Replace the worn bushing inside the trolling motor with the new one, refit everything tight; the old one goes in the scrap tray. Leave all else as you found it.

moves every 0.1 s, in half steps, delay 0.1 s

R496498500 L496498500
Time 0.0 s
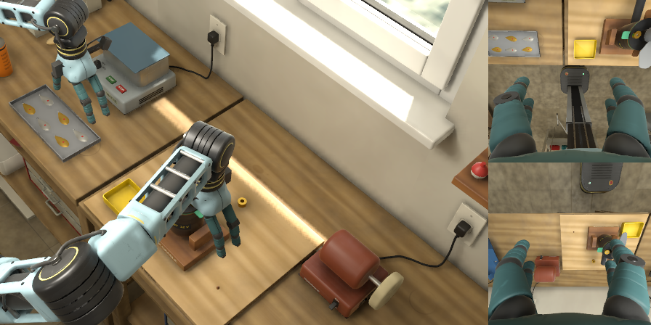C551 R498752412500600500430500571111t519434631i519566631m481566631r481434631e457697347 L425756493500600500570500429112t519566631i519434631m481434631r481566631e350713508

B503497500
B509489500
L500500500 B518479500
B527469500
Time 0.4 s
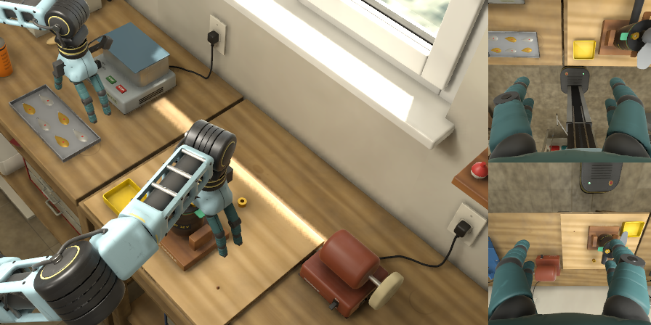C551 R499751412501600500430501571111t519434631i519566631m481566631r481434631e460697346 L427756493500600500570500429112t519566631i519434631m481434631r481566631e353713508

B535461499
B539455499
B541453499
R497498497 B540454500
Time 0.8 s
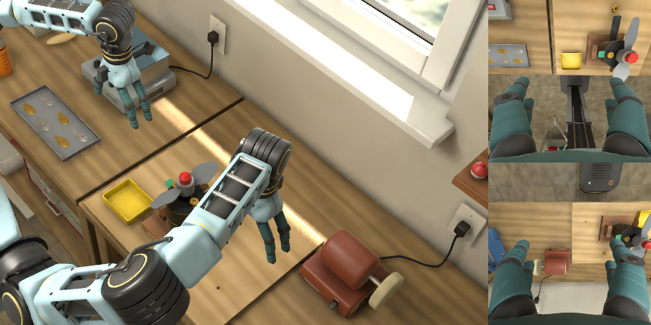C551 R525753410500600500430500571111t519434631i519566631m481566631r481434631e480697345 L452757491500600500570500429112t519566631i519434631m481434631r481566631e374713506

B537457500
B532463500
B525471499
B516481499
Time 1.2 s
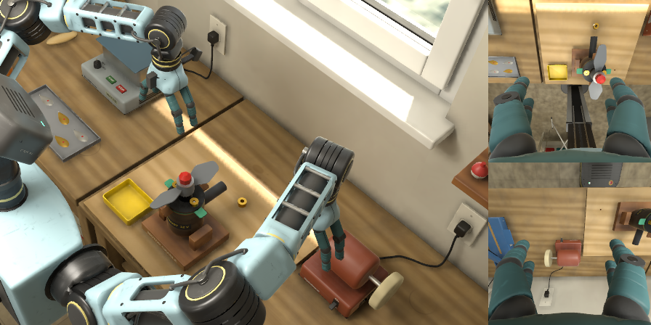C551 R548752408500600500430500571111t519434631i519566631m481566631r481434631e504697342 L475756489499600500570501429112t519566631i519434631m481434631r481566631e397713505

B507492500
hold
hold
hold
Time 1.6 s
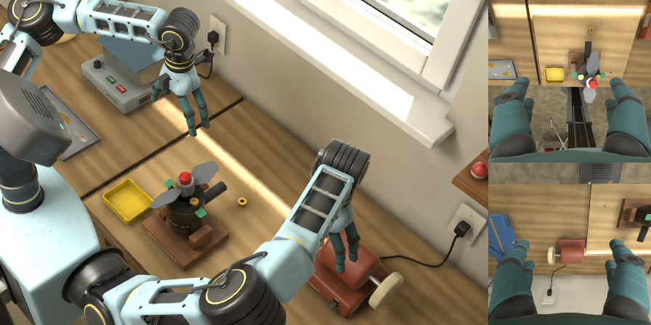C551 R551752407500600500430500571111t519434631i519566631m481566631r481434631e511697342 L479756488500600500570500428112t519566631i519434631m481434631r481566631e404713505

hold
hold
hold
hold
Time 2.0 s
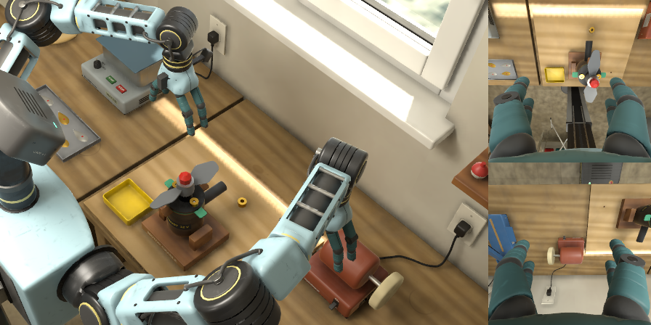C551 R552752408500600500430500571111t519434631i519566631m481566631r481434631e511697342 L479756489500600500570500428112t519566631i519434631m481434631r481566631e404713504

hold
L491498499
hold
hold
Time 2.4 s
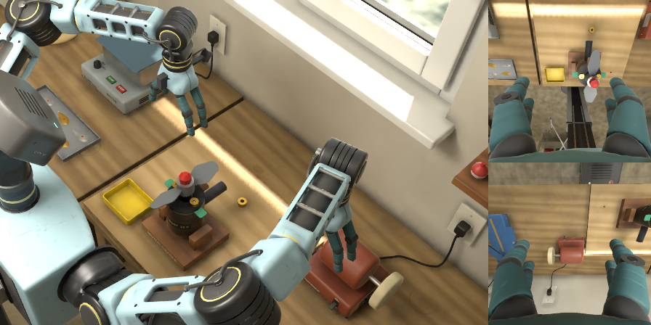C551 R551752407500600500430500571111t519434631i519566631m481566631r481434631e511697342 L478756488500600500570500429112t519566631i519434631m481434631r481566631e404713504

hold
hold
L495500493495500498500
L495500483489498496500e494500502
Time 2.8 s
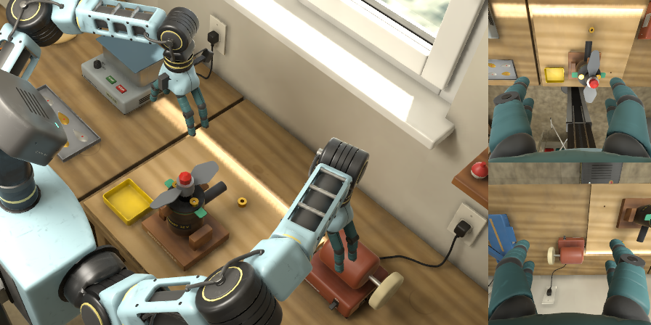C551 R552752408500600500430500571111t519434631i519566631m481566631r481434631e511697342 L479756488500600500570500428112t519566631i519434631m481434631r481566631e404713504

L495502467478496494500e488498503
L495502452467492490500e480494504
L494498435454488489500e473494507
L496490419442482486500e463494509
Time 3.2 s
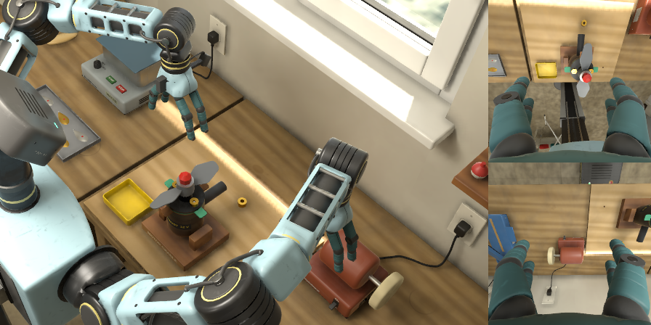C551 R551752408500600500430500571111t519434631i519566631m481566631r481434631e511697342 L479757483503599488571490431112t519566631i519434631m481434631r481566631e403713505

L497478406428474485500e456494510
L500460398417464483500e448496511
L506440397404454484500e440498513
L515416407394442487500e436500512
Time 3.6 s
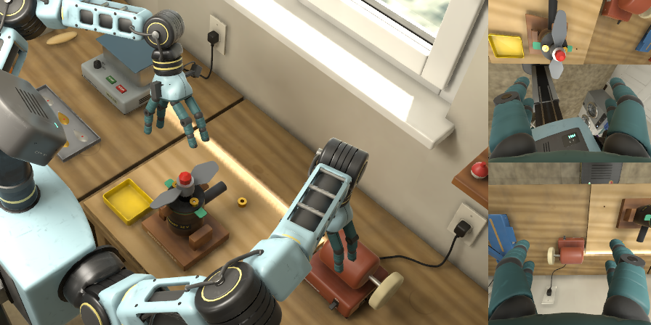C551 R552752408500600500430500571111t519434631i519566631m481566631r481434631e511697342 L479753468515588454578461451112t519566631i519434631m481434631r481566631e396711506

L527392425383428491500e431502512
L545372457377416496500e430504510
L564362497371402503500e433506507
L582364543369390510500e442506503
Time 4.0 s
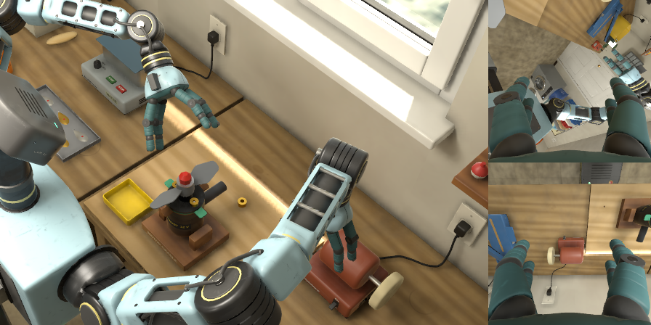C551 R551752408500600500430500571111t519434631i519566631m481566631r481434631e511697342 L485736455543548423583445512112t519566631i519434631m481434631r481566631e386711508

L599384588371380518500e457502501
L603422623380372530500e477496497
L596474642393370544500e495488493
L572530643407374557500e509484492
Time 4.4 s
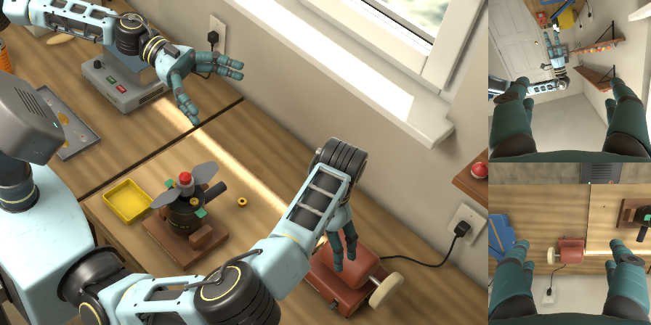C551 R551752408500600500430500571111t519434631i519566631m481566631r481434631e511697342 L501717468584507447554486583112t519566631i519434631m481434631r481566631e379710507

L539578631423380570500e520484491
L497618614436388584500e525484492
L448644596450400596500e519490494
L402652581459412602500e507494497
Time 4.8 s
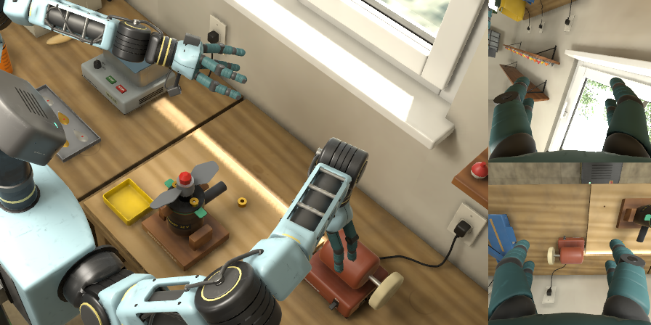C551 R552752408500600500430500571111t519434631i519566631m481566631r481434631e511697342 L509729490596530500490533594112t519566631i519434631m481434631r481566631e380708506

L361644571469428605500e494506502
L331628563475444604500e481518510
L313606556478462601500e465530515
L305586548477478595500e458540518
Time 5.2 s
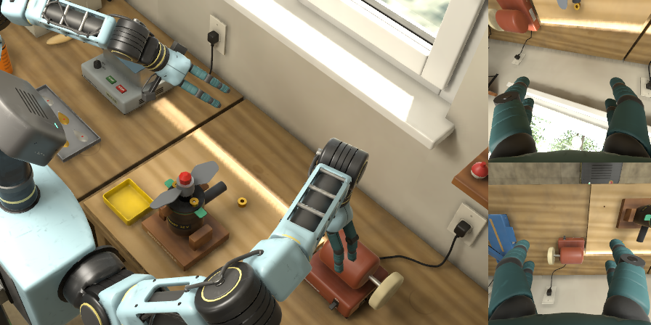C551 R552752407500600500430500571111t519434631i519566631m481566631r481434631e511697342 L488751502562575523439528574112t519566631i519434631m481434631r481566631e379708506

L308566539473490585500e446544517
L319548530471500575500e449544513
L339536521473506564500e452542510
L364524513474510552500e459536507
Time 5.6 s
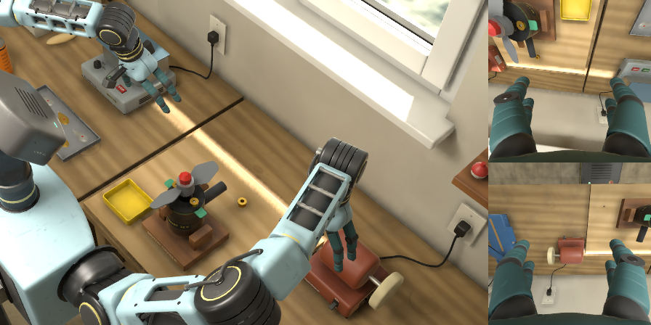C551 R551752408500600500430500571111t519434631i519566631m481566631r481434631e511697342 L458763509523596514427508567112t519566631i519434631m481434631r481566631e371715509

L392516507478510540500e469530504
L423508503482508529500e477522503
L452504501
hold
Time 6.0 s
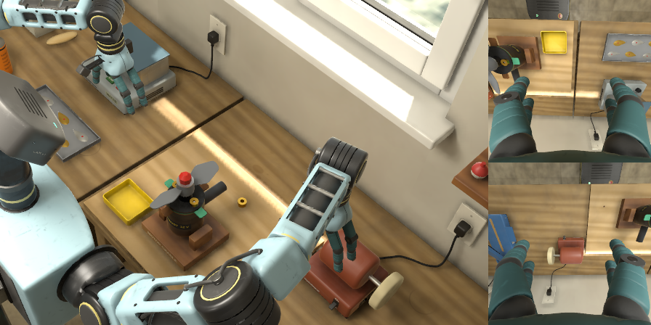C551 R551752408500600500430500571111t519434631i519566631m481566631r481434631e511697342 L442765510503600502429501571112t519566631i519434631m481434631r481566631e364720510

L488500498
L495500498499500503500
hold
hold
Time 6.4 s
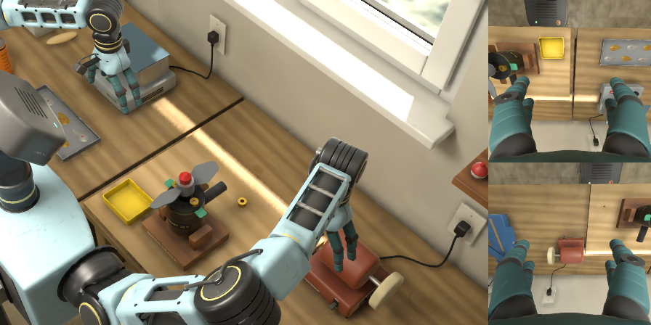C551 R551752408500600500430500571111t519434631i519566631m481566631r481434631e511697342 L440766510500600500430500571112t519566631i519434631m481434631r481566631e364721510

hold
hold
L497498497
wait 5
R497498497505504502500
R497496497512508503500e494500487
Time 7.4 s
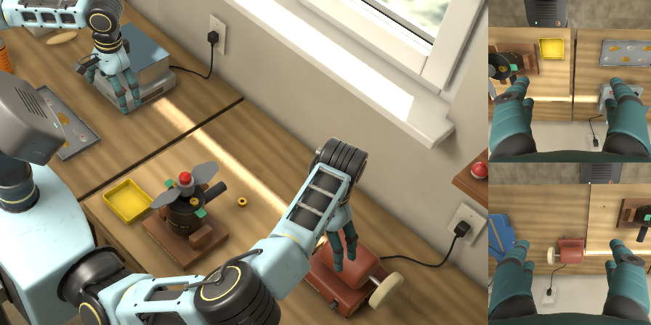C551 R551752408500600500430500571111t519434631i519566631m481566631r481434631e511697342 L440765509500600500429500571112t519566631i519434631m481434631r481566631e364721510

R497496497519514505500
R497494497527520508500e486502467
R497490499537526510500e484506457
R496486502547532513500e479510446
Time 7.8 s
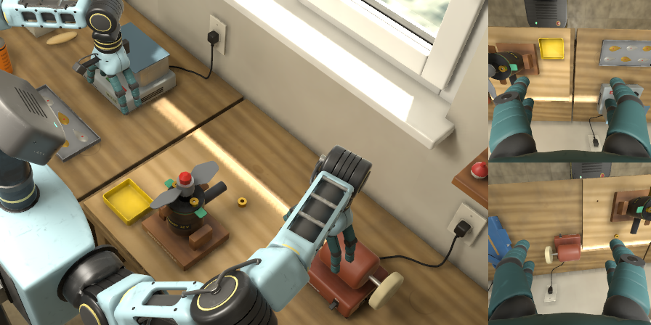C551 R551752408497599511436490576111t519434631i519566631m481566631r481434631e510698339 L440765510500600500429500571112t519566631i519434631m481434631r481566631e364721510

R498482505555536518500e476518439
R498476510563542521500e475528430
R498468516571548528500e475538426
R500458520580552533500e476548423 L497498499
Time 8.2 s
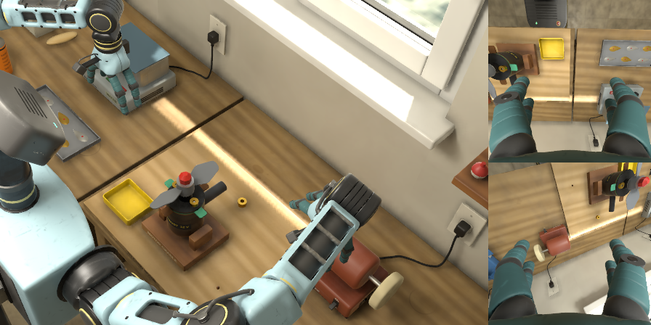C551 R551749410494591540454461580111t519434631i519566631m481566631r481434631e506700330 L440766509500600500429500571112t519566631i519434631m481434631r481566631e364721510

R504450524585556542500e477556425
R510442528590558548500e482570427
R515434530594560558500
R518432532596558568500
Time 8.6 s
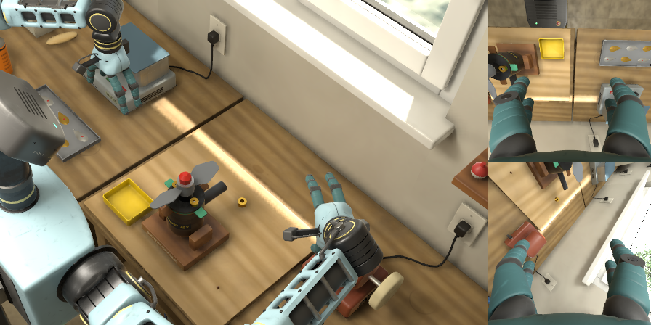C551 R552740415495562579490421561111t519434631i519566631m481566631r481434631e502708317 L440765509500600500430500571112t519566631i519434631m481434631r481566631e364721510

R522432532595556579500e501598452
R525440533592554589500e512604467
R524452540586548598500e523604482
R517470549576540607500e531598496
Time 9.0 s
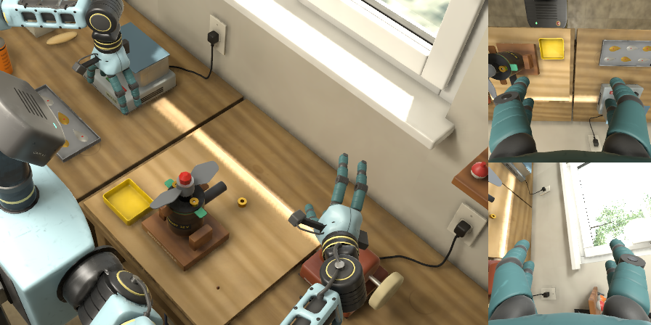C551 R556729420507515599539409511111t519434631i519566631m481566631r481434631e501722309 L440765509500600500430500571112t519566631i519434631m481434631r481566631e364721510

R507492562564532614500e540586511
R492514577549524618500e549576527
R474538596533518623500e559562542
R455562624512516630500e576544572
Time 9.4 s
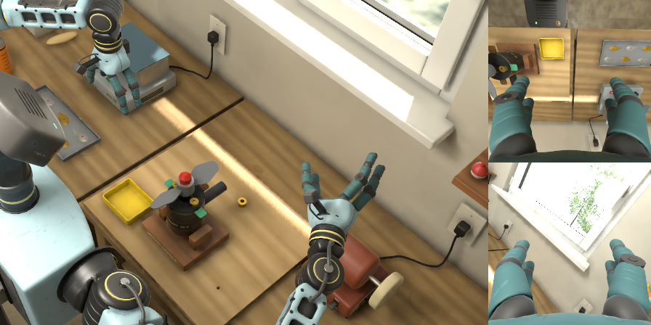C551 R559727430524490596583451474111t519434631i519566631m481566631r481434631e507736309 L440765509500600500429500571112t519566631i519434631m481434631r481566631e364721510

R444580650490518630500e596518607 Le500498500
R435596663465518622500e604492641
R422602659445514606500e597468661
R404600641433512587500e580458672
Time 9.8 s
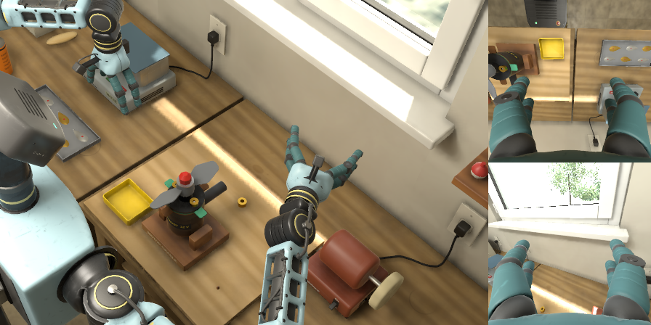C551 R552739452533513593593514465111t519434631i519566631m481566631r481434631e520742323 L440765509500600500429500571112t519566631i519434631m481434631r481566631e364721510

R382592616427510575500e559460679
R358582589423506564500
R341574561421502554500
R330564536419496544500
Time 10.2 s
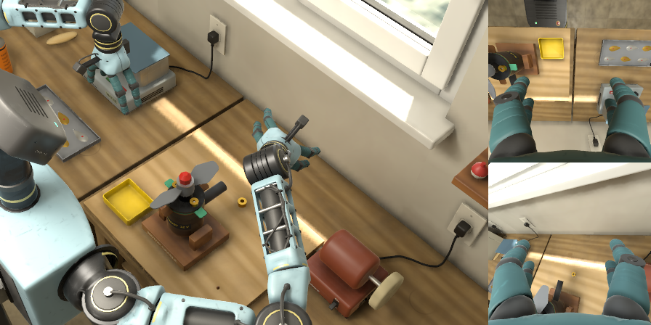C551 R535755471523559578580534451111t519434631i519566631m481566631r481434631e531736349 L440765510500600500429500571112t519566631i519434631m481434631r481566631e364721510

R329552512419492535500
R333538491422490527500e475470645
R346526475425488519500e467474632
R361516464431486512500e463480616
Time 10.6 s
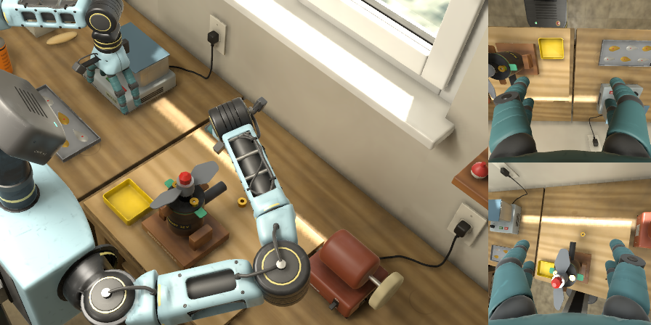C551 R508764473506588546576525441111t519434631i519566631m481566631r481434631e530730374 L439765510500600500429500571112t519566631i519434631m481434631r481566631e363721510

R378508459438486507500
R397502457448486505500
R417498457455488502500
R437496464466490502500
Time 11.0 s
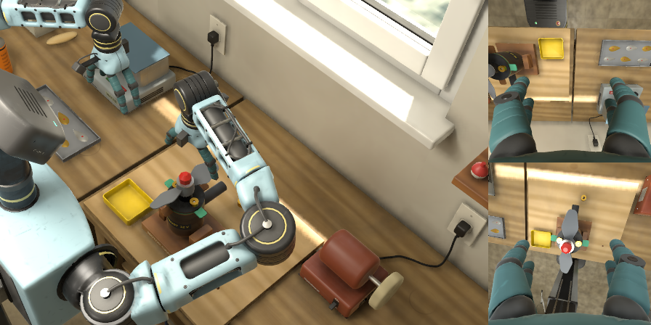C551 R489766466500599515580509441111t519434631i519566631m481566631r481434631e525726390 L439765510500600500429500571112t519566631i519434631m481434631r481566631e363721510

R455496471474492500500
R472496479483494501500
hold
hold
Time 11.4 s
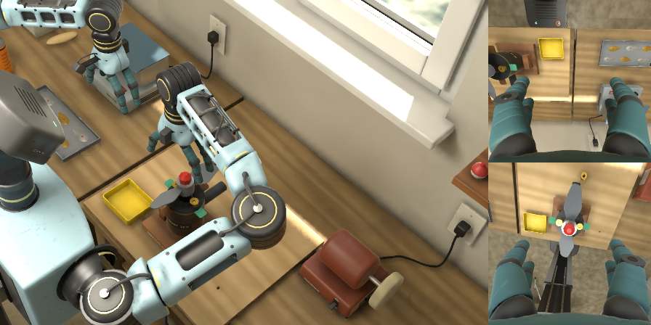C551 R482766462500600501582501443111t519434631i519566631m481566631r481434631e521725397 L439765510500600500429500571112t519566631i519434631m481434631r481566631e363721510

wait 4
R498498496
R498498494
hold
hold
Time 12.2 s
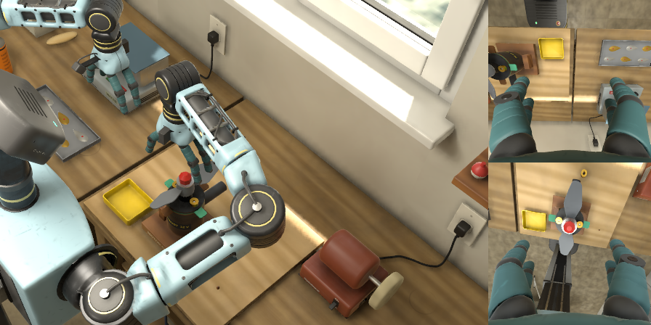C551 R481766462500600500583500444111t519434631i519566631m481566631r481434631e520725397 L439765510500600500429500571112t519566631i519434631m481434631r481566631e363721510

hold
R500502496t500501500i500499500m500499500r500501500
R503514497500492500500t500512500i500488500m500488500r500512500
R503528497500486500500
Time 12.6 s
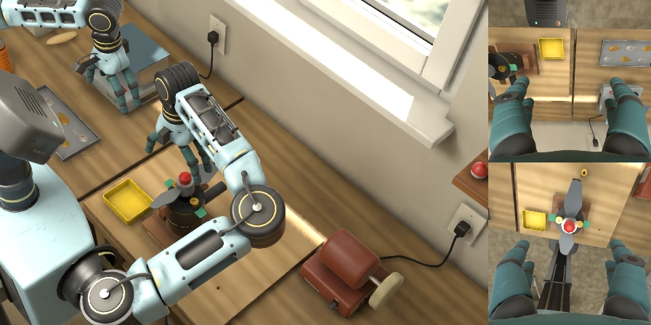C551 R481766461500600500583500444111t519435631i519565631m481565631r481435631e520724397 L439765510500600500429500571112t519566631i519434631m481434631r481566631e363721510

R506540498500480500500t500511500i500489500m500489500r500511500
R506546498502478499500t500511499i500490499m500490499r500510499
R506550498502478499500t500511500i500489500m500489500r500511500
R504550498502480499500t500511500i500489500m500489500r500511500
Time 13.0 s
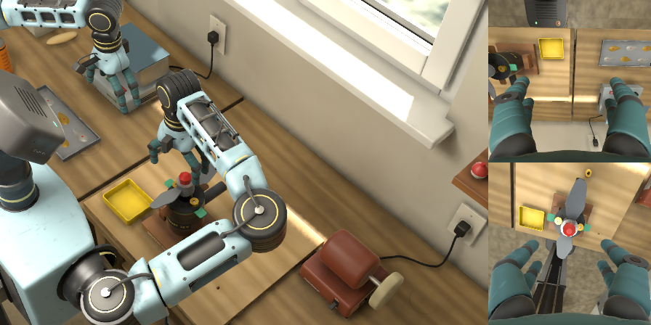C551 R482772462500600500588500453085t519450631i519551631m481551631r481449631e521727397 L439765510500600500429500571112t519566631i519434631m481434631r481566631e363721510

R504550498500484500500t500512500i500488500m500488500r500512500
R503548497t500512500i500489500m500489500r500511500
R501546497500494500500t500512500i500489500m500489500r500511500
R501542497t500512500i500488500m500488500r500511500
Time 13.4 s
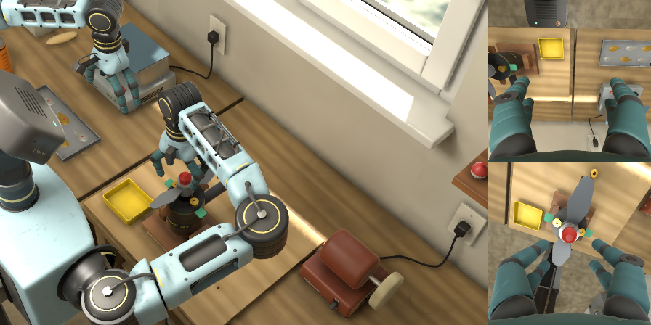C551 R482780462500600500592500460057t519465631i519538631m481538631r481462631e522731397 L439765510500600500429500571112t519566631i519434631m481434631r481566631e363721510

R498538496t500505500i500488500m500488500r500512500
R498532496t500505500i500495500m500495500r500505500
R498524496i500495500m500495500r500506500
R500516496t500509498i500489497m500489497r500511497
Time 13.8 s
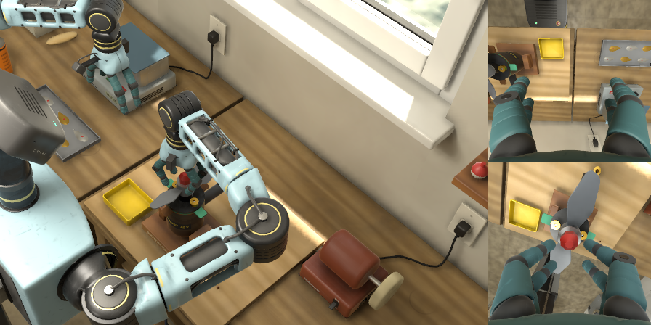C551 R482786462500600500592500461039t519473631i519528631m481528632r481472632e523735397 L439765510500600500429500571112t519566631i519434631m481434631r481566631e363721510

R501510497t500501499i500498499m500498499r500502499
Rt500499500i500499500m500499500r500501500
Rt500497501m500503501r500497501
hold
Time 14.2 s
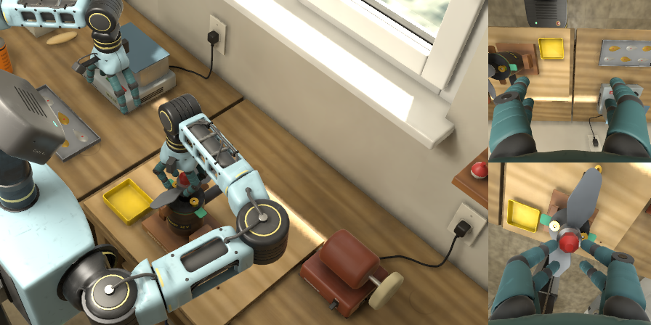C551 R482787462500600500592500461032t519475631i519524631m481524631r481476631e523736397 L439765510500600500429500571112t519566631i519434631m481434631r481566631e363721510

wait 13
Rt500505500i500495500m500495500r500505500
hold
Rt500505500i500495500m500495500r500505500
Rt500501500i500495500m500495500r500505500
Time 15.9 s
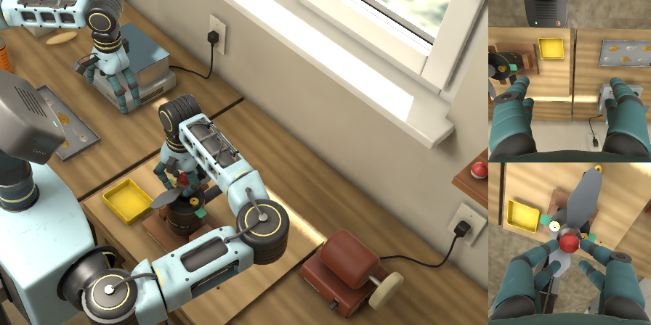C551 R482787462500600500592500461027t519478631i519522631m481521631r481479631e523736397 L439765510500600500429500571112t519566631i519434631m481434631r481566631e363721510

Rt500507498i500489497m500490497r500510497
Rt500522490i500468483m500469484r500531484
Rt500534480i500453466m500456467r500544467
Rt500535479i500452463m500462469r500538469
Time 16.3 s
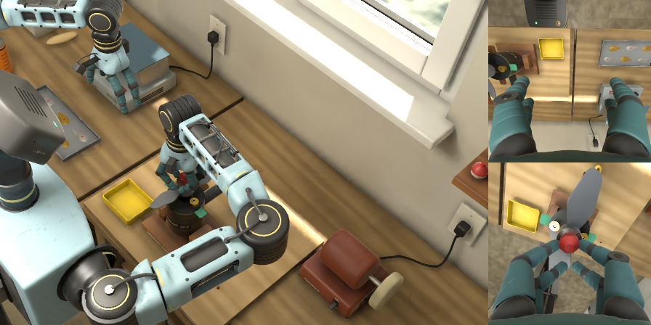C551 R482788462500600500592500461022t519480630i519519631m481506626r481494626e523736397 L439765510500600500429500571112t519566631i519434631m481434631r481566631e363721510

Rt500534481i500453465m500470476r500530476
R500498496500498500500t500532483i500454467m500471478r500529478
R503498497500492500500t500531483
R503498497500482500500t500531484i500455469m500472479r500528479
R507498495500466500500
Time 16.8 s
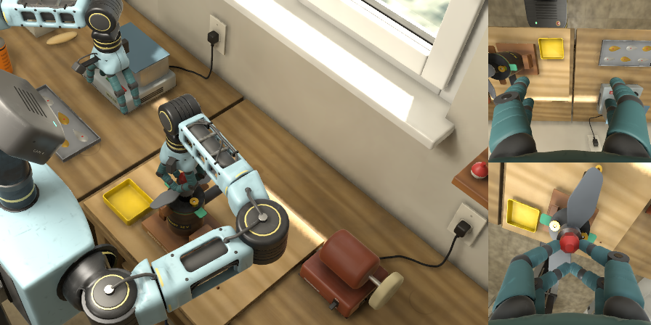C551 R482788462500600500592500462021t519481630i519519631m481505625r481495625e523736397 L439765510500600500429500571112t519566631i519434631m481434631r481566631e363721510

R508498494502450499500t500530484i500456470m500473480r500527480
R511498495500430500500t500529485i500457471m500474481r500526481
R515498496500412500500t499529485
R518498497500392500500i500458472m500474482r500526482
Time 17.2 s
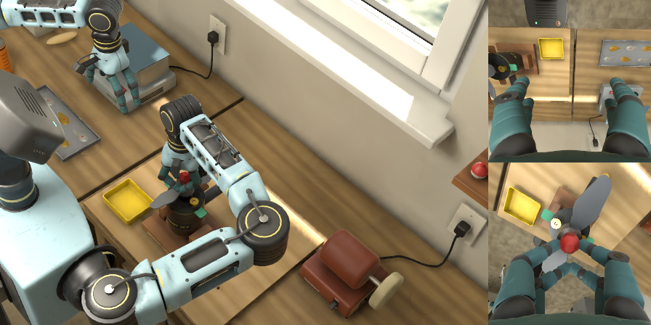C551 R483788462501600500599499484021t520481630i519519631m481505626r481495626e523736397 L439765510500600500430500571112t519566631i519434631m481434631r481566631e363721510

R520498500500374500500e504506494
R519498505500362500500t499527487i500460475m500477484r500523484e500504500
R519498509500354500500t500522491i500466482m500483490r500517490e499504503
R516498513500350500500t500524489i500463478m500480487r500520487e498506505
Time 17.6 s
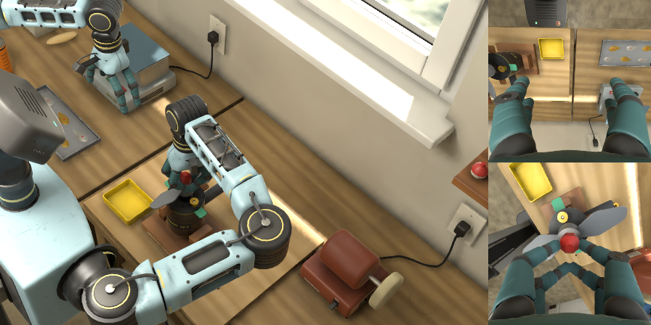C551 R486787462501600500590499544021t519481630i519519631m481505626r481495626e524737396 L439766510500600500429500571112t519566631i519434631m481434631r481566631e363721510

R512498517500350500500t500527487i500460475m500477484r500523484e494502511
R508500518498350501500i500459474m500476483r500524483
R503500518498350501500i500460475
R497500519498348501500m500477484r500523484
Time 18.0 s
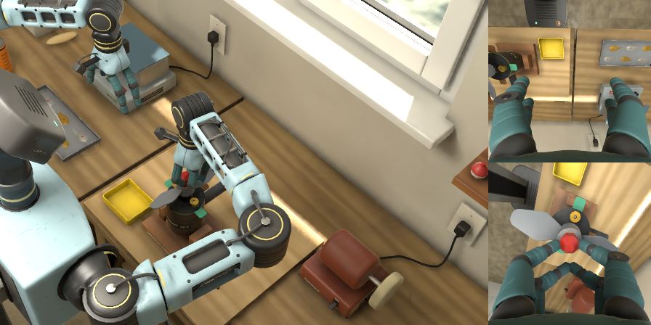C551 R489787465501600500531500595021t519481630i519519631m481505626r481495626e523738397 L440766510500600500429500571112t519566631i519434631m481434631r481566631e363721510

R493500518500348500500
R487500516500348500500t500526488i500461476m500477485r500523485e488502518
R484500513500350500500e488500518
R481500510500350500500e485500522
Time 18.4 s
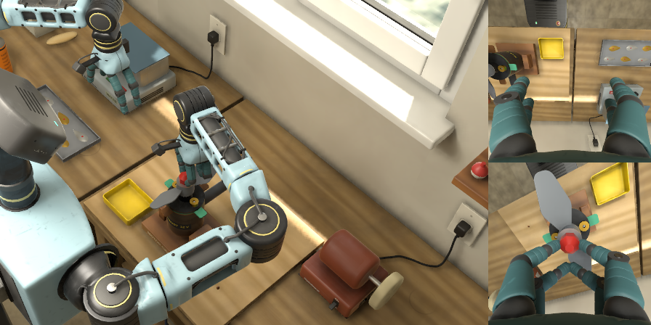C551 R489787469500600500452500588021t519481630i519519631m481505626r481495626e521739400 L439766510500600500429500571112t519566631i519434631m481434631r481566631e363721510

R479500507500350500500e489502515
R477500501500348500500t500525489i500462477m500478486r500522486
R475500498500348500500
R475500491499348498500
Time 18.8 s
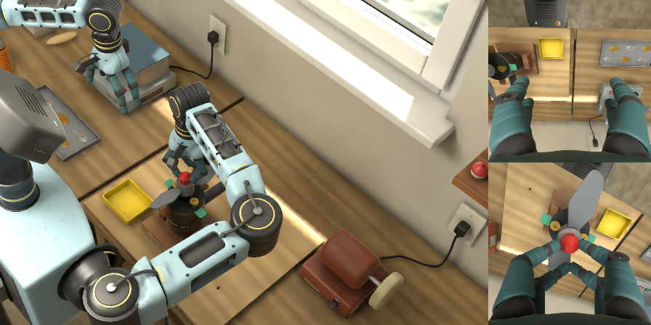C551 R486787471500600500404500527021t519481630i519519631m481505626r481495626e520739403 L439765510500600500429500571112t519566631i519434631m481434631r481566631e363721510

R477500486500350500500
R478500483500350500500i501463478m500479486r500521486e497500503
R482500477500350500500
R485500476500350500500
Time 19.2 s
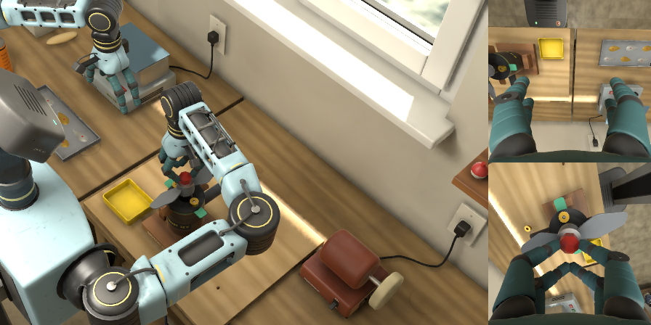C551 R482787471500600500414500448021t519481630i519519631m481505626r481495626e519740404 L439766510500600500429500571112t519566631i519434631m481434631r481566631e363721510

R488500472500350500500
R494500470500350500500t500524490i501463479m500480487r500520487
R498500470500348500500e511500485
R502500473500372500500e511500485
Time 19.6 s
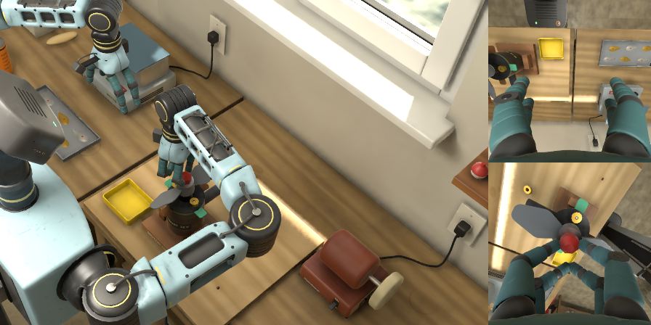C551 R480787468500600500478500402022t519481630i519519631m481505626r481495626e520741403 L439765510500600500429500571112t519566631i519434631m481434631r481566631e364722510

R503500481500416500500
Ri501464479
hold
Rt500524490i501465480m500481488r500519488
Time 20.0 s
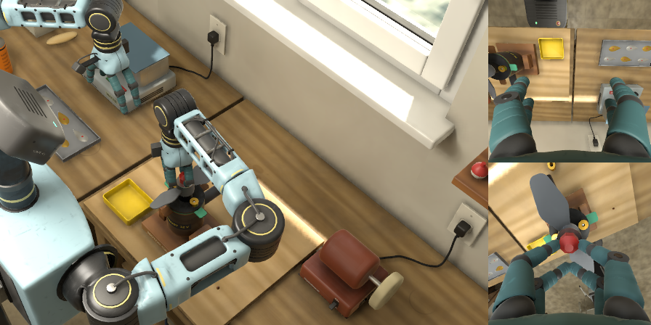C551 R480787465500600500533500405021t519481630i519519631m481505626r481495626e521740401 L439765510500600500430500571112t519566631i519434631m481434631r481566631e364721510

Ri501465480
Rt500521492i501468483m500484491r500516491
Rt500511497i500483494m500492496r500508496
R500500496500502500500t499500500i500499500m500499500r500501500
R500500496500504500500t500498500i500502500m500502500r500498500
Rt500496500i500504500m500504500r500496500
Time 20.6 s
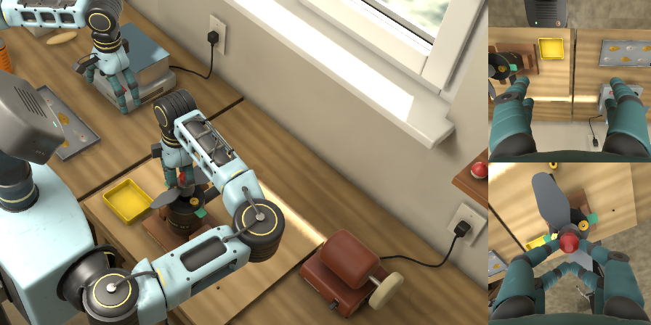C551 R480787465500600500534500406024t519479631i519520631m481506627r481494627e521740401 L439765510500600500429500571112t519566631i519434631m481434631r481566631e364721510

R498500501500530500500t500495499i500506499m500511501r500489501
R499500509500572500500t500494500i500506500m500513503r500487503
R500500515500614500500t500497500i500503500m500513503r500487503
R502498519500640500500t500501501m500510503r500490503e489498515
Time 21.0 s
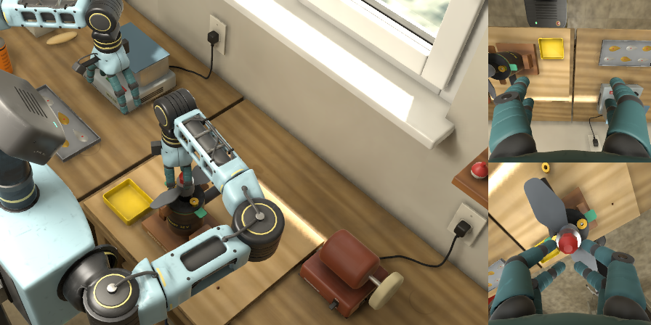C551 R480787466500600500514500401036t519473630i519525631m481516629r481484629e521741401 L439765510500600500430500571112t519566631i519434631m481434631r481566631e364722510

R504498520500650500500e490494513
R510498519502656499500m500504501r500496501e494492507
R515500515502656499500e493494509
R518500512502656499500e497496503
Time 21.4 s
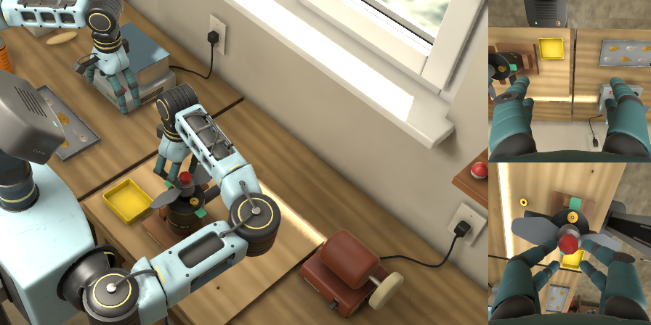C551 R481787469500600500438500421034t519475631i519526631m481524631r481476631e519740403 L439766510500600500429500571112t519566631i519434631m481434631r481566631e363721510

R521500508500656500500e501496497
R523498503500656500500
R525498498502658499500
R525498493502658499500
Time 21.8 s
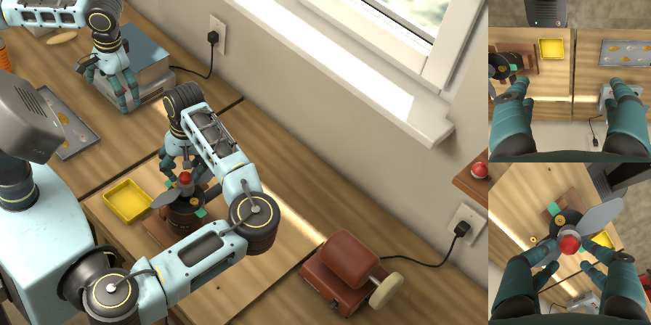C551 R484787471500600500400500493034t519475631i519526631m481524631r481476631e519739404 L439765510500600500429500571112t519566631i519434631m481434631r481566631e363721510

R523500488502658499500e511500485
R521500482501656502500e511496485
R517500480501656502500e512494482
R513498475500656500500e513494479
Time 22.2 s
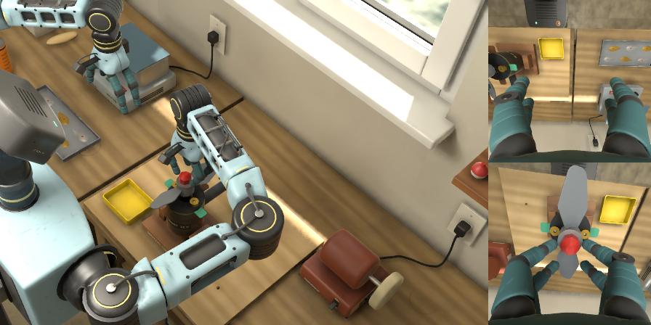C551 R488787470500600500429500570034t519475631i519526631m481524631r481476631e521739401 L439766510500600500429500571112t519566631i519434631m481434631r481566631e363721510

R508498473500656500500e513498479
R503498472500656500500e510494483
R497500473500656500500
R493498475500658500500
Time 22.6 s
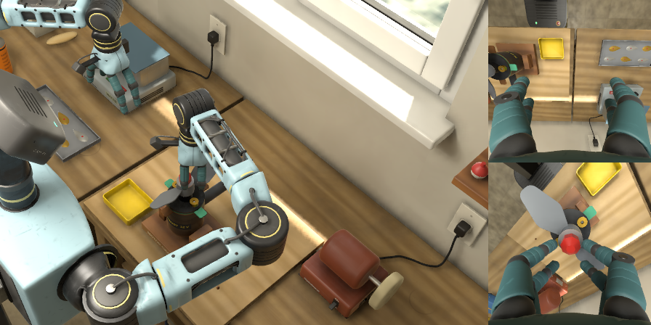C551 R489787466500600500505500600034t519475631i519526631m481524631r481476631e523738398 L439766510500600500429500571112t519566631i519434631m481434631r481566631e363721510

R489498474500658500500
R486498478502658499500
R481500482502656499500e501492497
R477500486500656500500e500492500
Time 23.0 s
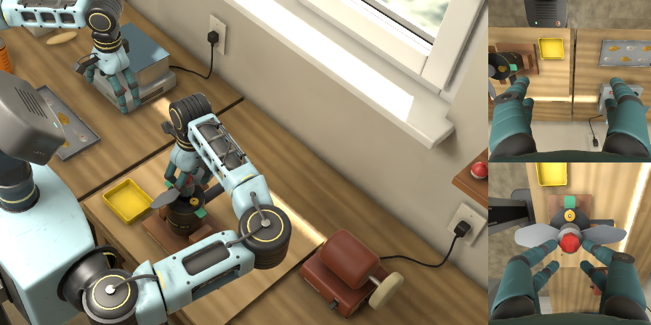C551 R487787463501600500578500562034t519475631i519526631m481524631r481476631e524738396 L439765510500600500429500571112t519566631i519434631m481434631r481566631e363722510

R475500491501656502500e496490506
R474498496501658502500e492490512
R480498498500632500500
R487498499500588500500
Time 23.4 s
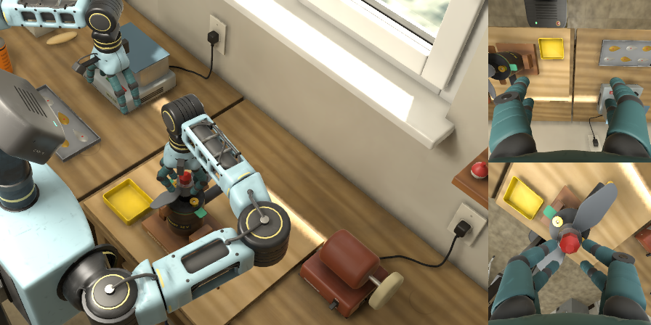C551 R483787462500600500599500484034t519475631i519526631m481524631r481476631e523736396 L439766510500600500429500571112t519566631i519434631m481434631r481566631e363721510

hold
R497500497
hold
hold
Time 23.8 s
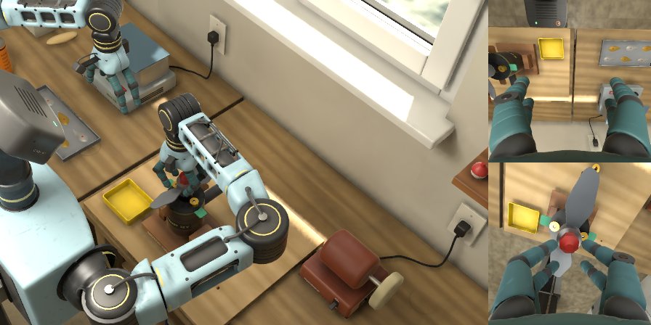C551 R482787462500600500590500457034t519475631i519526631m481524631r481476631e523736397 L439765510500600500429500571112t519566631i519434631m481434631r481566631e363721510

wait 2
R499500498500506500500t500506500i500495500m500495500r500505500
R499500498500510500500
Rt500506500
R501500497500496500500t500501500i500495500m500496500r500504500
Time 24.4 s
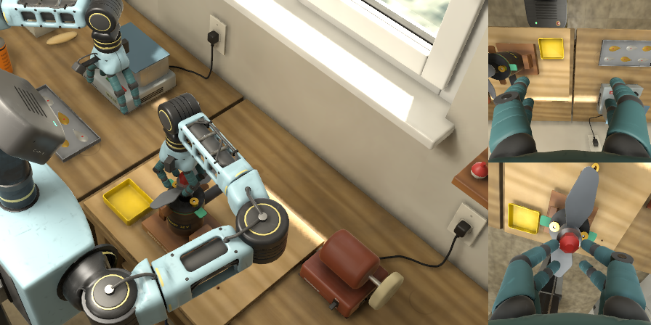C551 R482787462500600500589500455028t519479631i519523631m481522631r481478631e523736398 L439765510500600500429500571112t519566631i519434631m481434631r481566631e363721510

R508500494500452500500t500512495i500483494m500484494r500516494
R517500493500406500500t500522490i500468485m500470485r500530485
R524500494500370500500t500525487i500465480m500468481r500532481e508508488
R525498498500352500500t500521490i500469484m500482490r500518490e505504491
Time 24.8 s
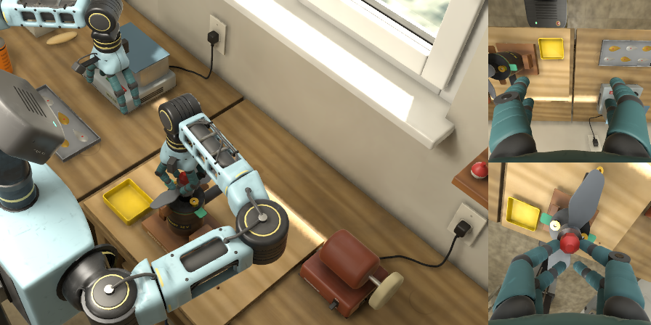C551 R483787462500600500596500472023t519481631i519520631m481508627r481492627e523736397 L439765510500600500429500571112t519566631i519434631m481434631r481566631e363721510

R526498504500346500500t500517493i500474488m500490495r500510495e504506494
R524496509500342500500t500515494i500477490m500493497r500507497e500506500
R521496513500342500500t500515495i500478491m500494497r500506497e499504503
R516498517500342500500t500514495i500479491m500494497r500506497
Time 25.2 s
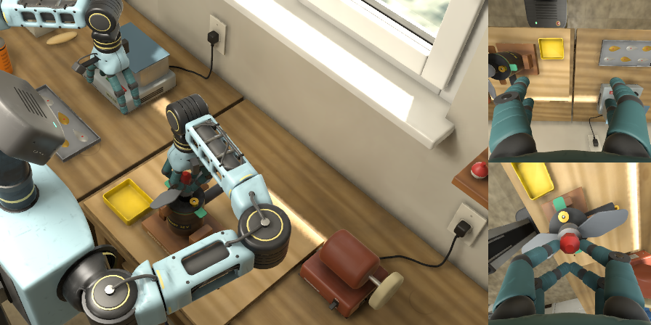C551 R487787462501600500587500550022t519481630i519520631m481506626r481494626e524737396 L439765510500600500430500571112t519566631i519434631m481434631r481566631e364721510

R510498519500342500500
R507498521500342500500i500480492m500494497r500506497
R501498522500340500500m500495497
R494498522500340500500e487502521
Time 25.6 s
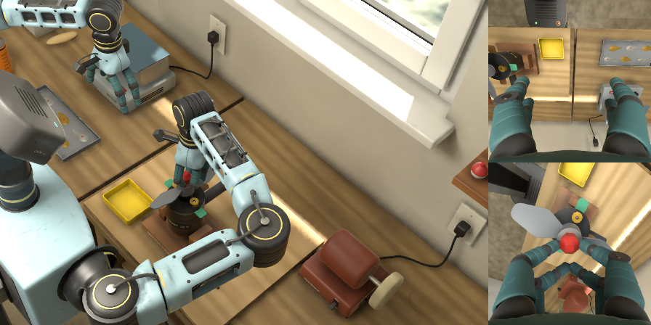C551 R489787466501600500520500598023t519481630i519520631m481506626r481494626e523738397 L440765510500600500430500571112t519566631i519434631m481434631r481566631e363721510

R489498520500340500500e488500518
R486498517500342500500t500514495m500495498r500505498e484498524
R481498512500342500500e488502518
R478498509500342500500e485502522
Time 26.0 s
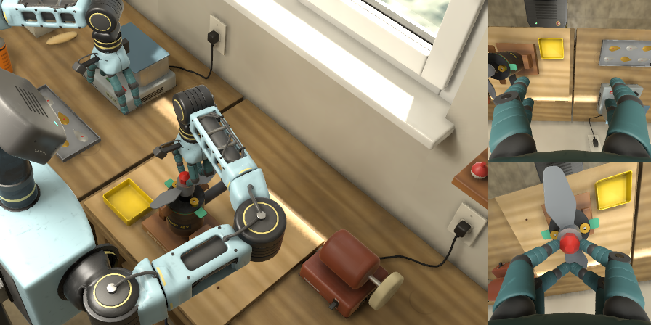C551 R488787470500600500439500579023t519481630i519520631m481506626r481494626e521739401 L440766510500600500429500571112t519566631i519434631m481434631r481566631e363721510

R476498504500340500500e489504515
R475498498500340500500e489504515
R475496491500340500500e493502509
R475498487500340500500e496502506
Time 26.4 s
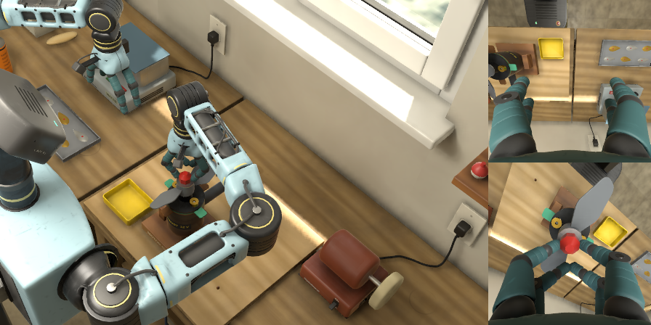C551 R485787471500600500400500507023t519481630i519520631m481506626r481494626e519739403 L439766510500600500429500571112t519566631i519434631m481434631r481566631e363721510

R479498481500342500500
R482498477500342500500
R486498473499342498500t500513496
R490498472499340498500i500481492
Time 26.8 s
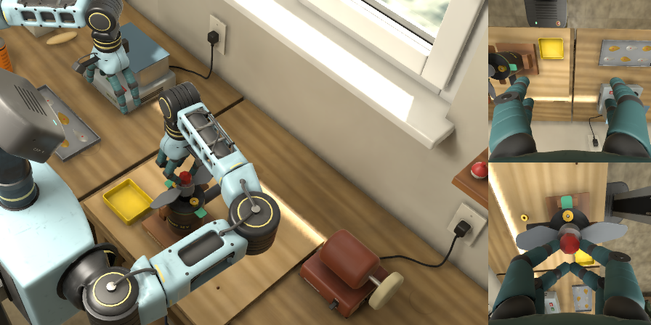C551 R481787470500600500429500429023t519481630i519520631m481506626r481494626e519740403 L439765510500600500429500571112t519566631i519434631m481434631r481566631e363721510

R496498469500340500500e511502485
R501498471500348500500r500504498
R503498477500390500500
R503498486500436500500t500512496i500482493m500497498r500503498
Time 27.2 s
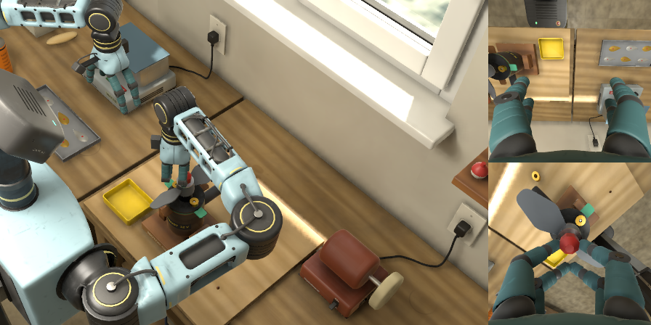C551 R480787466500600500507500400023t519480631i519520630m481506626r481494626e520741402 L439765510500600500429500571112t519566631i519434631m481434631r481566631e364721510

R503498492500472500500
Ri500483494m500497499r500503499
Ri500483493
Rt500513496i500482493m500496499r500504499
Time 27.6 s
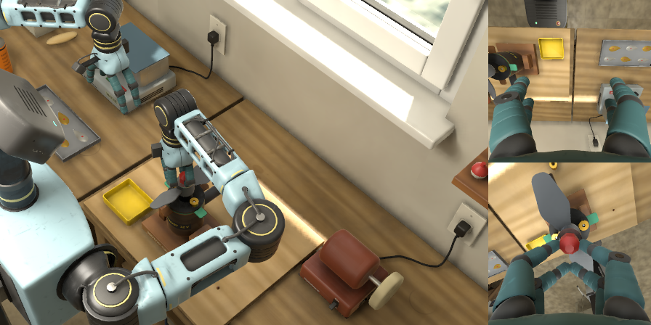C551 R480787465500600500534500406023t519480631i519520630m481507626r481494626e521741401 L439765510500600500430500571112t519566631i519434631m481434631r481566631e364721510

Rt500510497i500486495m500497499r500503499
R500498496500502500500t500503499i500495498m500499499r500501499
Rt500499500i500501500m500501500r500499500
R501498497500504500500t500497500i500503500m500503500r500497500
R501498497500512500500t500495500i500505500m500505500r500495500
R500498504500550500500
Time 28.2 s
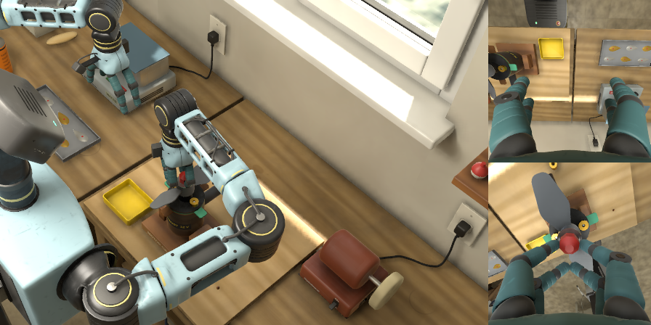C551 R480787465500600500534500406027t519478631i519522631m481508627r481492627e521741401 L439766510500600500429500571112t519566631i519434631m481434631r481566631e364721510

R498500512500594500500t500498500i500502500m500507501r500493501
R499500518500630500500m500509503r500490503e490494513
R502500521500648500500m500510503r500489503
R508498518502654499500m500509503r500491503
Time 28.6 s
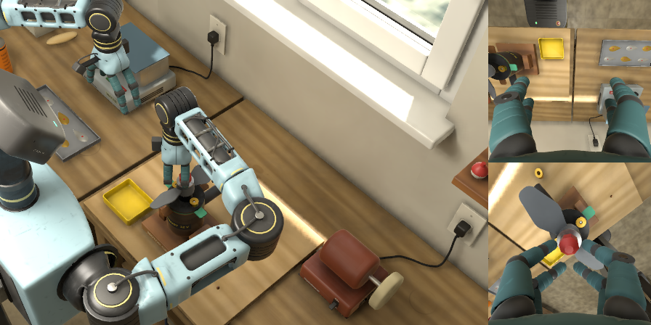C551 R480787467500600500496500400034t519475631i519525631m481514627r481486627e520741402 L439765510500600500429500571112t519566631i519434631m481434631r481566631e363721510

R513498516502656499500m500507502r500494502
R517498514502656499500r500496501e497494503
R520500511500656500500r500497501e497494503
R522500506500656500500e500494500
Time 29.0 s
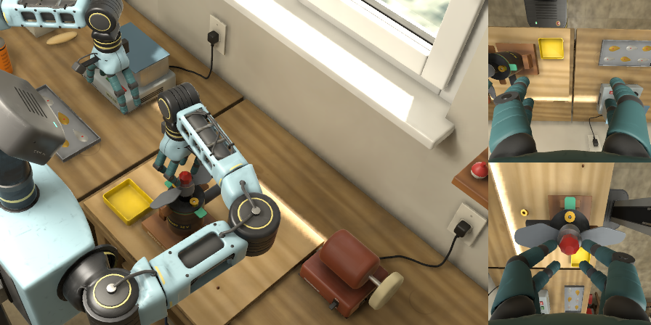C551 R482787470500600500423500436034t519475631i519525631m481523630r481477630e519740404 L439765510500600500429500571112t519566631i519434631m481434631r481566631e364722510

R524500501500656500500e504496494
R526498495500658500500
R524498490500658500500
R522498484502656499500
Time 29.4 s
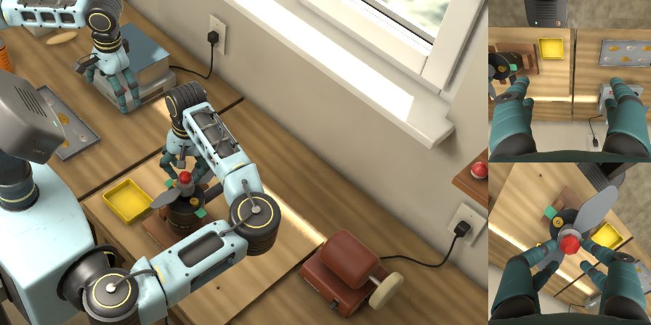C551 R485787471500600500401500515034t519475631i519525631m481524631r481475631e519739403 L439766510500600500429500571112t519566631i519434631m481434631r481566631e363721510

R520498481502656499500e511496485
R517498478502656499500e512494482
R511498476500656500500e514494477
R506498473501658502500e513498479
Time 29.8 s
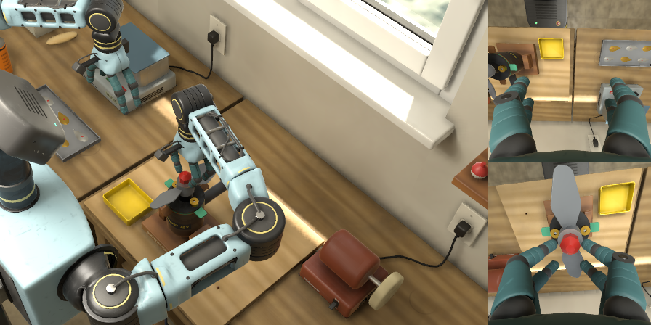C551 R488787469501600500445500584034t519475631i519525631m481524631r481475631e521739400 L439765510500600500430500571112t519566631i519434631m481434631r481566631e363721510

R501500471501656502500e510494483
R495500472500656500500
R491500473500656500500
R485500476500658500500
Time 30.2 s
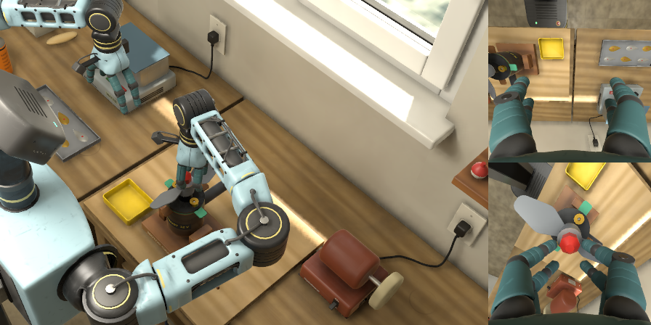C551 R489787465500600500526500597034t519475631i519525631m481524631r481475631e523738397 L439766510500600500429500571112t519566631i519434631m481434631r481566631e363722510

R482498479500658500500
R478498485500658500500e501492497
R476498489500656500500e497488503
R475500493502656499500e496490506
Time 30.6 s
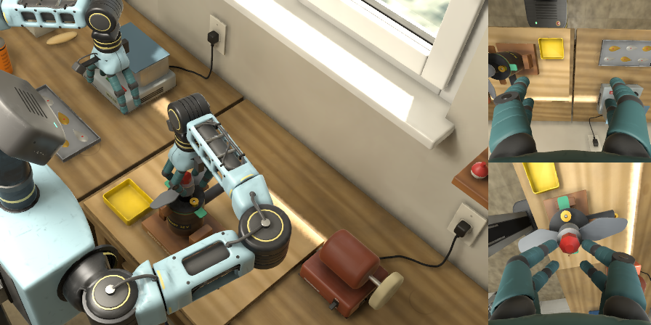C551 R486787462500600500589500545034t519475631i519525631m481524631r481475631e524737396 L439765510500600500429500571112t519566631i519434631m481434631r481566631e363722510

R475500498502648499500e492490512
R482500499500610500500
R490500498501566502500
hold
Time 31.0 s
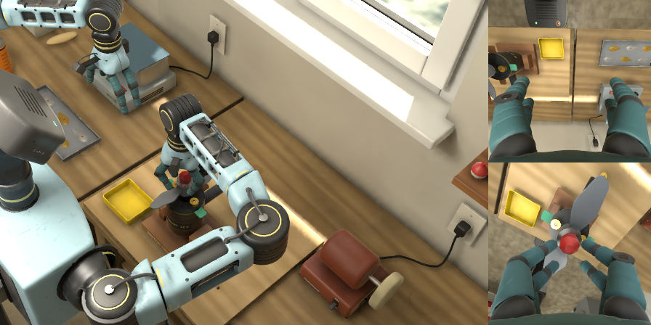C551 R483787462501600500595499469034t519475631i519525631m481524631r481475631e523735397 L439765510500600500429500571112t519566631i519434631m481434631r481566631e363721510

hold
hold
hold
R499498498
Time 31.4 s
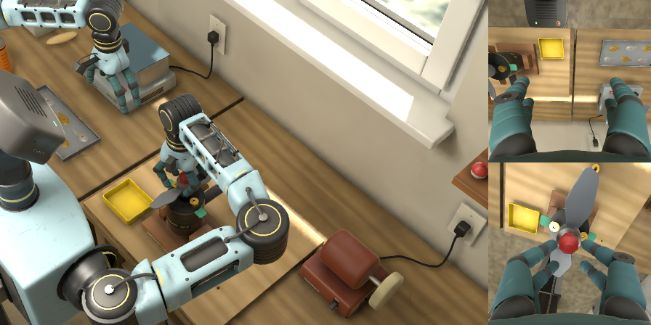C551 R482787462500600500590500457034t519475631i519525631m481524631r481475631e523735397 L439765510500600500429500571112t519566631i519434631m481434631r481566631e363721510

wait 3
R499498498500508500500t500505500i500496500m500496500r500505500
R497498499500516500500
R497498499500516500500
R499498498500502500500t500499500i500496500m500496500r500504500
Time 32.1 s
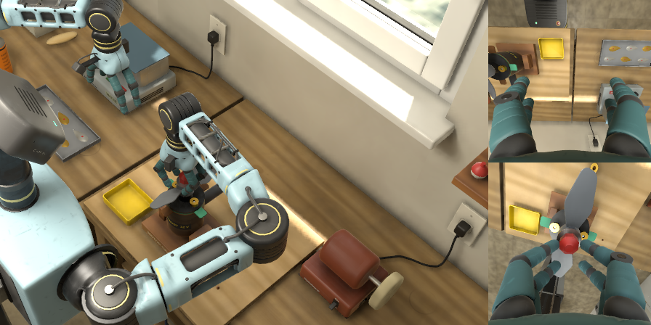C551 R482787462500600500588500453027t519478631i519522631m481521631r481479631e523735397 L439765510500600500429500571112t519566631i519434631m481434631r481566631e363721510

R507498495500456500500t500506498i500491498m500492498r500509497
R515498494500406500500t500521491i500470486m500471486r500530485
R521500493500368500500t500533483i500456470m500458471r500543470e508506488
R524498496502350499500t500532482i500455468m500463472r500537472
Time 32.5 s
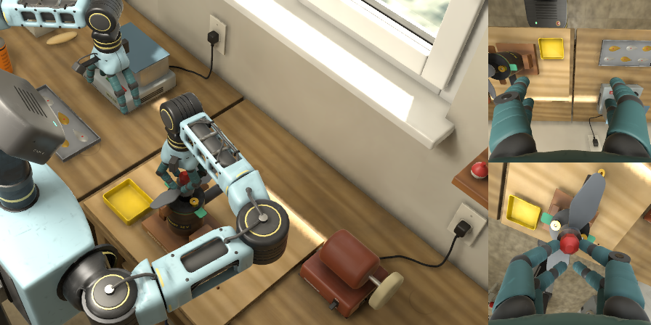C551 R483787462500600500597500477022t519481630i519519630m481507626r481494626e523736397 L439765510500600500429500571112t519566631i519434631m481434631r481566631e363721510

R525498502502344499500t500529485i500458473m500473482r500526482
R525498507500342500500t500526487i500462477m500477485r500522485
R523498512500342500500t500524489i500464480m500480488r500520488
R518498516500340500500t500523490i500466482m500482489r500518489e495504509
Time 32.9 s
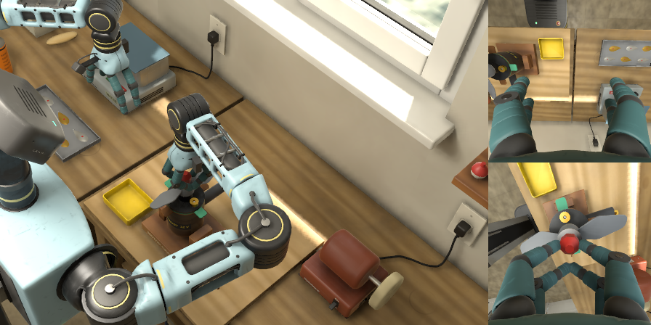C551 R487787463500600500583500556021t519481630i519519630m481505626r481496625e524737396 L439765510500600500429500571112t519566631i519434631m481434631r481566631e363721510

R512498519500340500500t500521492i500468484m500483491r500516491e491502515
R509498522502340499500t500520492i500470485m500485491r500515491e491498515
R503498523502340499500i500471486m500486492r500514492
R499498522502340499500t500519493i500473487m500487493r500512493
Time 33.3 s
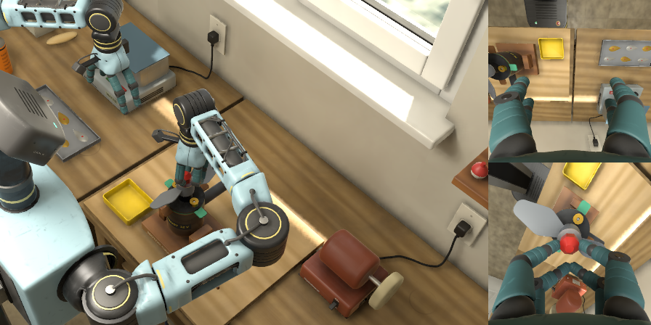C551 R489787466500600500512500599022t519481630i519519630m481506626r481495626e523738398 L439765510500600500430500571112t519566631i519434631m481434631r481566631e364722510

R492498521500340500500t500518494i500474488m500488494r500511494
R486498519500340500500t500517494i500475489m500489494r500511495
R483498516500340500500m500490495r500510495e485500522
R479498511500340500500t500515495i500477491m500491496r500508496
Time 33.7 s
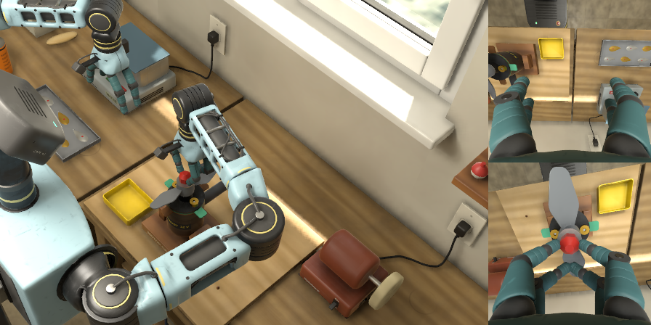C551 R488787470500600500432500574022t519481630i519519630m481506626r481495626e521739401 L439765510500600500429500571112t519566631i519434631m481434631r481566631e363721510

R476498506502340499500t499514495i500478491m500493496r500507496
R475498502500340500500t499513496i500480492m500494497r500506497
R474498496500340500500t500512496i500481493m500495498r500504498e493504509
R475498491500340500500i500482493m500496498e497500503
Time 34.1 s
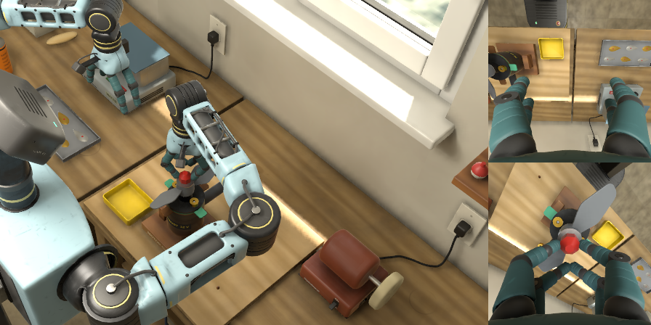C551 R484787471500600500400500497023t518481630i519520631m481507627r481495626e519739403 L439765510500600500429500571112t519566631i519434631m481434631r481566631e363721510

R478500485500342500500t500511497r500503499
R481500480500342500500i500483494m500497499
R485498476500340500500
R489498474500340500500t500510497r500503499e507502491
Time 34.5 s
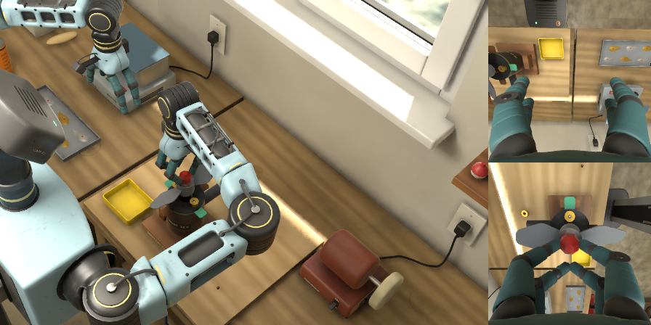C551 R481786470501600500437500422023t519481631i519520631m481507627r481494627e519740404 L439765510500600500429500571112t519566631i519434631m481434631r481566631e363721510

R495500472500340500500i500485494m500498499r500501499e511502485
R499500472500348500500t500509498i500486495m500499500r500500499
R502500480498388501500t500508498i500487496m500501500r500499500
R501500487498434501500
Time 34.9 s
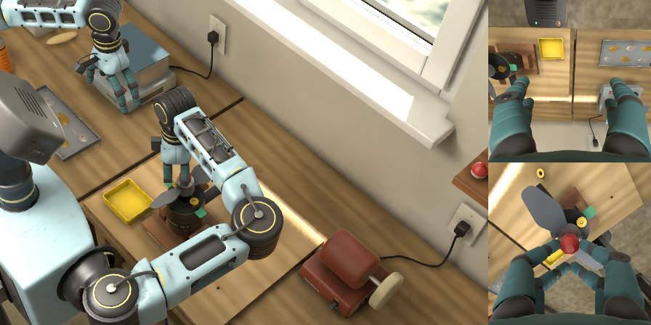C551 R480786466500600501516500401023t519481631i519520631m481507627r481493627e520740402 L439765510500600500429500571112t519566631i519434631m481434631r481566631e363722510

hold
R500500496500490500500i501488496
Ri501486496
hold
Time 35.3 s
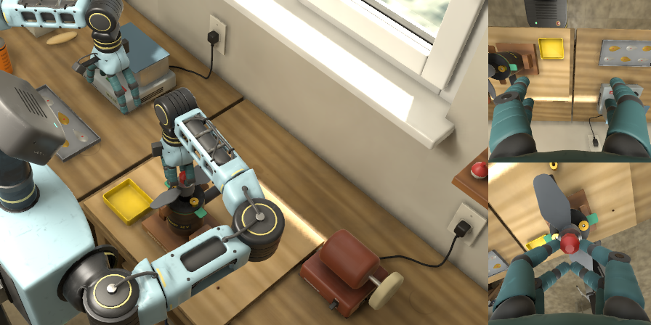C551 R480786465500600500534500406023t519481631i519520631m481508627r481493627e521740401 L439765510500600500430500571112t519566631i519434631m481434631r481566631e364722510

Rt500506498i501490497
R500500496500502500500t500502499i500497499
Rt500499500i500501500m500501500r500499500
R499500498500504500500t500497500i500503500m500503500r500497500
R499500498500512500500t500495500i500505500m500506501r500494501
R498500505500550500500t500494500i500506499m500512502r500488502
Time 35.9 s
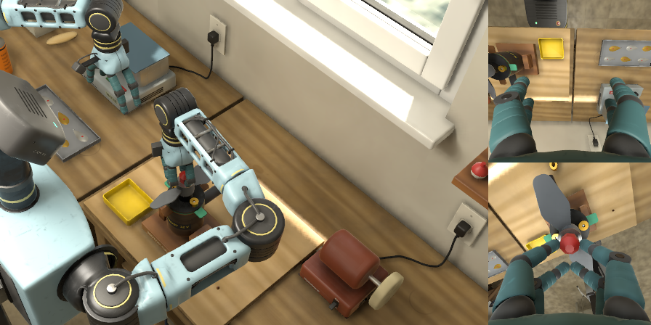C551 R480786465500600500534500406027t519479631i519522631m481509627r481492627e521740401 L439766510500600500429500571112t519566631i519434631m481434631r481566631e364722510

R498498512500594500500t500497500i500503500m500512503r500487503
R501498517500630500500i500501500m500510503r500489503e489496515
R504498520500646500500i500499500m500507502r500492502e490492513
R509500520502654499500e490492513
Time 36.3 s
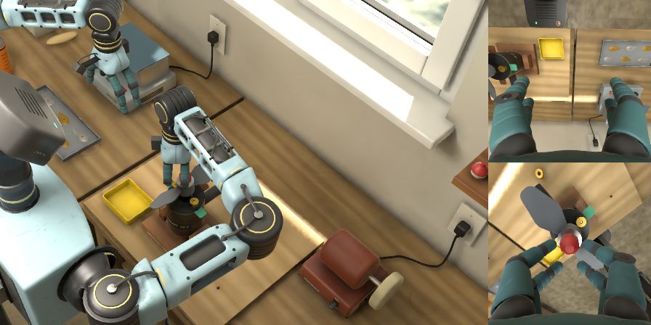C551 R480786467500600500496500400036t519474631i519526631m481520630r481480629e520741403 L439765510500600500430500571112t519566631i519434631m481434631r481566631e364722510

R512500517502656499500i500499500r500497501e493496509
R516498513502656499500e497496503
R519498509502656499500m500501500e500498500
R524500505500656500500e500496500
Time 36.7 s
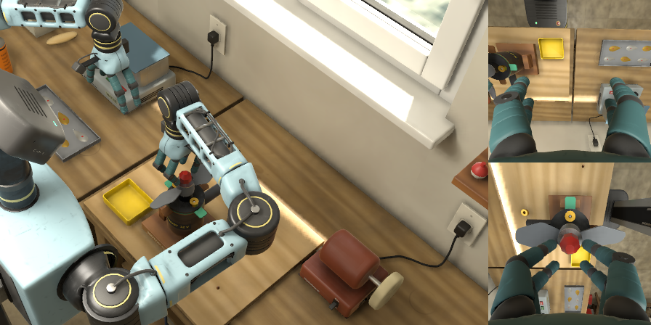C551 R481786470501600500423500436035t519474631i519526631m481524631r481476631e519739404 L439765510500600500429500571112t519566631i519434631m481434631r481566631e363721510

R524500501500656500500e504496494
R524500496501658502500e507498491
R525498492502658499500e508496488
R522498486502656499500e511498485
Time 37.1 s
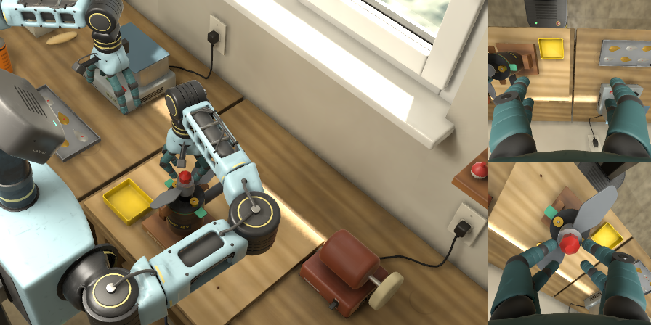C551 R485787471500600500401500515035t519474631i519525631m481525631r481475631e519739403 L439766510500600500429500571112t519566631i519434631m481434631r481566631e363721510

R520498481502656499500e511498485
R514498477500656500500e512496482
R511500474501658502500
R506498473501658502500
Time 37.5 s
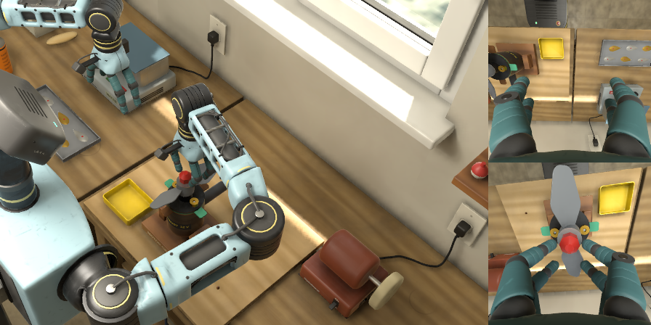C551 R488787469501600500445500584035t519474631i519525631m481525631r481475631e521738400 L439765510500600500430500571112t519566631i519434631m481434631r481566631e363722510

R502498473500656500500
R495498472500656500500e509496485
R491500473500656500500e506492489
R485500476500656500500e507490486
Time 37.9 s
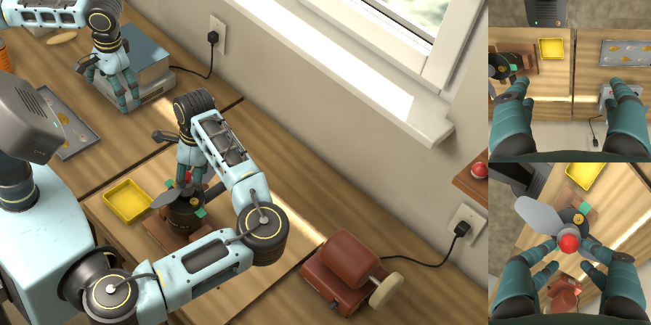C551 R489786466500600500526500597035t519474631i519525631m481525631r481475631e523738397 L439765510500600500429500571112t519566631i519434631m481434631r481566631e363722510

R482500479500658500500
R480498484500658500500
R477498488500658500500
R475498493502656499500e496492506
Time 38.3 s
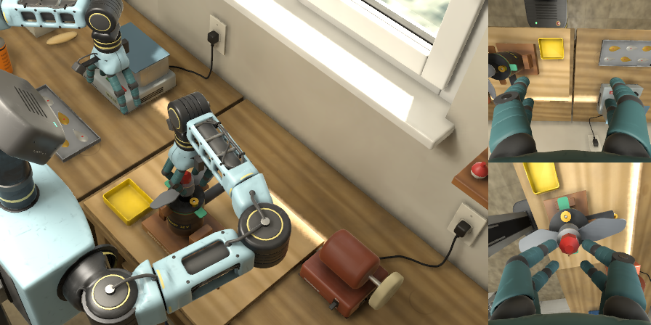C551 R486786463500600500589500545035t519474631i519525631m481525631r481475631e524737396 L439765510500600500429500571112t519566631i519434631m481434631r481566631e363721510

R475500498502648499500e493488509
R482500499502610499500
hold
R495498498500528500500
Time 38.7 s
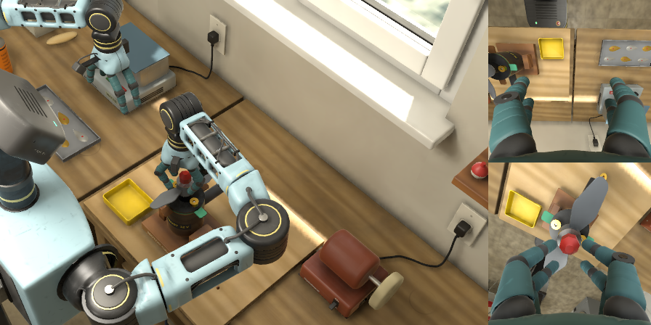C551 R483787462501600500595499469035t519474631i519525631m481525631r481475631e523735397 L439766510500600500429500571112t519566631i519434631m481434631r481566631e363721510

hold
hold
hold
hold
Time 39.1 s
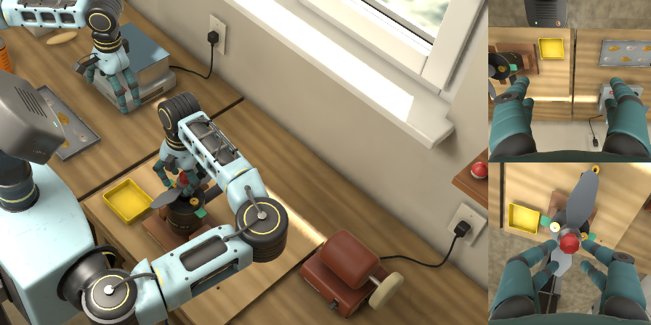C551 R482786462501600500590499457035t519474631i519525631m481525631r481475631e522735398 L439765510500600500429500571112t519566631i519434631m481434631r481566631e363721510

R498500496501514502500t500505500i500495500m500495500r500505500
R498500496501524502500
R498500496500522500500r500505500
R500500496500504500500t500504500i500496500m500496500r500504500
R507498495500456500500t500514495i500479492m500480492r500521492
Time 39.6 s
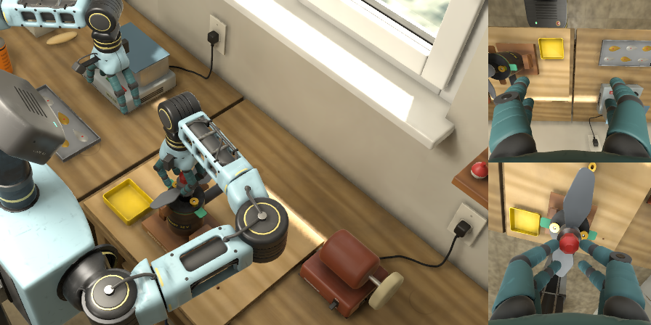C551 R482786462500600500586500449027t519478631i519521631m481521631r481479631e522735398 L439765510500600500429500571112t519566631i519434631m481434631r481566631e363721510

R514498492500406500500t500527487i500461477m500462477r500538477
R521498493500370500500t500533481i500454466m500458468r500542467
R524498496500350500500t499527486i500460474m500475482r500525482e508506488
R527498502500344500500t499525488i500462478m500479487r500521487e504504494
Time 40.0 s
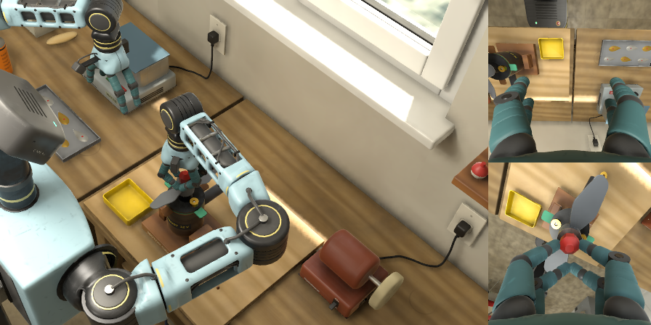C551 R484787462500600500599500484022t519481630i519519630m481505625r481495625e523736397 L439765510500600500429500571112t519566631i519434631m481434631r481566631e363721510

R525498507500340500500t499523490i500465481m500482489r500518489e504504494
R522498510500340500500t500521491i500467483m500483491r500517491e499506503
R519498514500340500500t500520492i500469485m500485492r500515492e498508505
R514498518500340500500t500519493i500471486m500487493r500513493e494506511
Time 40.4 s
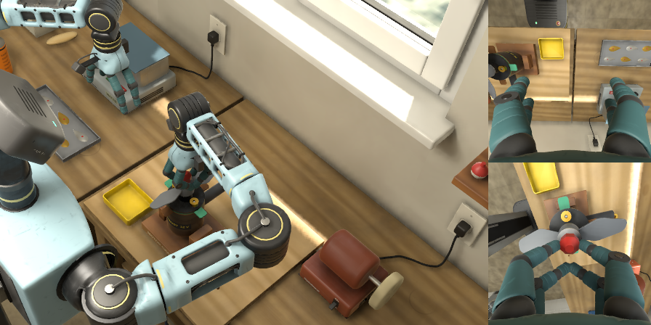C551 R487787463500600500578500563022t518481630i519519630m481505625r481495626e524737396 L439765510500600500429500571112t519566631i519434631m481434631r481566631e363721510

R509498520500340500500t500518494i500472488m500488494r500512494e490506517
R503498523500340500500t500517494i500474489m500490495r500510495e490508517
R499498522500338500500t500516495i500476490m500491496r500509496e486506523
R492498521500338500500t500514495i500478491m500493497r500507497e487504521
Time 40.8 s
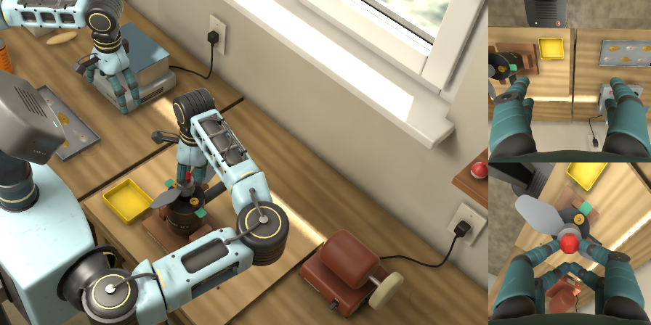C551 R489786466500600500503500600022t518481630i519520631m481506626r481495626e522738398 L439766510500600500429500571112t519566631i519434631m481434631r481566631e363722510

R488498518500338500500t500512496i500480493m500495498r500505498e484502524
R482498514500340500500t500511497i500482494m500497499r500503499e485500522
R479498511500340500500t500510497i499484494m500499499r500501499
R476498506500340500500t500508498i499485495m500500501r500500499
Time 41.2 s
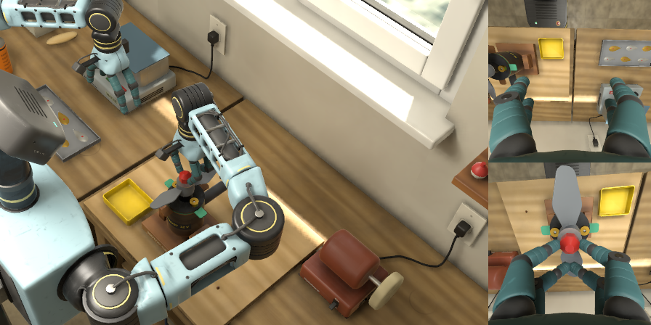C551 R488786470500600500426500567023t519481631i519520631m481506627r481494627e520738401 L439766510500600500429500571112t519566631i519434631m481434631r481566631e363722510

R474500500500340500500t500507498i499487496m500501501r500499501
R473500494500338500500i499488496m500502501r500498501e492504512
R476500489500338500500t500507498i499488496e496502506
R478498483500338500500i499489497m500502501r500498501
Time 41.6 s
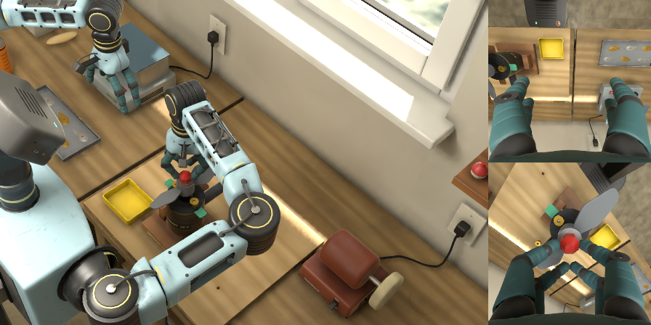C551 R484786471500600500401500487024t519480631i519520631m481508628r481492628e519739404 L439765510500600500430500571112t519566631i519434631m481434631r481566631e363722510

R481498480500340500500t500506499i499490497
R485498476500340500500t500506498m500501500
R491500473500340500500i499489497e507502491
R496500471500340500500t500506498i499490497m500501500r500499500e510504487
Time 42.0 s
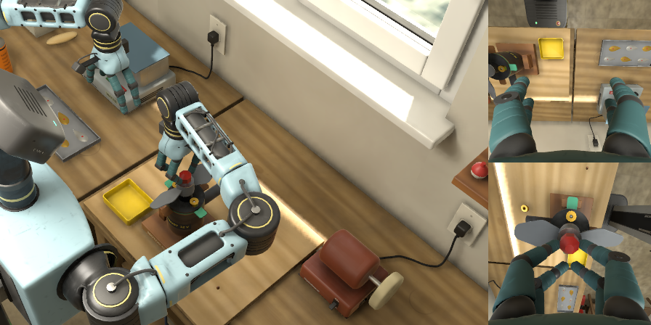C551 R480786469500600500445500416024t519480631i519520631m481509628r481491628e519740404 L439766510500600500429500571112t519566631i519434631m481434631r481566631e363721510

R499500472500348500500i499490497e511502485
R501500478500388500500t500509498i499486496m500497499r500503499
R503500486500434500500t500511497i499484494m500495498r500506497
Ri499483493m500494497r500507497
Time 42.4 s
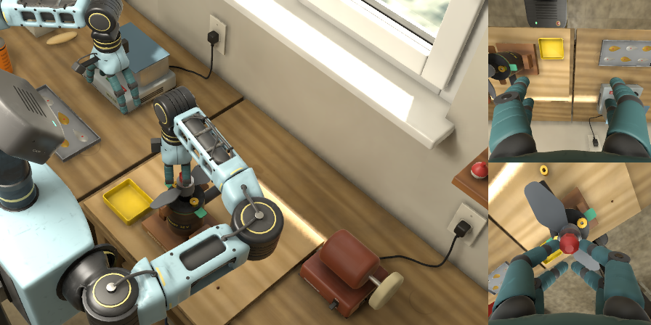C551 R480786465501600500522500403024t519480631i519520631m481510628r481490628e521740401 L439766510500600500429500571112t519566631i519434631m481434631r481566631e364721510

Ri499484494m500497498r500503498
Rt500509497i499487495m500499500r500500501
Rt500508498i499488496m500501501r500499501
Rt500506498i499491497
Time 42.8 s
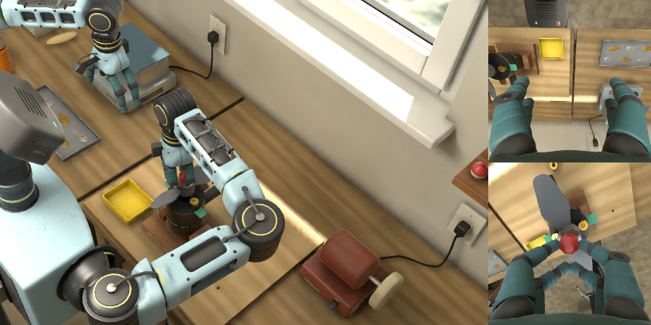C551 R480786465500600500534500406024t519480631i519520631m481508628r481492628e521740401 L439765510500600500429500571112t519566631i519434631m481434631r481566631e364722510

Rt500502499i500497499m500500499r500500499
R500498496500502500500t500499500i500501500m500500499r500500499
R501498497500504500500t500497500i500503500m500503499r500498499
R499498498500512500500t500495500i500505500m500505500r500495500
R498500505500550500500t500495500i500506500m500512502r500488502
R498500512500594500500t500497500i500503500m500513503r500487503
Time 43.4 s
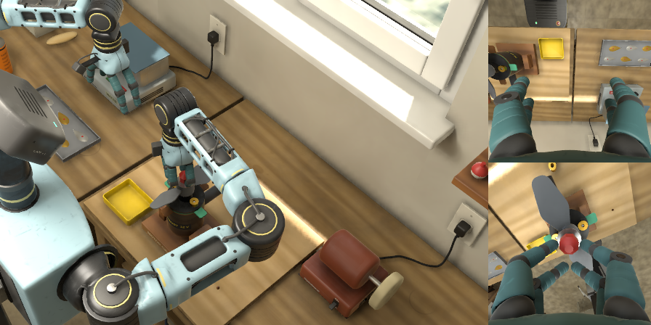C551 R480786465501600500531500405032t519476631i519523631m481511627r481490627e521740401 L439765510500600500429500571112t519566631i519434631m481434631r481566631e364722510

R499500518500630500500t500501500m500511503r500488503e490494513
R502498521500646500500t500501500i500499500m500508502r500492502
R509498520502654499500t500501500
R513498516502656499500m500503501r500497501
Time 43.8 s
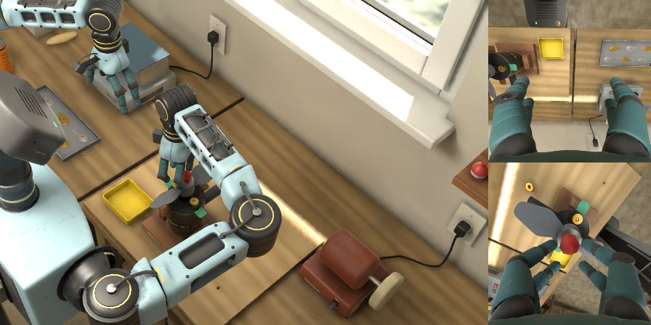C551 R480786468500600499466500406034t519475631i519526631m481523630r481477630e519740403 L439766510500600500429500571112t519566631i519434631m481434631r481566631e363722510

R519500514502656499500e497494503
R521500508502656499500
R522498506502656499500
R524498501502656499500
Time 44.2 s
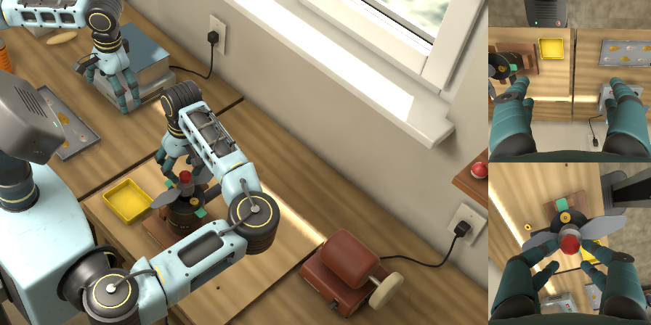C551 R483786471501600500407501463034t519475631i519525631m481525631r481475631e519739404 L439765510500600500429500571112t519566631i519434631m481434631r481566631e364722510

R524498496501656502500e507496491
R524500490501658502500
R522500484501658502500
R520500481500658500500
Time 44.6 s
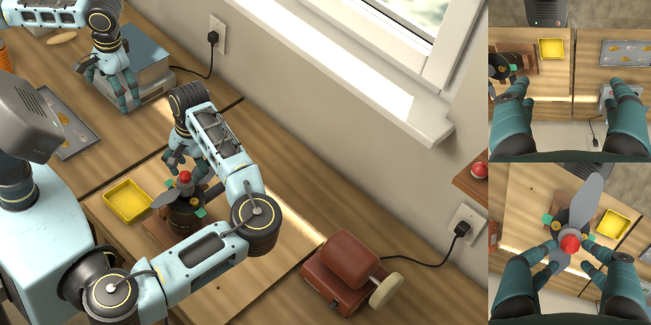C551 R487786471500600500411500545034t519475631i519525631m481525631r481475631e520739402 L439765510500600500429500571112t519566631i519434631m481434631r481566631e363721510

R515498478500656500500e512498482
R511498476500656500500e513494479
R506498473500656500500e510492483
R501498471500656500500e510494483
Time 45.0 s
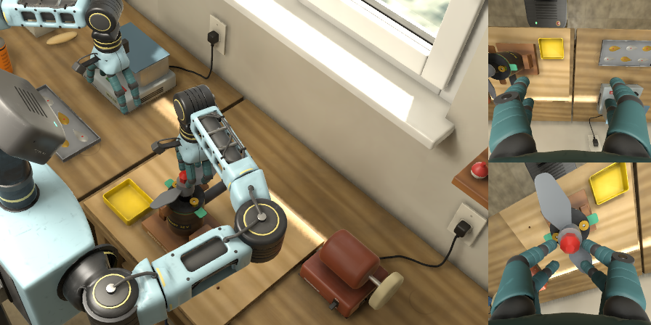C551 R489786468500600500474500597034t519475631i519525631m481525631r481475631e522738399 L439765510500600500429500571112t519566631i519434631m481434631r481566631e363721510

R495500472500656500500e510498483
R491498473500656500500e506494489
R485500476500658500500e506494489
R482500479500658500500e502490495
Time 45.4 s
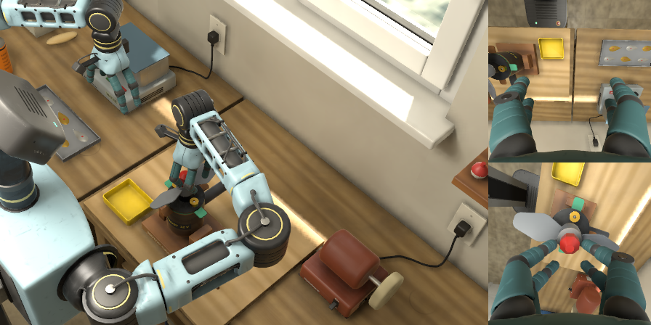C551 R488786464500600500554500584034t519475631i519525631m481525631r481475631e523737397 L439765510500600500430500571112t519566631i519434631m481434631r481566631e363721510

R480498484500658500500
R476500489502656499500
R475498493502656499500
R475500498500648500500
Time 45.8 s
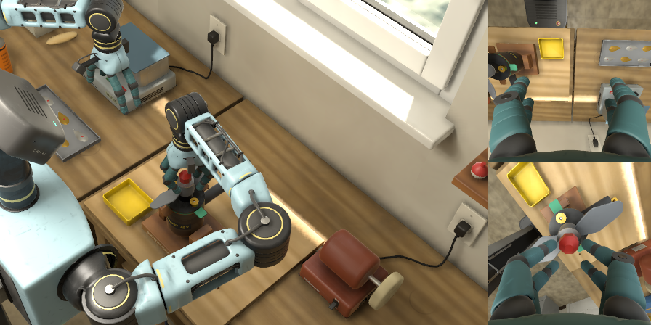C551 R485786462500600500599500515034t519475631i519525631m481525631r481475631e524736396 L439765510500600500429500571112t519566631i519434631m481434631r481566631e363721510

R482498499500610500500
R490500498500566500500
hold
R498500496
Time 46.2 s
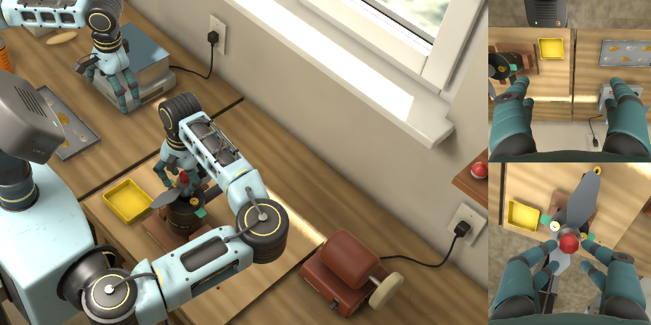C551 R483786462501600500591499459034t519475631i519525631m481525631r481475631e523736397 L439766510500600500429500571112t519566631i519434631m481434631r481566631e363721510

hold
hold
hold
R499498498500508500500t500505500i500495500m500496500r500505500
R497498499500516500500
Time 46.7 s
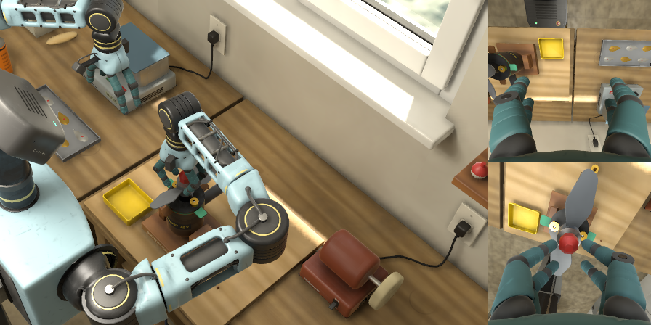C551 R482786462501600500590499457034t519475631i519525631m481525631r481475631e523736398 L439765510500600500429500571112t519566631i519434631m481434631r481566631e363721510

Rt500505500i500495500m500496500r500505500
R500500496500500500500t500499500i500496500m500496500r500504500
R508500494501458502500t500507498i500489497m500490497r500510497e505498491
R516500491501412502500t500520491i500470486m500472487r500528486e505500491
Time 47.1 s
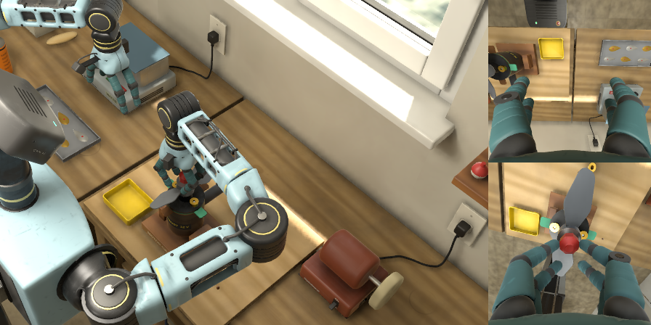C551 R482786462501600499588499453027t519478631i519521631m481520631r481481631e522736398 L439765510500600500429500571112t519566631i519434631m481434631r481566631e363721510

R519498494500376500500t500532483i500458471m500460473r500540472e508506488
R523498497500360500500t500530484i500459473m500467478r500532477e508508488
R524498501500354500500t500528487i500462477m500477486r500522486e504506494
R523498503500352500500t500525489i500464480m500481489r500519489
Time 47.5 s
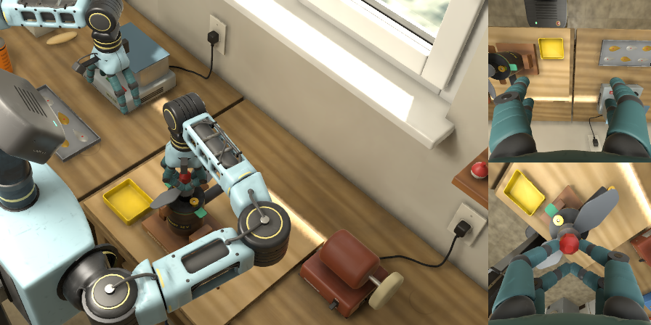C551 R485786462500600500599500513021t519481630i519518631m481506625r481496625e523736396 L439765510500600500429500571112t519566631i519434631m481434631r481566631e363721510

R521498508500350500500t500523490i500466481m500483490r500517490
R518498512500350500500t500522491i500468483m500484491r500516491
R513498516500350500500t500520492i500470485m500486492r500514492
R510498518500350500500t499519493i500472487m500488494r500512494e494504511
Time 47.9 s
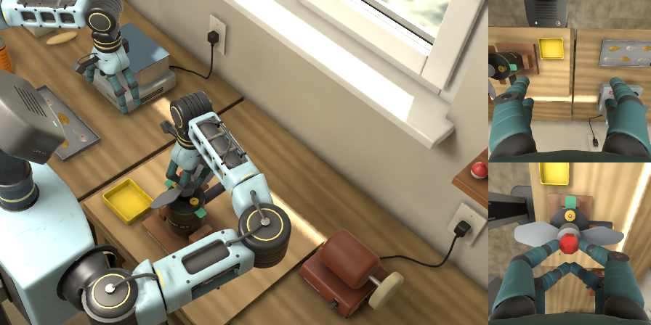C551 R488786464500600500559500581022t519480630i519519631m481506626r481495626e524737396 L439765510500600500429500571112t519566631i519434631m481434631r481566631e363721510

R505498517500350500500i500473487m500489494r500511494e491500515
R502498519500350500500t499518494i500474488m500490495r500511495
R497498519500350500500t500517494i500475488r500510495
R493498518500350500500i500475489m500491496r500509496
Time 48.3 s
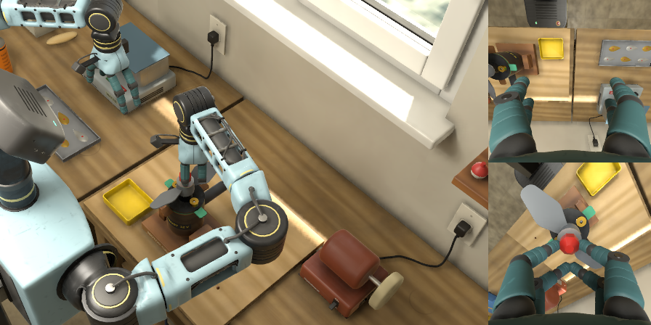C551 R489786467500600500483500599022t518480630i519519631m481506626r481495626e522738398 L439766510500600500429500571112t519566631i519434631m481434631r481566631e363721510

R487498514500350500500t500515495i500477490m500493496r500508496
R483498512500350500500t500514495i500478491m500494497r500506497e485498522
R482498508500350500500t500513496i500479492m500495498r500505498
R478498505500350500500t500512496i500480492m500496498r500504498
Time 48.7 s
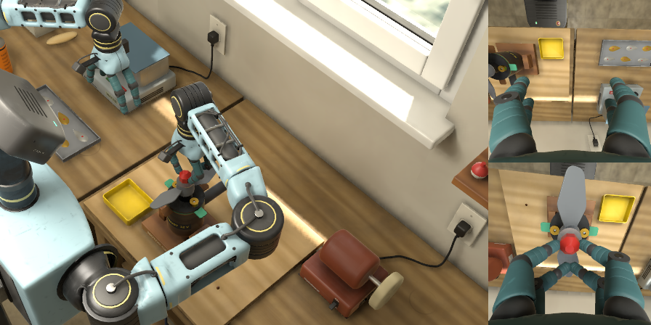C551 R487786470500600500417500556022t519481630i519520631m481507626r481495626e520739401 L439766510500600500429500571112t519566631i519434631m481434631r481566631e364721510

R478498499500350500500i500481493r500503499
R479498496500356500500t500511497i500482493m500497499
R482498494500394500500t500510497m500498499r500502499
R491498495500438500500i500483494r500502499e497494503
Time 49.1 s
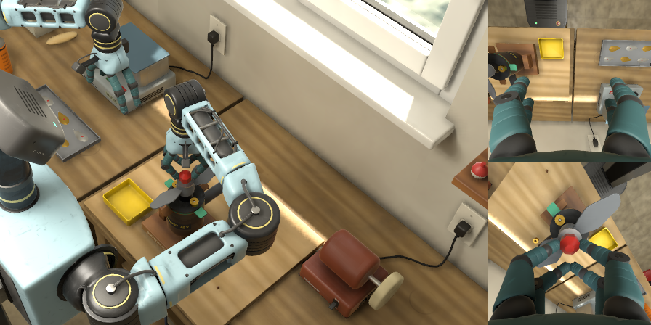C551 R484786471500600500402500481023t519480631i519520631m481507627r481494627e519739403 L439765510500600500429500571112t519566631i519434631m481434631r481566631e364722510

R496500495t500510497i500484494m500499499r500501499e497494503
Rt500509498m500499500
Ri500485495r500500499
hold
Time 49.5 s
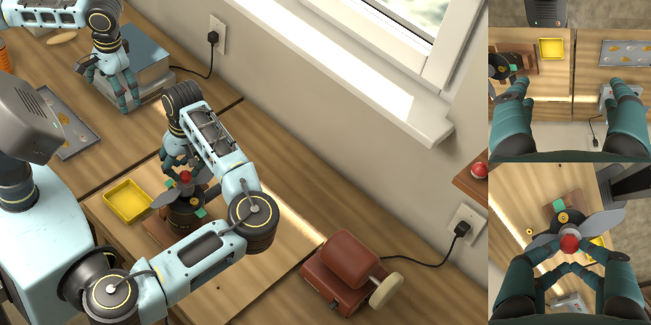C551 R483786471500600500407500463023t519480631i519520631m481508627r481494627e519739404 L439766510500600500429500571112t519566631i519434631m481434631r481566631e364722510

R500498496i500486495m500501500r500499500
R500496496t500508498i500487496r500499501
R500494496t500507498i500488496m500502501r500498501
R500490496i500489496m500502501
R500490496m500502501r500498501
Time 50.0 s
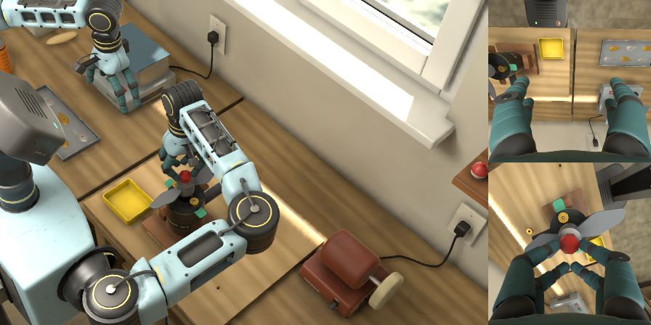C551 R483786471500600500407500463023t519480631i519520631m481509627r481492627e519739404 L439765510500600500430500571112t519566631i519434631m481434631r481566631e364722510

Ri500489497m500502501
Rt500506498
Rt500507498m500501500
R499498498
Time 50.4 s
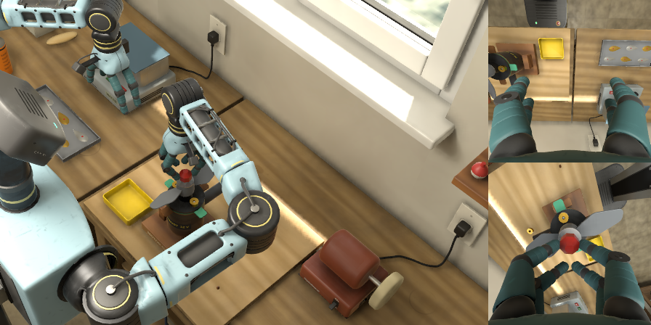C551 R483785471500600500407500463024t519480631i519520631m481511628r481491628e519738404 L439765510500600500430500571112t519566631i519434631m481434631r481566631e364722510

hold
hold
Ri500487496m500499500r500501500
Rt500508498
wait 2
R500484496t500507498i500489496m500501500r500499500
R506472493t500506499i500490497m500502501r500498501
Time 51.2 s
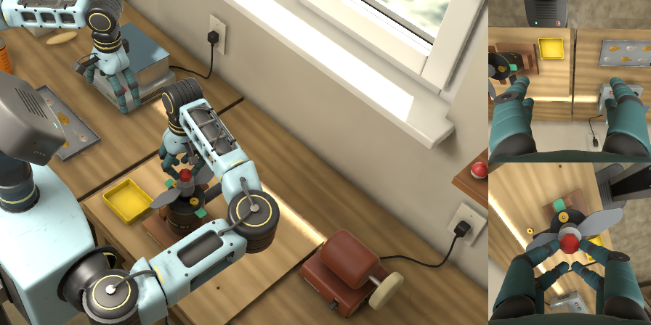C551 R483785471500600500407500463024t519480631i519520631m481510628r481491628e518738404 L439765510500600500429500571112t519566631i519434631m481434631r481566631e364722510

R524464481t500505499i500491497m500503501r500496501
R550470465i500492498m500503501
R581488446t500504499m500503501r500497501
R605512429i500493498m500503501r500497501
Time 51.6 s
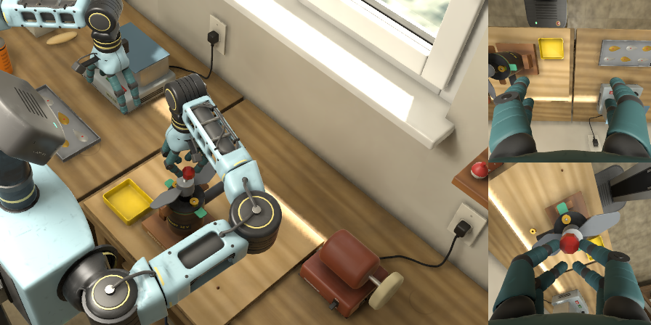C551 R486780469500600500407500463024t519480632i519520631m481512629r481489629e520737402 L439766510500600500429500571112t519566631i519434631m481434631r481566631e364722510

R616544424t500505498i500492497m500501500r500499500e551522400
R612570426i500491497r500501500
R600596433t500506498i500490497m500498499r500502499
R584614442t500509497i500486495m500494498r500506498
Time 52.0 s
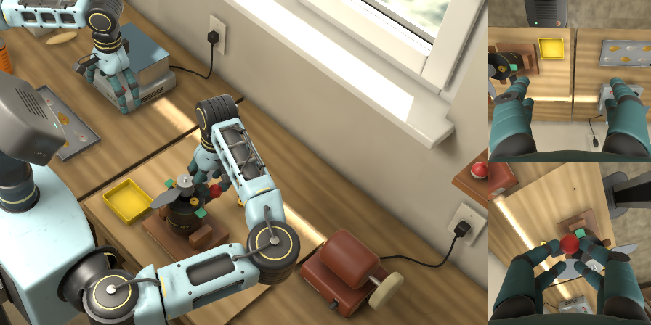C551 R502785459500600500407500463024t519480631i519520631m481514629r481487629e528740387 L440765510500600500430500571112t519566631i519434631m481434631r481566631e364722510

R569630453t500513495i500480492m500489495r500511495
R557640460i500479492m500489495r500511495
R543642469t500513496m500492497r500508497
R531638476t500512497i500481493m500496499r500504499e498546479
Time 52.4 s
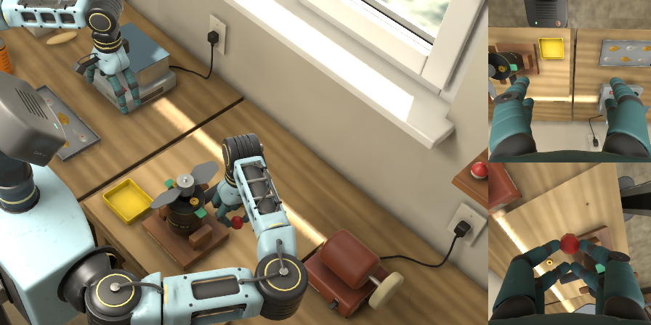C551 R515804451500600500407499463023t519481631i519520631m481507627r481494626e531748376 L439765510500600500429500571112t519566631i519434631m481434631r481566631e363722510

R521628482t500511497m500497499r500503499e494542492
R513618486t500510497i500483494m500498499r500502499
R507604491t500508497i500486495m500501500r500499500
R504592494t500507498i500489496m500503501r500496501
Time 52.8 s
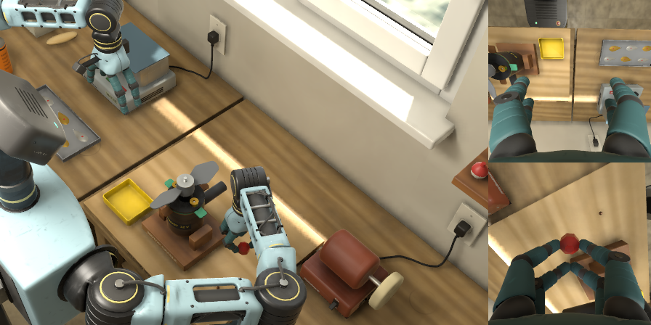C551 R519825448500600499407499463023t519480631i519520631m481507627r481494627e530755374 L440765510500600500429500571112t519566631i519434631m481434631r481566631e363721510

R501578497t500506499i500490497m500505502r500495502
R501566497i500489497m500503502r500497502
R499550498t500508498i500486496m500499500r500501500
R498538496i500487496m500498499
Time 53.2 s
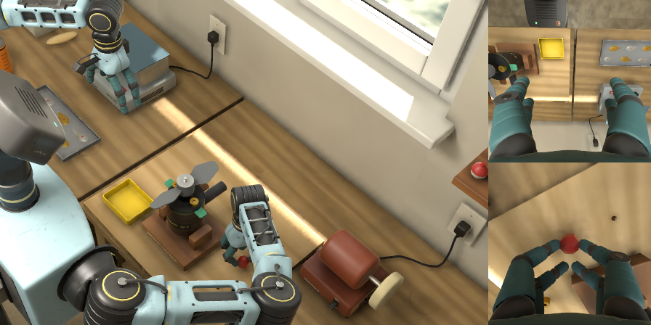C551 R520838448500600499407500463024t519480631i519520631m481511628r481490628e529761375 L440765510500600500429500571112t519566631i519434631m481434631r481566631e363721510

R499522498t500507498i500489497m500501500r500499500
Rt500505499i500492498m500504501r500497501
R499504498t500504499i500493498m500505502r500495502
Ri500494498m500505502r500495502
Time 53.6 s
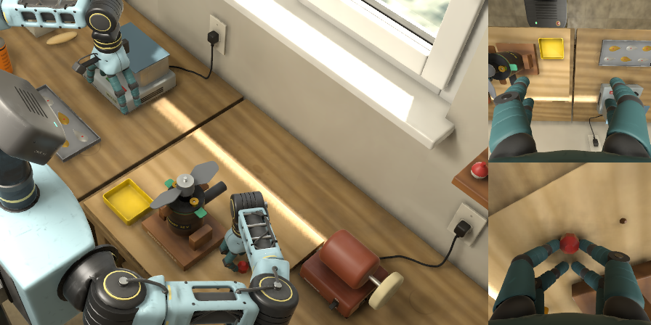C551 R520843448500600500407500463024t519480632i519520631m481511628r481490628e528763376 L439765510500600500429500571112t519566631i519434631m481434631r481566631e363721510

Rt500504499
hold
Ri500493498
Rt500505498i500492497m500499499r500501499
Ri500491497m500498499r500502499
hold
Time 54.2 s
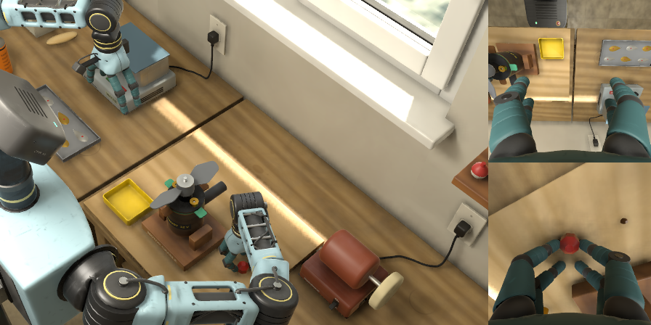C551 R520844448500600500407500463024t519480632i519520631m481515630r481486630e528763376 L439765510500600500429500571112t519566631i519434631m481434631r481566631e363721510

R497498499t500508498i500487496m500495498r500505498
Rt500512497i500481494m500490496r500510496
Rt500514496i500478492m500487495r500513495
Ri500480492m500491496r500509496
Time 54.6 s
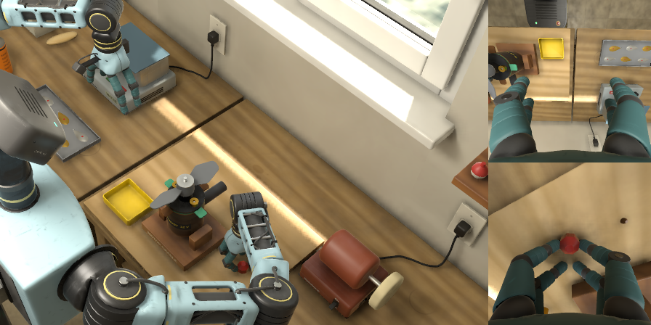C551 R520844448500600500407500463023t519480631i519520631m481511628r481490628e528763376 L439765510500600500429500571112t519566631i519434631m481434631r481566631e363721510

Rt500510497i500484495m500499500r500501500
Rt500508498i500487496m500503501r500497501
Rt500504499i500494498m500501500r500499500 L511504485t500488500i500512500m500512500r500488500
Rt500501500i500499500m500499500r500501500 L531510465
Rt500498500i500502500m500501500r500499500 L559520440t500489500i500511500m500511500r500489500
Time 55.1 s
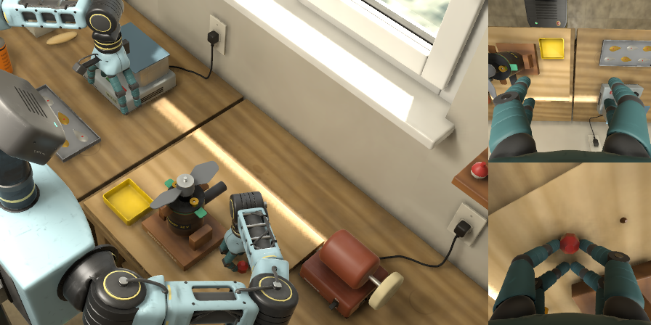C551 R520844448500600500407500463024t519480632i519520631m481509627r481493627e528763376 L440766509500600500429500571105t519560632i519439632m481439632r481561632e364721510

Rt500496500i500504500m500503500r500497500 L587530413t500489499i500510499m500510499r500490499e593470504
R501488497t500492499i500507499m500512501r500487501 L606538396t500489500i500511500m500511500r500489500e617468500
R501466497i500507499m500514502r500485502 L616540385t500489500i500511500m500511500r500489500e633470491
R504440498502512499500t500497500i500503500m500513503r500486503 L618542380499502498500t500488500i500512500m500512500r500488500e644478482
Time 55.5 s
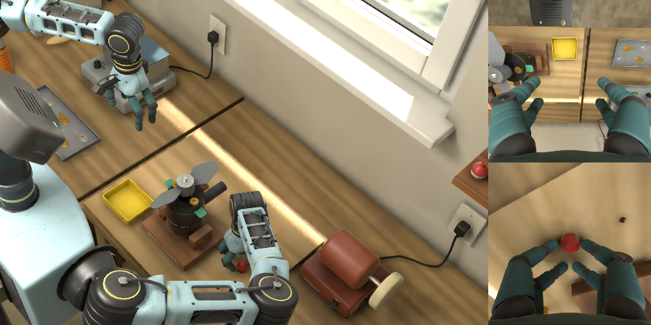C551 R520843448500600500407500463034t519475631i519525631m481514628r481487628e528763376 L453770497499600500430499571078t519546631i519452631m481452631r481548631e376717510

R504420498500536500500m500509502r500490502 L620542379t500488500i500511500m500511500r500489500e649486471
R508406499500570500500t500505500i500495500m500502502r500497502 L613542382t500488500i500511500m500511500r500489500e643494463
R514398496500604500500t500502500i500498500m500502501r500498501 L604538392t500489500i500512500m500512500r500488500e631498455
R518396492500628500500t500510497i500485496m500486497r500514497 L589532408t500495500i500510500m500510500r500490500e611506455
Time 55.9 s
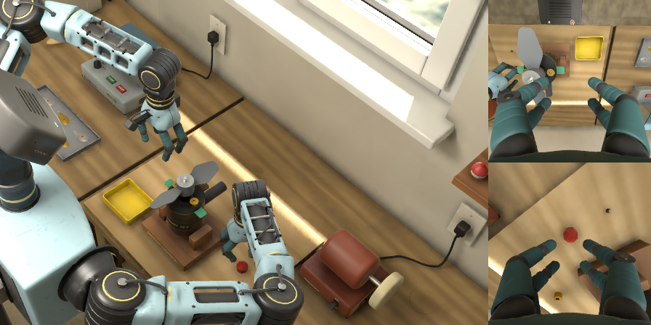C551 R521831448500600500401500485035t519475631i519526631m481524631r481476631e530759374 L472777479499600500430499571052t519532631i519464631m481464631r481536631e398714507

R519398488500642500500t500502500i500497500m500499500r500501500 L571526426t500496500i500505500m500505500r500495500
R517402484500648500500t500511497i500484495m500485495r500515495e508468479 L549518446
R515408478500650500500t500498501i500504501m500505501r500495501e508468477 L526510469t500492499i500509498m500509498r500491498
R512412471501650502500e507466475 Lt500499500i500502500m500502500r500499500
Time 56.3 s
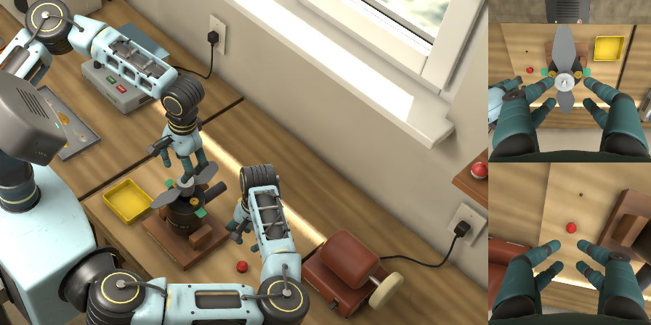C551 R524815446501600501417500556017t519482630i519516629m481515629r481485629e531754370 L483781467499600500430499572040t519527631i519471631m481471631r481529631e414715500

R507414466501650502500m500508503r500492503e506472467 Lt500501500r500499500
R502414458501650502500e504474463
R497416451498650501500e503474462
R492422440498650501500m500501500
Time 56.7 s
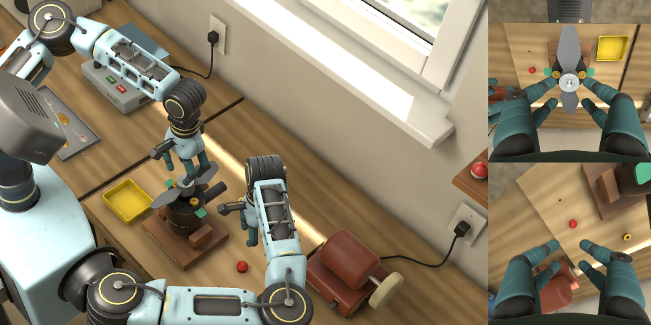C551 R526802441500600501483499599028t519478631i519522631m481522631r481478631e532749365 L484781467500600500430500572037t519527631i519473631m481473631r481527631e415715499

R484430426498648501500
R476452414500642500500
R474482409500630500500
R474512413500610500500
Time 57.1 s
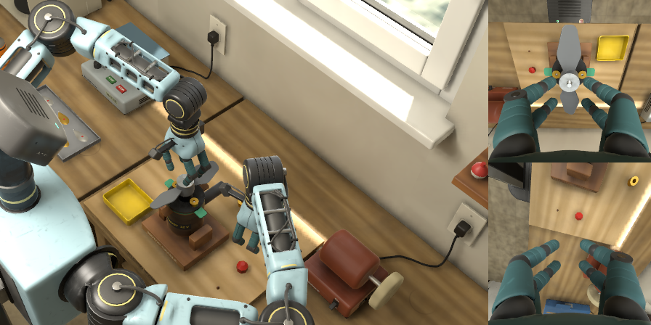C551 R524792429501600501558499581028t519478631i519523631m481522631r481478631e532746355 L484781467500600500430500572038t519527631i519473631m481473631r481527631e415715500

R476530428499586503500
R482532449499560503500
R488522472 L498500501
R493510488498516501500
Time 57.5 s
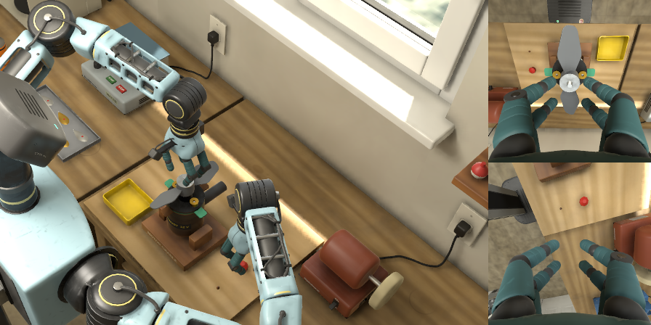C551 R521795419500600501588499547028t519478631i519523631m481522631r481478631e530747344 L484781466500600500430500572038t519527631i519473631m481473631r481527631e415715500

hold
hold
hold
hold
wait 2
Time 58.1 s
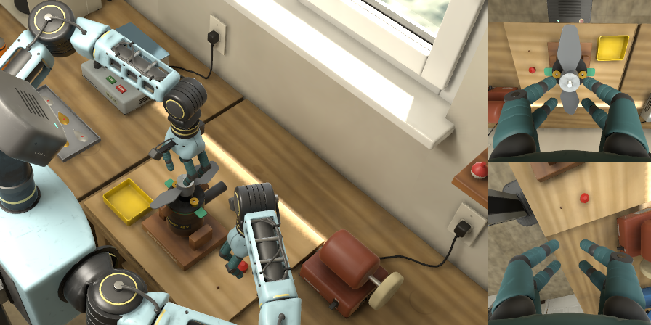C551 R520796418500600500590500543028t519478631i519523631m481522631r481478631e529747342 L484781466500600500430500572038t519527631i519473631m481473631r481527631e415715499

hold
R496498502 L496498502
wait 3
L496514502
L496530502502502499500
L496544500
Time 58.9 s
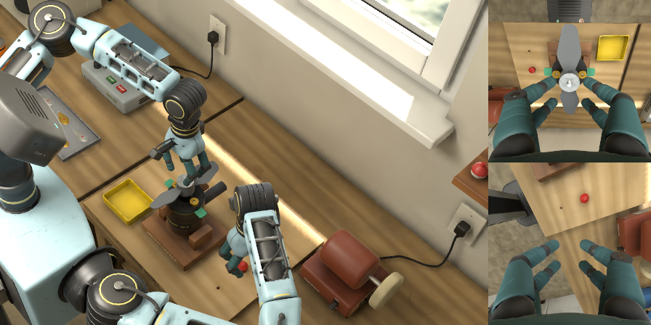C551 R520796418500600500590500543028t519478631i519523631m481522631r481478631e529747342 L484782467500600500430500572038t519527631i519473631m481473631r481527631e415715500

L496548500
L496546500500500500500
L496542500
L496534500e507510501
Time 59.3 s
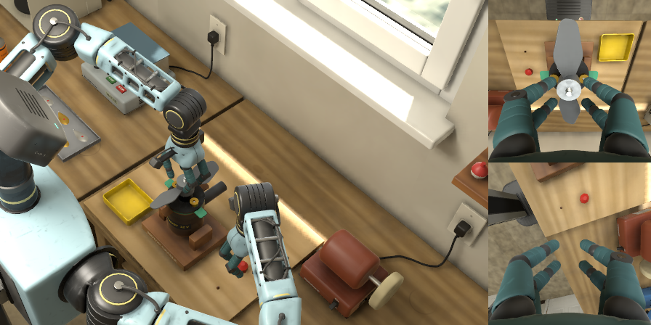C551 R520796418500600500590500543028t519478631i519523631m481522631r481478631e529747342 L484789467500600500431500572038t519527631i519473631m481473631r481527631e417718500

L496526500
L496516500
hold
hold
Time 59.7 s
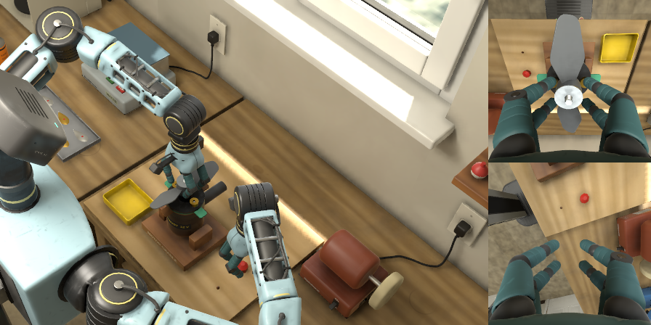C551 R520796418500600500590500543028t519478631i519523631m481522631r481478631e529747342 L484794467500600500431500572038t519527631i519473631m481473631r481527631e417720500

Lt500494500i500506500m500506500r500494500
Lt500489500r500489500
Lt500495500r500493500
Lt500495500i500506500m500506500r500495500
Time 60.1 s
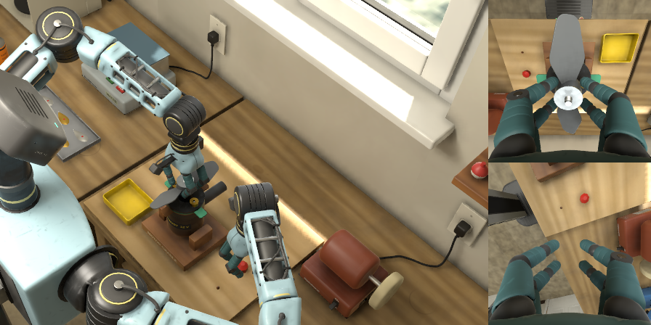C551 R520796418500600500590500543028t519478631i519523631m481522631r481478631e529747342 L484794467500600500431500572027t519520631i519477631m481477631r481521631e417720500

Lt500499500i500503500m500503500r500499500
Lt500495499i500507498m500507498r500493498
Lt500491497i500514495m500514495r500485495
Lt500488496i500518493m500518493r500482493
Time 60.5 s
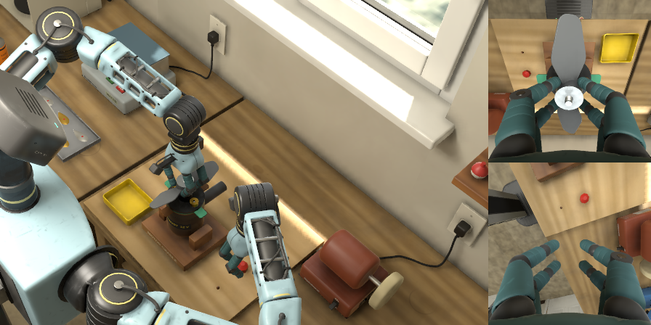C551 R520796418500600500590500543028t519478631i519523631m481522631r481478631e529747342 L484794467500600500431500572021t519518631i519480631m481480631r481519631e417720500

Lt500490496r500483493
hold
hold
Lr500484493
Lm500516494
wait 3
L498480501
L498458501
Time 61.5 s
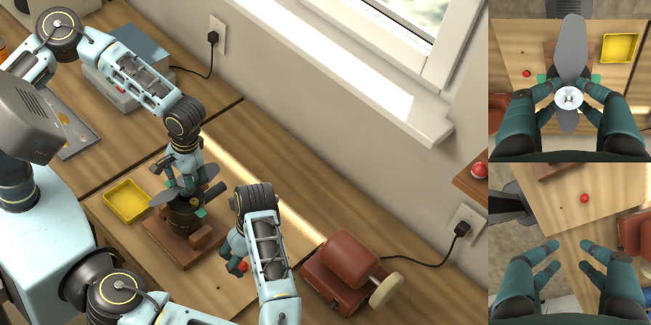C551 R520796418500600500590500543028t519478631i519523631m481522631r481478631e529747342 L484794467500600500431500572016t519514630i519482631m481482630r481516630e417720501

L496440500
L496430500
L496428500t499491496i500518492m500518492r500481492
L496430502t499490496i500521491m500520491r500479491e490472491
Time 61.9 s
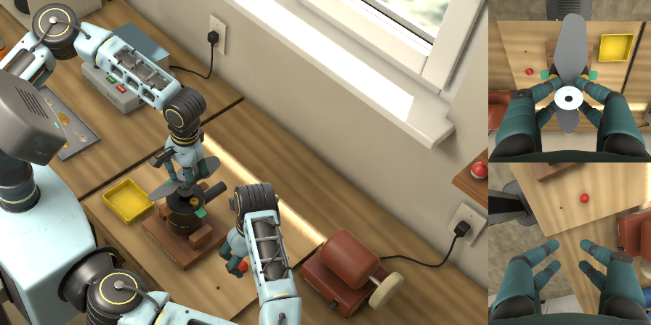C551 R520796418500600500590500543028t519478631i519523631m481522631r481478631e529747342 L484787467500600500431500572016t519514630i519482631m481482630r481516630e416717500

L495442513t499489495i500522490m500522490r500478489
L495458528
L493492560m500521491
L489528587r500478490
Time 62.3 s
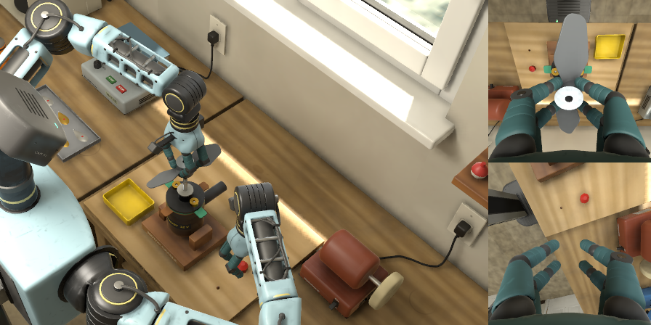C551 R520796418500600500590500543028t519478631i519523631m481522631r481478631e529747342 L484777468500600500431500572015t519514629i519483630m481483630r481516630e414714500

L488564610
L487588617e474548535
L486606615e480552530
L488614610502498499500e485556526
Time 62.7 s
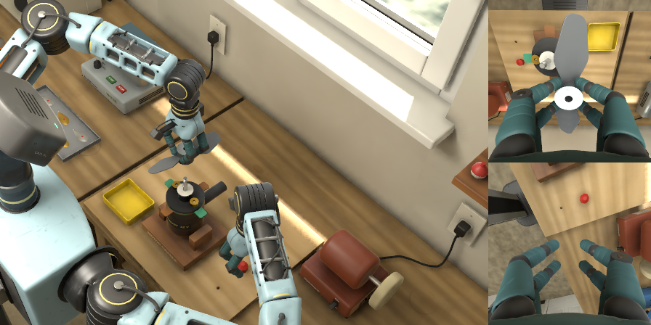C551 R520796418500600500590500543028t519478631i519523631m481522631r481478631e529747342 L483784483500600500431500572015t519514629i519483630m481483630r481516630e410719505

L489622601e494564522
L488628594e499566518
L490630583e507570512
L490630574e511566506
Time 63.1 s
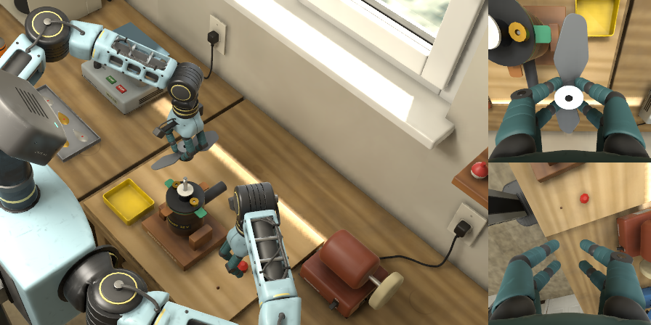C551 R520796418500600500590500543028t519478631i519523631m481522631r481478631e529747342 L482803500500600500430500571015t519514629i519483630m481483630r481516630e408728508

L492624558
L493616544
L494604531
L494594522
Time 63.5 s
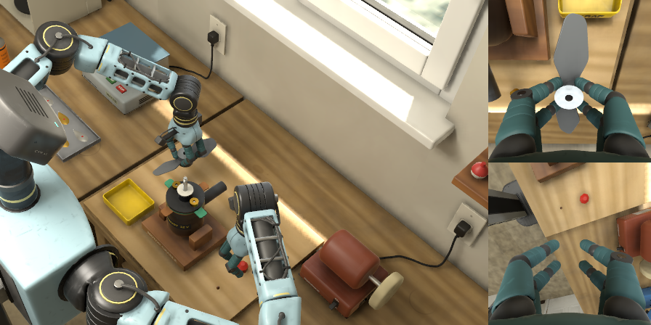C551 R520796418500600500590500543028t519478631i519523631m481522631r481478631e529747342 L481822510500600500430500571015t519514629i519483630m481483630r481516630e409738509

L497580512
L498568505
L498552501
L498538501
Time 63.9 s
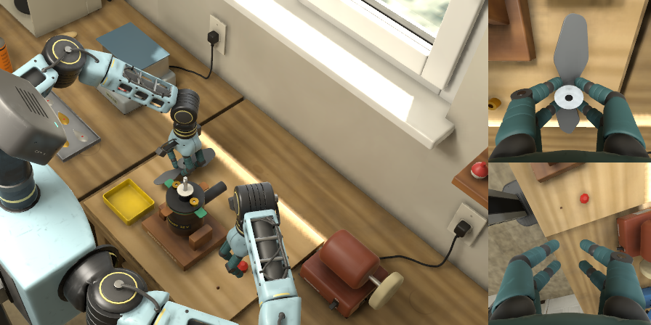C551 R520796418500600500590500543028t519478631i519523631m481522631r481478631e529747342 L481836513500600500430500571015t519514629i519483630m481483630r481516630e412747508

L497524499
hold
hold
hold
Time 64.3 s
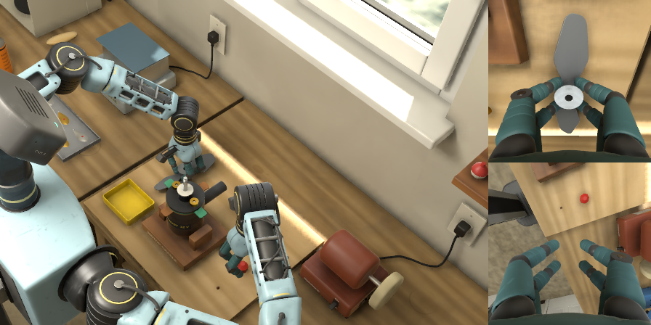C551 R520796418500600500590500543028t519478631i519523631m481522631r481478631e529747342 L481841513500600500430500571015t519514629i519483630m481483630r481516630e413750507

hold
hold
Lt499490496i501521490m501521491r501478489
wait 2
R480496524 Lt500495498i500511496m500511496r500488495
R460492550 Lt500499500i500499500m500499500r500499500
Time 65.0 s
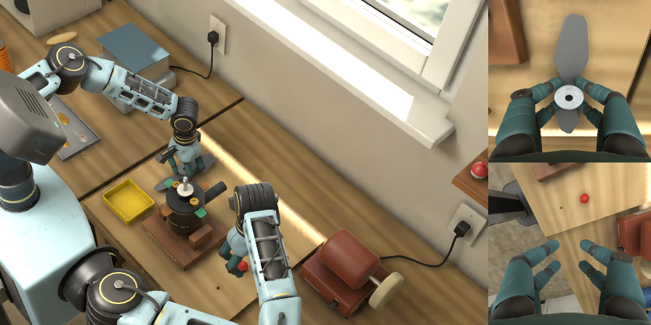C551 R520796418500600500590500543028t519478631i519523631m481522631r481478631e529747342 L481841513500600500430500571015t519514629i519483630m481483630r481516630e413750507

R436488584e521502604 Lt500502500i500498500m500498500r500502500
R416486610e517500636 L497496499t500504500i500496500m500496500r500504500e504496498
R406484625e508498655 L497478499t500509500i500492500m500492500r500509500e503484501
R401482629 L497458499500498500500t500511501i500491500m500491500r500510500e495472504
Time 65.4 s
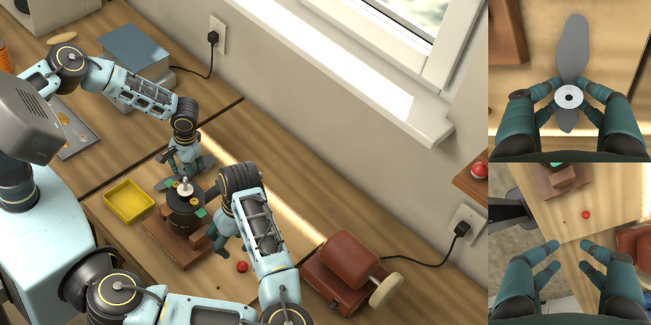C551 R511795431500600499590500543028t519478631i519523631m481522631r481478631e532747355 L481841513500600501430500571022t519518630i519480630m481480630r481519630e413750507

R406484621 L491438499500492500500i500494500m500494500r500507500e489462509
R413484607 L481428497500482500500t500502501i500500501m500500501r500500501
R430488586 L456410493500458500500t500494500i500509499m500509499r500491499
R445490565 L427396488500432500500t500496500i500504500m500504500r500496500
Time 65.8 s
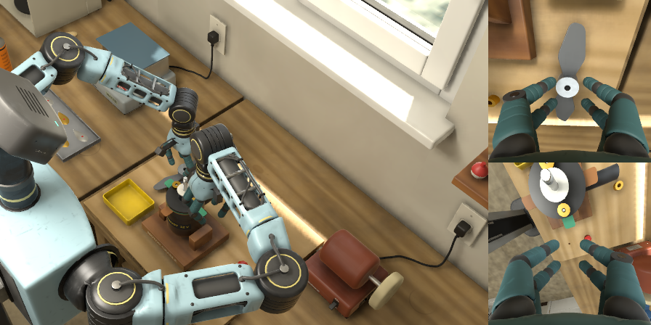C551 R497792450500600499590500543028t519478631i519523631m481522631r481478631e530746379 L479832513500600501426500567036t519526631i519474631m481474631r481526631e411744509

R465494541 L399388482500406500500t500496500i500506499m500506499r500494499e393426529
L379386478498390501500t500491498i500514496m500514496r500486496e372426522
L367390474498382501500t500500501i500499501m500499501r500501501e361434511
L364396471498382501500r500504501e355450501
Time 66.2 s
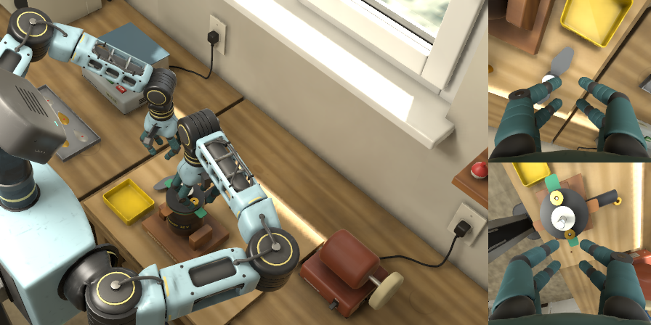C551 R492792457500600499590500543028t519478631i519523631m481522631r481478631e527746389 L464815511501600501403501525018t519518630i519484629m481484629r481515629e395733513

L373408467498396501500e364470493
L386422468498414501500e375492488
L408438474499436503500i500498500e399512489
L430454480499456503500
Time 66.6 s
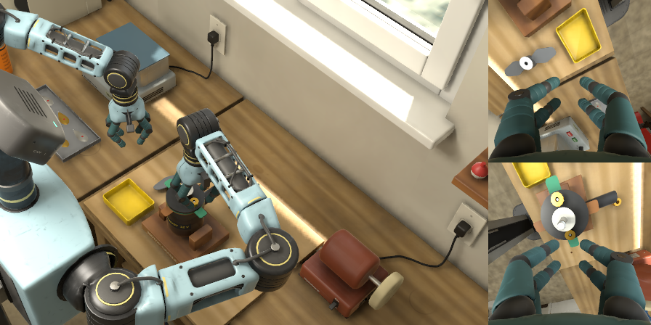C551 R492791457500600500590500543028t519478631i519523631m481522631r481478631e527746390 L445801507502600501404502472028t519522632i519478631m481478631r481522631e372726513

L455470487499474503500
hold
hold
hold
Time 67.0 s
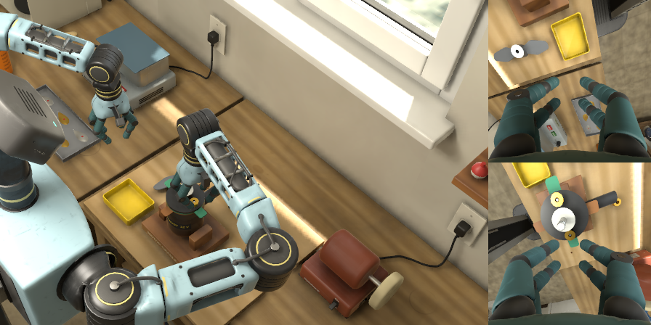C551 R492792457500600500590500543028t519478631i519523631m481522631r481478631e527746390 L438797505501600501409501458028t519522632i519477631m481478631r481522631e362729511

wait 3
R500498496
R502498495 L500498496
hold
hold
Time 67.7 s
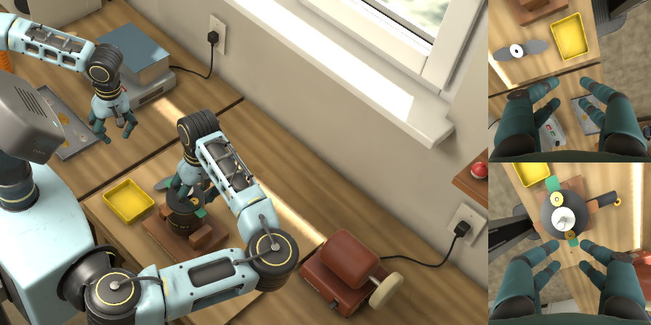C551 R492791457500600500590500544028t519478631i519523631m481522631r481478631e527746390 L438796505500600500410501457028t519522632i519477631m481478631r481522631e362729511

hold
hold
R500514496
R500526496
R500538496502502499500
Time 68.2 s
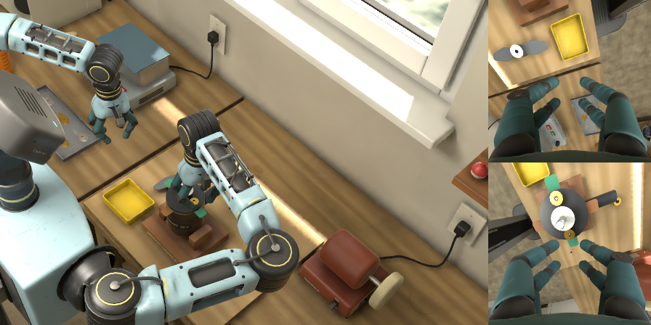C551 R492792456500600500590500543028t519478631i519523631m481522631r481478631e527746389 L438796505500600500410501457028t519522632i519477631m481478631r481522631e362729511

R500542496
R500544496
R500540496
R500534496
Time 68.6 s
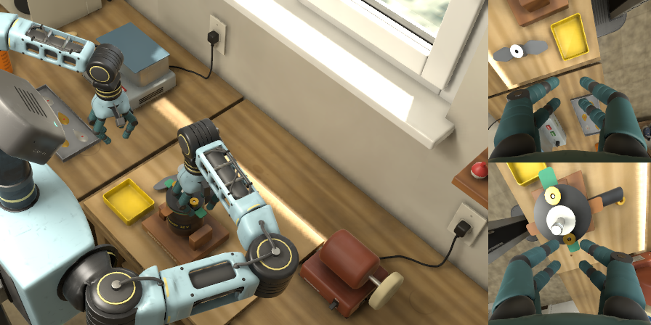C551 R492799456500600500590499543028t519478631i519523631m481522631r481478631e527749389 L438796505500600500410501457028t519522632i519477631m481478631r481522631e362729511

R498524496t500502500i500497500m500497500r500503499
R498514496500510500500t500507498i500490497m500489497r500512496
R497506497500524500500t500502500i500498500m500498500r500502500
R491502495500546500500t500508498i500487497m500487496r500514496
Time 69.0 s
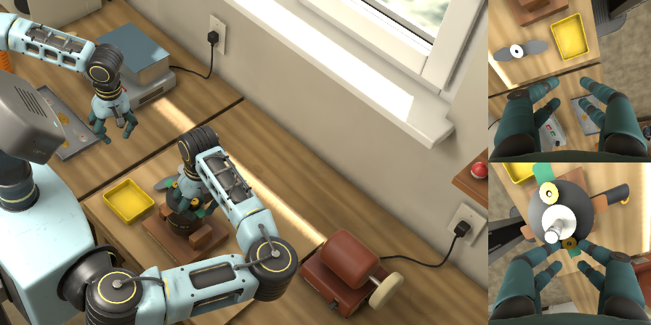C551 R492803456500600500591499541020t519482630i519518630m481518630r481483630e527751388 L438796505500600500410501457028t519522632i519477631m481478631r481522631e362729511

R489500496500562500500t500498502i500503502m500503502r500496502e499502503
R489500496500554500500m500503501e499500503
Rt500496501
Rt500498500r500496501
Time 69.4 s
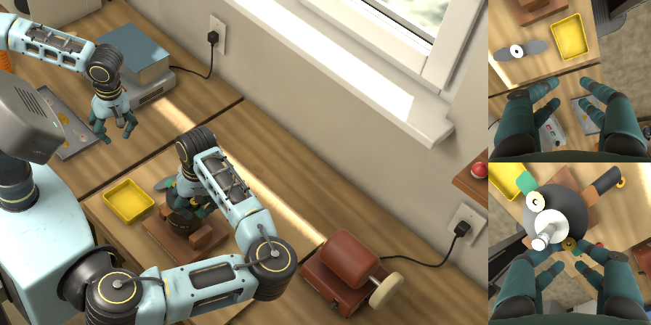C551 R491803456500600500599500514022t519481631i519519631m481517631r481483631e527752389 L438796505500600500410501457028t519522632i519477631m481478631r481522631e362729511

Rt500500499
Rt500501500
Rm500501500
Rt500505500i500494500m500496500r500505500
Rt500505500
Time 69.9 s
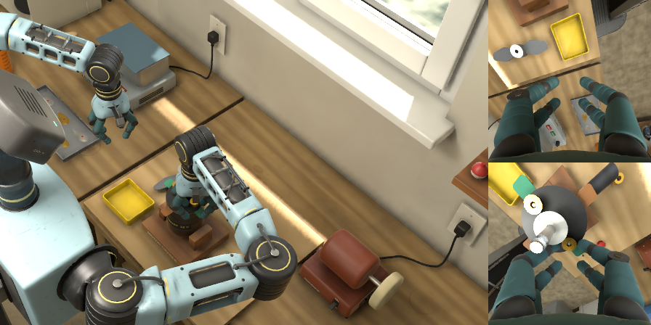C551 R491803456500600500599500510023t519480631i519520631m481519631r481481631e527752389 L438796505500600500410501457028t519522632i519477631m481478631r481522631e362729511

R501498497500490500500t500505500i500495500
R509498501500448500500t500506498i500492497m500493498r500508497
R517500504500400500500t500516493i500476488m500479490r500522489
R521500508500364500500t500521489i500468481m500471483r500529482
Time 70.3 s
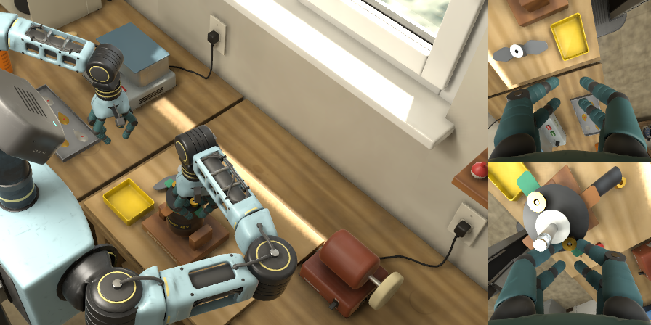C551 R491803456500600500597500523016t519484631i519516632m481513630r481487630e527752389 L438796505500600500410501457028t519522632i519477631m481478631r481522631e362729511

R521498513500346500500t500517491i500473485m500480489r500519489e500490504
R516498517500338500500t500517493i500474488m500486493r500514493e498488510
R510498519500344500500t500512496i500481492m500490496r500510496e497486512
R506496515500384500500t500504499i500493498m500496499r500503499
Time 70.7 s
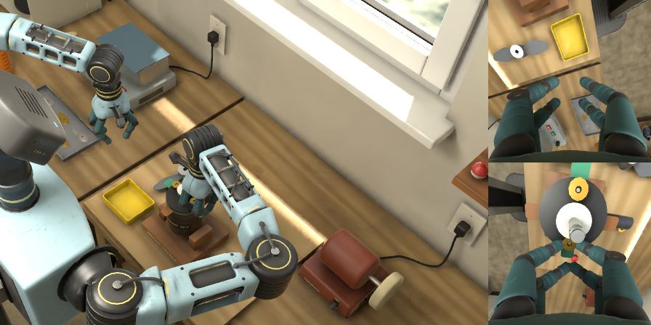C551 R494803458500600500550500586014t519485630i519515631m481506627r481495627e527751389 L438796505500600500410500457028t519522632i519477631m481478631r481522631e362729511

R501498506502442499500t500499500i500501500m500501500r500499500
R497498493502522499500t500497500i500503500m500503500r500497500 L498498496
R492498482502588499500r500498499
R488500477501632502500e504506489
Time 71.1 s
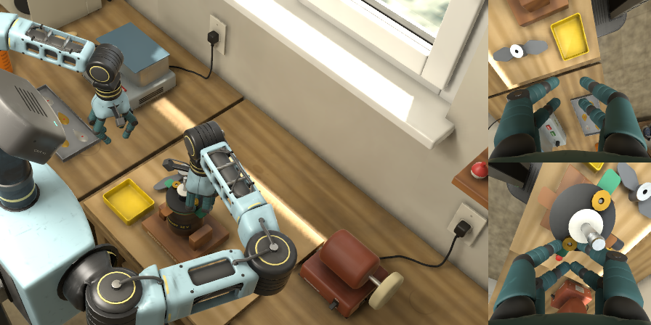C551 R495803459501600500526500597019t519482631i519518631m481508628r481493627e527750390 L438796505500600500410501457028t519522632i519477631m481478631r481522631e362729511

R484500478501654502500i500500499m500501499
R481500482501662502500
R478498485500656500500t500504501i500496500m500505504r500493505
R483498490500616500500t500508497i500487495m500495499r500504500
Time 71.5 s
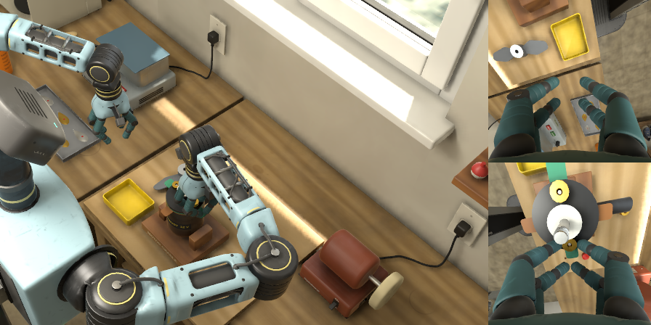C551 R492803457500600501588500548020t519482631i519518631m481510627r481492627e527751388 L438796505500600500410501457028t519522632i519477631m481478631r481522631e362729511

R491498493500558500500t500500501i500497500m500505503r500494504
R504500498500478500500t500509496i500487495m500491496r500509496
R514500503500412500500t500518492i500475488m500481490r500520489e503488497
R518500507500366500500t500522489i500470483m500475485r500526484
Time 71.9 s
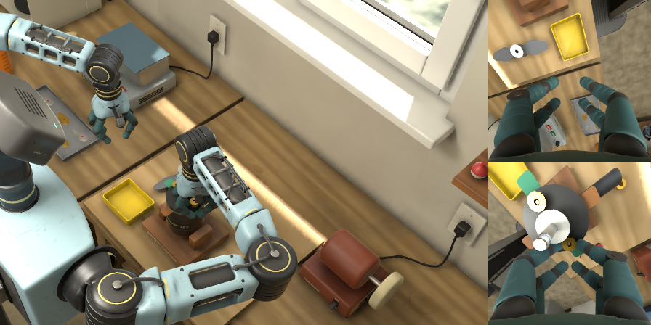C551 R491803456500600500597500524016t518483631i519516630m481508628r481492628e527752389 L438796505500600500410501457028t519522632i519477631m481478631r481522631e362729511

R520498511500346500500t500519492i500473486m500482490r500518489
R516498517500338500500t500517493i500474487m500483491r500517491
R510498519500344500500t500513495i500480491m500488493r500512493
R506498515500386500500t500504499i500493498m500496498r500504498
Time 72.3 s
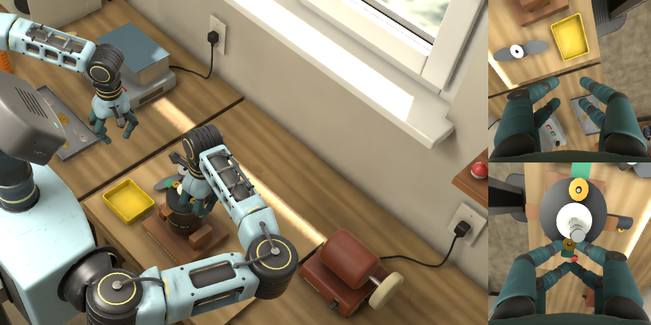C551 R494803458500600500550500586014t518485630i519515630m481506627r481495627e527750389 L438796505500600500410500457028t519522632i519477631m481478631r481522631e362729511

R501498506500442500500t500499500i500501500m500501500r500499500
R497498493502522499500t500497500i500503500m500503500r500497500e500496500
R493498483502588499500m500502500r500498500e503498492
R488500477500632500500e504502489
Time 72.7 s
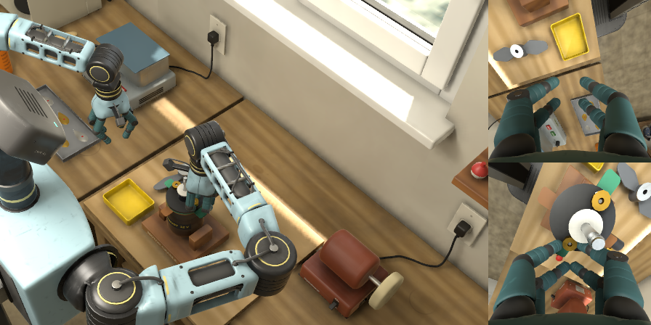C551 R495803459500600500526500597019t518483630i519518631m481508628r481493628e526750390 L438796505500600500410501457028t519522632i519477631m481478631r481522631e362729511

R483500477500654500500t500500499
R481500480500662500500t500502500
R478498485500656500500t500502501i500501500m500507503r500492503
R485498489500614500500t500505499i500489496m500496499r500504499
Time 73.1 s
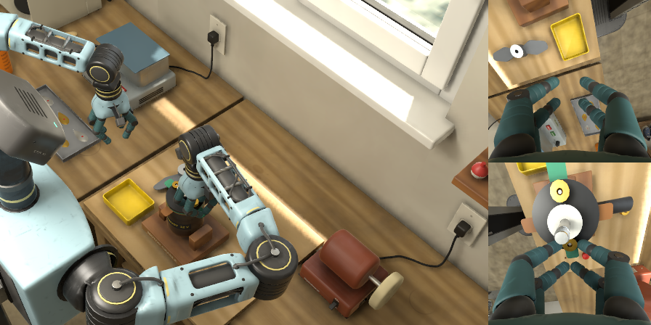C551 R492803456501600500588499548020t518483630i519519631m481509628r481492628e527751388 L438796505500600500410501457028t519522632i519477631m481478631r481522631e362729511

R491500495500558500500t500515494i500473488m500480491r500520490
R504500498500478500500t500524487i500462477m500466478r500534477e500496500
R514500503500412500500t500519491i500472485m500478487r500523486
R519498509500366500500t500515494i500477490m500483491r500517491
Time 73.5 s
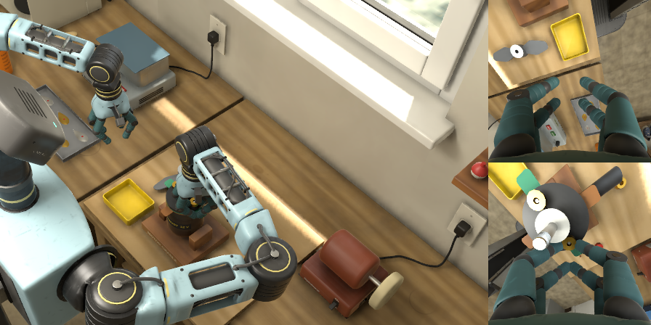C551 R491803456501600500597499524013t518485629i519514629m481505627r481495627e527752389 L438796505500600501410501457028t519522632i519477631m481478631r481522631e362729511

R519498514500346500500t500513495i500480491m500485493r500515492
R515498520500338500500t500512496i500481492m500486494r500514493e498488510
R510498519500344500500t500509497i500485494m500490495r500510495e497486512
R504498515500384500500t500503499i500495498m500497498r500504498
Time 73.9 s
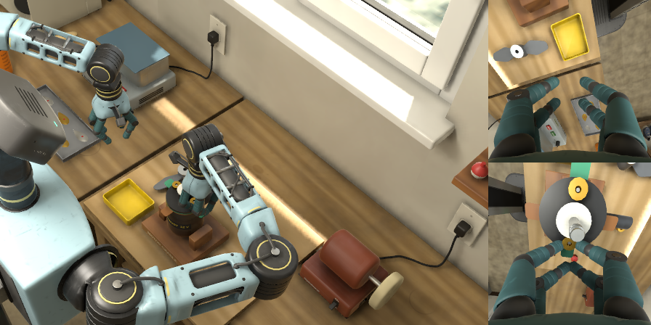C551 R495803458500600500551500586014t518485630i519515630m481506628r481495628e527751389 L438796505500600501410500457028t519522632i519477631m481478631r481522631e362729511

R500500504500442500500t500499500i500501500m500501500r500499500
R495500493500522500500t500497500i500502500m500502500r500498500
R492500482500588500500
R488500477500632500500m500501499
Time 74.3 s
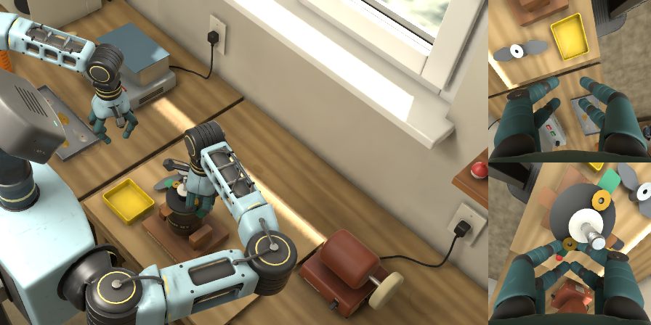C551 R495803459500600500526500597019t518483630i519518630m481508628r481493628e527749390 L438796505500600500410501457028t519522632i519477631m481478631r481522631e362729511

R484500478500654500500t500501499e504506489
R481498480500662500500t500502499i500499499
R480498484500656500500t500502500
R483498490502616499500
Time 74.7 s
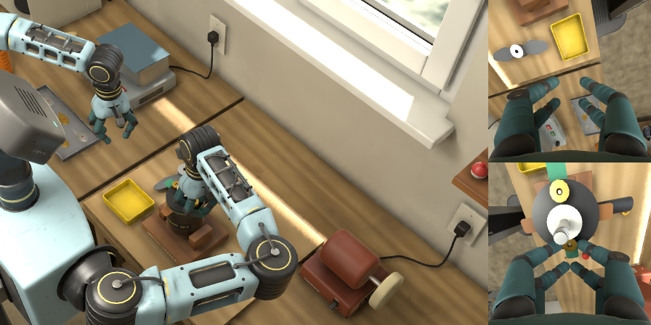C551 R492803456500600500588500548019t518483629i519518630m481508628r481492628e527751389 L438796505500600500410501457028t519522632i519477631m481478631r481522631e362729511

R489500494502568499500
Rt500502500i500498500
hold
hold
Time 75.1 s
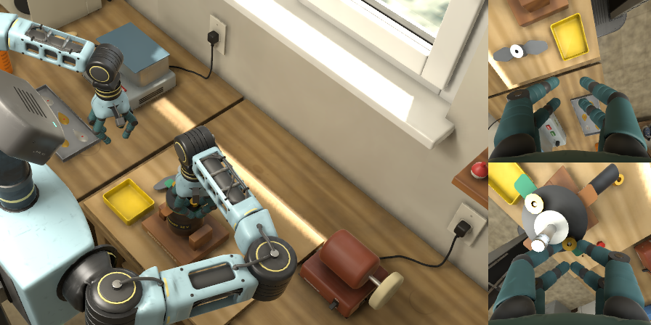C551 R490803456501600500599499511018t518483630i519517630m481508628r481493628e527752389 L438796505500600500410501457028t519522632i519477631m481478631r481522631e362729511

Rt500502499
Rt501500500i500501501m500506503r500495502
Rt501508497i500488496m500493498r500508497
R503500497500490500500t501517493i500475488m500480490r500521489
R509498501500448500500t500523489i500466480m500470481r500530480
R517498504500402500500t500520491i500470483m500476485r500523485
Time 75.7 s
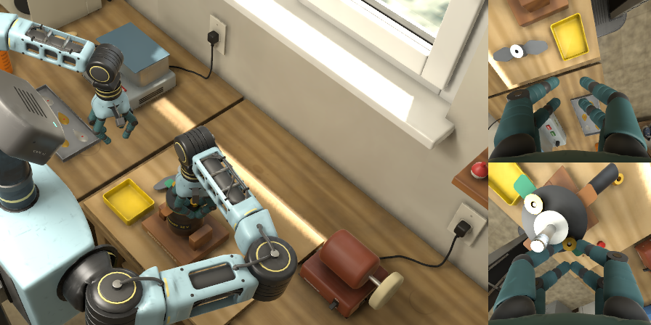C551 R491803456501600500599499511015t519484630i519515630m481507628r481495627e527752388 L438796505500600500410501457028t519522632i519477631m481478631r481522631e362729511

R519498509500364500500t500518492i500473486m500479487r500521487e501488502
R519498514500346500500t500516494i500476488m500482490r500518490e500488504
R516498517500338500500t500514494i500478489m500484491r500516491e497486512
R510498519499344498500t500511496i500484493m500488494r500512494e496486515
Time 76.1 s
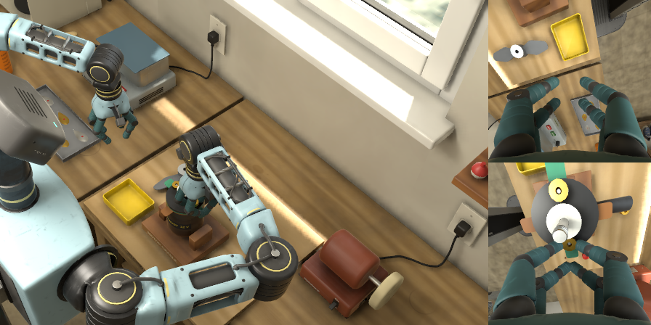C551 R493803457500600500576500565014t519485629i519515630m481506628r481496627e527751388 L438796505500600501410501457028t519522632i519477631m481478631r481522631e362729511

R506498515499384498500t500503499i500494498m500496498r500504498e495494513
R502498504500442500500t500499500i500501500m500501500r500499500e497496508
R497498493500522500500t500497500i500502500m500502500r500498500
R492500482500588500500t500498500
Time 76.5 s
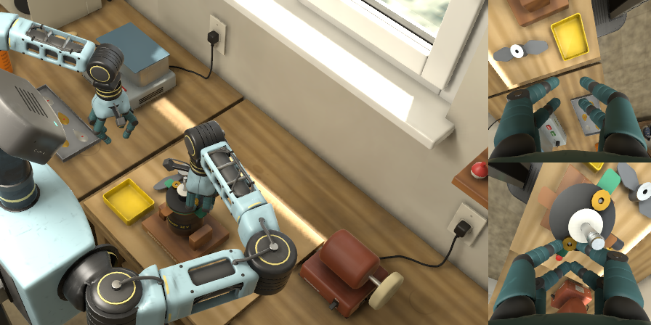C551 R495803460500600500518500598016t519484630i519517630m481507628r481495628e526749390 L438796505500600500410501457028t519522632i519477631m481478631r481522631e362729511

R488500477502632499500
R484500478502654499500t500502500e504506489
R481500480503662501500
R480498484501656502500t500502501i500502501m500507503r500491503
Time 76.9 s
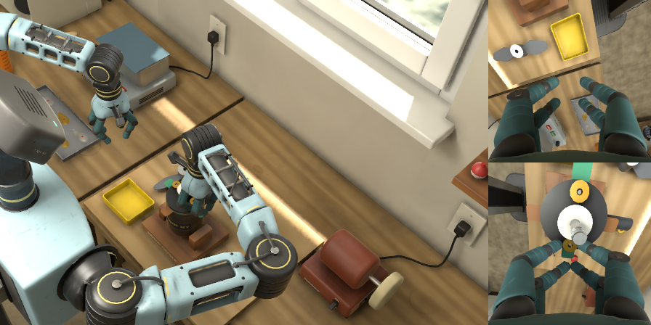C551 R493803457501600500567499574020t519482630i519519630m481509628r481493628e527751389 L438796505500600500410501457028t519522632i519477631m481478631r481522631e362729511

R485498489501614502500t500505498i500489496m500493498r500506498
R491498495500558500500t500514494i500475489m500480490r500520490
R504500498500478500500t500521489i500467482m500470481r500531481
R512500503500412500500t500518492i500473486m500477486r500523486
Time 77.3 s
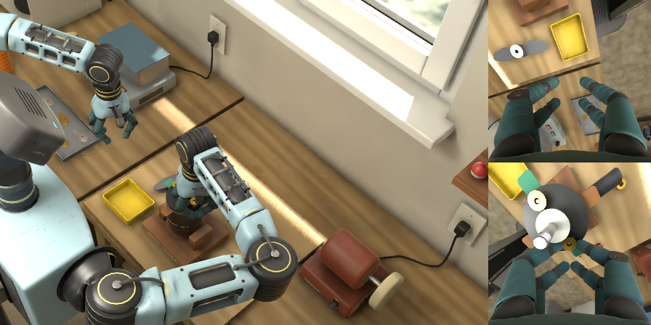C551 R491803456500600501599500516015t519484630i519515629m481507628r481495628e527752388 L438796505500600500410501457028t519522632i519477631m481478631r481522631e362729511

R519498509500366500500t500517493i500475488m500479488r500521488
R519498514500344500500t500515494i500477489m500481489r500518489e499486507
R515498520499336498500t500513495i500479491m500483491r500517491e497484512
R510498519499344498500t500509497i500484494m500487494r500512494e496484515
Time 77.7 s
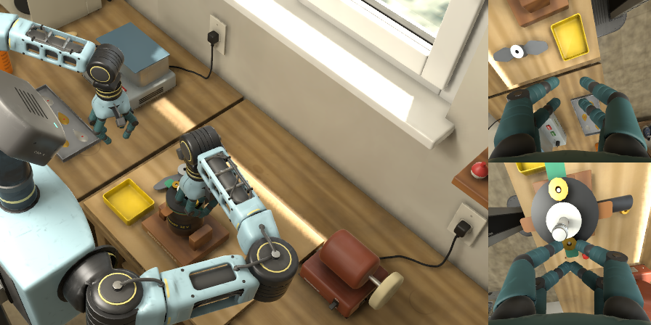C551 R493803457500600500576500565014t519485629i519515629m481506628r481496628e527751388 L438796505500600501410500457028t519522632i519477631m481478631r481522631e362729511

R504498515500384500500t500503499i500494498m500496498r500504498
R501500506500442500500t500499500i500501500m500501500r500499500
R495500493500520500500t500498500i500502500m500502500r500498500
R492500482500588500500
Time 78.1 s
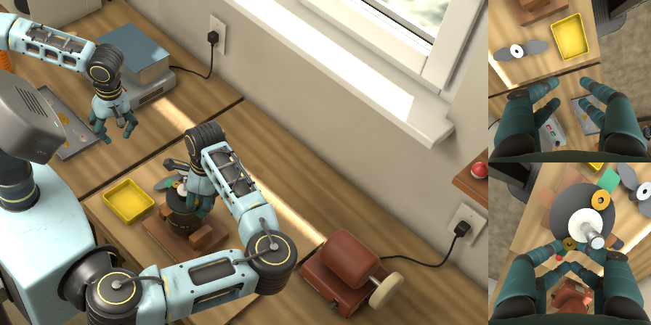C551 R495803460500600500518500598016t519484630i519516630m481507629r481495628e527749390 L438796505500600500410501457028t519522632i519477631m481478631r481522631e362729511

R488500477500632500500
R486500478500654500500i500499499e502510490
R481500480502662499500t500501500e500508496
R480498484502656499500t500502502i500502501m500507503r500491503e499508498
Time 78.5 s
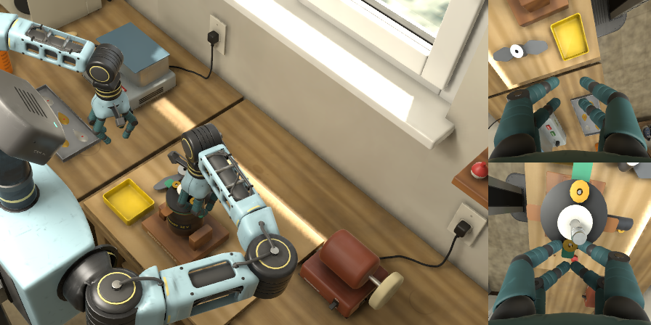C551 R493803457500600500567500574020t519483630i519519630m481509629r481493628e527751389 L438796505500600500410501457028t519522632i519477631m481478631r481522631e362729511

R483498490500614500500t500506499i500489497m500492498r500507498e500506500
R491498495501558502500t500515494i500476490m500479489r500521489e500502500
R504500498500478500500t500519490i500469484m500471482r500530482
R514500503500412500500t500513494i500478490m500482490r500519489
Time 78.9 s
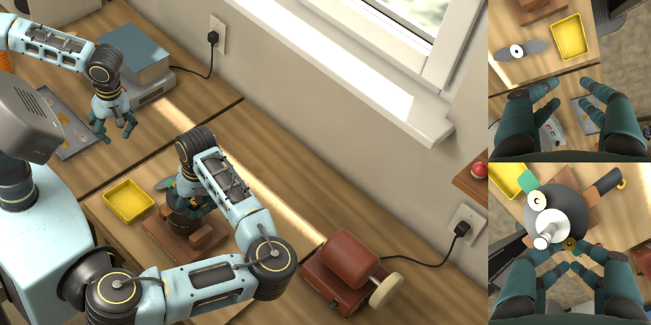C551 R491803456501600500599499516015t519484630i519516630m481506629r481495628e527752389 L438796505500600500410501457028t519522632i519477631m481478631r481522631e362729511

R519498509500366500500t500510496i500483493m500486493r500514493
R519498514500346500500t500508498i500487496m500490496r500510496
R514498518500338500500t500506499i500490497m500492497r500508497e498488510
R510498519500344500500t500504499i500493498m500494498r500506498e496486515
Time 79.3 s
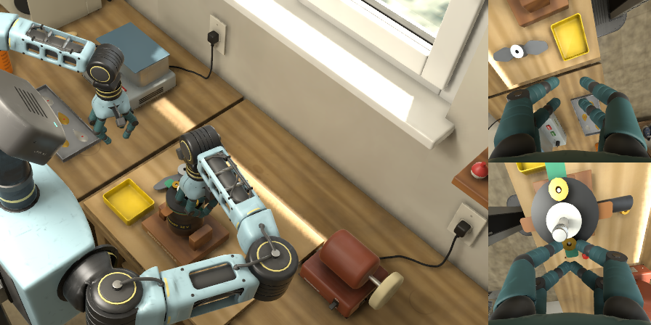C551 R493803457500600500575500566014t518484630i519515630m481506629r481495629e527751388 L438796505500600501410500457028t519522632i519477631m481478631r481522631e362729511

R506500515500384500500t500501499i500497499m500498499r500502499
R501500506500442500500t500499499i500500499m500501499r500499499
R495500493500522500500t500497499i500502499m500503499r500497499
R492500482500588500500
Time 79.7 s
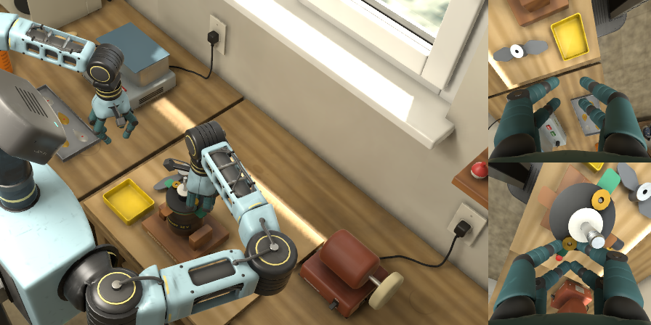C551 R495803460500600500518500598017t518484630i519517630m481508629r481494629e527749390 L438796505500600500410501457028t519522632i519477631m481478631r481522631e362729511

R488498477502632499500t500498500
R486498478502654499500t500501500r500499500e502510490
R481498482500662500500t500502500e502504495
R478500485500656500500
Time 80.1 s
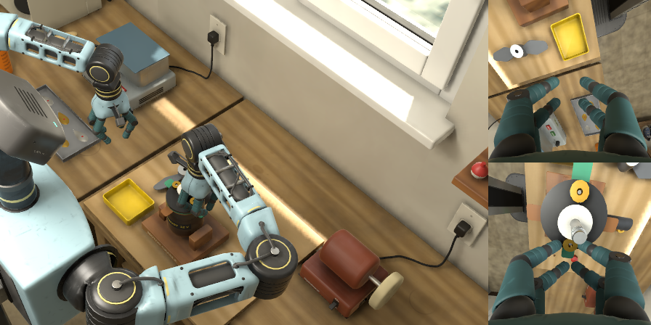C551 R493803457500600501567499574021t518481630i519519630m481510628r481492628e527751389 L438796505500600500410501457028t519522632i519477631m481478631r481522631e362729511

R483500490500616500500i500498501m500504501r500495501
R489500494500568500500t500501501
Rr500496501
hold
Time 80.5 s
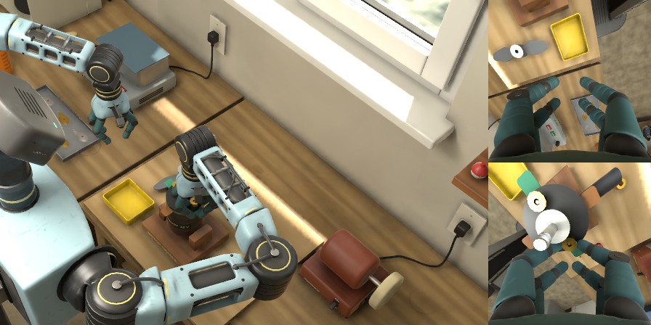C551 R491803456501600500599499515019t518482630i519518630m481512629r481489629e527751389 L438796505500600500410501457028t519522632i519477631m481478631r481522631e362729511

hold
Ri500499499
Rt500500501i500501500m500504501r500497501
Rt500508497i500487496m500491497r500509497
R503498497500490500500t500517493i500475489m500478490r500522489
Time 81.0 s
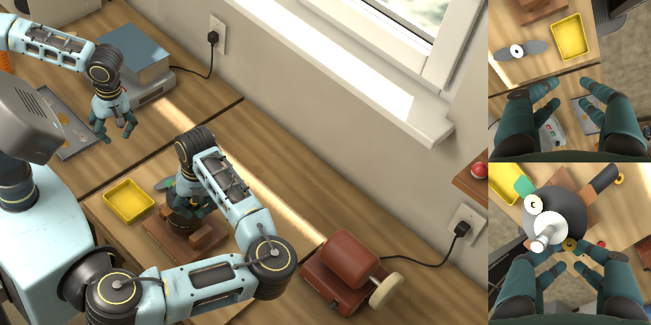C551 R490803456500600500599500510019t518482631i519517630m481515630r481487630e527752389 L438796505500600500410501457028t519522632i519477631m481478631r481522631e362729511

R509498501500448500500t500523489i500467482m500470483r500530482
R516498502500402500500t500519491i500472485m500480489r500520488
R519498509500364500500t500517493i500476488m500484492r500515492
R519498514500344500500t500514494i500479490m500488494r500512494e500486504
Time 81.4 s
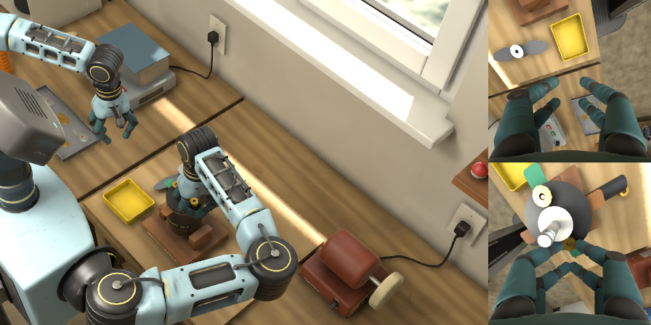C551 R492803456500600500592500539013t518485630i519514630m481506627r481496627e527751388 L438796505500600500410501457028t519522632i519477631m481478631r481522631e362729511

R514498518500338500500t500512496i500482492m500490496r500510496
R510498519500344500500t500509497i500487495m500493497r500507497
R506498513500386500500t500503499i500495498m500498499r500503499
R500498504502442499500t500499500i500501500m500501500r500499500
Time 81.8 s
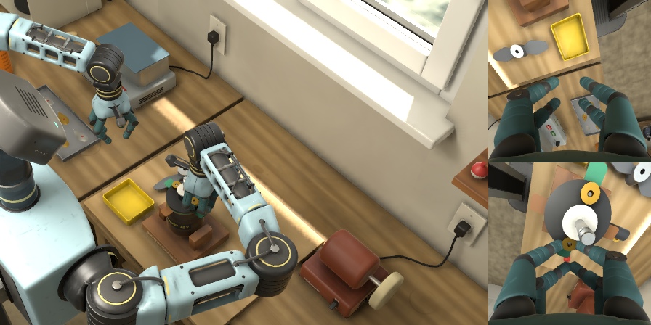C551 R495803459500600500532500595015t518484630i519515630m481507628r481495628e527750389 L438796505500600500410500457028t519522632i519477631m481478631r481522631e362729511

R497498493502520499500t500497500i500502500m500502500r500497500
R493498483502588499500
R489500479500632500500r500499499e504502489
R484500478501654502500t500501499
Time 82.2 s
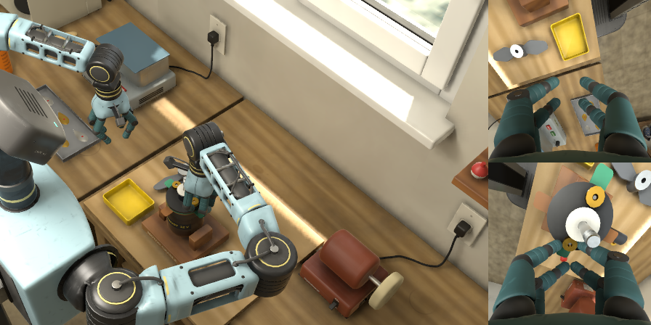C551 R494803459501600500542499591020t518482630i519518631m481509628r481492628e527750389 L438796505500600500410501457028t519522632i519477631m481478631r481522631e362729511

R481500480501662502500t500501500
R478500485501656502500t500503501i500501500m500507503r500492504
R485498489500614500500t500506498i500487496m500494498r500505499
R491498493500558500500t500516493i500474488m500480490r500519491
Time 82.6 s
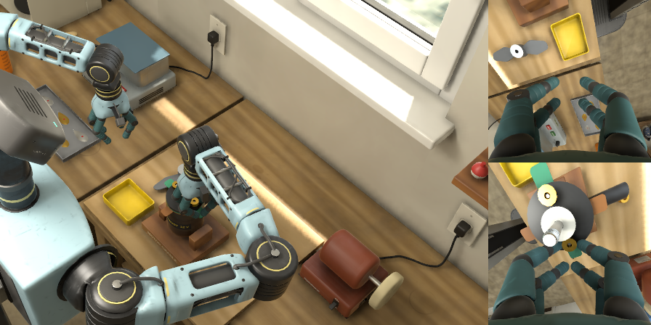C551 R491803456500600500595500530019t518483631i519518631m481511629r481490629e527751388 L438796505500600500410501457028t519522632i519477631m481478631r481522631e362729511

R504500498500478500500t500521489i500467481m500470482r500529482
R512498503500412500500t500518491i500473485m500479487r500521487e502490499
R518498507500368500500t500517493i500474487m500481489r500519489e501488502
R519498514500346500500t500515494i500476489m500483491r500517491e500488504
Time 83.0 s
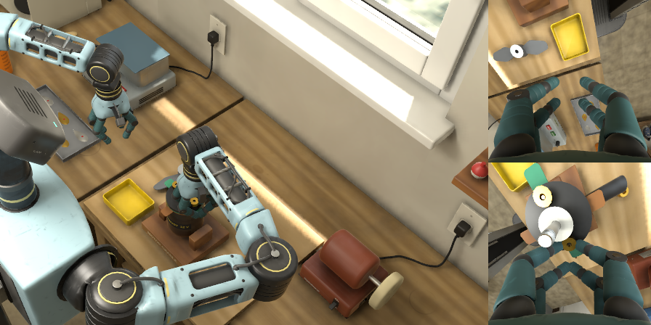C551 R492803456500600500592500539014t518485629i519515630m481505627r481495627e527752388 L438796505500600500410501457028t519522632i519477631m481478631r481522631e362729511

R516498517500336500500t500514494i500477489m500484491r500516491e498486510
R510498519500342500500t500510496i500483493m500488494r500512494
R506498515500384500500t500503499i500494498m500496498r500504498
R500498504500442500500t500499500i500501500m500501500r500499500
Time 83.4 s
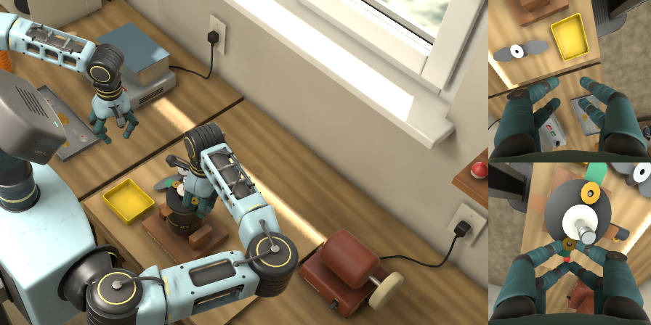C551 R495803459500600500532500595014t518485629i519515630m481505628r481494628e527750389 L438796505500600500410500457028t519522632i519477631m481478631r481522631e362729511

R495498493500522500500t500498500i500502500m500502500r500498500
R492498482502588499500
R488500477502632499500
R484500478500654500500e504506489
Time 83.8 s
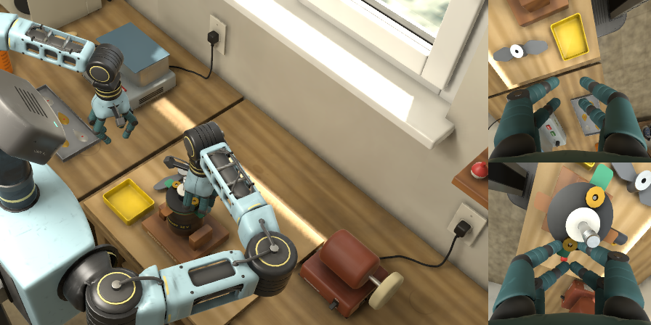C551 R494803459500600500542500591019t518483630i519518630m481508628r481492628e527750390 L438796505500600500410501457028t519522632i519477631m481478631r481522631e362729511

R481500482500662500500t500502500
R480498484501656502500t500501501i500501500m500508503r500492503
R485498489500614500500
R491498495500558500500t500505498i500488496m500493498r500507498
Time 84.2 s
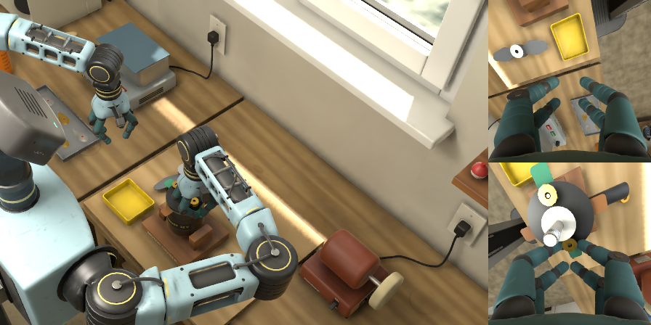C551 R491803456500600500595500530019t518483630i519518630m481510629r481489629e527751388 L438796505500600500410501457028t519522632i519477631m481478631r481522631e362729511

R504500498500478500500t500515494i500474489m500476489r500524488
R514500503500412500500t501522489i500466481m500467479r500534479
R518500507500368500500t501519491i500471484m500476484r500525484e502486499
R519498514500346500500t500517492i500474486m500479487r500522487
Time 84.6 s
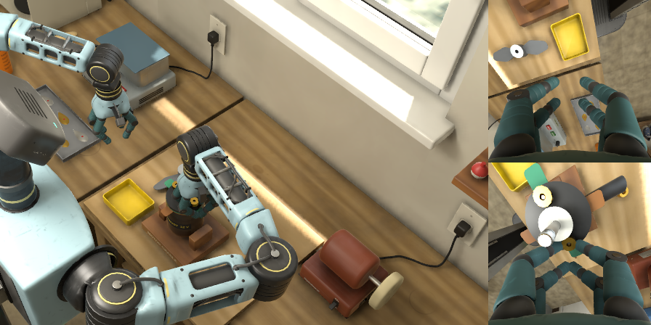C551 R492803456500600500592500540014t519484629i519514629m481505628r481495628e527752388 L438796505500600500410501457028t519522632i519477631m481478631r481522631e362729511

R514498518500338500500t500515494i500477489m500482490r500519489
R510498519500344500500t500511496i500483493m500487493r500514493
R504498514500386500500t500504499i500494498m500495498r500505498
R500498504500442500500t500499500i500501500m500501500r500499500
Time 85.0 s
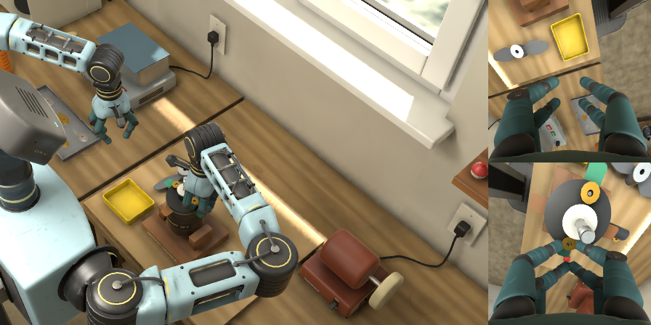C551 R495803459500600500532500595014t519484629i519515630m481505628r481494628e527750389 L438796505500600500410500457028t519522632i519477631m481478631r481522631e362729511

R495498493500520500500t500498500i500502500m500502500r500498500
R493500483502588499500t500498500e503502492
R488500477502632499500e504502489
R483500477500654500500t500501500i500499499
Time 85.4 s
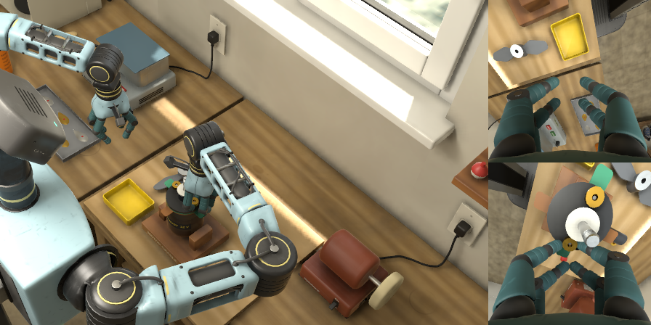C551 R494803459500600500542500591019t519482630i519518630m481507628r481492629e527750390 L438796505500600500410501457028t519522632i519477631m481478631r481522631e362729511

R481500480501662502500t500502500
R478500485501656502500i500498499
R483498490500616500500
R491498493500568500500t500502499
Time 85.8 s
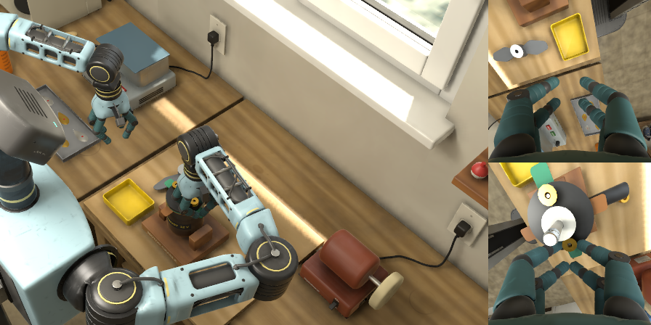C551 R491803456500600500595500530018t519483630i519518630m481507628r481492628e527751388 L438796505500600500410501457028t519522632i519477631m481478631r481522631e362729511

Ri500499500
Rt500503499
R499500498500504500500
hold
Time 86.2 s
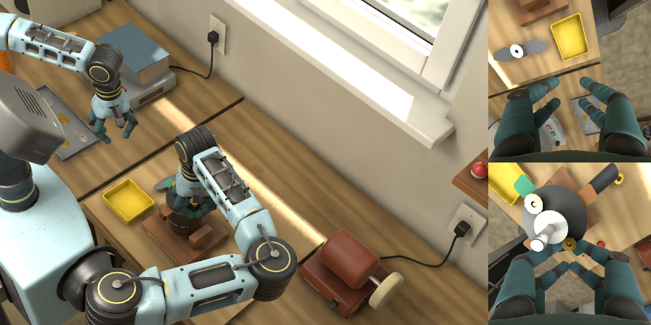C551 R491803456500600500599500510018t519483630i519517630m481507628r481492628e527752388 L438796505500600500410501457028t519522632i519477631m481478631r481522631e362729511

Rt501504499
hold
Rt500502500i500497500m500500501r500500501
R501498497500498500500t499510497i500483494m500487495r500514494
R504498498500490500500t499518492i500470485m500475485r500525485
R509498501500448500500e502490499
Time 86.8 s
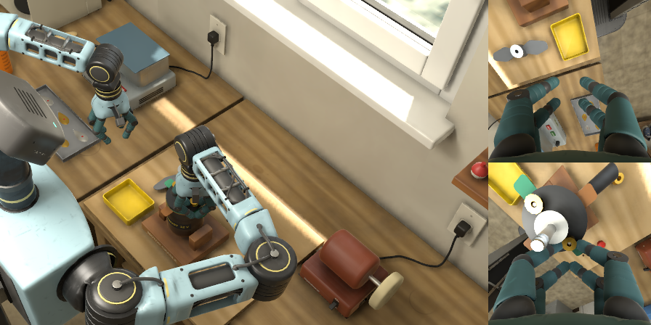C551 R491803456500600500599500510015t518484630i519516630m481506628r481494628e527752389 L438796505500600500410501457028t519522632i519477631m481478631r481522631e362729511

R515498504500402500500t500512495i500482492m500485492r500515492e502488499
R519498509500364500500t500507498i500489496m500492496r500508496e501486502
R519498514500344500500e500488504
R516498517500338500500i500488495e498488510
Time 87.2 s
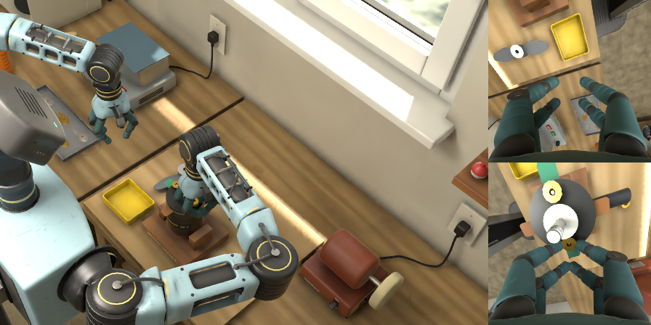C551 R493803457500600500582500557015t518484630i519515630m481505628r481494628e527751388 L438796505500600501410501457028t519522632i519477631m481478631r481522631e362729511

R510500519500342500500t500506498i500491497m500493497r500507497
R506500513500384500500t500502499i500497499m500498499r500503499
R502500504502442499500t500499500i500501500m500501500r500499500
R497500493502522499500t500497500i500502500m500503500r500497500
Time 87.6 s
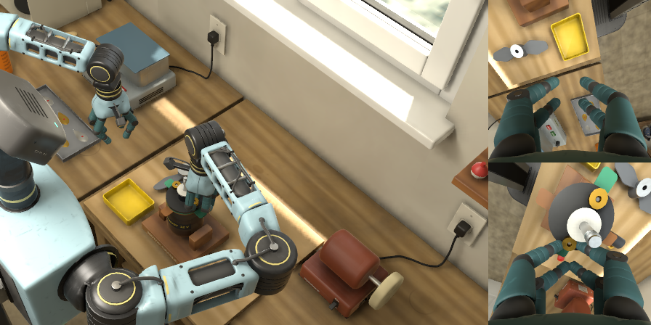C551 R495803460500600500521500598016t518484630i519516630m481506629r481493629e527749390 L438796505500600500410501457028t519522632i519477631m481478631r481522631e362729511

R492500482502588499500
R488498477500632500500
R486498478500654500500t500501500e501508493
R481498482501662502500t500502500e500508496
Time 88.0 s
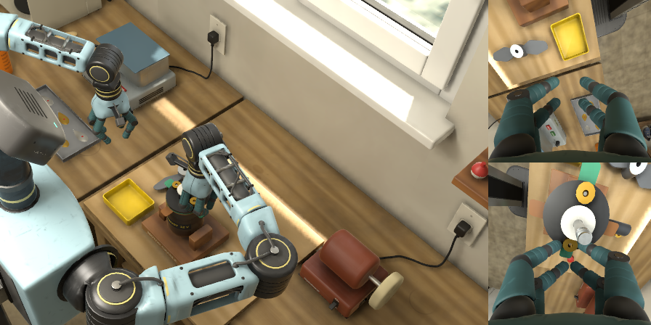C551 R494803458500600500559499581021t518481630i519519630m481508629r481491629e527750389 L438796505500600500410501457028t519522632i519477631m481478631r481522631e362729511

R478500485501656502500t500502501i500501500m500507502r500494502e498506501
R483500490500616500500t500500501m500505502r500495502e500504500
R491500493500558500500t500504499i500492498m500495499r500505499
R504500498500478500500t501512495i500479492m500480491r500520491
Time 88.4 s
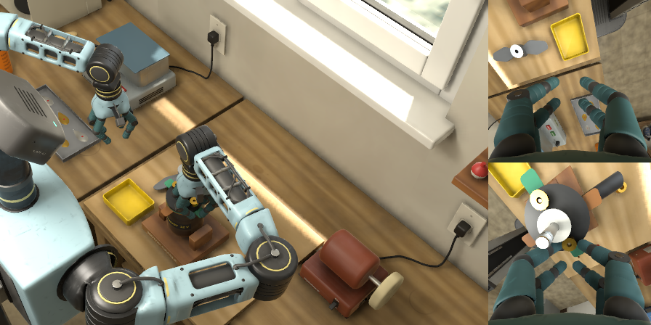C551 R491803456500600500598500518021t518482631i519519630m481513630r481487630e527751388 L438796505500600500410501457028t519522632i519477631m481478631r481522631e362729511

R514500503500412500500t501520490i500469484m500470482r500530482
R518498507500366500500t500513494i500478490m500482490r500518490
R519498514500346500500t500512496i500481492m500486493r500515493e500488504
R515498520500338500500t500511496r500514493e498486510
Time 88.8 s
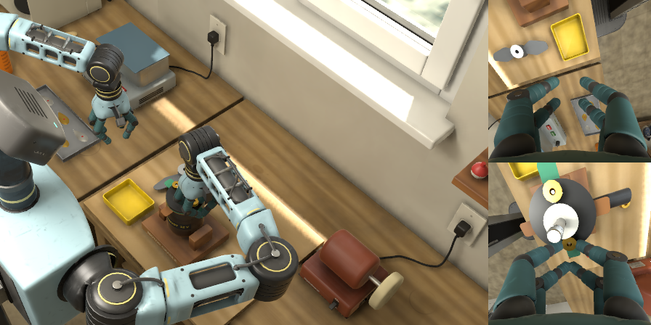C551 R493803456500600500582500557014t519485629i519515630m481505628r481495628e527751388 L438796505500600501410501457028t519522632i519477631m481478631r481522631e362729511

R510498519500344500500t500508497i500486494m500490495r500510495
R506498513500384500500t500503499i500495498m500496498r500504498
R500498504502442499500t500499500i500501500m500501500r500499500
R497498493502522499500t500498500i500502500m500502500r500498500
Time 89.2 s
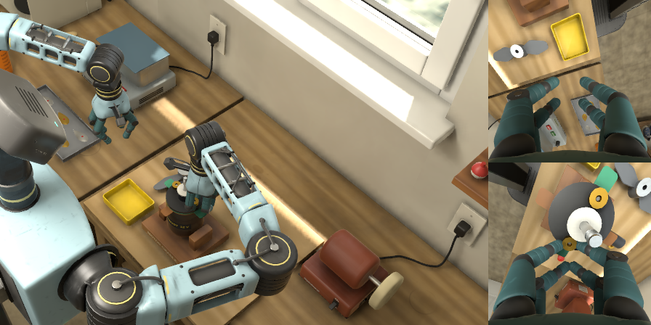C551 R495803460500600500521500598016t519484630i519516630m481506628r481494628e527749390 L438796505500600500410500457028t519522632i519477631m481478631r481522631e362729511

R493498483500588500500
R488498477500632500500e503504492
R484500478500654500500
R481500480500662500500t500501500
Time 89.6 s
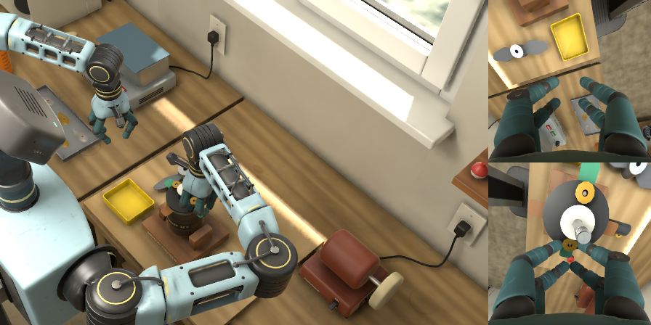C551 R494803458500600500559500581020t519482630i519518630m481508628r481492629e527750389 L438796505500600500410501457028t519522632i519477631m481478631r481522631e362729511

R478500485500656500500t500502502i500502501m500508503r500492503
R483498490500614500500t500506499i500489497m500493498r500507498
R491498495500558500500t500515494i500475489m500480490r500521489
R504500498500478500500t500519490i500469484m500471483r500529482
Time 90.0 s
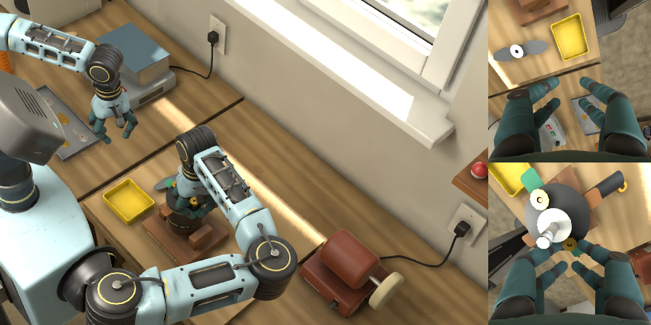C551 R491803456501600500598499519016t519484631i519516630m481508629r481492629e527751389 L438796505500600500410501457028t519522632i519477631m481478631r481522631e362729511

R514500503500412500500t500513494i500478490m500482490r500518490e503488497
R519498509500366500500t500511496i500483493m500487494r500514494
R519498514500346500500t500508498i500487495m500490496r500510496
R516498517500338500500t500507498i500489496m500492497r500508497
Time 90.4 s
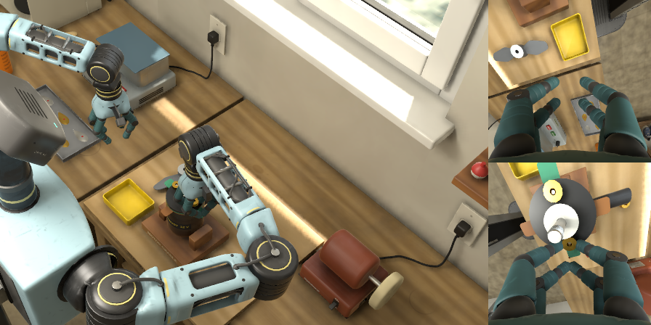C551 R493803457500600500582500557014t518485630i519515630m481505628r481494629e527751388 L438796505500600501410501457028t519522632i519477631m481478631r481522631e362729511

R510498519500344500500t500505499i500492498m500495498r500505498
R506498515500384500500t500502499i500497499m500498499r500502499
R501498506500442500500t500499500i500501500m500501500r500499500
R497500493500522500500t500497500i500502500m500503500r500497500e501498497
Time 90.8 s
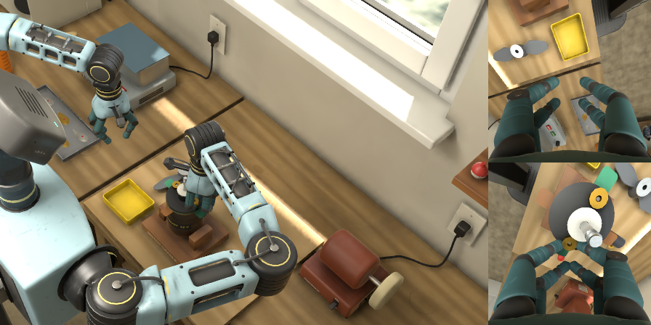C551 R495803460500600500521500598016t518484630i519517630m481506629r481493629e527750390 L438796505500600500410500457028t519522632i519477631m481478631r481522631e362729511

R493500483502588499500i500502499e503500492
R488500477502632499500e504502489
R483500477500654500500t500501499e504504489
R481498480501662502500
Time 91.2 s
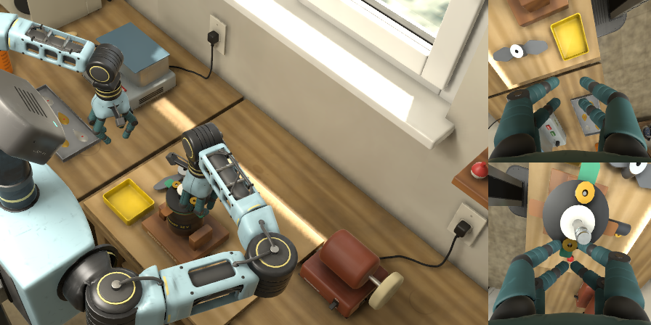C551 R494803458501600500559499581021t518481630i519519630m481509629r481491629e527750389 L438796505500600500410501457028t519522632i519477631m481478631r481522631e362729511

R478498485501658502500
R483498490501616502500t500500501i500499501m500507501r500493501
R491500493500568500500
Rr500494500
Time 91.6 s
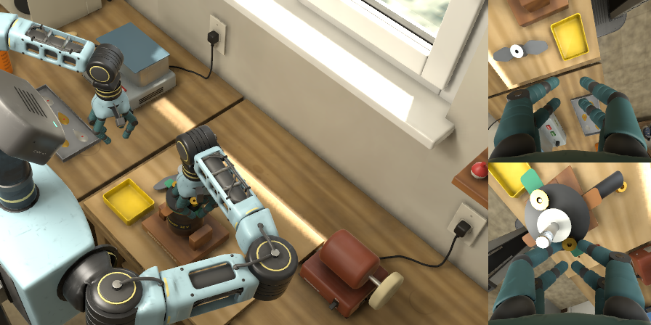C551 R491803456500600500598500518020t518482630i519519630m481511630r481488630e527751388 L438796505500600500410501457028t519522632i519477631m481478631r481522631e362729511

Ri500499500
hold
hold
Rt500499500i500498501m500500501r500500501
R501498497500490500500t500506498i500492498m500493498r500506499
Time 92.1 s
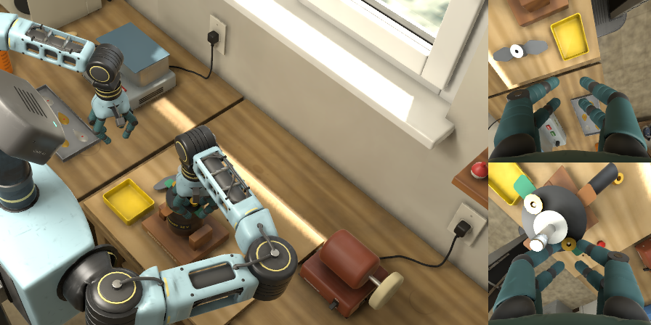C551 R491803456500600500599500510020t518482631i519518630m481516630r481484630e527751388 L438796505500600500410501457028t519522632i519477631m481478631r481522631e362729511

R507498501500448500500t500514495i500480492m500480492r500519493
R515498504500400500500t500523489i500469482m500469482r500530483
R519498509500364500500t500523489i500468481m500473483r500527483e501488502
R519498514500346500500t500520491i500471484m500481488r500519488e500486504
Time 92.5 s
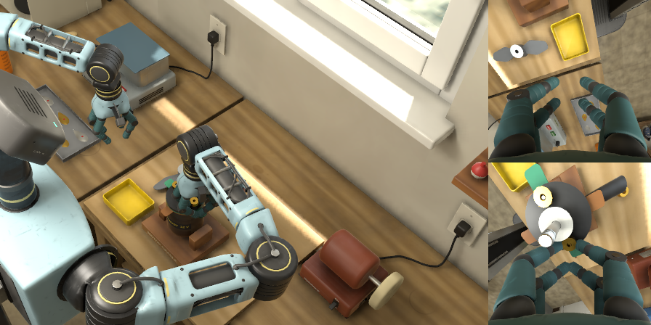C551 R492803456500600500592500540014t518485630i519515630m481505627r481494627e527751388 L438796505500600500410501457028t519522632i519477631m481478631r481522631e362729511

R516498517502338499500t500517493i500474487m500484491r500516491e498486510
R510498519502344499500t500512495i500481491m500489494r500511494e495492513
R504498515500384500500t500504498i500493497m500496498r500504498e496496511
R501498506500442500500t500499500i500501500m500501500r500499500e497498508
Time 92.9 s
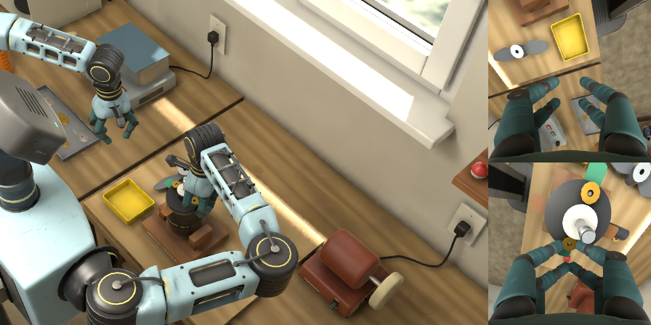C551 R495803459500600500532500595014t518485630i519515630m481505627r481494627e527749389 L438796505500600500410500457028t519522632i519477631m481478631r481522631e362729511

R495498493500522500500t500497500i500502500m500502500r500498500
R492498482500588500500t500498500
R488498477500632500500e504504489
R484500478500654500500t500501500
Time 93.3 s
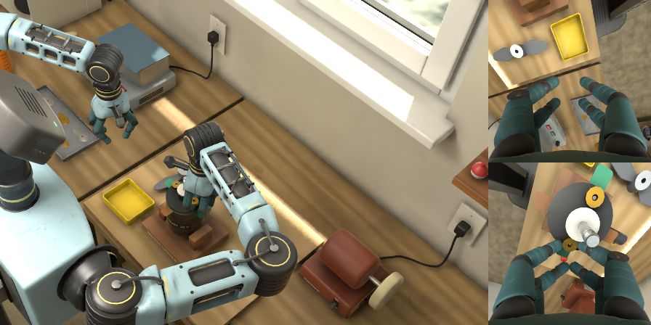C551 R494803459500600500542500591020t518482630i519518631m481507627r481492627e527750390 L438796505500600500410501457028t519522632i519477631m481478631r481522631e362729511

R481500480500662500500
R478500485502656499500t500502501i500501500m500508504r500493504
R485498489502614499500t500502500i500493499m500501502r500500502
R493498494500558500500t500512496i500479492m500487495r500514495
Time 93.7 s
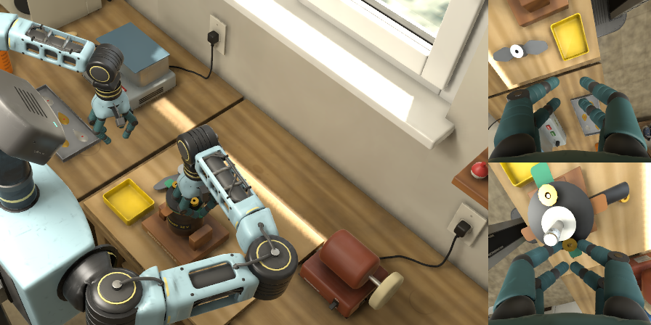C551 R491803456501600500595499530019t518483630i519518630m481510628r481489629e527751389 L438796505500600500410501457028t519522632i519477631m481478631r481522631e362729511

R504498498500478500500t500520490i500468482m500472483r500528483
R512500503500412500500i500471483m500475484r500525484e502488499
R518498507500368500500t500517492i500475487m500481489r500519489
R518498512500346500500t500515495i500478490m500484492r500515492
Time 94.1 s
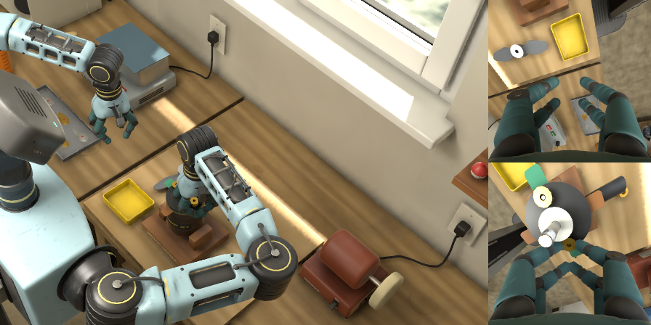C551 R492803456500600500592499540014t518484630i519514630m481505627r481495627e527751388 L438796505500600500410501457028t519522632i519477631m481478631r481522631e362729511

R516498517500338500500t500513495i500479491m500486493r500514493
R512498519500344500500t500510497i500484494m500489495r500510495
R506498513500386500500t500503499i500494498m500496498r500504498
R502498504500442500500t500499500i500501500m500501500r500499500
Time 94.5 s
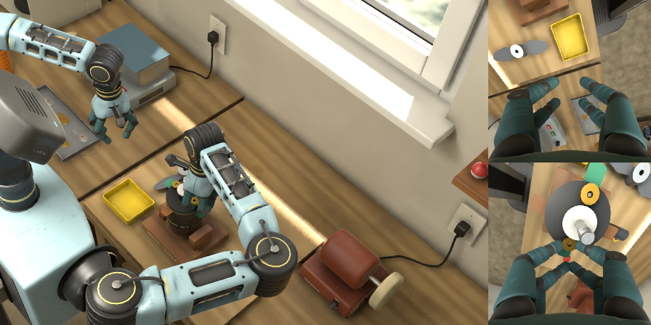C551 R495803459500600500532500595015t518484630i519515630m481505628r481494628e527750389 L438796505500600500410501457028t519522632i519477631m481478631r481522631e362729511

R497498493500520500500t500497500i500502500m500502500r500498500e500498500
R493500483500588500500i500501499e503500492
R488500477500632500500e504502489
R485500476500654500500t500502499e504504489
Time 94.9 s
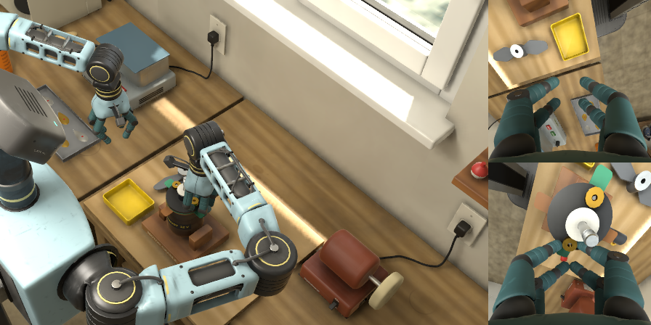C551 R494803459500600500542500591020t518482630i519518630m481507628r481492628e527749390 L438796505500600500410501457028t519522632i519477631m481478631r481522631e362729511

R481500480500662500500
R478498485500656500500t500502501i500502501m500508503r500493503
R483498490502614499500t500497502m500506503r500494503
R491498495502558499500t500506498i500488496m500492497r500508497
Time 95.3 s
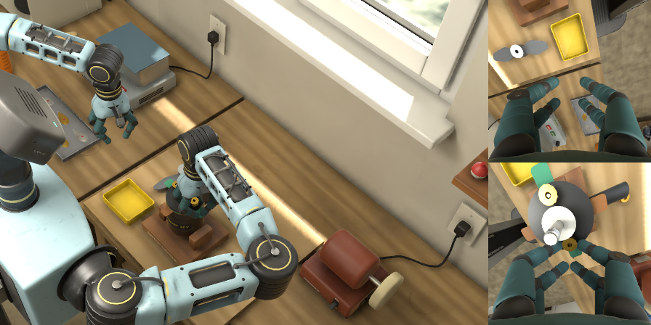C551 R491803456500600500595500530019t518483630i519519630m481510629r481490629e527751388 L438796505500600500410501457028t519522632i519477631m481478631r481522631e362729511

R504500498500478500500t500516493i500473488m500477488r500523488
R514500503500412500500t500522489i500467482m500468480r500532480
R518498507500368500500t500518492i500473486m500477486r500523486e502488499
R520498511500346500500t500516494i500476488m500480489r500520489
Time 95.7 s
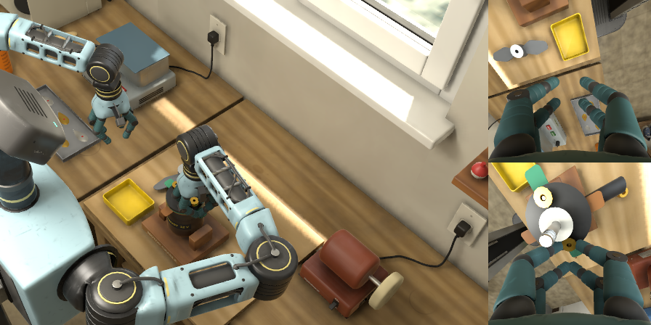C551 R492803456500600500592500540014t518485629i519515630m481505628r481495628e527751388 L438796505500600500410501457028t519522632i519477631m481478631r481522631e362729511

R516498517500338500500t500514495i500478490m500482491r500518491
R512498519500344500500t500510496i500484493m500487493r500513493
R507498512500386500500t500503499i500494498m500495498r500505498
R502498504500442500500t500499500i500501500m500501499r500499499
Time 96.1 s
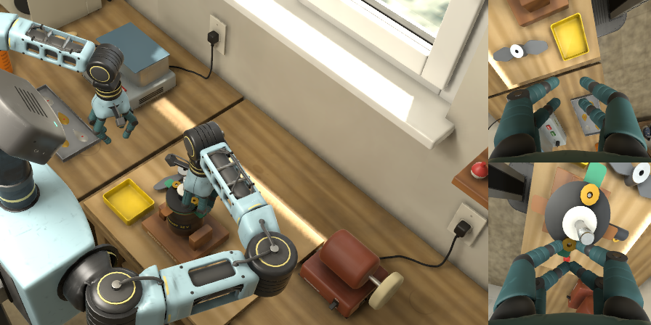C551 R495803459500600500532500595015t518485630i519515630m481505628r481494628e527750389 L438796505500600500410501457028t519522632i519477631m481478631r481522631e362729511

R497498493500520500500t500498500i500502500m500502500r500498500
R493500483502588499500m500501499r500499499e502500495
R488500477502632499500e504502489
R485500476500654500500e504504489
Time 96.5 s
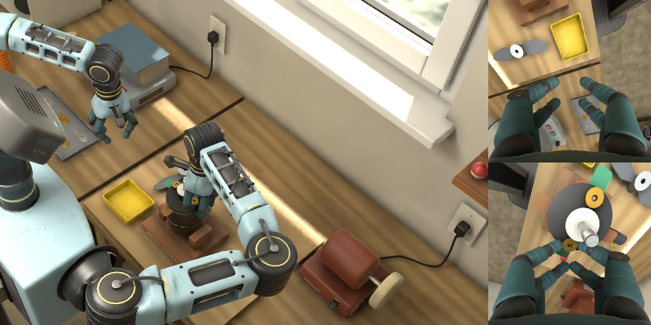C551 R494803459500600500542500591020t518482630i519518630m481507628r481492628e527750390 L438796505500600500410501457028t519522632i519477631m481478631r481522631e362729511

R481498480501662502500e500510496
R480500484501658502500t500502500e498508501
R483500490500616500500
R491500493500568500500i500499500
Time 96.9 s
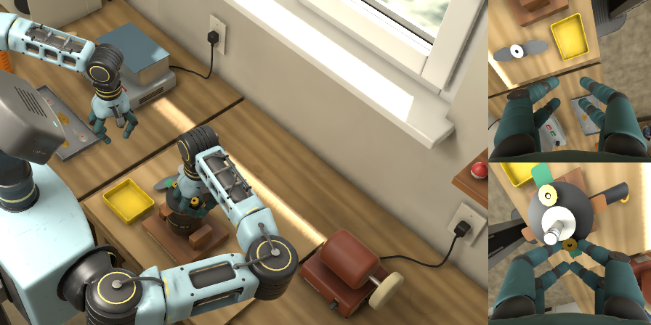C551 R491803456500600500595500530019t518483630i519518630m481507628r481492628e527751388 L438796505500600500410501457028t519522632i519477631m481478631r481522631e362729511

Rt500502499i500498500
Rt500502499
hold
Rt500503499
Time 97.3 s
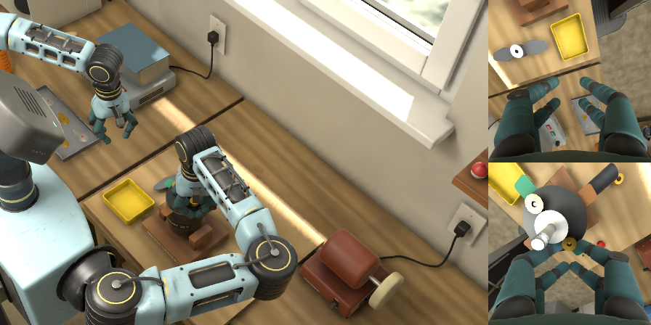C551 R491803456500600500599500510018t518483630i519517630m481507628r481492628e527751388 L438796505500600500410501457028t519522632i519477631m481478631r481522631e362729511

Rt500498501i500498501m500508503r500492503
Rt500506498i500489496m500494498r500506498
R502498499500490500500t500515494i500475489m500480490r500520490
R507498501500448500500t500523489i500467480m500469480r500531480
R515498504500400500500t501521490i500471483m500475484r500525484
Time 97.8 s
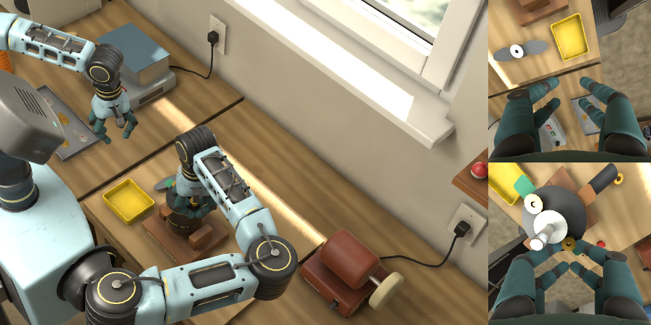C551 R491803456500600500599500511015t518483630i519514630m481506628r481494628e527751388 L438796505500600500410501457028t519522632i519477631m481478631r481522631e362729511

R519498509500364500500t501518492i500473486m500478487r500522487
R519498514500344500500t500516494i500476488m500481489r500519489
R514498518500336500500t500514495i500478490m500483491r500517491e498488510
R509498520502342499500t500510497i500484493m500488494r500512494e496484515
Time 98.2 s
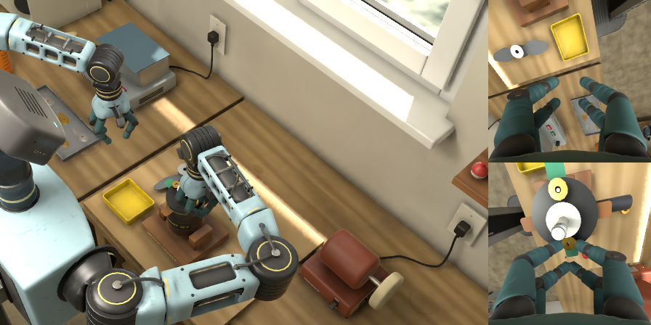C551 R494803457500600500576500565013t519485629i519514630m481505628r481495628e527751388 L438796505500600501410501457028t519522632i519477631m481478631r481522631e362729511

R504498514502384499500t500503499i500494498m500496498r500504498e495492513
R500498504502442499500t500499500i500501500m500501500r500499500e497496508
R495498493500522500500t500497500i500502500m500502500r500498500
R490500482500588500500
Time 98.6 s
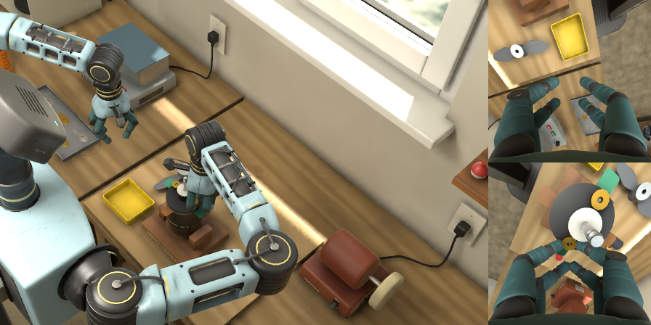C551 R495802460500600500518500598016t519484630i519516631m481506628r481493628e527749390 L438796505500600500410501457028t519522632i519477631m481478631r481522631e362728511

R486500478500632500500
R484500478500654500500t500501499i500499499e503506492
R481500482501662502500t500503500i500498499
R480500484501656502500t500502502i500501501m500508503r500493503
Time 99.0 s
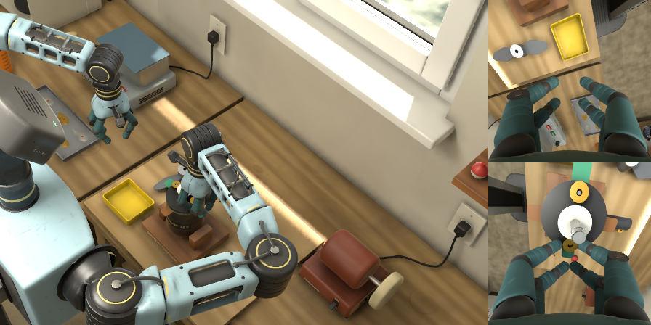C551 R493803458500600500567499574020t519482630i519518631m481508628r481492628e527750389 L438796505500600500410501457028t519522632i519477631m481478631r481522631e362729511

R485498489500614500500t500496502i500501501m500505503r500495503
R492498492500558500500t500505498i500487496m500491497r500508497
R504500498500478500500t500515493i500474488m500476488r500524488
R512500503500412500500t500519491i500471485m500473484r500527484
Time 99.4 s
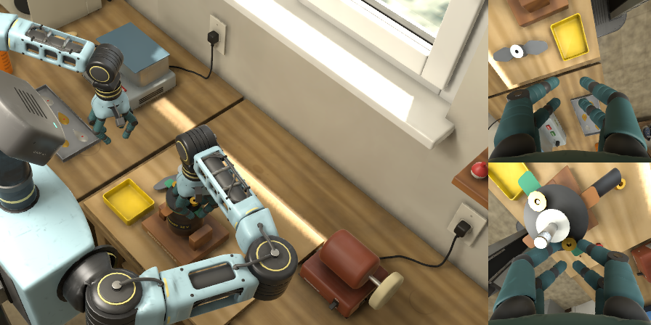C551 R491802456500600500599500516019t519481631i519517631m481511630r481489630e527751389 L438796505500600500410501457028t519522632i519477631m481478631r481522631e362729511

R518498507500366500500t500515494i500477489m500481489r500519490e501486502
R519498514500346500500t500512496i500480492m500484492r500516492
R514498518500336500500i500482492m500486493r500514493
R510498519500344500500t500508498i500486495m500489495r500511495
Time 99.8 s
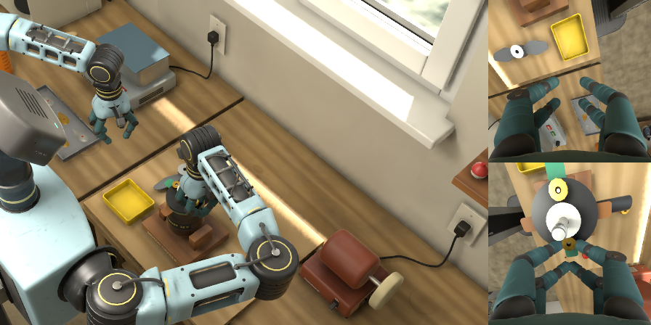C551 R494803457500600500576500565014t519484629i519514630m481505628r481494628e527750389 L438796505500600501410500457028t519522632i519477631m481478631r481522631e362729511

R506498513502384499500t500503499i500495498m500496498r500504498
R500498504502442499500t500499500i500501500m500501500r500499500
R494498492500522500500t500497500i500502500m500502500r500498500
R492498482500588500500i500501499e502500495
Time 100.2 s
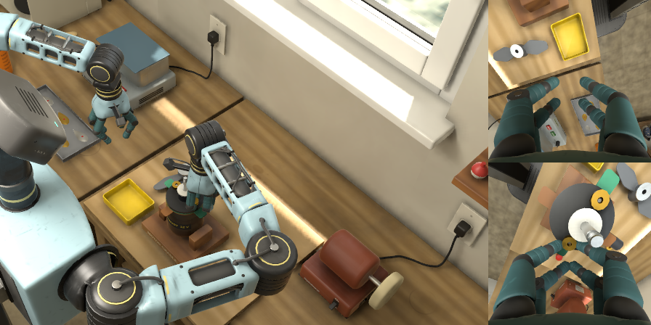C551 R495802460500600500518500598016t519483630i519516631m481506629r481493629e527749390 L438796505500600500410500457028t519522632i519477631m481478631r481522631e362729511

R489500479500632500500m500501499e503500492
R484500478500654500500t500502499
R481500480500662500500t500503499i500498499
R480500484501656502500t500502501i500502501m500508502r500492502
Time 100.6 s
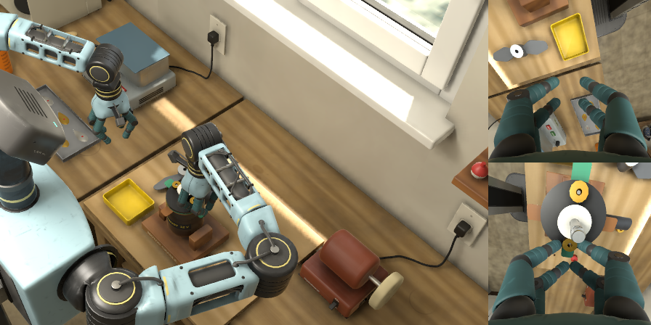C551 R493802457500600500567500574020t519481630i519518630m481508629r481492629e527750389 L438796505500600500410501457028t519522632i519477631m481478631r481522631e362729511

R485498489500614500500
R493498494500558500500t500501500i500495499m500497500r500504499
R504500498500478500500t500511495i500480492m500480491r500521491
R512500503500412500500t500520490i500468483m500468481r500533481e502490499
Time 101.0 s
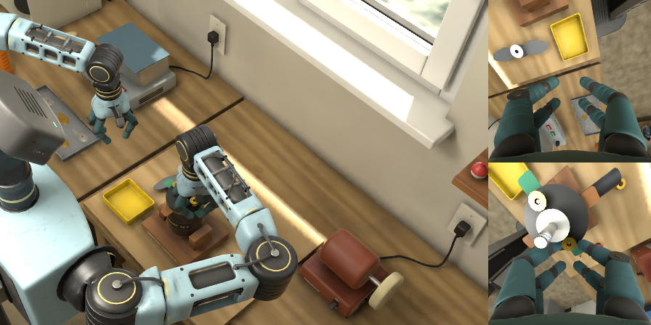C551 R491802456500600500599500516020t519482631i519519631m481513630r481487630e527751389 L438796505500600500410501457028t519522632i519477631m481478631r481522631e362729511

R518500507500368500500m500473483e501486502
R519498514500346500500t500517492i500474486m500477486r500523486e500486504
R516498517500338500500t500515494i500476488m500479488r500520488e498486510
R510498519500344500500t500511496i500482492m500485492r500515492
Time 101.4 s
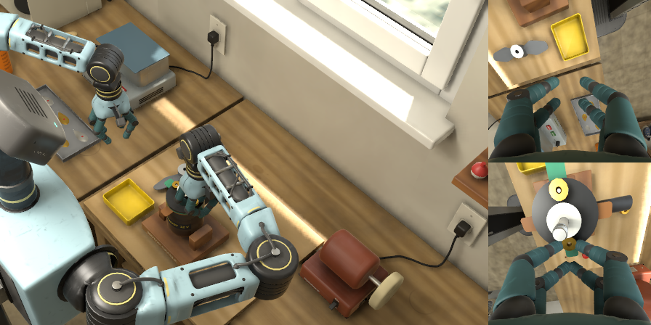C551 R493803457500600500576500565013t518485629i519514629m481506628r481496628e527750389 L438796505500600501410501457028t519522632i519477631m481478631r481522631e362729511

R504498515500384500500t500504499i500494498m500495498r500505498
R500498504502442499500t500499500i500501500m500501500r500499500
R494498492502522499500t500498500i500502500m500502500r500498500
R492498482502588499500
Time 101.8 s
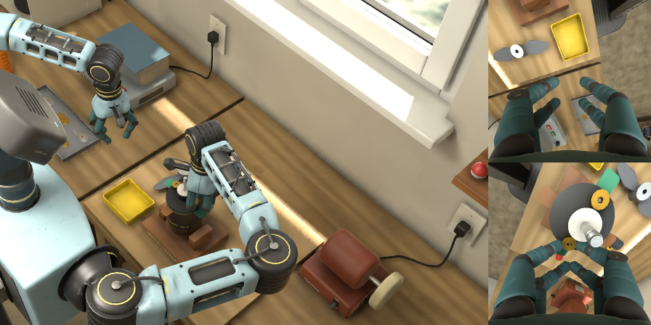C551 R495802460500600500518500598016t518484630i519516630m481507629r481494629e527749390 L438796505500600500410500457028t519522632i519477631m481478631r481522631e362729511

R489498479500632500500
R484500478501654502500t500501499e501510493
R481500482501662502500t500503499i500498499e500508496
R478500485501656502500t500503500e498508501
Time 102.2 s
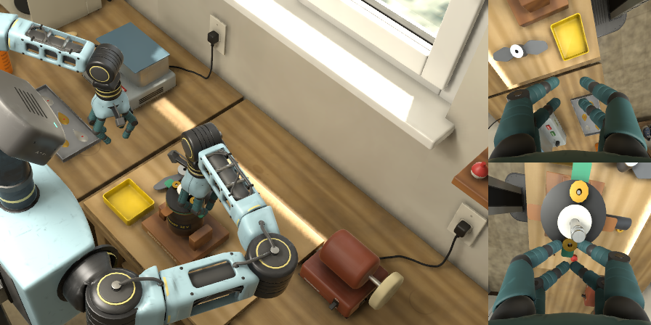C551 R493802458501600500567499574019t518482629i519518630m481508628r481493629e527750389 L438796505500600500410501457028t519522632i519477631m481478631r481522631e362729511

R485500489500616500500e499502503
R491498493500568500500t500503500e499502503
hold
hold
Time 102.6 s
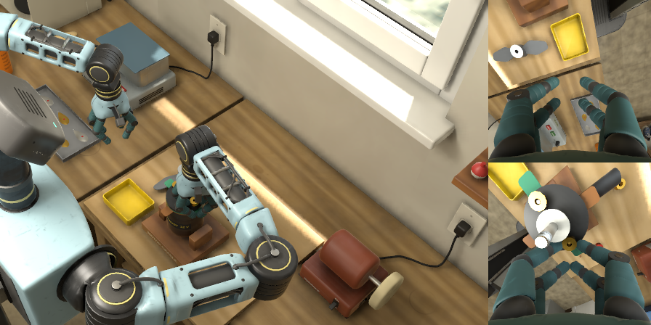C551 R491802456500600500599500515018t518483630i519517629m481508628r481493629e527751388 L438796505500600501410501457028t519522632i519477631m481478631r481522631e362729511

R501500497500504500500t500504499
hold
hold
R501500497500498500500t500502500i500498500m500501501r500500501
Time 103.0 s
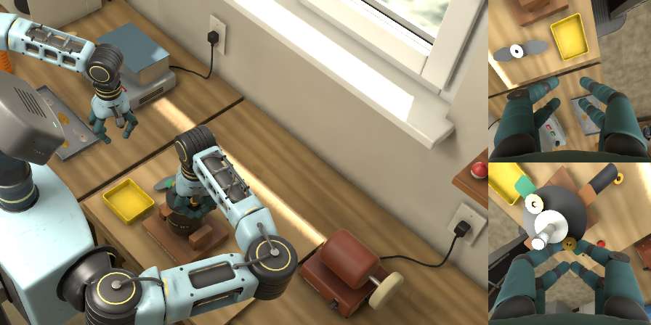C551 R490802456500600500600500510017t518484630i519517629m481508628r481493629e527751388 L438796505500600500410501457028t519522632i519477631m481478631r481522631e362729511

R502500499500490500500t500509497i500486495m500488495r500512495
R509500501500448500500t500517493i500474488m500478487r500523487
R515500504500402500500t500518492i500473487m500476486r500523485
R519498509500364500500t500516494i500477490m500480489r500520489
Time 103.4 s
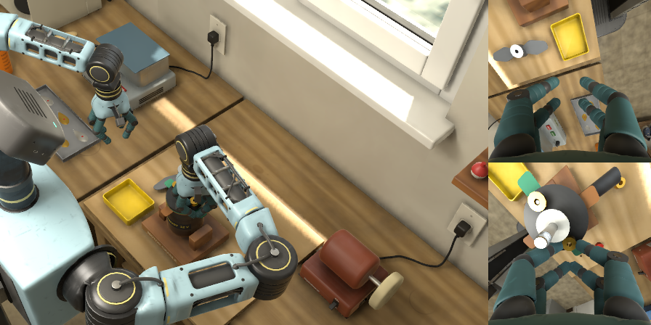C551 R491802456500600500597500523014t518485630i519515629m481506628r481495628e527751389 L438796505500600500410501457028t519522632i519477631m481478631r481522631e362729511

R521498513500344500500t500513495i500481492m500484492r500516491e500486504
R516498517500338500500t500511496i500484493m500486493r500513493
R512500519500344500500t500508498i500488496m500491496r500509496
R506500515500386500500t500503499i500496498m500497498r500503498
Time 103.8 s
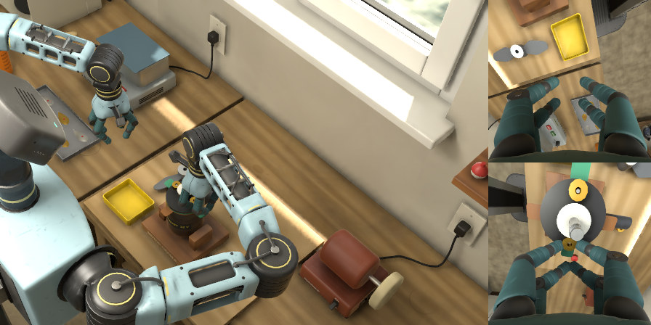C551 R494802458500600500550500586014t518485630i519516630m481506628r481495628e527749389 L438796505500600501410501457028t519522632i519477631m481478631r481522631e362729511

R502500506502442499500t500499500i500501500m500501500r500499500
R497500493502520499500t500497500i500503500m500503500r500497500
R493500483502588499500i500502500
R488500477500632500500e504502489
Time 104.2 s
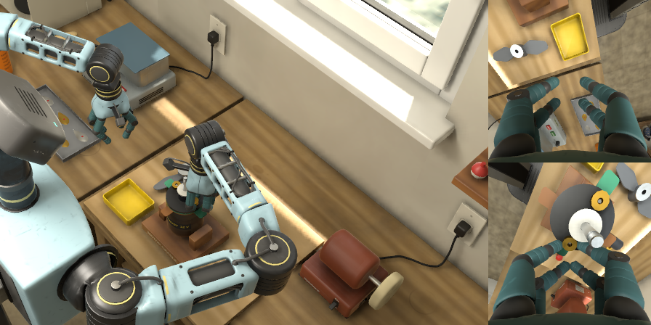C551 R495802459500600500526500597019t518483630i519518630m481508629r481493629e527749390 L438796505500600500410501457028t519522632i519477631m481478631r481522631e362729511

R484498478500654500500t500501500
R481498480500662500500i500499500m500505501r500494501
R478498485500656500500t500503501i500498501m500506502r500493502
R483500490500616500500t500500501r500493502
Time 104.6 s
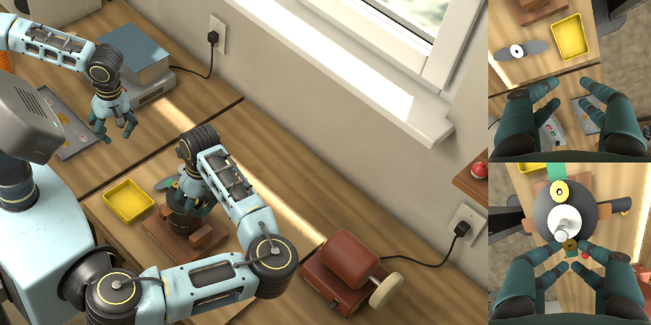C551 R492802456500600500587499548020t518482630i519518630m481511629r481490629e527750389 L438796505500600500410501457028t519522632i519477631m481478631r481522631e362729511

R491500495500558500500t500498501i500498501
R504500498500478500500t500504498i500495498m500495498r500506498
R514500503500412500500t500513495i500483493m500482492r500519492e503490497
R518498507500366500500t500520491i500473486m500472485r500529485e502488499
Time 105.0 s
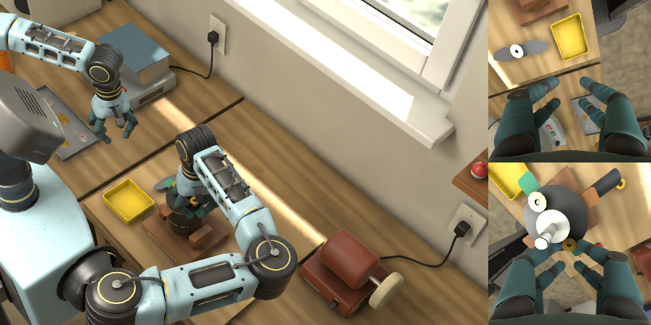C551 R491802456501600500597499524017t518483631i519516630m481513630r481487630e527751389 L438796505500600500410501457028t519522632i519477631m481478631r481522631e362729511

R520498511500346500500m500478488r500523487e500486504
R518498516500338500500t500516493i500477489m500484491r500516491e499488507
R512498519500344500500t500511496i500484493m500489495r500511494
R507496512500386500500t500503499i500494498m500496498r500504498
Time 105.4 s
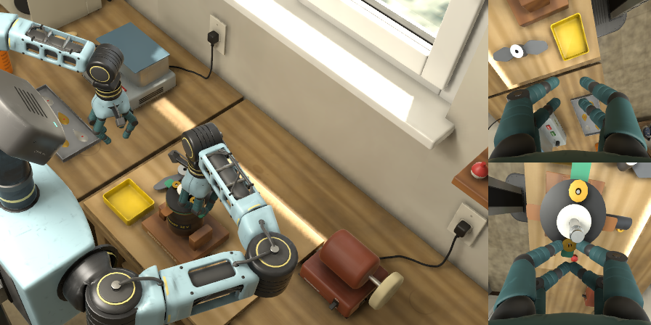C551 R494803458500600500550500586014t518485630i519515630m481506627r481495627e527749389 L438796505500600500410501457028t519522632i519477631m481478631r481522631e362729511

R502498506500442500500t500499500i500501500m500501500r500499500
R499498492500522500500t500497500i500502500m500502500r500497500
R495498483502588499500r500498500
R488498477502632499500
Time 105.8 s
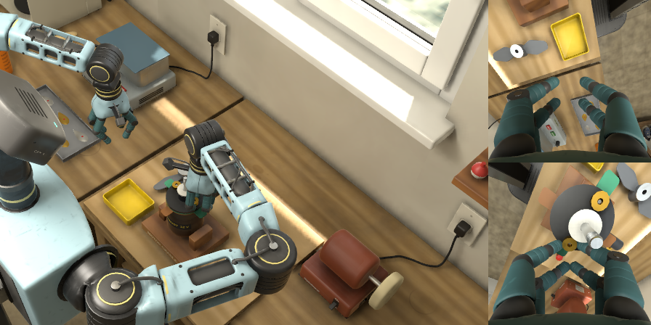C551 R495802459500600500526500597019t518483630i519518630m481508628r481493628e527749390 L438796505500600500410501457028t519522632i519477631m481478631r481522631e362729511

R483500477502654499500t500501500e502508490
R481500480501662502500e500508496
R478500485501656502500t500503501i500497501m500508503r500492503e501502497
R483500490501614502500t500504499i500491498m500498500r500503500e500502500
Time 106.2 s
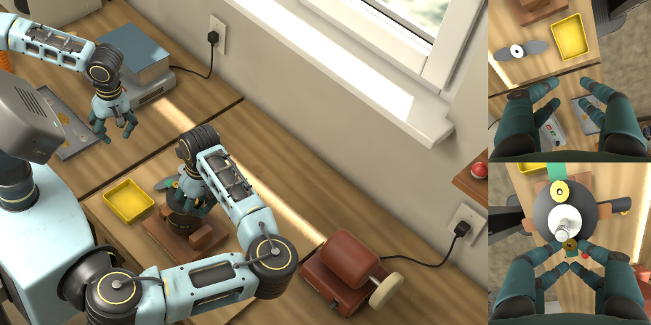C551 R492802456501600500588499548019t518483630i519518630m481508628r481492628e527750388 L438796505500600500410501457028t519522632i519477631m481478631r481522631e362729511

R491498495500558500500t500513495i500478491m500484493r500517493e499502503
R504498498500478500500t500521489i500468481m500470482r500530481
R514498503500412500500t501517492i500473486m500478488r500522487
R518498507500368500500t501513495i500479491m500485493r500515493
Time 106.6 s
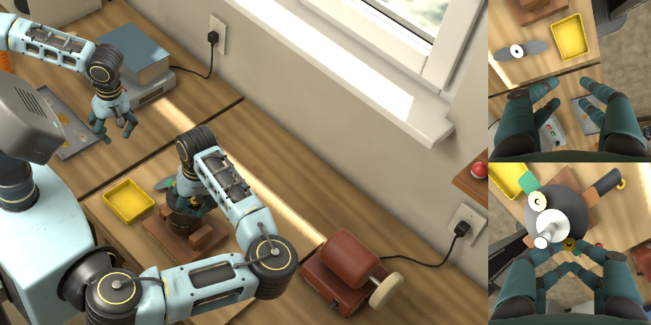C551 R491803456500600500597500524014t518485630i519515630m481505627r481495627e527751388 L438796505500600500410501457028t519522632i519477631m481478631r481522631e362729511

R519498514500346500500i500480491m500486493r500514493e500488504
R516498517500338500500t500511496i500482492m500488494r500512494
R512498519500344500500t500508497i500487495m500492496r500508496
R506498515500386500500t500503500i500496499m500497499r500503499
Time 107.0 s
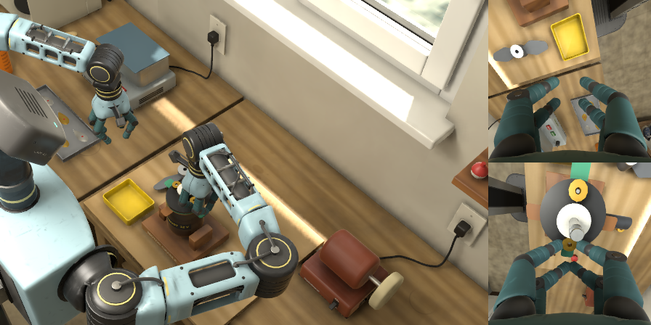C551 R494802458500600500550500586014t519485630i519515630m481506628r481495628e527749389 L438796505500600500410501457028t519522632i519477631m481478631r481522631e362729511

R502498506502442499500t500499500i500501500m500501500r500499500
R497498493502522499500t500497500i500503500m500503500r500497500
R492498482502588499500
R488498477500632500500e504502489
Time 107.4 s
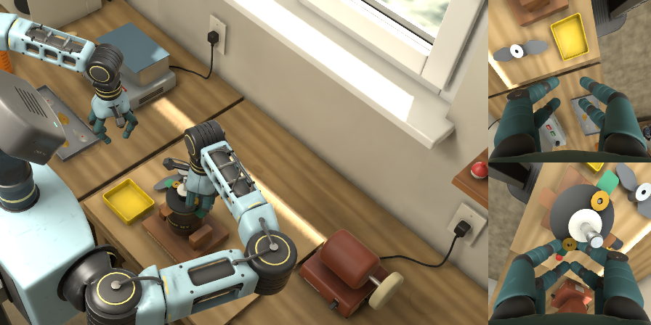C551 R495802459500600500526499597019t519482630i519518631m481508628r481492629e527749390 L438796505500600500410501457028t519522632i519477631m481478631r481522631e362729511

R486498478500654500500t500501500
R481500480500662500500t500502500
R478500485501656502500t500501500i500499500m500506501r500494501
R483500490501616502500m500507501r500493501
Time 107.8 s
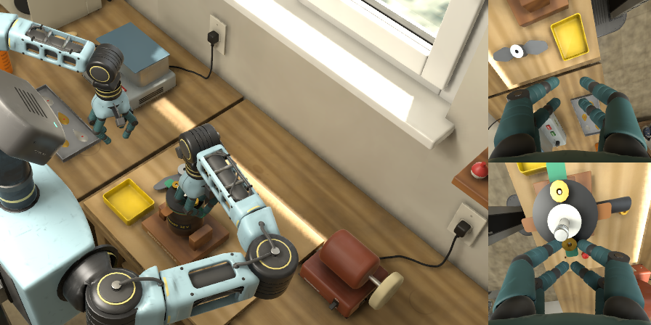C551 R492802456501600500588499548020t519482630i519519631m481509628r481491628e527750388 L438796505500600500410501457028t519522632i519477631m481478631r481522631e362729511

R491500493500568500500m500506501
R496500495500530500500
hold
hold
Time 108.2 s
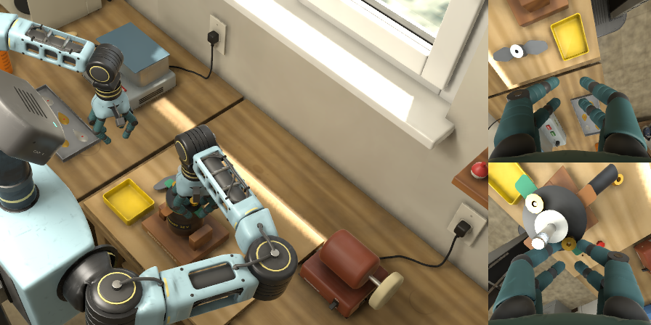C551 R491802456500600500599500511020t519482630i519518631m481515629r481485629e527751388 L438796505500600500410501457028t519522632i519477631m481478631r481522631e362729511

Rt499500500
Rt499498501i500497501m500500502r500500502
Rt500504499i500492498m500495499r500506499
R501498497500492500500t500513495i500479491m500482492r500519492
R506498499500458500500t500522490i500470483m500471484r500529484
R512498502500420500500e502488499
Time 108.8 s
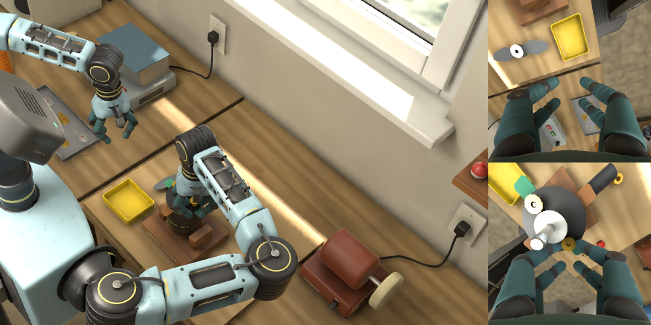C551 R491802456500600500599500511016t519483630i519515630m481511629r481490629e527751388 L438796505500600500410501457028t519522632i519477631m481478631r481522631e362729511

R516498506500390500500t500521491i500470483r500520488
R517496508500376500500t500522490i500467480m500478486r500523486
R514496512500372500500r500523485
R510496513502376499500r500522486
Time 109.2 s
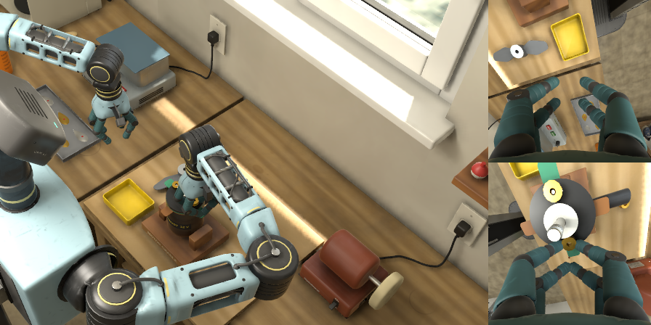C551 R493802456500600500583500556013t518485629i519514630m481505626r481495627e527750388 L438796505500600501410501457028t519522632i519477631m481478631r481522631e362729511

R507494510502408499500t500520491i500469482m500479488r500521487
R502490504t500519491i500470482m500480488r500519487
R498490501500476500500t500518492i500471484m500481489r500519489
Ri500472484m500482489r500518489
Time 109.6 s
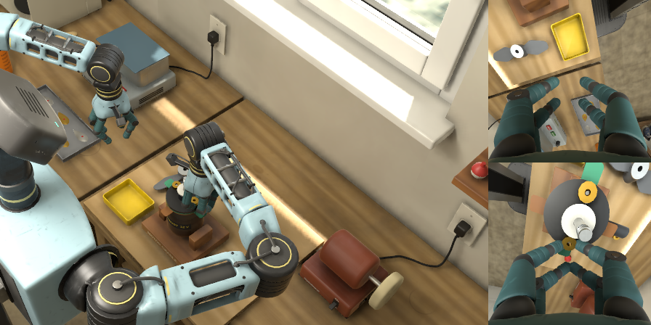C551 R495802459500600500542500591013t518485629i519514630m481505627r481495627e527750389 L438796505500600500410500457028t519522632i519477631m481478631r481522631e362729511

Rt500517493i500473485m500483490r500517490
Ri500473486m500484491r500516490
Rt500516493i500474486r500515491
Rt501515493i500475487m500486492
Rt501514494i500476488m500487493r500513493
Ri500477488r500512493
Rt500513495i500477489m500488494
Rr500512494
R498498496500500500500m500489494r500511494
hold
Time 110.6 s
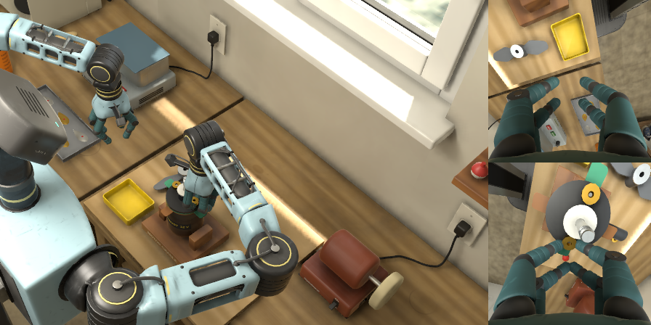C551 R495802459501600500539500592014t519485630i519515630m481506627r481495627e527749390 L438796505500600500410500457028t519522632i519477631m481478631r481522631e362729511

hold
hold
R498498496
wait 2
Rm500490494r500510494
Rt500512495i500478489
R498496496t500506498i500489496m500496498r500504498
R498494496501502502500t500499500i500501500m500502500r500498500
R494492492503528501500t500498500i500502500m500505500r500495500
R492494486503566501500t500497500i500502500m500505500
R488498483500598500500m500503500r500497500
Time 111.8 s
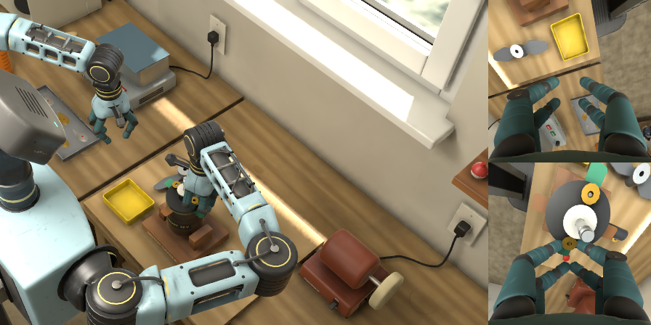C551 R495802459500600500541500591018t518483630i519517631m481508627r481493627e527750389 L438796505500600500410501457028t519522632i519477631m481478631r481522631e362729511

R487502484500618500500t500499500
R483504486500626500500t500501500e499510498
R482504488501630502500t500499501i500499500m500505503r500495503e498508501
R483502492501606502500t500503501i500497500m500505504r500495504e500502500
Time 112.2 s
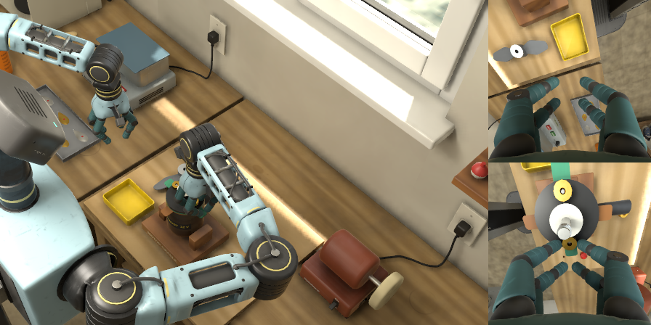C551 R493802457501600500584499555020t518481630i519518631m481511627r481490627e527751388 L438796505500600500410501457028t519522632i519477631m481478631r481522631e362729511

Rt500500501i500498499m500506503r500494503e499502503
R498500496500506500500t500508497i500488496m500493498r500508498
R508500499500448500500t500516492i500475488m500478489r500523489
R514500503500406500500t500517492i500474488m500477489r500524488
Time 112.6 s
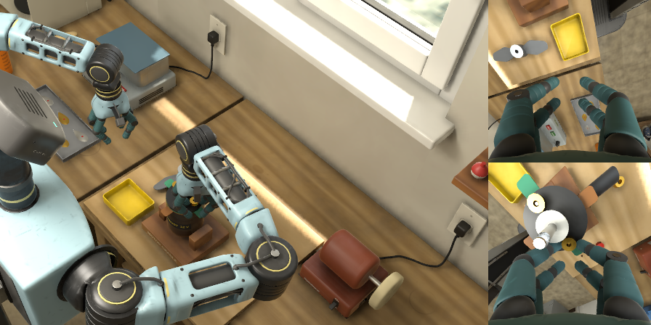C551 R491802456500600500599500515017t518482631i519516631m481515630r481486630e527751388 L438796505500600500410501457028t519522632i519477631m481478631r481522631e362729511

R516498506500382500500r500516491
R515498511502374499500t500516493i500474486m500485492r500515491
R514498513502370499500t500517492i500472484m500483490r500517489e499486507
R509496511502394499500t500518492i500470483m500481489r500519488e499486507
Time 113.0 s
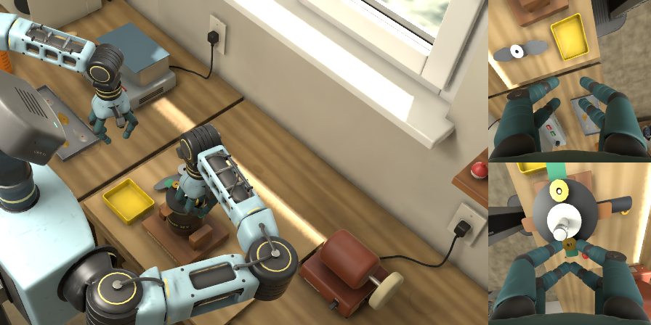C551 R493802457500600500577500564014t518485630i519515630m481506627r481495627e527751388 L438796505500600500410501457028t519522632i519477631m481478631r481522631e362729511

R505492507499430498500e499486507
Re498498505
R499494498
hold
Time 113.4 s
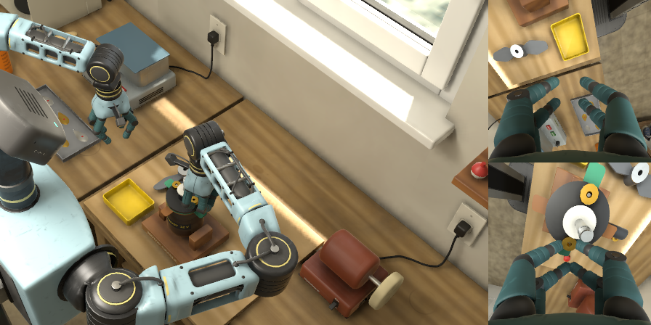C551 R495802459500600500540500592013t518485629i519515630m481506627r481495627e527749389 L438796505500600500410501457028t519522632i519477631m481478631r481522631e362729511

Rt500517492m500482489r500518489
hold
hold
R498478496
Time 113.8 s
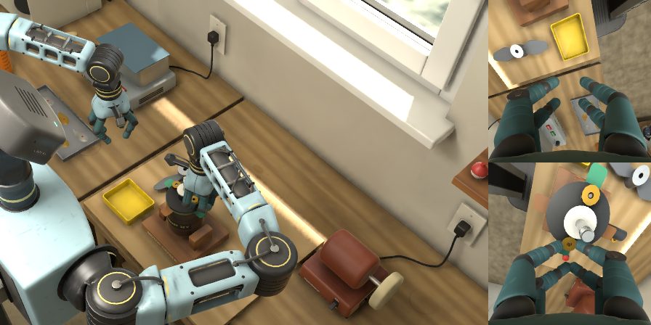C551 R495801459501600500538500592013t518485629i519515630m481506627r481495627e527750389 L438796505500600500410501457028t519522632i519477631m481478631r481522631e362729511

R503458497
R518454497
R541468500
R576506500
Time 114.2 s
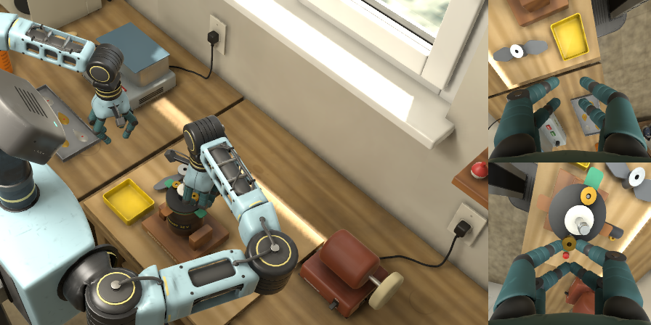C551 R495797459501600500538500592013t518485629i519515630m481506627r481495627e527748389 L438796505500600500410501457028t519522632i519477631m481478631r481522631e362729511

R606544503
R621580503
R625602503e504532479
R618616502e499538487
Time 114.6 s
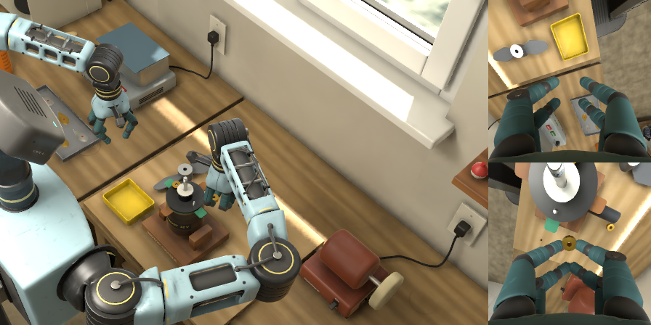C551 R509801460500600500539500592013t518485629i519515630m481506627r481495627e528749386 L438796505500600500410501457028t519522632i519477631m481478631r481522631e362729511

R609620501e495540493
R593620499e491542504
R578616499
R559608501
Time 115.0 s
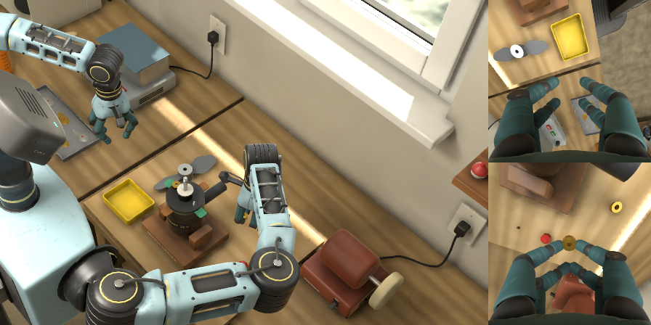C551 R526819460499600499539501592013t518485629i519515630m481506627r481495627e528755385 L438796505500600501410501457028t519522632i519477631m481478631r481522631e362729511

R543598499
R528586499
R516574497
R508558499
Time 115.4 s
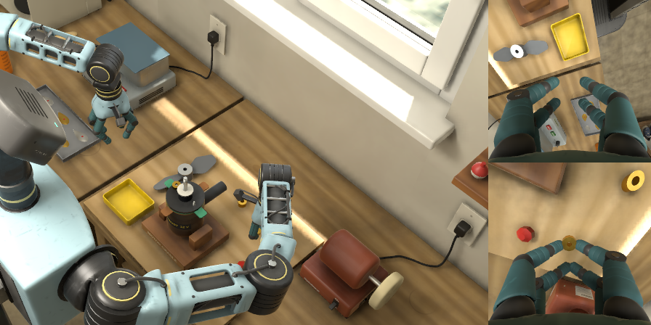C551 R534835461500600499539501592013t518485629i519515630m481506627r481495627e525762387 L438796505500600501410501457028t519522632i519477631m481478631r481522631e362729511

R503544497
R499526498
R498514496
hold
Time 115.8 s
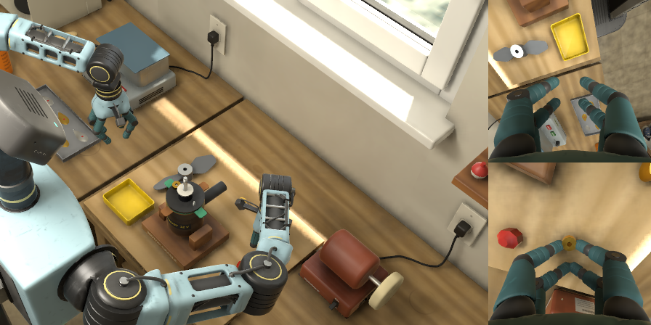C551 R536843461500600500538500592013t518485629i519515630m481506627r481495627e523765388 L438796505500600500410501457028t519522632i519477631m481478631r481522631e362729511

hold
hold
Rt500513495i500476488m500486492r500514492 L524496479
Rt500504499i500491497m500495498r500505498 L551492461
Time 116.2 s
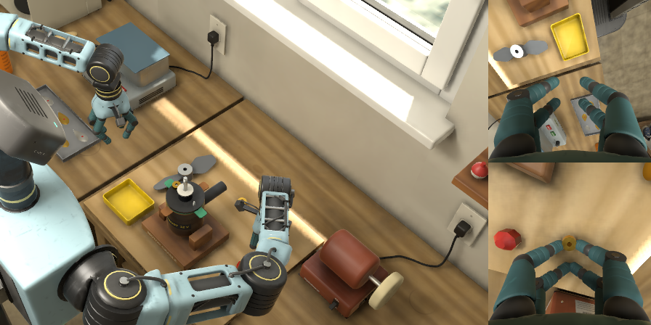C551 R536844461501600500538500592013t518485629i519515630m481506627r481495627e523766388 L438796505500600500410501457028t519522632i519477631m481478631r481522631e362729511

Rt500499500i500501500m500501500r500499500 L584488436
R501496497t500497500i500503500m500503500r500497500 L609486419e634460503
R501476497t500496500i500505500m500505500r500495500 L625484405e654462493
R500452496t500494500i500506500m500510502r500489502 L630484401e657466481
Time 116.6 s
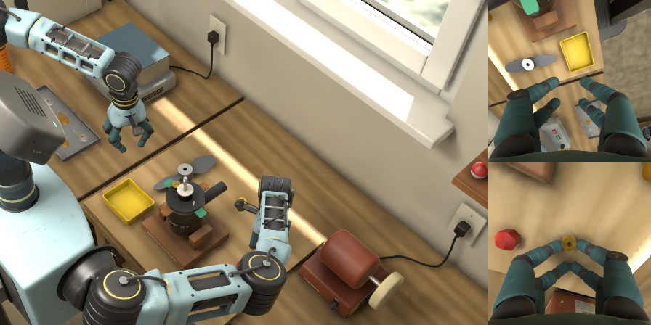C551 R536844461501600500538500592019t518482630i519517631m481508627r481493627e523766388 L451795496500600501410500457028t519522632i519477631m481478631r481522631e375725513

R497426493500490500500t500495501m500512503r500487503 L622486404e647478472
R494408485500476500500t500500501i500501500m500508503r500491503 L609486414e628484465
R487388469500452500500m500505502r500495502 L589488427
R480376448500430500500r500498501e532444438 L568490445
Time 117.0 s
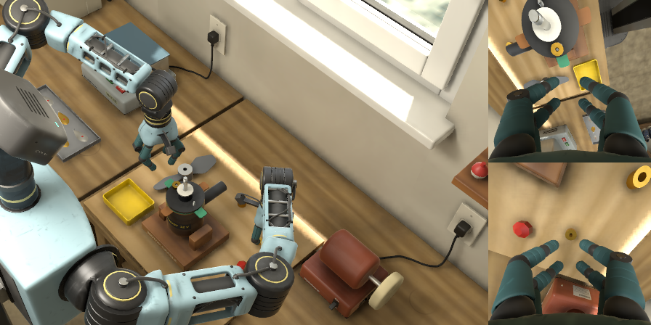C551 R536833460501600500532499595027t518478631i519522631m481518630r481482630e526762386 L470793482499600501410500457028t519522632i519477631m481478631r481522631e398720509

R470372426498410501500m500502501r500498501e532442421 L542492465
R463378409498396501500e527444406 L520496481
R455390395498392501500e519452398
R450400389498392501500e512458395
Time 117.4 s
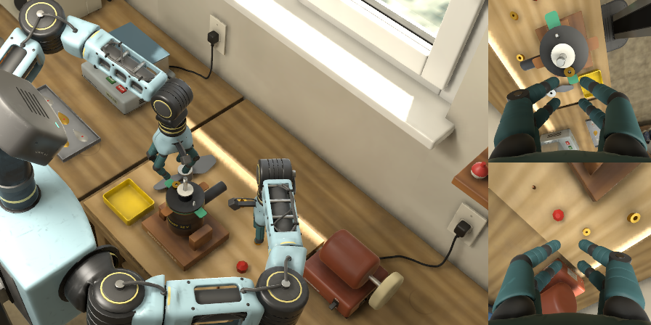C551 R532814449501600501486499599025t518480631i519521631m481520631r481480631e531753374 L477792477500600501410500457028t519522632i519477631m481478631r481522631e408719506

R451414390496406502500e505460400
R455428395496422500500
R462446412496442502500
R470460430496460502500
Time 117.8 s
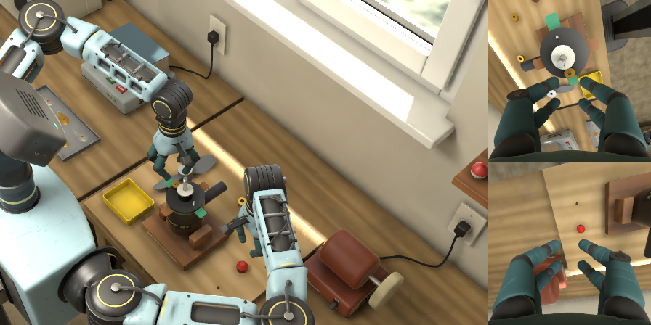C551 R525800432501600501441499581025t518480631i519521631m481520631r481480631e532746357 L477792476500600500410500457028t519522632i519477631m481478631r481522631e408720506

R478476455
R487488475498488501500
hold
hold
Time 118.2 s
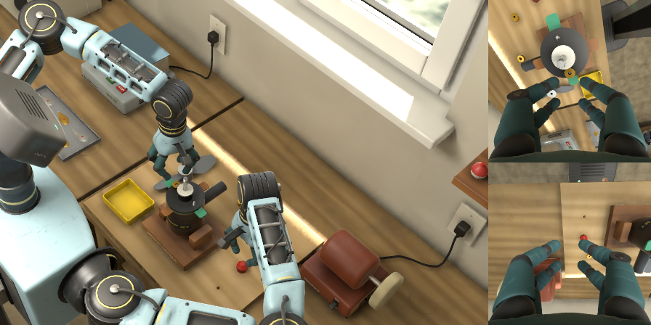C551 R522797425501600501431500572025t518480631i519521631m481520631r481480631e531745349 L477792476500600500410500457028t519522632i519477631m481478631r481522631e408720506

hold
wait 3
R496498502 L496500502
R494498502
hold
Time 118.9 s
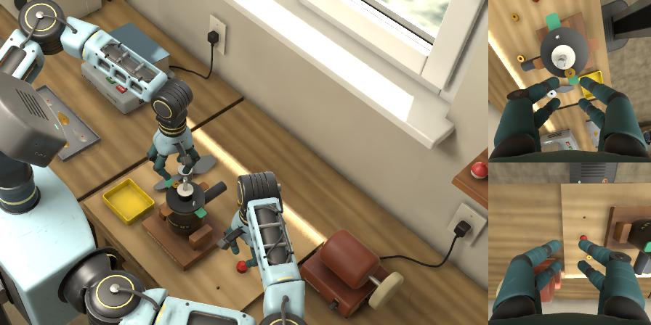C551 R522797425500600501430500572025t518480631i519521631m481520631r481480631e531745349 L477792476500600500410500457028t519522632i519477631m481478631r481522631e408720506

L496498502
hold
hold
hold
L497512499
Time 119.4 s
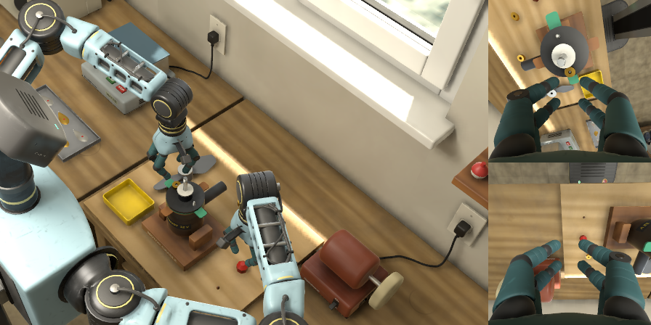C551 R521796425500600501430500572025t518480631i519521631m481520631r481480631e531745349 L477792477500600500410500457028t519522632i519477631m481478631r481522631e407720506

L496526500498498501500
L496538500
L496542500
L496542500
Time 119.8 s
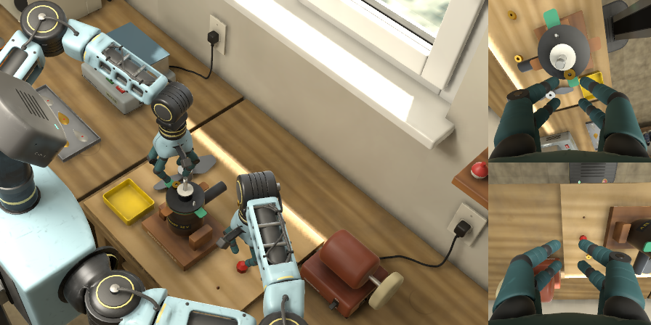C551 R521796425500600501430500572025t518480631i519521631m481520631r481480631e531745349 L477796477500600500410500457028t519522632i519477631m481478631r481522631e408721506

L496538500
L497530499
L497522499502502499500t499499500m500501500
L500514500500510500500t499494498i500507498m500508498r500493498
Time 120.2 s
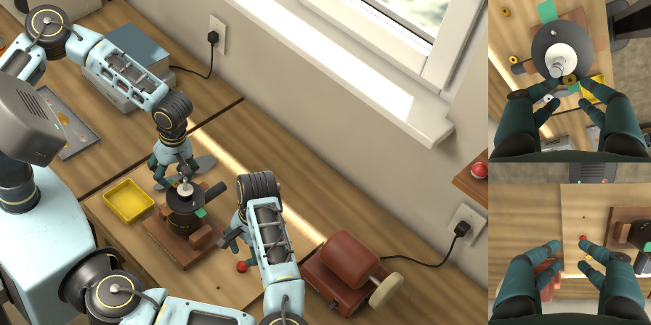C551 R521796425500600501430500572025t518480631i519521631m481520631r481480631e531745349 L477801477500600500410500457028t519522632i519477631m481478631r481522631e409724507

L501506502500524500500t500498500i500503500m500503500r500498500e506502499
L505502502499546498500t500494498i500509498m500509498r500491498
L507500501499562498500t500501501i500499501m500499501r500501501
L505500502499554498500
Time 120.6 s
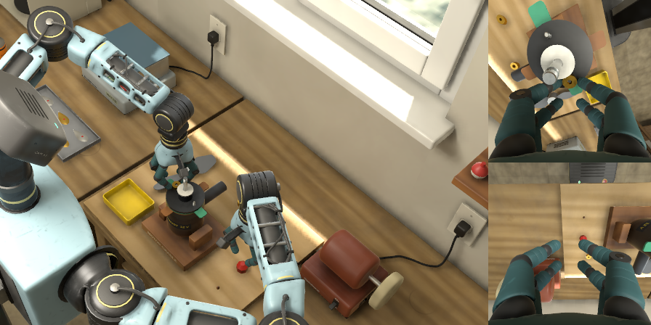C551 R521796425500600501430500572025t518480631i519521631m481520631r481480631e531744349 L477803477500600500404500471019t519518630i519482630m481483630r481517630e410725507

Lt500503501m500496501
hold
Lt500501500
hold
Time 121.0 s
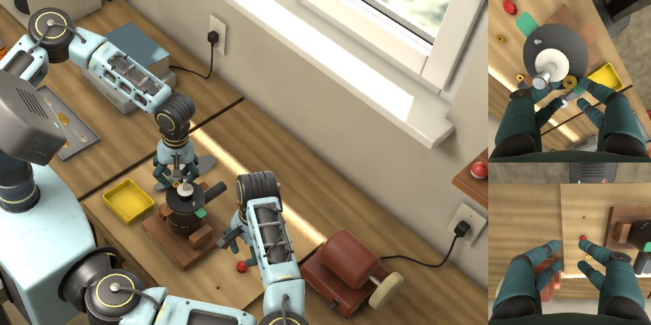C551 R521797425500600501430500572025t518480631i519521631m481520631r481480631e531744349 L478803477500600499401500489024t518520631i519480631m481481631r481519631e410726507

hold
Lt500494500i500505500m500505500r500495500
L495500498500490500500
L489500496500448500500i500505500m500505500e500486496
L482500493500400500500t500492496i500513495m500512495r500489495
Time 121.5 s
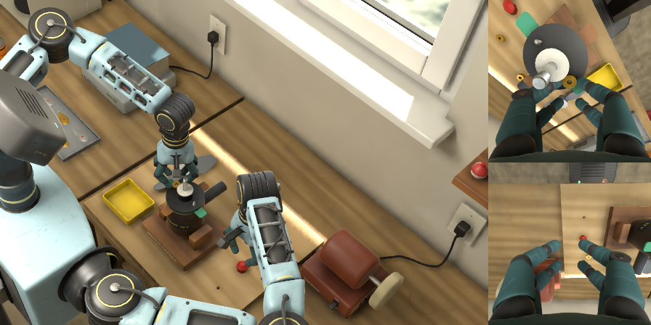C551 R521797425500600501430500572025t518480631i519521631m481520631r481480631e531744349 L478803477500600499401500487018t518516632i519482632m481484631r481516631e410726507

L477498488500364500500t500485492i500525488m500523488r500478489
L478498483501344502500t500483492i500526487m500522488r500478489
L482498479501338502500t500485494i500524489m500515493r500485493e502476490
L486498478500344500500t500488496i500519492m500510496r500490496e505472487
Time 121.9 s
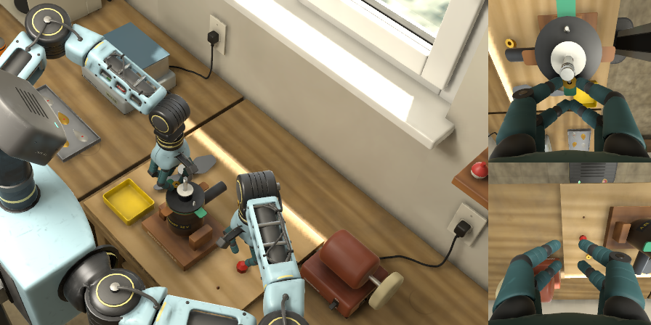C551 R521797425500600501430500572025t518480631i519521631m481520631r481480631e531744349 L475803476500600500432500426014t518515630i519484631m481495627r481506627e409723506

L490498482500386500500t500496499i500506498m500503499r500497499e506478489
L496498491500442500500t500501500i500498500m500499500r500501500
L499498503500522500500t500503500i500496500m500497500r500503500
L504498514500588500500
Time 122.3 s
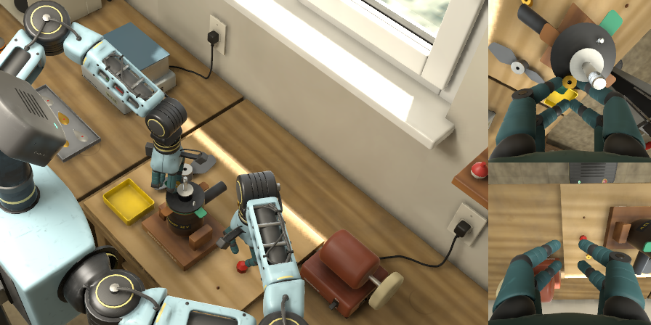C551 R521796425500600501430500572025t518480631i519521631m481520631r481480631e531744349 L474803473500600500482500402018t518517631i519482631m481493628r481507628e410720505

L508498518500632500500e498524510
L511500521500654500500m500495501r500504501e501524508
L516500517500662500500m500493502r500507502e505526507
L518500512500656500500t501496500i500505500m500494503r500506503e512522502
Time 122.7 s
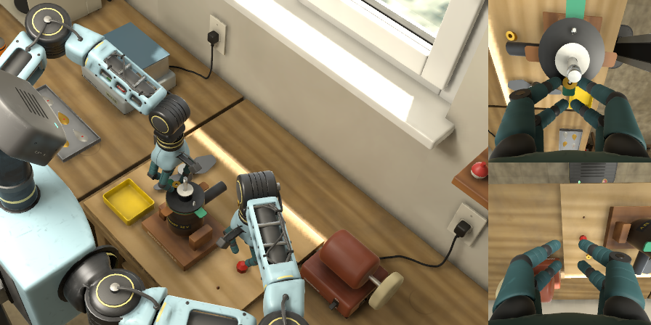C551 R521796425500600501430500572025t518480631i519521631m481520631r481480631e531744349 L476803476500600500425500434022t518519631i519480631m481490628r481510628e409723506

L514500507500614500500r500504503
L505500502500558500500t501499500i500502500m500496502r500504502
L493500499500478500500t500493497i500511495m500510496r500490496
L482498494500412500500t500484492i500525487m500524487r500475487
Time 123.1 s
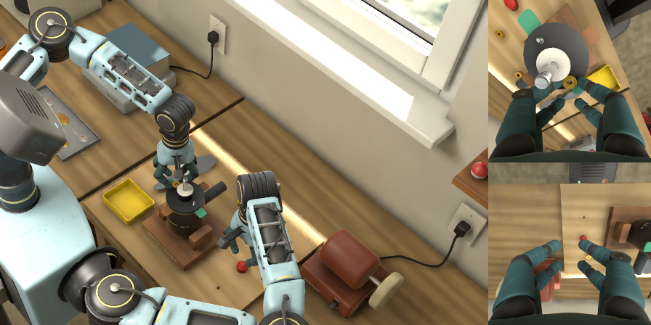C551 R521797425500600501430500572025t518480631i519521631m481520631r481480631e531744349 L478803477500600500401500484018t519517631i519482631m481485631r481516631e411725506

L478498490500366500500t500478489i500533481m500532481r500468481e491482499
L478498483500346500500i500531482m500523486r500477486e494478496
R497498499 L481498480502338499500i500531482r500479487e501474491
L484498478502344499500t500484493i500524488m500516491r500484491e503472488
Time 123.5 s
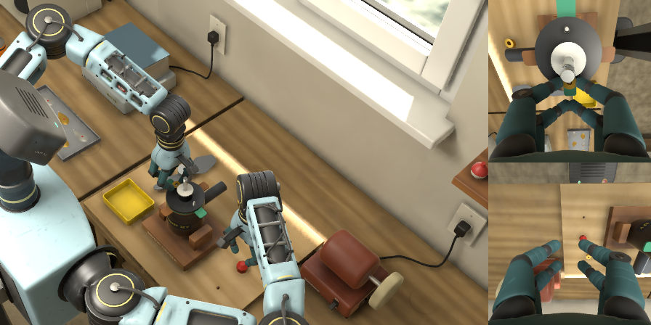C551 R521796425500600501430500572025t518480631i519521631m481520631r481480631e531744349 L475803475500600500432500426014t519515630i519485630m481495626r481505626e409723506

L488496483500384500500t500495498i500509497m500506497r500494497
L494498492500442500500t500501500i500499500m500499500r500501500
L500498504500522500500t500502500i500498500m500498500r500502500
L502498514500588500500
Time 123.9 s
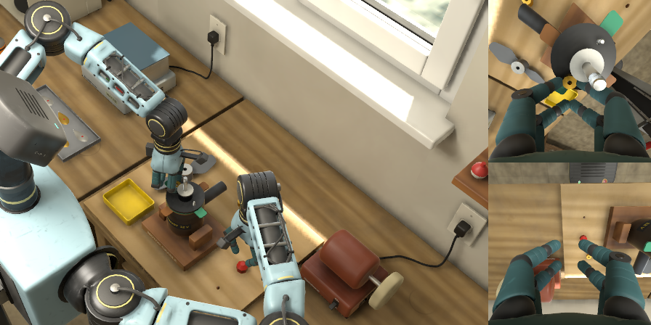C551 R522796425500600501430500572025t518480631i519521631m481520631r481480631e531744349 L474803473500600500483500402017t519517630i519483630m481493627r481507627e410720505

L506498519499632498500e498524510
L510500519499654498500e499524509
L516500517500662500500e505526507
L518500512500656500500t500503501i500503501m500492504r500508504e510524502
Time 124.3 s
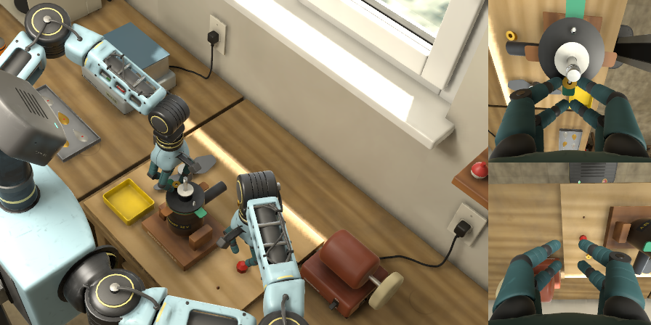C551 R521796425500600501430500572025t518480631i519521631m481520631r481480631e531744349 L476803476500600500425500433019t519518630i519482630m481492627r481508627e409723506

L514500507500614500500t500491497i500516494m500508497r500491497
L505500502500558500500t500479490i500533482m500525486r500475485
L493498499500478500500t500471483i500542469m500537471r500463471
L482498493500412500500t500475487i500537474m500529478r500471478e496490500
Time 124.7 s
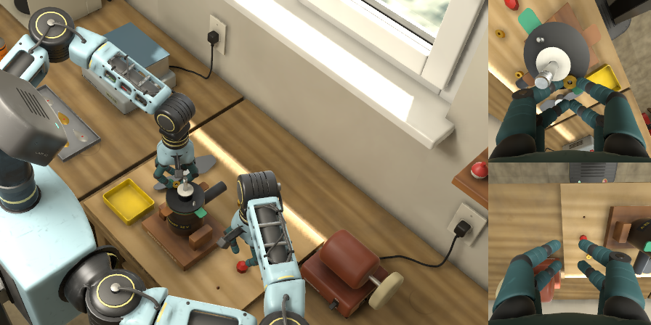C551 R522797425500600501430500572025t518480631i519521631m481520631r481480631e531744349 L478803477500600500401500484014t519515629i519485630m481495627r481505627e410726507

L477496488500368500500t500477489i500535478m500527482r500473481e493482499
L478496483500346500500t500479491i500533480m500525484r500475484e494476496
L481498480500338500500t500480491i500532481m500523485r500476485e501474491
L485498476500344500500t500485494i500525488m500518490r500482490e504476489
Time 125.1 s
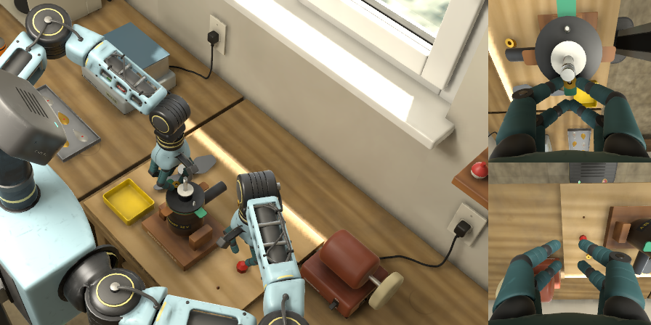C551 R521796425500600501430500572025t518480631i519521631m481520631r481480631e531744349 L475803476500600500432500426014t519515629i519485630m481495627r481505627e409723506

L490498482500384500500t500495498i500509497m500506497r500493497e503482492
L494498492500442500500t500501500i500499500m500499500r500501500e504490494
L499498503500522500500i500499500m500499500e501506502
L504498514500588500500m500499499r500501499
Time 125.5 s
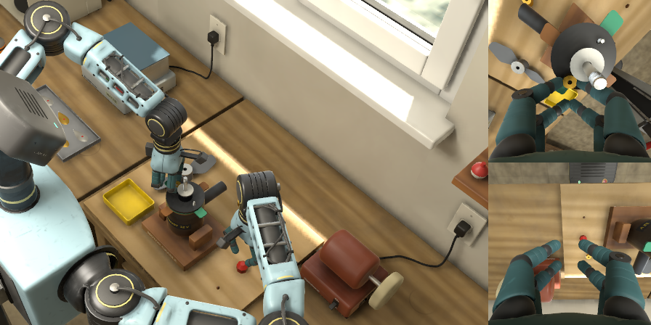C551 R521796425500600501430500572025t518480631i519521631m481520631r481480631e531744349 L474803473500600500483500401017t519517630i519484630m481493628r481506628e410720505

L508500518500634500500t500500499m500500499e498524510
L513500520500654500500e501526508
L516500517500662500500t500499499i500501499e508522503
L518498512500656500500
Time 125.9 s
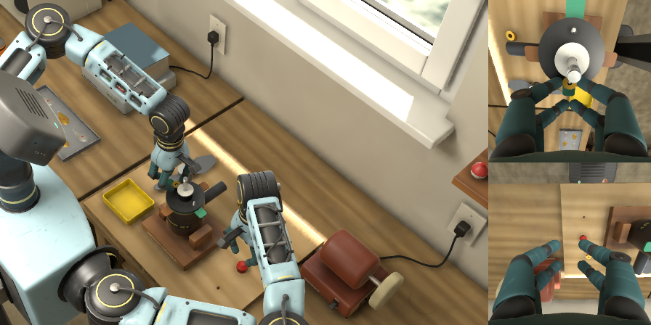C551 R521796425500600501430500572025t518480631i519521631m481520631r481480631e531744349 L476803476500600500425500433019t519518629i519483631m481492627r481507627e409723506

L514498507500616500500
L506500504500568500500
L501500502
hold
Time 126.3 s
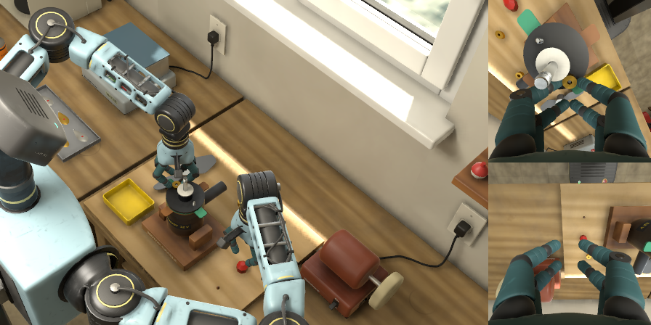C551 R521796425500600501430500572025t518480631i519521631m481520631r481480631e531744349 L478803477500600500401500487019t519517629i519482630m481493627r481507627e410726506

Lt500498500
hold
Lt500500501i500504499m500498502r500502502
Lt500494498i500515494m500508497r500491497
L497500497500490500500t500493498i500516495m500509497
L489500496500448500500
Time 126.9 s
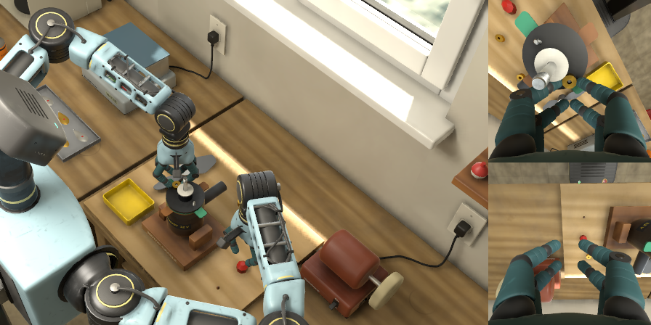C551 R521796425500600501430500572025t518480631i519521631m481520631r481480631e531744349 L478803477500600500401500489017t519517629i519483630m481492628r481507628e410726507

L482498493500402500500t500492498m500509496r500491496e495484498
L477498488500364500500t500490497i500516494m500511495r500489495e492478497
L476498484500346500500t500488496i500519492m500514493r500486493e494478496
L480500478500338500500t500487495i500521490m500516492r500485492e499476492
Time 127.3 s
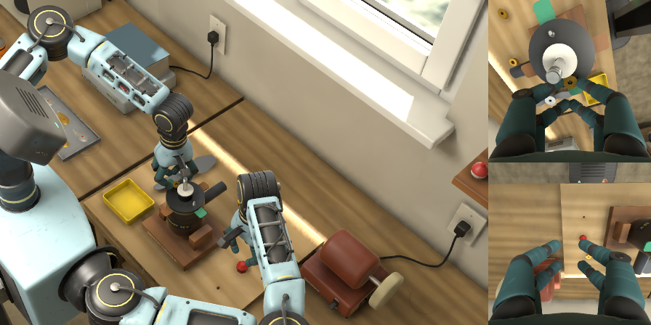C551 R521796425500600501430500572025t518480631i519521631m481520631r481480631e531744349 L476803477500600500413500451015t519516629i519485630m481494628r481506628e410724506

L485500476500344500500t500490496i500517493m500512494r500488494e502476490
L490500482500384500500t500497499i500506498m500504498r500496498
L494500492500442500500t500501500i500499500m500498500r500501500
L499500503500522500500t500502500i500498500m500498500r500502500
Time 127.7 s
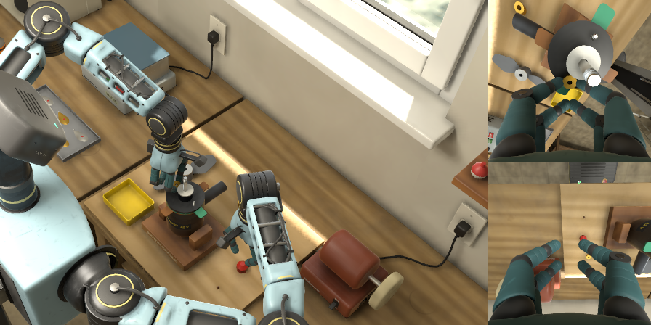C551 R521796425500600501430500572025t518480631i519521631m481520631r481480631e531744349 L474803474500600500475500403015t519516629i519484630m481494628r481506628e409720505

L504500514500588500500
L508500518500632500500t500501500e499522509
L513500520500654500500e501524508
L516498517500662500500e506522504
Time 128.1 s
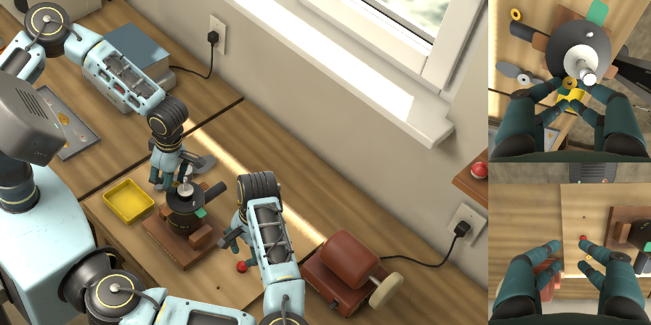C551 R521796425500600501430500572025t518480631i519521631m481520631r481480631e531744349 L475803475500600500450500413020t519518630i519482630m481492628r481508628e409722506

L518498512500656500500t500498502i500502501m500492503r500508503e510522502
L514498507499614498500t500495499i500511496m500506498r500494498
L505500502500558500500t500485494i500525488m500519490r500481490
L493500499500478500500t500479489i500533481m500531481r500469481
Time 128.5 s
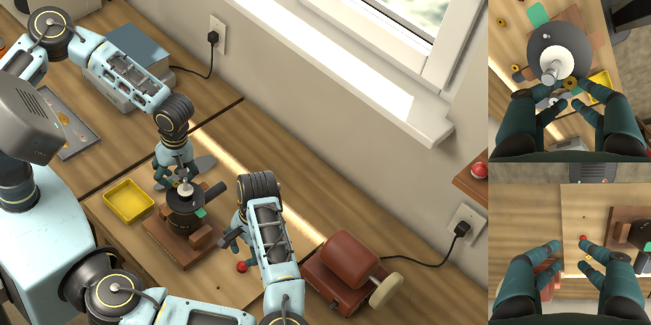C551 R521796425500600501430500572025t518480631i519521631m481520631r481480631e531744349 L478803477500600500403500476018t519517631i519483631m481489629r481510629e410725507

L482498494500412500500t500483492i500528485m500522487r500477487e495486498
L477498488502368499500t500484493i500526487m500520488r500479488
L478498483502346499500t500486494i500525488m500519489r500481489
L481498480500338500500t500487495i500523489m500518490r500482490e499476492
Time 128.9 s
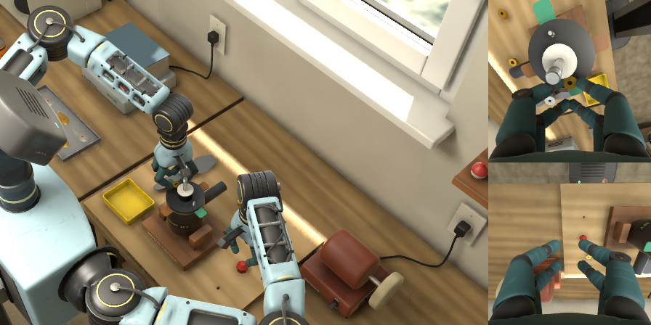C551 R521797425500600501430500572025t518480631i519521631m481520631r481480631e531744349 L476803477500600500413500451014t519515629i519485630m481495628r481505628e410724506

L484498478500344500500t500490497i500517493m500513494r500487494e502476490
L488498483500384500500t500497499i500506498m500505498r500495498
L493498490500442500500t500501500i500499500m500499500r500501500
L499498503500522500500t500502500i500498500m500498500r500502500
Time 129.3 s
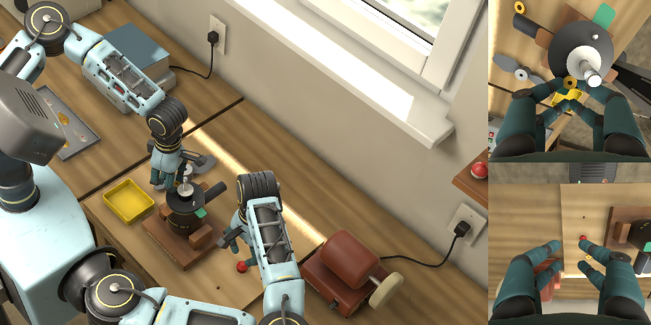C551 R521796425500600501430500572025t518480631i519521631m481520631r481480631e531744349 L474803474500600500475500403015t518516630i519485630m481494628r481505628e410721505

L502500514500588500500e497516508
L508500518500634500500e498522510
L512500519499654498500m500500499e501524508
L517500514500662500500e507526506
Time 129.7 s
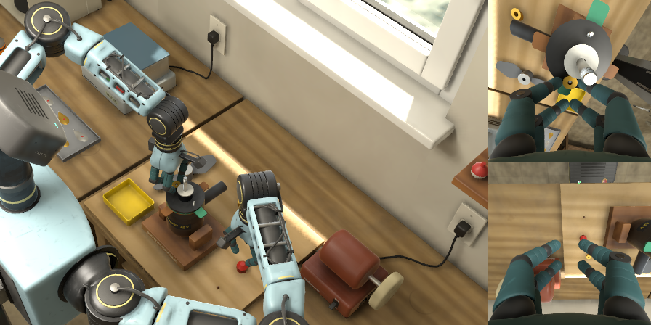C551 R521796425500600501430500572025t518480631i519521631m481520631r481480631e531744349 L475803475500600500450500413020t518518630i519482630m481492628r481507629e409722506

L518500512500656500500t500498501i500502501m500493503r500508502e510524502
L514498507500614500500i500498501
L503498503500558500500t500497501m500493503
L493498499500478500500t500494498i500512496m500510496r500488496
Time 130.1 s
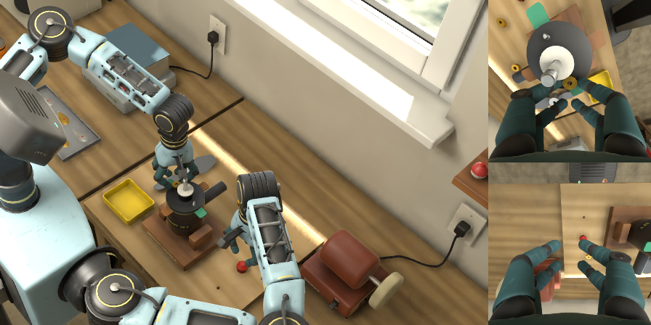C551 R521797425500600501430500572025t518480631i519521631m481520631r481480631e531744349 L478803477500600500403500476019t518518631i519482631m481488630r481512630e410725507

L484498494500412500500t500486494i500525489m500524488r500474488e492490501
L478500490500366500500t500484492i500528486m500527485r500472485e491482499
L478498485500346500500t500489494i500520490m500515492r500485492e496478495
L481498480500338500500t500490496i500516493m500511495r500489495e499474492
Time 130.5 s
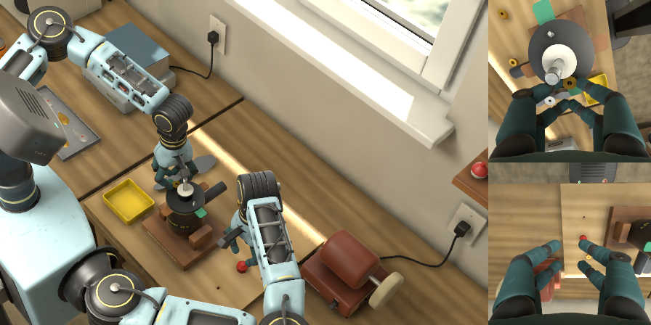C551 R521796425500600501430500572025t518480631i519521631m481520631r481480631e531744349 L476803476500600500413500451015t518515630i519484630m481494628r481504628e410725507

L484498478500344500500t500494498i500511496m500507497r500493497e502476490
L488498483500386500500t500497500i500503499m500503499r500497499e503482492
L493498490500442500500t500501500i500499500m500499500r500501500
L497498503500522500500t500502500i500497500m500497500r500503500
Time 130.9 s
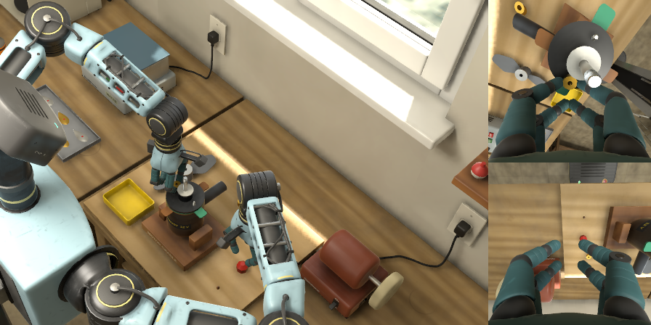C551 R521796425500600501430500572025t518480631i519521631m481520631r481480631e531744349 L474803474500600500475500403016t518516630i519484630m481493628r481505628e409721505

L502498514500588500500
L506500519500634500500e496524511
L512500519500654500500e502520506
L516500517500662500500t500499500i500501500m500495501r500507501e508522503
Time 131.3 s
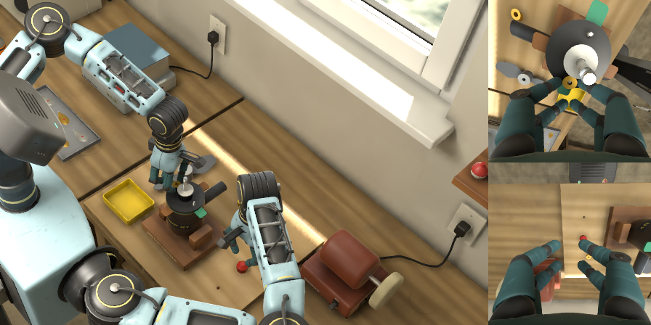C551 R521796425500600501430500572025t518480631i519521631m481520631r481480631e531744349 L475803475500600500450500413021t518518630i519481630m481491629r481508628e409722506

L520500511500656500500t500500501i500500501m500493502r500509502e510522502
L514498507499616498500m500492502r500509502
L508500503500568500500
hold
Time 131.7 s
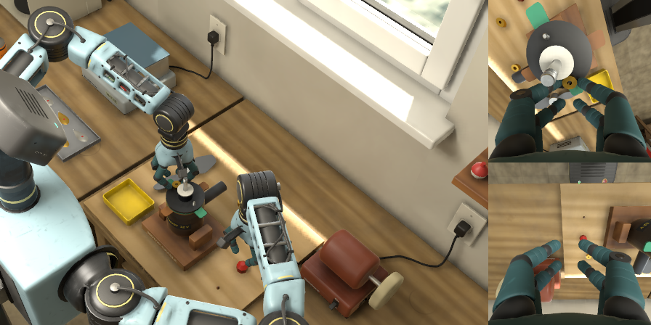C551 R521796425500600501430500572025t518480631i519521631m481520631r481480631e531744349 L478803477500600500403500477021t518518631i519481631m481485630r481515630e410726507

Lt501501500r500502501
Li500499500m500498501r500502501
hold
L496498500
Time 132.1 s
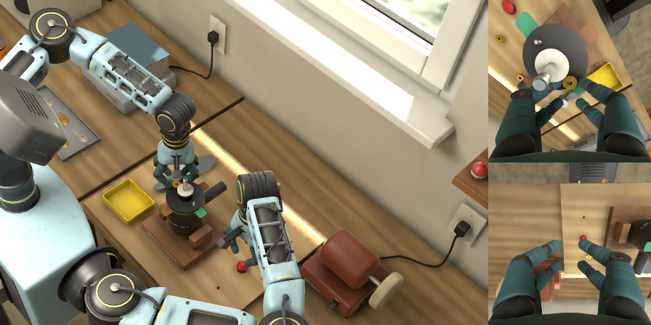C551 R521796425500600501430500572025t518480631i519521631m481520631r481480631e531744349 L478803477500600500401500490022t519519631i519481631m481482631r481518631e411726507

Lt500498500i500501500m500501500r500499500
Lt500493498i500511497m500510497r500490497
L496498500499490498500t500496500i500504500m500504500r500497500
L489500496499448498500t500492497i500514495m500514495r500486495
L482498493500400500500t500485493i500525488m500522489r500479489e493486499
L477498488500364500500t500483492i500527486m500523488r500477488e494480496
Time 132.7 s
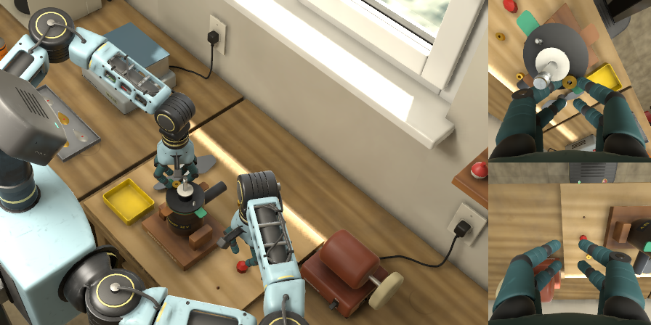C551 R522796425500600501430500572025t518480631i519521631m481520631r481480631e531744349 L478803477500600500401500483017t519516631i519483631m481487630r481513630e410726507

L478498483500346500500t500485494i500524489m500514493r500487493e497474493
L482498479500338500500t500487496i500521491m500510496r500490496e501474491
L486498478500344500500t500491497i500515494m500507497r500493497e504476489
L490498482500384500500t500497499i500505498m500502499r500498499
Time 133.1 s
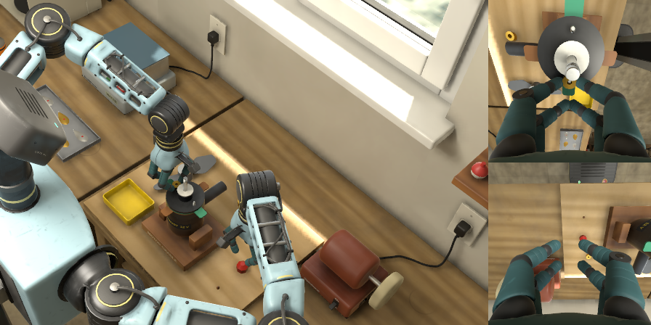C551 R521796425500600501430500572025t518480631i519521631m481520631r481480631e531744349 L475803475500600500441500420015t519515630i519484631m481494627r481506627e409722506

L494498492500442500500t500501499i500499500m500499499r500501499
L500498504500522500500t500502500i500497500m500498500r500502500
L504498514500588500500i500498500
L508500518500632500500m500499500r500501500e499522509
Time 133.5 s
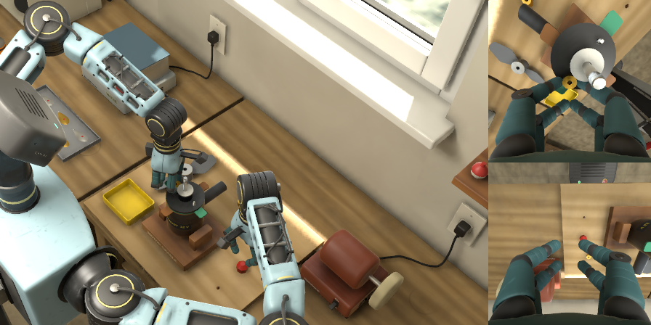C551 R521796425500600501430500572025t518480631i519521631m481520631r481480631e531744349 L474803473500600500480500402019t519517630i519482631m481493627r481507627e409720505

L512500519500654500500e503524507
L516500517500662500500e506522504
L518500512500656500500t500501500i500501500m500493503r500507503e510524502
L514498507500614500500t500495499i500510497m500502501r500498501e509518501
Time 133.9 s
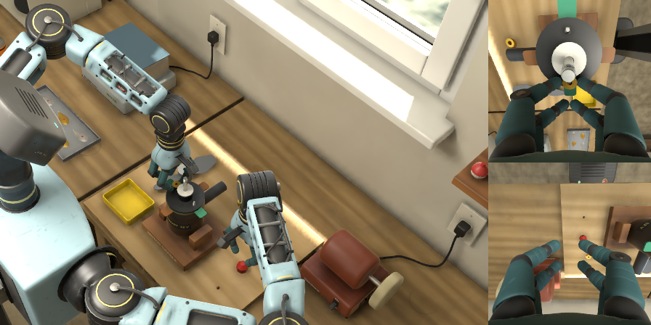C551 R521796425500600501430500572025t518480631i519521631m481520631r481480631e531744349 L476803476500600500418500442021t519518631i519481631m481492627r481508627e410724506

L505500502500558500500t500486495i500522491m500515494r500486494e506508499
L493500499500478500500t500478490i500533482m500528483r500472484
L482498494500412500500
L477498488500366500500t500482492i500527486m500519489r500481489e491482499
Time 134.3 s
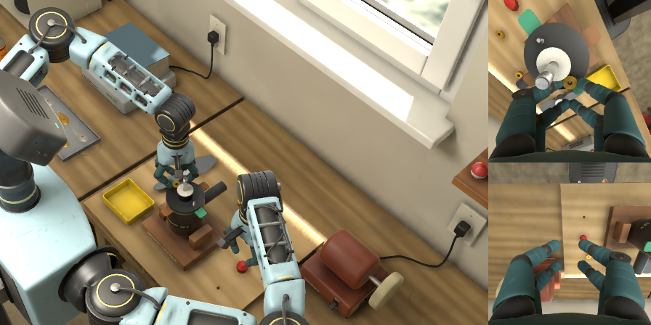C551 R522796425500600501430500572025t518480631i519521631m481520631r481480631e531744349 L478803477500600500402500481015t519516630i519485630m481495628r481506627e410726507

L476498484500346500500t500486494i500523489m500515492r500485492e494478496
L481498480500338500500t500488496i500520491m500512494r500488494e499474492
L484498478500344500500t500491497i500515494m500509496r500492496e502476490
L488498483500384500500t500497499i500505499m500503499r500497499
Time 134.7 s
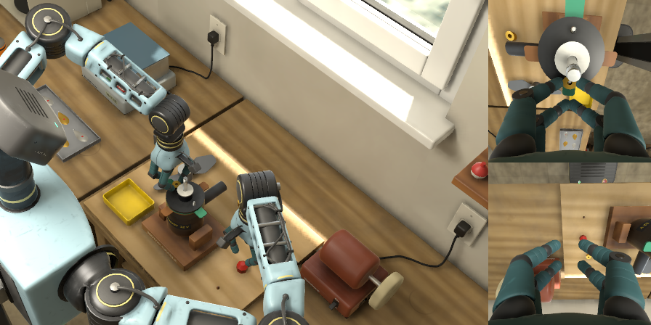C551 R521796425500600501430500572025t518480631i519521631m481520631r481480631e531744349 L475803475500600500441500419015t518515630i519485630m481495628r481506627e409723506

L493498490500442500500t500501500i500499500m500499500r500501500
L499498503500522500500t500502500i500497500m500498500r500502500
L504498514500588500500e499516507
L508500518500634500500m500499499e498524510
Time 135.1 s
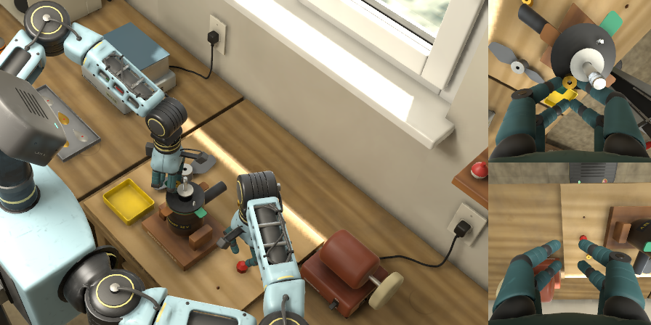C551 R521796425500600501430500572025t518480631i519521631m481520631r481480631e531744349 L474803473500600500480500402019t518517630i519482631m481493628r481507628e409721505

L512500519500654500500i500501500e501526508
L516500517500662500500e506524504
L518500512499656498500t500498501i500503500m500492503r500508503e510524502
L514498507499614498500t500493498i500512496m500506499r500494499e509516501
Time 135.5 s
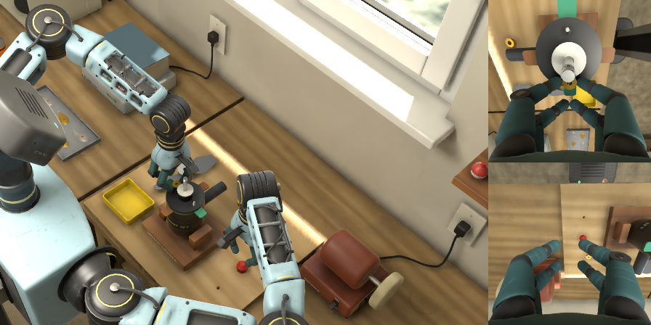C551 R521796425500600501430500572025t518480631i519521631m481520631r481480631e531744349 L476803476500600500419500442020t518518630i519482631m481492628r481508628e410724507

L505500502500558500500t500484493i500525488m500520490r500480490
L493498499500478500500t500479489i500533481m500530482r500470482
L482498494500412500500t500483492i500527485m500520487r500480487e495486498
L478498490500366500500t500486495i500524489m500517491r500483491
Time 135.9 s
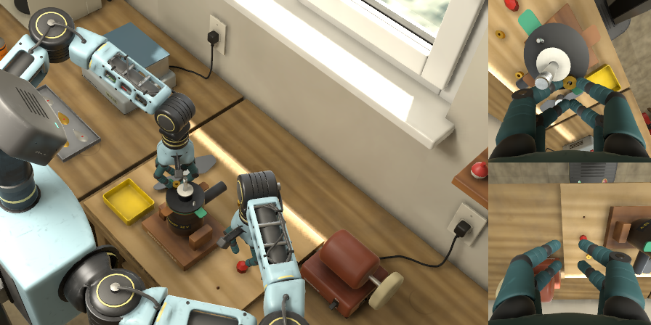C551 R522796425500600501430500572025t518480631i519521631m481520631r481480631e531744349 L478803477500600500402500481014t518515629i519485630m481495628r481505628e410726507

L476496484500346500500t500488496i500521491m500514493r500485493
L481496480500338500500t500489496i500519492m500513494r500487494e499474492
L484498478500344500500t500492497i500514495m500509496r500491496
L488498483500386500500t500497499i500505498m500503498r500497498
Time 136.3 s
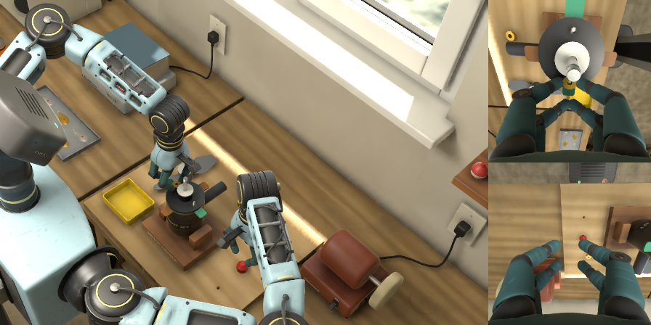C551 R521796425500600501430500572025t518480631i519521631m481520631r481480631e531744349 L475803475500600500441500419015t518515630i519485630m481494628r481505628e409723506

L493498490500442500500t500501500i500499500m500499500r500501500
L497498503500522500500t500503500i500497500m500498500r500503500
L502498514500588500500e499516507
L506500519500634500500e498524510
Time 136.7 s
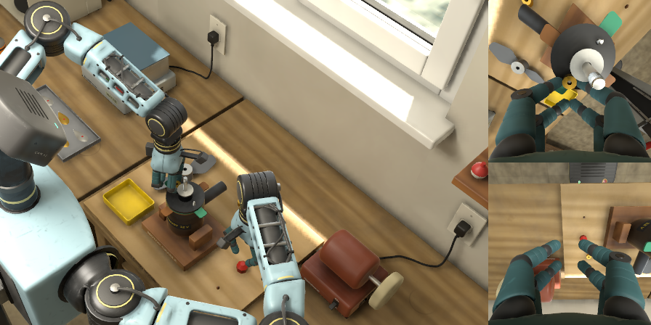C551 R522796425500600501430500572025t518480631i519521631m481520631r481480631e531744349 L474803473500600500480500402019t518517630i519482631m481493629r481507629e409721505

L512500519500654500500i500501500e503526507
L516500517500662500500t500499500m500494501r500506501e506522504
L520500511500656500500i500501500
L514500507500616500500m500493501r500506501
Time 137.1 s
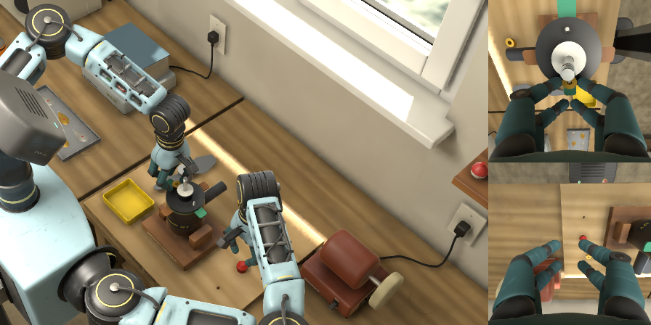C551 R521796425500600501430500572025t518480631i519521631m481520631r481480631e531744349 L476803476500600500418500442021t518519630i519482631m481491629r481509629e409724507

L508500503500568500500
hold
L498498501m500499500
hold
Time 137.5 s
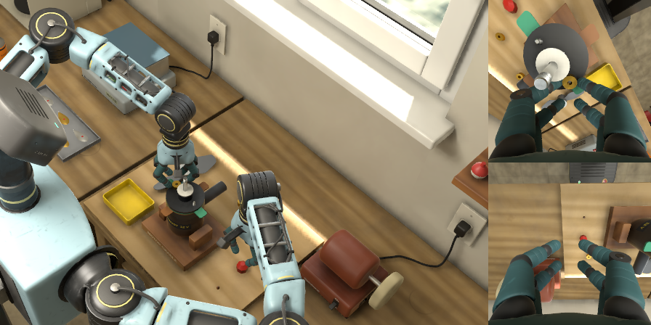C551 R521796425500600501430500572025t518480631i519521631m481520631r481480631e531744349 L478803477500600500401500488020t518518630i519482631m481485630r481515630e410726507

hold
Lt500498501i500503500m500500501r500500501
L495500498500490500500t500493498i500513496m500510497r500489497
L488498497500448500500t500484494i500526488m500523489r500476489
L482498493500400500500t500478488i500534479m500532480r500468480e493484499
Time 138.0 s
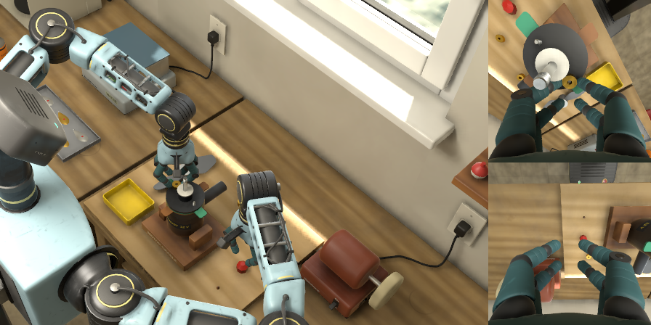C551 R521796425500600501430500572025t518480631i519521631m481520631r481480631e531744349 L478803477500600500401500489017t518517631i519483631m481486630r481514630e410726507

L477498488500364500500t500481490i500531482m500522486r500478486e492478497
L478498483500346500500t501482492i500529485m500518490r500482489e492476497
L481498480500338500500t501483493i500527486m500517491r500483491e501474491
L484498478500344500500t500487496i500521491m500513494r500487494
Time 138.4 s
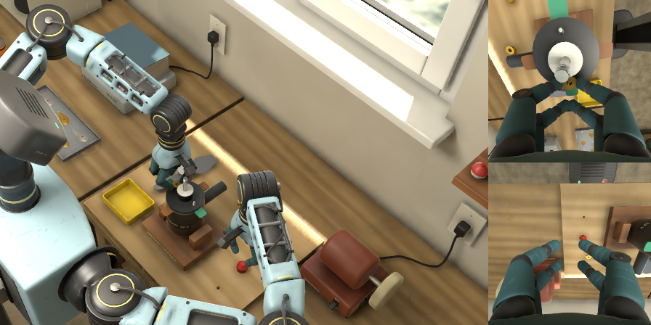C551 R521796425500600501430500572025t518480631i519521631m481520631r481480631e531744349 L476803476500600500425500434014t518515629i519485630m481494626r481505627e409724506

L490498482500384500500t500496499i500507498m500504498r500496498
L494498492500442500500t499501500i500499500m500499500r500501500
L499498503500522500500t500501499i500498499m500498499r500501499
L502498514500588500500i500499499m500499499
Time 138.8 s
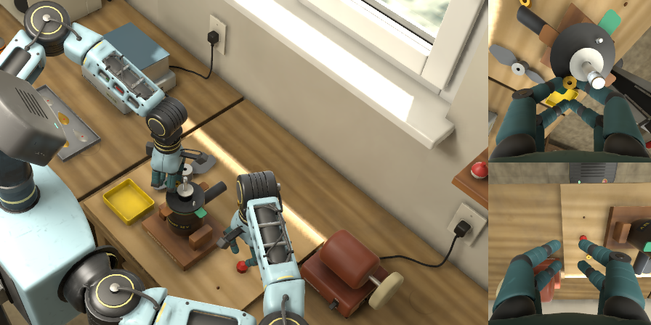C551 R521796425500600501430500572025t518480631i519521631m481520631r481480631e531744349 L474803473500600500482500402016t518516630i519484631m481493627r481506628e409721505

L508500518500632500500r500500499e498524510
L512500519499654498500e502520506
L516500517499662498500i500501500
L518498512499656498500t500504502i500502501m500493505r500509504
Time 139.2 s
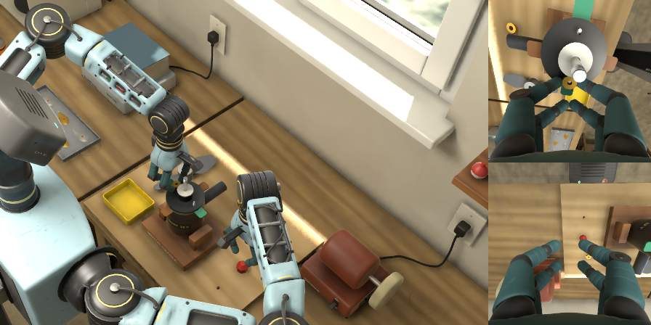C551 R521796425500600501430500572025t518480631i519521631m481520631r481480631e531744349 L475803475500600500433500426019t518517629i519482630m481492626r481507627e409723506

L514498507500614500500t500495499i500511497m500503500r500496500
L505500502500558500500t500485495i500524489m500517493r500483492
L493500499500478500500t500477489i500534480m500529481r500470481e503494497
L482498493500412500500t500480490i500531481m500524484r500475483
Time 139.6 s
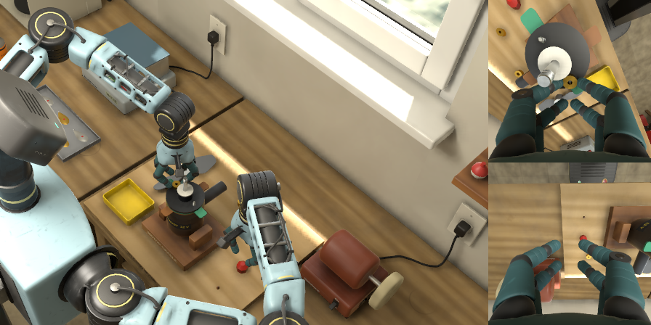C551 R522797425500600501430500572025t518480631i519521631m481520631r481480631e531744349 L478803477500600500401500484016t518517630i519485630m481493628r481506628e410726507

L477498488502368499500t500480491i500530483m500522486r500477486
L478498483500346500500t501482493i500528485m500521488r500479488e496478495
L481498480500338500500t501483493m500520488e501474491
L484498478500344500500t500487495i500521490m500515492r500485491
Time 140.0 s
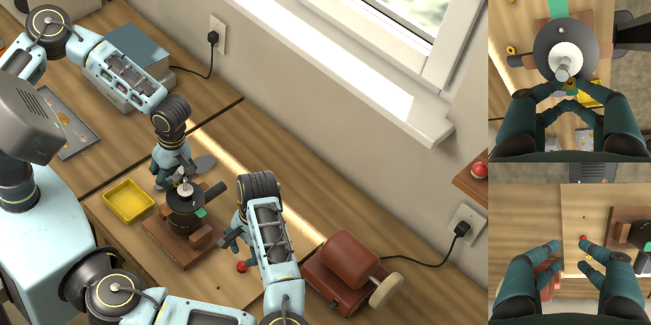C551 R521796425500600501430500572025t518480631i519521631m481520631r481480631e531744349 L476803476500600500425500434014t518515629i519485630m481494627r481504627e409724507

L490498482500386500500t500495498i500507497m500506497r500495497
L493498490500442500500t499501500i500499500m500499500r500501500
L499498503500522500500t500502500i500498500m500498500r500502500
L502498514500588500500e499516507
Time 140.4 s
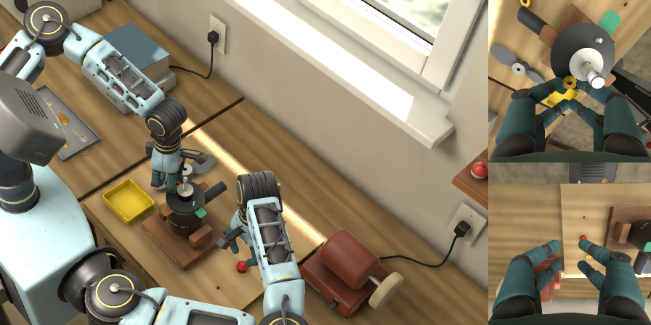C551 R521796425500600501430500572025t518480631i519521631m481520631r481480631e531744349 L474803473500600500482500402016t518516630i519484630m481493628r481506628e409721505

L508500518500632500500m500500499e499524509
L512500519500654500500e501526508
L516500517500662500500e506524504
L518500512500656500500t500498501i500502501m500493503r500508503e510522502
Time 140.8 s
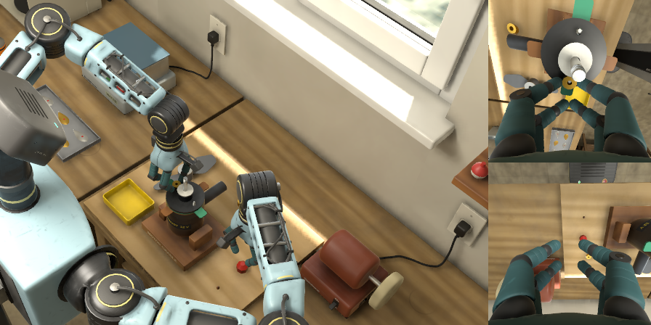C551 R521796425500600501430500572025t518480631i519521631m481520631r481480631e531744349 L475803475500600500433500426019t518518630i519482630m481492627r481507628e409723506

L514500507500614500500t500498500i500506499m500500502r500499501
L505500502500558500500t500489496i500520492m500514494r500485493
L493498499500478500500t500481490i500532482m500528483r500471482
L482498494500412500500i500530483m500525484e495486498
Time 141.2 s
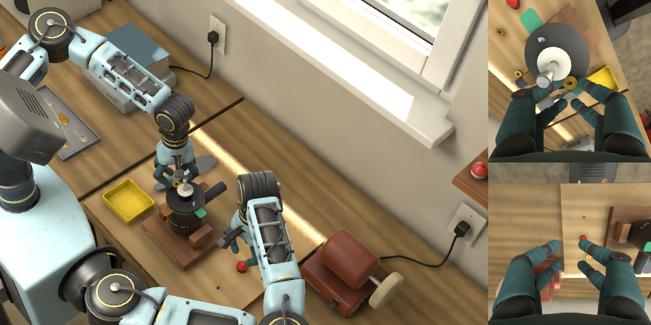C551 R521796425500600501430500572025t518480631i519521631m481520631r481480631e531744349 L478803477500600500401500484016t518517630i519484630m481492629r481507629e410726507

L477498488500368500500t500483493i500528486m500521488r500479487
L476496484500346500500t501484494i500526487m500520489r500480489
L481496480500338500500t501485494m500519489r500481489e499476492
L484498478500344500500t500489496i500520491m500515492r500485492e502476490
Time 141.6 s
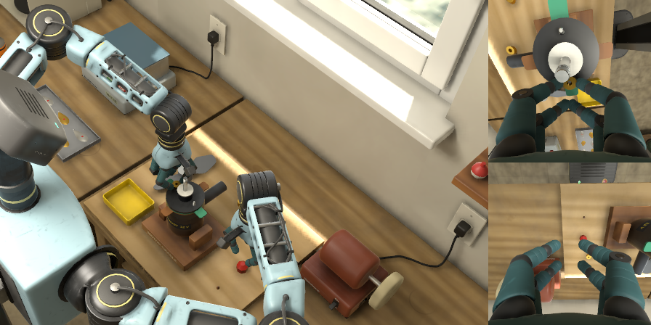C551 R521796425500600501430500572025t518480631i519521631m481520631r481480631e531744349 L476803476500600500425500434014t518515629i519485630m481494628r481504628e409724507

L490498482500384500500t500496498i500507497m500505497r500495497
L493498490500442500500t499501500i500499500m500499500r500501500
L499498503500522500500t500502500i500498500m500498500r500502500
L502498514500588500500e497516508
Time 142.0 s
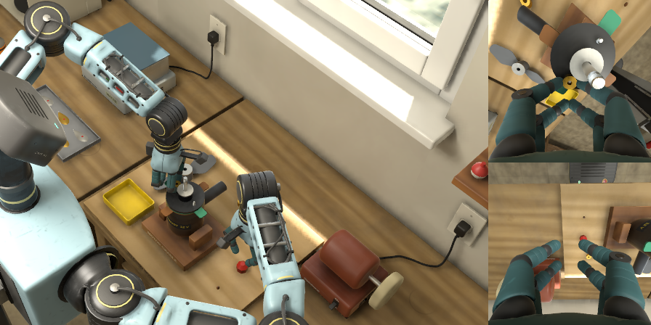C551 R521796425500600501430500572025t518480631i519521631m481520631r481480631e531744349 L474803473500600500483500402017t518516629i519484630m481493628r481505628e409721505

L506498519500634500500r500500499e498522510
L510500519500654500500e501524508
L516500517500662500500e506522504
L520500511499656498500t500498500e510524502
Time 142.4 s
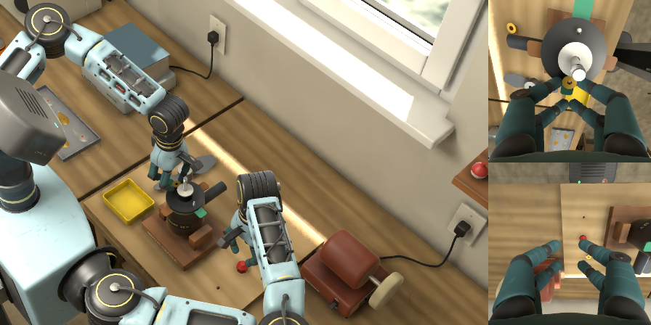C551 R521796425500600501430500572025t518480631i519521631m481520631r481480631e531744349 L475802476500600500433500426020t518518630i519482630m481491628r481507628e409723506

L514500507500616500500t500497500
L508500503500568500500
L501498502500530500500t500497499
hold
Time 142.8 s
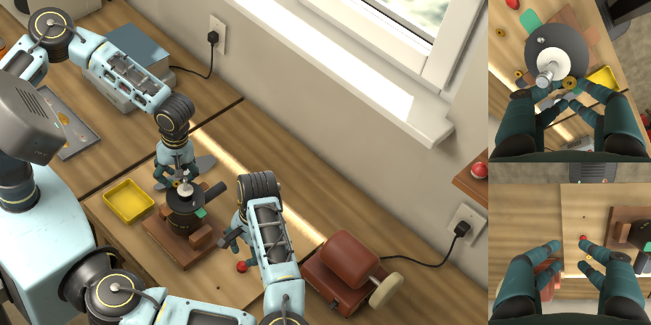C551 R521796425500600501430500572025t518480631i519521631m481520631r481480631e531744349 L478803477500600500401500485019t518517630i519482630m481491628r481507628e410726507

Lt500497499
hold
Lt499497499
Lt500499500i500505499m500500501r500502502
L497500499500498500500t500491497i500519493m500513495r500489495
L497500499500490500500t501482492i500531484m500524486r500477486
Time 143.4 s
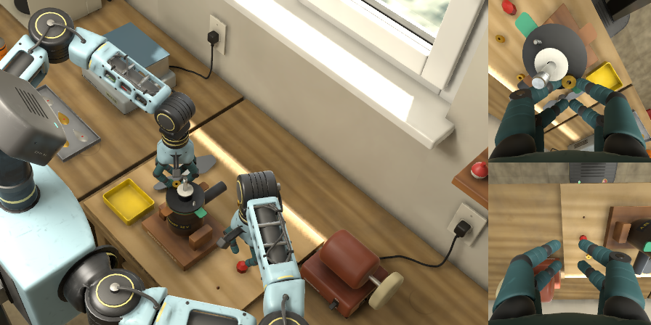C551 R521796425500600501430500572025t518480631i519521631m481520631r481480631e531744349 L478802477500600500401500490018t518516630i519482630m481491628r481507628e410726507

L489500496500448500500t501480490i500532482m500526483r500474483
L482498493500402500500t501482492i500528486m500522487r500478487e493486499
L477498486500364500500t500485494i500523489m500518490r500482490e492478497
L479498481500344500500t500487495i500521490m500516491r500484491e494478496
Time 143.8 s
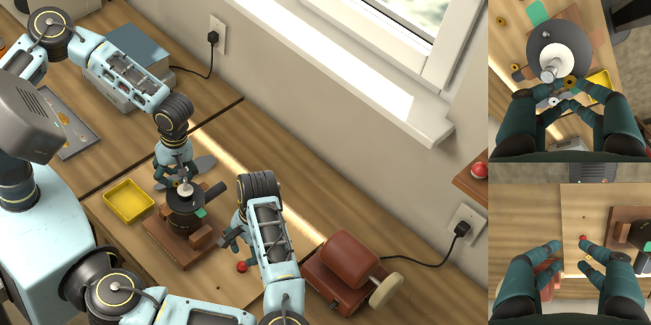C551 R521796426500600500430500571025t518480631i519521631m481520631r481480631e531744349 L477803477500600500408500461014t519515629i519485630m481494628r481505628e410726507

L482498477500338500500t500488496i500520492m500514493r500486493e501474491
L485498476500344500500t500491497i500514494m500510495r500490495
L492498482500384500500t500497499i500505498m500504498r500496498
L496498491500442500500t500501500i500499500m500499500r500501500
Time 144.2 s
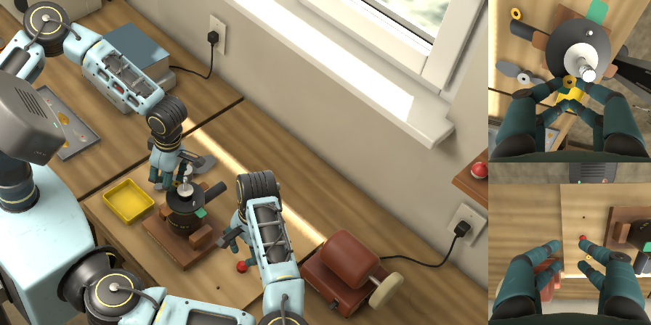C551 R521796425500600501430500572025t518480631i519521631m481520631r481480631e531744349 L474802474500600500468500405015t518515630i519484630m481494628r481505628e409722506

L502498504500522500500t500502500i500498500m500498500r500502500
L504500514500588500500
L508500518500632500500e498524510
L510500519500654500500e502520506
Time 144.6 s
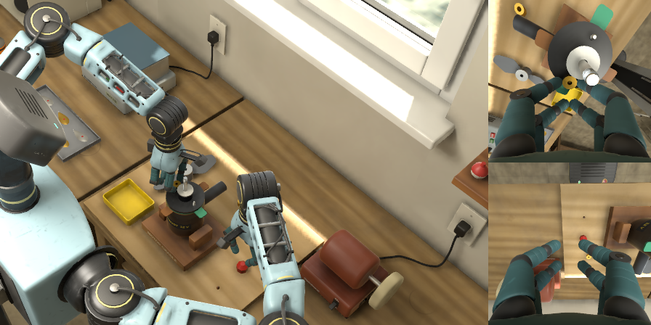C551 R521796425500600501430500572025t518480631i519521631m481520631r481480631e531744349 L474802474500600500459500409019t518518630i519482630m481492628r481507628e409722506

L516500517499662498500e506522504
L518500512499656498500t501503501i500503501m500493503r500508503e510522502
L514500507500614500500t500494498i500512496m500506498r500495498
L505500502500558500500t500484494i500525488m500521489r500480489
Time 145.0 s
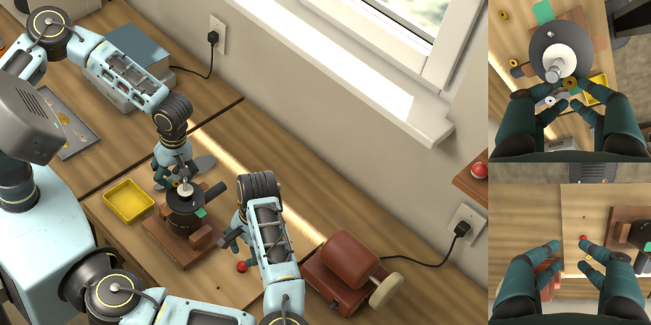C551 R521796425500600501430500572025t518480631i519521631m481520631r481480631e531744349 L477802477500600500405500470020t518519630i519482631m481489629r481510629e409725507

L493498499500478500500t500477489i500534479m500532479r500468479
L482498493502412499500t500481491i500531482m500525483r500474483e495486498
L477498488502366499500t500482492i500528485m500523486r500477486e492480497
L478496483500346500500t500484494i500526487m500521488r500479488e494478496
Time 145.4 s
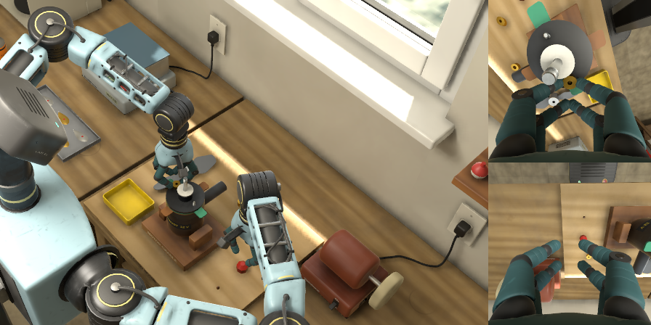C551 R522797425500600501430500572025t518480631i519521631m481520631r481480631e531744349 L477803477500600500408500460014t518515629i519485630m481495628r481505627e410726507

L481498480500338500500t500485494i500525488m500519489r500481489e501474491
L484498478500344500500t500489496i500519492m500514492r500486492
L490498482500386500500t500496499i500507498m500505498r500495498
L494498492500442500500t500501500i500499500m500499500r500501500
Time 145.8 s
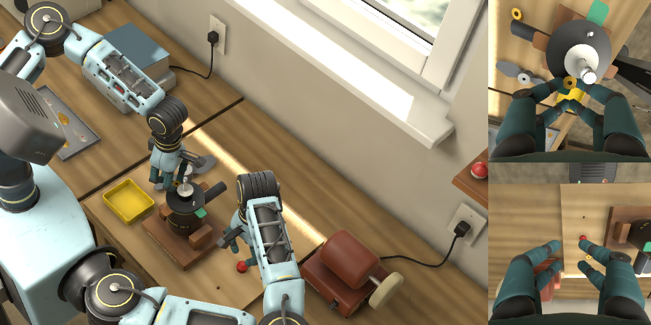C551 R521796425500600501430500572025t518480631i519521631m481520631r481480631e531744349 L474803474500600500468500405015t518515629i519485630m481494628r481505628e409722506

L499498503500522500500t500502500i500498500m500498500r500502500
L502498514500588500500
L508500518500634500500e498524510
L510500519500654500500e501526508
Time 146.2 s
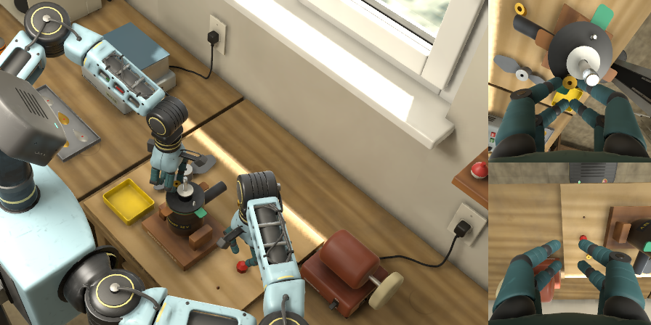C551 R521796425500600501430500572025t518480631i519521631m481520631r481480631e531744349 L474802474500600500459500409019t518518630i519482630m481492629r481507628e409722506

L518500516499662498500t500500499e506522504
L518500512500656500500t500498502i500503501m500493503r500508503e510524502
L514500507500614500500t500499502e509516501
L505498502500558500500e506508499
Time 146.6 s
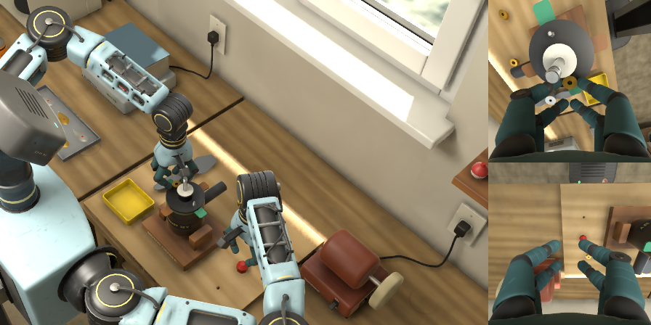C551 R521796425500600501430500572025t518480631i519521631m481520631r481480631e531744349 L477802477500600500405500470019t518517630i519482631m481490630r481510629e410725507

L493498499500478500500t500498499i500506498m500505499r500495499
L482498494500412500500t500490495i500517492m500518492r500482492e495486498
L478500490500366500500t500488494i500520490m500521490r500479490e493484499
L476498484500346500500t500493497i500513494m500510495r500489495e494478496
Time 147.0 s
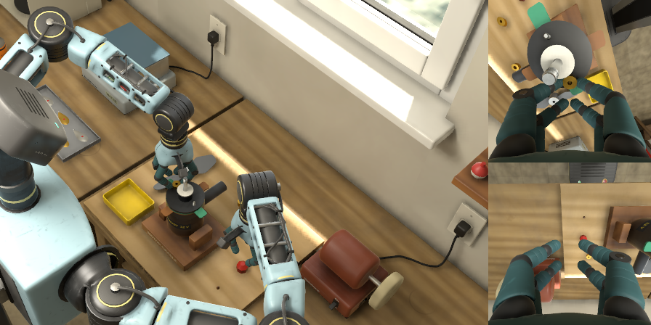C551 R522797425500600501430500572025t518480631i519521631m481520631r481480631e531744349 L477803477500600500408500460015t518516630i519484631m481494628r481506628e410726507

L480498478500338500500t501496498i500509496m500504498r500496498e501474491
L483496477500344500500t500497499i500506498m500503499r500497499
L488498483500386500500t500499500i500503500m500501500r500499500
L493498490500442500500t500501500i500499500m500499500r500501500
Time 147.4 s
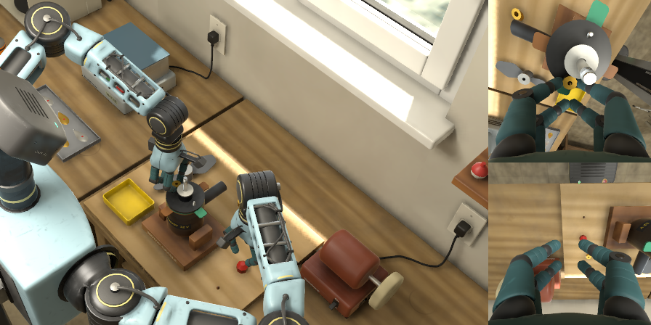C551 R521796425500600501430500572025t518480631i519521631m481520631r481480631e531744349 L474803474500600500468500405016t518517630i519484631m481493629r481506628e409722506

L499498503500522500500t500502500i500498500m500498500r500502500
L502498514500588500500t500502500
L506498519499634498500e496524511
L510500519500654500500t500499500e502520506
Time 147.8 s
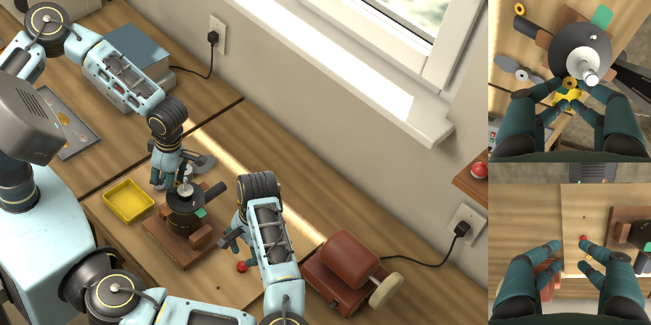C551 R521796425500600501430500572025t518480631i519521631m481520631r481480631e531744349 L474802474500600500459500409021t518519630i519482631m481492629r481508629e409722506

L518500516500662500500t500498500e508522503
L520500511500656500500m500498500r500502500e512524502
L514500507500616500500t500499500m500493501r500507501e509518501
hold
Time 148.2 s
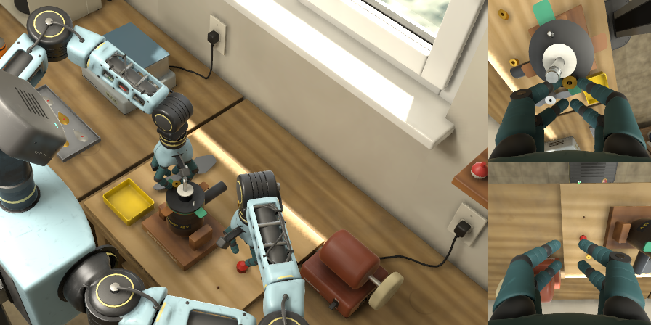C551 R521796425500600501430500572025t518480631i519521631m481520631r481480631e531744349 L477802477500600500405500470020t518517630i519482631m481491629r481509629e410725507

L501498502500530500500t500501500
L498498501
hold
hold
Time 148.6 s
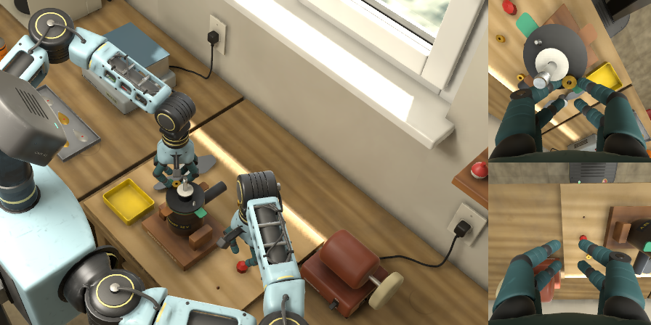C551 R521796425500600501430500572025t518480631i519521631m481520631r481480631e531744349 L478802477500600500401500490020t518518630i519482631m481485630r481515630e410726507

Lt500499500
Lt500497501i500503500m500500501r500500501
L497500499500498500500t500496499i500509497m500506498r500494498
L496500500500488500500t500488495i500522491m500519492r500481492
L489500496500448500500t500481490i500531483m500528484r500472484
L482498493500402500500t500482492i500528485m500523488r500478488e490488502
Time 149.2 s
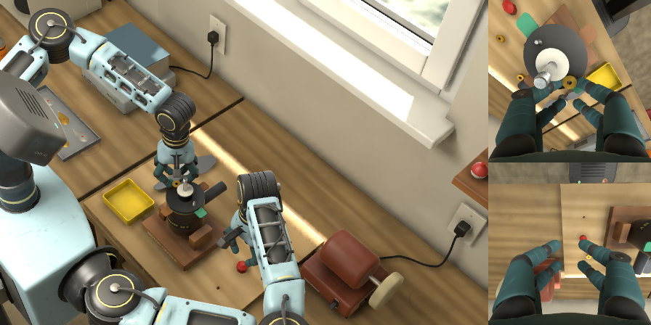C551 R521796425500600501430500572025t518480631i519521631m481520631r481480631e531744349 L478802477500600500401500488016t518516630i519484630m481490628r481510628e410726507

L477498488502364499500i500528486r500483491e491480499
L476498484502344499500t501482492i500530484m500519489r500482490e494476496
L481498480500338500500i500529485m500518490r500482490e499474492
L484498478500344500500t500487495i500522490m500513493r500487493
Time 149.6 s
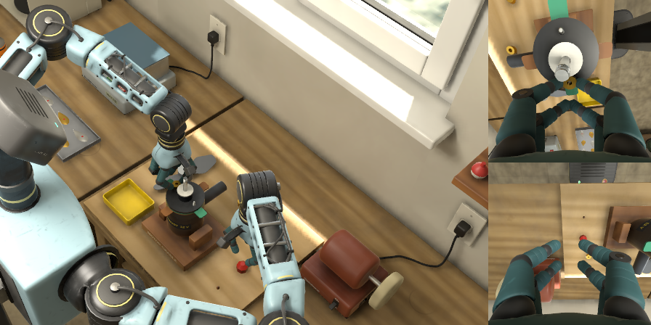C551 R521796425500600501430500572025t518480631i519521631m481520631r481480631e531744349 L476803476500600500425500434014t518515629i519485630m481495627r481505627e409724507

L490498482500386500500t500496499i500508498m500505498r500496498
L494498492500442500500t499501500i500499500m500499500r500501500
L499498503500522500500t500502500i500498500m500498500r500502500
L502498514499588498500e496512506
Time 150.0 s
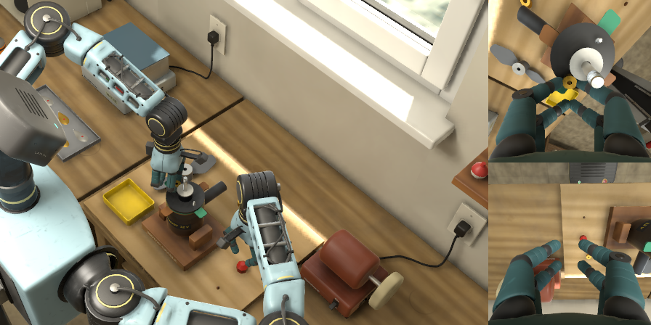C551 R521796425500600501430500572025t518480631i519521631m481520631r481480631e531744349 L474802473500600500482500402016t518516630i519484631m481494627r481506627e409721505

L508498518499632498500
L510500519500654500500
L516500517500662500500e507528506
L518500512500656500500t500498501i500502500m500492504r500508504e512524502
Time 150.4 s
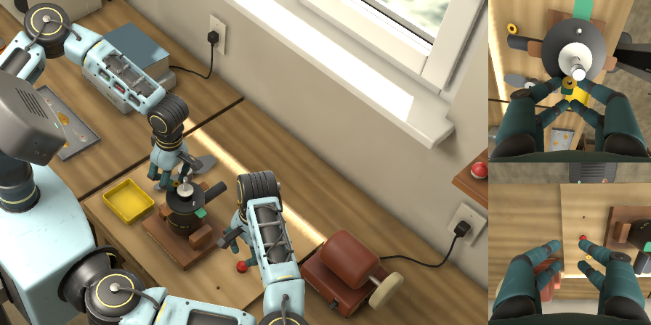C551 R521796425500600501430500572025t518480631i519521631m481520631r481480631e531744349 L475802475500600500433500426019t518518630i519482631m481492627r481508627e409723507

L514500507500614500500t500494498i500512496m500504499r500496499
L505500502500558500500t500485494i500526488m500518491r500482491
L493498499500478500500t500479489i500534480m500530481r500470481
L482498494500412500500t500481491i500531483m500523486r500477486e494490501
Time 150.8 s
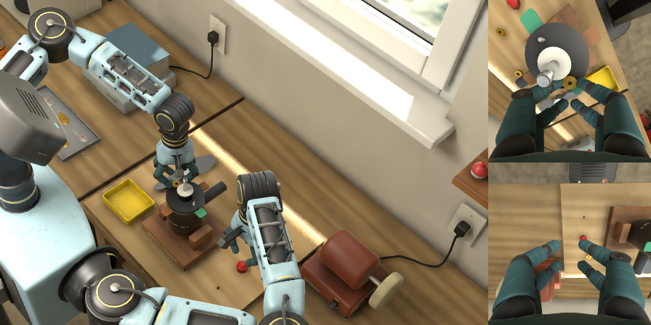C551 R522797425500600501430500572025t518480631i519521631m481520631r481480631e531744349 L478802477500600500401500484015t518516630i519484630m481494627r481506627e410726507

L478498490500366500500t500482492i500529484m500521487r500479488e491482499
L476498484500346500500t501484493i500528486m500519489r500481489e496476495
L481498480500338500500t501485494i500526487m500518490r500482490e501474491
L484498478500344500500t500489496i500520491m500514493r500487493e504474489
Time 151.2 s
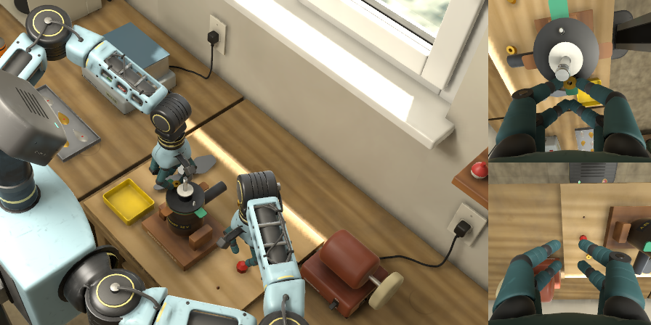C551 R521796425500600501430500572025t518480631i519521631m481520631r481480631e531744349 L476802476500600500425500434014t518515629i519485630m481495627r481505627e409724507

L490498482500386500500t500496499i500507498m500505498r500495498
L494498492500442500500t499501500i500499500m500499500r500501500
L499498503500522500500t500502500i500498500m500498500r500502500
L502498514500588500500m500499499
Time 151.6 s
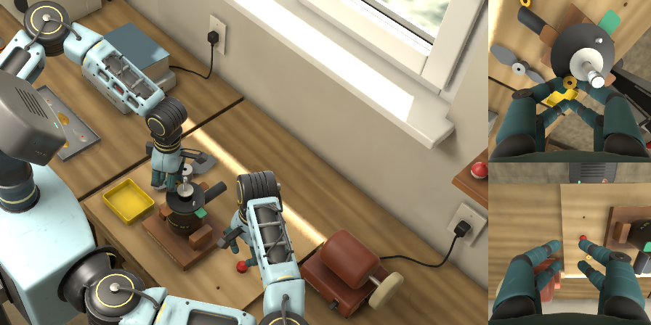C551 R521796425500600501430500572025t518480631i519521631m481520631r481480631e531744349 L474802473500600500482500402016t518516630i519484631m481494628r481506628e409721505

L508498518500634500500e501522506
L510500519500654500500e502522506
L518500516500662500500e506524504
L518500512500656500500t500498502i500502501m500492504r500508504e510524502
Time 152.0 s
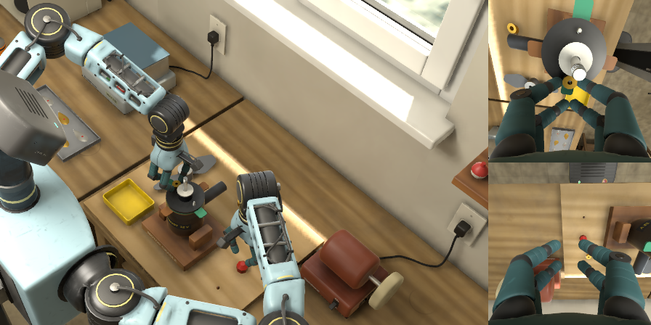C551 R521797425500600501430500572025t518480631i519521631m481520631r481480631e531744349 L475802476500600500433500426020t518518630i519482630m481492627r481508628e409723506

L514500507500614500500t500498500i500506498m500500501r500500501
L505498502500558500500t500488495i500521491m500514494r500485493
L493498499500478500500t500480489i500532482m500528483r500471482
L482498494500412500500t500483492i500527486m500522487r500478487e494490501
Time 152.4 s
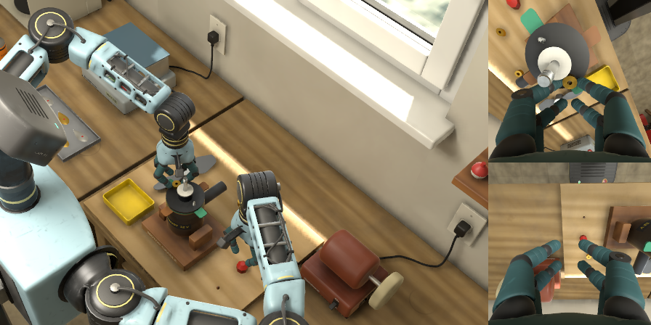C551 R522796425500600501430500572025t518480631i519521631m481520631r481480631e531744349 L478802477500600500401500484016t518517630i519484630m481492628r481508629e410726507

L477498488500366500500t500485494i500525488m500518490r500482490e491482499
L476496484500346500500m500517491e494476496
L481498480500338500500t501486495i500524489r500483491e499474492
L484498478500344500500t500490497i500518493m500513494r500487494
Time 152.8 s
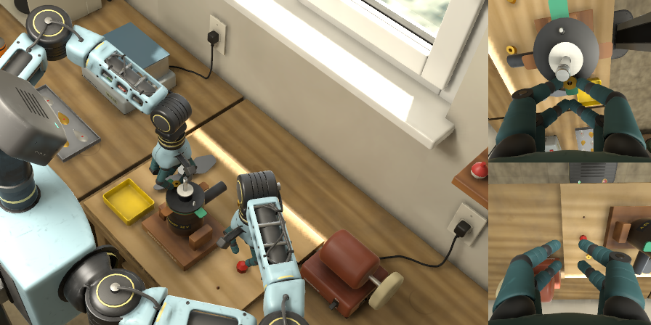C551 R521796425500600501430500572025t518480631i519521631m481520631r481480631e531744349 L476802476500600500425500434014t518515629i519485630m481494627r481505628e409724507

L488498483500386500500t500496499i500506498m500504498r500496498
L493498490500442500500t500501500i500499500m500499500r500501500
L499498503500522500500t500502500i500498500m500498500r500502500
L503498512500588500500t500501499e497516508
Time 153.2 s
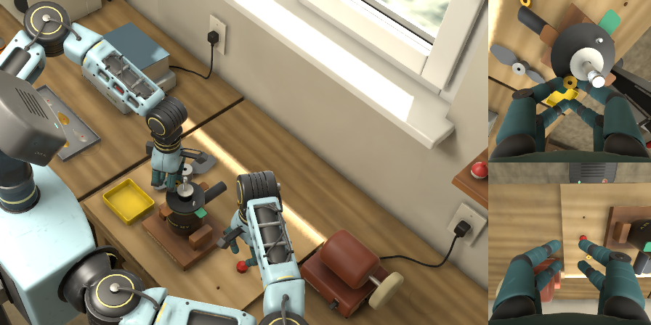C551 R521796425500600501430500572025t518480631i519521631m481520631r481480631e531744349 L474802473500600500482500402017t518517630i519484630m481493628r481506628e409721506

L506498519499634498500e499520507
L510500519500654500500i500500499m500500499r500500499e502520506
L516500517499662498500e508522503
L518500512500656500500
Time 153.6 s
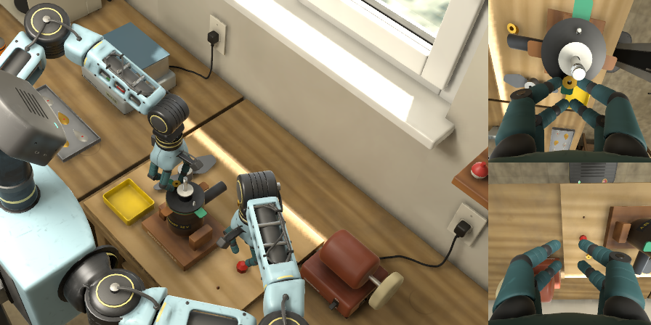C551 R521796425500600501430500572025t518480631i519521631m481520631r481480631e531744349 L475802476500600500433500426019t518518629i519482630m481492628r481507628e409723507

L514500507500616500500
L508500503500568500500t500498500
hold
Lt500498500i500501500
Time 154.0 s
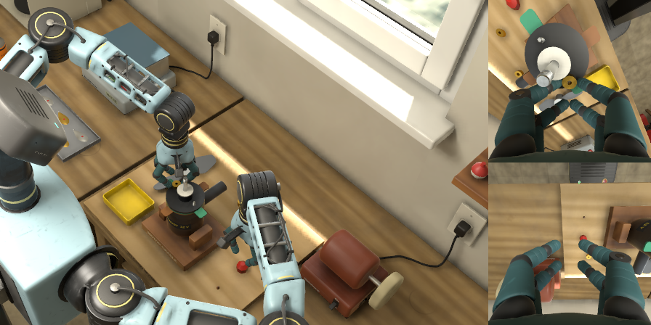C551 R522796425500600501430500572025t518480631i519521631m481520631r481480631e531744349 L478802477500600500401500485020t518518629i519482630m481492627r481507628e410726507

L497498499t500498500
hold
Lt500500501i500504500m500498502r500502502
Lt500491496i500518493m500511495r500488495
L495500498500490500500t500482492i500530485m500523487r500476486
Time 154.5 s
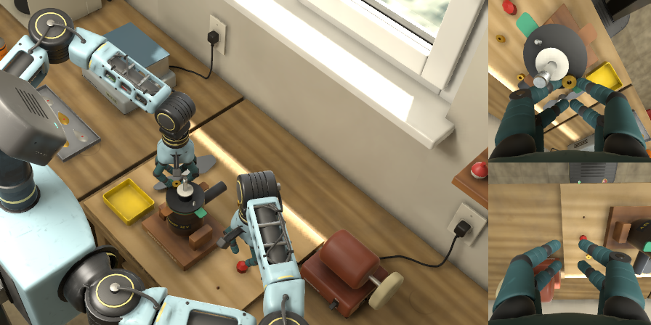C551 R521796425500600501430500572025t518480631i519521631m481520631r481480631e531744349 L478802477500600500401500489018t518517630i519482630m481491628r481508628e410727507

L489500496500448500500t500479490i500532482m500526483r500473483
L482498493500400500500i500530483m500524485r500476485e495484498
L477498488500364500500t501482492i500528485m500522487r500478486
L477498482500344500500t501484493i500526487m500520488r500480488
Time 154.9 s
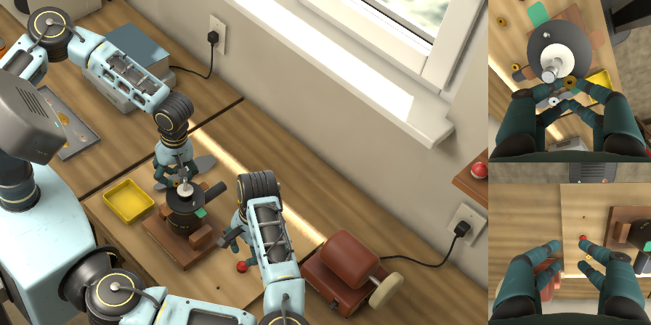C551 R521796426500600500430500571025t518480631i519521631m481520631r481480631e531744349 L477802477500600500408500460014t518515629i519485630m481494627r481504627e410726507

L482498477500338500500t501485494i500524488m500519490r500482489e499474492
L485498476500344500500t500489496i500518492m500514493r500486493
L492498482500386500500t500496499i500506498m500505498r500495498
L496498491500442500500t500501500i500499500m500499500r500501500
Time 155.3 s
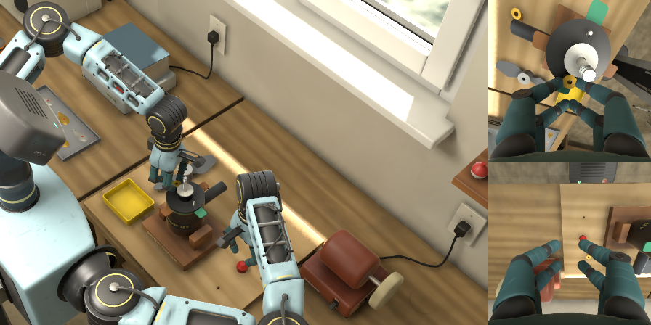C551 R521796425500600501430500572025t518480631i519521631m481520631r481480631e531744349 L474802474500600500468500405014t518515629i519484630m481494628r481505628e409722506

L501498502500522500500t500502500i500498500m500498500r500502500
L504498514500588500500
L508500518500632500500r500500499e498524510
L510500519500654500500e504520505
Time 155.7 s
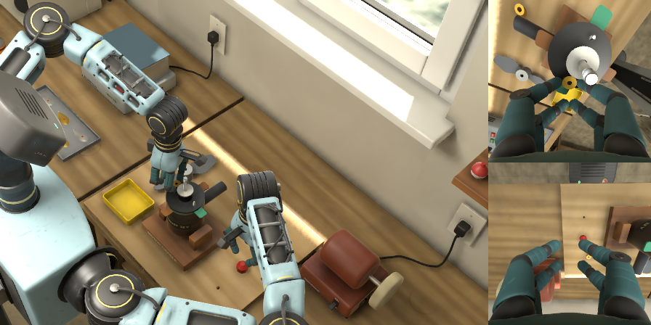C551 R521796425500600501430500572025t518480631i519521631m481520631r481480631e531744349 L474802474500600500459500409019t518517630i519482630m481492628r481507628e409722506

L516500517500662500500e508520503
L518500512500656500500t500503501i500503501m500493503r500509503e512522502
L514500507500614500500t500495499i500511497m500506499r500496499e509518501
L505500502499558498500t500485494i500524489m500520490r500481490
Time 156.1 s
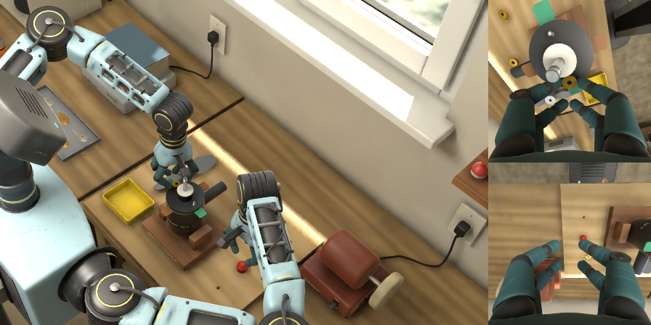C551 R521796425500600501430500572025t518480631i519521631m481520631r481480631e531744349 L477802477500600500405500470020t518519630i519482631m481490629r481510629e410725507

L493498499500478500500t500477489i500534480m500531480r500468480
L482498494500412500500t500481491i500531482m500525483r500474483e492490501
L477498488500366500500t500482492i500529484m500523485r500476485e493482499
L476498484500346500500t501484493i500526486m500521487r500479487e496476495
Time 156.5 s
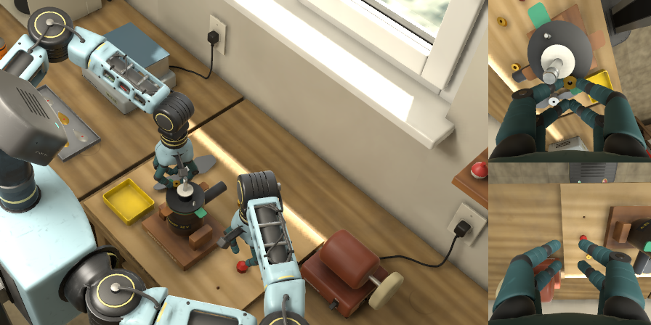C551 R522796425500600501430500572025t518480631i519521631m481520631r481480631e531744349 L477802477500600500408500460014t518515629i519485630m481495628r481505627e410726507

L480498478500338500500t501485495i500525488m500520489r500481489e499474492
L483496477500344500500t500489496i500519491m500515492r500485492e502476490
L490498482500386500500t500496499i500507498m500505498r500495498
L494498492500442500500t499501500i500499500m500499500r500501500
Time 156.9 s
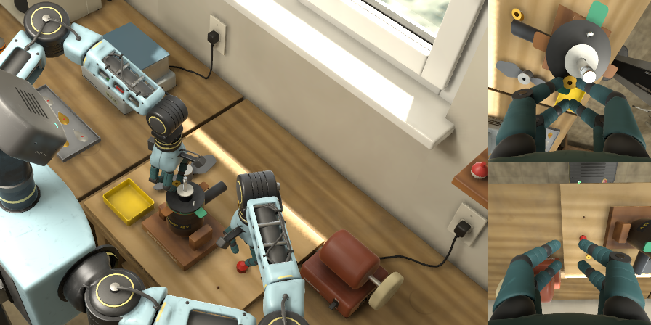C551 R521796425500600501430500572025t518480631i519521631m481520631r481480631e531744349 L474802474500600500468500405015t518516629i519485630m481494628r481505628e409722506

L499498503500522500500t500502500i500498500m500498500r500502500
L504498514500588500500
L508500518500634500500e499524509
L510500519500654500500e504520505
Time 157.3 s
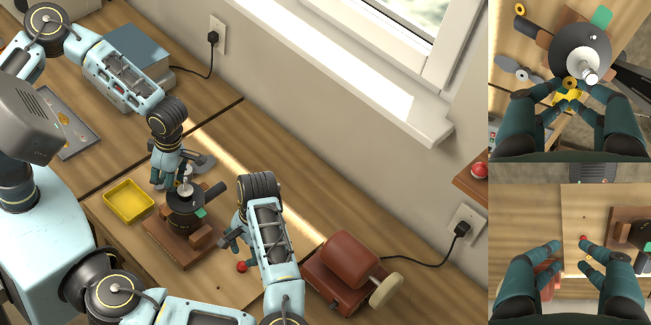C551 R521796425500600501430500572025t518480631i519521631m481520631r481480631e531744349 L474802474500600500459500409019t518518630i519482630m481492629r481507628e409722506

L516500517500662500500t500500499e508520503
L518500512500656500500t500499502i500502501m500493503r500508503e508522503
L514498507500614500500e509516501
L505498502500558500500i500498501
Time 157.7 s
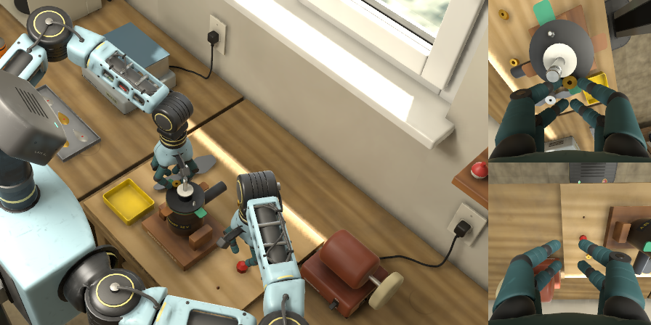C551 R521796425500600501430500572025t518480631i519521631m481520631r481480631e531744349 L477802477500600500405500470019t518518630i519482631m481490630r481510629e410725507

L493498499500478500500t500498499i500506498m500505498r500495499
L482500494500412500500t500490495i500518492m500519492r500482492e492492501
L478500490500366500500t500487494i500523490m500523489r500477489e491484499
L476498484500346500500t500491496i500517493m500514493r500486493e492478497
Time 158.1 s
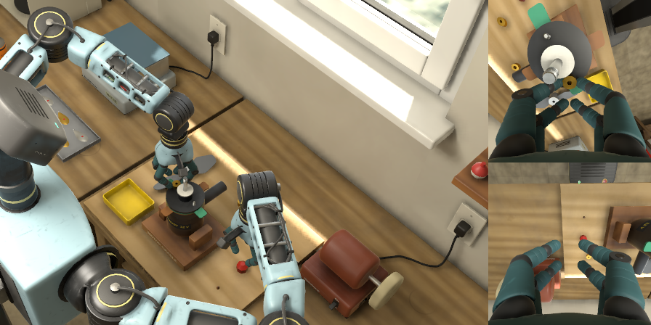C551 R521797425500600501430500572025t518480631i519521631m481520631r481480631e531744349 L477802477500600500408500460015t518516630i519484630m481494628r481506628e410726507

L481498480500338500500t500492497i500515494m500509496r500490496e499474492
L484498478500344500500t500494498i500511496m500506497r500493497e502474490
L488498483500386500500t500498499i500504499m500502499r500498499e505482491
L493498490500442500500t500501500i500499500m500499500r500501500
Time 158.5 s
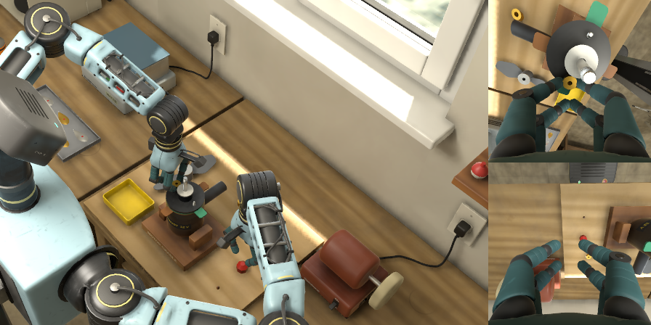C551 R521796425500600501430500572025t518480631i519521631m481520631r481480631e531744349 L474802474500600500468500405015t518516630i519484630m481494628r481506629e409722506

L499498503500522500500t500503500i500497500m500497500r500503500
L501498513500588500500t500502500m500498500
L506498519500632500500e499520507
L510500519500654500500t500498500e502522506
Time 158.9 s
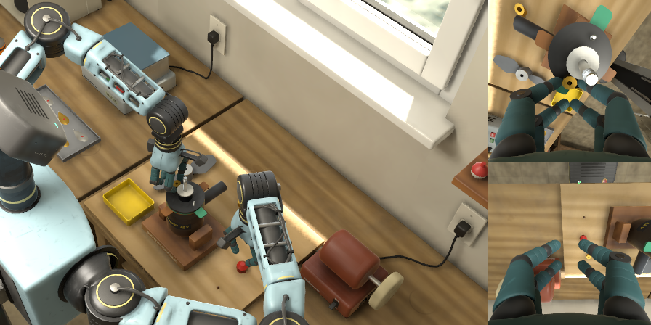C551 R521796425500600501430500572025t518480631i519521631m481520631r481480631e531744349 L474802474500600500459500409021t518519630i519482631m481492629r481509629e409722506

L518500516499662498500e508524503
L518500512499656498500t500499500i500501500m500493501r500506501e510524502
L514500507499616498500m500492501r500507501
L508500503500568500500t500501500m500493501
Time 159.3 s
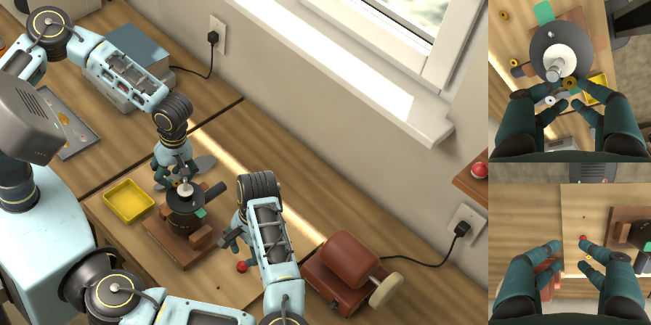C551 R521796425500600501430500572025t518480631i519521631m481520631r481480631e531744349 L477802477500600500405500469020t518517630i519481630m481489629r481511629e409725507

hold
hold
hold
hold
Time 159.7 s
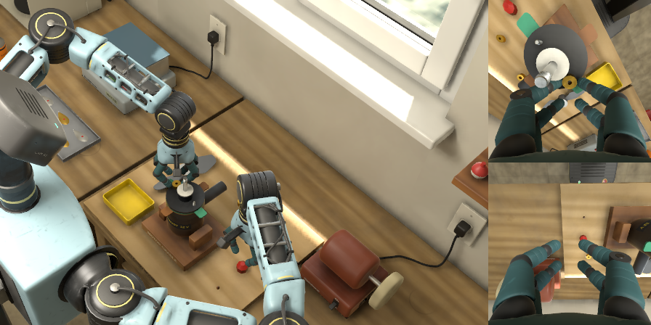C551 R521796425500600501430500572025t518480631i519521631m481520631r481480631e531744349 L478802477500600500401500489020t518518630i519482631m481484630r481516630e410727507

Lt500497501i500503501m500501502r500499502
L496498500500492500500
L490498498500458500500t500499501i500501500m500499501r500501501
L485498496500420500500t500493497i500513495m500511495r500489495
L482500493502392499500t500485493i500526487m500524488r500477488e493484499
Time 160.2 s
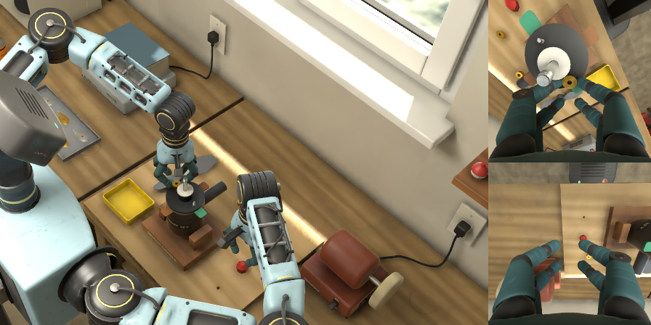C551 R521796425500600501430500572025t518480631i519521631m481520631r481480631e531744349 L478802477500600500402500479018t518517631i519483631m481484631r481516631e410726507

L478500490502378499500t500484492i500527486m500525487r500476487e491482499
L481498486500372500500t501483493i500527487m500518491r500482491e496478495
L483496486500376500500i500525488m500514493r500485493
L486494488500408500500t501484494r500486493
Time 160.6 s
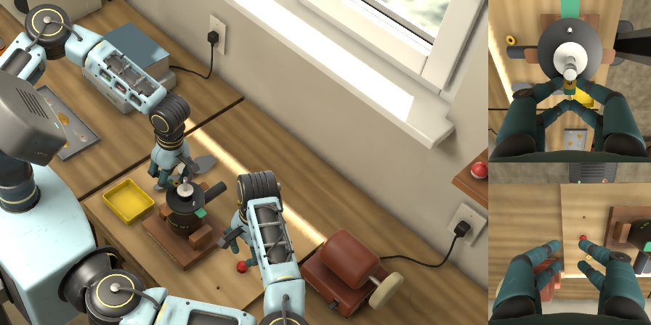C551 R521796425500600501430500572025t518480631i519521631m481520631r481480631e531744349 L475802475500600500434500424014t518515630i519485630m481495627r481506627e409724507

L492492492500446500500t500485494i500524489m500513493r500487493
Lt500486494i500522490m500512494r500488494
Lt500488495i500520491m500510495r500491495
L496492500t500489496i500518493m500508497r500493497
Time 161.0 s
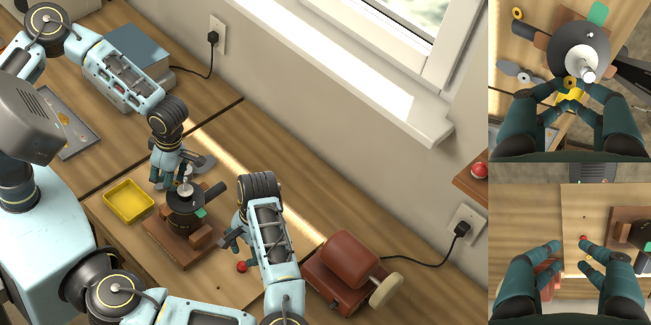C551 R522797425500600501430500572025t518480631i519521631m481520631r481480631e531744349 L474802474500600500461500408014t519515630i519485631m481494627r481506627e409722506

Lt500490496i500517493m500506497r500494497
Lt500490497i500516494r500495498
Lt500491497i500514494m500504498r500496498
Lt500492497i500513495m500503499r500497499
Lt500493498i501511496m500501500r500499500
Lt500494498i501509497m500499500r500501500
Lt500495498i501508497m500499500r500501500
L496500500500500500500t500496499i501506498m500497501r500503501
Li501506498m500498501
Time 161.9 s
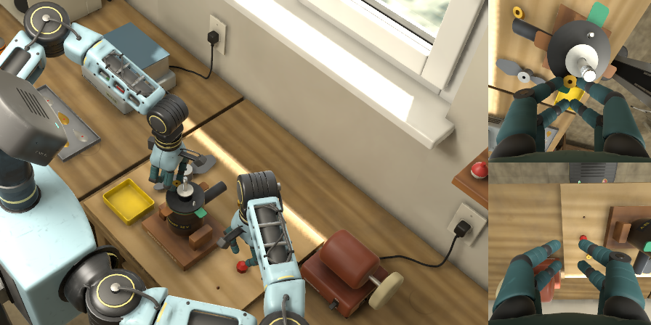C551 R522796425500600501430500572025t518480631i519521631m481520631r481480631e531744349 L474801474500600500461500408016t519516631i519484631m481492628r481508628e409722506

Li501506498
Li501506497
Lt500497499i501505498
L497498499t500499499i500502499
L498496501499504498500t500501500i500499500
L500496504499534498500t500503500i500497500m500497500r500503500
L504498509499572498500t500504500i500497500m500496500r500504500
L507500512499604498500t500503500e502514504
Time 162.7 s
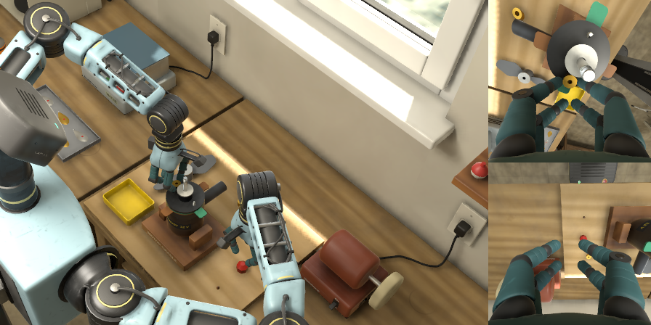C551 R521796425500600501430500572025t518480631i519521631m481520631r481480631e531744349 L474801474500600500458500409019t519518631i519482631m481490629r481510629e409722506

L510502513500620500500t500501500m500494501r500505501
L514504512500628500500t500499500m500494501r500505501
L515504509500628500500t500496500i500504500m500498502r500501502
L513502505500598500500t500495500i500505500
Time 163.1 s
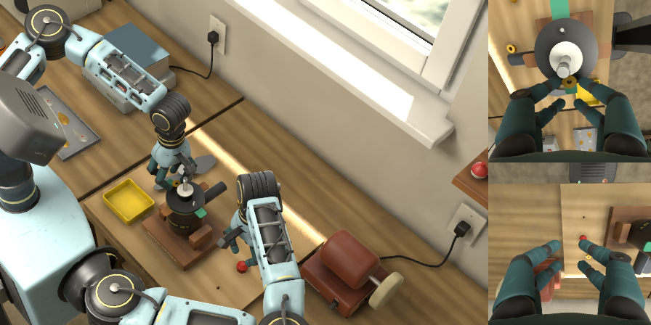C551 R521796425500600501430500572025t518480631i519521631m481520631r481480631e531744349 L476802476500600500415500448024t519520631i519480631m481485630r481515630e409725507

L505500502500556500500t500495499i500508498m500506499r500494499
L496500500500494500500t500488495i500520491m500519492r500482492e500498500
L488500497502438499500t500487494i500522490m500521490r500480490e496490500
L482498493502400499500t500487494m500517492r500484492e493482499
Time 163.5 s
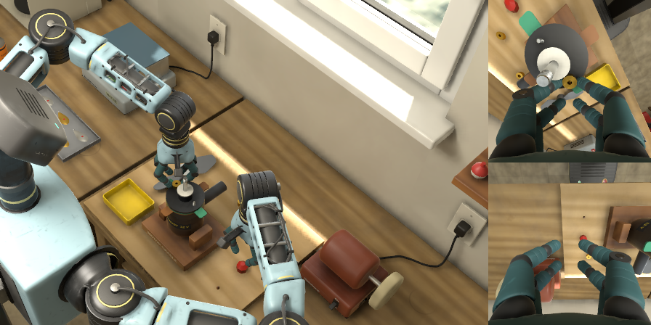C551 R522796425500600501430500572025t518480631i519521631m481520631r481480631e531744349 L478802477500600500401499484016t519516631i519484631m481489629r481511629e410727507

L480498489502380499500t500488495m500510495r500490495e493482499
L481498486500372500500m500511495r500489495e496478495
L482498484500372500500t500487495i500521491
L487496486500400500500
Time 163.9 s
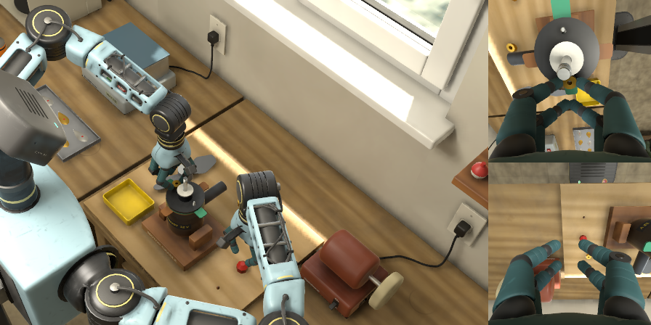C551 R521796425500600501430500572025t518480631i519521631m481520631r481480631e531744349 L475802476500600500426500433015t519515630i519484631m481494627r481506627e409724507

L490492491500438500500
Lt500488496i500520492m500510495r500490496
hold
Lt500489496i500519492m500509496r500492496
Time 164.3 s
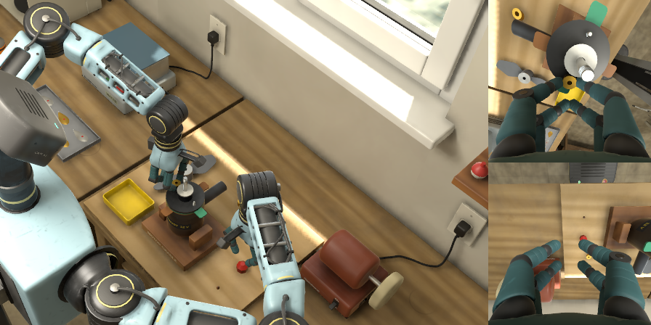C551 R521796425500600501430500572025t518480631i519521631m481520631r481480631e531744349 L474801474500600500461500408015t519515630i519484631m481494628r481506628e409722506

Lt500491497i500517493m500507497r500493497
Lt500492498i500514495m500505498r500496498
Lt500493498i500512496m500503499r500497499
Lt500494498i500510496m500502499r500499499
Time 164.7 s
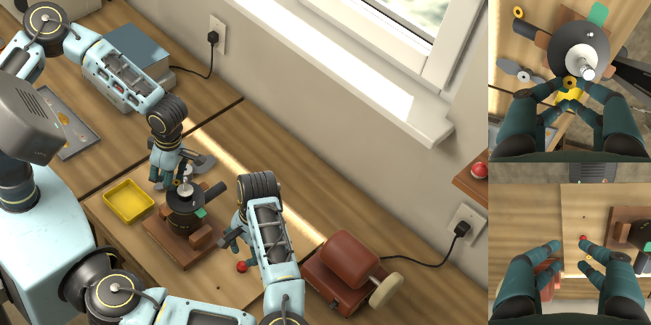C551 R521796425500600501430500572025t518480631i519521631m481520631r481480631e531744349 L474801474500600500462500407015t519516631i519484631m481494628r481506628e409722506

Lt500495498i500508497m500499500r500501500
Lt500497499i500507498m500498501r500502501
Li500506498m500498501r500503501
L498498501t500495499i500509497m500501500r500499500
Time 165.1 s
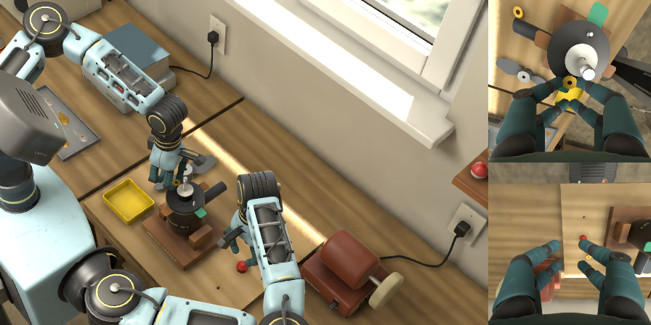C551 R521796425500600501430500572025t518480631i519521631m481520631r481480631e531744349 L474801474500600500462500408016t519516631i519484631m481493629r481508628e409722506

L498482501m500502499
L498464501
L492456512499502498500t500496499i500507498m500499500r500501500
L486462528500506500500t500497499i500506498m500498501r500502501
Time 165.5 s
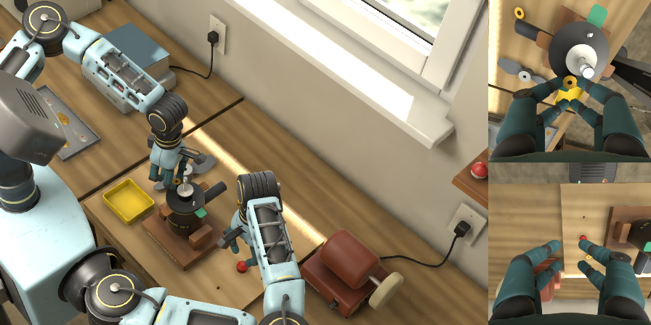C551 R521796425500600501430500572025t518480631i519521631m481520631r481480631e531744349 L474799474500600500462500408016t519516631i519484631m481493629r481508629e408721506

L478490560500512500500t500498499i500504499m500497501r500503501
L469520590500520500500m500497501r500503501
L461552612500526500500i500503499m500497501r500503501e443534529
L457574623500532500500t500496499i500505498m500499500r500501500e445542528
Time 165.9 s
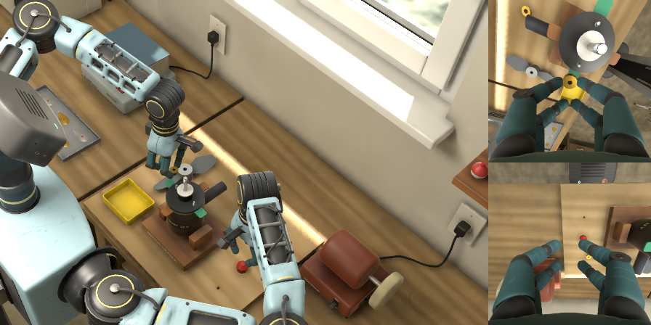C551 R521796425500600501430500572025t518480631i519521631m481520631r481480631e531744349 L472796481500600500457500410017t519517631i519484631m481491629r481510629e402722509

L458592620500536500500t500494498i500509497m500504498r500496498e454548524
L460600615502538499500t500492497i500512495m500507497r500493497e461554521
L463606607502538499500e472556516
L467608597502538499500i500513495r500495498e483554512
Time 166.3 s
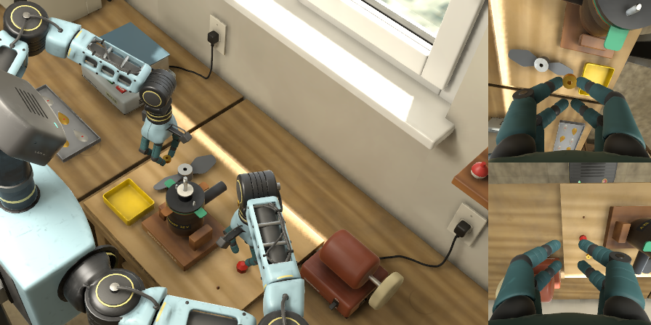C551 R521796425500600501430500572025t518480631i519521631m481520631r481480631e531744349 L466809500500600499441499419016t519516631i519484631m481492628r481508628e394729513

L472606582502534499500i500512496
L475602569502528499500
L481594552502522499500
L484586539502518499500
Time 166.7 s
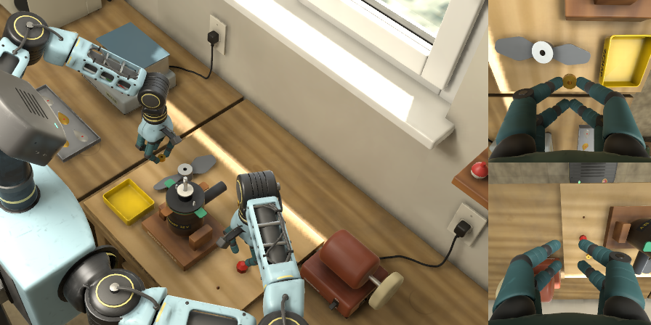C551 R521796425500600501430500572025t518480631i519521631m481520631r481480631e531744349 L462825514500600499427499431015t519516631i519484631m481493628r481507628e392737514

L491576525502514499500
L494566516502510499500
L496552506t500494498r500498499
L498540501
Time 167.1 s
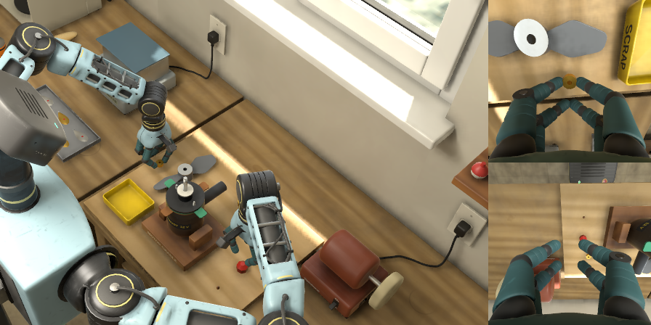C551 R521796425500600501430500572025t518480631i519521631m481520631r481480631e531744349 L460838520500600499422499438015t519516630i519484631m481493628r481507628e394744514

L497526499
hold
hold
L499500498
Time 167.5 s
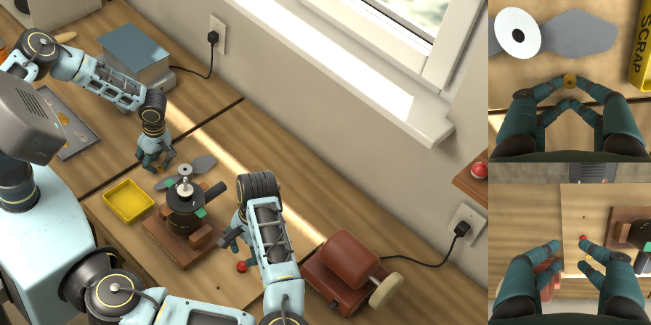C551 R521796425500600501430500572025t518480631i519521631m481520631r481480631e531744349 L460844520500600500421500439015t519516631i519484631m481493628r481507628e395747514

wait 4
L499500498
Lt500493498r500496499
hold
L499500498
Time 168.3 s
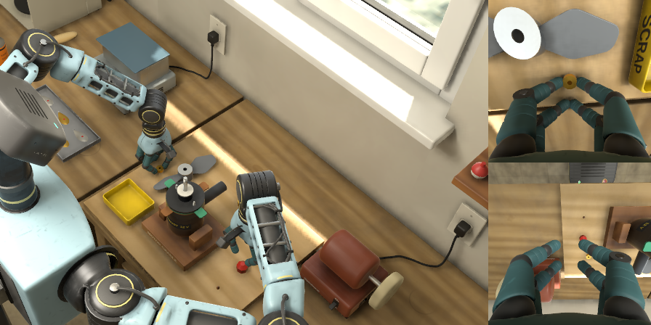C551 R521796425500600501430500572025t518480631i519521631m481520631r481480631e531744349 L460844520500600500421500439015t519516631i519484631m481493628r481507628e395747514

Lr500498499
Lt500494498i500510496m500502499r500499499
Li500509497m500501500
Lt500496499i500508498r500499500
Lt500498499i500503499m500501500r500499500
Lt500501500i500499500m500499500r500501500
Lt500503500i500497500m500497500r500502500
Lt500505500i500495500m500495500r500505500
Lt500507500i500493500m500489501r500511501
Lt500504500i500495500m500488502r500512502
Lm500490502r500510502
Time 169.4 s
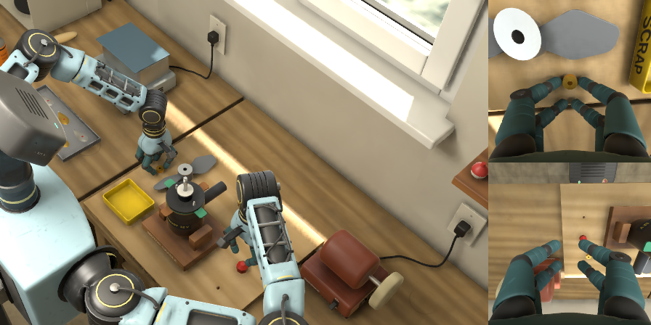C551 R521796425500600501430500572025t518480631i519521631m481520631r481480631e531744349 L460844520500600500421500439025t519521631i519480631m481488629r481512629e396748514

Lm500493502r500507502
Lm500496501r500504501
L499496498e508494499
L499476498
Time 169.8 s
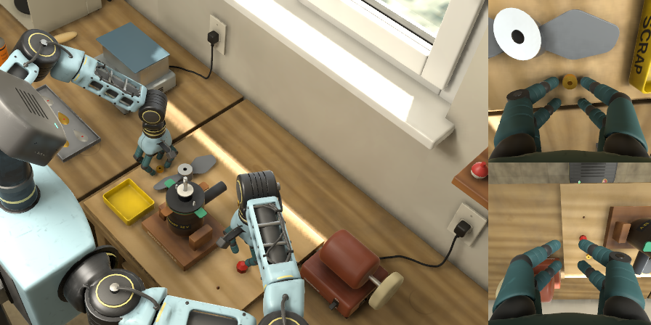C551 R521796425500600501430500572025t518480631i519521631m481520631r481480631e531744349 L460844520500600500421500439030t519523631i519477631m481478631r481522631e395748514

L499450498500502500500t500503500i500497500m500496500r500505500
L501414491500508500500t500515500i500485500m500484500r500516500
L506386482500514500500t500527500i500473500m500472500r500528500
L516368461500524500500t500531500i500469500m500468500r500531500e485440500
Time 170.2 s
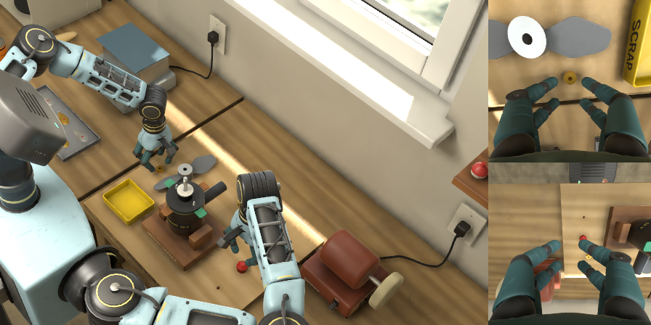C551 R521796425500600501430500572025t518480631i519521631m481520631r481480631e531744349 L460838520500600500420500439037t519527631i519474631m481474631r481526631e394744514

L524362440500532500500e496434495
L537368414500542500500m500487499e518440490
L544380394499546503500e535444485
L553396379499548503500e552452480
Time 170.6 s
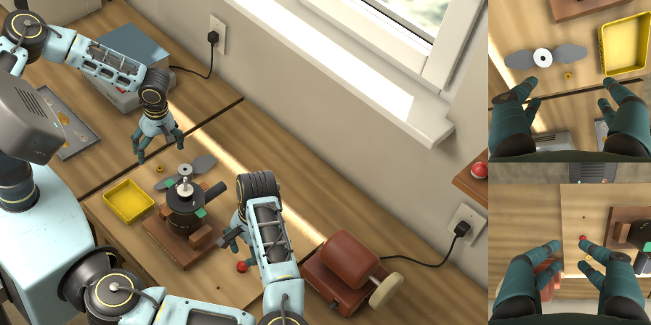C551 R521796425500600500430500572025t518480631i519521631m481520631r481480631e531744349 L464818512501600500412501452096t519557631i519445632m481444631r481555632e392734514

L555410370498550501500e565458474
L558424362500548500500
L559434357500548500500
L557448365500540500500
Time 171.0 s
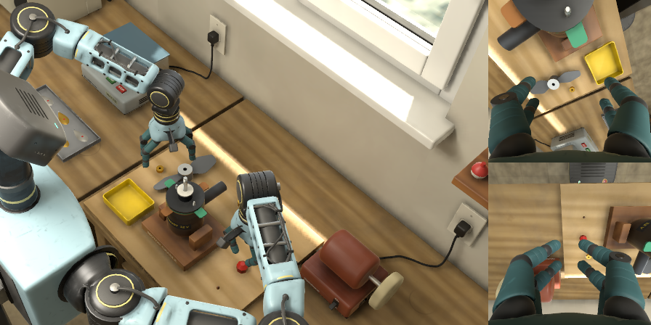C551 R521796425500600500430500572025t518480631i519521631m481520631r481480631e531744349 L473803493500600500403500476098t519558631i519443632m481443631r481557631e401727511

L553458375498534501500e581482456
L543470397497524499500e570486459
L532478417497518499500
L520486446
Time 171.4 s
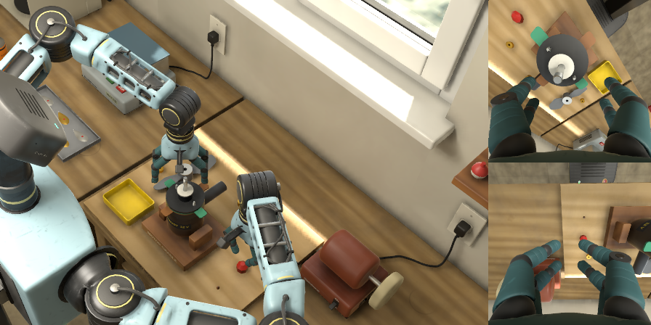C551 R522796425500600501430500572025t518480631i519521631m481520631r481480631e531744349 L482795473500600500400500496098t519558631i519443632m481443631r481557631e413723504

hold
hold
hold
hold
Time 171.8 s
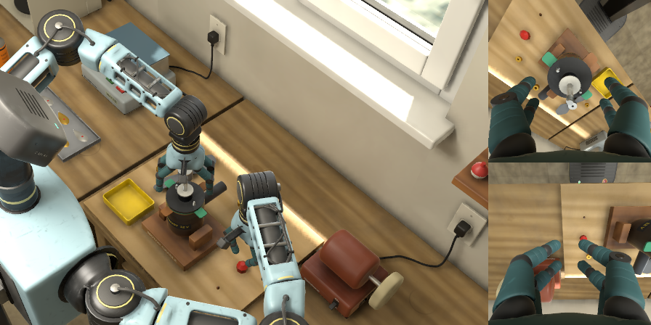C551 R521796425500600501430500572025t518480631i519521631m481520631r481480631e531744349 L484794467500600500400500500098t519558631i519443632m481443631r481557631e418723501

L497500499
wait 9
L496498500
L494498502
hold
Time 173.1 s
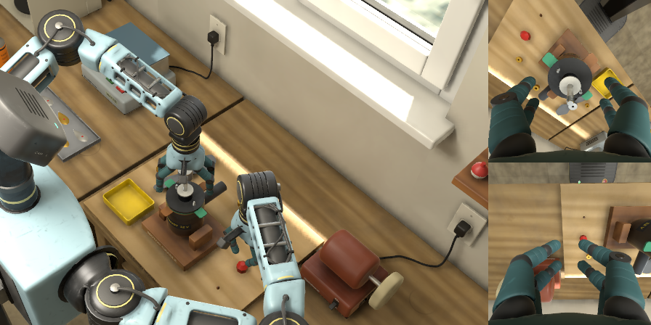C551 R521796425500600501430500572025t518480631i519521631m481520631r481480631e531744349 L484794467500600500400500501098t519558631i519443632m481443631r481557631e418723501

hold
hold
hold
L497512499
L497526497
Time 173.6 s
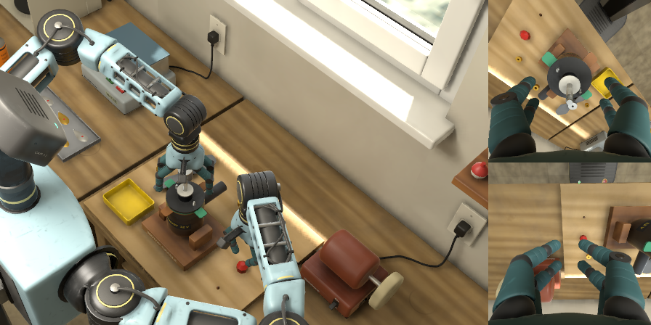C551 R521796425500600501430500572025t518480631i519521631m481520631r481480631e531744349 L484794467500600500400500501098t519558631i519443632m481443631r481557631e417723501

L495538498502500499500
L495544498
L496546500
L496544500500498500500
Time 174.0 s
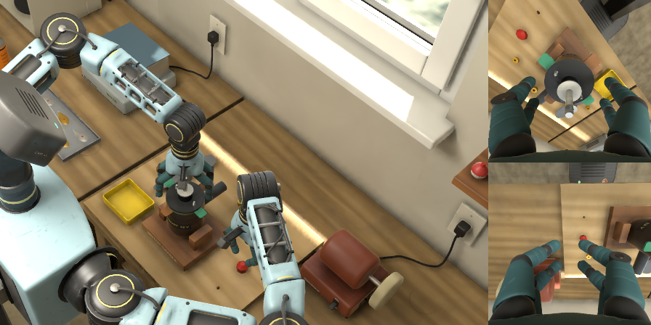C551 R521796425500600501430500572025t518480631i519521631m481520631r481480631e531744349 L484800467500600500400500501098t519558631i519443632m481443631r481557631e418725502

L497540499
L496536500
L496530500
L497522499
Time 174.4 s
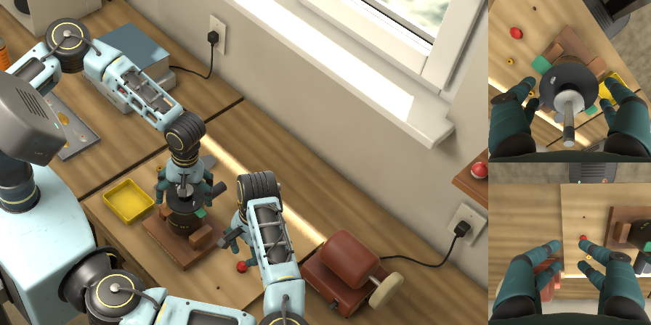C551 R521796425500600501430500572025t518480631i519521631m481520631r481480631e531744349 L484806467500600500400500500098t519558631i519443632m481443631r481557631e419728502

L497512499
hold
hold
Lt500494500i500505500m500506500r500495500
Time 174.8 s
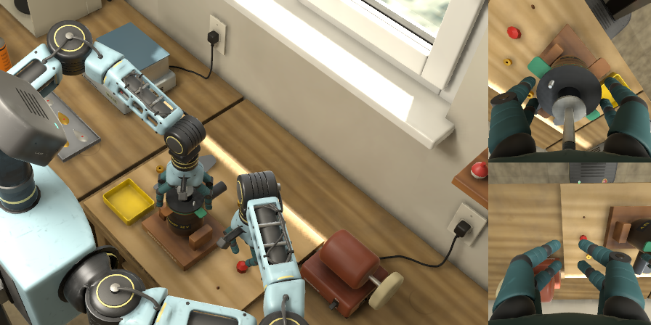C551 R521796425500600501430500572025t518480631i519521631m481520631r481480631e531744349 L484808466500600500400500500098t519558631i519443632m481443631r481557631e420730502

Lt500495500i500501500m500502500r500499500
Lt500495501i500507501m500508501r500492501
Lt500496500i500503500m500505500r500496500
Lt500495500i500508500m500505500
Li500502499m500504499r500497499
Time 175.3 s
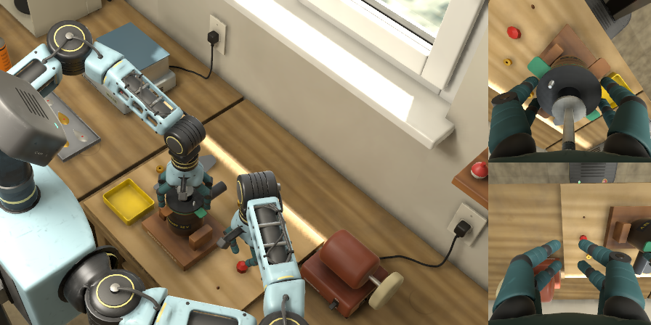C551 R521796425500600501430500572025t518480631i519521631m481520631r481480631e531744349 L484808466500600500400500500088t519552632i519448632m481449631r481552632e420730502

Lt500496500i500502499m500499500r500497499
Lt500501500i500497500r500496500
Lt500495500i500507501m500508501r500494501
Lt500490500i500517501m500518501r500486501
Lt500485500i500524500m500525500r500479500
Li500522499
Li500520499r500479499
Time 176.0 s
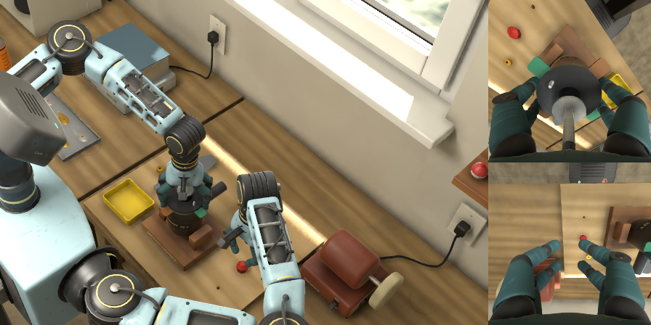C551 R522796425500600501430500572025t518480631i519521631m481520631r481480631e531744349 L484808466500600500400500500079t519547631i519452632m481452632r481547631e420730502

Lm500522499
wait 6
L496484500e499490498
L496468500e497480497
L496452500
L496446500
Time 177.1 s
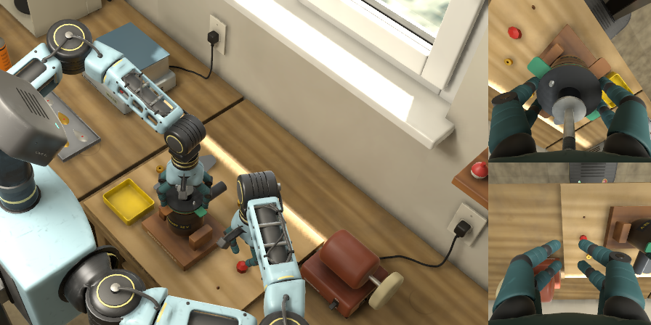C551 R522797425500600501430500572025t518480631i519521631m481520631r481480631e531744349 L484807467500600500400500500078t519547631i519452632m481452632r481547631e420728502

L497442499
L497442499
L498440501
L497440499
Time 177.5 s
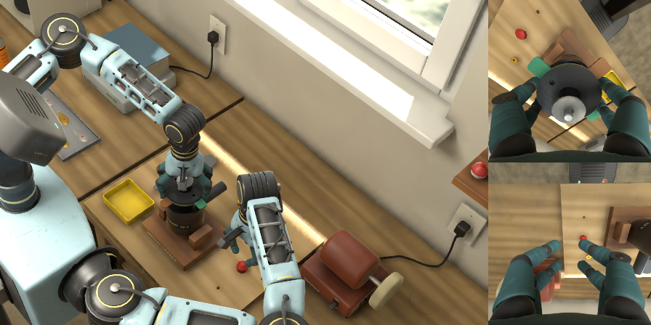C551 R521796425500600501430500572025t518480631i519521631m481520631r481480631e531744349 L484798466500600500400500500078t519547631i519452632m481452632r481547631e418724502

L496442500
L496440500
L494434502e491474495
L492426506e485468496
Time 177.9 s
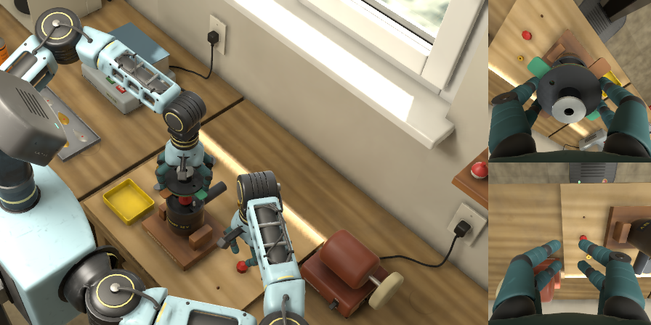C551 R521796425500600501430500572025t518480631i519521631m481520631r481480631e531744349 L484789466500600500400500500078t519547631i519452632m481452632r481547631e417721501

L477416518e470464502
L461412530e453466512
L440420547e431474523
L425434563e415484530
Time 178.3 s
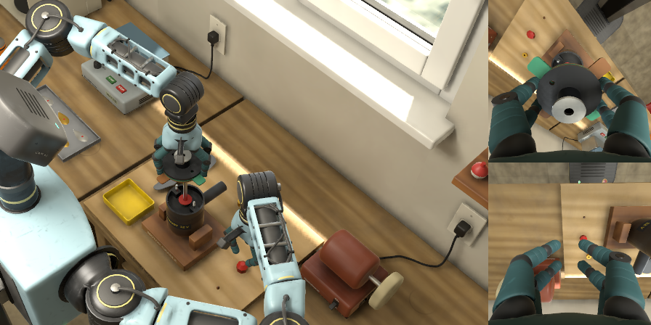C551 R522797425500600501430500572025t518480631i519521631m481520631r481480631e531744349 L482777469500600500400500500078t519547631i519452632m481452632r481547631e412716502

L412452575e404496535
L406470581e398506535
L405484582e396514531
L405494582e394522528
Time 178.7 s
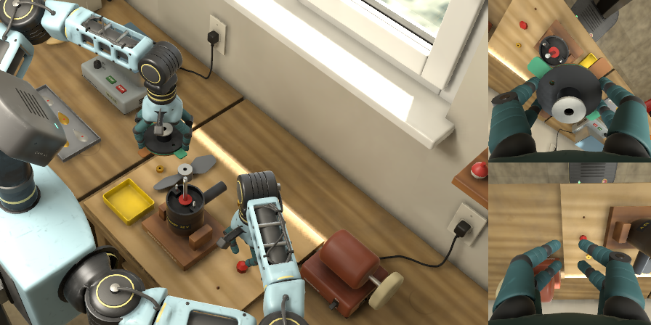C551 R521796425500600501430500571025t518480631i519521631m481520631r481480631e531744349 L470768479501600500400501500078t519547631i519452632m481452632r481547631e398714507

L405502582e394528521
L403508583e396534516
L402514581e395538510
L402518581e399540504
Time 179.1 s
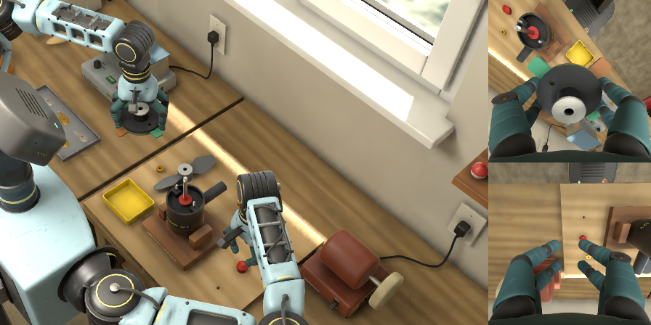C551 R521796425500600501430500572025t518480631i519521631m481520631r481480631e531744349 L456768492501600500400501500078t519547631i519452632m481452632r481547631e381718511

L404520580
L404522580
L406526580
L406528580
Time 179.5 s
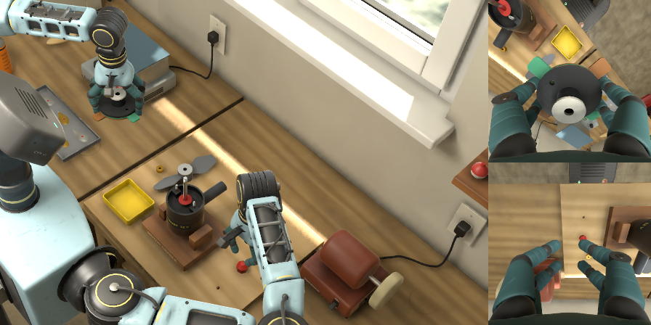C551 R521796425500600501430500572025t518480631i519521631m481520631r481480631e531744349 L441771505501600500400501500078t519547631i519452632m481452632r481547631e364725511

L409530578
L412530575
L425528563
L439524550t499487500i501520500m501521499r501479500
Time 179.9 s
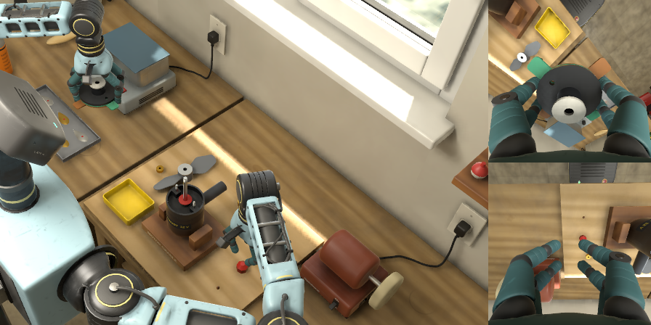C551 R521796425500600501430500572025t518480631i519521631m481520631r481480631e531744349 L427775518501600500400501500078t519547631i519452632m481452632r481547631e351733508

L459516531i501520500m501521499r501479500
Li501520500m501521499r501479500
Li501520500m501521499r501479499
Li501520500m501521499r501479499
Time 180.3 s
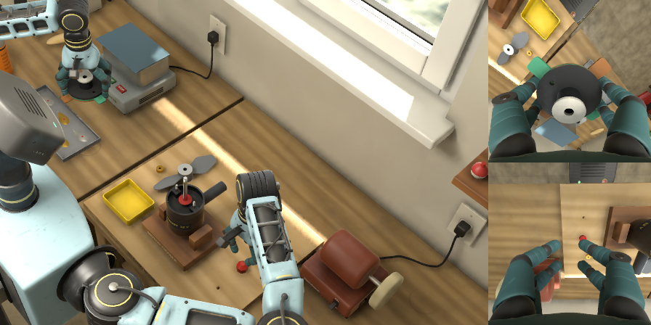C551 R521796426500600500430500572025t518480631i519521631m481520631r481480631e531744349 L419779524501600500400501500078t519547631i519452632m481452631r481547632e346737505

L499498498i501520500m501521499r501479499
Li501520500m501521499r501479499
Li501520500m501521499r501479499
Li501520500m501521499r501479499
Li501520500m501521499r501479499
Li501520500m501521499r501479499
Li501520500m501521499r501479499
Li501520500m501521499r501479499
Li501520500m501521499r501479499
Li501520500m501521499r501480499
Li501520500m501521499r501480499
L500498496i502520500m502521499r502480499
Li502520500m502521499r502480499
Li502520500m502521499r502480499
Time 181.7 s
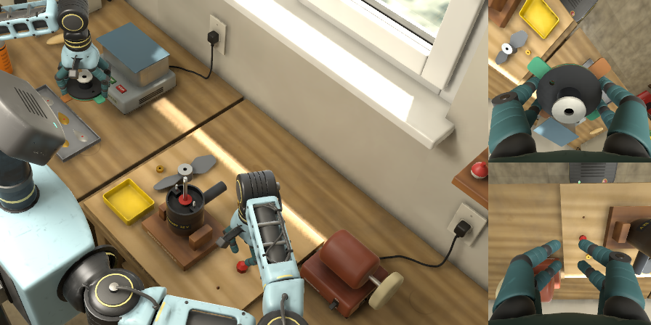C551 R521796426500600500430500572025t518480631i519521631m481520631r481480631e531744349 L419779524500600500400500500078t519547631i519452632m481452631r481547632e346737505

L500496496i502520500m502521499r502480499
Li502520500m502521499r502480499
Li502520500m502521499r502480499
Li502520500m502521499r502480499
R491496508 L499498498i502520500m502521499r502480499
R472490527 Li502520500m502521499r502480499
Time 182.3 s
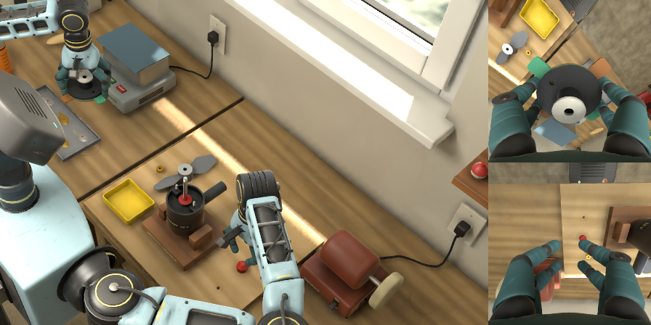C551 R521796426500600500430500572025t518480631i519521631m481520631r481480631e531744349 L419779524500600500400500500078t519547631i519452632m481452631r481547632e346736506

R448480552 Li502520500m502521499r502480499
R425472578 Li502520500m502521499r502480499
R408466596 Li502520500m502521499r502480499
R398464607500498500500e491482641 Li502520500m502521499r502480499
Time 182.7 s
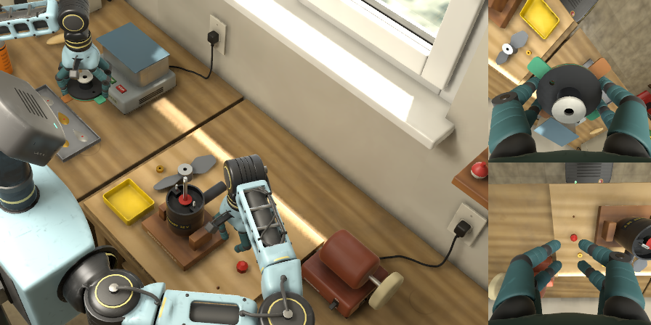C551 R514793434501600500430500572025t518480631i519521631m481520631r481480631e532744358 L420779524500600500400500500078t519547631i519452632m481452631r481547632e346736506

R395462610 Li502520500m502521499r502480499
R395460610 Li502520500m502521499r502480499
R398462602 Li502520500m502521499r502480499
R408466594 Li502520500m502521499r502480499
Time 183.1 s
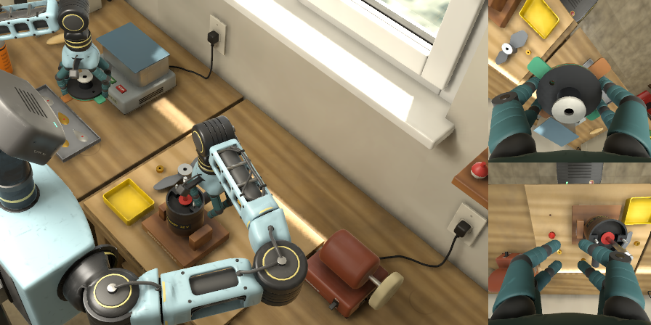C551 R498788452501600499430501571025t518480631i519521631m481520631r481480631e530741380 L419779525500600500400500500078t519547631i519452632m481452631r481547632e346737506

R422472577 Li502520500m502521499r502480499
R439478561 Li502520500m502521499r502480499
R459484541 Li502520500m502521499r502480499
R476490521 Lt499486500i502520500m502521499r502480499
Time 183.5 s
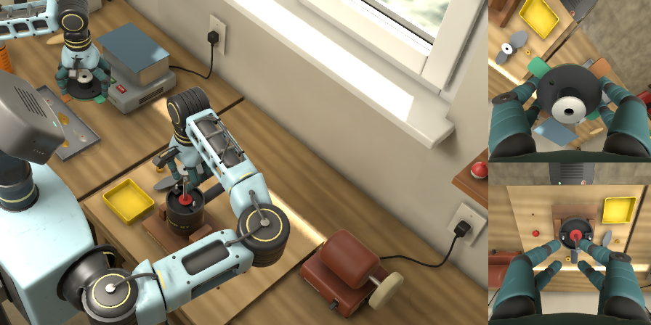C551 R486783464501600499430501571025t518480631i519521631m481520631r481480631e523739397 L419779525500600500400500500078t519547631i519452632m481452631r481547632e346737506

Li502520500m502521499r502480499
Li502520500m502521499r502480499
Li502520500m502521499r502480499
Li502520500m502521499r502480499
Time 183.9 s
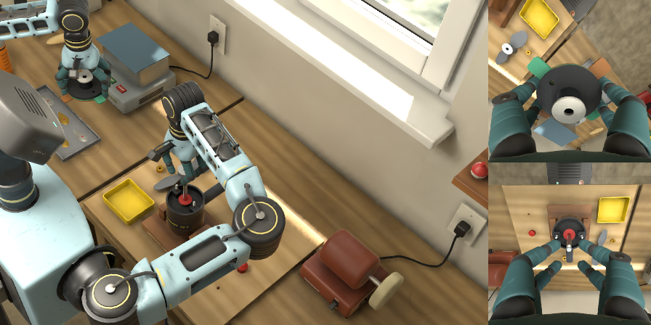C551 R484783467501600500430500571025t518480631i519521631m481520631r481480631e521738400 L419779524500600500400500500078t519546631i519452632m481452631r481547632e346736506

Li502520500m502521499r502480499
Li502521500m502521499r502480499
Li502521500m502521499r502480499
Li502521500m502521499r502480499
Li502521500m502521499r502480499
Li502521500m502521499r502480499
Li502521500m502521499r502480499
Li502521499m502521499r502480499
Li502521499m502521499r502480499
R502498495 Li502521500m502521499r502480499
Li502520500m502521499r502480499
Li502520500m502521499r502480499
Li502520500m502521499r502480499
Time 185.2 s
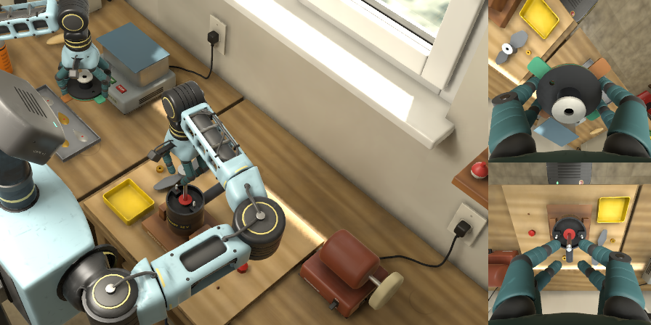C551 R484783466501600500429500571025t518480631i519521631m481520631r481480631e521738400 L419779524500600500400500500078t519546631i519452632m481452631r481547632e346737506

Li502520499m502521499r502480499
Li502521499m502521499r502480499
Li502521500m502521499r502480499
R500502496 Li502520500m502521499r502480499
R502520495e500502500 Li502520500m502521499r502480499
R503540497501500502500 Li502520500m502521499r502480499
R503556497 Li502520500m502521499r502480499
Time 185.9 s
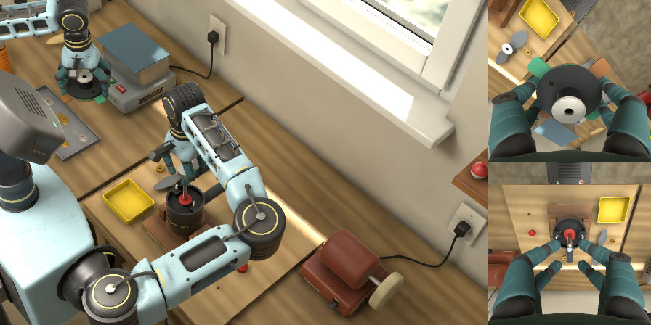C551 R484783466501600500430500571025t518480631i519521631m481520631r481480631e521738400 L419779524500600500400500500078t519546631i519452632m481452631r481547632e346737506

R501566497 Li502521500m502521499r502480499
R501570497 Li502521500m502521499r502480499
R500570496 Li502521500m502521499r502480499
R500566496500502500500 Li502521499m502521499r502480499
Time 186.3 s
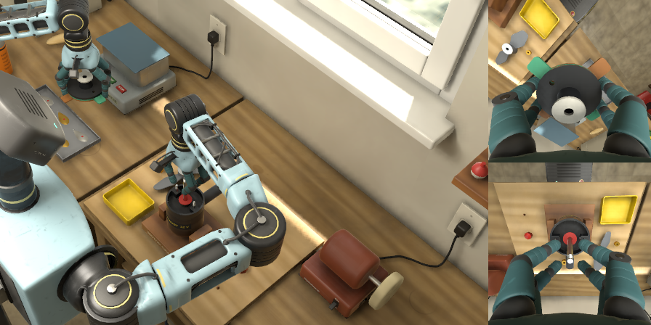C551 R484793466500600500430500571025t518480631i519521631m481520631r481480631e522742399 L419779524500600500400500500078t519546631i519452632m481452631r481547632e346737506

R498562496 Li502521499m502521499r502480499
R498556496 Li502521500m502521499r502480499
R498550496500500500500 Li502520500m502521499r502480499
R500540496 Li502520500m502521499r502480499
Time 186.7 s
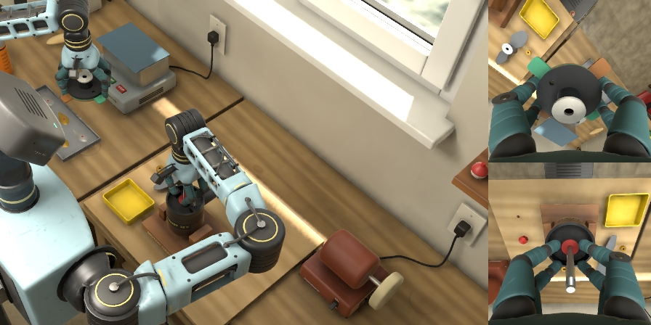C551 R484803466500600500430500572025t518480631i519521631m481520631r481480631e522747399 L419779524500600500400500500078t519546631i519452632m481452631r481547632e346737506

R500530496 Li502520500m502521499r502480499
Li502521500m502521499r502480499
Li502521499m502521499r502480499
Li502521499m502521499r502480499
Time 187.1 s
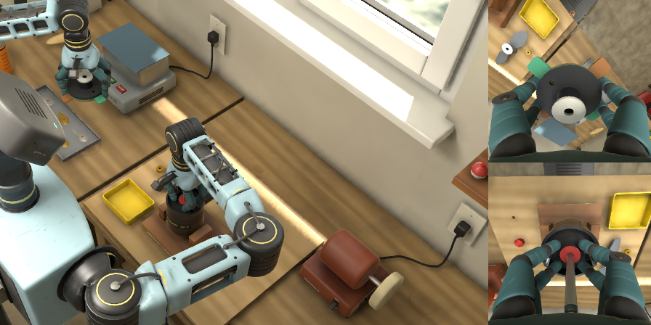C551 R484809466500600500430500571025t518480631i519521631m481520631r481480631e522750399 L419779524500600500400500500078t519546631i519452632m481452631r481547632e346737506

Rt500505500i500496500m500496500r500505500 Li502521499m502521499r502480499
Li502520500m502521499r502480499
Rm500496500r500505500 Li502520500m502521499r502480499
Rt500504500i500496500m500496500r500505500 Li502520500m502521499r502480499
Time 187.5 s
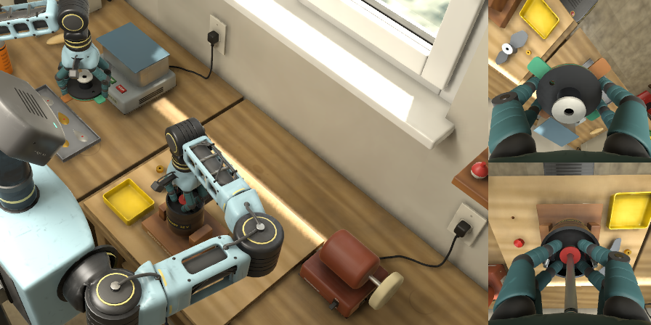C551 R484809466500600500430500571019t518483631i519518631m481518631r481482631e522750399 L419779524500600500400500500078t519546631i519452632m481452631r481547631e346737506

Ri500496500m500496500 Li502520500m502521499r502480499
Li502520499m502521499r502480499
Rt500502499m500497499r500503498 Li502521499m502521499r502480499
Rt500503499i500497499m500496499r500505498 Li502521500m502521499r502480499
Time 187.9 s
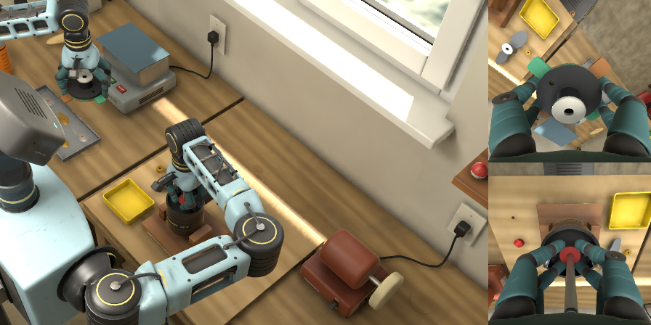C551 R484809466500600500430500571012t518486631i519515631m481515631r481486631e522750399 L419779524500600500400500500078t519546631i519452632m481452631r481547631e346737506

Rt500504499i500496499m500495498r500505498 Li502520500m502521499r502480499
Rr500504499 Li502520500m502521499r502480499
Li503520500m502521499r502480499
Li503521500m502521499r503480499
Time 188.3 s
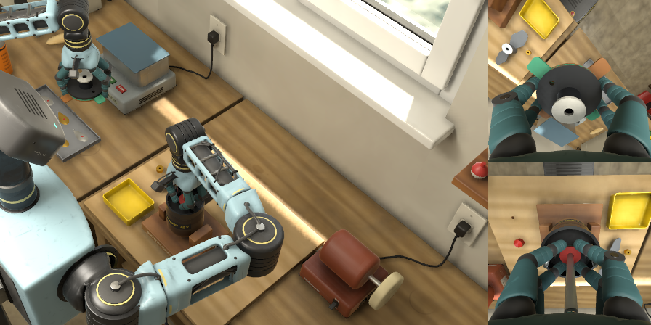C551 R484809466500600500430500571009t518488631i519513631m481513630r481488630e522750399 L419779524500600500400500500078t519546631i519452632m481452631r481547631e346737506

Li503521500m503521499r503480499
Li503521499m503521499r503480499
Li503521499m503521499r503480499
Li503521499m503521499r503480499
Li503520500m503521499r503480499
Li503520500m503521499r503480499
Li503520500m503521499r503480499
R499494498 Li503520500m503521499r503480499
R501472497 Li503520500m503521499r503480499
R501446497e501472502 Li503521499m503521499r503480499
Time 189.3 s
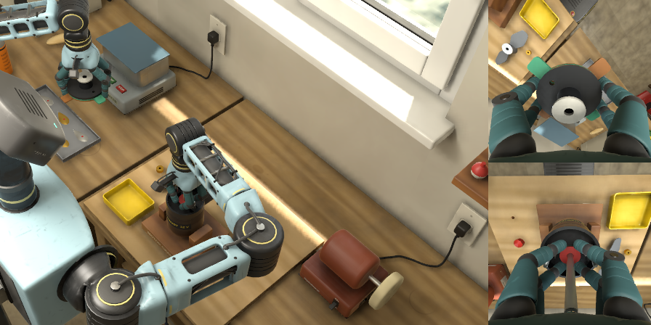C551 R484809466500600500430500571009t518488631i519513631m481513630r481488630e522750399 L419779524500600500400500500078t519546631i519452632m481452631r481547631e346737506

R500420496e500458504 Li503521499m503521499r503480499
R500406496 Li503521500m503521499r503480499
R498400496 Li503520500m503521499r503480499
R500400496 Li503520500m503521499r503480499
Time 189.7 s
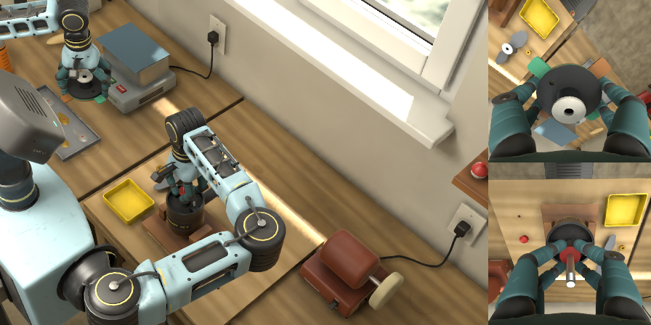C551 R485799466500600500430500571009t518488631i519513631m481513630r481488630e522745399 L419779524500600500400500500078t519546631i519452632m481452631r481547631e346736506

R503412497 Li503520500m503521499r503480499
R514430496 Li503521499m503521499r503480499
R545452494 Li503521499m503521499r503480499
R583472491 Li503521500m503521499r503480499
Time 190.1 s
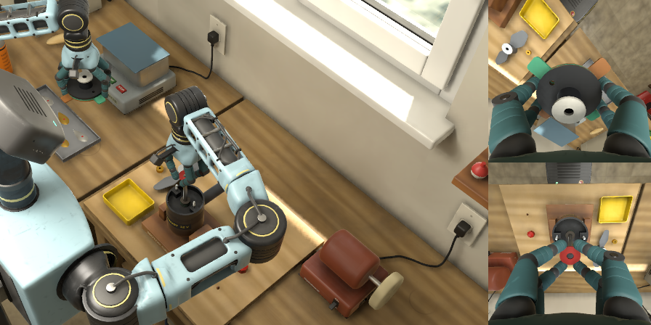C551 R485785466500600500430500571008t518488631i519513631m481513630r481488630e522739400 L419779524500600500400500500078t519546631i519452632m481452631r481547631e346736506

R621500487 Li503520500m503521499r503480499
R642526485e527508447 Li503520500m503521499r503480499
R648558485 Li503520500m503521499r503480499
R642582485 Li503521499m503521499r503480499
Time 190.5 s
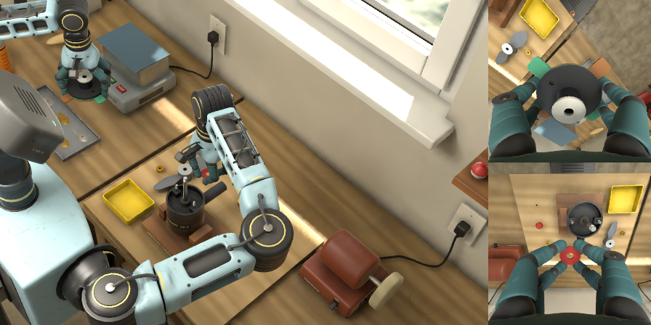C551 R500783465499600500430500571008t518488631i519513631m481513630r481488630e525739393 L419779524500600500400500500078t519546631i519452632m481452631r481547631e346736506

R624606486i500496498m500497499 Li503521499m503521499r503480499
R607626487 Li503521500m503521499r503480499
R587642489 Li503520500m503521499r503480499
R566652491 Li503520500m503521499r503480499
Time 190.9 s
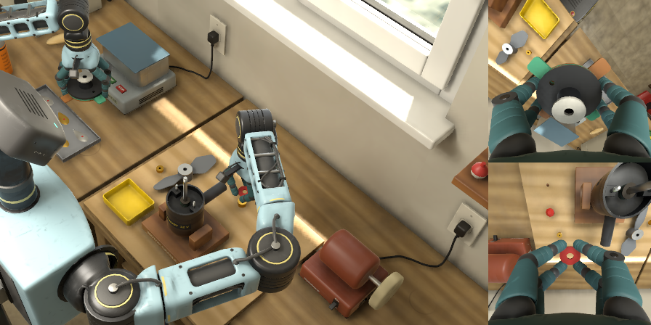C551 R521797464499600500430499571008t518488631i519513630m481513630r481488630e528745388 L419779524500600500400500500078t519546631i519452632m481452631r481547631e346737505

R544648492e491558504 Li503520500m503521499r503480499
R527638493 Li503521499m503521499r503480499
R515612494 Li503521499m503521499r503480499
R507588495 Li503521500m503521499r503480499
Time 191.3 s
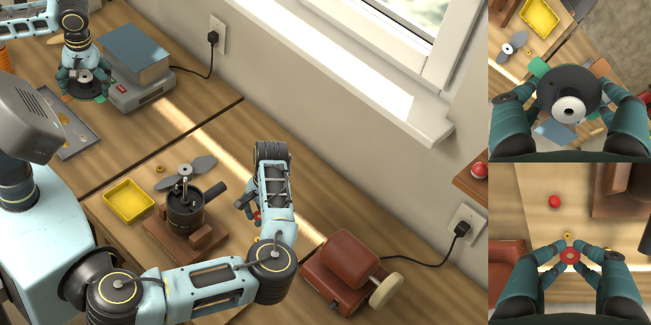C551 R530820463499600499430500572008t518488631i519513630m481513630r481488630e527754388 L419779524500600500400500500078t519546631i519452632m481452631r481547631e346736505

R500556496 Li503520500m503521499r503480499
R498530496 Li503520500m503521499r503480499
Li503520500m503521499r503480499
Li503521500m503521499r503481499
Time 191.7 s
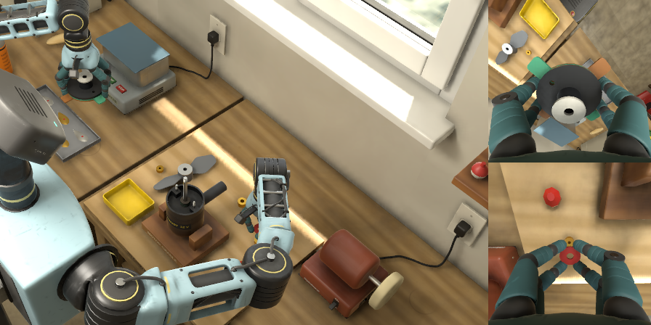C551 R531831463500600500430500571008t518488631i519513630m481513630r481488630e525759388 L419779524500600500400500500078t519546631i519452632m481452631r481547631e346736505

Li503521499m503521499r503481499
Li503521499m503521499r503481499
Li503520499m503521499r503480499
Li503520500m503521499r503480499
Li503520500m503521499r503480499
Li503520500m503521499r503480499
Li503520500m503521499r503480499
Li503520499m503521499r503481499
R501500497 Li503521499m503521499r503481499
R500508496 Li503521500m503521499r503481499
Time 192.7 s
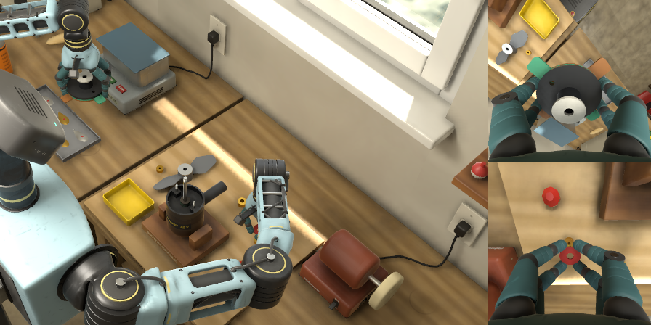C551 R531832463500600500430500571008t518488631i519513630m481513630r481488630e525759388 L419779524500600500400500500078t519546631i519452632m481452631r481547631e346736505

R500520496 Li503520500m503521499r503480499
R499528494 Li503520500m503521499r503480499
R499532494 Li503520499m503521499r503480499
R500532496 Li503520499m503521499r503481499
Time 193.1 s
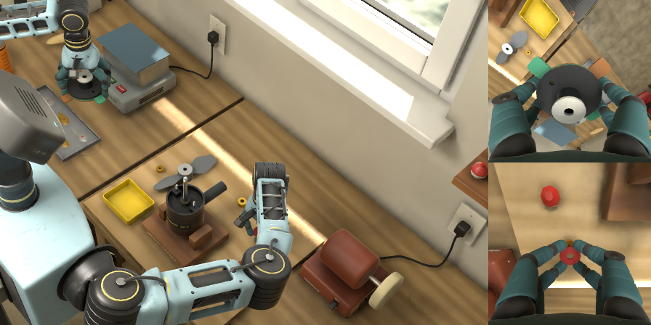C551 R531835463500600500430500571008t518488631i519513630m481513630r481488630e525760389 L419779524500600500400500500078t519546631i519452632m481452631r481547631e346736505

R500532496 Li503520499m503521499r503481499
R500530496 Li503520500m503521499r503481499
R500526496 Li503520500m503521499r503481499
R500522496 Lt499487500i503519500m503520499r503481499
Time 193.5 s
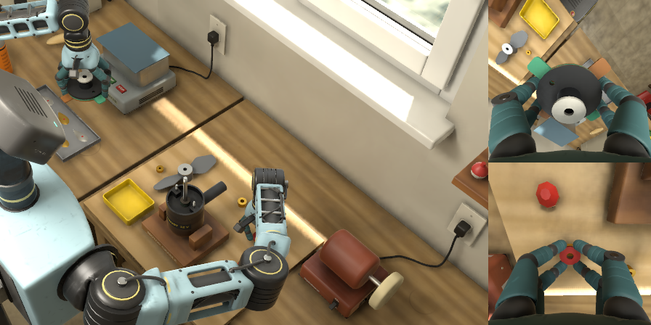C551 R531840463500600500430500571008t518488631i519513630m481513630r481488630e524763389 L419779524500600500400500500078t519546631i519452631m481452631r481547631e346736505

R498516496 Li503519500m503520499r503482499
Li503519500m503520499r503482499
R499504498 Li503519500m503520499r503482499
Lt499488500i503519500m503519500r503483500
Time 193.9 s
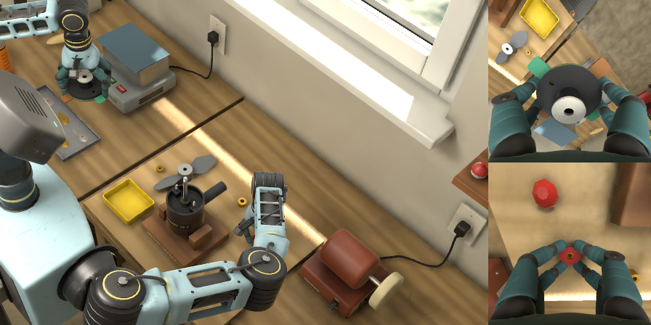C551 R531843463500600500430500571008t518488631i519513630m481513630r481488630e523764390 L419779524500600500400500500078t519547631i519452631m481452631r481547631e346736505

Li503518500m503519500r503484500
Li503518500m503518500r503484500
Li503517500m503518500r503483500
Rt500502499i500498499r500502499 Li503517500m503518500r503483500
Rt500501500i500499500m500499500r500501500 Li503518500m503518500r503483500
Rt500499500i500501500m500501500r500499500 Li503518500m503519500r503483500
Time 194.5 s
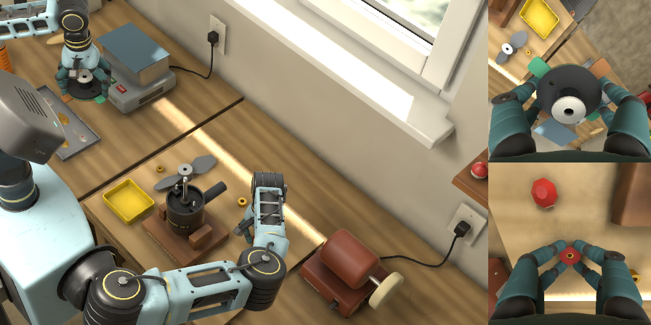C551 R531843463500600500430500571008t518488631i519513630m481513630r481488630e523764390 L419779524500600500400500500078t519547631i519452631m481452631r481547631e346736505

Rt500496500i500503500m500503500r500497500 Li503518500m503519500r503483500
Rt500494500i500505500m500505500r500495500 Li503518500m503519500r503483500
Rt500492500i500508500m500508500r500492500 Li503518500m503519500r503483500
Rm500506500 Li503518500m503519500r503483500
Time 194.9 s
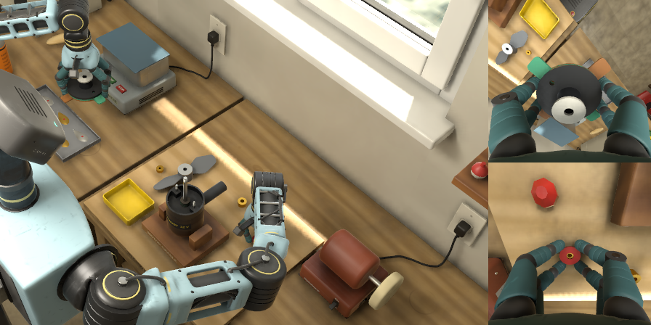C551 R531843463500600500430500571014t518485631i519515630m481516631r481486631e523764390 L419779524500600500400500500078t519547631i519452631m481452631r481547631e346736505

Rt500497500i500503500m500503500r500496500 Li503518500m503519500r503483500
Ri500500501 Li503518500m503519500r503483500
Li503518500m503519500r503483500
Li503518500m503519500r503483500
Li503518500m503519500r503483500
R500498496 Li503518500m503519500r503483500
Li503518500m503519500r503483500
R500494496 Li503518500m503519500r503483500
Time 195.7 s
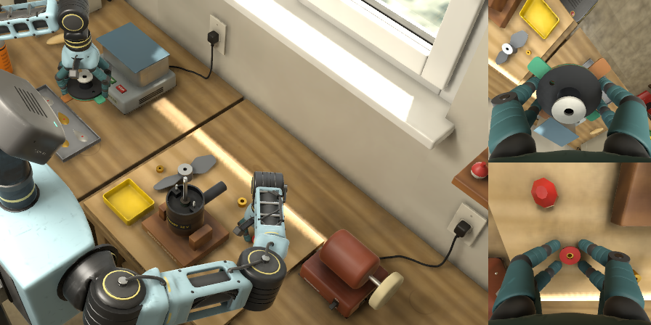C551 R531843463500600500430500571024t518479631i519520631m481521631r481480631e523764390 L419779524500600500400500500078t519547631i519452631m481452631r481547631e346736505

R499472498 Li503518500m503519500r503483500
R497446499501494497500t500499500i500502500m500501500r500498500 Li503518500m503519500r503483500
R491410499505480496500e521454482 Li503518500m503519500r503483500
R485380500509460492500 Li503518500m503519500r503483500
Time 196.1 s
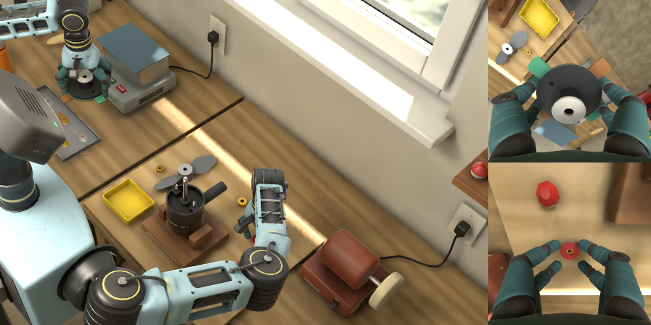C551 R531838463500600500429500570025t518479631i519521631m481521631r481479631e524763389 L419779524500600500400500500078t519547631i519452631m481452631r481547631e346736505

R470354502515438489500 Li503518500m503519500r503483500
R454340504521418489500 Li503518500m503519500r503483500
R435336506526402489500 Li503518500m503519500r503483500
R418340507529392492500e518440460 Li503518500m503519500r503483500
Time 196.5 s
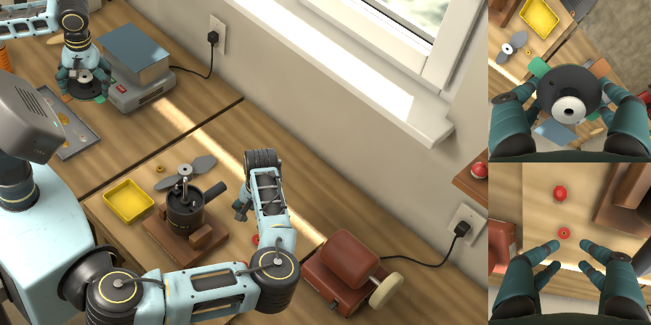C551 R526816464505599510410500544027t518478631i519522631m481522631r481478631e528753383 L419779524500600500400500500078t519547631i519452631m481452631r481547631e346736505

R400348506531386496500 Li503518500m503519500r503483500
R385358506532384499500 Li503518500m503519500r503483500
R371372508530386504500 Li503518500m503519500r503483500
R362390509528392510500 Li503518500m503519500r503483500
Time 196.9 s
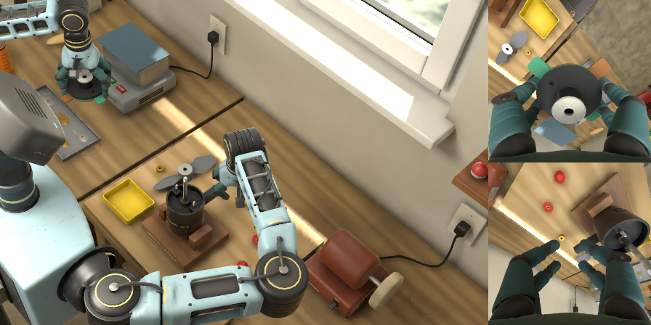C551 R511793466496596527401500485027t518478631i519522631m481522631r481478631e531745377 L419779524500600500400500500078t519547631i519452631m481452631r481547631e346737506

R361416510524406511500 Li503518500m503519500r503483500
R369444510521424513500 Li503518500m503519500r503483500
R393478509514444512500 Li503518500m503519500r503483500
R422504505510460509500e493510525 Li503518500m503519500r503483500
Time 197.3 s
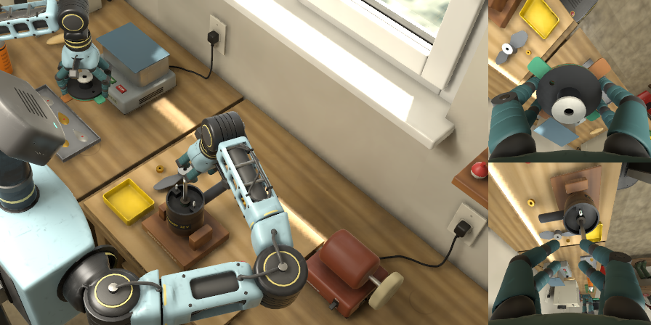C551 R490780468477592532420501441027t518478631i519522631m481522631r481478631e530743380 L419779524500600500400500500078t519547631i519452631m481452631r481547631e346737506

R454512500e496506515 Li503518500m503519500r503483500
R477510497503488503500e499504507 Li503518500m503519500r503483500e500494500
Li503518500m503519500r503483500
Li503518500m503519500r503483500
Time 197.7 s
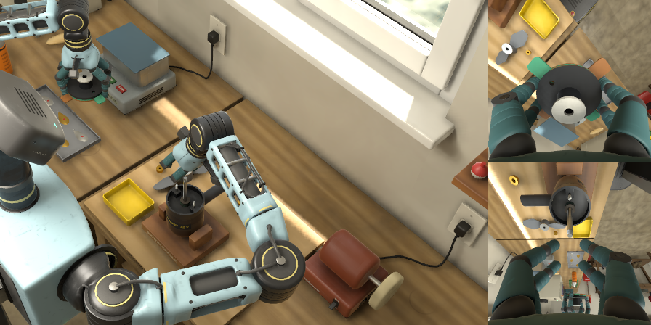C551 R482782469470590531428501430027t518478631i519522631m481522631r481478631e529745383 L419779524500600500400500500078t519547631i519452631m481452631r481547631e346737506

Li503518500m503519500r503483500
Li503518500m503519500r503483500
Li503518500m503519500r503483500
Li503518500m503519500r503483500
Li503518500m503519500r503483500
Li503518500m503519500r503483500
Li503518500m503519500r503483500
Li503518500m503519500r503483500
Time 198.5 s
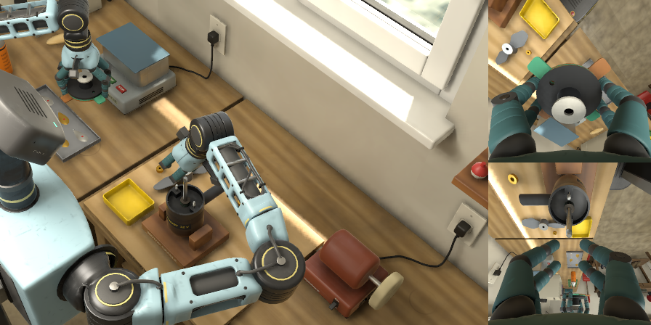C551 R482782469470590531429500430027t518478631i519522631m481522631r481478631e529745383 L419779524500600500400500500078t519547631i519452631m481452631r481547631e346736505

R501502497 Li503518500m503519500r503483500
R501518497 Li503518500m503519500r503483500
R499540498 Li503518500m503519500r503483500
R499558498500498500500 Li503518500m503519500r503483500
R498566496 Li503518500m503519500r503483500
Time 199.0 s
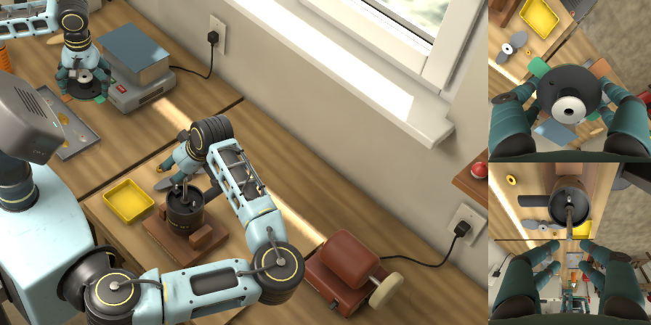C551 R482785469470590531429500430027t518478631i519522631m481522631r481478631e529746383 L419779524500600500400500500078t519547631i519452631m481452631r481547631e346736505

R500570496500498500500 Li503518500m503519500r503483500
R500570496 Li503518500m503519500r503483500
R500568496 Li503518500m503519500r503483500
R498562496 Li503518500m503519500r503483500
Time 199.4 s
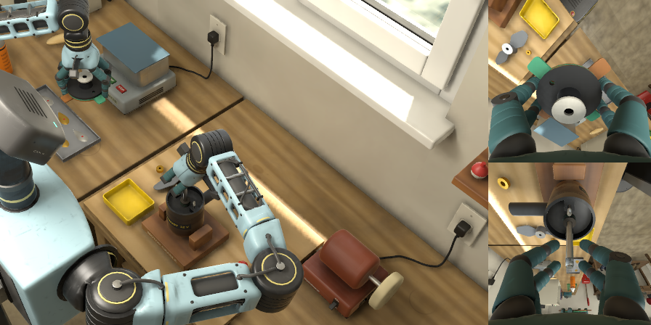C551 R482796469469590531429500429027t518478631i519522631m481522631r481478631e529751382 L419779524500600500400500500078t519547631i519452631m481452631r481547631e346736505

R500558496 Li503518500m503519500r503483500
R499550498 Li503518500m503519500r503483500
R501540497 Li503518500m503519500r503483500
R498528496 Li503518500m503519500r503483500
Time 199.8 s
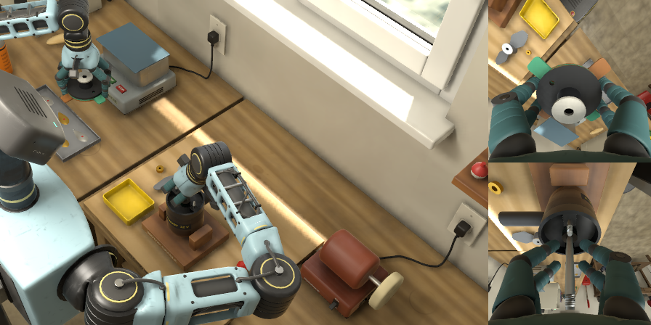C551 R482805469469590531429500429027t518478631i519522631m481522631r481478631e529755382 L419779524500600500400500500078t519547631i519452631m481452631r481547631e346736505

R500516496 Li503518500m503519500r503483500
R500508496 Li503518500m503519500r503483500
Li503518500m503519500r503483500
Rt500505500i500495500m500496500r500504500 Li503518500m503519500r503483500
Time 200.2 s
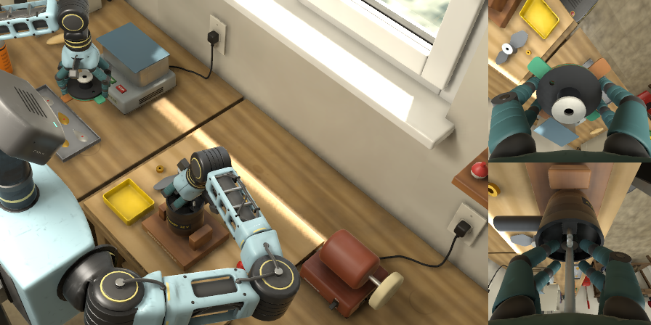C551 R482808469469590531429500429027t518478631i519522631m481522631r481478631e528757382 L419779524500600500400500500078t519547631i519452631m481452631r481547631e346736505

Li503518500m503519500r503483500
Ri500495500r500504500 Li503518500m503519500r503483500
Rt500499500i500499500m500496500r500504500 Li503518500m503519500r503483500
Rt500502500i500496499m500498500r500502500 Li503518500m503519500r503483500
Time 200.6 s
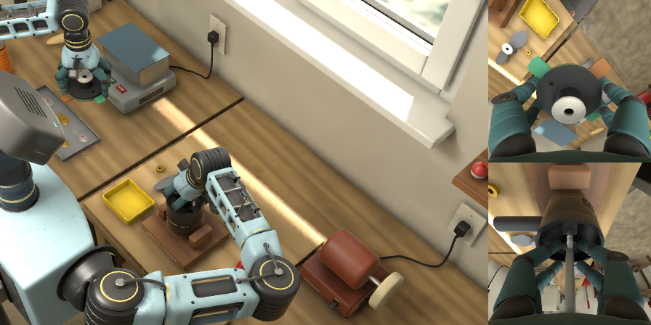C551 R482808469469590531429500429021t518482631i519519632m481518631r481482631e528757382 L419779524500600500400500500078t519547631i519452631m481452631r481547631e346736505

Rt500505499i500493498m500496499r500504499 Li503518500m503519500r503483500
Li503518500m503519500r503483500
Ri500492498m500496499r500504499 Li503518500m503519500r503483500
Rt500505498r500503499 Li503518500m503519500r503483500
Li503518500m503519500r503483500
Li503518500m503519500r503483500
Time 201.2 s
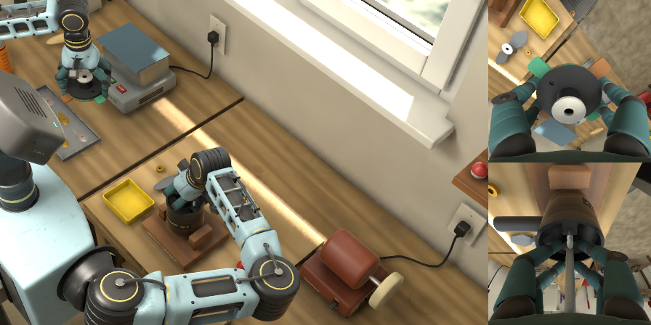C551 R482808469469590531429500429020t518483631i519519632m481513630r481487630e528757382 L419779524500600500400500500078t519547631i519452631m481452631r481547631e346736505

Li503518500m503519500r503483500
Li503518500m503519500r503483500
Li503518500m503519500r503483500
Li503518500m502519500r502483500
Li503518500m502519500r502483500
Li503518500m502519500r502483500
R498494496 Li503518500m502519500r502483500
R498472496e503480503 Li502518500m502519500r502483500
R499446498 Li502518500m502519500r502483500
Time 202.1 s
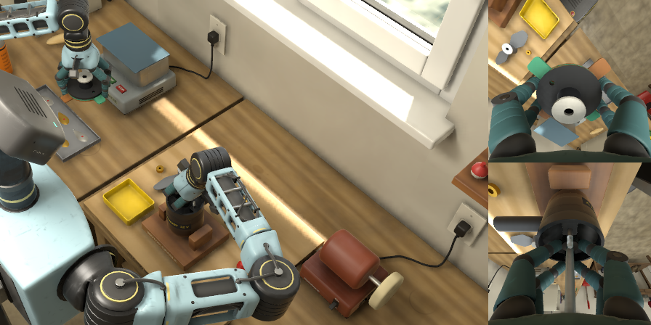C551 R482808469469590531429500429020t518483631i519519632m481513630r481487629e528757382 L419779524500600500400500500078t519547631i519452631m481452631r481547631e346736505

R501422497 Li502518500m502519500r502483500
R500406496 Li502518500m502519500r502483500
R498398496 Li502518500m502519500r502483500
R498396496 Li502518500m502519500r502483500
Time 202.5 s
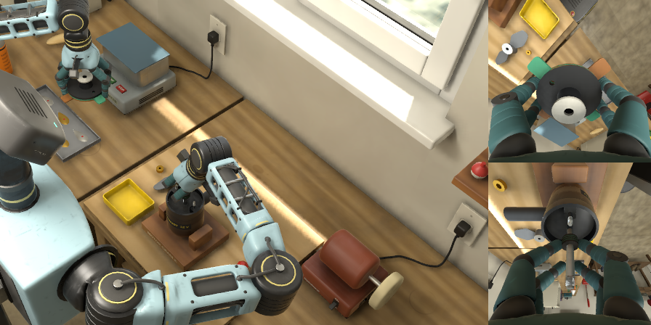C551 R482798469470590531429500429020t518483631i519519632m481513630r481487629e529752382 L419779524500600500400500500078t519547631i519452631m481452631r481547631e346736505

R498400496 Li502518500m502519500r502483500
R497408497 Li502518500m502519500r502483500
R486432504500508500500 Li502518500m502519500r502483500
R471464513500518500500e491474525 Li502518500m502519500r502483500
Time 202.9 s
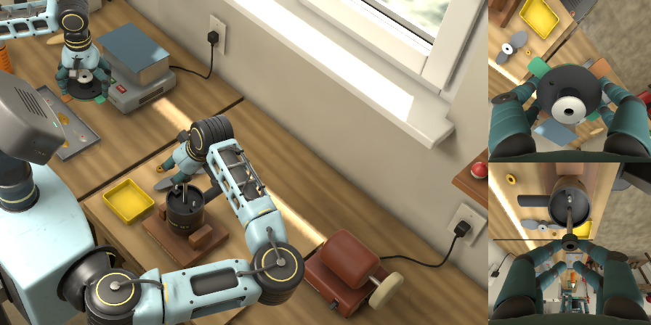C551 R482783469470590531429500429020t518483631i519519632m481513630r481487629e529746383 L419779524500600500400500500078t519547631i519452631m481452631r481547631e346736505

R446512525500540500500e487486540 Li502518500m502519500r502483500
R425552539500562500500e479496557 Li502518500m502519500r502483500
R412586544501588502500 Li502518500m502519500r502483500
R407606546501606502500 Li502518500m502519500r502483500
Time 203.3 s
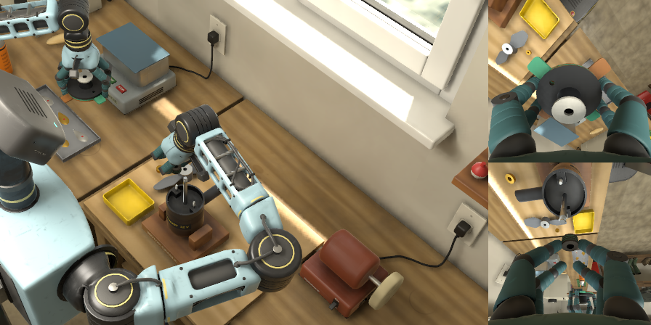C551 R475781473476590535418500443020t518483631i519519632m481513630r481487629e527743389 L419779524500600500400500500078t519547631i519452631m481452631r481547631e346736505

R407616546503620501500 Li502518500m502519500r502483500
R408622544504626500500 Li502518500m502519500r502483500
R413626540504626500500 Li502518500m502519500r502483500
R417626535504620498500 Li502518500m502519500r502483500
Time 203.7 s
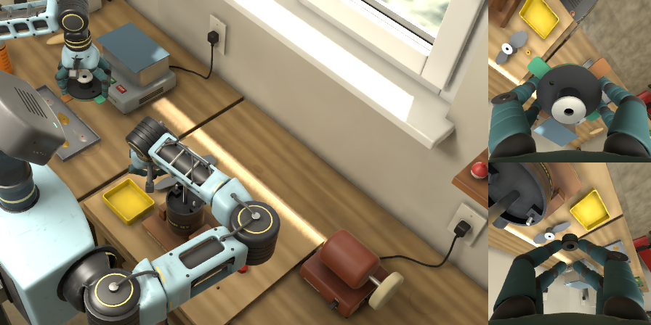C551 R462799481499591541400500499020t518483631i519519632m481513630r481487629e518747405 L419779524500600500400500500078t519547631i519452631m481452631r481547631e346736505

R426620530504604498500 Li502518500m502519500r502483500
R436610523504586498500 Li502518500m502519500r502483500
R452592514504562498500 Li502518500m502519500r502483500
R468574507504542498500 Li502518500m502519500r502483500
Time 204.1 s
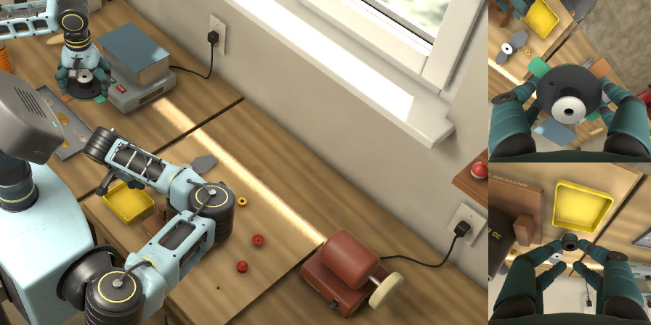C551 R451818487523591535416501554020t518483631i519519632m481513630r481487629e498758421 L419779525500600500400500500078t519547631i519452631m481452631r481547631e346736506

R483548501504524498500 Li502518500m502519500r502483500
Li502518500m502519500r502483500
Li502518500m502519500r502483500
R498502496501502502500 Li502518500m502519500r502483500
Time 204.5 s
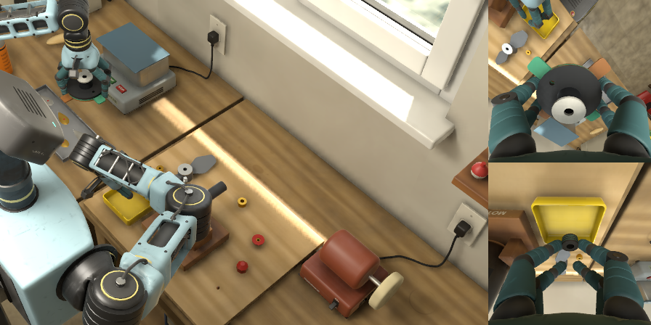C551 R447828488531590531428501569020t518483631i519519632m481513630r481487629e489763423 L419779524500600500400500500078t519547631i519452631m481452631r481547631e346736506

Li502518500m502519500r502483500
Li502518500m502519500r502483500
Rt500504500i500491497 Li502518500m502519500r502483500
Li502518500m502519500r502483500
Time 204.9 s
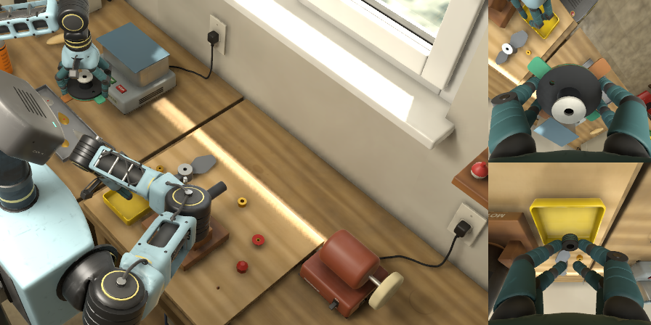C551 R447828488530590531428500570020t518483631i519519632m481513630r481487629e489764423 L419779524500600500400500500078t519547631i519452631m481452631r481547631e346736506

Li502518500m502519500r502483500
Li502518500m502519500r502483500
Li502518500m502519500r502483500
Li502518500m502519500r502483500
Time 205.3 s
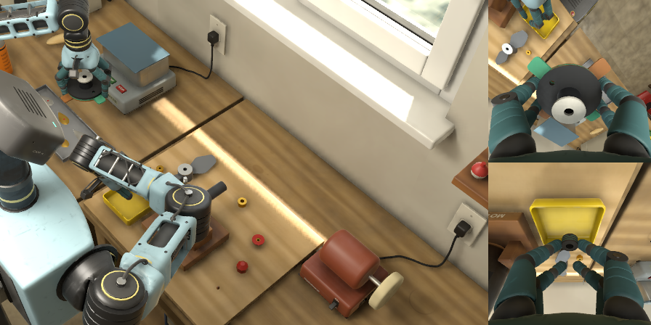C551 R447828488530590531428500570020t518482632i519518631m481513630r481487629e489764423 L419779524500600500400500500078t519547631i519452631m481452631r481547631e346736506

R500500496 Li502518500m502519500r502483500
R499514494 Li502518500m502519500r502483500
R499528492 Li502518500m502519500r502483500
R498540490 Li502518500m502519500r502483500
R497546488 Li502518500m502519500r502483500
R498546490 Li502518500m502519500r502483500
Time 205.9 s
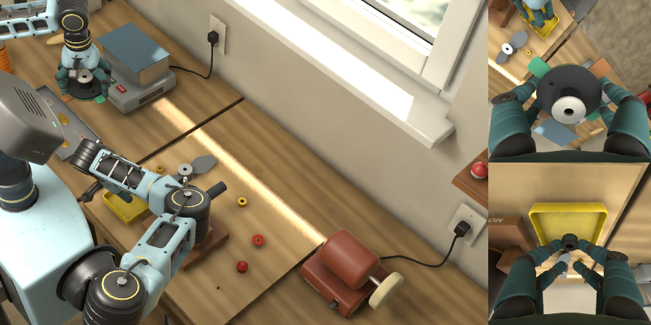C551 R447832488530590531428500570020t518482632i519518631m481513630r481487629e488765423 L419779524500600500400500500078t519547631i519452631m481452631r481547631e346736506

R499542492 Li502518500m502519500r502483500
R500534496 Li502518500m502519500r502483500
R501526497 Li502518500m502519500r502483500
Li502518500m502519500r502483500
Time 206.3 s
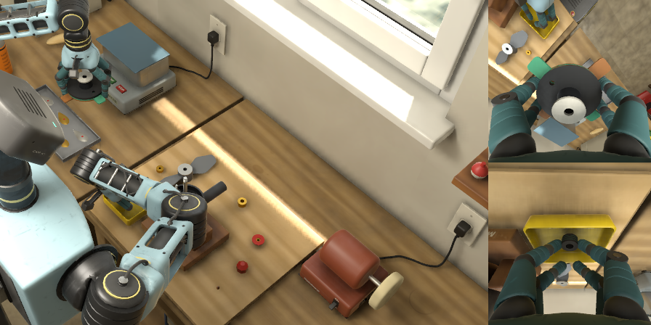C551 R447839487530590531428500570020t518482632i519518631m481513630r481487629e487769422 L419779524500600500400500500078t519547631i519452631m481452631r481547631e346736506

Li502518500m502519500r502483500
Li502518500m502519500r502483500
Li502518500m502519500r502483500
Li502518500m502519500r502483500
Li502518500m502519500r502483500
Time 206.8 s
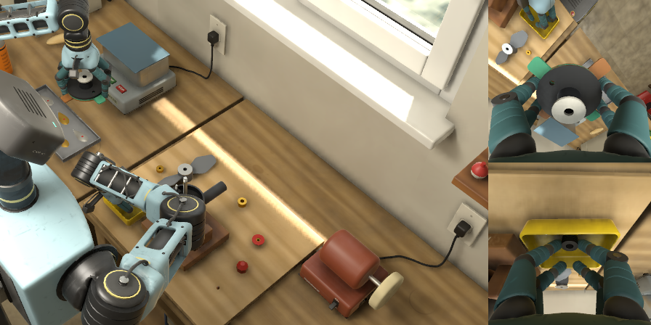C551 R447841487530590531428500570020t518482632i519518631m481513630r481487629e486770422 L419779524500600500400500500078t519547631i519452631m481452631r481547631e346736506

Rt500504498i500494498 Li502518500m502519500r502483500
Rt500501500i500498500 Li502518500m502519500r502483500
Rt500499500i500501500m500501500r500499500 Li502518500m502519500r502483500
Rt500497500i500503500m500504500r500496500 Li502518500m502519500r502483500
Rt500495499i500505499m500506500r500494500 Li502518500m502519500r502483500
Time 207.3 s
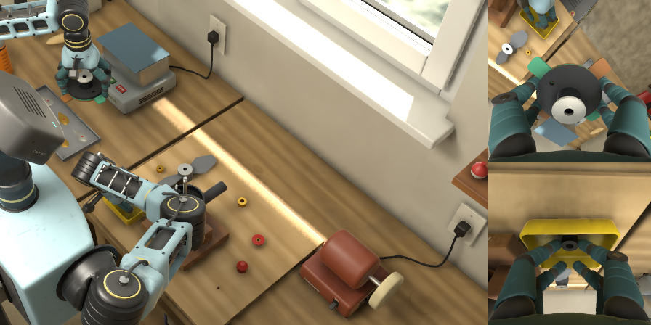C551 R447841487530590531428500570022t518481632i519520632m481513630r481487629e486770422 L419779524500600500400500500078t519547631i519452631m481452631r481547631e346736506

Rt500494499i500506499m500508501r500493501 Li502518500m502519500r502483500
Rt500496499i500503499m500507501r500493501 Li502518500m502519500r502483500
Rt500499500i500501500 Li502518500m502519500r502483500
Ri500499500m500503501 Li502518500m502519500r502483500
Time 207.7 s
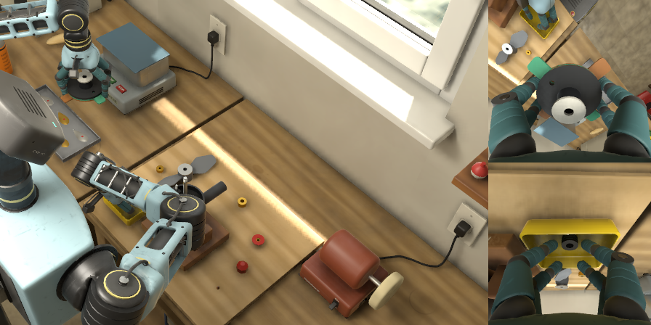C551 R447841487530590531428500570032t518476631i519524631m481520630r481480630e486770422 L419779524500600500400500500078t519547631i519452631m481452631r481547631e346736506

Rt500501500r500498501 Li502518500m502519500r502483500
R498496496 Li502518500m502519500r502483500
R498474496m500501500e502482506 Li502518500m502519500r502483500
R500448496 Li502518500m502519500r502483500
R501414497500496500500 Li502518500m502519500r502483500
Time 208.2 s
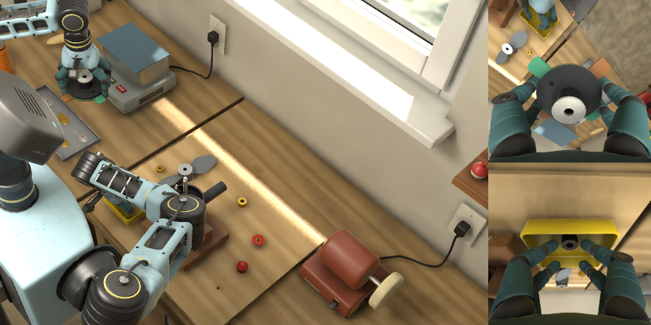C551 R447840487530590531428500570030t518477631i519524631m481523631r481477631e486769422 L419779524500600500400500500078t519547631i519452631m481452631r481547631e346736506

R503390497499490498500m500501500r500499500 Li502518500m502519500r502483500
R507368497499484498500 Li502518500m502519500r502483500
R516354497499478498500 Li502518500m502519500r502483500
R527348497500474500500e554426490 Li502518500m502519500r502483500
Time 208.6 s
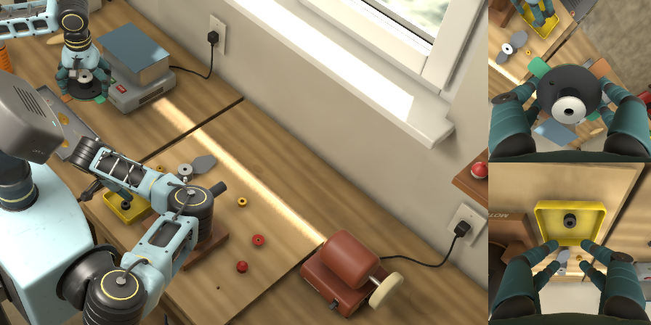C551 R447825487529590532425500567030t518477631i519523631m481523631r481477631e491762423 L419779524500600500400500500078t519547631i519452631m481452631r481547631e346736506

R541348495500470500500 Li502518500m502519500r502483500
R561356496500466500500 Li502518500m502519500r502483500
R582368493502464499500 Li502518500m502519500r502483500
R608396493501462497500 Li502518500m502519500r502483500
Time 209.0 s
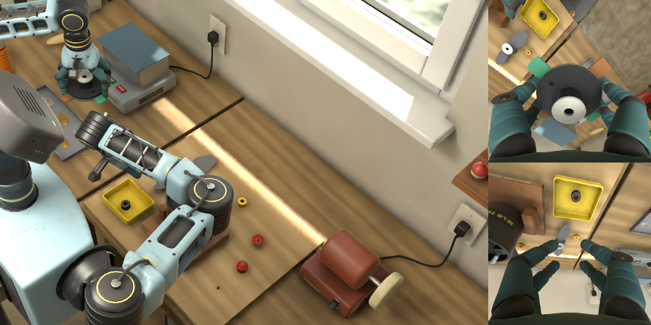C551 R452802487523590536416500555030t518477631i519523631m481523631r481476631e500751420 L419779524500600500400500500078t519547631i519452631m481452631r481547631e346736506

R629424491499460498500 Li502518500m502519500r502483500
R643460489499460498500 Li502518500m502518500r502483500
R649490488500458500500 Li502518500m502518500r502483500
R649522488502460499500 Li502518500m502519500r502483500
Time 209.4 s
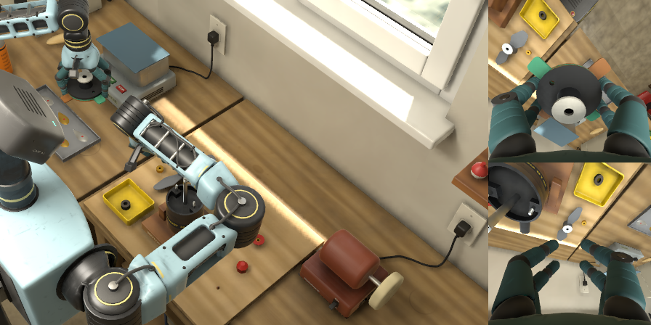C551 R470788486516590540407500536030t518477631i519523631m481524631r481476631e514745409 L419779524500600500400500500078t519547631i519452631m481452631r481547631e346736505

R647544487502460499500 Li502518500m502519500r502483500
R641562488501460497500 Li502517500m502519500r502483500
R634576488499460498500 Li502517500m502518500r502483500
R628588489499462498500 Li502518500m502518500r502483500
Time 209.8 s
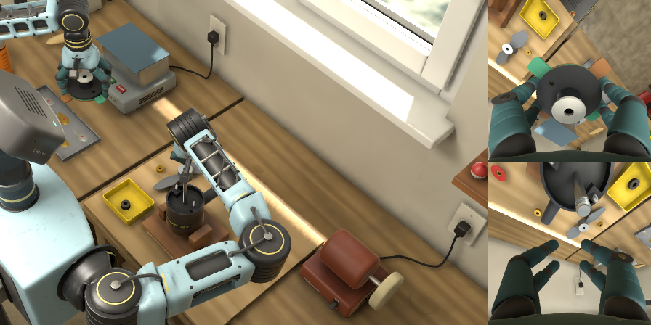C551 R493793485506590543401500514030t518477631i519523631m481524631r481476631e525749394 L419779524500600500400500500078t519547631i519452631m481452631r481547631e346736505

R623598489500464500500 Li502518500m502519500r502483500
R615606488502466499500 Li502518500m502519500r502483500
R604612488502470499500e499540478 Li502517500m502518500r502483500
R587610489502474499500 Li502517500m502518500r502483500
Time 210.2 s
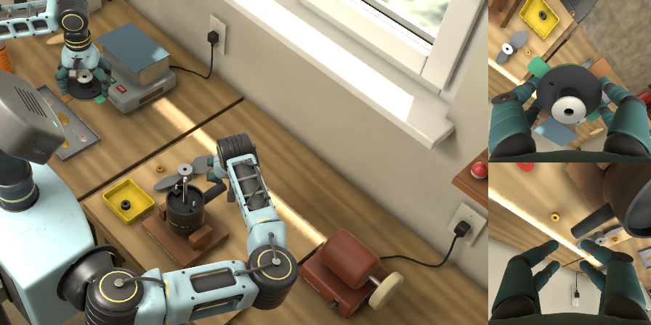C551 R512808484497590543400499494030t518477631i519523631m481524631r481476631e527756385 L419779524500600500400500500078t519547631i519452631m481452631r481547631e346736505

R568604491501480497500 Li502518500m502519500r502483500
R544588492501486497500 Li502518500m502519500r502483500
R525570493501490497500 Li502517500m502518500r502483500
R511546495 Li502517500m502518500r502483500
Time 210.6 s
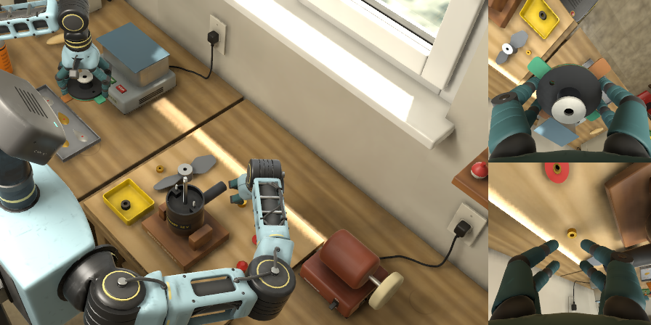C551 R524824483492590542402500481030t518477631i519523631m481524631r481476631e526762384 L419779524500600500400500500078t519547631i519452631m481452631r481547631e346736505

Li502518500m502519500r502483500
Li502518500m502519500r502483500
Li502517500m502518500r502483500
Li502517500m502518500r502483500
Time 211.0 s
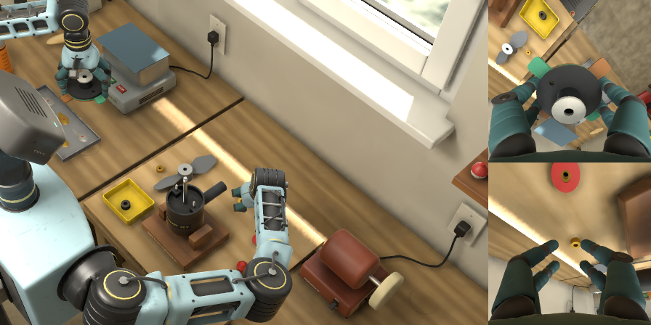C551 R526830483491590542402500479030t518477631i519523631m481524631r481476631e525764384 L419779524500600500400500500078t519547631i519452631m481452631r481547631e346736505

Li502517500m502518500r502483500
Li502518500m502519500r502483500
Li502518500m502518500r502483500
Li502517500m502518500r502483500
Li502517500m502518500r502483500
Li502517500m502518500r502483500
Li502517500m502518500r502483500
R501500497 Li502517500m502518500r502483500
R503510503 Li502517500m502518500r502483500
R504522509 Li502517500m502518500r502483500
R503532516501500502500 Li502517500m502518500r502483500
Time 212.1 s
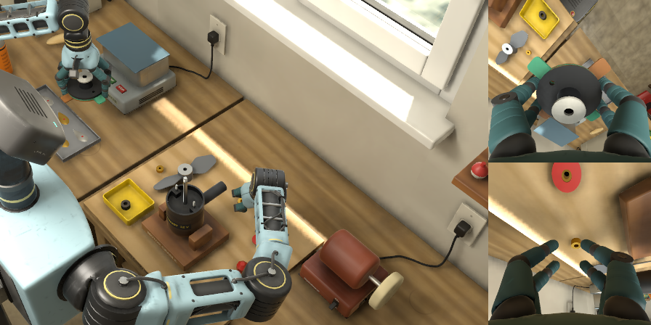C551 R526831483491590542402500479030t518477631i519523631m481524631r481476631e525765385 L419779524500600500400500500078t519547631i519452631m481452631r481547631e346736505

R500538520 Li502517500m502518500r502483500
R496538521 Li502517500m502518500r502483500
R489536524 Li502517500m502518500r502483500
R482528525 Li502517500m502518500r502483500
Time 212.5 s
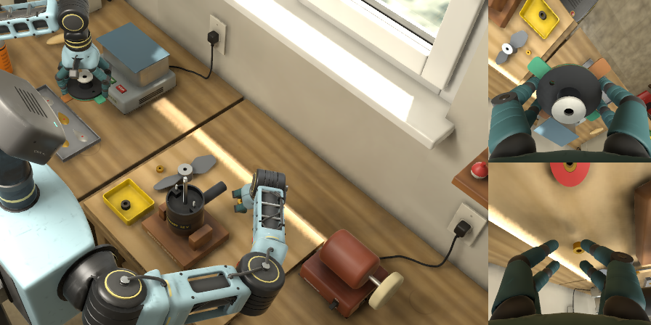C551 R526837487490590542402499479030t518477631i519523631m481524631r481476631e522768389 L419779524500600500400500500078t519547631i519452631m481452631r481547631e346736505

R476524525 Li502517500m502518500r502483500
R473516524 Li502517500m502518500r502483500
R473512524 Li502517500m502518500r502483500
R477506523 Li502517500m502518500r502483500
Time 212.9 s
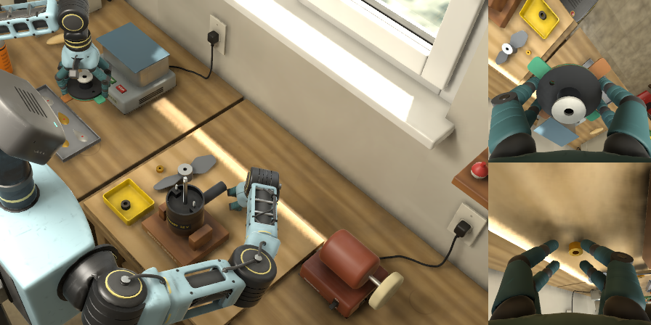C551 R523841491490590542402500479030t518477631i519523631m481524631r481476631e519770394 L419779524500600500400500500078t519547631i519452631m481452631r481547631e346736505

R481504521 Li502517500m502518500r502483500
R486500517 Li502517500m501518500r502483500
R490500513 Li502517500m501518500r501483500
Li502517500m501518500r501483500
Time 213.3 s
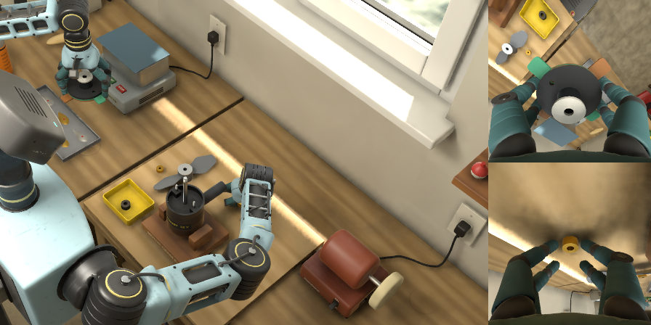C551 R520842495491590542402500479030t518477631i519523631m481524631r481476631e516770398 L419779524500600500400500500078t519547631i519452631m481452631r481547631e346736505

Li501517500m501518500r501483500
Li501517500m501518500r501483500
Rt500505500i500496500m500495500r500505500 Li501517500m501518500r501483500
Li501517500m501518500r501483500
Rt500505500i500496500m500495500r500505500 Li501517500m501518500r501483500
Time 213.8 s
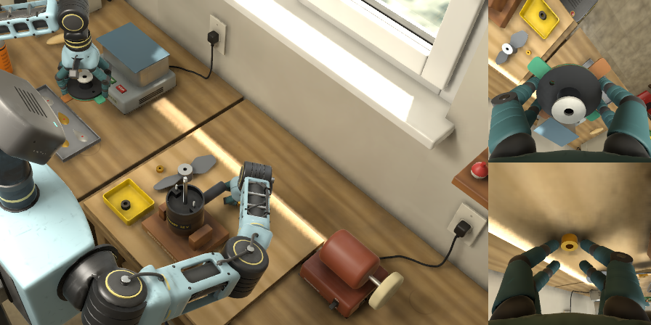C551 R519842496491590543402500479027t518479631i519522631m481522631r481478631e515771399 L419779524500600500400500500078t519547631i519452631m481452631r481547631e346736505

Rt500505500i500496500m500495500r500505500 Li501517500m501518500r501483500
Ri500496500m500496500r500505500 Li501517500m501518500r501483500
Rt500501500i500498500m500499500r500502500 Li501517500m501518500r501483500
Rt500503498i500494498m500496498r500505498 Li501517500m501518500r501483500
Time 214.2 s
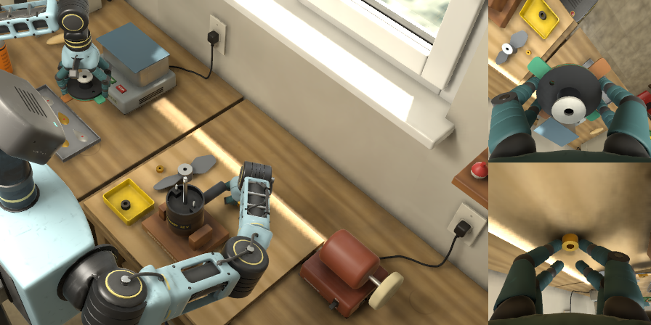C551 R519842496491590543402500479021t518483631i519520631m481517631r481484631e515771399 L419779524500600500400500500078t519547631i519452631m481452631r481547631e346736505

Rm500496498 Li501517500m501518500r501483500
Rt500505498i500492497m500494498r500505498 Li501517500m501518500r501483500
Rt500505499i500493498m500496499 Li501517500m501518500r501483500
Li501517500m501518500r501483500
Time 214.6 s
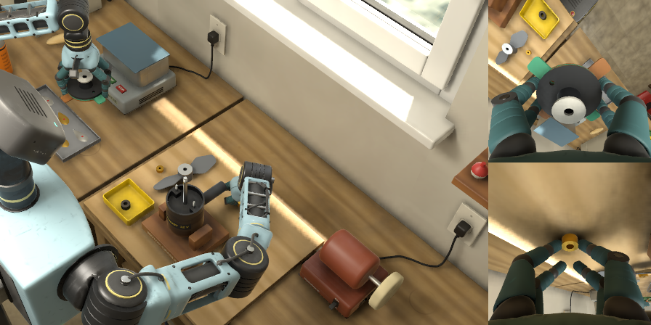C551 R519842496491590543402500479019t518483630i519519631m481512629r481488629e515771399 L419779524500600500400500500078t519547631i519452631m481452631r481547631e346736505

Li501517500m501518500r501483500
Li501517500m501518500r501483500
Li501517500m501518500r501483500
Li501517500m501518500r501483500
Li501517500m501518500r501483500
Li501517500m501518500r501483500
Li501517500m501518500r501483500
Li501517500m501518500r501483500
Li501517500m501518500r501483500
Li501517500m501518500r501483500
R500498496 Li501517500m501518500r501483500
R504494494 Li501517500m501518500r501483500
R511488491 Li501517500m501518500r501483500
R522480486 Li501517500m501518500r501483500
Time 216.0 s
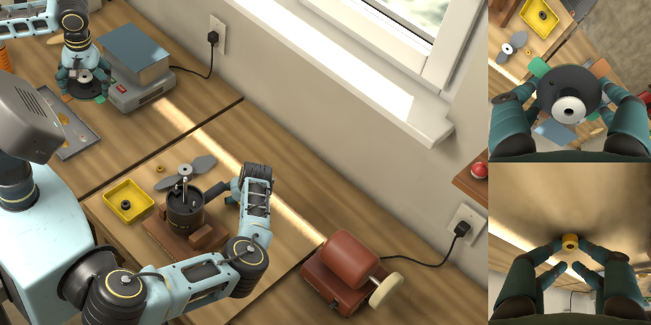C551 R520842496491590543402500479019t518483631i519519631m481511629r481489629e515771399 L419779524500600500400500500078t519547631i519452631m481452631r481547631e346736505

R534474477 Li501517500m501518500r501483500
R539464468e528478473 Li501517500m501518500r501483500
R538454462 Li501517500m501518500r501483500
R528442469
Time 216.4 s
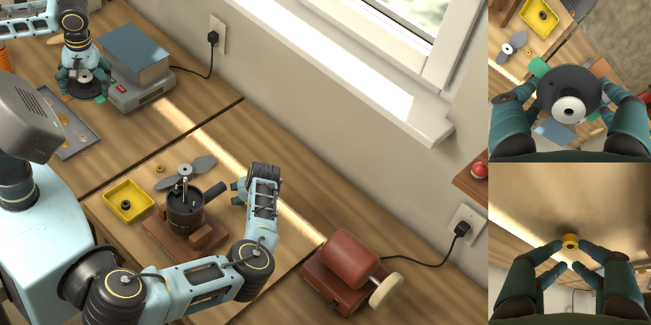C551 R525838493491590543402500479019t518483631i519519631m481511629r481489629e518769396 L419779524500600500400500500078t519547631i519452631m481452631r481547631e346736505

R517426480
R504410489500496500500
R496392491500492500500
R479376487500482500500
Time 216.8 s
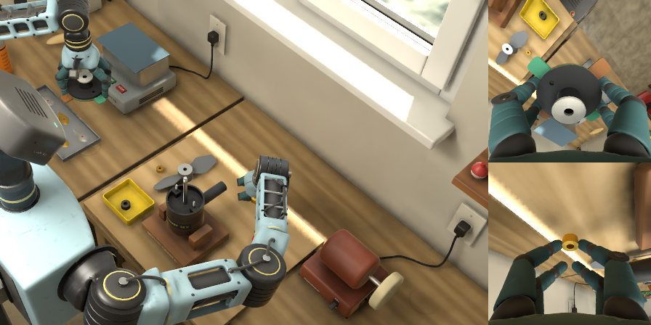C551 R527826490491590543402500478019t518483631i519519631m481511629r481489629e523764391 L419779524500600500400500500078t519547631i519452631m481452631r481547631e346736505

R463362479500474500500
R439358469500464500500e521444482
R420364460500458500500e519444479
R401378451498454501500
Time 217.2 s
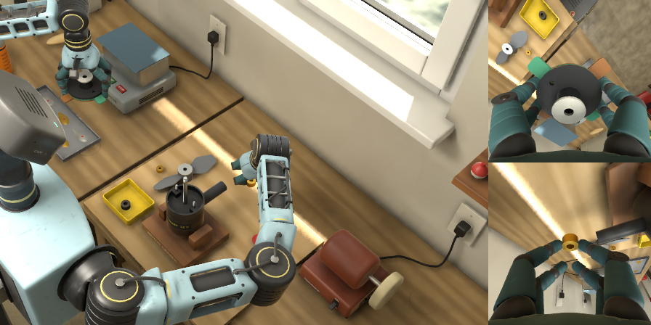C551 R521805487485590541406501465019t518483631i519519631m481511629r481489629e526756388 L419779524500600500400500500078t519547631i519452631m481452631r481547631e346736505

R385392445498452501500
R376406440498454501500
R371418438498456501500
R376434438499462503500
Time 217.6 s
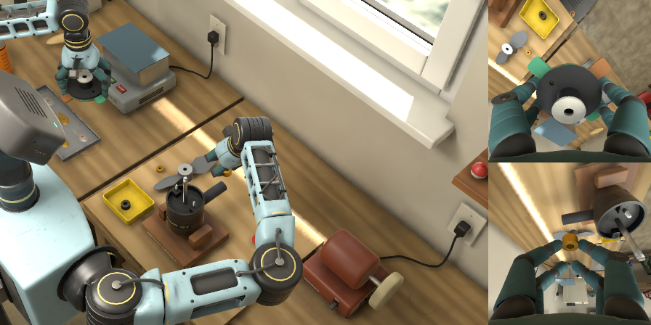C551 R503789479476590536417501444019t518483631i519519631m481511629r481489629e529749384 L419779524500600500400500500078t519547631i519452631m481452631r481547631e346736505

R387448444499468503500e502480499
R406462453499476503500
R427474462499482503500
R452484475
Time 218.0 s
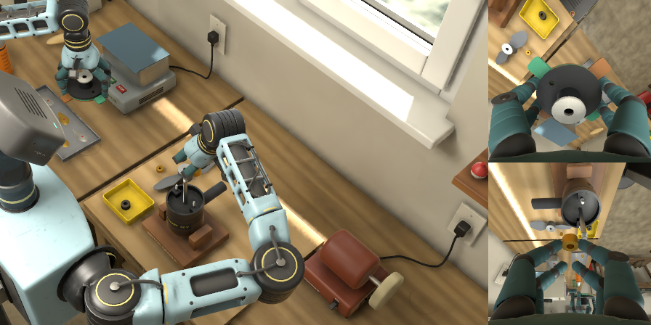C551 R486781471471590532427500431019t518483631i519519631m481511629r481489629e529746383 L419779524500600500400500500078t519547631i519452631m481452631r481547631e346736505

hold
hold
hold
hold
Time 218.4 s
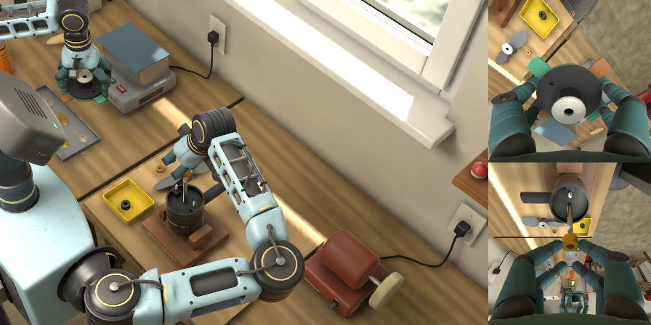C551 R482779469469590530430499429019t518483631i519519631m481511629r481489629e529746384 L419779524500600500400500500078t519547631i519452631m481452631r481547631e346736505

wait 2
R498500496502500499500
R498502496501500497500
R498506496
R498508496
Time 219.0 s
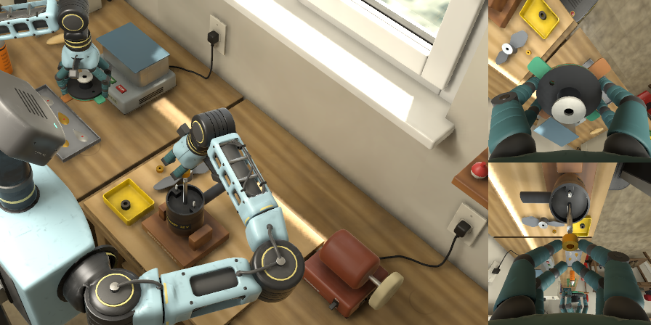C551 R482780469469590531430500429019t518483631i519519631m481511629r481489629e529746384 L419779524500600500400500500078t519547631i519452631m481452631r481547631e346736505

R498510496
R498512496
R500512496
R500512496
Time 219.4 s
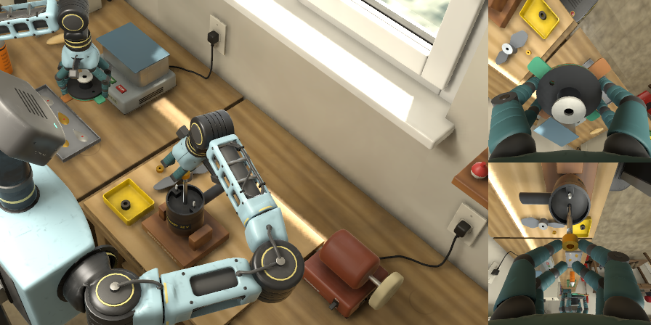C551 R482782469470590530430500429019t518483631i519519631m481511629r481489629e529746384 L419779524500600500400500500078t519547631i519452631m481452631r481547631e346736505

R500512496
R500512496
R501512497
R501512497
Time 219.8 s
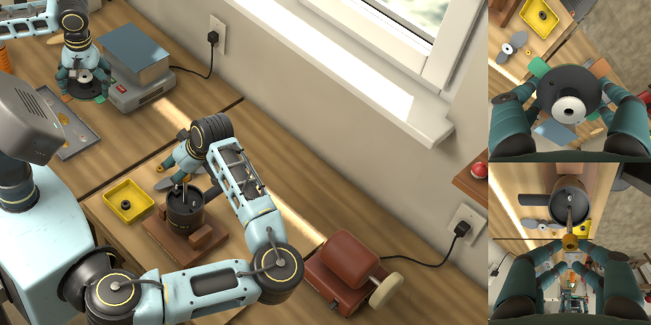C551 R482784469470590531430500429019t518483631i519519631m481511629r481489629e529747383 L419779524500600500400500500078t519547631i519452631m481452631r481547631e346736505

R500510496
hold
hold
hold
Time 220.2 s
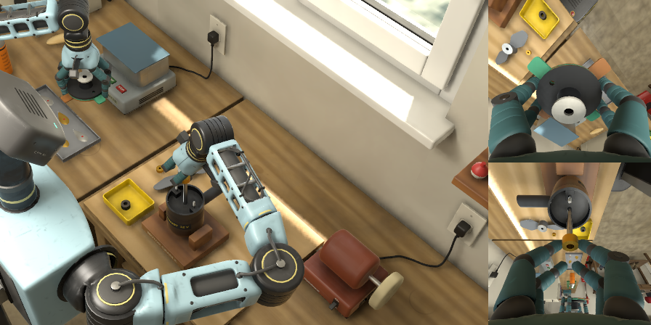C551 R482785469470590530430500429019t518483631i519519631m481511629r481489629e529748383 L419779524500600500400500500078t519547631i519452631m481452631r481547631e346736505

hold
R499516498
R499534498
R499550498
R500558496
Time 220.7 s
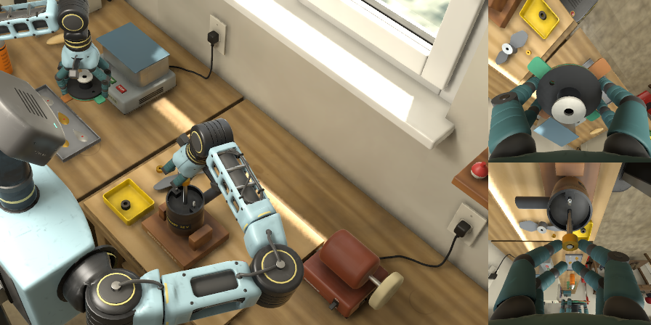C551 R482788469470590530430500429019t518483631i519519631m481511629r481489629e529749383 L419779524500600500400500500078t519547631i519452631m481452631r481547631e346736505

R500562496
R500562496
R501558497e498522494
R500556496e498520494
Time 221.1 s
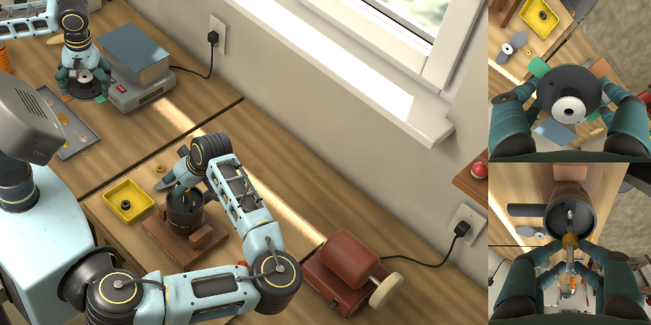C551 R482798469469590530430500429019t518483631i519519631m481511629r481489629e529753382 L419779524500600500400500500078t519547631i519452631m481452631r481547631e346736505

R500550496e497518497
R500544496e497516499
R500534496
R499524498
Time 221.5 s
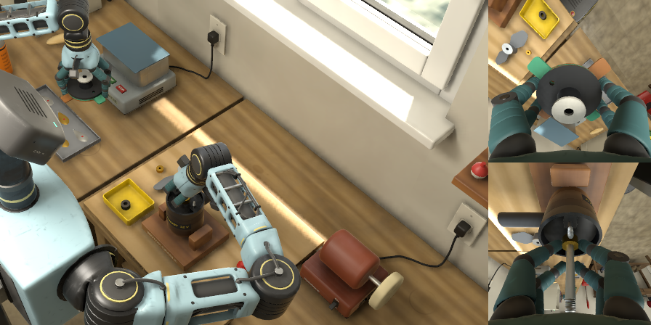C551 R482806469469590530430500429019t518483631i519519631m481511629r481489629e528756382 L419779524500600500400500500078t519547631i519452631m481452631r481547631e346736505

R499514498
hold
R500502496
hold
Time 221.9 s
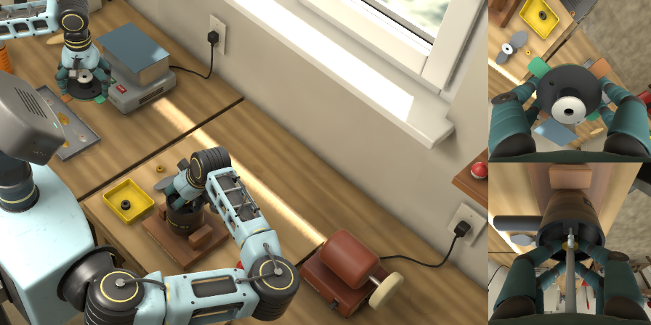C551 R482808469469590530430500429019t518483631i519519631m481511629r481489629e528758382 L419779524500600500400500500078t519547631i519452631m481452631r481547631e346736505

hold
Rt500502500i500496499
Rt500499500i500500501
Rt500498500i500502500m500502500r500498500
Rt500496500i500504500m500504500r500496500
Rm500504500
Rr500497500
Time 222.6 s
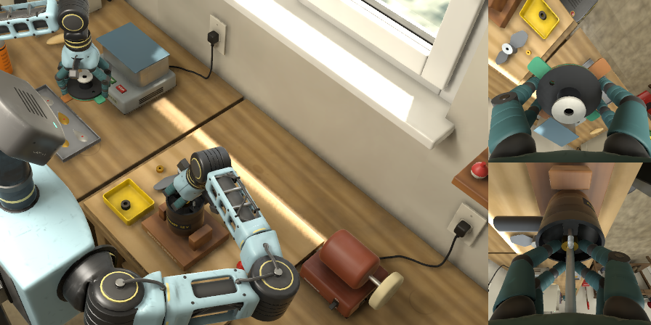C551 R482808469470590530430500429024t518480631i519521631m481513629r481487629e528758382 L419779524500600500400500500078t519547631i519452631m481452631r481547631e346736505

Ri500503500
hold
Ri500502500
Ri500502500
R499484498i500501500
R499460498t500500499i500499500
R498432496i500498500m500503501r500497501
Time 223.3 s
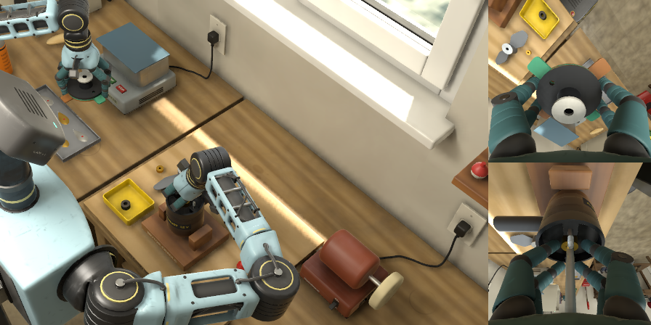C551 R482808469470590530430500429029t518479631i519524631m481515629r481485629e528758382 L419779524500600500400500500078t519547631i519452631m481452631r481547631e346736505

R498412496t500499500i500497500m500505501r500495501
R500400496t500499501m500505502r500495502
R500396496i500499500m500504501r500496501
R502398495500504500500m500503501r500497501e503450507
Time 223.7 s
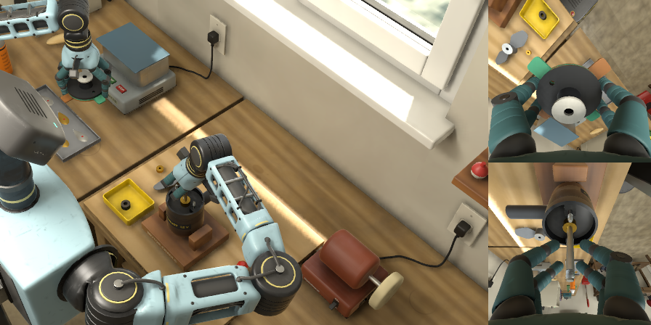C551 R482796469470590531430501429027t518478631i519522631m481518630r481481630e529753382 L419779524500600500400500500078t519547631i519452631m481452631r481547631e346736505

R508404494499510498500
R529424492496522495500t500502499i500499500m500501500r500500501
R558456488493534494500
R587498485488552492500t500501500
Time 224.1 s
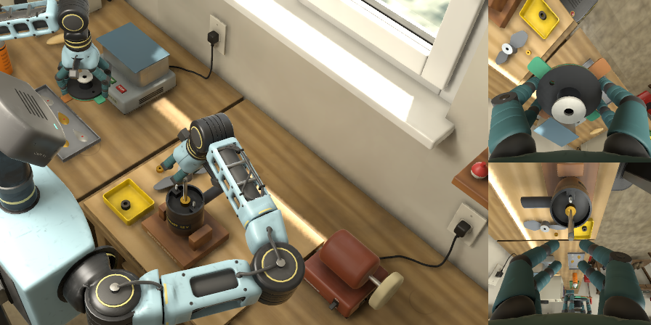C551 R483782469472591531426501432027t518478631i519522631m481521631r481479631e529746383 L419779524500600500400500500078t519547631i519452631m481452631r481547631e346737505

R610540481483570490500
R620574479476588491500
R620596481472600490500
R617610483469608494500
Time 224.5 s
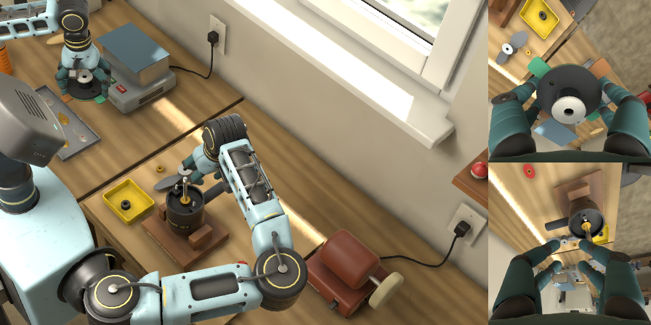C551 R498785467486594531408500460025t518479631i519521631m481521631r481480632e531744379 L419779524500600500400500500078t519547631i519452631m481452631r481547631e346737506

R611620485468612496500e493524520
R605628486468612501500e489532531
R597636487471608504500e485540537
R583636486475596507500e482550538
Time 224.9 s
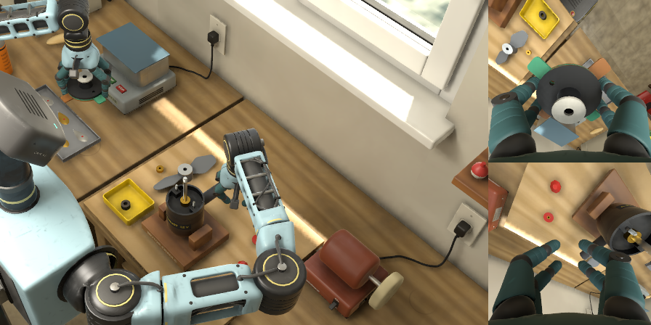C551 R517802465502599517402499517025t518479631i519521631m481521631r481480632e530748380 L419779524500600500400500500078t519547631i519452631m481452631r481547631e346736505

R569630488480582509500e480550535
R550614490486562508500
R534596492492544506500
R517568495494528502500
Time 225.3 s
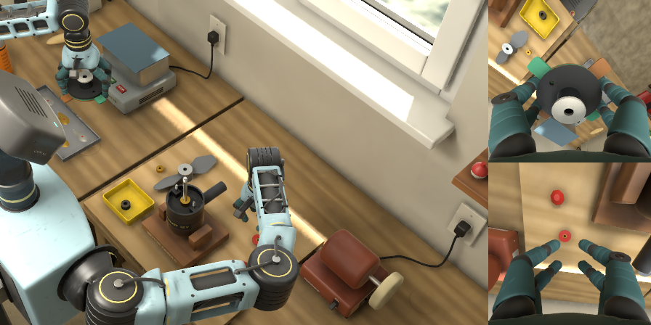C551 R529822463502600503420500560025t518479631i519521631m481521631r481480632e527755386 L419779525500600500400500500078t519547631i519452631m481452631r481547631e346736505

R507540495
hold
hold
hold
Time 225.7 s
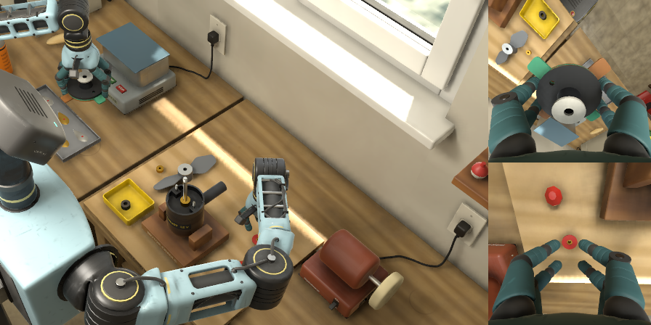C551 R531831463501600500428500569025t518479631i519521631m481521631r481480632e526759388 L419779524500600500400500500078t519547631i519452631m481452631r481547631e346736505

hold
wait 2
R498512496501500502500
R498526496
R498538496501502502500
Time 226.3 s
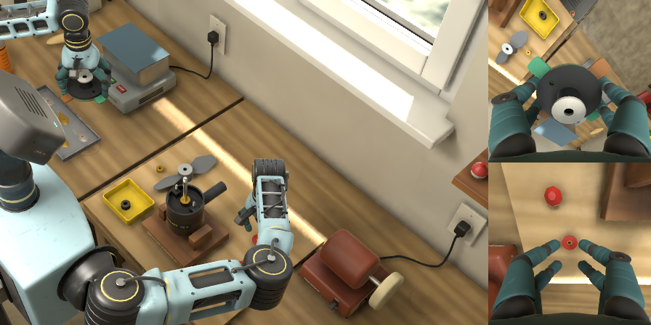C551 R531832463501600500428500570025t518479631i519521631m481521631r481480632e526759388 L419779524500600500400500500078t519547631i519452631m481452631r481547631e346736505

R500542496
R500542496
R498540496
R498532496
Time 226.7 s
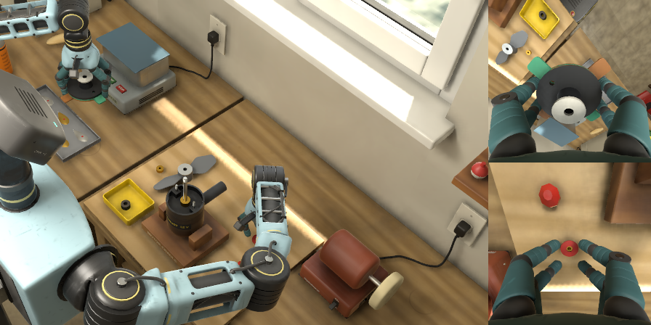C551 R531838463500600500429500570025t518479631i519521631m481521631r481480632e524762389 L419779524500600500400500500078t519547631i519452631m481452631r481547631e346736505

R498524496
hold
hold
hold
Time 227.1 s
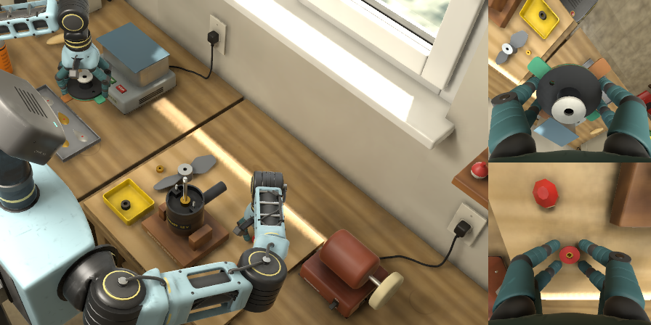C551 R531842463500600500429500570025t518479631i519521631m481521631r481480632e523764389 L419779524500600500400500500078t519547631i519452631m481452631r481547631e346736505

Rt500505500i500496501m500496501r500506500
hold
Rt500506499i500495500m500496500r500506499
Rt500505500i500494500m500495500r500504500
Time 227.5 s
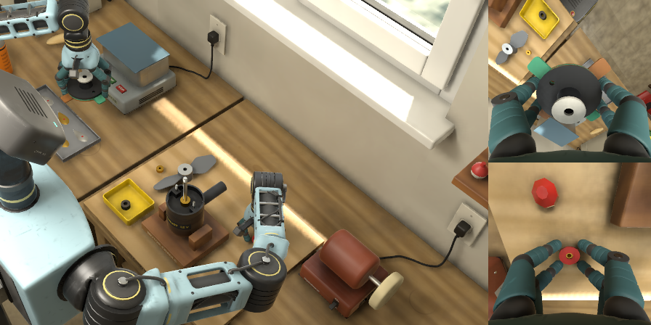C551 R531843463500600500429500570020t518482631i519519631m481519631r481483632e523765389 L419779524500600500400500500078t519547631i519452631m481452631r481547631e346736505

Rt500502500i500496499m500496499r500504499
Rt500503499i500494498m500494498r500506498
Rt500501499i500498499m500498499r500502499
Rt500503499i500495499m500496499r500505499
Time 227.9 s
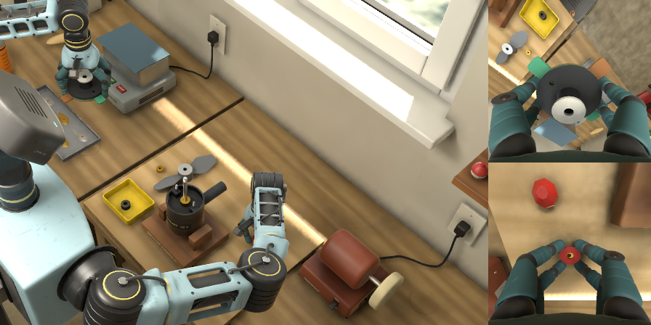C551 R531843463500600500429500570011t518486631i519514631m481514631r481487631e523765389 L419779524500600500400500500078t519547631i519452631m481452631r481547631e346736505

Ri500496499r500504499
hold
hold
hold
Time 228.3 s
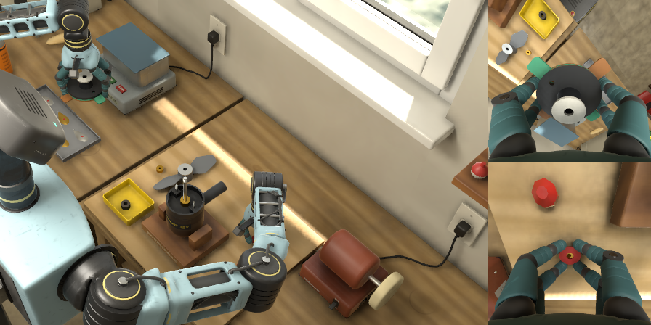C551 R531843463500600500429500570008t518488630i519512631m481513630r481489631e523765389 L419779524500600500400500500078t519547631i519452631m481452631r481547631e346736505

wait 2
R500472496
R498440496
R495398498e519452490
R486368497
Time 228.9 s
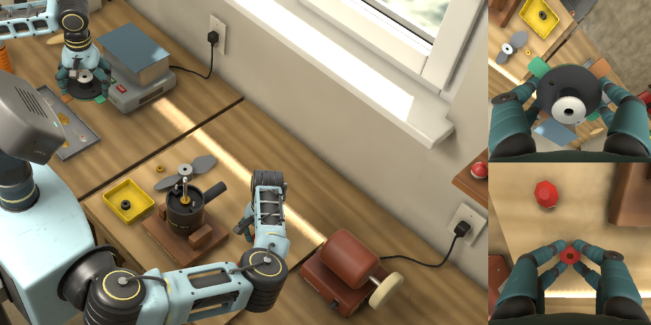C551 R531839463500600500429500570008t518488630i519512631m481513630r481489631e524763389 L419779525500600500400500500078t519547631i519452631m481452631r481547631e346736505

R473348498
R459340500
R442342501
R425348502e502436514
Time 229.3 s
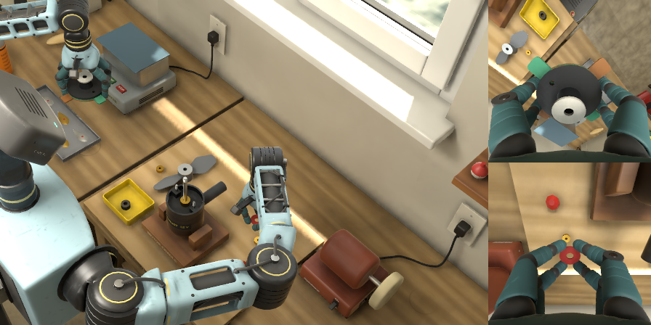C551 R527818463500600501429499570008t519488630i519512631m481513630r481489631e527754386 L419779524500600500400500500078t519547631i519452631m481452631r481547631e346736505

R408358503
R391368505
R376386505i500495499m500497499r500505499
R366402507
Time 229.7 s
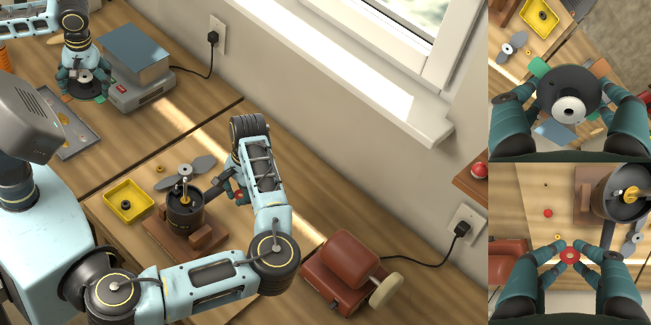C551 R515796464500600501429500570008t519488630i519512631m481513630r481489631e528745388 L419779524500600500400500500078t519547631i519452631m481452631r481547631e346736505

R365428505
R374452506
R398484505
R425506502
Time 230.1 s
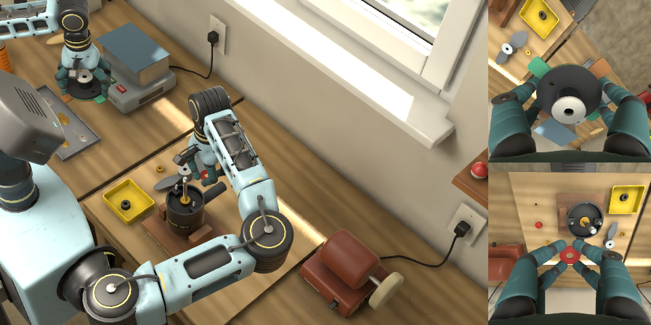C551 R494783466501600501429500570008t519488630i519512631m481513630r481489631e524739396 L419779524500600500400500500078t519547631i519452631m481452631r481547631e346736505

R456514499e487498521
Re495502509
hold
hold
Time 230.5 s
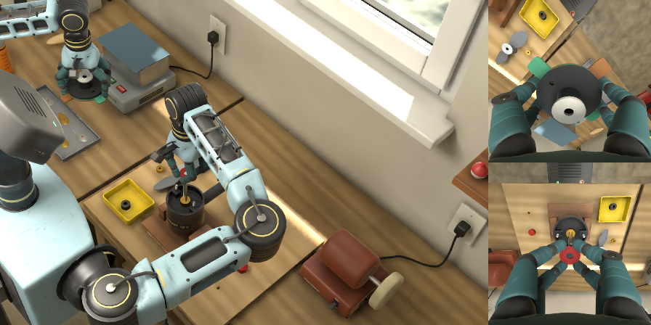C551 R485784467500600500429500570008t519488630i519512631m481513630r481489631e521739400 L419779525500600500400500500078t519547631i519452631m481452631r481547631e346736505

hold
R498500496
hold
hold
hold
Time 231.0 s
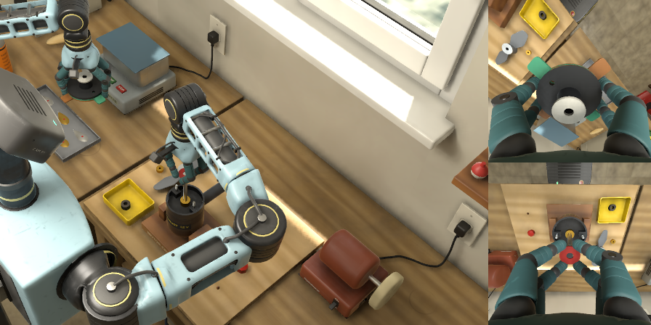C551 R484784466500600500429500570008t519488630i519512631m481513630r481489631e521740400 L419779524500600500400500500078t519547631i519452631m481452631r481547631e346735505

hold
R498502496500498500500
R498504496
R498508496
R498510496
R498512496
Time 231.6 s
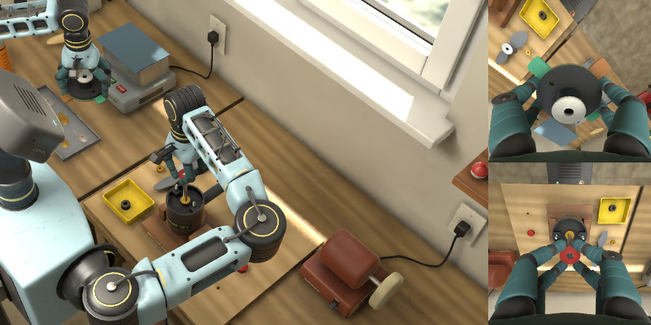C551 R484785466500600500428500570008t519488630i519512631m481513630r481489631e521740400 L419779524500600500400500500078t519547631i519452631m481452631r481547631e346735505

R500514496
R500514496
R501514497
R501514497
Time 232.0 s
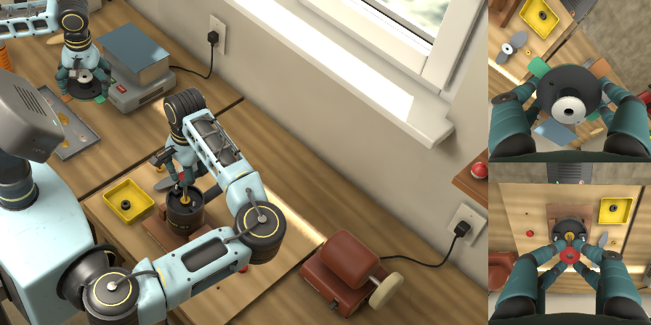C551 R484787466500600500428500570008t519488630i519512631m481513630r481489631e521741400 L419779524500600500400500500078t519547631i519452631m481452631r481547631e346735505

R501512497
hold
hold
hold
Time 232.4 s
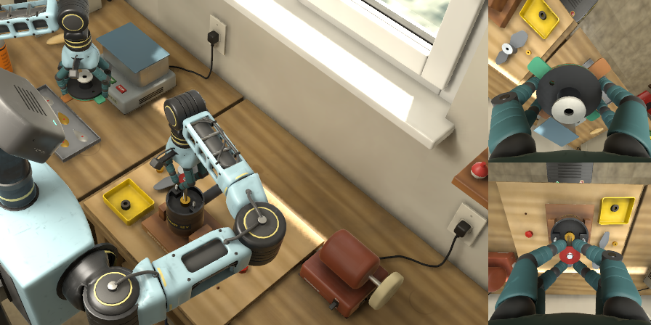C551 R484789467500600500428500570008t519488630i519512631m481513630r481489631e522742400 L419779524500600500400500500078t519547631i519452631m481452631r481547631e346735505

hold
R498514496
R498530496
R498544496
R500550496
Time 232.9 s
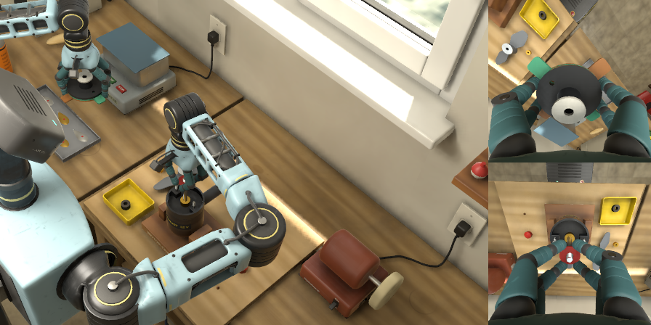C551 R484792467500600500428500570008t519488630i519512631m481513630r481489631e522743400 L419779524500600500400500500078t519547631i519452631m481452631r481547631e346735505

R500552496t500502500i500495498r500505497
R500552496e501518497
R500550496
R500546496i500496498r500504498
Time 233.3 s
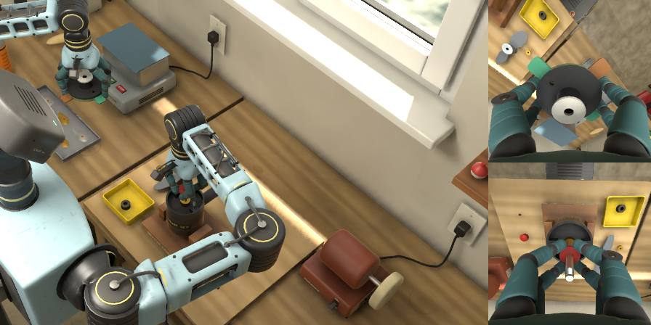C551 R484800466500600500428500570007t519488631i519512631m481513630r481489631e522747400 L419779524500600500400500500078t519547631i519452631m481452631r481547631e346735505

R498540496t500501500i500497499m500499500r500503499
R498536496i500498499r500502499
R498528496
R500522496i500498499m500499500r500502500
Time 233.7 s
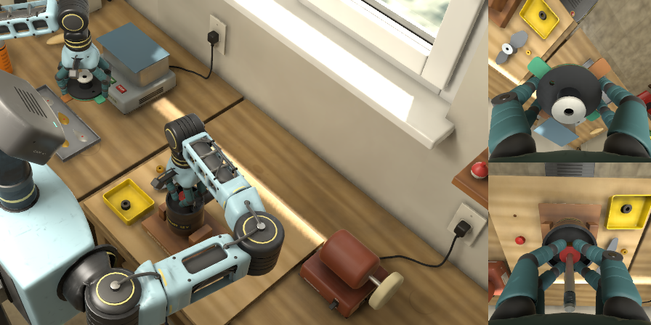C551 R484806466500600500428500570008t519488631i519512631m481513631r481489631e522749399 L419779524500600500400500500078t519547631i519452631m481452631r481547631e346736505

Rt500500499
Ri500498499r500502500
hold
Rt500501500i500497499m500498499r500504498
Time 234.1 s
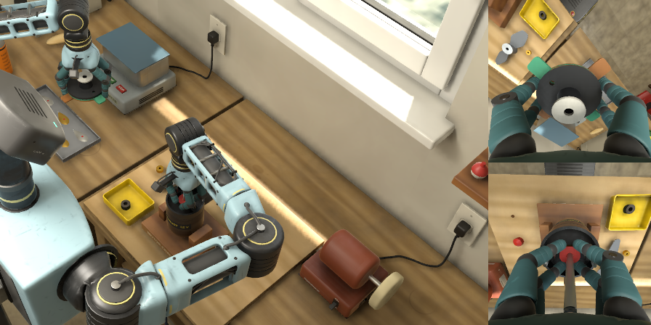C551 R484809466500600500428500570008t519488631i519513631m481513631r481488631e521750399 L419779524500600500400500500078t519547631i519452631m481452631r481547631e346736505

Rt500502500i500495499m500497499r500505498
Rm500496499r500506498
Ri500496498m500497499r500504498
Rt500500499i500499500m500499500r500501500
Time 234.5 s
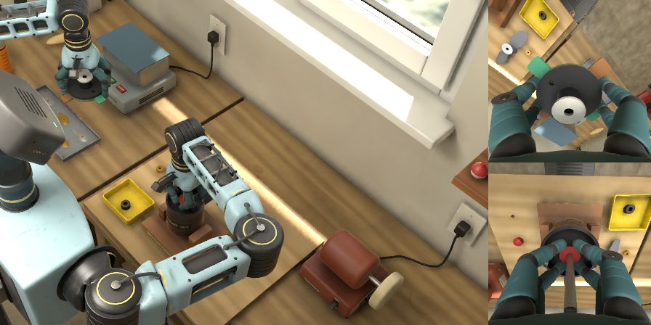C551 R484809466500600500428500570007t519488631i519512631m481512631r481489631e521750399 L419779524500600500400500500078t519547631i519452631m481452631r481547631e346736505

Rt500498500i500502500m500502500r500498500
Rt500496500i500504500m500504500r500496500
Rt500494500i500506500m500506500r500495500
Rt500493500i500508499m500508500r500491500
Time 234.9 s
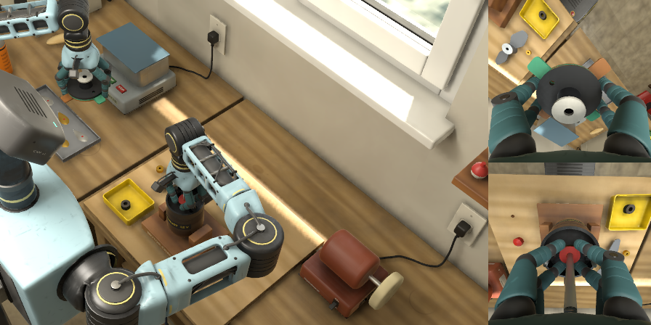C551 R484809466500600500428500570013t519486631i519515631m481515631r481486631e521750399 L419779524500600500400500500078t519547631i519452631m481452631r481547631e346736505

Ri500506500m500505500r500493500
Ri500503500r500496500
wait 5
R499498498 Lt500488500
R499494498 L504498494
R499472498 L523498482
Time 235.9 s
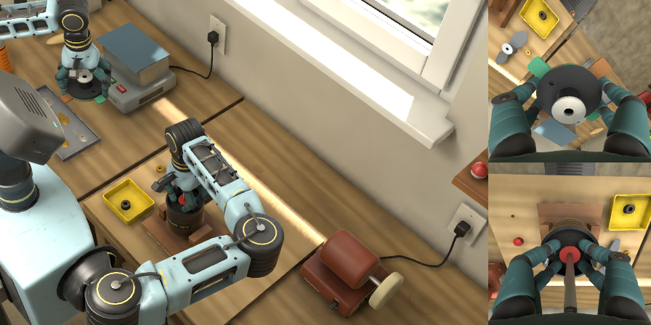C551 R484809466500600500428500570025t519479631i519521631m481520631r481479631e521750399 L419779524500600500400500500078t519547631i519452631m481452631r481547631e346736505

R500446496 L547500467
R500422496 L571500452
R500406496 L588502441500502500500
R500400496 L597502437
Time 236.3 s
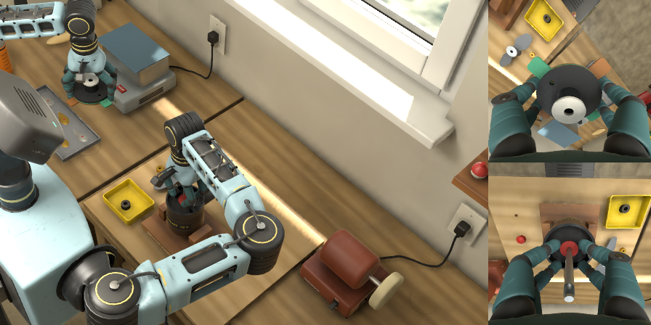C551 R484802467500600500428500570025t519479631i519521631m481520631r481479631e522748399 L425779521500600500400500500078t519547631i519452631m481452631r481547631e350734508

R503400497500502500500e496450506 L600502433e591460524
R518408497500508500500 L600502433e597460519
R541420493498516501500t500497500i500502500m500503500r500498500 L602502433e600462514
R583446491498530501500 L602502433e606468509
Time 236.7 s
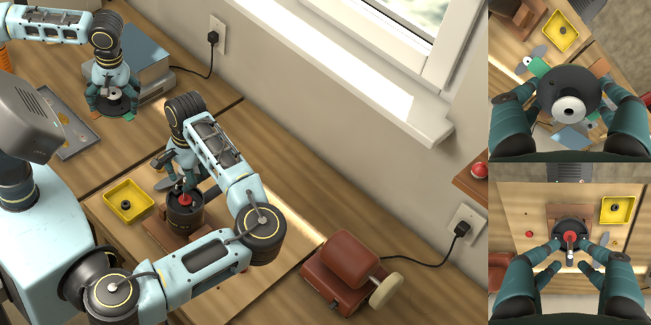C551 R485787467500600500429500570025t519479631i519521631m481520631r481479631e522741400 L440780512499600500400499500078t519547631i519452631m481452631r481547631e364728512

R622476489500546500500r500498500 L604502432e608474504
R647510487500560500500 L604502432e610478497
R654540484500570500500i500501500 L604502432e609480490
R647570483499578498500 L602502433
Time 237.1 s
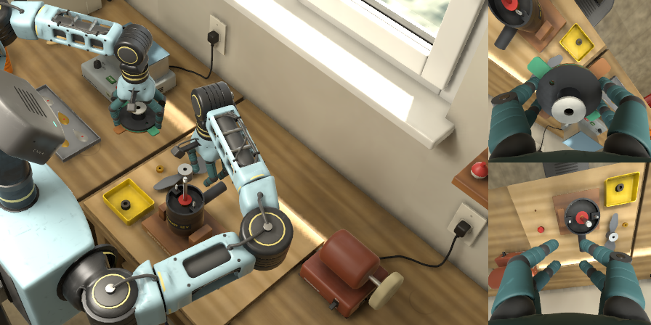C551 R500781466499600500445500584029t519477631i519522631m481523631r481478631e525738394 L456780502499600500400499500078t519547631i519452631m481452631r481547631e381723513

R636592481499584498500 L600502433
R618616480501586497500 L598502434
R601630481501586497500 L593502438499502498500
R579644481501582497500 L581502446
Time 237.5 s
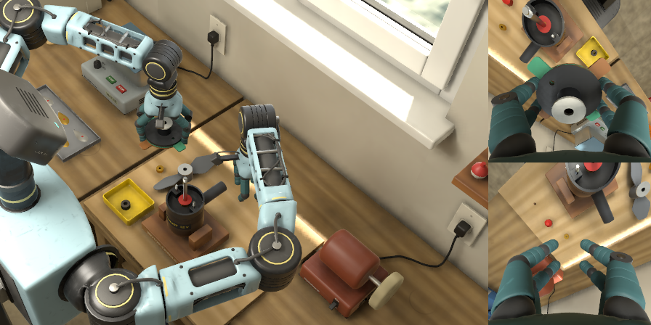C551 R522794464499600500485500599030t519477631i519523631m481523631r481477631e528744387 L472781492499600500400499500078t519547631i519452631m481452631r481547631e398721510

R560650483501576497500e496560495 L564502457e568500471
R538646486501566497500e492558501 L540500472
R521634489501554497500e489552505
R508610492501538497500
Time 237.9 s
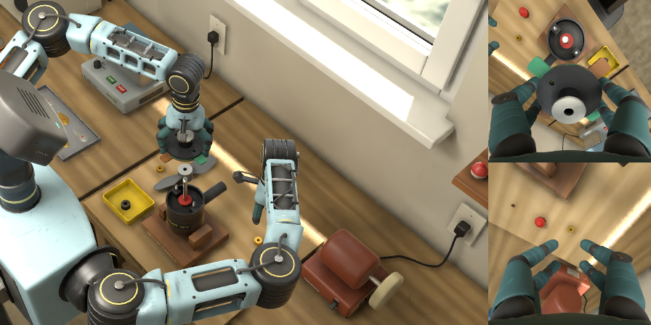C551 R534816461499600500527501596030t519477631i519523631m481523631r481477631e528753385 L483782485499600500400499501078t519546631i519452631m481452631r481547631e410721505

R500584496501526497500
R498554496
hold
hold
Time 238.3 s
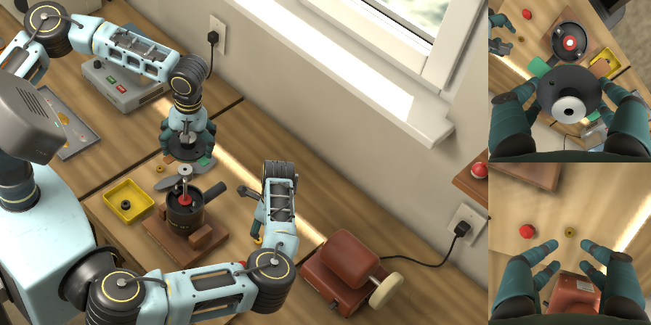C551 R535831461500600500544500590030t519477631i519523631m481523631r481477631e526759386 L484782484500600500400500501078t519547631i519452631m481452631r481547631e411721505

hold
R497500499500500500500
hold
hold
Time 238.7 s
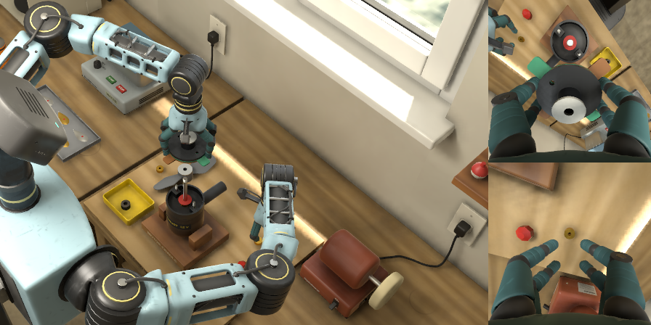C551 R536833460500600500544500590030t519477631i519523631m481523631r481477631e526760386 L484782484500600500400500501078t519547631i519452631m481452631r481547631e410721505

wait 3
R496498500
L496498500
hold
R496498500
hold
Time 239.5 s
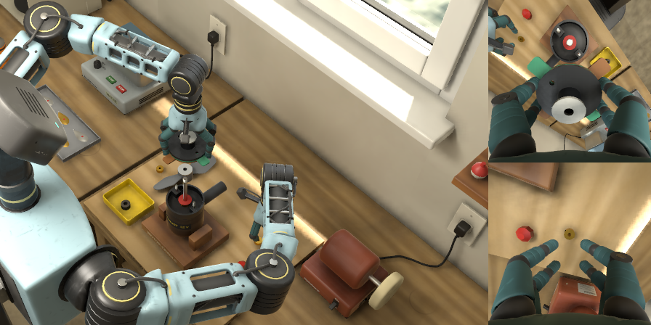C551 R535833461500600500544500590030t519477631i519523631m481523631r481477631e526760387 L484782484500600500400500501078t519547631i519452631m481452631r481547631e410721505

hold
hold
L498502475
L498508451502498499500
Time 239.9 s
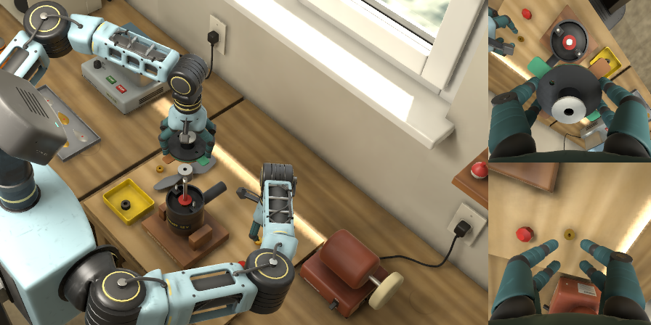C551 R535833461500600500544500590030t519477631i519523631m481523631r481477631e526760387 L484782484500600500400500501078t519547631i519452631m481452631r481547631e410721505

L497512427502496499500
L497514416
L496514419
L496512430497498499500
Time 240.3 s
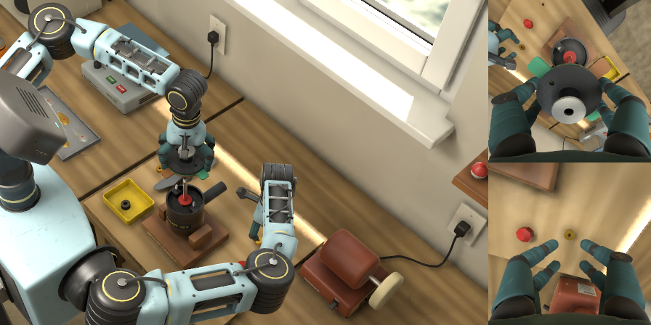C551 R535833461500600500544500590030t519477631i519523631m481523631r481477631e526760387 L484784474500600501400500500078t519547631i519452631m481452631r481547631e413721503

L495508452
hold
hold
L498500496500500500500
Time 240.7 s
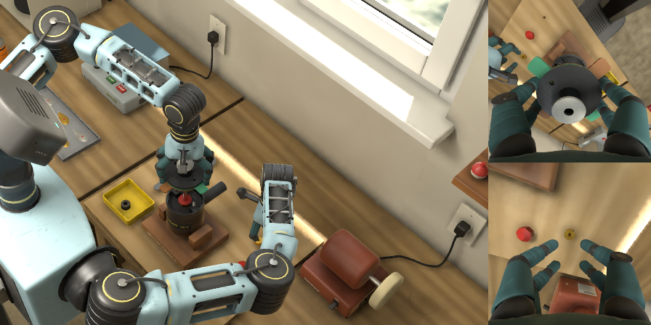C551 R535833461500600500544500590030t519477631i519523631m481523631r481477631e526760387 L484785467500600500400500499078t519547631i519452631m481452631r481547631e416721502

hold
L497498499
hold
hold
L497498499
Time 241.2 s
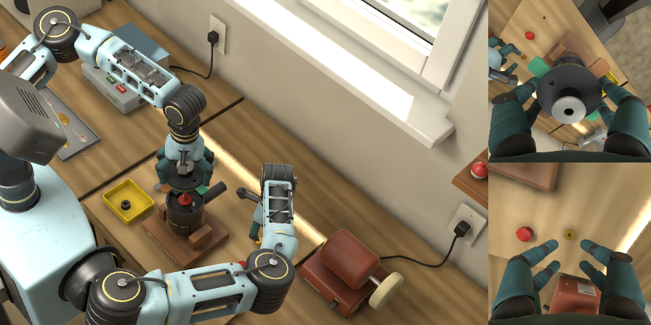C551 R535833461500600500544500590030t519477631i519523631m481523631r481477631e526760387 L484785466500600500400500499078t519547631i519452631m481452631r481547631e416721502

L497500499
L497502499
L496506500
L496510500
L496512500e504502498
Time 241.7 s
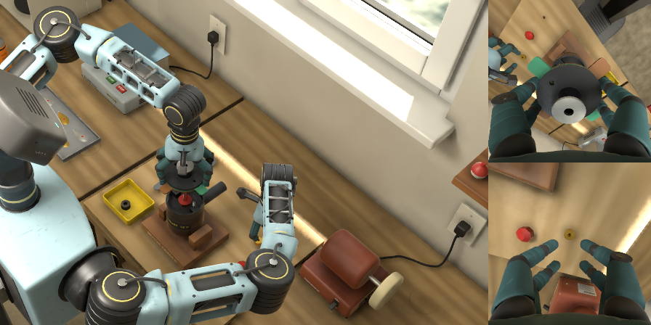C551 R535833461500600500544500590030t519477631i519523631m481523631r481477631e526760387 L484786466500600500400500499078t519547631i519452631m481452631r481547631e416721502

L497514499e504502498
L497512499
L497512499
L497512499
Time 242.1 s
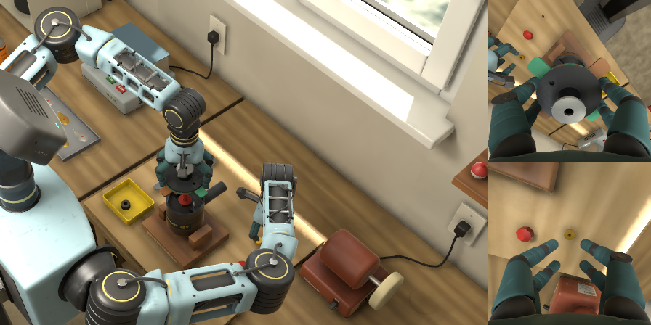C551 R535833461500600500544500590030t519477631i519523631m481523631r481477631e526760387 L484789467500600500400500499078t519547631i519452631m481452631r481547631e416721502

L497514499
L497512499
L497512499
L497512499
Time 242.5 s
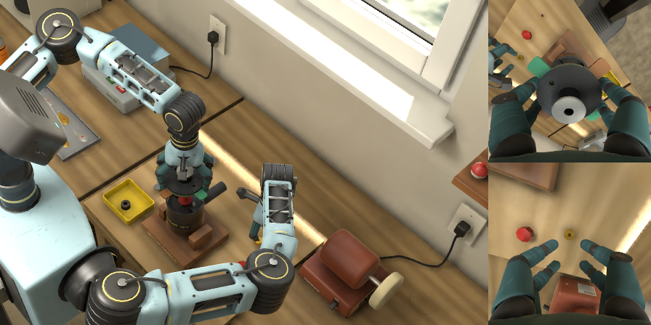C551 R535833461500600500544500590030t519477631i519523631m481523631r481477631e526760387 L484791467500600500400500499078t519547631i519452631m481452631r481547631e417722502

L497512499
L498512501
L498512501
L498512501
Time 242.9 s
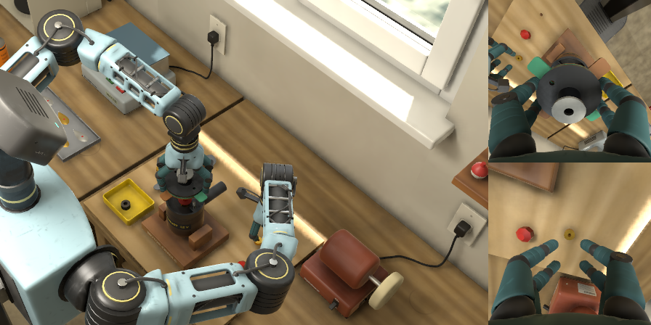C551 R535833461500600500544500590030t519477631i519523631m481523631r481477631e526760387 L484793467500600500400500499078t519546631i519452631m481452631r481547631e417723502

L496512500
L496512500
L496510500
L496510500
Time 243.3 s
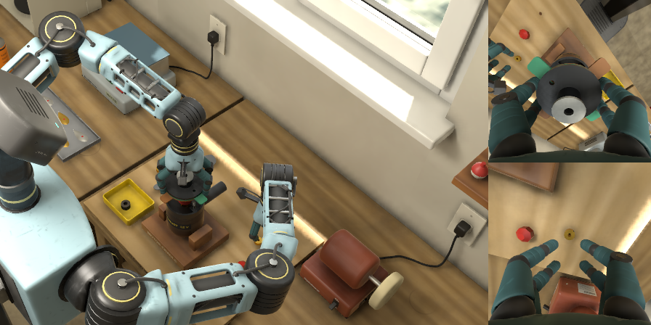C551 R535833461500600500544500590030t519477631i519523631m481523631r481477631e526760387 L484795467500600500400500499078t519546631i519452631m481452631r481547631e417724502

L497510499
L497510499
L498508501
Li501516500m501517499r501483500
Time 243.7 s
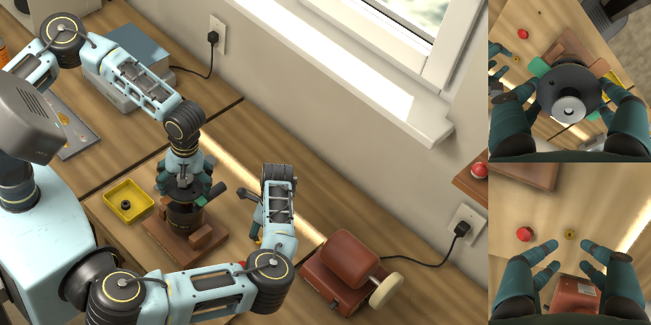C551 R535833461500600500544500590030t519477631i519523631m481523631r481477631e526760387 L484797467500600500400500499078t519546631i519452631m481452631r481547631e418725502

Li501516500m501517499r501483500
L496500500i501516500m501517499r501483500
Lt499489500i501516500m501517500r501484500
R497498499 Li501515500m501516500r501485500
Lt499491500i501515500m501515500r501487500
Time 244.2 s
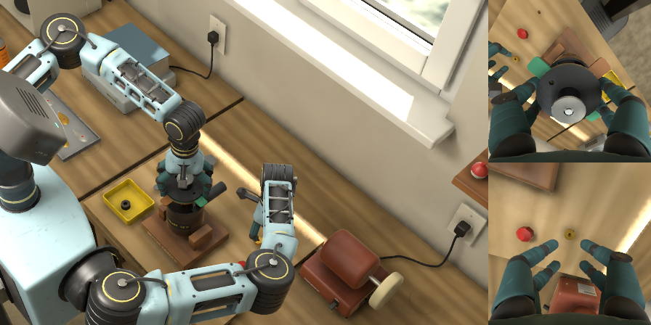C551 R535833461500600500544500590030t519477631i519523631m481523631r481477631e526760387 L484798467500600500400500499079t519546631i519452631m481451631r481547631e418726502

Lt499491501i501513501m501514501r501488501
L497500499t499492501i501513501m501514501r501488501
L497502499i501513501m501514501r501488501
L497506499t500488500i501518500m501519500r501483500
L497510499t500487500i501520500m501521500r501481500
L497512499t500486500i501520500m501521500r501480500
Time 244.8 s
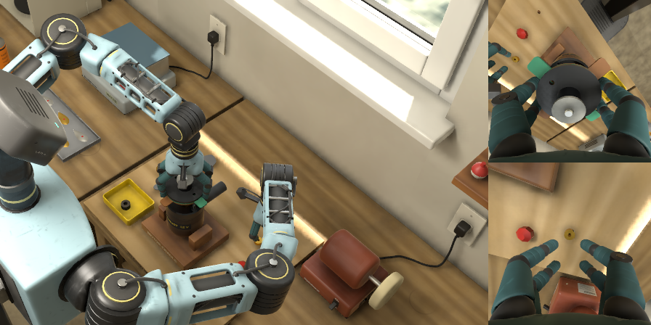C551 R535833461500600500544500590030t519477631i519523631m481523631r481477631e526760387 L484798467500600500400500499079t519546631i519451632m481451631r481547631e418726502

L497512499i501520499m501521499r501480499
L497512499i501520499m501521499r501480499
L497512499i501520499m501521499r501480499
L497512499i501520499m501521499r501480499
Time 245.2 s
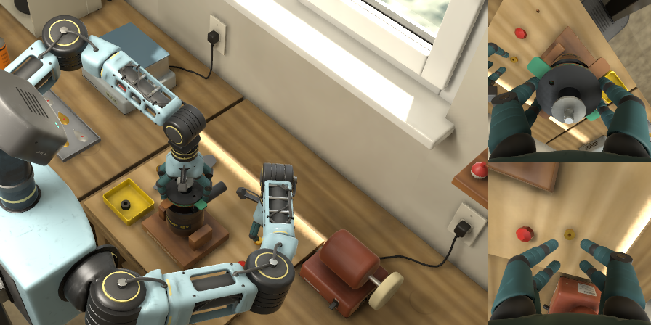C551 R535833461500600500544500590030t519477631i519523631m481523631r481477631e526760387 L484801467500600500400500499078t520546631i519452631m481452631r481547632e418727502

L497514499t499487500i501520500m501521499r501480499
L497514499i501520500m501521499r501480499e504504498
L497514499i501520500m501521499r501480499e504504498
L497512499i501520500m501521499r501480499e504504498
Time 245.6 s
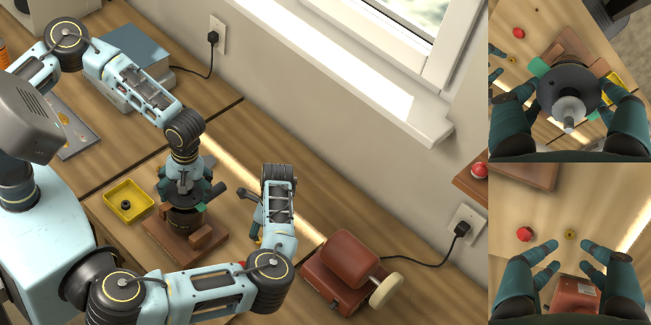C551 R535833461500600500544500590030t519477631i519523631m481523631r481477631e526760387 L484803467500600500400500499078t519546631i519452631m481452631r481547632e419728502

L497512499i502520500m501521499r501480499e504506498
L497512499i502520500m502521499r502480499e504506498
L497514499i502520500m502521499r502480499
L497514499i502520500m502521499r502480499
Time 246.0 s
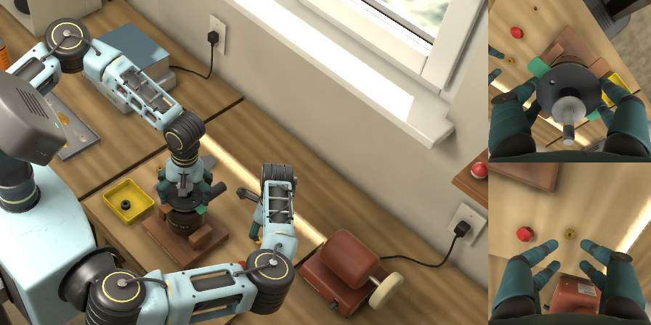C551 R535833461500600500544500590030t519477631i519523631m481523631r481477631e526760387 L484805467500600500400500499078t519546631i519452631m481452631r481547632e419729502

L497514499i502520500m502521499r502480499
L497512499i502520500m502521499r502480499
L497512499i502520500m502521499r502480499
Li502520500m502521499r502480499
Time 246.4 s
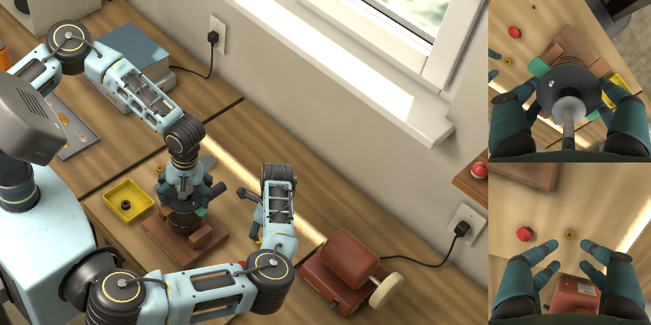C551 R535833461500600500544500590030t519477631i519523631m481523631r481477631e526760387 L484808467500600500400500499078t519546631i519452631m481452631r481547632e420730502

Li502520500m502521499r502480499
L497498499i502520500m502521499r502480499
Li502520500m502521500r502480499
Li502520500m502521500r502480499
Li502520500m502521500r502480499
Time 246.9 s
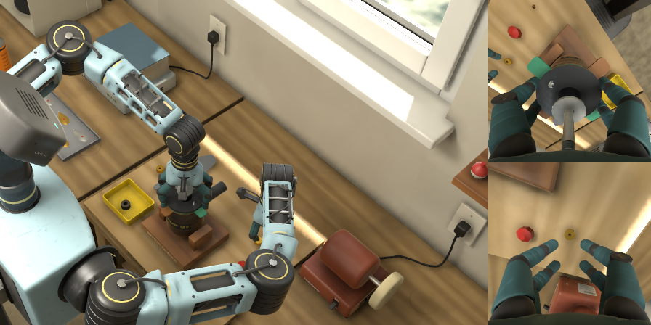C551 R535833461500600500544500590030t519477631i519523631m481523631r481477631e526760387 L484808466500600500400500499078t519546631i519452631m481452631r481547632e420730502

Li502520500m502521499r502481499
Li502520500m502521499r502481499
Lt499489500i502517500m502518500r502483500
R497508499 Lt500495500i501507500m501508500r501493500
R497522499 Lt500501500i500499500m500499500r500501500
R497534499 Lt500503500i500497500m500497500r500503500
R497542499 L497498499t500505500i500496500m500495500r500505500
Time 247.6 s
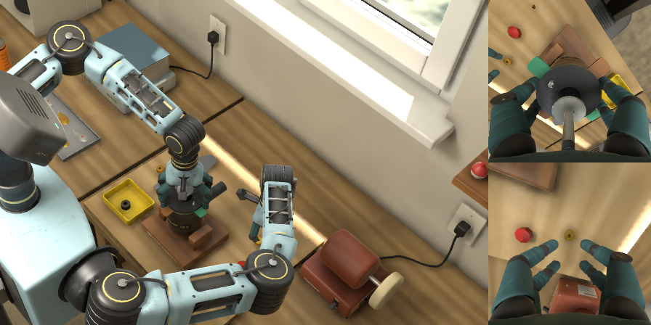C551 R535834461500600500544500590030t519477631i519523631m481523631r481477631e526760387 L484808466500600500400500499081t520548631i519450631m481450631r481548631e420730502

R497542497 L497478499t500510500i500491500m500491500r500509500
R497538497 L496454500t499509500m500493500
R497532497 L496434502t499506500i500495500
R497524497t500503500i500496500m500497500r500504500 L494426502500498500500i500499500m500499500
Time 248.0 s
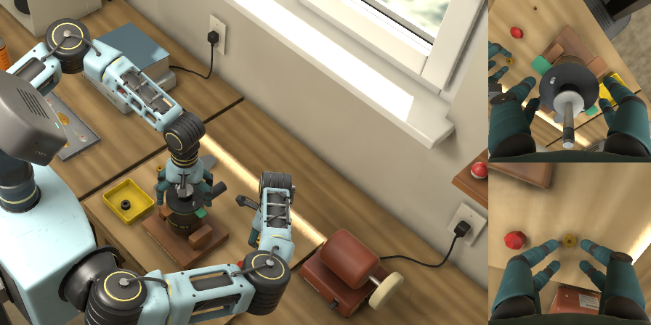C551 R535841461500600500544500590030t519477631i519523631m481523631r481477631e524764388 L484804467500600500400500499098t519557631i519443631m481443631r481556631e419729502

R497514499t500504500i500495500m500496500r500505500 L487440521500492500500
R497508499i500495500m500496500r500505500 L478462544500482500500t500497500i500503500m500504500r500497500
Rt500504500i500495500m500496500r500505500 L463496577500468500500t500489500i500511500m500513500r500489500e445496530
Rt500504500i500495500m500496500r500504500 L449528604500452500500i500511500e431510538
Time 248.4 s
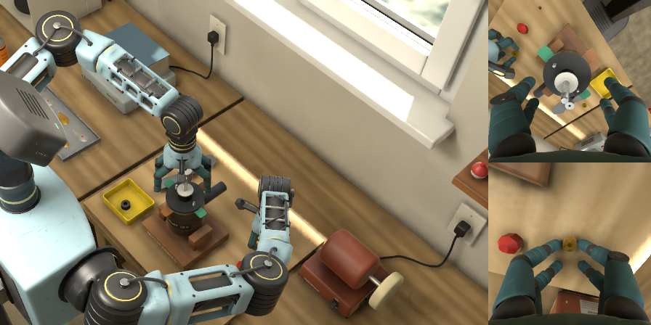C551 R535844461500600500544500590022t519480631i519519631m481520631r481482631e524765388 L482796470501600500400501494097t519556632i519443631m481444631r481556631e415725504

Rt500504500m500496500 L439552622500436500500t500489500i500511500m500512500r500489500e423516539
Rt499500500i500498499m500499500 L434570626500426500500t500489500i500511500m500512500r500489500
Rt500504498i500492497m500494498r500507497 L433580624501418502500t500489500i500511500m500512500r500489500
Rt500508497i500486494m500489495r500513495 L434588620501416502500t500489500i500511500m500512500r500489500
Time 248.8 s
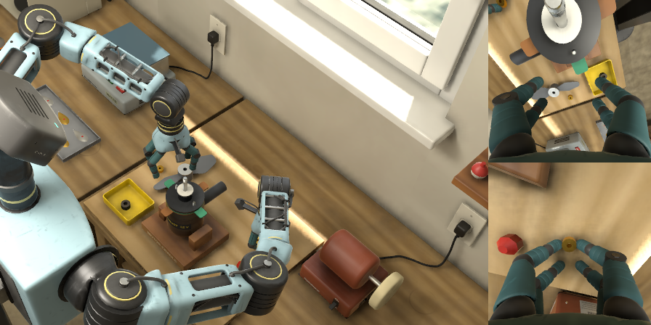C551 R535844461500600500544500590018t519482631i519517631m481517631r481485631e524765388 L474804489501600500408501461070t519542632i519456631m481458631r481543632e404727510

Rt500510496i500484493m500486494r500515493 L438592614501416502500t500489500i500511500m500512500r500489500
L441596610501420502500t500488500i500512500m500512500r500489500e457542516
R499498498t500510497i500484494r500507497 L447596599502430499500t500489500i500512500m500510500r500488500e468540512
Rm500494498r500505498 L454590585502442499500t500494500i500505500m500505500r500494500
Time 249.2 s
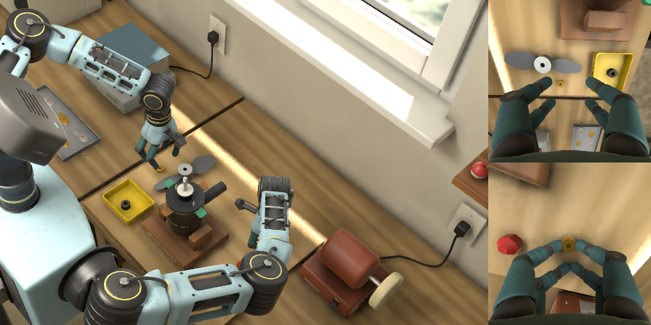C551 R535844461500600500544500590015t519483630i519515630m481508627r481495627e524765388 L465818507500600499434499425043t519529632i519469631m481472631r481531632e394734514

L466580562502458499500t500496500i500506500m500504500r500494500
L477566543502472499500t500496499i500505499m500505499r500495499
L486546523502484499500t500499499i500504499m500502500r500497499
Li500502500
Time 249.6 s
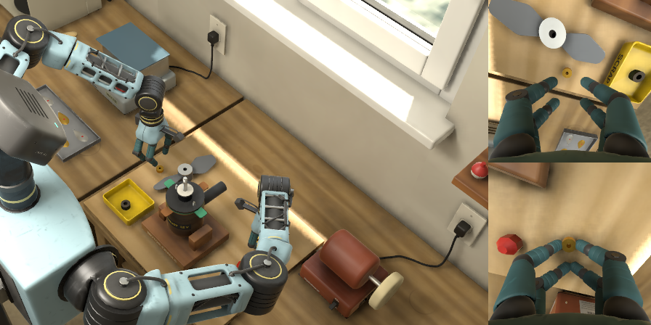C551 R535844461500600500544500590015t519483630i519515631m481507627r481495627e524765388 L459831518500600499453500412030t519522631i519476631m481477631r481524631e391739515

L496510502502496499500t500501500
hold
hold
L499498498
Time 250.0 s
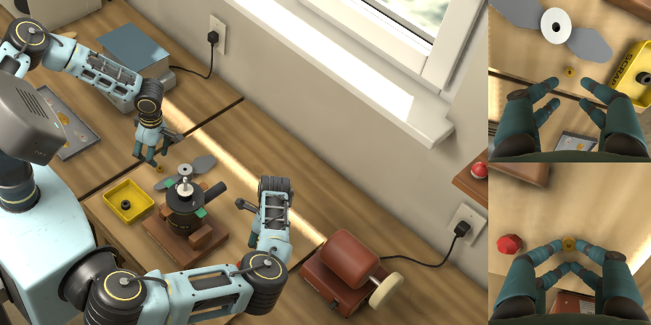C551 R535844461500600500544500590015t519483630i519515631m481507627r481495627e524765388 L459833518500600500455500411030t519523631i519477631m481477631r481523631e391741515

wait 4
L501498497
hold
hold
L499498498
hold
hold
R498472496
R497442497
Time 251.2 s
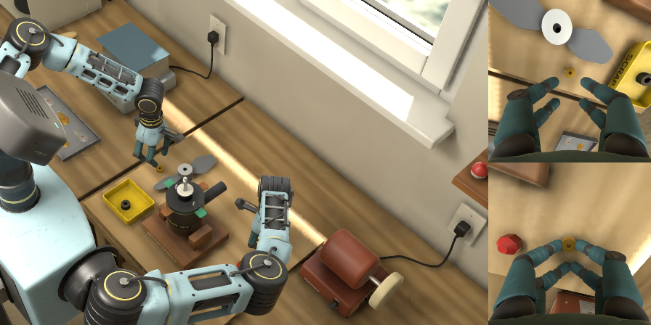C551 R535844461500600500544500590015t519483630i519515631m481507627r481495627e524765389 L459833519500600500455500411030t519523631i519477631m481477631r481523631e391741515

R488404497e519456483
R475376498e521446482
R455362496e520442481
R435360495e516444487
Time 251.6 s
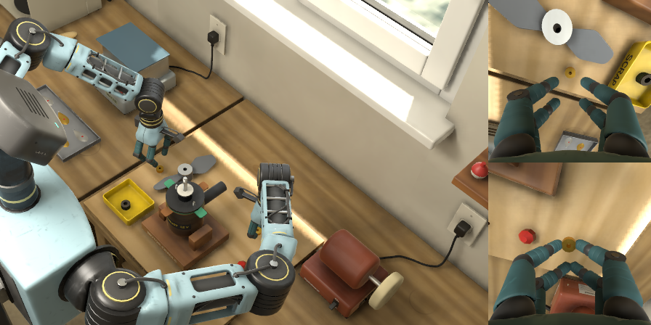C551 R533830461500600500544500590015t519483630i519515631m481507627r481495627e526760386 L459833519500600500455500411030t519523631i519477631m481477631r481523631e391741515

R413368494e510450498
R397380492e506456499
R381394492e500464511
R374408491e496466521
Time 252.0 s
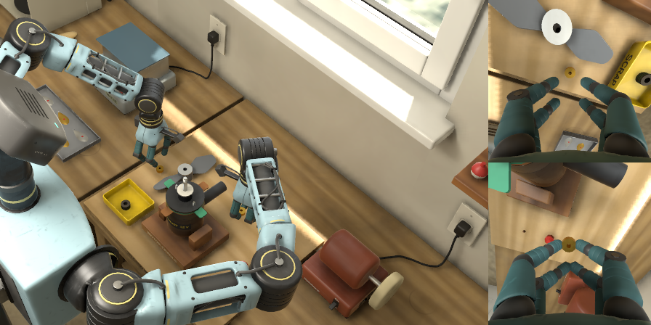C551 R520809460501600500544499590015t519483630i519515631m481507627r481495627e529752384 L459833519500600500455500411030t519523631i519477631m481477631r481523631e391741515

R377426492
R386442492
R404458493
R423470494
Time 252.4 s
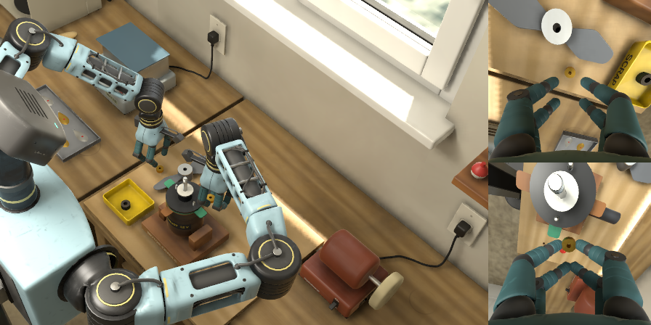C551 R502798459501600500544500590015t519483630i519515631m481507627r481495627e528747387 L459833519500600500455500411030t519523631i519477631m481477631r481523631e391741515

R450482495
hold
R489496496
hold
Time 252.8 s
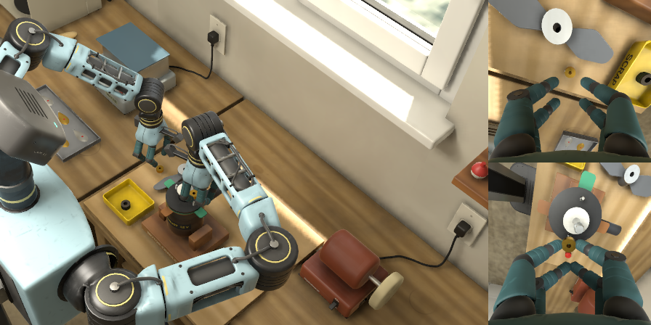C551 R494795459500600500544500590015t519483630i519515631m481507627r481495627e527746390 L459833519501600500455500411030t519523631i519477631m481477631r481523631e391741515

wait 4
Ri499484494
R501500497i499484494
Ri499484494
Ri499484494
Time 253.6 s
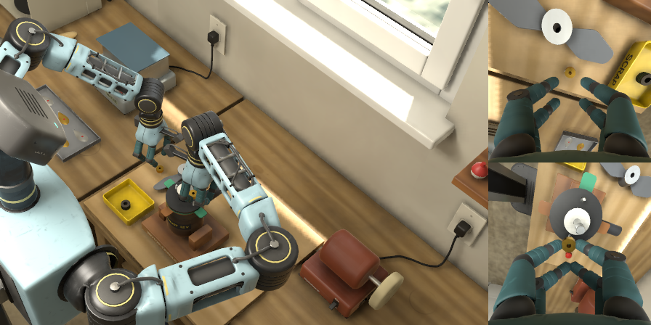C551 R494795459500600500544500590015t519483630i519515631m481507627r481495627e527746390 L459833519501600500455500411030t519523631i519477631m481477631r481523631e391741515

Ri499484494
Rt500510496i499484493
Ri499484493
Ri499484493
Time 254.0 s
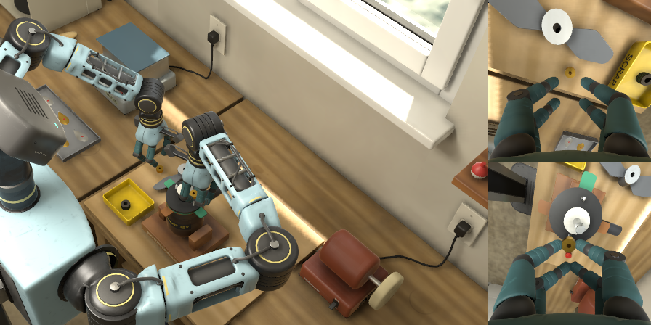C551 R494795459500600500544500590015t519483630i519515631m481507627r481495627e527746390 L459833519501600500455500411030t519523631i519477631m481477631r481523631e391741515

Ri498484494
R499500498i498484494
R501504497502502499500i498484494
R501508497i498484493
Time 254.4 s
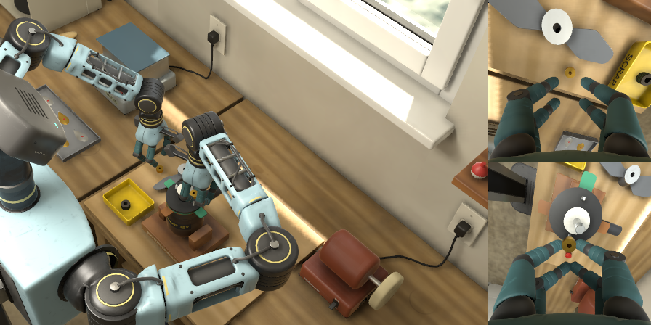C551 R494795459500600500544500590015t519484630i519515631m481507627r481495627e527746390 L459833519501600500455500411030t519523631i519477631m481477631r481523631e391741515

R501510497t500509497i498483493
R501512497i498483493
R499514498i498483493
R499514498i498483493
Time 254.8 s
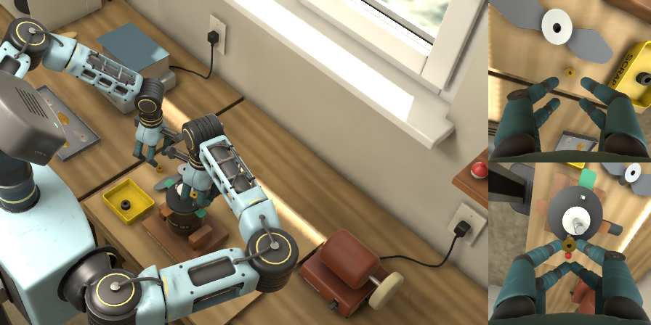C551 R494797459500600500545500589015t519484630i519515631m481507627r481495627e527747390 L459833519501600500455500411030t519523631i519477631m481477631r481523631e391741515

R499514498i498483493
R498514496i498483493
R498514496i498483493
R498514496i498483493
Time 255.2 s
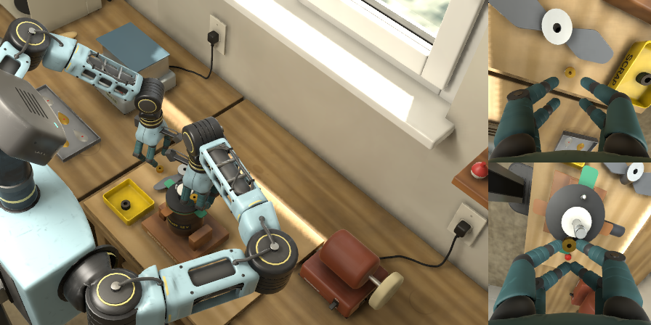C551 R494800459500600500545500589015t519484630i519515631m481507627r481495627e527748390 L459833519501600500455500411030t519523631i519477631m481477631r481523631e391741515

R499514498i498483493
R499514498i498483493
R499512498i498483493
Ri498483493
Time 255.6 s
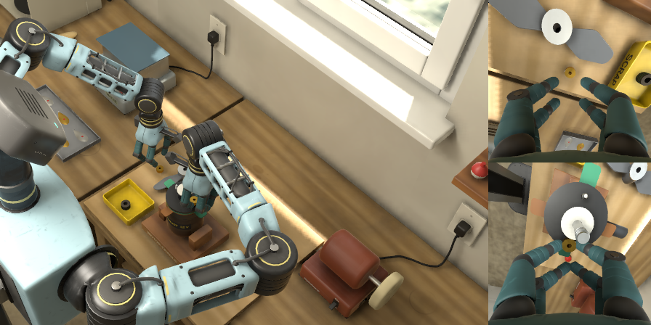C551 R494802459500600500545500589015t519484630i519515631m481507627r481495627e527749390 L459833519501600500455500411030t519523631i519477631m481477631r481523631e391741515

R499504498i498484493
R499498498i498484493
Ri498484493
Ri498484493
Ri498484493
Ri498484493
Ri498484493
R498500496500506500500i498484493
R496500491500536500500i498485494m500495498
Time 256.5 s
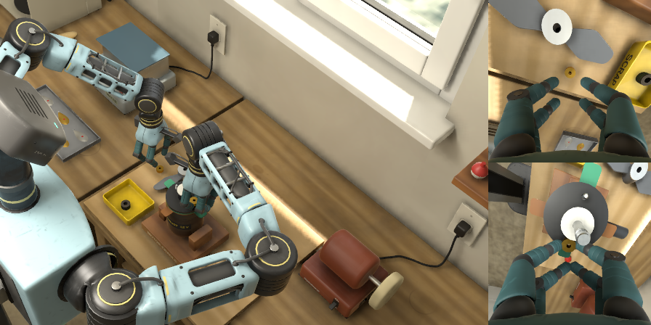C551 R494802459500600500545500589015t519483630i519515631m481507627r481495627e527749390 L459833519501600500455500411030t519523631i519477631m481477631r481523631e391741515

R493500488501572502500t500509497i498485494
R487498486501602502500i498485494r500505498
R485498485501616502500i498485494m500496498
R481498486500622500500i498485494r500504498e501504497
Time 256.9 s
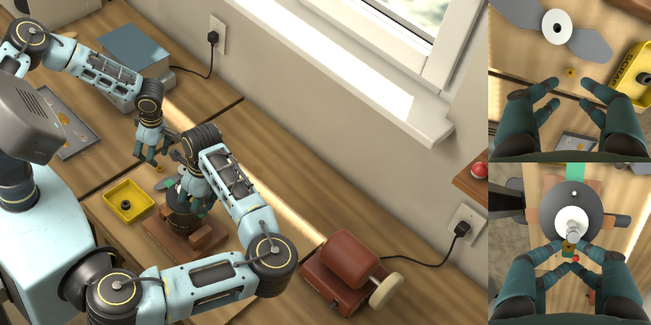C551 R493802458500600501569500572015t519483630i519515631m481507628r481495627e527750389 L459833519501600500455500411030t519523631i519477631m481477631r481523631e391741515

R480498489500618500500t500507498i498489496m500497499r500503499
R484498494500586500500t500502500i499496499m500499500r500501500
R492498497500540500500t500499500i500501500m500501500r500499500
R504500498500470500500t500497500i500502500m500503500r500497500
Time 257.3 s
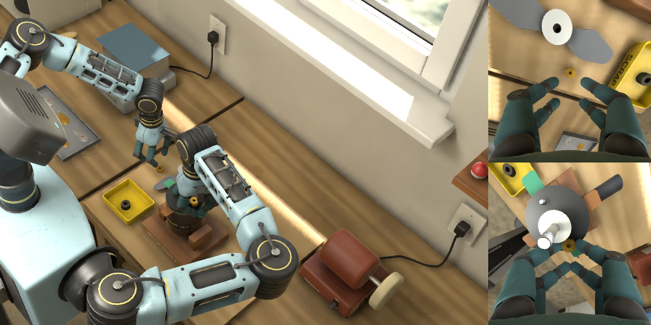C551 R491802456500600501598500520016t518483631i519515631m481508628r481495628e527751389 L459833519500600500455500411030t519523631i519477631m481477631r481523631e391741515

R512500503500408500500m500502500
R518500507500366500500
R520498511500346500500t500501500e500486504
R516498517499338498500t500502500
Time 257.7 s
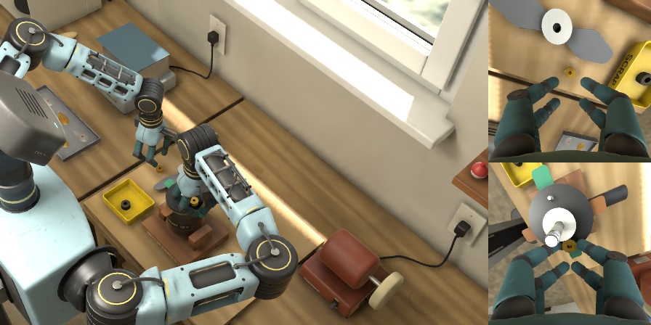C551 R492802457500600500587500549021t518480631i519518631m481510628r481492628e527751389 L459833519501600500455500411030t519523631i519477631m481477631r481523631e391741515

R512498519499344498500t500504500i500498499m500506503r500493503
R506498515500386500500t500503499i500491497m500499501r500500501
R502500504500442500500t500512495i500477490m500485494r500515494
R497500493502522499500t500520490i500467481m500471483r500528483
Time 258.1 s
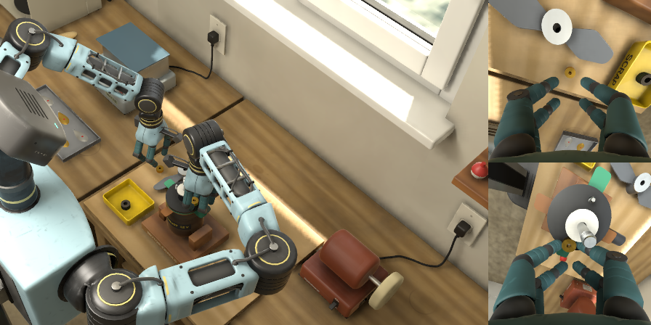C551 R494802460500600500525500597018t518482631i519517631m481512630r481489629e526749390 L459833519501600500455500411030t519523631i519477631m481477631r481523631e391741515

R494500481502588499500i500469483m500475485r500525485
R488498477500634500500t500517493i500472485m500481489r500519489e504504489
R483498477501654502500t500515494i500474487m500483491r500517491e504504489
R478498479501662502500t500514495i500475488m500484492r500515492e502502495
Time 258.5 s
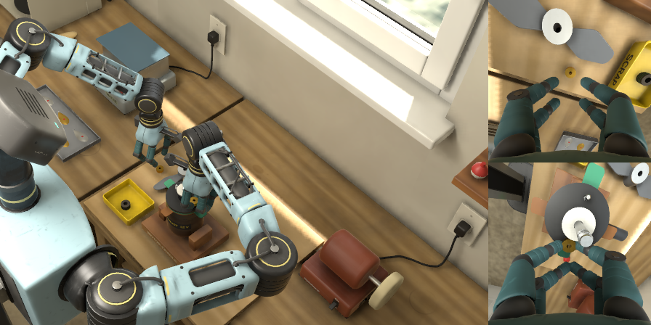C551 R494802459500600501550499586014t518484629i519514630m481506627r481495627e527750389 L459833519500600500455500411030t519523631i519477631m481477631r481523631e391741515

R478498483501656502500t500510496i500481492m500488494r500511494
R482498488500614500500t500504499i500493498m500496498r500504498
R489498494500558500500t500499500i500501500m500501500r500499500
R501498497500478500500t500498500i500502500m500502500r500498500
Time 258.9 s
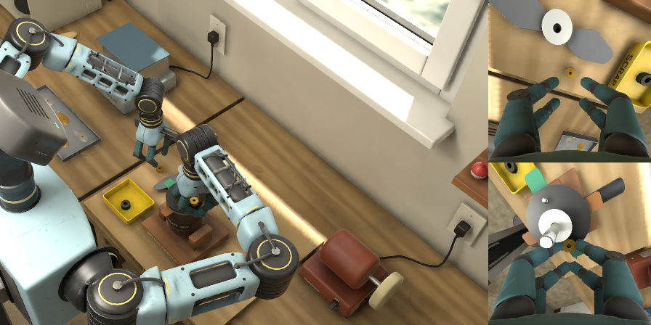C551 R491802456500600501597500523015t518484630i519515631m481506628r481495628e527751389 L459833519500600500455500411030t519523631i519477631m481477631r481523631e391741515

R512500502500412500500
R518500507500366500500
R520500511500346500500i500499499
R516498517499338498500t500502500e498486510
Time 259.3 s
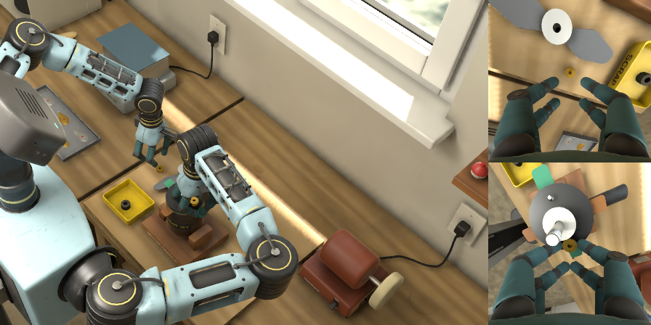C551 R492802457500600501588500548020t518482630i519518631m481508628r481493628e527751389 L459833519501600500455500411030t519523631i519477631m481477631r481523631e391741515

R512498519499344498500t500502501i500497500m500507503r500492503
R506498515499386498500i500501500
R502498506500442500500t500501500i500494499m500499501r500500501
R498500494500522500500t500511496i500481492m500483493r500517493
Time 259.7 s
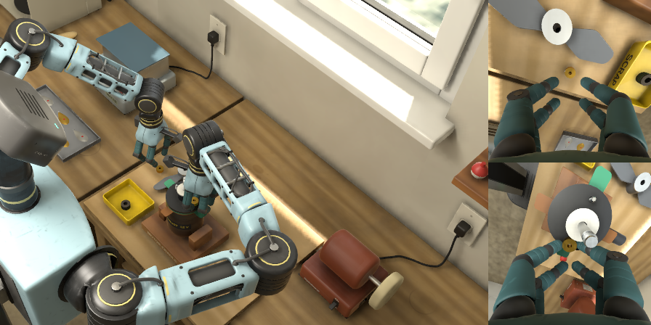C551 R494802460500600500525500597019t518483631i519518631m481512630r481488630e527749390 L459833519501600500455500411030t519523631i519477631m481477631r481523631e391741515

R495500483500588500500t500518491i500470484m500471484r500529484
R489500479500632500500t500516492i500474486m500478487r500523487
R483498477503654501500t500513495i500478490m500484492r500516492e502508490
R479498481503662501500t501510496i500481492m500488494r500512494e500506496
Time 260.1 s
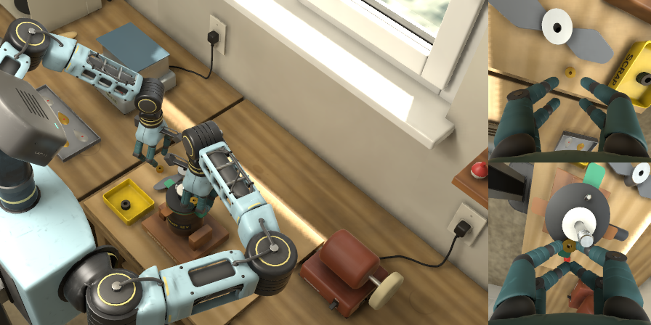C551 R494802459500600500550500586014t518485629i519515630m481505628r481495628e527750390 L459833519501600500455500411030t519523631i519477631m481477631r481523631e391741515

R478498483501656502500t501510497i500482493r500512495e498504501
R482498488501616502500t501509497i500483493m500489495r500511495
R488498492500568500500t500508498i500485494m500491496r500509496
R494498496500530500500t500507498i500487495m500493497r500507497
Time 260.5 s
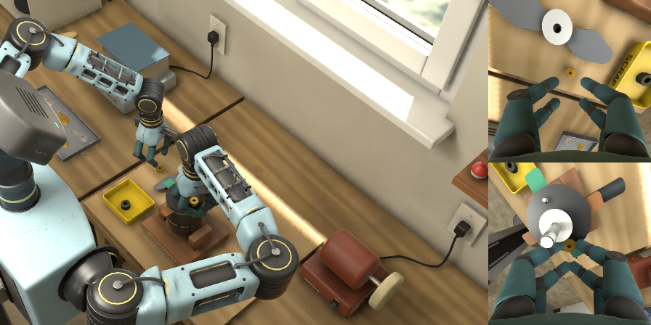C551 R491802456500600501597500523015t519484630i519516631m481506628r481495629e527751389 L459833519501600500455500411030t519523631i519477631m481477631r481523631e391741515

Rt500505499i500489497m500495498r500505498
Rt500504499i500491497m500497499r500503499
Rt500502500i500494498m500499500r500501500
Rt500502500i500496499m500499500r500501500
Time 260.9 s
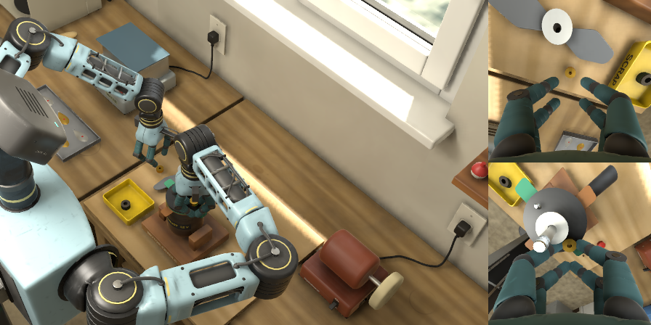C551 R490802456500600501600500510016t519484630i519516631m481507629r481494629e527751389 L459833519501600500455500411030t519523631i519477631m481477631r481523631e391741515

Rt500501500i500498500m500499500r500501500
R501500497500490500500t500499500i500501500m500500499r500499500
R506500499500448500500t500497500i500503500m500503500r500497500
R514500503500400500500
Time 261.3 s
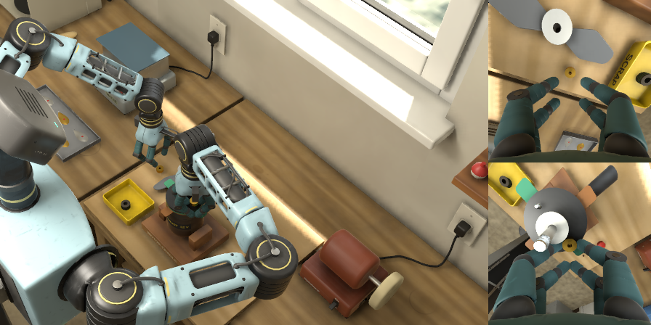C551 R490802456500600501599500511018t519483631i519517631m481508630r481493630e527751389 L459833519501600500455500411030t519523631i519477631m481477631r481523631e391741515

R518500507500364500500
R520498511499346498500t500501500m500503500r500497500e500490504
R516498517499338498500t500501500m500507501r500492501e498488510
R512498519499342498500t500504500i500496499m500505501r500494501e496486515
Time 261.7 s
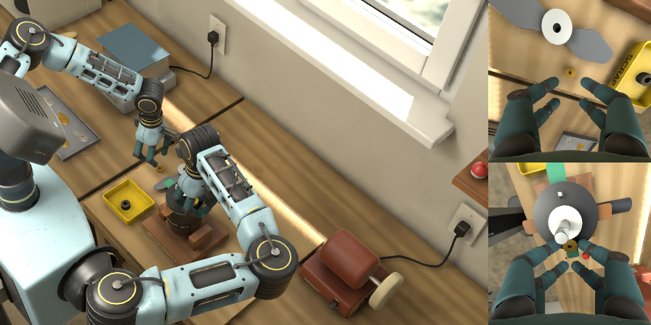C551 R493802457500600500576500565023t519480631i519520631m481510630r481491630e527751389 L459833519501600500455500411030t519523631i519477631m481477631r481523631e391741515

R506498515500384500500t500504499i500491498m500496499r500503499
R502498506502442499500t500503500i500496500m500501501r500498501
R498500494502522499500t500507497i500489496m500490496r500510496
R493500483500588500500t500513494i500481491m500483492r500517492
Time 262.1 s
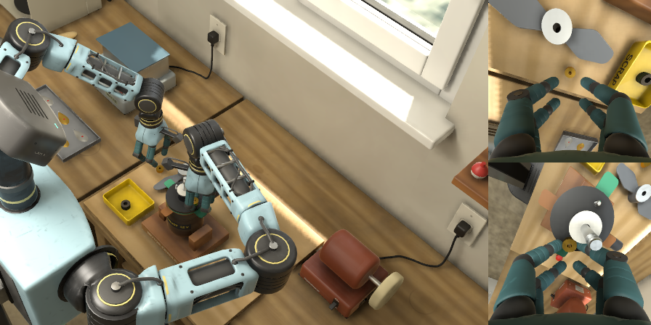C551 R494802460500600500518500598017t519483631i519517631m481512630r481488630e526749390 L459833519501600500455500411030t519523631i519477631m481477631r481523631e391741515

R489500479501634502500t500514494i500479490m500482491r500519491
R484498478501654502500t500512496i500481492m500488495r500512495e502510490
R479498481501662502500t500511496i500483493m500491496r500509496e500508496
R478498483500656500500t500508497i500487495m500494497r500506497e501504497
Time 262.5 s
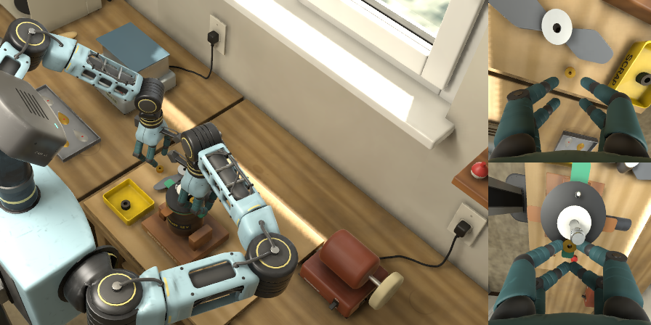C551 R493802458500600500567500574015t519485630i519516630m481506627r481494627e527750389 L459833519501600500455500411030t519523631i519477631m481477631r481523631e391741515

R482498488500616500500t500503499i500496499m500498499r500502499
R491498493500558500500t500499500i500501500m500501500r500499500
R504498498500478500500t500497500i500502500m500503500r500498500
R514500503500412500500
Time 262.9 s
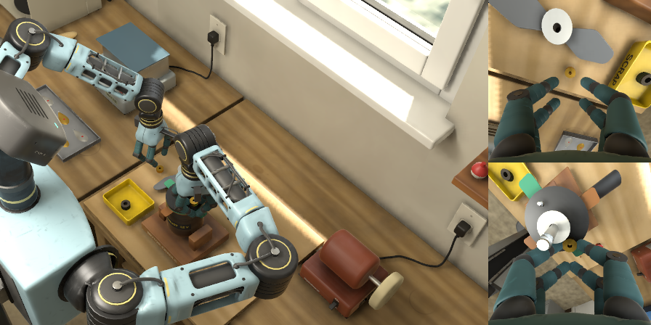C551 R490802456500600500599499516017t518484630i519517631m481507628r481493628e527751389 L459833519501600500455500411030t519523631i519477631m481477631r481523631e391741515

R518500507500368500500
R518500512500346500500t500501500m500502500r500498500e498492505
R516498517500338500500t500501500m500506501r500493501e496490511
R512498519500344500500t500503501i500497500m500506503r500493503e495490513
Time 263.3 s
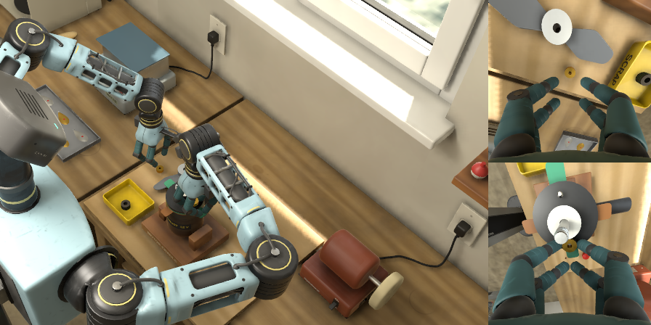C551 R493802457500600500576500565021t519481630i519518631m481509628r481492628e527751389 L459833518501600500455500411030t519523631i519477631m481477631r481523631e391741515

R508498514500386500500t500504499i500490497m500496500r500504500e496494511
R502498506502442499500t500514495i500477490m500480492r500520492e497498508
R498500494502522499500t500521489i500466481m500468481r500532481
R493498483502588499500t500518491i500472484m500478486r500523486
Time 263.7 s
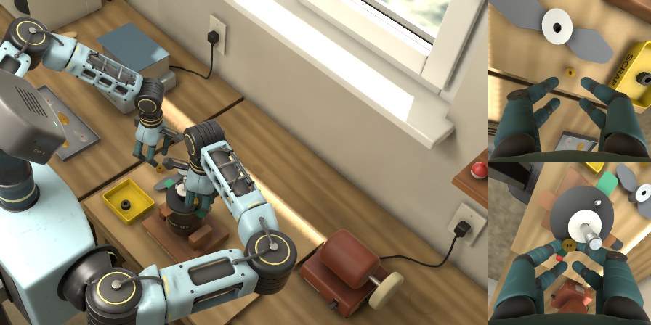C551 R494802460500600500518500598015t519484630i519516630m481508628r481492628e526749390 L459833519501600500455500411030t519523631i519477631m481477631r481523631e391741515

R488498477500632500500t500515494i500476489m500483491r500517491e503504492
R483498477500654500500t500512496i500480491m500487494r500513494e503504492
R479498481500662500500t500510496i500482492m500489495r500511495e501504497
R476498484501656502500t500508498i500487495m500492497r500508497e501506497
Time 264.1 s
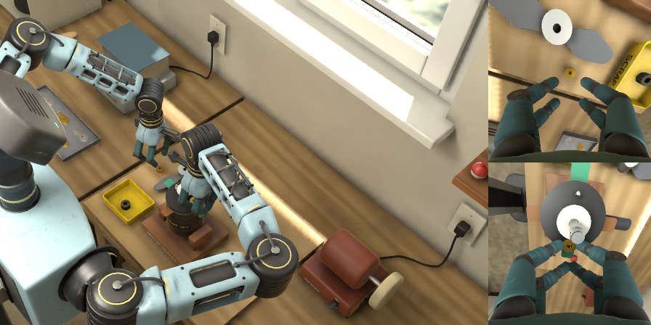C551 R493802458500600501567499574014t518485630i519515630m481506628r481495628e527750389 L459833519500600500455500411030t519523631i519477631m481477631r481523631e391741515

R481498491501614502500t500503499i500495499m500497499r500503499
R489498494501558502500t500499500i500501500m500501500r500499500
R502498499500478500500t500497499i500503499m500502499r500497499
R512500502500412500500i500502499m500502499r500498499
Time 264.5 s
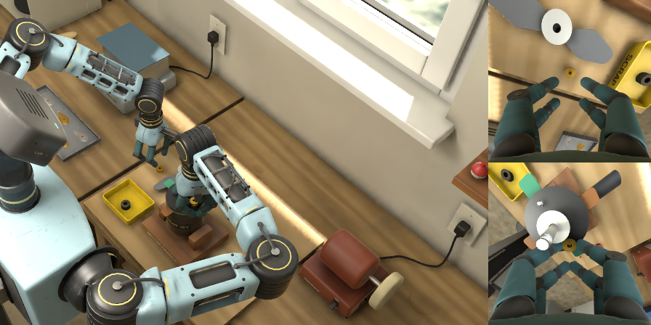C551 R491802456500600501599500516017t518484630i519517631m481507629r481494629e527751389 L459833518500600500455500411030t519523631i519477631m481477631r481523631e391741515

R518500507499366498500
R520500511499346498500t500502500e498492505
R518500516499338498500e496490511
R512498519500344500500t500501502i500497501m500507503r500493503e495490513
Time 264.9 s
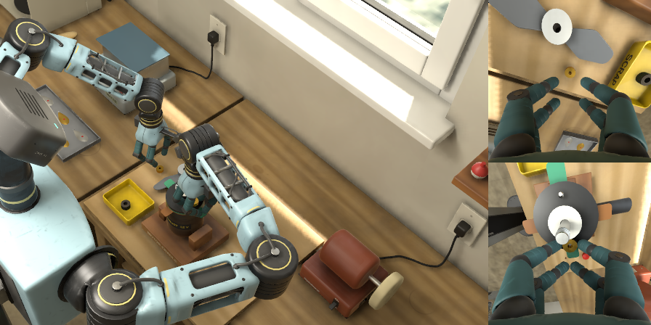C551 R493802457500600500575500566021t518481629i519519630m481508628r481492628e527750389 L459833519501600500455500411030t519523631i519477631m481477631r481523631e391741515

R506498515500386500500t500499501e496494511
R503498507500442500500t500498501i500499501r500494503e497498508
R498500494500522500500t500508497i500488495m500489496r500511496e500502500
R493500483500588500500t500517493i500475488m500475488r500525488
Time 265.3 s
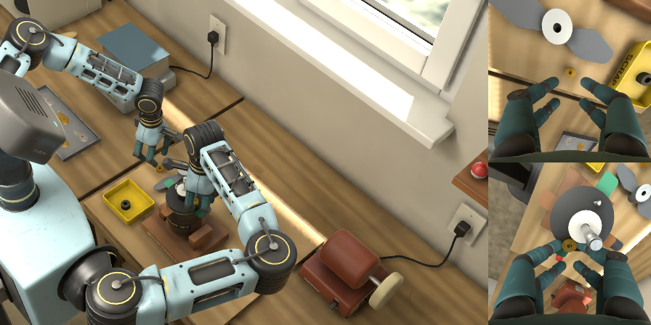C551 R494802460500600500518500598019t518482631i519517631m481514630r481486630e526749390 L459833519501600500455500411030t519523631i519477631m481477631r481523631e391741515

R488498477500634500500t500522489i500469482m500469481r500531481
R483498477502654499500t500518492i500473486m500479488r500521488e504506489
R479498481500662500500t500515494i500477489m500483491r500517491e502506495
R478498485501656502500t500512496i500479491m500486493r500514493e501504497
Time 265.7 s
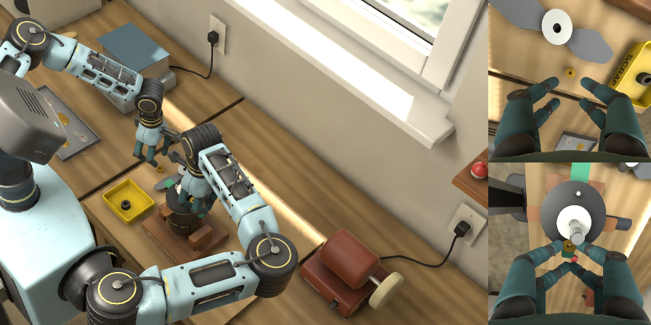C551 R493803458500600500567500574014t518485629i519515630m481505627r481495627e527750389 L459833519500600500455500411030t519523631i519477631m481477631r481523631e391741515

R483498490501616502500t500511496i500481492m500487494r500513494
R489498494500568500500t501510497i500483493m500489495r500511495
R494498496500530500500t501508497i500486494m500492496r500508496
Rt500507498i500489495m500494497r500506497
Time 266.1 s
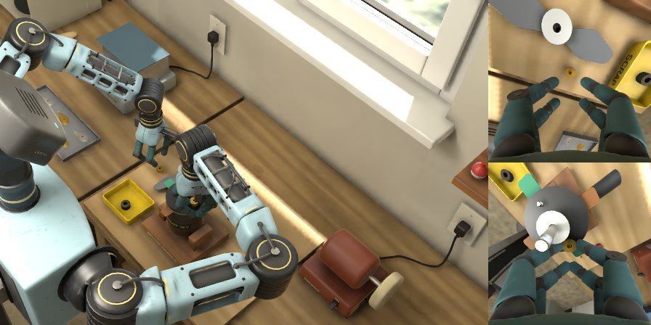C551 R490803456500600500599500515014t518485630i519515630m481506628r481495628e527751389 L459833519501600500455500411030t519523631i519477631m481477631r481523631e391741515

R498498496t500505499i500491497m500497499r500504499
Rt500504499i500493497m500498499r500502499
Rt500503499i500494498m500499500r500501500
Rt500502500i500496499m500499500r500501500
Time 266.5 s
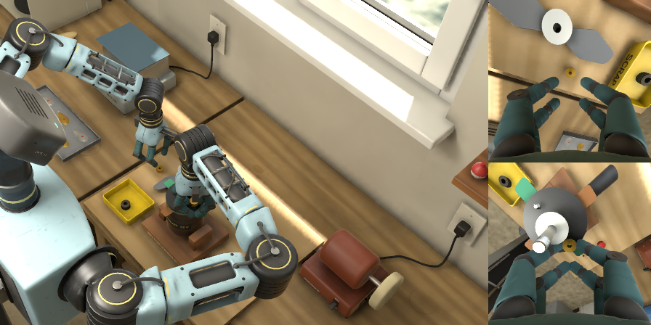C551 R490803456500600500600500510016t518484630i519516630m481507629r481494629e527751389 L459833519501600500455500411030t519523631i519477631m481477631r481523631e391741515

Rt500501500i500498500m500499500
R501498497500490500500t500499500i500501500m500501500r500499500
R506498499500448500500t500497500i500503500m500503500r500497500
R514500503500400500500
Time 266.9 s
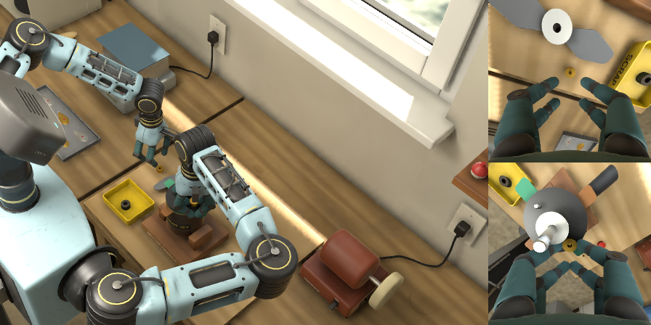C551 R490802456500600500599500511018t518483631i519517631m481507629r481493629e527751389 L459833519501600500455500411030t519523631i519477631m481477631r481523631e391741515

R518500507500364500500
R520500511500346500500t500501500
R516498517502338499500t500501500i500499500m500506501r500493501e498486510
R512498519502344499500t500504500i500496500m500506502r500494502
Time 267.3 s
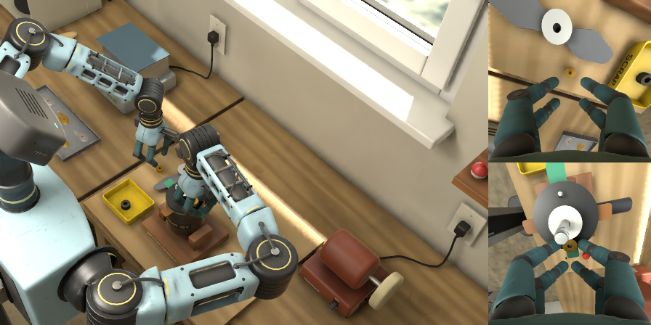C551 R493802457500600500576500565022t518481631i519520631m481510629r481490629e527751389 L459833519501600500455500411030t519523631i519477631m481477631r481523631e391741515

R506498515502384499500t500505499i500492498m500496499r500503499
R502498506499442498500t500502500i500497500m500502501r500498501
R498500494500522500500t500506498i500491497m500492497r500509497
R495500483500588500500t500512495i500481492m500484493r500516492
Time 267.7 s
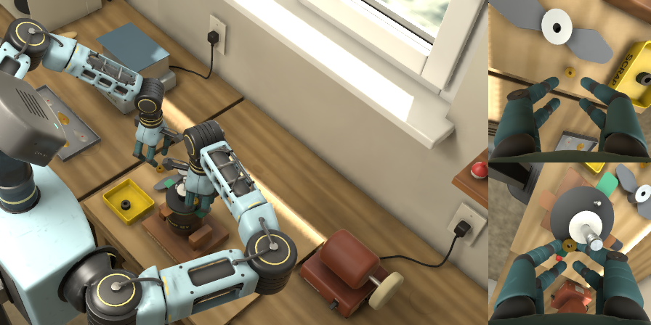C551 R494802460500600500518500598017t519483631i519517631m481511630r481488630e527749390 L459833519501600500455500411030t519523631i519477631m481477631r481523631e391741515

R489500479500634500500t500514494i500479491m500482491r500519491
R484500478500654500500t500512496i500482493m500488495r500512495e501508493
R479498481500662500500t500509497i500486494m500493497r500507497e500508496
R478498485500656500500t500506498i500490496m500496498r500504498e501502497
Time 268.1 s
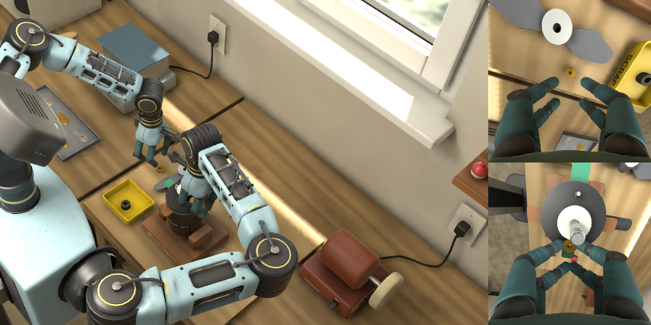C551 R493803458500600500567500574014t518485630i519516630m481506628r481494628e527750389 L459833519501600500455500411030t519523631i519477631m481477631r481523631e391741515

R483498490500614500500t500502499i500497499m500498499r500502499e500504500
R491498493500558500500t500499500i500501500m500501500r500499500
R503498497500478500500t500497500i500503500m500503500r500497500
R513500501500412500500
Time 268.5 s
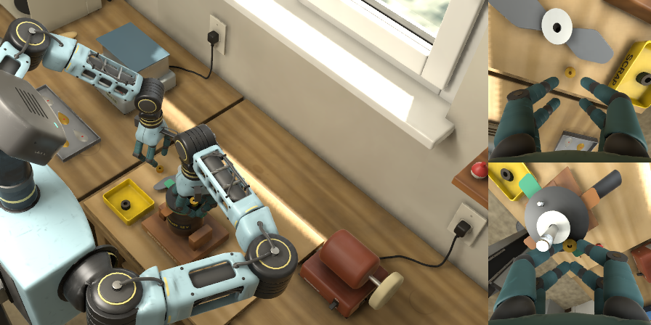C551 R490802456500600500599500516017t518484630i519517631m481507628r481493628e527751389 L459833519501600500455500411030t519523631i519477631m481477631r481523631e391741515

R518500507500368500500
R519500514500346500500t500501500e500488504
R516498517500338500500t500501500i500499500m500505501r500495501
R512498519500344500500t500503501i500496501m500506503r500493503
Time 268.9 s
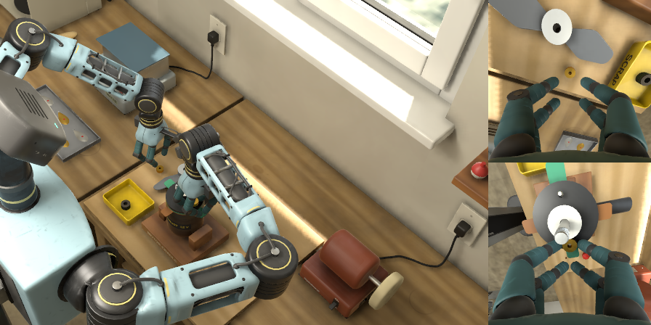C551 R493803457500600500576500565021t518482630i519519631m481509628r481491628e527750389 L459833518501600500455500411030t519523631i519477631m481477631r481523631e391741515

R508498514502386499500t500504499i500491498m500497500r500503500
R502500506502442499500t500513495i500480492m500482493r500518493
R498500494502522499500t500519490i500471484m500472484r500529484
R493500483500588500500t500515493i500477489m500481490r500519490
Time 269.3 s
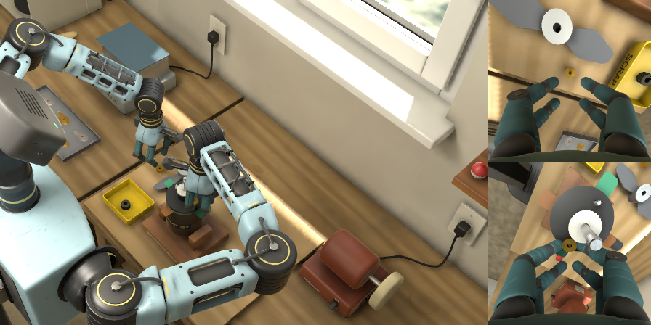C551 R494802460500600500518500598016t518484631i519516631m481508629r481492629e527749390 L459833519501600500455500411030t519523631i519477631m481477631r481523631e391741515

R489498479500634500500t500512496i500481492m500487494r500513494e504502489
R484498478501654502500t500510497i500484494m500490496r500510496
R479498481501662502500t500509498i500486495m500492497r500508497
R478498483501656502500t500506498i500490497m500494498r500506498
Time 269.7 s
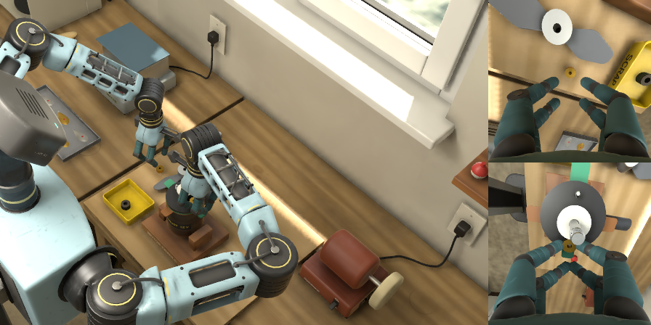C551 R493803458500600501567499574015t518485630i519515630m481506628r481495628e527750389 L459833519501600500455500411030t519523631i519477631m481477631r481523631e391741515

R483498490500614500500t500502499i500496499m500498499r500502499
R491500493500558500500t500499499i500501499m500501499r500499499
R504500498500478500500t500497499i500503499m500503499r500497499
R512500502500412500500e502488499
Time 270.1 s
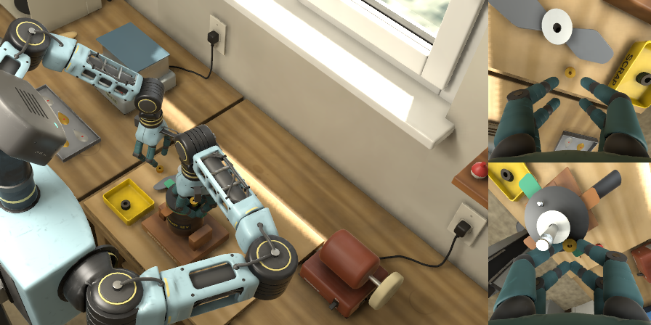C551 R490803456500600501599499516017t518484630i519517631m481507629r481493629e527751389 L459833519501600500455500411030t519523631i519477631m481477631r481523631e391741515

R518498507500366500500t500498500i500501500
R520498511499346498500t500500501m500501500r500499500
R516498517499338498500i500499500m500505501r500494501
R512498519500344500500t500502501i500497501m500506503r500493503
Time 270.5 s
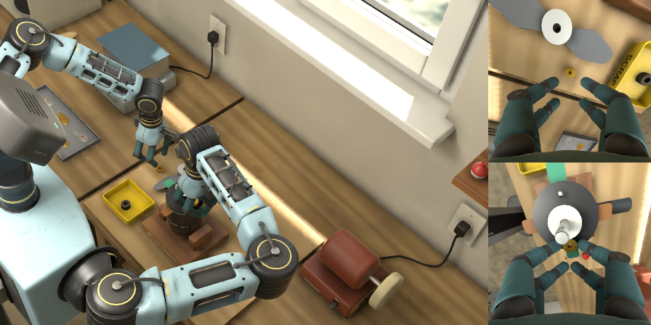C551 R493803457500600500575500566021t518481630i519519630m481509628r481491628e527750389 L459833518501600500455500411030t519523631i519477631m481477631r481523631e391741515

R506498515500386500500t501500500i500498500m500503502r500497502
R502498506500442500500t500508497i500487496m500489497r500511497
R498500494500522500500t500503499i500495498m500497499r500503499e500498500
R493500483500588500500t500512495i500482492m500485493r500514493
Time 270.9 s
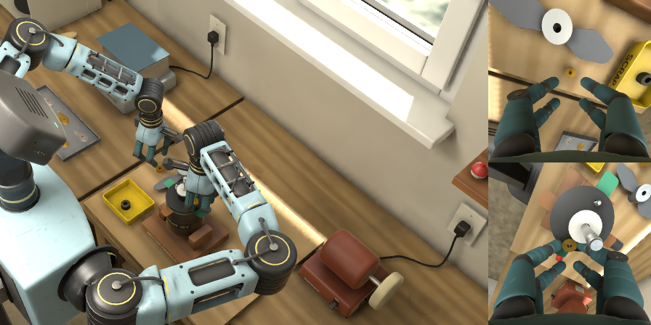C551 R494803460500600500518500598018t519483630i519517631m481512630r481488630e526750390 L459833519501600500455500411030t519523631i519477631m481477631r481523631e391741515

R489498479500634500500t500519491i500471484m500479487r500521487
R483498477500654500500t500519491e504506489
R479498481500662500500t500518493i500472486m500482490r500518490e502506495
R478498485500656500500t500517493i500473486m500483490e501506497
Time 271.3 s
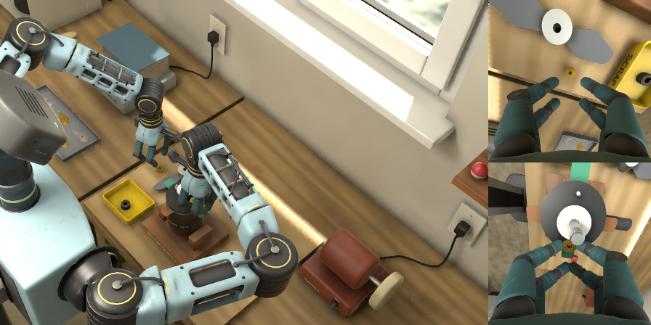C551 R493803458500600500567500574014t518485629i519515630m481505627r481494627e527750389 L459833519500600500455500411030t519523631i519477631m481477631r481523631e391741515

R483498490500616500500t500516494i500474487m500484491r500516491
R489498494500568500500t501515494i500475488m500485492r500515492
Rt501514494i500477489m500487493r500513493
Rt500513495i500479490m500489494r500512494
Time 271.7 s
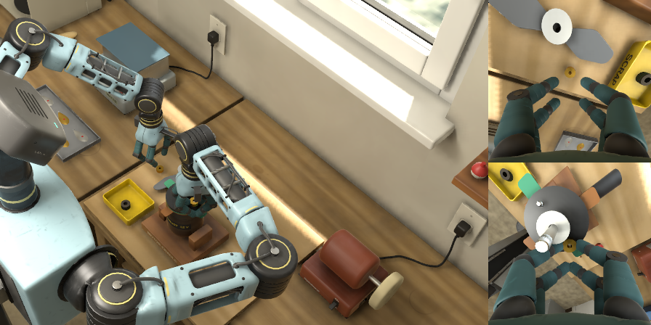C551 R490803456500600500599500515014t518485630i519515630m481505627r481494627e527751389 L459833519501600500455500411030t519523631i519477631m481477631r481523631e391741515

Rt500512496i500480492m500490495r500511495
Rt500511496i500481492r500510495
Rt500509497i500486495m500493497r500507497
Rt500503499i500495498m500498499r500503499
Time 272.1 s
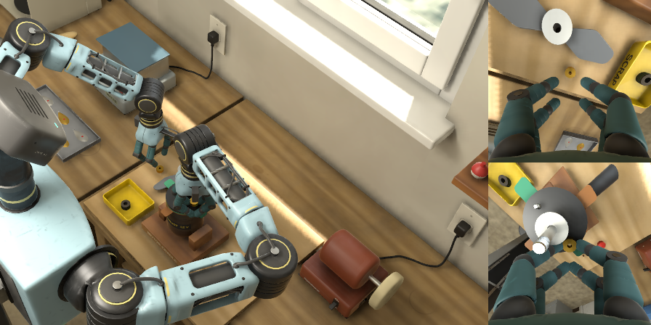C551 R490803456500600500599500510015t518485630i519516630m481505627r481494627e527751389 L459833519501600500455500411030t519523631i519477631m481477631r481523631e391741515

R501498497502490499500t500499500i500501500m500501500r500499500
R508498499502448499500t500498500i500502500m500502500r500498500
R514500503500402500500
R518500507500364500500
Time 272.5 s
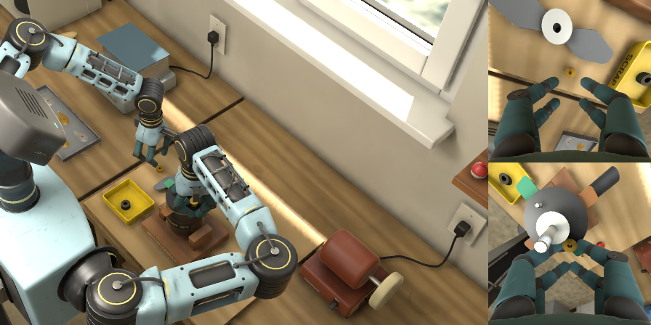C551 R491803456500600500599499517018t518483630i519518631m481507628r481492628e527751389 L459833519501600500455500411030t519523631i519477631m481477631r481523631e391741515

R520500511500346500500e500488504
R516498517500338500500
R512498519500344500500t500500501i500497500m500508503r500493503
R506498515500384500500t500507498i500487496m500495499r500506499
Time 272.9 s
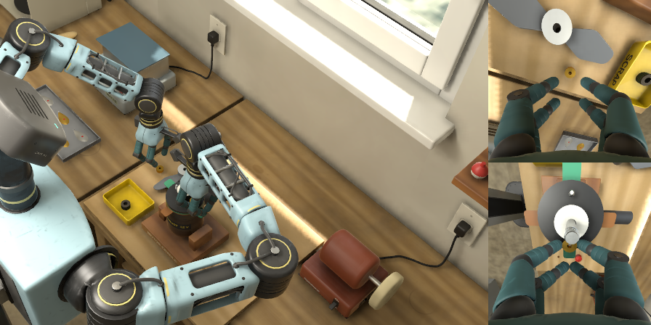C551 R493803458500600500560500580020t518482630i519518631m481508628r481492628e527750389 L459833519500600500455500411030t519523631i519477631m481477631r481523631e391741515

R502500506500442500500t500516493i500474488m500481490r500519490
R497500493502522499500t500523489i500466480m500469481r500530481
R493500483502588499500t500519491i500471484m500478486r500522486
R489498479500634500500t500517493i500474486m500481489r500519489e504500489
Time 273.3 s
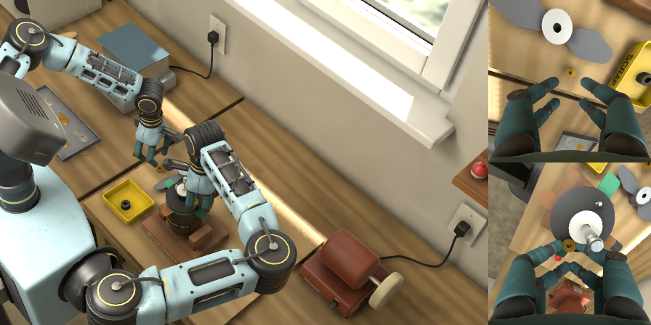C551 R494803460500600500521500598014t518484630i519515630m481505627r481495627e526750390 L459833519501600500455500411030t519523631i519477631m481477631r481523631e391741515

R483498477500654500500t500514494i500476488m500484491r500516491
R479498481500662500500t500513495i500478490m500485492r500515492
R476498484501656502500t500509497i500484494m500489495r500511495
R483498490501614502500t500503499i500494498m500496498r500504498
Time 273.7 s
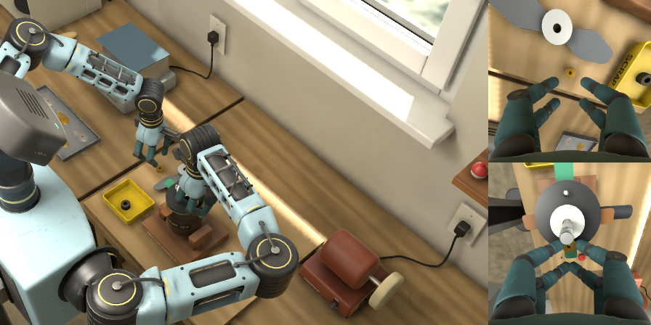C551 R492803457501600500582499557014t518485629i519515630m481505627r481494627e527750389 L459833519500600500455500411030t519523631i519477631m481477631r481523631e391741515

R491498493501558502500t500499500i500501500m500501500r500499500
R504498498500478500500t500498500i500502500m500502500r500498500
R512500502500412500500
R518500507499366498500e501488502
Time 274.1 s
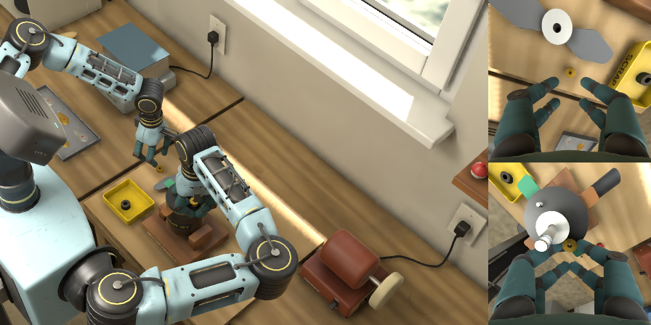C551 R491803456500600501598500518018t518483630i519518631m481507628r481493628e527751389 L459833519501600500455500411030t519523631i519477631m481477631r481523631e391741515

R518500512499346498500i500500499e499486507
R516498517499338498500t500501499e498484510
R512498519500344500500t500502501i500497500m500508503r500493503
R508498514500386500500t500506498i500488496m500495498r500505498
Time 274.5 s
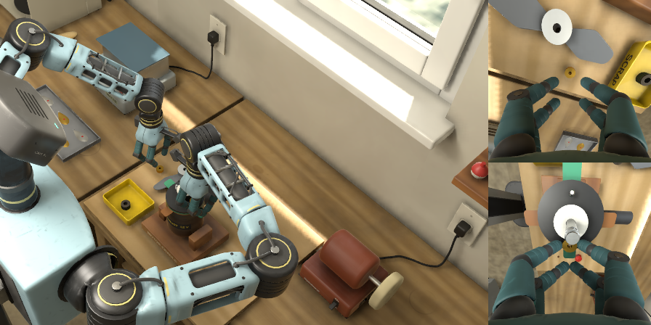C551 R493803458500600500559500580020t518482630i519518630m481508628r481492628e527750389 L459833519500600500455500411030t519523631i519477631m481477631r481523631e391741515

R502500506500442500500t500514495i500475489m500480490r500520490
R498500494500522500500t500521489i500466480m500469480r500531480
R493498483500588500500t500519491i500470483m500476485r500524485
R489498479500634500500t501518492i500472485m500478487r500522487
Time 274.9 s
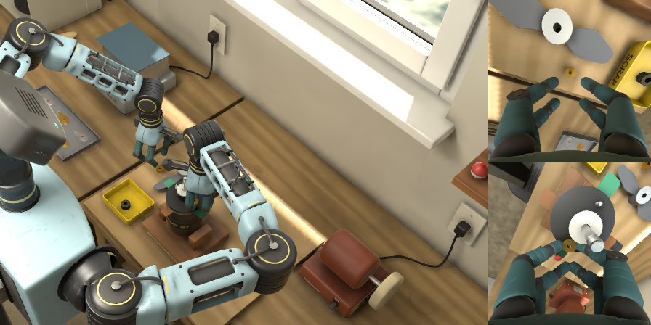C551 R494803460500600500521500598014t518484629i519515630m481505627r481495627e526749390 L459833519501600500455500411030t519523631i519477631m481477631r481523631e391741515

R483498477500654500500t501516493i500474486m500480488r500520488e504504489
R479498481500662500500t501515494i500475488m500481489r500519489
R476498484501656502500t500511496i500481492m500486493r500514493
R483498490500614500500t500504499i500493498m500495498r500505498
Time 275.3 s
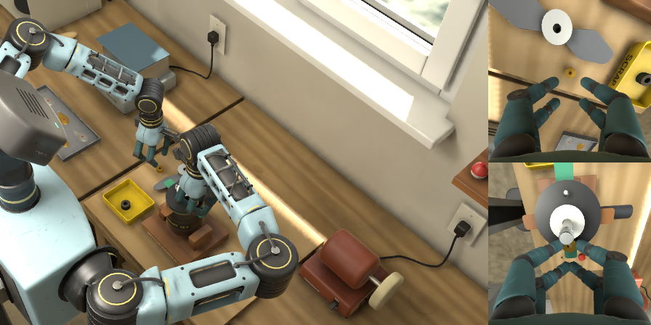C551 R493803457500600500582500557014t519485629i519515630m481505628r481495628e527750389 L459833519500600500455500411030t519523631i519477631m481477631r481523631e391741515

R491498493500558500500t500499500i500501500m500501500r500499500
R502500499500478500500t500498500i500502500m500502500r500498500
R512500502500412500500
R518500507500366500500e502490499
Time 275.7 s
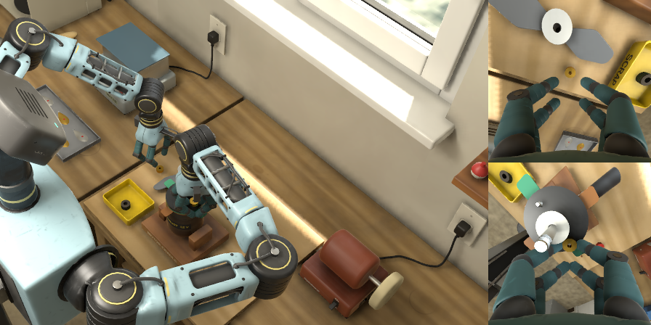C551 R491803456500600500598500518018t519483630i519518630m481507628r481493628e527751389 L459833519501600500455500411030t519523631i519477631m481477631r481523631e391741515

R520498511502346499500i500499499e500486504
R516498517502338499500t500501500e498486510
R512498519500344500500t500501502i500497501m500508503r500492503
R506498515500386500500i500502501
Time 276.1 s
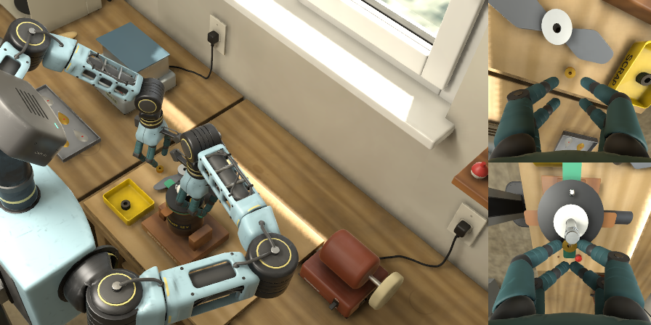C551 R493803458500600500559500580019t519482630i519518630m481508628r481492628e527750389 L459833519500600500455500411030t519523631i519477631m481477631r481523631e391741515

R502500506500442500500t500498501i500501501m500504502r500496502
R498500494500522500500t500507497i500488495m500488495r500512495
R495500483500588500500t500515493i500476489m500475488r500525488
R489500479500634500500t500518492i500473487m500474486r500526486e504502489
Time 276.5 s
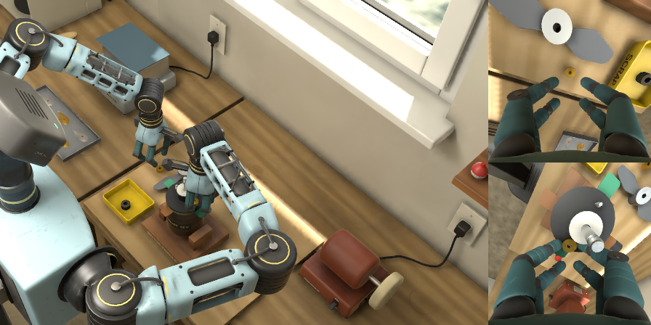C551 R494803460500600500521500598019t519482631i519518631m481512630r481488630e527749390 L459833519501600500455500411030t519523631i519477631m481477631r481523631e391741515

R484498478500654500500t500514494i500477490m500482491r500518491e504502489
R479498481500662500500t500512496i500480492m500485493r500515493
R478498483500656500500t500510496i500483493m500487494r500513494
R482498488500616500500t500509497i500485494m500489495r500511495
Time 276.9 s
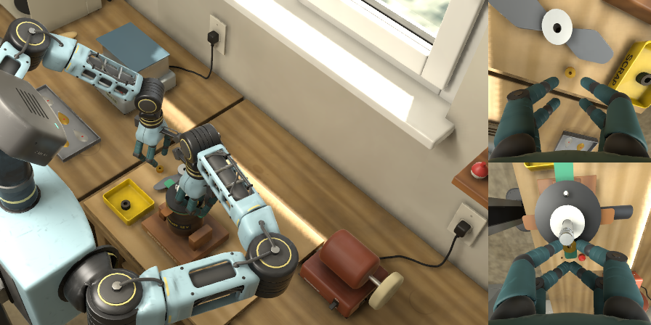C551 R492803457500600500582500557014t518485630i519515630m481505628r481495628e527750389 L459833519501600500455500411030t519523631i519477631m481477631r481523631e391741515

R489498494500568500500t500507498i500488495m500492496r500508496
Rt500505499i500490497m500495498r500505498
Rt500503499i500493498m500497499r500503499
Rt500502500i500496499m500499500r500501500
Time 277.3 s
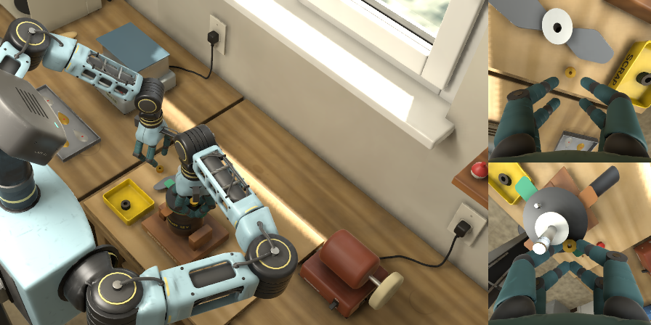C551 R490803456500600500599500511015t518484630i519516630m481506629r481494629e527751389 L459833519501600500455500411030t519523631i519477631m481477631r481523631e391741515

Rt500501500i500497499m500501500r500499500
Rt500501500i500498499
Rt500501500i500499500
R501500497500490500500t500499500i500501500
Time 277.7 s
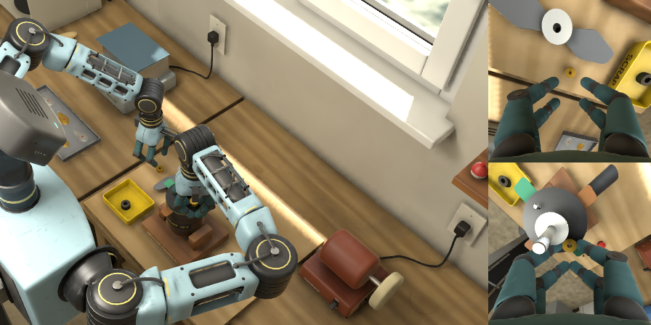C551 R490803456500600500599500510017t518483631i519517631m481507629r481492629e527751389 L459833519501600500455500411030t519523631i519477631m481477631r481523631e391741515

R508500499500448500500t500497500i500503500m500502500r500498500
R514500503500400500500m500503500r500497500
R518500507500364500500e502488499
R520498511500346500500t500501500i500499500m500508501r500492501
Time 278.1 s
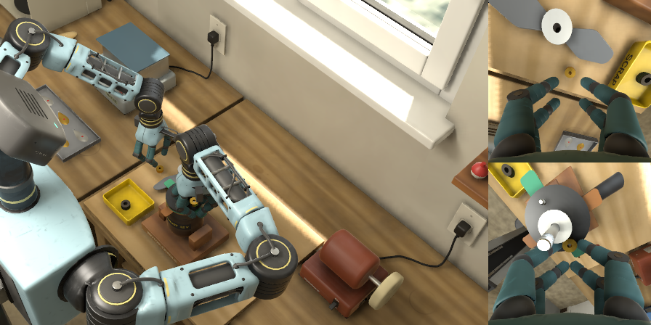C551 R491803456500600500595500531022t518481631i519519631m481509629r481491629e527751389 L459833519501600500455500411030t519523631i519477631m481477631r481523631e391741515

R516498517500338500500t500501500i500499500m500508501r500492501
R512498519502344499500t500504500i500496500m500505501r500496501
R506498515502386499500t500505498i500492497m500493498r500507498
R502498506502442499500t500503500i500497500m500500501r500500501
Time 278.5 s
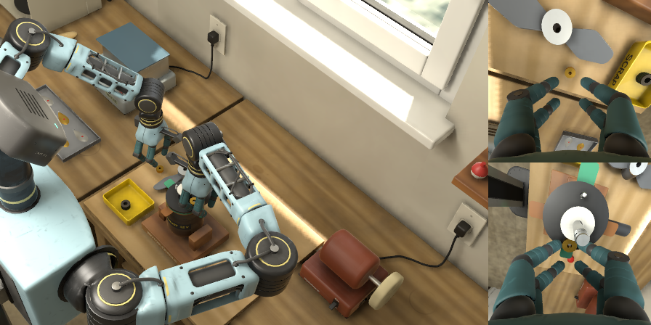C551 R494803459500600500541500591020t518482631i519518631m481516630r481484630e527749390 L459833519501600500455500411030t519523631i519477631m481477631r481523631e391741515

R498498494500522500500t500507497i500488496m500490496r500510496
R493500483500588500500t500516493i500476489m500480490r500520490e503500492
R489500479500634500500t500521490i500469483m500473484r500527484e504502489
R484500478500654500500t500518491i500473485m500482489r500518489e503502492
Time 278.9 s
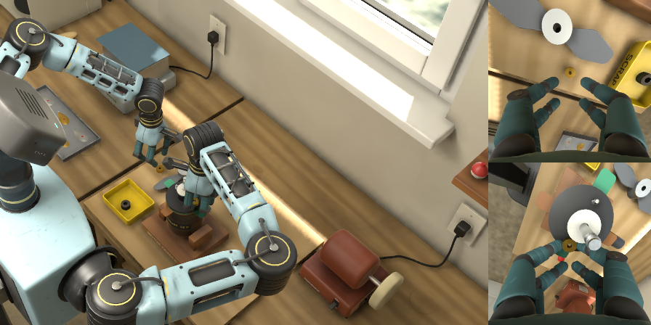C551 R494803459500600500533500594016t518484630i519516630m481507627r481493627e527750390 L459833519501600500455500411030t519523631i519477631m481477631r481523631e391741515

R479498481501662502500t500517493i500474487m500485491r500515491
R478498485501656502500t500512496i500481492m500489495r500511495
R483498490501614502500t500504499i500493498m500496499r500504499
R491498493500558500500t500499500i500501500m500501500r500499500
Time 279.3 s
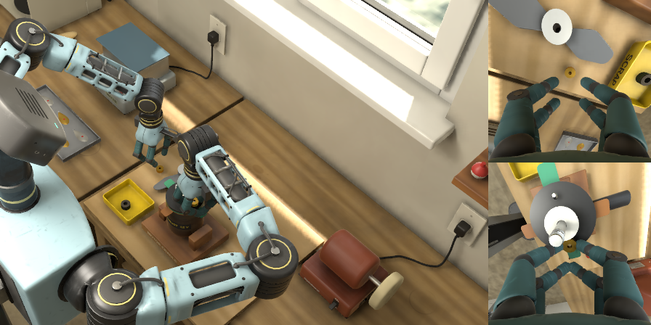C551 R492803457500600501592500539014t518485630i519515630m481505627r481495627e527750389 L459833519500600500455500411030t519523631i519477631m481477631r481523631e391741515

R503498497500478500500t500498500i500502500m500502500r500498500
R512500502500412500500
R518500507500366500500e501488502
R519500514499346498500
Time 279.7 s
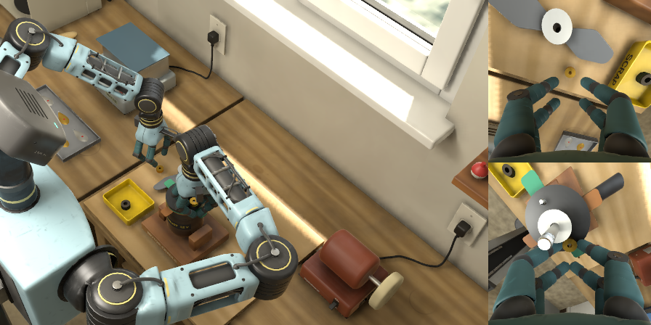C551 R491803456500600501595500531020t518482630i519518631m481508628r481492627e527751389 L459833519501600500455500411030t519523631i519477631m481477631r481523631e391741515

R516498517499338498500t500502500
R512498519500344500500t501502501i500497501m500508504r500492504
R508498514500386500500t501507498i500487496m500495499r500505499
R502498506500442500500t500515493i500474488m500481491r500519491
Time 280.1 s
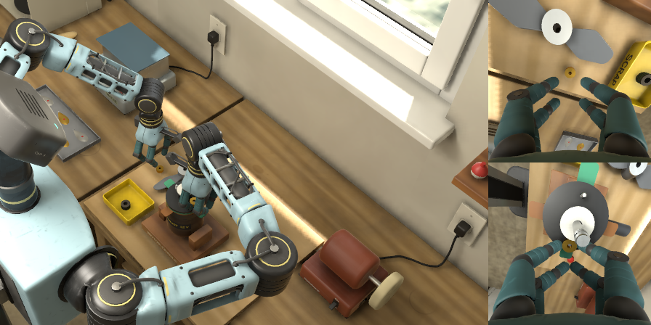C551 R494803459500600500541500591019t518483630i519518631m481509628r481491628e527750390 L459833519501600500455500411030t519523631i519477631m481477631r481523631e391741515

R498500494502522499500t500520490i500469483m500472484r500527484
R493498483502588499500t500515493i500476487m500483490r500517490e503500492
R489498479500634500500t500513495i500479490m500486493r500514493e504502489
R483498477501654502500t500511496i500481492m500489494r500512494e504502489
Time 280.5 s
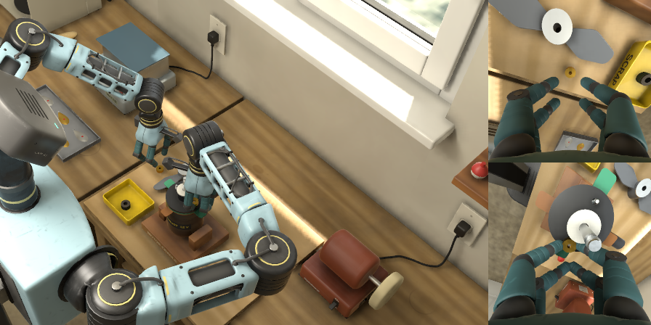C551 R494803459500600500533500594014t519485630i519515630m481505628r481495627e527750390 L459833519501600500455500411030t519523631i519477631m481477631r481523631e391741515

R479498481501662502500t500510497i500483493m500490496r500510496
R478498483501656502500t500507498i500488495m500493497r500507497
R483498490500614500500t500503499i500496499m500497499r500503499
R491498493500558500500t500499500i500501500m500501500r500499500
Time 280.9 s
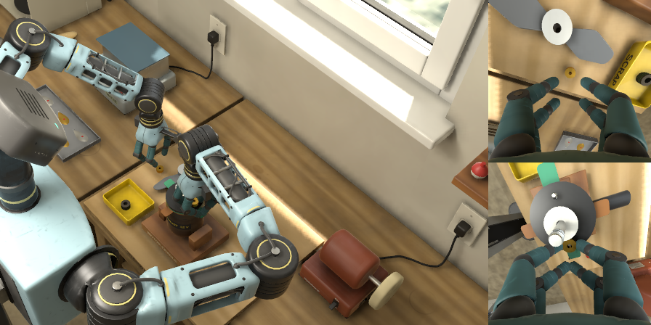C551 R492803457500600501592500539015t518484630i519516631m481506628r481494628e527750389 L459833519500600500455500411030t519523631i519477631m481477631r481523631e391741515

R502498499500478500500t500497500i500503500m500503500r500497500
R513500501500412500500
R518500507500366500500e499492503
R520500511500346500500t500501499e500486504
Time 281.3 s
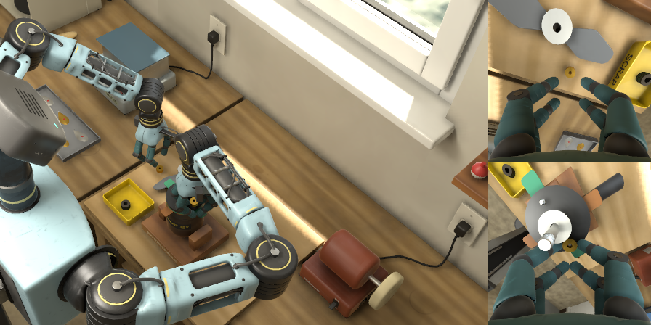C551 R491803456500600501595500531020t518482630i519519631m481508629r481492628e527751389 L459833519501600500455500411030t519523631i519477631m481477631r481523631e391741515

R516498517499338498500t500502500i500499500m500506501r500494501
R512498519499344498500t500503501i500497501m500507503r500493503
R506498515500386500500i500497500
R502500506500442500500t500502499i500494498m500496499r500504499
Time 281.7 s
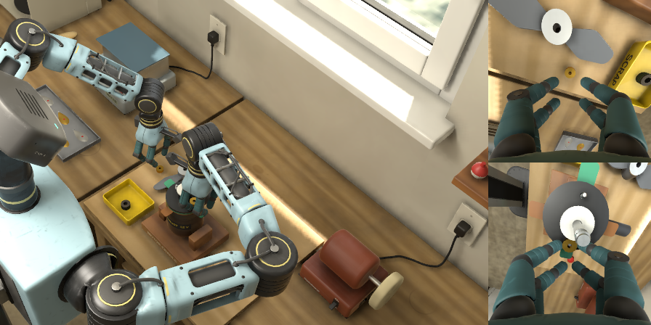C551 R494803459500600500541500591019t518483630i519518631m481512629r481488629e527749390 L459833519500600500455500411030t519523631i519477631m481477631r481523631e391741515

R498500494502522499500t500511495i500480491m500480491r500519491
R495500483502588499500t500517491i500472485m500471484r500528484
R489498479500634500500t500515493i500476488m500479489r500520489e504502489
R483498477501654502500t500514494i500477489m500484492r500516492
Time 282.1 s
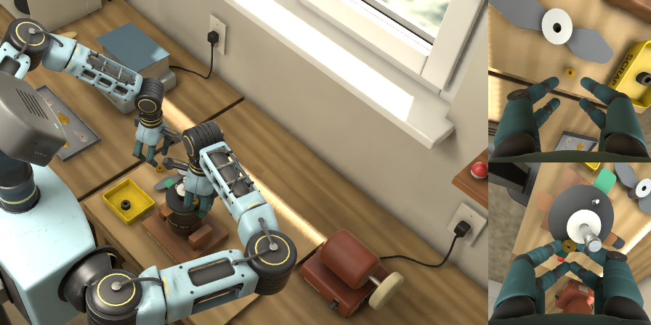C551 R494803459500600500533500594015t518484630i519515630m481505627r481494627e527750390 L459833519501600500455500411030t519523631i519477631m481477631r481523631e391741515

R479498481501662502500m500485492
R478498483501656502500t500513495i500478490
R483498490500616500500m500486492r500515492
R489498494500568500500t500512496i500480491m500487493r500514493
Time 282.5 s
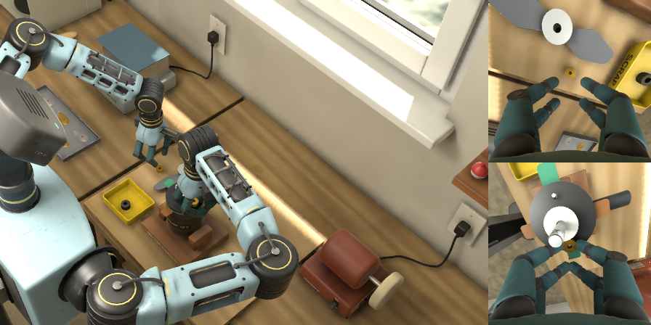C551 R492803457500600501592500539014t518485629i519515630m481505628r481494628e527751389 L459833519500600500455500411030t519523631i519477631m481477631r481523631e391741515

R494498496500530500500t500511496i500481492m500488494r500512494
Ri500482493m500489495r500511495
R498498496t500510496i500483493m500490495r500510495
Rt501509497i500484494m500491496r500509496
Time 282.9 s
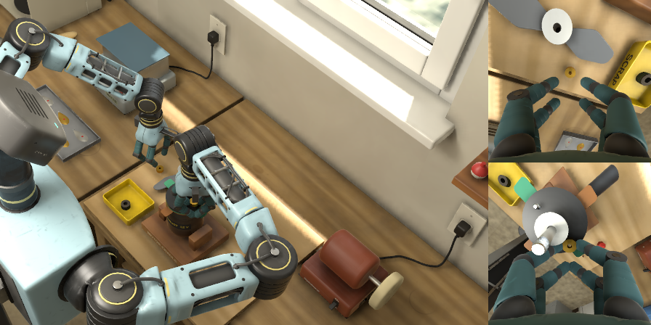C551 R490803456500600500599500510015t518484630i519516630m481505628r481494628e527752389 L459833519501600500455500411030t519523631i519477631m481477631r481523631e391741515

Rt500506498i500489496m500494497r500506497
R500498496500498500500t500502499i500496499m500498499r500502499
R501498497500490500500t500499500i500501500m500501500r500499500
R506498499500448500500t500497500i500503500m500503500r500497500e500494500
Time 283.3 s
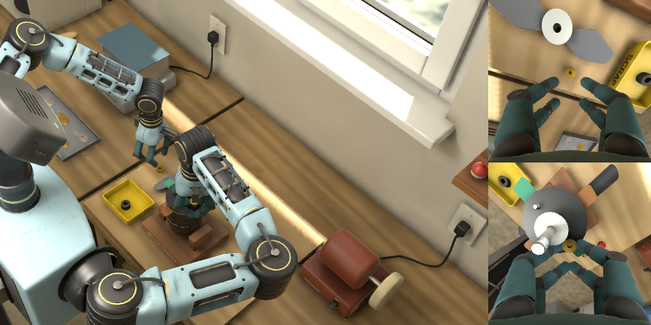C551 R490803456500600500599500510016t518484630i519516631m481506628r481494628e527752389 L459833519501600500455500411030t519523631i519477631m481477631r481523631e391741515

R514498503500402500500t500498500m500502500r500498500
R518498507500364500500
R520500511500346500500t500501500e500488504
R516500517500338500500m500507501r500493501e498488510
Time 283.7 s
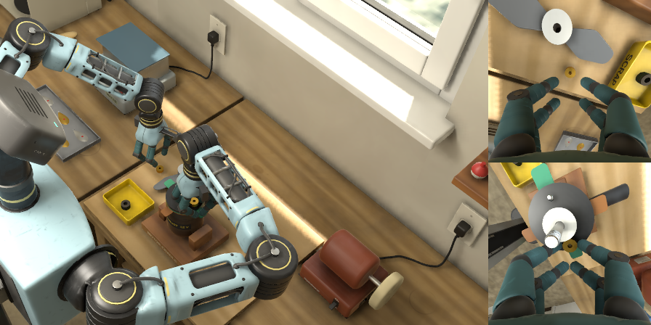C551 R492803457500600500588500548021t518481630i519519631m481508628r481491628e527751389 L459833519501600500455500411030t519523631i519477631m481477631r481523631e391741515

R512500519502344499500t500502501i500497500m500507503r500493503e497486512
R506498515502384499500t500498501i500500501m500505502r500495502e496496511
R502498506502442499500t500504499i500491497m500492498r500508498e498498505
R499498494500522500500t500513495i500479491m500478490r500522491
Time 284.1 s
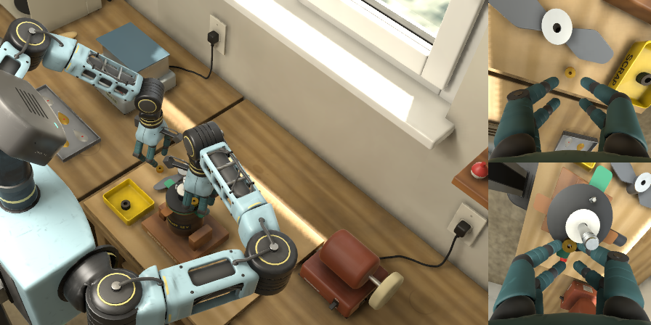C551 R494803460500600500525500597020t518482631i519518631m481514630r481486630e527749390 L459833519501600500455500411030t519523631i519477631m481477631r481523631e391741515

R495500483500588500500t500522489i500467481m500467480r500533480
R489498479500634500500t500520490i500470483m500474484r500525484
R483498477500654500500t500517492i500474486m500479488r500520488e504506489
R479498481500662500500t500514495i500477489m500482491r500517491e502504495
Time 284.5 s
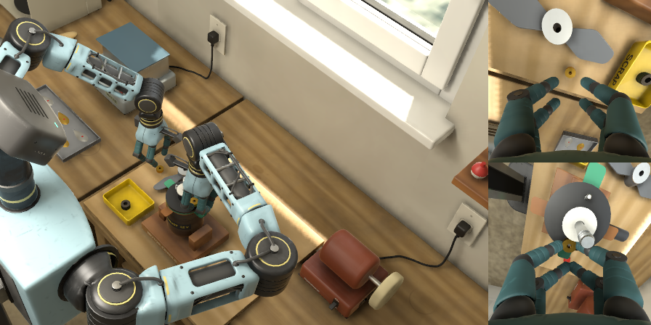C551 R494803458500600500550500586014t518485629i519515630m481505628r481495628e527750389 L459833519501600500455500411030t519523631i519477631m481477631r481523631e391741515

R478498483501656502500t500510497i500483493m500487494r500513494
R483498490501614502500t500504499i500494498m500495498r500505498
R491498493500558500500t500499500i500501500m500501500r500499500
R501498497500478500500t500498499i500502499m500502499r500498499
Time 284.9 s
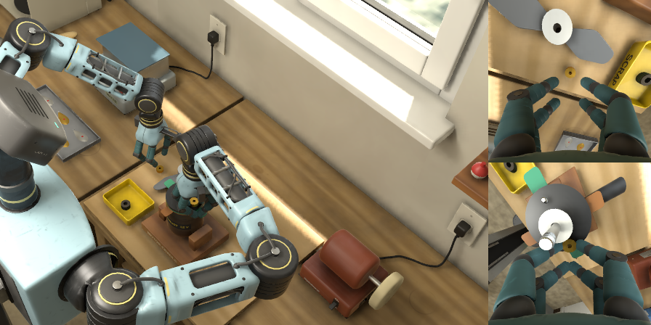C551 R491803456500600501597500523015t518484630i519516630m481505628r481494628e527751389 L459833519501600500455500411030t519523631i519477631m481477631r481523631e391741515

R512498502500412500500i500501499
R518500507500366500500
R521500513500346500500t500501500e500486504
R516500517499338498500t500502500i500499500
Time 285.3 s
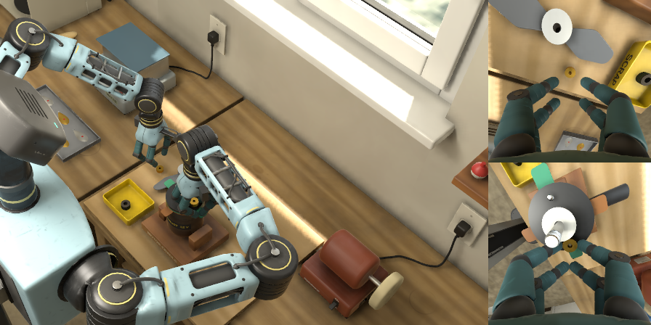C551 R492803457500600500587500548020t518482629i519518630m481507628r481492628e527751389 L459833519501600500455500411030t519523631i519477631m481477631r481523631e391741515

R512498519499344498500t500501502i500498501m500508503r500493503
R506498515500386500500t500496502
R502498506500442500500t500497501i500501501m500505503r500495503
R498500494500522500500t500507497i500488496m500488496r500511496
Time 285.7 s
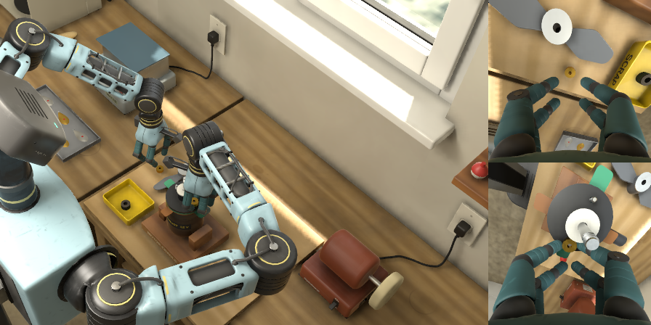C551 R494803460500600500525500597019t518482631i519518630m481512629r481488629e526749390 L459833519501600500455500411030t519523631i519477631m481477631r481523631e391741515

R495500483502588499500t501519492i500474487m500474486r500526486
R488500477502634499500t501524489i500466480m500466478r500533479e504504489
R483498477501654502500t500520491i500470482m500475483r500525484
R479498481501662502500t500518492i500472485m500478486r500522487
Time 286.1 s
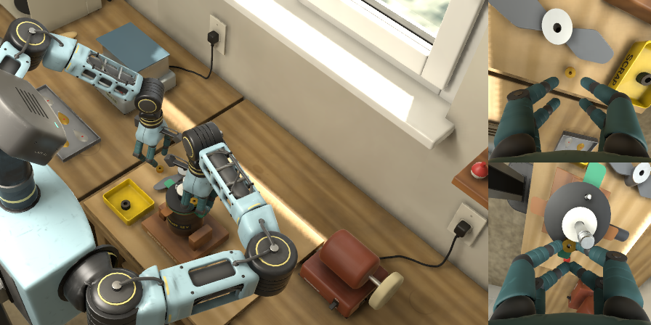C551 R494803459500600500550499586014t519485629i519515630m481505627r481494627e527750389 L459833519501600500455500411030t519523631i519477631m481477631r481523631e391741515

R477498486501656502500t500513495i500479490m500484491r500516491
R483498490500614500500t500504498i500493497m500494497r500506497
R491498493500558500500t500499500i500501500m500501500r500499500
R504498498500478500500t500498500i500502500m500502500r500498500
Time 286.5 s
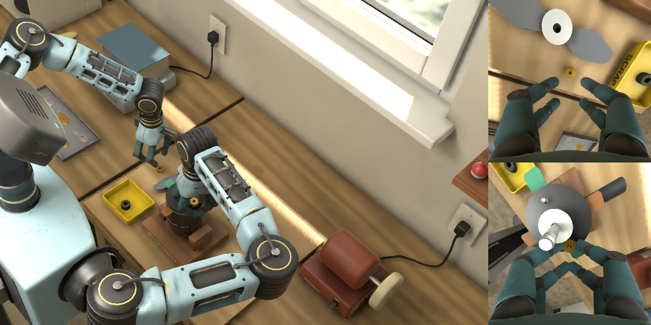C551 R491803456500600501597500523015t519485629i519515630m481505628r481494628e527751389 L459833519500600500455500411030t519523631i519477631m481477631r481523631e391741515

R512498502500412500500e502488499
R518498507500368500500
R520498511500346500500
R516498517500338500500
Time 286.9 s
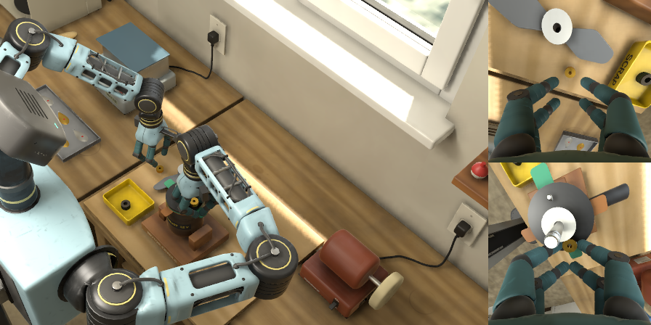C551 R492803457500600500588500548019t518482629i519518630m481507628r481492628e527750389 L459833519501600500455500411030t519523631i519477631m481477631r481523631e391741515

R512498519500344500500t500501502i500497501m500508503r500493503
R506500515502386499500i500502501
R502500506502442499500t500502500i500494498m500498500r500501500
R498500494502522499500t500511495i500480492m500481492r500518492e500496500
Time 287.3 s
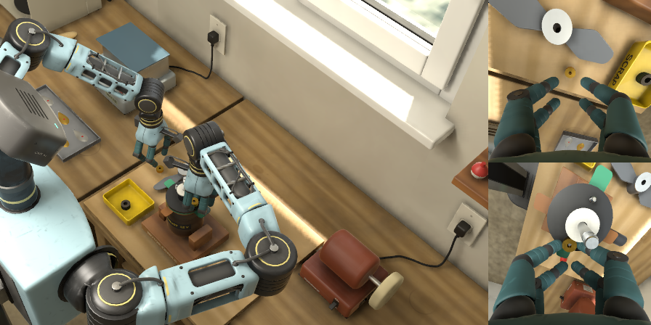C551 R494803460500600500526500597019t518482631i519518631m481512630r481488630e527750390 L459833519501600500455500411030t519523631i519477631m481477631r481523631e391741515

R493498483500588500500t500518491i500471485m500471484r500529484
R489498479500632500500t500514493i500476488m500479488r500521489
R483498477500654500500t500513495i500478490m500483491r500517492
R479498481500662500500t500511496i500481492m500486493r500514494e502504495
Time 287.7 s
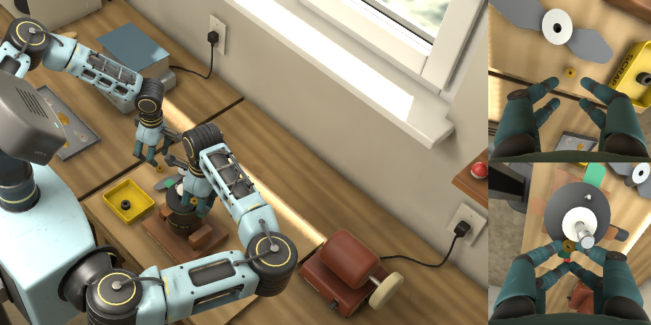C551 R494803459500600501550499586014t518484630i519515630m481505628r481494628e527750389 L459833519501600500455500411030t519523631i519477631m481477631r481523631e391741515

R478498483501656502500t500510497i500482493m500487494r500513494
R482498488501616502500t500509497i500484494m500488495r500511495
R488498492501568502500t500508498i500486495m500490496r500509496
R494498496500530500500t500505498i500489496m500493497r500506497
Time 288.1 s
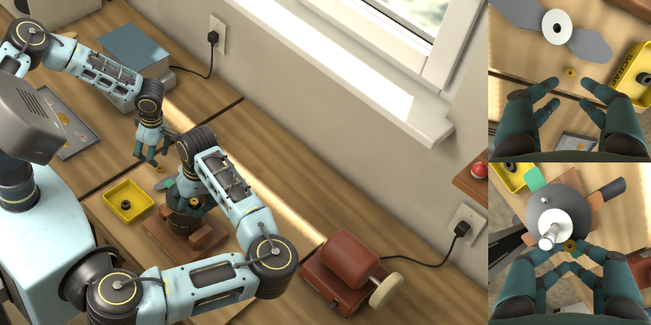C551 R491803456500600501597500523015t518484630i519515630m481505629r481494629e527751389 L459833519500600500455500411030t519523631i519477631m481477631r481523631e391741515

Rt500503499i500492497m500496498r500503498
Rt500502499i500494498m500499499r500501499
Rt500501500i500496499m500501500r500499500
Ri500497499
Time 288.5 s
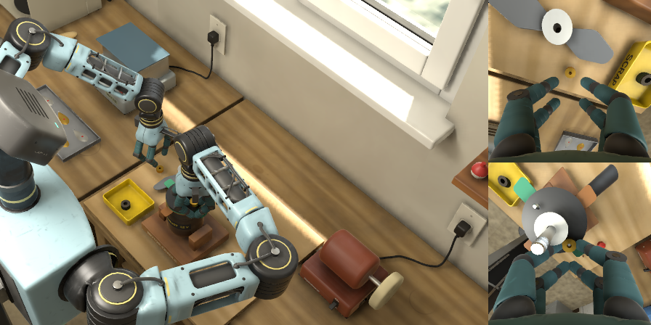C551 R490803456500600501600500510016t518483630i519516631m481506629r481493629e527751389 L459833519501600500455500411030t519523631i519477631m481477631r481523631e391741515

Ri500496499
Ri500496499
Ri500497499
Rt500501500i500499500
R501498497500490500500t500499500i500501500m500501500r500499500
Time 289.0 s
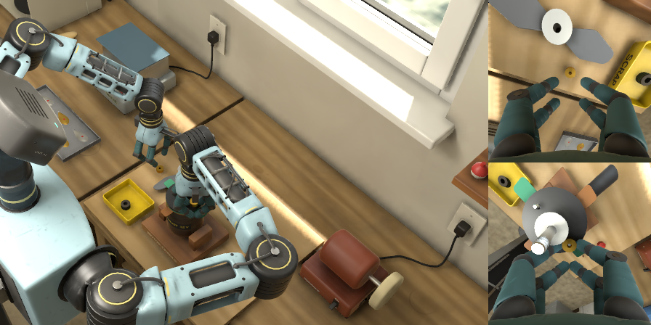C551 R490803456500600501599500510017t518483631i519516631m481507629r481492629e527751389 L459833519501600500455500411030t519523631i519477631m481477631r481523631e391741515

R506498499500448500500t500496500i500503500m500504500r500497500
R514500503500400500500r500497500
R518500507500364500500t500498500
R520500511500346500500t500502500m500501500e500488504
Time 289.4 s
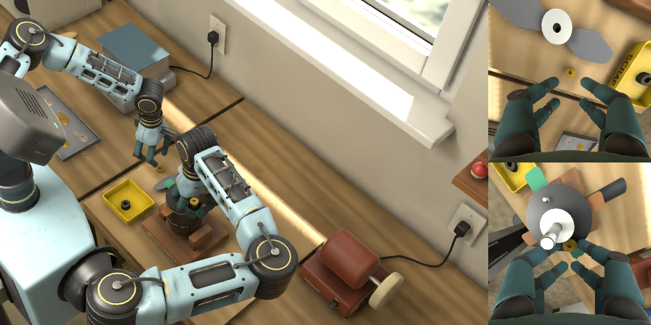C551 R492803457500600500592500540023t518479631i519519631m481510629r481490629e527751389 L459833519501600500455500411030t519523631i519477631m481477631r481523631e391741515

R516498517499338498500t500502500m500507501r500494501
R512498519499344498500t500504500i500496500m500505502r500495502
R506498515500384500500t500502499i500496499m500500501r500500501
R502500506500442500500t500509497i500484495m500486495r500514495
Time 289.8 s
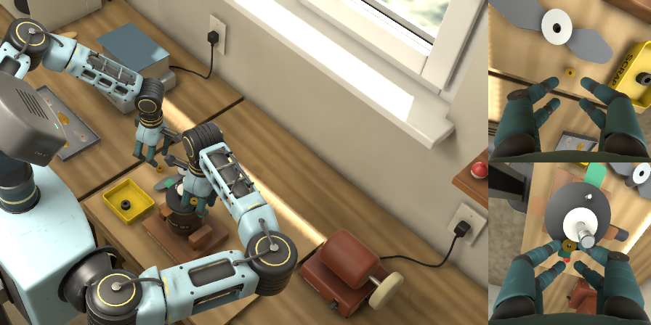C551 R494803459500600500532500595020t518482631i519518631m481515630r481485630e527749390 L459833519500600500455500411030t519523631i519477631m481477631r481523631e391741515

R498500494500522500500t500504499i500494498m500495498r500505498
R493498483502588499500t500511496i500483493m500485493r500514493e503500492
R488498477502634499500t500518492i500473486m500481488r500519489
R483498477501654502500t500517493i500475487m500482490r500517490
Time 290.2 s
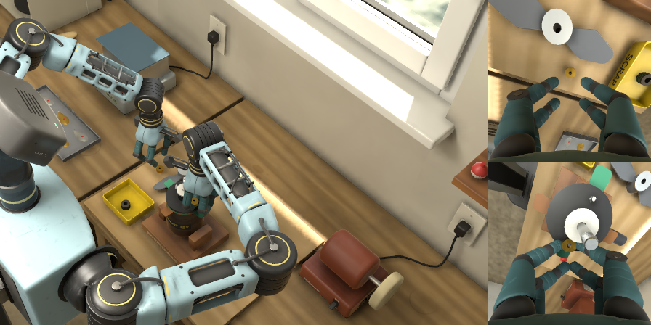C551 R494803459500600500542500591015t518484630i519516630m481506628r481494627e527750390 L459833519501600500455500411030t519523631i519477631m481477631r481523631e391741515

R479498481501662502500t501515494i500477489m500485492r500515493
R478498485501656502500t500510496i500483493m500490495r500510495e498510501
R483498490500614500500t500503499i500494498m500496499r500503499e500504500
R491498493500558500500t500499500i500501500m500501500r500499500
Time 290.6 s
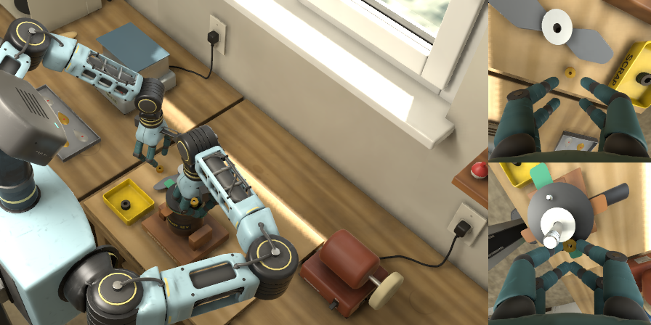C551 R491803456500600501595500530015t518485630i519516630m481506627r481494627e527751389 L459833519500600500455500411030t519523631i519477631m481477631r481523631e391741515

R502498499500478500500t500498500i500502500m500502500r500498500
R512498502500412500500
R518498507500368500500
R520500511500346500500e498492505
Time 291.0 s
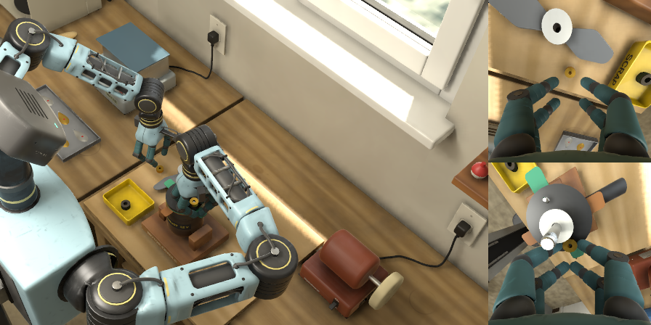C551 R491803457500600500592500540020t518482630i519518631m481508628r481492628e527751389 L459833519501600500455500411030t519523631i519477631m481477631r481523631e391741515

R516500517500338500500t500501500e496490511
R512500519500344500500t500502501i500497500m500508503r500492503e495490513
R506500515500386500500t500506499i500488496m500495499r500505499e495494513
R502498506502442499500t501515494i500474488m500481490r500519491e497498508
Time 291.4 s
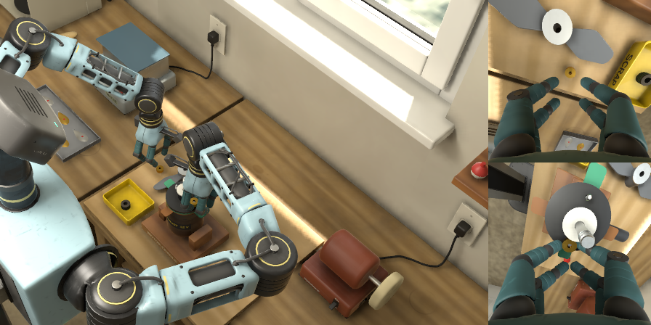C551 R494803459500600500532500595018t518483630i519517631m481510629r481490629e527750390 L459833519501600500455500411030t519523631i519477631m481477631r481523631e391741515

R498498494502522499500t500521489i500467481m500470481r500530482
R495498483502588499500t500517491i500472485m500479487r500521487
R489498479500632500500t500515493i500476488m500482490r500518490e504506489
R483498477500654500500t500513495i500478490m500484492r500515492e503504492
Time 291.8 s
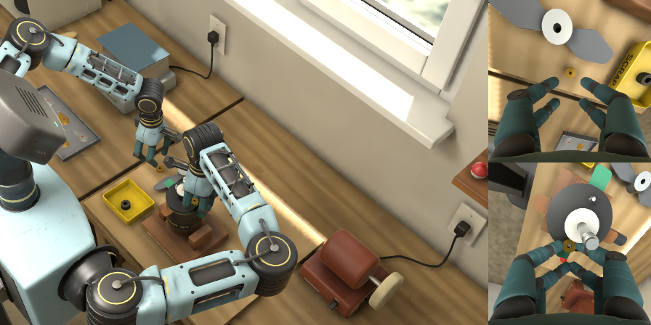C551 R494803459500600501542499591014t518485629i519515630m481505627r481495627e527750390 L459833519501600500455500411030t519523631i519477631m481477631r481523631e391741515

R479498481501662502500t500512496i500479491m500485493r500514493e501502497
R478498483501656502500t500509497i500484494m500489495r500511495
R483498490501614502500t500503499i500494498m500496498r500504498
R491498493500558500500t500499500i500501500m500501500r500499500
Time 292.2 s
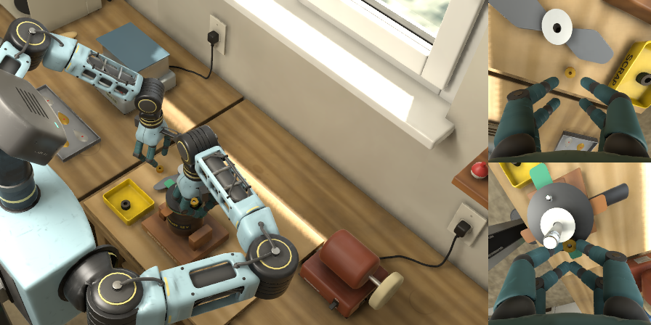C551 R491803456500600501595499530015t518484630i519515630m481505628r481494628e527750389 L459833519500600500455500411030t519523631i519477631m481477631r481523631e391741515

R502498499500478500500t500498500i500502500m500502500r500498500
R512498502500412500500r500499499
R518498507500368500500m500501499
R520498511500346500500e500488504
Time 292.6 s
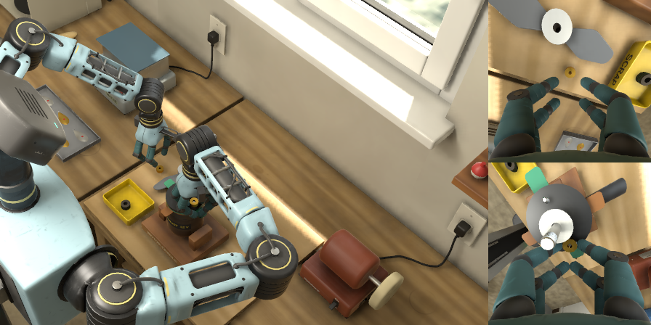C551 R492803457500600501592500540020t518482630i519518631m481508628r481492628e527751389 L459833519501600500455500411030t519523631i519477631m481477631r481523631e391741515

R516500517499338498500t500501499i500499499
R512500519499344498500t501502501i500497500m500508503r500492503
R508498514499386498500
R502498506500442500500t500501500i500495499m500500501r500499501
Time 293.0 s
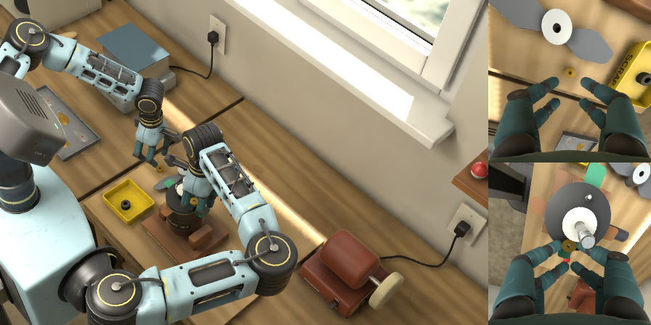C551 R494803459500600500532500595018t518483630i519517631m481511629r481490629e527749390 L459833519501600500455500411030t519523631i519477631m481477631r481523631e391741515

R498498494500522500500t500510496i500481492m500483493r500517493
R493500483500588500500t500519491i500470484m500470483r500530484
R488500477500632500500i500471484r500526485e504502489
R483498477501654502500i500473486m500480488r500520488
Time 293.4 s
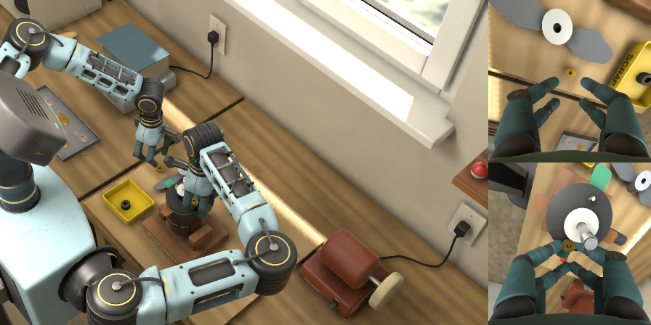C551 R494803459500600500542500591014t519484630i519515630m481505628r481495627e527750390 L459833519500600500455500411030t519523631i519477631m481477631r481523631e391741515

R479498481503662501500t500515494i500476488m500482490r500517491
R476498484501656502500t500513495i500478490m500484492r500515492
R480498489500616500500t500512496i500480491m500486493r500514493
R489498494500568500500t500511496i500481492m500487494r500513494
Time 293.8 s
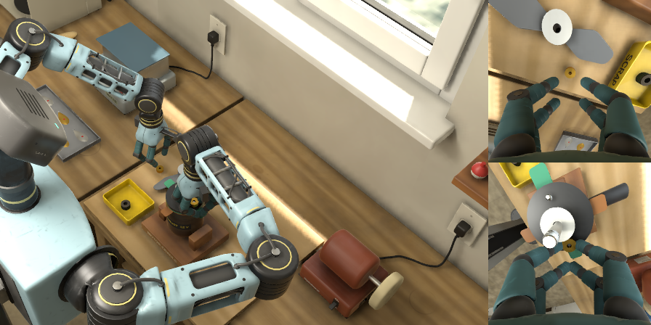C551 R491803456500600501595500530014t519484630i519515630m481506628r481495628e527751389 L459833519500600500455500411030t519523631i519477631m481477631r481523631e391741515

R494498496500530500500t500510497i500482493m500488495r500511495
Rt500509497i500484494m500490496r500509496
Rt500507498i500486495m500492497r500507497
Rt500505498i500489496m500495497r500505498
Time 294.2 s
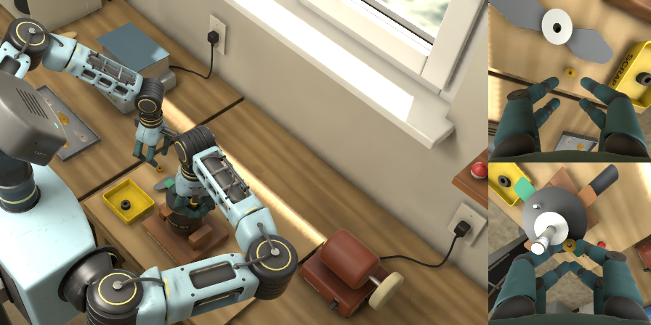C551 R490803456500600500600500510015t519484630i519515631m481506629r481494628e527751389 L459833519501600500455500411030t519523631i519477631m481477631r481523631e391741515

Rt500503499i500493498m500497499r500503499
R498498496500498500500t500501499i500497499m500499499r500501499
R501498497500490500500t500499500i500501500m500501500r500499500
R506498499500448500500t500497500i500503500m500503500r500497500
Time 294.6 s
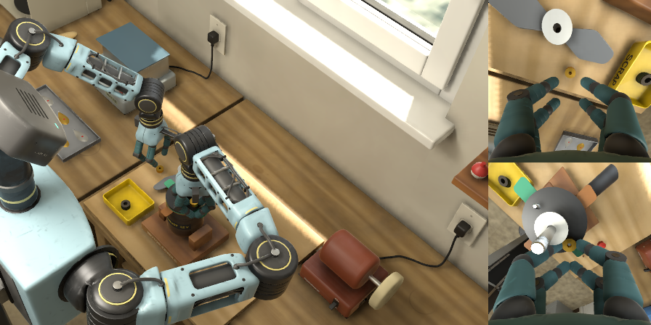C551 R490803456500600500599500510017t518483630i519516631m481507629r481493629e527751389 L459833519501600500455500411030t519523631i519477631m481477631r481523631e391741515

R514500503500402500500e502488499
R518500507500364500500
R518500512500344500500t500502500
R516498517500338500500t500502500m500507501r500493501
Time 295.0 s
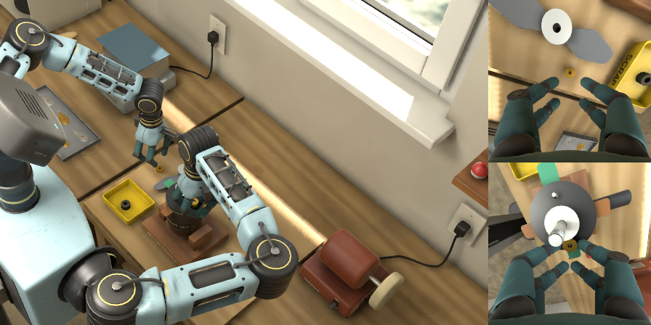C551 R492803457500600500582500557022t518480630i519519631m481509629r481491629e527750389 L459833518501600500455500411030t519523631i519477631m481477631r481523631e391741515

R512498519502344499500t500503501i500496500m500505502r500495502
R508498514502386499500t500503501
R503498507502440499500i500496500
R498500496500508500500t500507497i500487495m500488495r500511496e499494503
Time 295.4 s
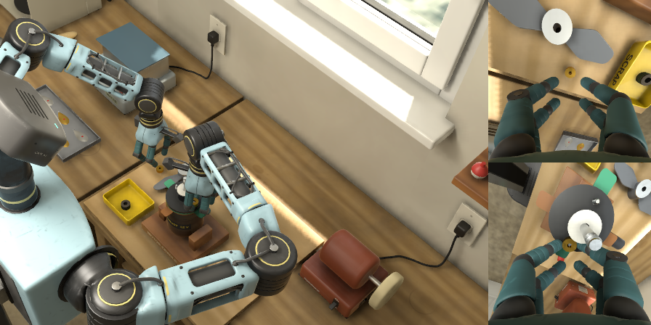C551 R494803460500600500521500598018t518483631i519517631m481514631r481486631e527750390 L459833519501600500455500411030t519523631i519477631m481477631r481523631e391741515

R494500487500562500500t500516492i500474487m500475487r500524487
R492500482500598500500t500519490i500471484m500473484r500527484
R490498481500614500500t500516492i500475487m500483490r500517490
R486498482500620500500t500517493i500474487m500482491r500518491
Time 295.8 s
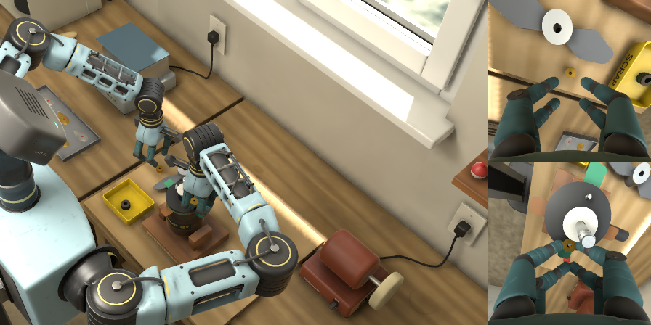C551 R494803458500600501548500588014t518485630i519515631m481505627r481495627e527749389 L459833519500600500455500411030t519523631i519477631m481477631r481523631e391741515

R485498485500616500500t500518492i500472485m500481489r500519489
R486498488500586500500i500470484m500480488r500521488e500500500
R492498492500552500500i500471485m500481488r500520488
Rt500517493i500473486m500482489r500518489
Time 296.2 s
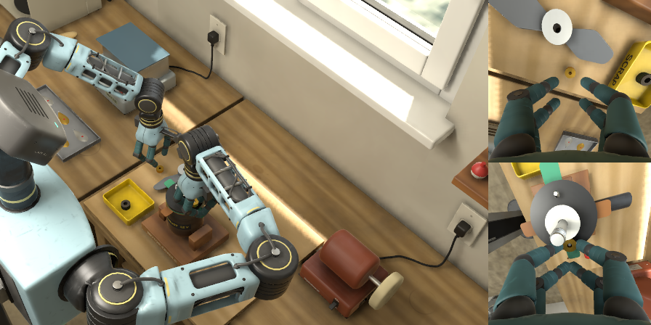C551 R492803457501600500588499548014t518485630i519515631m481505628r481495628e527751389 L459833519500600500455500411030t519523631i519477631m481477631r481523631e391741515

Rt500514494i500477489m500486492r500514492
Rt500508498i500486495m500494498r500506498
Rt501506499i500489496m500497499r500503499
Rt500505499i500492497m500497499r500503499
R499498498500498500500t500502499i500497499m500498499r500502499
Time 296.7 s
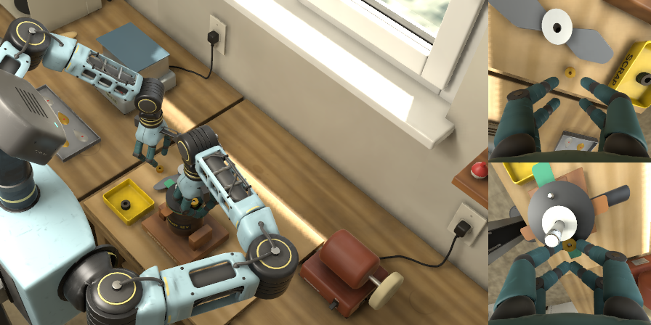C551 R492803456500600500590499543016t518484631i519516631m481506628r481494628e527750389 L459833519501600500455500411030t519523631i519477631m481477631r481523631e391741515

R499498498500490500500t500500499i500501500m500500499r500500499
R504498500500460500500t500498499i500503499m500502499r500498499
R509498505500426500500i500502499
R512498508500398500500i500501500
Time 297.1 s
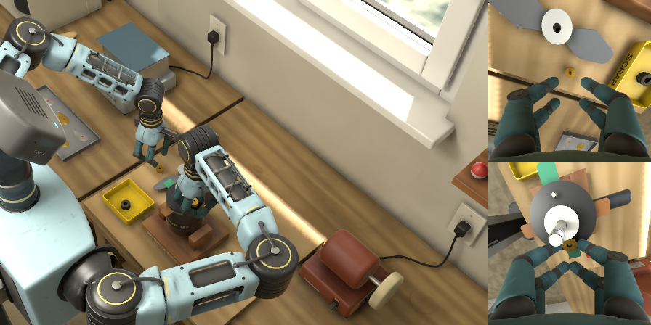C551 R492803457500600500585500552020t518482630i519518631m481507628r481492628e527750389 L459833519501600500455500411030t519523631i519477631m481477631r481523631e391741515

R512500512500386500500m500506501r500495501
R508500514500380500500t500500501m500508502r500492502
R506500515500384500500t500502501i500496500m500506503r500494503e495494513
R504498509500416500500e496494511
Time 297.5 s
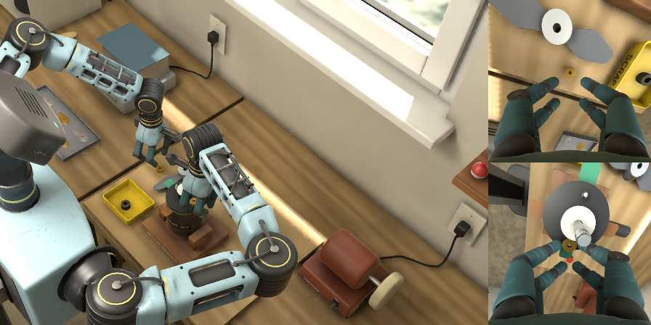C551 R494803459500600500541500591021t518482630i519519631m481513629r481487629e527750389 L459833519501600500455500411030t519523631i519477631m481477631r481523631e391741515

R502498504502458499500t500504501i500496500e498496505
R498498494502518499500t500507497i500488495m500490496r500510496
R496500486500566500500t500517492i500474487m500476488r500524488
R492500482500598500500t500522488i500467480m500470481r500531481e503504492
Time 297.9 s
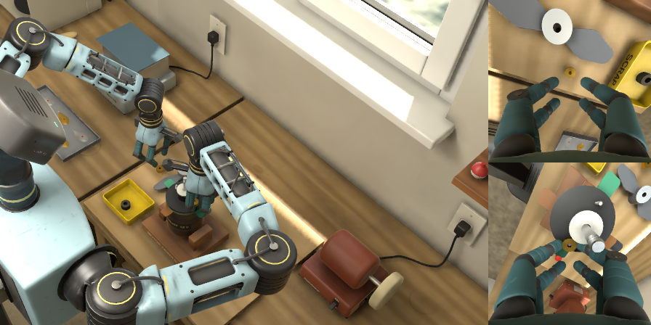C551 R494803460500600501523499597016t518484631i519516631m481511629r481489629e526749390 L459833519501600500455500411030t519523631i519477631m481477631r481523631e391741515

R490498482500614500500t500519491i500469483m500479487r500521487e503504492
R486498482500620500500t500520491i500469483m500480488r500520488e502504495
R487498484501616502500m500480488e502502495
R489498489501586502500
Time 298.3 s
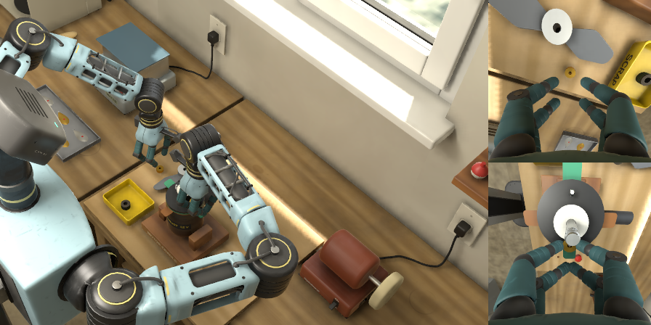C551 R493803457501600500573499568014t518485630i519515630m481505627r481495627e527750389 L459833519501600500455500411030t519523631i519477631m481477631r481523631e391741515

Rt501519491
R496498495500522500500
Ri500470484m500481489r500519489
hold
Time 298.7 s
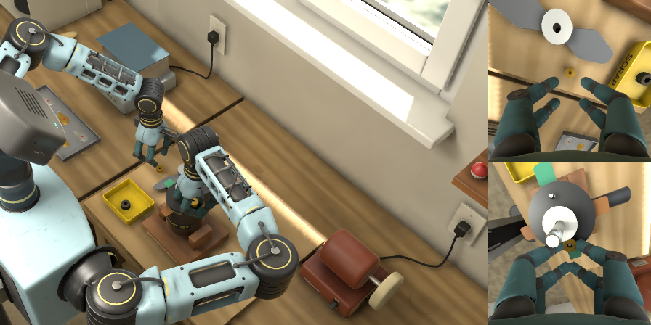C551 R492803456500600500590500544014t519485630i519515630m481505627r481495627e527750389 L459833519501600500455500411030t519523631i519477631m481477631r481523631e391741515

hold
Rt500514494i500477489m500485492r500515492
R501498497500492500500t500505498i500492497m500495497r500505497
R504498500500462500500t500499500i500501500m500501500r500499500
R509498505500426500500t500497500i500503500m500503500r500497500
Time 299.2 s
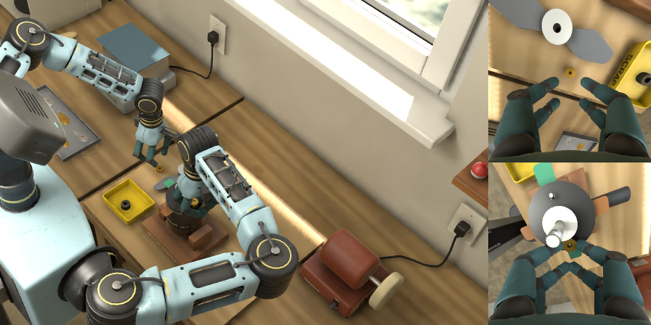C551 R492803456500600500589500545015t519484630i519516630m481506627r481494627e527750389 L459833519501600500455500411030t519523631i519477631m481477631r481523631e391741515

R512498508500398500500t500498500i500502500r500498500
R512498512500384500500
R510498513500380500500
R506498515500384500500t500503501i500496501m500506504r500494504e496494511
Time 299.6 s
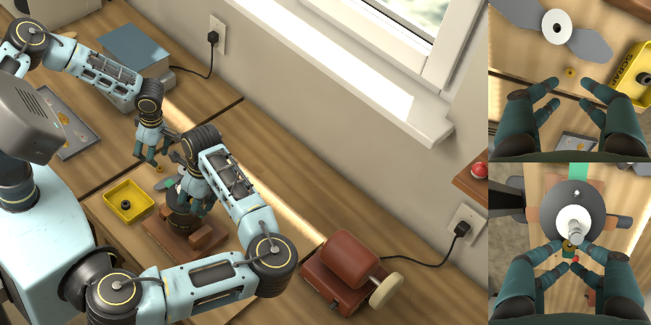C551 R494803458500600500555500583020t519482630i519519631m481508627r481492627e527750389 L459833519501600500455500411030t519523631i519477631m481477631r481523631e391741515

R504498509502416499500e496494511
R502500504502458499500e498496505
R498500494500518500500t500507497i500488495m500491496r500509496
R496500486500566500500t500515493i500476487m500478488r500523488
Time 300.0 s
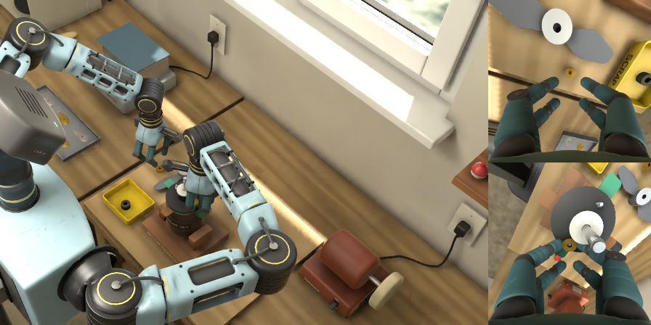C551 R494803460500600501517499599017t519483631i519517632m481513631r481487631e526749390 L459833519501600500455500411030t519523631i519477631m481477631r481523631e391741515

R493500483500600500500i500475487m500478488r500523488
R490498482500614500500i500477489m500485493r500515492e503504492
R486498482500620500500i500478491m500487494r500514494e502502495
R487498484501616502500i500478490r500514493e502502495
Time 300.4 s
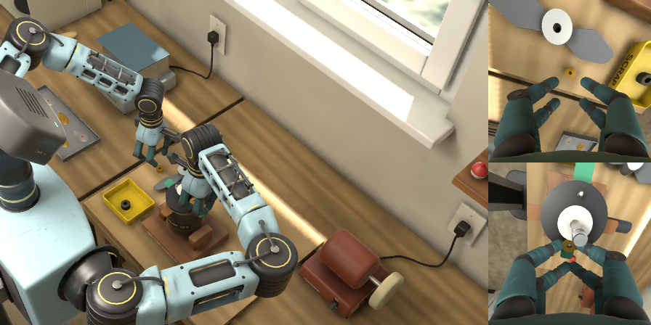C551 R493803458500600500562500579014t519485630i519515631m481506628r481495628e527750389 L459833519501600500455500411030t519523631i519477631m481477631r481523631e391741515

R488498488501586502500t500513495i500479490r500513493
Ri500480491m500488494r500512494
R496498495500522500500t500511496i500481492m500489495r500511495
R498498496i500482492m500490495r500510495
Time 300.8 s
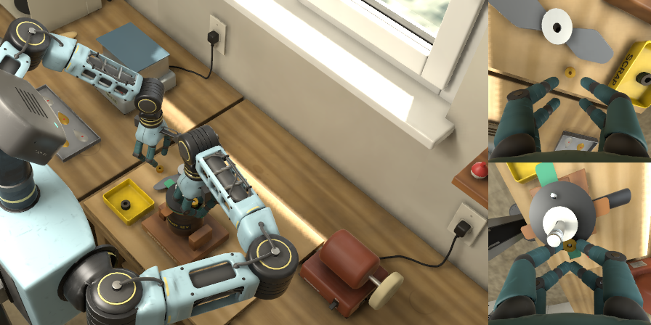C551 R492803457500600500589500545014t519485630i519516631m481506628r481495628e527750388 L459833519501600500455500411030t519523631i519477631m481477631r481523631e391741515

Rt500510497i500483493m500491496r500509496
Rt500509497i500484493r500508496
Rt500507497i500488495m500494497r500506497
Rt500503499i500496499m500498499r500502499
R501498497500492500500t500499500i500501500m500501500r500499500
R504498500500460500500t500497500i500503500m500503500r500497500
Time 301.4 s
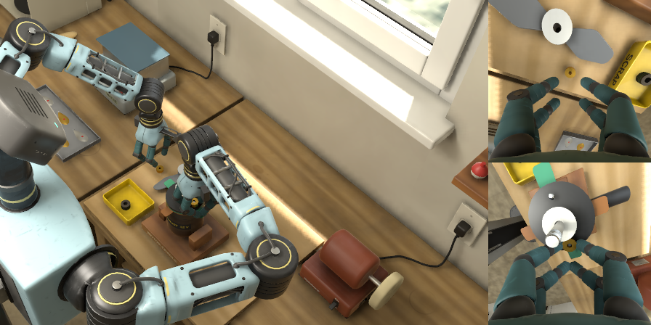C551 R492803457500600500590500543016t519484630i519516631m481507628r481494629e527750389 L459833519501600500455500411030t519523631i519477631m481477631r481523631e391741515

R509498505500426500500t500497500i500503500m500503500r500497500
R512500508500398500500
R512500512500386500500t500501500i500501500m500506501r500494501
R510500513502380499500t500500501m500507502r500492502e496492511
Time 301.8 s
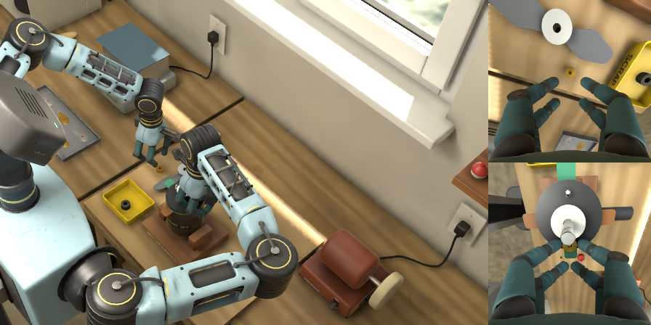C551 R493803458500600500568500574022t519481631i519519631m481510629r481491629e527750389 L459833519501600500455500411030t519523631i519477631m481477631r481523631e391741515

R506498515502384499500t500504500i500495499m500504502r500495502e496492511
R504498509502414499500t500502501i500497500m500504502r500497502e496492511
R502498504500458500500t500506498i500489497m500492498r500509498e497498508
R499498494500518500500t500514494i500478490m500479490r500522490
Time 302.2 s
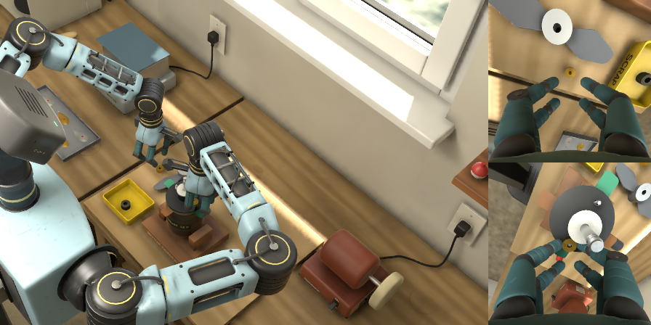C551 R494803460500600501518499598019t519483631i519518631m481515631r481485631e526749390 L459833519501600500455500411030t519523631i519477631m481477631r481523631e391741515

R496500486500566500500t500522488i500467481m500468481r500532480
R492498482500600500500t500519490i500470483m500477486r500523485e502502495
R490498481500614500500t500518492i500472485m500481489r500519489e503504492
R486498482500620500500t500517493i500472486m500482490r500518490e502502495
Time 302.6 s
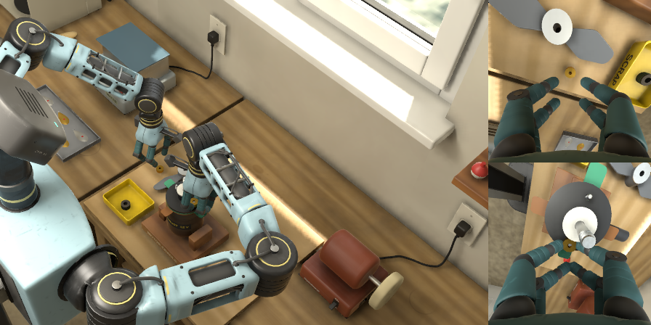C551 R494803458500600500548500588014t519485630i519515630m481506627r481495627e527750389 L459833519501600500455500411030t519523631i519477631m481477631r481523631e391741515

R485498485500616500500i500472485m500481489r500519489e501504497
R489498489500586500500
R492498492501552502500
Ri500473487m500482491r500518490
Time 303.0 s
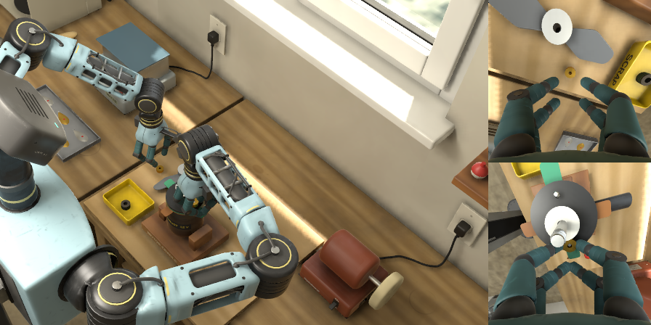C551 R492803457501600500587499548014t518485630i519515630m481506627r481495627e527750389 L459833519500600500455500411030t519523631i519477631m481477631r481523631e391741515

hold
R498498496500502500500t500516494i500475488m500483492r500516491
Rt500515494i500476488m500484491
Rt500511496i500482492m500489494r500512494 L499500498
Rt500504499i500494498m500496498r500504498 L498512496
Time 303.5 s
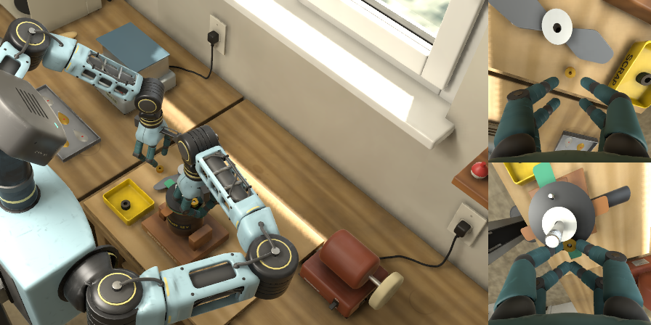C551 R492803457500600500590500543014t518485630i519515631m481505628r481495628e527750389 L459833519501600500455500411030t519523631i519477631m481477631r481523631e391741515

Rt500499500i500501500m500501500r500499500 L498524496
Rt500497500i500503500m500503500r500497500 L498534494
R501498497t500495500i500504500m500504500r500496500 L498540494
L498540496500500500500
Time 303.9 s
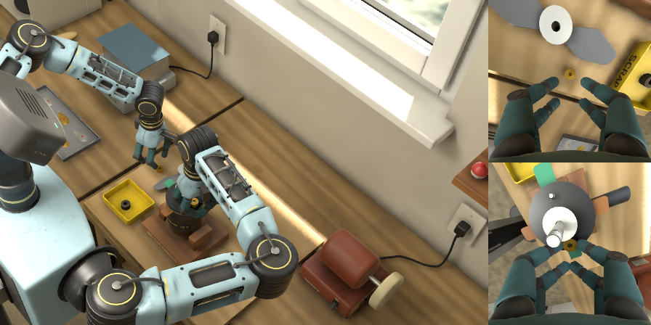C551 R492803456500600500590500543018t518483631i519518631m481507629r481493629e527750389 L459836518500600500455500411030t519523631i519477631m481477631r481523631e392743515

R499494498t500499500m500506501r500495501 L498538496
R499474498t501500500m500508502r500491502 L499530498
R500452496t501500500m500509502r500491502 L499522498t500495500i500506500m500505500r500496500
R514446487500502500500r500492501
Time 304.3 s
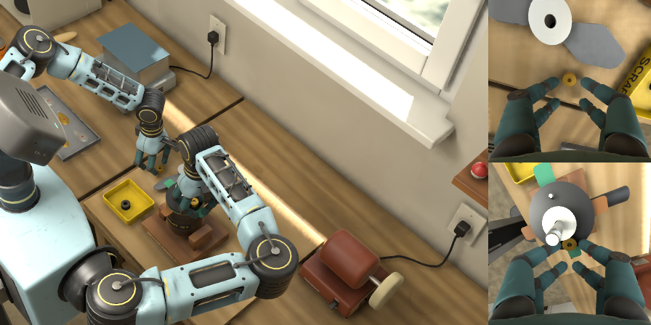C551 R492802456500600500590500543024t518480631i519521631m481513629r481488629e527750389 L459842518500600500455500410030t519523631i519477631m481477631r481523631e394746514

R532458478500504500500t500494500i500505500m500510501r500490501 L498506496i500506500m500505500r500496500
R561492461500506500500i500506500m500509501r500491501 Lt500495500i500505500m500505500r500496500
R586528448500508500500 Lm500504500r500496500
R602566439500512500500t500497500 Lt500500501i500501499r500496500
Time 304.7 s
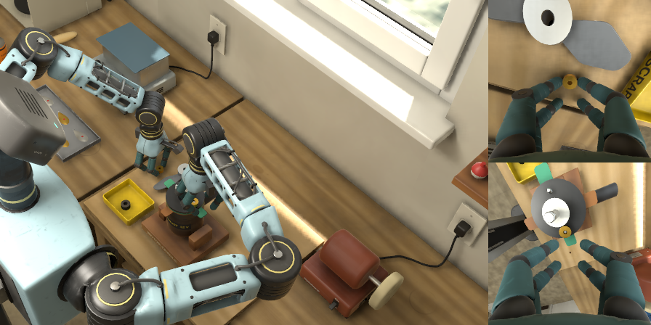C551 R496796454500600500591500542031t519476631i519524631m481522631r481477631e529747385 L459844518500600500455500411019t519518631i519483631m481482631r481519631e394747514

R606592437500514500500e515530409 Lt500498499i500505498m500502499r500498499
R599612440500516500500e508532418 Lt500494498i500511496m500508497r500493498
R586622446499516498500 Lt500490496i500516494m500513494r500488495
R568624456499514498500 Lt500489496i500517493m500514494r500487495
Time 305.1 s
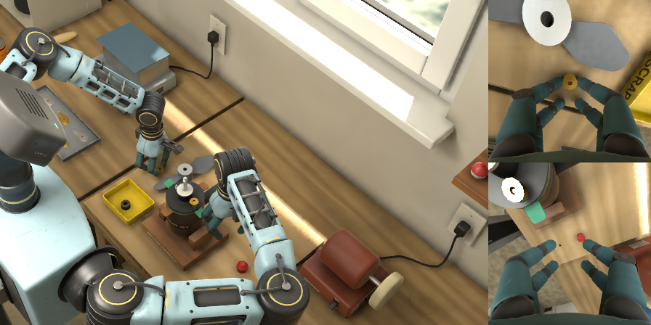C551 R512808445499600501594500535037t519473631i519527631m481526631r481474631e532752371 L459844518500600500455500411017t519517631i519484631m481486630r481515630e394747514

R550616465499510498500 Lt500488496i500518494r500490496
R532598478501508497500 Li500517493m500506498
R518578486 Lt500489496
R508550492 Li500518493
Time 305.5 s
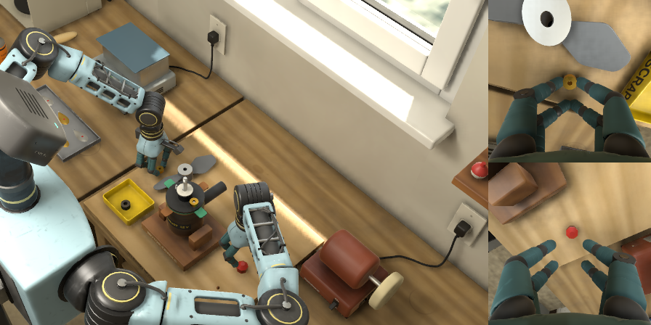C551 R521826440500600500596500529037t519473631i519527631m481526631r481474631e531758365 L459844518500600500455500411015t519516631i519485631m481495627r481507627e394747514

hold
Lt500490496i500517493m500504498r500496498
R497502499500500500500 Li500516494
Lt500491497i500515494m500503499r500497499
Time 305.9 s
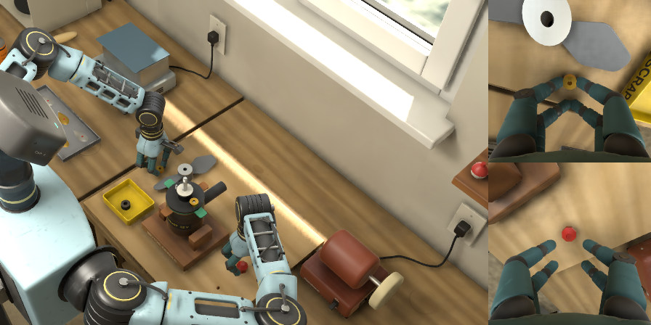C551 R523833439500600500596499528037t519473631i519527631m481526631r481474631e530760364 L459844518500600500455500411015t519516631i519485631m481495627r481507628e394747514

hold
L499494498i500516494
L499470498
L500438496i500515494m500503499
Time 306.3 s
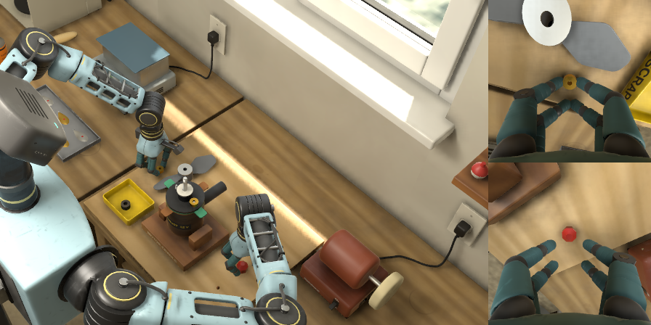C551 R523833439500600500596500528037t519473631i519527631m481526631r481474631e530760364 L459844518500600500455500411015t519516631i519484631m481495628r481508628e394747514

L504400485t500492497i500514495m500502499r500498499e484450503
L509372470m500501499e483434501
L517360447i500513495
L522360425r500499499
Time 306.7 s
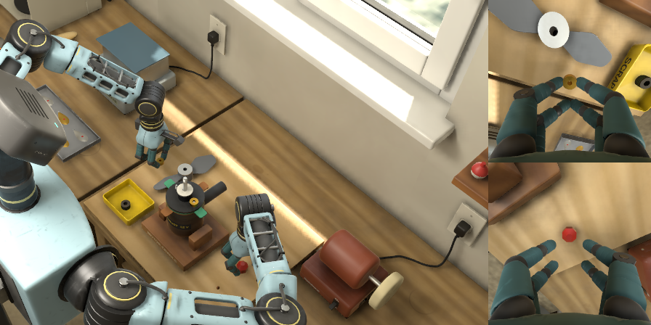C551 R522833439500600500596500528037t519473631i519527631m481526631r481474631e530760364 L460831517501600500455500410015t519516631i519484631m481495628r481508628e391740515

L531370404i500514494m500502499r500498499
L535382389t500491497i500516494m500504499r500496499
L541398376t500490496i500517493m500505498r500495498e548446480
L544412368i500518493r500494498
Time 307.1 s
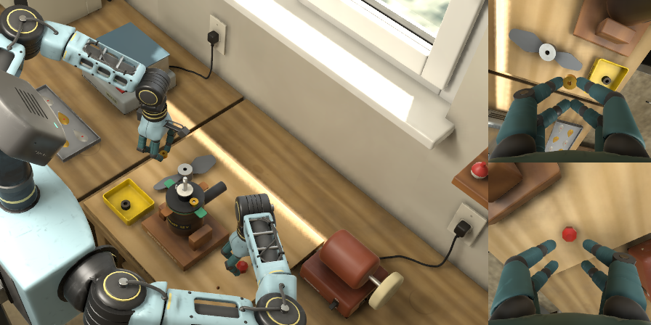C551 R522833439500600500596500528037t519473631i519527631m481526631r481474631e530760365 L464811504501600500455501411015t519516631i519484631m481494627r481508628e392731514

L542430369i500517493r500495498
L539444379t500491497i500516494m500503499r500496499
L531462400i500515494r500497499
L523474423
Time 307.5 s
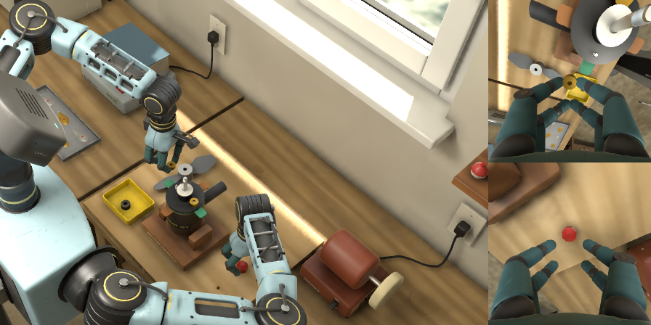C551 R523833439500600500596500528037t519473631i519527631m481526631r481474631e530760365 L471799484500600501455501411015t519516631i519484631m481495628r481508628e401724510

L512484451t500492497r500498498
L504492474i500514495m500502499r500498499
L500496489i500513495m500501499r500499499
Li500514495m500502499r500498499
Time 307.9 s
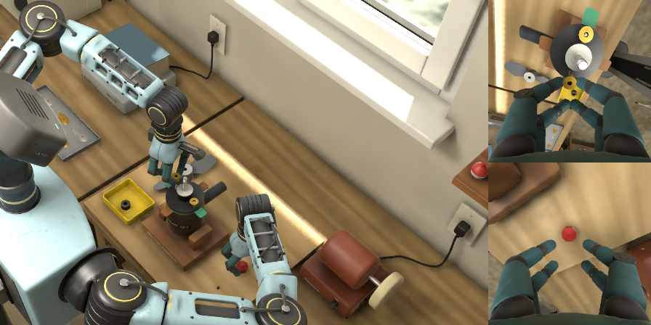C551 R523833439500600500596500528037t519473631i519527631m481526631r481474631e530760365 L474795474500600500455500411015t519516631i519484631m481495628r481508628e407722507

Li500515494r500497499
Lt500491497i500516494m500504498r500496498
Lt500490497r500495498
Li500516493
Lr500496498
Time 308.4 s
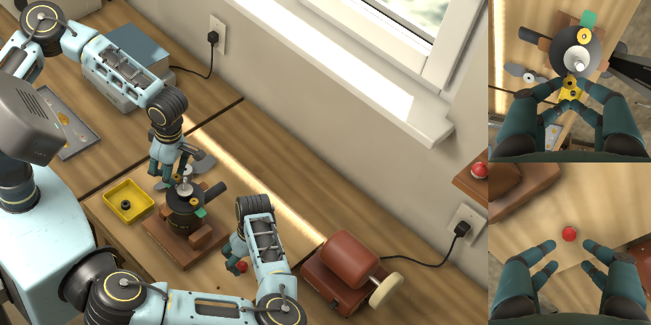C551 R523833439500600500596500528037t519473631i519527631m481526631r481474631e530760364 L475795474500600500455500411015t519516631i519485631m481495627r481508628e407722507

hold
Lt500492497i500514495m500502499r500498499
Li500513495m500501499r500499499
Li500512496m500501500r500499500
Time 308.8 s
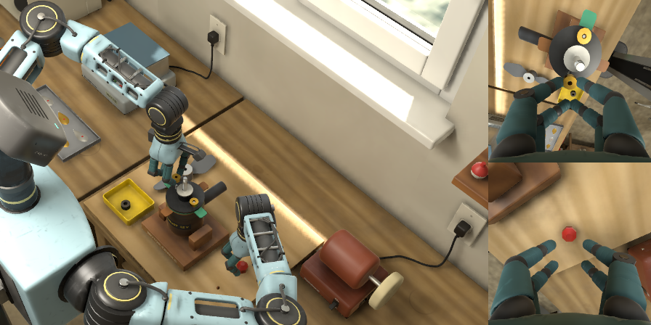C551 R523833439500600500596500528037t519473631i519527631m481526631r481474631e530760364 L475795474500600500455500411015t519516631i519485631m481495627r481508628e407722507

Lm500501500r500499500
Li500514495m500502499r500497499
L496500500m500503499
Lm500502499r500498499
hold
Lt500493498i500513495m500501500r500499500
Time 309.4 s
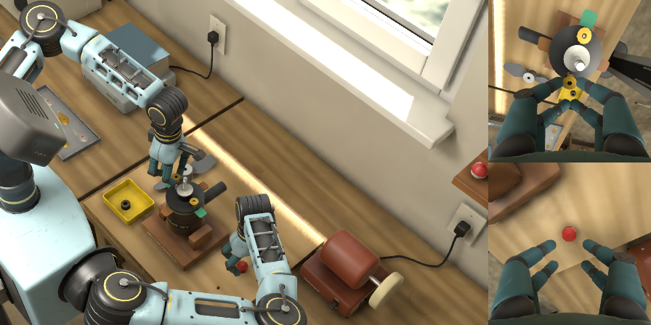C551 R523833439500600500596500528037t519473631i519527631m481526631r481474631e530760364 L474795474500600500455500411015t519516631i519484632m481494628r481508628e407722507

hold
hold
Li500512496m500500499r500500499
L498502501t500494498i500511496m500499500r500501500
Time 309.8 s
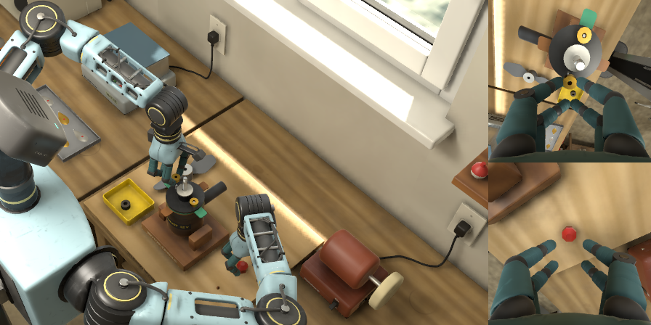C551 R523833439500600500596500528037t519473631i519527631m481526631r481474631e530760364 L474795474500600500455500411015t519516631i519484631m481494628r481508628e407722507

L499506503i500510496m500498500r500502500
L496510502i500511496m500499500r500500501
L498512501t500492497i500514495m500503499r500497499
L497512499t500490496i500516494m500505498r500495498
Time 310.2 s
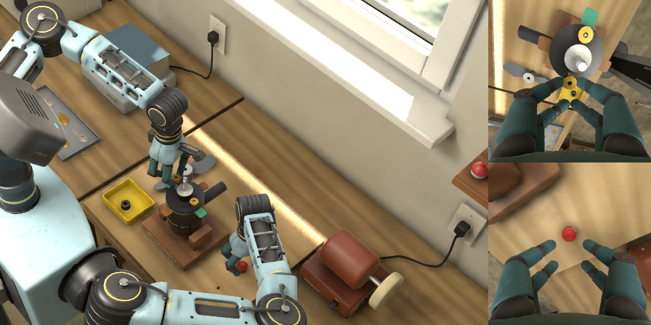C551 R523833439500600500596500528037t519473631i519527631m481526631r481474631e530760364 L474797475500600500455500411015t519516631i519484631m481493628r481510629e407723507

L497512499m500505498
L497514499t500491497i500515494m500503499
L497514499t500492497r500497499
L497514499e506500498
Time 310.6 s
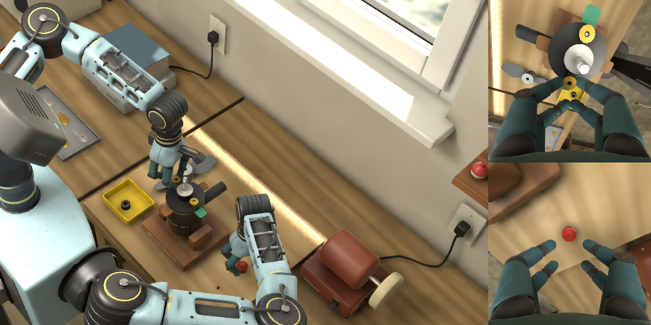C551 R523833439500600500596500528037t519473631i519527631m481526631r481474631e530760364 L474799475500600500455500411015t519515631i519484632m481495627r481508628e407724507

L497514499i500514494m500502499r500498499
L497514499
L497514499
L497514499i500515494m500503499r500497499
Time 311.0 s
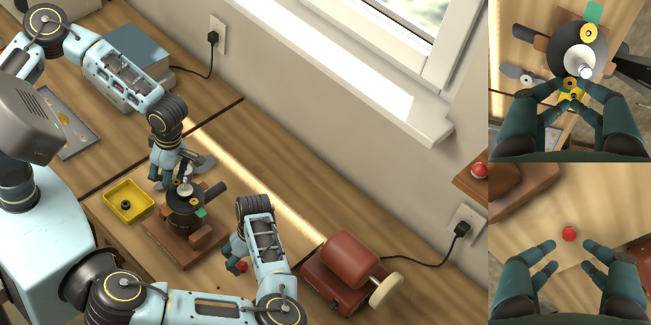C551 R523833439500600500596500528037t519473631i519527631m481526631r481474631e530760364 L474801475500600500455500411015t519516631i519485631m481495628r481508628e408724507

L497510499t500491497i500516494m500504498r500496498
Lt500490496r500495498
L496498500m500505498
Li500516493
Li500517493
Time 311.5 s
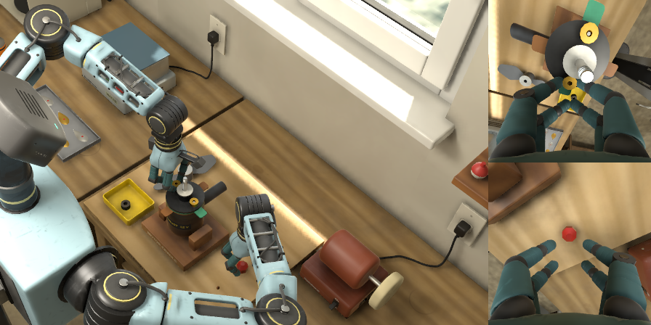C551 R523833439500600500596500528037t519473631i519527631m481526631r481474631e530760364 L474802474501600500455500411015t519516631i519485631m481495627r481508628e408724507

Lm500504498
hold
hold
L500500504500538500500t500493498i500512496m500503499r500497499
L504500509500576500500t500498500i500503499m500501500r500499500
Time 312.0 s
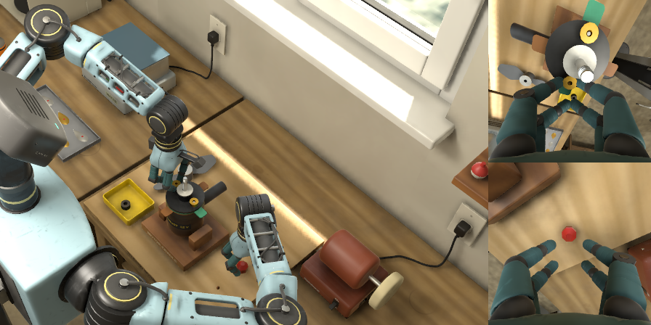C551 R523833439500600500596500528037t519473631i519527631m481526631r481474631e530760364 L474802474500600500455500411015t519516631i519485631m481495627r481508628e408724507

L508500514500606500500t499500500i500501500m500500501r500500499
L512500512500618500500t500499500i500501500m500501500r500499500e507516501
L514500512500622500500t500499500r500499500e511516500
L516500506500618500500t500500499i500500499m500500499r500501500e512512497
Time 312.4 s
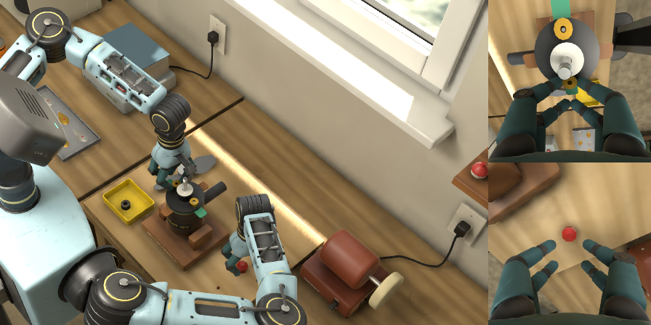C551 R523833439500600500596500528037t519473631i519527631m481526631r481474631e530760364 L476802476500600500416500446018t519517631i519483632m481494628r481509628e409727508

L511500504500586500500t500503499i500497499m500497499r500503500
L504500500500542500500
L492500497502470499500t500503500
L482500493502408499500t500500501m500493502r500504501e494488501
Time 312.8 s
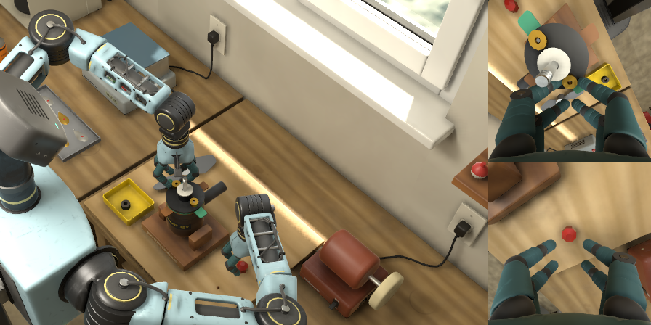C551 R523833439500600500596500528037t519473631i519527631m481526631r481474631e530760364 L478802477500600500401500486022t519520630i519481631m481492627r481511628e410728507

L477498488502366499500m500491503r500506502e493482499
L478498485500346500500m500491503r500506502e495480498
L481498480500338500500m500493502r500505502e499478494
L484500478500344500500t500496500i500504500m500499501r500500501e501480493
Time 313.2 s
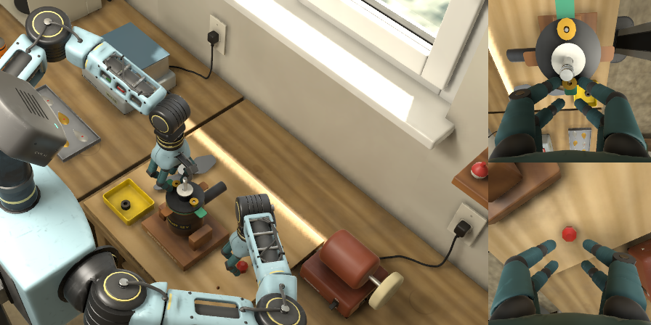C551 R523833439500600500596500528037t519473631i519527631m481526631r481474631e530760364 L475802475500600500432500427023t519519631i519480631m481484630r481516630e409726507

L488500483500386500500t500493498i500509498m500508498r500492498
L493498490500442500500t500497499i500504500m500502500r500498500
L499498503500522500500t500493497i500510497m500509497r500491497
L503498512500588500500t500487495i500519492m500516493r500484493
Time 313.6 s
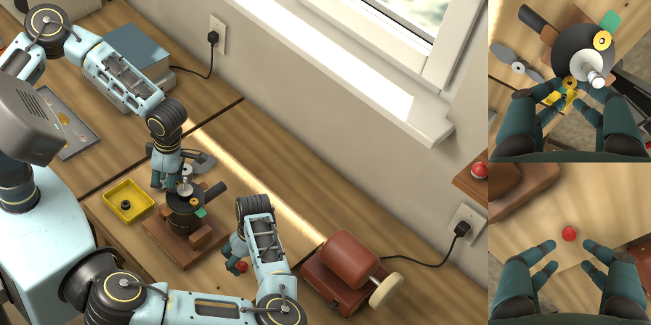C551 R523833439500600500596500528037t519473631i519527631m481526631r481474631e530760364 L474802473500600500482500402018t519517631i519483631m481487630r481513630e409723506

L508500518500634500500t500484493i500523489m500519490r500480490e499520507
L512500519499654498500t500486494i500520490m500513493r500487493e502520506
L518500516499662498500t500487495i500518492m500508496r500492496e507516501
L518498512500656500500t500491497i500512495m500505498r500495498
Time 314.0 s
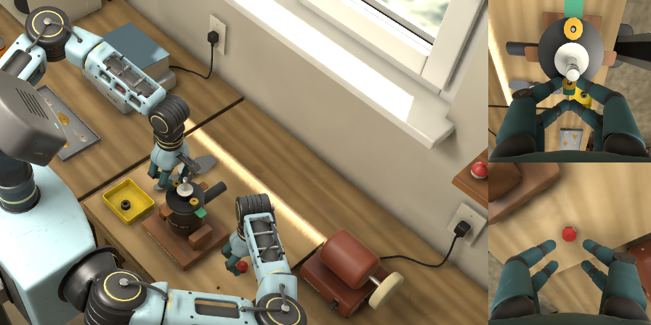C551 R523833439500600500596500528037t519473631i519527631m481526631r481474631e530760364 L475802476500600500425500434014t519515630i519484630m481494627r481505627e409726507

L514498507500614500500t500497499i500504498m500502499r500498499
L507498501500558500500t500501500i500499500m500499500r500501500
L495498498500478500500t500503500i500498500m500497500r500503500
L484498494500412500500i500498500m500498500r500502500
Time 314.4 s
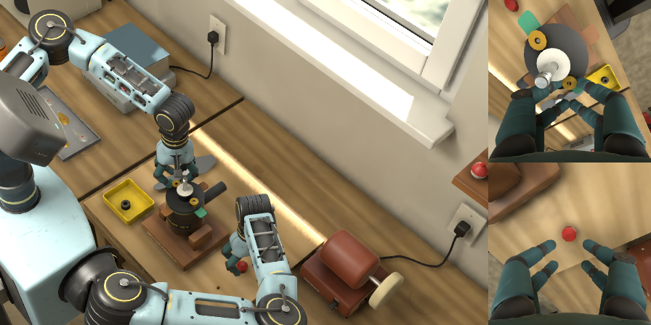C551 R523833439500600500596500528037t519473631i519527631m481526631r481474631e530760364 L478802477500600500401500485018t519516630i519483631m481493627r481507627e410728507

L478498490500366500500e493482499
L476500484500346500500e494476496
L481500480500338500500i500501500m500498500r500502500
L484500478500344500500t500497501i500503501m500493504r500507504
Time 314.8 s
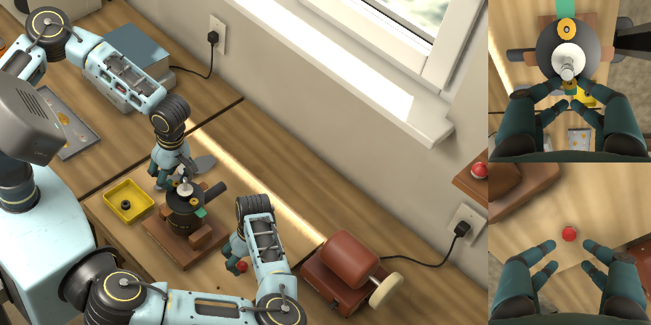C551 R523833439500600500596500528037t519473631i519527631m481526631r481474631e530760364 L475802475500600500432500427021t519518630i519481631m481491627r481508627e409726507

L490498482500386500500t500496499i500508498m500501501r500499501
L493498490500442500500t500498500i500503500m500495503r500506503
L499500503500522500500t500493497i500512496m500508497r500492497
L501500513500588500500t500485494i500523490m500518491r500481491e498512505
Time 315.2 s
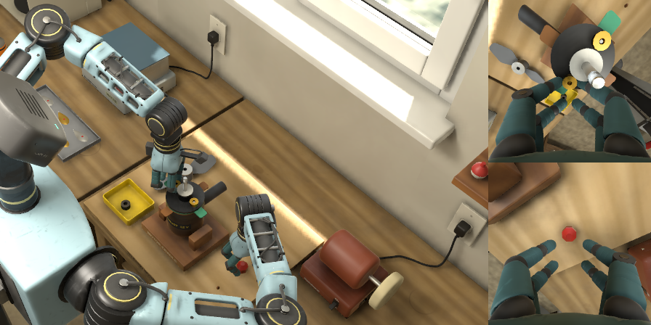C551 R523833439500600500596500528037t519473631i519527631m481526631r481474631e530760364 L474802473500600500482500402018t519517631i519483631m481488630r481512630e409724507

L508500518500634500500t500483493i500526487m500522488r500477488e502514504
L512498519500654500500t500486494i500522489m500514492r500486492
L517498514500662500500t500488495i500520491m500511495r500489495
L518498512500656500500t500490497i500516493m500507497r500493497e510524502
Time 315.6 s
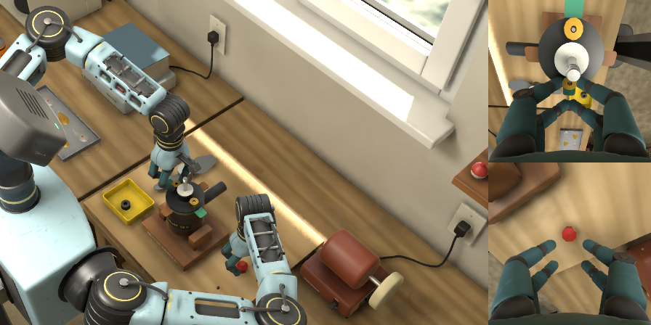C551 R523833439500600500596500528037t519473631i519527631m481526631r481474631e530760364 L476803476500600500425500434014t519515630i519485631m481494627r481505627e409726507

L514498507500616500500t500492497i500514494m500505498r500495498e507516501
L507498501500568500500t500493498i500512496m500504499r500496499e504508500
Lt500494498i500510496m500502499r500498499
Lt500495499i500509497m500501500r500499500
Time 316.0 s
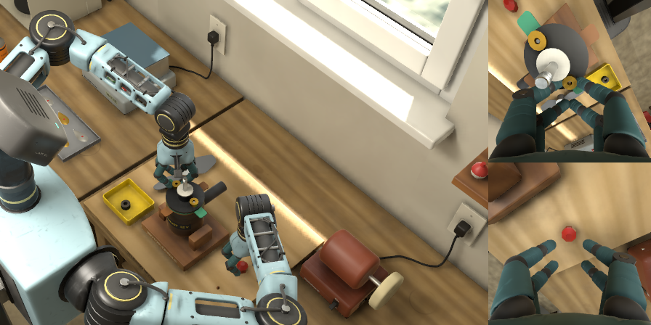C551 R523833439500600500596500528037t519473631i519527631m481526631r481474631e530760364 L478802477500600500401500488015t519516630i519484631m481493628r481506628e410729507

Lt500496499i500507497m500499500r500501500
Lt499497499i500506498m500498501r500502501
Lt500498500i500504499
Lt500499500i500502500m500501500r500499500
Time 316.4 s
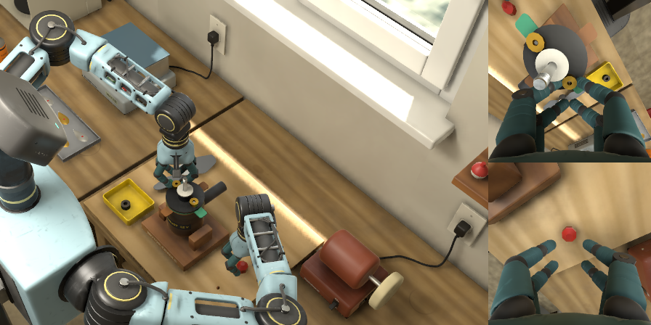C551 R523833439500600500596500528037t519473631i519527631m481526631r481474631e530760364 L478802477500600500400500490016t519516631i519483631m481492629r481507629e410729507

L496500500500490500500t500501500i500499500m500500499r500500499
L488500497500448500500t500503500i500497500m500498500r500502500
L482500494500402500500t500503500m500497500r500503500e492490501
L478498490500364500500e491482499
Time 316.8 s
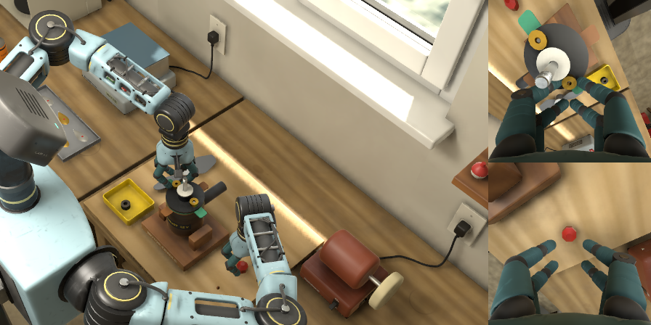C551 R523833439500600500596500528037t519473631i519527631m481526631r481474631e530760364 L477802477500600500403500477020t519518631i519481631m481491628r481508629e410729507

L478498485500346500500t500500499m500497500r500503500e494476496
L481498480502338499500t500500499i500501500m500494501r500507501e498476494
L484498478502344499500t500496500i500504500m500495502r500505502e501478493
L488500483500384500500t500495499i500510497m500505499r500495499
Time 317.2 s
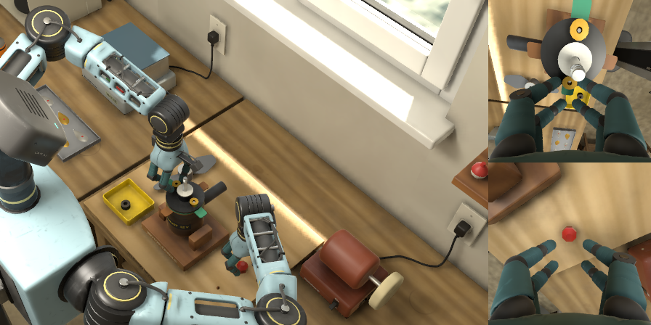C551 R523833439500600500596500528037t519473631i519527631m481526631r481474631e530760364 L474802475500600500449500414022t519519630i519480631m481487629r481513629e409725507

L493500490500442500500t500498501i500503500m500499502r500502502
L499500503500522500500t500495498i500511496m500508497r500492497
L503500512500588500500t500487494i500522490m500517492r500483491e498514505
L508500518500634500500t500483491i500528485m500523487r500476486e497520508
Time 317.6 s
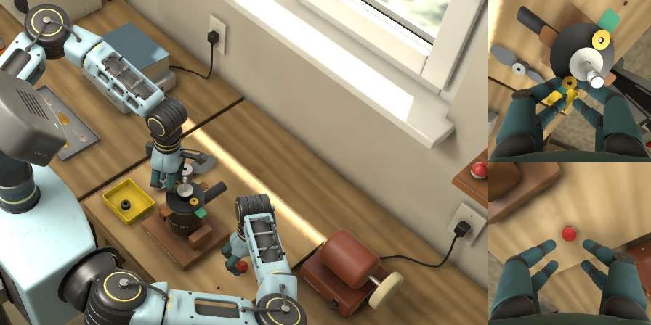C551 R523833439500600500596500528037t519473631i519527631m481526631r481474631e530760364 L474802474500600500474500404016t519516631i519484631m481489629r481511629e409724507

L512498519500654500500t500486494i500523489m500515492r500485492e501522506
L517498514500662500500m500512494r500487494e506522504
L520498511500656500500t500490497i500517493m500509496r500491496e511518500
L515498504500614500500t500497499i500506498m500503499r500497499
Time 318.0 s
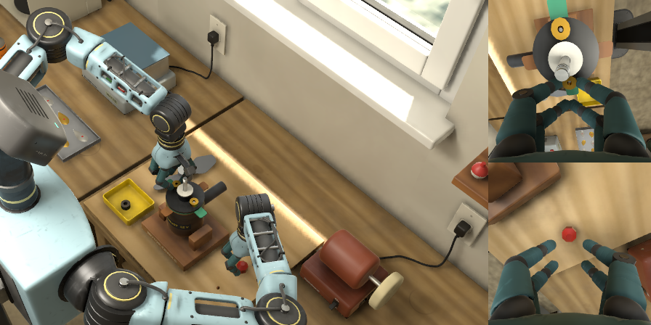C551 R523833439500600500596500528037t519473631i519527631m481526631r481474631e530760364 L476803476500600500412500452014t519515629i519485630m481494627r481505627e409727508

L505498502500558500500t500501500i500499500m500499500r500501500
L492498497500478500500t500502500i500498500m500498500r500502500
L482498494500412500500e494490501
L478500490500366500500e491482499
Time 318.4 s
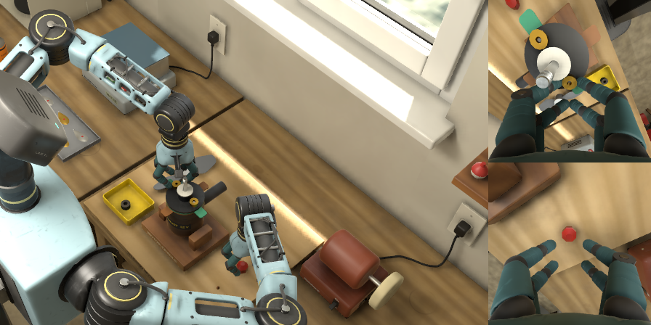C551 R523833439500600500596500528037t519473631i519527631m481526631r481474631e530760364 L477802477500600500403500477019t519517630i519482631m481492628r481507628e410728507

L478500485500346500500
L481500480499338498500t500499499
L484498478500344500500t499498501i500503500m500493503r500508503e503480492
L488498483500386500500t499493499i500513496m500505499r500495499e502486495
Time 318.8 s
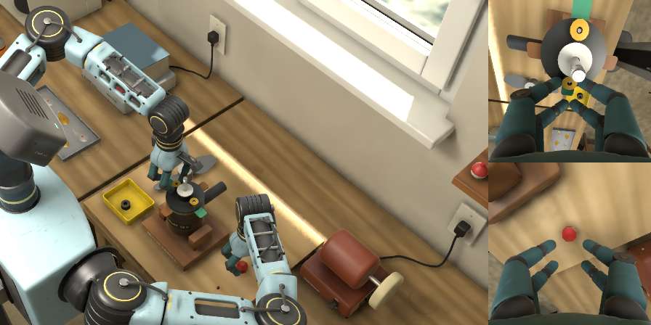C551 R523833439500600500596500528037t519473631i519527631m481526631r481474631e530760364 L475803475500600500449500414020t519518630i519482631m481492627r481508627e409726507

L493498490500442500500t500485494i500526488m500519491r500481491e505492496
L499500503500522500500t500478489i500534480m500530482r500470482e499506503
L503500512500588500500t500483491i500528484m500521487r500479487
L508498518500634500500t500485494i500525488m500517491r500483491e499522507
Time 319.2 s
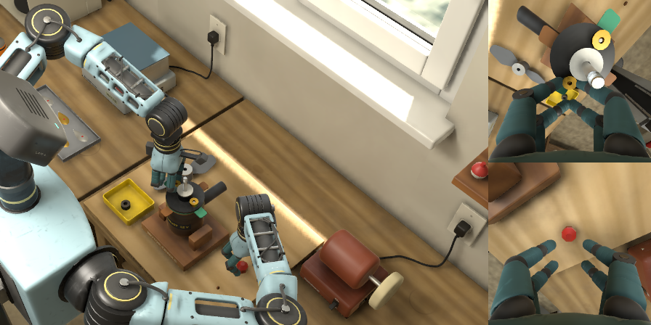C551 R523833439500600500596500528037t519473631i519527631m481526631r481474631e530760364 L474803473500600500474500404014t519515630i519485630m481495627r481505627e409724507

L512498519500654500500t500488495i500521490m500514493r500486493e502522506
L517498514500662500500t500489496i500520491m500512494r500488494e509518501
L518498512500656500500t500492497i500515494m500509496r500491496e511518500
L513498505500616500500t500497499i500505498m500503498r500497498
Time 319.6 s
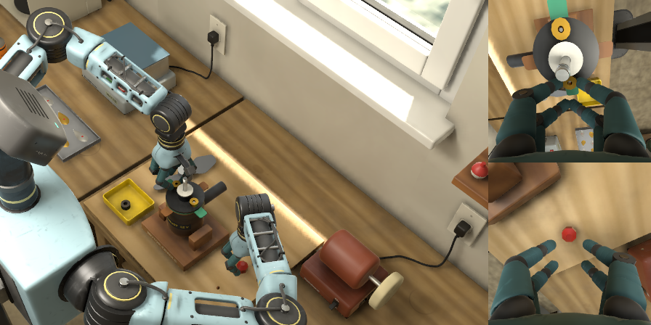C551 R523833439500600500596500528037t519473631i519527631m481526631r481474631e530760364 L476803476500600500412500452014t519515630i519485630m481494628r481505628e409727507

L505498502500558500500t500501500i500499500m500499500r500501500
L492500497500478500500t500502500i500498500m500498500r500502500
L484500494499412498500t500502500e494490501
L478500490499366498500i500499500e491484499
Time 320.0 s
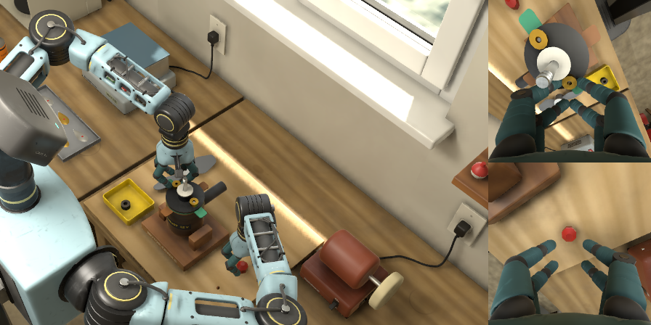C551 R523833439500600500596500528037t519473631i519527631m481526631r481474631e530760364 L477803477500600500403500477019t519517630i519482631m481492628r481507628e410728507

L478498485500346500500e496478495
L481498480500338500500
L484498478500344500500t500498501i500503500m500493503r500508503
L488500483500386500500
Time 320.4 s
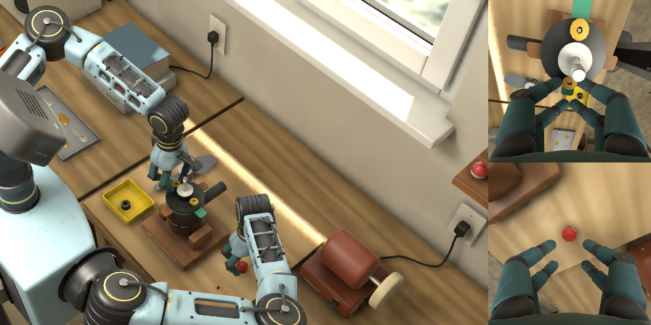C551 R523833439500600500596500528037t519473631i519527631m481526631r481474631e530760364 L475803475500600500449500414020t519518630i519482631m481492628r481508628e409725507

L493500490500442500500t500500501i500501500r500507502
L499500503500522500500t500494497i500513495m500511495r500488495e504500498
L503500512500588500500t500485493i500525488m500525487r500474487
L508498518500634500500t500488494i500521490m500521490r500478490
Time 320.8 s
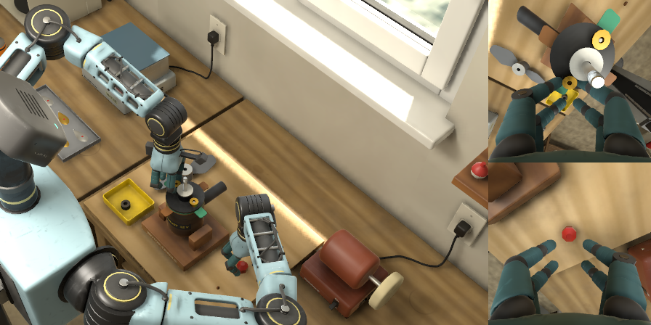C551 R523833439500600500596500528037t519473631i519527631m481526631r481474631e530760364 L474803474500600500474500404016t519516630i519484630m481491629r481509629e409724507

L512498519500654500500t500488495i500520491m500514493r500486493
L517498514500662500500i500521491m500515493r500486493e506522504
L518498512500656500500t500487495i500522490m500516492r500484492e511516500
L513498505500616500500t500488495i500521490m500515492r500485492
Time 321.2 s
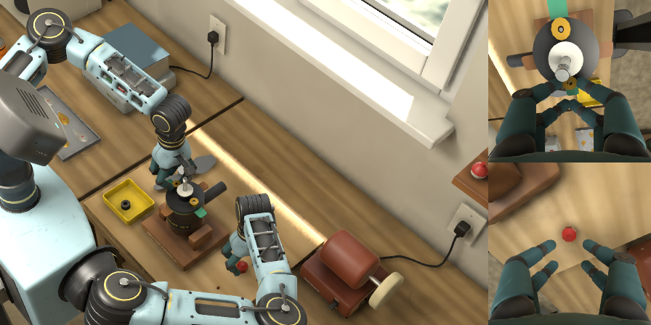C551 R523833439500600500596500528037t519473631i519527631m481526631r481474631e530760364 L476803476500600500412500452015t519515629i519485630m481494628r481505628e409727508

L507498501500568500500t500489496i500520491m500514493r500486493
Lt500490497i500519492m500512494r500487494
Lt500491497i500517493r500488495
Lm500511495r500489495
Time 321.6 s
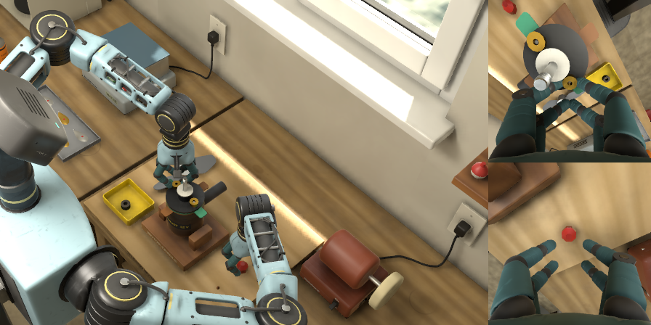C551 R523833439500600500596500528037t519473631i519527631m481526631r481474631e530760364 L478803477500600500401500489015t519516630i519485630m481494628r481505628e410728507

Lt500492498i500514495m500509496r500491496
Lt500495498i500510496m500506497r500494497
Lt500498499i500504499m500502499r500498499
L495498498500490500500t500501500i500499500m500499500r500501500
L488498497500450500500t500503500i500497500m500497500r500503500
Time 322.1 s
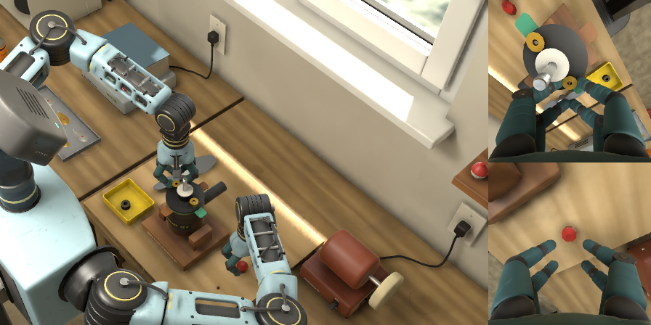C551 R523833439500600500596500528037t519473631i519527631m481526631r481474631e530760364 L478803477500600500401500490016t519516630i519484630m481493629r481506629e410729507

L482498493500402500500e492490501
L478498490500364500500e491484499
L478500485502344499500t500498500e493482499
L481500480502338499500t500499500i500501500m500494501r500507501e499478494
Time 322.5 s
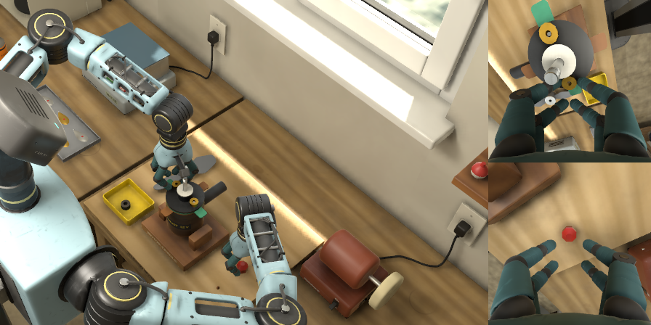C551 R523833439500600500596500528037t519473631i519527631m481526631r481474631e530760364 L476803476500600500412500452022t519519630i519481631m481491629r481508629e409727507

L484500478502344499500t500498501i500504500m500494502r500507502e501480493
L488498483500386500500t499500500i500503499m500499501r500502501e502486495
L494498492499442498500t500492497i500514495m500513495r500487495e501494497
L499498503500522500500t500483492i500526487m500527486r500472486e499504503
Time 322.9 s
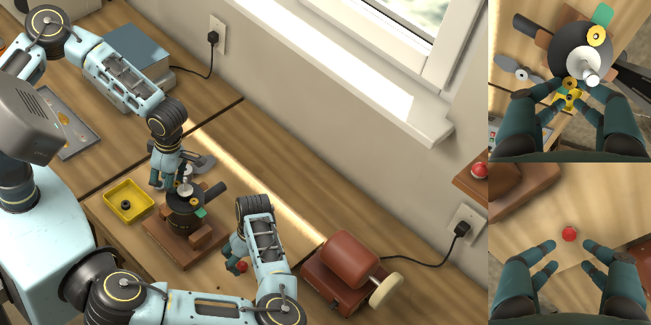C551 R523833439500600500596500528037t519473631i519527631m481526631r481474631e530760364 L474803473500600500474500403019t519518631i519482631m481486630r481514630e409724507

L503500512500588500500t500478489i500533481m500531480r500468480
L508498518500634500500t500481491i500529484m500524485r500476485
L514498518500654500500t500482492i500528485m500522486r500478486e502522506
L519498514500662500500t500484493i500526486m500521488r500479488e507518501
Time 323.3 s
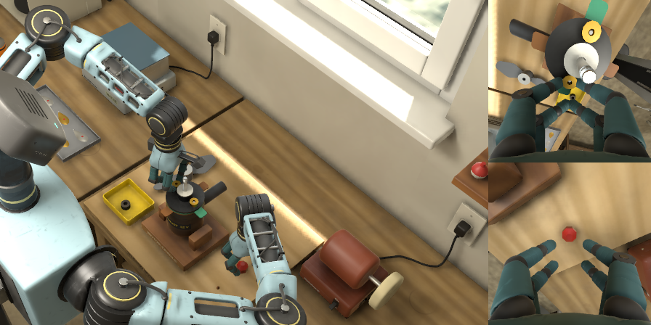C551 R522833439500600500596500528037t519473631i519527631m481526631r481474631e530760365 L474803475500600500449500414014t519515629i519485630m481495627r481505627e409726507

L519498509500656500500t500488496i500520491m500515492r500485492e509518501
L515498504500616500500t500496499i500507498m500505498r500495498e510512498
L506498499500558500500t500501500i500499500m500499500r500501500
L494498496500478500500t500502500i500498500m500498500r500502500
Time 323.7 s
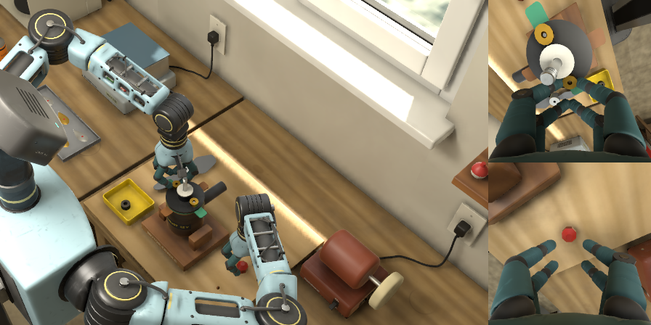C551 R523833439500600500596500528037t519473631i519527631m481526631r481474631e530760364 L478803477500600500403500477015t519516630i519484630m481494628r481505628e410728508

L483498492500412500500r500501499
L477498488500366500500e493484499
L478500485500346500500e493480499
L481500482500338500500t500497499e498478494
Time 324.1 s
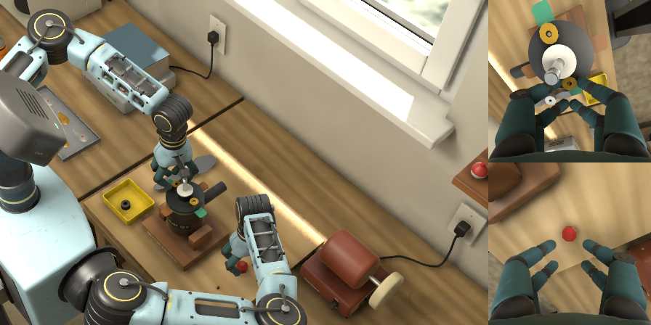C551 R523833439500600500596500528037t519473631i519527631m481526631r481474631e530760364 L476803476500600500412500452020t519518630i519482630m481492628r481507628e409728508

L484500478500344500500t500498502i500498501m500493503r500508504e501478493
L488500483500386500500e502486495
L494498492500442500500t500495499i500512497m500507498r500494499
L499500503500522500500t500486493i500526488m500523488r500477488
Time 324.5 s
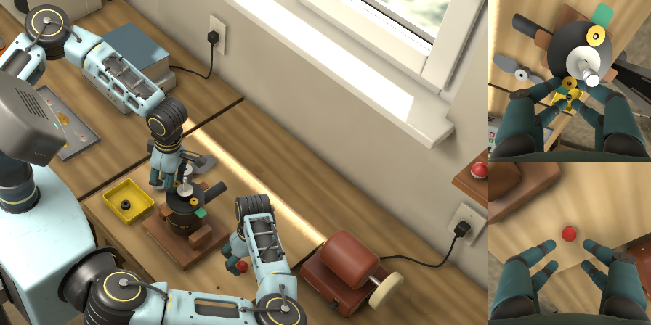C551 R522833439500600500596500528037t519473631i519527631m481526631r481474631e530760364 L474803473500600500474500403020t519517631i519481631m481488630r481512630e409724507

L504500514500588500500t500499500i500503501m500497501r500503501
L508498518500634500500i500501501e499520507
L512498519499654498500e503518503
L517500514500662500500t500498500r500506501e509518501
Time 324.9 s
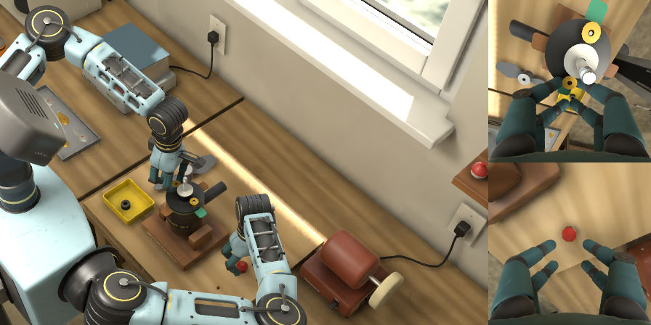C551 R523833439500600500596500528037t519473631i519527631m481526631r481474631e530760365 L474803475500600500449500414018t519517631i519483631m481490629r481510630e409726507

L520500511500656500500t500502500i500499500m500493501r500507500e511520500
L516500506500614500500t500503500i500498499
L505500502500558500500r500504500
L493498499500478500500
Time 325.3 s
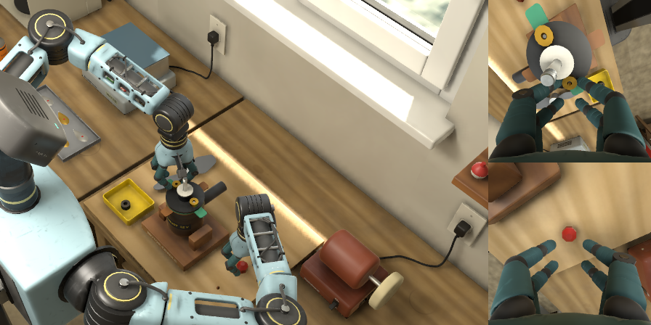C551 R523833439500600500596500528037t519473631i519527631m481526631r481474631e530760364 L478803477500600500403500477020t519518632i519482632m481482631r481518631e410728507

L482498494500412500500e494490501
L478498490500366500500e493482499
L478500483502346499500e495480498
L481500480502338499500e497482497
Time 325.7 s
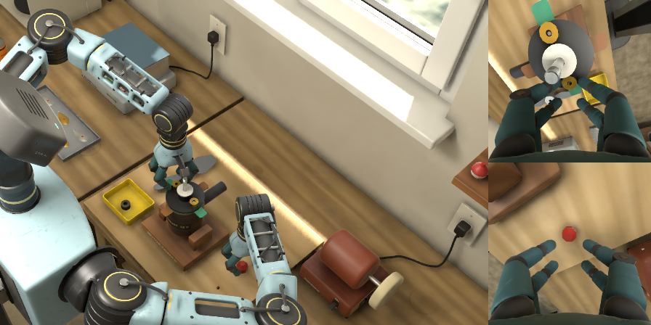C551 R523833439500600500596500528037t519473631i519527631m481526631r481474631e530760364 L476803476500600500412500452023t519520632i519481631m481480632r481519631e409727508

L484498478502344499500t500496499i500504500m500504499r500496500e502484495
L488498483500386500500t500493497i500509497m500511496r500491497e502486495
L493498490500442500500t500496500i500504500m500504500r500497500
L499500503500522500500t500492497i500511496m500512496r500489496
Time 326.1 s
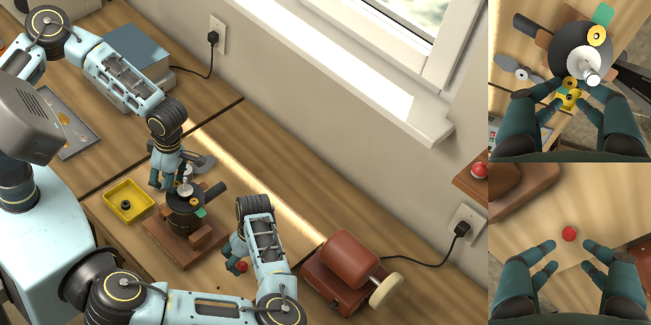C551 R523833439500600500596500528037t519473631i519527631m481526631r481474631e530760364 L474803474500600500474500403018t519517631i519483631m481483631r481516631e409724507

L504498514500588500500t500484493i500524489m500520490r500479490
L508500518500634500500t500479489i500531483m500527484r500473484e497520508
L514498518499654498500t500484493i500526487m500516491r500484491e502516504
L518498516500662500500t500486494i500523489m500512494r500488494e507518501
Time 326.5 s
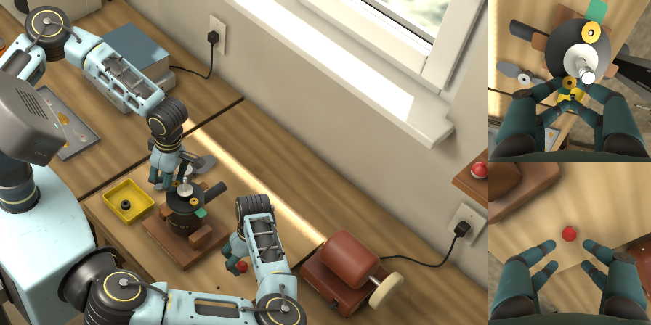C551 R523833439500600500596500528037t519473631i519527631m481526631r481474631e530760364 L474803475500600500449500414014t519515630i519484630m481495627r481506627e409726507

L520498511500656500500t500488496i500521491m500510496r500491496e511518500
L515498504500616500500i500519492m500508497r500492497
L509498501500568500500t500489496i500518493m500507497r500493497
L502498499500530500500t500490497i500515494m500505498r500495498
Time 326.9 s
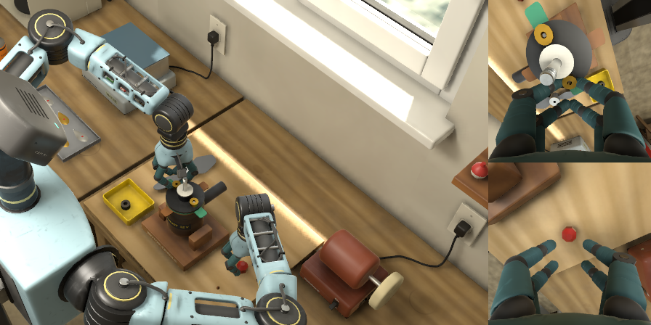C551 R523833439500600500596500528037t519473631i519527631m481526631r481474631e530760364 L477803477500600500403500477015t519515630i519484630m481495627r481506627e410728508

Lt500495499i500509498m500499501r500501501
Lt500498500i500504499m500494502r500505502
Lm500495502
Li500505498
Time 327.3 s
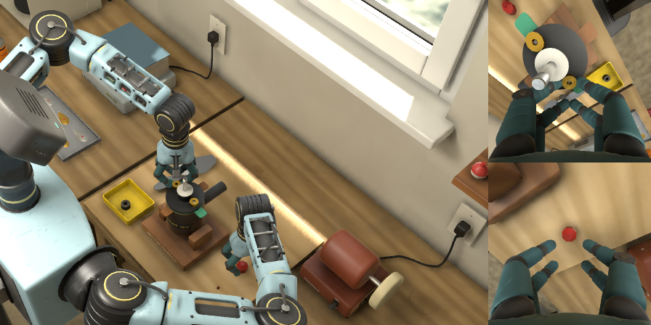C551 R523833439500600500596500528037t519473631i519527631m481526631r481474631e530760364 L478803477500600500400500490016t519516631i519483631m481493628r481508628e410729507

Lt500498499i500504498m500499500
Lt500499500i500501500m500501500r500499500
L495500498500490500500t500501500i500499500m500501499
L489500496500448500500t500503500i500497500m500498500r500502500
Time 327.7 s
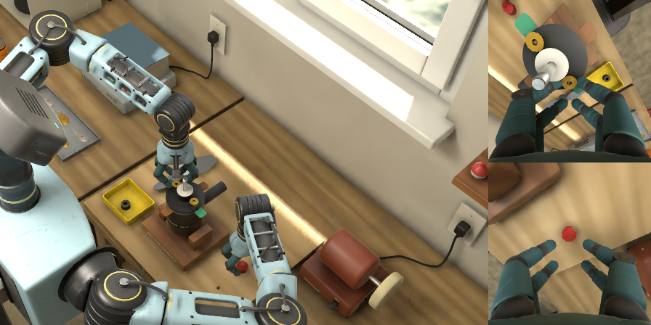C551 R523833439500600500596500528037t519473631i519527631m481526631r481474631e530760364 L478803477500600500400500490017t519516631i519482631m481490629r481511629e410729507

L482500493500400500500t500504500i500497500e494490501
L478500490500364500500t500503500e493484499
L478498485500346500500t500501500i500501500m500495501r500504501e496478495
L481498480500338500500i500501500m500494501r500505501
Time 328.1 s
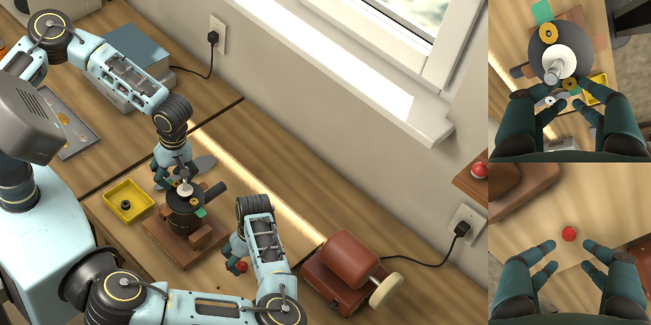C551 R523833439500600500596500528037t519473631i519527631m481526631r481474631e530760364 L476803476500600500412500452024t519520631i519480631m481488629r481512629e409728508

L484498478500344500500t500496500i500505500m500497502r500503502
L488500483500384500500t500493498i500509497m500508498r500493498
L493500490500442500500t500496500i500504500m500500501r500500501
L499500503500522500500t500492497i500512496m500510496r500489496e502500499
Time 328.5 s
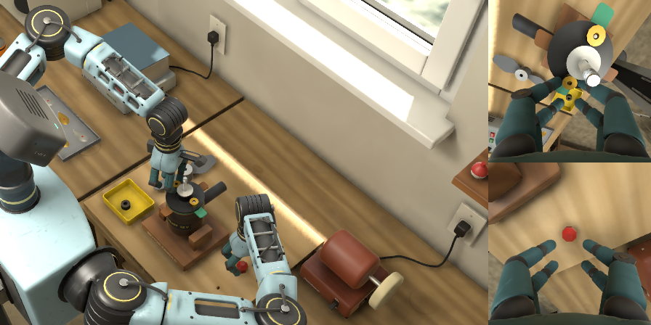C551 R523833439500600500596500528037t519473631i519527631m481526631r481474631e530760364 L474803473500600500474500403018t519517631i519483631m481485631r481515631e409725507

L504498514500588500500t500487494i500520491m500516492r500484492
L508498518500634500500
L514498518500654500500t500489496i500517493m500509496r500491496e502520506
L519498514499662498500t500491497i500515494m500505498r500494498e506522504
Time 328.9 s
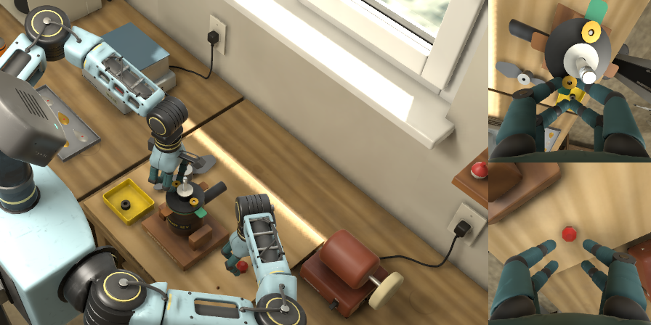C551 R522833439500600500596500528037t519473631i519527631m481526631r481474631e530760364 L474803475500600500449500414015t519515630i519484631m481494627r481506627e409726507

L520498511499656498500t500493498i500512496m500504499r500496499e511518500
L515498504500614500500t500497499i500504499m500502499r500498499
L506498499500558500500t500501500i500499500m500499500r500501500
L494498496500478500500t500502500i500497500m500498500r500502500
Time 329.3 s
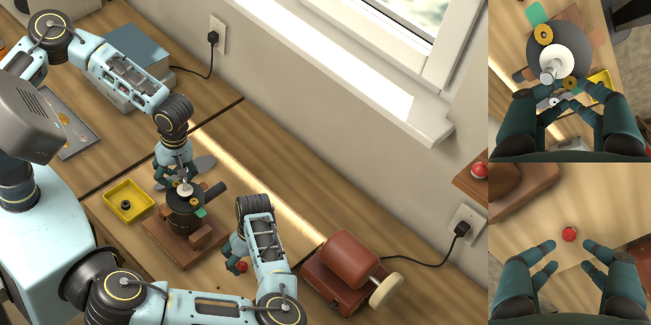C551 R523833439500600500596500528037t519473631i519527631m481526631r481474631e530760364 L477803477500600500403500477016t519516630i519484631m481493628r481506628e410728508

L483498492500412500500
L478498490500366500500r500501499e491482499
L477500486500346500500m500498500r500502500
L481500480502338499500m500494502r500507502
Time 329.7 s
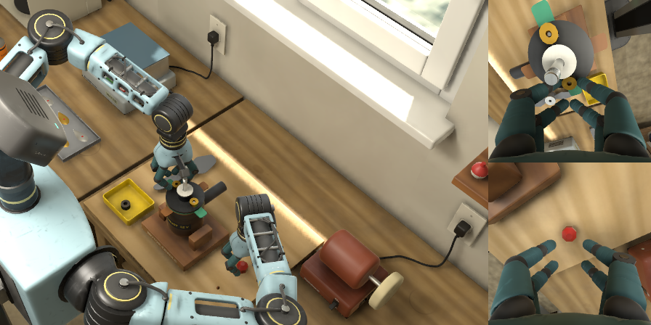C551 R523833439500600500596500528037t519473631i519527631m481526631r481474631e530760364 L476803476500600500412500452020t519518630i519481631m481492628r481508628e409728508

L484500478500344500500t500498501i500504500m500493503r500507504
L490498482500386500500t500492497i500514495m500508498r500493498e504484494
L494500492500442500500t500498500i500503500m500497502r500503502
L499498503500522500500t500493497i500511496m500509497r500491497
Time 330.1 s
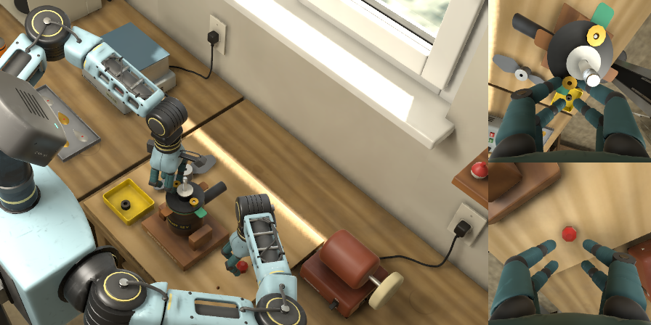C551 R523833439500600500596500528037t519473631i519527631m481526631r481474631e530760364 L474803473500600500474500403017t519517631i519483631m481487630r481513630e409725507

L503498512500588500500t500486494i500522490m500516492r500484492
L508498518500634500500t500484493i500525488m500520489r500480489e500516504
L512498519500654500500t500486495i500522490m500514493r500486493e503518503
L518498516500662500500t500489496i500519492m500510495r500490495e507520501
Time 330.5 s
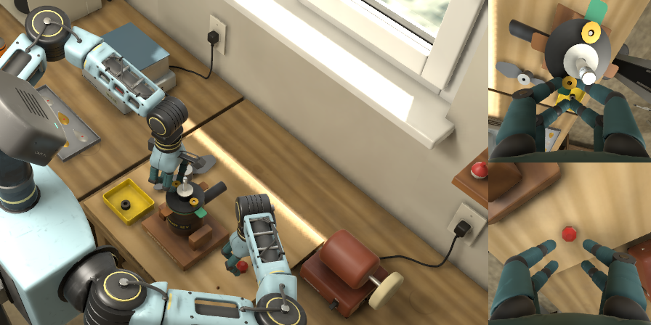C551 R523833439500600500596500528037t519473631i519527631m481526631r481474631e530760365 L474803475500600500449500414015t519515630i519484631m481495628r481506628e409726507

L520498511500656500500t500492497i500513495m500506497r500494497e511520500
L515498504500614500500t500497499i500504499m500502499r500498499
L506498499499558498500t500501500i500499500m500499500r500501500
L494498496499478498500t500503500i500497500m500497500r500503500
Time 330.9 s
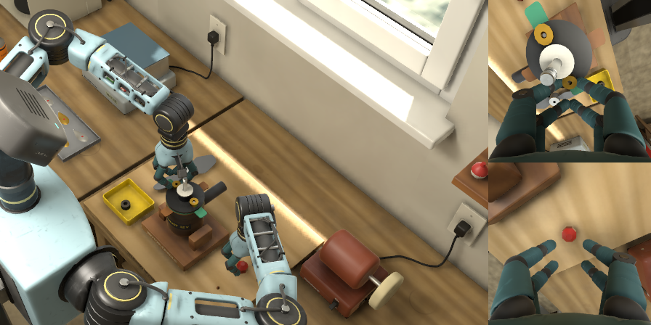C551 R523833439500600500596500528037t519473631i519527631m481526631r481474631e530760364 L477803477500600500403500477016t519516630i519484631m481494628r481506628e410728507

L484500494500412500500m500498500r500502500e496490500
L477500488500368500500e495482498
L478500483500346500500t500499500m500496501r500504501
L481498480500338500500t500499500m500493502r500507502
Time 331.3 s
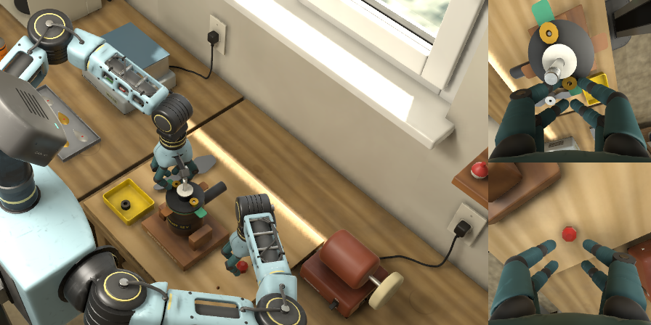C551 R523833439500600500596500528037t519473631i519527631m481526631r481474631e530760364 L476803476500600500412500452021t519519630i519481631m481492628r481508628e409727508

L484498478500344500500t500497501i500504500m500493503r500507503
L489498485500386500500t500497499i500508497m500504499r500496499
L494500492500442500500t500501501i500503501m500498502r500502502e503492497
L499500503500522500500t500493497i500511496m500510496r500490496e502500499
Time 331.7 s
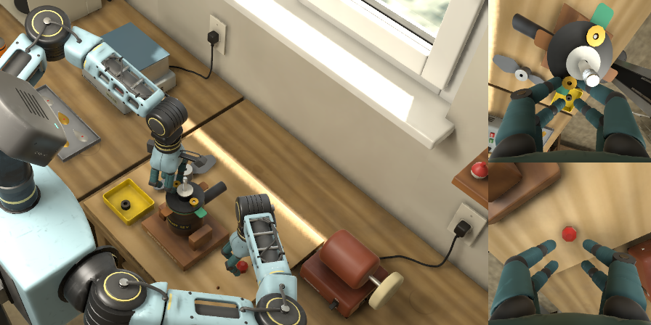C551 R523833439500600500596500528037t519473631i519527631m481526631r481474631e530760364 L474803473500600500474500403018t519517631i519483631m481486630r481514630e409725507

L503500512500588500500t500484493i500523489m500520490r500480490
L507500517500634500500t500479490i500529484m500526484r500474484
L512498519500654500500t500483493i500525487m500517490r500483490e501522506
L517498514500662500500t500485494i500524488m500515492r500485492e507518501
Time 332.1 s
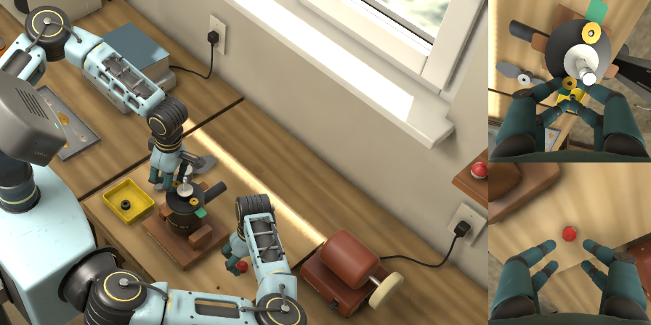C551 R523833439500600500596500528037t519473631i519527631m481526631r481474631e530760364 L475803475500600500449500414014t519515630i519485630m481495627r481505627e409726507

L520498511500656500500t500486494i500522489m500513493r500486493e511518500
L514498507500616500500t500487495i500521490m500512494r500487494e510512498
L507498501500568500500i500520491m500511494r500489494
Lt500488496i500519492m500510495r500489495
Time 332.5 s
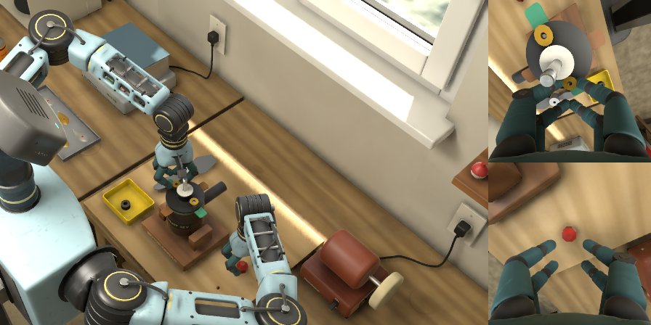C551 R523833439500600500596500528037t519473631i519527631m481526631r481474631e530760364 L478803477500600500403500478014t519515630i519485630m481495627r481505627e410729508

Lt500489496i500518492r500491495
Lt500490496i500517493m500508496r500492496
Lt500491497i500515494m500507497r500493497
Lt500493498i500511496m500505498r500495498
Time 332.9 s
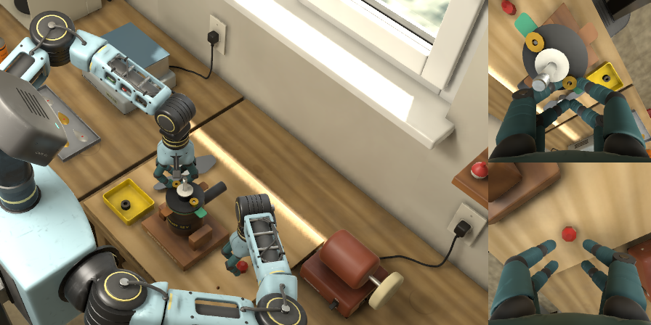C551 R523833439500600500596500528037t519473631i519527631m481526631r481474631e530760364 L478803477500600500400500490015t519515630i519484630m481494627r481506628e410729507

Lt500498499i500504498m500502499r500498499
L495498498500490500500t500501500i500499500m500499500r500501500
L488500497500448500500t500503500i500498500m500497500r500503500
L482500494500402500500m500498500r500502500e492490501
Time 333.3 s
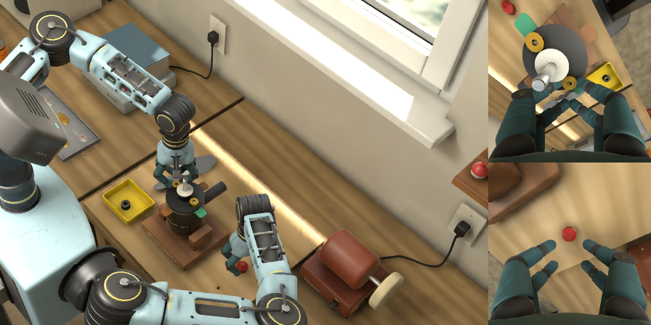C551 R523833439500600500596500528037t519473631i519527631m481526631r481474631e530760364 L478803477500600500401500489017t519516630i519483631m481493628r481507628e410729507

L478500490500364500500i500499500e493482499
L478498485500346500500t500499500
L481498480500338500500
L484498478502344499500t500497501i500503500m500493503r500507503
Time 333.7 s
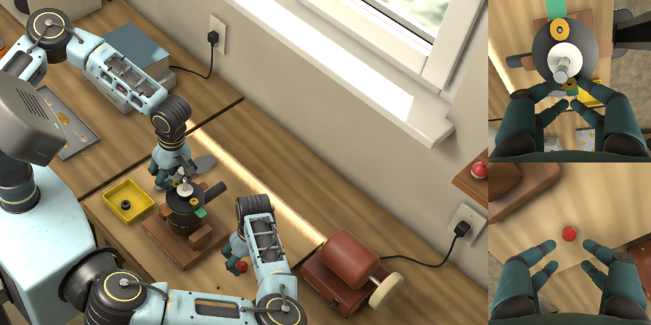C551 R523833439500600500596500528037t519473631i519527631m481526631r481474631e530760364 L476803476500600500424500435021t519518630i519481631m481491628r481509628e409727507

L488500483502384499500t500496499i500510497m500503500r500497500
L494500492500442500500t500487495i500524490m500517492r500482492e503492497
L499500503500522500500t500480489i500532482m500529482r500470482
L503498512500588500500t500484492i500526486m500521488r500479488
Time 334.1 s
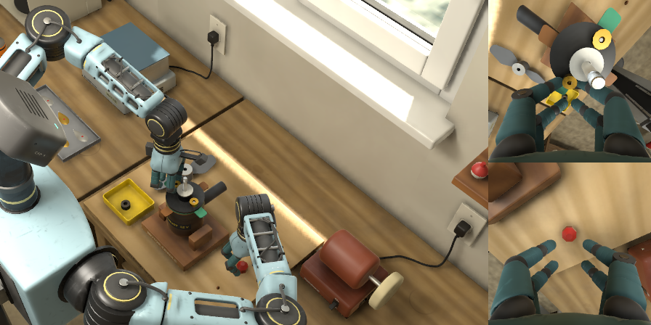C551 R523833439500600500596500528037t519473631i519527631m481526631r481474631e530760364 L474803473500600500482500402016t519516630i519484630m481493628r481507628e409725507

L508498518500634500500t500486495i500522490m500516492r500484492e500516504
L512498519500654500500t500489496i500520491m500513494r500487493e502516504
L517498514500662500500i500519492m500512494r500488494e507518501
L519498509500656500500t500492497i500514495m500509496r500491496e511520500
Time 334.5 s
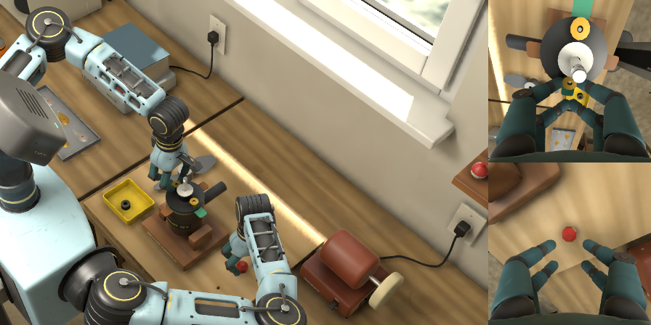C551 R523833439500600500596500528037t519473631i519527631m481526631r481474631e530760364 L475803476500600500432500426014t519516630i519485630m481494628r481505628e409727507

L513498505500614500500t500497499i500505498m500503498r500497498e509518501
L505498502500558500500t500501500i500499500m500499500r500501500e506508499
L492498497500478500500t500503500i500497500m500497500r500503500
L484498494500412500500
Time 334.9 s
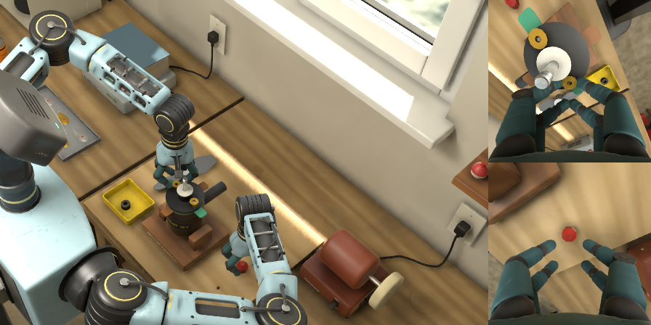C551 R523833439500600500596500528037t519473631i519527631m481526631r481474631e530760364 L478803477500600500401500484017t519516630i519483631m481493628r481506628e410729508

L477500488499368498500e493484499
L478500485499346498500t500499500e494478496
L481500480500338500500t500498500
L484498478500344500500t500498501i500503501m500493503r500507503
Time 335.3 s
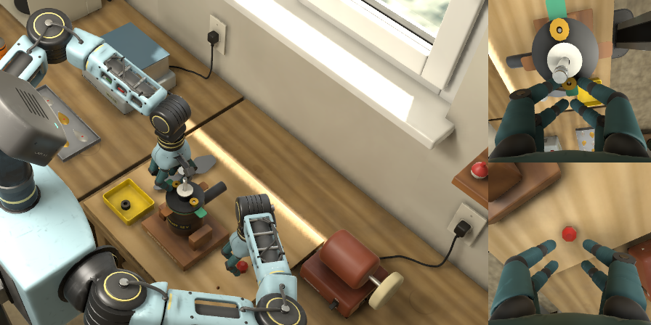C551 R523833439500600500596500528037t519473631i519527631m481526631r481474631e530760364 L476803476500600500424500435021t519518630i519481631m481491628r481508628e409727508

L488498483500386500500t500502501i500501500m500495502r500506502
L494498492500442500500t500493498i500514495m500509497r500490496
L499500503500522500500t500484493i500526487m500525487r500475487
L503500512500588500500t500480490i500531483m500529483r500470482e498512505
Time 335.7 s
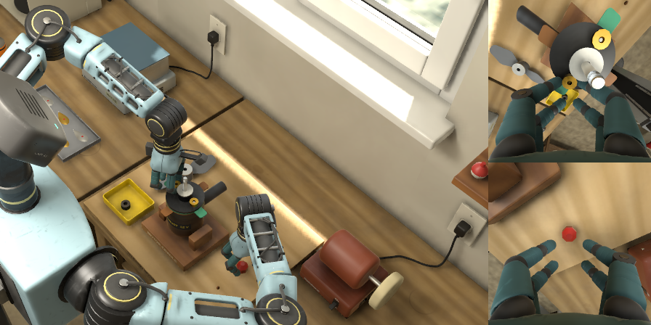C551 R523833439500600500596500528037t519473631i519527631m481526631r481474631e530760364 L474803473500600500481500402018t519517631i519483631m481488630r481512630e409725507

L508498518500634500500t500484492i500526486m500520488r500480488e500514504
L512498519500654500500t500486494i500523489m500517491r500483491e503516503
L517498514500662500500t500488495i500521490m500515492r500485492e507518501
L520498511500656500500t500491497i500516494m500511495r500489495e511518500
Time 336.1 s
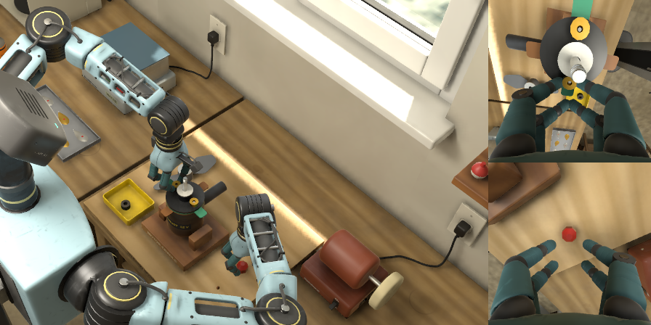C551 R523833439500600500596500528037t519473631i519527631m481526631r481474631e530760364 L475803476500600500432500426014t519515629i519485630m481494628r481505627e409727507

L515498504500614500500t500497499i500506498m500504498r500496498
L505498502500558500500t500501500i500499500m500499500r500501500
L492498497500478500500t500502500i500498500m500498500r500502500
L482498494500412500500
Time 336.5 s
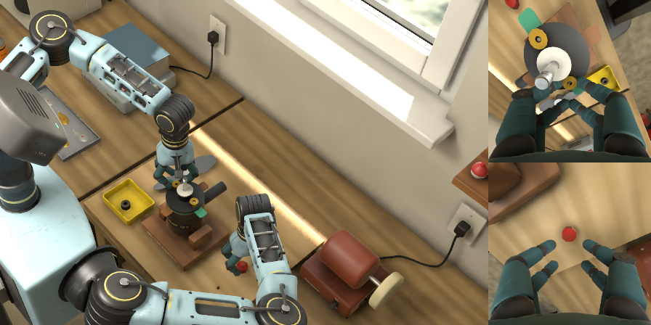C551 R523833439500600500596500528037t519473631i519527631m481526631r481474631e530760364 L478803477500600500401500484017t519516630i519483630m481493628r481506628e410729507

L477498488500366500500e490488502
L478500483500346500500e495480498
L481500480500338500500t500499499e499476494
L484500478500344500500t499498502i500499501m500493503r500508503
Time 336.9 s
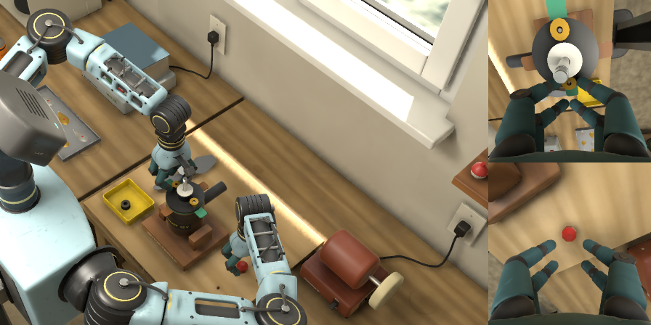C551 R523833439500600500596500528037t519473631i519527631m481526631r481474631e530760364 L475803476500600500424500435020t519518630i519482631m481492628r481507628e409727508

L488498483500386500500
L494498492500442500500t500501502
L499498503500522500500t500494497i500513495m500511496r500489496
L504500514500588500500t500498499i500504499m500498500r500502500e498514505
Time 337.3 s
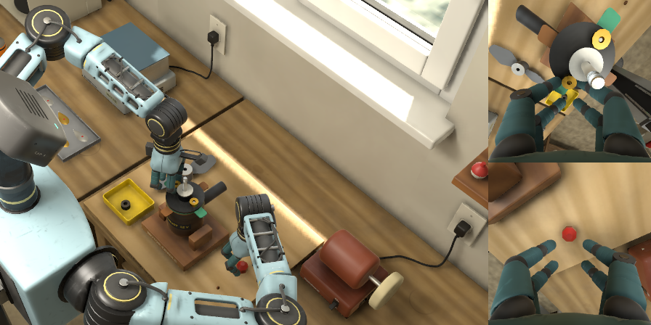C551 R523833439500600500596500528037t519473631i519527631m481526631r481474631e530760364 L474803473500600500482500402020t518517632i519481631m481486631r481514631e409725507

L508500518500634500500i500503500e500516504
L512500519499654498500r500507502e502516504
L518500516500662500500t500498500e509518501
L518500512500656500500i500503500e511518500
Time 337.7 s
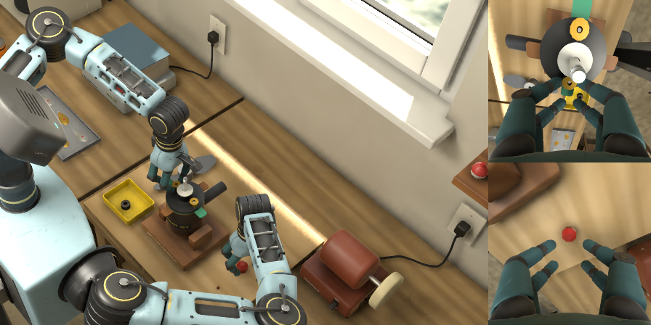C551 R523833439500600500596500528037t519473631i519527631m481526631r481474631e530760364 L475803475500600500432500426018t519517631i519483631m481486630r481514630e409727507

L514500507500616500500
L508500503500568500500i500504500
Lt500498500i500504499
Lt500497500i500505499
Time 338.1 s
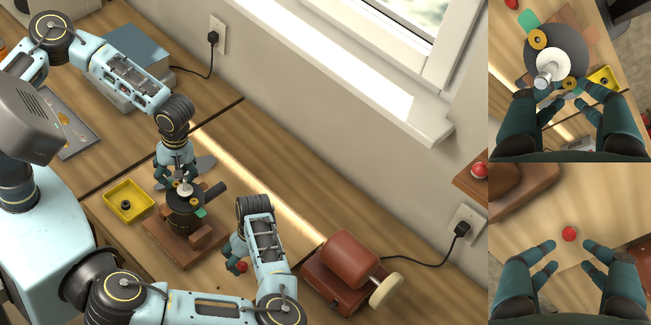C551 R523833439500600500596500528037t519473631i519527631m481526631r481474631e530760364 L478803477500600500401500486018t519516631i519483632m481485631r481515631e410729507

hold
Lt500497499
Lt500501499i500501498m500496500r500504500
Lt500502499
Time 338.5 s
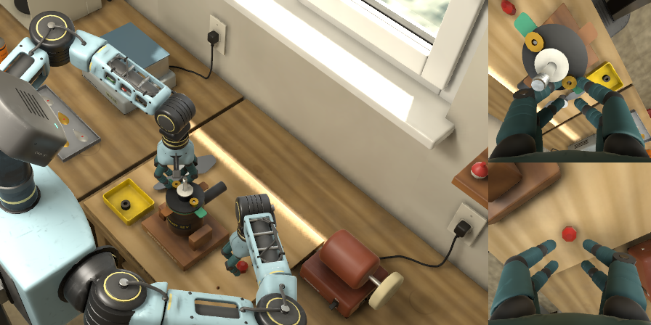C551 R523833439500600500596500528037t519473631i519527631m481526631r481474631e530760364 L478803477500600500400500490017t519516632i519483632m481484631r481515631e410729507

L495500498500490500500t500502499i500500498
L489498496500448500500t500502499
L482498493500402500500t500502500
L477498488502364499500i500500499e492488501
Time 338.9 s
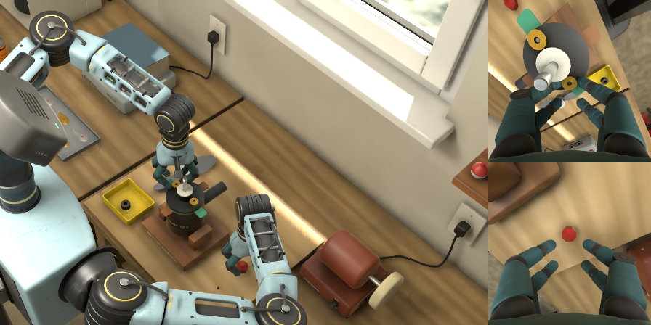C551 R523833439500600500596500528037t519473631i519527631m481526631r481474631e530760364 L477803477500600500403500477020t519519630i519482630m481481631r481519631e410729507

L476498484502346499500i500499500e493480499
L481498480502338499500e498476494
L484498478499344498500t500496500i500498501m500504500r500496500e501478493
L488500483499384498500t500494498i500507498m500509497r500491497
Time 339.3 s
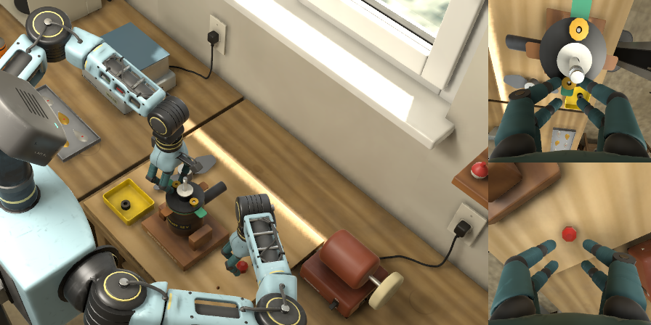C551 R523833439500600500596500528037t519473631i519527631m481526631r481474631e530760364 L474803474500600500449500414022t519520631i519481630m481481631r481519631e409726507

L494500492500442500500t500486495i500521492m500522491r500478491
L500500504500522500500t500479490i500533483m500532483r500468482
L504498514500588500500t500478489i500534481m500529482r500471482
L508498518500634500500i500532482m500522486r500478486e500516504
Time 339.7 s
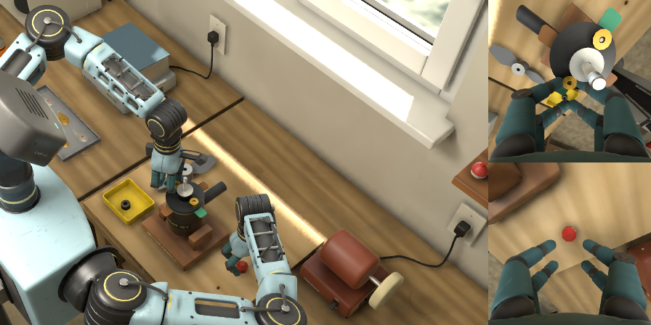C551 R523833439500600500596500528037t519473631i519527631m481526631r481474631e530760365 L474803474500600500474500404014t519515630i519485630m481495626r481505626e409725507

L512498519500654500500t500480491i500529484m500519489r500480488e503518503
L517498514500662500500t500482492i500527486m500517490r500482490e509518501
L520498511500656500500t500486495i500521491m500513494r500487493e511520500
L515498504500614500500t500495499i500507498m500505498r500495498
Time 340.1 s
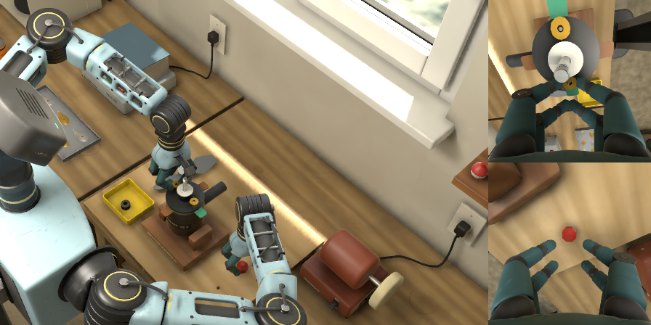C551 R523833439500600500596500528037t519473631i519527631m481526631r481474631e530760364 L476803477500600500412500452014t519515629i519485630m481495626r481505627e409727508

L505498502500558500500t500501500i500499500m500499500r500501500
L494498496500478500500t500502500i500498500m500499500r500502500
L484500494500412500500m500499499e496490500
L477500488500368500500e490486502
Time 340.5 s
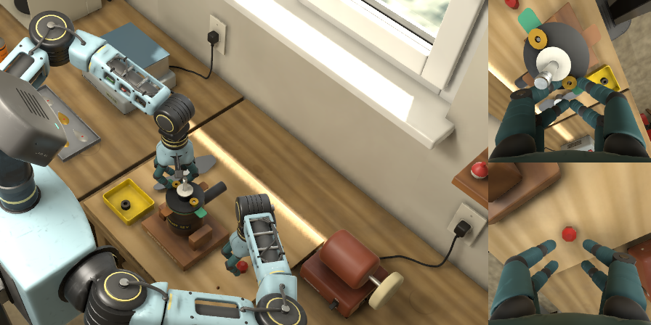C551 R523833439500600500596500528037t519473631i519527631m481526631r481474631e530760364 L477803477500600500403500476019t519517630i519482630m481493627r481507627e410729508

L476500484500346500500i500501499e493482499
L481500480500338500500e497482497
L484498478500344500500t500498501i500498501m500492505r500508504e503480492
L488498483500386500500t500493498i500512496m500504500r500495499
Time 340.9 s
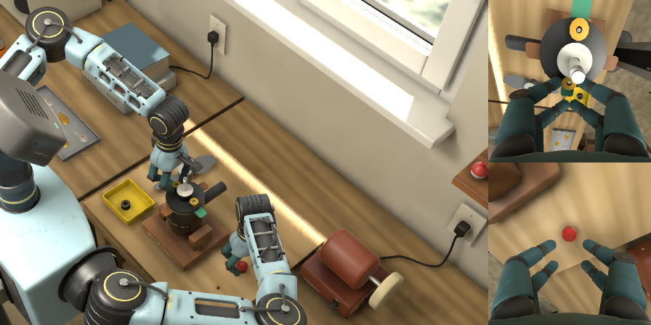C551 R523833439500600500596500528037t519473631i519527631m481526631r481474631e530760364 L474803475500600500449500414020t519517630i519482630m481492626r481508627e409726507

L494498492502442499500t500484493i500525489m500517492r500482491
L499498503500522500500t500479489i500534481m500529482r500471482
L504498514500588500500t500482491i500529485m500521487r500479487
L508498518500632500500t500484493i500527487m500519490r500482490e499520507
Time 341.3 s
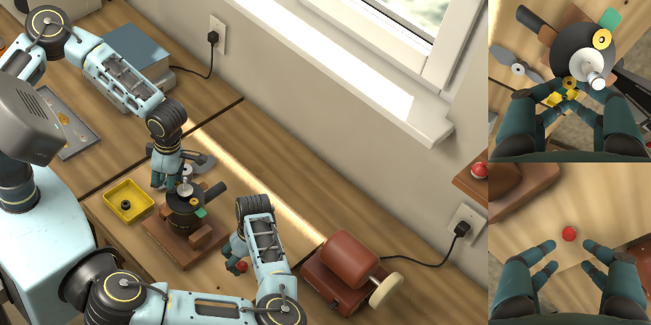C551 R523833439500600500596500528037t519473631i519527631m481526631r481474631e530760364 L474803473500600500474500404014t519515629i519484630m481495627r481505627e409725507

L514498518499654498500t500486494i500524489m500516491r500484491e502516504
L518498516500662500500t500487495i500522490m500515493r500486493
L520498511500656500500t500490497i500517494m500511495r500489495
L515498504500614500500t500497499i500506498m500504498r500496498
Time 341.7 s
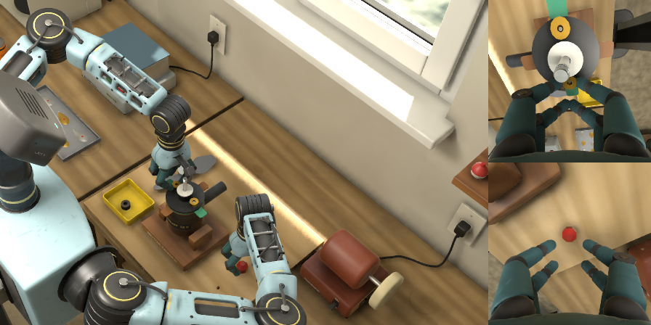C551 R522833439500600500596500528037t519473631i519527631m481526631r481474631e530760364 L476803477500600500412500452014t519515630i519484630m481494628r481505627e409727508

L507498501500558500500t500501500i500499500m500499500r500501500
L494500496500478500500t500502500i500497500m500498500r500502500e500496500
L483500492500412500500
L477500488500368500500
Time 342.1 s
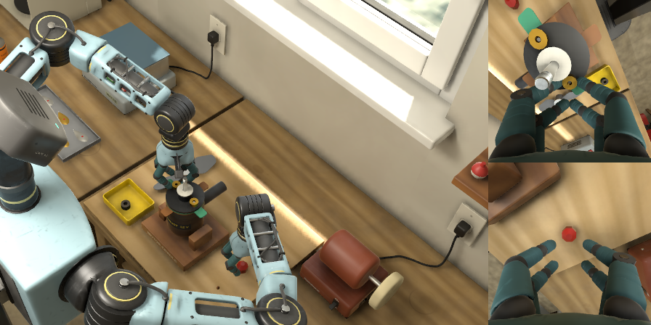C551 R523833439500600500596500528037t519473631i519527631m481526631r481474631e530760364 L477803477500600500403500476019t519517630i519482630m481492628r481507628e410729508

L477500486500346500500t500500499e493482499
L480498483500338500500t500499499e496478495
L484498478502344499500t499498501i500503501m500492503r500508503e501478493
L488498483500386500500t499493499i500512496m500507498r500494498e504486494
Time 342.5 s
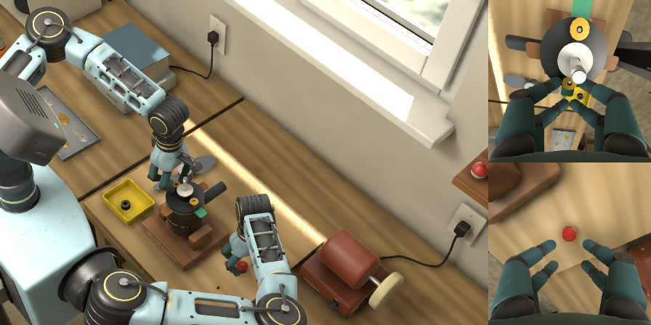C551 R523833439500600500596500528037t519473631i519527631m481526631r481474631e530760364 L474803475500600500449500414020t519518630i519481630m481492628r481508628e409727508

L493498490500442500500t500485494i500525488m500521489r500480490
L499500503500522500500t500479489i500532481m500531481r500470481
L504500514500588500500t500484492i500526486m500520487r500480488
L510498518500634500500t500486495i500523490m500517491r500483491e502516504
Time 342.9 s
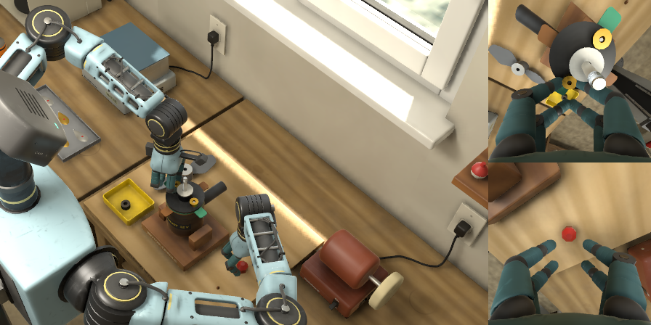C551 R523833439500600500596500528037t519473631i519527631m481526631r481474631e530760365 L474803473500600500474500404014t519515629i519485630m481495628r481505627e409725507

L512498519499654498500t500488496i500520492m500514493r500486493e502518504
L517498514500662500500t500489497i500518493m500513494r500487494e507518501
L520498511500656500500t500491497i500516494m500511495r500489495e511520500
L515498504500616500500t500493497i500513495m500508496r500492496e512512497
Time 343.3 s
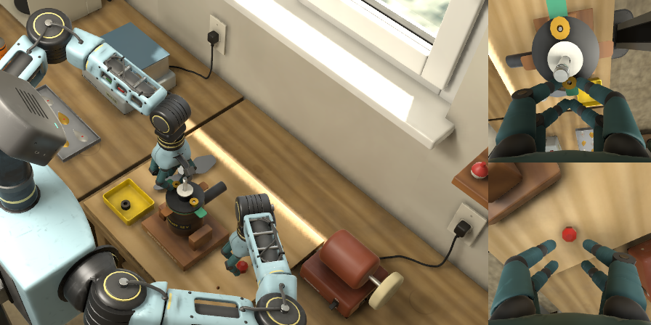C551 R523833439500600500596500528037t519473631i519527631m481526631r481474631e530760364 L476803476500600500412500452015t519515630i519484630m481495628r481506628e409728508

L507498501500568500500t500495498i500509497m500505498r500495498e504510500
Lt500497499i500507498m500502499r500498500
Lt500498499i500505498m500501500r500499500
Lt500499500i500504499m500499500r500500501
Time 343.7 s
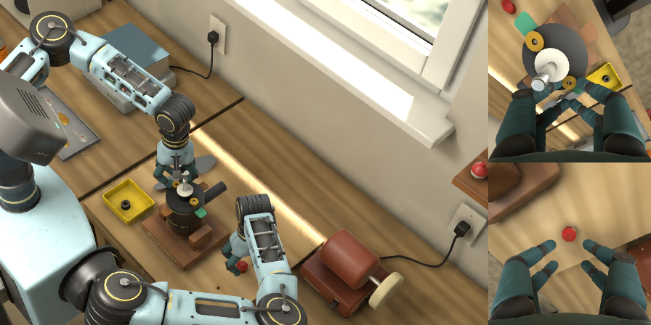C551 R523833439500600500596500528037t519473631i519527631m481526631r481474631e530760364 L478803477500600500401500490016t519516630i519483631m481494629r481507629e410729508

L497500499t500499500i500503499r500501500
Lt500499500i500503499m500499500
Lt500499500i500502499r500501500
Lt500499500i500501500
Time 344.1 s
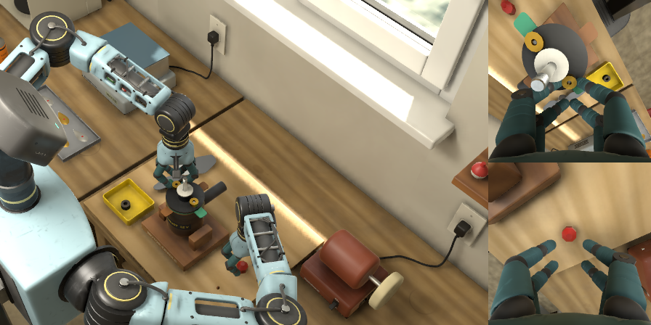C551 R523833439500600500596500528037t519473631i519527631m481526631r481474631e530760364 L478803477500600500400500490017t519516630i519483631m481492629r481508629e410730508

L495500498500490500500t500501500i500499500m500499500
L489500496500448500500t500503500i500497500m500497500r500503500
L482498493500400500500i500497500e494488501
L478498490500364500500e491482499
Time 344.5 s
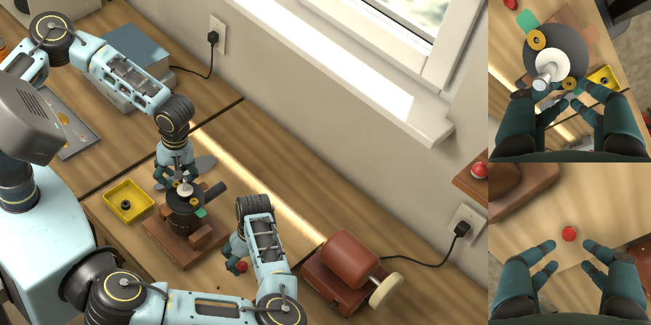C551 R523833439500600500596500528037t519473631i519527631m481526631r481474631e530760364 L477803477500600500403500477021t519518631i519481631m481491629r481509629e410730508

L478498485502346499500t500499500i500501500m500493501r500507501e491480499
L481500480502338499500t500499500i500501500m500492501r500508501e499478494
L484498478500344500500t500497500i500505500m500496501r500504501e503478492
L488498483500384500500t500499500i500504499m500503500r500497500e502486495
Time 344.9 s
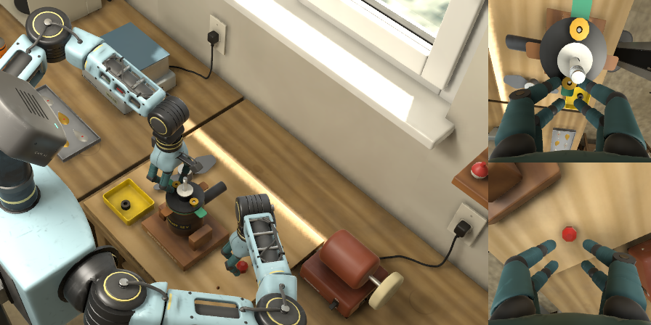C551 R523833439500600500596500528037t519473631i519527631m481526631r481474631e530760364 L474803475500600500449500414021t519518631i519480631m481484630r481516630e409727507

L494498492500442500500t500491497i500515495m500516495r500483495e502498499
L499500503500522500500t500483492i500526487m500528486r500472486e499506503
L503500512500588500500t500479489i500532482m500530481r500469481
L510498518499634498500t500483492i500526486m500519488r500481488
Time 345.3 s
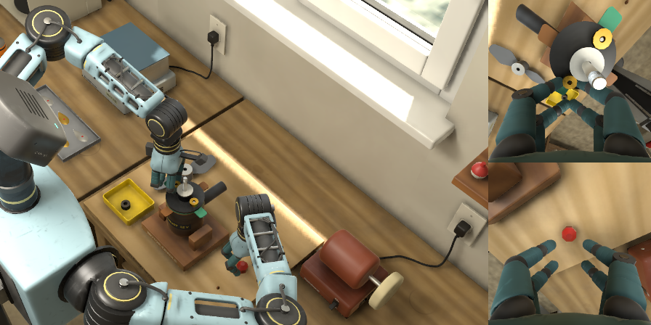C551 R523833439500600500596500528037t519473631i519527631m481526631r481474631e530760364 L474803474500600500474500404014t518515630i519485630m481495627r481505628e409725507

L514498518499654498500t500485494i500523489m500517491r500483491e503518503
L520498516500664500500t500487495i500521490m500515493r500485492e507518501
L522498510500658500500t500490497i500516494m500511495r500489495e511518500
L515498504500616500500t500497499i500506498m500504498r500496498e510512498
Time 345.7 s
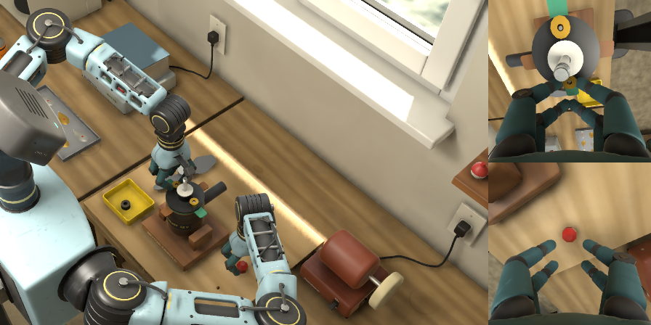C551 R522833439500600500596500528037t519473631i519527631m481526631r481474631e530760364 L476803477500600500412500452014t518515630i519484630m481495628r481505628e409728508

L506498499500558500500t500501500i500499500m500499499r500501500e506508499
L493498494500478500500t500502500i500498500m500498500r500502500
L483498492500412500500t500501499e496490500
L477498488500366500500
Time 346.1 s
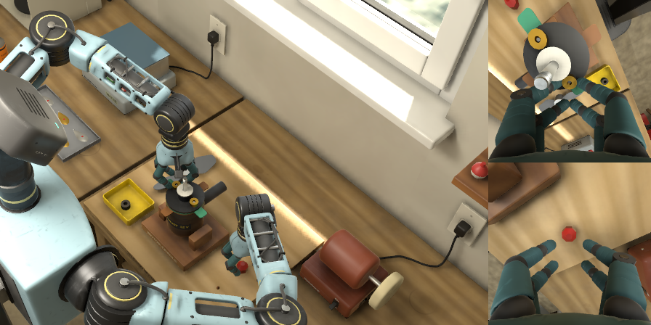C551 R523833439500600500596500528037t519473631i519527631m481526631r481474631e530760364 L477803477500600500403500477019t518517630i519482631m481492628r481507628e410729508

L478500485500346500500m500500499r500500499
L481500480500338500500t500499500e498482496
L484500478500344500500t500499502i500499500m500492503r500508503e503478492
L488498483500384500500e504484494
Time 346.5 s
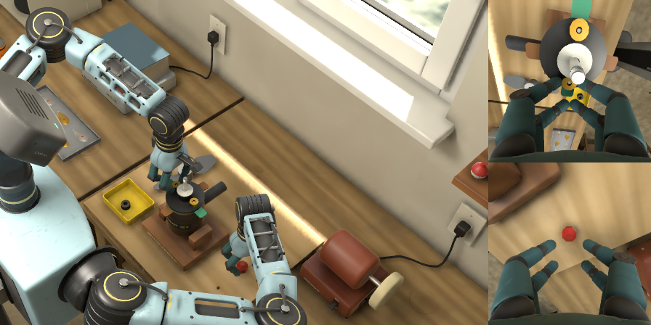C551 R523833439500600500596500528037t519473631i519527631m481526631r481474631e530760364 L475803474500600500449500414019t518517629i519481631m481492627r481508628e409727508

L494498492500442500500t500503501r500506503
L499498503500522500500t500494497i500514496m500510496r500489496
L504500514500588500500t500484492i500528488m500525487r500475487
L508500518500634500500t500478489i500534481m500533480r500467479e500518504
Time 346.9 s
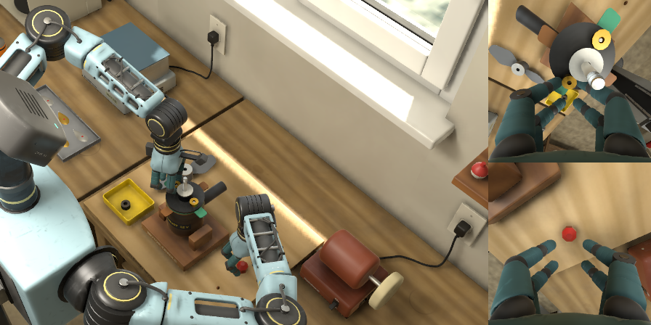C551 R523833439500600500596500528037t519473631i519527631m481526631r481474631e530760365 L474803473500600500474500404017t518516630i519483630m481490629r481510629e409725507

L512500519500654500500t500480491i500531483m500524486r500476485e503518503
L517498514500662500500t500482492i500528485m500521488r500479487e507518501
L519498509500656500500t500487495i500521490m500515492r500484491e511518500
L515498504500616500500t500496498i500508497m500505497r500494497
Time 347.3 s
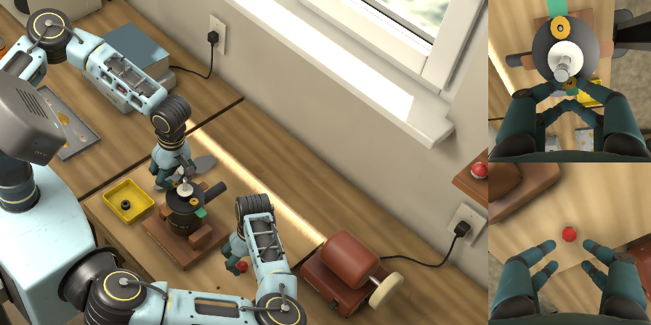C551 R523833439500600500596500528037t519473631i519527631m481526631r481474631e530760364 L476803477500600500412500452014t518515629i519485630m481495627r481505627e409728508

L506498499500558500500t500501500i500499500m500499500r500501500
L494498496500478500500t500502500i500498500m500498500r500502500
L483498492499412498500i500499500e492492501
L478498490499366498500e491484499
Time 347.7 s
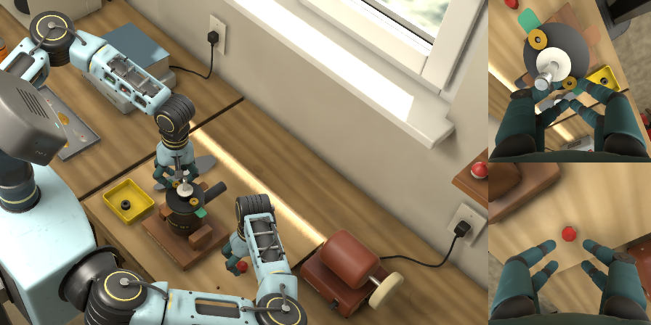C551 R523833439500600500596500528037t519473631i519527631m481526631r481474631e530760364 L477803477500600500403500477019t518517629i519482630m481493628r481507628e410729508

L477500486500346500500e493482499
L480500483500338500500e497482497
L484500478500344500500t500499501i500498500m500492503r500508503e502484495
L488498483500386500500t500499502i500498501e504486494
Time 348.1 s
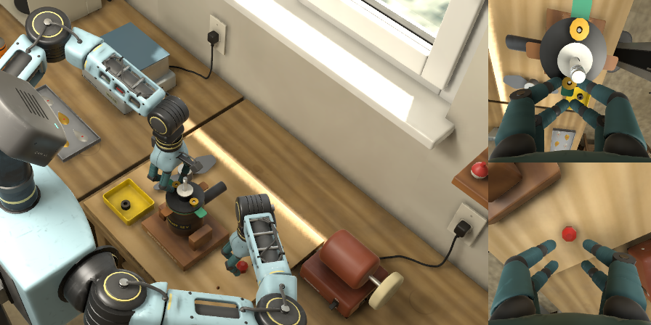C551 R523833439500600500596500528037t519473631i519527631m481526631r481474631e530760364 L474803475500600500449500414020t518518629i519482630m481492628r481508628e408727508

L493498490500442500500t500503502i500499501m500495503r500505503
L499498503500522500500t500494498i500514496m500512496r500488496
L504500514500588500500t500483492i500529487m500526487r500474487
L508500518500634500500t500478489i500534481m500532480r500468480e502516504
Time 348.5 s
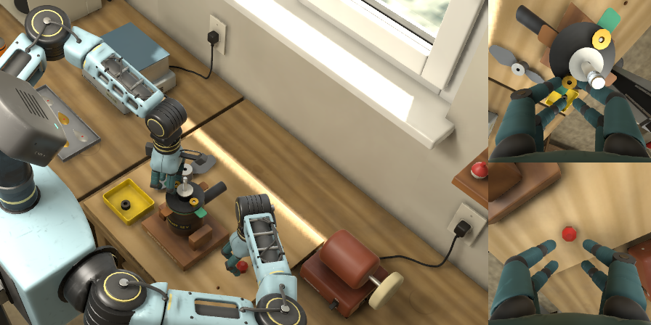C551 R523833439500600500596500528037t519473631i519527631m481526631r481474631e530760364 L474803473500600500474500404017t518517630i519484630m481491629r481509629e409725507

L512500519500654500500t500484493i500526486m500520488r500479488
L517498514500662500500t500487495i500522489m500516491r500483491
L519498509500656500500t500489496i500520491m500513493r500486493
L515498504500616500500t500490497i500518493m500512495r500488495e512512497
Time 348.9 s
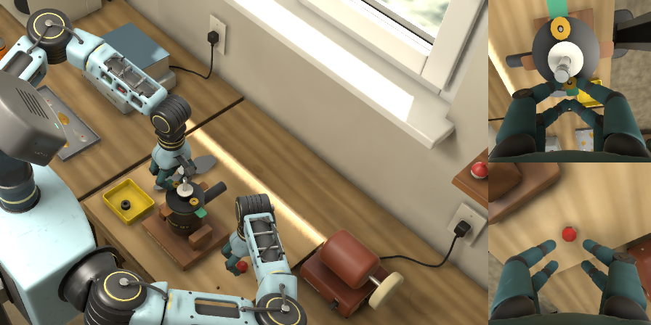C551 R523833439500600500596500528037t519473631i519527631m481526631r481474631e530760364 L476803476500600500412500452014t518515630i519485630m481495628r481505628e409728508

L507498501500568500500t500491497i500516493m500510495r500489495
Lt500492498i500514495m500509497r500491496
Lt500494498i500512496m500507497r500493497
Lt500496499i500509497m500504498r500496498
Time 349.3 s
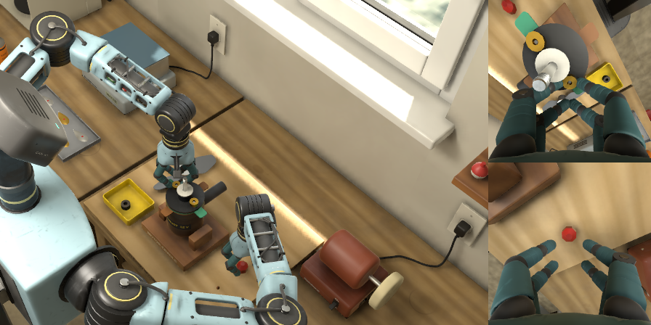C551 R523833439500600500596500528037t519473631i519527631m481526631r481474631e530760364 L478803477500600500401500489015t518516630i519484630m481494629r481506629e410729507

Lt500497499i500507497m500502499r500498499
Lt500499500i500505499m500501500r500499500
Lt500499500i500502500m500501500r500499500
L495500498500490500500t500501500i500499500m500499500r500501500
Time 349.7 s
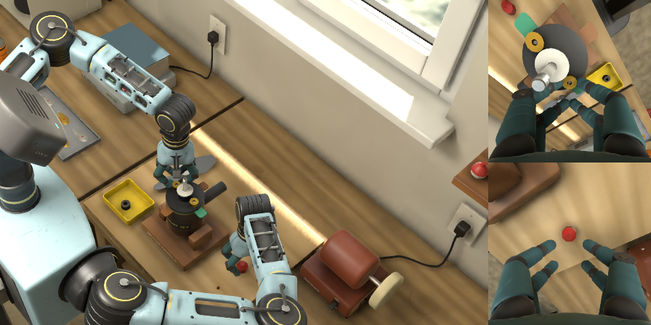C551 R523833439500600500596500528037t519473631i519527631m481526631r481474631e530760364 L478803477500600500401500490017t518516630i519483631m481493629r481507629e410729507

L488500497500448500500t500503500i500497500m500497500r500502500
L482500493500402500500r500503500
L478500490502364499500e492486501
L478498485502346499500t500499500e493480499
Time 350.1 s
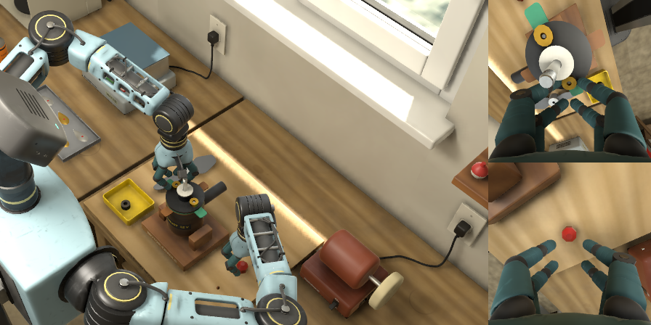C551 R523833439500600500596500528037t519473631i519527631m481526631r481474631e530760364 L477803476500600500408500461022t518519631i519481631m481491629r481509629e409729508

L481498480502338499500i500501500m500493501r500507501e499476494
L484498478499344498500t500496501i500505500m500495502r500505502e501480493
L488498483500384500500
L494500492500440500500t500498499i500504498m500504499r500496499
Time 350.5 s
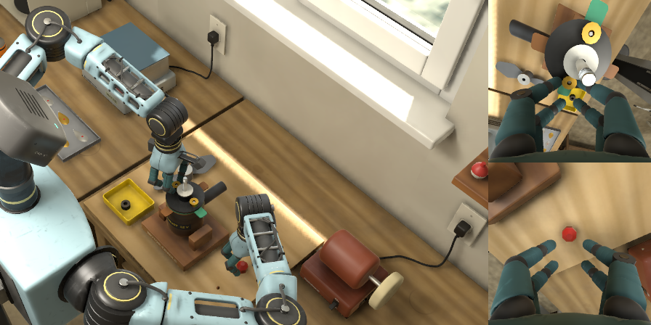C551 R523833439500600500596500528037t519473631i519527631m481526631r481474631e530760364 L474803474500600500467500405019t518517631i519482631m481486630r481514631e409726507

L498500501500508500500t501490495i500517493m500518492r500481492
L501500508500564500500t501482491i500528485m500529484r500471484
L504498514500598500500t500486493i500523489m500520489r500480489
L506498515500614500500t500486494i500523489m500517491r500483491e500514504
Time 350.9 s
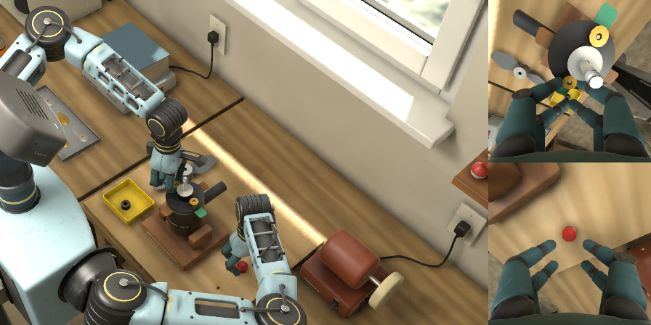C551 R523833439500600500596500528037t519473631i519527631m481526631r481474631e530760364 L474803474500600500465500406014t519515630i519485630m481495628r481505628e409726507

L510498513500620500500t500486494i500524488m500517490r500483490e500514504
L512498512500616500500r500482490e506510499
L509498507500586500500
hold
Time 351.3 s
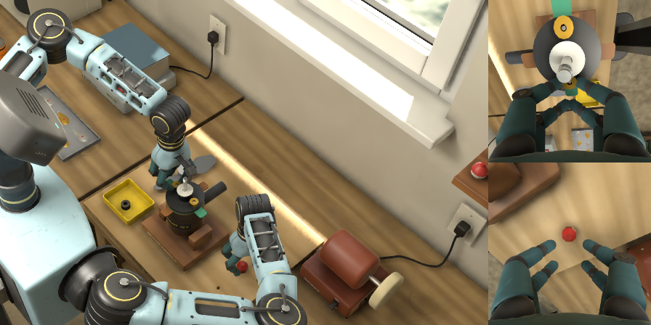C551 R523833439500600500596500528037t519473631i519527631m481526631r481474631e530760364 L476803476500600500417500444014t519515630i519485630m481495628r481505628e409728508

L500498500500522500500
hold
hold
hold
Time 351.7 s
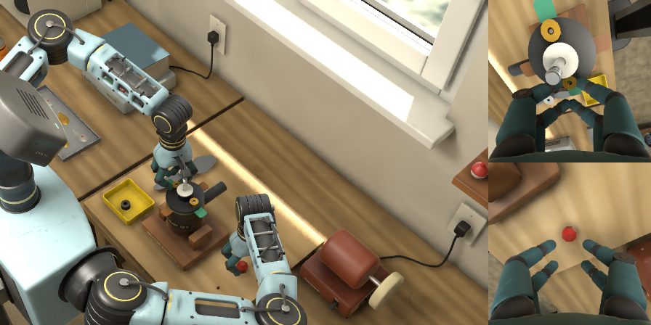C551 R523833439500600500596500528037t519473631i519527631m481526631r481474631e530760364 L476803477500600501410500457014t519515630i519485630m481495628r481505628e409728508

Lt500489496i500518492m500513493r500487493
L497498497499492498500t500496499i500506498m500504498r500495498
L491498495499460498500t500501500i500499500m500499500r500501500
L487498490499426498500t500503500i500497500m500497500r500503500
L486498487500398500500
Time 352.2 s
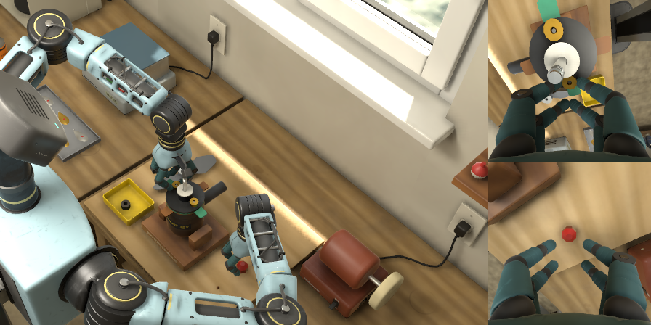C551 R523833439500600500596500528037t519473631i519527631m481526631r481474631e530760364 L476803476500600500414500448018t519516630i519483631m481493628r481506629e409728508

L485498485500386500500e499488498
L487498484500380500500e504482494
L488498483500384500500t500498501i500504501m500494503r500506503e506484493
L492500486500416500500i500503501e506486493
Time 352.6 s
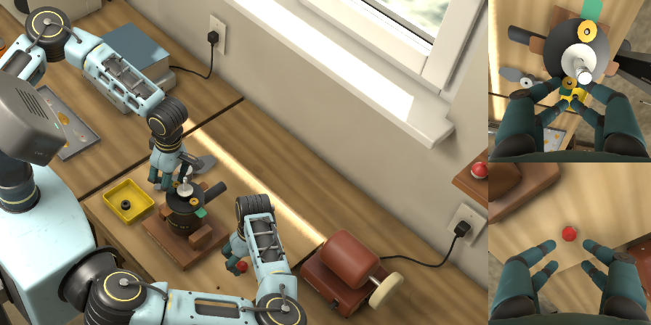C551 R523833439500600500596500528037t519473631i519527631m481526631r481474631e530760364 L474803474500600500459500409021t519518630i519481630m481491628r481508628e408726508

L495500493500458500500t500497501i500504501e503496497
L499500503500518500500t500497499i500506498m500504499r500496499e502502499
L502498510500566500500t500489495i500520491m500518492r500481491
L504498514500600500500t500481490i500530482m500529483r500470482
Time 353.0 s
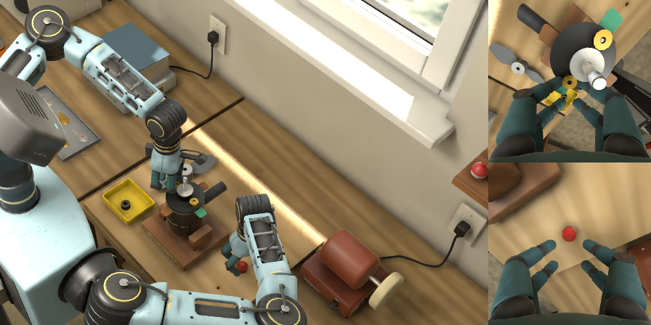C551 R523833439500600500596500528037t519473631i519527631m481526631r481474631e530760364 L474803473500600500477500403017t519517631i519484631m481488630r481511630e409725507

L506498515500614500500t500484492i500526486m500521488r500478487
L510498513500620500500t499484493i500525487m500518490r500482490e502516504
L511498511500616500500t499485494i500525488m500517491e503516503
L509498507500586500500t499484494i500526487m500519490r500481490e504508500
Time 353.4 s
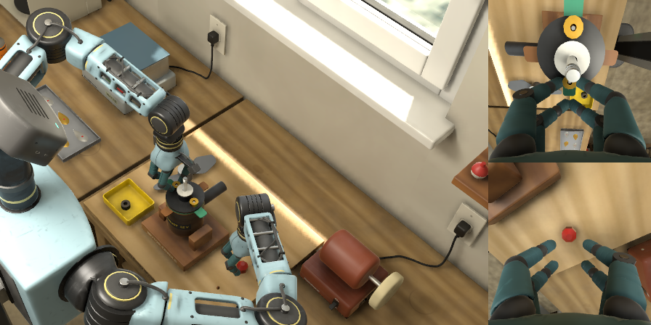C551 R523833439500600500596500528037t519473631i519527631m481526631r481474631e530760364 L475803476500600500426500433014t519515630i519485630m481494628r481505628e409727508

Lr500481489
L500498500500522500500
L497498499t501486494i500523489m500516491r500484491
Lt501488495i500521490m500514492r500486492
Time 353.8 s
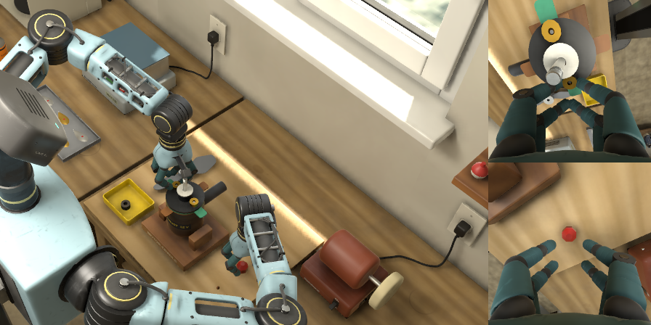C551 R523833439500600500596500528037t519473631i519527631m481526631r481474631e530760364 L477803477500600500410500457014t518515630i519485631m481494628r481505628e409728508

Lt500489496i500519492m500512494r500488494
Lt500492497i500514494m500509496r500491496
Lt500497499i500505498m500503498r500497498
L495498498500492500500t500501500i500499500m500499500r500501500
L491498495500460500500t500503500i500497500m500497500r500503500
L488498492500426500500t500503500m500497500
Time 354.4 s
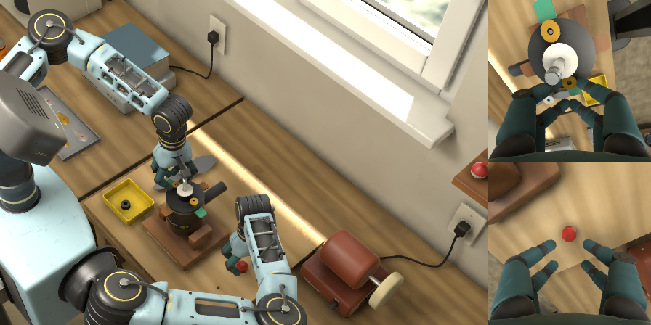C551 R523833439500600500596500528037t519473631i519527631m481526631r481474631e530760364 L476803477500600500410500457017t519516630i519483631m481493629r481506629e409728508

L486498488500398500500e497490499
L486498487499384498500t500499500e498486496
L486500482499380498500t500499500m500495501r500507501e500484496
L488500481500384500500t500497501i500505500m500495502r500506502e504486494
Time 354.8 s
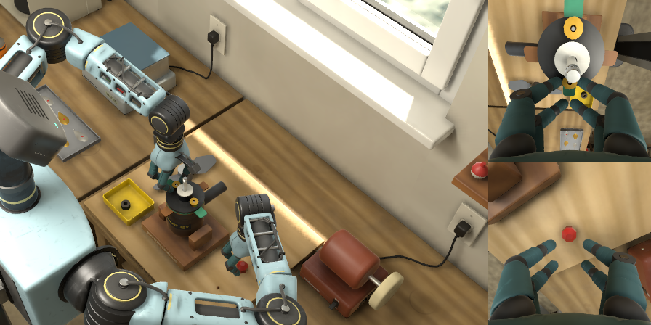C551 R523833439500600500596500528037t519473631i519527631m481526631r481474631e530760364 L475803475500600500438500422021t519519630i519481631m481490629r481508629e409727508

L492500486500416500500t500497501
L495500493500458500500t500499500i500502500m500497501r500503501
L499498503500518500500t500493497i500513495m500512496r500488496
L502498510500566500500t500484492i500525487m500524488r500475487
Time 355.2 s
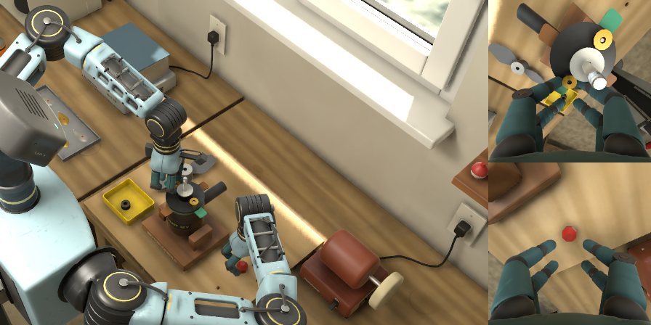C551 R523833439500600500596500528037t519473631i519527631m481526631r481474631e530760364 L474803473500600500483500401018t519517631i519483631m481486630r481514630e409725507

L504498515500600500500t500480490i500531482m500530483r500470482e500514504
L508498514500614500500i500529484m500521487r500479487e502514504
L512498512500620500500t500481492m500521488e502514504
L513498510500616500500t500482492i500528485m500520488r500480488e506510499
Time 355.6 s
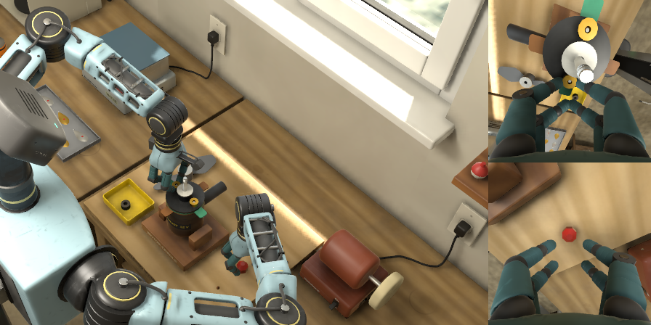C551 R522833439500600500596500528037t519473631i519527631m481526631r481474631e530760364 L474803475500600500445500417014t519515630i519485630m481495627r481505627e408727508

L509498507499586498500i500528486m500519489r500481489e504510500
L505498502499552498500t500483493i500527486
Lm500518490
L498498496500508500500t500484493i500526487r500482490
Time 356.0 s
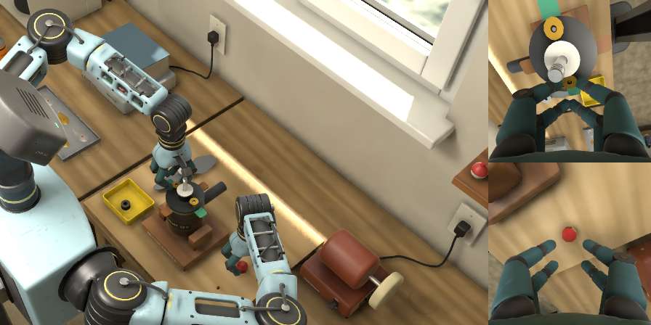C551 R523833439500600500596500528037t519473631i519527631m481526631r481474631e530760364 L476803477500600500411500454014t519515630i519485630m481495627r481505627e409728508

Lm500517490r500483490
L498498496t500485494i500525488m500516491r500484491
Lt500489496i500519492m500512494r500488494
L498498496500498500500t500496499i500506498m500504498r500496498
L496498495500490500500t500501500i500499500m500499500r500501500
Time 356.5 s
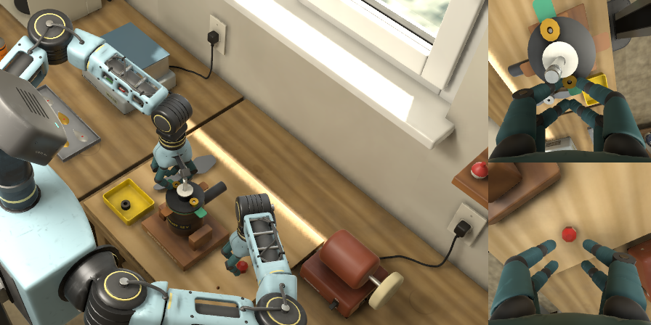C551 R523833439500600500596500528037t519473631i519527631m481526631r481474631e530760364 L476803477500600500409500458014t519515630i519485630m481494628r481505628e409728508

L492498492500460500500t500503500i500497500m500497500r500503500
L487498490500426500500
L486498487500398500500e496490500
L485498485500384500500t500499500e498484496
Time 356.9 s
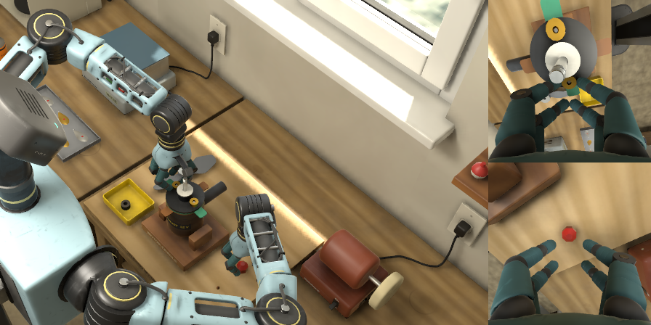C551 R523833439500600500596500528037t519473631i519527631m481526631r481474631e530760364 L476803476500600500417500444020t518518630i519481631m481492628r481508628e409728508

L487498484500380500500
L488500483500384500500t500497501i500504500m500494503r500506503
L493500488500416500500t500497501
L497500493500458500500t500502501
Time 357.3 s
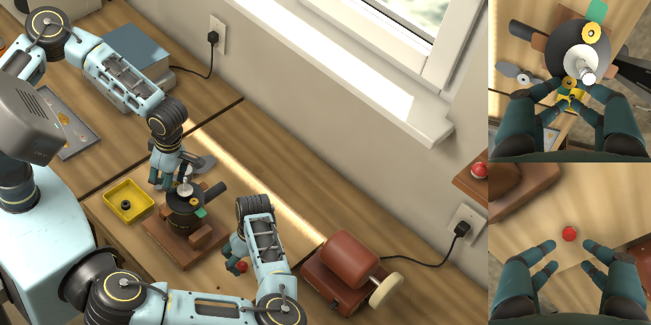C551 R523833439500600500596500528037t519473631i519527631m481526631r481474631e530760364 L474803474500600500466500406019t518517630i519481631m481491628r481509628e409726507

L499500503500518500500t500493497i500512495m500510496r500490496
L502500510500566500500t500484492i500524488m500524488r500476488e499506503
L504500514500600500500t500481491i500527486m500527485r500473485e501508502
L506498515500614500500t500483492i500525487m500519489r500481489
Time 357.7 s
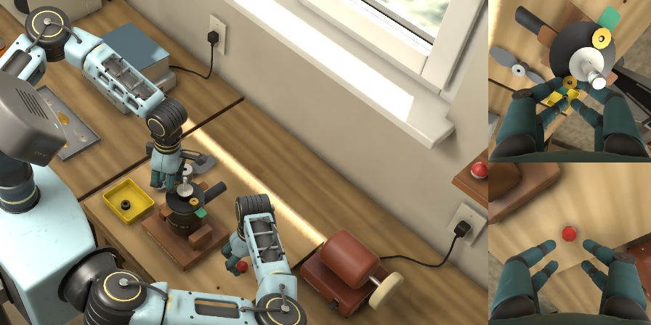C551 R523833439500600500596500528037t519473631i519527631m481526631r481474631e530760364 L474803474500600500471500404015t518516630i519484630m481494628r481506628e409726507

L510498513500620500500t500483493i500525488m500518490
L511498511500616500500t500484493r500483490
L508498508499586498500i500524488m500517490
Lm500517491r500483491
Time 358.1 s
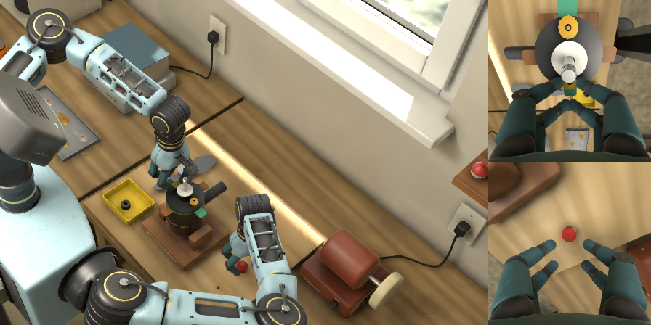C551 R523833439500600500596500528037t519473631i519527631m481526631r481474631e530760364 L476803476499600500421500439014t518515630i519484630m481495628r481505628e409728508

hold
L497498499500508500500t500485494i500523489m500516491r500484491
Lr500484491
Lt500486495i500522490m500515492r500485492
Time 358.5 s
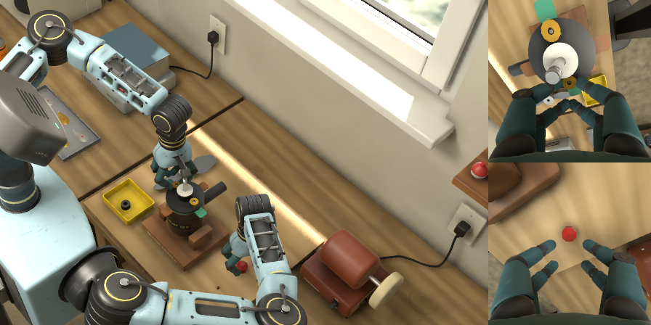C551 R523833439500600500596500528037t519473631i519527631m481526631r481474631e530760364 L476803477500600500410500457014t519515630i519484630m481495628r481505628e409729508

hold
Lt500490496i500516493m500511494r500489494
L497498497500498500500t500496498i500506498m500504498r500496498
L497498497500492500500t500501500i500499500m500499500r500501500
L493498494500460500500t500503500i500497500m500497500r500503500e501490497
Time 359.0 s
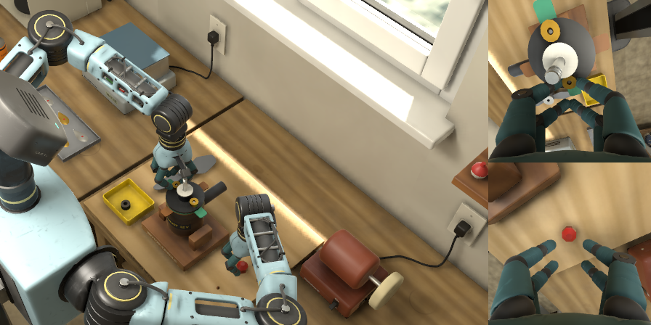C551 R523833439500600500596500528037t519473631i519527631m481526631r481474631e530760364 L476803477500600500410500457016t519515630i519483630m481494628r481506628e409729508

L488498492500426500500t500503500
L486498488502398499500
L485498485502386499500
L486498482500380500500t500499500i500501500m500493501r500507501e502484495
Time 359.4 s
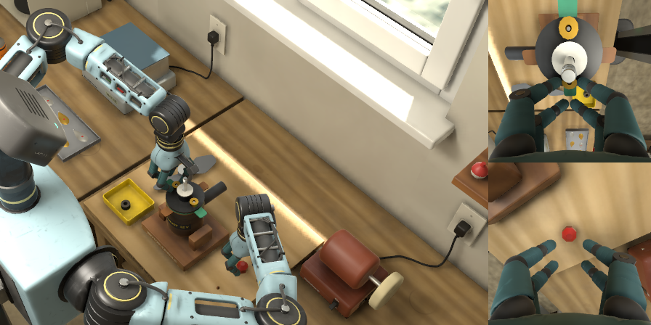C551 R523833439500600500596500528037t519473631i519527631m481526631r481474631e530760364 L475803475500600500432500427021t519518630i519481630m481491628r481508628e409728508

L488500483500384500500t500497501i500504501m500494503r500506503
L493500488500416500500
L495500493500458500500t500499501
L499500503500518500500t500493497i500512495m500510496r500490496
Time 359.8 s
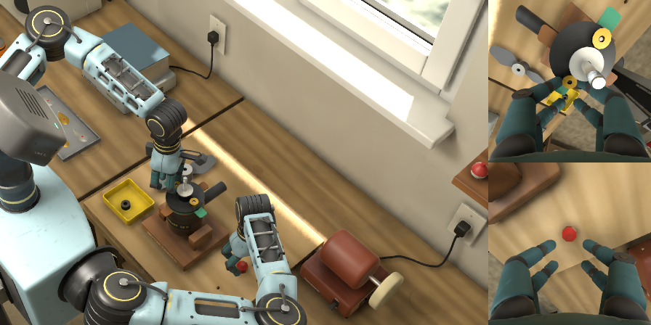C551 R523833439500600500596500528037t519473631i519527631m481526631r481474631e530760365 L474803473500600500481500402018t519517631i519483631m481486631r481514631e409725507

L502500510500566500500t500484492i500524487m500524488r500476488
L504500514500600500500t500481491i500528484m500527485r500473485e496514506
L506498515499614498500t500484492i500525487m500517490r500483490e501510502
L510496513500620500500t500483493i500526487m500517490r500482490
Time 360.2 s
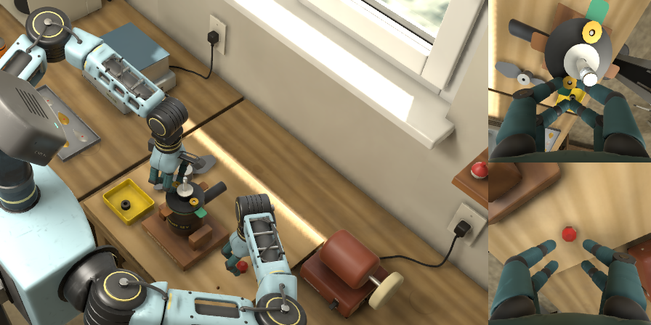C551 R523833439500600500596500528037t519473631i519527631m481526631r481474631e530760365 L474803475500600500451500413014t519515630i519485630m481495627r481505627e409727508

L511496511500616500500r500483490
L509496507500586500500
hold
L500498500499522498500
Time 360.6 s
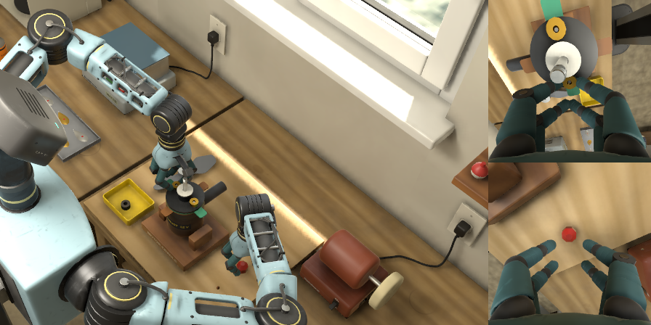C551 R523833439500600500596500528037t519473631i519527631m481526631r481474631e530760364 L476803477500600500412500452014t519515630i519485631m481495627r481505627e409728508

Lt499484493i500525487m500516491r500484491
Li500525488m500516492
L498498496500502500500t499485494i500524488m500515492r500485492
Lt500485494
hold
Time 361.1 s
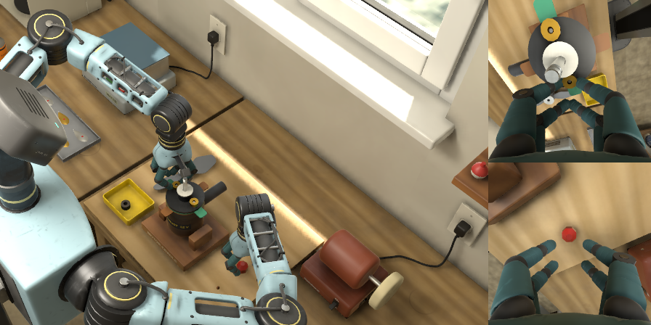C551 R523833439500600500596500528037t519473631i519527631m481526631r481474631e530760364 L476803477500600500410500457014t518515630i519485631m481495628r481505627e409729508

Lt500489496i500518493m500511495r500489495
L498498496500498500500t500496499i500506498m500504498r500496498
Lt500501500i500499500m500499500r500501500
L497498497500496500500t500503500i500497500m500497500r500503500
L497498497500488500500t500503500m500497500r500503500
L491498495500454500500
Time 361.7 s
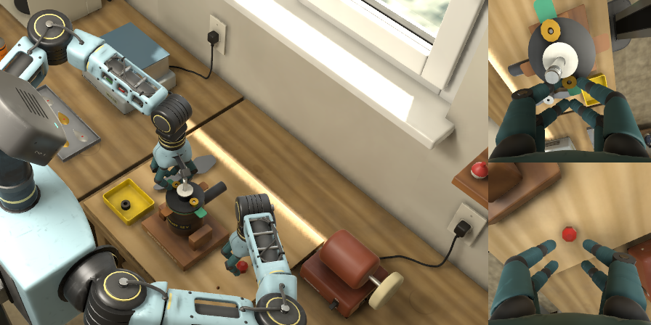C551 R522833439500600500596500528037t519473631i519527631m481526631r481474631e530760364 L476803477500600500410500457019t519517630i519482631m481493628r481507628e409729508

L487498490500416500500t499500500e496490500
L483500486500386500500t500499500m500495501r500505501e498484496
L484500483500378500500t500497501i500505500m500495503r500505503e500482496
L487500486500408500500t500497501
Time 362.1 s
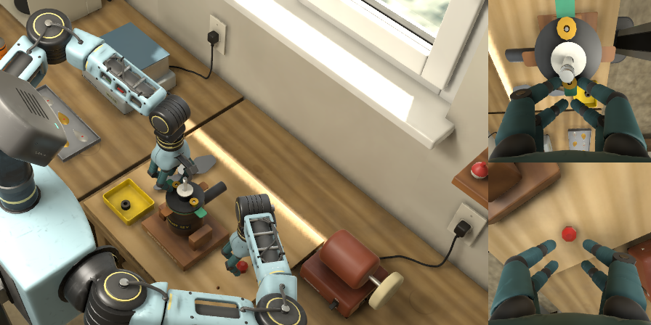C551 R523833439500600500596500528037t519473631i519527631m481526631r481474631e530760364 L475803476500600500430500428021t518518630i519481631m481490628r481510628e408728508

L492500492t500499500i500501500m500496502r500504502
Lt500488495i500520491m500518492r500482492
L497500499500498500500t500476487i500536477m500534478r500466478
L499500503500522500500t500475485i500538474m500535475r500465475
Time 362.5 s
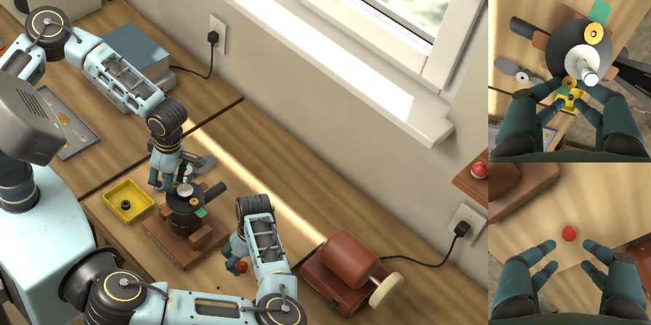C551 R523833439500600500596500528037t519473631i519527631m481526631r481474631e530760364 L474803474500600500463500407016t518516631i519483631m481488630r481512630e409726507

L501498506500542500500t500477488i500536478m500526482r500474482
L503498507500558500500t500479490i500534481m500524485r500476485
L503498507500562500500
L502498506500548500500
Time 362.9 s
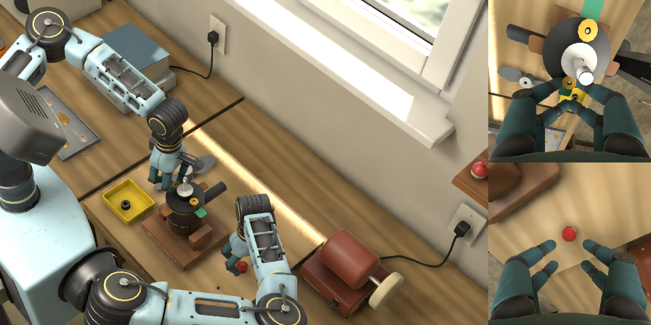C551 R523833439500600500596500528037t519473631i519527631m481526631r481474631e530760364 L474804475500600500448500414013t519514629i519485630m481495627r481505627e409727508

Li500533481m500523485r500477485
Lt500480491i500531482m500522486r500478486
Lt500481492i500530484m500520488r500480488
Lt500482492i500529484m500519488r500481488
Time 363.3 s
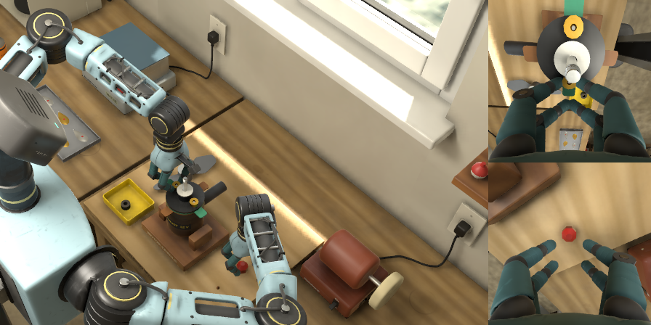C551 R523833439500600500596500528037t519473631i519527631m481526631r481474631e530760365 L475803476500600500432500426014t519515630i519485630m481495627r481505627e409728508

Lt499483492i500528485m500518489r500481489
Lt499483493i500527486m500517490r500482490
Lt499484493i500526487r500483490
Lt500488495i500520491m500513493r500487493
L497498499499500498500t500496499i500507498m500504498r500495498
L497498499499498498500t500501500i500499500m500499500r500501500
Lt500503500i500497500m500497500r500503500
L497500497500494500500t500503500i500497500r500503500
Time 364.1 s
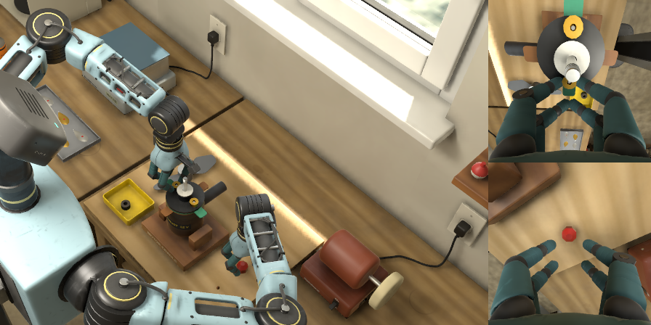C551 R523833439500600500596500528037t519473631i519527631m481526631r481474631e530760364 L475803476500600500432500427016t519516630i519484631m481493628r481506628e408728508

L497498497500484500500m500498500
L496498495500474500500t499497501i500504500m500494503r500506503e503492497
L496498495500478500500
L497500497
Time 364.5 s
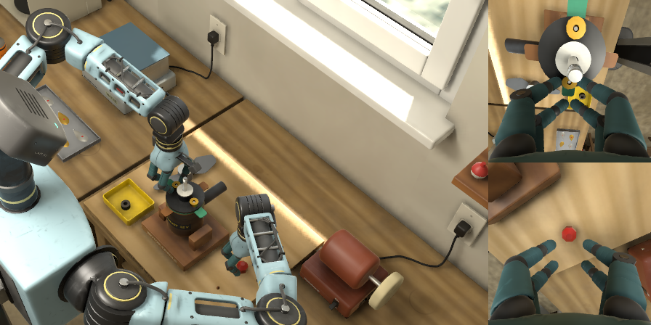C551 R523833439500600500596500528037t519473631i519527631m481526631r481474631e530760364 L475803475500600500437500422021t519518630i519481631m481491628r481509629e408728508

L496500500500496500500t500495498i500509497m500506498r500493498
L498500501500506500500t500484492i500526487m500524487r500476487
L499500503500524500500t500478488i500534479m500532480r500468479
L502500504500542500500t500483491i500529484m500521487r500479487
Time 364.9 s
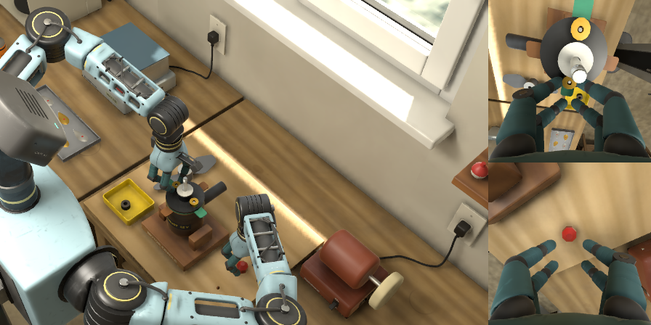C551 R523833439500600500596500528037t519473631i519527631m481526631r481474631e530760364 L475803475500600500441500419015t518515631i519484631m481493628r481506628e408727508

L504500505500558500500t500484493i500527487m500519490r500481490
L505498507500562500500i500526487m500518490r500482490
L503498503500548500500t500483493i500528486m500519489r500481489
L501498502i500527486m500519489
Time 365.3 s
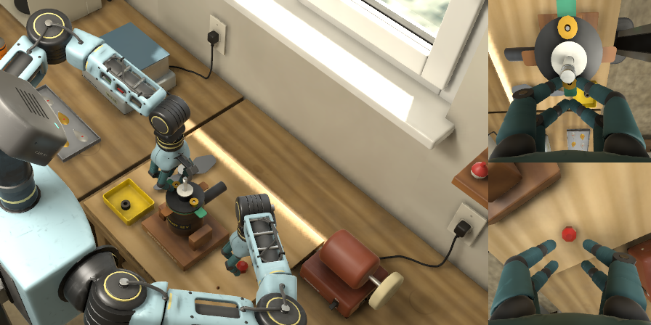C551 R523833439500600500596500528037t519473631i519527631m481526631r481474631e530760364 L476803476500600500423500437014t519515630i519485631m481495628r481505628e409728508

hold
Lt499484493i500526487m500518490r500482490
Lt499485494i500525488m500517491r500483491
hold
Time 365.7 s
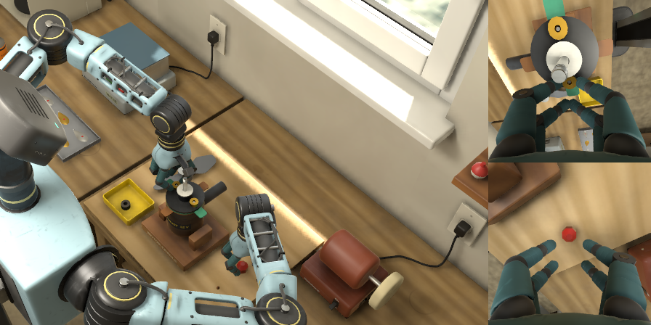C551 R523833439500600500596500528037t519473631i519527631m481526631r481474631e530760364 L476803476500600500416500446014t519515630i519485631m481494628r481505628e409729508

Li500524488m500516491r500484491
Lt500486494i500524489
Lt500489496i500518493m500512494r500488494
Lt500496499i500506498m500504498r500496498
Lt500501500i500499500m500499500r500501500
Lt500503500i500497500m500497500r500503500
Lt500505500i500496500m500496500r500504500
hold
Lt500501500
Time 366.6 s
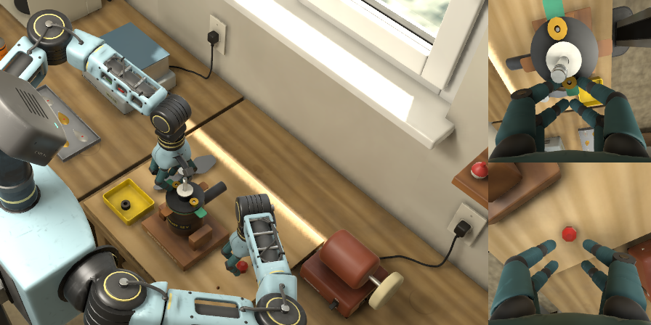C551 R523833439500600500596500528037t519473631i519527631m481526631r481474631e530760364 L476803476500600500416500446021t519518630i519481631m481492629r481508629e409729508

Lm500492501r500509501
Lt500500501m500491502r500510502
Lm500491502r500509502
hold
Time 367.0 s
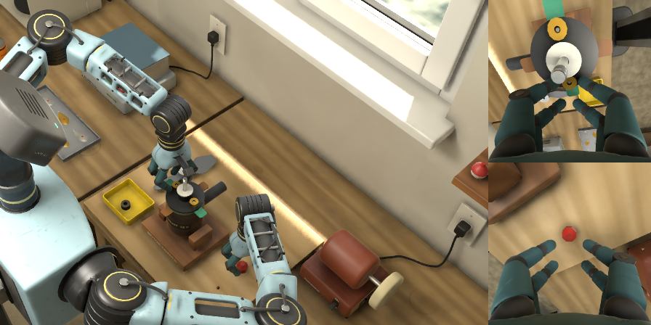C551 R523833439500600500596500528037t519473631i519527631m481526631r481474631e530760364 L476803476500600500416500446024t519520630i519479631m481485629r481515630e409729508

Lr500503501
L497496499m500498501
L497480499r500502500
L498462501500502500500
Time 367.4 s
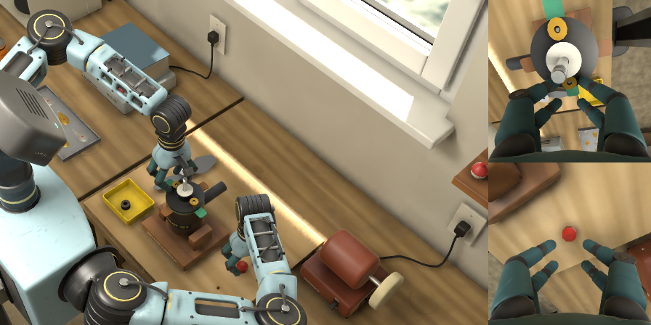C551 R523833439500600500596500528037t519473631i519527631m481526631r481474631e530760364 L476803476500600500416500446025t519521631i519479631m481480631r481520631e409729508

L500454515500508500500e489482500
L502458536500520500500t499506500i500494500m500495500r500505500e486484502
L506478576500546500500m500494500r500506500e480502509
L511502613500572500500i500494500e480520513
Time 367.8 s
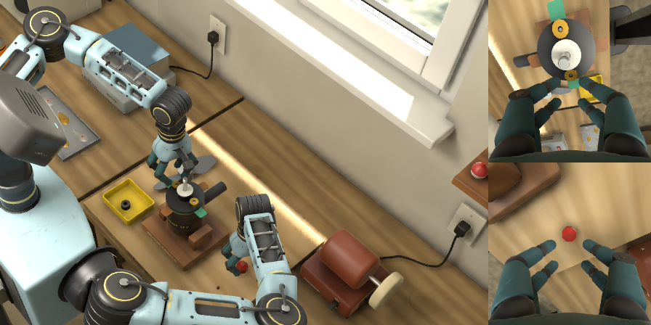C551 R523833439500600500596500528037t519473631i519527631m481526631r481474631e530760364 L476797478500600500414500450026t519521631i519479631m481479631r481522631e407726508

L514534635500598500500t500503500e487540514
L514564640500618500500e497554512
L512596625502628499500e506564508
L510618605502628499500e514570503
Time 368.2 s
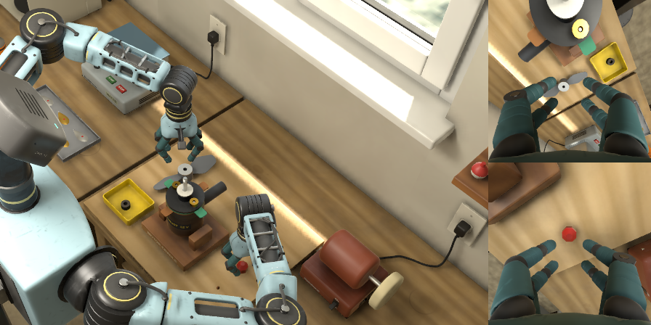C551 R523833439500600500596500528037t519473631i519527631m481526631r481474631e530760364 L479800497500600499400500493038t518527631i519473631m481473631r481527631e404731510

L505628574502616499500e519574498
L502626549502596499500e525570493
L499608529502572499500e520556491
L499586513502548499500
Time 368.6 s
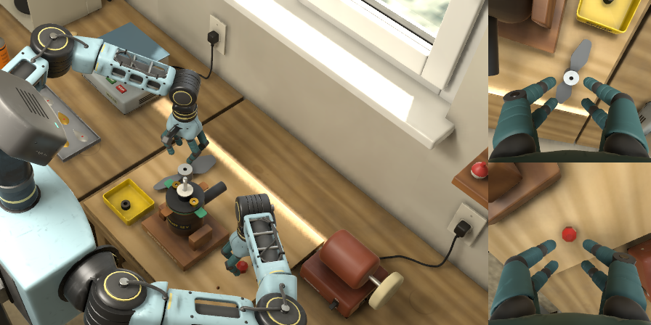C551 R523833439500600500596500528037t519473631i519527631m481526631r481474631e530760364 L480819511499600499415500553038t518527631i519473631m481473631r481527631e407742510

L498554505501528497500
L497528499
hold
L497504497502502499500
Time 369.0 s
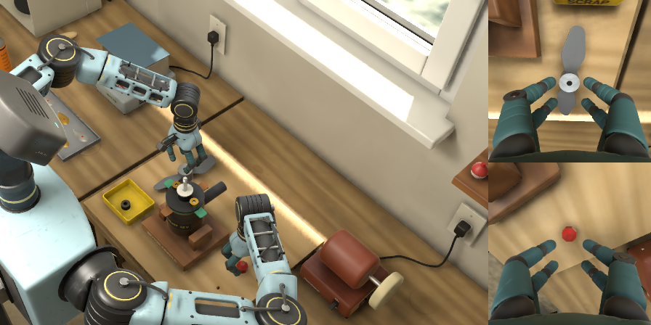C551 R523833439500600500596500528037t519473631i519527631m481526631r481474631e530760364 L481830513500600499428500570038t518527631i519473631m481473631r481527631e409747510

hold
L499500498
hold
hold
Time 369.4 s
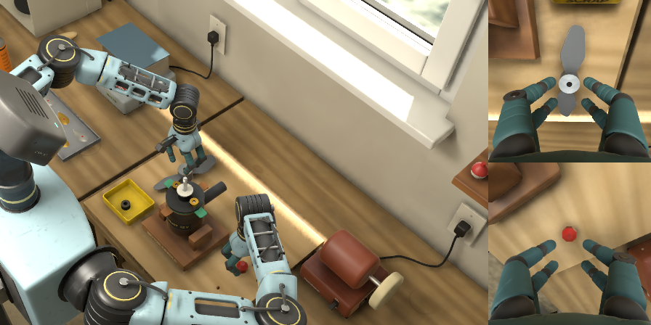C551 R523833439500600500596500528037t519473631i519527631m481526631r481474631e530760364 L480830513500600500429500570038t518527631i519473631m481473631r481527631e409747510

hold
L497512499500508500500
L497524499499516498500
L497534497499522498500
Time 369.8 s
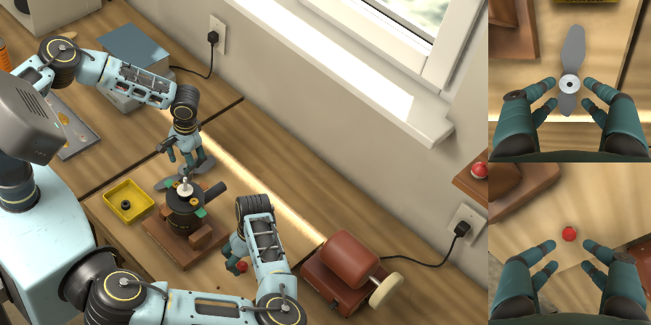C551 R523833439500600500596500528037t519473631i519527631m481526631r481474631e530760364 L481831513500600500430500572038t518527631i519473631m481473631r481527631e409747510

L497538499500522500500
L497538499500516500500
L497536499
L497530499
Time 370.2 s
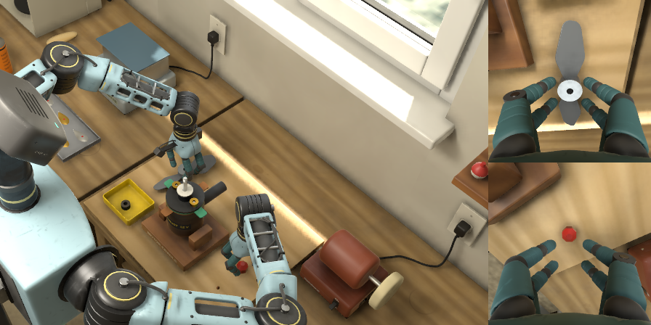C551 R523833439500600500596500528037t519473631i519527631m481526631r481474631e530760364 L481837513500600500438500579038t518527631i519473631m481473631r481527631e410751509

L497522497
L497512499
L497506499
hold
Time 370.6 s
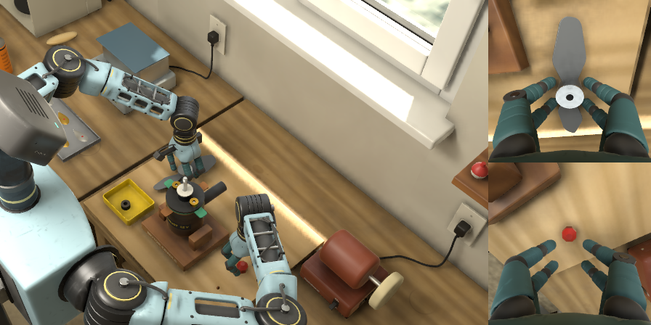C551 R523833439500600500596500528037t519473631i519527631m481526631r481474631e530760364 L481841513500600500439500579038t518527631i519473631m481473631r481527631e410753508

Lt500493500i500506500m500506500r500494500
Lt500489500i500511500r500490500
Lt500494500r500490500
Lt500494500i500505500m500506500r500495500
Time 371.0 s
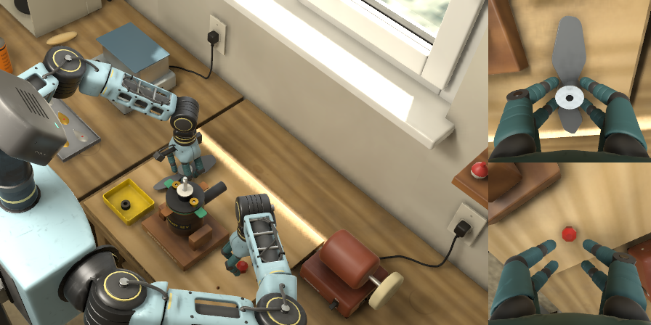C551 R523833439500600500596500528037t519473631i519527631m481526631r481474631e530760364 L481841513500600500439500579025t518520631i519479631m481478631r481521631e411753508

Lt500498499m500502499r500499499
Lt500494498i500507497m500508497r500493497
Lt500489496i500516494m500516494r500484494
Lt500487495i500520491m500521492r500480492
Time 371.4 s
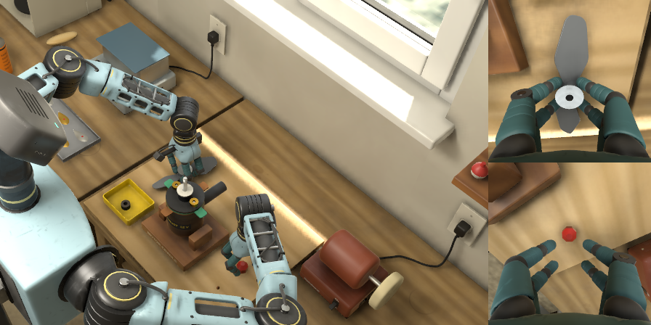C551 R523833439500600500596500528037t519473631i519527631m481526631r481474631e530760364 L480841513500600500439500579018t519516631i519483631m481481631r481518630e411753508

Lt500491497i500515494m500515495r500485495
hold
Lt500493497m500513495
hold
Li500513495
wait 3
L497470497i500514494r500485494
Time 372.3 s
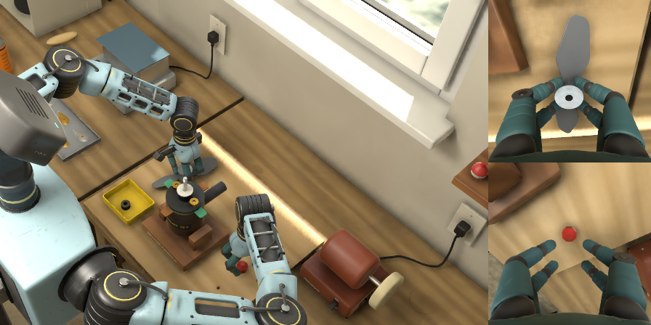C551 R523833439500600500596500528037t519473631i519527631m481526631r481474631e530760364 L481841513500600500439500579013t519514629i519485630m481483630r481517630e410753508

L498438494e491464508
L495396483500498500500e482444514
L492368466500494500500e475430517
L488352446500492500500t499492497i500516493m500516493r500482492e471422513
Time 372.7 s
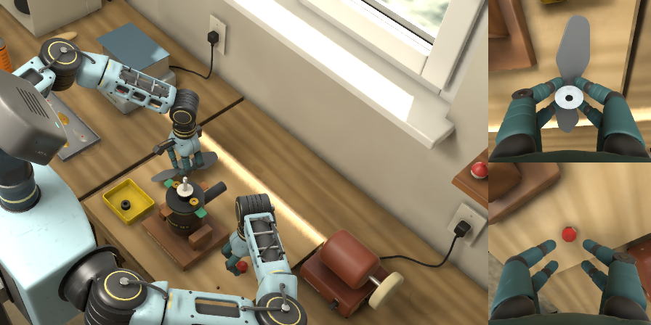C551 R523833439500600500596500528037t519473631i519527631m481526631r481474631e530760364 L480831511500600500439500579013t519514629i519485630m481483630r481517630e409749509

L483348431500492500500t499491496i500518492m500518492r500480491
L482350418500492500500t499489495i500520490m500520491r500478489
L481354410499492503500t499489496r500478490
L479360405499490503500e491434493
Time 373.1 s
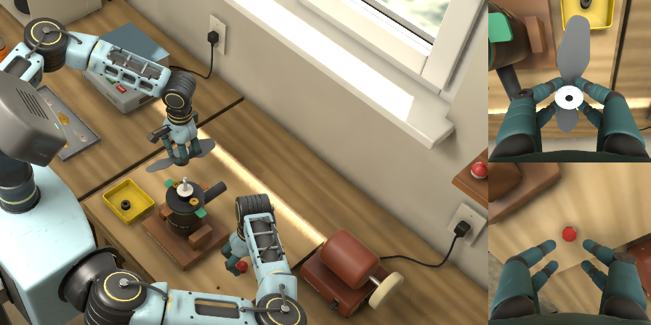C551 R522833439500600500596500528037t519473631i519527631m481526631r481474631e530760364 L478808501501600500435501576012t519513629i519485630m481483630r481516630e404737511

L477366401499490503500e497434488
L479378405e501440487
L481392410500494500500e504448485
L484412426e506456484
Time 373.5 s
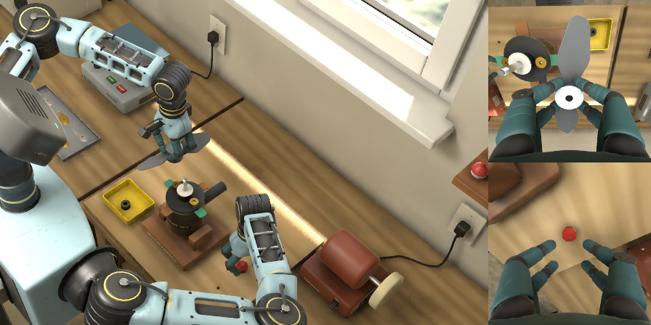C551 R523833439500600500596500528037t519473631i519527631m481526631r481474631e530760364 L475788486501600500432500573012t519513630i519485630m481483630r481516630e402727510

L486434443t499490496i501519492r501479491
L491458463498498501500
Li501518492m501519492r501480491
L496490491
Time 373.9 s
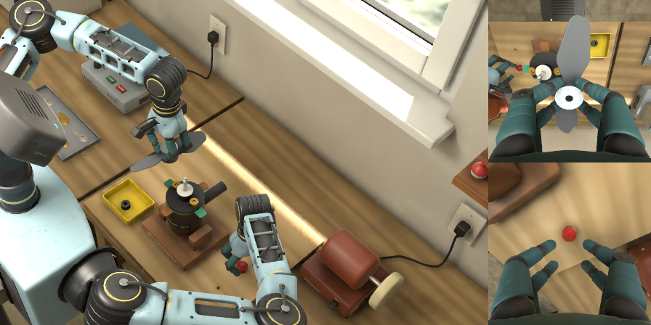C551 R523833439500600500596500528037t519473631i519527631m481526631r481474631e530760365 L474778478501600500431500572012t519513630i519485630m481483630r481516630e403721508

hold
hold
Lt500491496m501518492r501480491
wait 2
L511502485500496500500
L526506469500490500500i501519491m501519492r501479490
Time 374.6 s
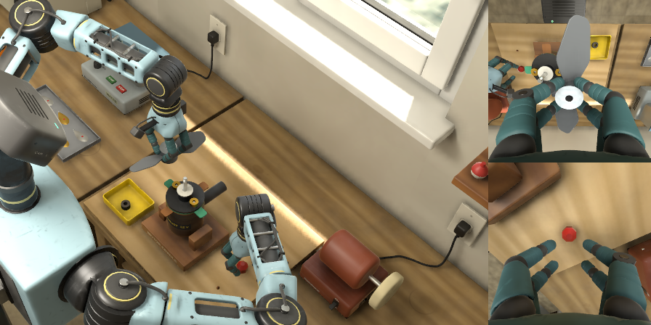C551 R523833439500600500596500528037t519473631i519527631m481526631r481474631e530760364 L474778477500600500430500572012t519513629i519485630m481483630r481516630e403720508

L541510454500484500500
L547512447500480500500
L543510449500480500500
L535508459502484499500t499490497i501520491m501520492r501478490
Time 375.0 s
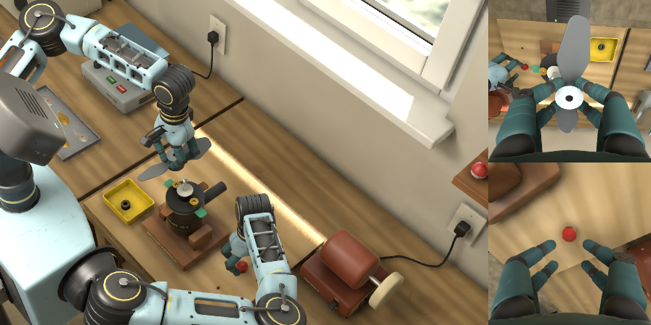C551 R523833439500600500596500528037t519473631i519527631m481526631r481474631e530760365 L479779472500600500426500567012t519513629i519485630m481484630r481516630e410721505

L521504473
L509502485
Lt499491496i501518492m501518492r501480491
Lt499493497i501515494m501515494r501483493
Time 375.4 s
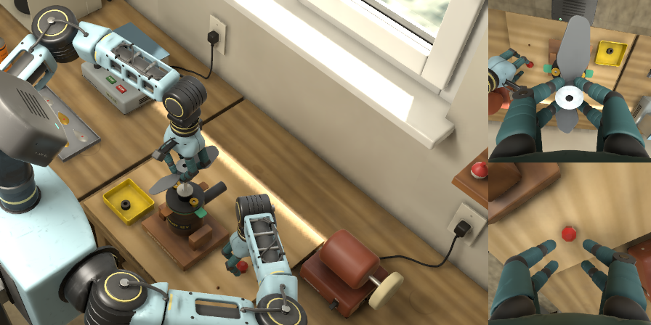C551 R523833439500600500596500528037t519473631i519527631m481526631r481474631e530760364 L484780467500600501421499562011t519513630i519486630m481484630r481516630e416721502

Lt499494498i501513495m501513495r501485494
Lt499495498i501512495m501512495r501486494
Li501512495m501512495r501486494
Lt499495498i501511495m501511495r501487494
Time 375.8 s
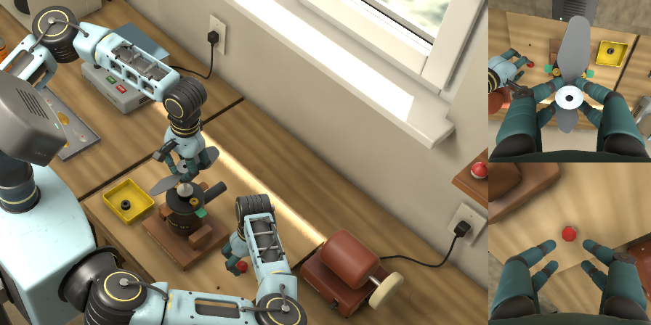C551 R523833439500600500596500528037t519473631i519527631m481526631r481474631e530760364 L484780466500600500421500561012t519514630i519485630m481483630r481517630e416721502

Li501512495m501512495r501486494
L496500500t499494498i501513495m501513495r501484493
L496502500498500501500t499492497i501515493m501516494r501481492
L496506500t500491496i501516492m501517493r501480491
L496510502i501516492m501517493r501481491
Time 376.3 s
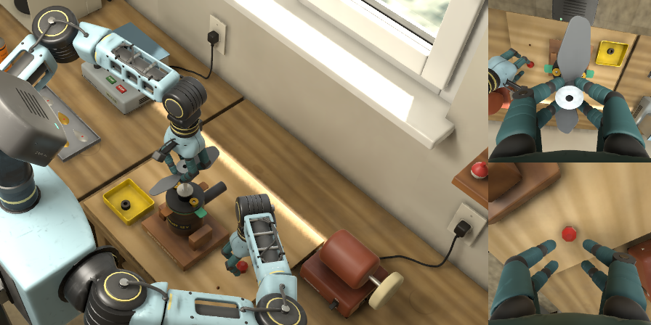C551 R523833439500600500596500528037t519473631i519527631m481526631r481474631e530760364 L484780466500600500421500562012t519514630i519485630m481483630r481517630e416721502

L496512502i501516493m501517493r501481491
L497514499i501518492m501518492r501479490
L497514499t499491496i501519491m501519491r501478489
L497514499t499490496i501519491m501520491r501478489e502500499
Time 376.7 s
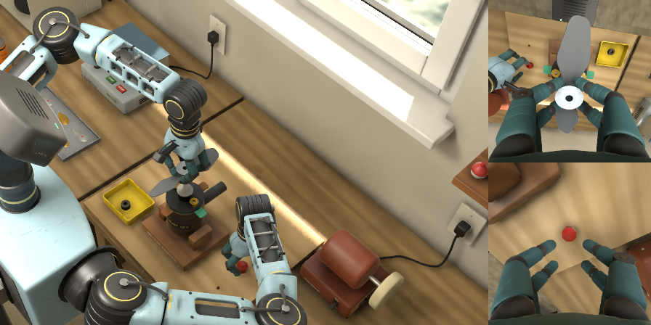C551 R523833439500600500596500528037t519473631i519527631m481526631r481474631e530760364 L484782467500600500421500561012t519513629i519485630m481483630r481516630e416722502

L497514499i501519491m501520491r501478489
L497514499i501519491m501519492r501478490
L497514499i501519491m501519492r501478490
L496514500i501519491m501519492r501478490
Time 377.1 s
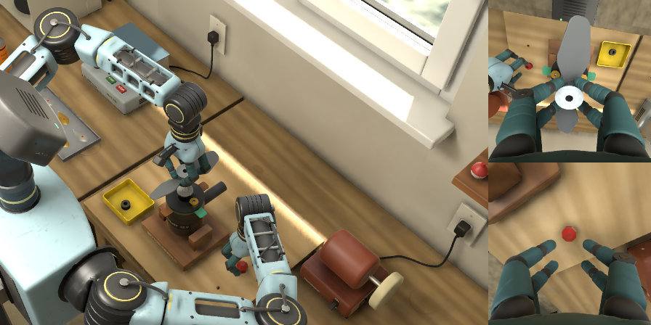C551 R523833439500600500596500528037t519473631i519527631m481526631r481474631e530760364 L484785467500600500421500561011t519513629i519486630m481484630r481516630e416722502

L496514500i501519491m501520492r501478490
L496514500i501519491m501520492r501478490
L497514499i501519491m501520491r501478489
L497514499i501519491m501520491r501478489
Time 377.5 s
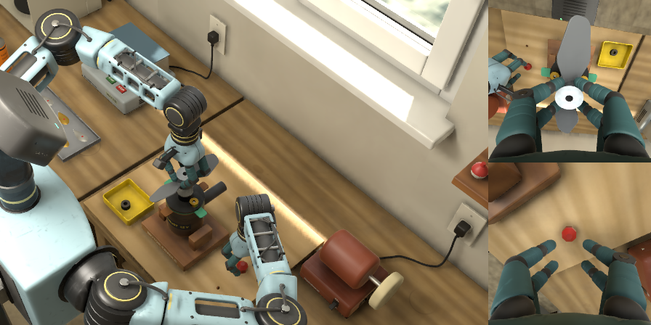C551 R523833439500600500596500528037t519473631i519527631m481526631r481474631e530760364 L484787466500600500421500562011t519513629i519486630m481484630r481516630e416723502

L497514499i501519491m501520491r501478489
L497514499i501519491m501520491r501478489
L496514500i501519491m501520491r501478489
L496514500i501519491m501520491r501478489
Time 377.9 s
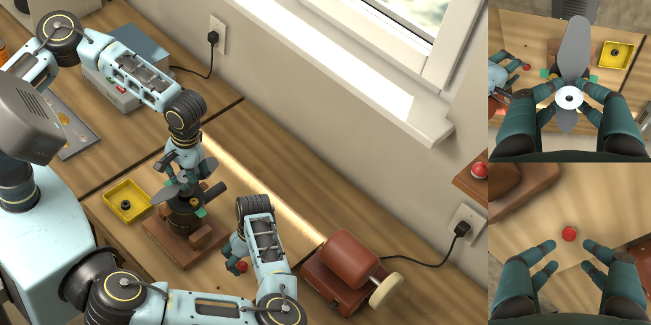C551 R523833439500600500596500528037t519473631i519527631m481526631r481474631e530760364 L484790466500600500421500561011t519513629i519486630m481484630r481516630e417724502

L496512500i501519491m501520491r501478489
L497514499i501519491m502520491r501478489
L497514499i502519491m502520491r501478489
L497514499i502519491m502520491r501478489
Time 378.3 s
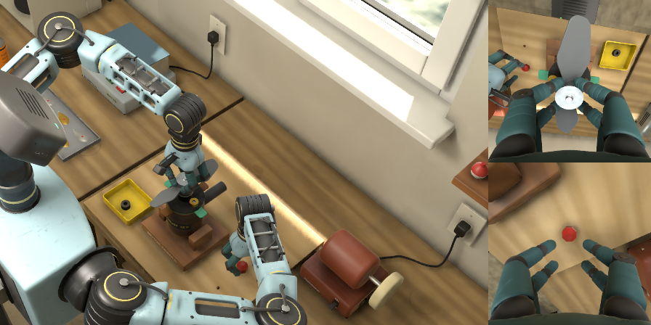C551 R523833439500600500596500528037t519473631i519527631m481526631r481474631e530760364 L484792466500600500421500561011t519513629i519486630m481484630r481516630e417725503

Li502519491m502520491r502478489
Li502519491m502520491r502478489
L497498499i502519491m502520491r502478489
Li502519491m502520491r502478489
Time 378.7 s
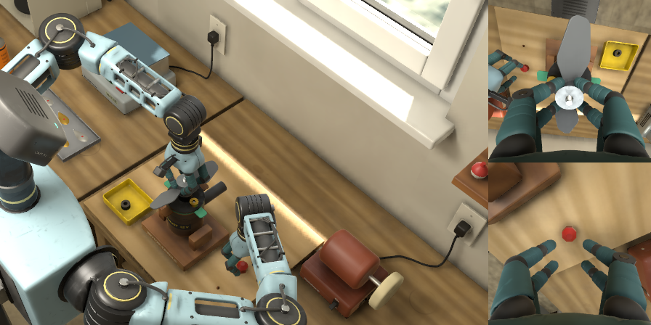C551 R523833439500600500596500528037t519473631i519527631m481526631r481474631e530760365 L484794466500600500421500561011t519513629i519486630m481484630r481516630e417726503

Li502519491m502520491r502478489
Li502519491m502520491r502478489
Li502519491m502520491r502478489
Li502519491m502520491r502478489
R497504499 Lt499494498i501512495m501512495r501486494
R497516499 Lt500499499i500502499m500502499r500498499
R496528500500502500500 Lt500502500i500498500m500498500r500502500
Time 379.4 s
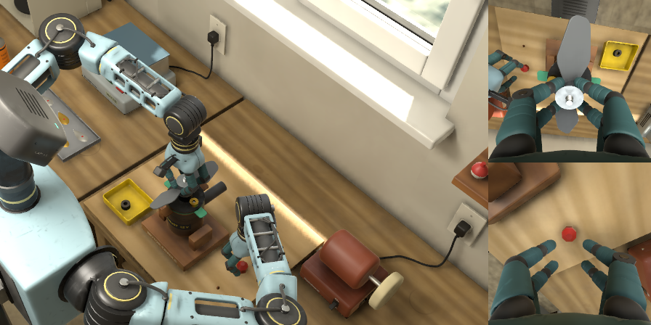C551 R523833439500600500596500528037t519473631i519527631m481526631r481474631e530760365 L484793466500600500421500561012t519513629i519485630m481483630r481516630e417726503

R496536502 Lt500504500i500496500m500496500r500504500
R496540502 L496490500t500509500i500492500m500492500r500508500
R496540500 L496466502t500512501i500489501m500490501r500510501
R496536500 L494444502r500508501
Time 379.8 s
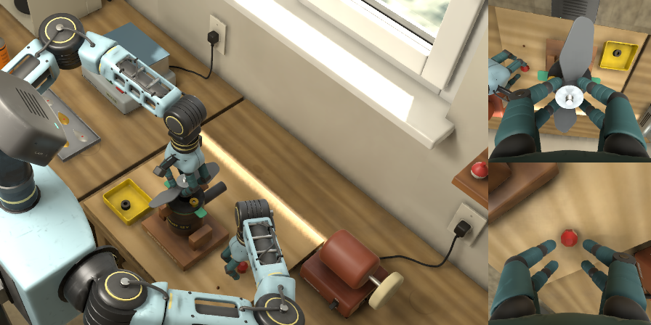C551 R522839439500600500596500527037t519473631i519527631m481526631r481474631e530762365 L484793466500600500421500561023t519520630i519480630m481478630r481522630e417726503

R497528499 L488430507i500495501m500496501r500504501
R497520499t500508501i500495500m500495500r500505500 L471428519t500501501
Rt500509501 L440436543
Rt500504500i500495500m500495500r500505500 L412448568e400482541
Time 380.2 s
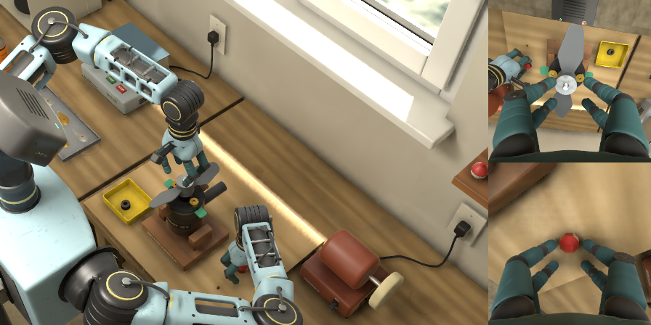C551 R522843439500600500596500527032t519476631i519525631m481525631r481475631e529764366 L482783468500600500421500561038t519527631i519473631m481472631r481527631e415723503

Rt500504500i500495500m500495500r500505500 L387462587e374490545
Rt500503499i500496499m500496499r500504499 L374474597
Rt500510497i500488496m500489496r500511496 L369484600
Rt500515494i500480492m500482492r500518492 L367490600
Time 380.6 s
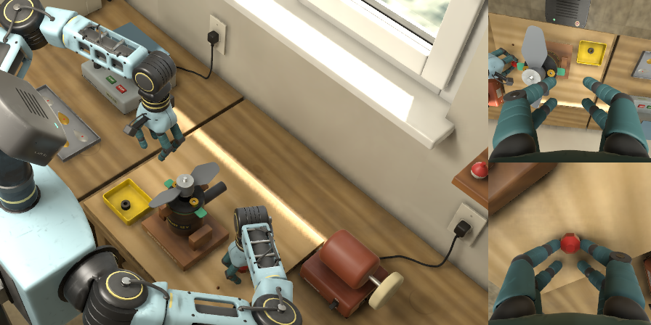C551 R522844439500600500596500527026t519480631i519522631m481519631r481481631e529765366 L466777481501600499421501562037t519527631i519473631m481472631r481527631e397721510

Rt500516494i500477491m500481492r500519492 L369496600
Rt500516494i500477491m500486494r500514494 L372500596e358536500
L381504588e372536490
Rt500512497i500482494m500498500r500502500 L397506575e389534484
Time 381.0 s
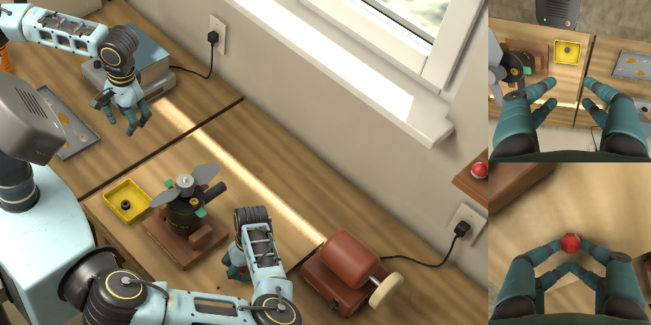C551 R522844439500600500596500527023t519482630i519521631m481506626r481494626e529765366 L446776497501600499421501562037t519527631i519473631m481472631r481527631e373726513

Rt500507499i500489497m500505503r500495503 L417506560501500502500
Rt500506499i500490498m500505503r500495503 L440504543
Rt500505498i500491497m500506502r500494502 L463502527
Rt500505499i500493498m500506502r500494502
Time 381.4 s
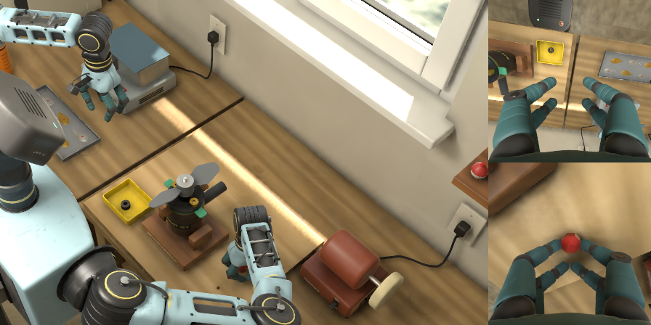C551 R522844439500600500596500527024t519482631i519522631m481510628r481490628e529765366 L433776507501600499421501562037t519527631i519473631m481472631r481527631e358731510

Rt500504499i500494499m500505502r500495502
Ri500493498m500504501r500496501
Rm500502500r500498500
hold
hold
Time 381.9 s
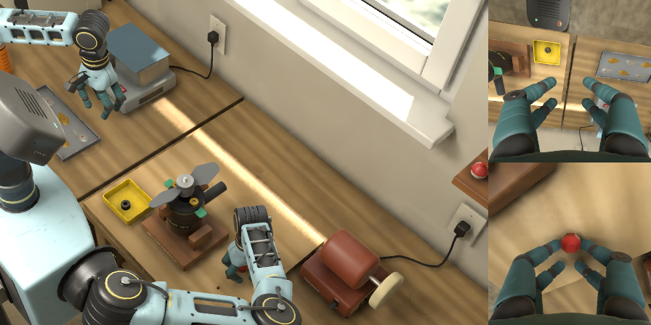C551 R522844439500600500596500527024t519482631i519522631m481514629r481486629e529765366 L432777508500600500421500561037t519527631i519473631m481472631r481527631e356732510

Rt500506498i500491497m500498499r500502499
Ri500490497m500497499r500503499
Rt500507498i500489497m500496499r500504499 L500498496
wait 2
Rt500506498i500490497m500499500r500501500
Rm500501500r500499500
Rt500505499i500491498m500502501r500498501
R499498498i500492498m500503501r500497501
R499480498500496500500
R502456499500486500500
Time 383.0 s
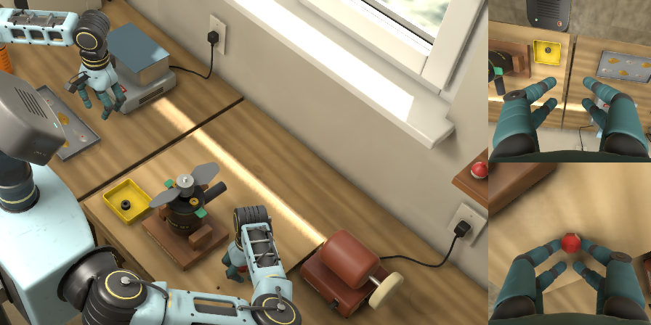C551 R522844439500600500596500527024t519482632i519522631m481513629r481487629e529765366 L432777508500600500421500561037t519527631i519473631m481472631r481527631e356732510

R505424502500458500500t500504498
R509400505500424500500i500493498m500501500r500499500
R511386511500392500500e513446505
R509382516499370498500t500506498i500490497m500498499r500502499e512442512
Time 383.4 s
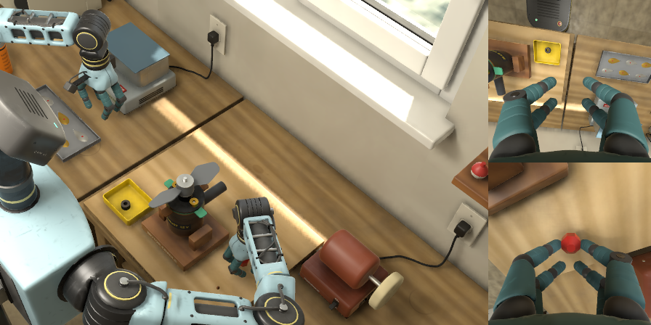C551 R523835440500600500590500544024t519481631i519522631m481514629r481486629e530761365 L432777508500600500421500561037t519527631i519473631m481472631r481527631e356732510

R504386520497358499500t500510497i500485495m500493497r500507497
R499392524497352499500t500513496i500480493m500488496r500512496
R494398527498350501500t500514495i500478492m500487495r500513495
R488404529498350501500t500515495i500476491m500490496r500510496
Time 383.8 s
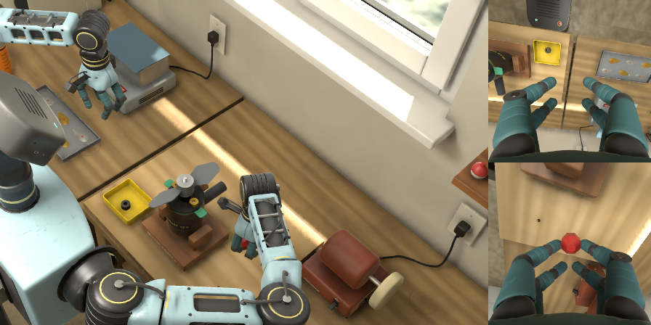C551 R524817443501600500539499592023t519482631i519522631m481509627r481491627e532753367 L432777508500600500421500561037t519527631i519473631m481472631r481527631e356732510

R480408530500350500500t500512496i500480493m500496498r500504498e500460535
R474412531500350500500t500509497i500484495m500500499r500499500
R466414532500352500500t500507498i500487496m500503501r500497501
R459416531500352500500t500506498i500488497m500504502r500496502
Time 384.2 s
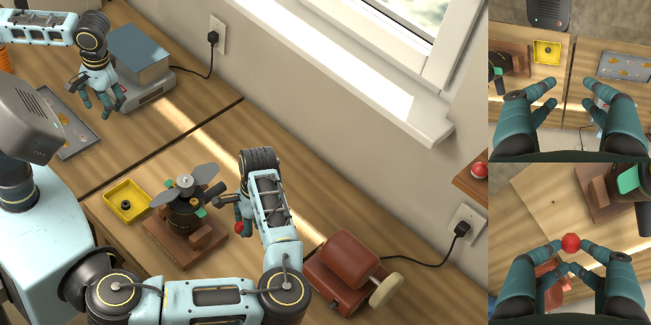C551 R522802448500600500460500592023t519482631i519522631m481506626r481493627e532747371 L432777508500600500421500561037t519527631i519473631m481472631r481527631e356732510

R452420529499352498500i500489497m500504502
R445422528499350498500r500497501e489464546
R436426528498350501500
R429430528498350501500
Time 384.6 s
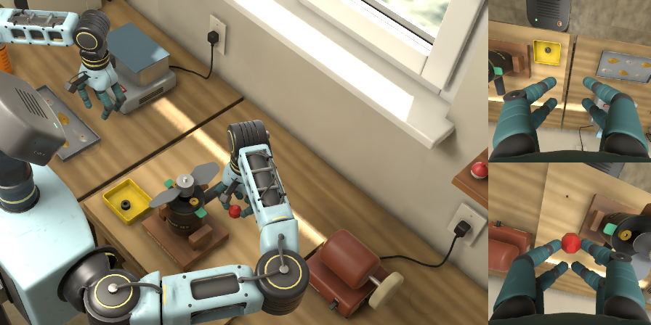C551 R515789453501600500406500535024t519482631i519522631m481510628r481490628e531742378 L432777508500600500421500561037t519527631i519473631m481472631r481527631e356732510

R420438528498350501500t500507498i500487496m500499500r500501500
R412448529500350500500t500509497i500485495m500497499r500503499
R403464533500352500500i500484495r500504499e473484564
R397480533500354500500i500486495r500502499
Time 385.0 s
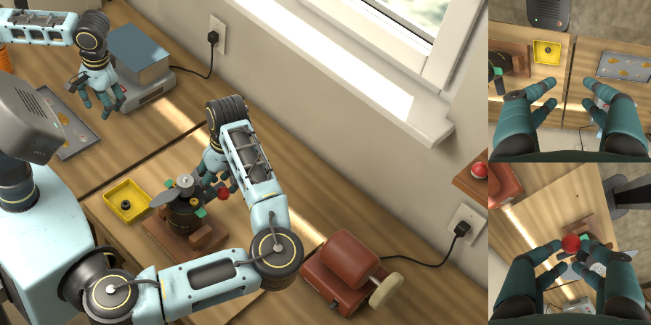C551 R503779458500600500410500457024t519482631i519522631m481510628r481490628e528738387 L432777508500600500421500561037t519527631i519473631m481472631r481527631e356732510

R397498533500362500500t500508498i500487496m500500499
R403514533501376502500t500507498i500488496m500502500r500498500
R419524528501398502500t500506498m500503501r500497501
R435528521501422502500i500489497
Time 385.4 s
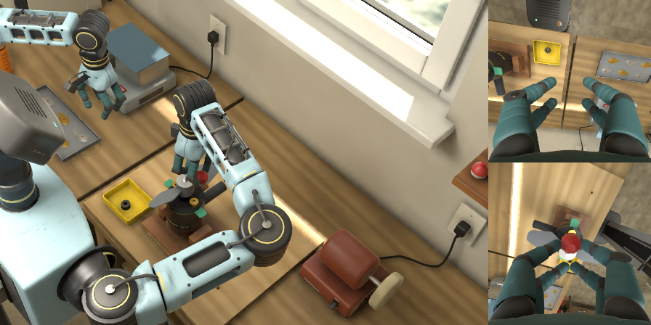C551 R488778463501600500464500407024t519482631i519522631m481509627r481492627e523737397 L432777508500600500421500561037t519527631i519473631m481472631r481527631e356732510

R458522514500450500500t500507497i500487496m500500501r500499500
R478514505t500510497i500485495m500497499r500503499
R491506499t500509497r500503499
Rt500507498i500488496m500501500r500499500
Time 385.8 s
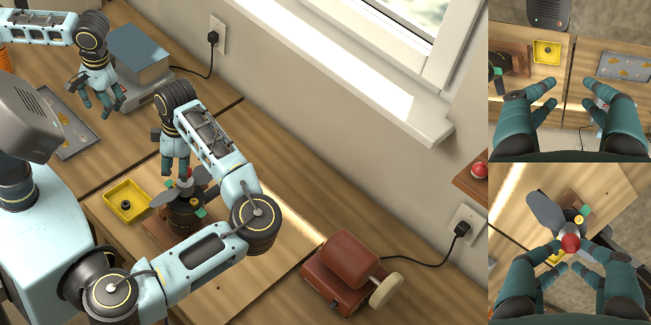C551 R479782467501600499498499400024t519482631i519522631m481510628r481490628e519739403 L432777508500600500421500561037t519527631i519473631m481472631r481527631e356732510

R498500496503500501500t500505499i500491498m500504502r500496502
Rm500505502r500495502
Rt500505499
hold
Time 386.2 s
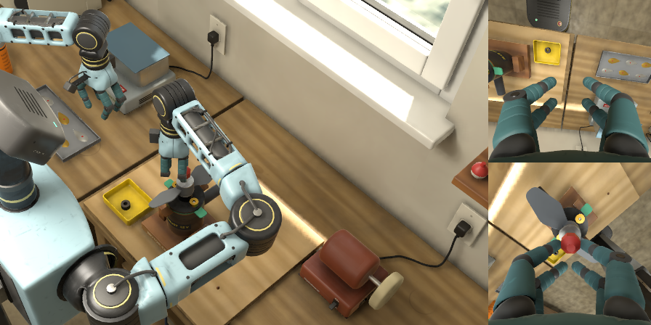C551 R479782467500600500499500400024t519481631i519522631m481511629r481489629e519739403 L432777508500600500421500562037t519527631i519473631m481472631r481527631e356732510

R501498497500500500500i500492497m500502500r500498500
hold
Rt500505499i500492498
Ri500491498m500499500r500501500
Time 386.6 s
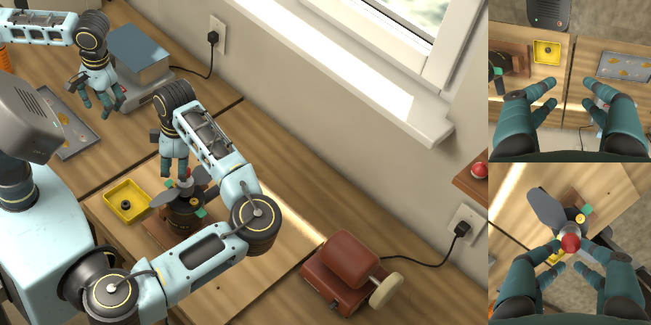C551 R479782467500600500499500400024t519481631i519522631m481514629r481486629e519739403 L432777508500600500421500561037t519527631i519473631m481472631r481527631e356732510

Rt500507498i500489497m500497499r500503499
R500500496m500498499
R501502497t500506498i500490497m500499500r500501500
R503506497i500491497m500501500r500499500
R503510497r500498501
R501512497t500505499i500492498
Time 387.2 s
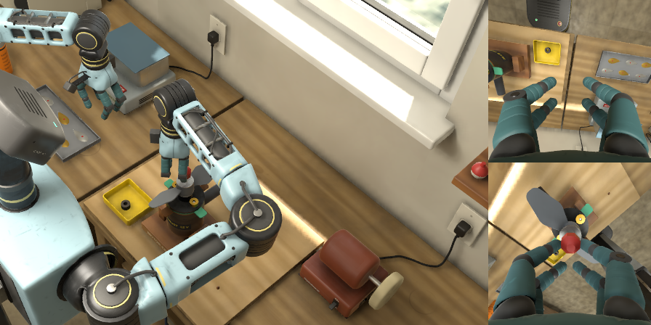C551 R479782467500600500499500400024t519482631i519522631m481513629r481488629e519740403 L432777508500600500421500561037t519527631i519473631m481472631r481527631e356732510

R500512496i500491498
R500512496
R500510496
R500510496i500492497m500501500
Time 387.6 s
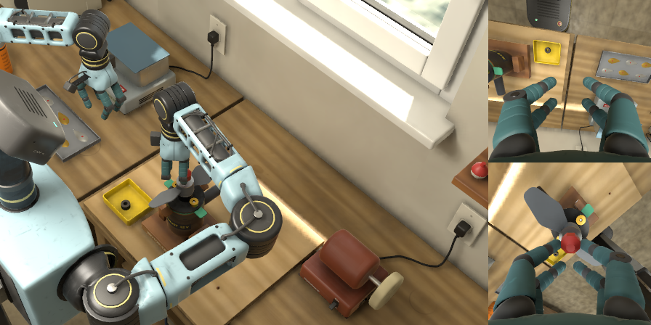C551 R479785467500600500499500400024t519481632i519522631m481513629r481486629e520741403 L432777508500600500421500561037t519527631i519473631m481472631r481527631e356732510

R500510496t500505498i500493498m500501501r500499500
R499508498m500502501
R499506498e500498500
Ri500492498m500499500r500501500e497494503
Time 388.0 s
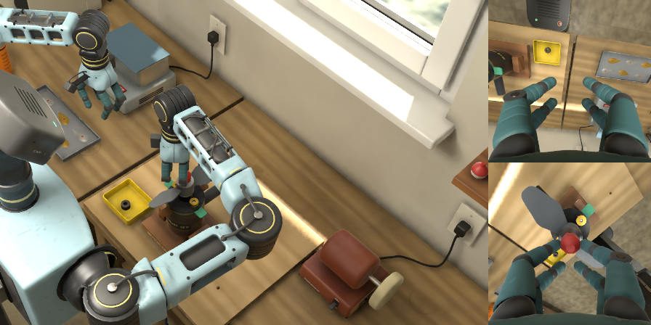C551 R479786467500600500499500400024t519481631i519522631m481514629r481486629e520742403 L432777508500600500421500561037t519527631i519473631m481472631r481527631e356732510

Rt500506498i500489497m500497499r500503499
Rt500507498i500488497m500495499r500504499
R501498497t500509497i500485495m500493497r500506497
Rr500505498
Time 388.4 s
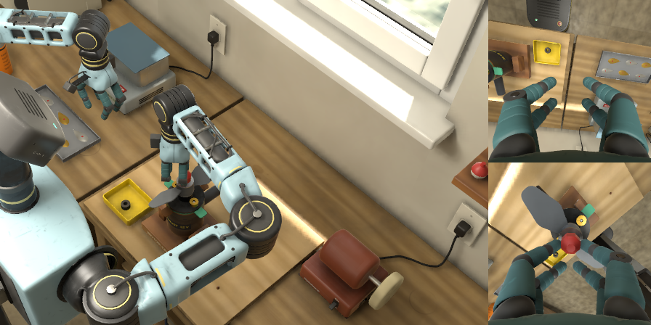C551 R479786467501600500499500400024t519482631i519522631m481512629r481488629e520741403 L432777508500600500421500561037t519527631i519473631m481472631r481527631e356732510

hold
R500500496
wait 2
R501500497500506500500t500508498i500487496m500502501r500498501
R501500497500514500500t500512497i500481494m500497499r500504499
R501500502500532500500t500512496i500481493m500496498r500505498
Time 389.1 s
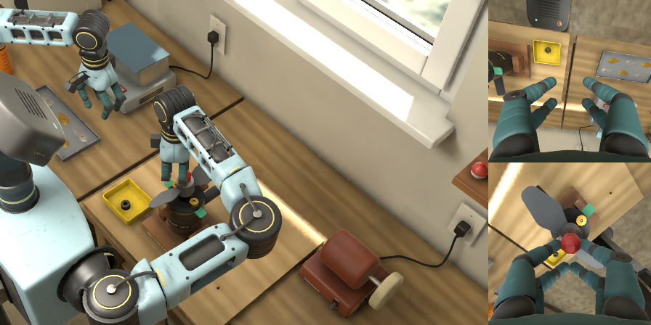C551 R479786467500600500499500400023t519482631i519522631m481508627r481492627e520741403 L432777508500600500421500561037t519527631i519473631m481472631r481527631e356732510

R502500506500552500500
R504500509500574500500t500514495i500479492m500494498r500506497
R505500511500594500500t500511496i500483494m500499499r500501499
R510500513500618500500t500510497i500484495m500499500
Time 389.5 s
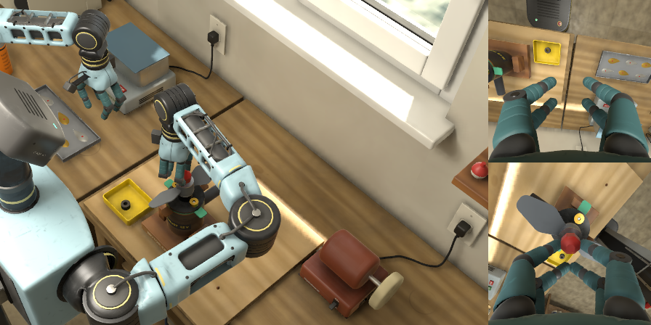C551 R480786468500600500476500403023t518482631i519521631m481507626r481494627e519741403 L432777508500600500421500561037t519527631i519473631m481472631r481527631e356732510

R514500513500638500500t500511496i500483494
R518500512500652500500t500513495i500480492m500495498r500505498e497494503
R521500508502658499500t500515494i500477490m500492496r500508496
R523500503502660499500t500517493i500474489m500490495r500510495
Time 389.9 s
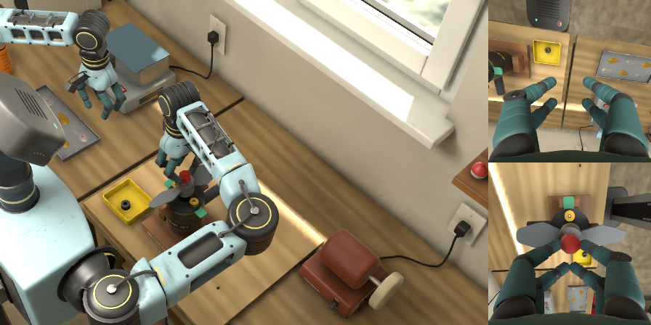C551 R482786471500600499420500440023t518482631i519521631m481507627r481493626e518741405 L432777508500600500421500561037t519527631i519473631m481472631r481527631e356732510

R523500499502660499500t500520492i500471487m500487493r500513493
R523500492502660499500t500522490i500468484m500484491r500516491
R521500489500660500500e511498485
R519500483500660500500m500485491r500515491e511496485
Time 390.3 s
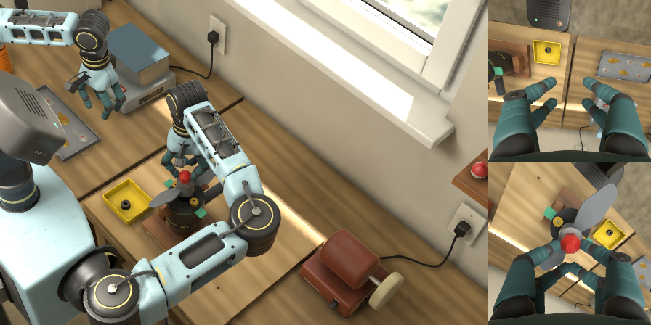C551 R486786471500600500402501522022t518482631i519520630m481505626r481494626e519741403 L432777508500600500421500562037t519527631i519473631m481472631r481527631e356732510

R516498480500662500500t501521491i500469485m500486492r500514492e512492482
R509500476502662499500
R505500476502662499500
R500500474502660499500
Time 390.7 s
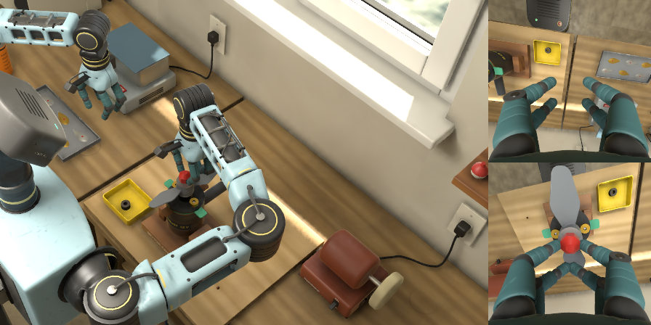C551 R489786469500600499453501588022t519482631i519520630m481505626r481495626e521740400 L432777507500600500421500562037t519527631i519473631m481472631r481527631e356732510

R495500474500660500500
R490500476500660500500e509496485
R484500478500662500500e505494491
R480500483500662500500e505492491
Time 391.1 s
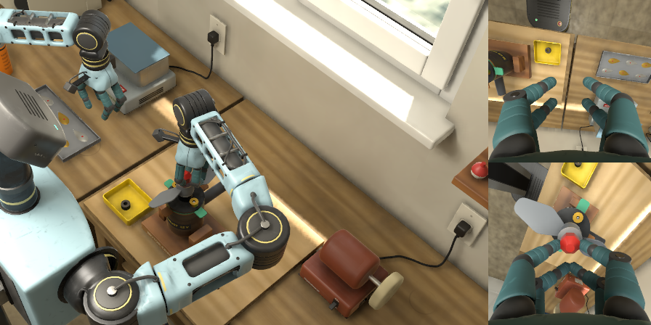C551 R489786464500600500536500593022t519482631i519520630m481505626r481495626e523740397 L432776507500600500421500561037t519527631i519473631m481472631r481527631e356732510

R477500486500662500500e501492497
R475500493500662500500
R475500498502662499500
R475500502502662499500
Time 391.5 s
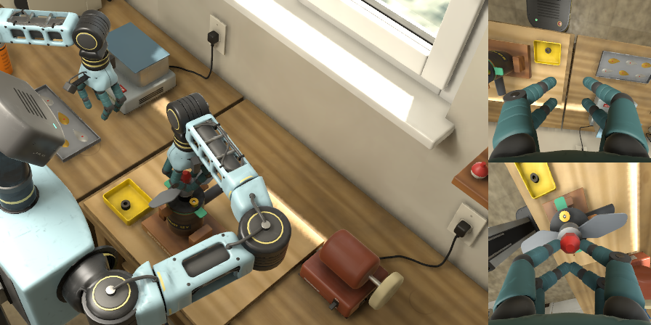C551 R486786462500600499595500533022t519482631i519520630m481505626r481495626e523739397 L432776507500600500421500561037t519527631i519473631m481472631r481527631e356732510

R476500506502654499500
R483500507500614500500
hold
hold
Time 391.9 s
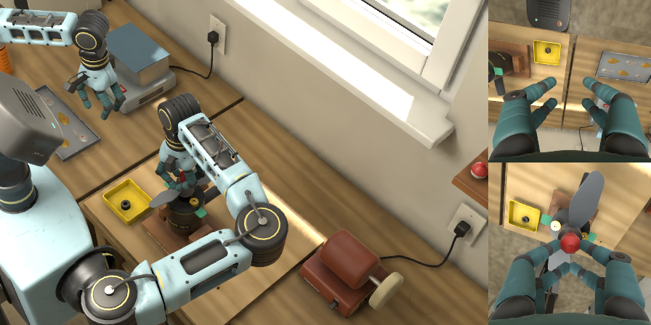C551 R482787462500600500589500454022t519482631i519520630m481505626r481495626e522739398 L432776508500600500421500561037t519527631i519473631m481472631r481527631e356732510

hold
hold
hold
R501500497
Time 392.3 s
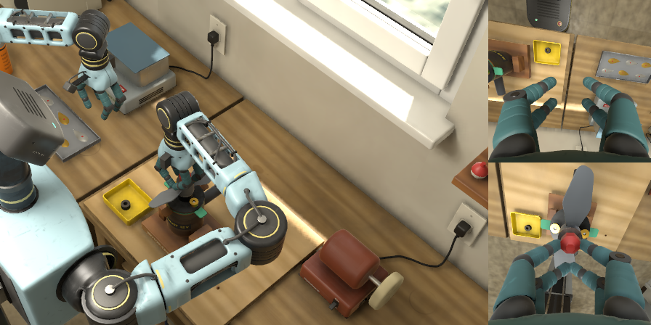C551 R481786463500600500582500443022t519482631i519520630m481505626r481495626e522739399 L432777508500600500421500561037t519527631i519473631m481472631r481527631e356732510

hold
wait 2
R502500499t500518492i500474488m500488493r500512493
R502500499500496500500t500508497i500488496m500495497r500505497
Rt500499500i500501500m500501500r500499500
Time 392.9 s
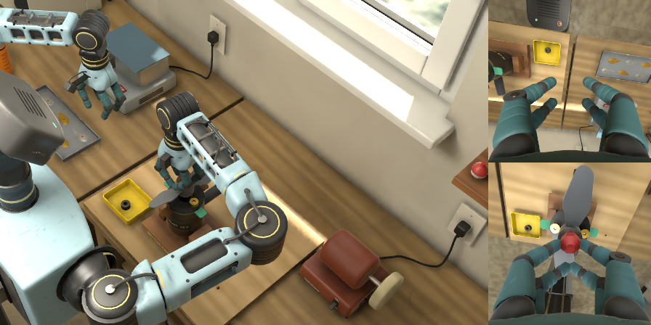C551 R481787463500600500582500443022t519482631i519520630m481505626r481495626e522739399 L432777508500600500421500561037t519527631i519473631m481472631r481527631e356732510

R504500498500486500500t500497500i500503500m500504500r500496500
R511500495500450500500t500495500i500504500m500505500r500495500
R517500493500406500500t500494500i500506500m500512502r500488502
R521498493500372500500t500495500m500514504r500487504
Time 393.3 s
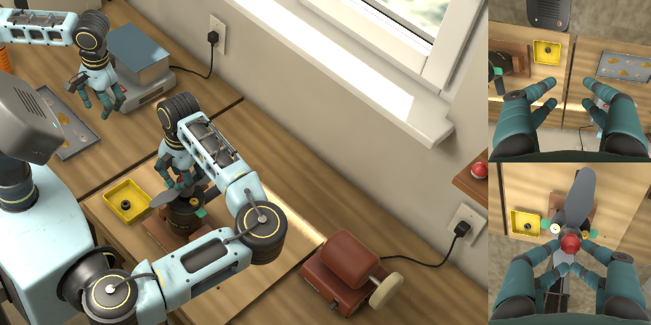C551 R482787463500600499587500450028t519479631i519524631m481509626r481491626e522739399 L432777508500600500421500561037t519527631i519473631m481472631r481527631e356732510

R524498494502354499500t500498500i500501500m500512504r500488504e505504491
R523498499500348500500i500498500m500508503r500492503e505500491
R523498503500344500500m500505501r500495501
R521498508500344500500m500503501r500497501
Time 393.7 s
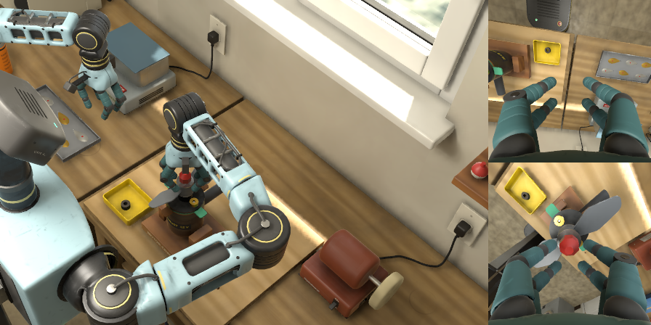C551 R485787462500600500598500519036t519475631i519527631m481522630r481479630e523740397 L432777508500600500421500561037t519527631i519473631m481472631r481527631e356732510

R518500512500344500500
R513500516500344500500
R510500519500344500500m500501500r500499500e491500515
R504500520500344500500
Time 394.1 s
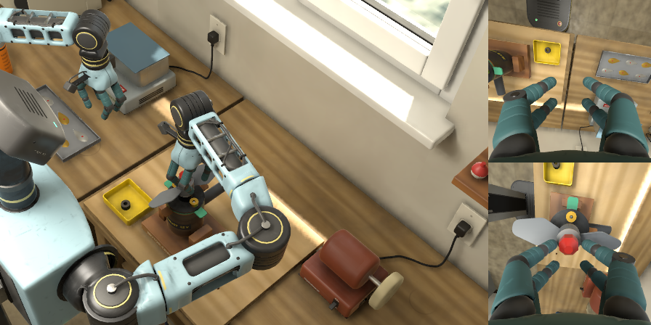C551 R488787465500600500551500586034t519475631i519525631m481524631r481476631e523741397 L432777508500600500421500561037t519527631i519473631m481472631r481527631e356732510

R500498520500344500500
R493498520500344500500
R491498519500344500500
R486500517500346500500e484498524
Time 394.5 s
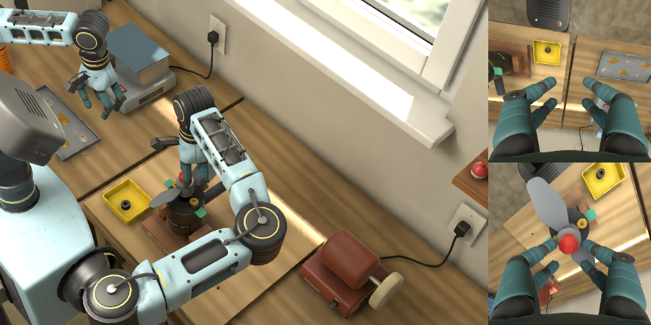C551 R489786468500600500470500596034t519475631i519525631m481525631r481475631e522741400 L432777508500600500421500561037t519527631i519473631m481472631r481527631e356732510

R481500512500346500500e485496522
R478500509500344500500e486496519
R476500504500344500500e490500513
R476498499501344502500e493502509
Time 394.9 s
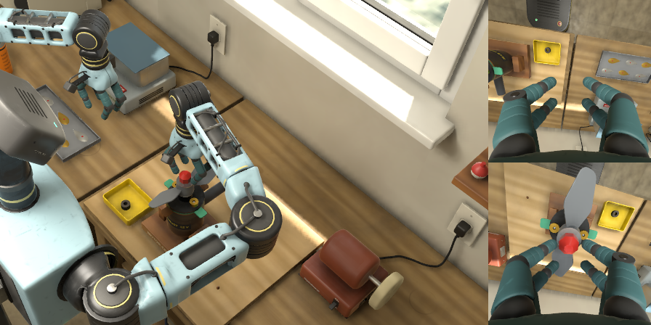C551 R486787471500600500409501542034t519475631i519525631m481525631r481475631e519741403 L432777508500600500421500561037t519527631i519473631m481472631r481527631e356732510

R475498493501344502500e493500509
R477498488500344500500
R480500484500344500500
R483498481500346500500
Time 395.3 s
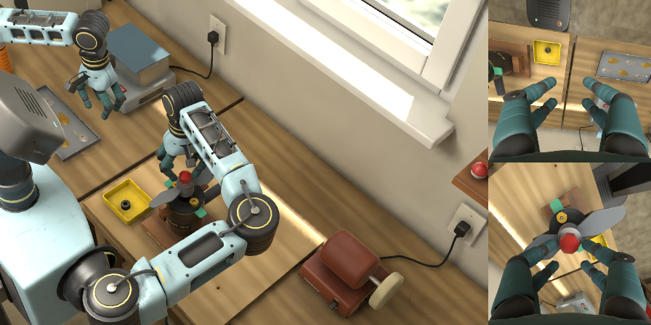C551 R482787471500600500408500461034t519475631i519525631m481525631r481475631e518741404 L432777508500600500421500561037t519527631i519473631m481472631r481527631e356732510

R486500478500346500500
R489498474500346500500e506502493
R493498475500352500500e510502487
R498498479500390500500e507498491
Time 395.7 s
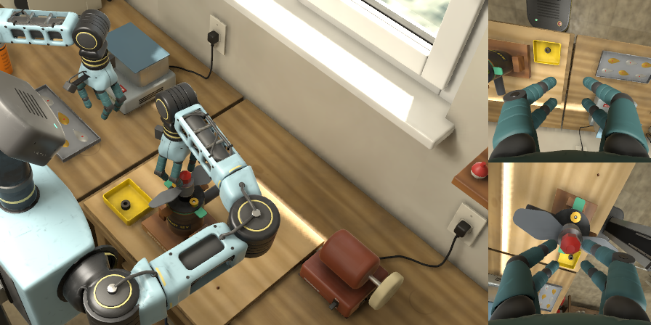C551 R480787468500600500467500406034t519475631i519525631m481525631r481475631e519742404 L432777508500600500421500561037t519527631i519473631m481472631r481527631e356732510

R498500486
hold
hold
hold
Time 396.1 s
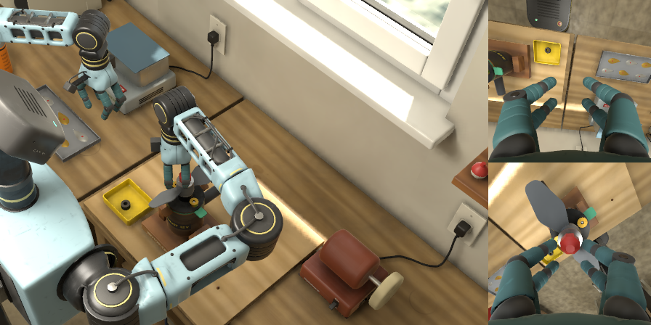C551 R479787466500600500514500401034t519475631i519525631m481525631r481475631e520742402 L432777508500600500421500562037t519527631i519473631m481472631r481527631e356731510

hold
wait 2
R500498496t500505500i500496500m500495500r500505500
R499498494500498500500
R499498494500500500500t500505500
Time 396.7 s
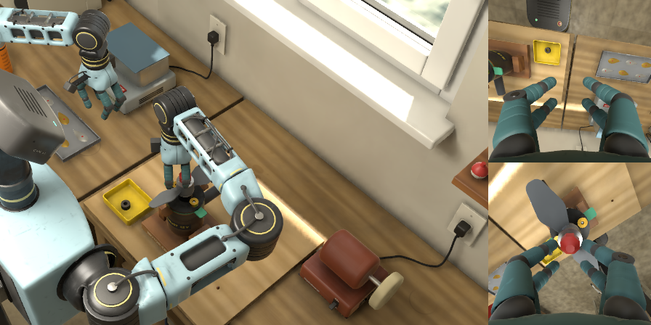C551 R479786466500600500515500401030t519477631i519524631m481523631r481477631e520742402 L432777508500600500421500561037t519527631i519473631m481472631r481527631e356731510

R500498496500508500500t500504500i500496500m500496500r500504500
R502498504500548500500t499500500i500496500
R502500510500594500500t500514495i500480493m500480492r500520492
R504500515500628500500t500527487i500463480m500464479r500536479
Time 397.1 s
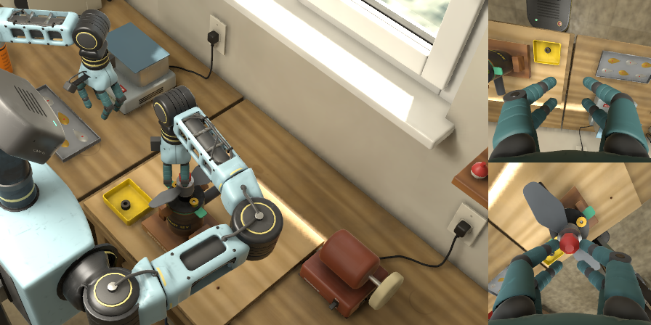C551 R480786466500600500503500400026t518479631i519521631m481519631r481481631e520742402 L432777508500600500421500561037t519527631i519473631m481472631r481527631e356731510

R508500518500646500500t500531483i500459473m500461473r500539473e490496513
R512498517502652499500t500526487i500465479m500478486r500522486e494492507
R517498514502656499500t500521491i500469484m500484491r500516491e497492503
R519498509502656499500t500519492i500472486m500487493r500513493e500498500
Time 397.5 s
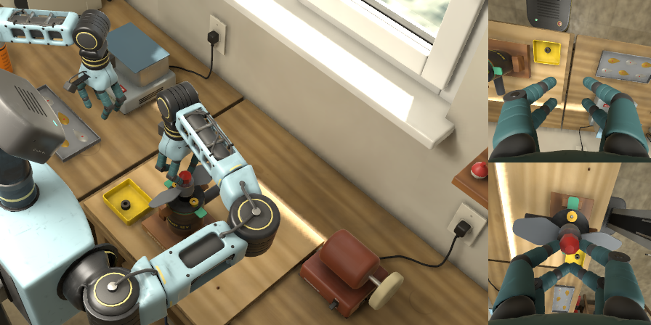C551 R481787470500600499433500426022t518481630i519519630m481505625r481495625e519741404 L432777508500600500421500561037t519527631i519473631m481472631r481527631e356731510

R522498506502656499500t500518493i500474488m500489494r500511494e500496500
R524498501500656500500t500517494i500476489m500490495r500510495e504496494
R524498496500656500500t501516494i500477489m500491495r500509495
R524498490500656500500t501515494i500478490m500492496r500508496
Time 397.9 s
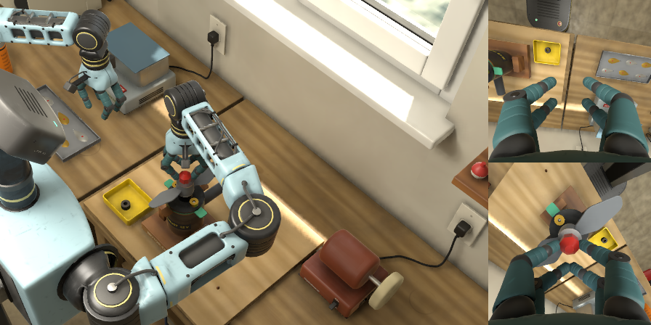C551 R484787471500600500400500500022t518481630i519519630m481506626r481495626e519741404 L432777508500600500421500561037t519527631i519473631m481472631r481527631e356731510

R522498486499656498500t501514495i499479491r500507497
R518498481499656498500t500514495m500493497
R516498476500656500500e511496485
R511498474500656500500e512494482
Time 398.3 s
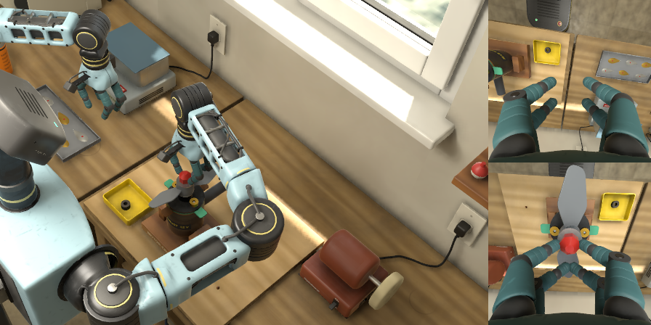C551 R488787470500600500433500575023t519481630i519520630m481506626r481494626e520741402 L432777508500600500421500561037t519527631i519473631m481472631r481527631e356732510

R505498472500656500500i499480492m500494497r500506497e513494479
R501498471500656500500e509496485
R496498471500656500500e509498485
R491498473500658500500t500513496i499481492r500505497e509498485
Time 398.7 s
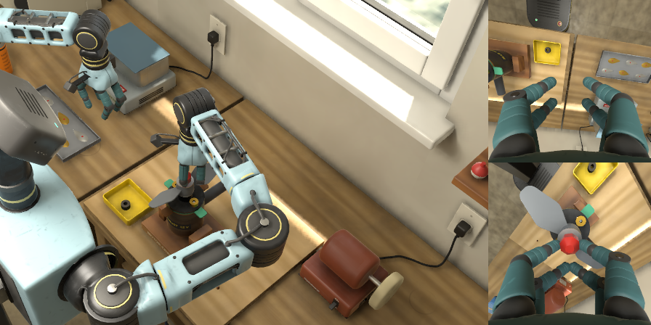C551 R489787466500600500511500599023t519481630i519520630m481506626r481494626e523740398 L432777508500600500421500562037t519527631i519473631m481472631r481527631e356732510

R487498475500658500500e505498491
R482498479500656500500i499481492m500495497e501498497
R480498483500656500500t500512496i499481493m500495498r500505498e500500500
R477498488500656500500i499482493m500496498e496496506
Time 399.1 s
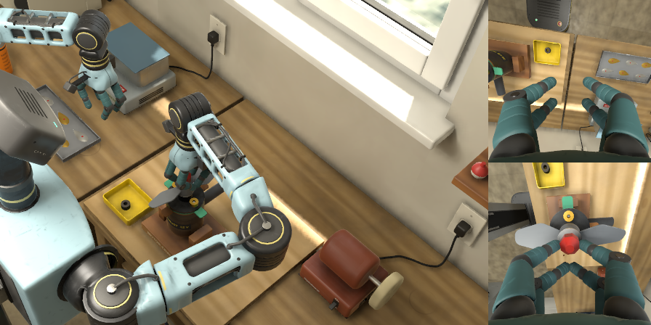C551 R487787463500600500582500558023t518481631i519520630m481506626r481494626e524740396 L432777508500600500421500561037t519527631i519473631m481472631r481527631e356732510

R475498493500656500500i499482493r500504498e495494509
R475498498500656500500e492490512
R477498501500650500500
R483500501502610499500
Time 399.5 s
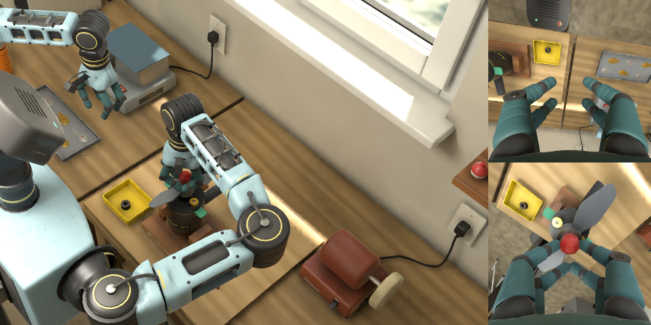C551 R483787462500600499598499478023t518481631i519520630m481506626r481494626e523739397 L432777508500600500421500561037t519527631i519473631m481472631r481527631e356732510

R491498499502566499500t500511496i499483493m500497498
Ri499482493
R498498496i499482493m500496498
Rt500512496i499482493m500495498
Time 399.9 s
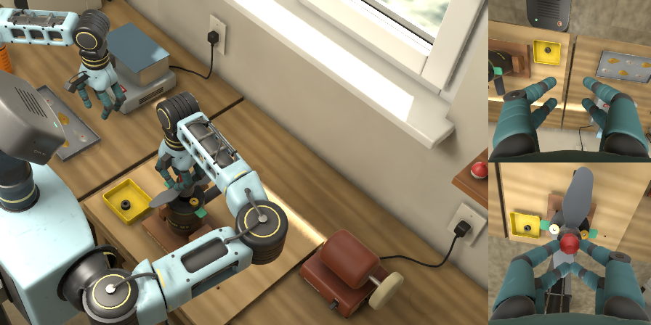C551 R482787463501600500583499444023t518481630i519520630m481507626r481494626e522738398 L432777508500600500421500561037t519527631i519473631m481472631r481527631e356732510

Ri499481492m500494497r500506497
Rt500510497i499485495m500495498r500504498
R500498496500498500500t500503499i500495498m500499499r500501499
R500498496500496500500t500499500i500501500m500501500r500499500
Rt500497500i500503500m500504500r500497500
R502498495500488500500t500495500i500505500m500505501r500495501
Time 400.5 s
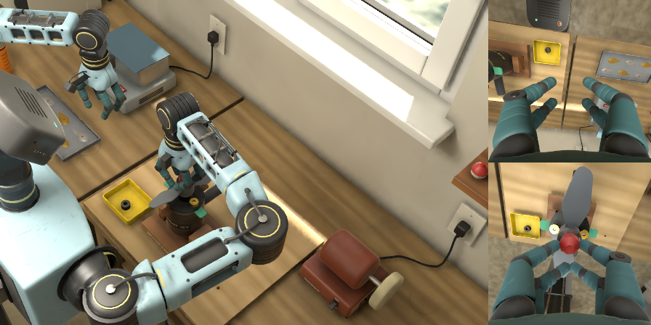C551 R482787463501600500583499444025t518480631i519521631m481507626r481493626e522738398 L432777508500600500421500562037t519527631i519473631m481472631r481527631e356732510

R508500492500450500500
R514500492501406502500t500498500i500502500m500507502r500492502
R520500491501370502500m500510503r500490503
R524500494500354500500m500511503r500489503e505504491
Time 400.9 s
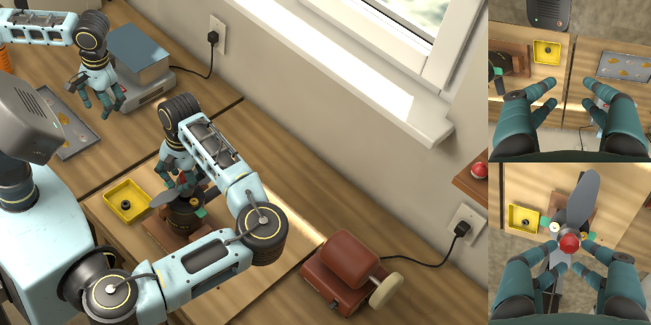C551 R482787462500600500593499462034t518475631i519525631m481512627r481488627e523739398 L432777508500600500421500561037t519527631i519473631m481472631r481527631e356732510

R523498499500346500500m500509503r500491503e504504494
R524498505500344500500m500506502r500494502e500502500
R521498508500344500500m500504501r500496501e499502503
R519500514500344500500e499504503
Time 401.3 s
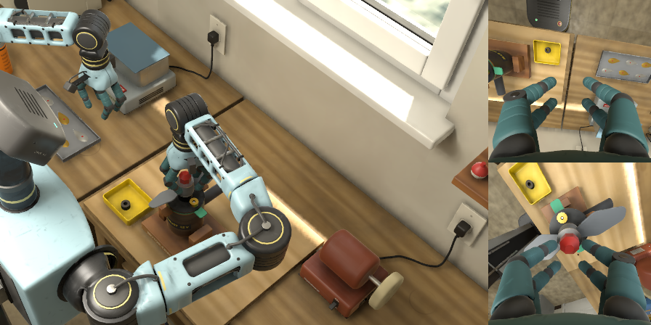C551 R486787462500600500592500540033t518475631i519525631m481522630r481478631e524740396 L432776508500600500421500561037t519527631i519473631m481472631r481527631e356732510

R513500516500342500500e495502509
R510500519500342500500
R504500520500342500500r500499500
R499498522500344500500
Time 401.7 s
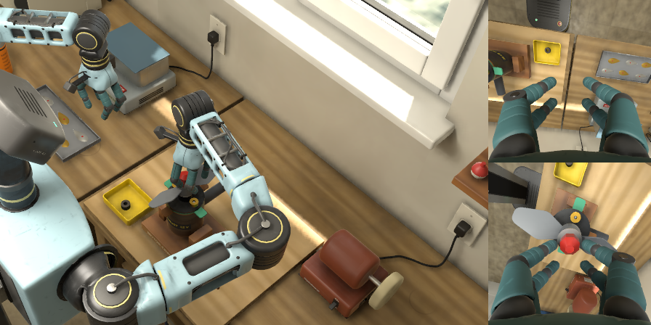C551 R489787465500600500531500595033t518475631i519525631m481524631r481476631e523740397 L432777508500600500421500561037t519527631i519473631m481472631r481527631e356732510

R493498520500344500500
R489498520500344500500e485496522
R485498515500342500500
R481500512500342500500
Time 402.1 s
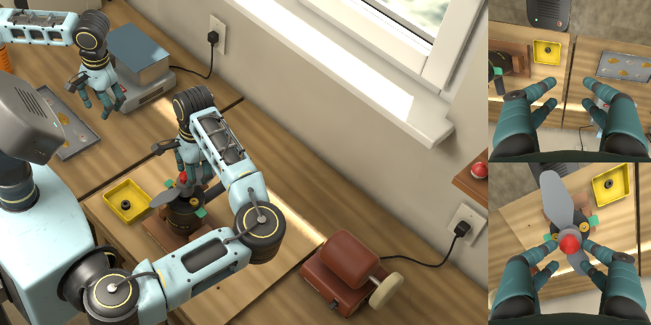C551 R488787469500600499450501586033t518475631i519525631m481525631r481475631e521741401 L432777508500600500421500561037t519527631i519473631m481472631r481527631e356732510

R477500508500342500500
R477500503501344502500
R476498499501344502500e493500509
R475498493500344500500e493498509
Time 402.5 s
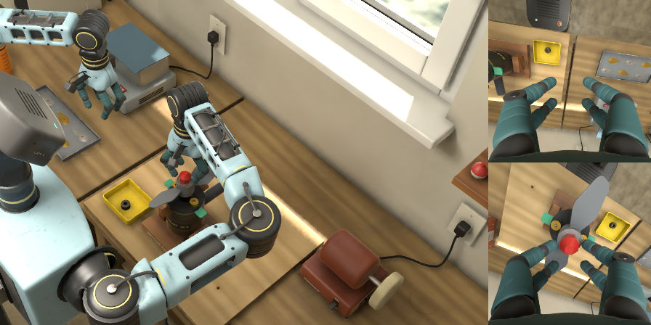C551 R485787471500600499402500520033t518475631i519525631m481525631r481475631e519741403 L432777508500600500421500561037t519527631i519473631m481472631r481527631e356732510

R477498488500344500500e497494503
R478500483500344500500
R482498479500344500500
R485498476500342500500
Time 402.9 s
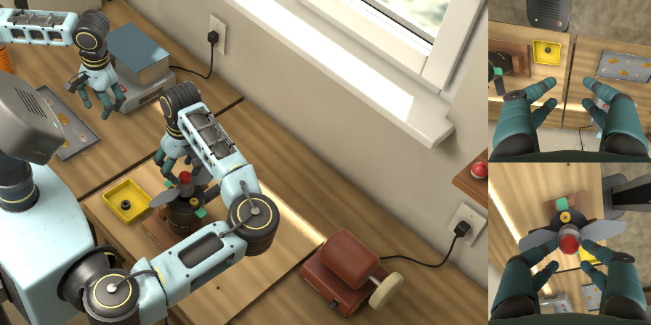C551 R481787470500600500420500440033t518475631i519525631m481525631r481475631e519741404 L432777508500600500421500561037t519527631i519473631m481472631r481527631e356732510

R491500473500342500500
R495500474500350500500e510504487
R498500479500390500500e507502491
Re504496494
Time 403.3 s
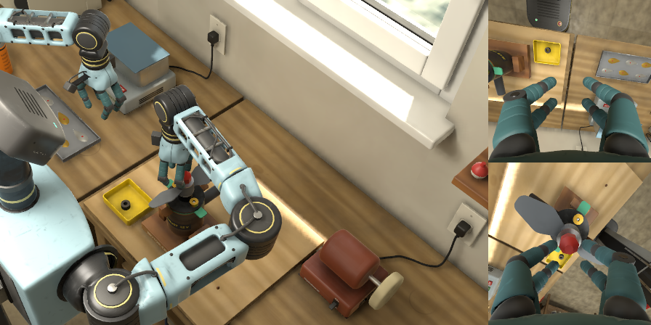C551 R480787467501600500491500400033t518475631i519525631m481525631r481475631e520742403 L432777508500600500421500561037t519527631i519473631m481472631r481527631e356732510

hold
hold
hold
hold
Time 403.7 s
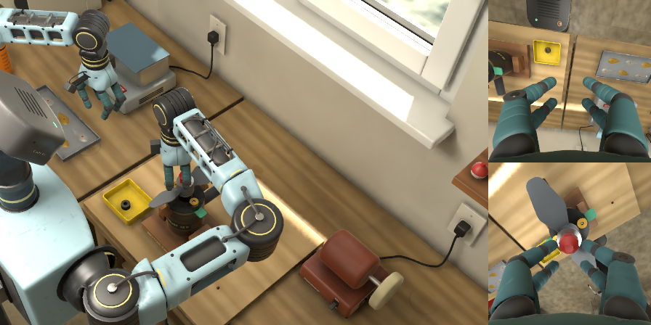C551 R479787465501600500519500402033t518475631i519525631m481525631r481475631e520742402 L432777508500600500421500561037t519527631i519473631m481472631r481527631e356732510

hold
R500498496501484502500t500504500i500496500m500496500r500504500
R501498493500472500500
R501498493500474500500t500504500m500496500r500504500
R500500496500494500500t500504500i500496500m500496500r500504500
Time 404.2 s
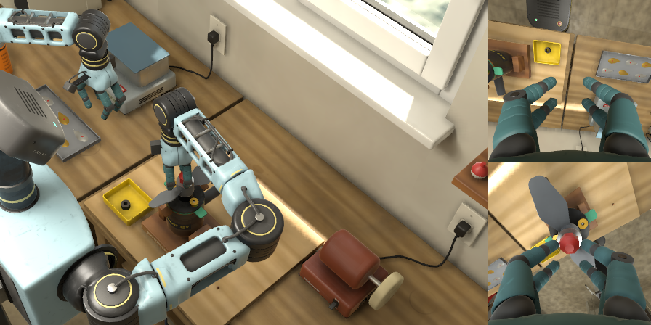C551 R480787465500600500525500403028t518478631i519523631m481522631r481477631e520742402 L432777508500600500421500561037t519527631i519473631m481472631r481527631e356732510

R500500504500542500500t501500500i500499500m500499500r500501500
R498500512500594500500t500514495i500479492m500479492r500521492
R501500517500632500500t500527486i500460477m500462477r500538477
R504500520500650500500t500533481i500453466m500456467r500544467e490496513
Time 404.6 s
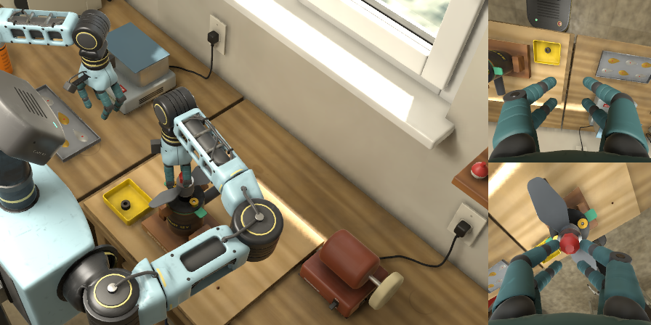C551 R480787466500600500512500401025t519480631i519521631m481517630r481482630e520742402 L432777508500600500421500561037t519527631i519473631m481472631r481527631e356732510

R509498520500658500500t500529484i500458472m500473480r500527480e490492513
R513498516502660499500t500527487i500460475m500476484r500524484
R518498512502660499500t500525489i500462479m500479487r500521487
R521498508502660499500t500523490i500464481m500481489r500519489
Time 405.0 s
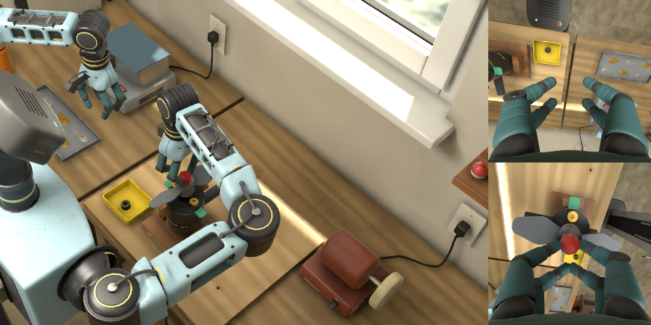C551 R481787470500600499435499424021t518482630i519519630m481505625r481495625e519741404 L432777508500600500421500561037t519527631i519473631m481472631r481527631e356732510

R523498503502660499500t501522491i500466483m500482490r500518490e503498497
R523498499500662500500t501521491i500469484m500484491r500516491e503494497
R524498494500662500500t500520492i500471486m500486492r500514492
R523498488499662498500t500518494i500473488m500488494r500512494
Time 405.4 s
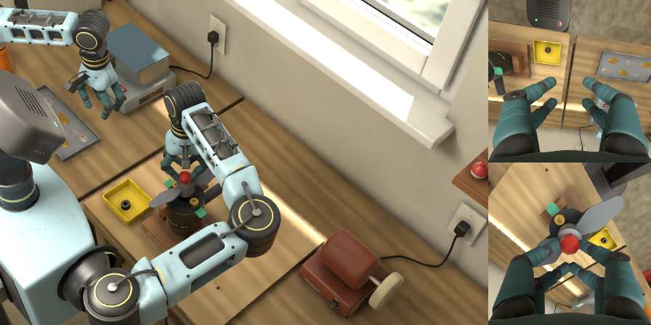C551 R484787471500600500400500499022t519481630i519519630m481505626r481494626e519741403 L432777508500600500421500561037t519527631i519473631m481472631r481527631e356732510

R521498482499662498500t500517494i500475489m500490495r500511495
R517498480499662498500t500516494i500476489m500491495r500510495e511498485
R513498475500662500500t500515495i500478491m500492496r500508496e512496482
R508498473502660499500t500514495i500480492m500494497r500506497e512496482
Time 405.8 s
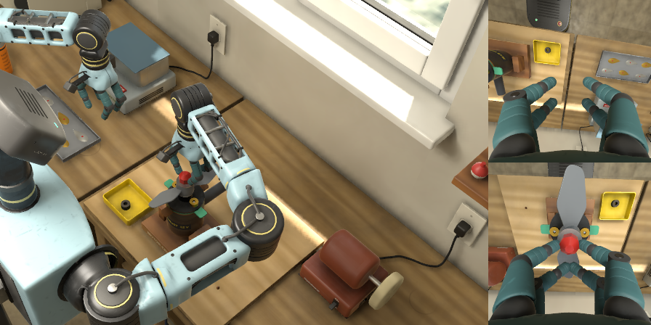C551 R488787470500600500435501576022t518481630i519519630m481505626r481494627e521741401 L432777508500600500421500561037t519527631i519473631m481472631r481527631e356732510

R503498472502660499500t500513496i500482493m500496498r500504498e513498479
R497498473500660500500t500512496m500497498e509498485
R493500473500662500500t500511497i500483494m500497499r500503499e509498485
R487500475500662500500i500484494m500497499e505498491
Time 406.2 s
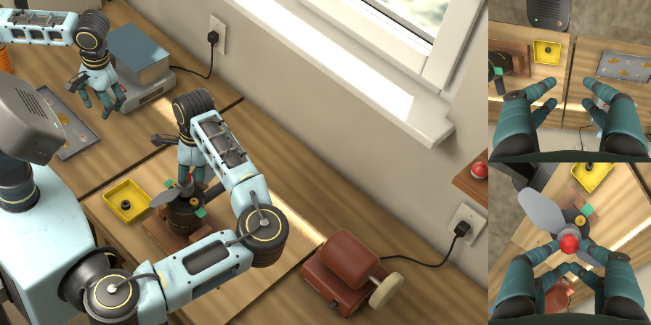C551 R489787466501600500515500599023t518480631i519519631m481506627r481494627e523740398 L432776508500600500421500561037t519527631i519473631m481472631r481527631e356732510

R482500477500662500500e505498491
R479500481500662500500m500497499r500502499e500498500
R477500486500662500500t501510497i500485495m500498499r500501499e500496500
R475500491500662500500t501509498i500486496m500499500
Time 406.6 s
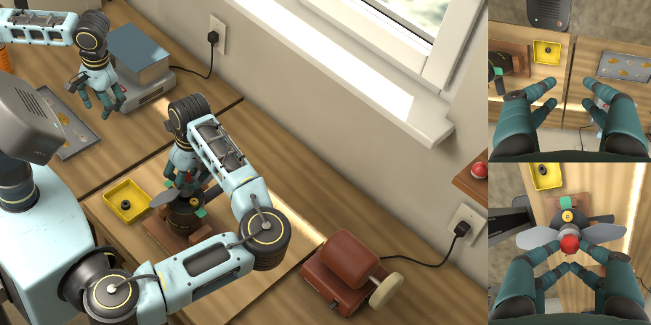C551 R487787463500600500585500552023t518481631i519520631m481506627r481493627e524740396 L432777508500600500421500561037t519527631i519473631m481472631r481527631e356732510

R475500498502660499500t501508498i500487496m500501500r500499500
R475500502502652499500
R482500503500612500500t500507498i500488496m500502500r500499501
R490500502500566500500i500489497m500502501r500498501
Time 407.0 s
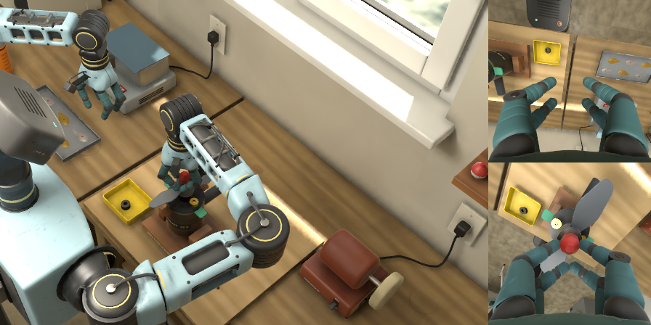C551 R483787462501600500595499470023t519481631i519520631m481507627r481492627e523739398 L432777508500600500421500561037t519527631i519473631m481472631r481527631e356731510

R496500500501530502500t500506498
Rt500507498i500488496r500499500
hold
hold
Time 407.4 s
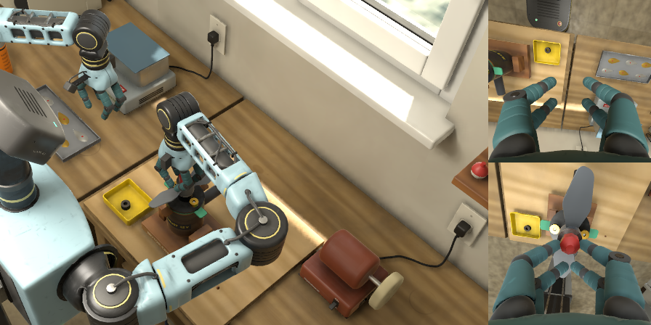C551 R481787463500600500583500444024t519481631i519521631m481509628r481491628e522740399 L432777508500600500421500561037t519527631i519473631m481472631r481527631e356731510

hold
R500500496500498500500t500505498i500491497m500499499
Rt500502500i500497499m500499500
R500500496500496500500t500499500i500501500m500501500r500499500
R502498495500488500500t500497500i500503500m500504500r500497500
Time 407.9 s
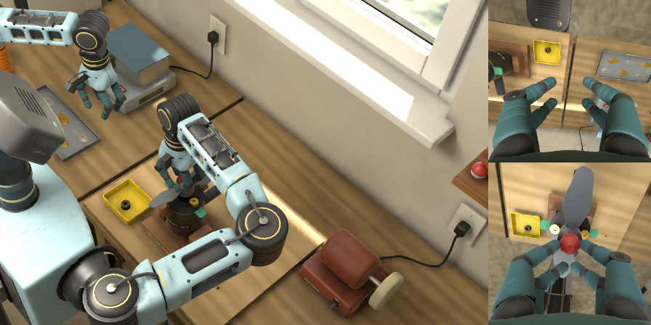C551 R481787463500600500583500444025t519480631i519521631m481509628r481491628e522740398 L432777508500600500421500561037t519527631i519473631m481472631r481527631e356731510

R508498494500450500500t500495500i500505500m500506501r500494501e501496497
R514498492500406500500t500494500i500506500m500512502r500489502e505498491
R520500491500370500500t500497500i500503500m500512502r500489502e505500491
R524500494500352500500i500499500m500510502r500490502e505502491
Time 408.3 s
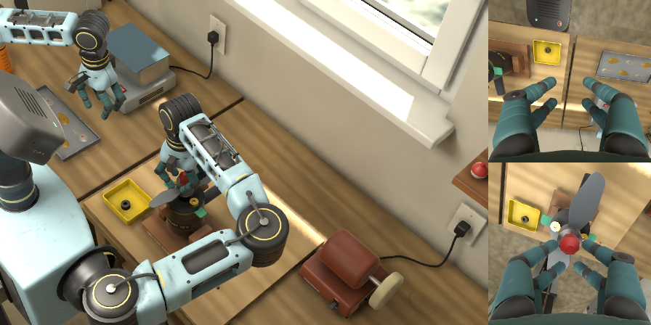C551 R483787462500600500595500470035t519475631i519526631m481516629r481484629e523739398 L432777508500600500421500561037t519527631i519473631m481472631r481527631e356732510

R523500499500346500500i500498500
R524498505500344500500m500504501r500496501
R522498510500344500500r500498501
R519498514500344500500
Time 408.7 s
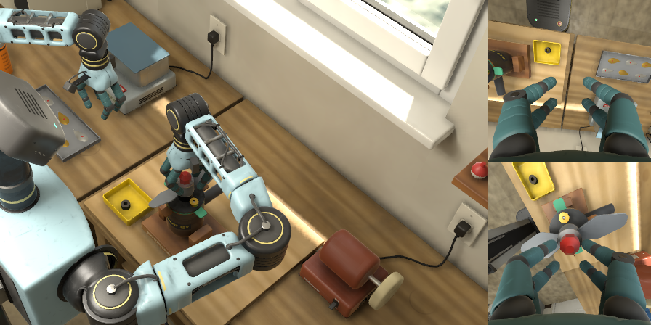C551 R486787463500600500587500550034t519474631i519525631m481524631r481476630e524740396 L432777508500600500421500561037t519527631i519473631m481472631r481527631e356732510

R513500516500344500500e495502509
R510500518500344500500e491498515
R504500520500342500500e491498515
R501498522500342500500e487498521
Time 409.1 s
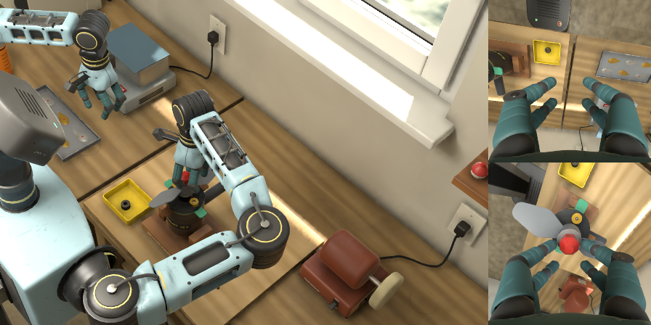C551 R489787466500600499521500598034t519474631i519525631m481525631r481475631e523741398 L432777508500600500421500561037t519527631i519473631m481472631r481527631e356732510

R493498520500342500500
R489500520500344500500
R485500515500344500500
R481500512501344502500
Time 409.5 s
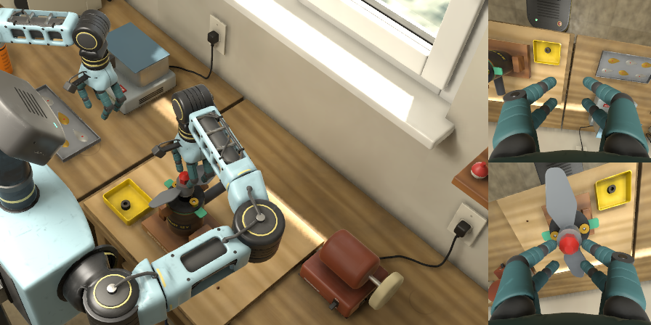C551 R488787469500600499441501581034t519474631i519525631m481525631r481475631e521741401 L432777508500600500421500561037t519527631i519473631m481472631r481527631e356732510

R479498507501342502500e489502515
R477498503501342502500e490496513
R476498499502342499500
R473500494502344499500
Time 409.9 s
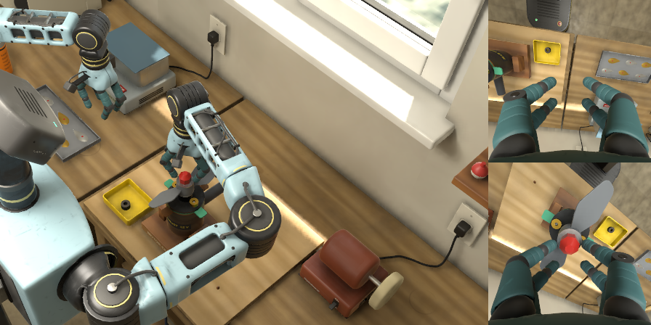C551 R485787471500600499400500509034t519474631i519525631m481525631r481475631e519741403 L432777508500600500421500561037t519527631i519473631m481472631r481527631e356732510

R476500489500344500500
R480500483500344500500
R482498479500344500500e504500494
R488498477500344500500e507498491
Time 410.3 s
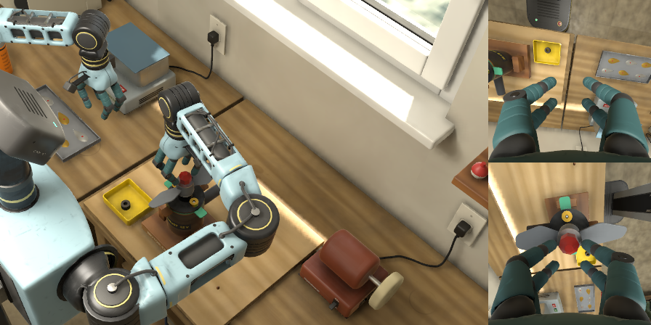C551 R481787470500600500427500432034t519474631i519525631m481525631r481475631e519742404 L432777508500600500421500561037t519527631i519473631m481472631r481527631e356732510

R492498475500344500500e507496491
R495498474500350500500
R498500479500390500500
R498500486500436500500
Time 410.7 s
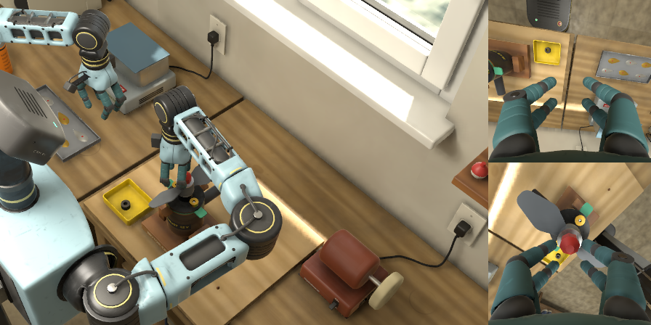C551 R480787467500600500500500400034t519474631i519525631m481525631r481475631e520741403 L432777508500600500421500561037t519527631i519473631m481472631r481527631e356732510

hold
hold
hold
hold
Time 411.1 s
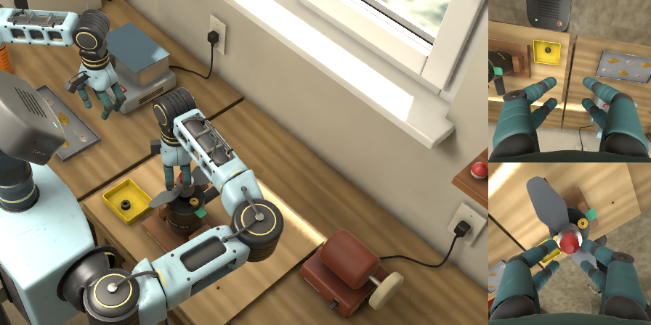C551 R479787466500600500519500402034t519474631i519525631m481525631r481475631e520742402 L432777508500600500421500561037t519527631i519473631m481472631r481527631e356732510

hold
R501498493500478500500t500505500i500495500m500496500r500505500
R502498490500458500500
R502498490500460500500t500505500i500495500m500496500
R501500493500484500500t500504500i500496500m500496500r500504500
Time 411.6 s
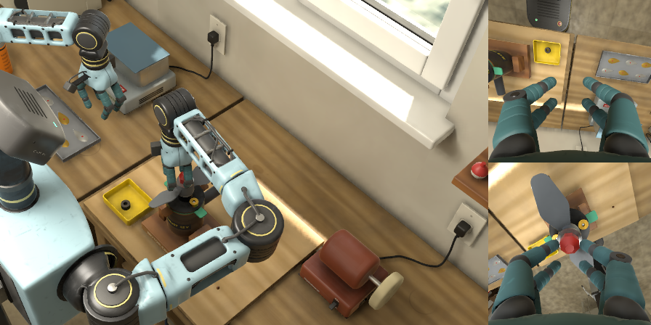C551 R480787465500600500531500405027t519478631i519522631m481522631r481479631e520742402 L432777508500600500421500561037t519527631i519473631m481472631r481527631e356732510

R499500503500538500500t500514495i500479492m500480493r500520492
R498500512500592500500t500527487i500461477m500462478r500538478
R499500518500632500500t500532482i500455468m500459471r500541470e490496513
R502498521500652500500t500526486i500461475m500477484r500523484e490492513
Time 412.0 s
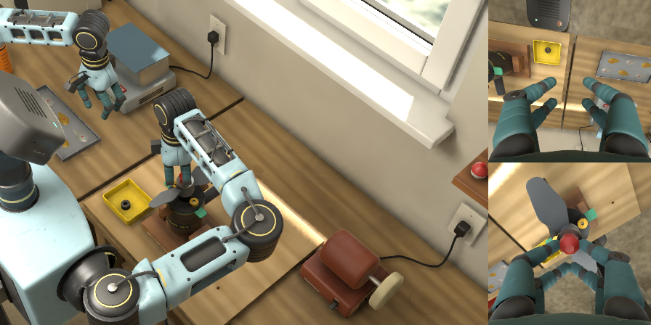C551 R480787466500600500510500400022t518481630i519519631m481506626r481495625e520742402 L432777508500600500421500561037t519527631i519473631m481472631r481527631e356732510

R509498520502660499500t500524489i500464480m500481489r500518489
R513498516502662499500t500520492i500468484m500485492r500515492
R517498514502664499500t500519493i500470486m500487494r500513494
R521498508500664500500t500518493i500472487m500488494r500511494e500496500
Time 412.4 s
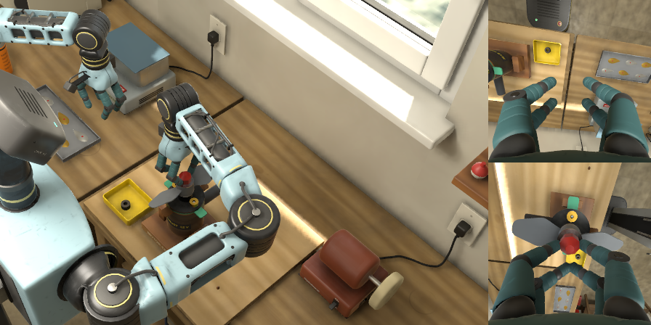C551 R481787470500600500432500427022t518481630i519519631m481506626r481495626e519742404 L432777508500600500421500561037t519527631i519473631m481472631r481527631e356732510

R524498505500664500500t500517494i500474488m500490495r500510495
R524498501500662500500t500515495i500476491m500492497r500507497
R525500493500662500500t501514496i500478492m500494498r500506498
R523498488500664500500t501513496i500480492m500495498r500504498e508498488
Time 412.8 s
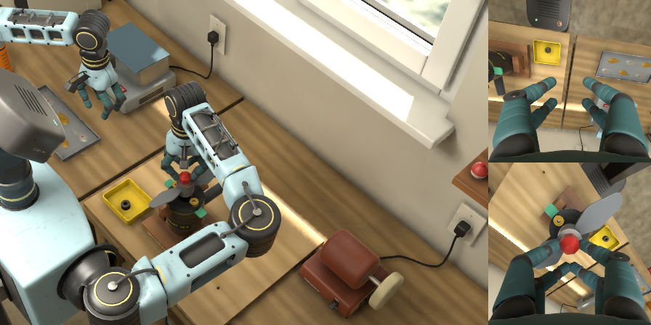C551 R485787471500600500400500506022t518481630i519519631m481506627r481495626e519741404 L432777508500600500421500562037t519527631i519473631m481472631r481527631e356731510

R521500482500664500500t501512497i500482494m500497499r500503499e510496487
R519500479499664498500t500509497i500485495m500501500r500499500e512496482
R513498475499662498500t500508498i500488496m500503501r500497501e512498482
R508500473500662500500t500506499i500490497m500505502r500495502e512498482
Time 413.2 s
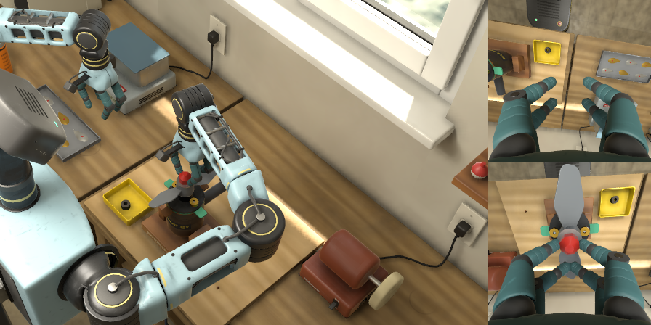C551 R488787469500600500441500581023t519480631i519520631m481508627r481494627e521741401 L432777508500600500421500561037t519527631i519473631m481472631r481527631e356732510

R503500471500662500500t500505499i500492498m500505502r500495502
R498500470500664500500
R492500471500664500500m500503501r500497501
R486500473500664500500i500492498e505498491
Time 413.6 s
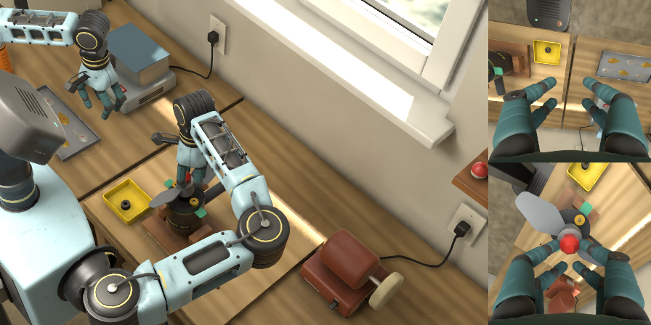C551 R489787465500600500524500597024t518480631i519520631m481512629r481489629e523741398 L432777508500600500421500562037t519527631i519473631m481472631r481527631e356732510

R482500477500664500500t500505499e505498491
R479500481500664500500m500501500e501492497
R477500486500664500500
R475500491500662500500
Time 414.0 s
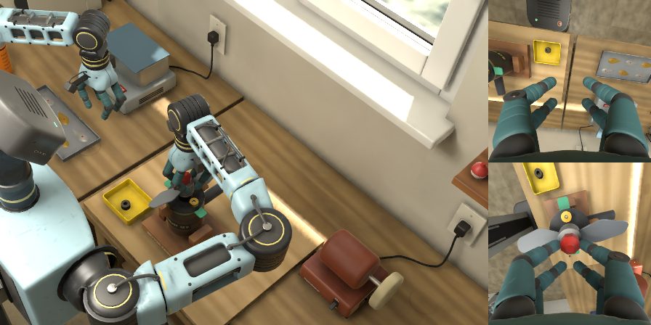C551 R486787462500600500590500543024t518480631i519521632m481513630r481488629e524740396 L432777508500600500421500561037t519527631i519473631m481472631r481527631e356732510

R475500498500662500500t501504499i500493498m500501500r500499501
R475500502500654500500r500498501
R482500503500614500500m500501500
R489500500500568500500t500504499r500499500
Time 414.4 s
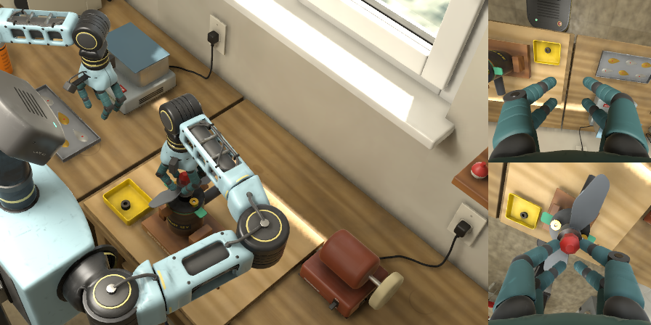C551 R482787462500600500592500461024t519480631i519521632m481514630r481487630e523740398 L432777508500600500421500561037t519527631i519473631m481472631r481527631e356732510

hold
hold
hold
hold
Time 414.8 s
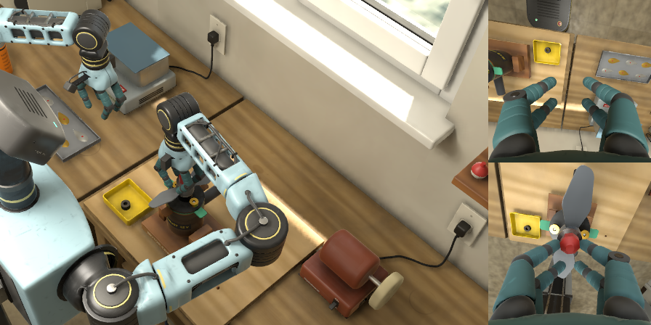C551 R481787463500600500582500443024t519480631i519521632m481515630r481486630e522740399 L432777508500600500421500561037t519527631i519473631m481472631r481527631e356732510

Rt500503499i500494498
R500500496500498500500t500501500i500498500
R500500496500496500500t500499500i500501500m500501500r500499500
R502500495500488500500t500497500i500504500m500504500r500496500
R508500494500448500500t500495500i500505500m500506500r500494500e501496497
R516500491500402500500t500495500i500505500m500508501r500491501e505496491
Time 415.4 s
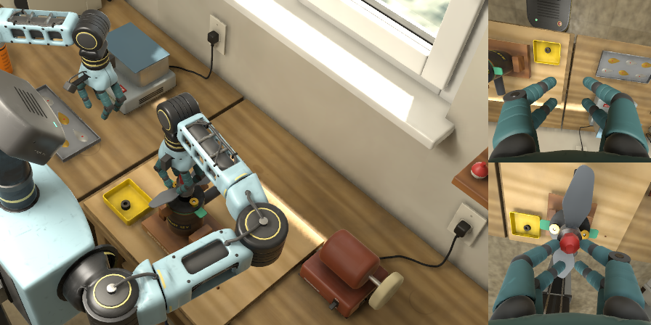C551 R481787462500600500584500445027t519479632i519522632m481516630r481485630e522740398 L432777508500600500421500561037t519527631i519473631m481472631r481527631e356732510

R521498493500366500500t500497500i500502500
R524498494500348500500i500500499m500505501r500494501
R524498501500342500500t500501500
R524500505500340500500
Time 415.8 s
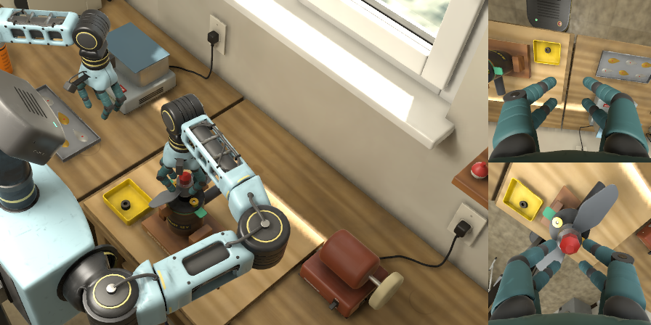C551 R484787462500600500600500501035t519474632i519526632m481523630r481477631e523740397 L432777508500600500421500561037t519527631i519473631m481472631r481527631e356732510

R522500510500340500500e500502500
R519500514500338500500e495500509
R514498518500338500500e495498509
R509498520500338500500e491498515
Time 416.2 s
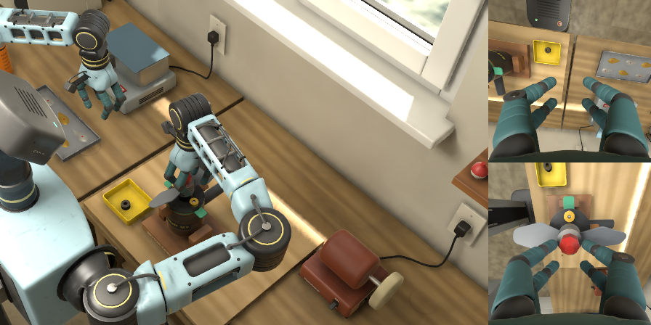C551 R488788464500600500564500577034t519475632i519525631m481524631r481475631e523741397 L432777508500600500421500561037t519527631i519473631m481472631r481527631e356732510

R502498521500338500500
R496500521500338500500
R492498521500338500500
R488498518500338500500
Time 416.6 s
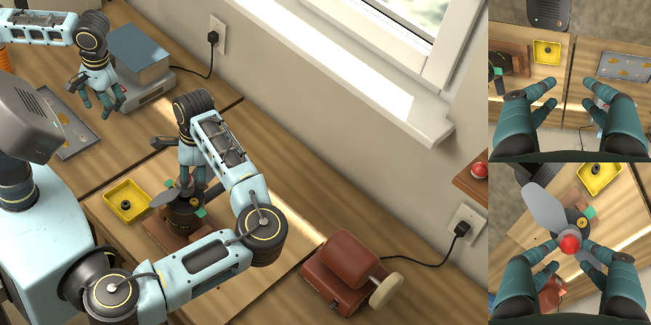C551 R489787467500600500482500598034t519475632i519525631m481524631r481475631e522741399 L432777508500600500421500561037t519527631i519473631m481472631r481527631e356732510

R483500516500338500500e485502522
R479500511500338500500e486496519
R476500506500338500500
R477498501500346500500
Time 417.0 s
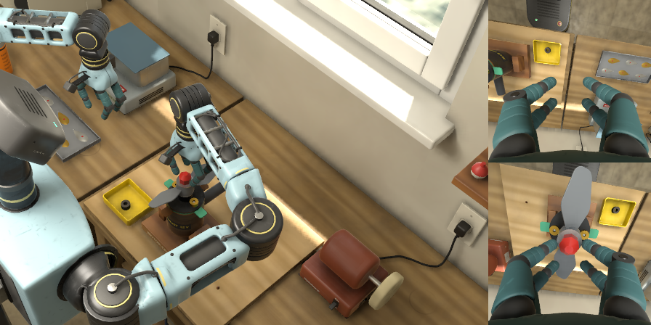C551 R486787470500600500413500550034t519475632i519525631m481524631r481475631e520741402 L432777508500600500421500561037t519527631i519473631m481472631r481527631e356732510

R482498499500386500500
hold
hold
hold
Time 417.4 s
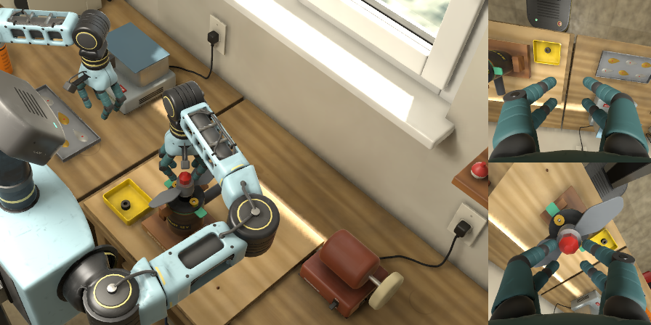C551 R483787471501600500401500485034t519475632i519525631m481524631r481475631e519741404 L432777508500600500421500561037t519527631i519473631m481472631r481527631e356732510

hold
hold
hold
R498500496500488500500t500506499i500496500m500496500r500505500
R498500494501478502500
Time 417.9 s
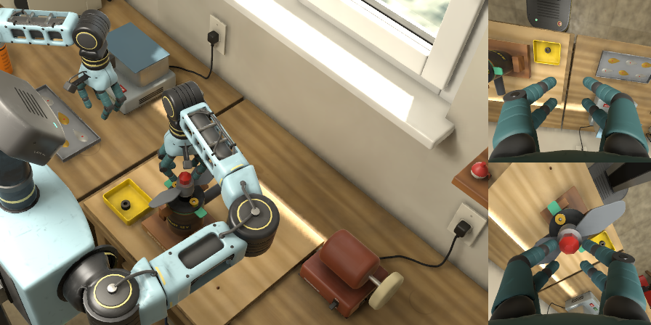C551 R483787471501600500402500481034t519475632i519525631m481524631r481475631e519741404 L432777508500600500421500561037t519527631i519473631m481472631r481527631e356732510

R498500494501478502500t500506499i500496500m500496500
R500498496500494500500t500499500i500496500m500496500r500505500
R505498496500540500500t500499500i500499500m500496500
R512498497500586500500t500515495i500478492m500480492r500521492e504494494
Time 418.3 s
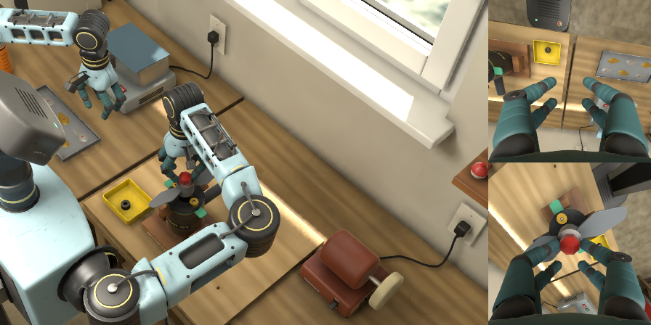C551 R483788471500600500404500472027t519479631i519522631m481520631r481480631e519742404 L432777508500600500421500561037t519527631i519473631m481472631r481527631e356732510

R520500496500620500500t500530486i500460477m500462477r500538476
R523500492500636500500t500537477i500452462m500455463r500545462
R521498489500644500500t500533481i500455467m500470476r500530475
R520498485500646500500t500529485i500458473m500474482r500526481
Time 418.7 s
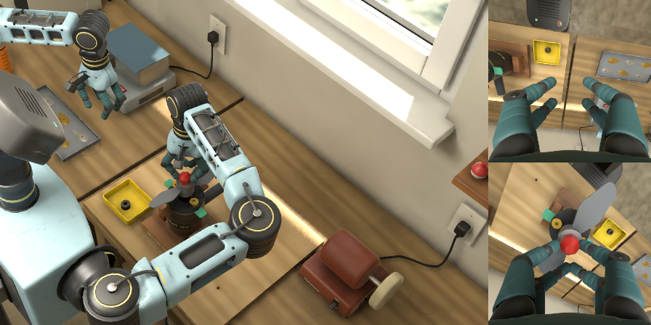C551 R485788471500600500403500524021t519482630i519519631m481505625r481496626e519741403 L432777508500600500421500561037t519527631i519473631m481472631r481527631e356732510

R516498480500646500500t500527487i500461476m500477485r500523484e512496482
R512498477499646498500t500525488i500462478m500478486r500521486
R509498476499646498500t500524490i500464480m500480488r500520488
R506498473500648500500t500523490i500465481m500481488r500519488
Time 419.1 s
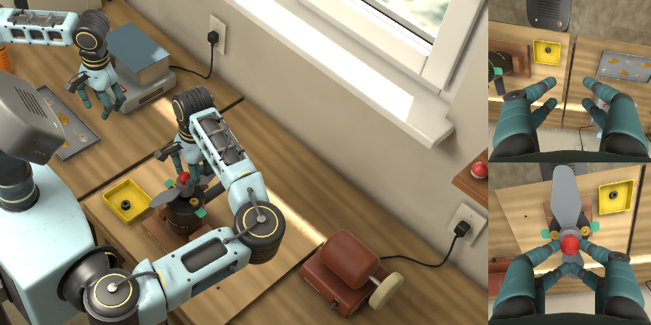C551 R488788469500600500448500585021t518482630i519520631m481505626r481495626e521741400 L432777508500600500421500561037t519527631i519473631m481472631r481527631e356732510

R502498473500648500500i500466482m500482489r500518489
R497498473500648500500t500522491i500468484m500483491r500517490e510496483
R493498475500646500500t500521492i500469485m500485492r500516491
R490498476500646500500t500520492i500470485r500515491
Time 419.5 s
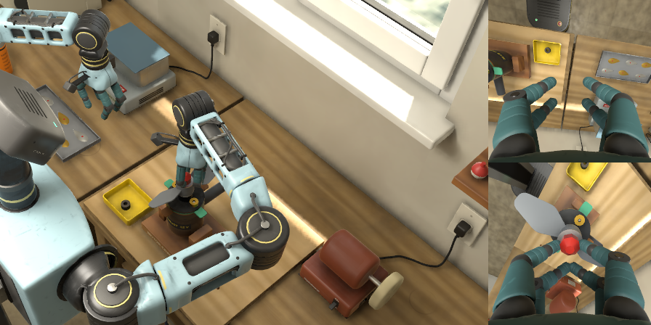C551 R489788465500600500524500597022t518482630i519520631m481506626r481495626e523742397 L432777508500600500421500561037t519527631i519473631m481472631r481527631e356732510

R485498480500646500500t500519492i500471486m500486492r500514492
R484498483500640500500t500518493i500472487m500488493r500512493
R487498486500604500500t500517494i500474489m500489495r500511495e500496500
Ri500475489m500490495r500510495e500496500
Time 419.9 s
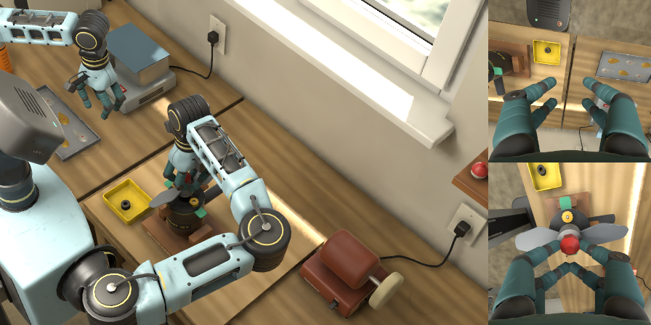C551 R486788463500600500585500552022t518481630i519520631m481506626r481495626e524741396 L432777508500600500421500561037t519527631i519473631m481472631r481527631e356732510

Rt500516494
Ri500476490m500491496r500509495
Rt500515495i500477491m500492496r500508496
Ri500478491m500493496
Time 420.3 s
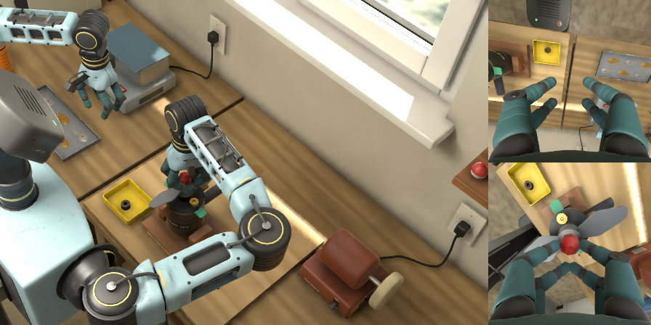C551 R485788462500600500596500528022t518481631i519520631m481506627r481495627e524741396 L432777508500600500421500561037t519527631i519473631m481472631r481527631e356731510

R500498496t500514495r500507496
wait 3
Rt500512496i500481493m500494497r500506497
R502498495500496500500t500505499i500492498m500498499r500503499
Rt500499500i500501500m500501500r500499500
R504498494500490500500t500497500i500503500m500503500r500497500
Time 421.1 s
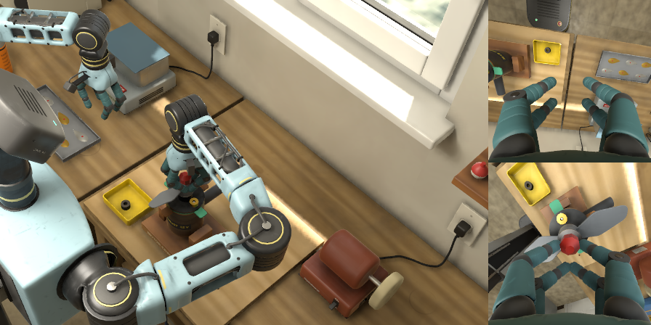C551 R485788462500600500596500528023t518481631i519520631m481506627r481494627e524741396 L432777508500600500421500562037t519527631i519473631m481472631r481527631e356731510

R507498497500462500500t500495499i500505499m500504500r500495500
R511498500500432500500t500494500i500506500m500511502r500488502
R513498505500408500500i500503500m500513503r500486503
R512500508500396500500t500499500m500512503r500487503
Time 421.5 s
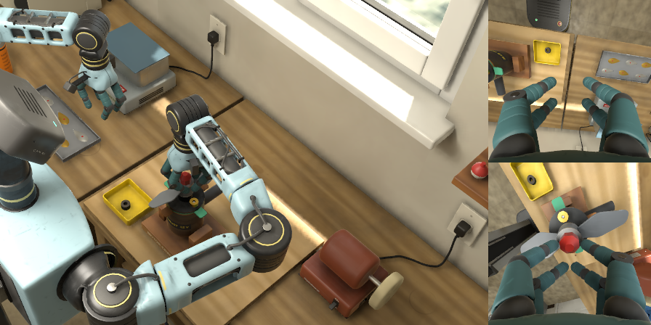C551 R486788462500600499591500542032t518476630i519525631m481511627r481489627e524741396 L432777508500600500421500562037t519527631i519473631m481472631r481527631e356731510

R511500511500392500500t500501500i500499500m500509502
R508500509500396500500m500506502r500495502e496496506
R507500506500422500500r500497501e499498503
Re499498503
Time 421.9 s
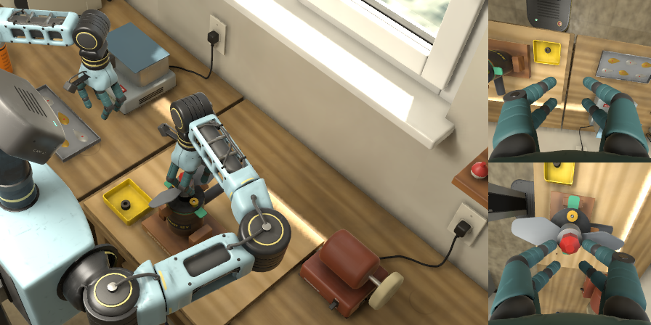C551 R488788464500600499554500584034t518475631i519526631m481523630r481477630e523741397 L432777508500600500421500561037t519527631i519473631m481472631r481527631e356731510

R502498499
hold
hold
hold
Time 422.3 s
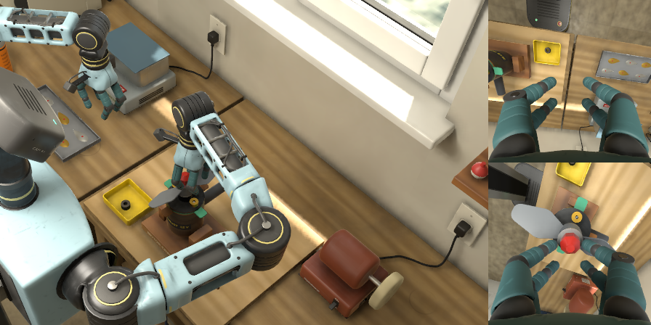C551 R489788464500600499537500593034t518475631i519525631m481525631r481476631e523741397 L432777508500600500421500562037t519527631i519473631m481472631r481527631e356730510

hold
R499500498501492502500t500504500i500495500m500495500r500504500
R499500498501486502500
R499498498500486500500t500504500i500495500m500495500r500504500
R499498498t500504500i500498500m500495500r500504500
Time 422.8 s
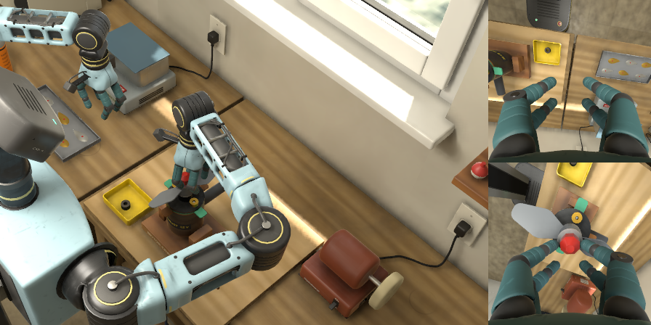C551 R489788465500600500534500594029t518478631i519523631m481522631r481478631e523741397 L432777508500600500421500561037t519527631i519473631m481472631r481527631e356730510

Rt500504500i500500499m500496500r500504500
R498498496502502499500t501500500i500498500m500499500r500501500
R498498494502516499500t500514495i500476491m500479491r500521492
R497500493500532500500t500527486i500457475m500462475r500538476
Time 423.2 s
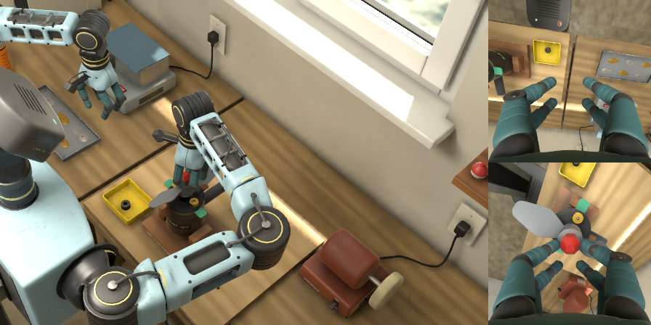C551 R489788465500600499530500595026t519480631i519523631m481518631r481482631e523741397 L432777508500600500421500562037t519527631i519473631m481472631r481527631e356730510

R496500491500546500500t500535478i500449460m500455462r500545463
R495498489501552502500t500532481i500453465m500469474r500531474
R495498489501554502500t500531483i500454467m500471477r500530477
R493498490500554500500t500529484i500455469m500472479r500529479
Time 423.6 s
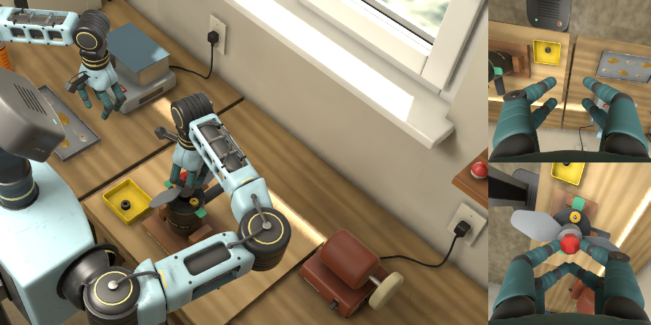C551 R488788464501600500549500587021t519482630i519520631m481504625r481495626e523742397 L432777508500600500421500561037t519527631i519473631m481472631r481527631e356730510

R494498492500550500500t500529485i500455470m500472480r500528480
R494498492500544500500t500528485i500456471m500473480r500527480
R497498493500538500500t501528486i500457472m500474481r500527481
R497498493500536500500t501527487i500458473m500475482r500526482
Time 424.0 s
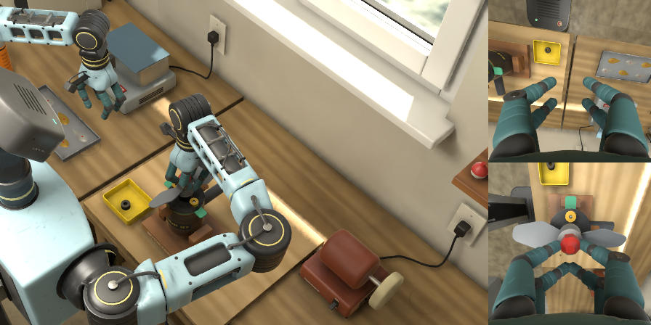C551 R487788463500600500570500571021t518482630i519520631m481504626r481495626e524742397 L432777508500600500421500561037t519527631i519473631m481472631r481527631e356730510

R497498493500534500500t501526488i500459475m500476483r500525483e502494499
R497498493500534500500m500476484r500524484
R495498493500534500500t501525488i500460476m500477484r500523484
R495498493500534500500i500461477m500478485r500523485
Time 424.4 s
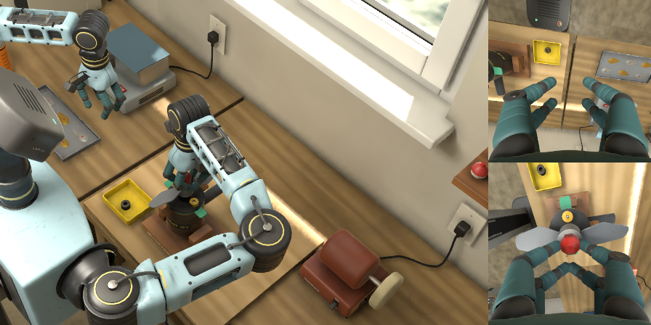C551 R487788463500600500582500557021t518482630i519520631m481504626r481494626e524742396 L432777508500600500421500561037t519527631i519473631m481472631r481527631e356730510

R498498494500526500500t501524489i500462478m500478486r500522486
R498498494
Rm500479486
Rr500521486
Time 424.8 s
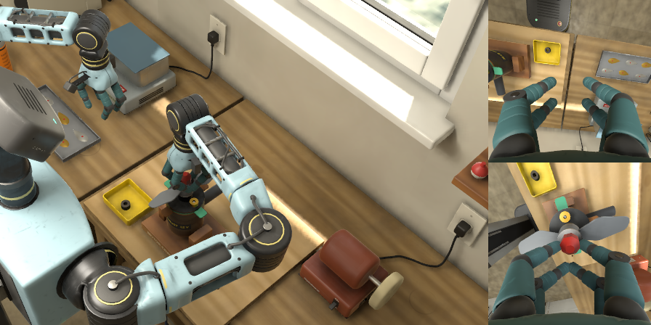C551 R486788462500600499589500546021t517482630i519520631m481504626r481494626e524741396 L432777508500600500421500562037t519527631i519473631m481472631r481527631e356730510

Rt502523490i499462479
Ri499463479m500479487
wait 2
Rt501512496i499480492m500489494r500511494
Rt499500500i500500501m500500499r500501500
Rt500498500i500502500m500502500r500498500
R499498498t500496500i500504500m500504500r500496500
Rt501493500i500506499m500512502r500488502
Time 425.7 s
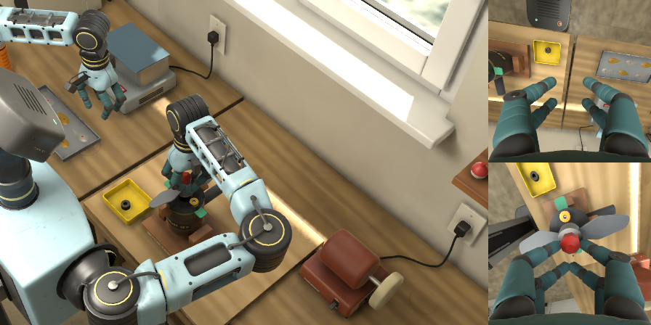C551 R486788462500600499590500544025t517480630i519522632m481506627r481493627e524741397 L432777508500600500421500561037t519527631i519473631m481472631r481527631e356730510

Rt501492501i500506499m500515503r500486503
Rt501496500i500502499m500515503r500486503
Rt501499500m500511502r500490502
Rt500501500i500499500
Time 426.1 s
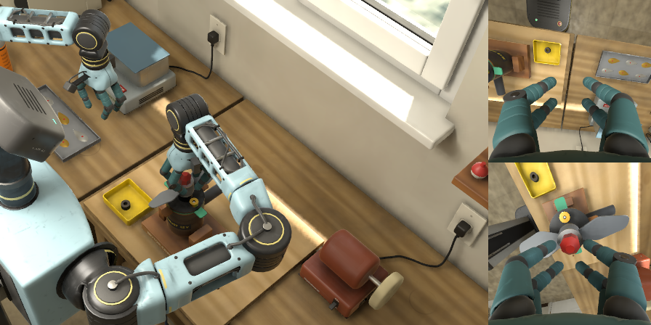C551 R486788462500600499590500544038t518473631i519528631m481519629r481481630e524741397 L432777508500600500421500561037t519527631i519473631m481472631r481527631e356730510

Rm500504501
Rr500498501
hold
R500484496
R500458496
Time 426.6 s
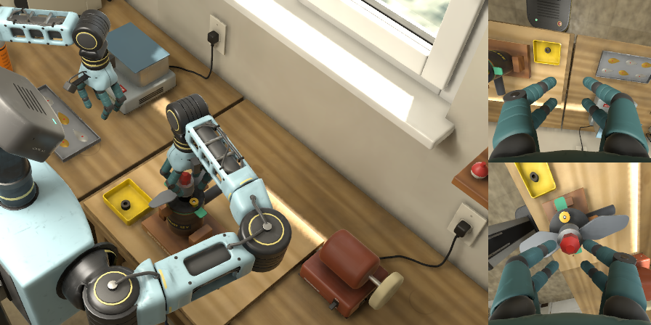C551 R486788462500600499590500544036t518474631i519527631m481525631r481474631e524741397 L432777508500600500421500561037t519527631i519473631m481472631r481527631e356730510

R502432490
R507416482
R522412456t500488501i500511501m500513501r500488500e516446461
R540414420e529442425
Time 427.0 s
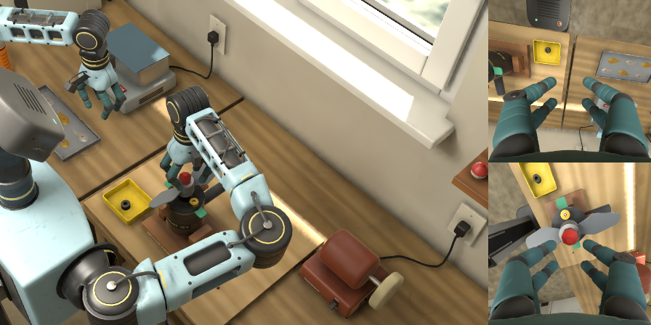C551 R486779461500600500590500544036t518474631i519527631m481526631r481474631e524738396 L432777508500600500421500561037t519527631i519473631m481472631r481527631e356730510

R557424389t500490500i500510500m500511500e538450390
R569436366500500500500e537456362
R571450361e529470355
R565462368
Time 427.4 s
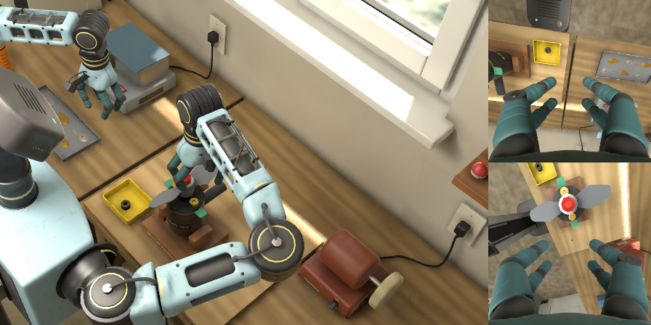C551 R494767448501600500590499544058t518463631i519537631m481537631r481463631e529730382 L432777508500600499421500561037t519527631i519473631m481472631r481527631e356730510

R556474387
R544482409
R532490436
R518494462
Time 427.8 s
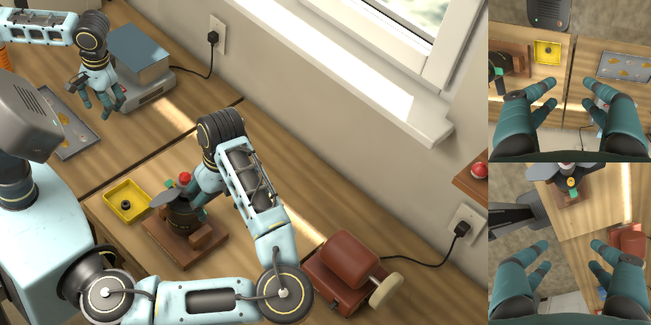C551 R503762429500600501590499544059t518462631i519538631m481538631r481462631e531729362 L432776507500600500421500561037t519527631i519473631m481472631r481527631e356730510

hold
hold
hold
hold
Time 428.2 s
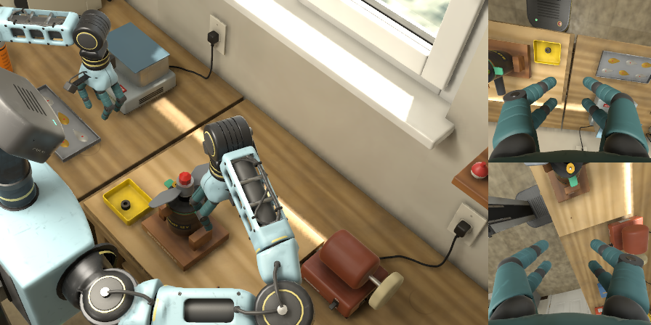C551 R506761425500600500590500544059t518462631i519538631m481538631r481462631e531729357 L432777508500600500421500561037t519527631i519473631m481472631r481527631e356730510

hold
hold
hold
hold
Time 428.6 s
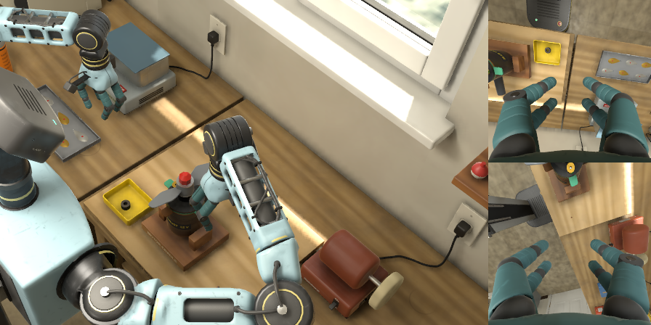C551 R506761425500600500590500544059t518462631i519538631m481538631r481462631e531729357 L432777508500600500421500562037t519527631i519473631m481472631r481527631e356730510

hold
hold
hold
hold
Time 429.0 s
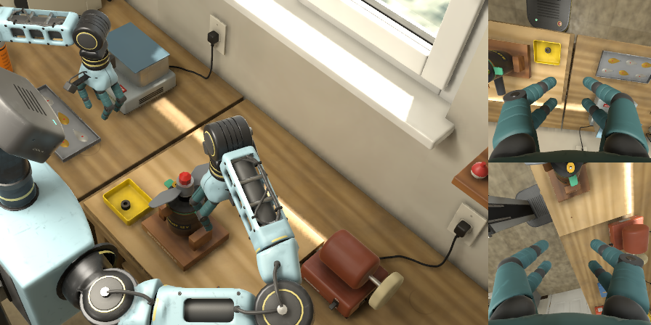C551 R506761425500600500590500544059t518462631i519538631m481538631r481462631e531729357 L432777508500600500421500561037t519527631i519473631m481472631r481527631e356730510

done
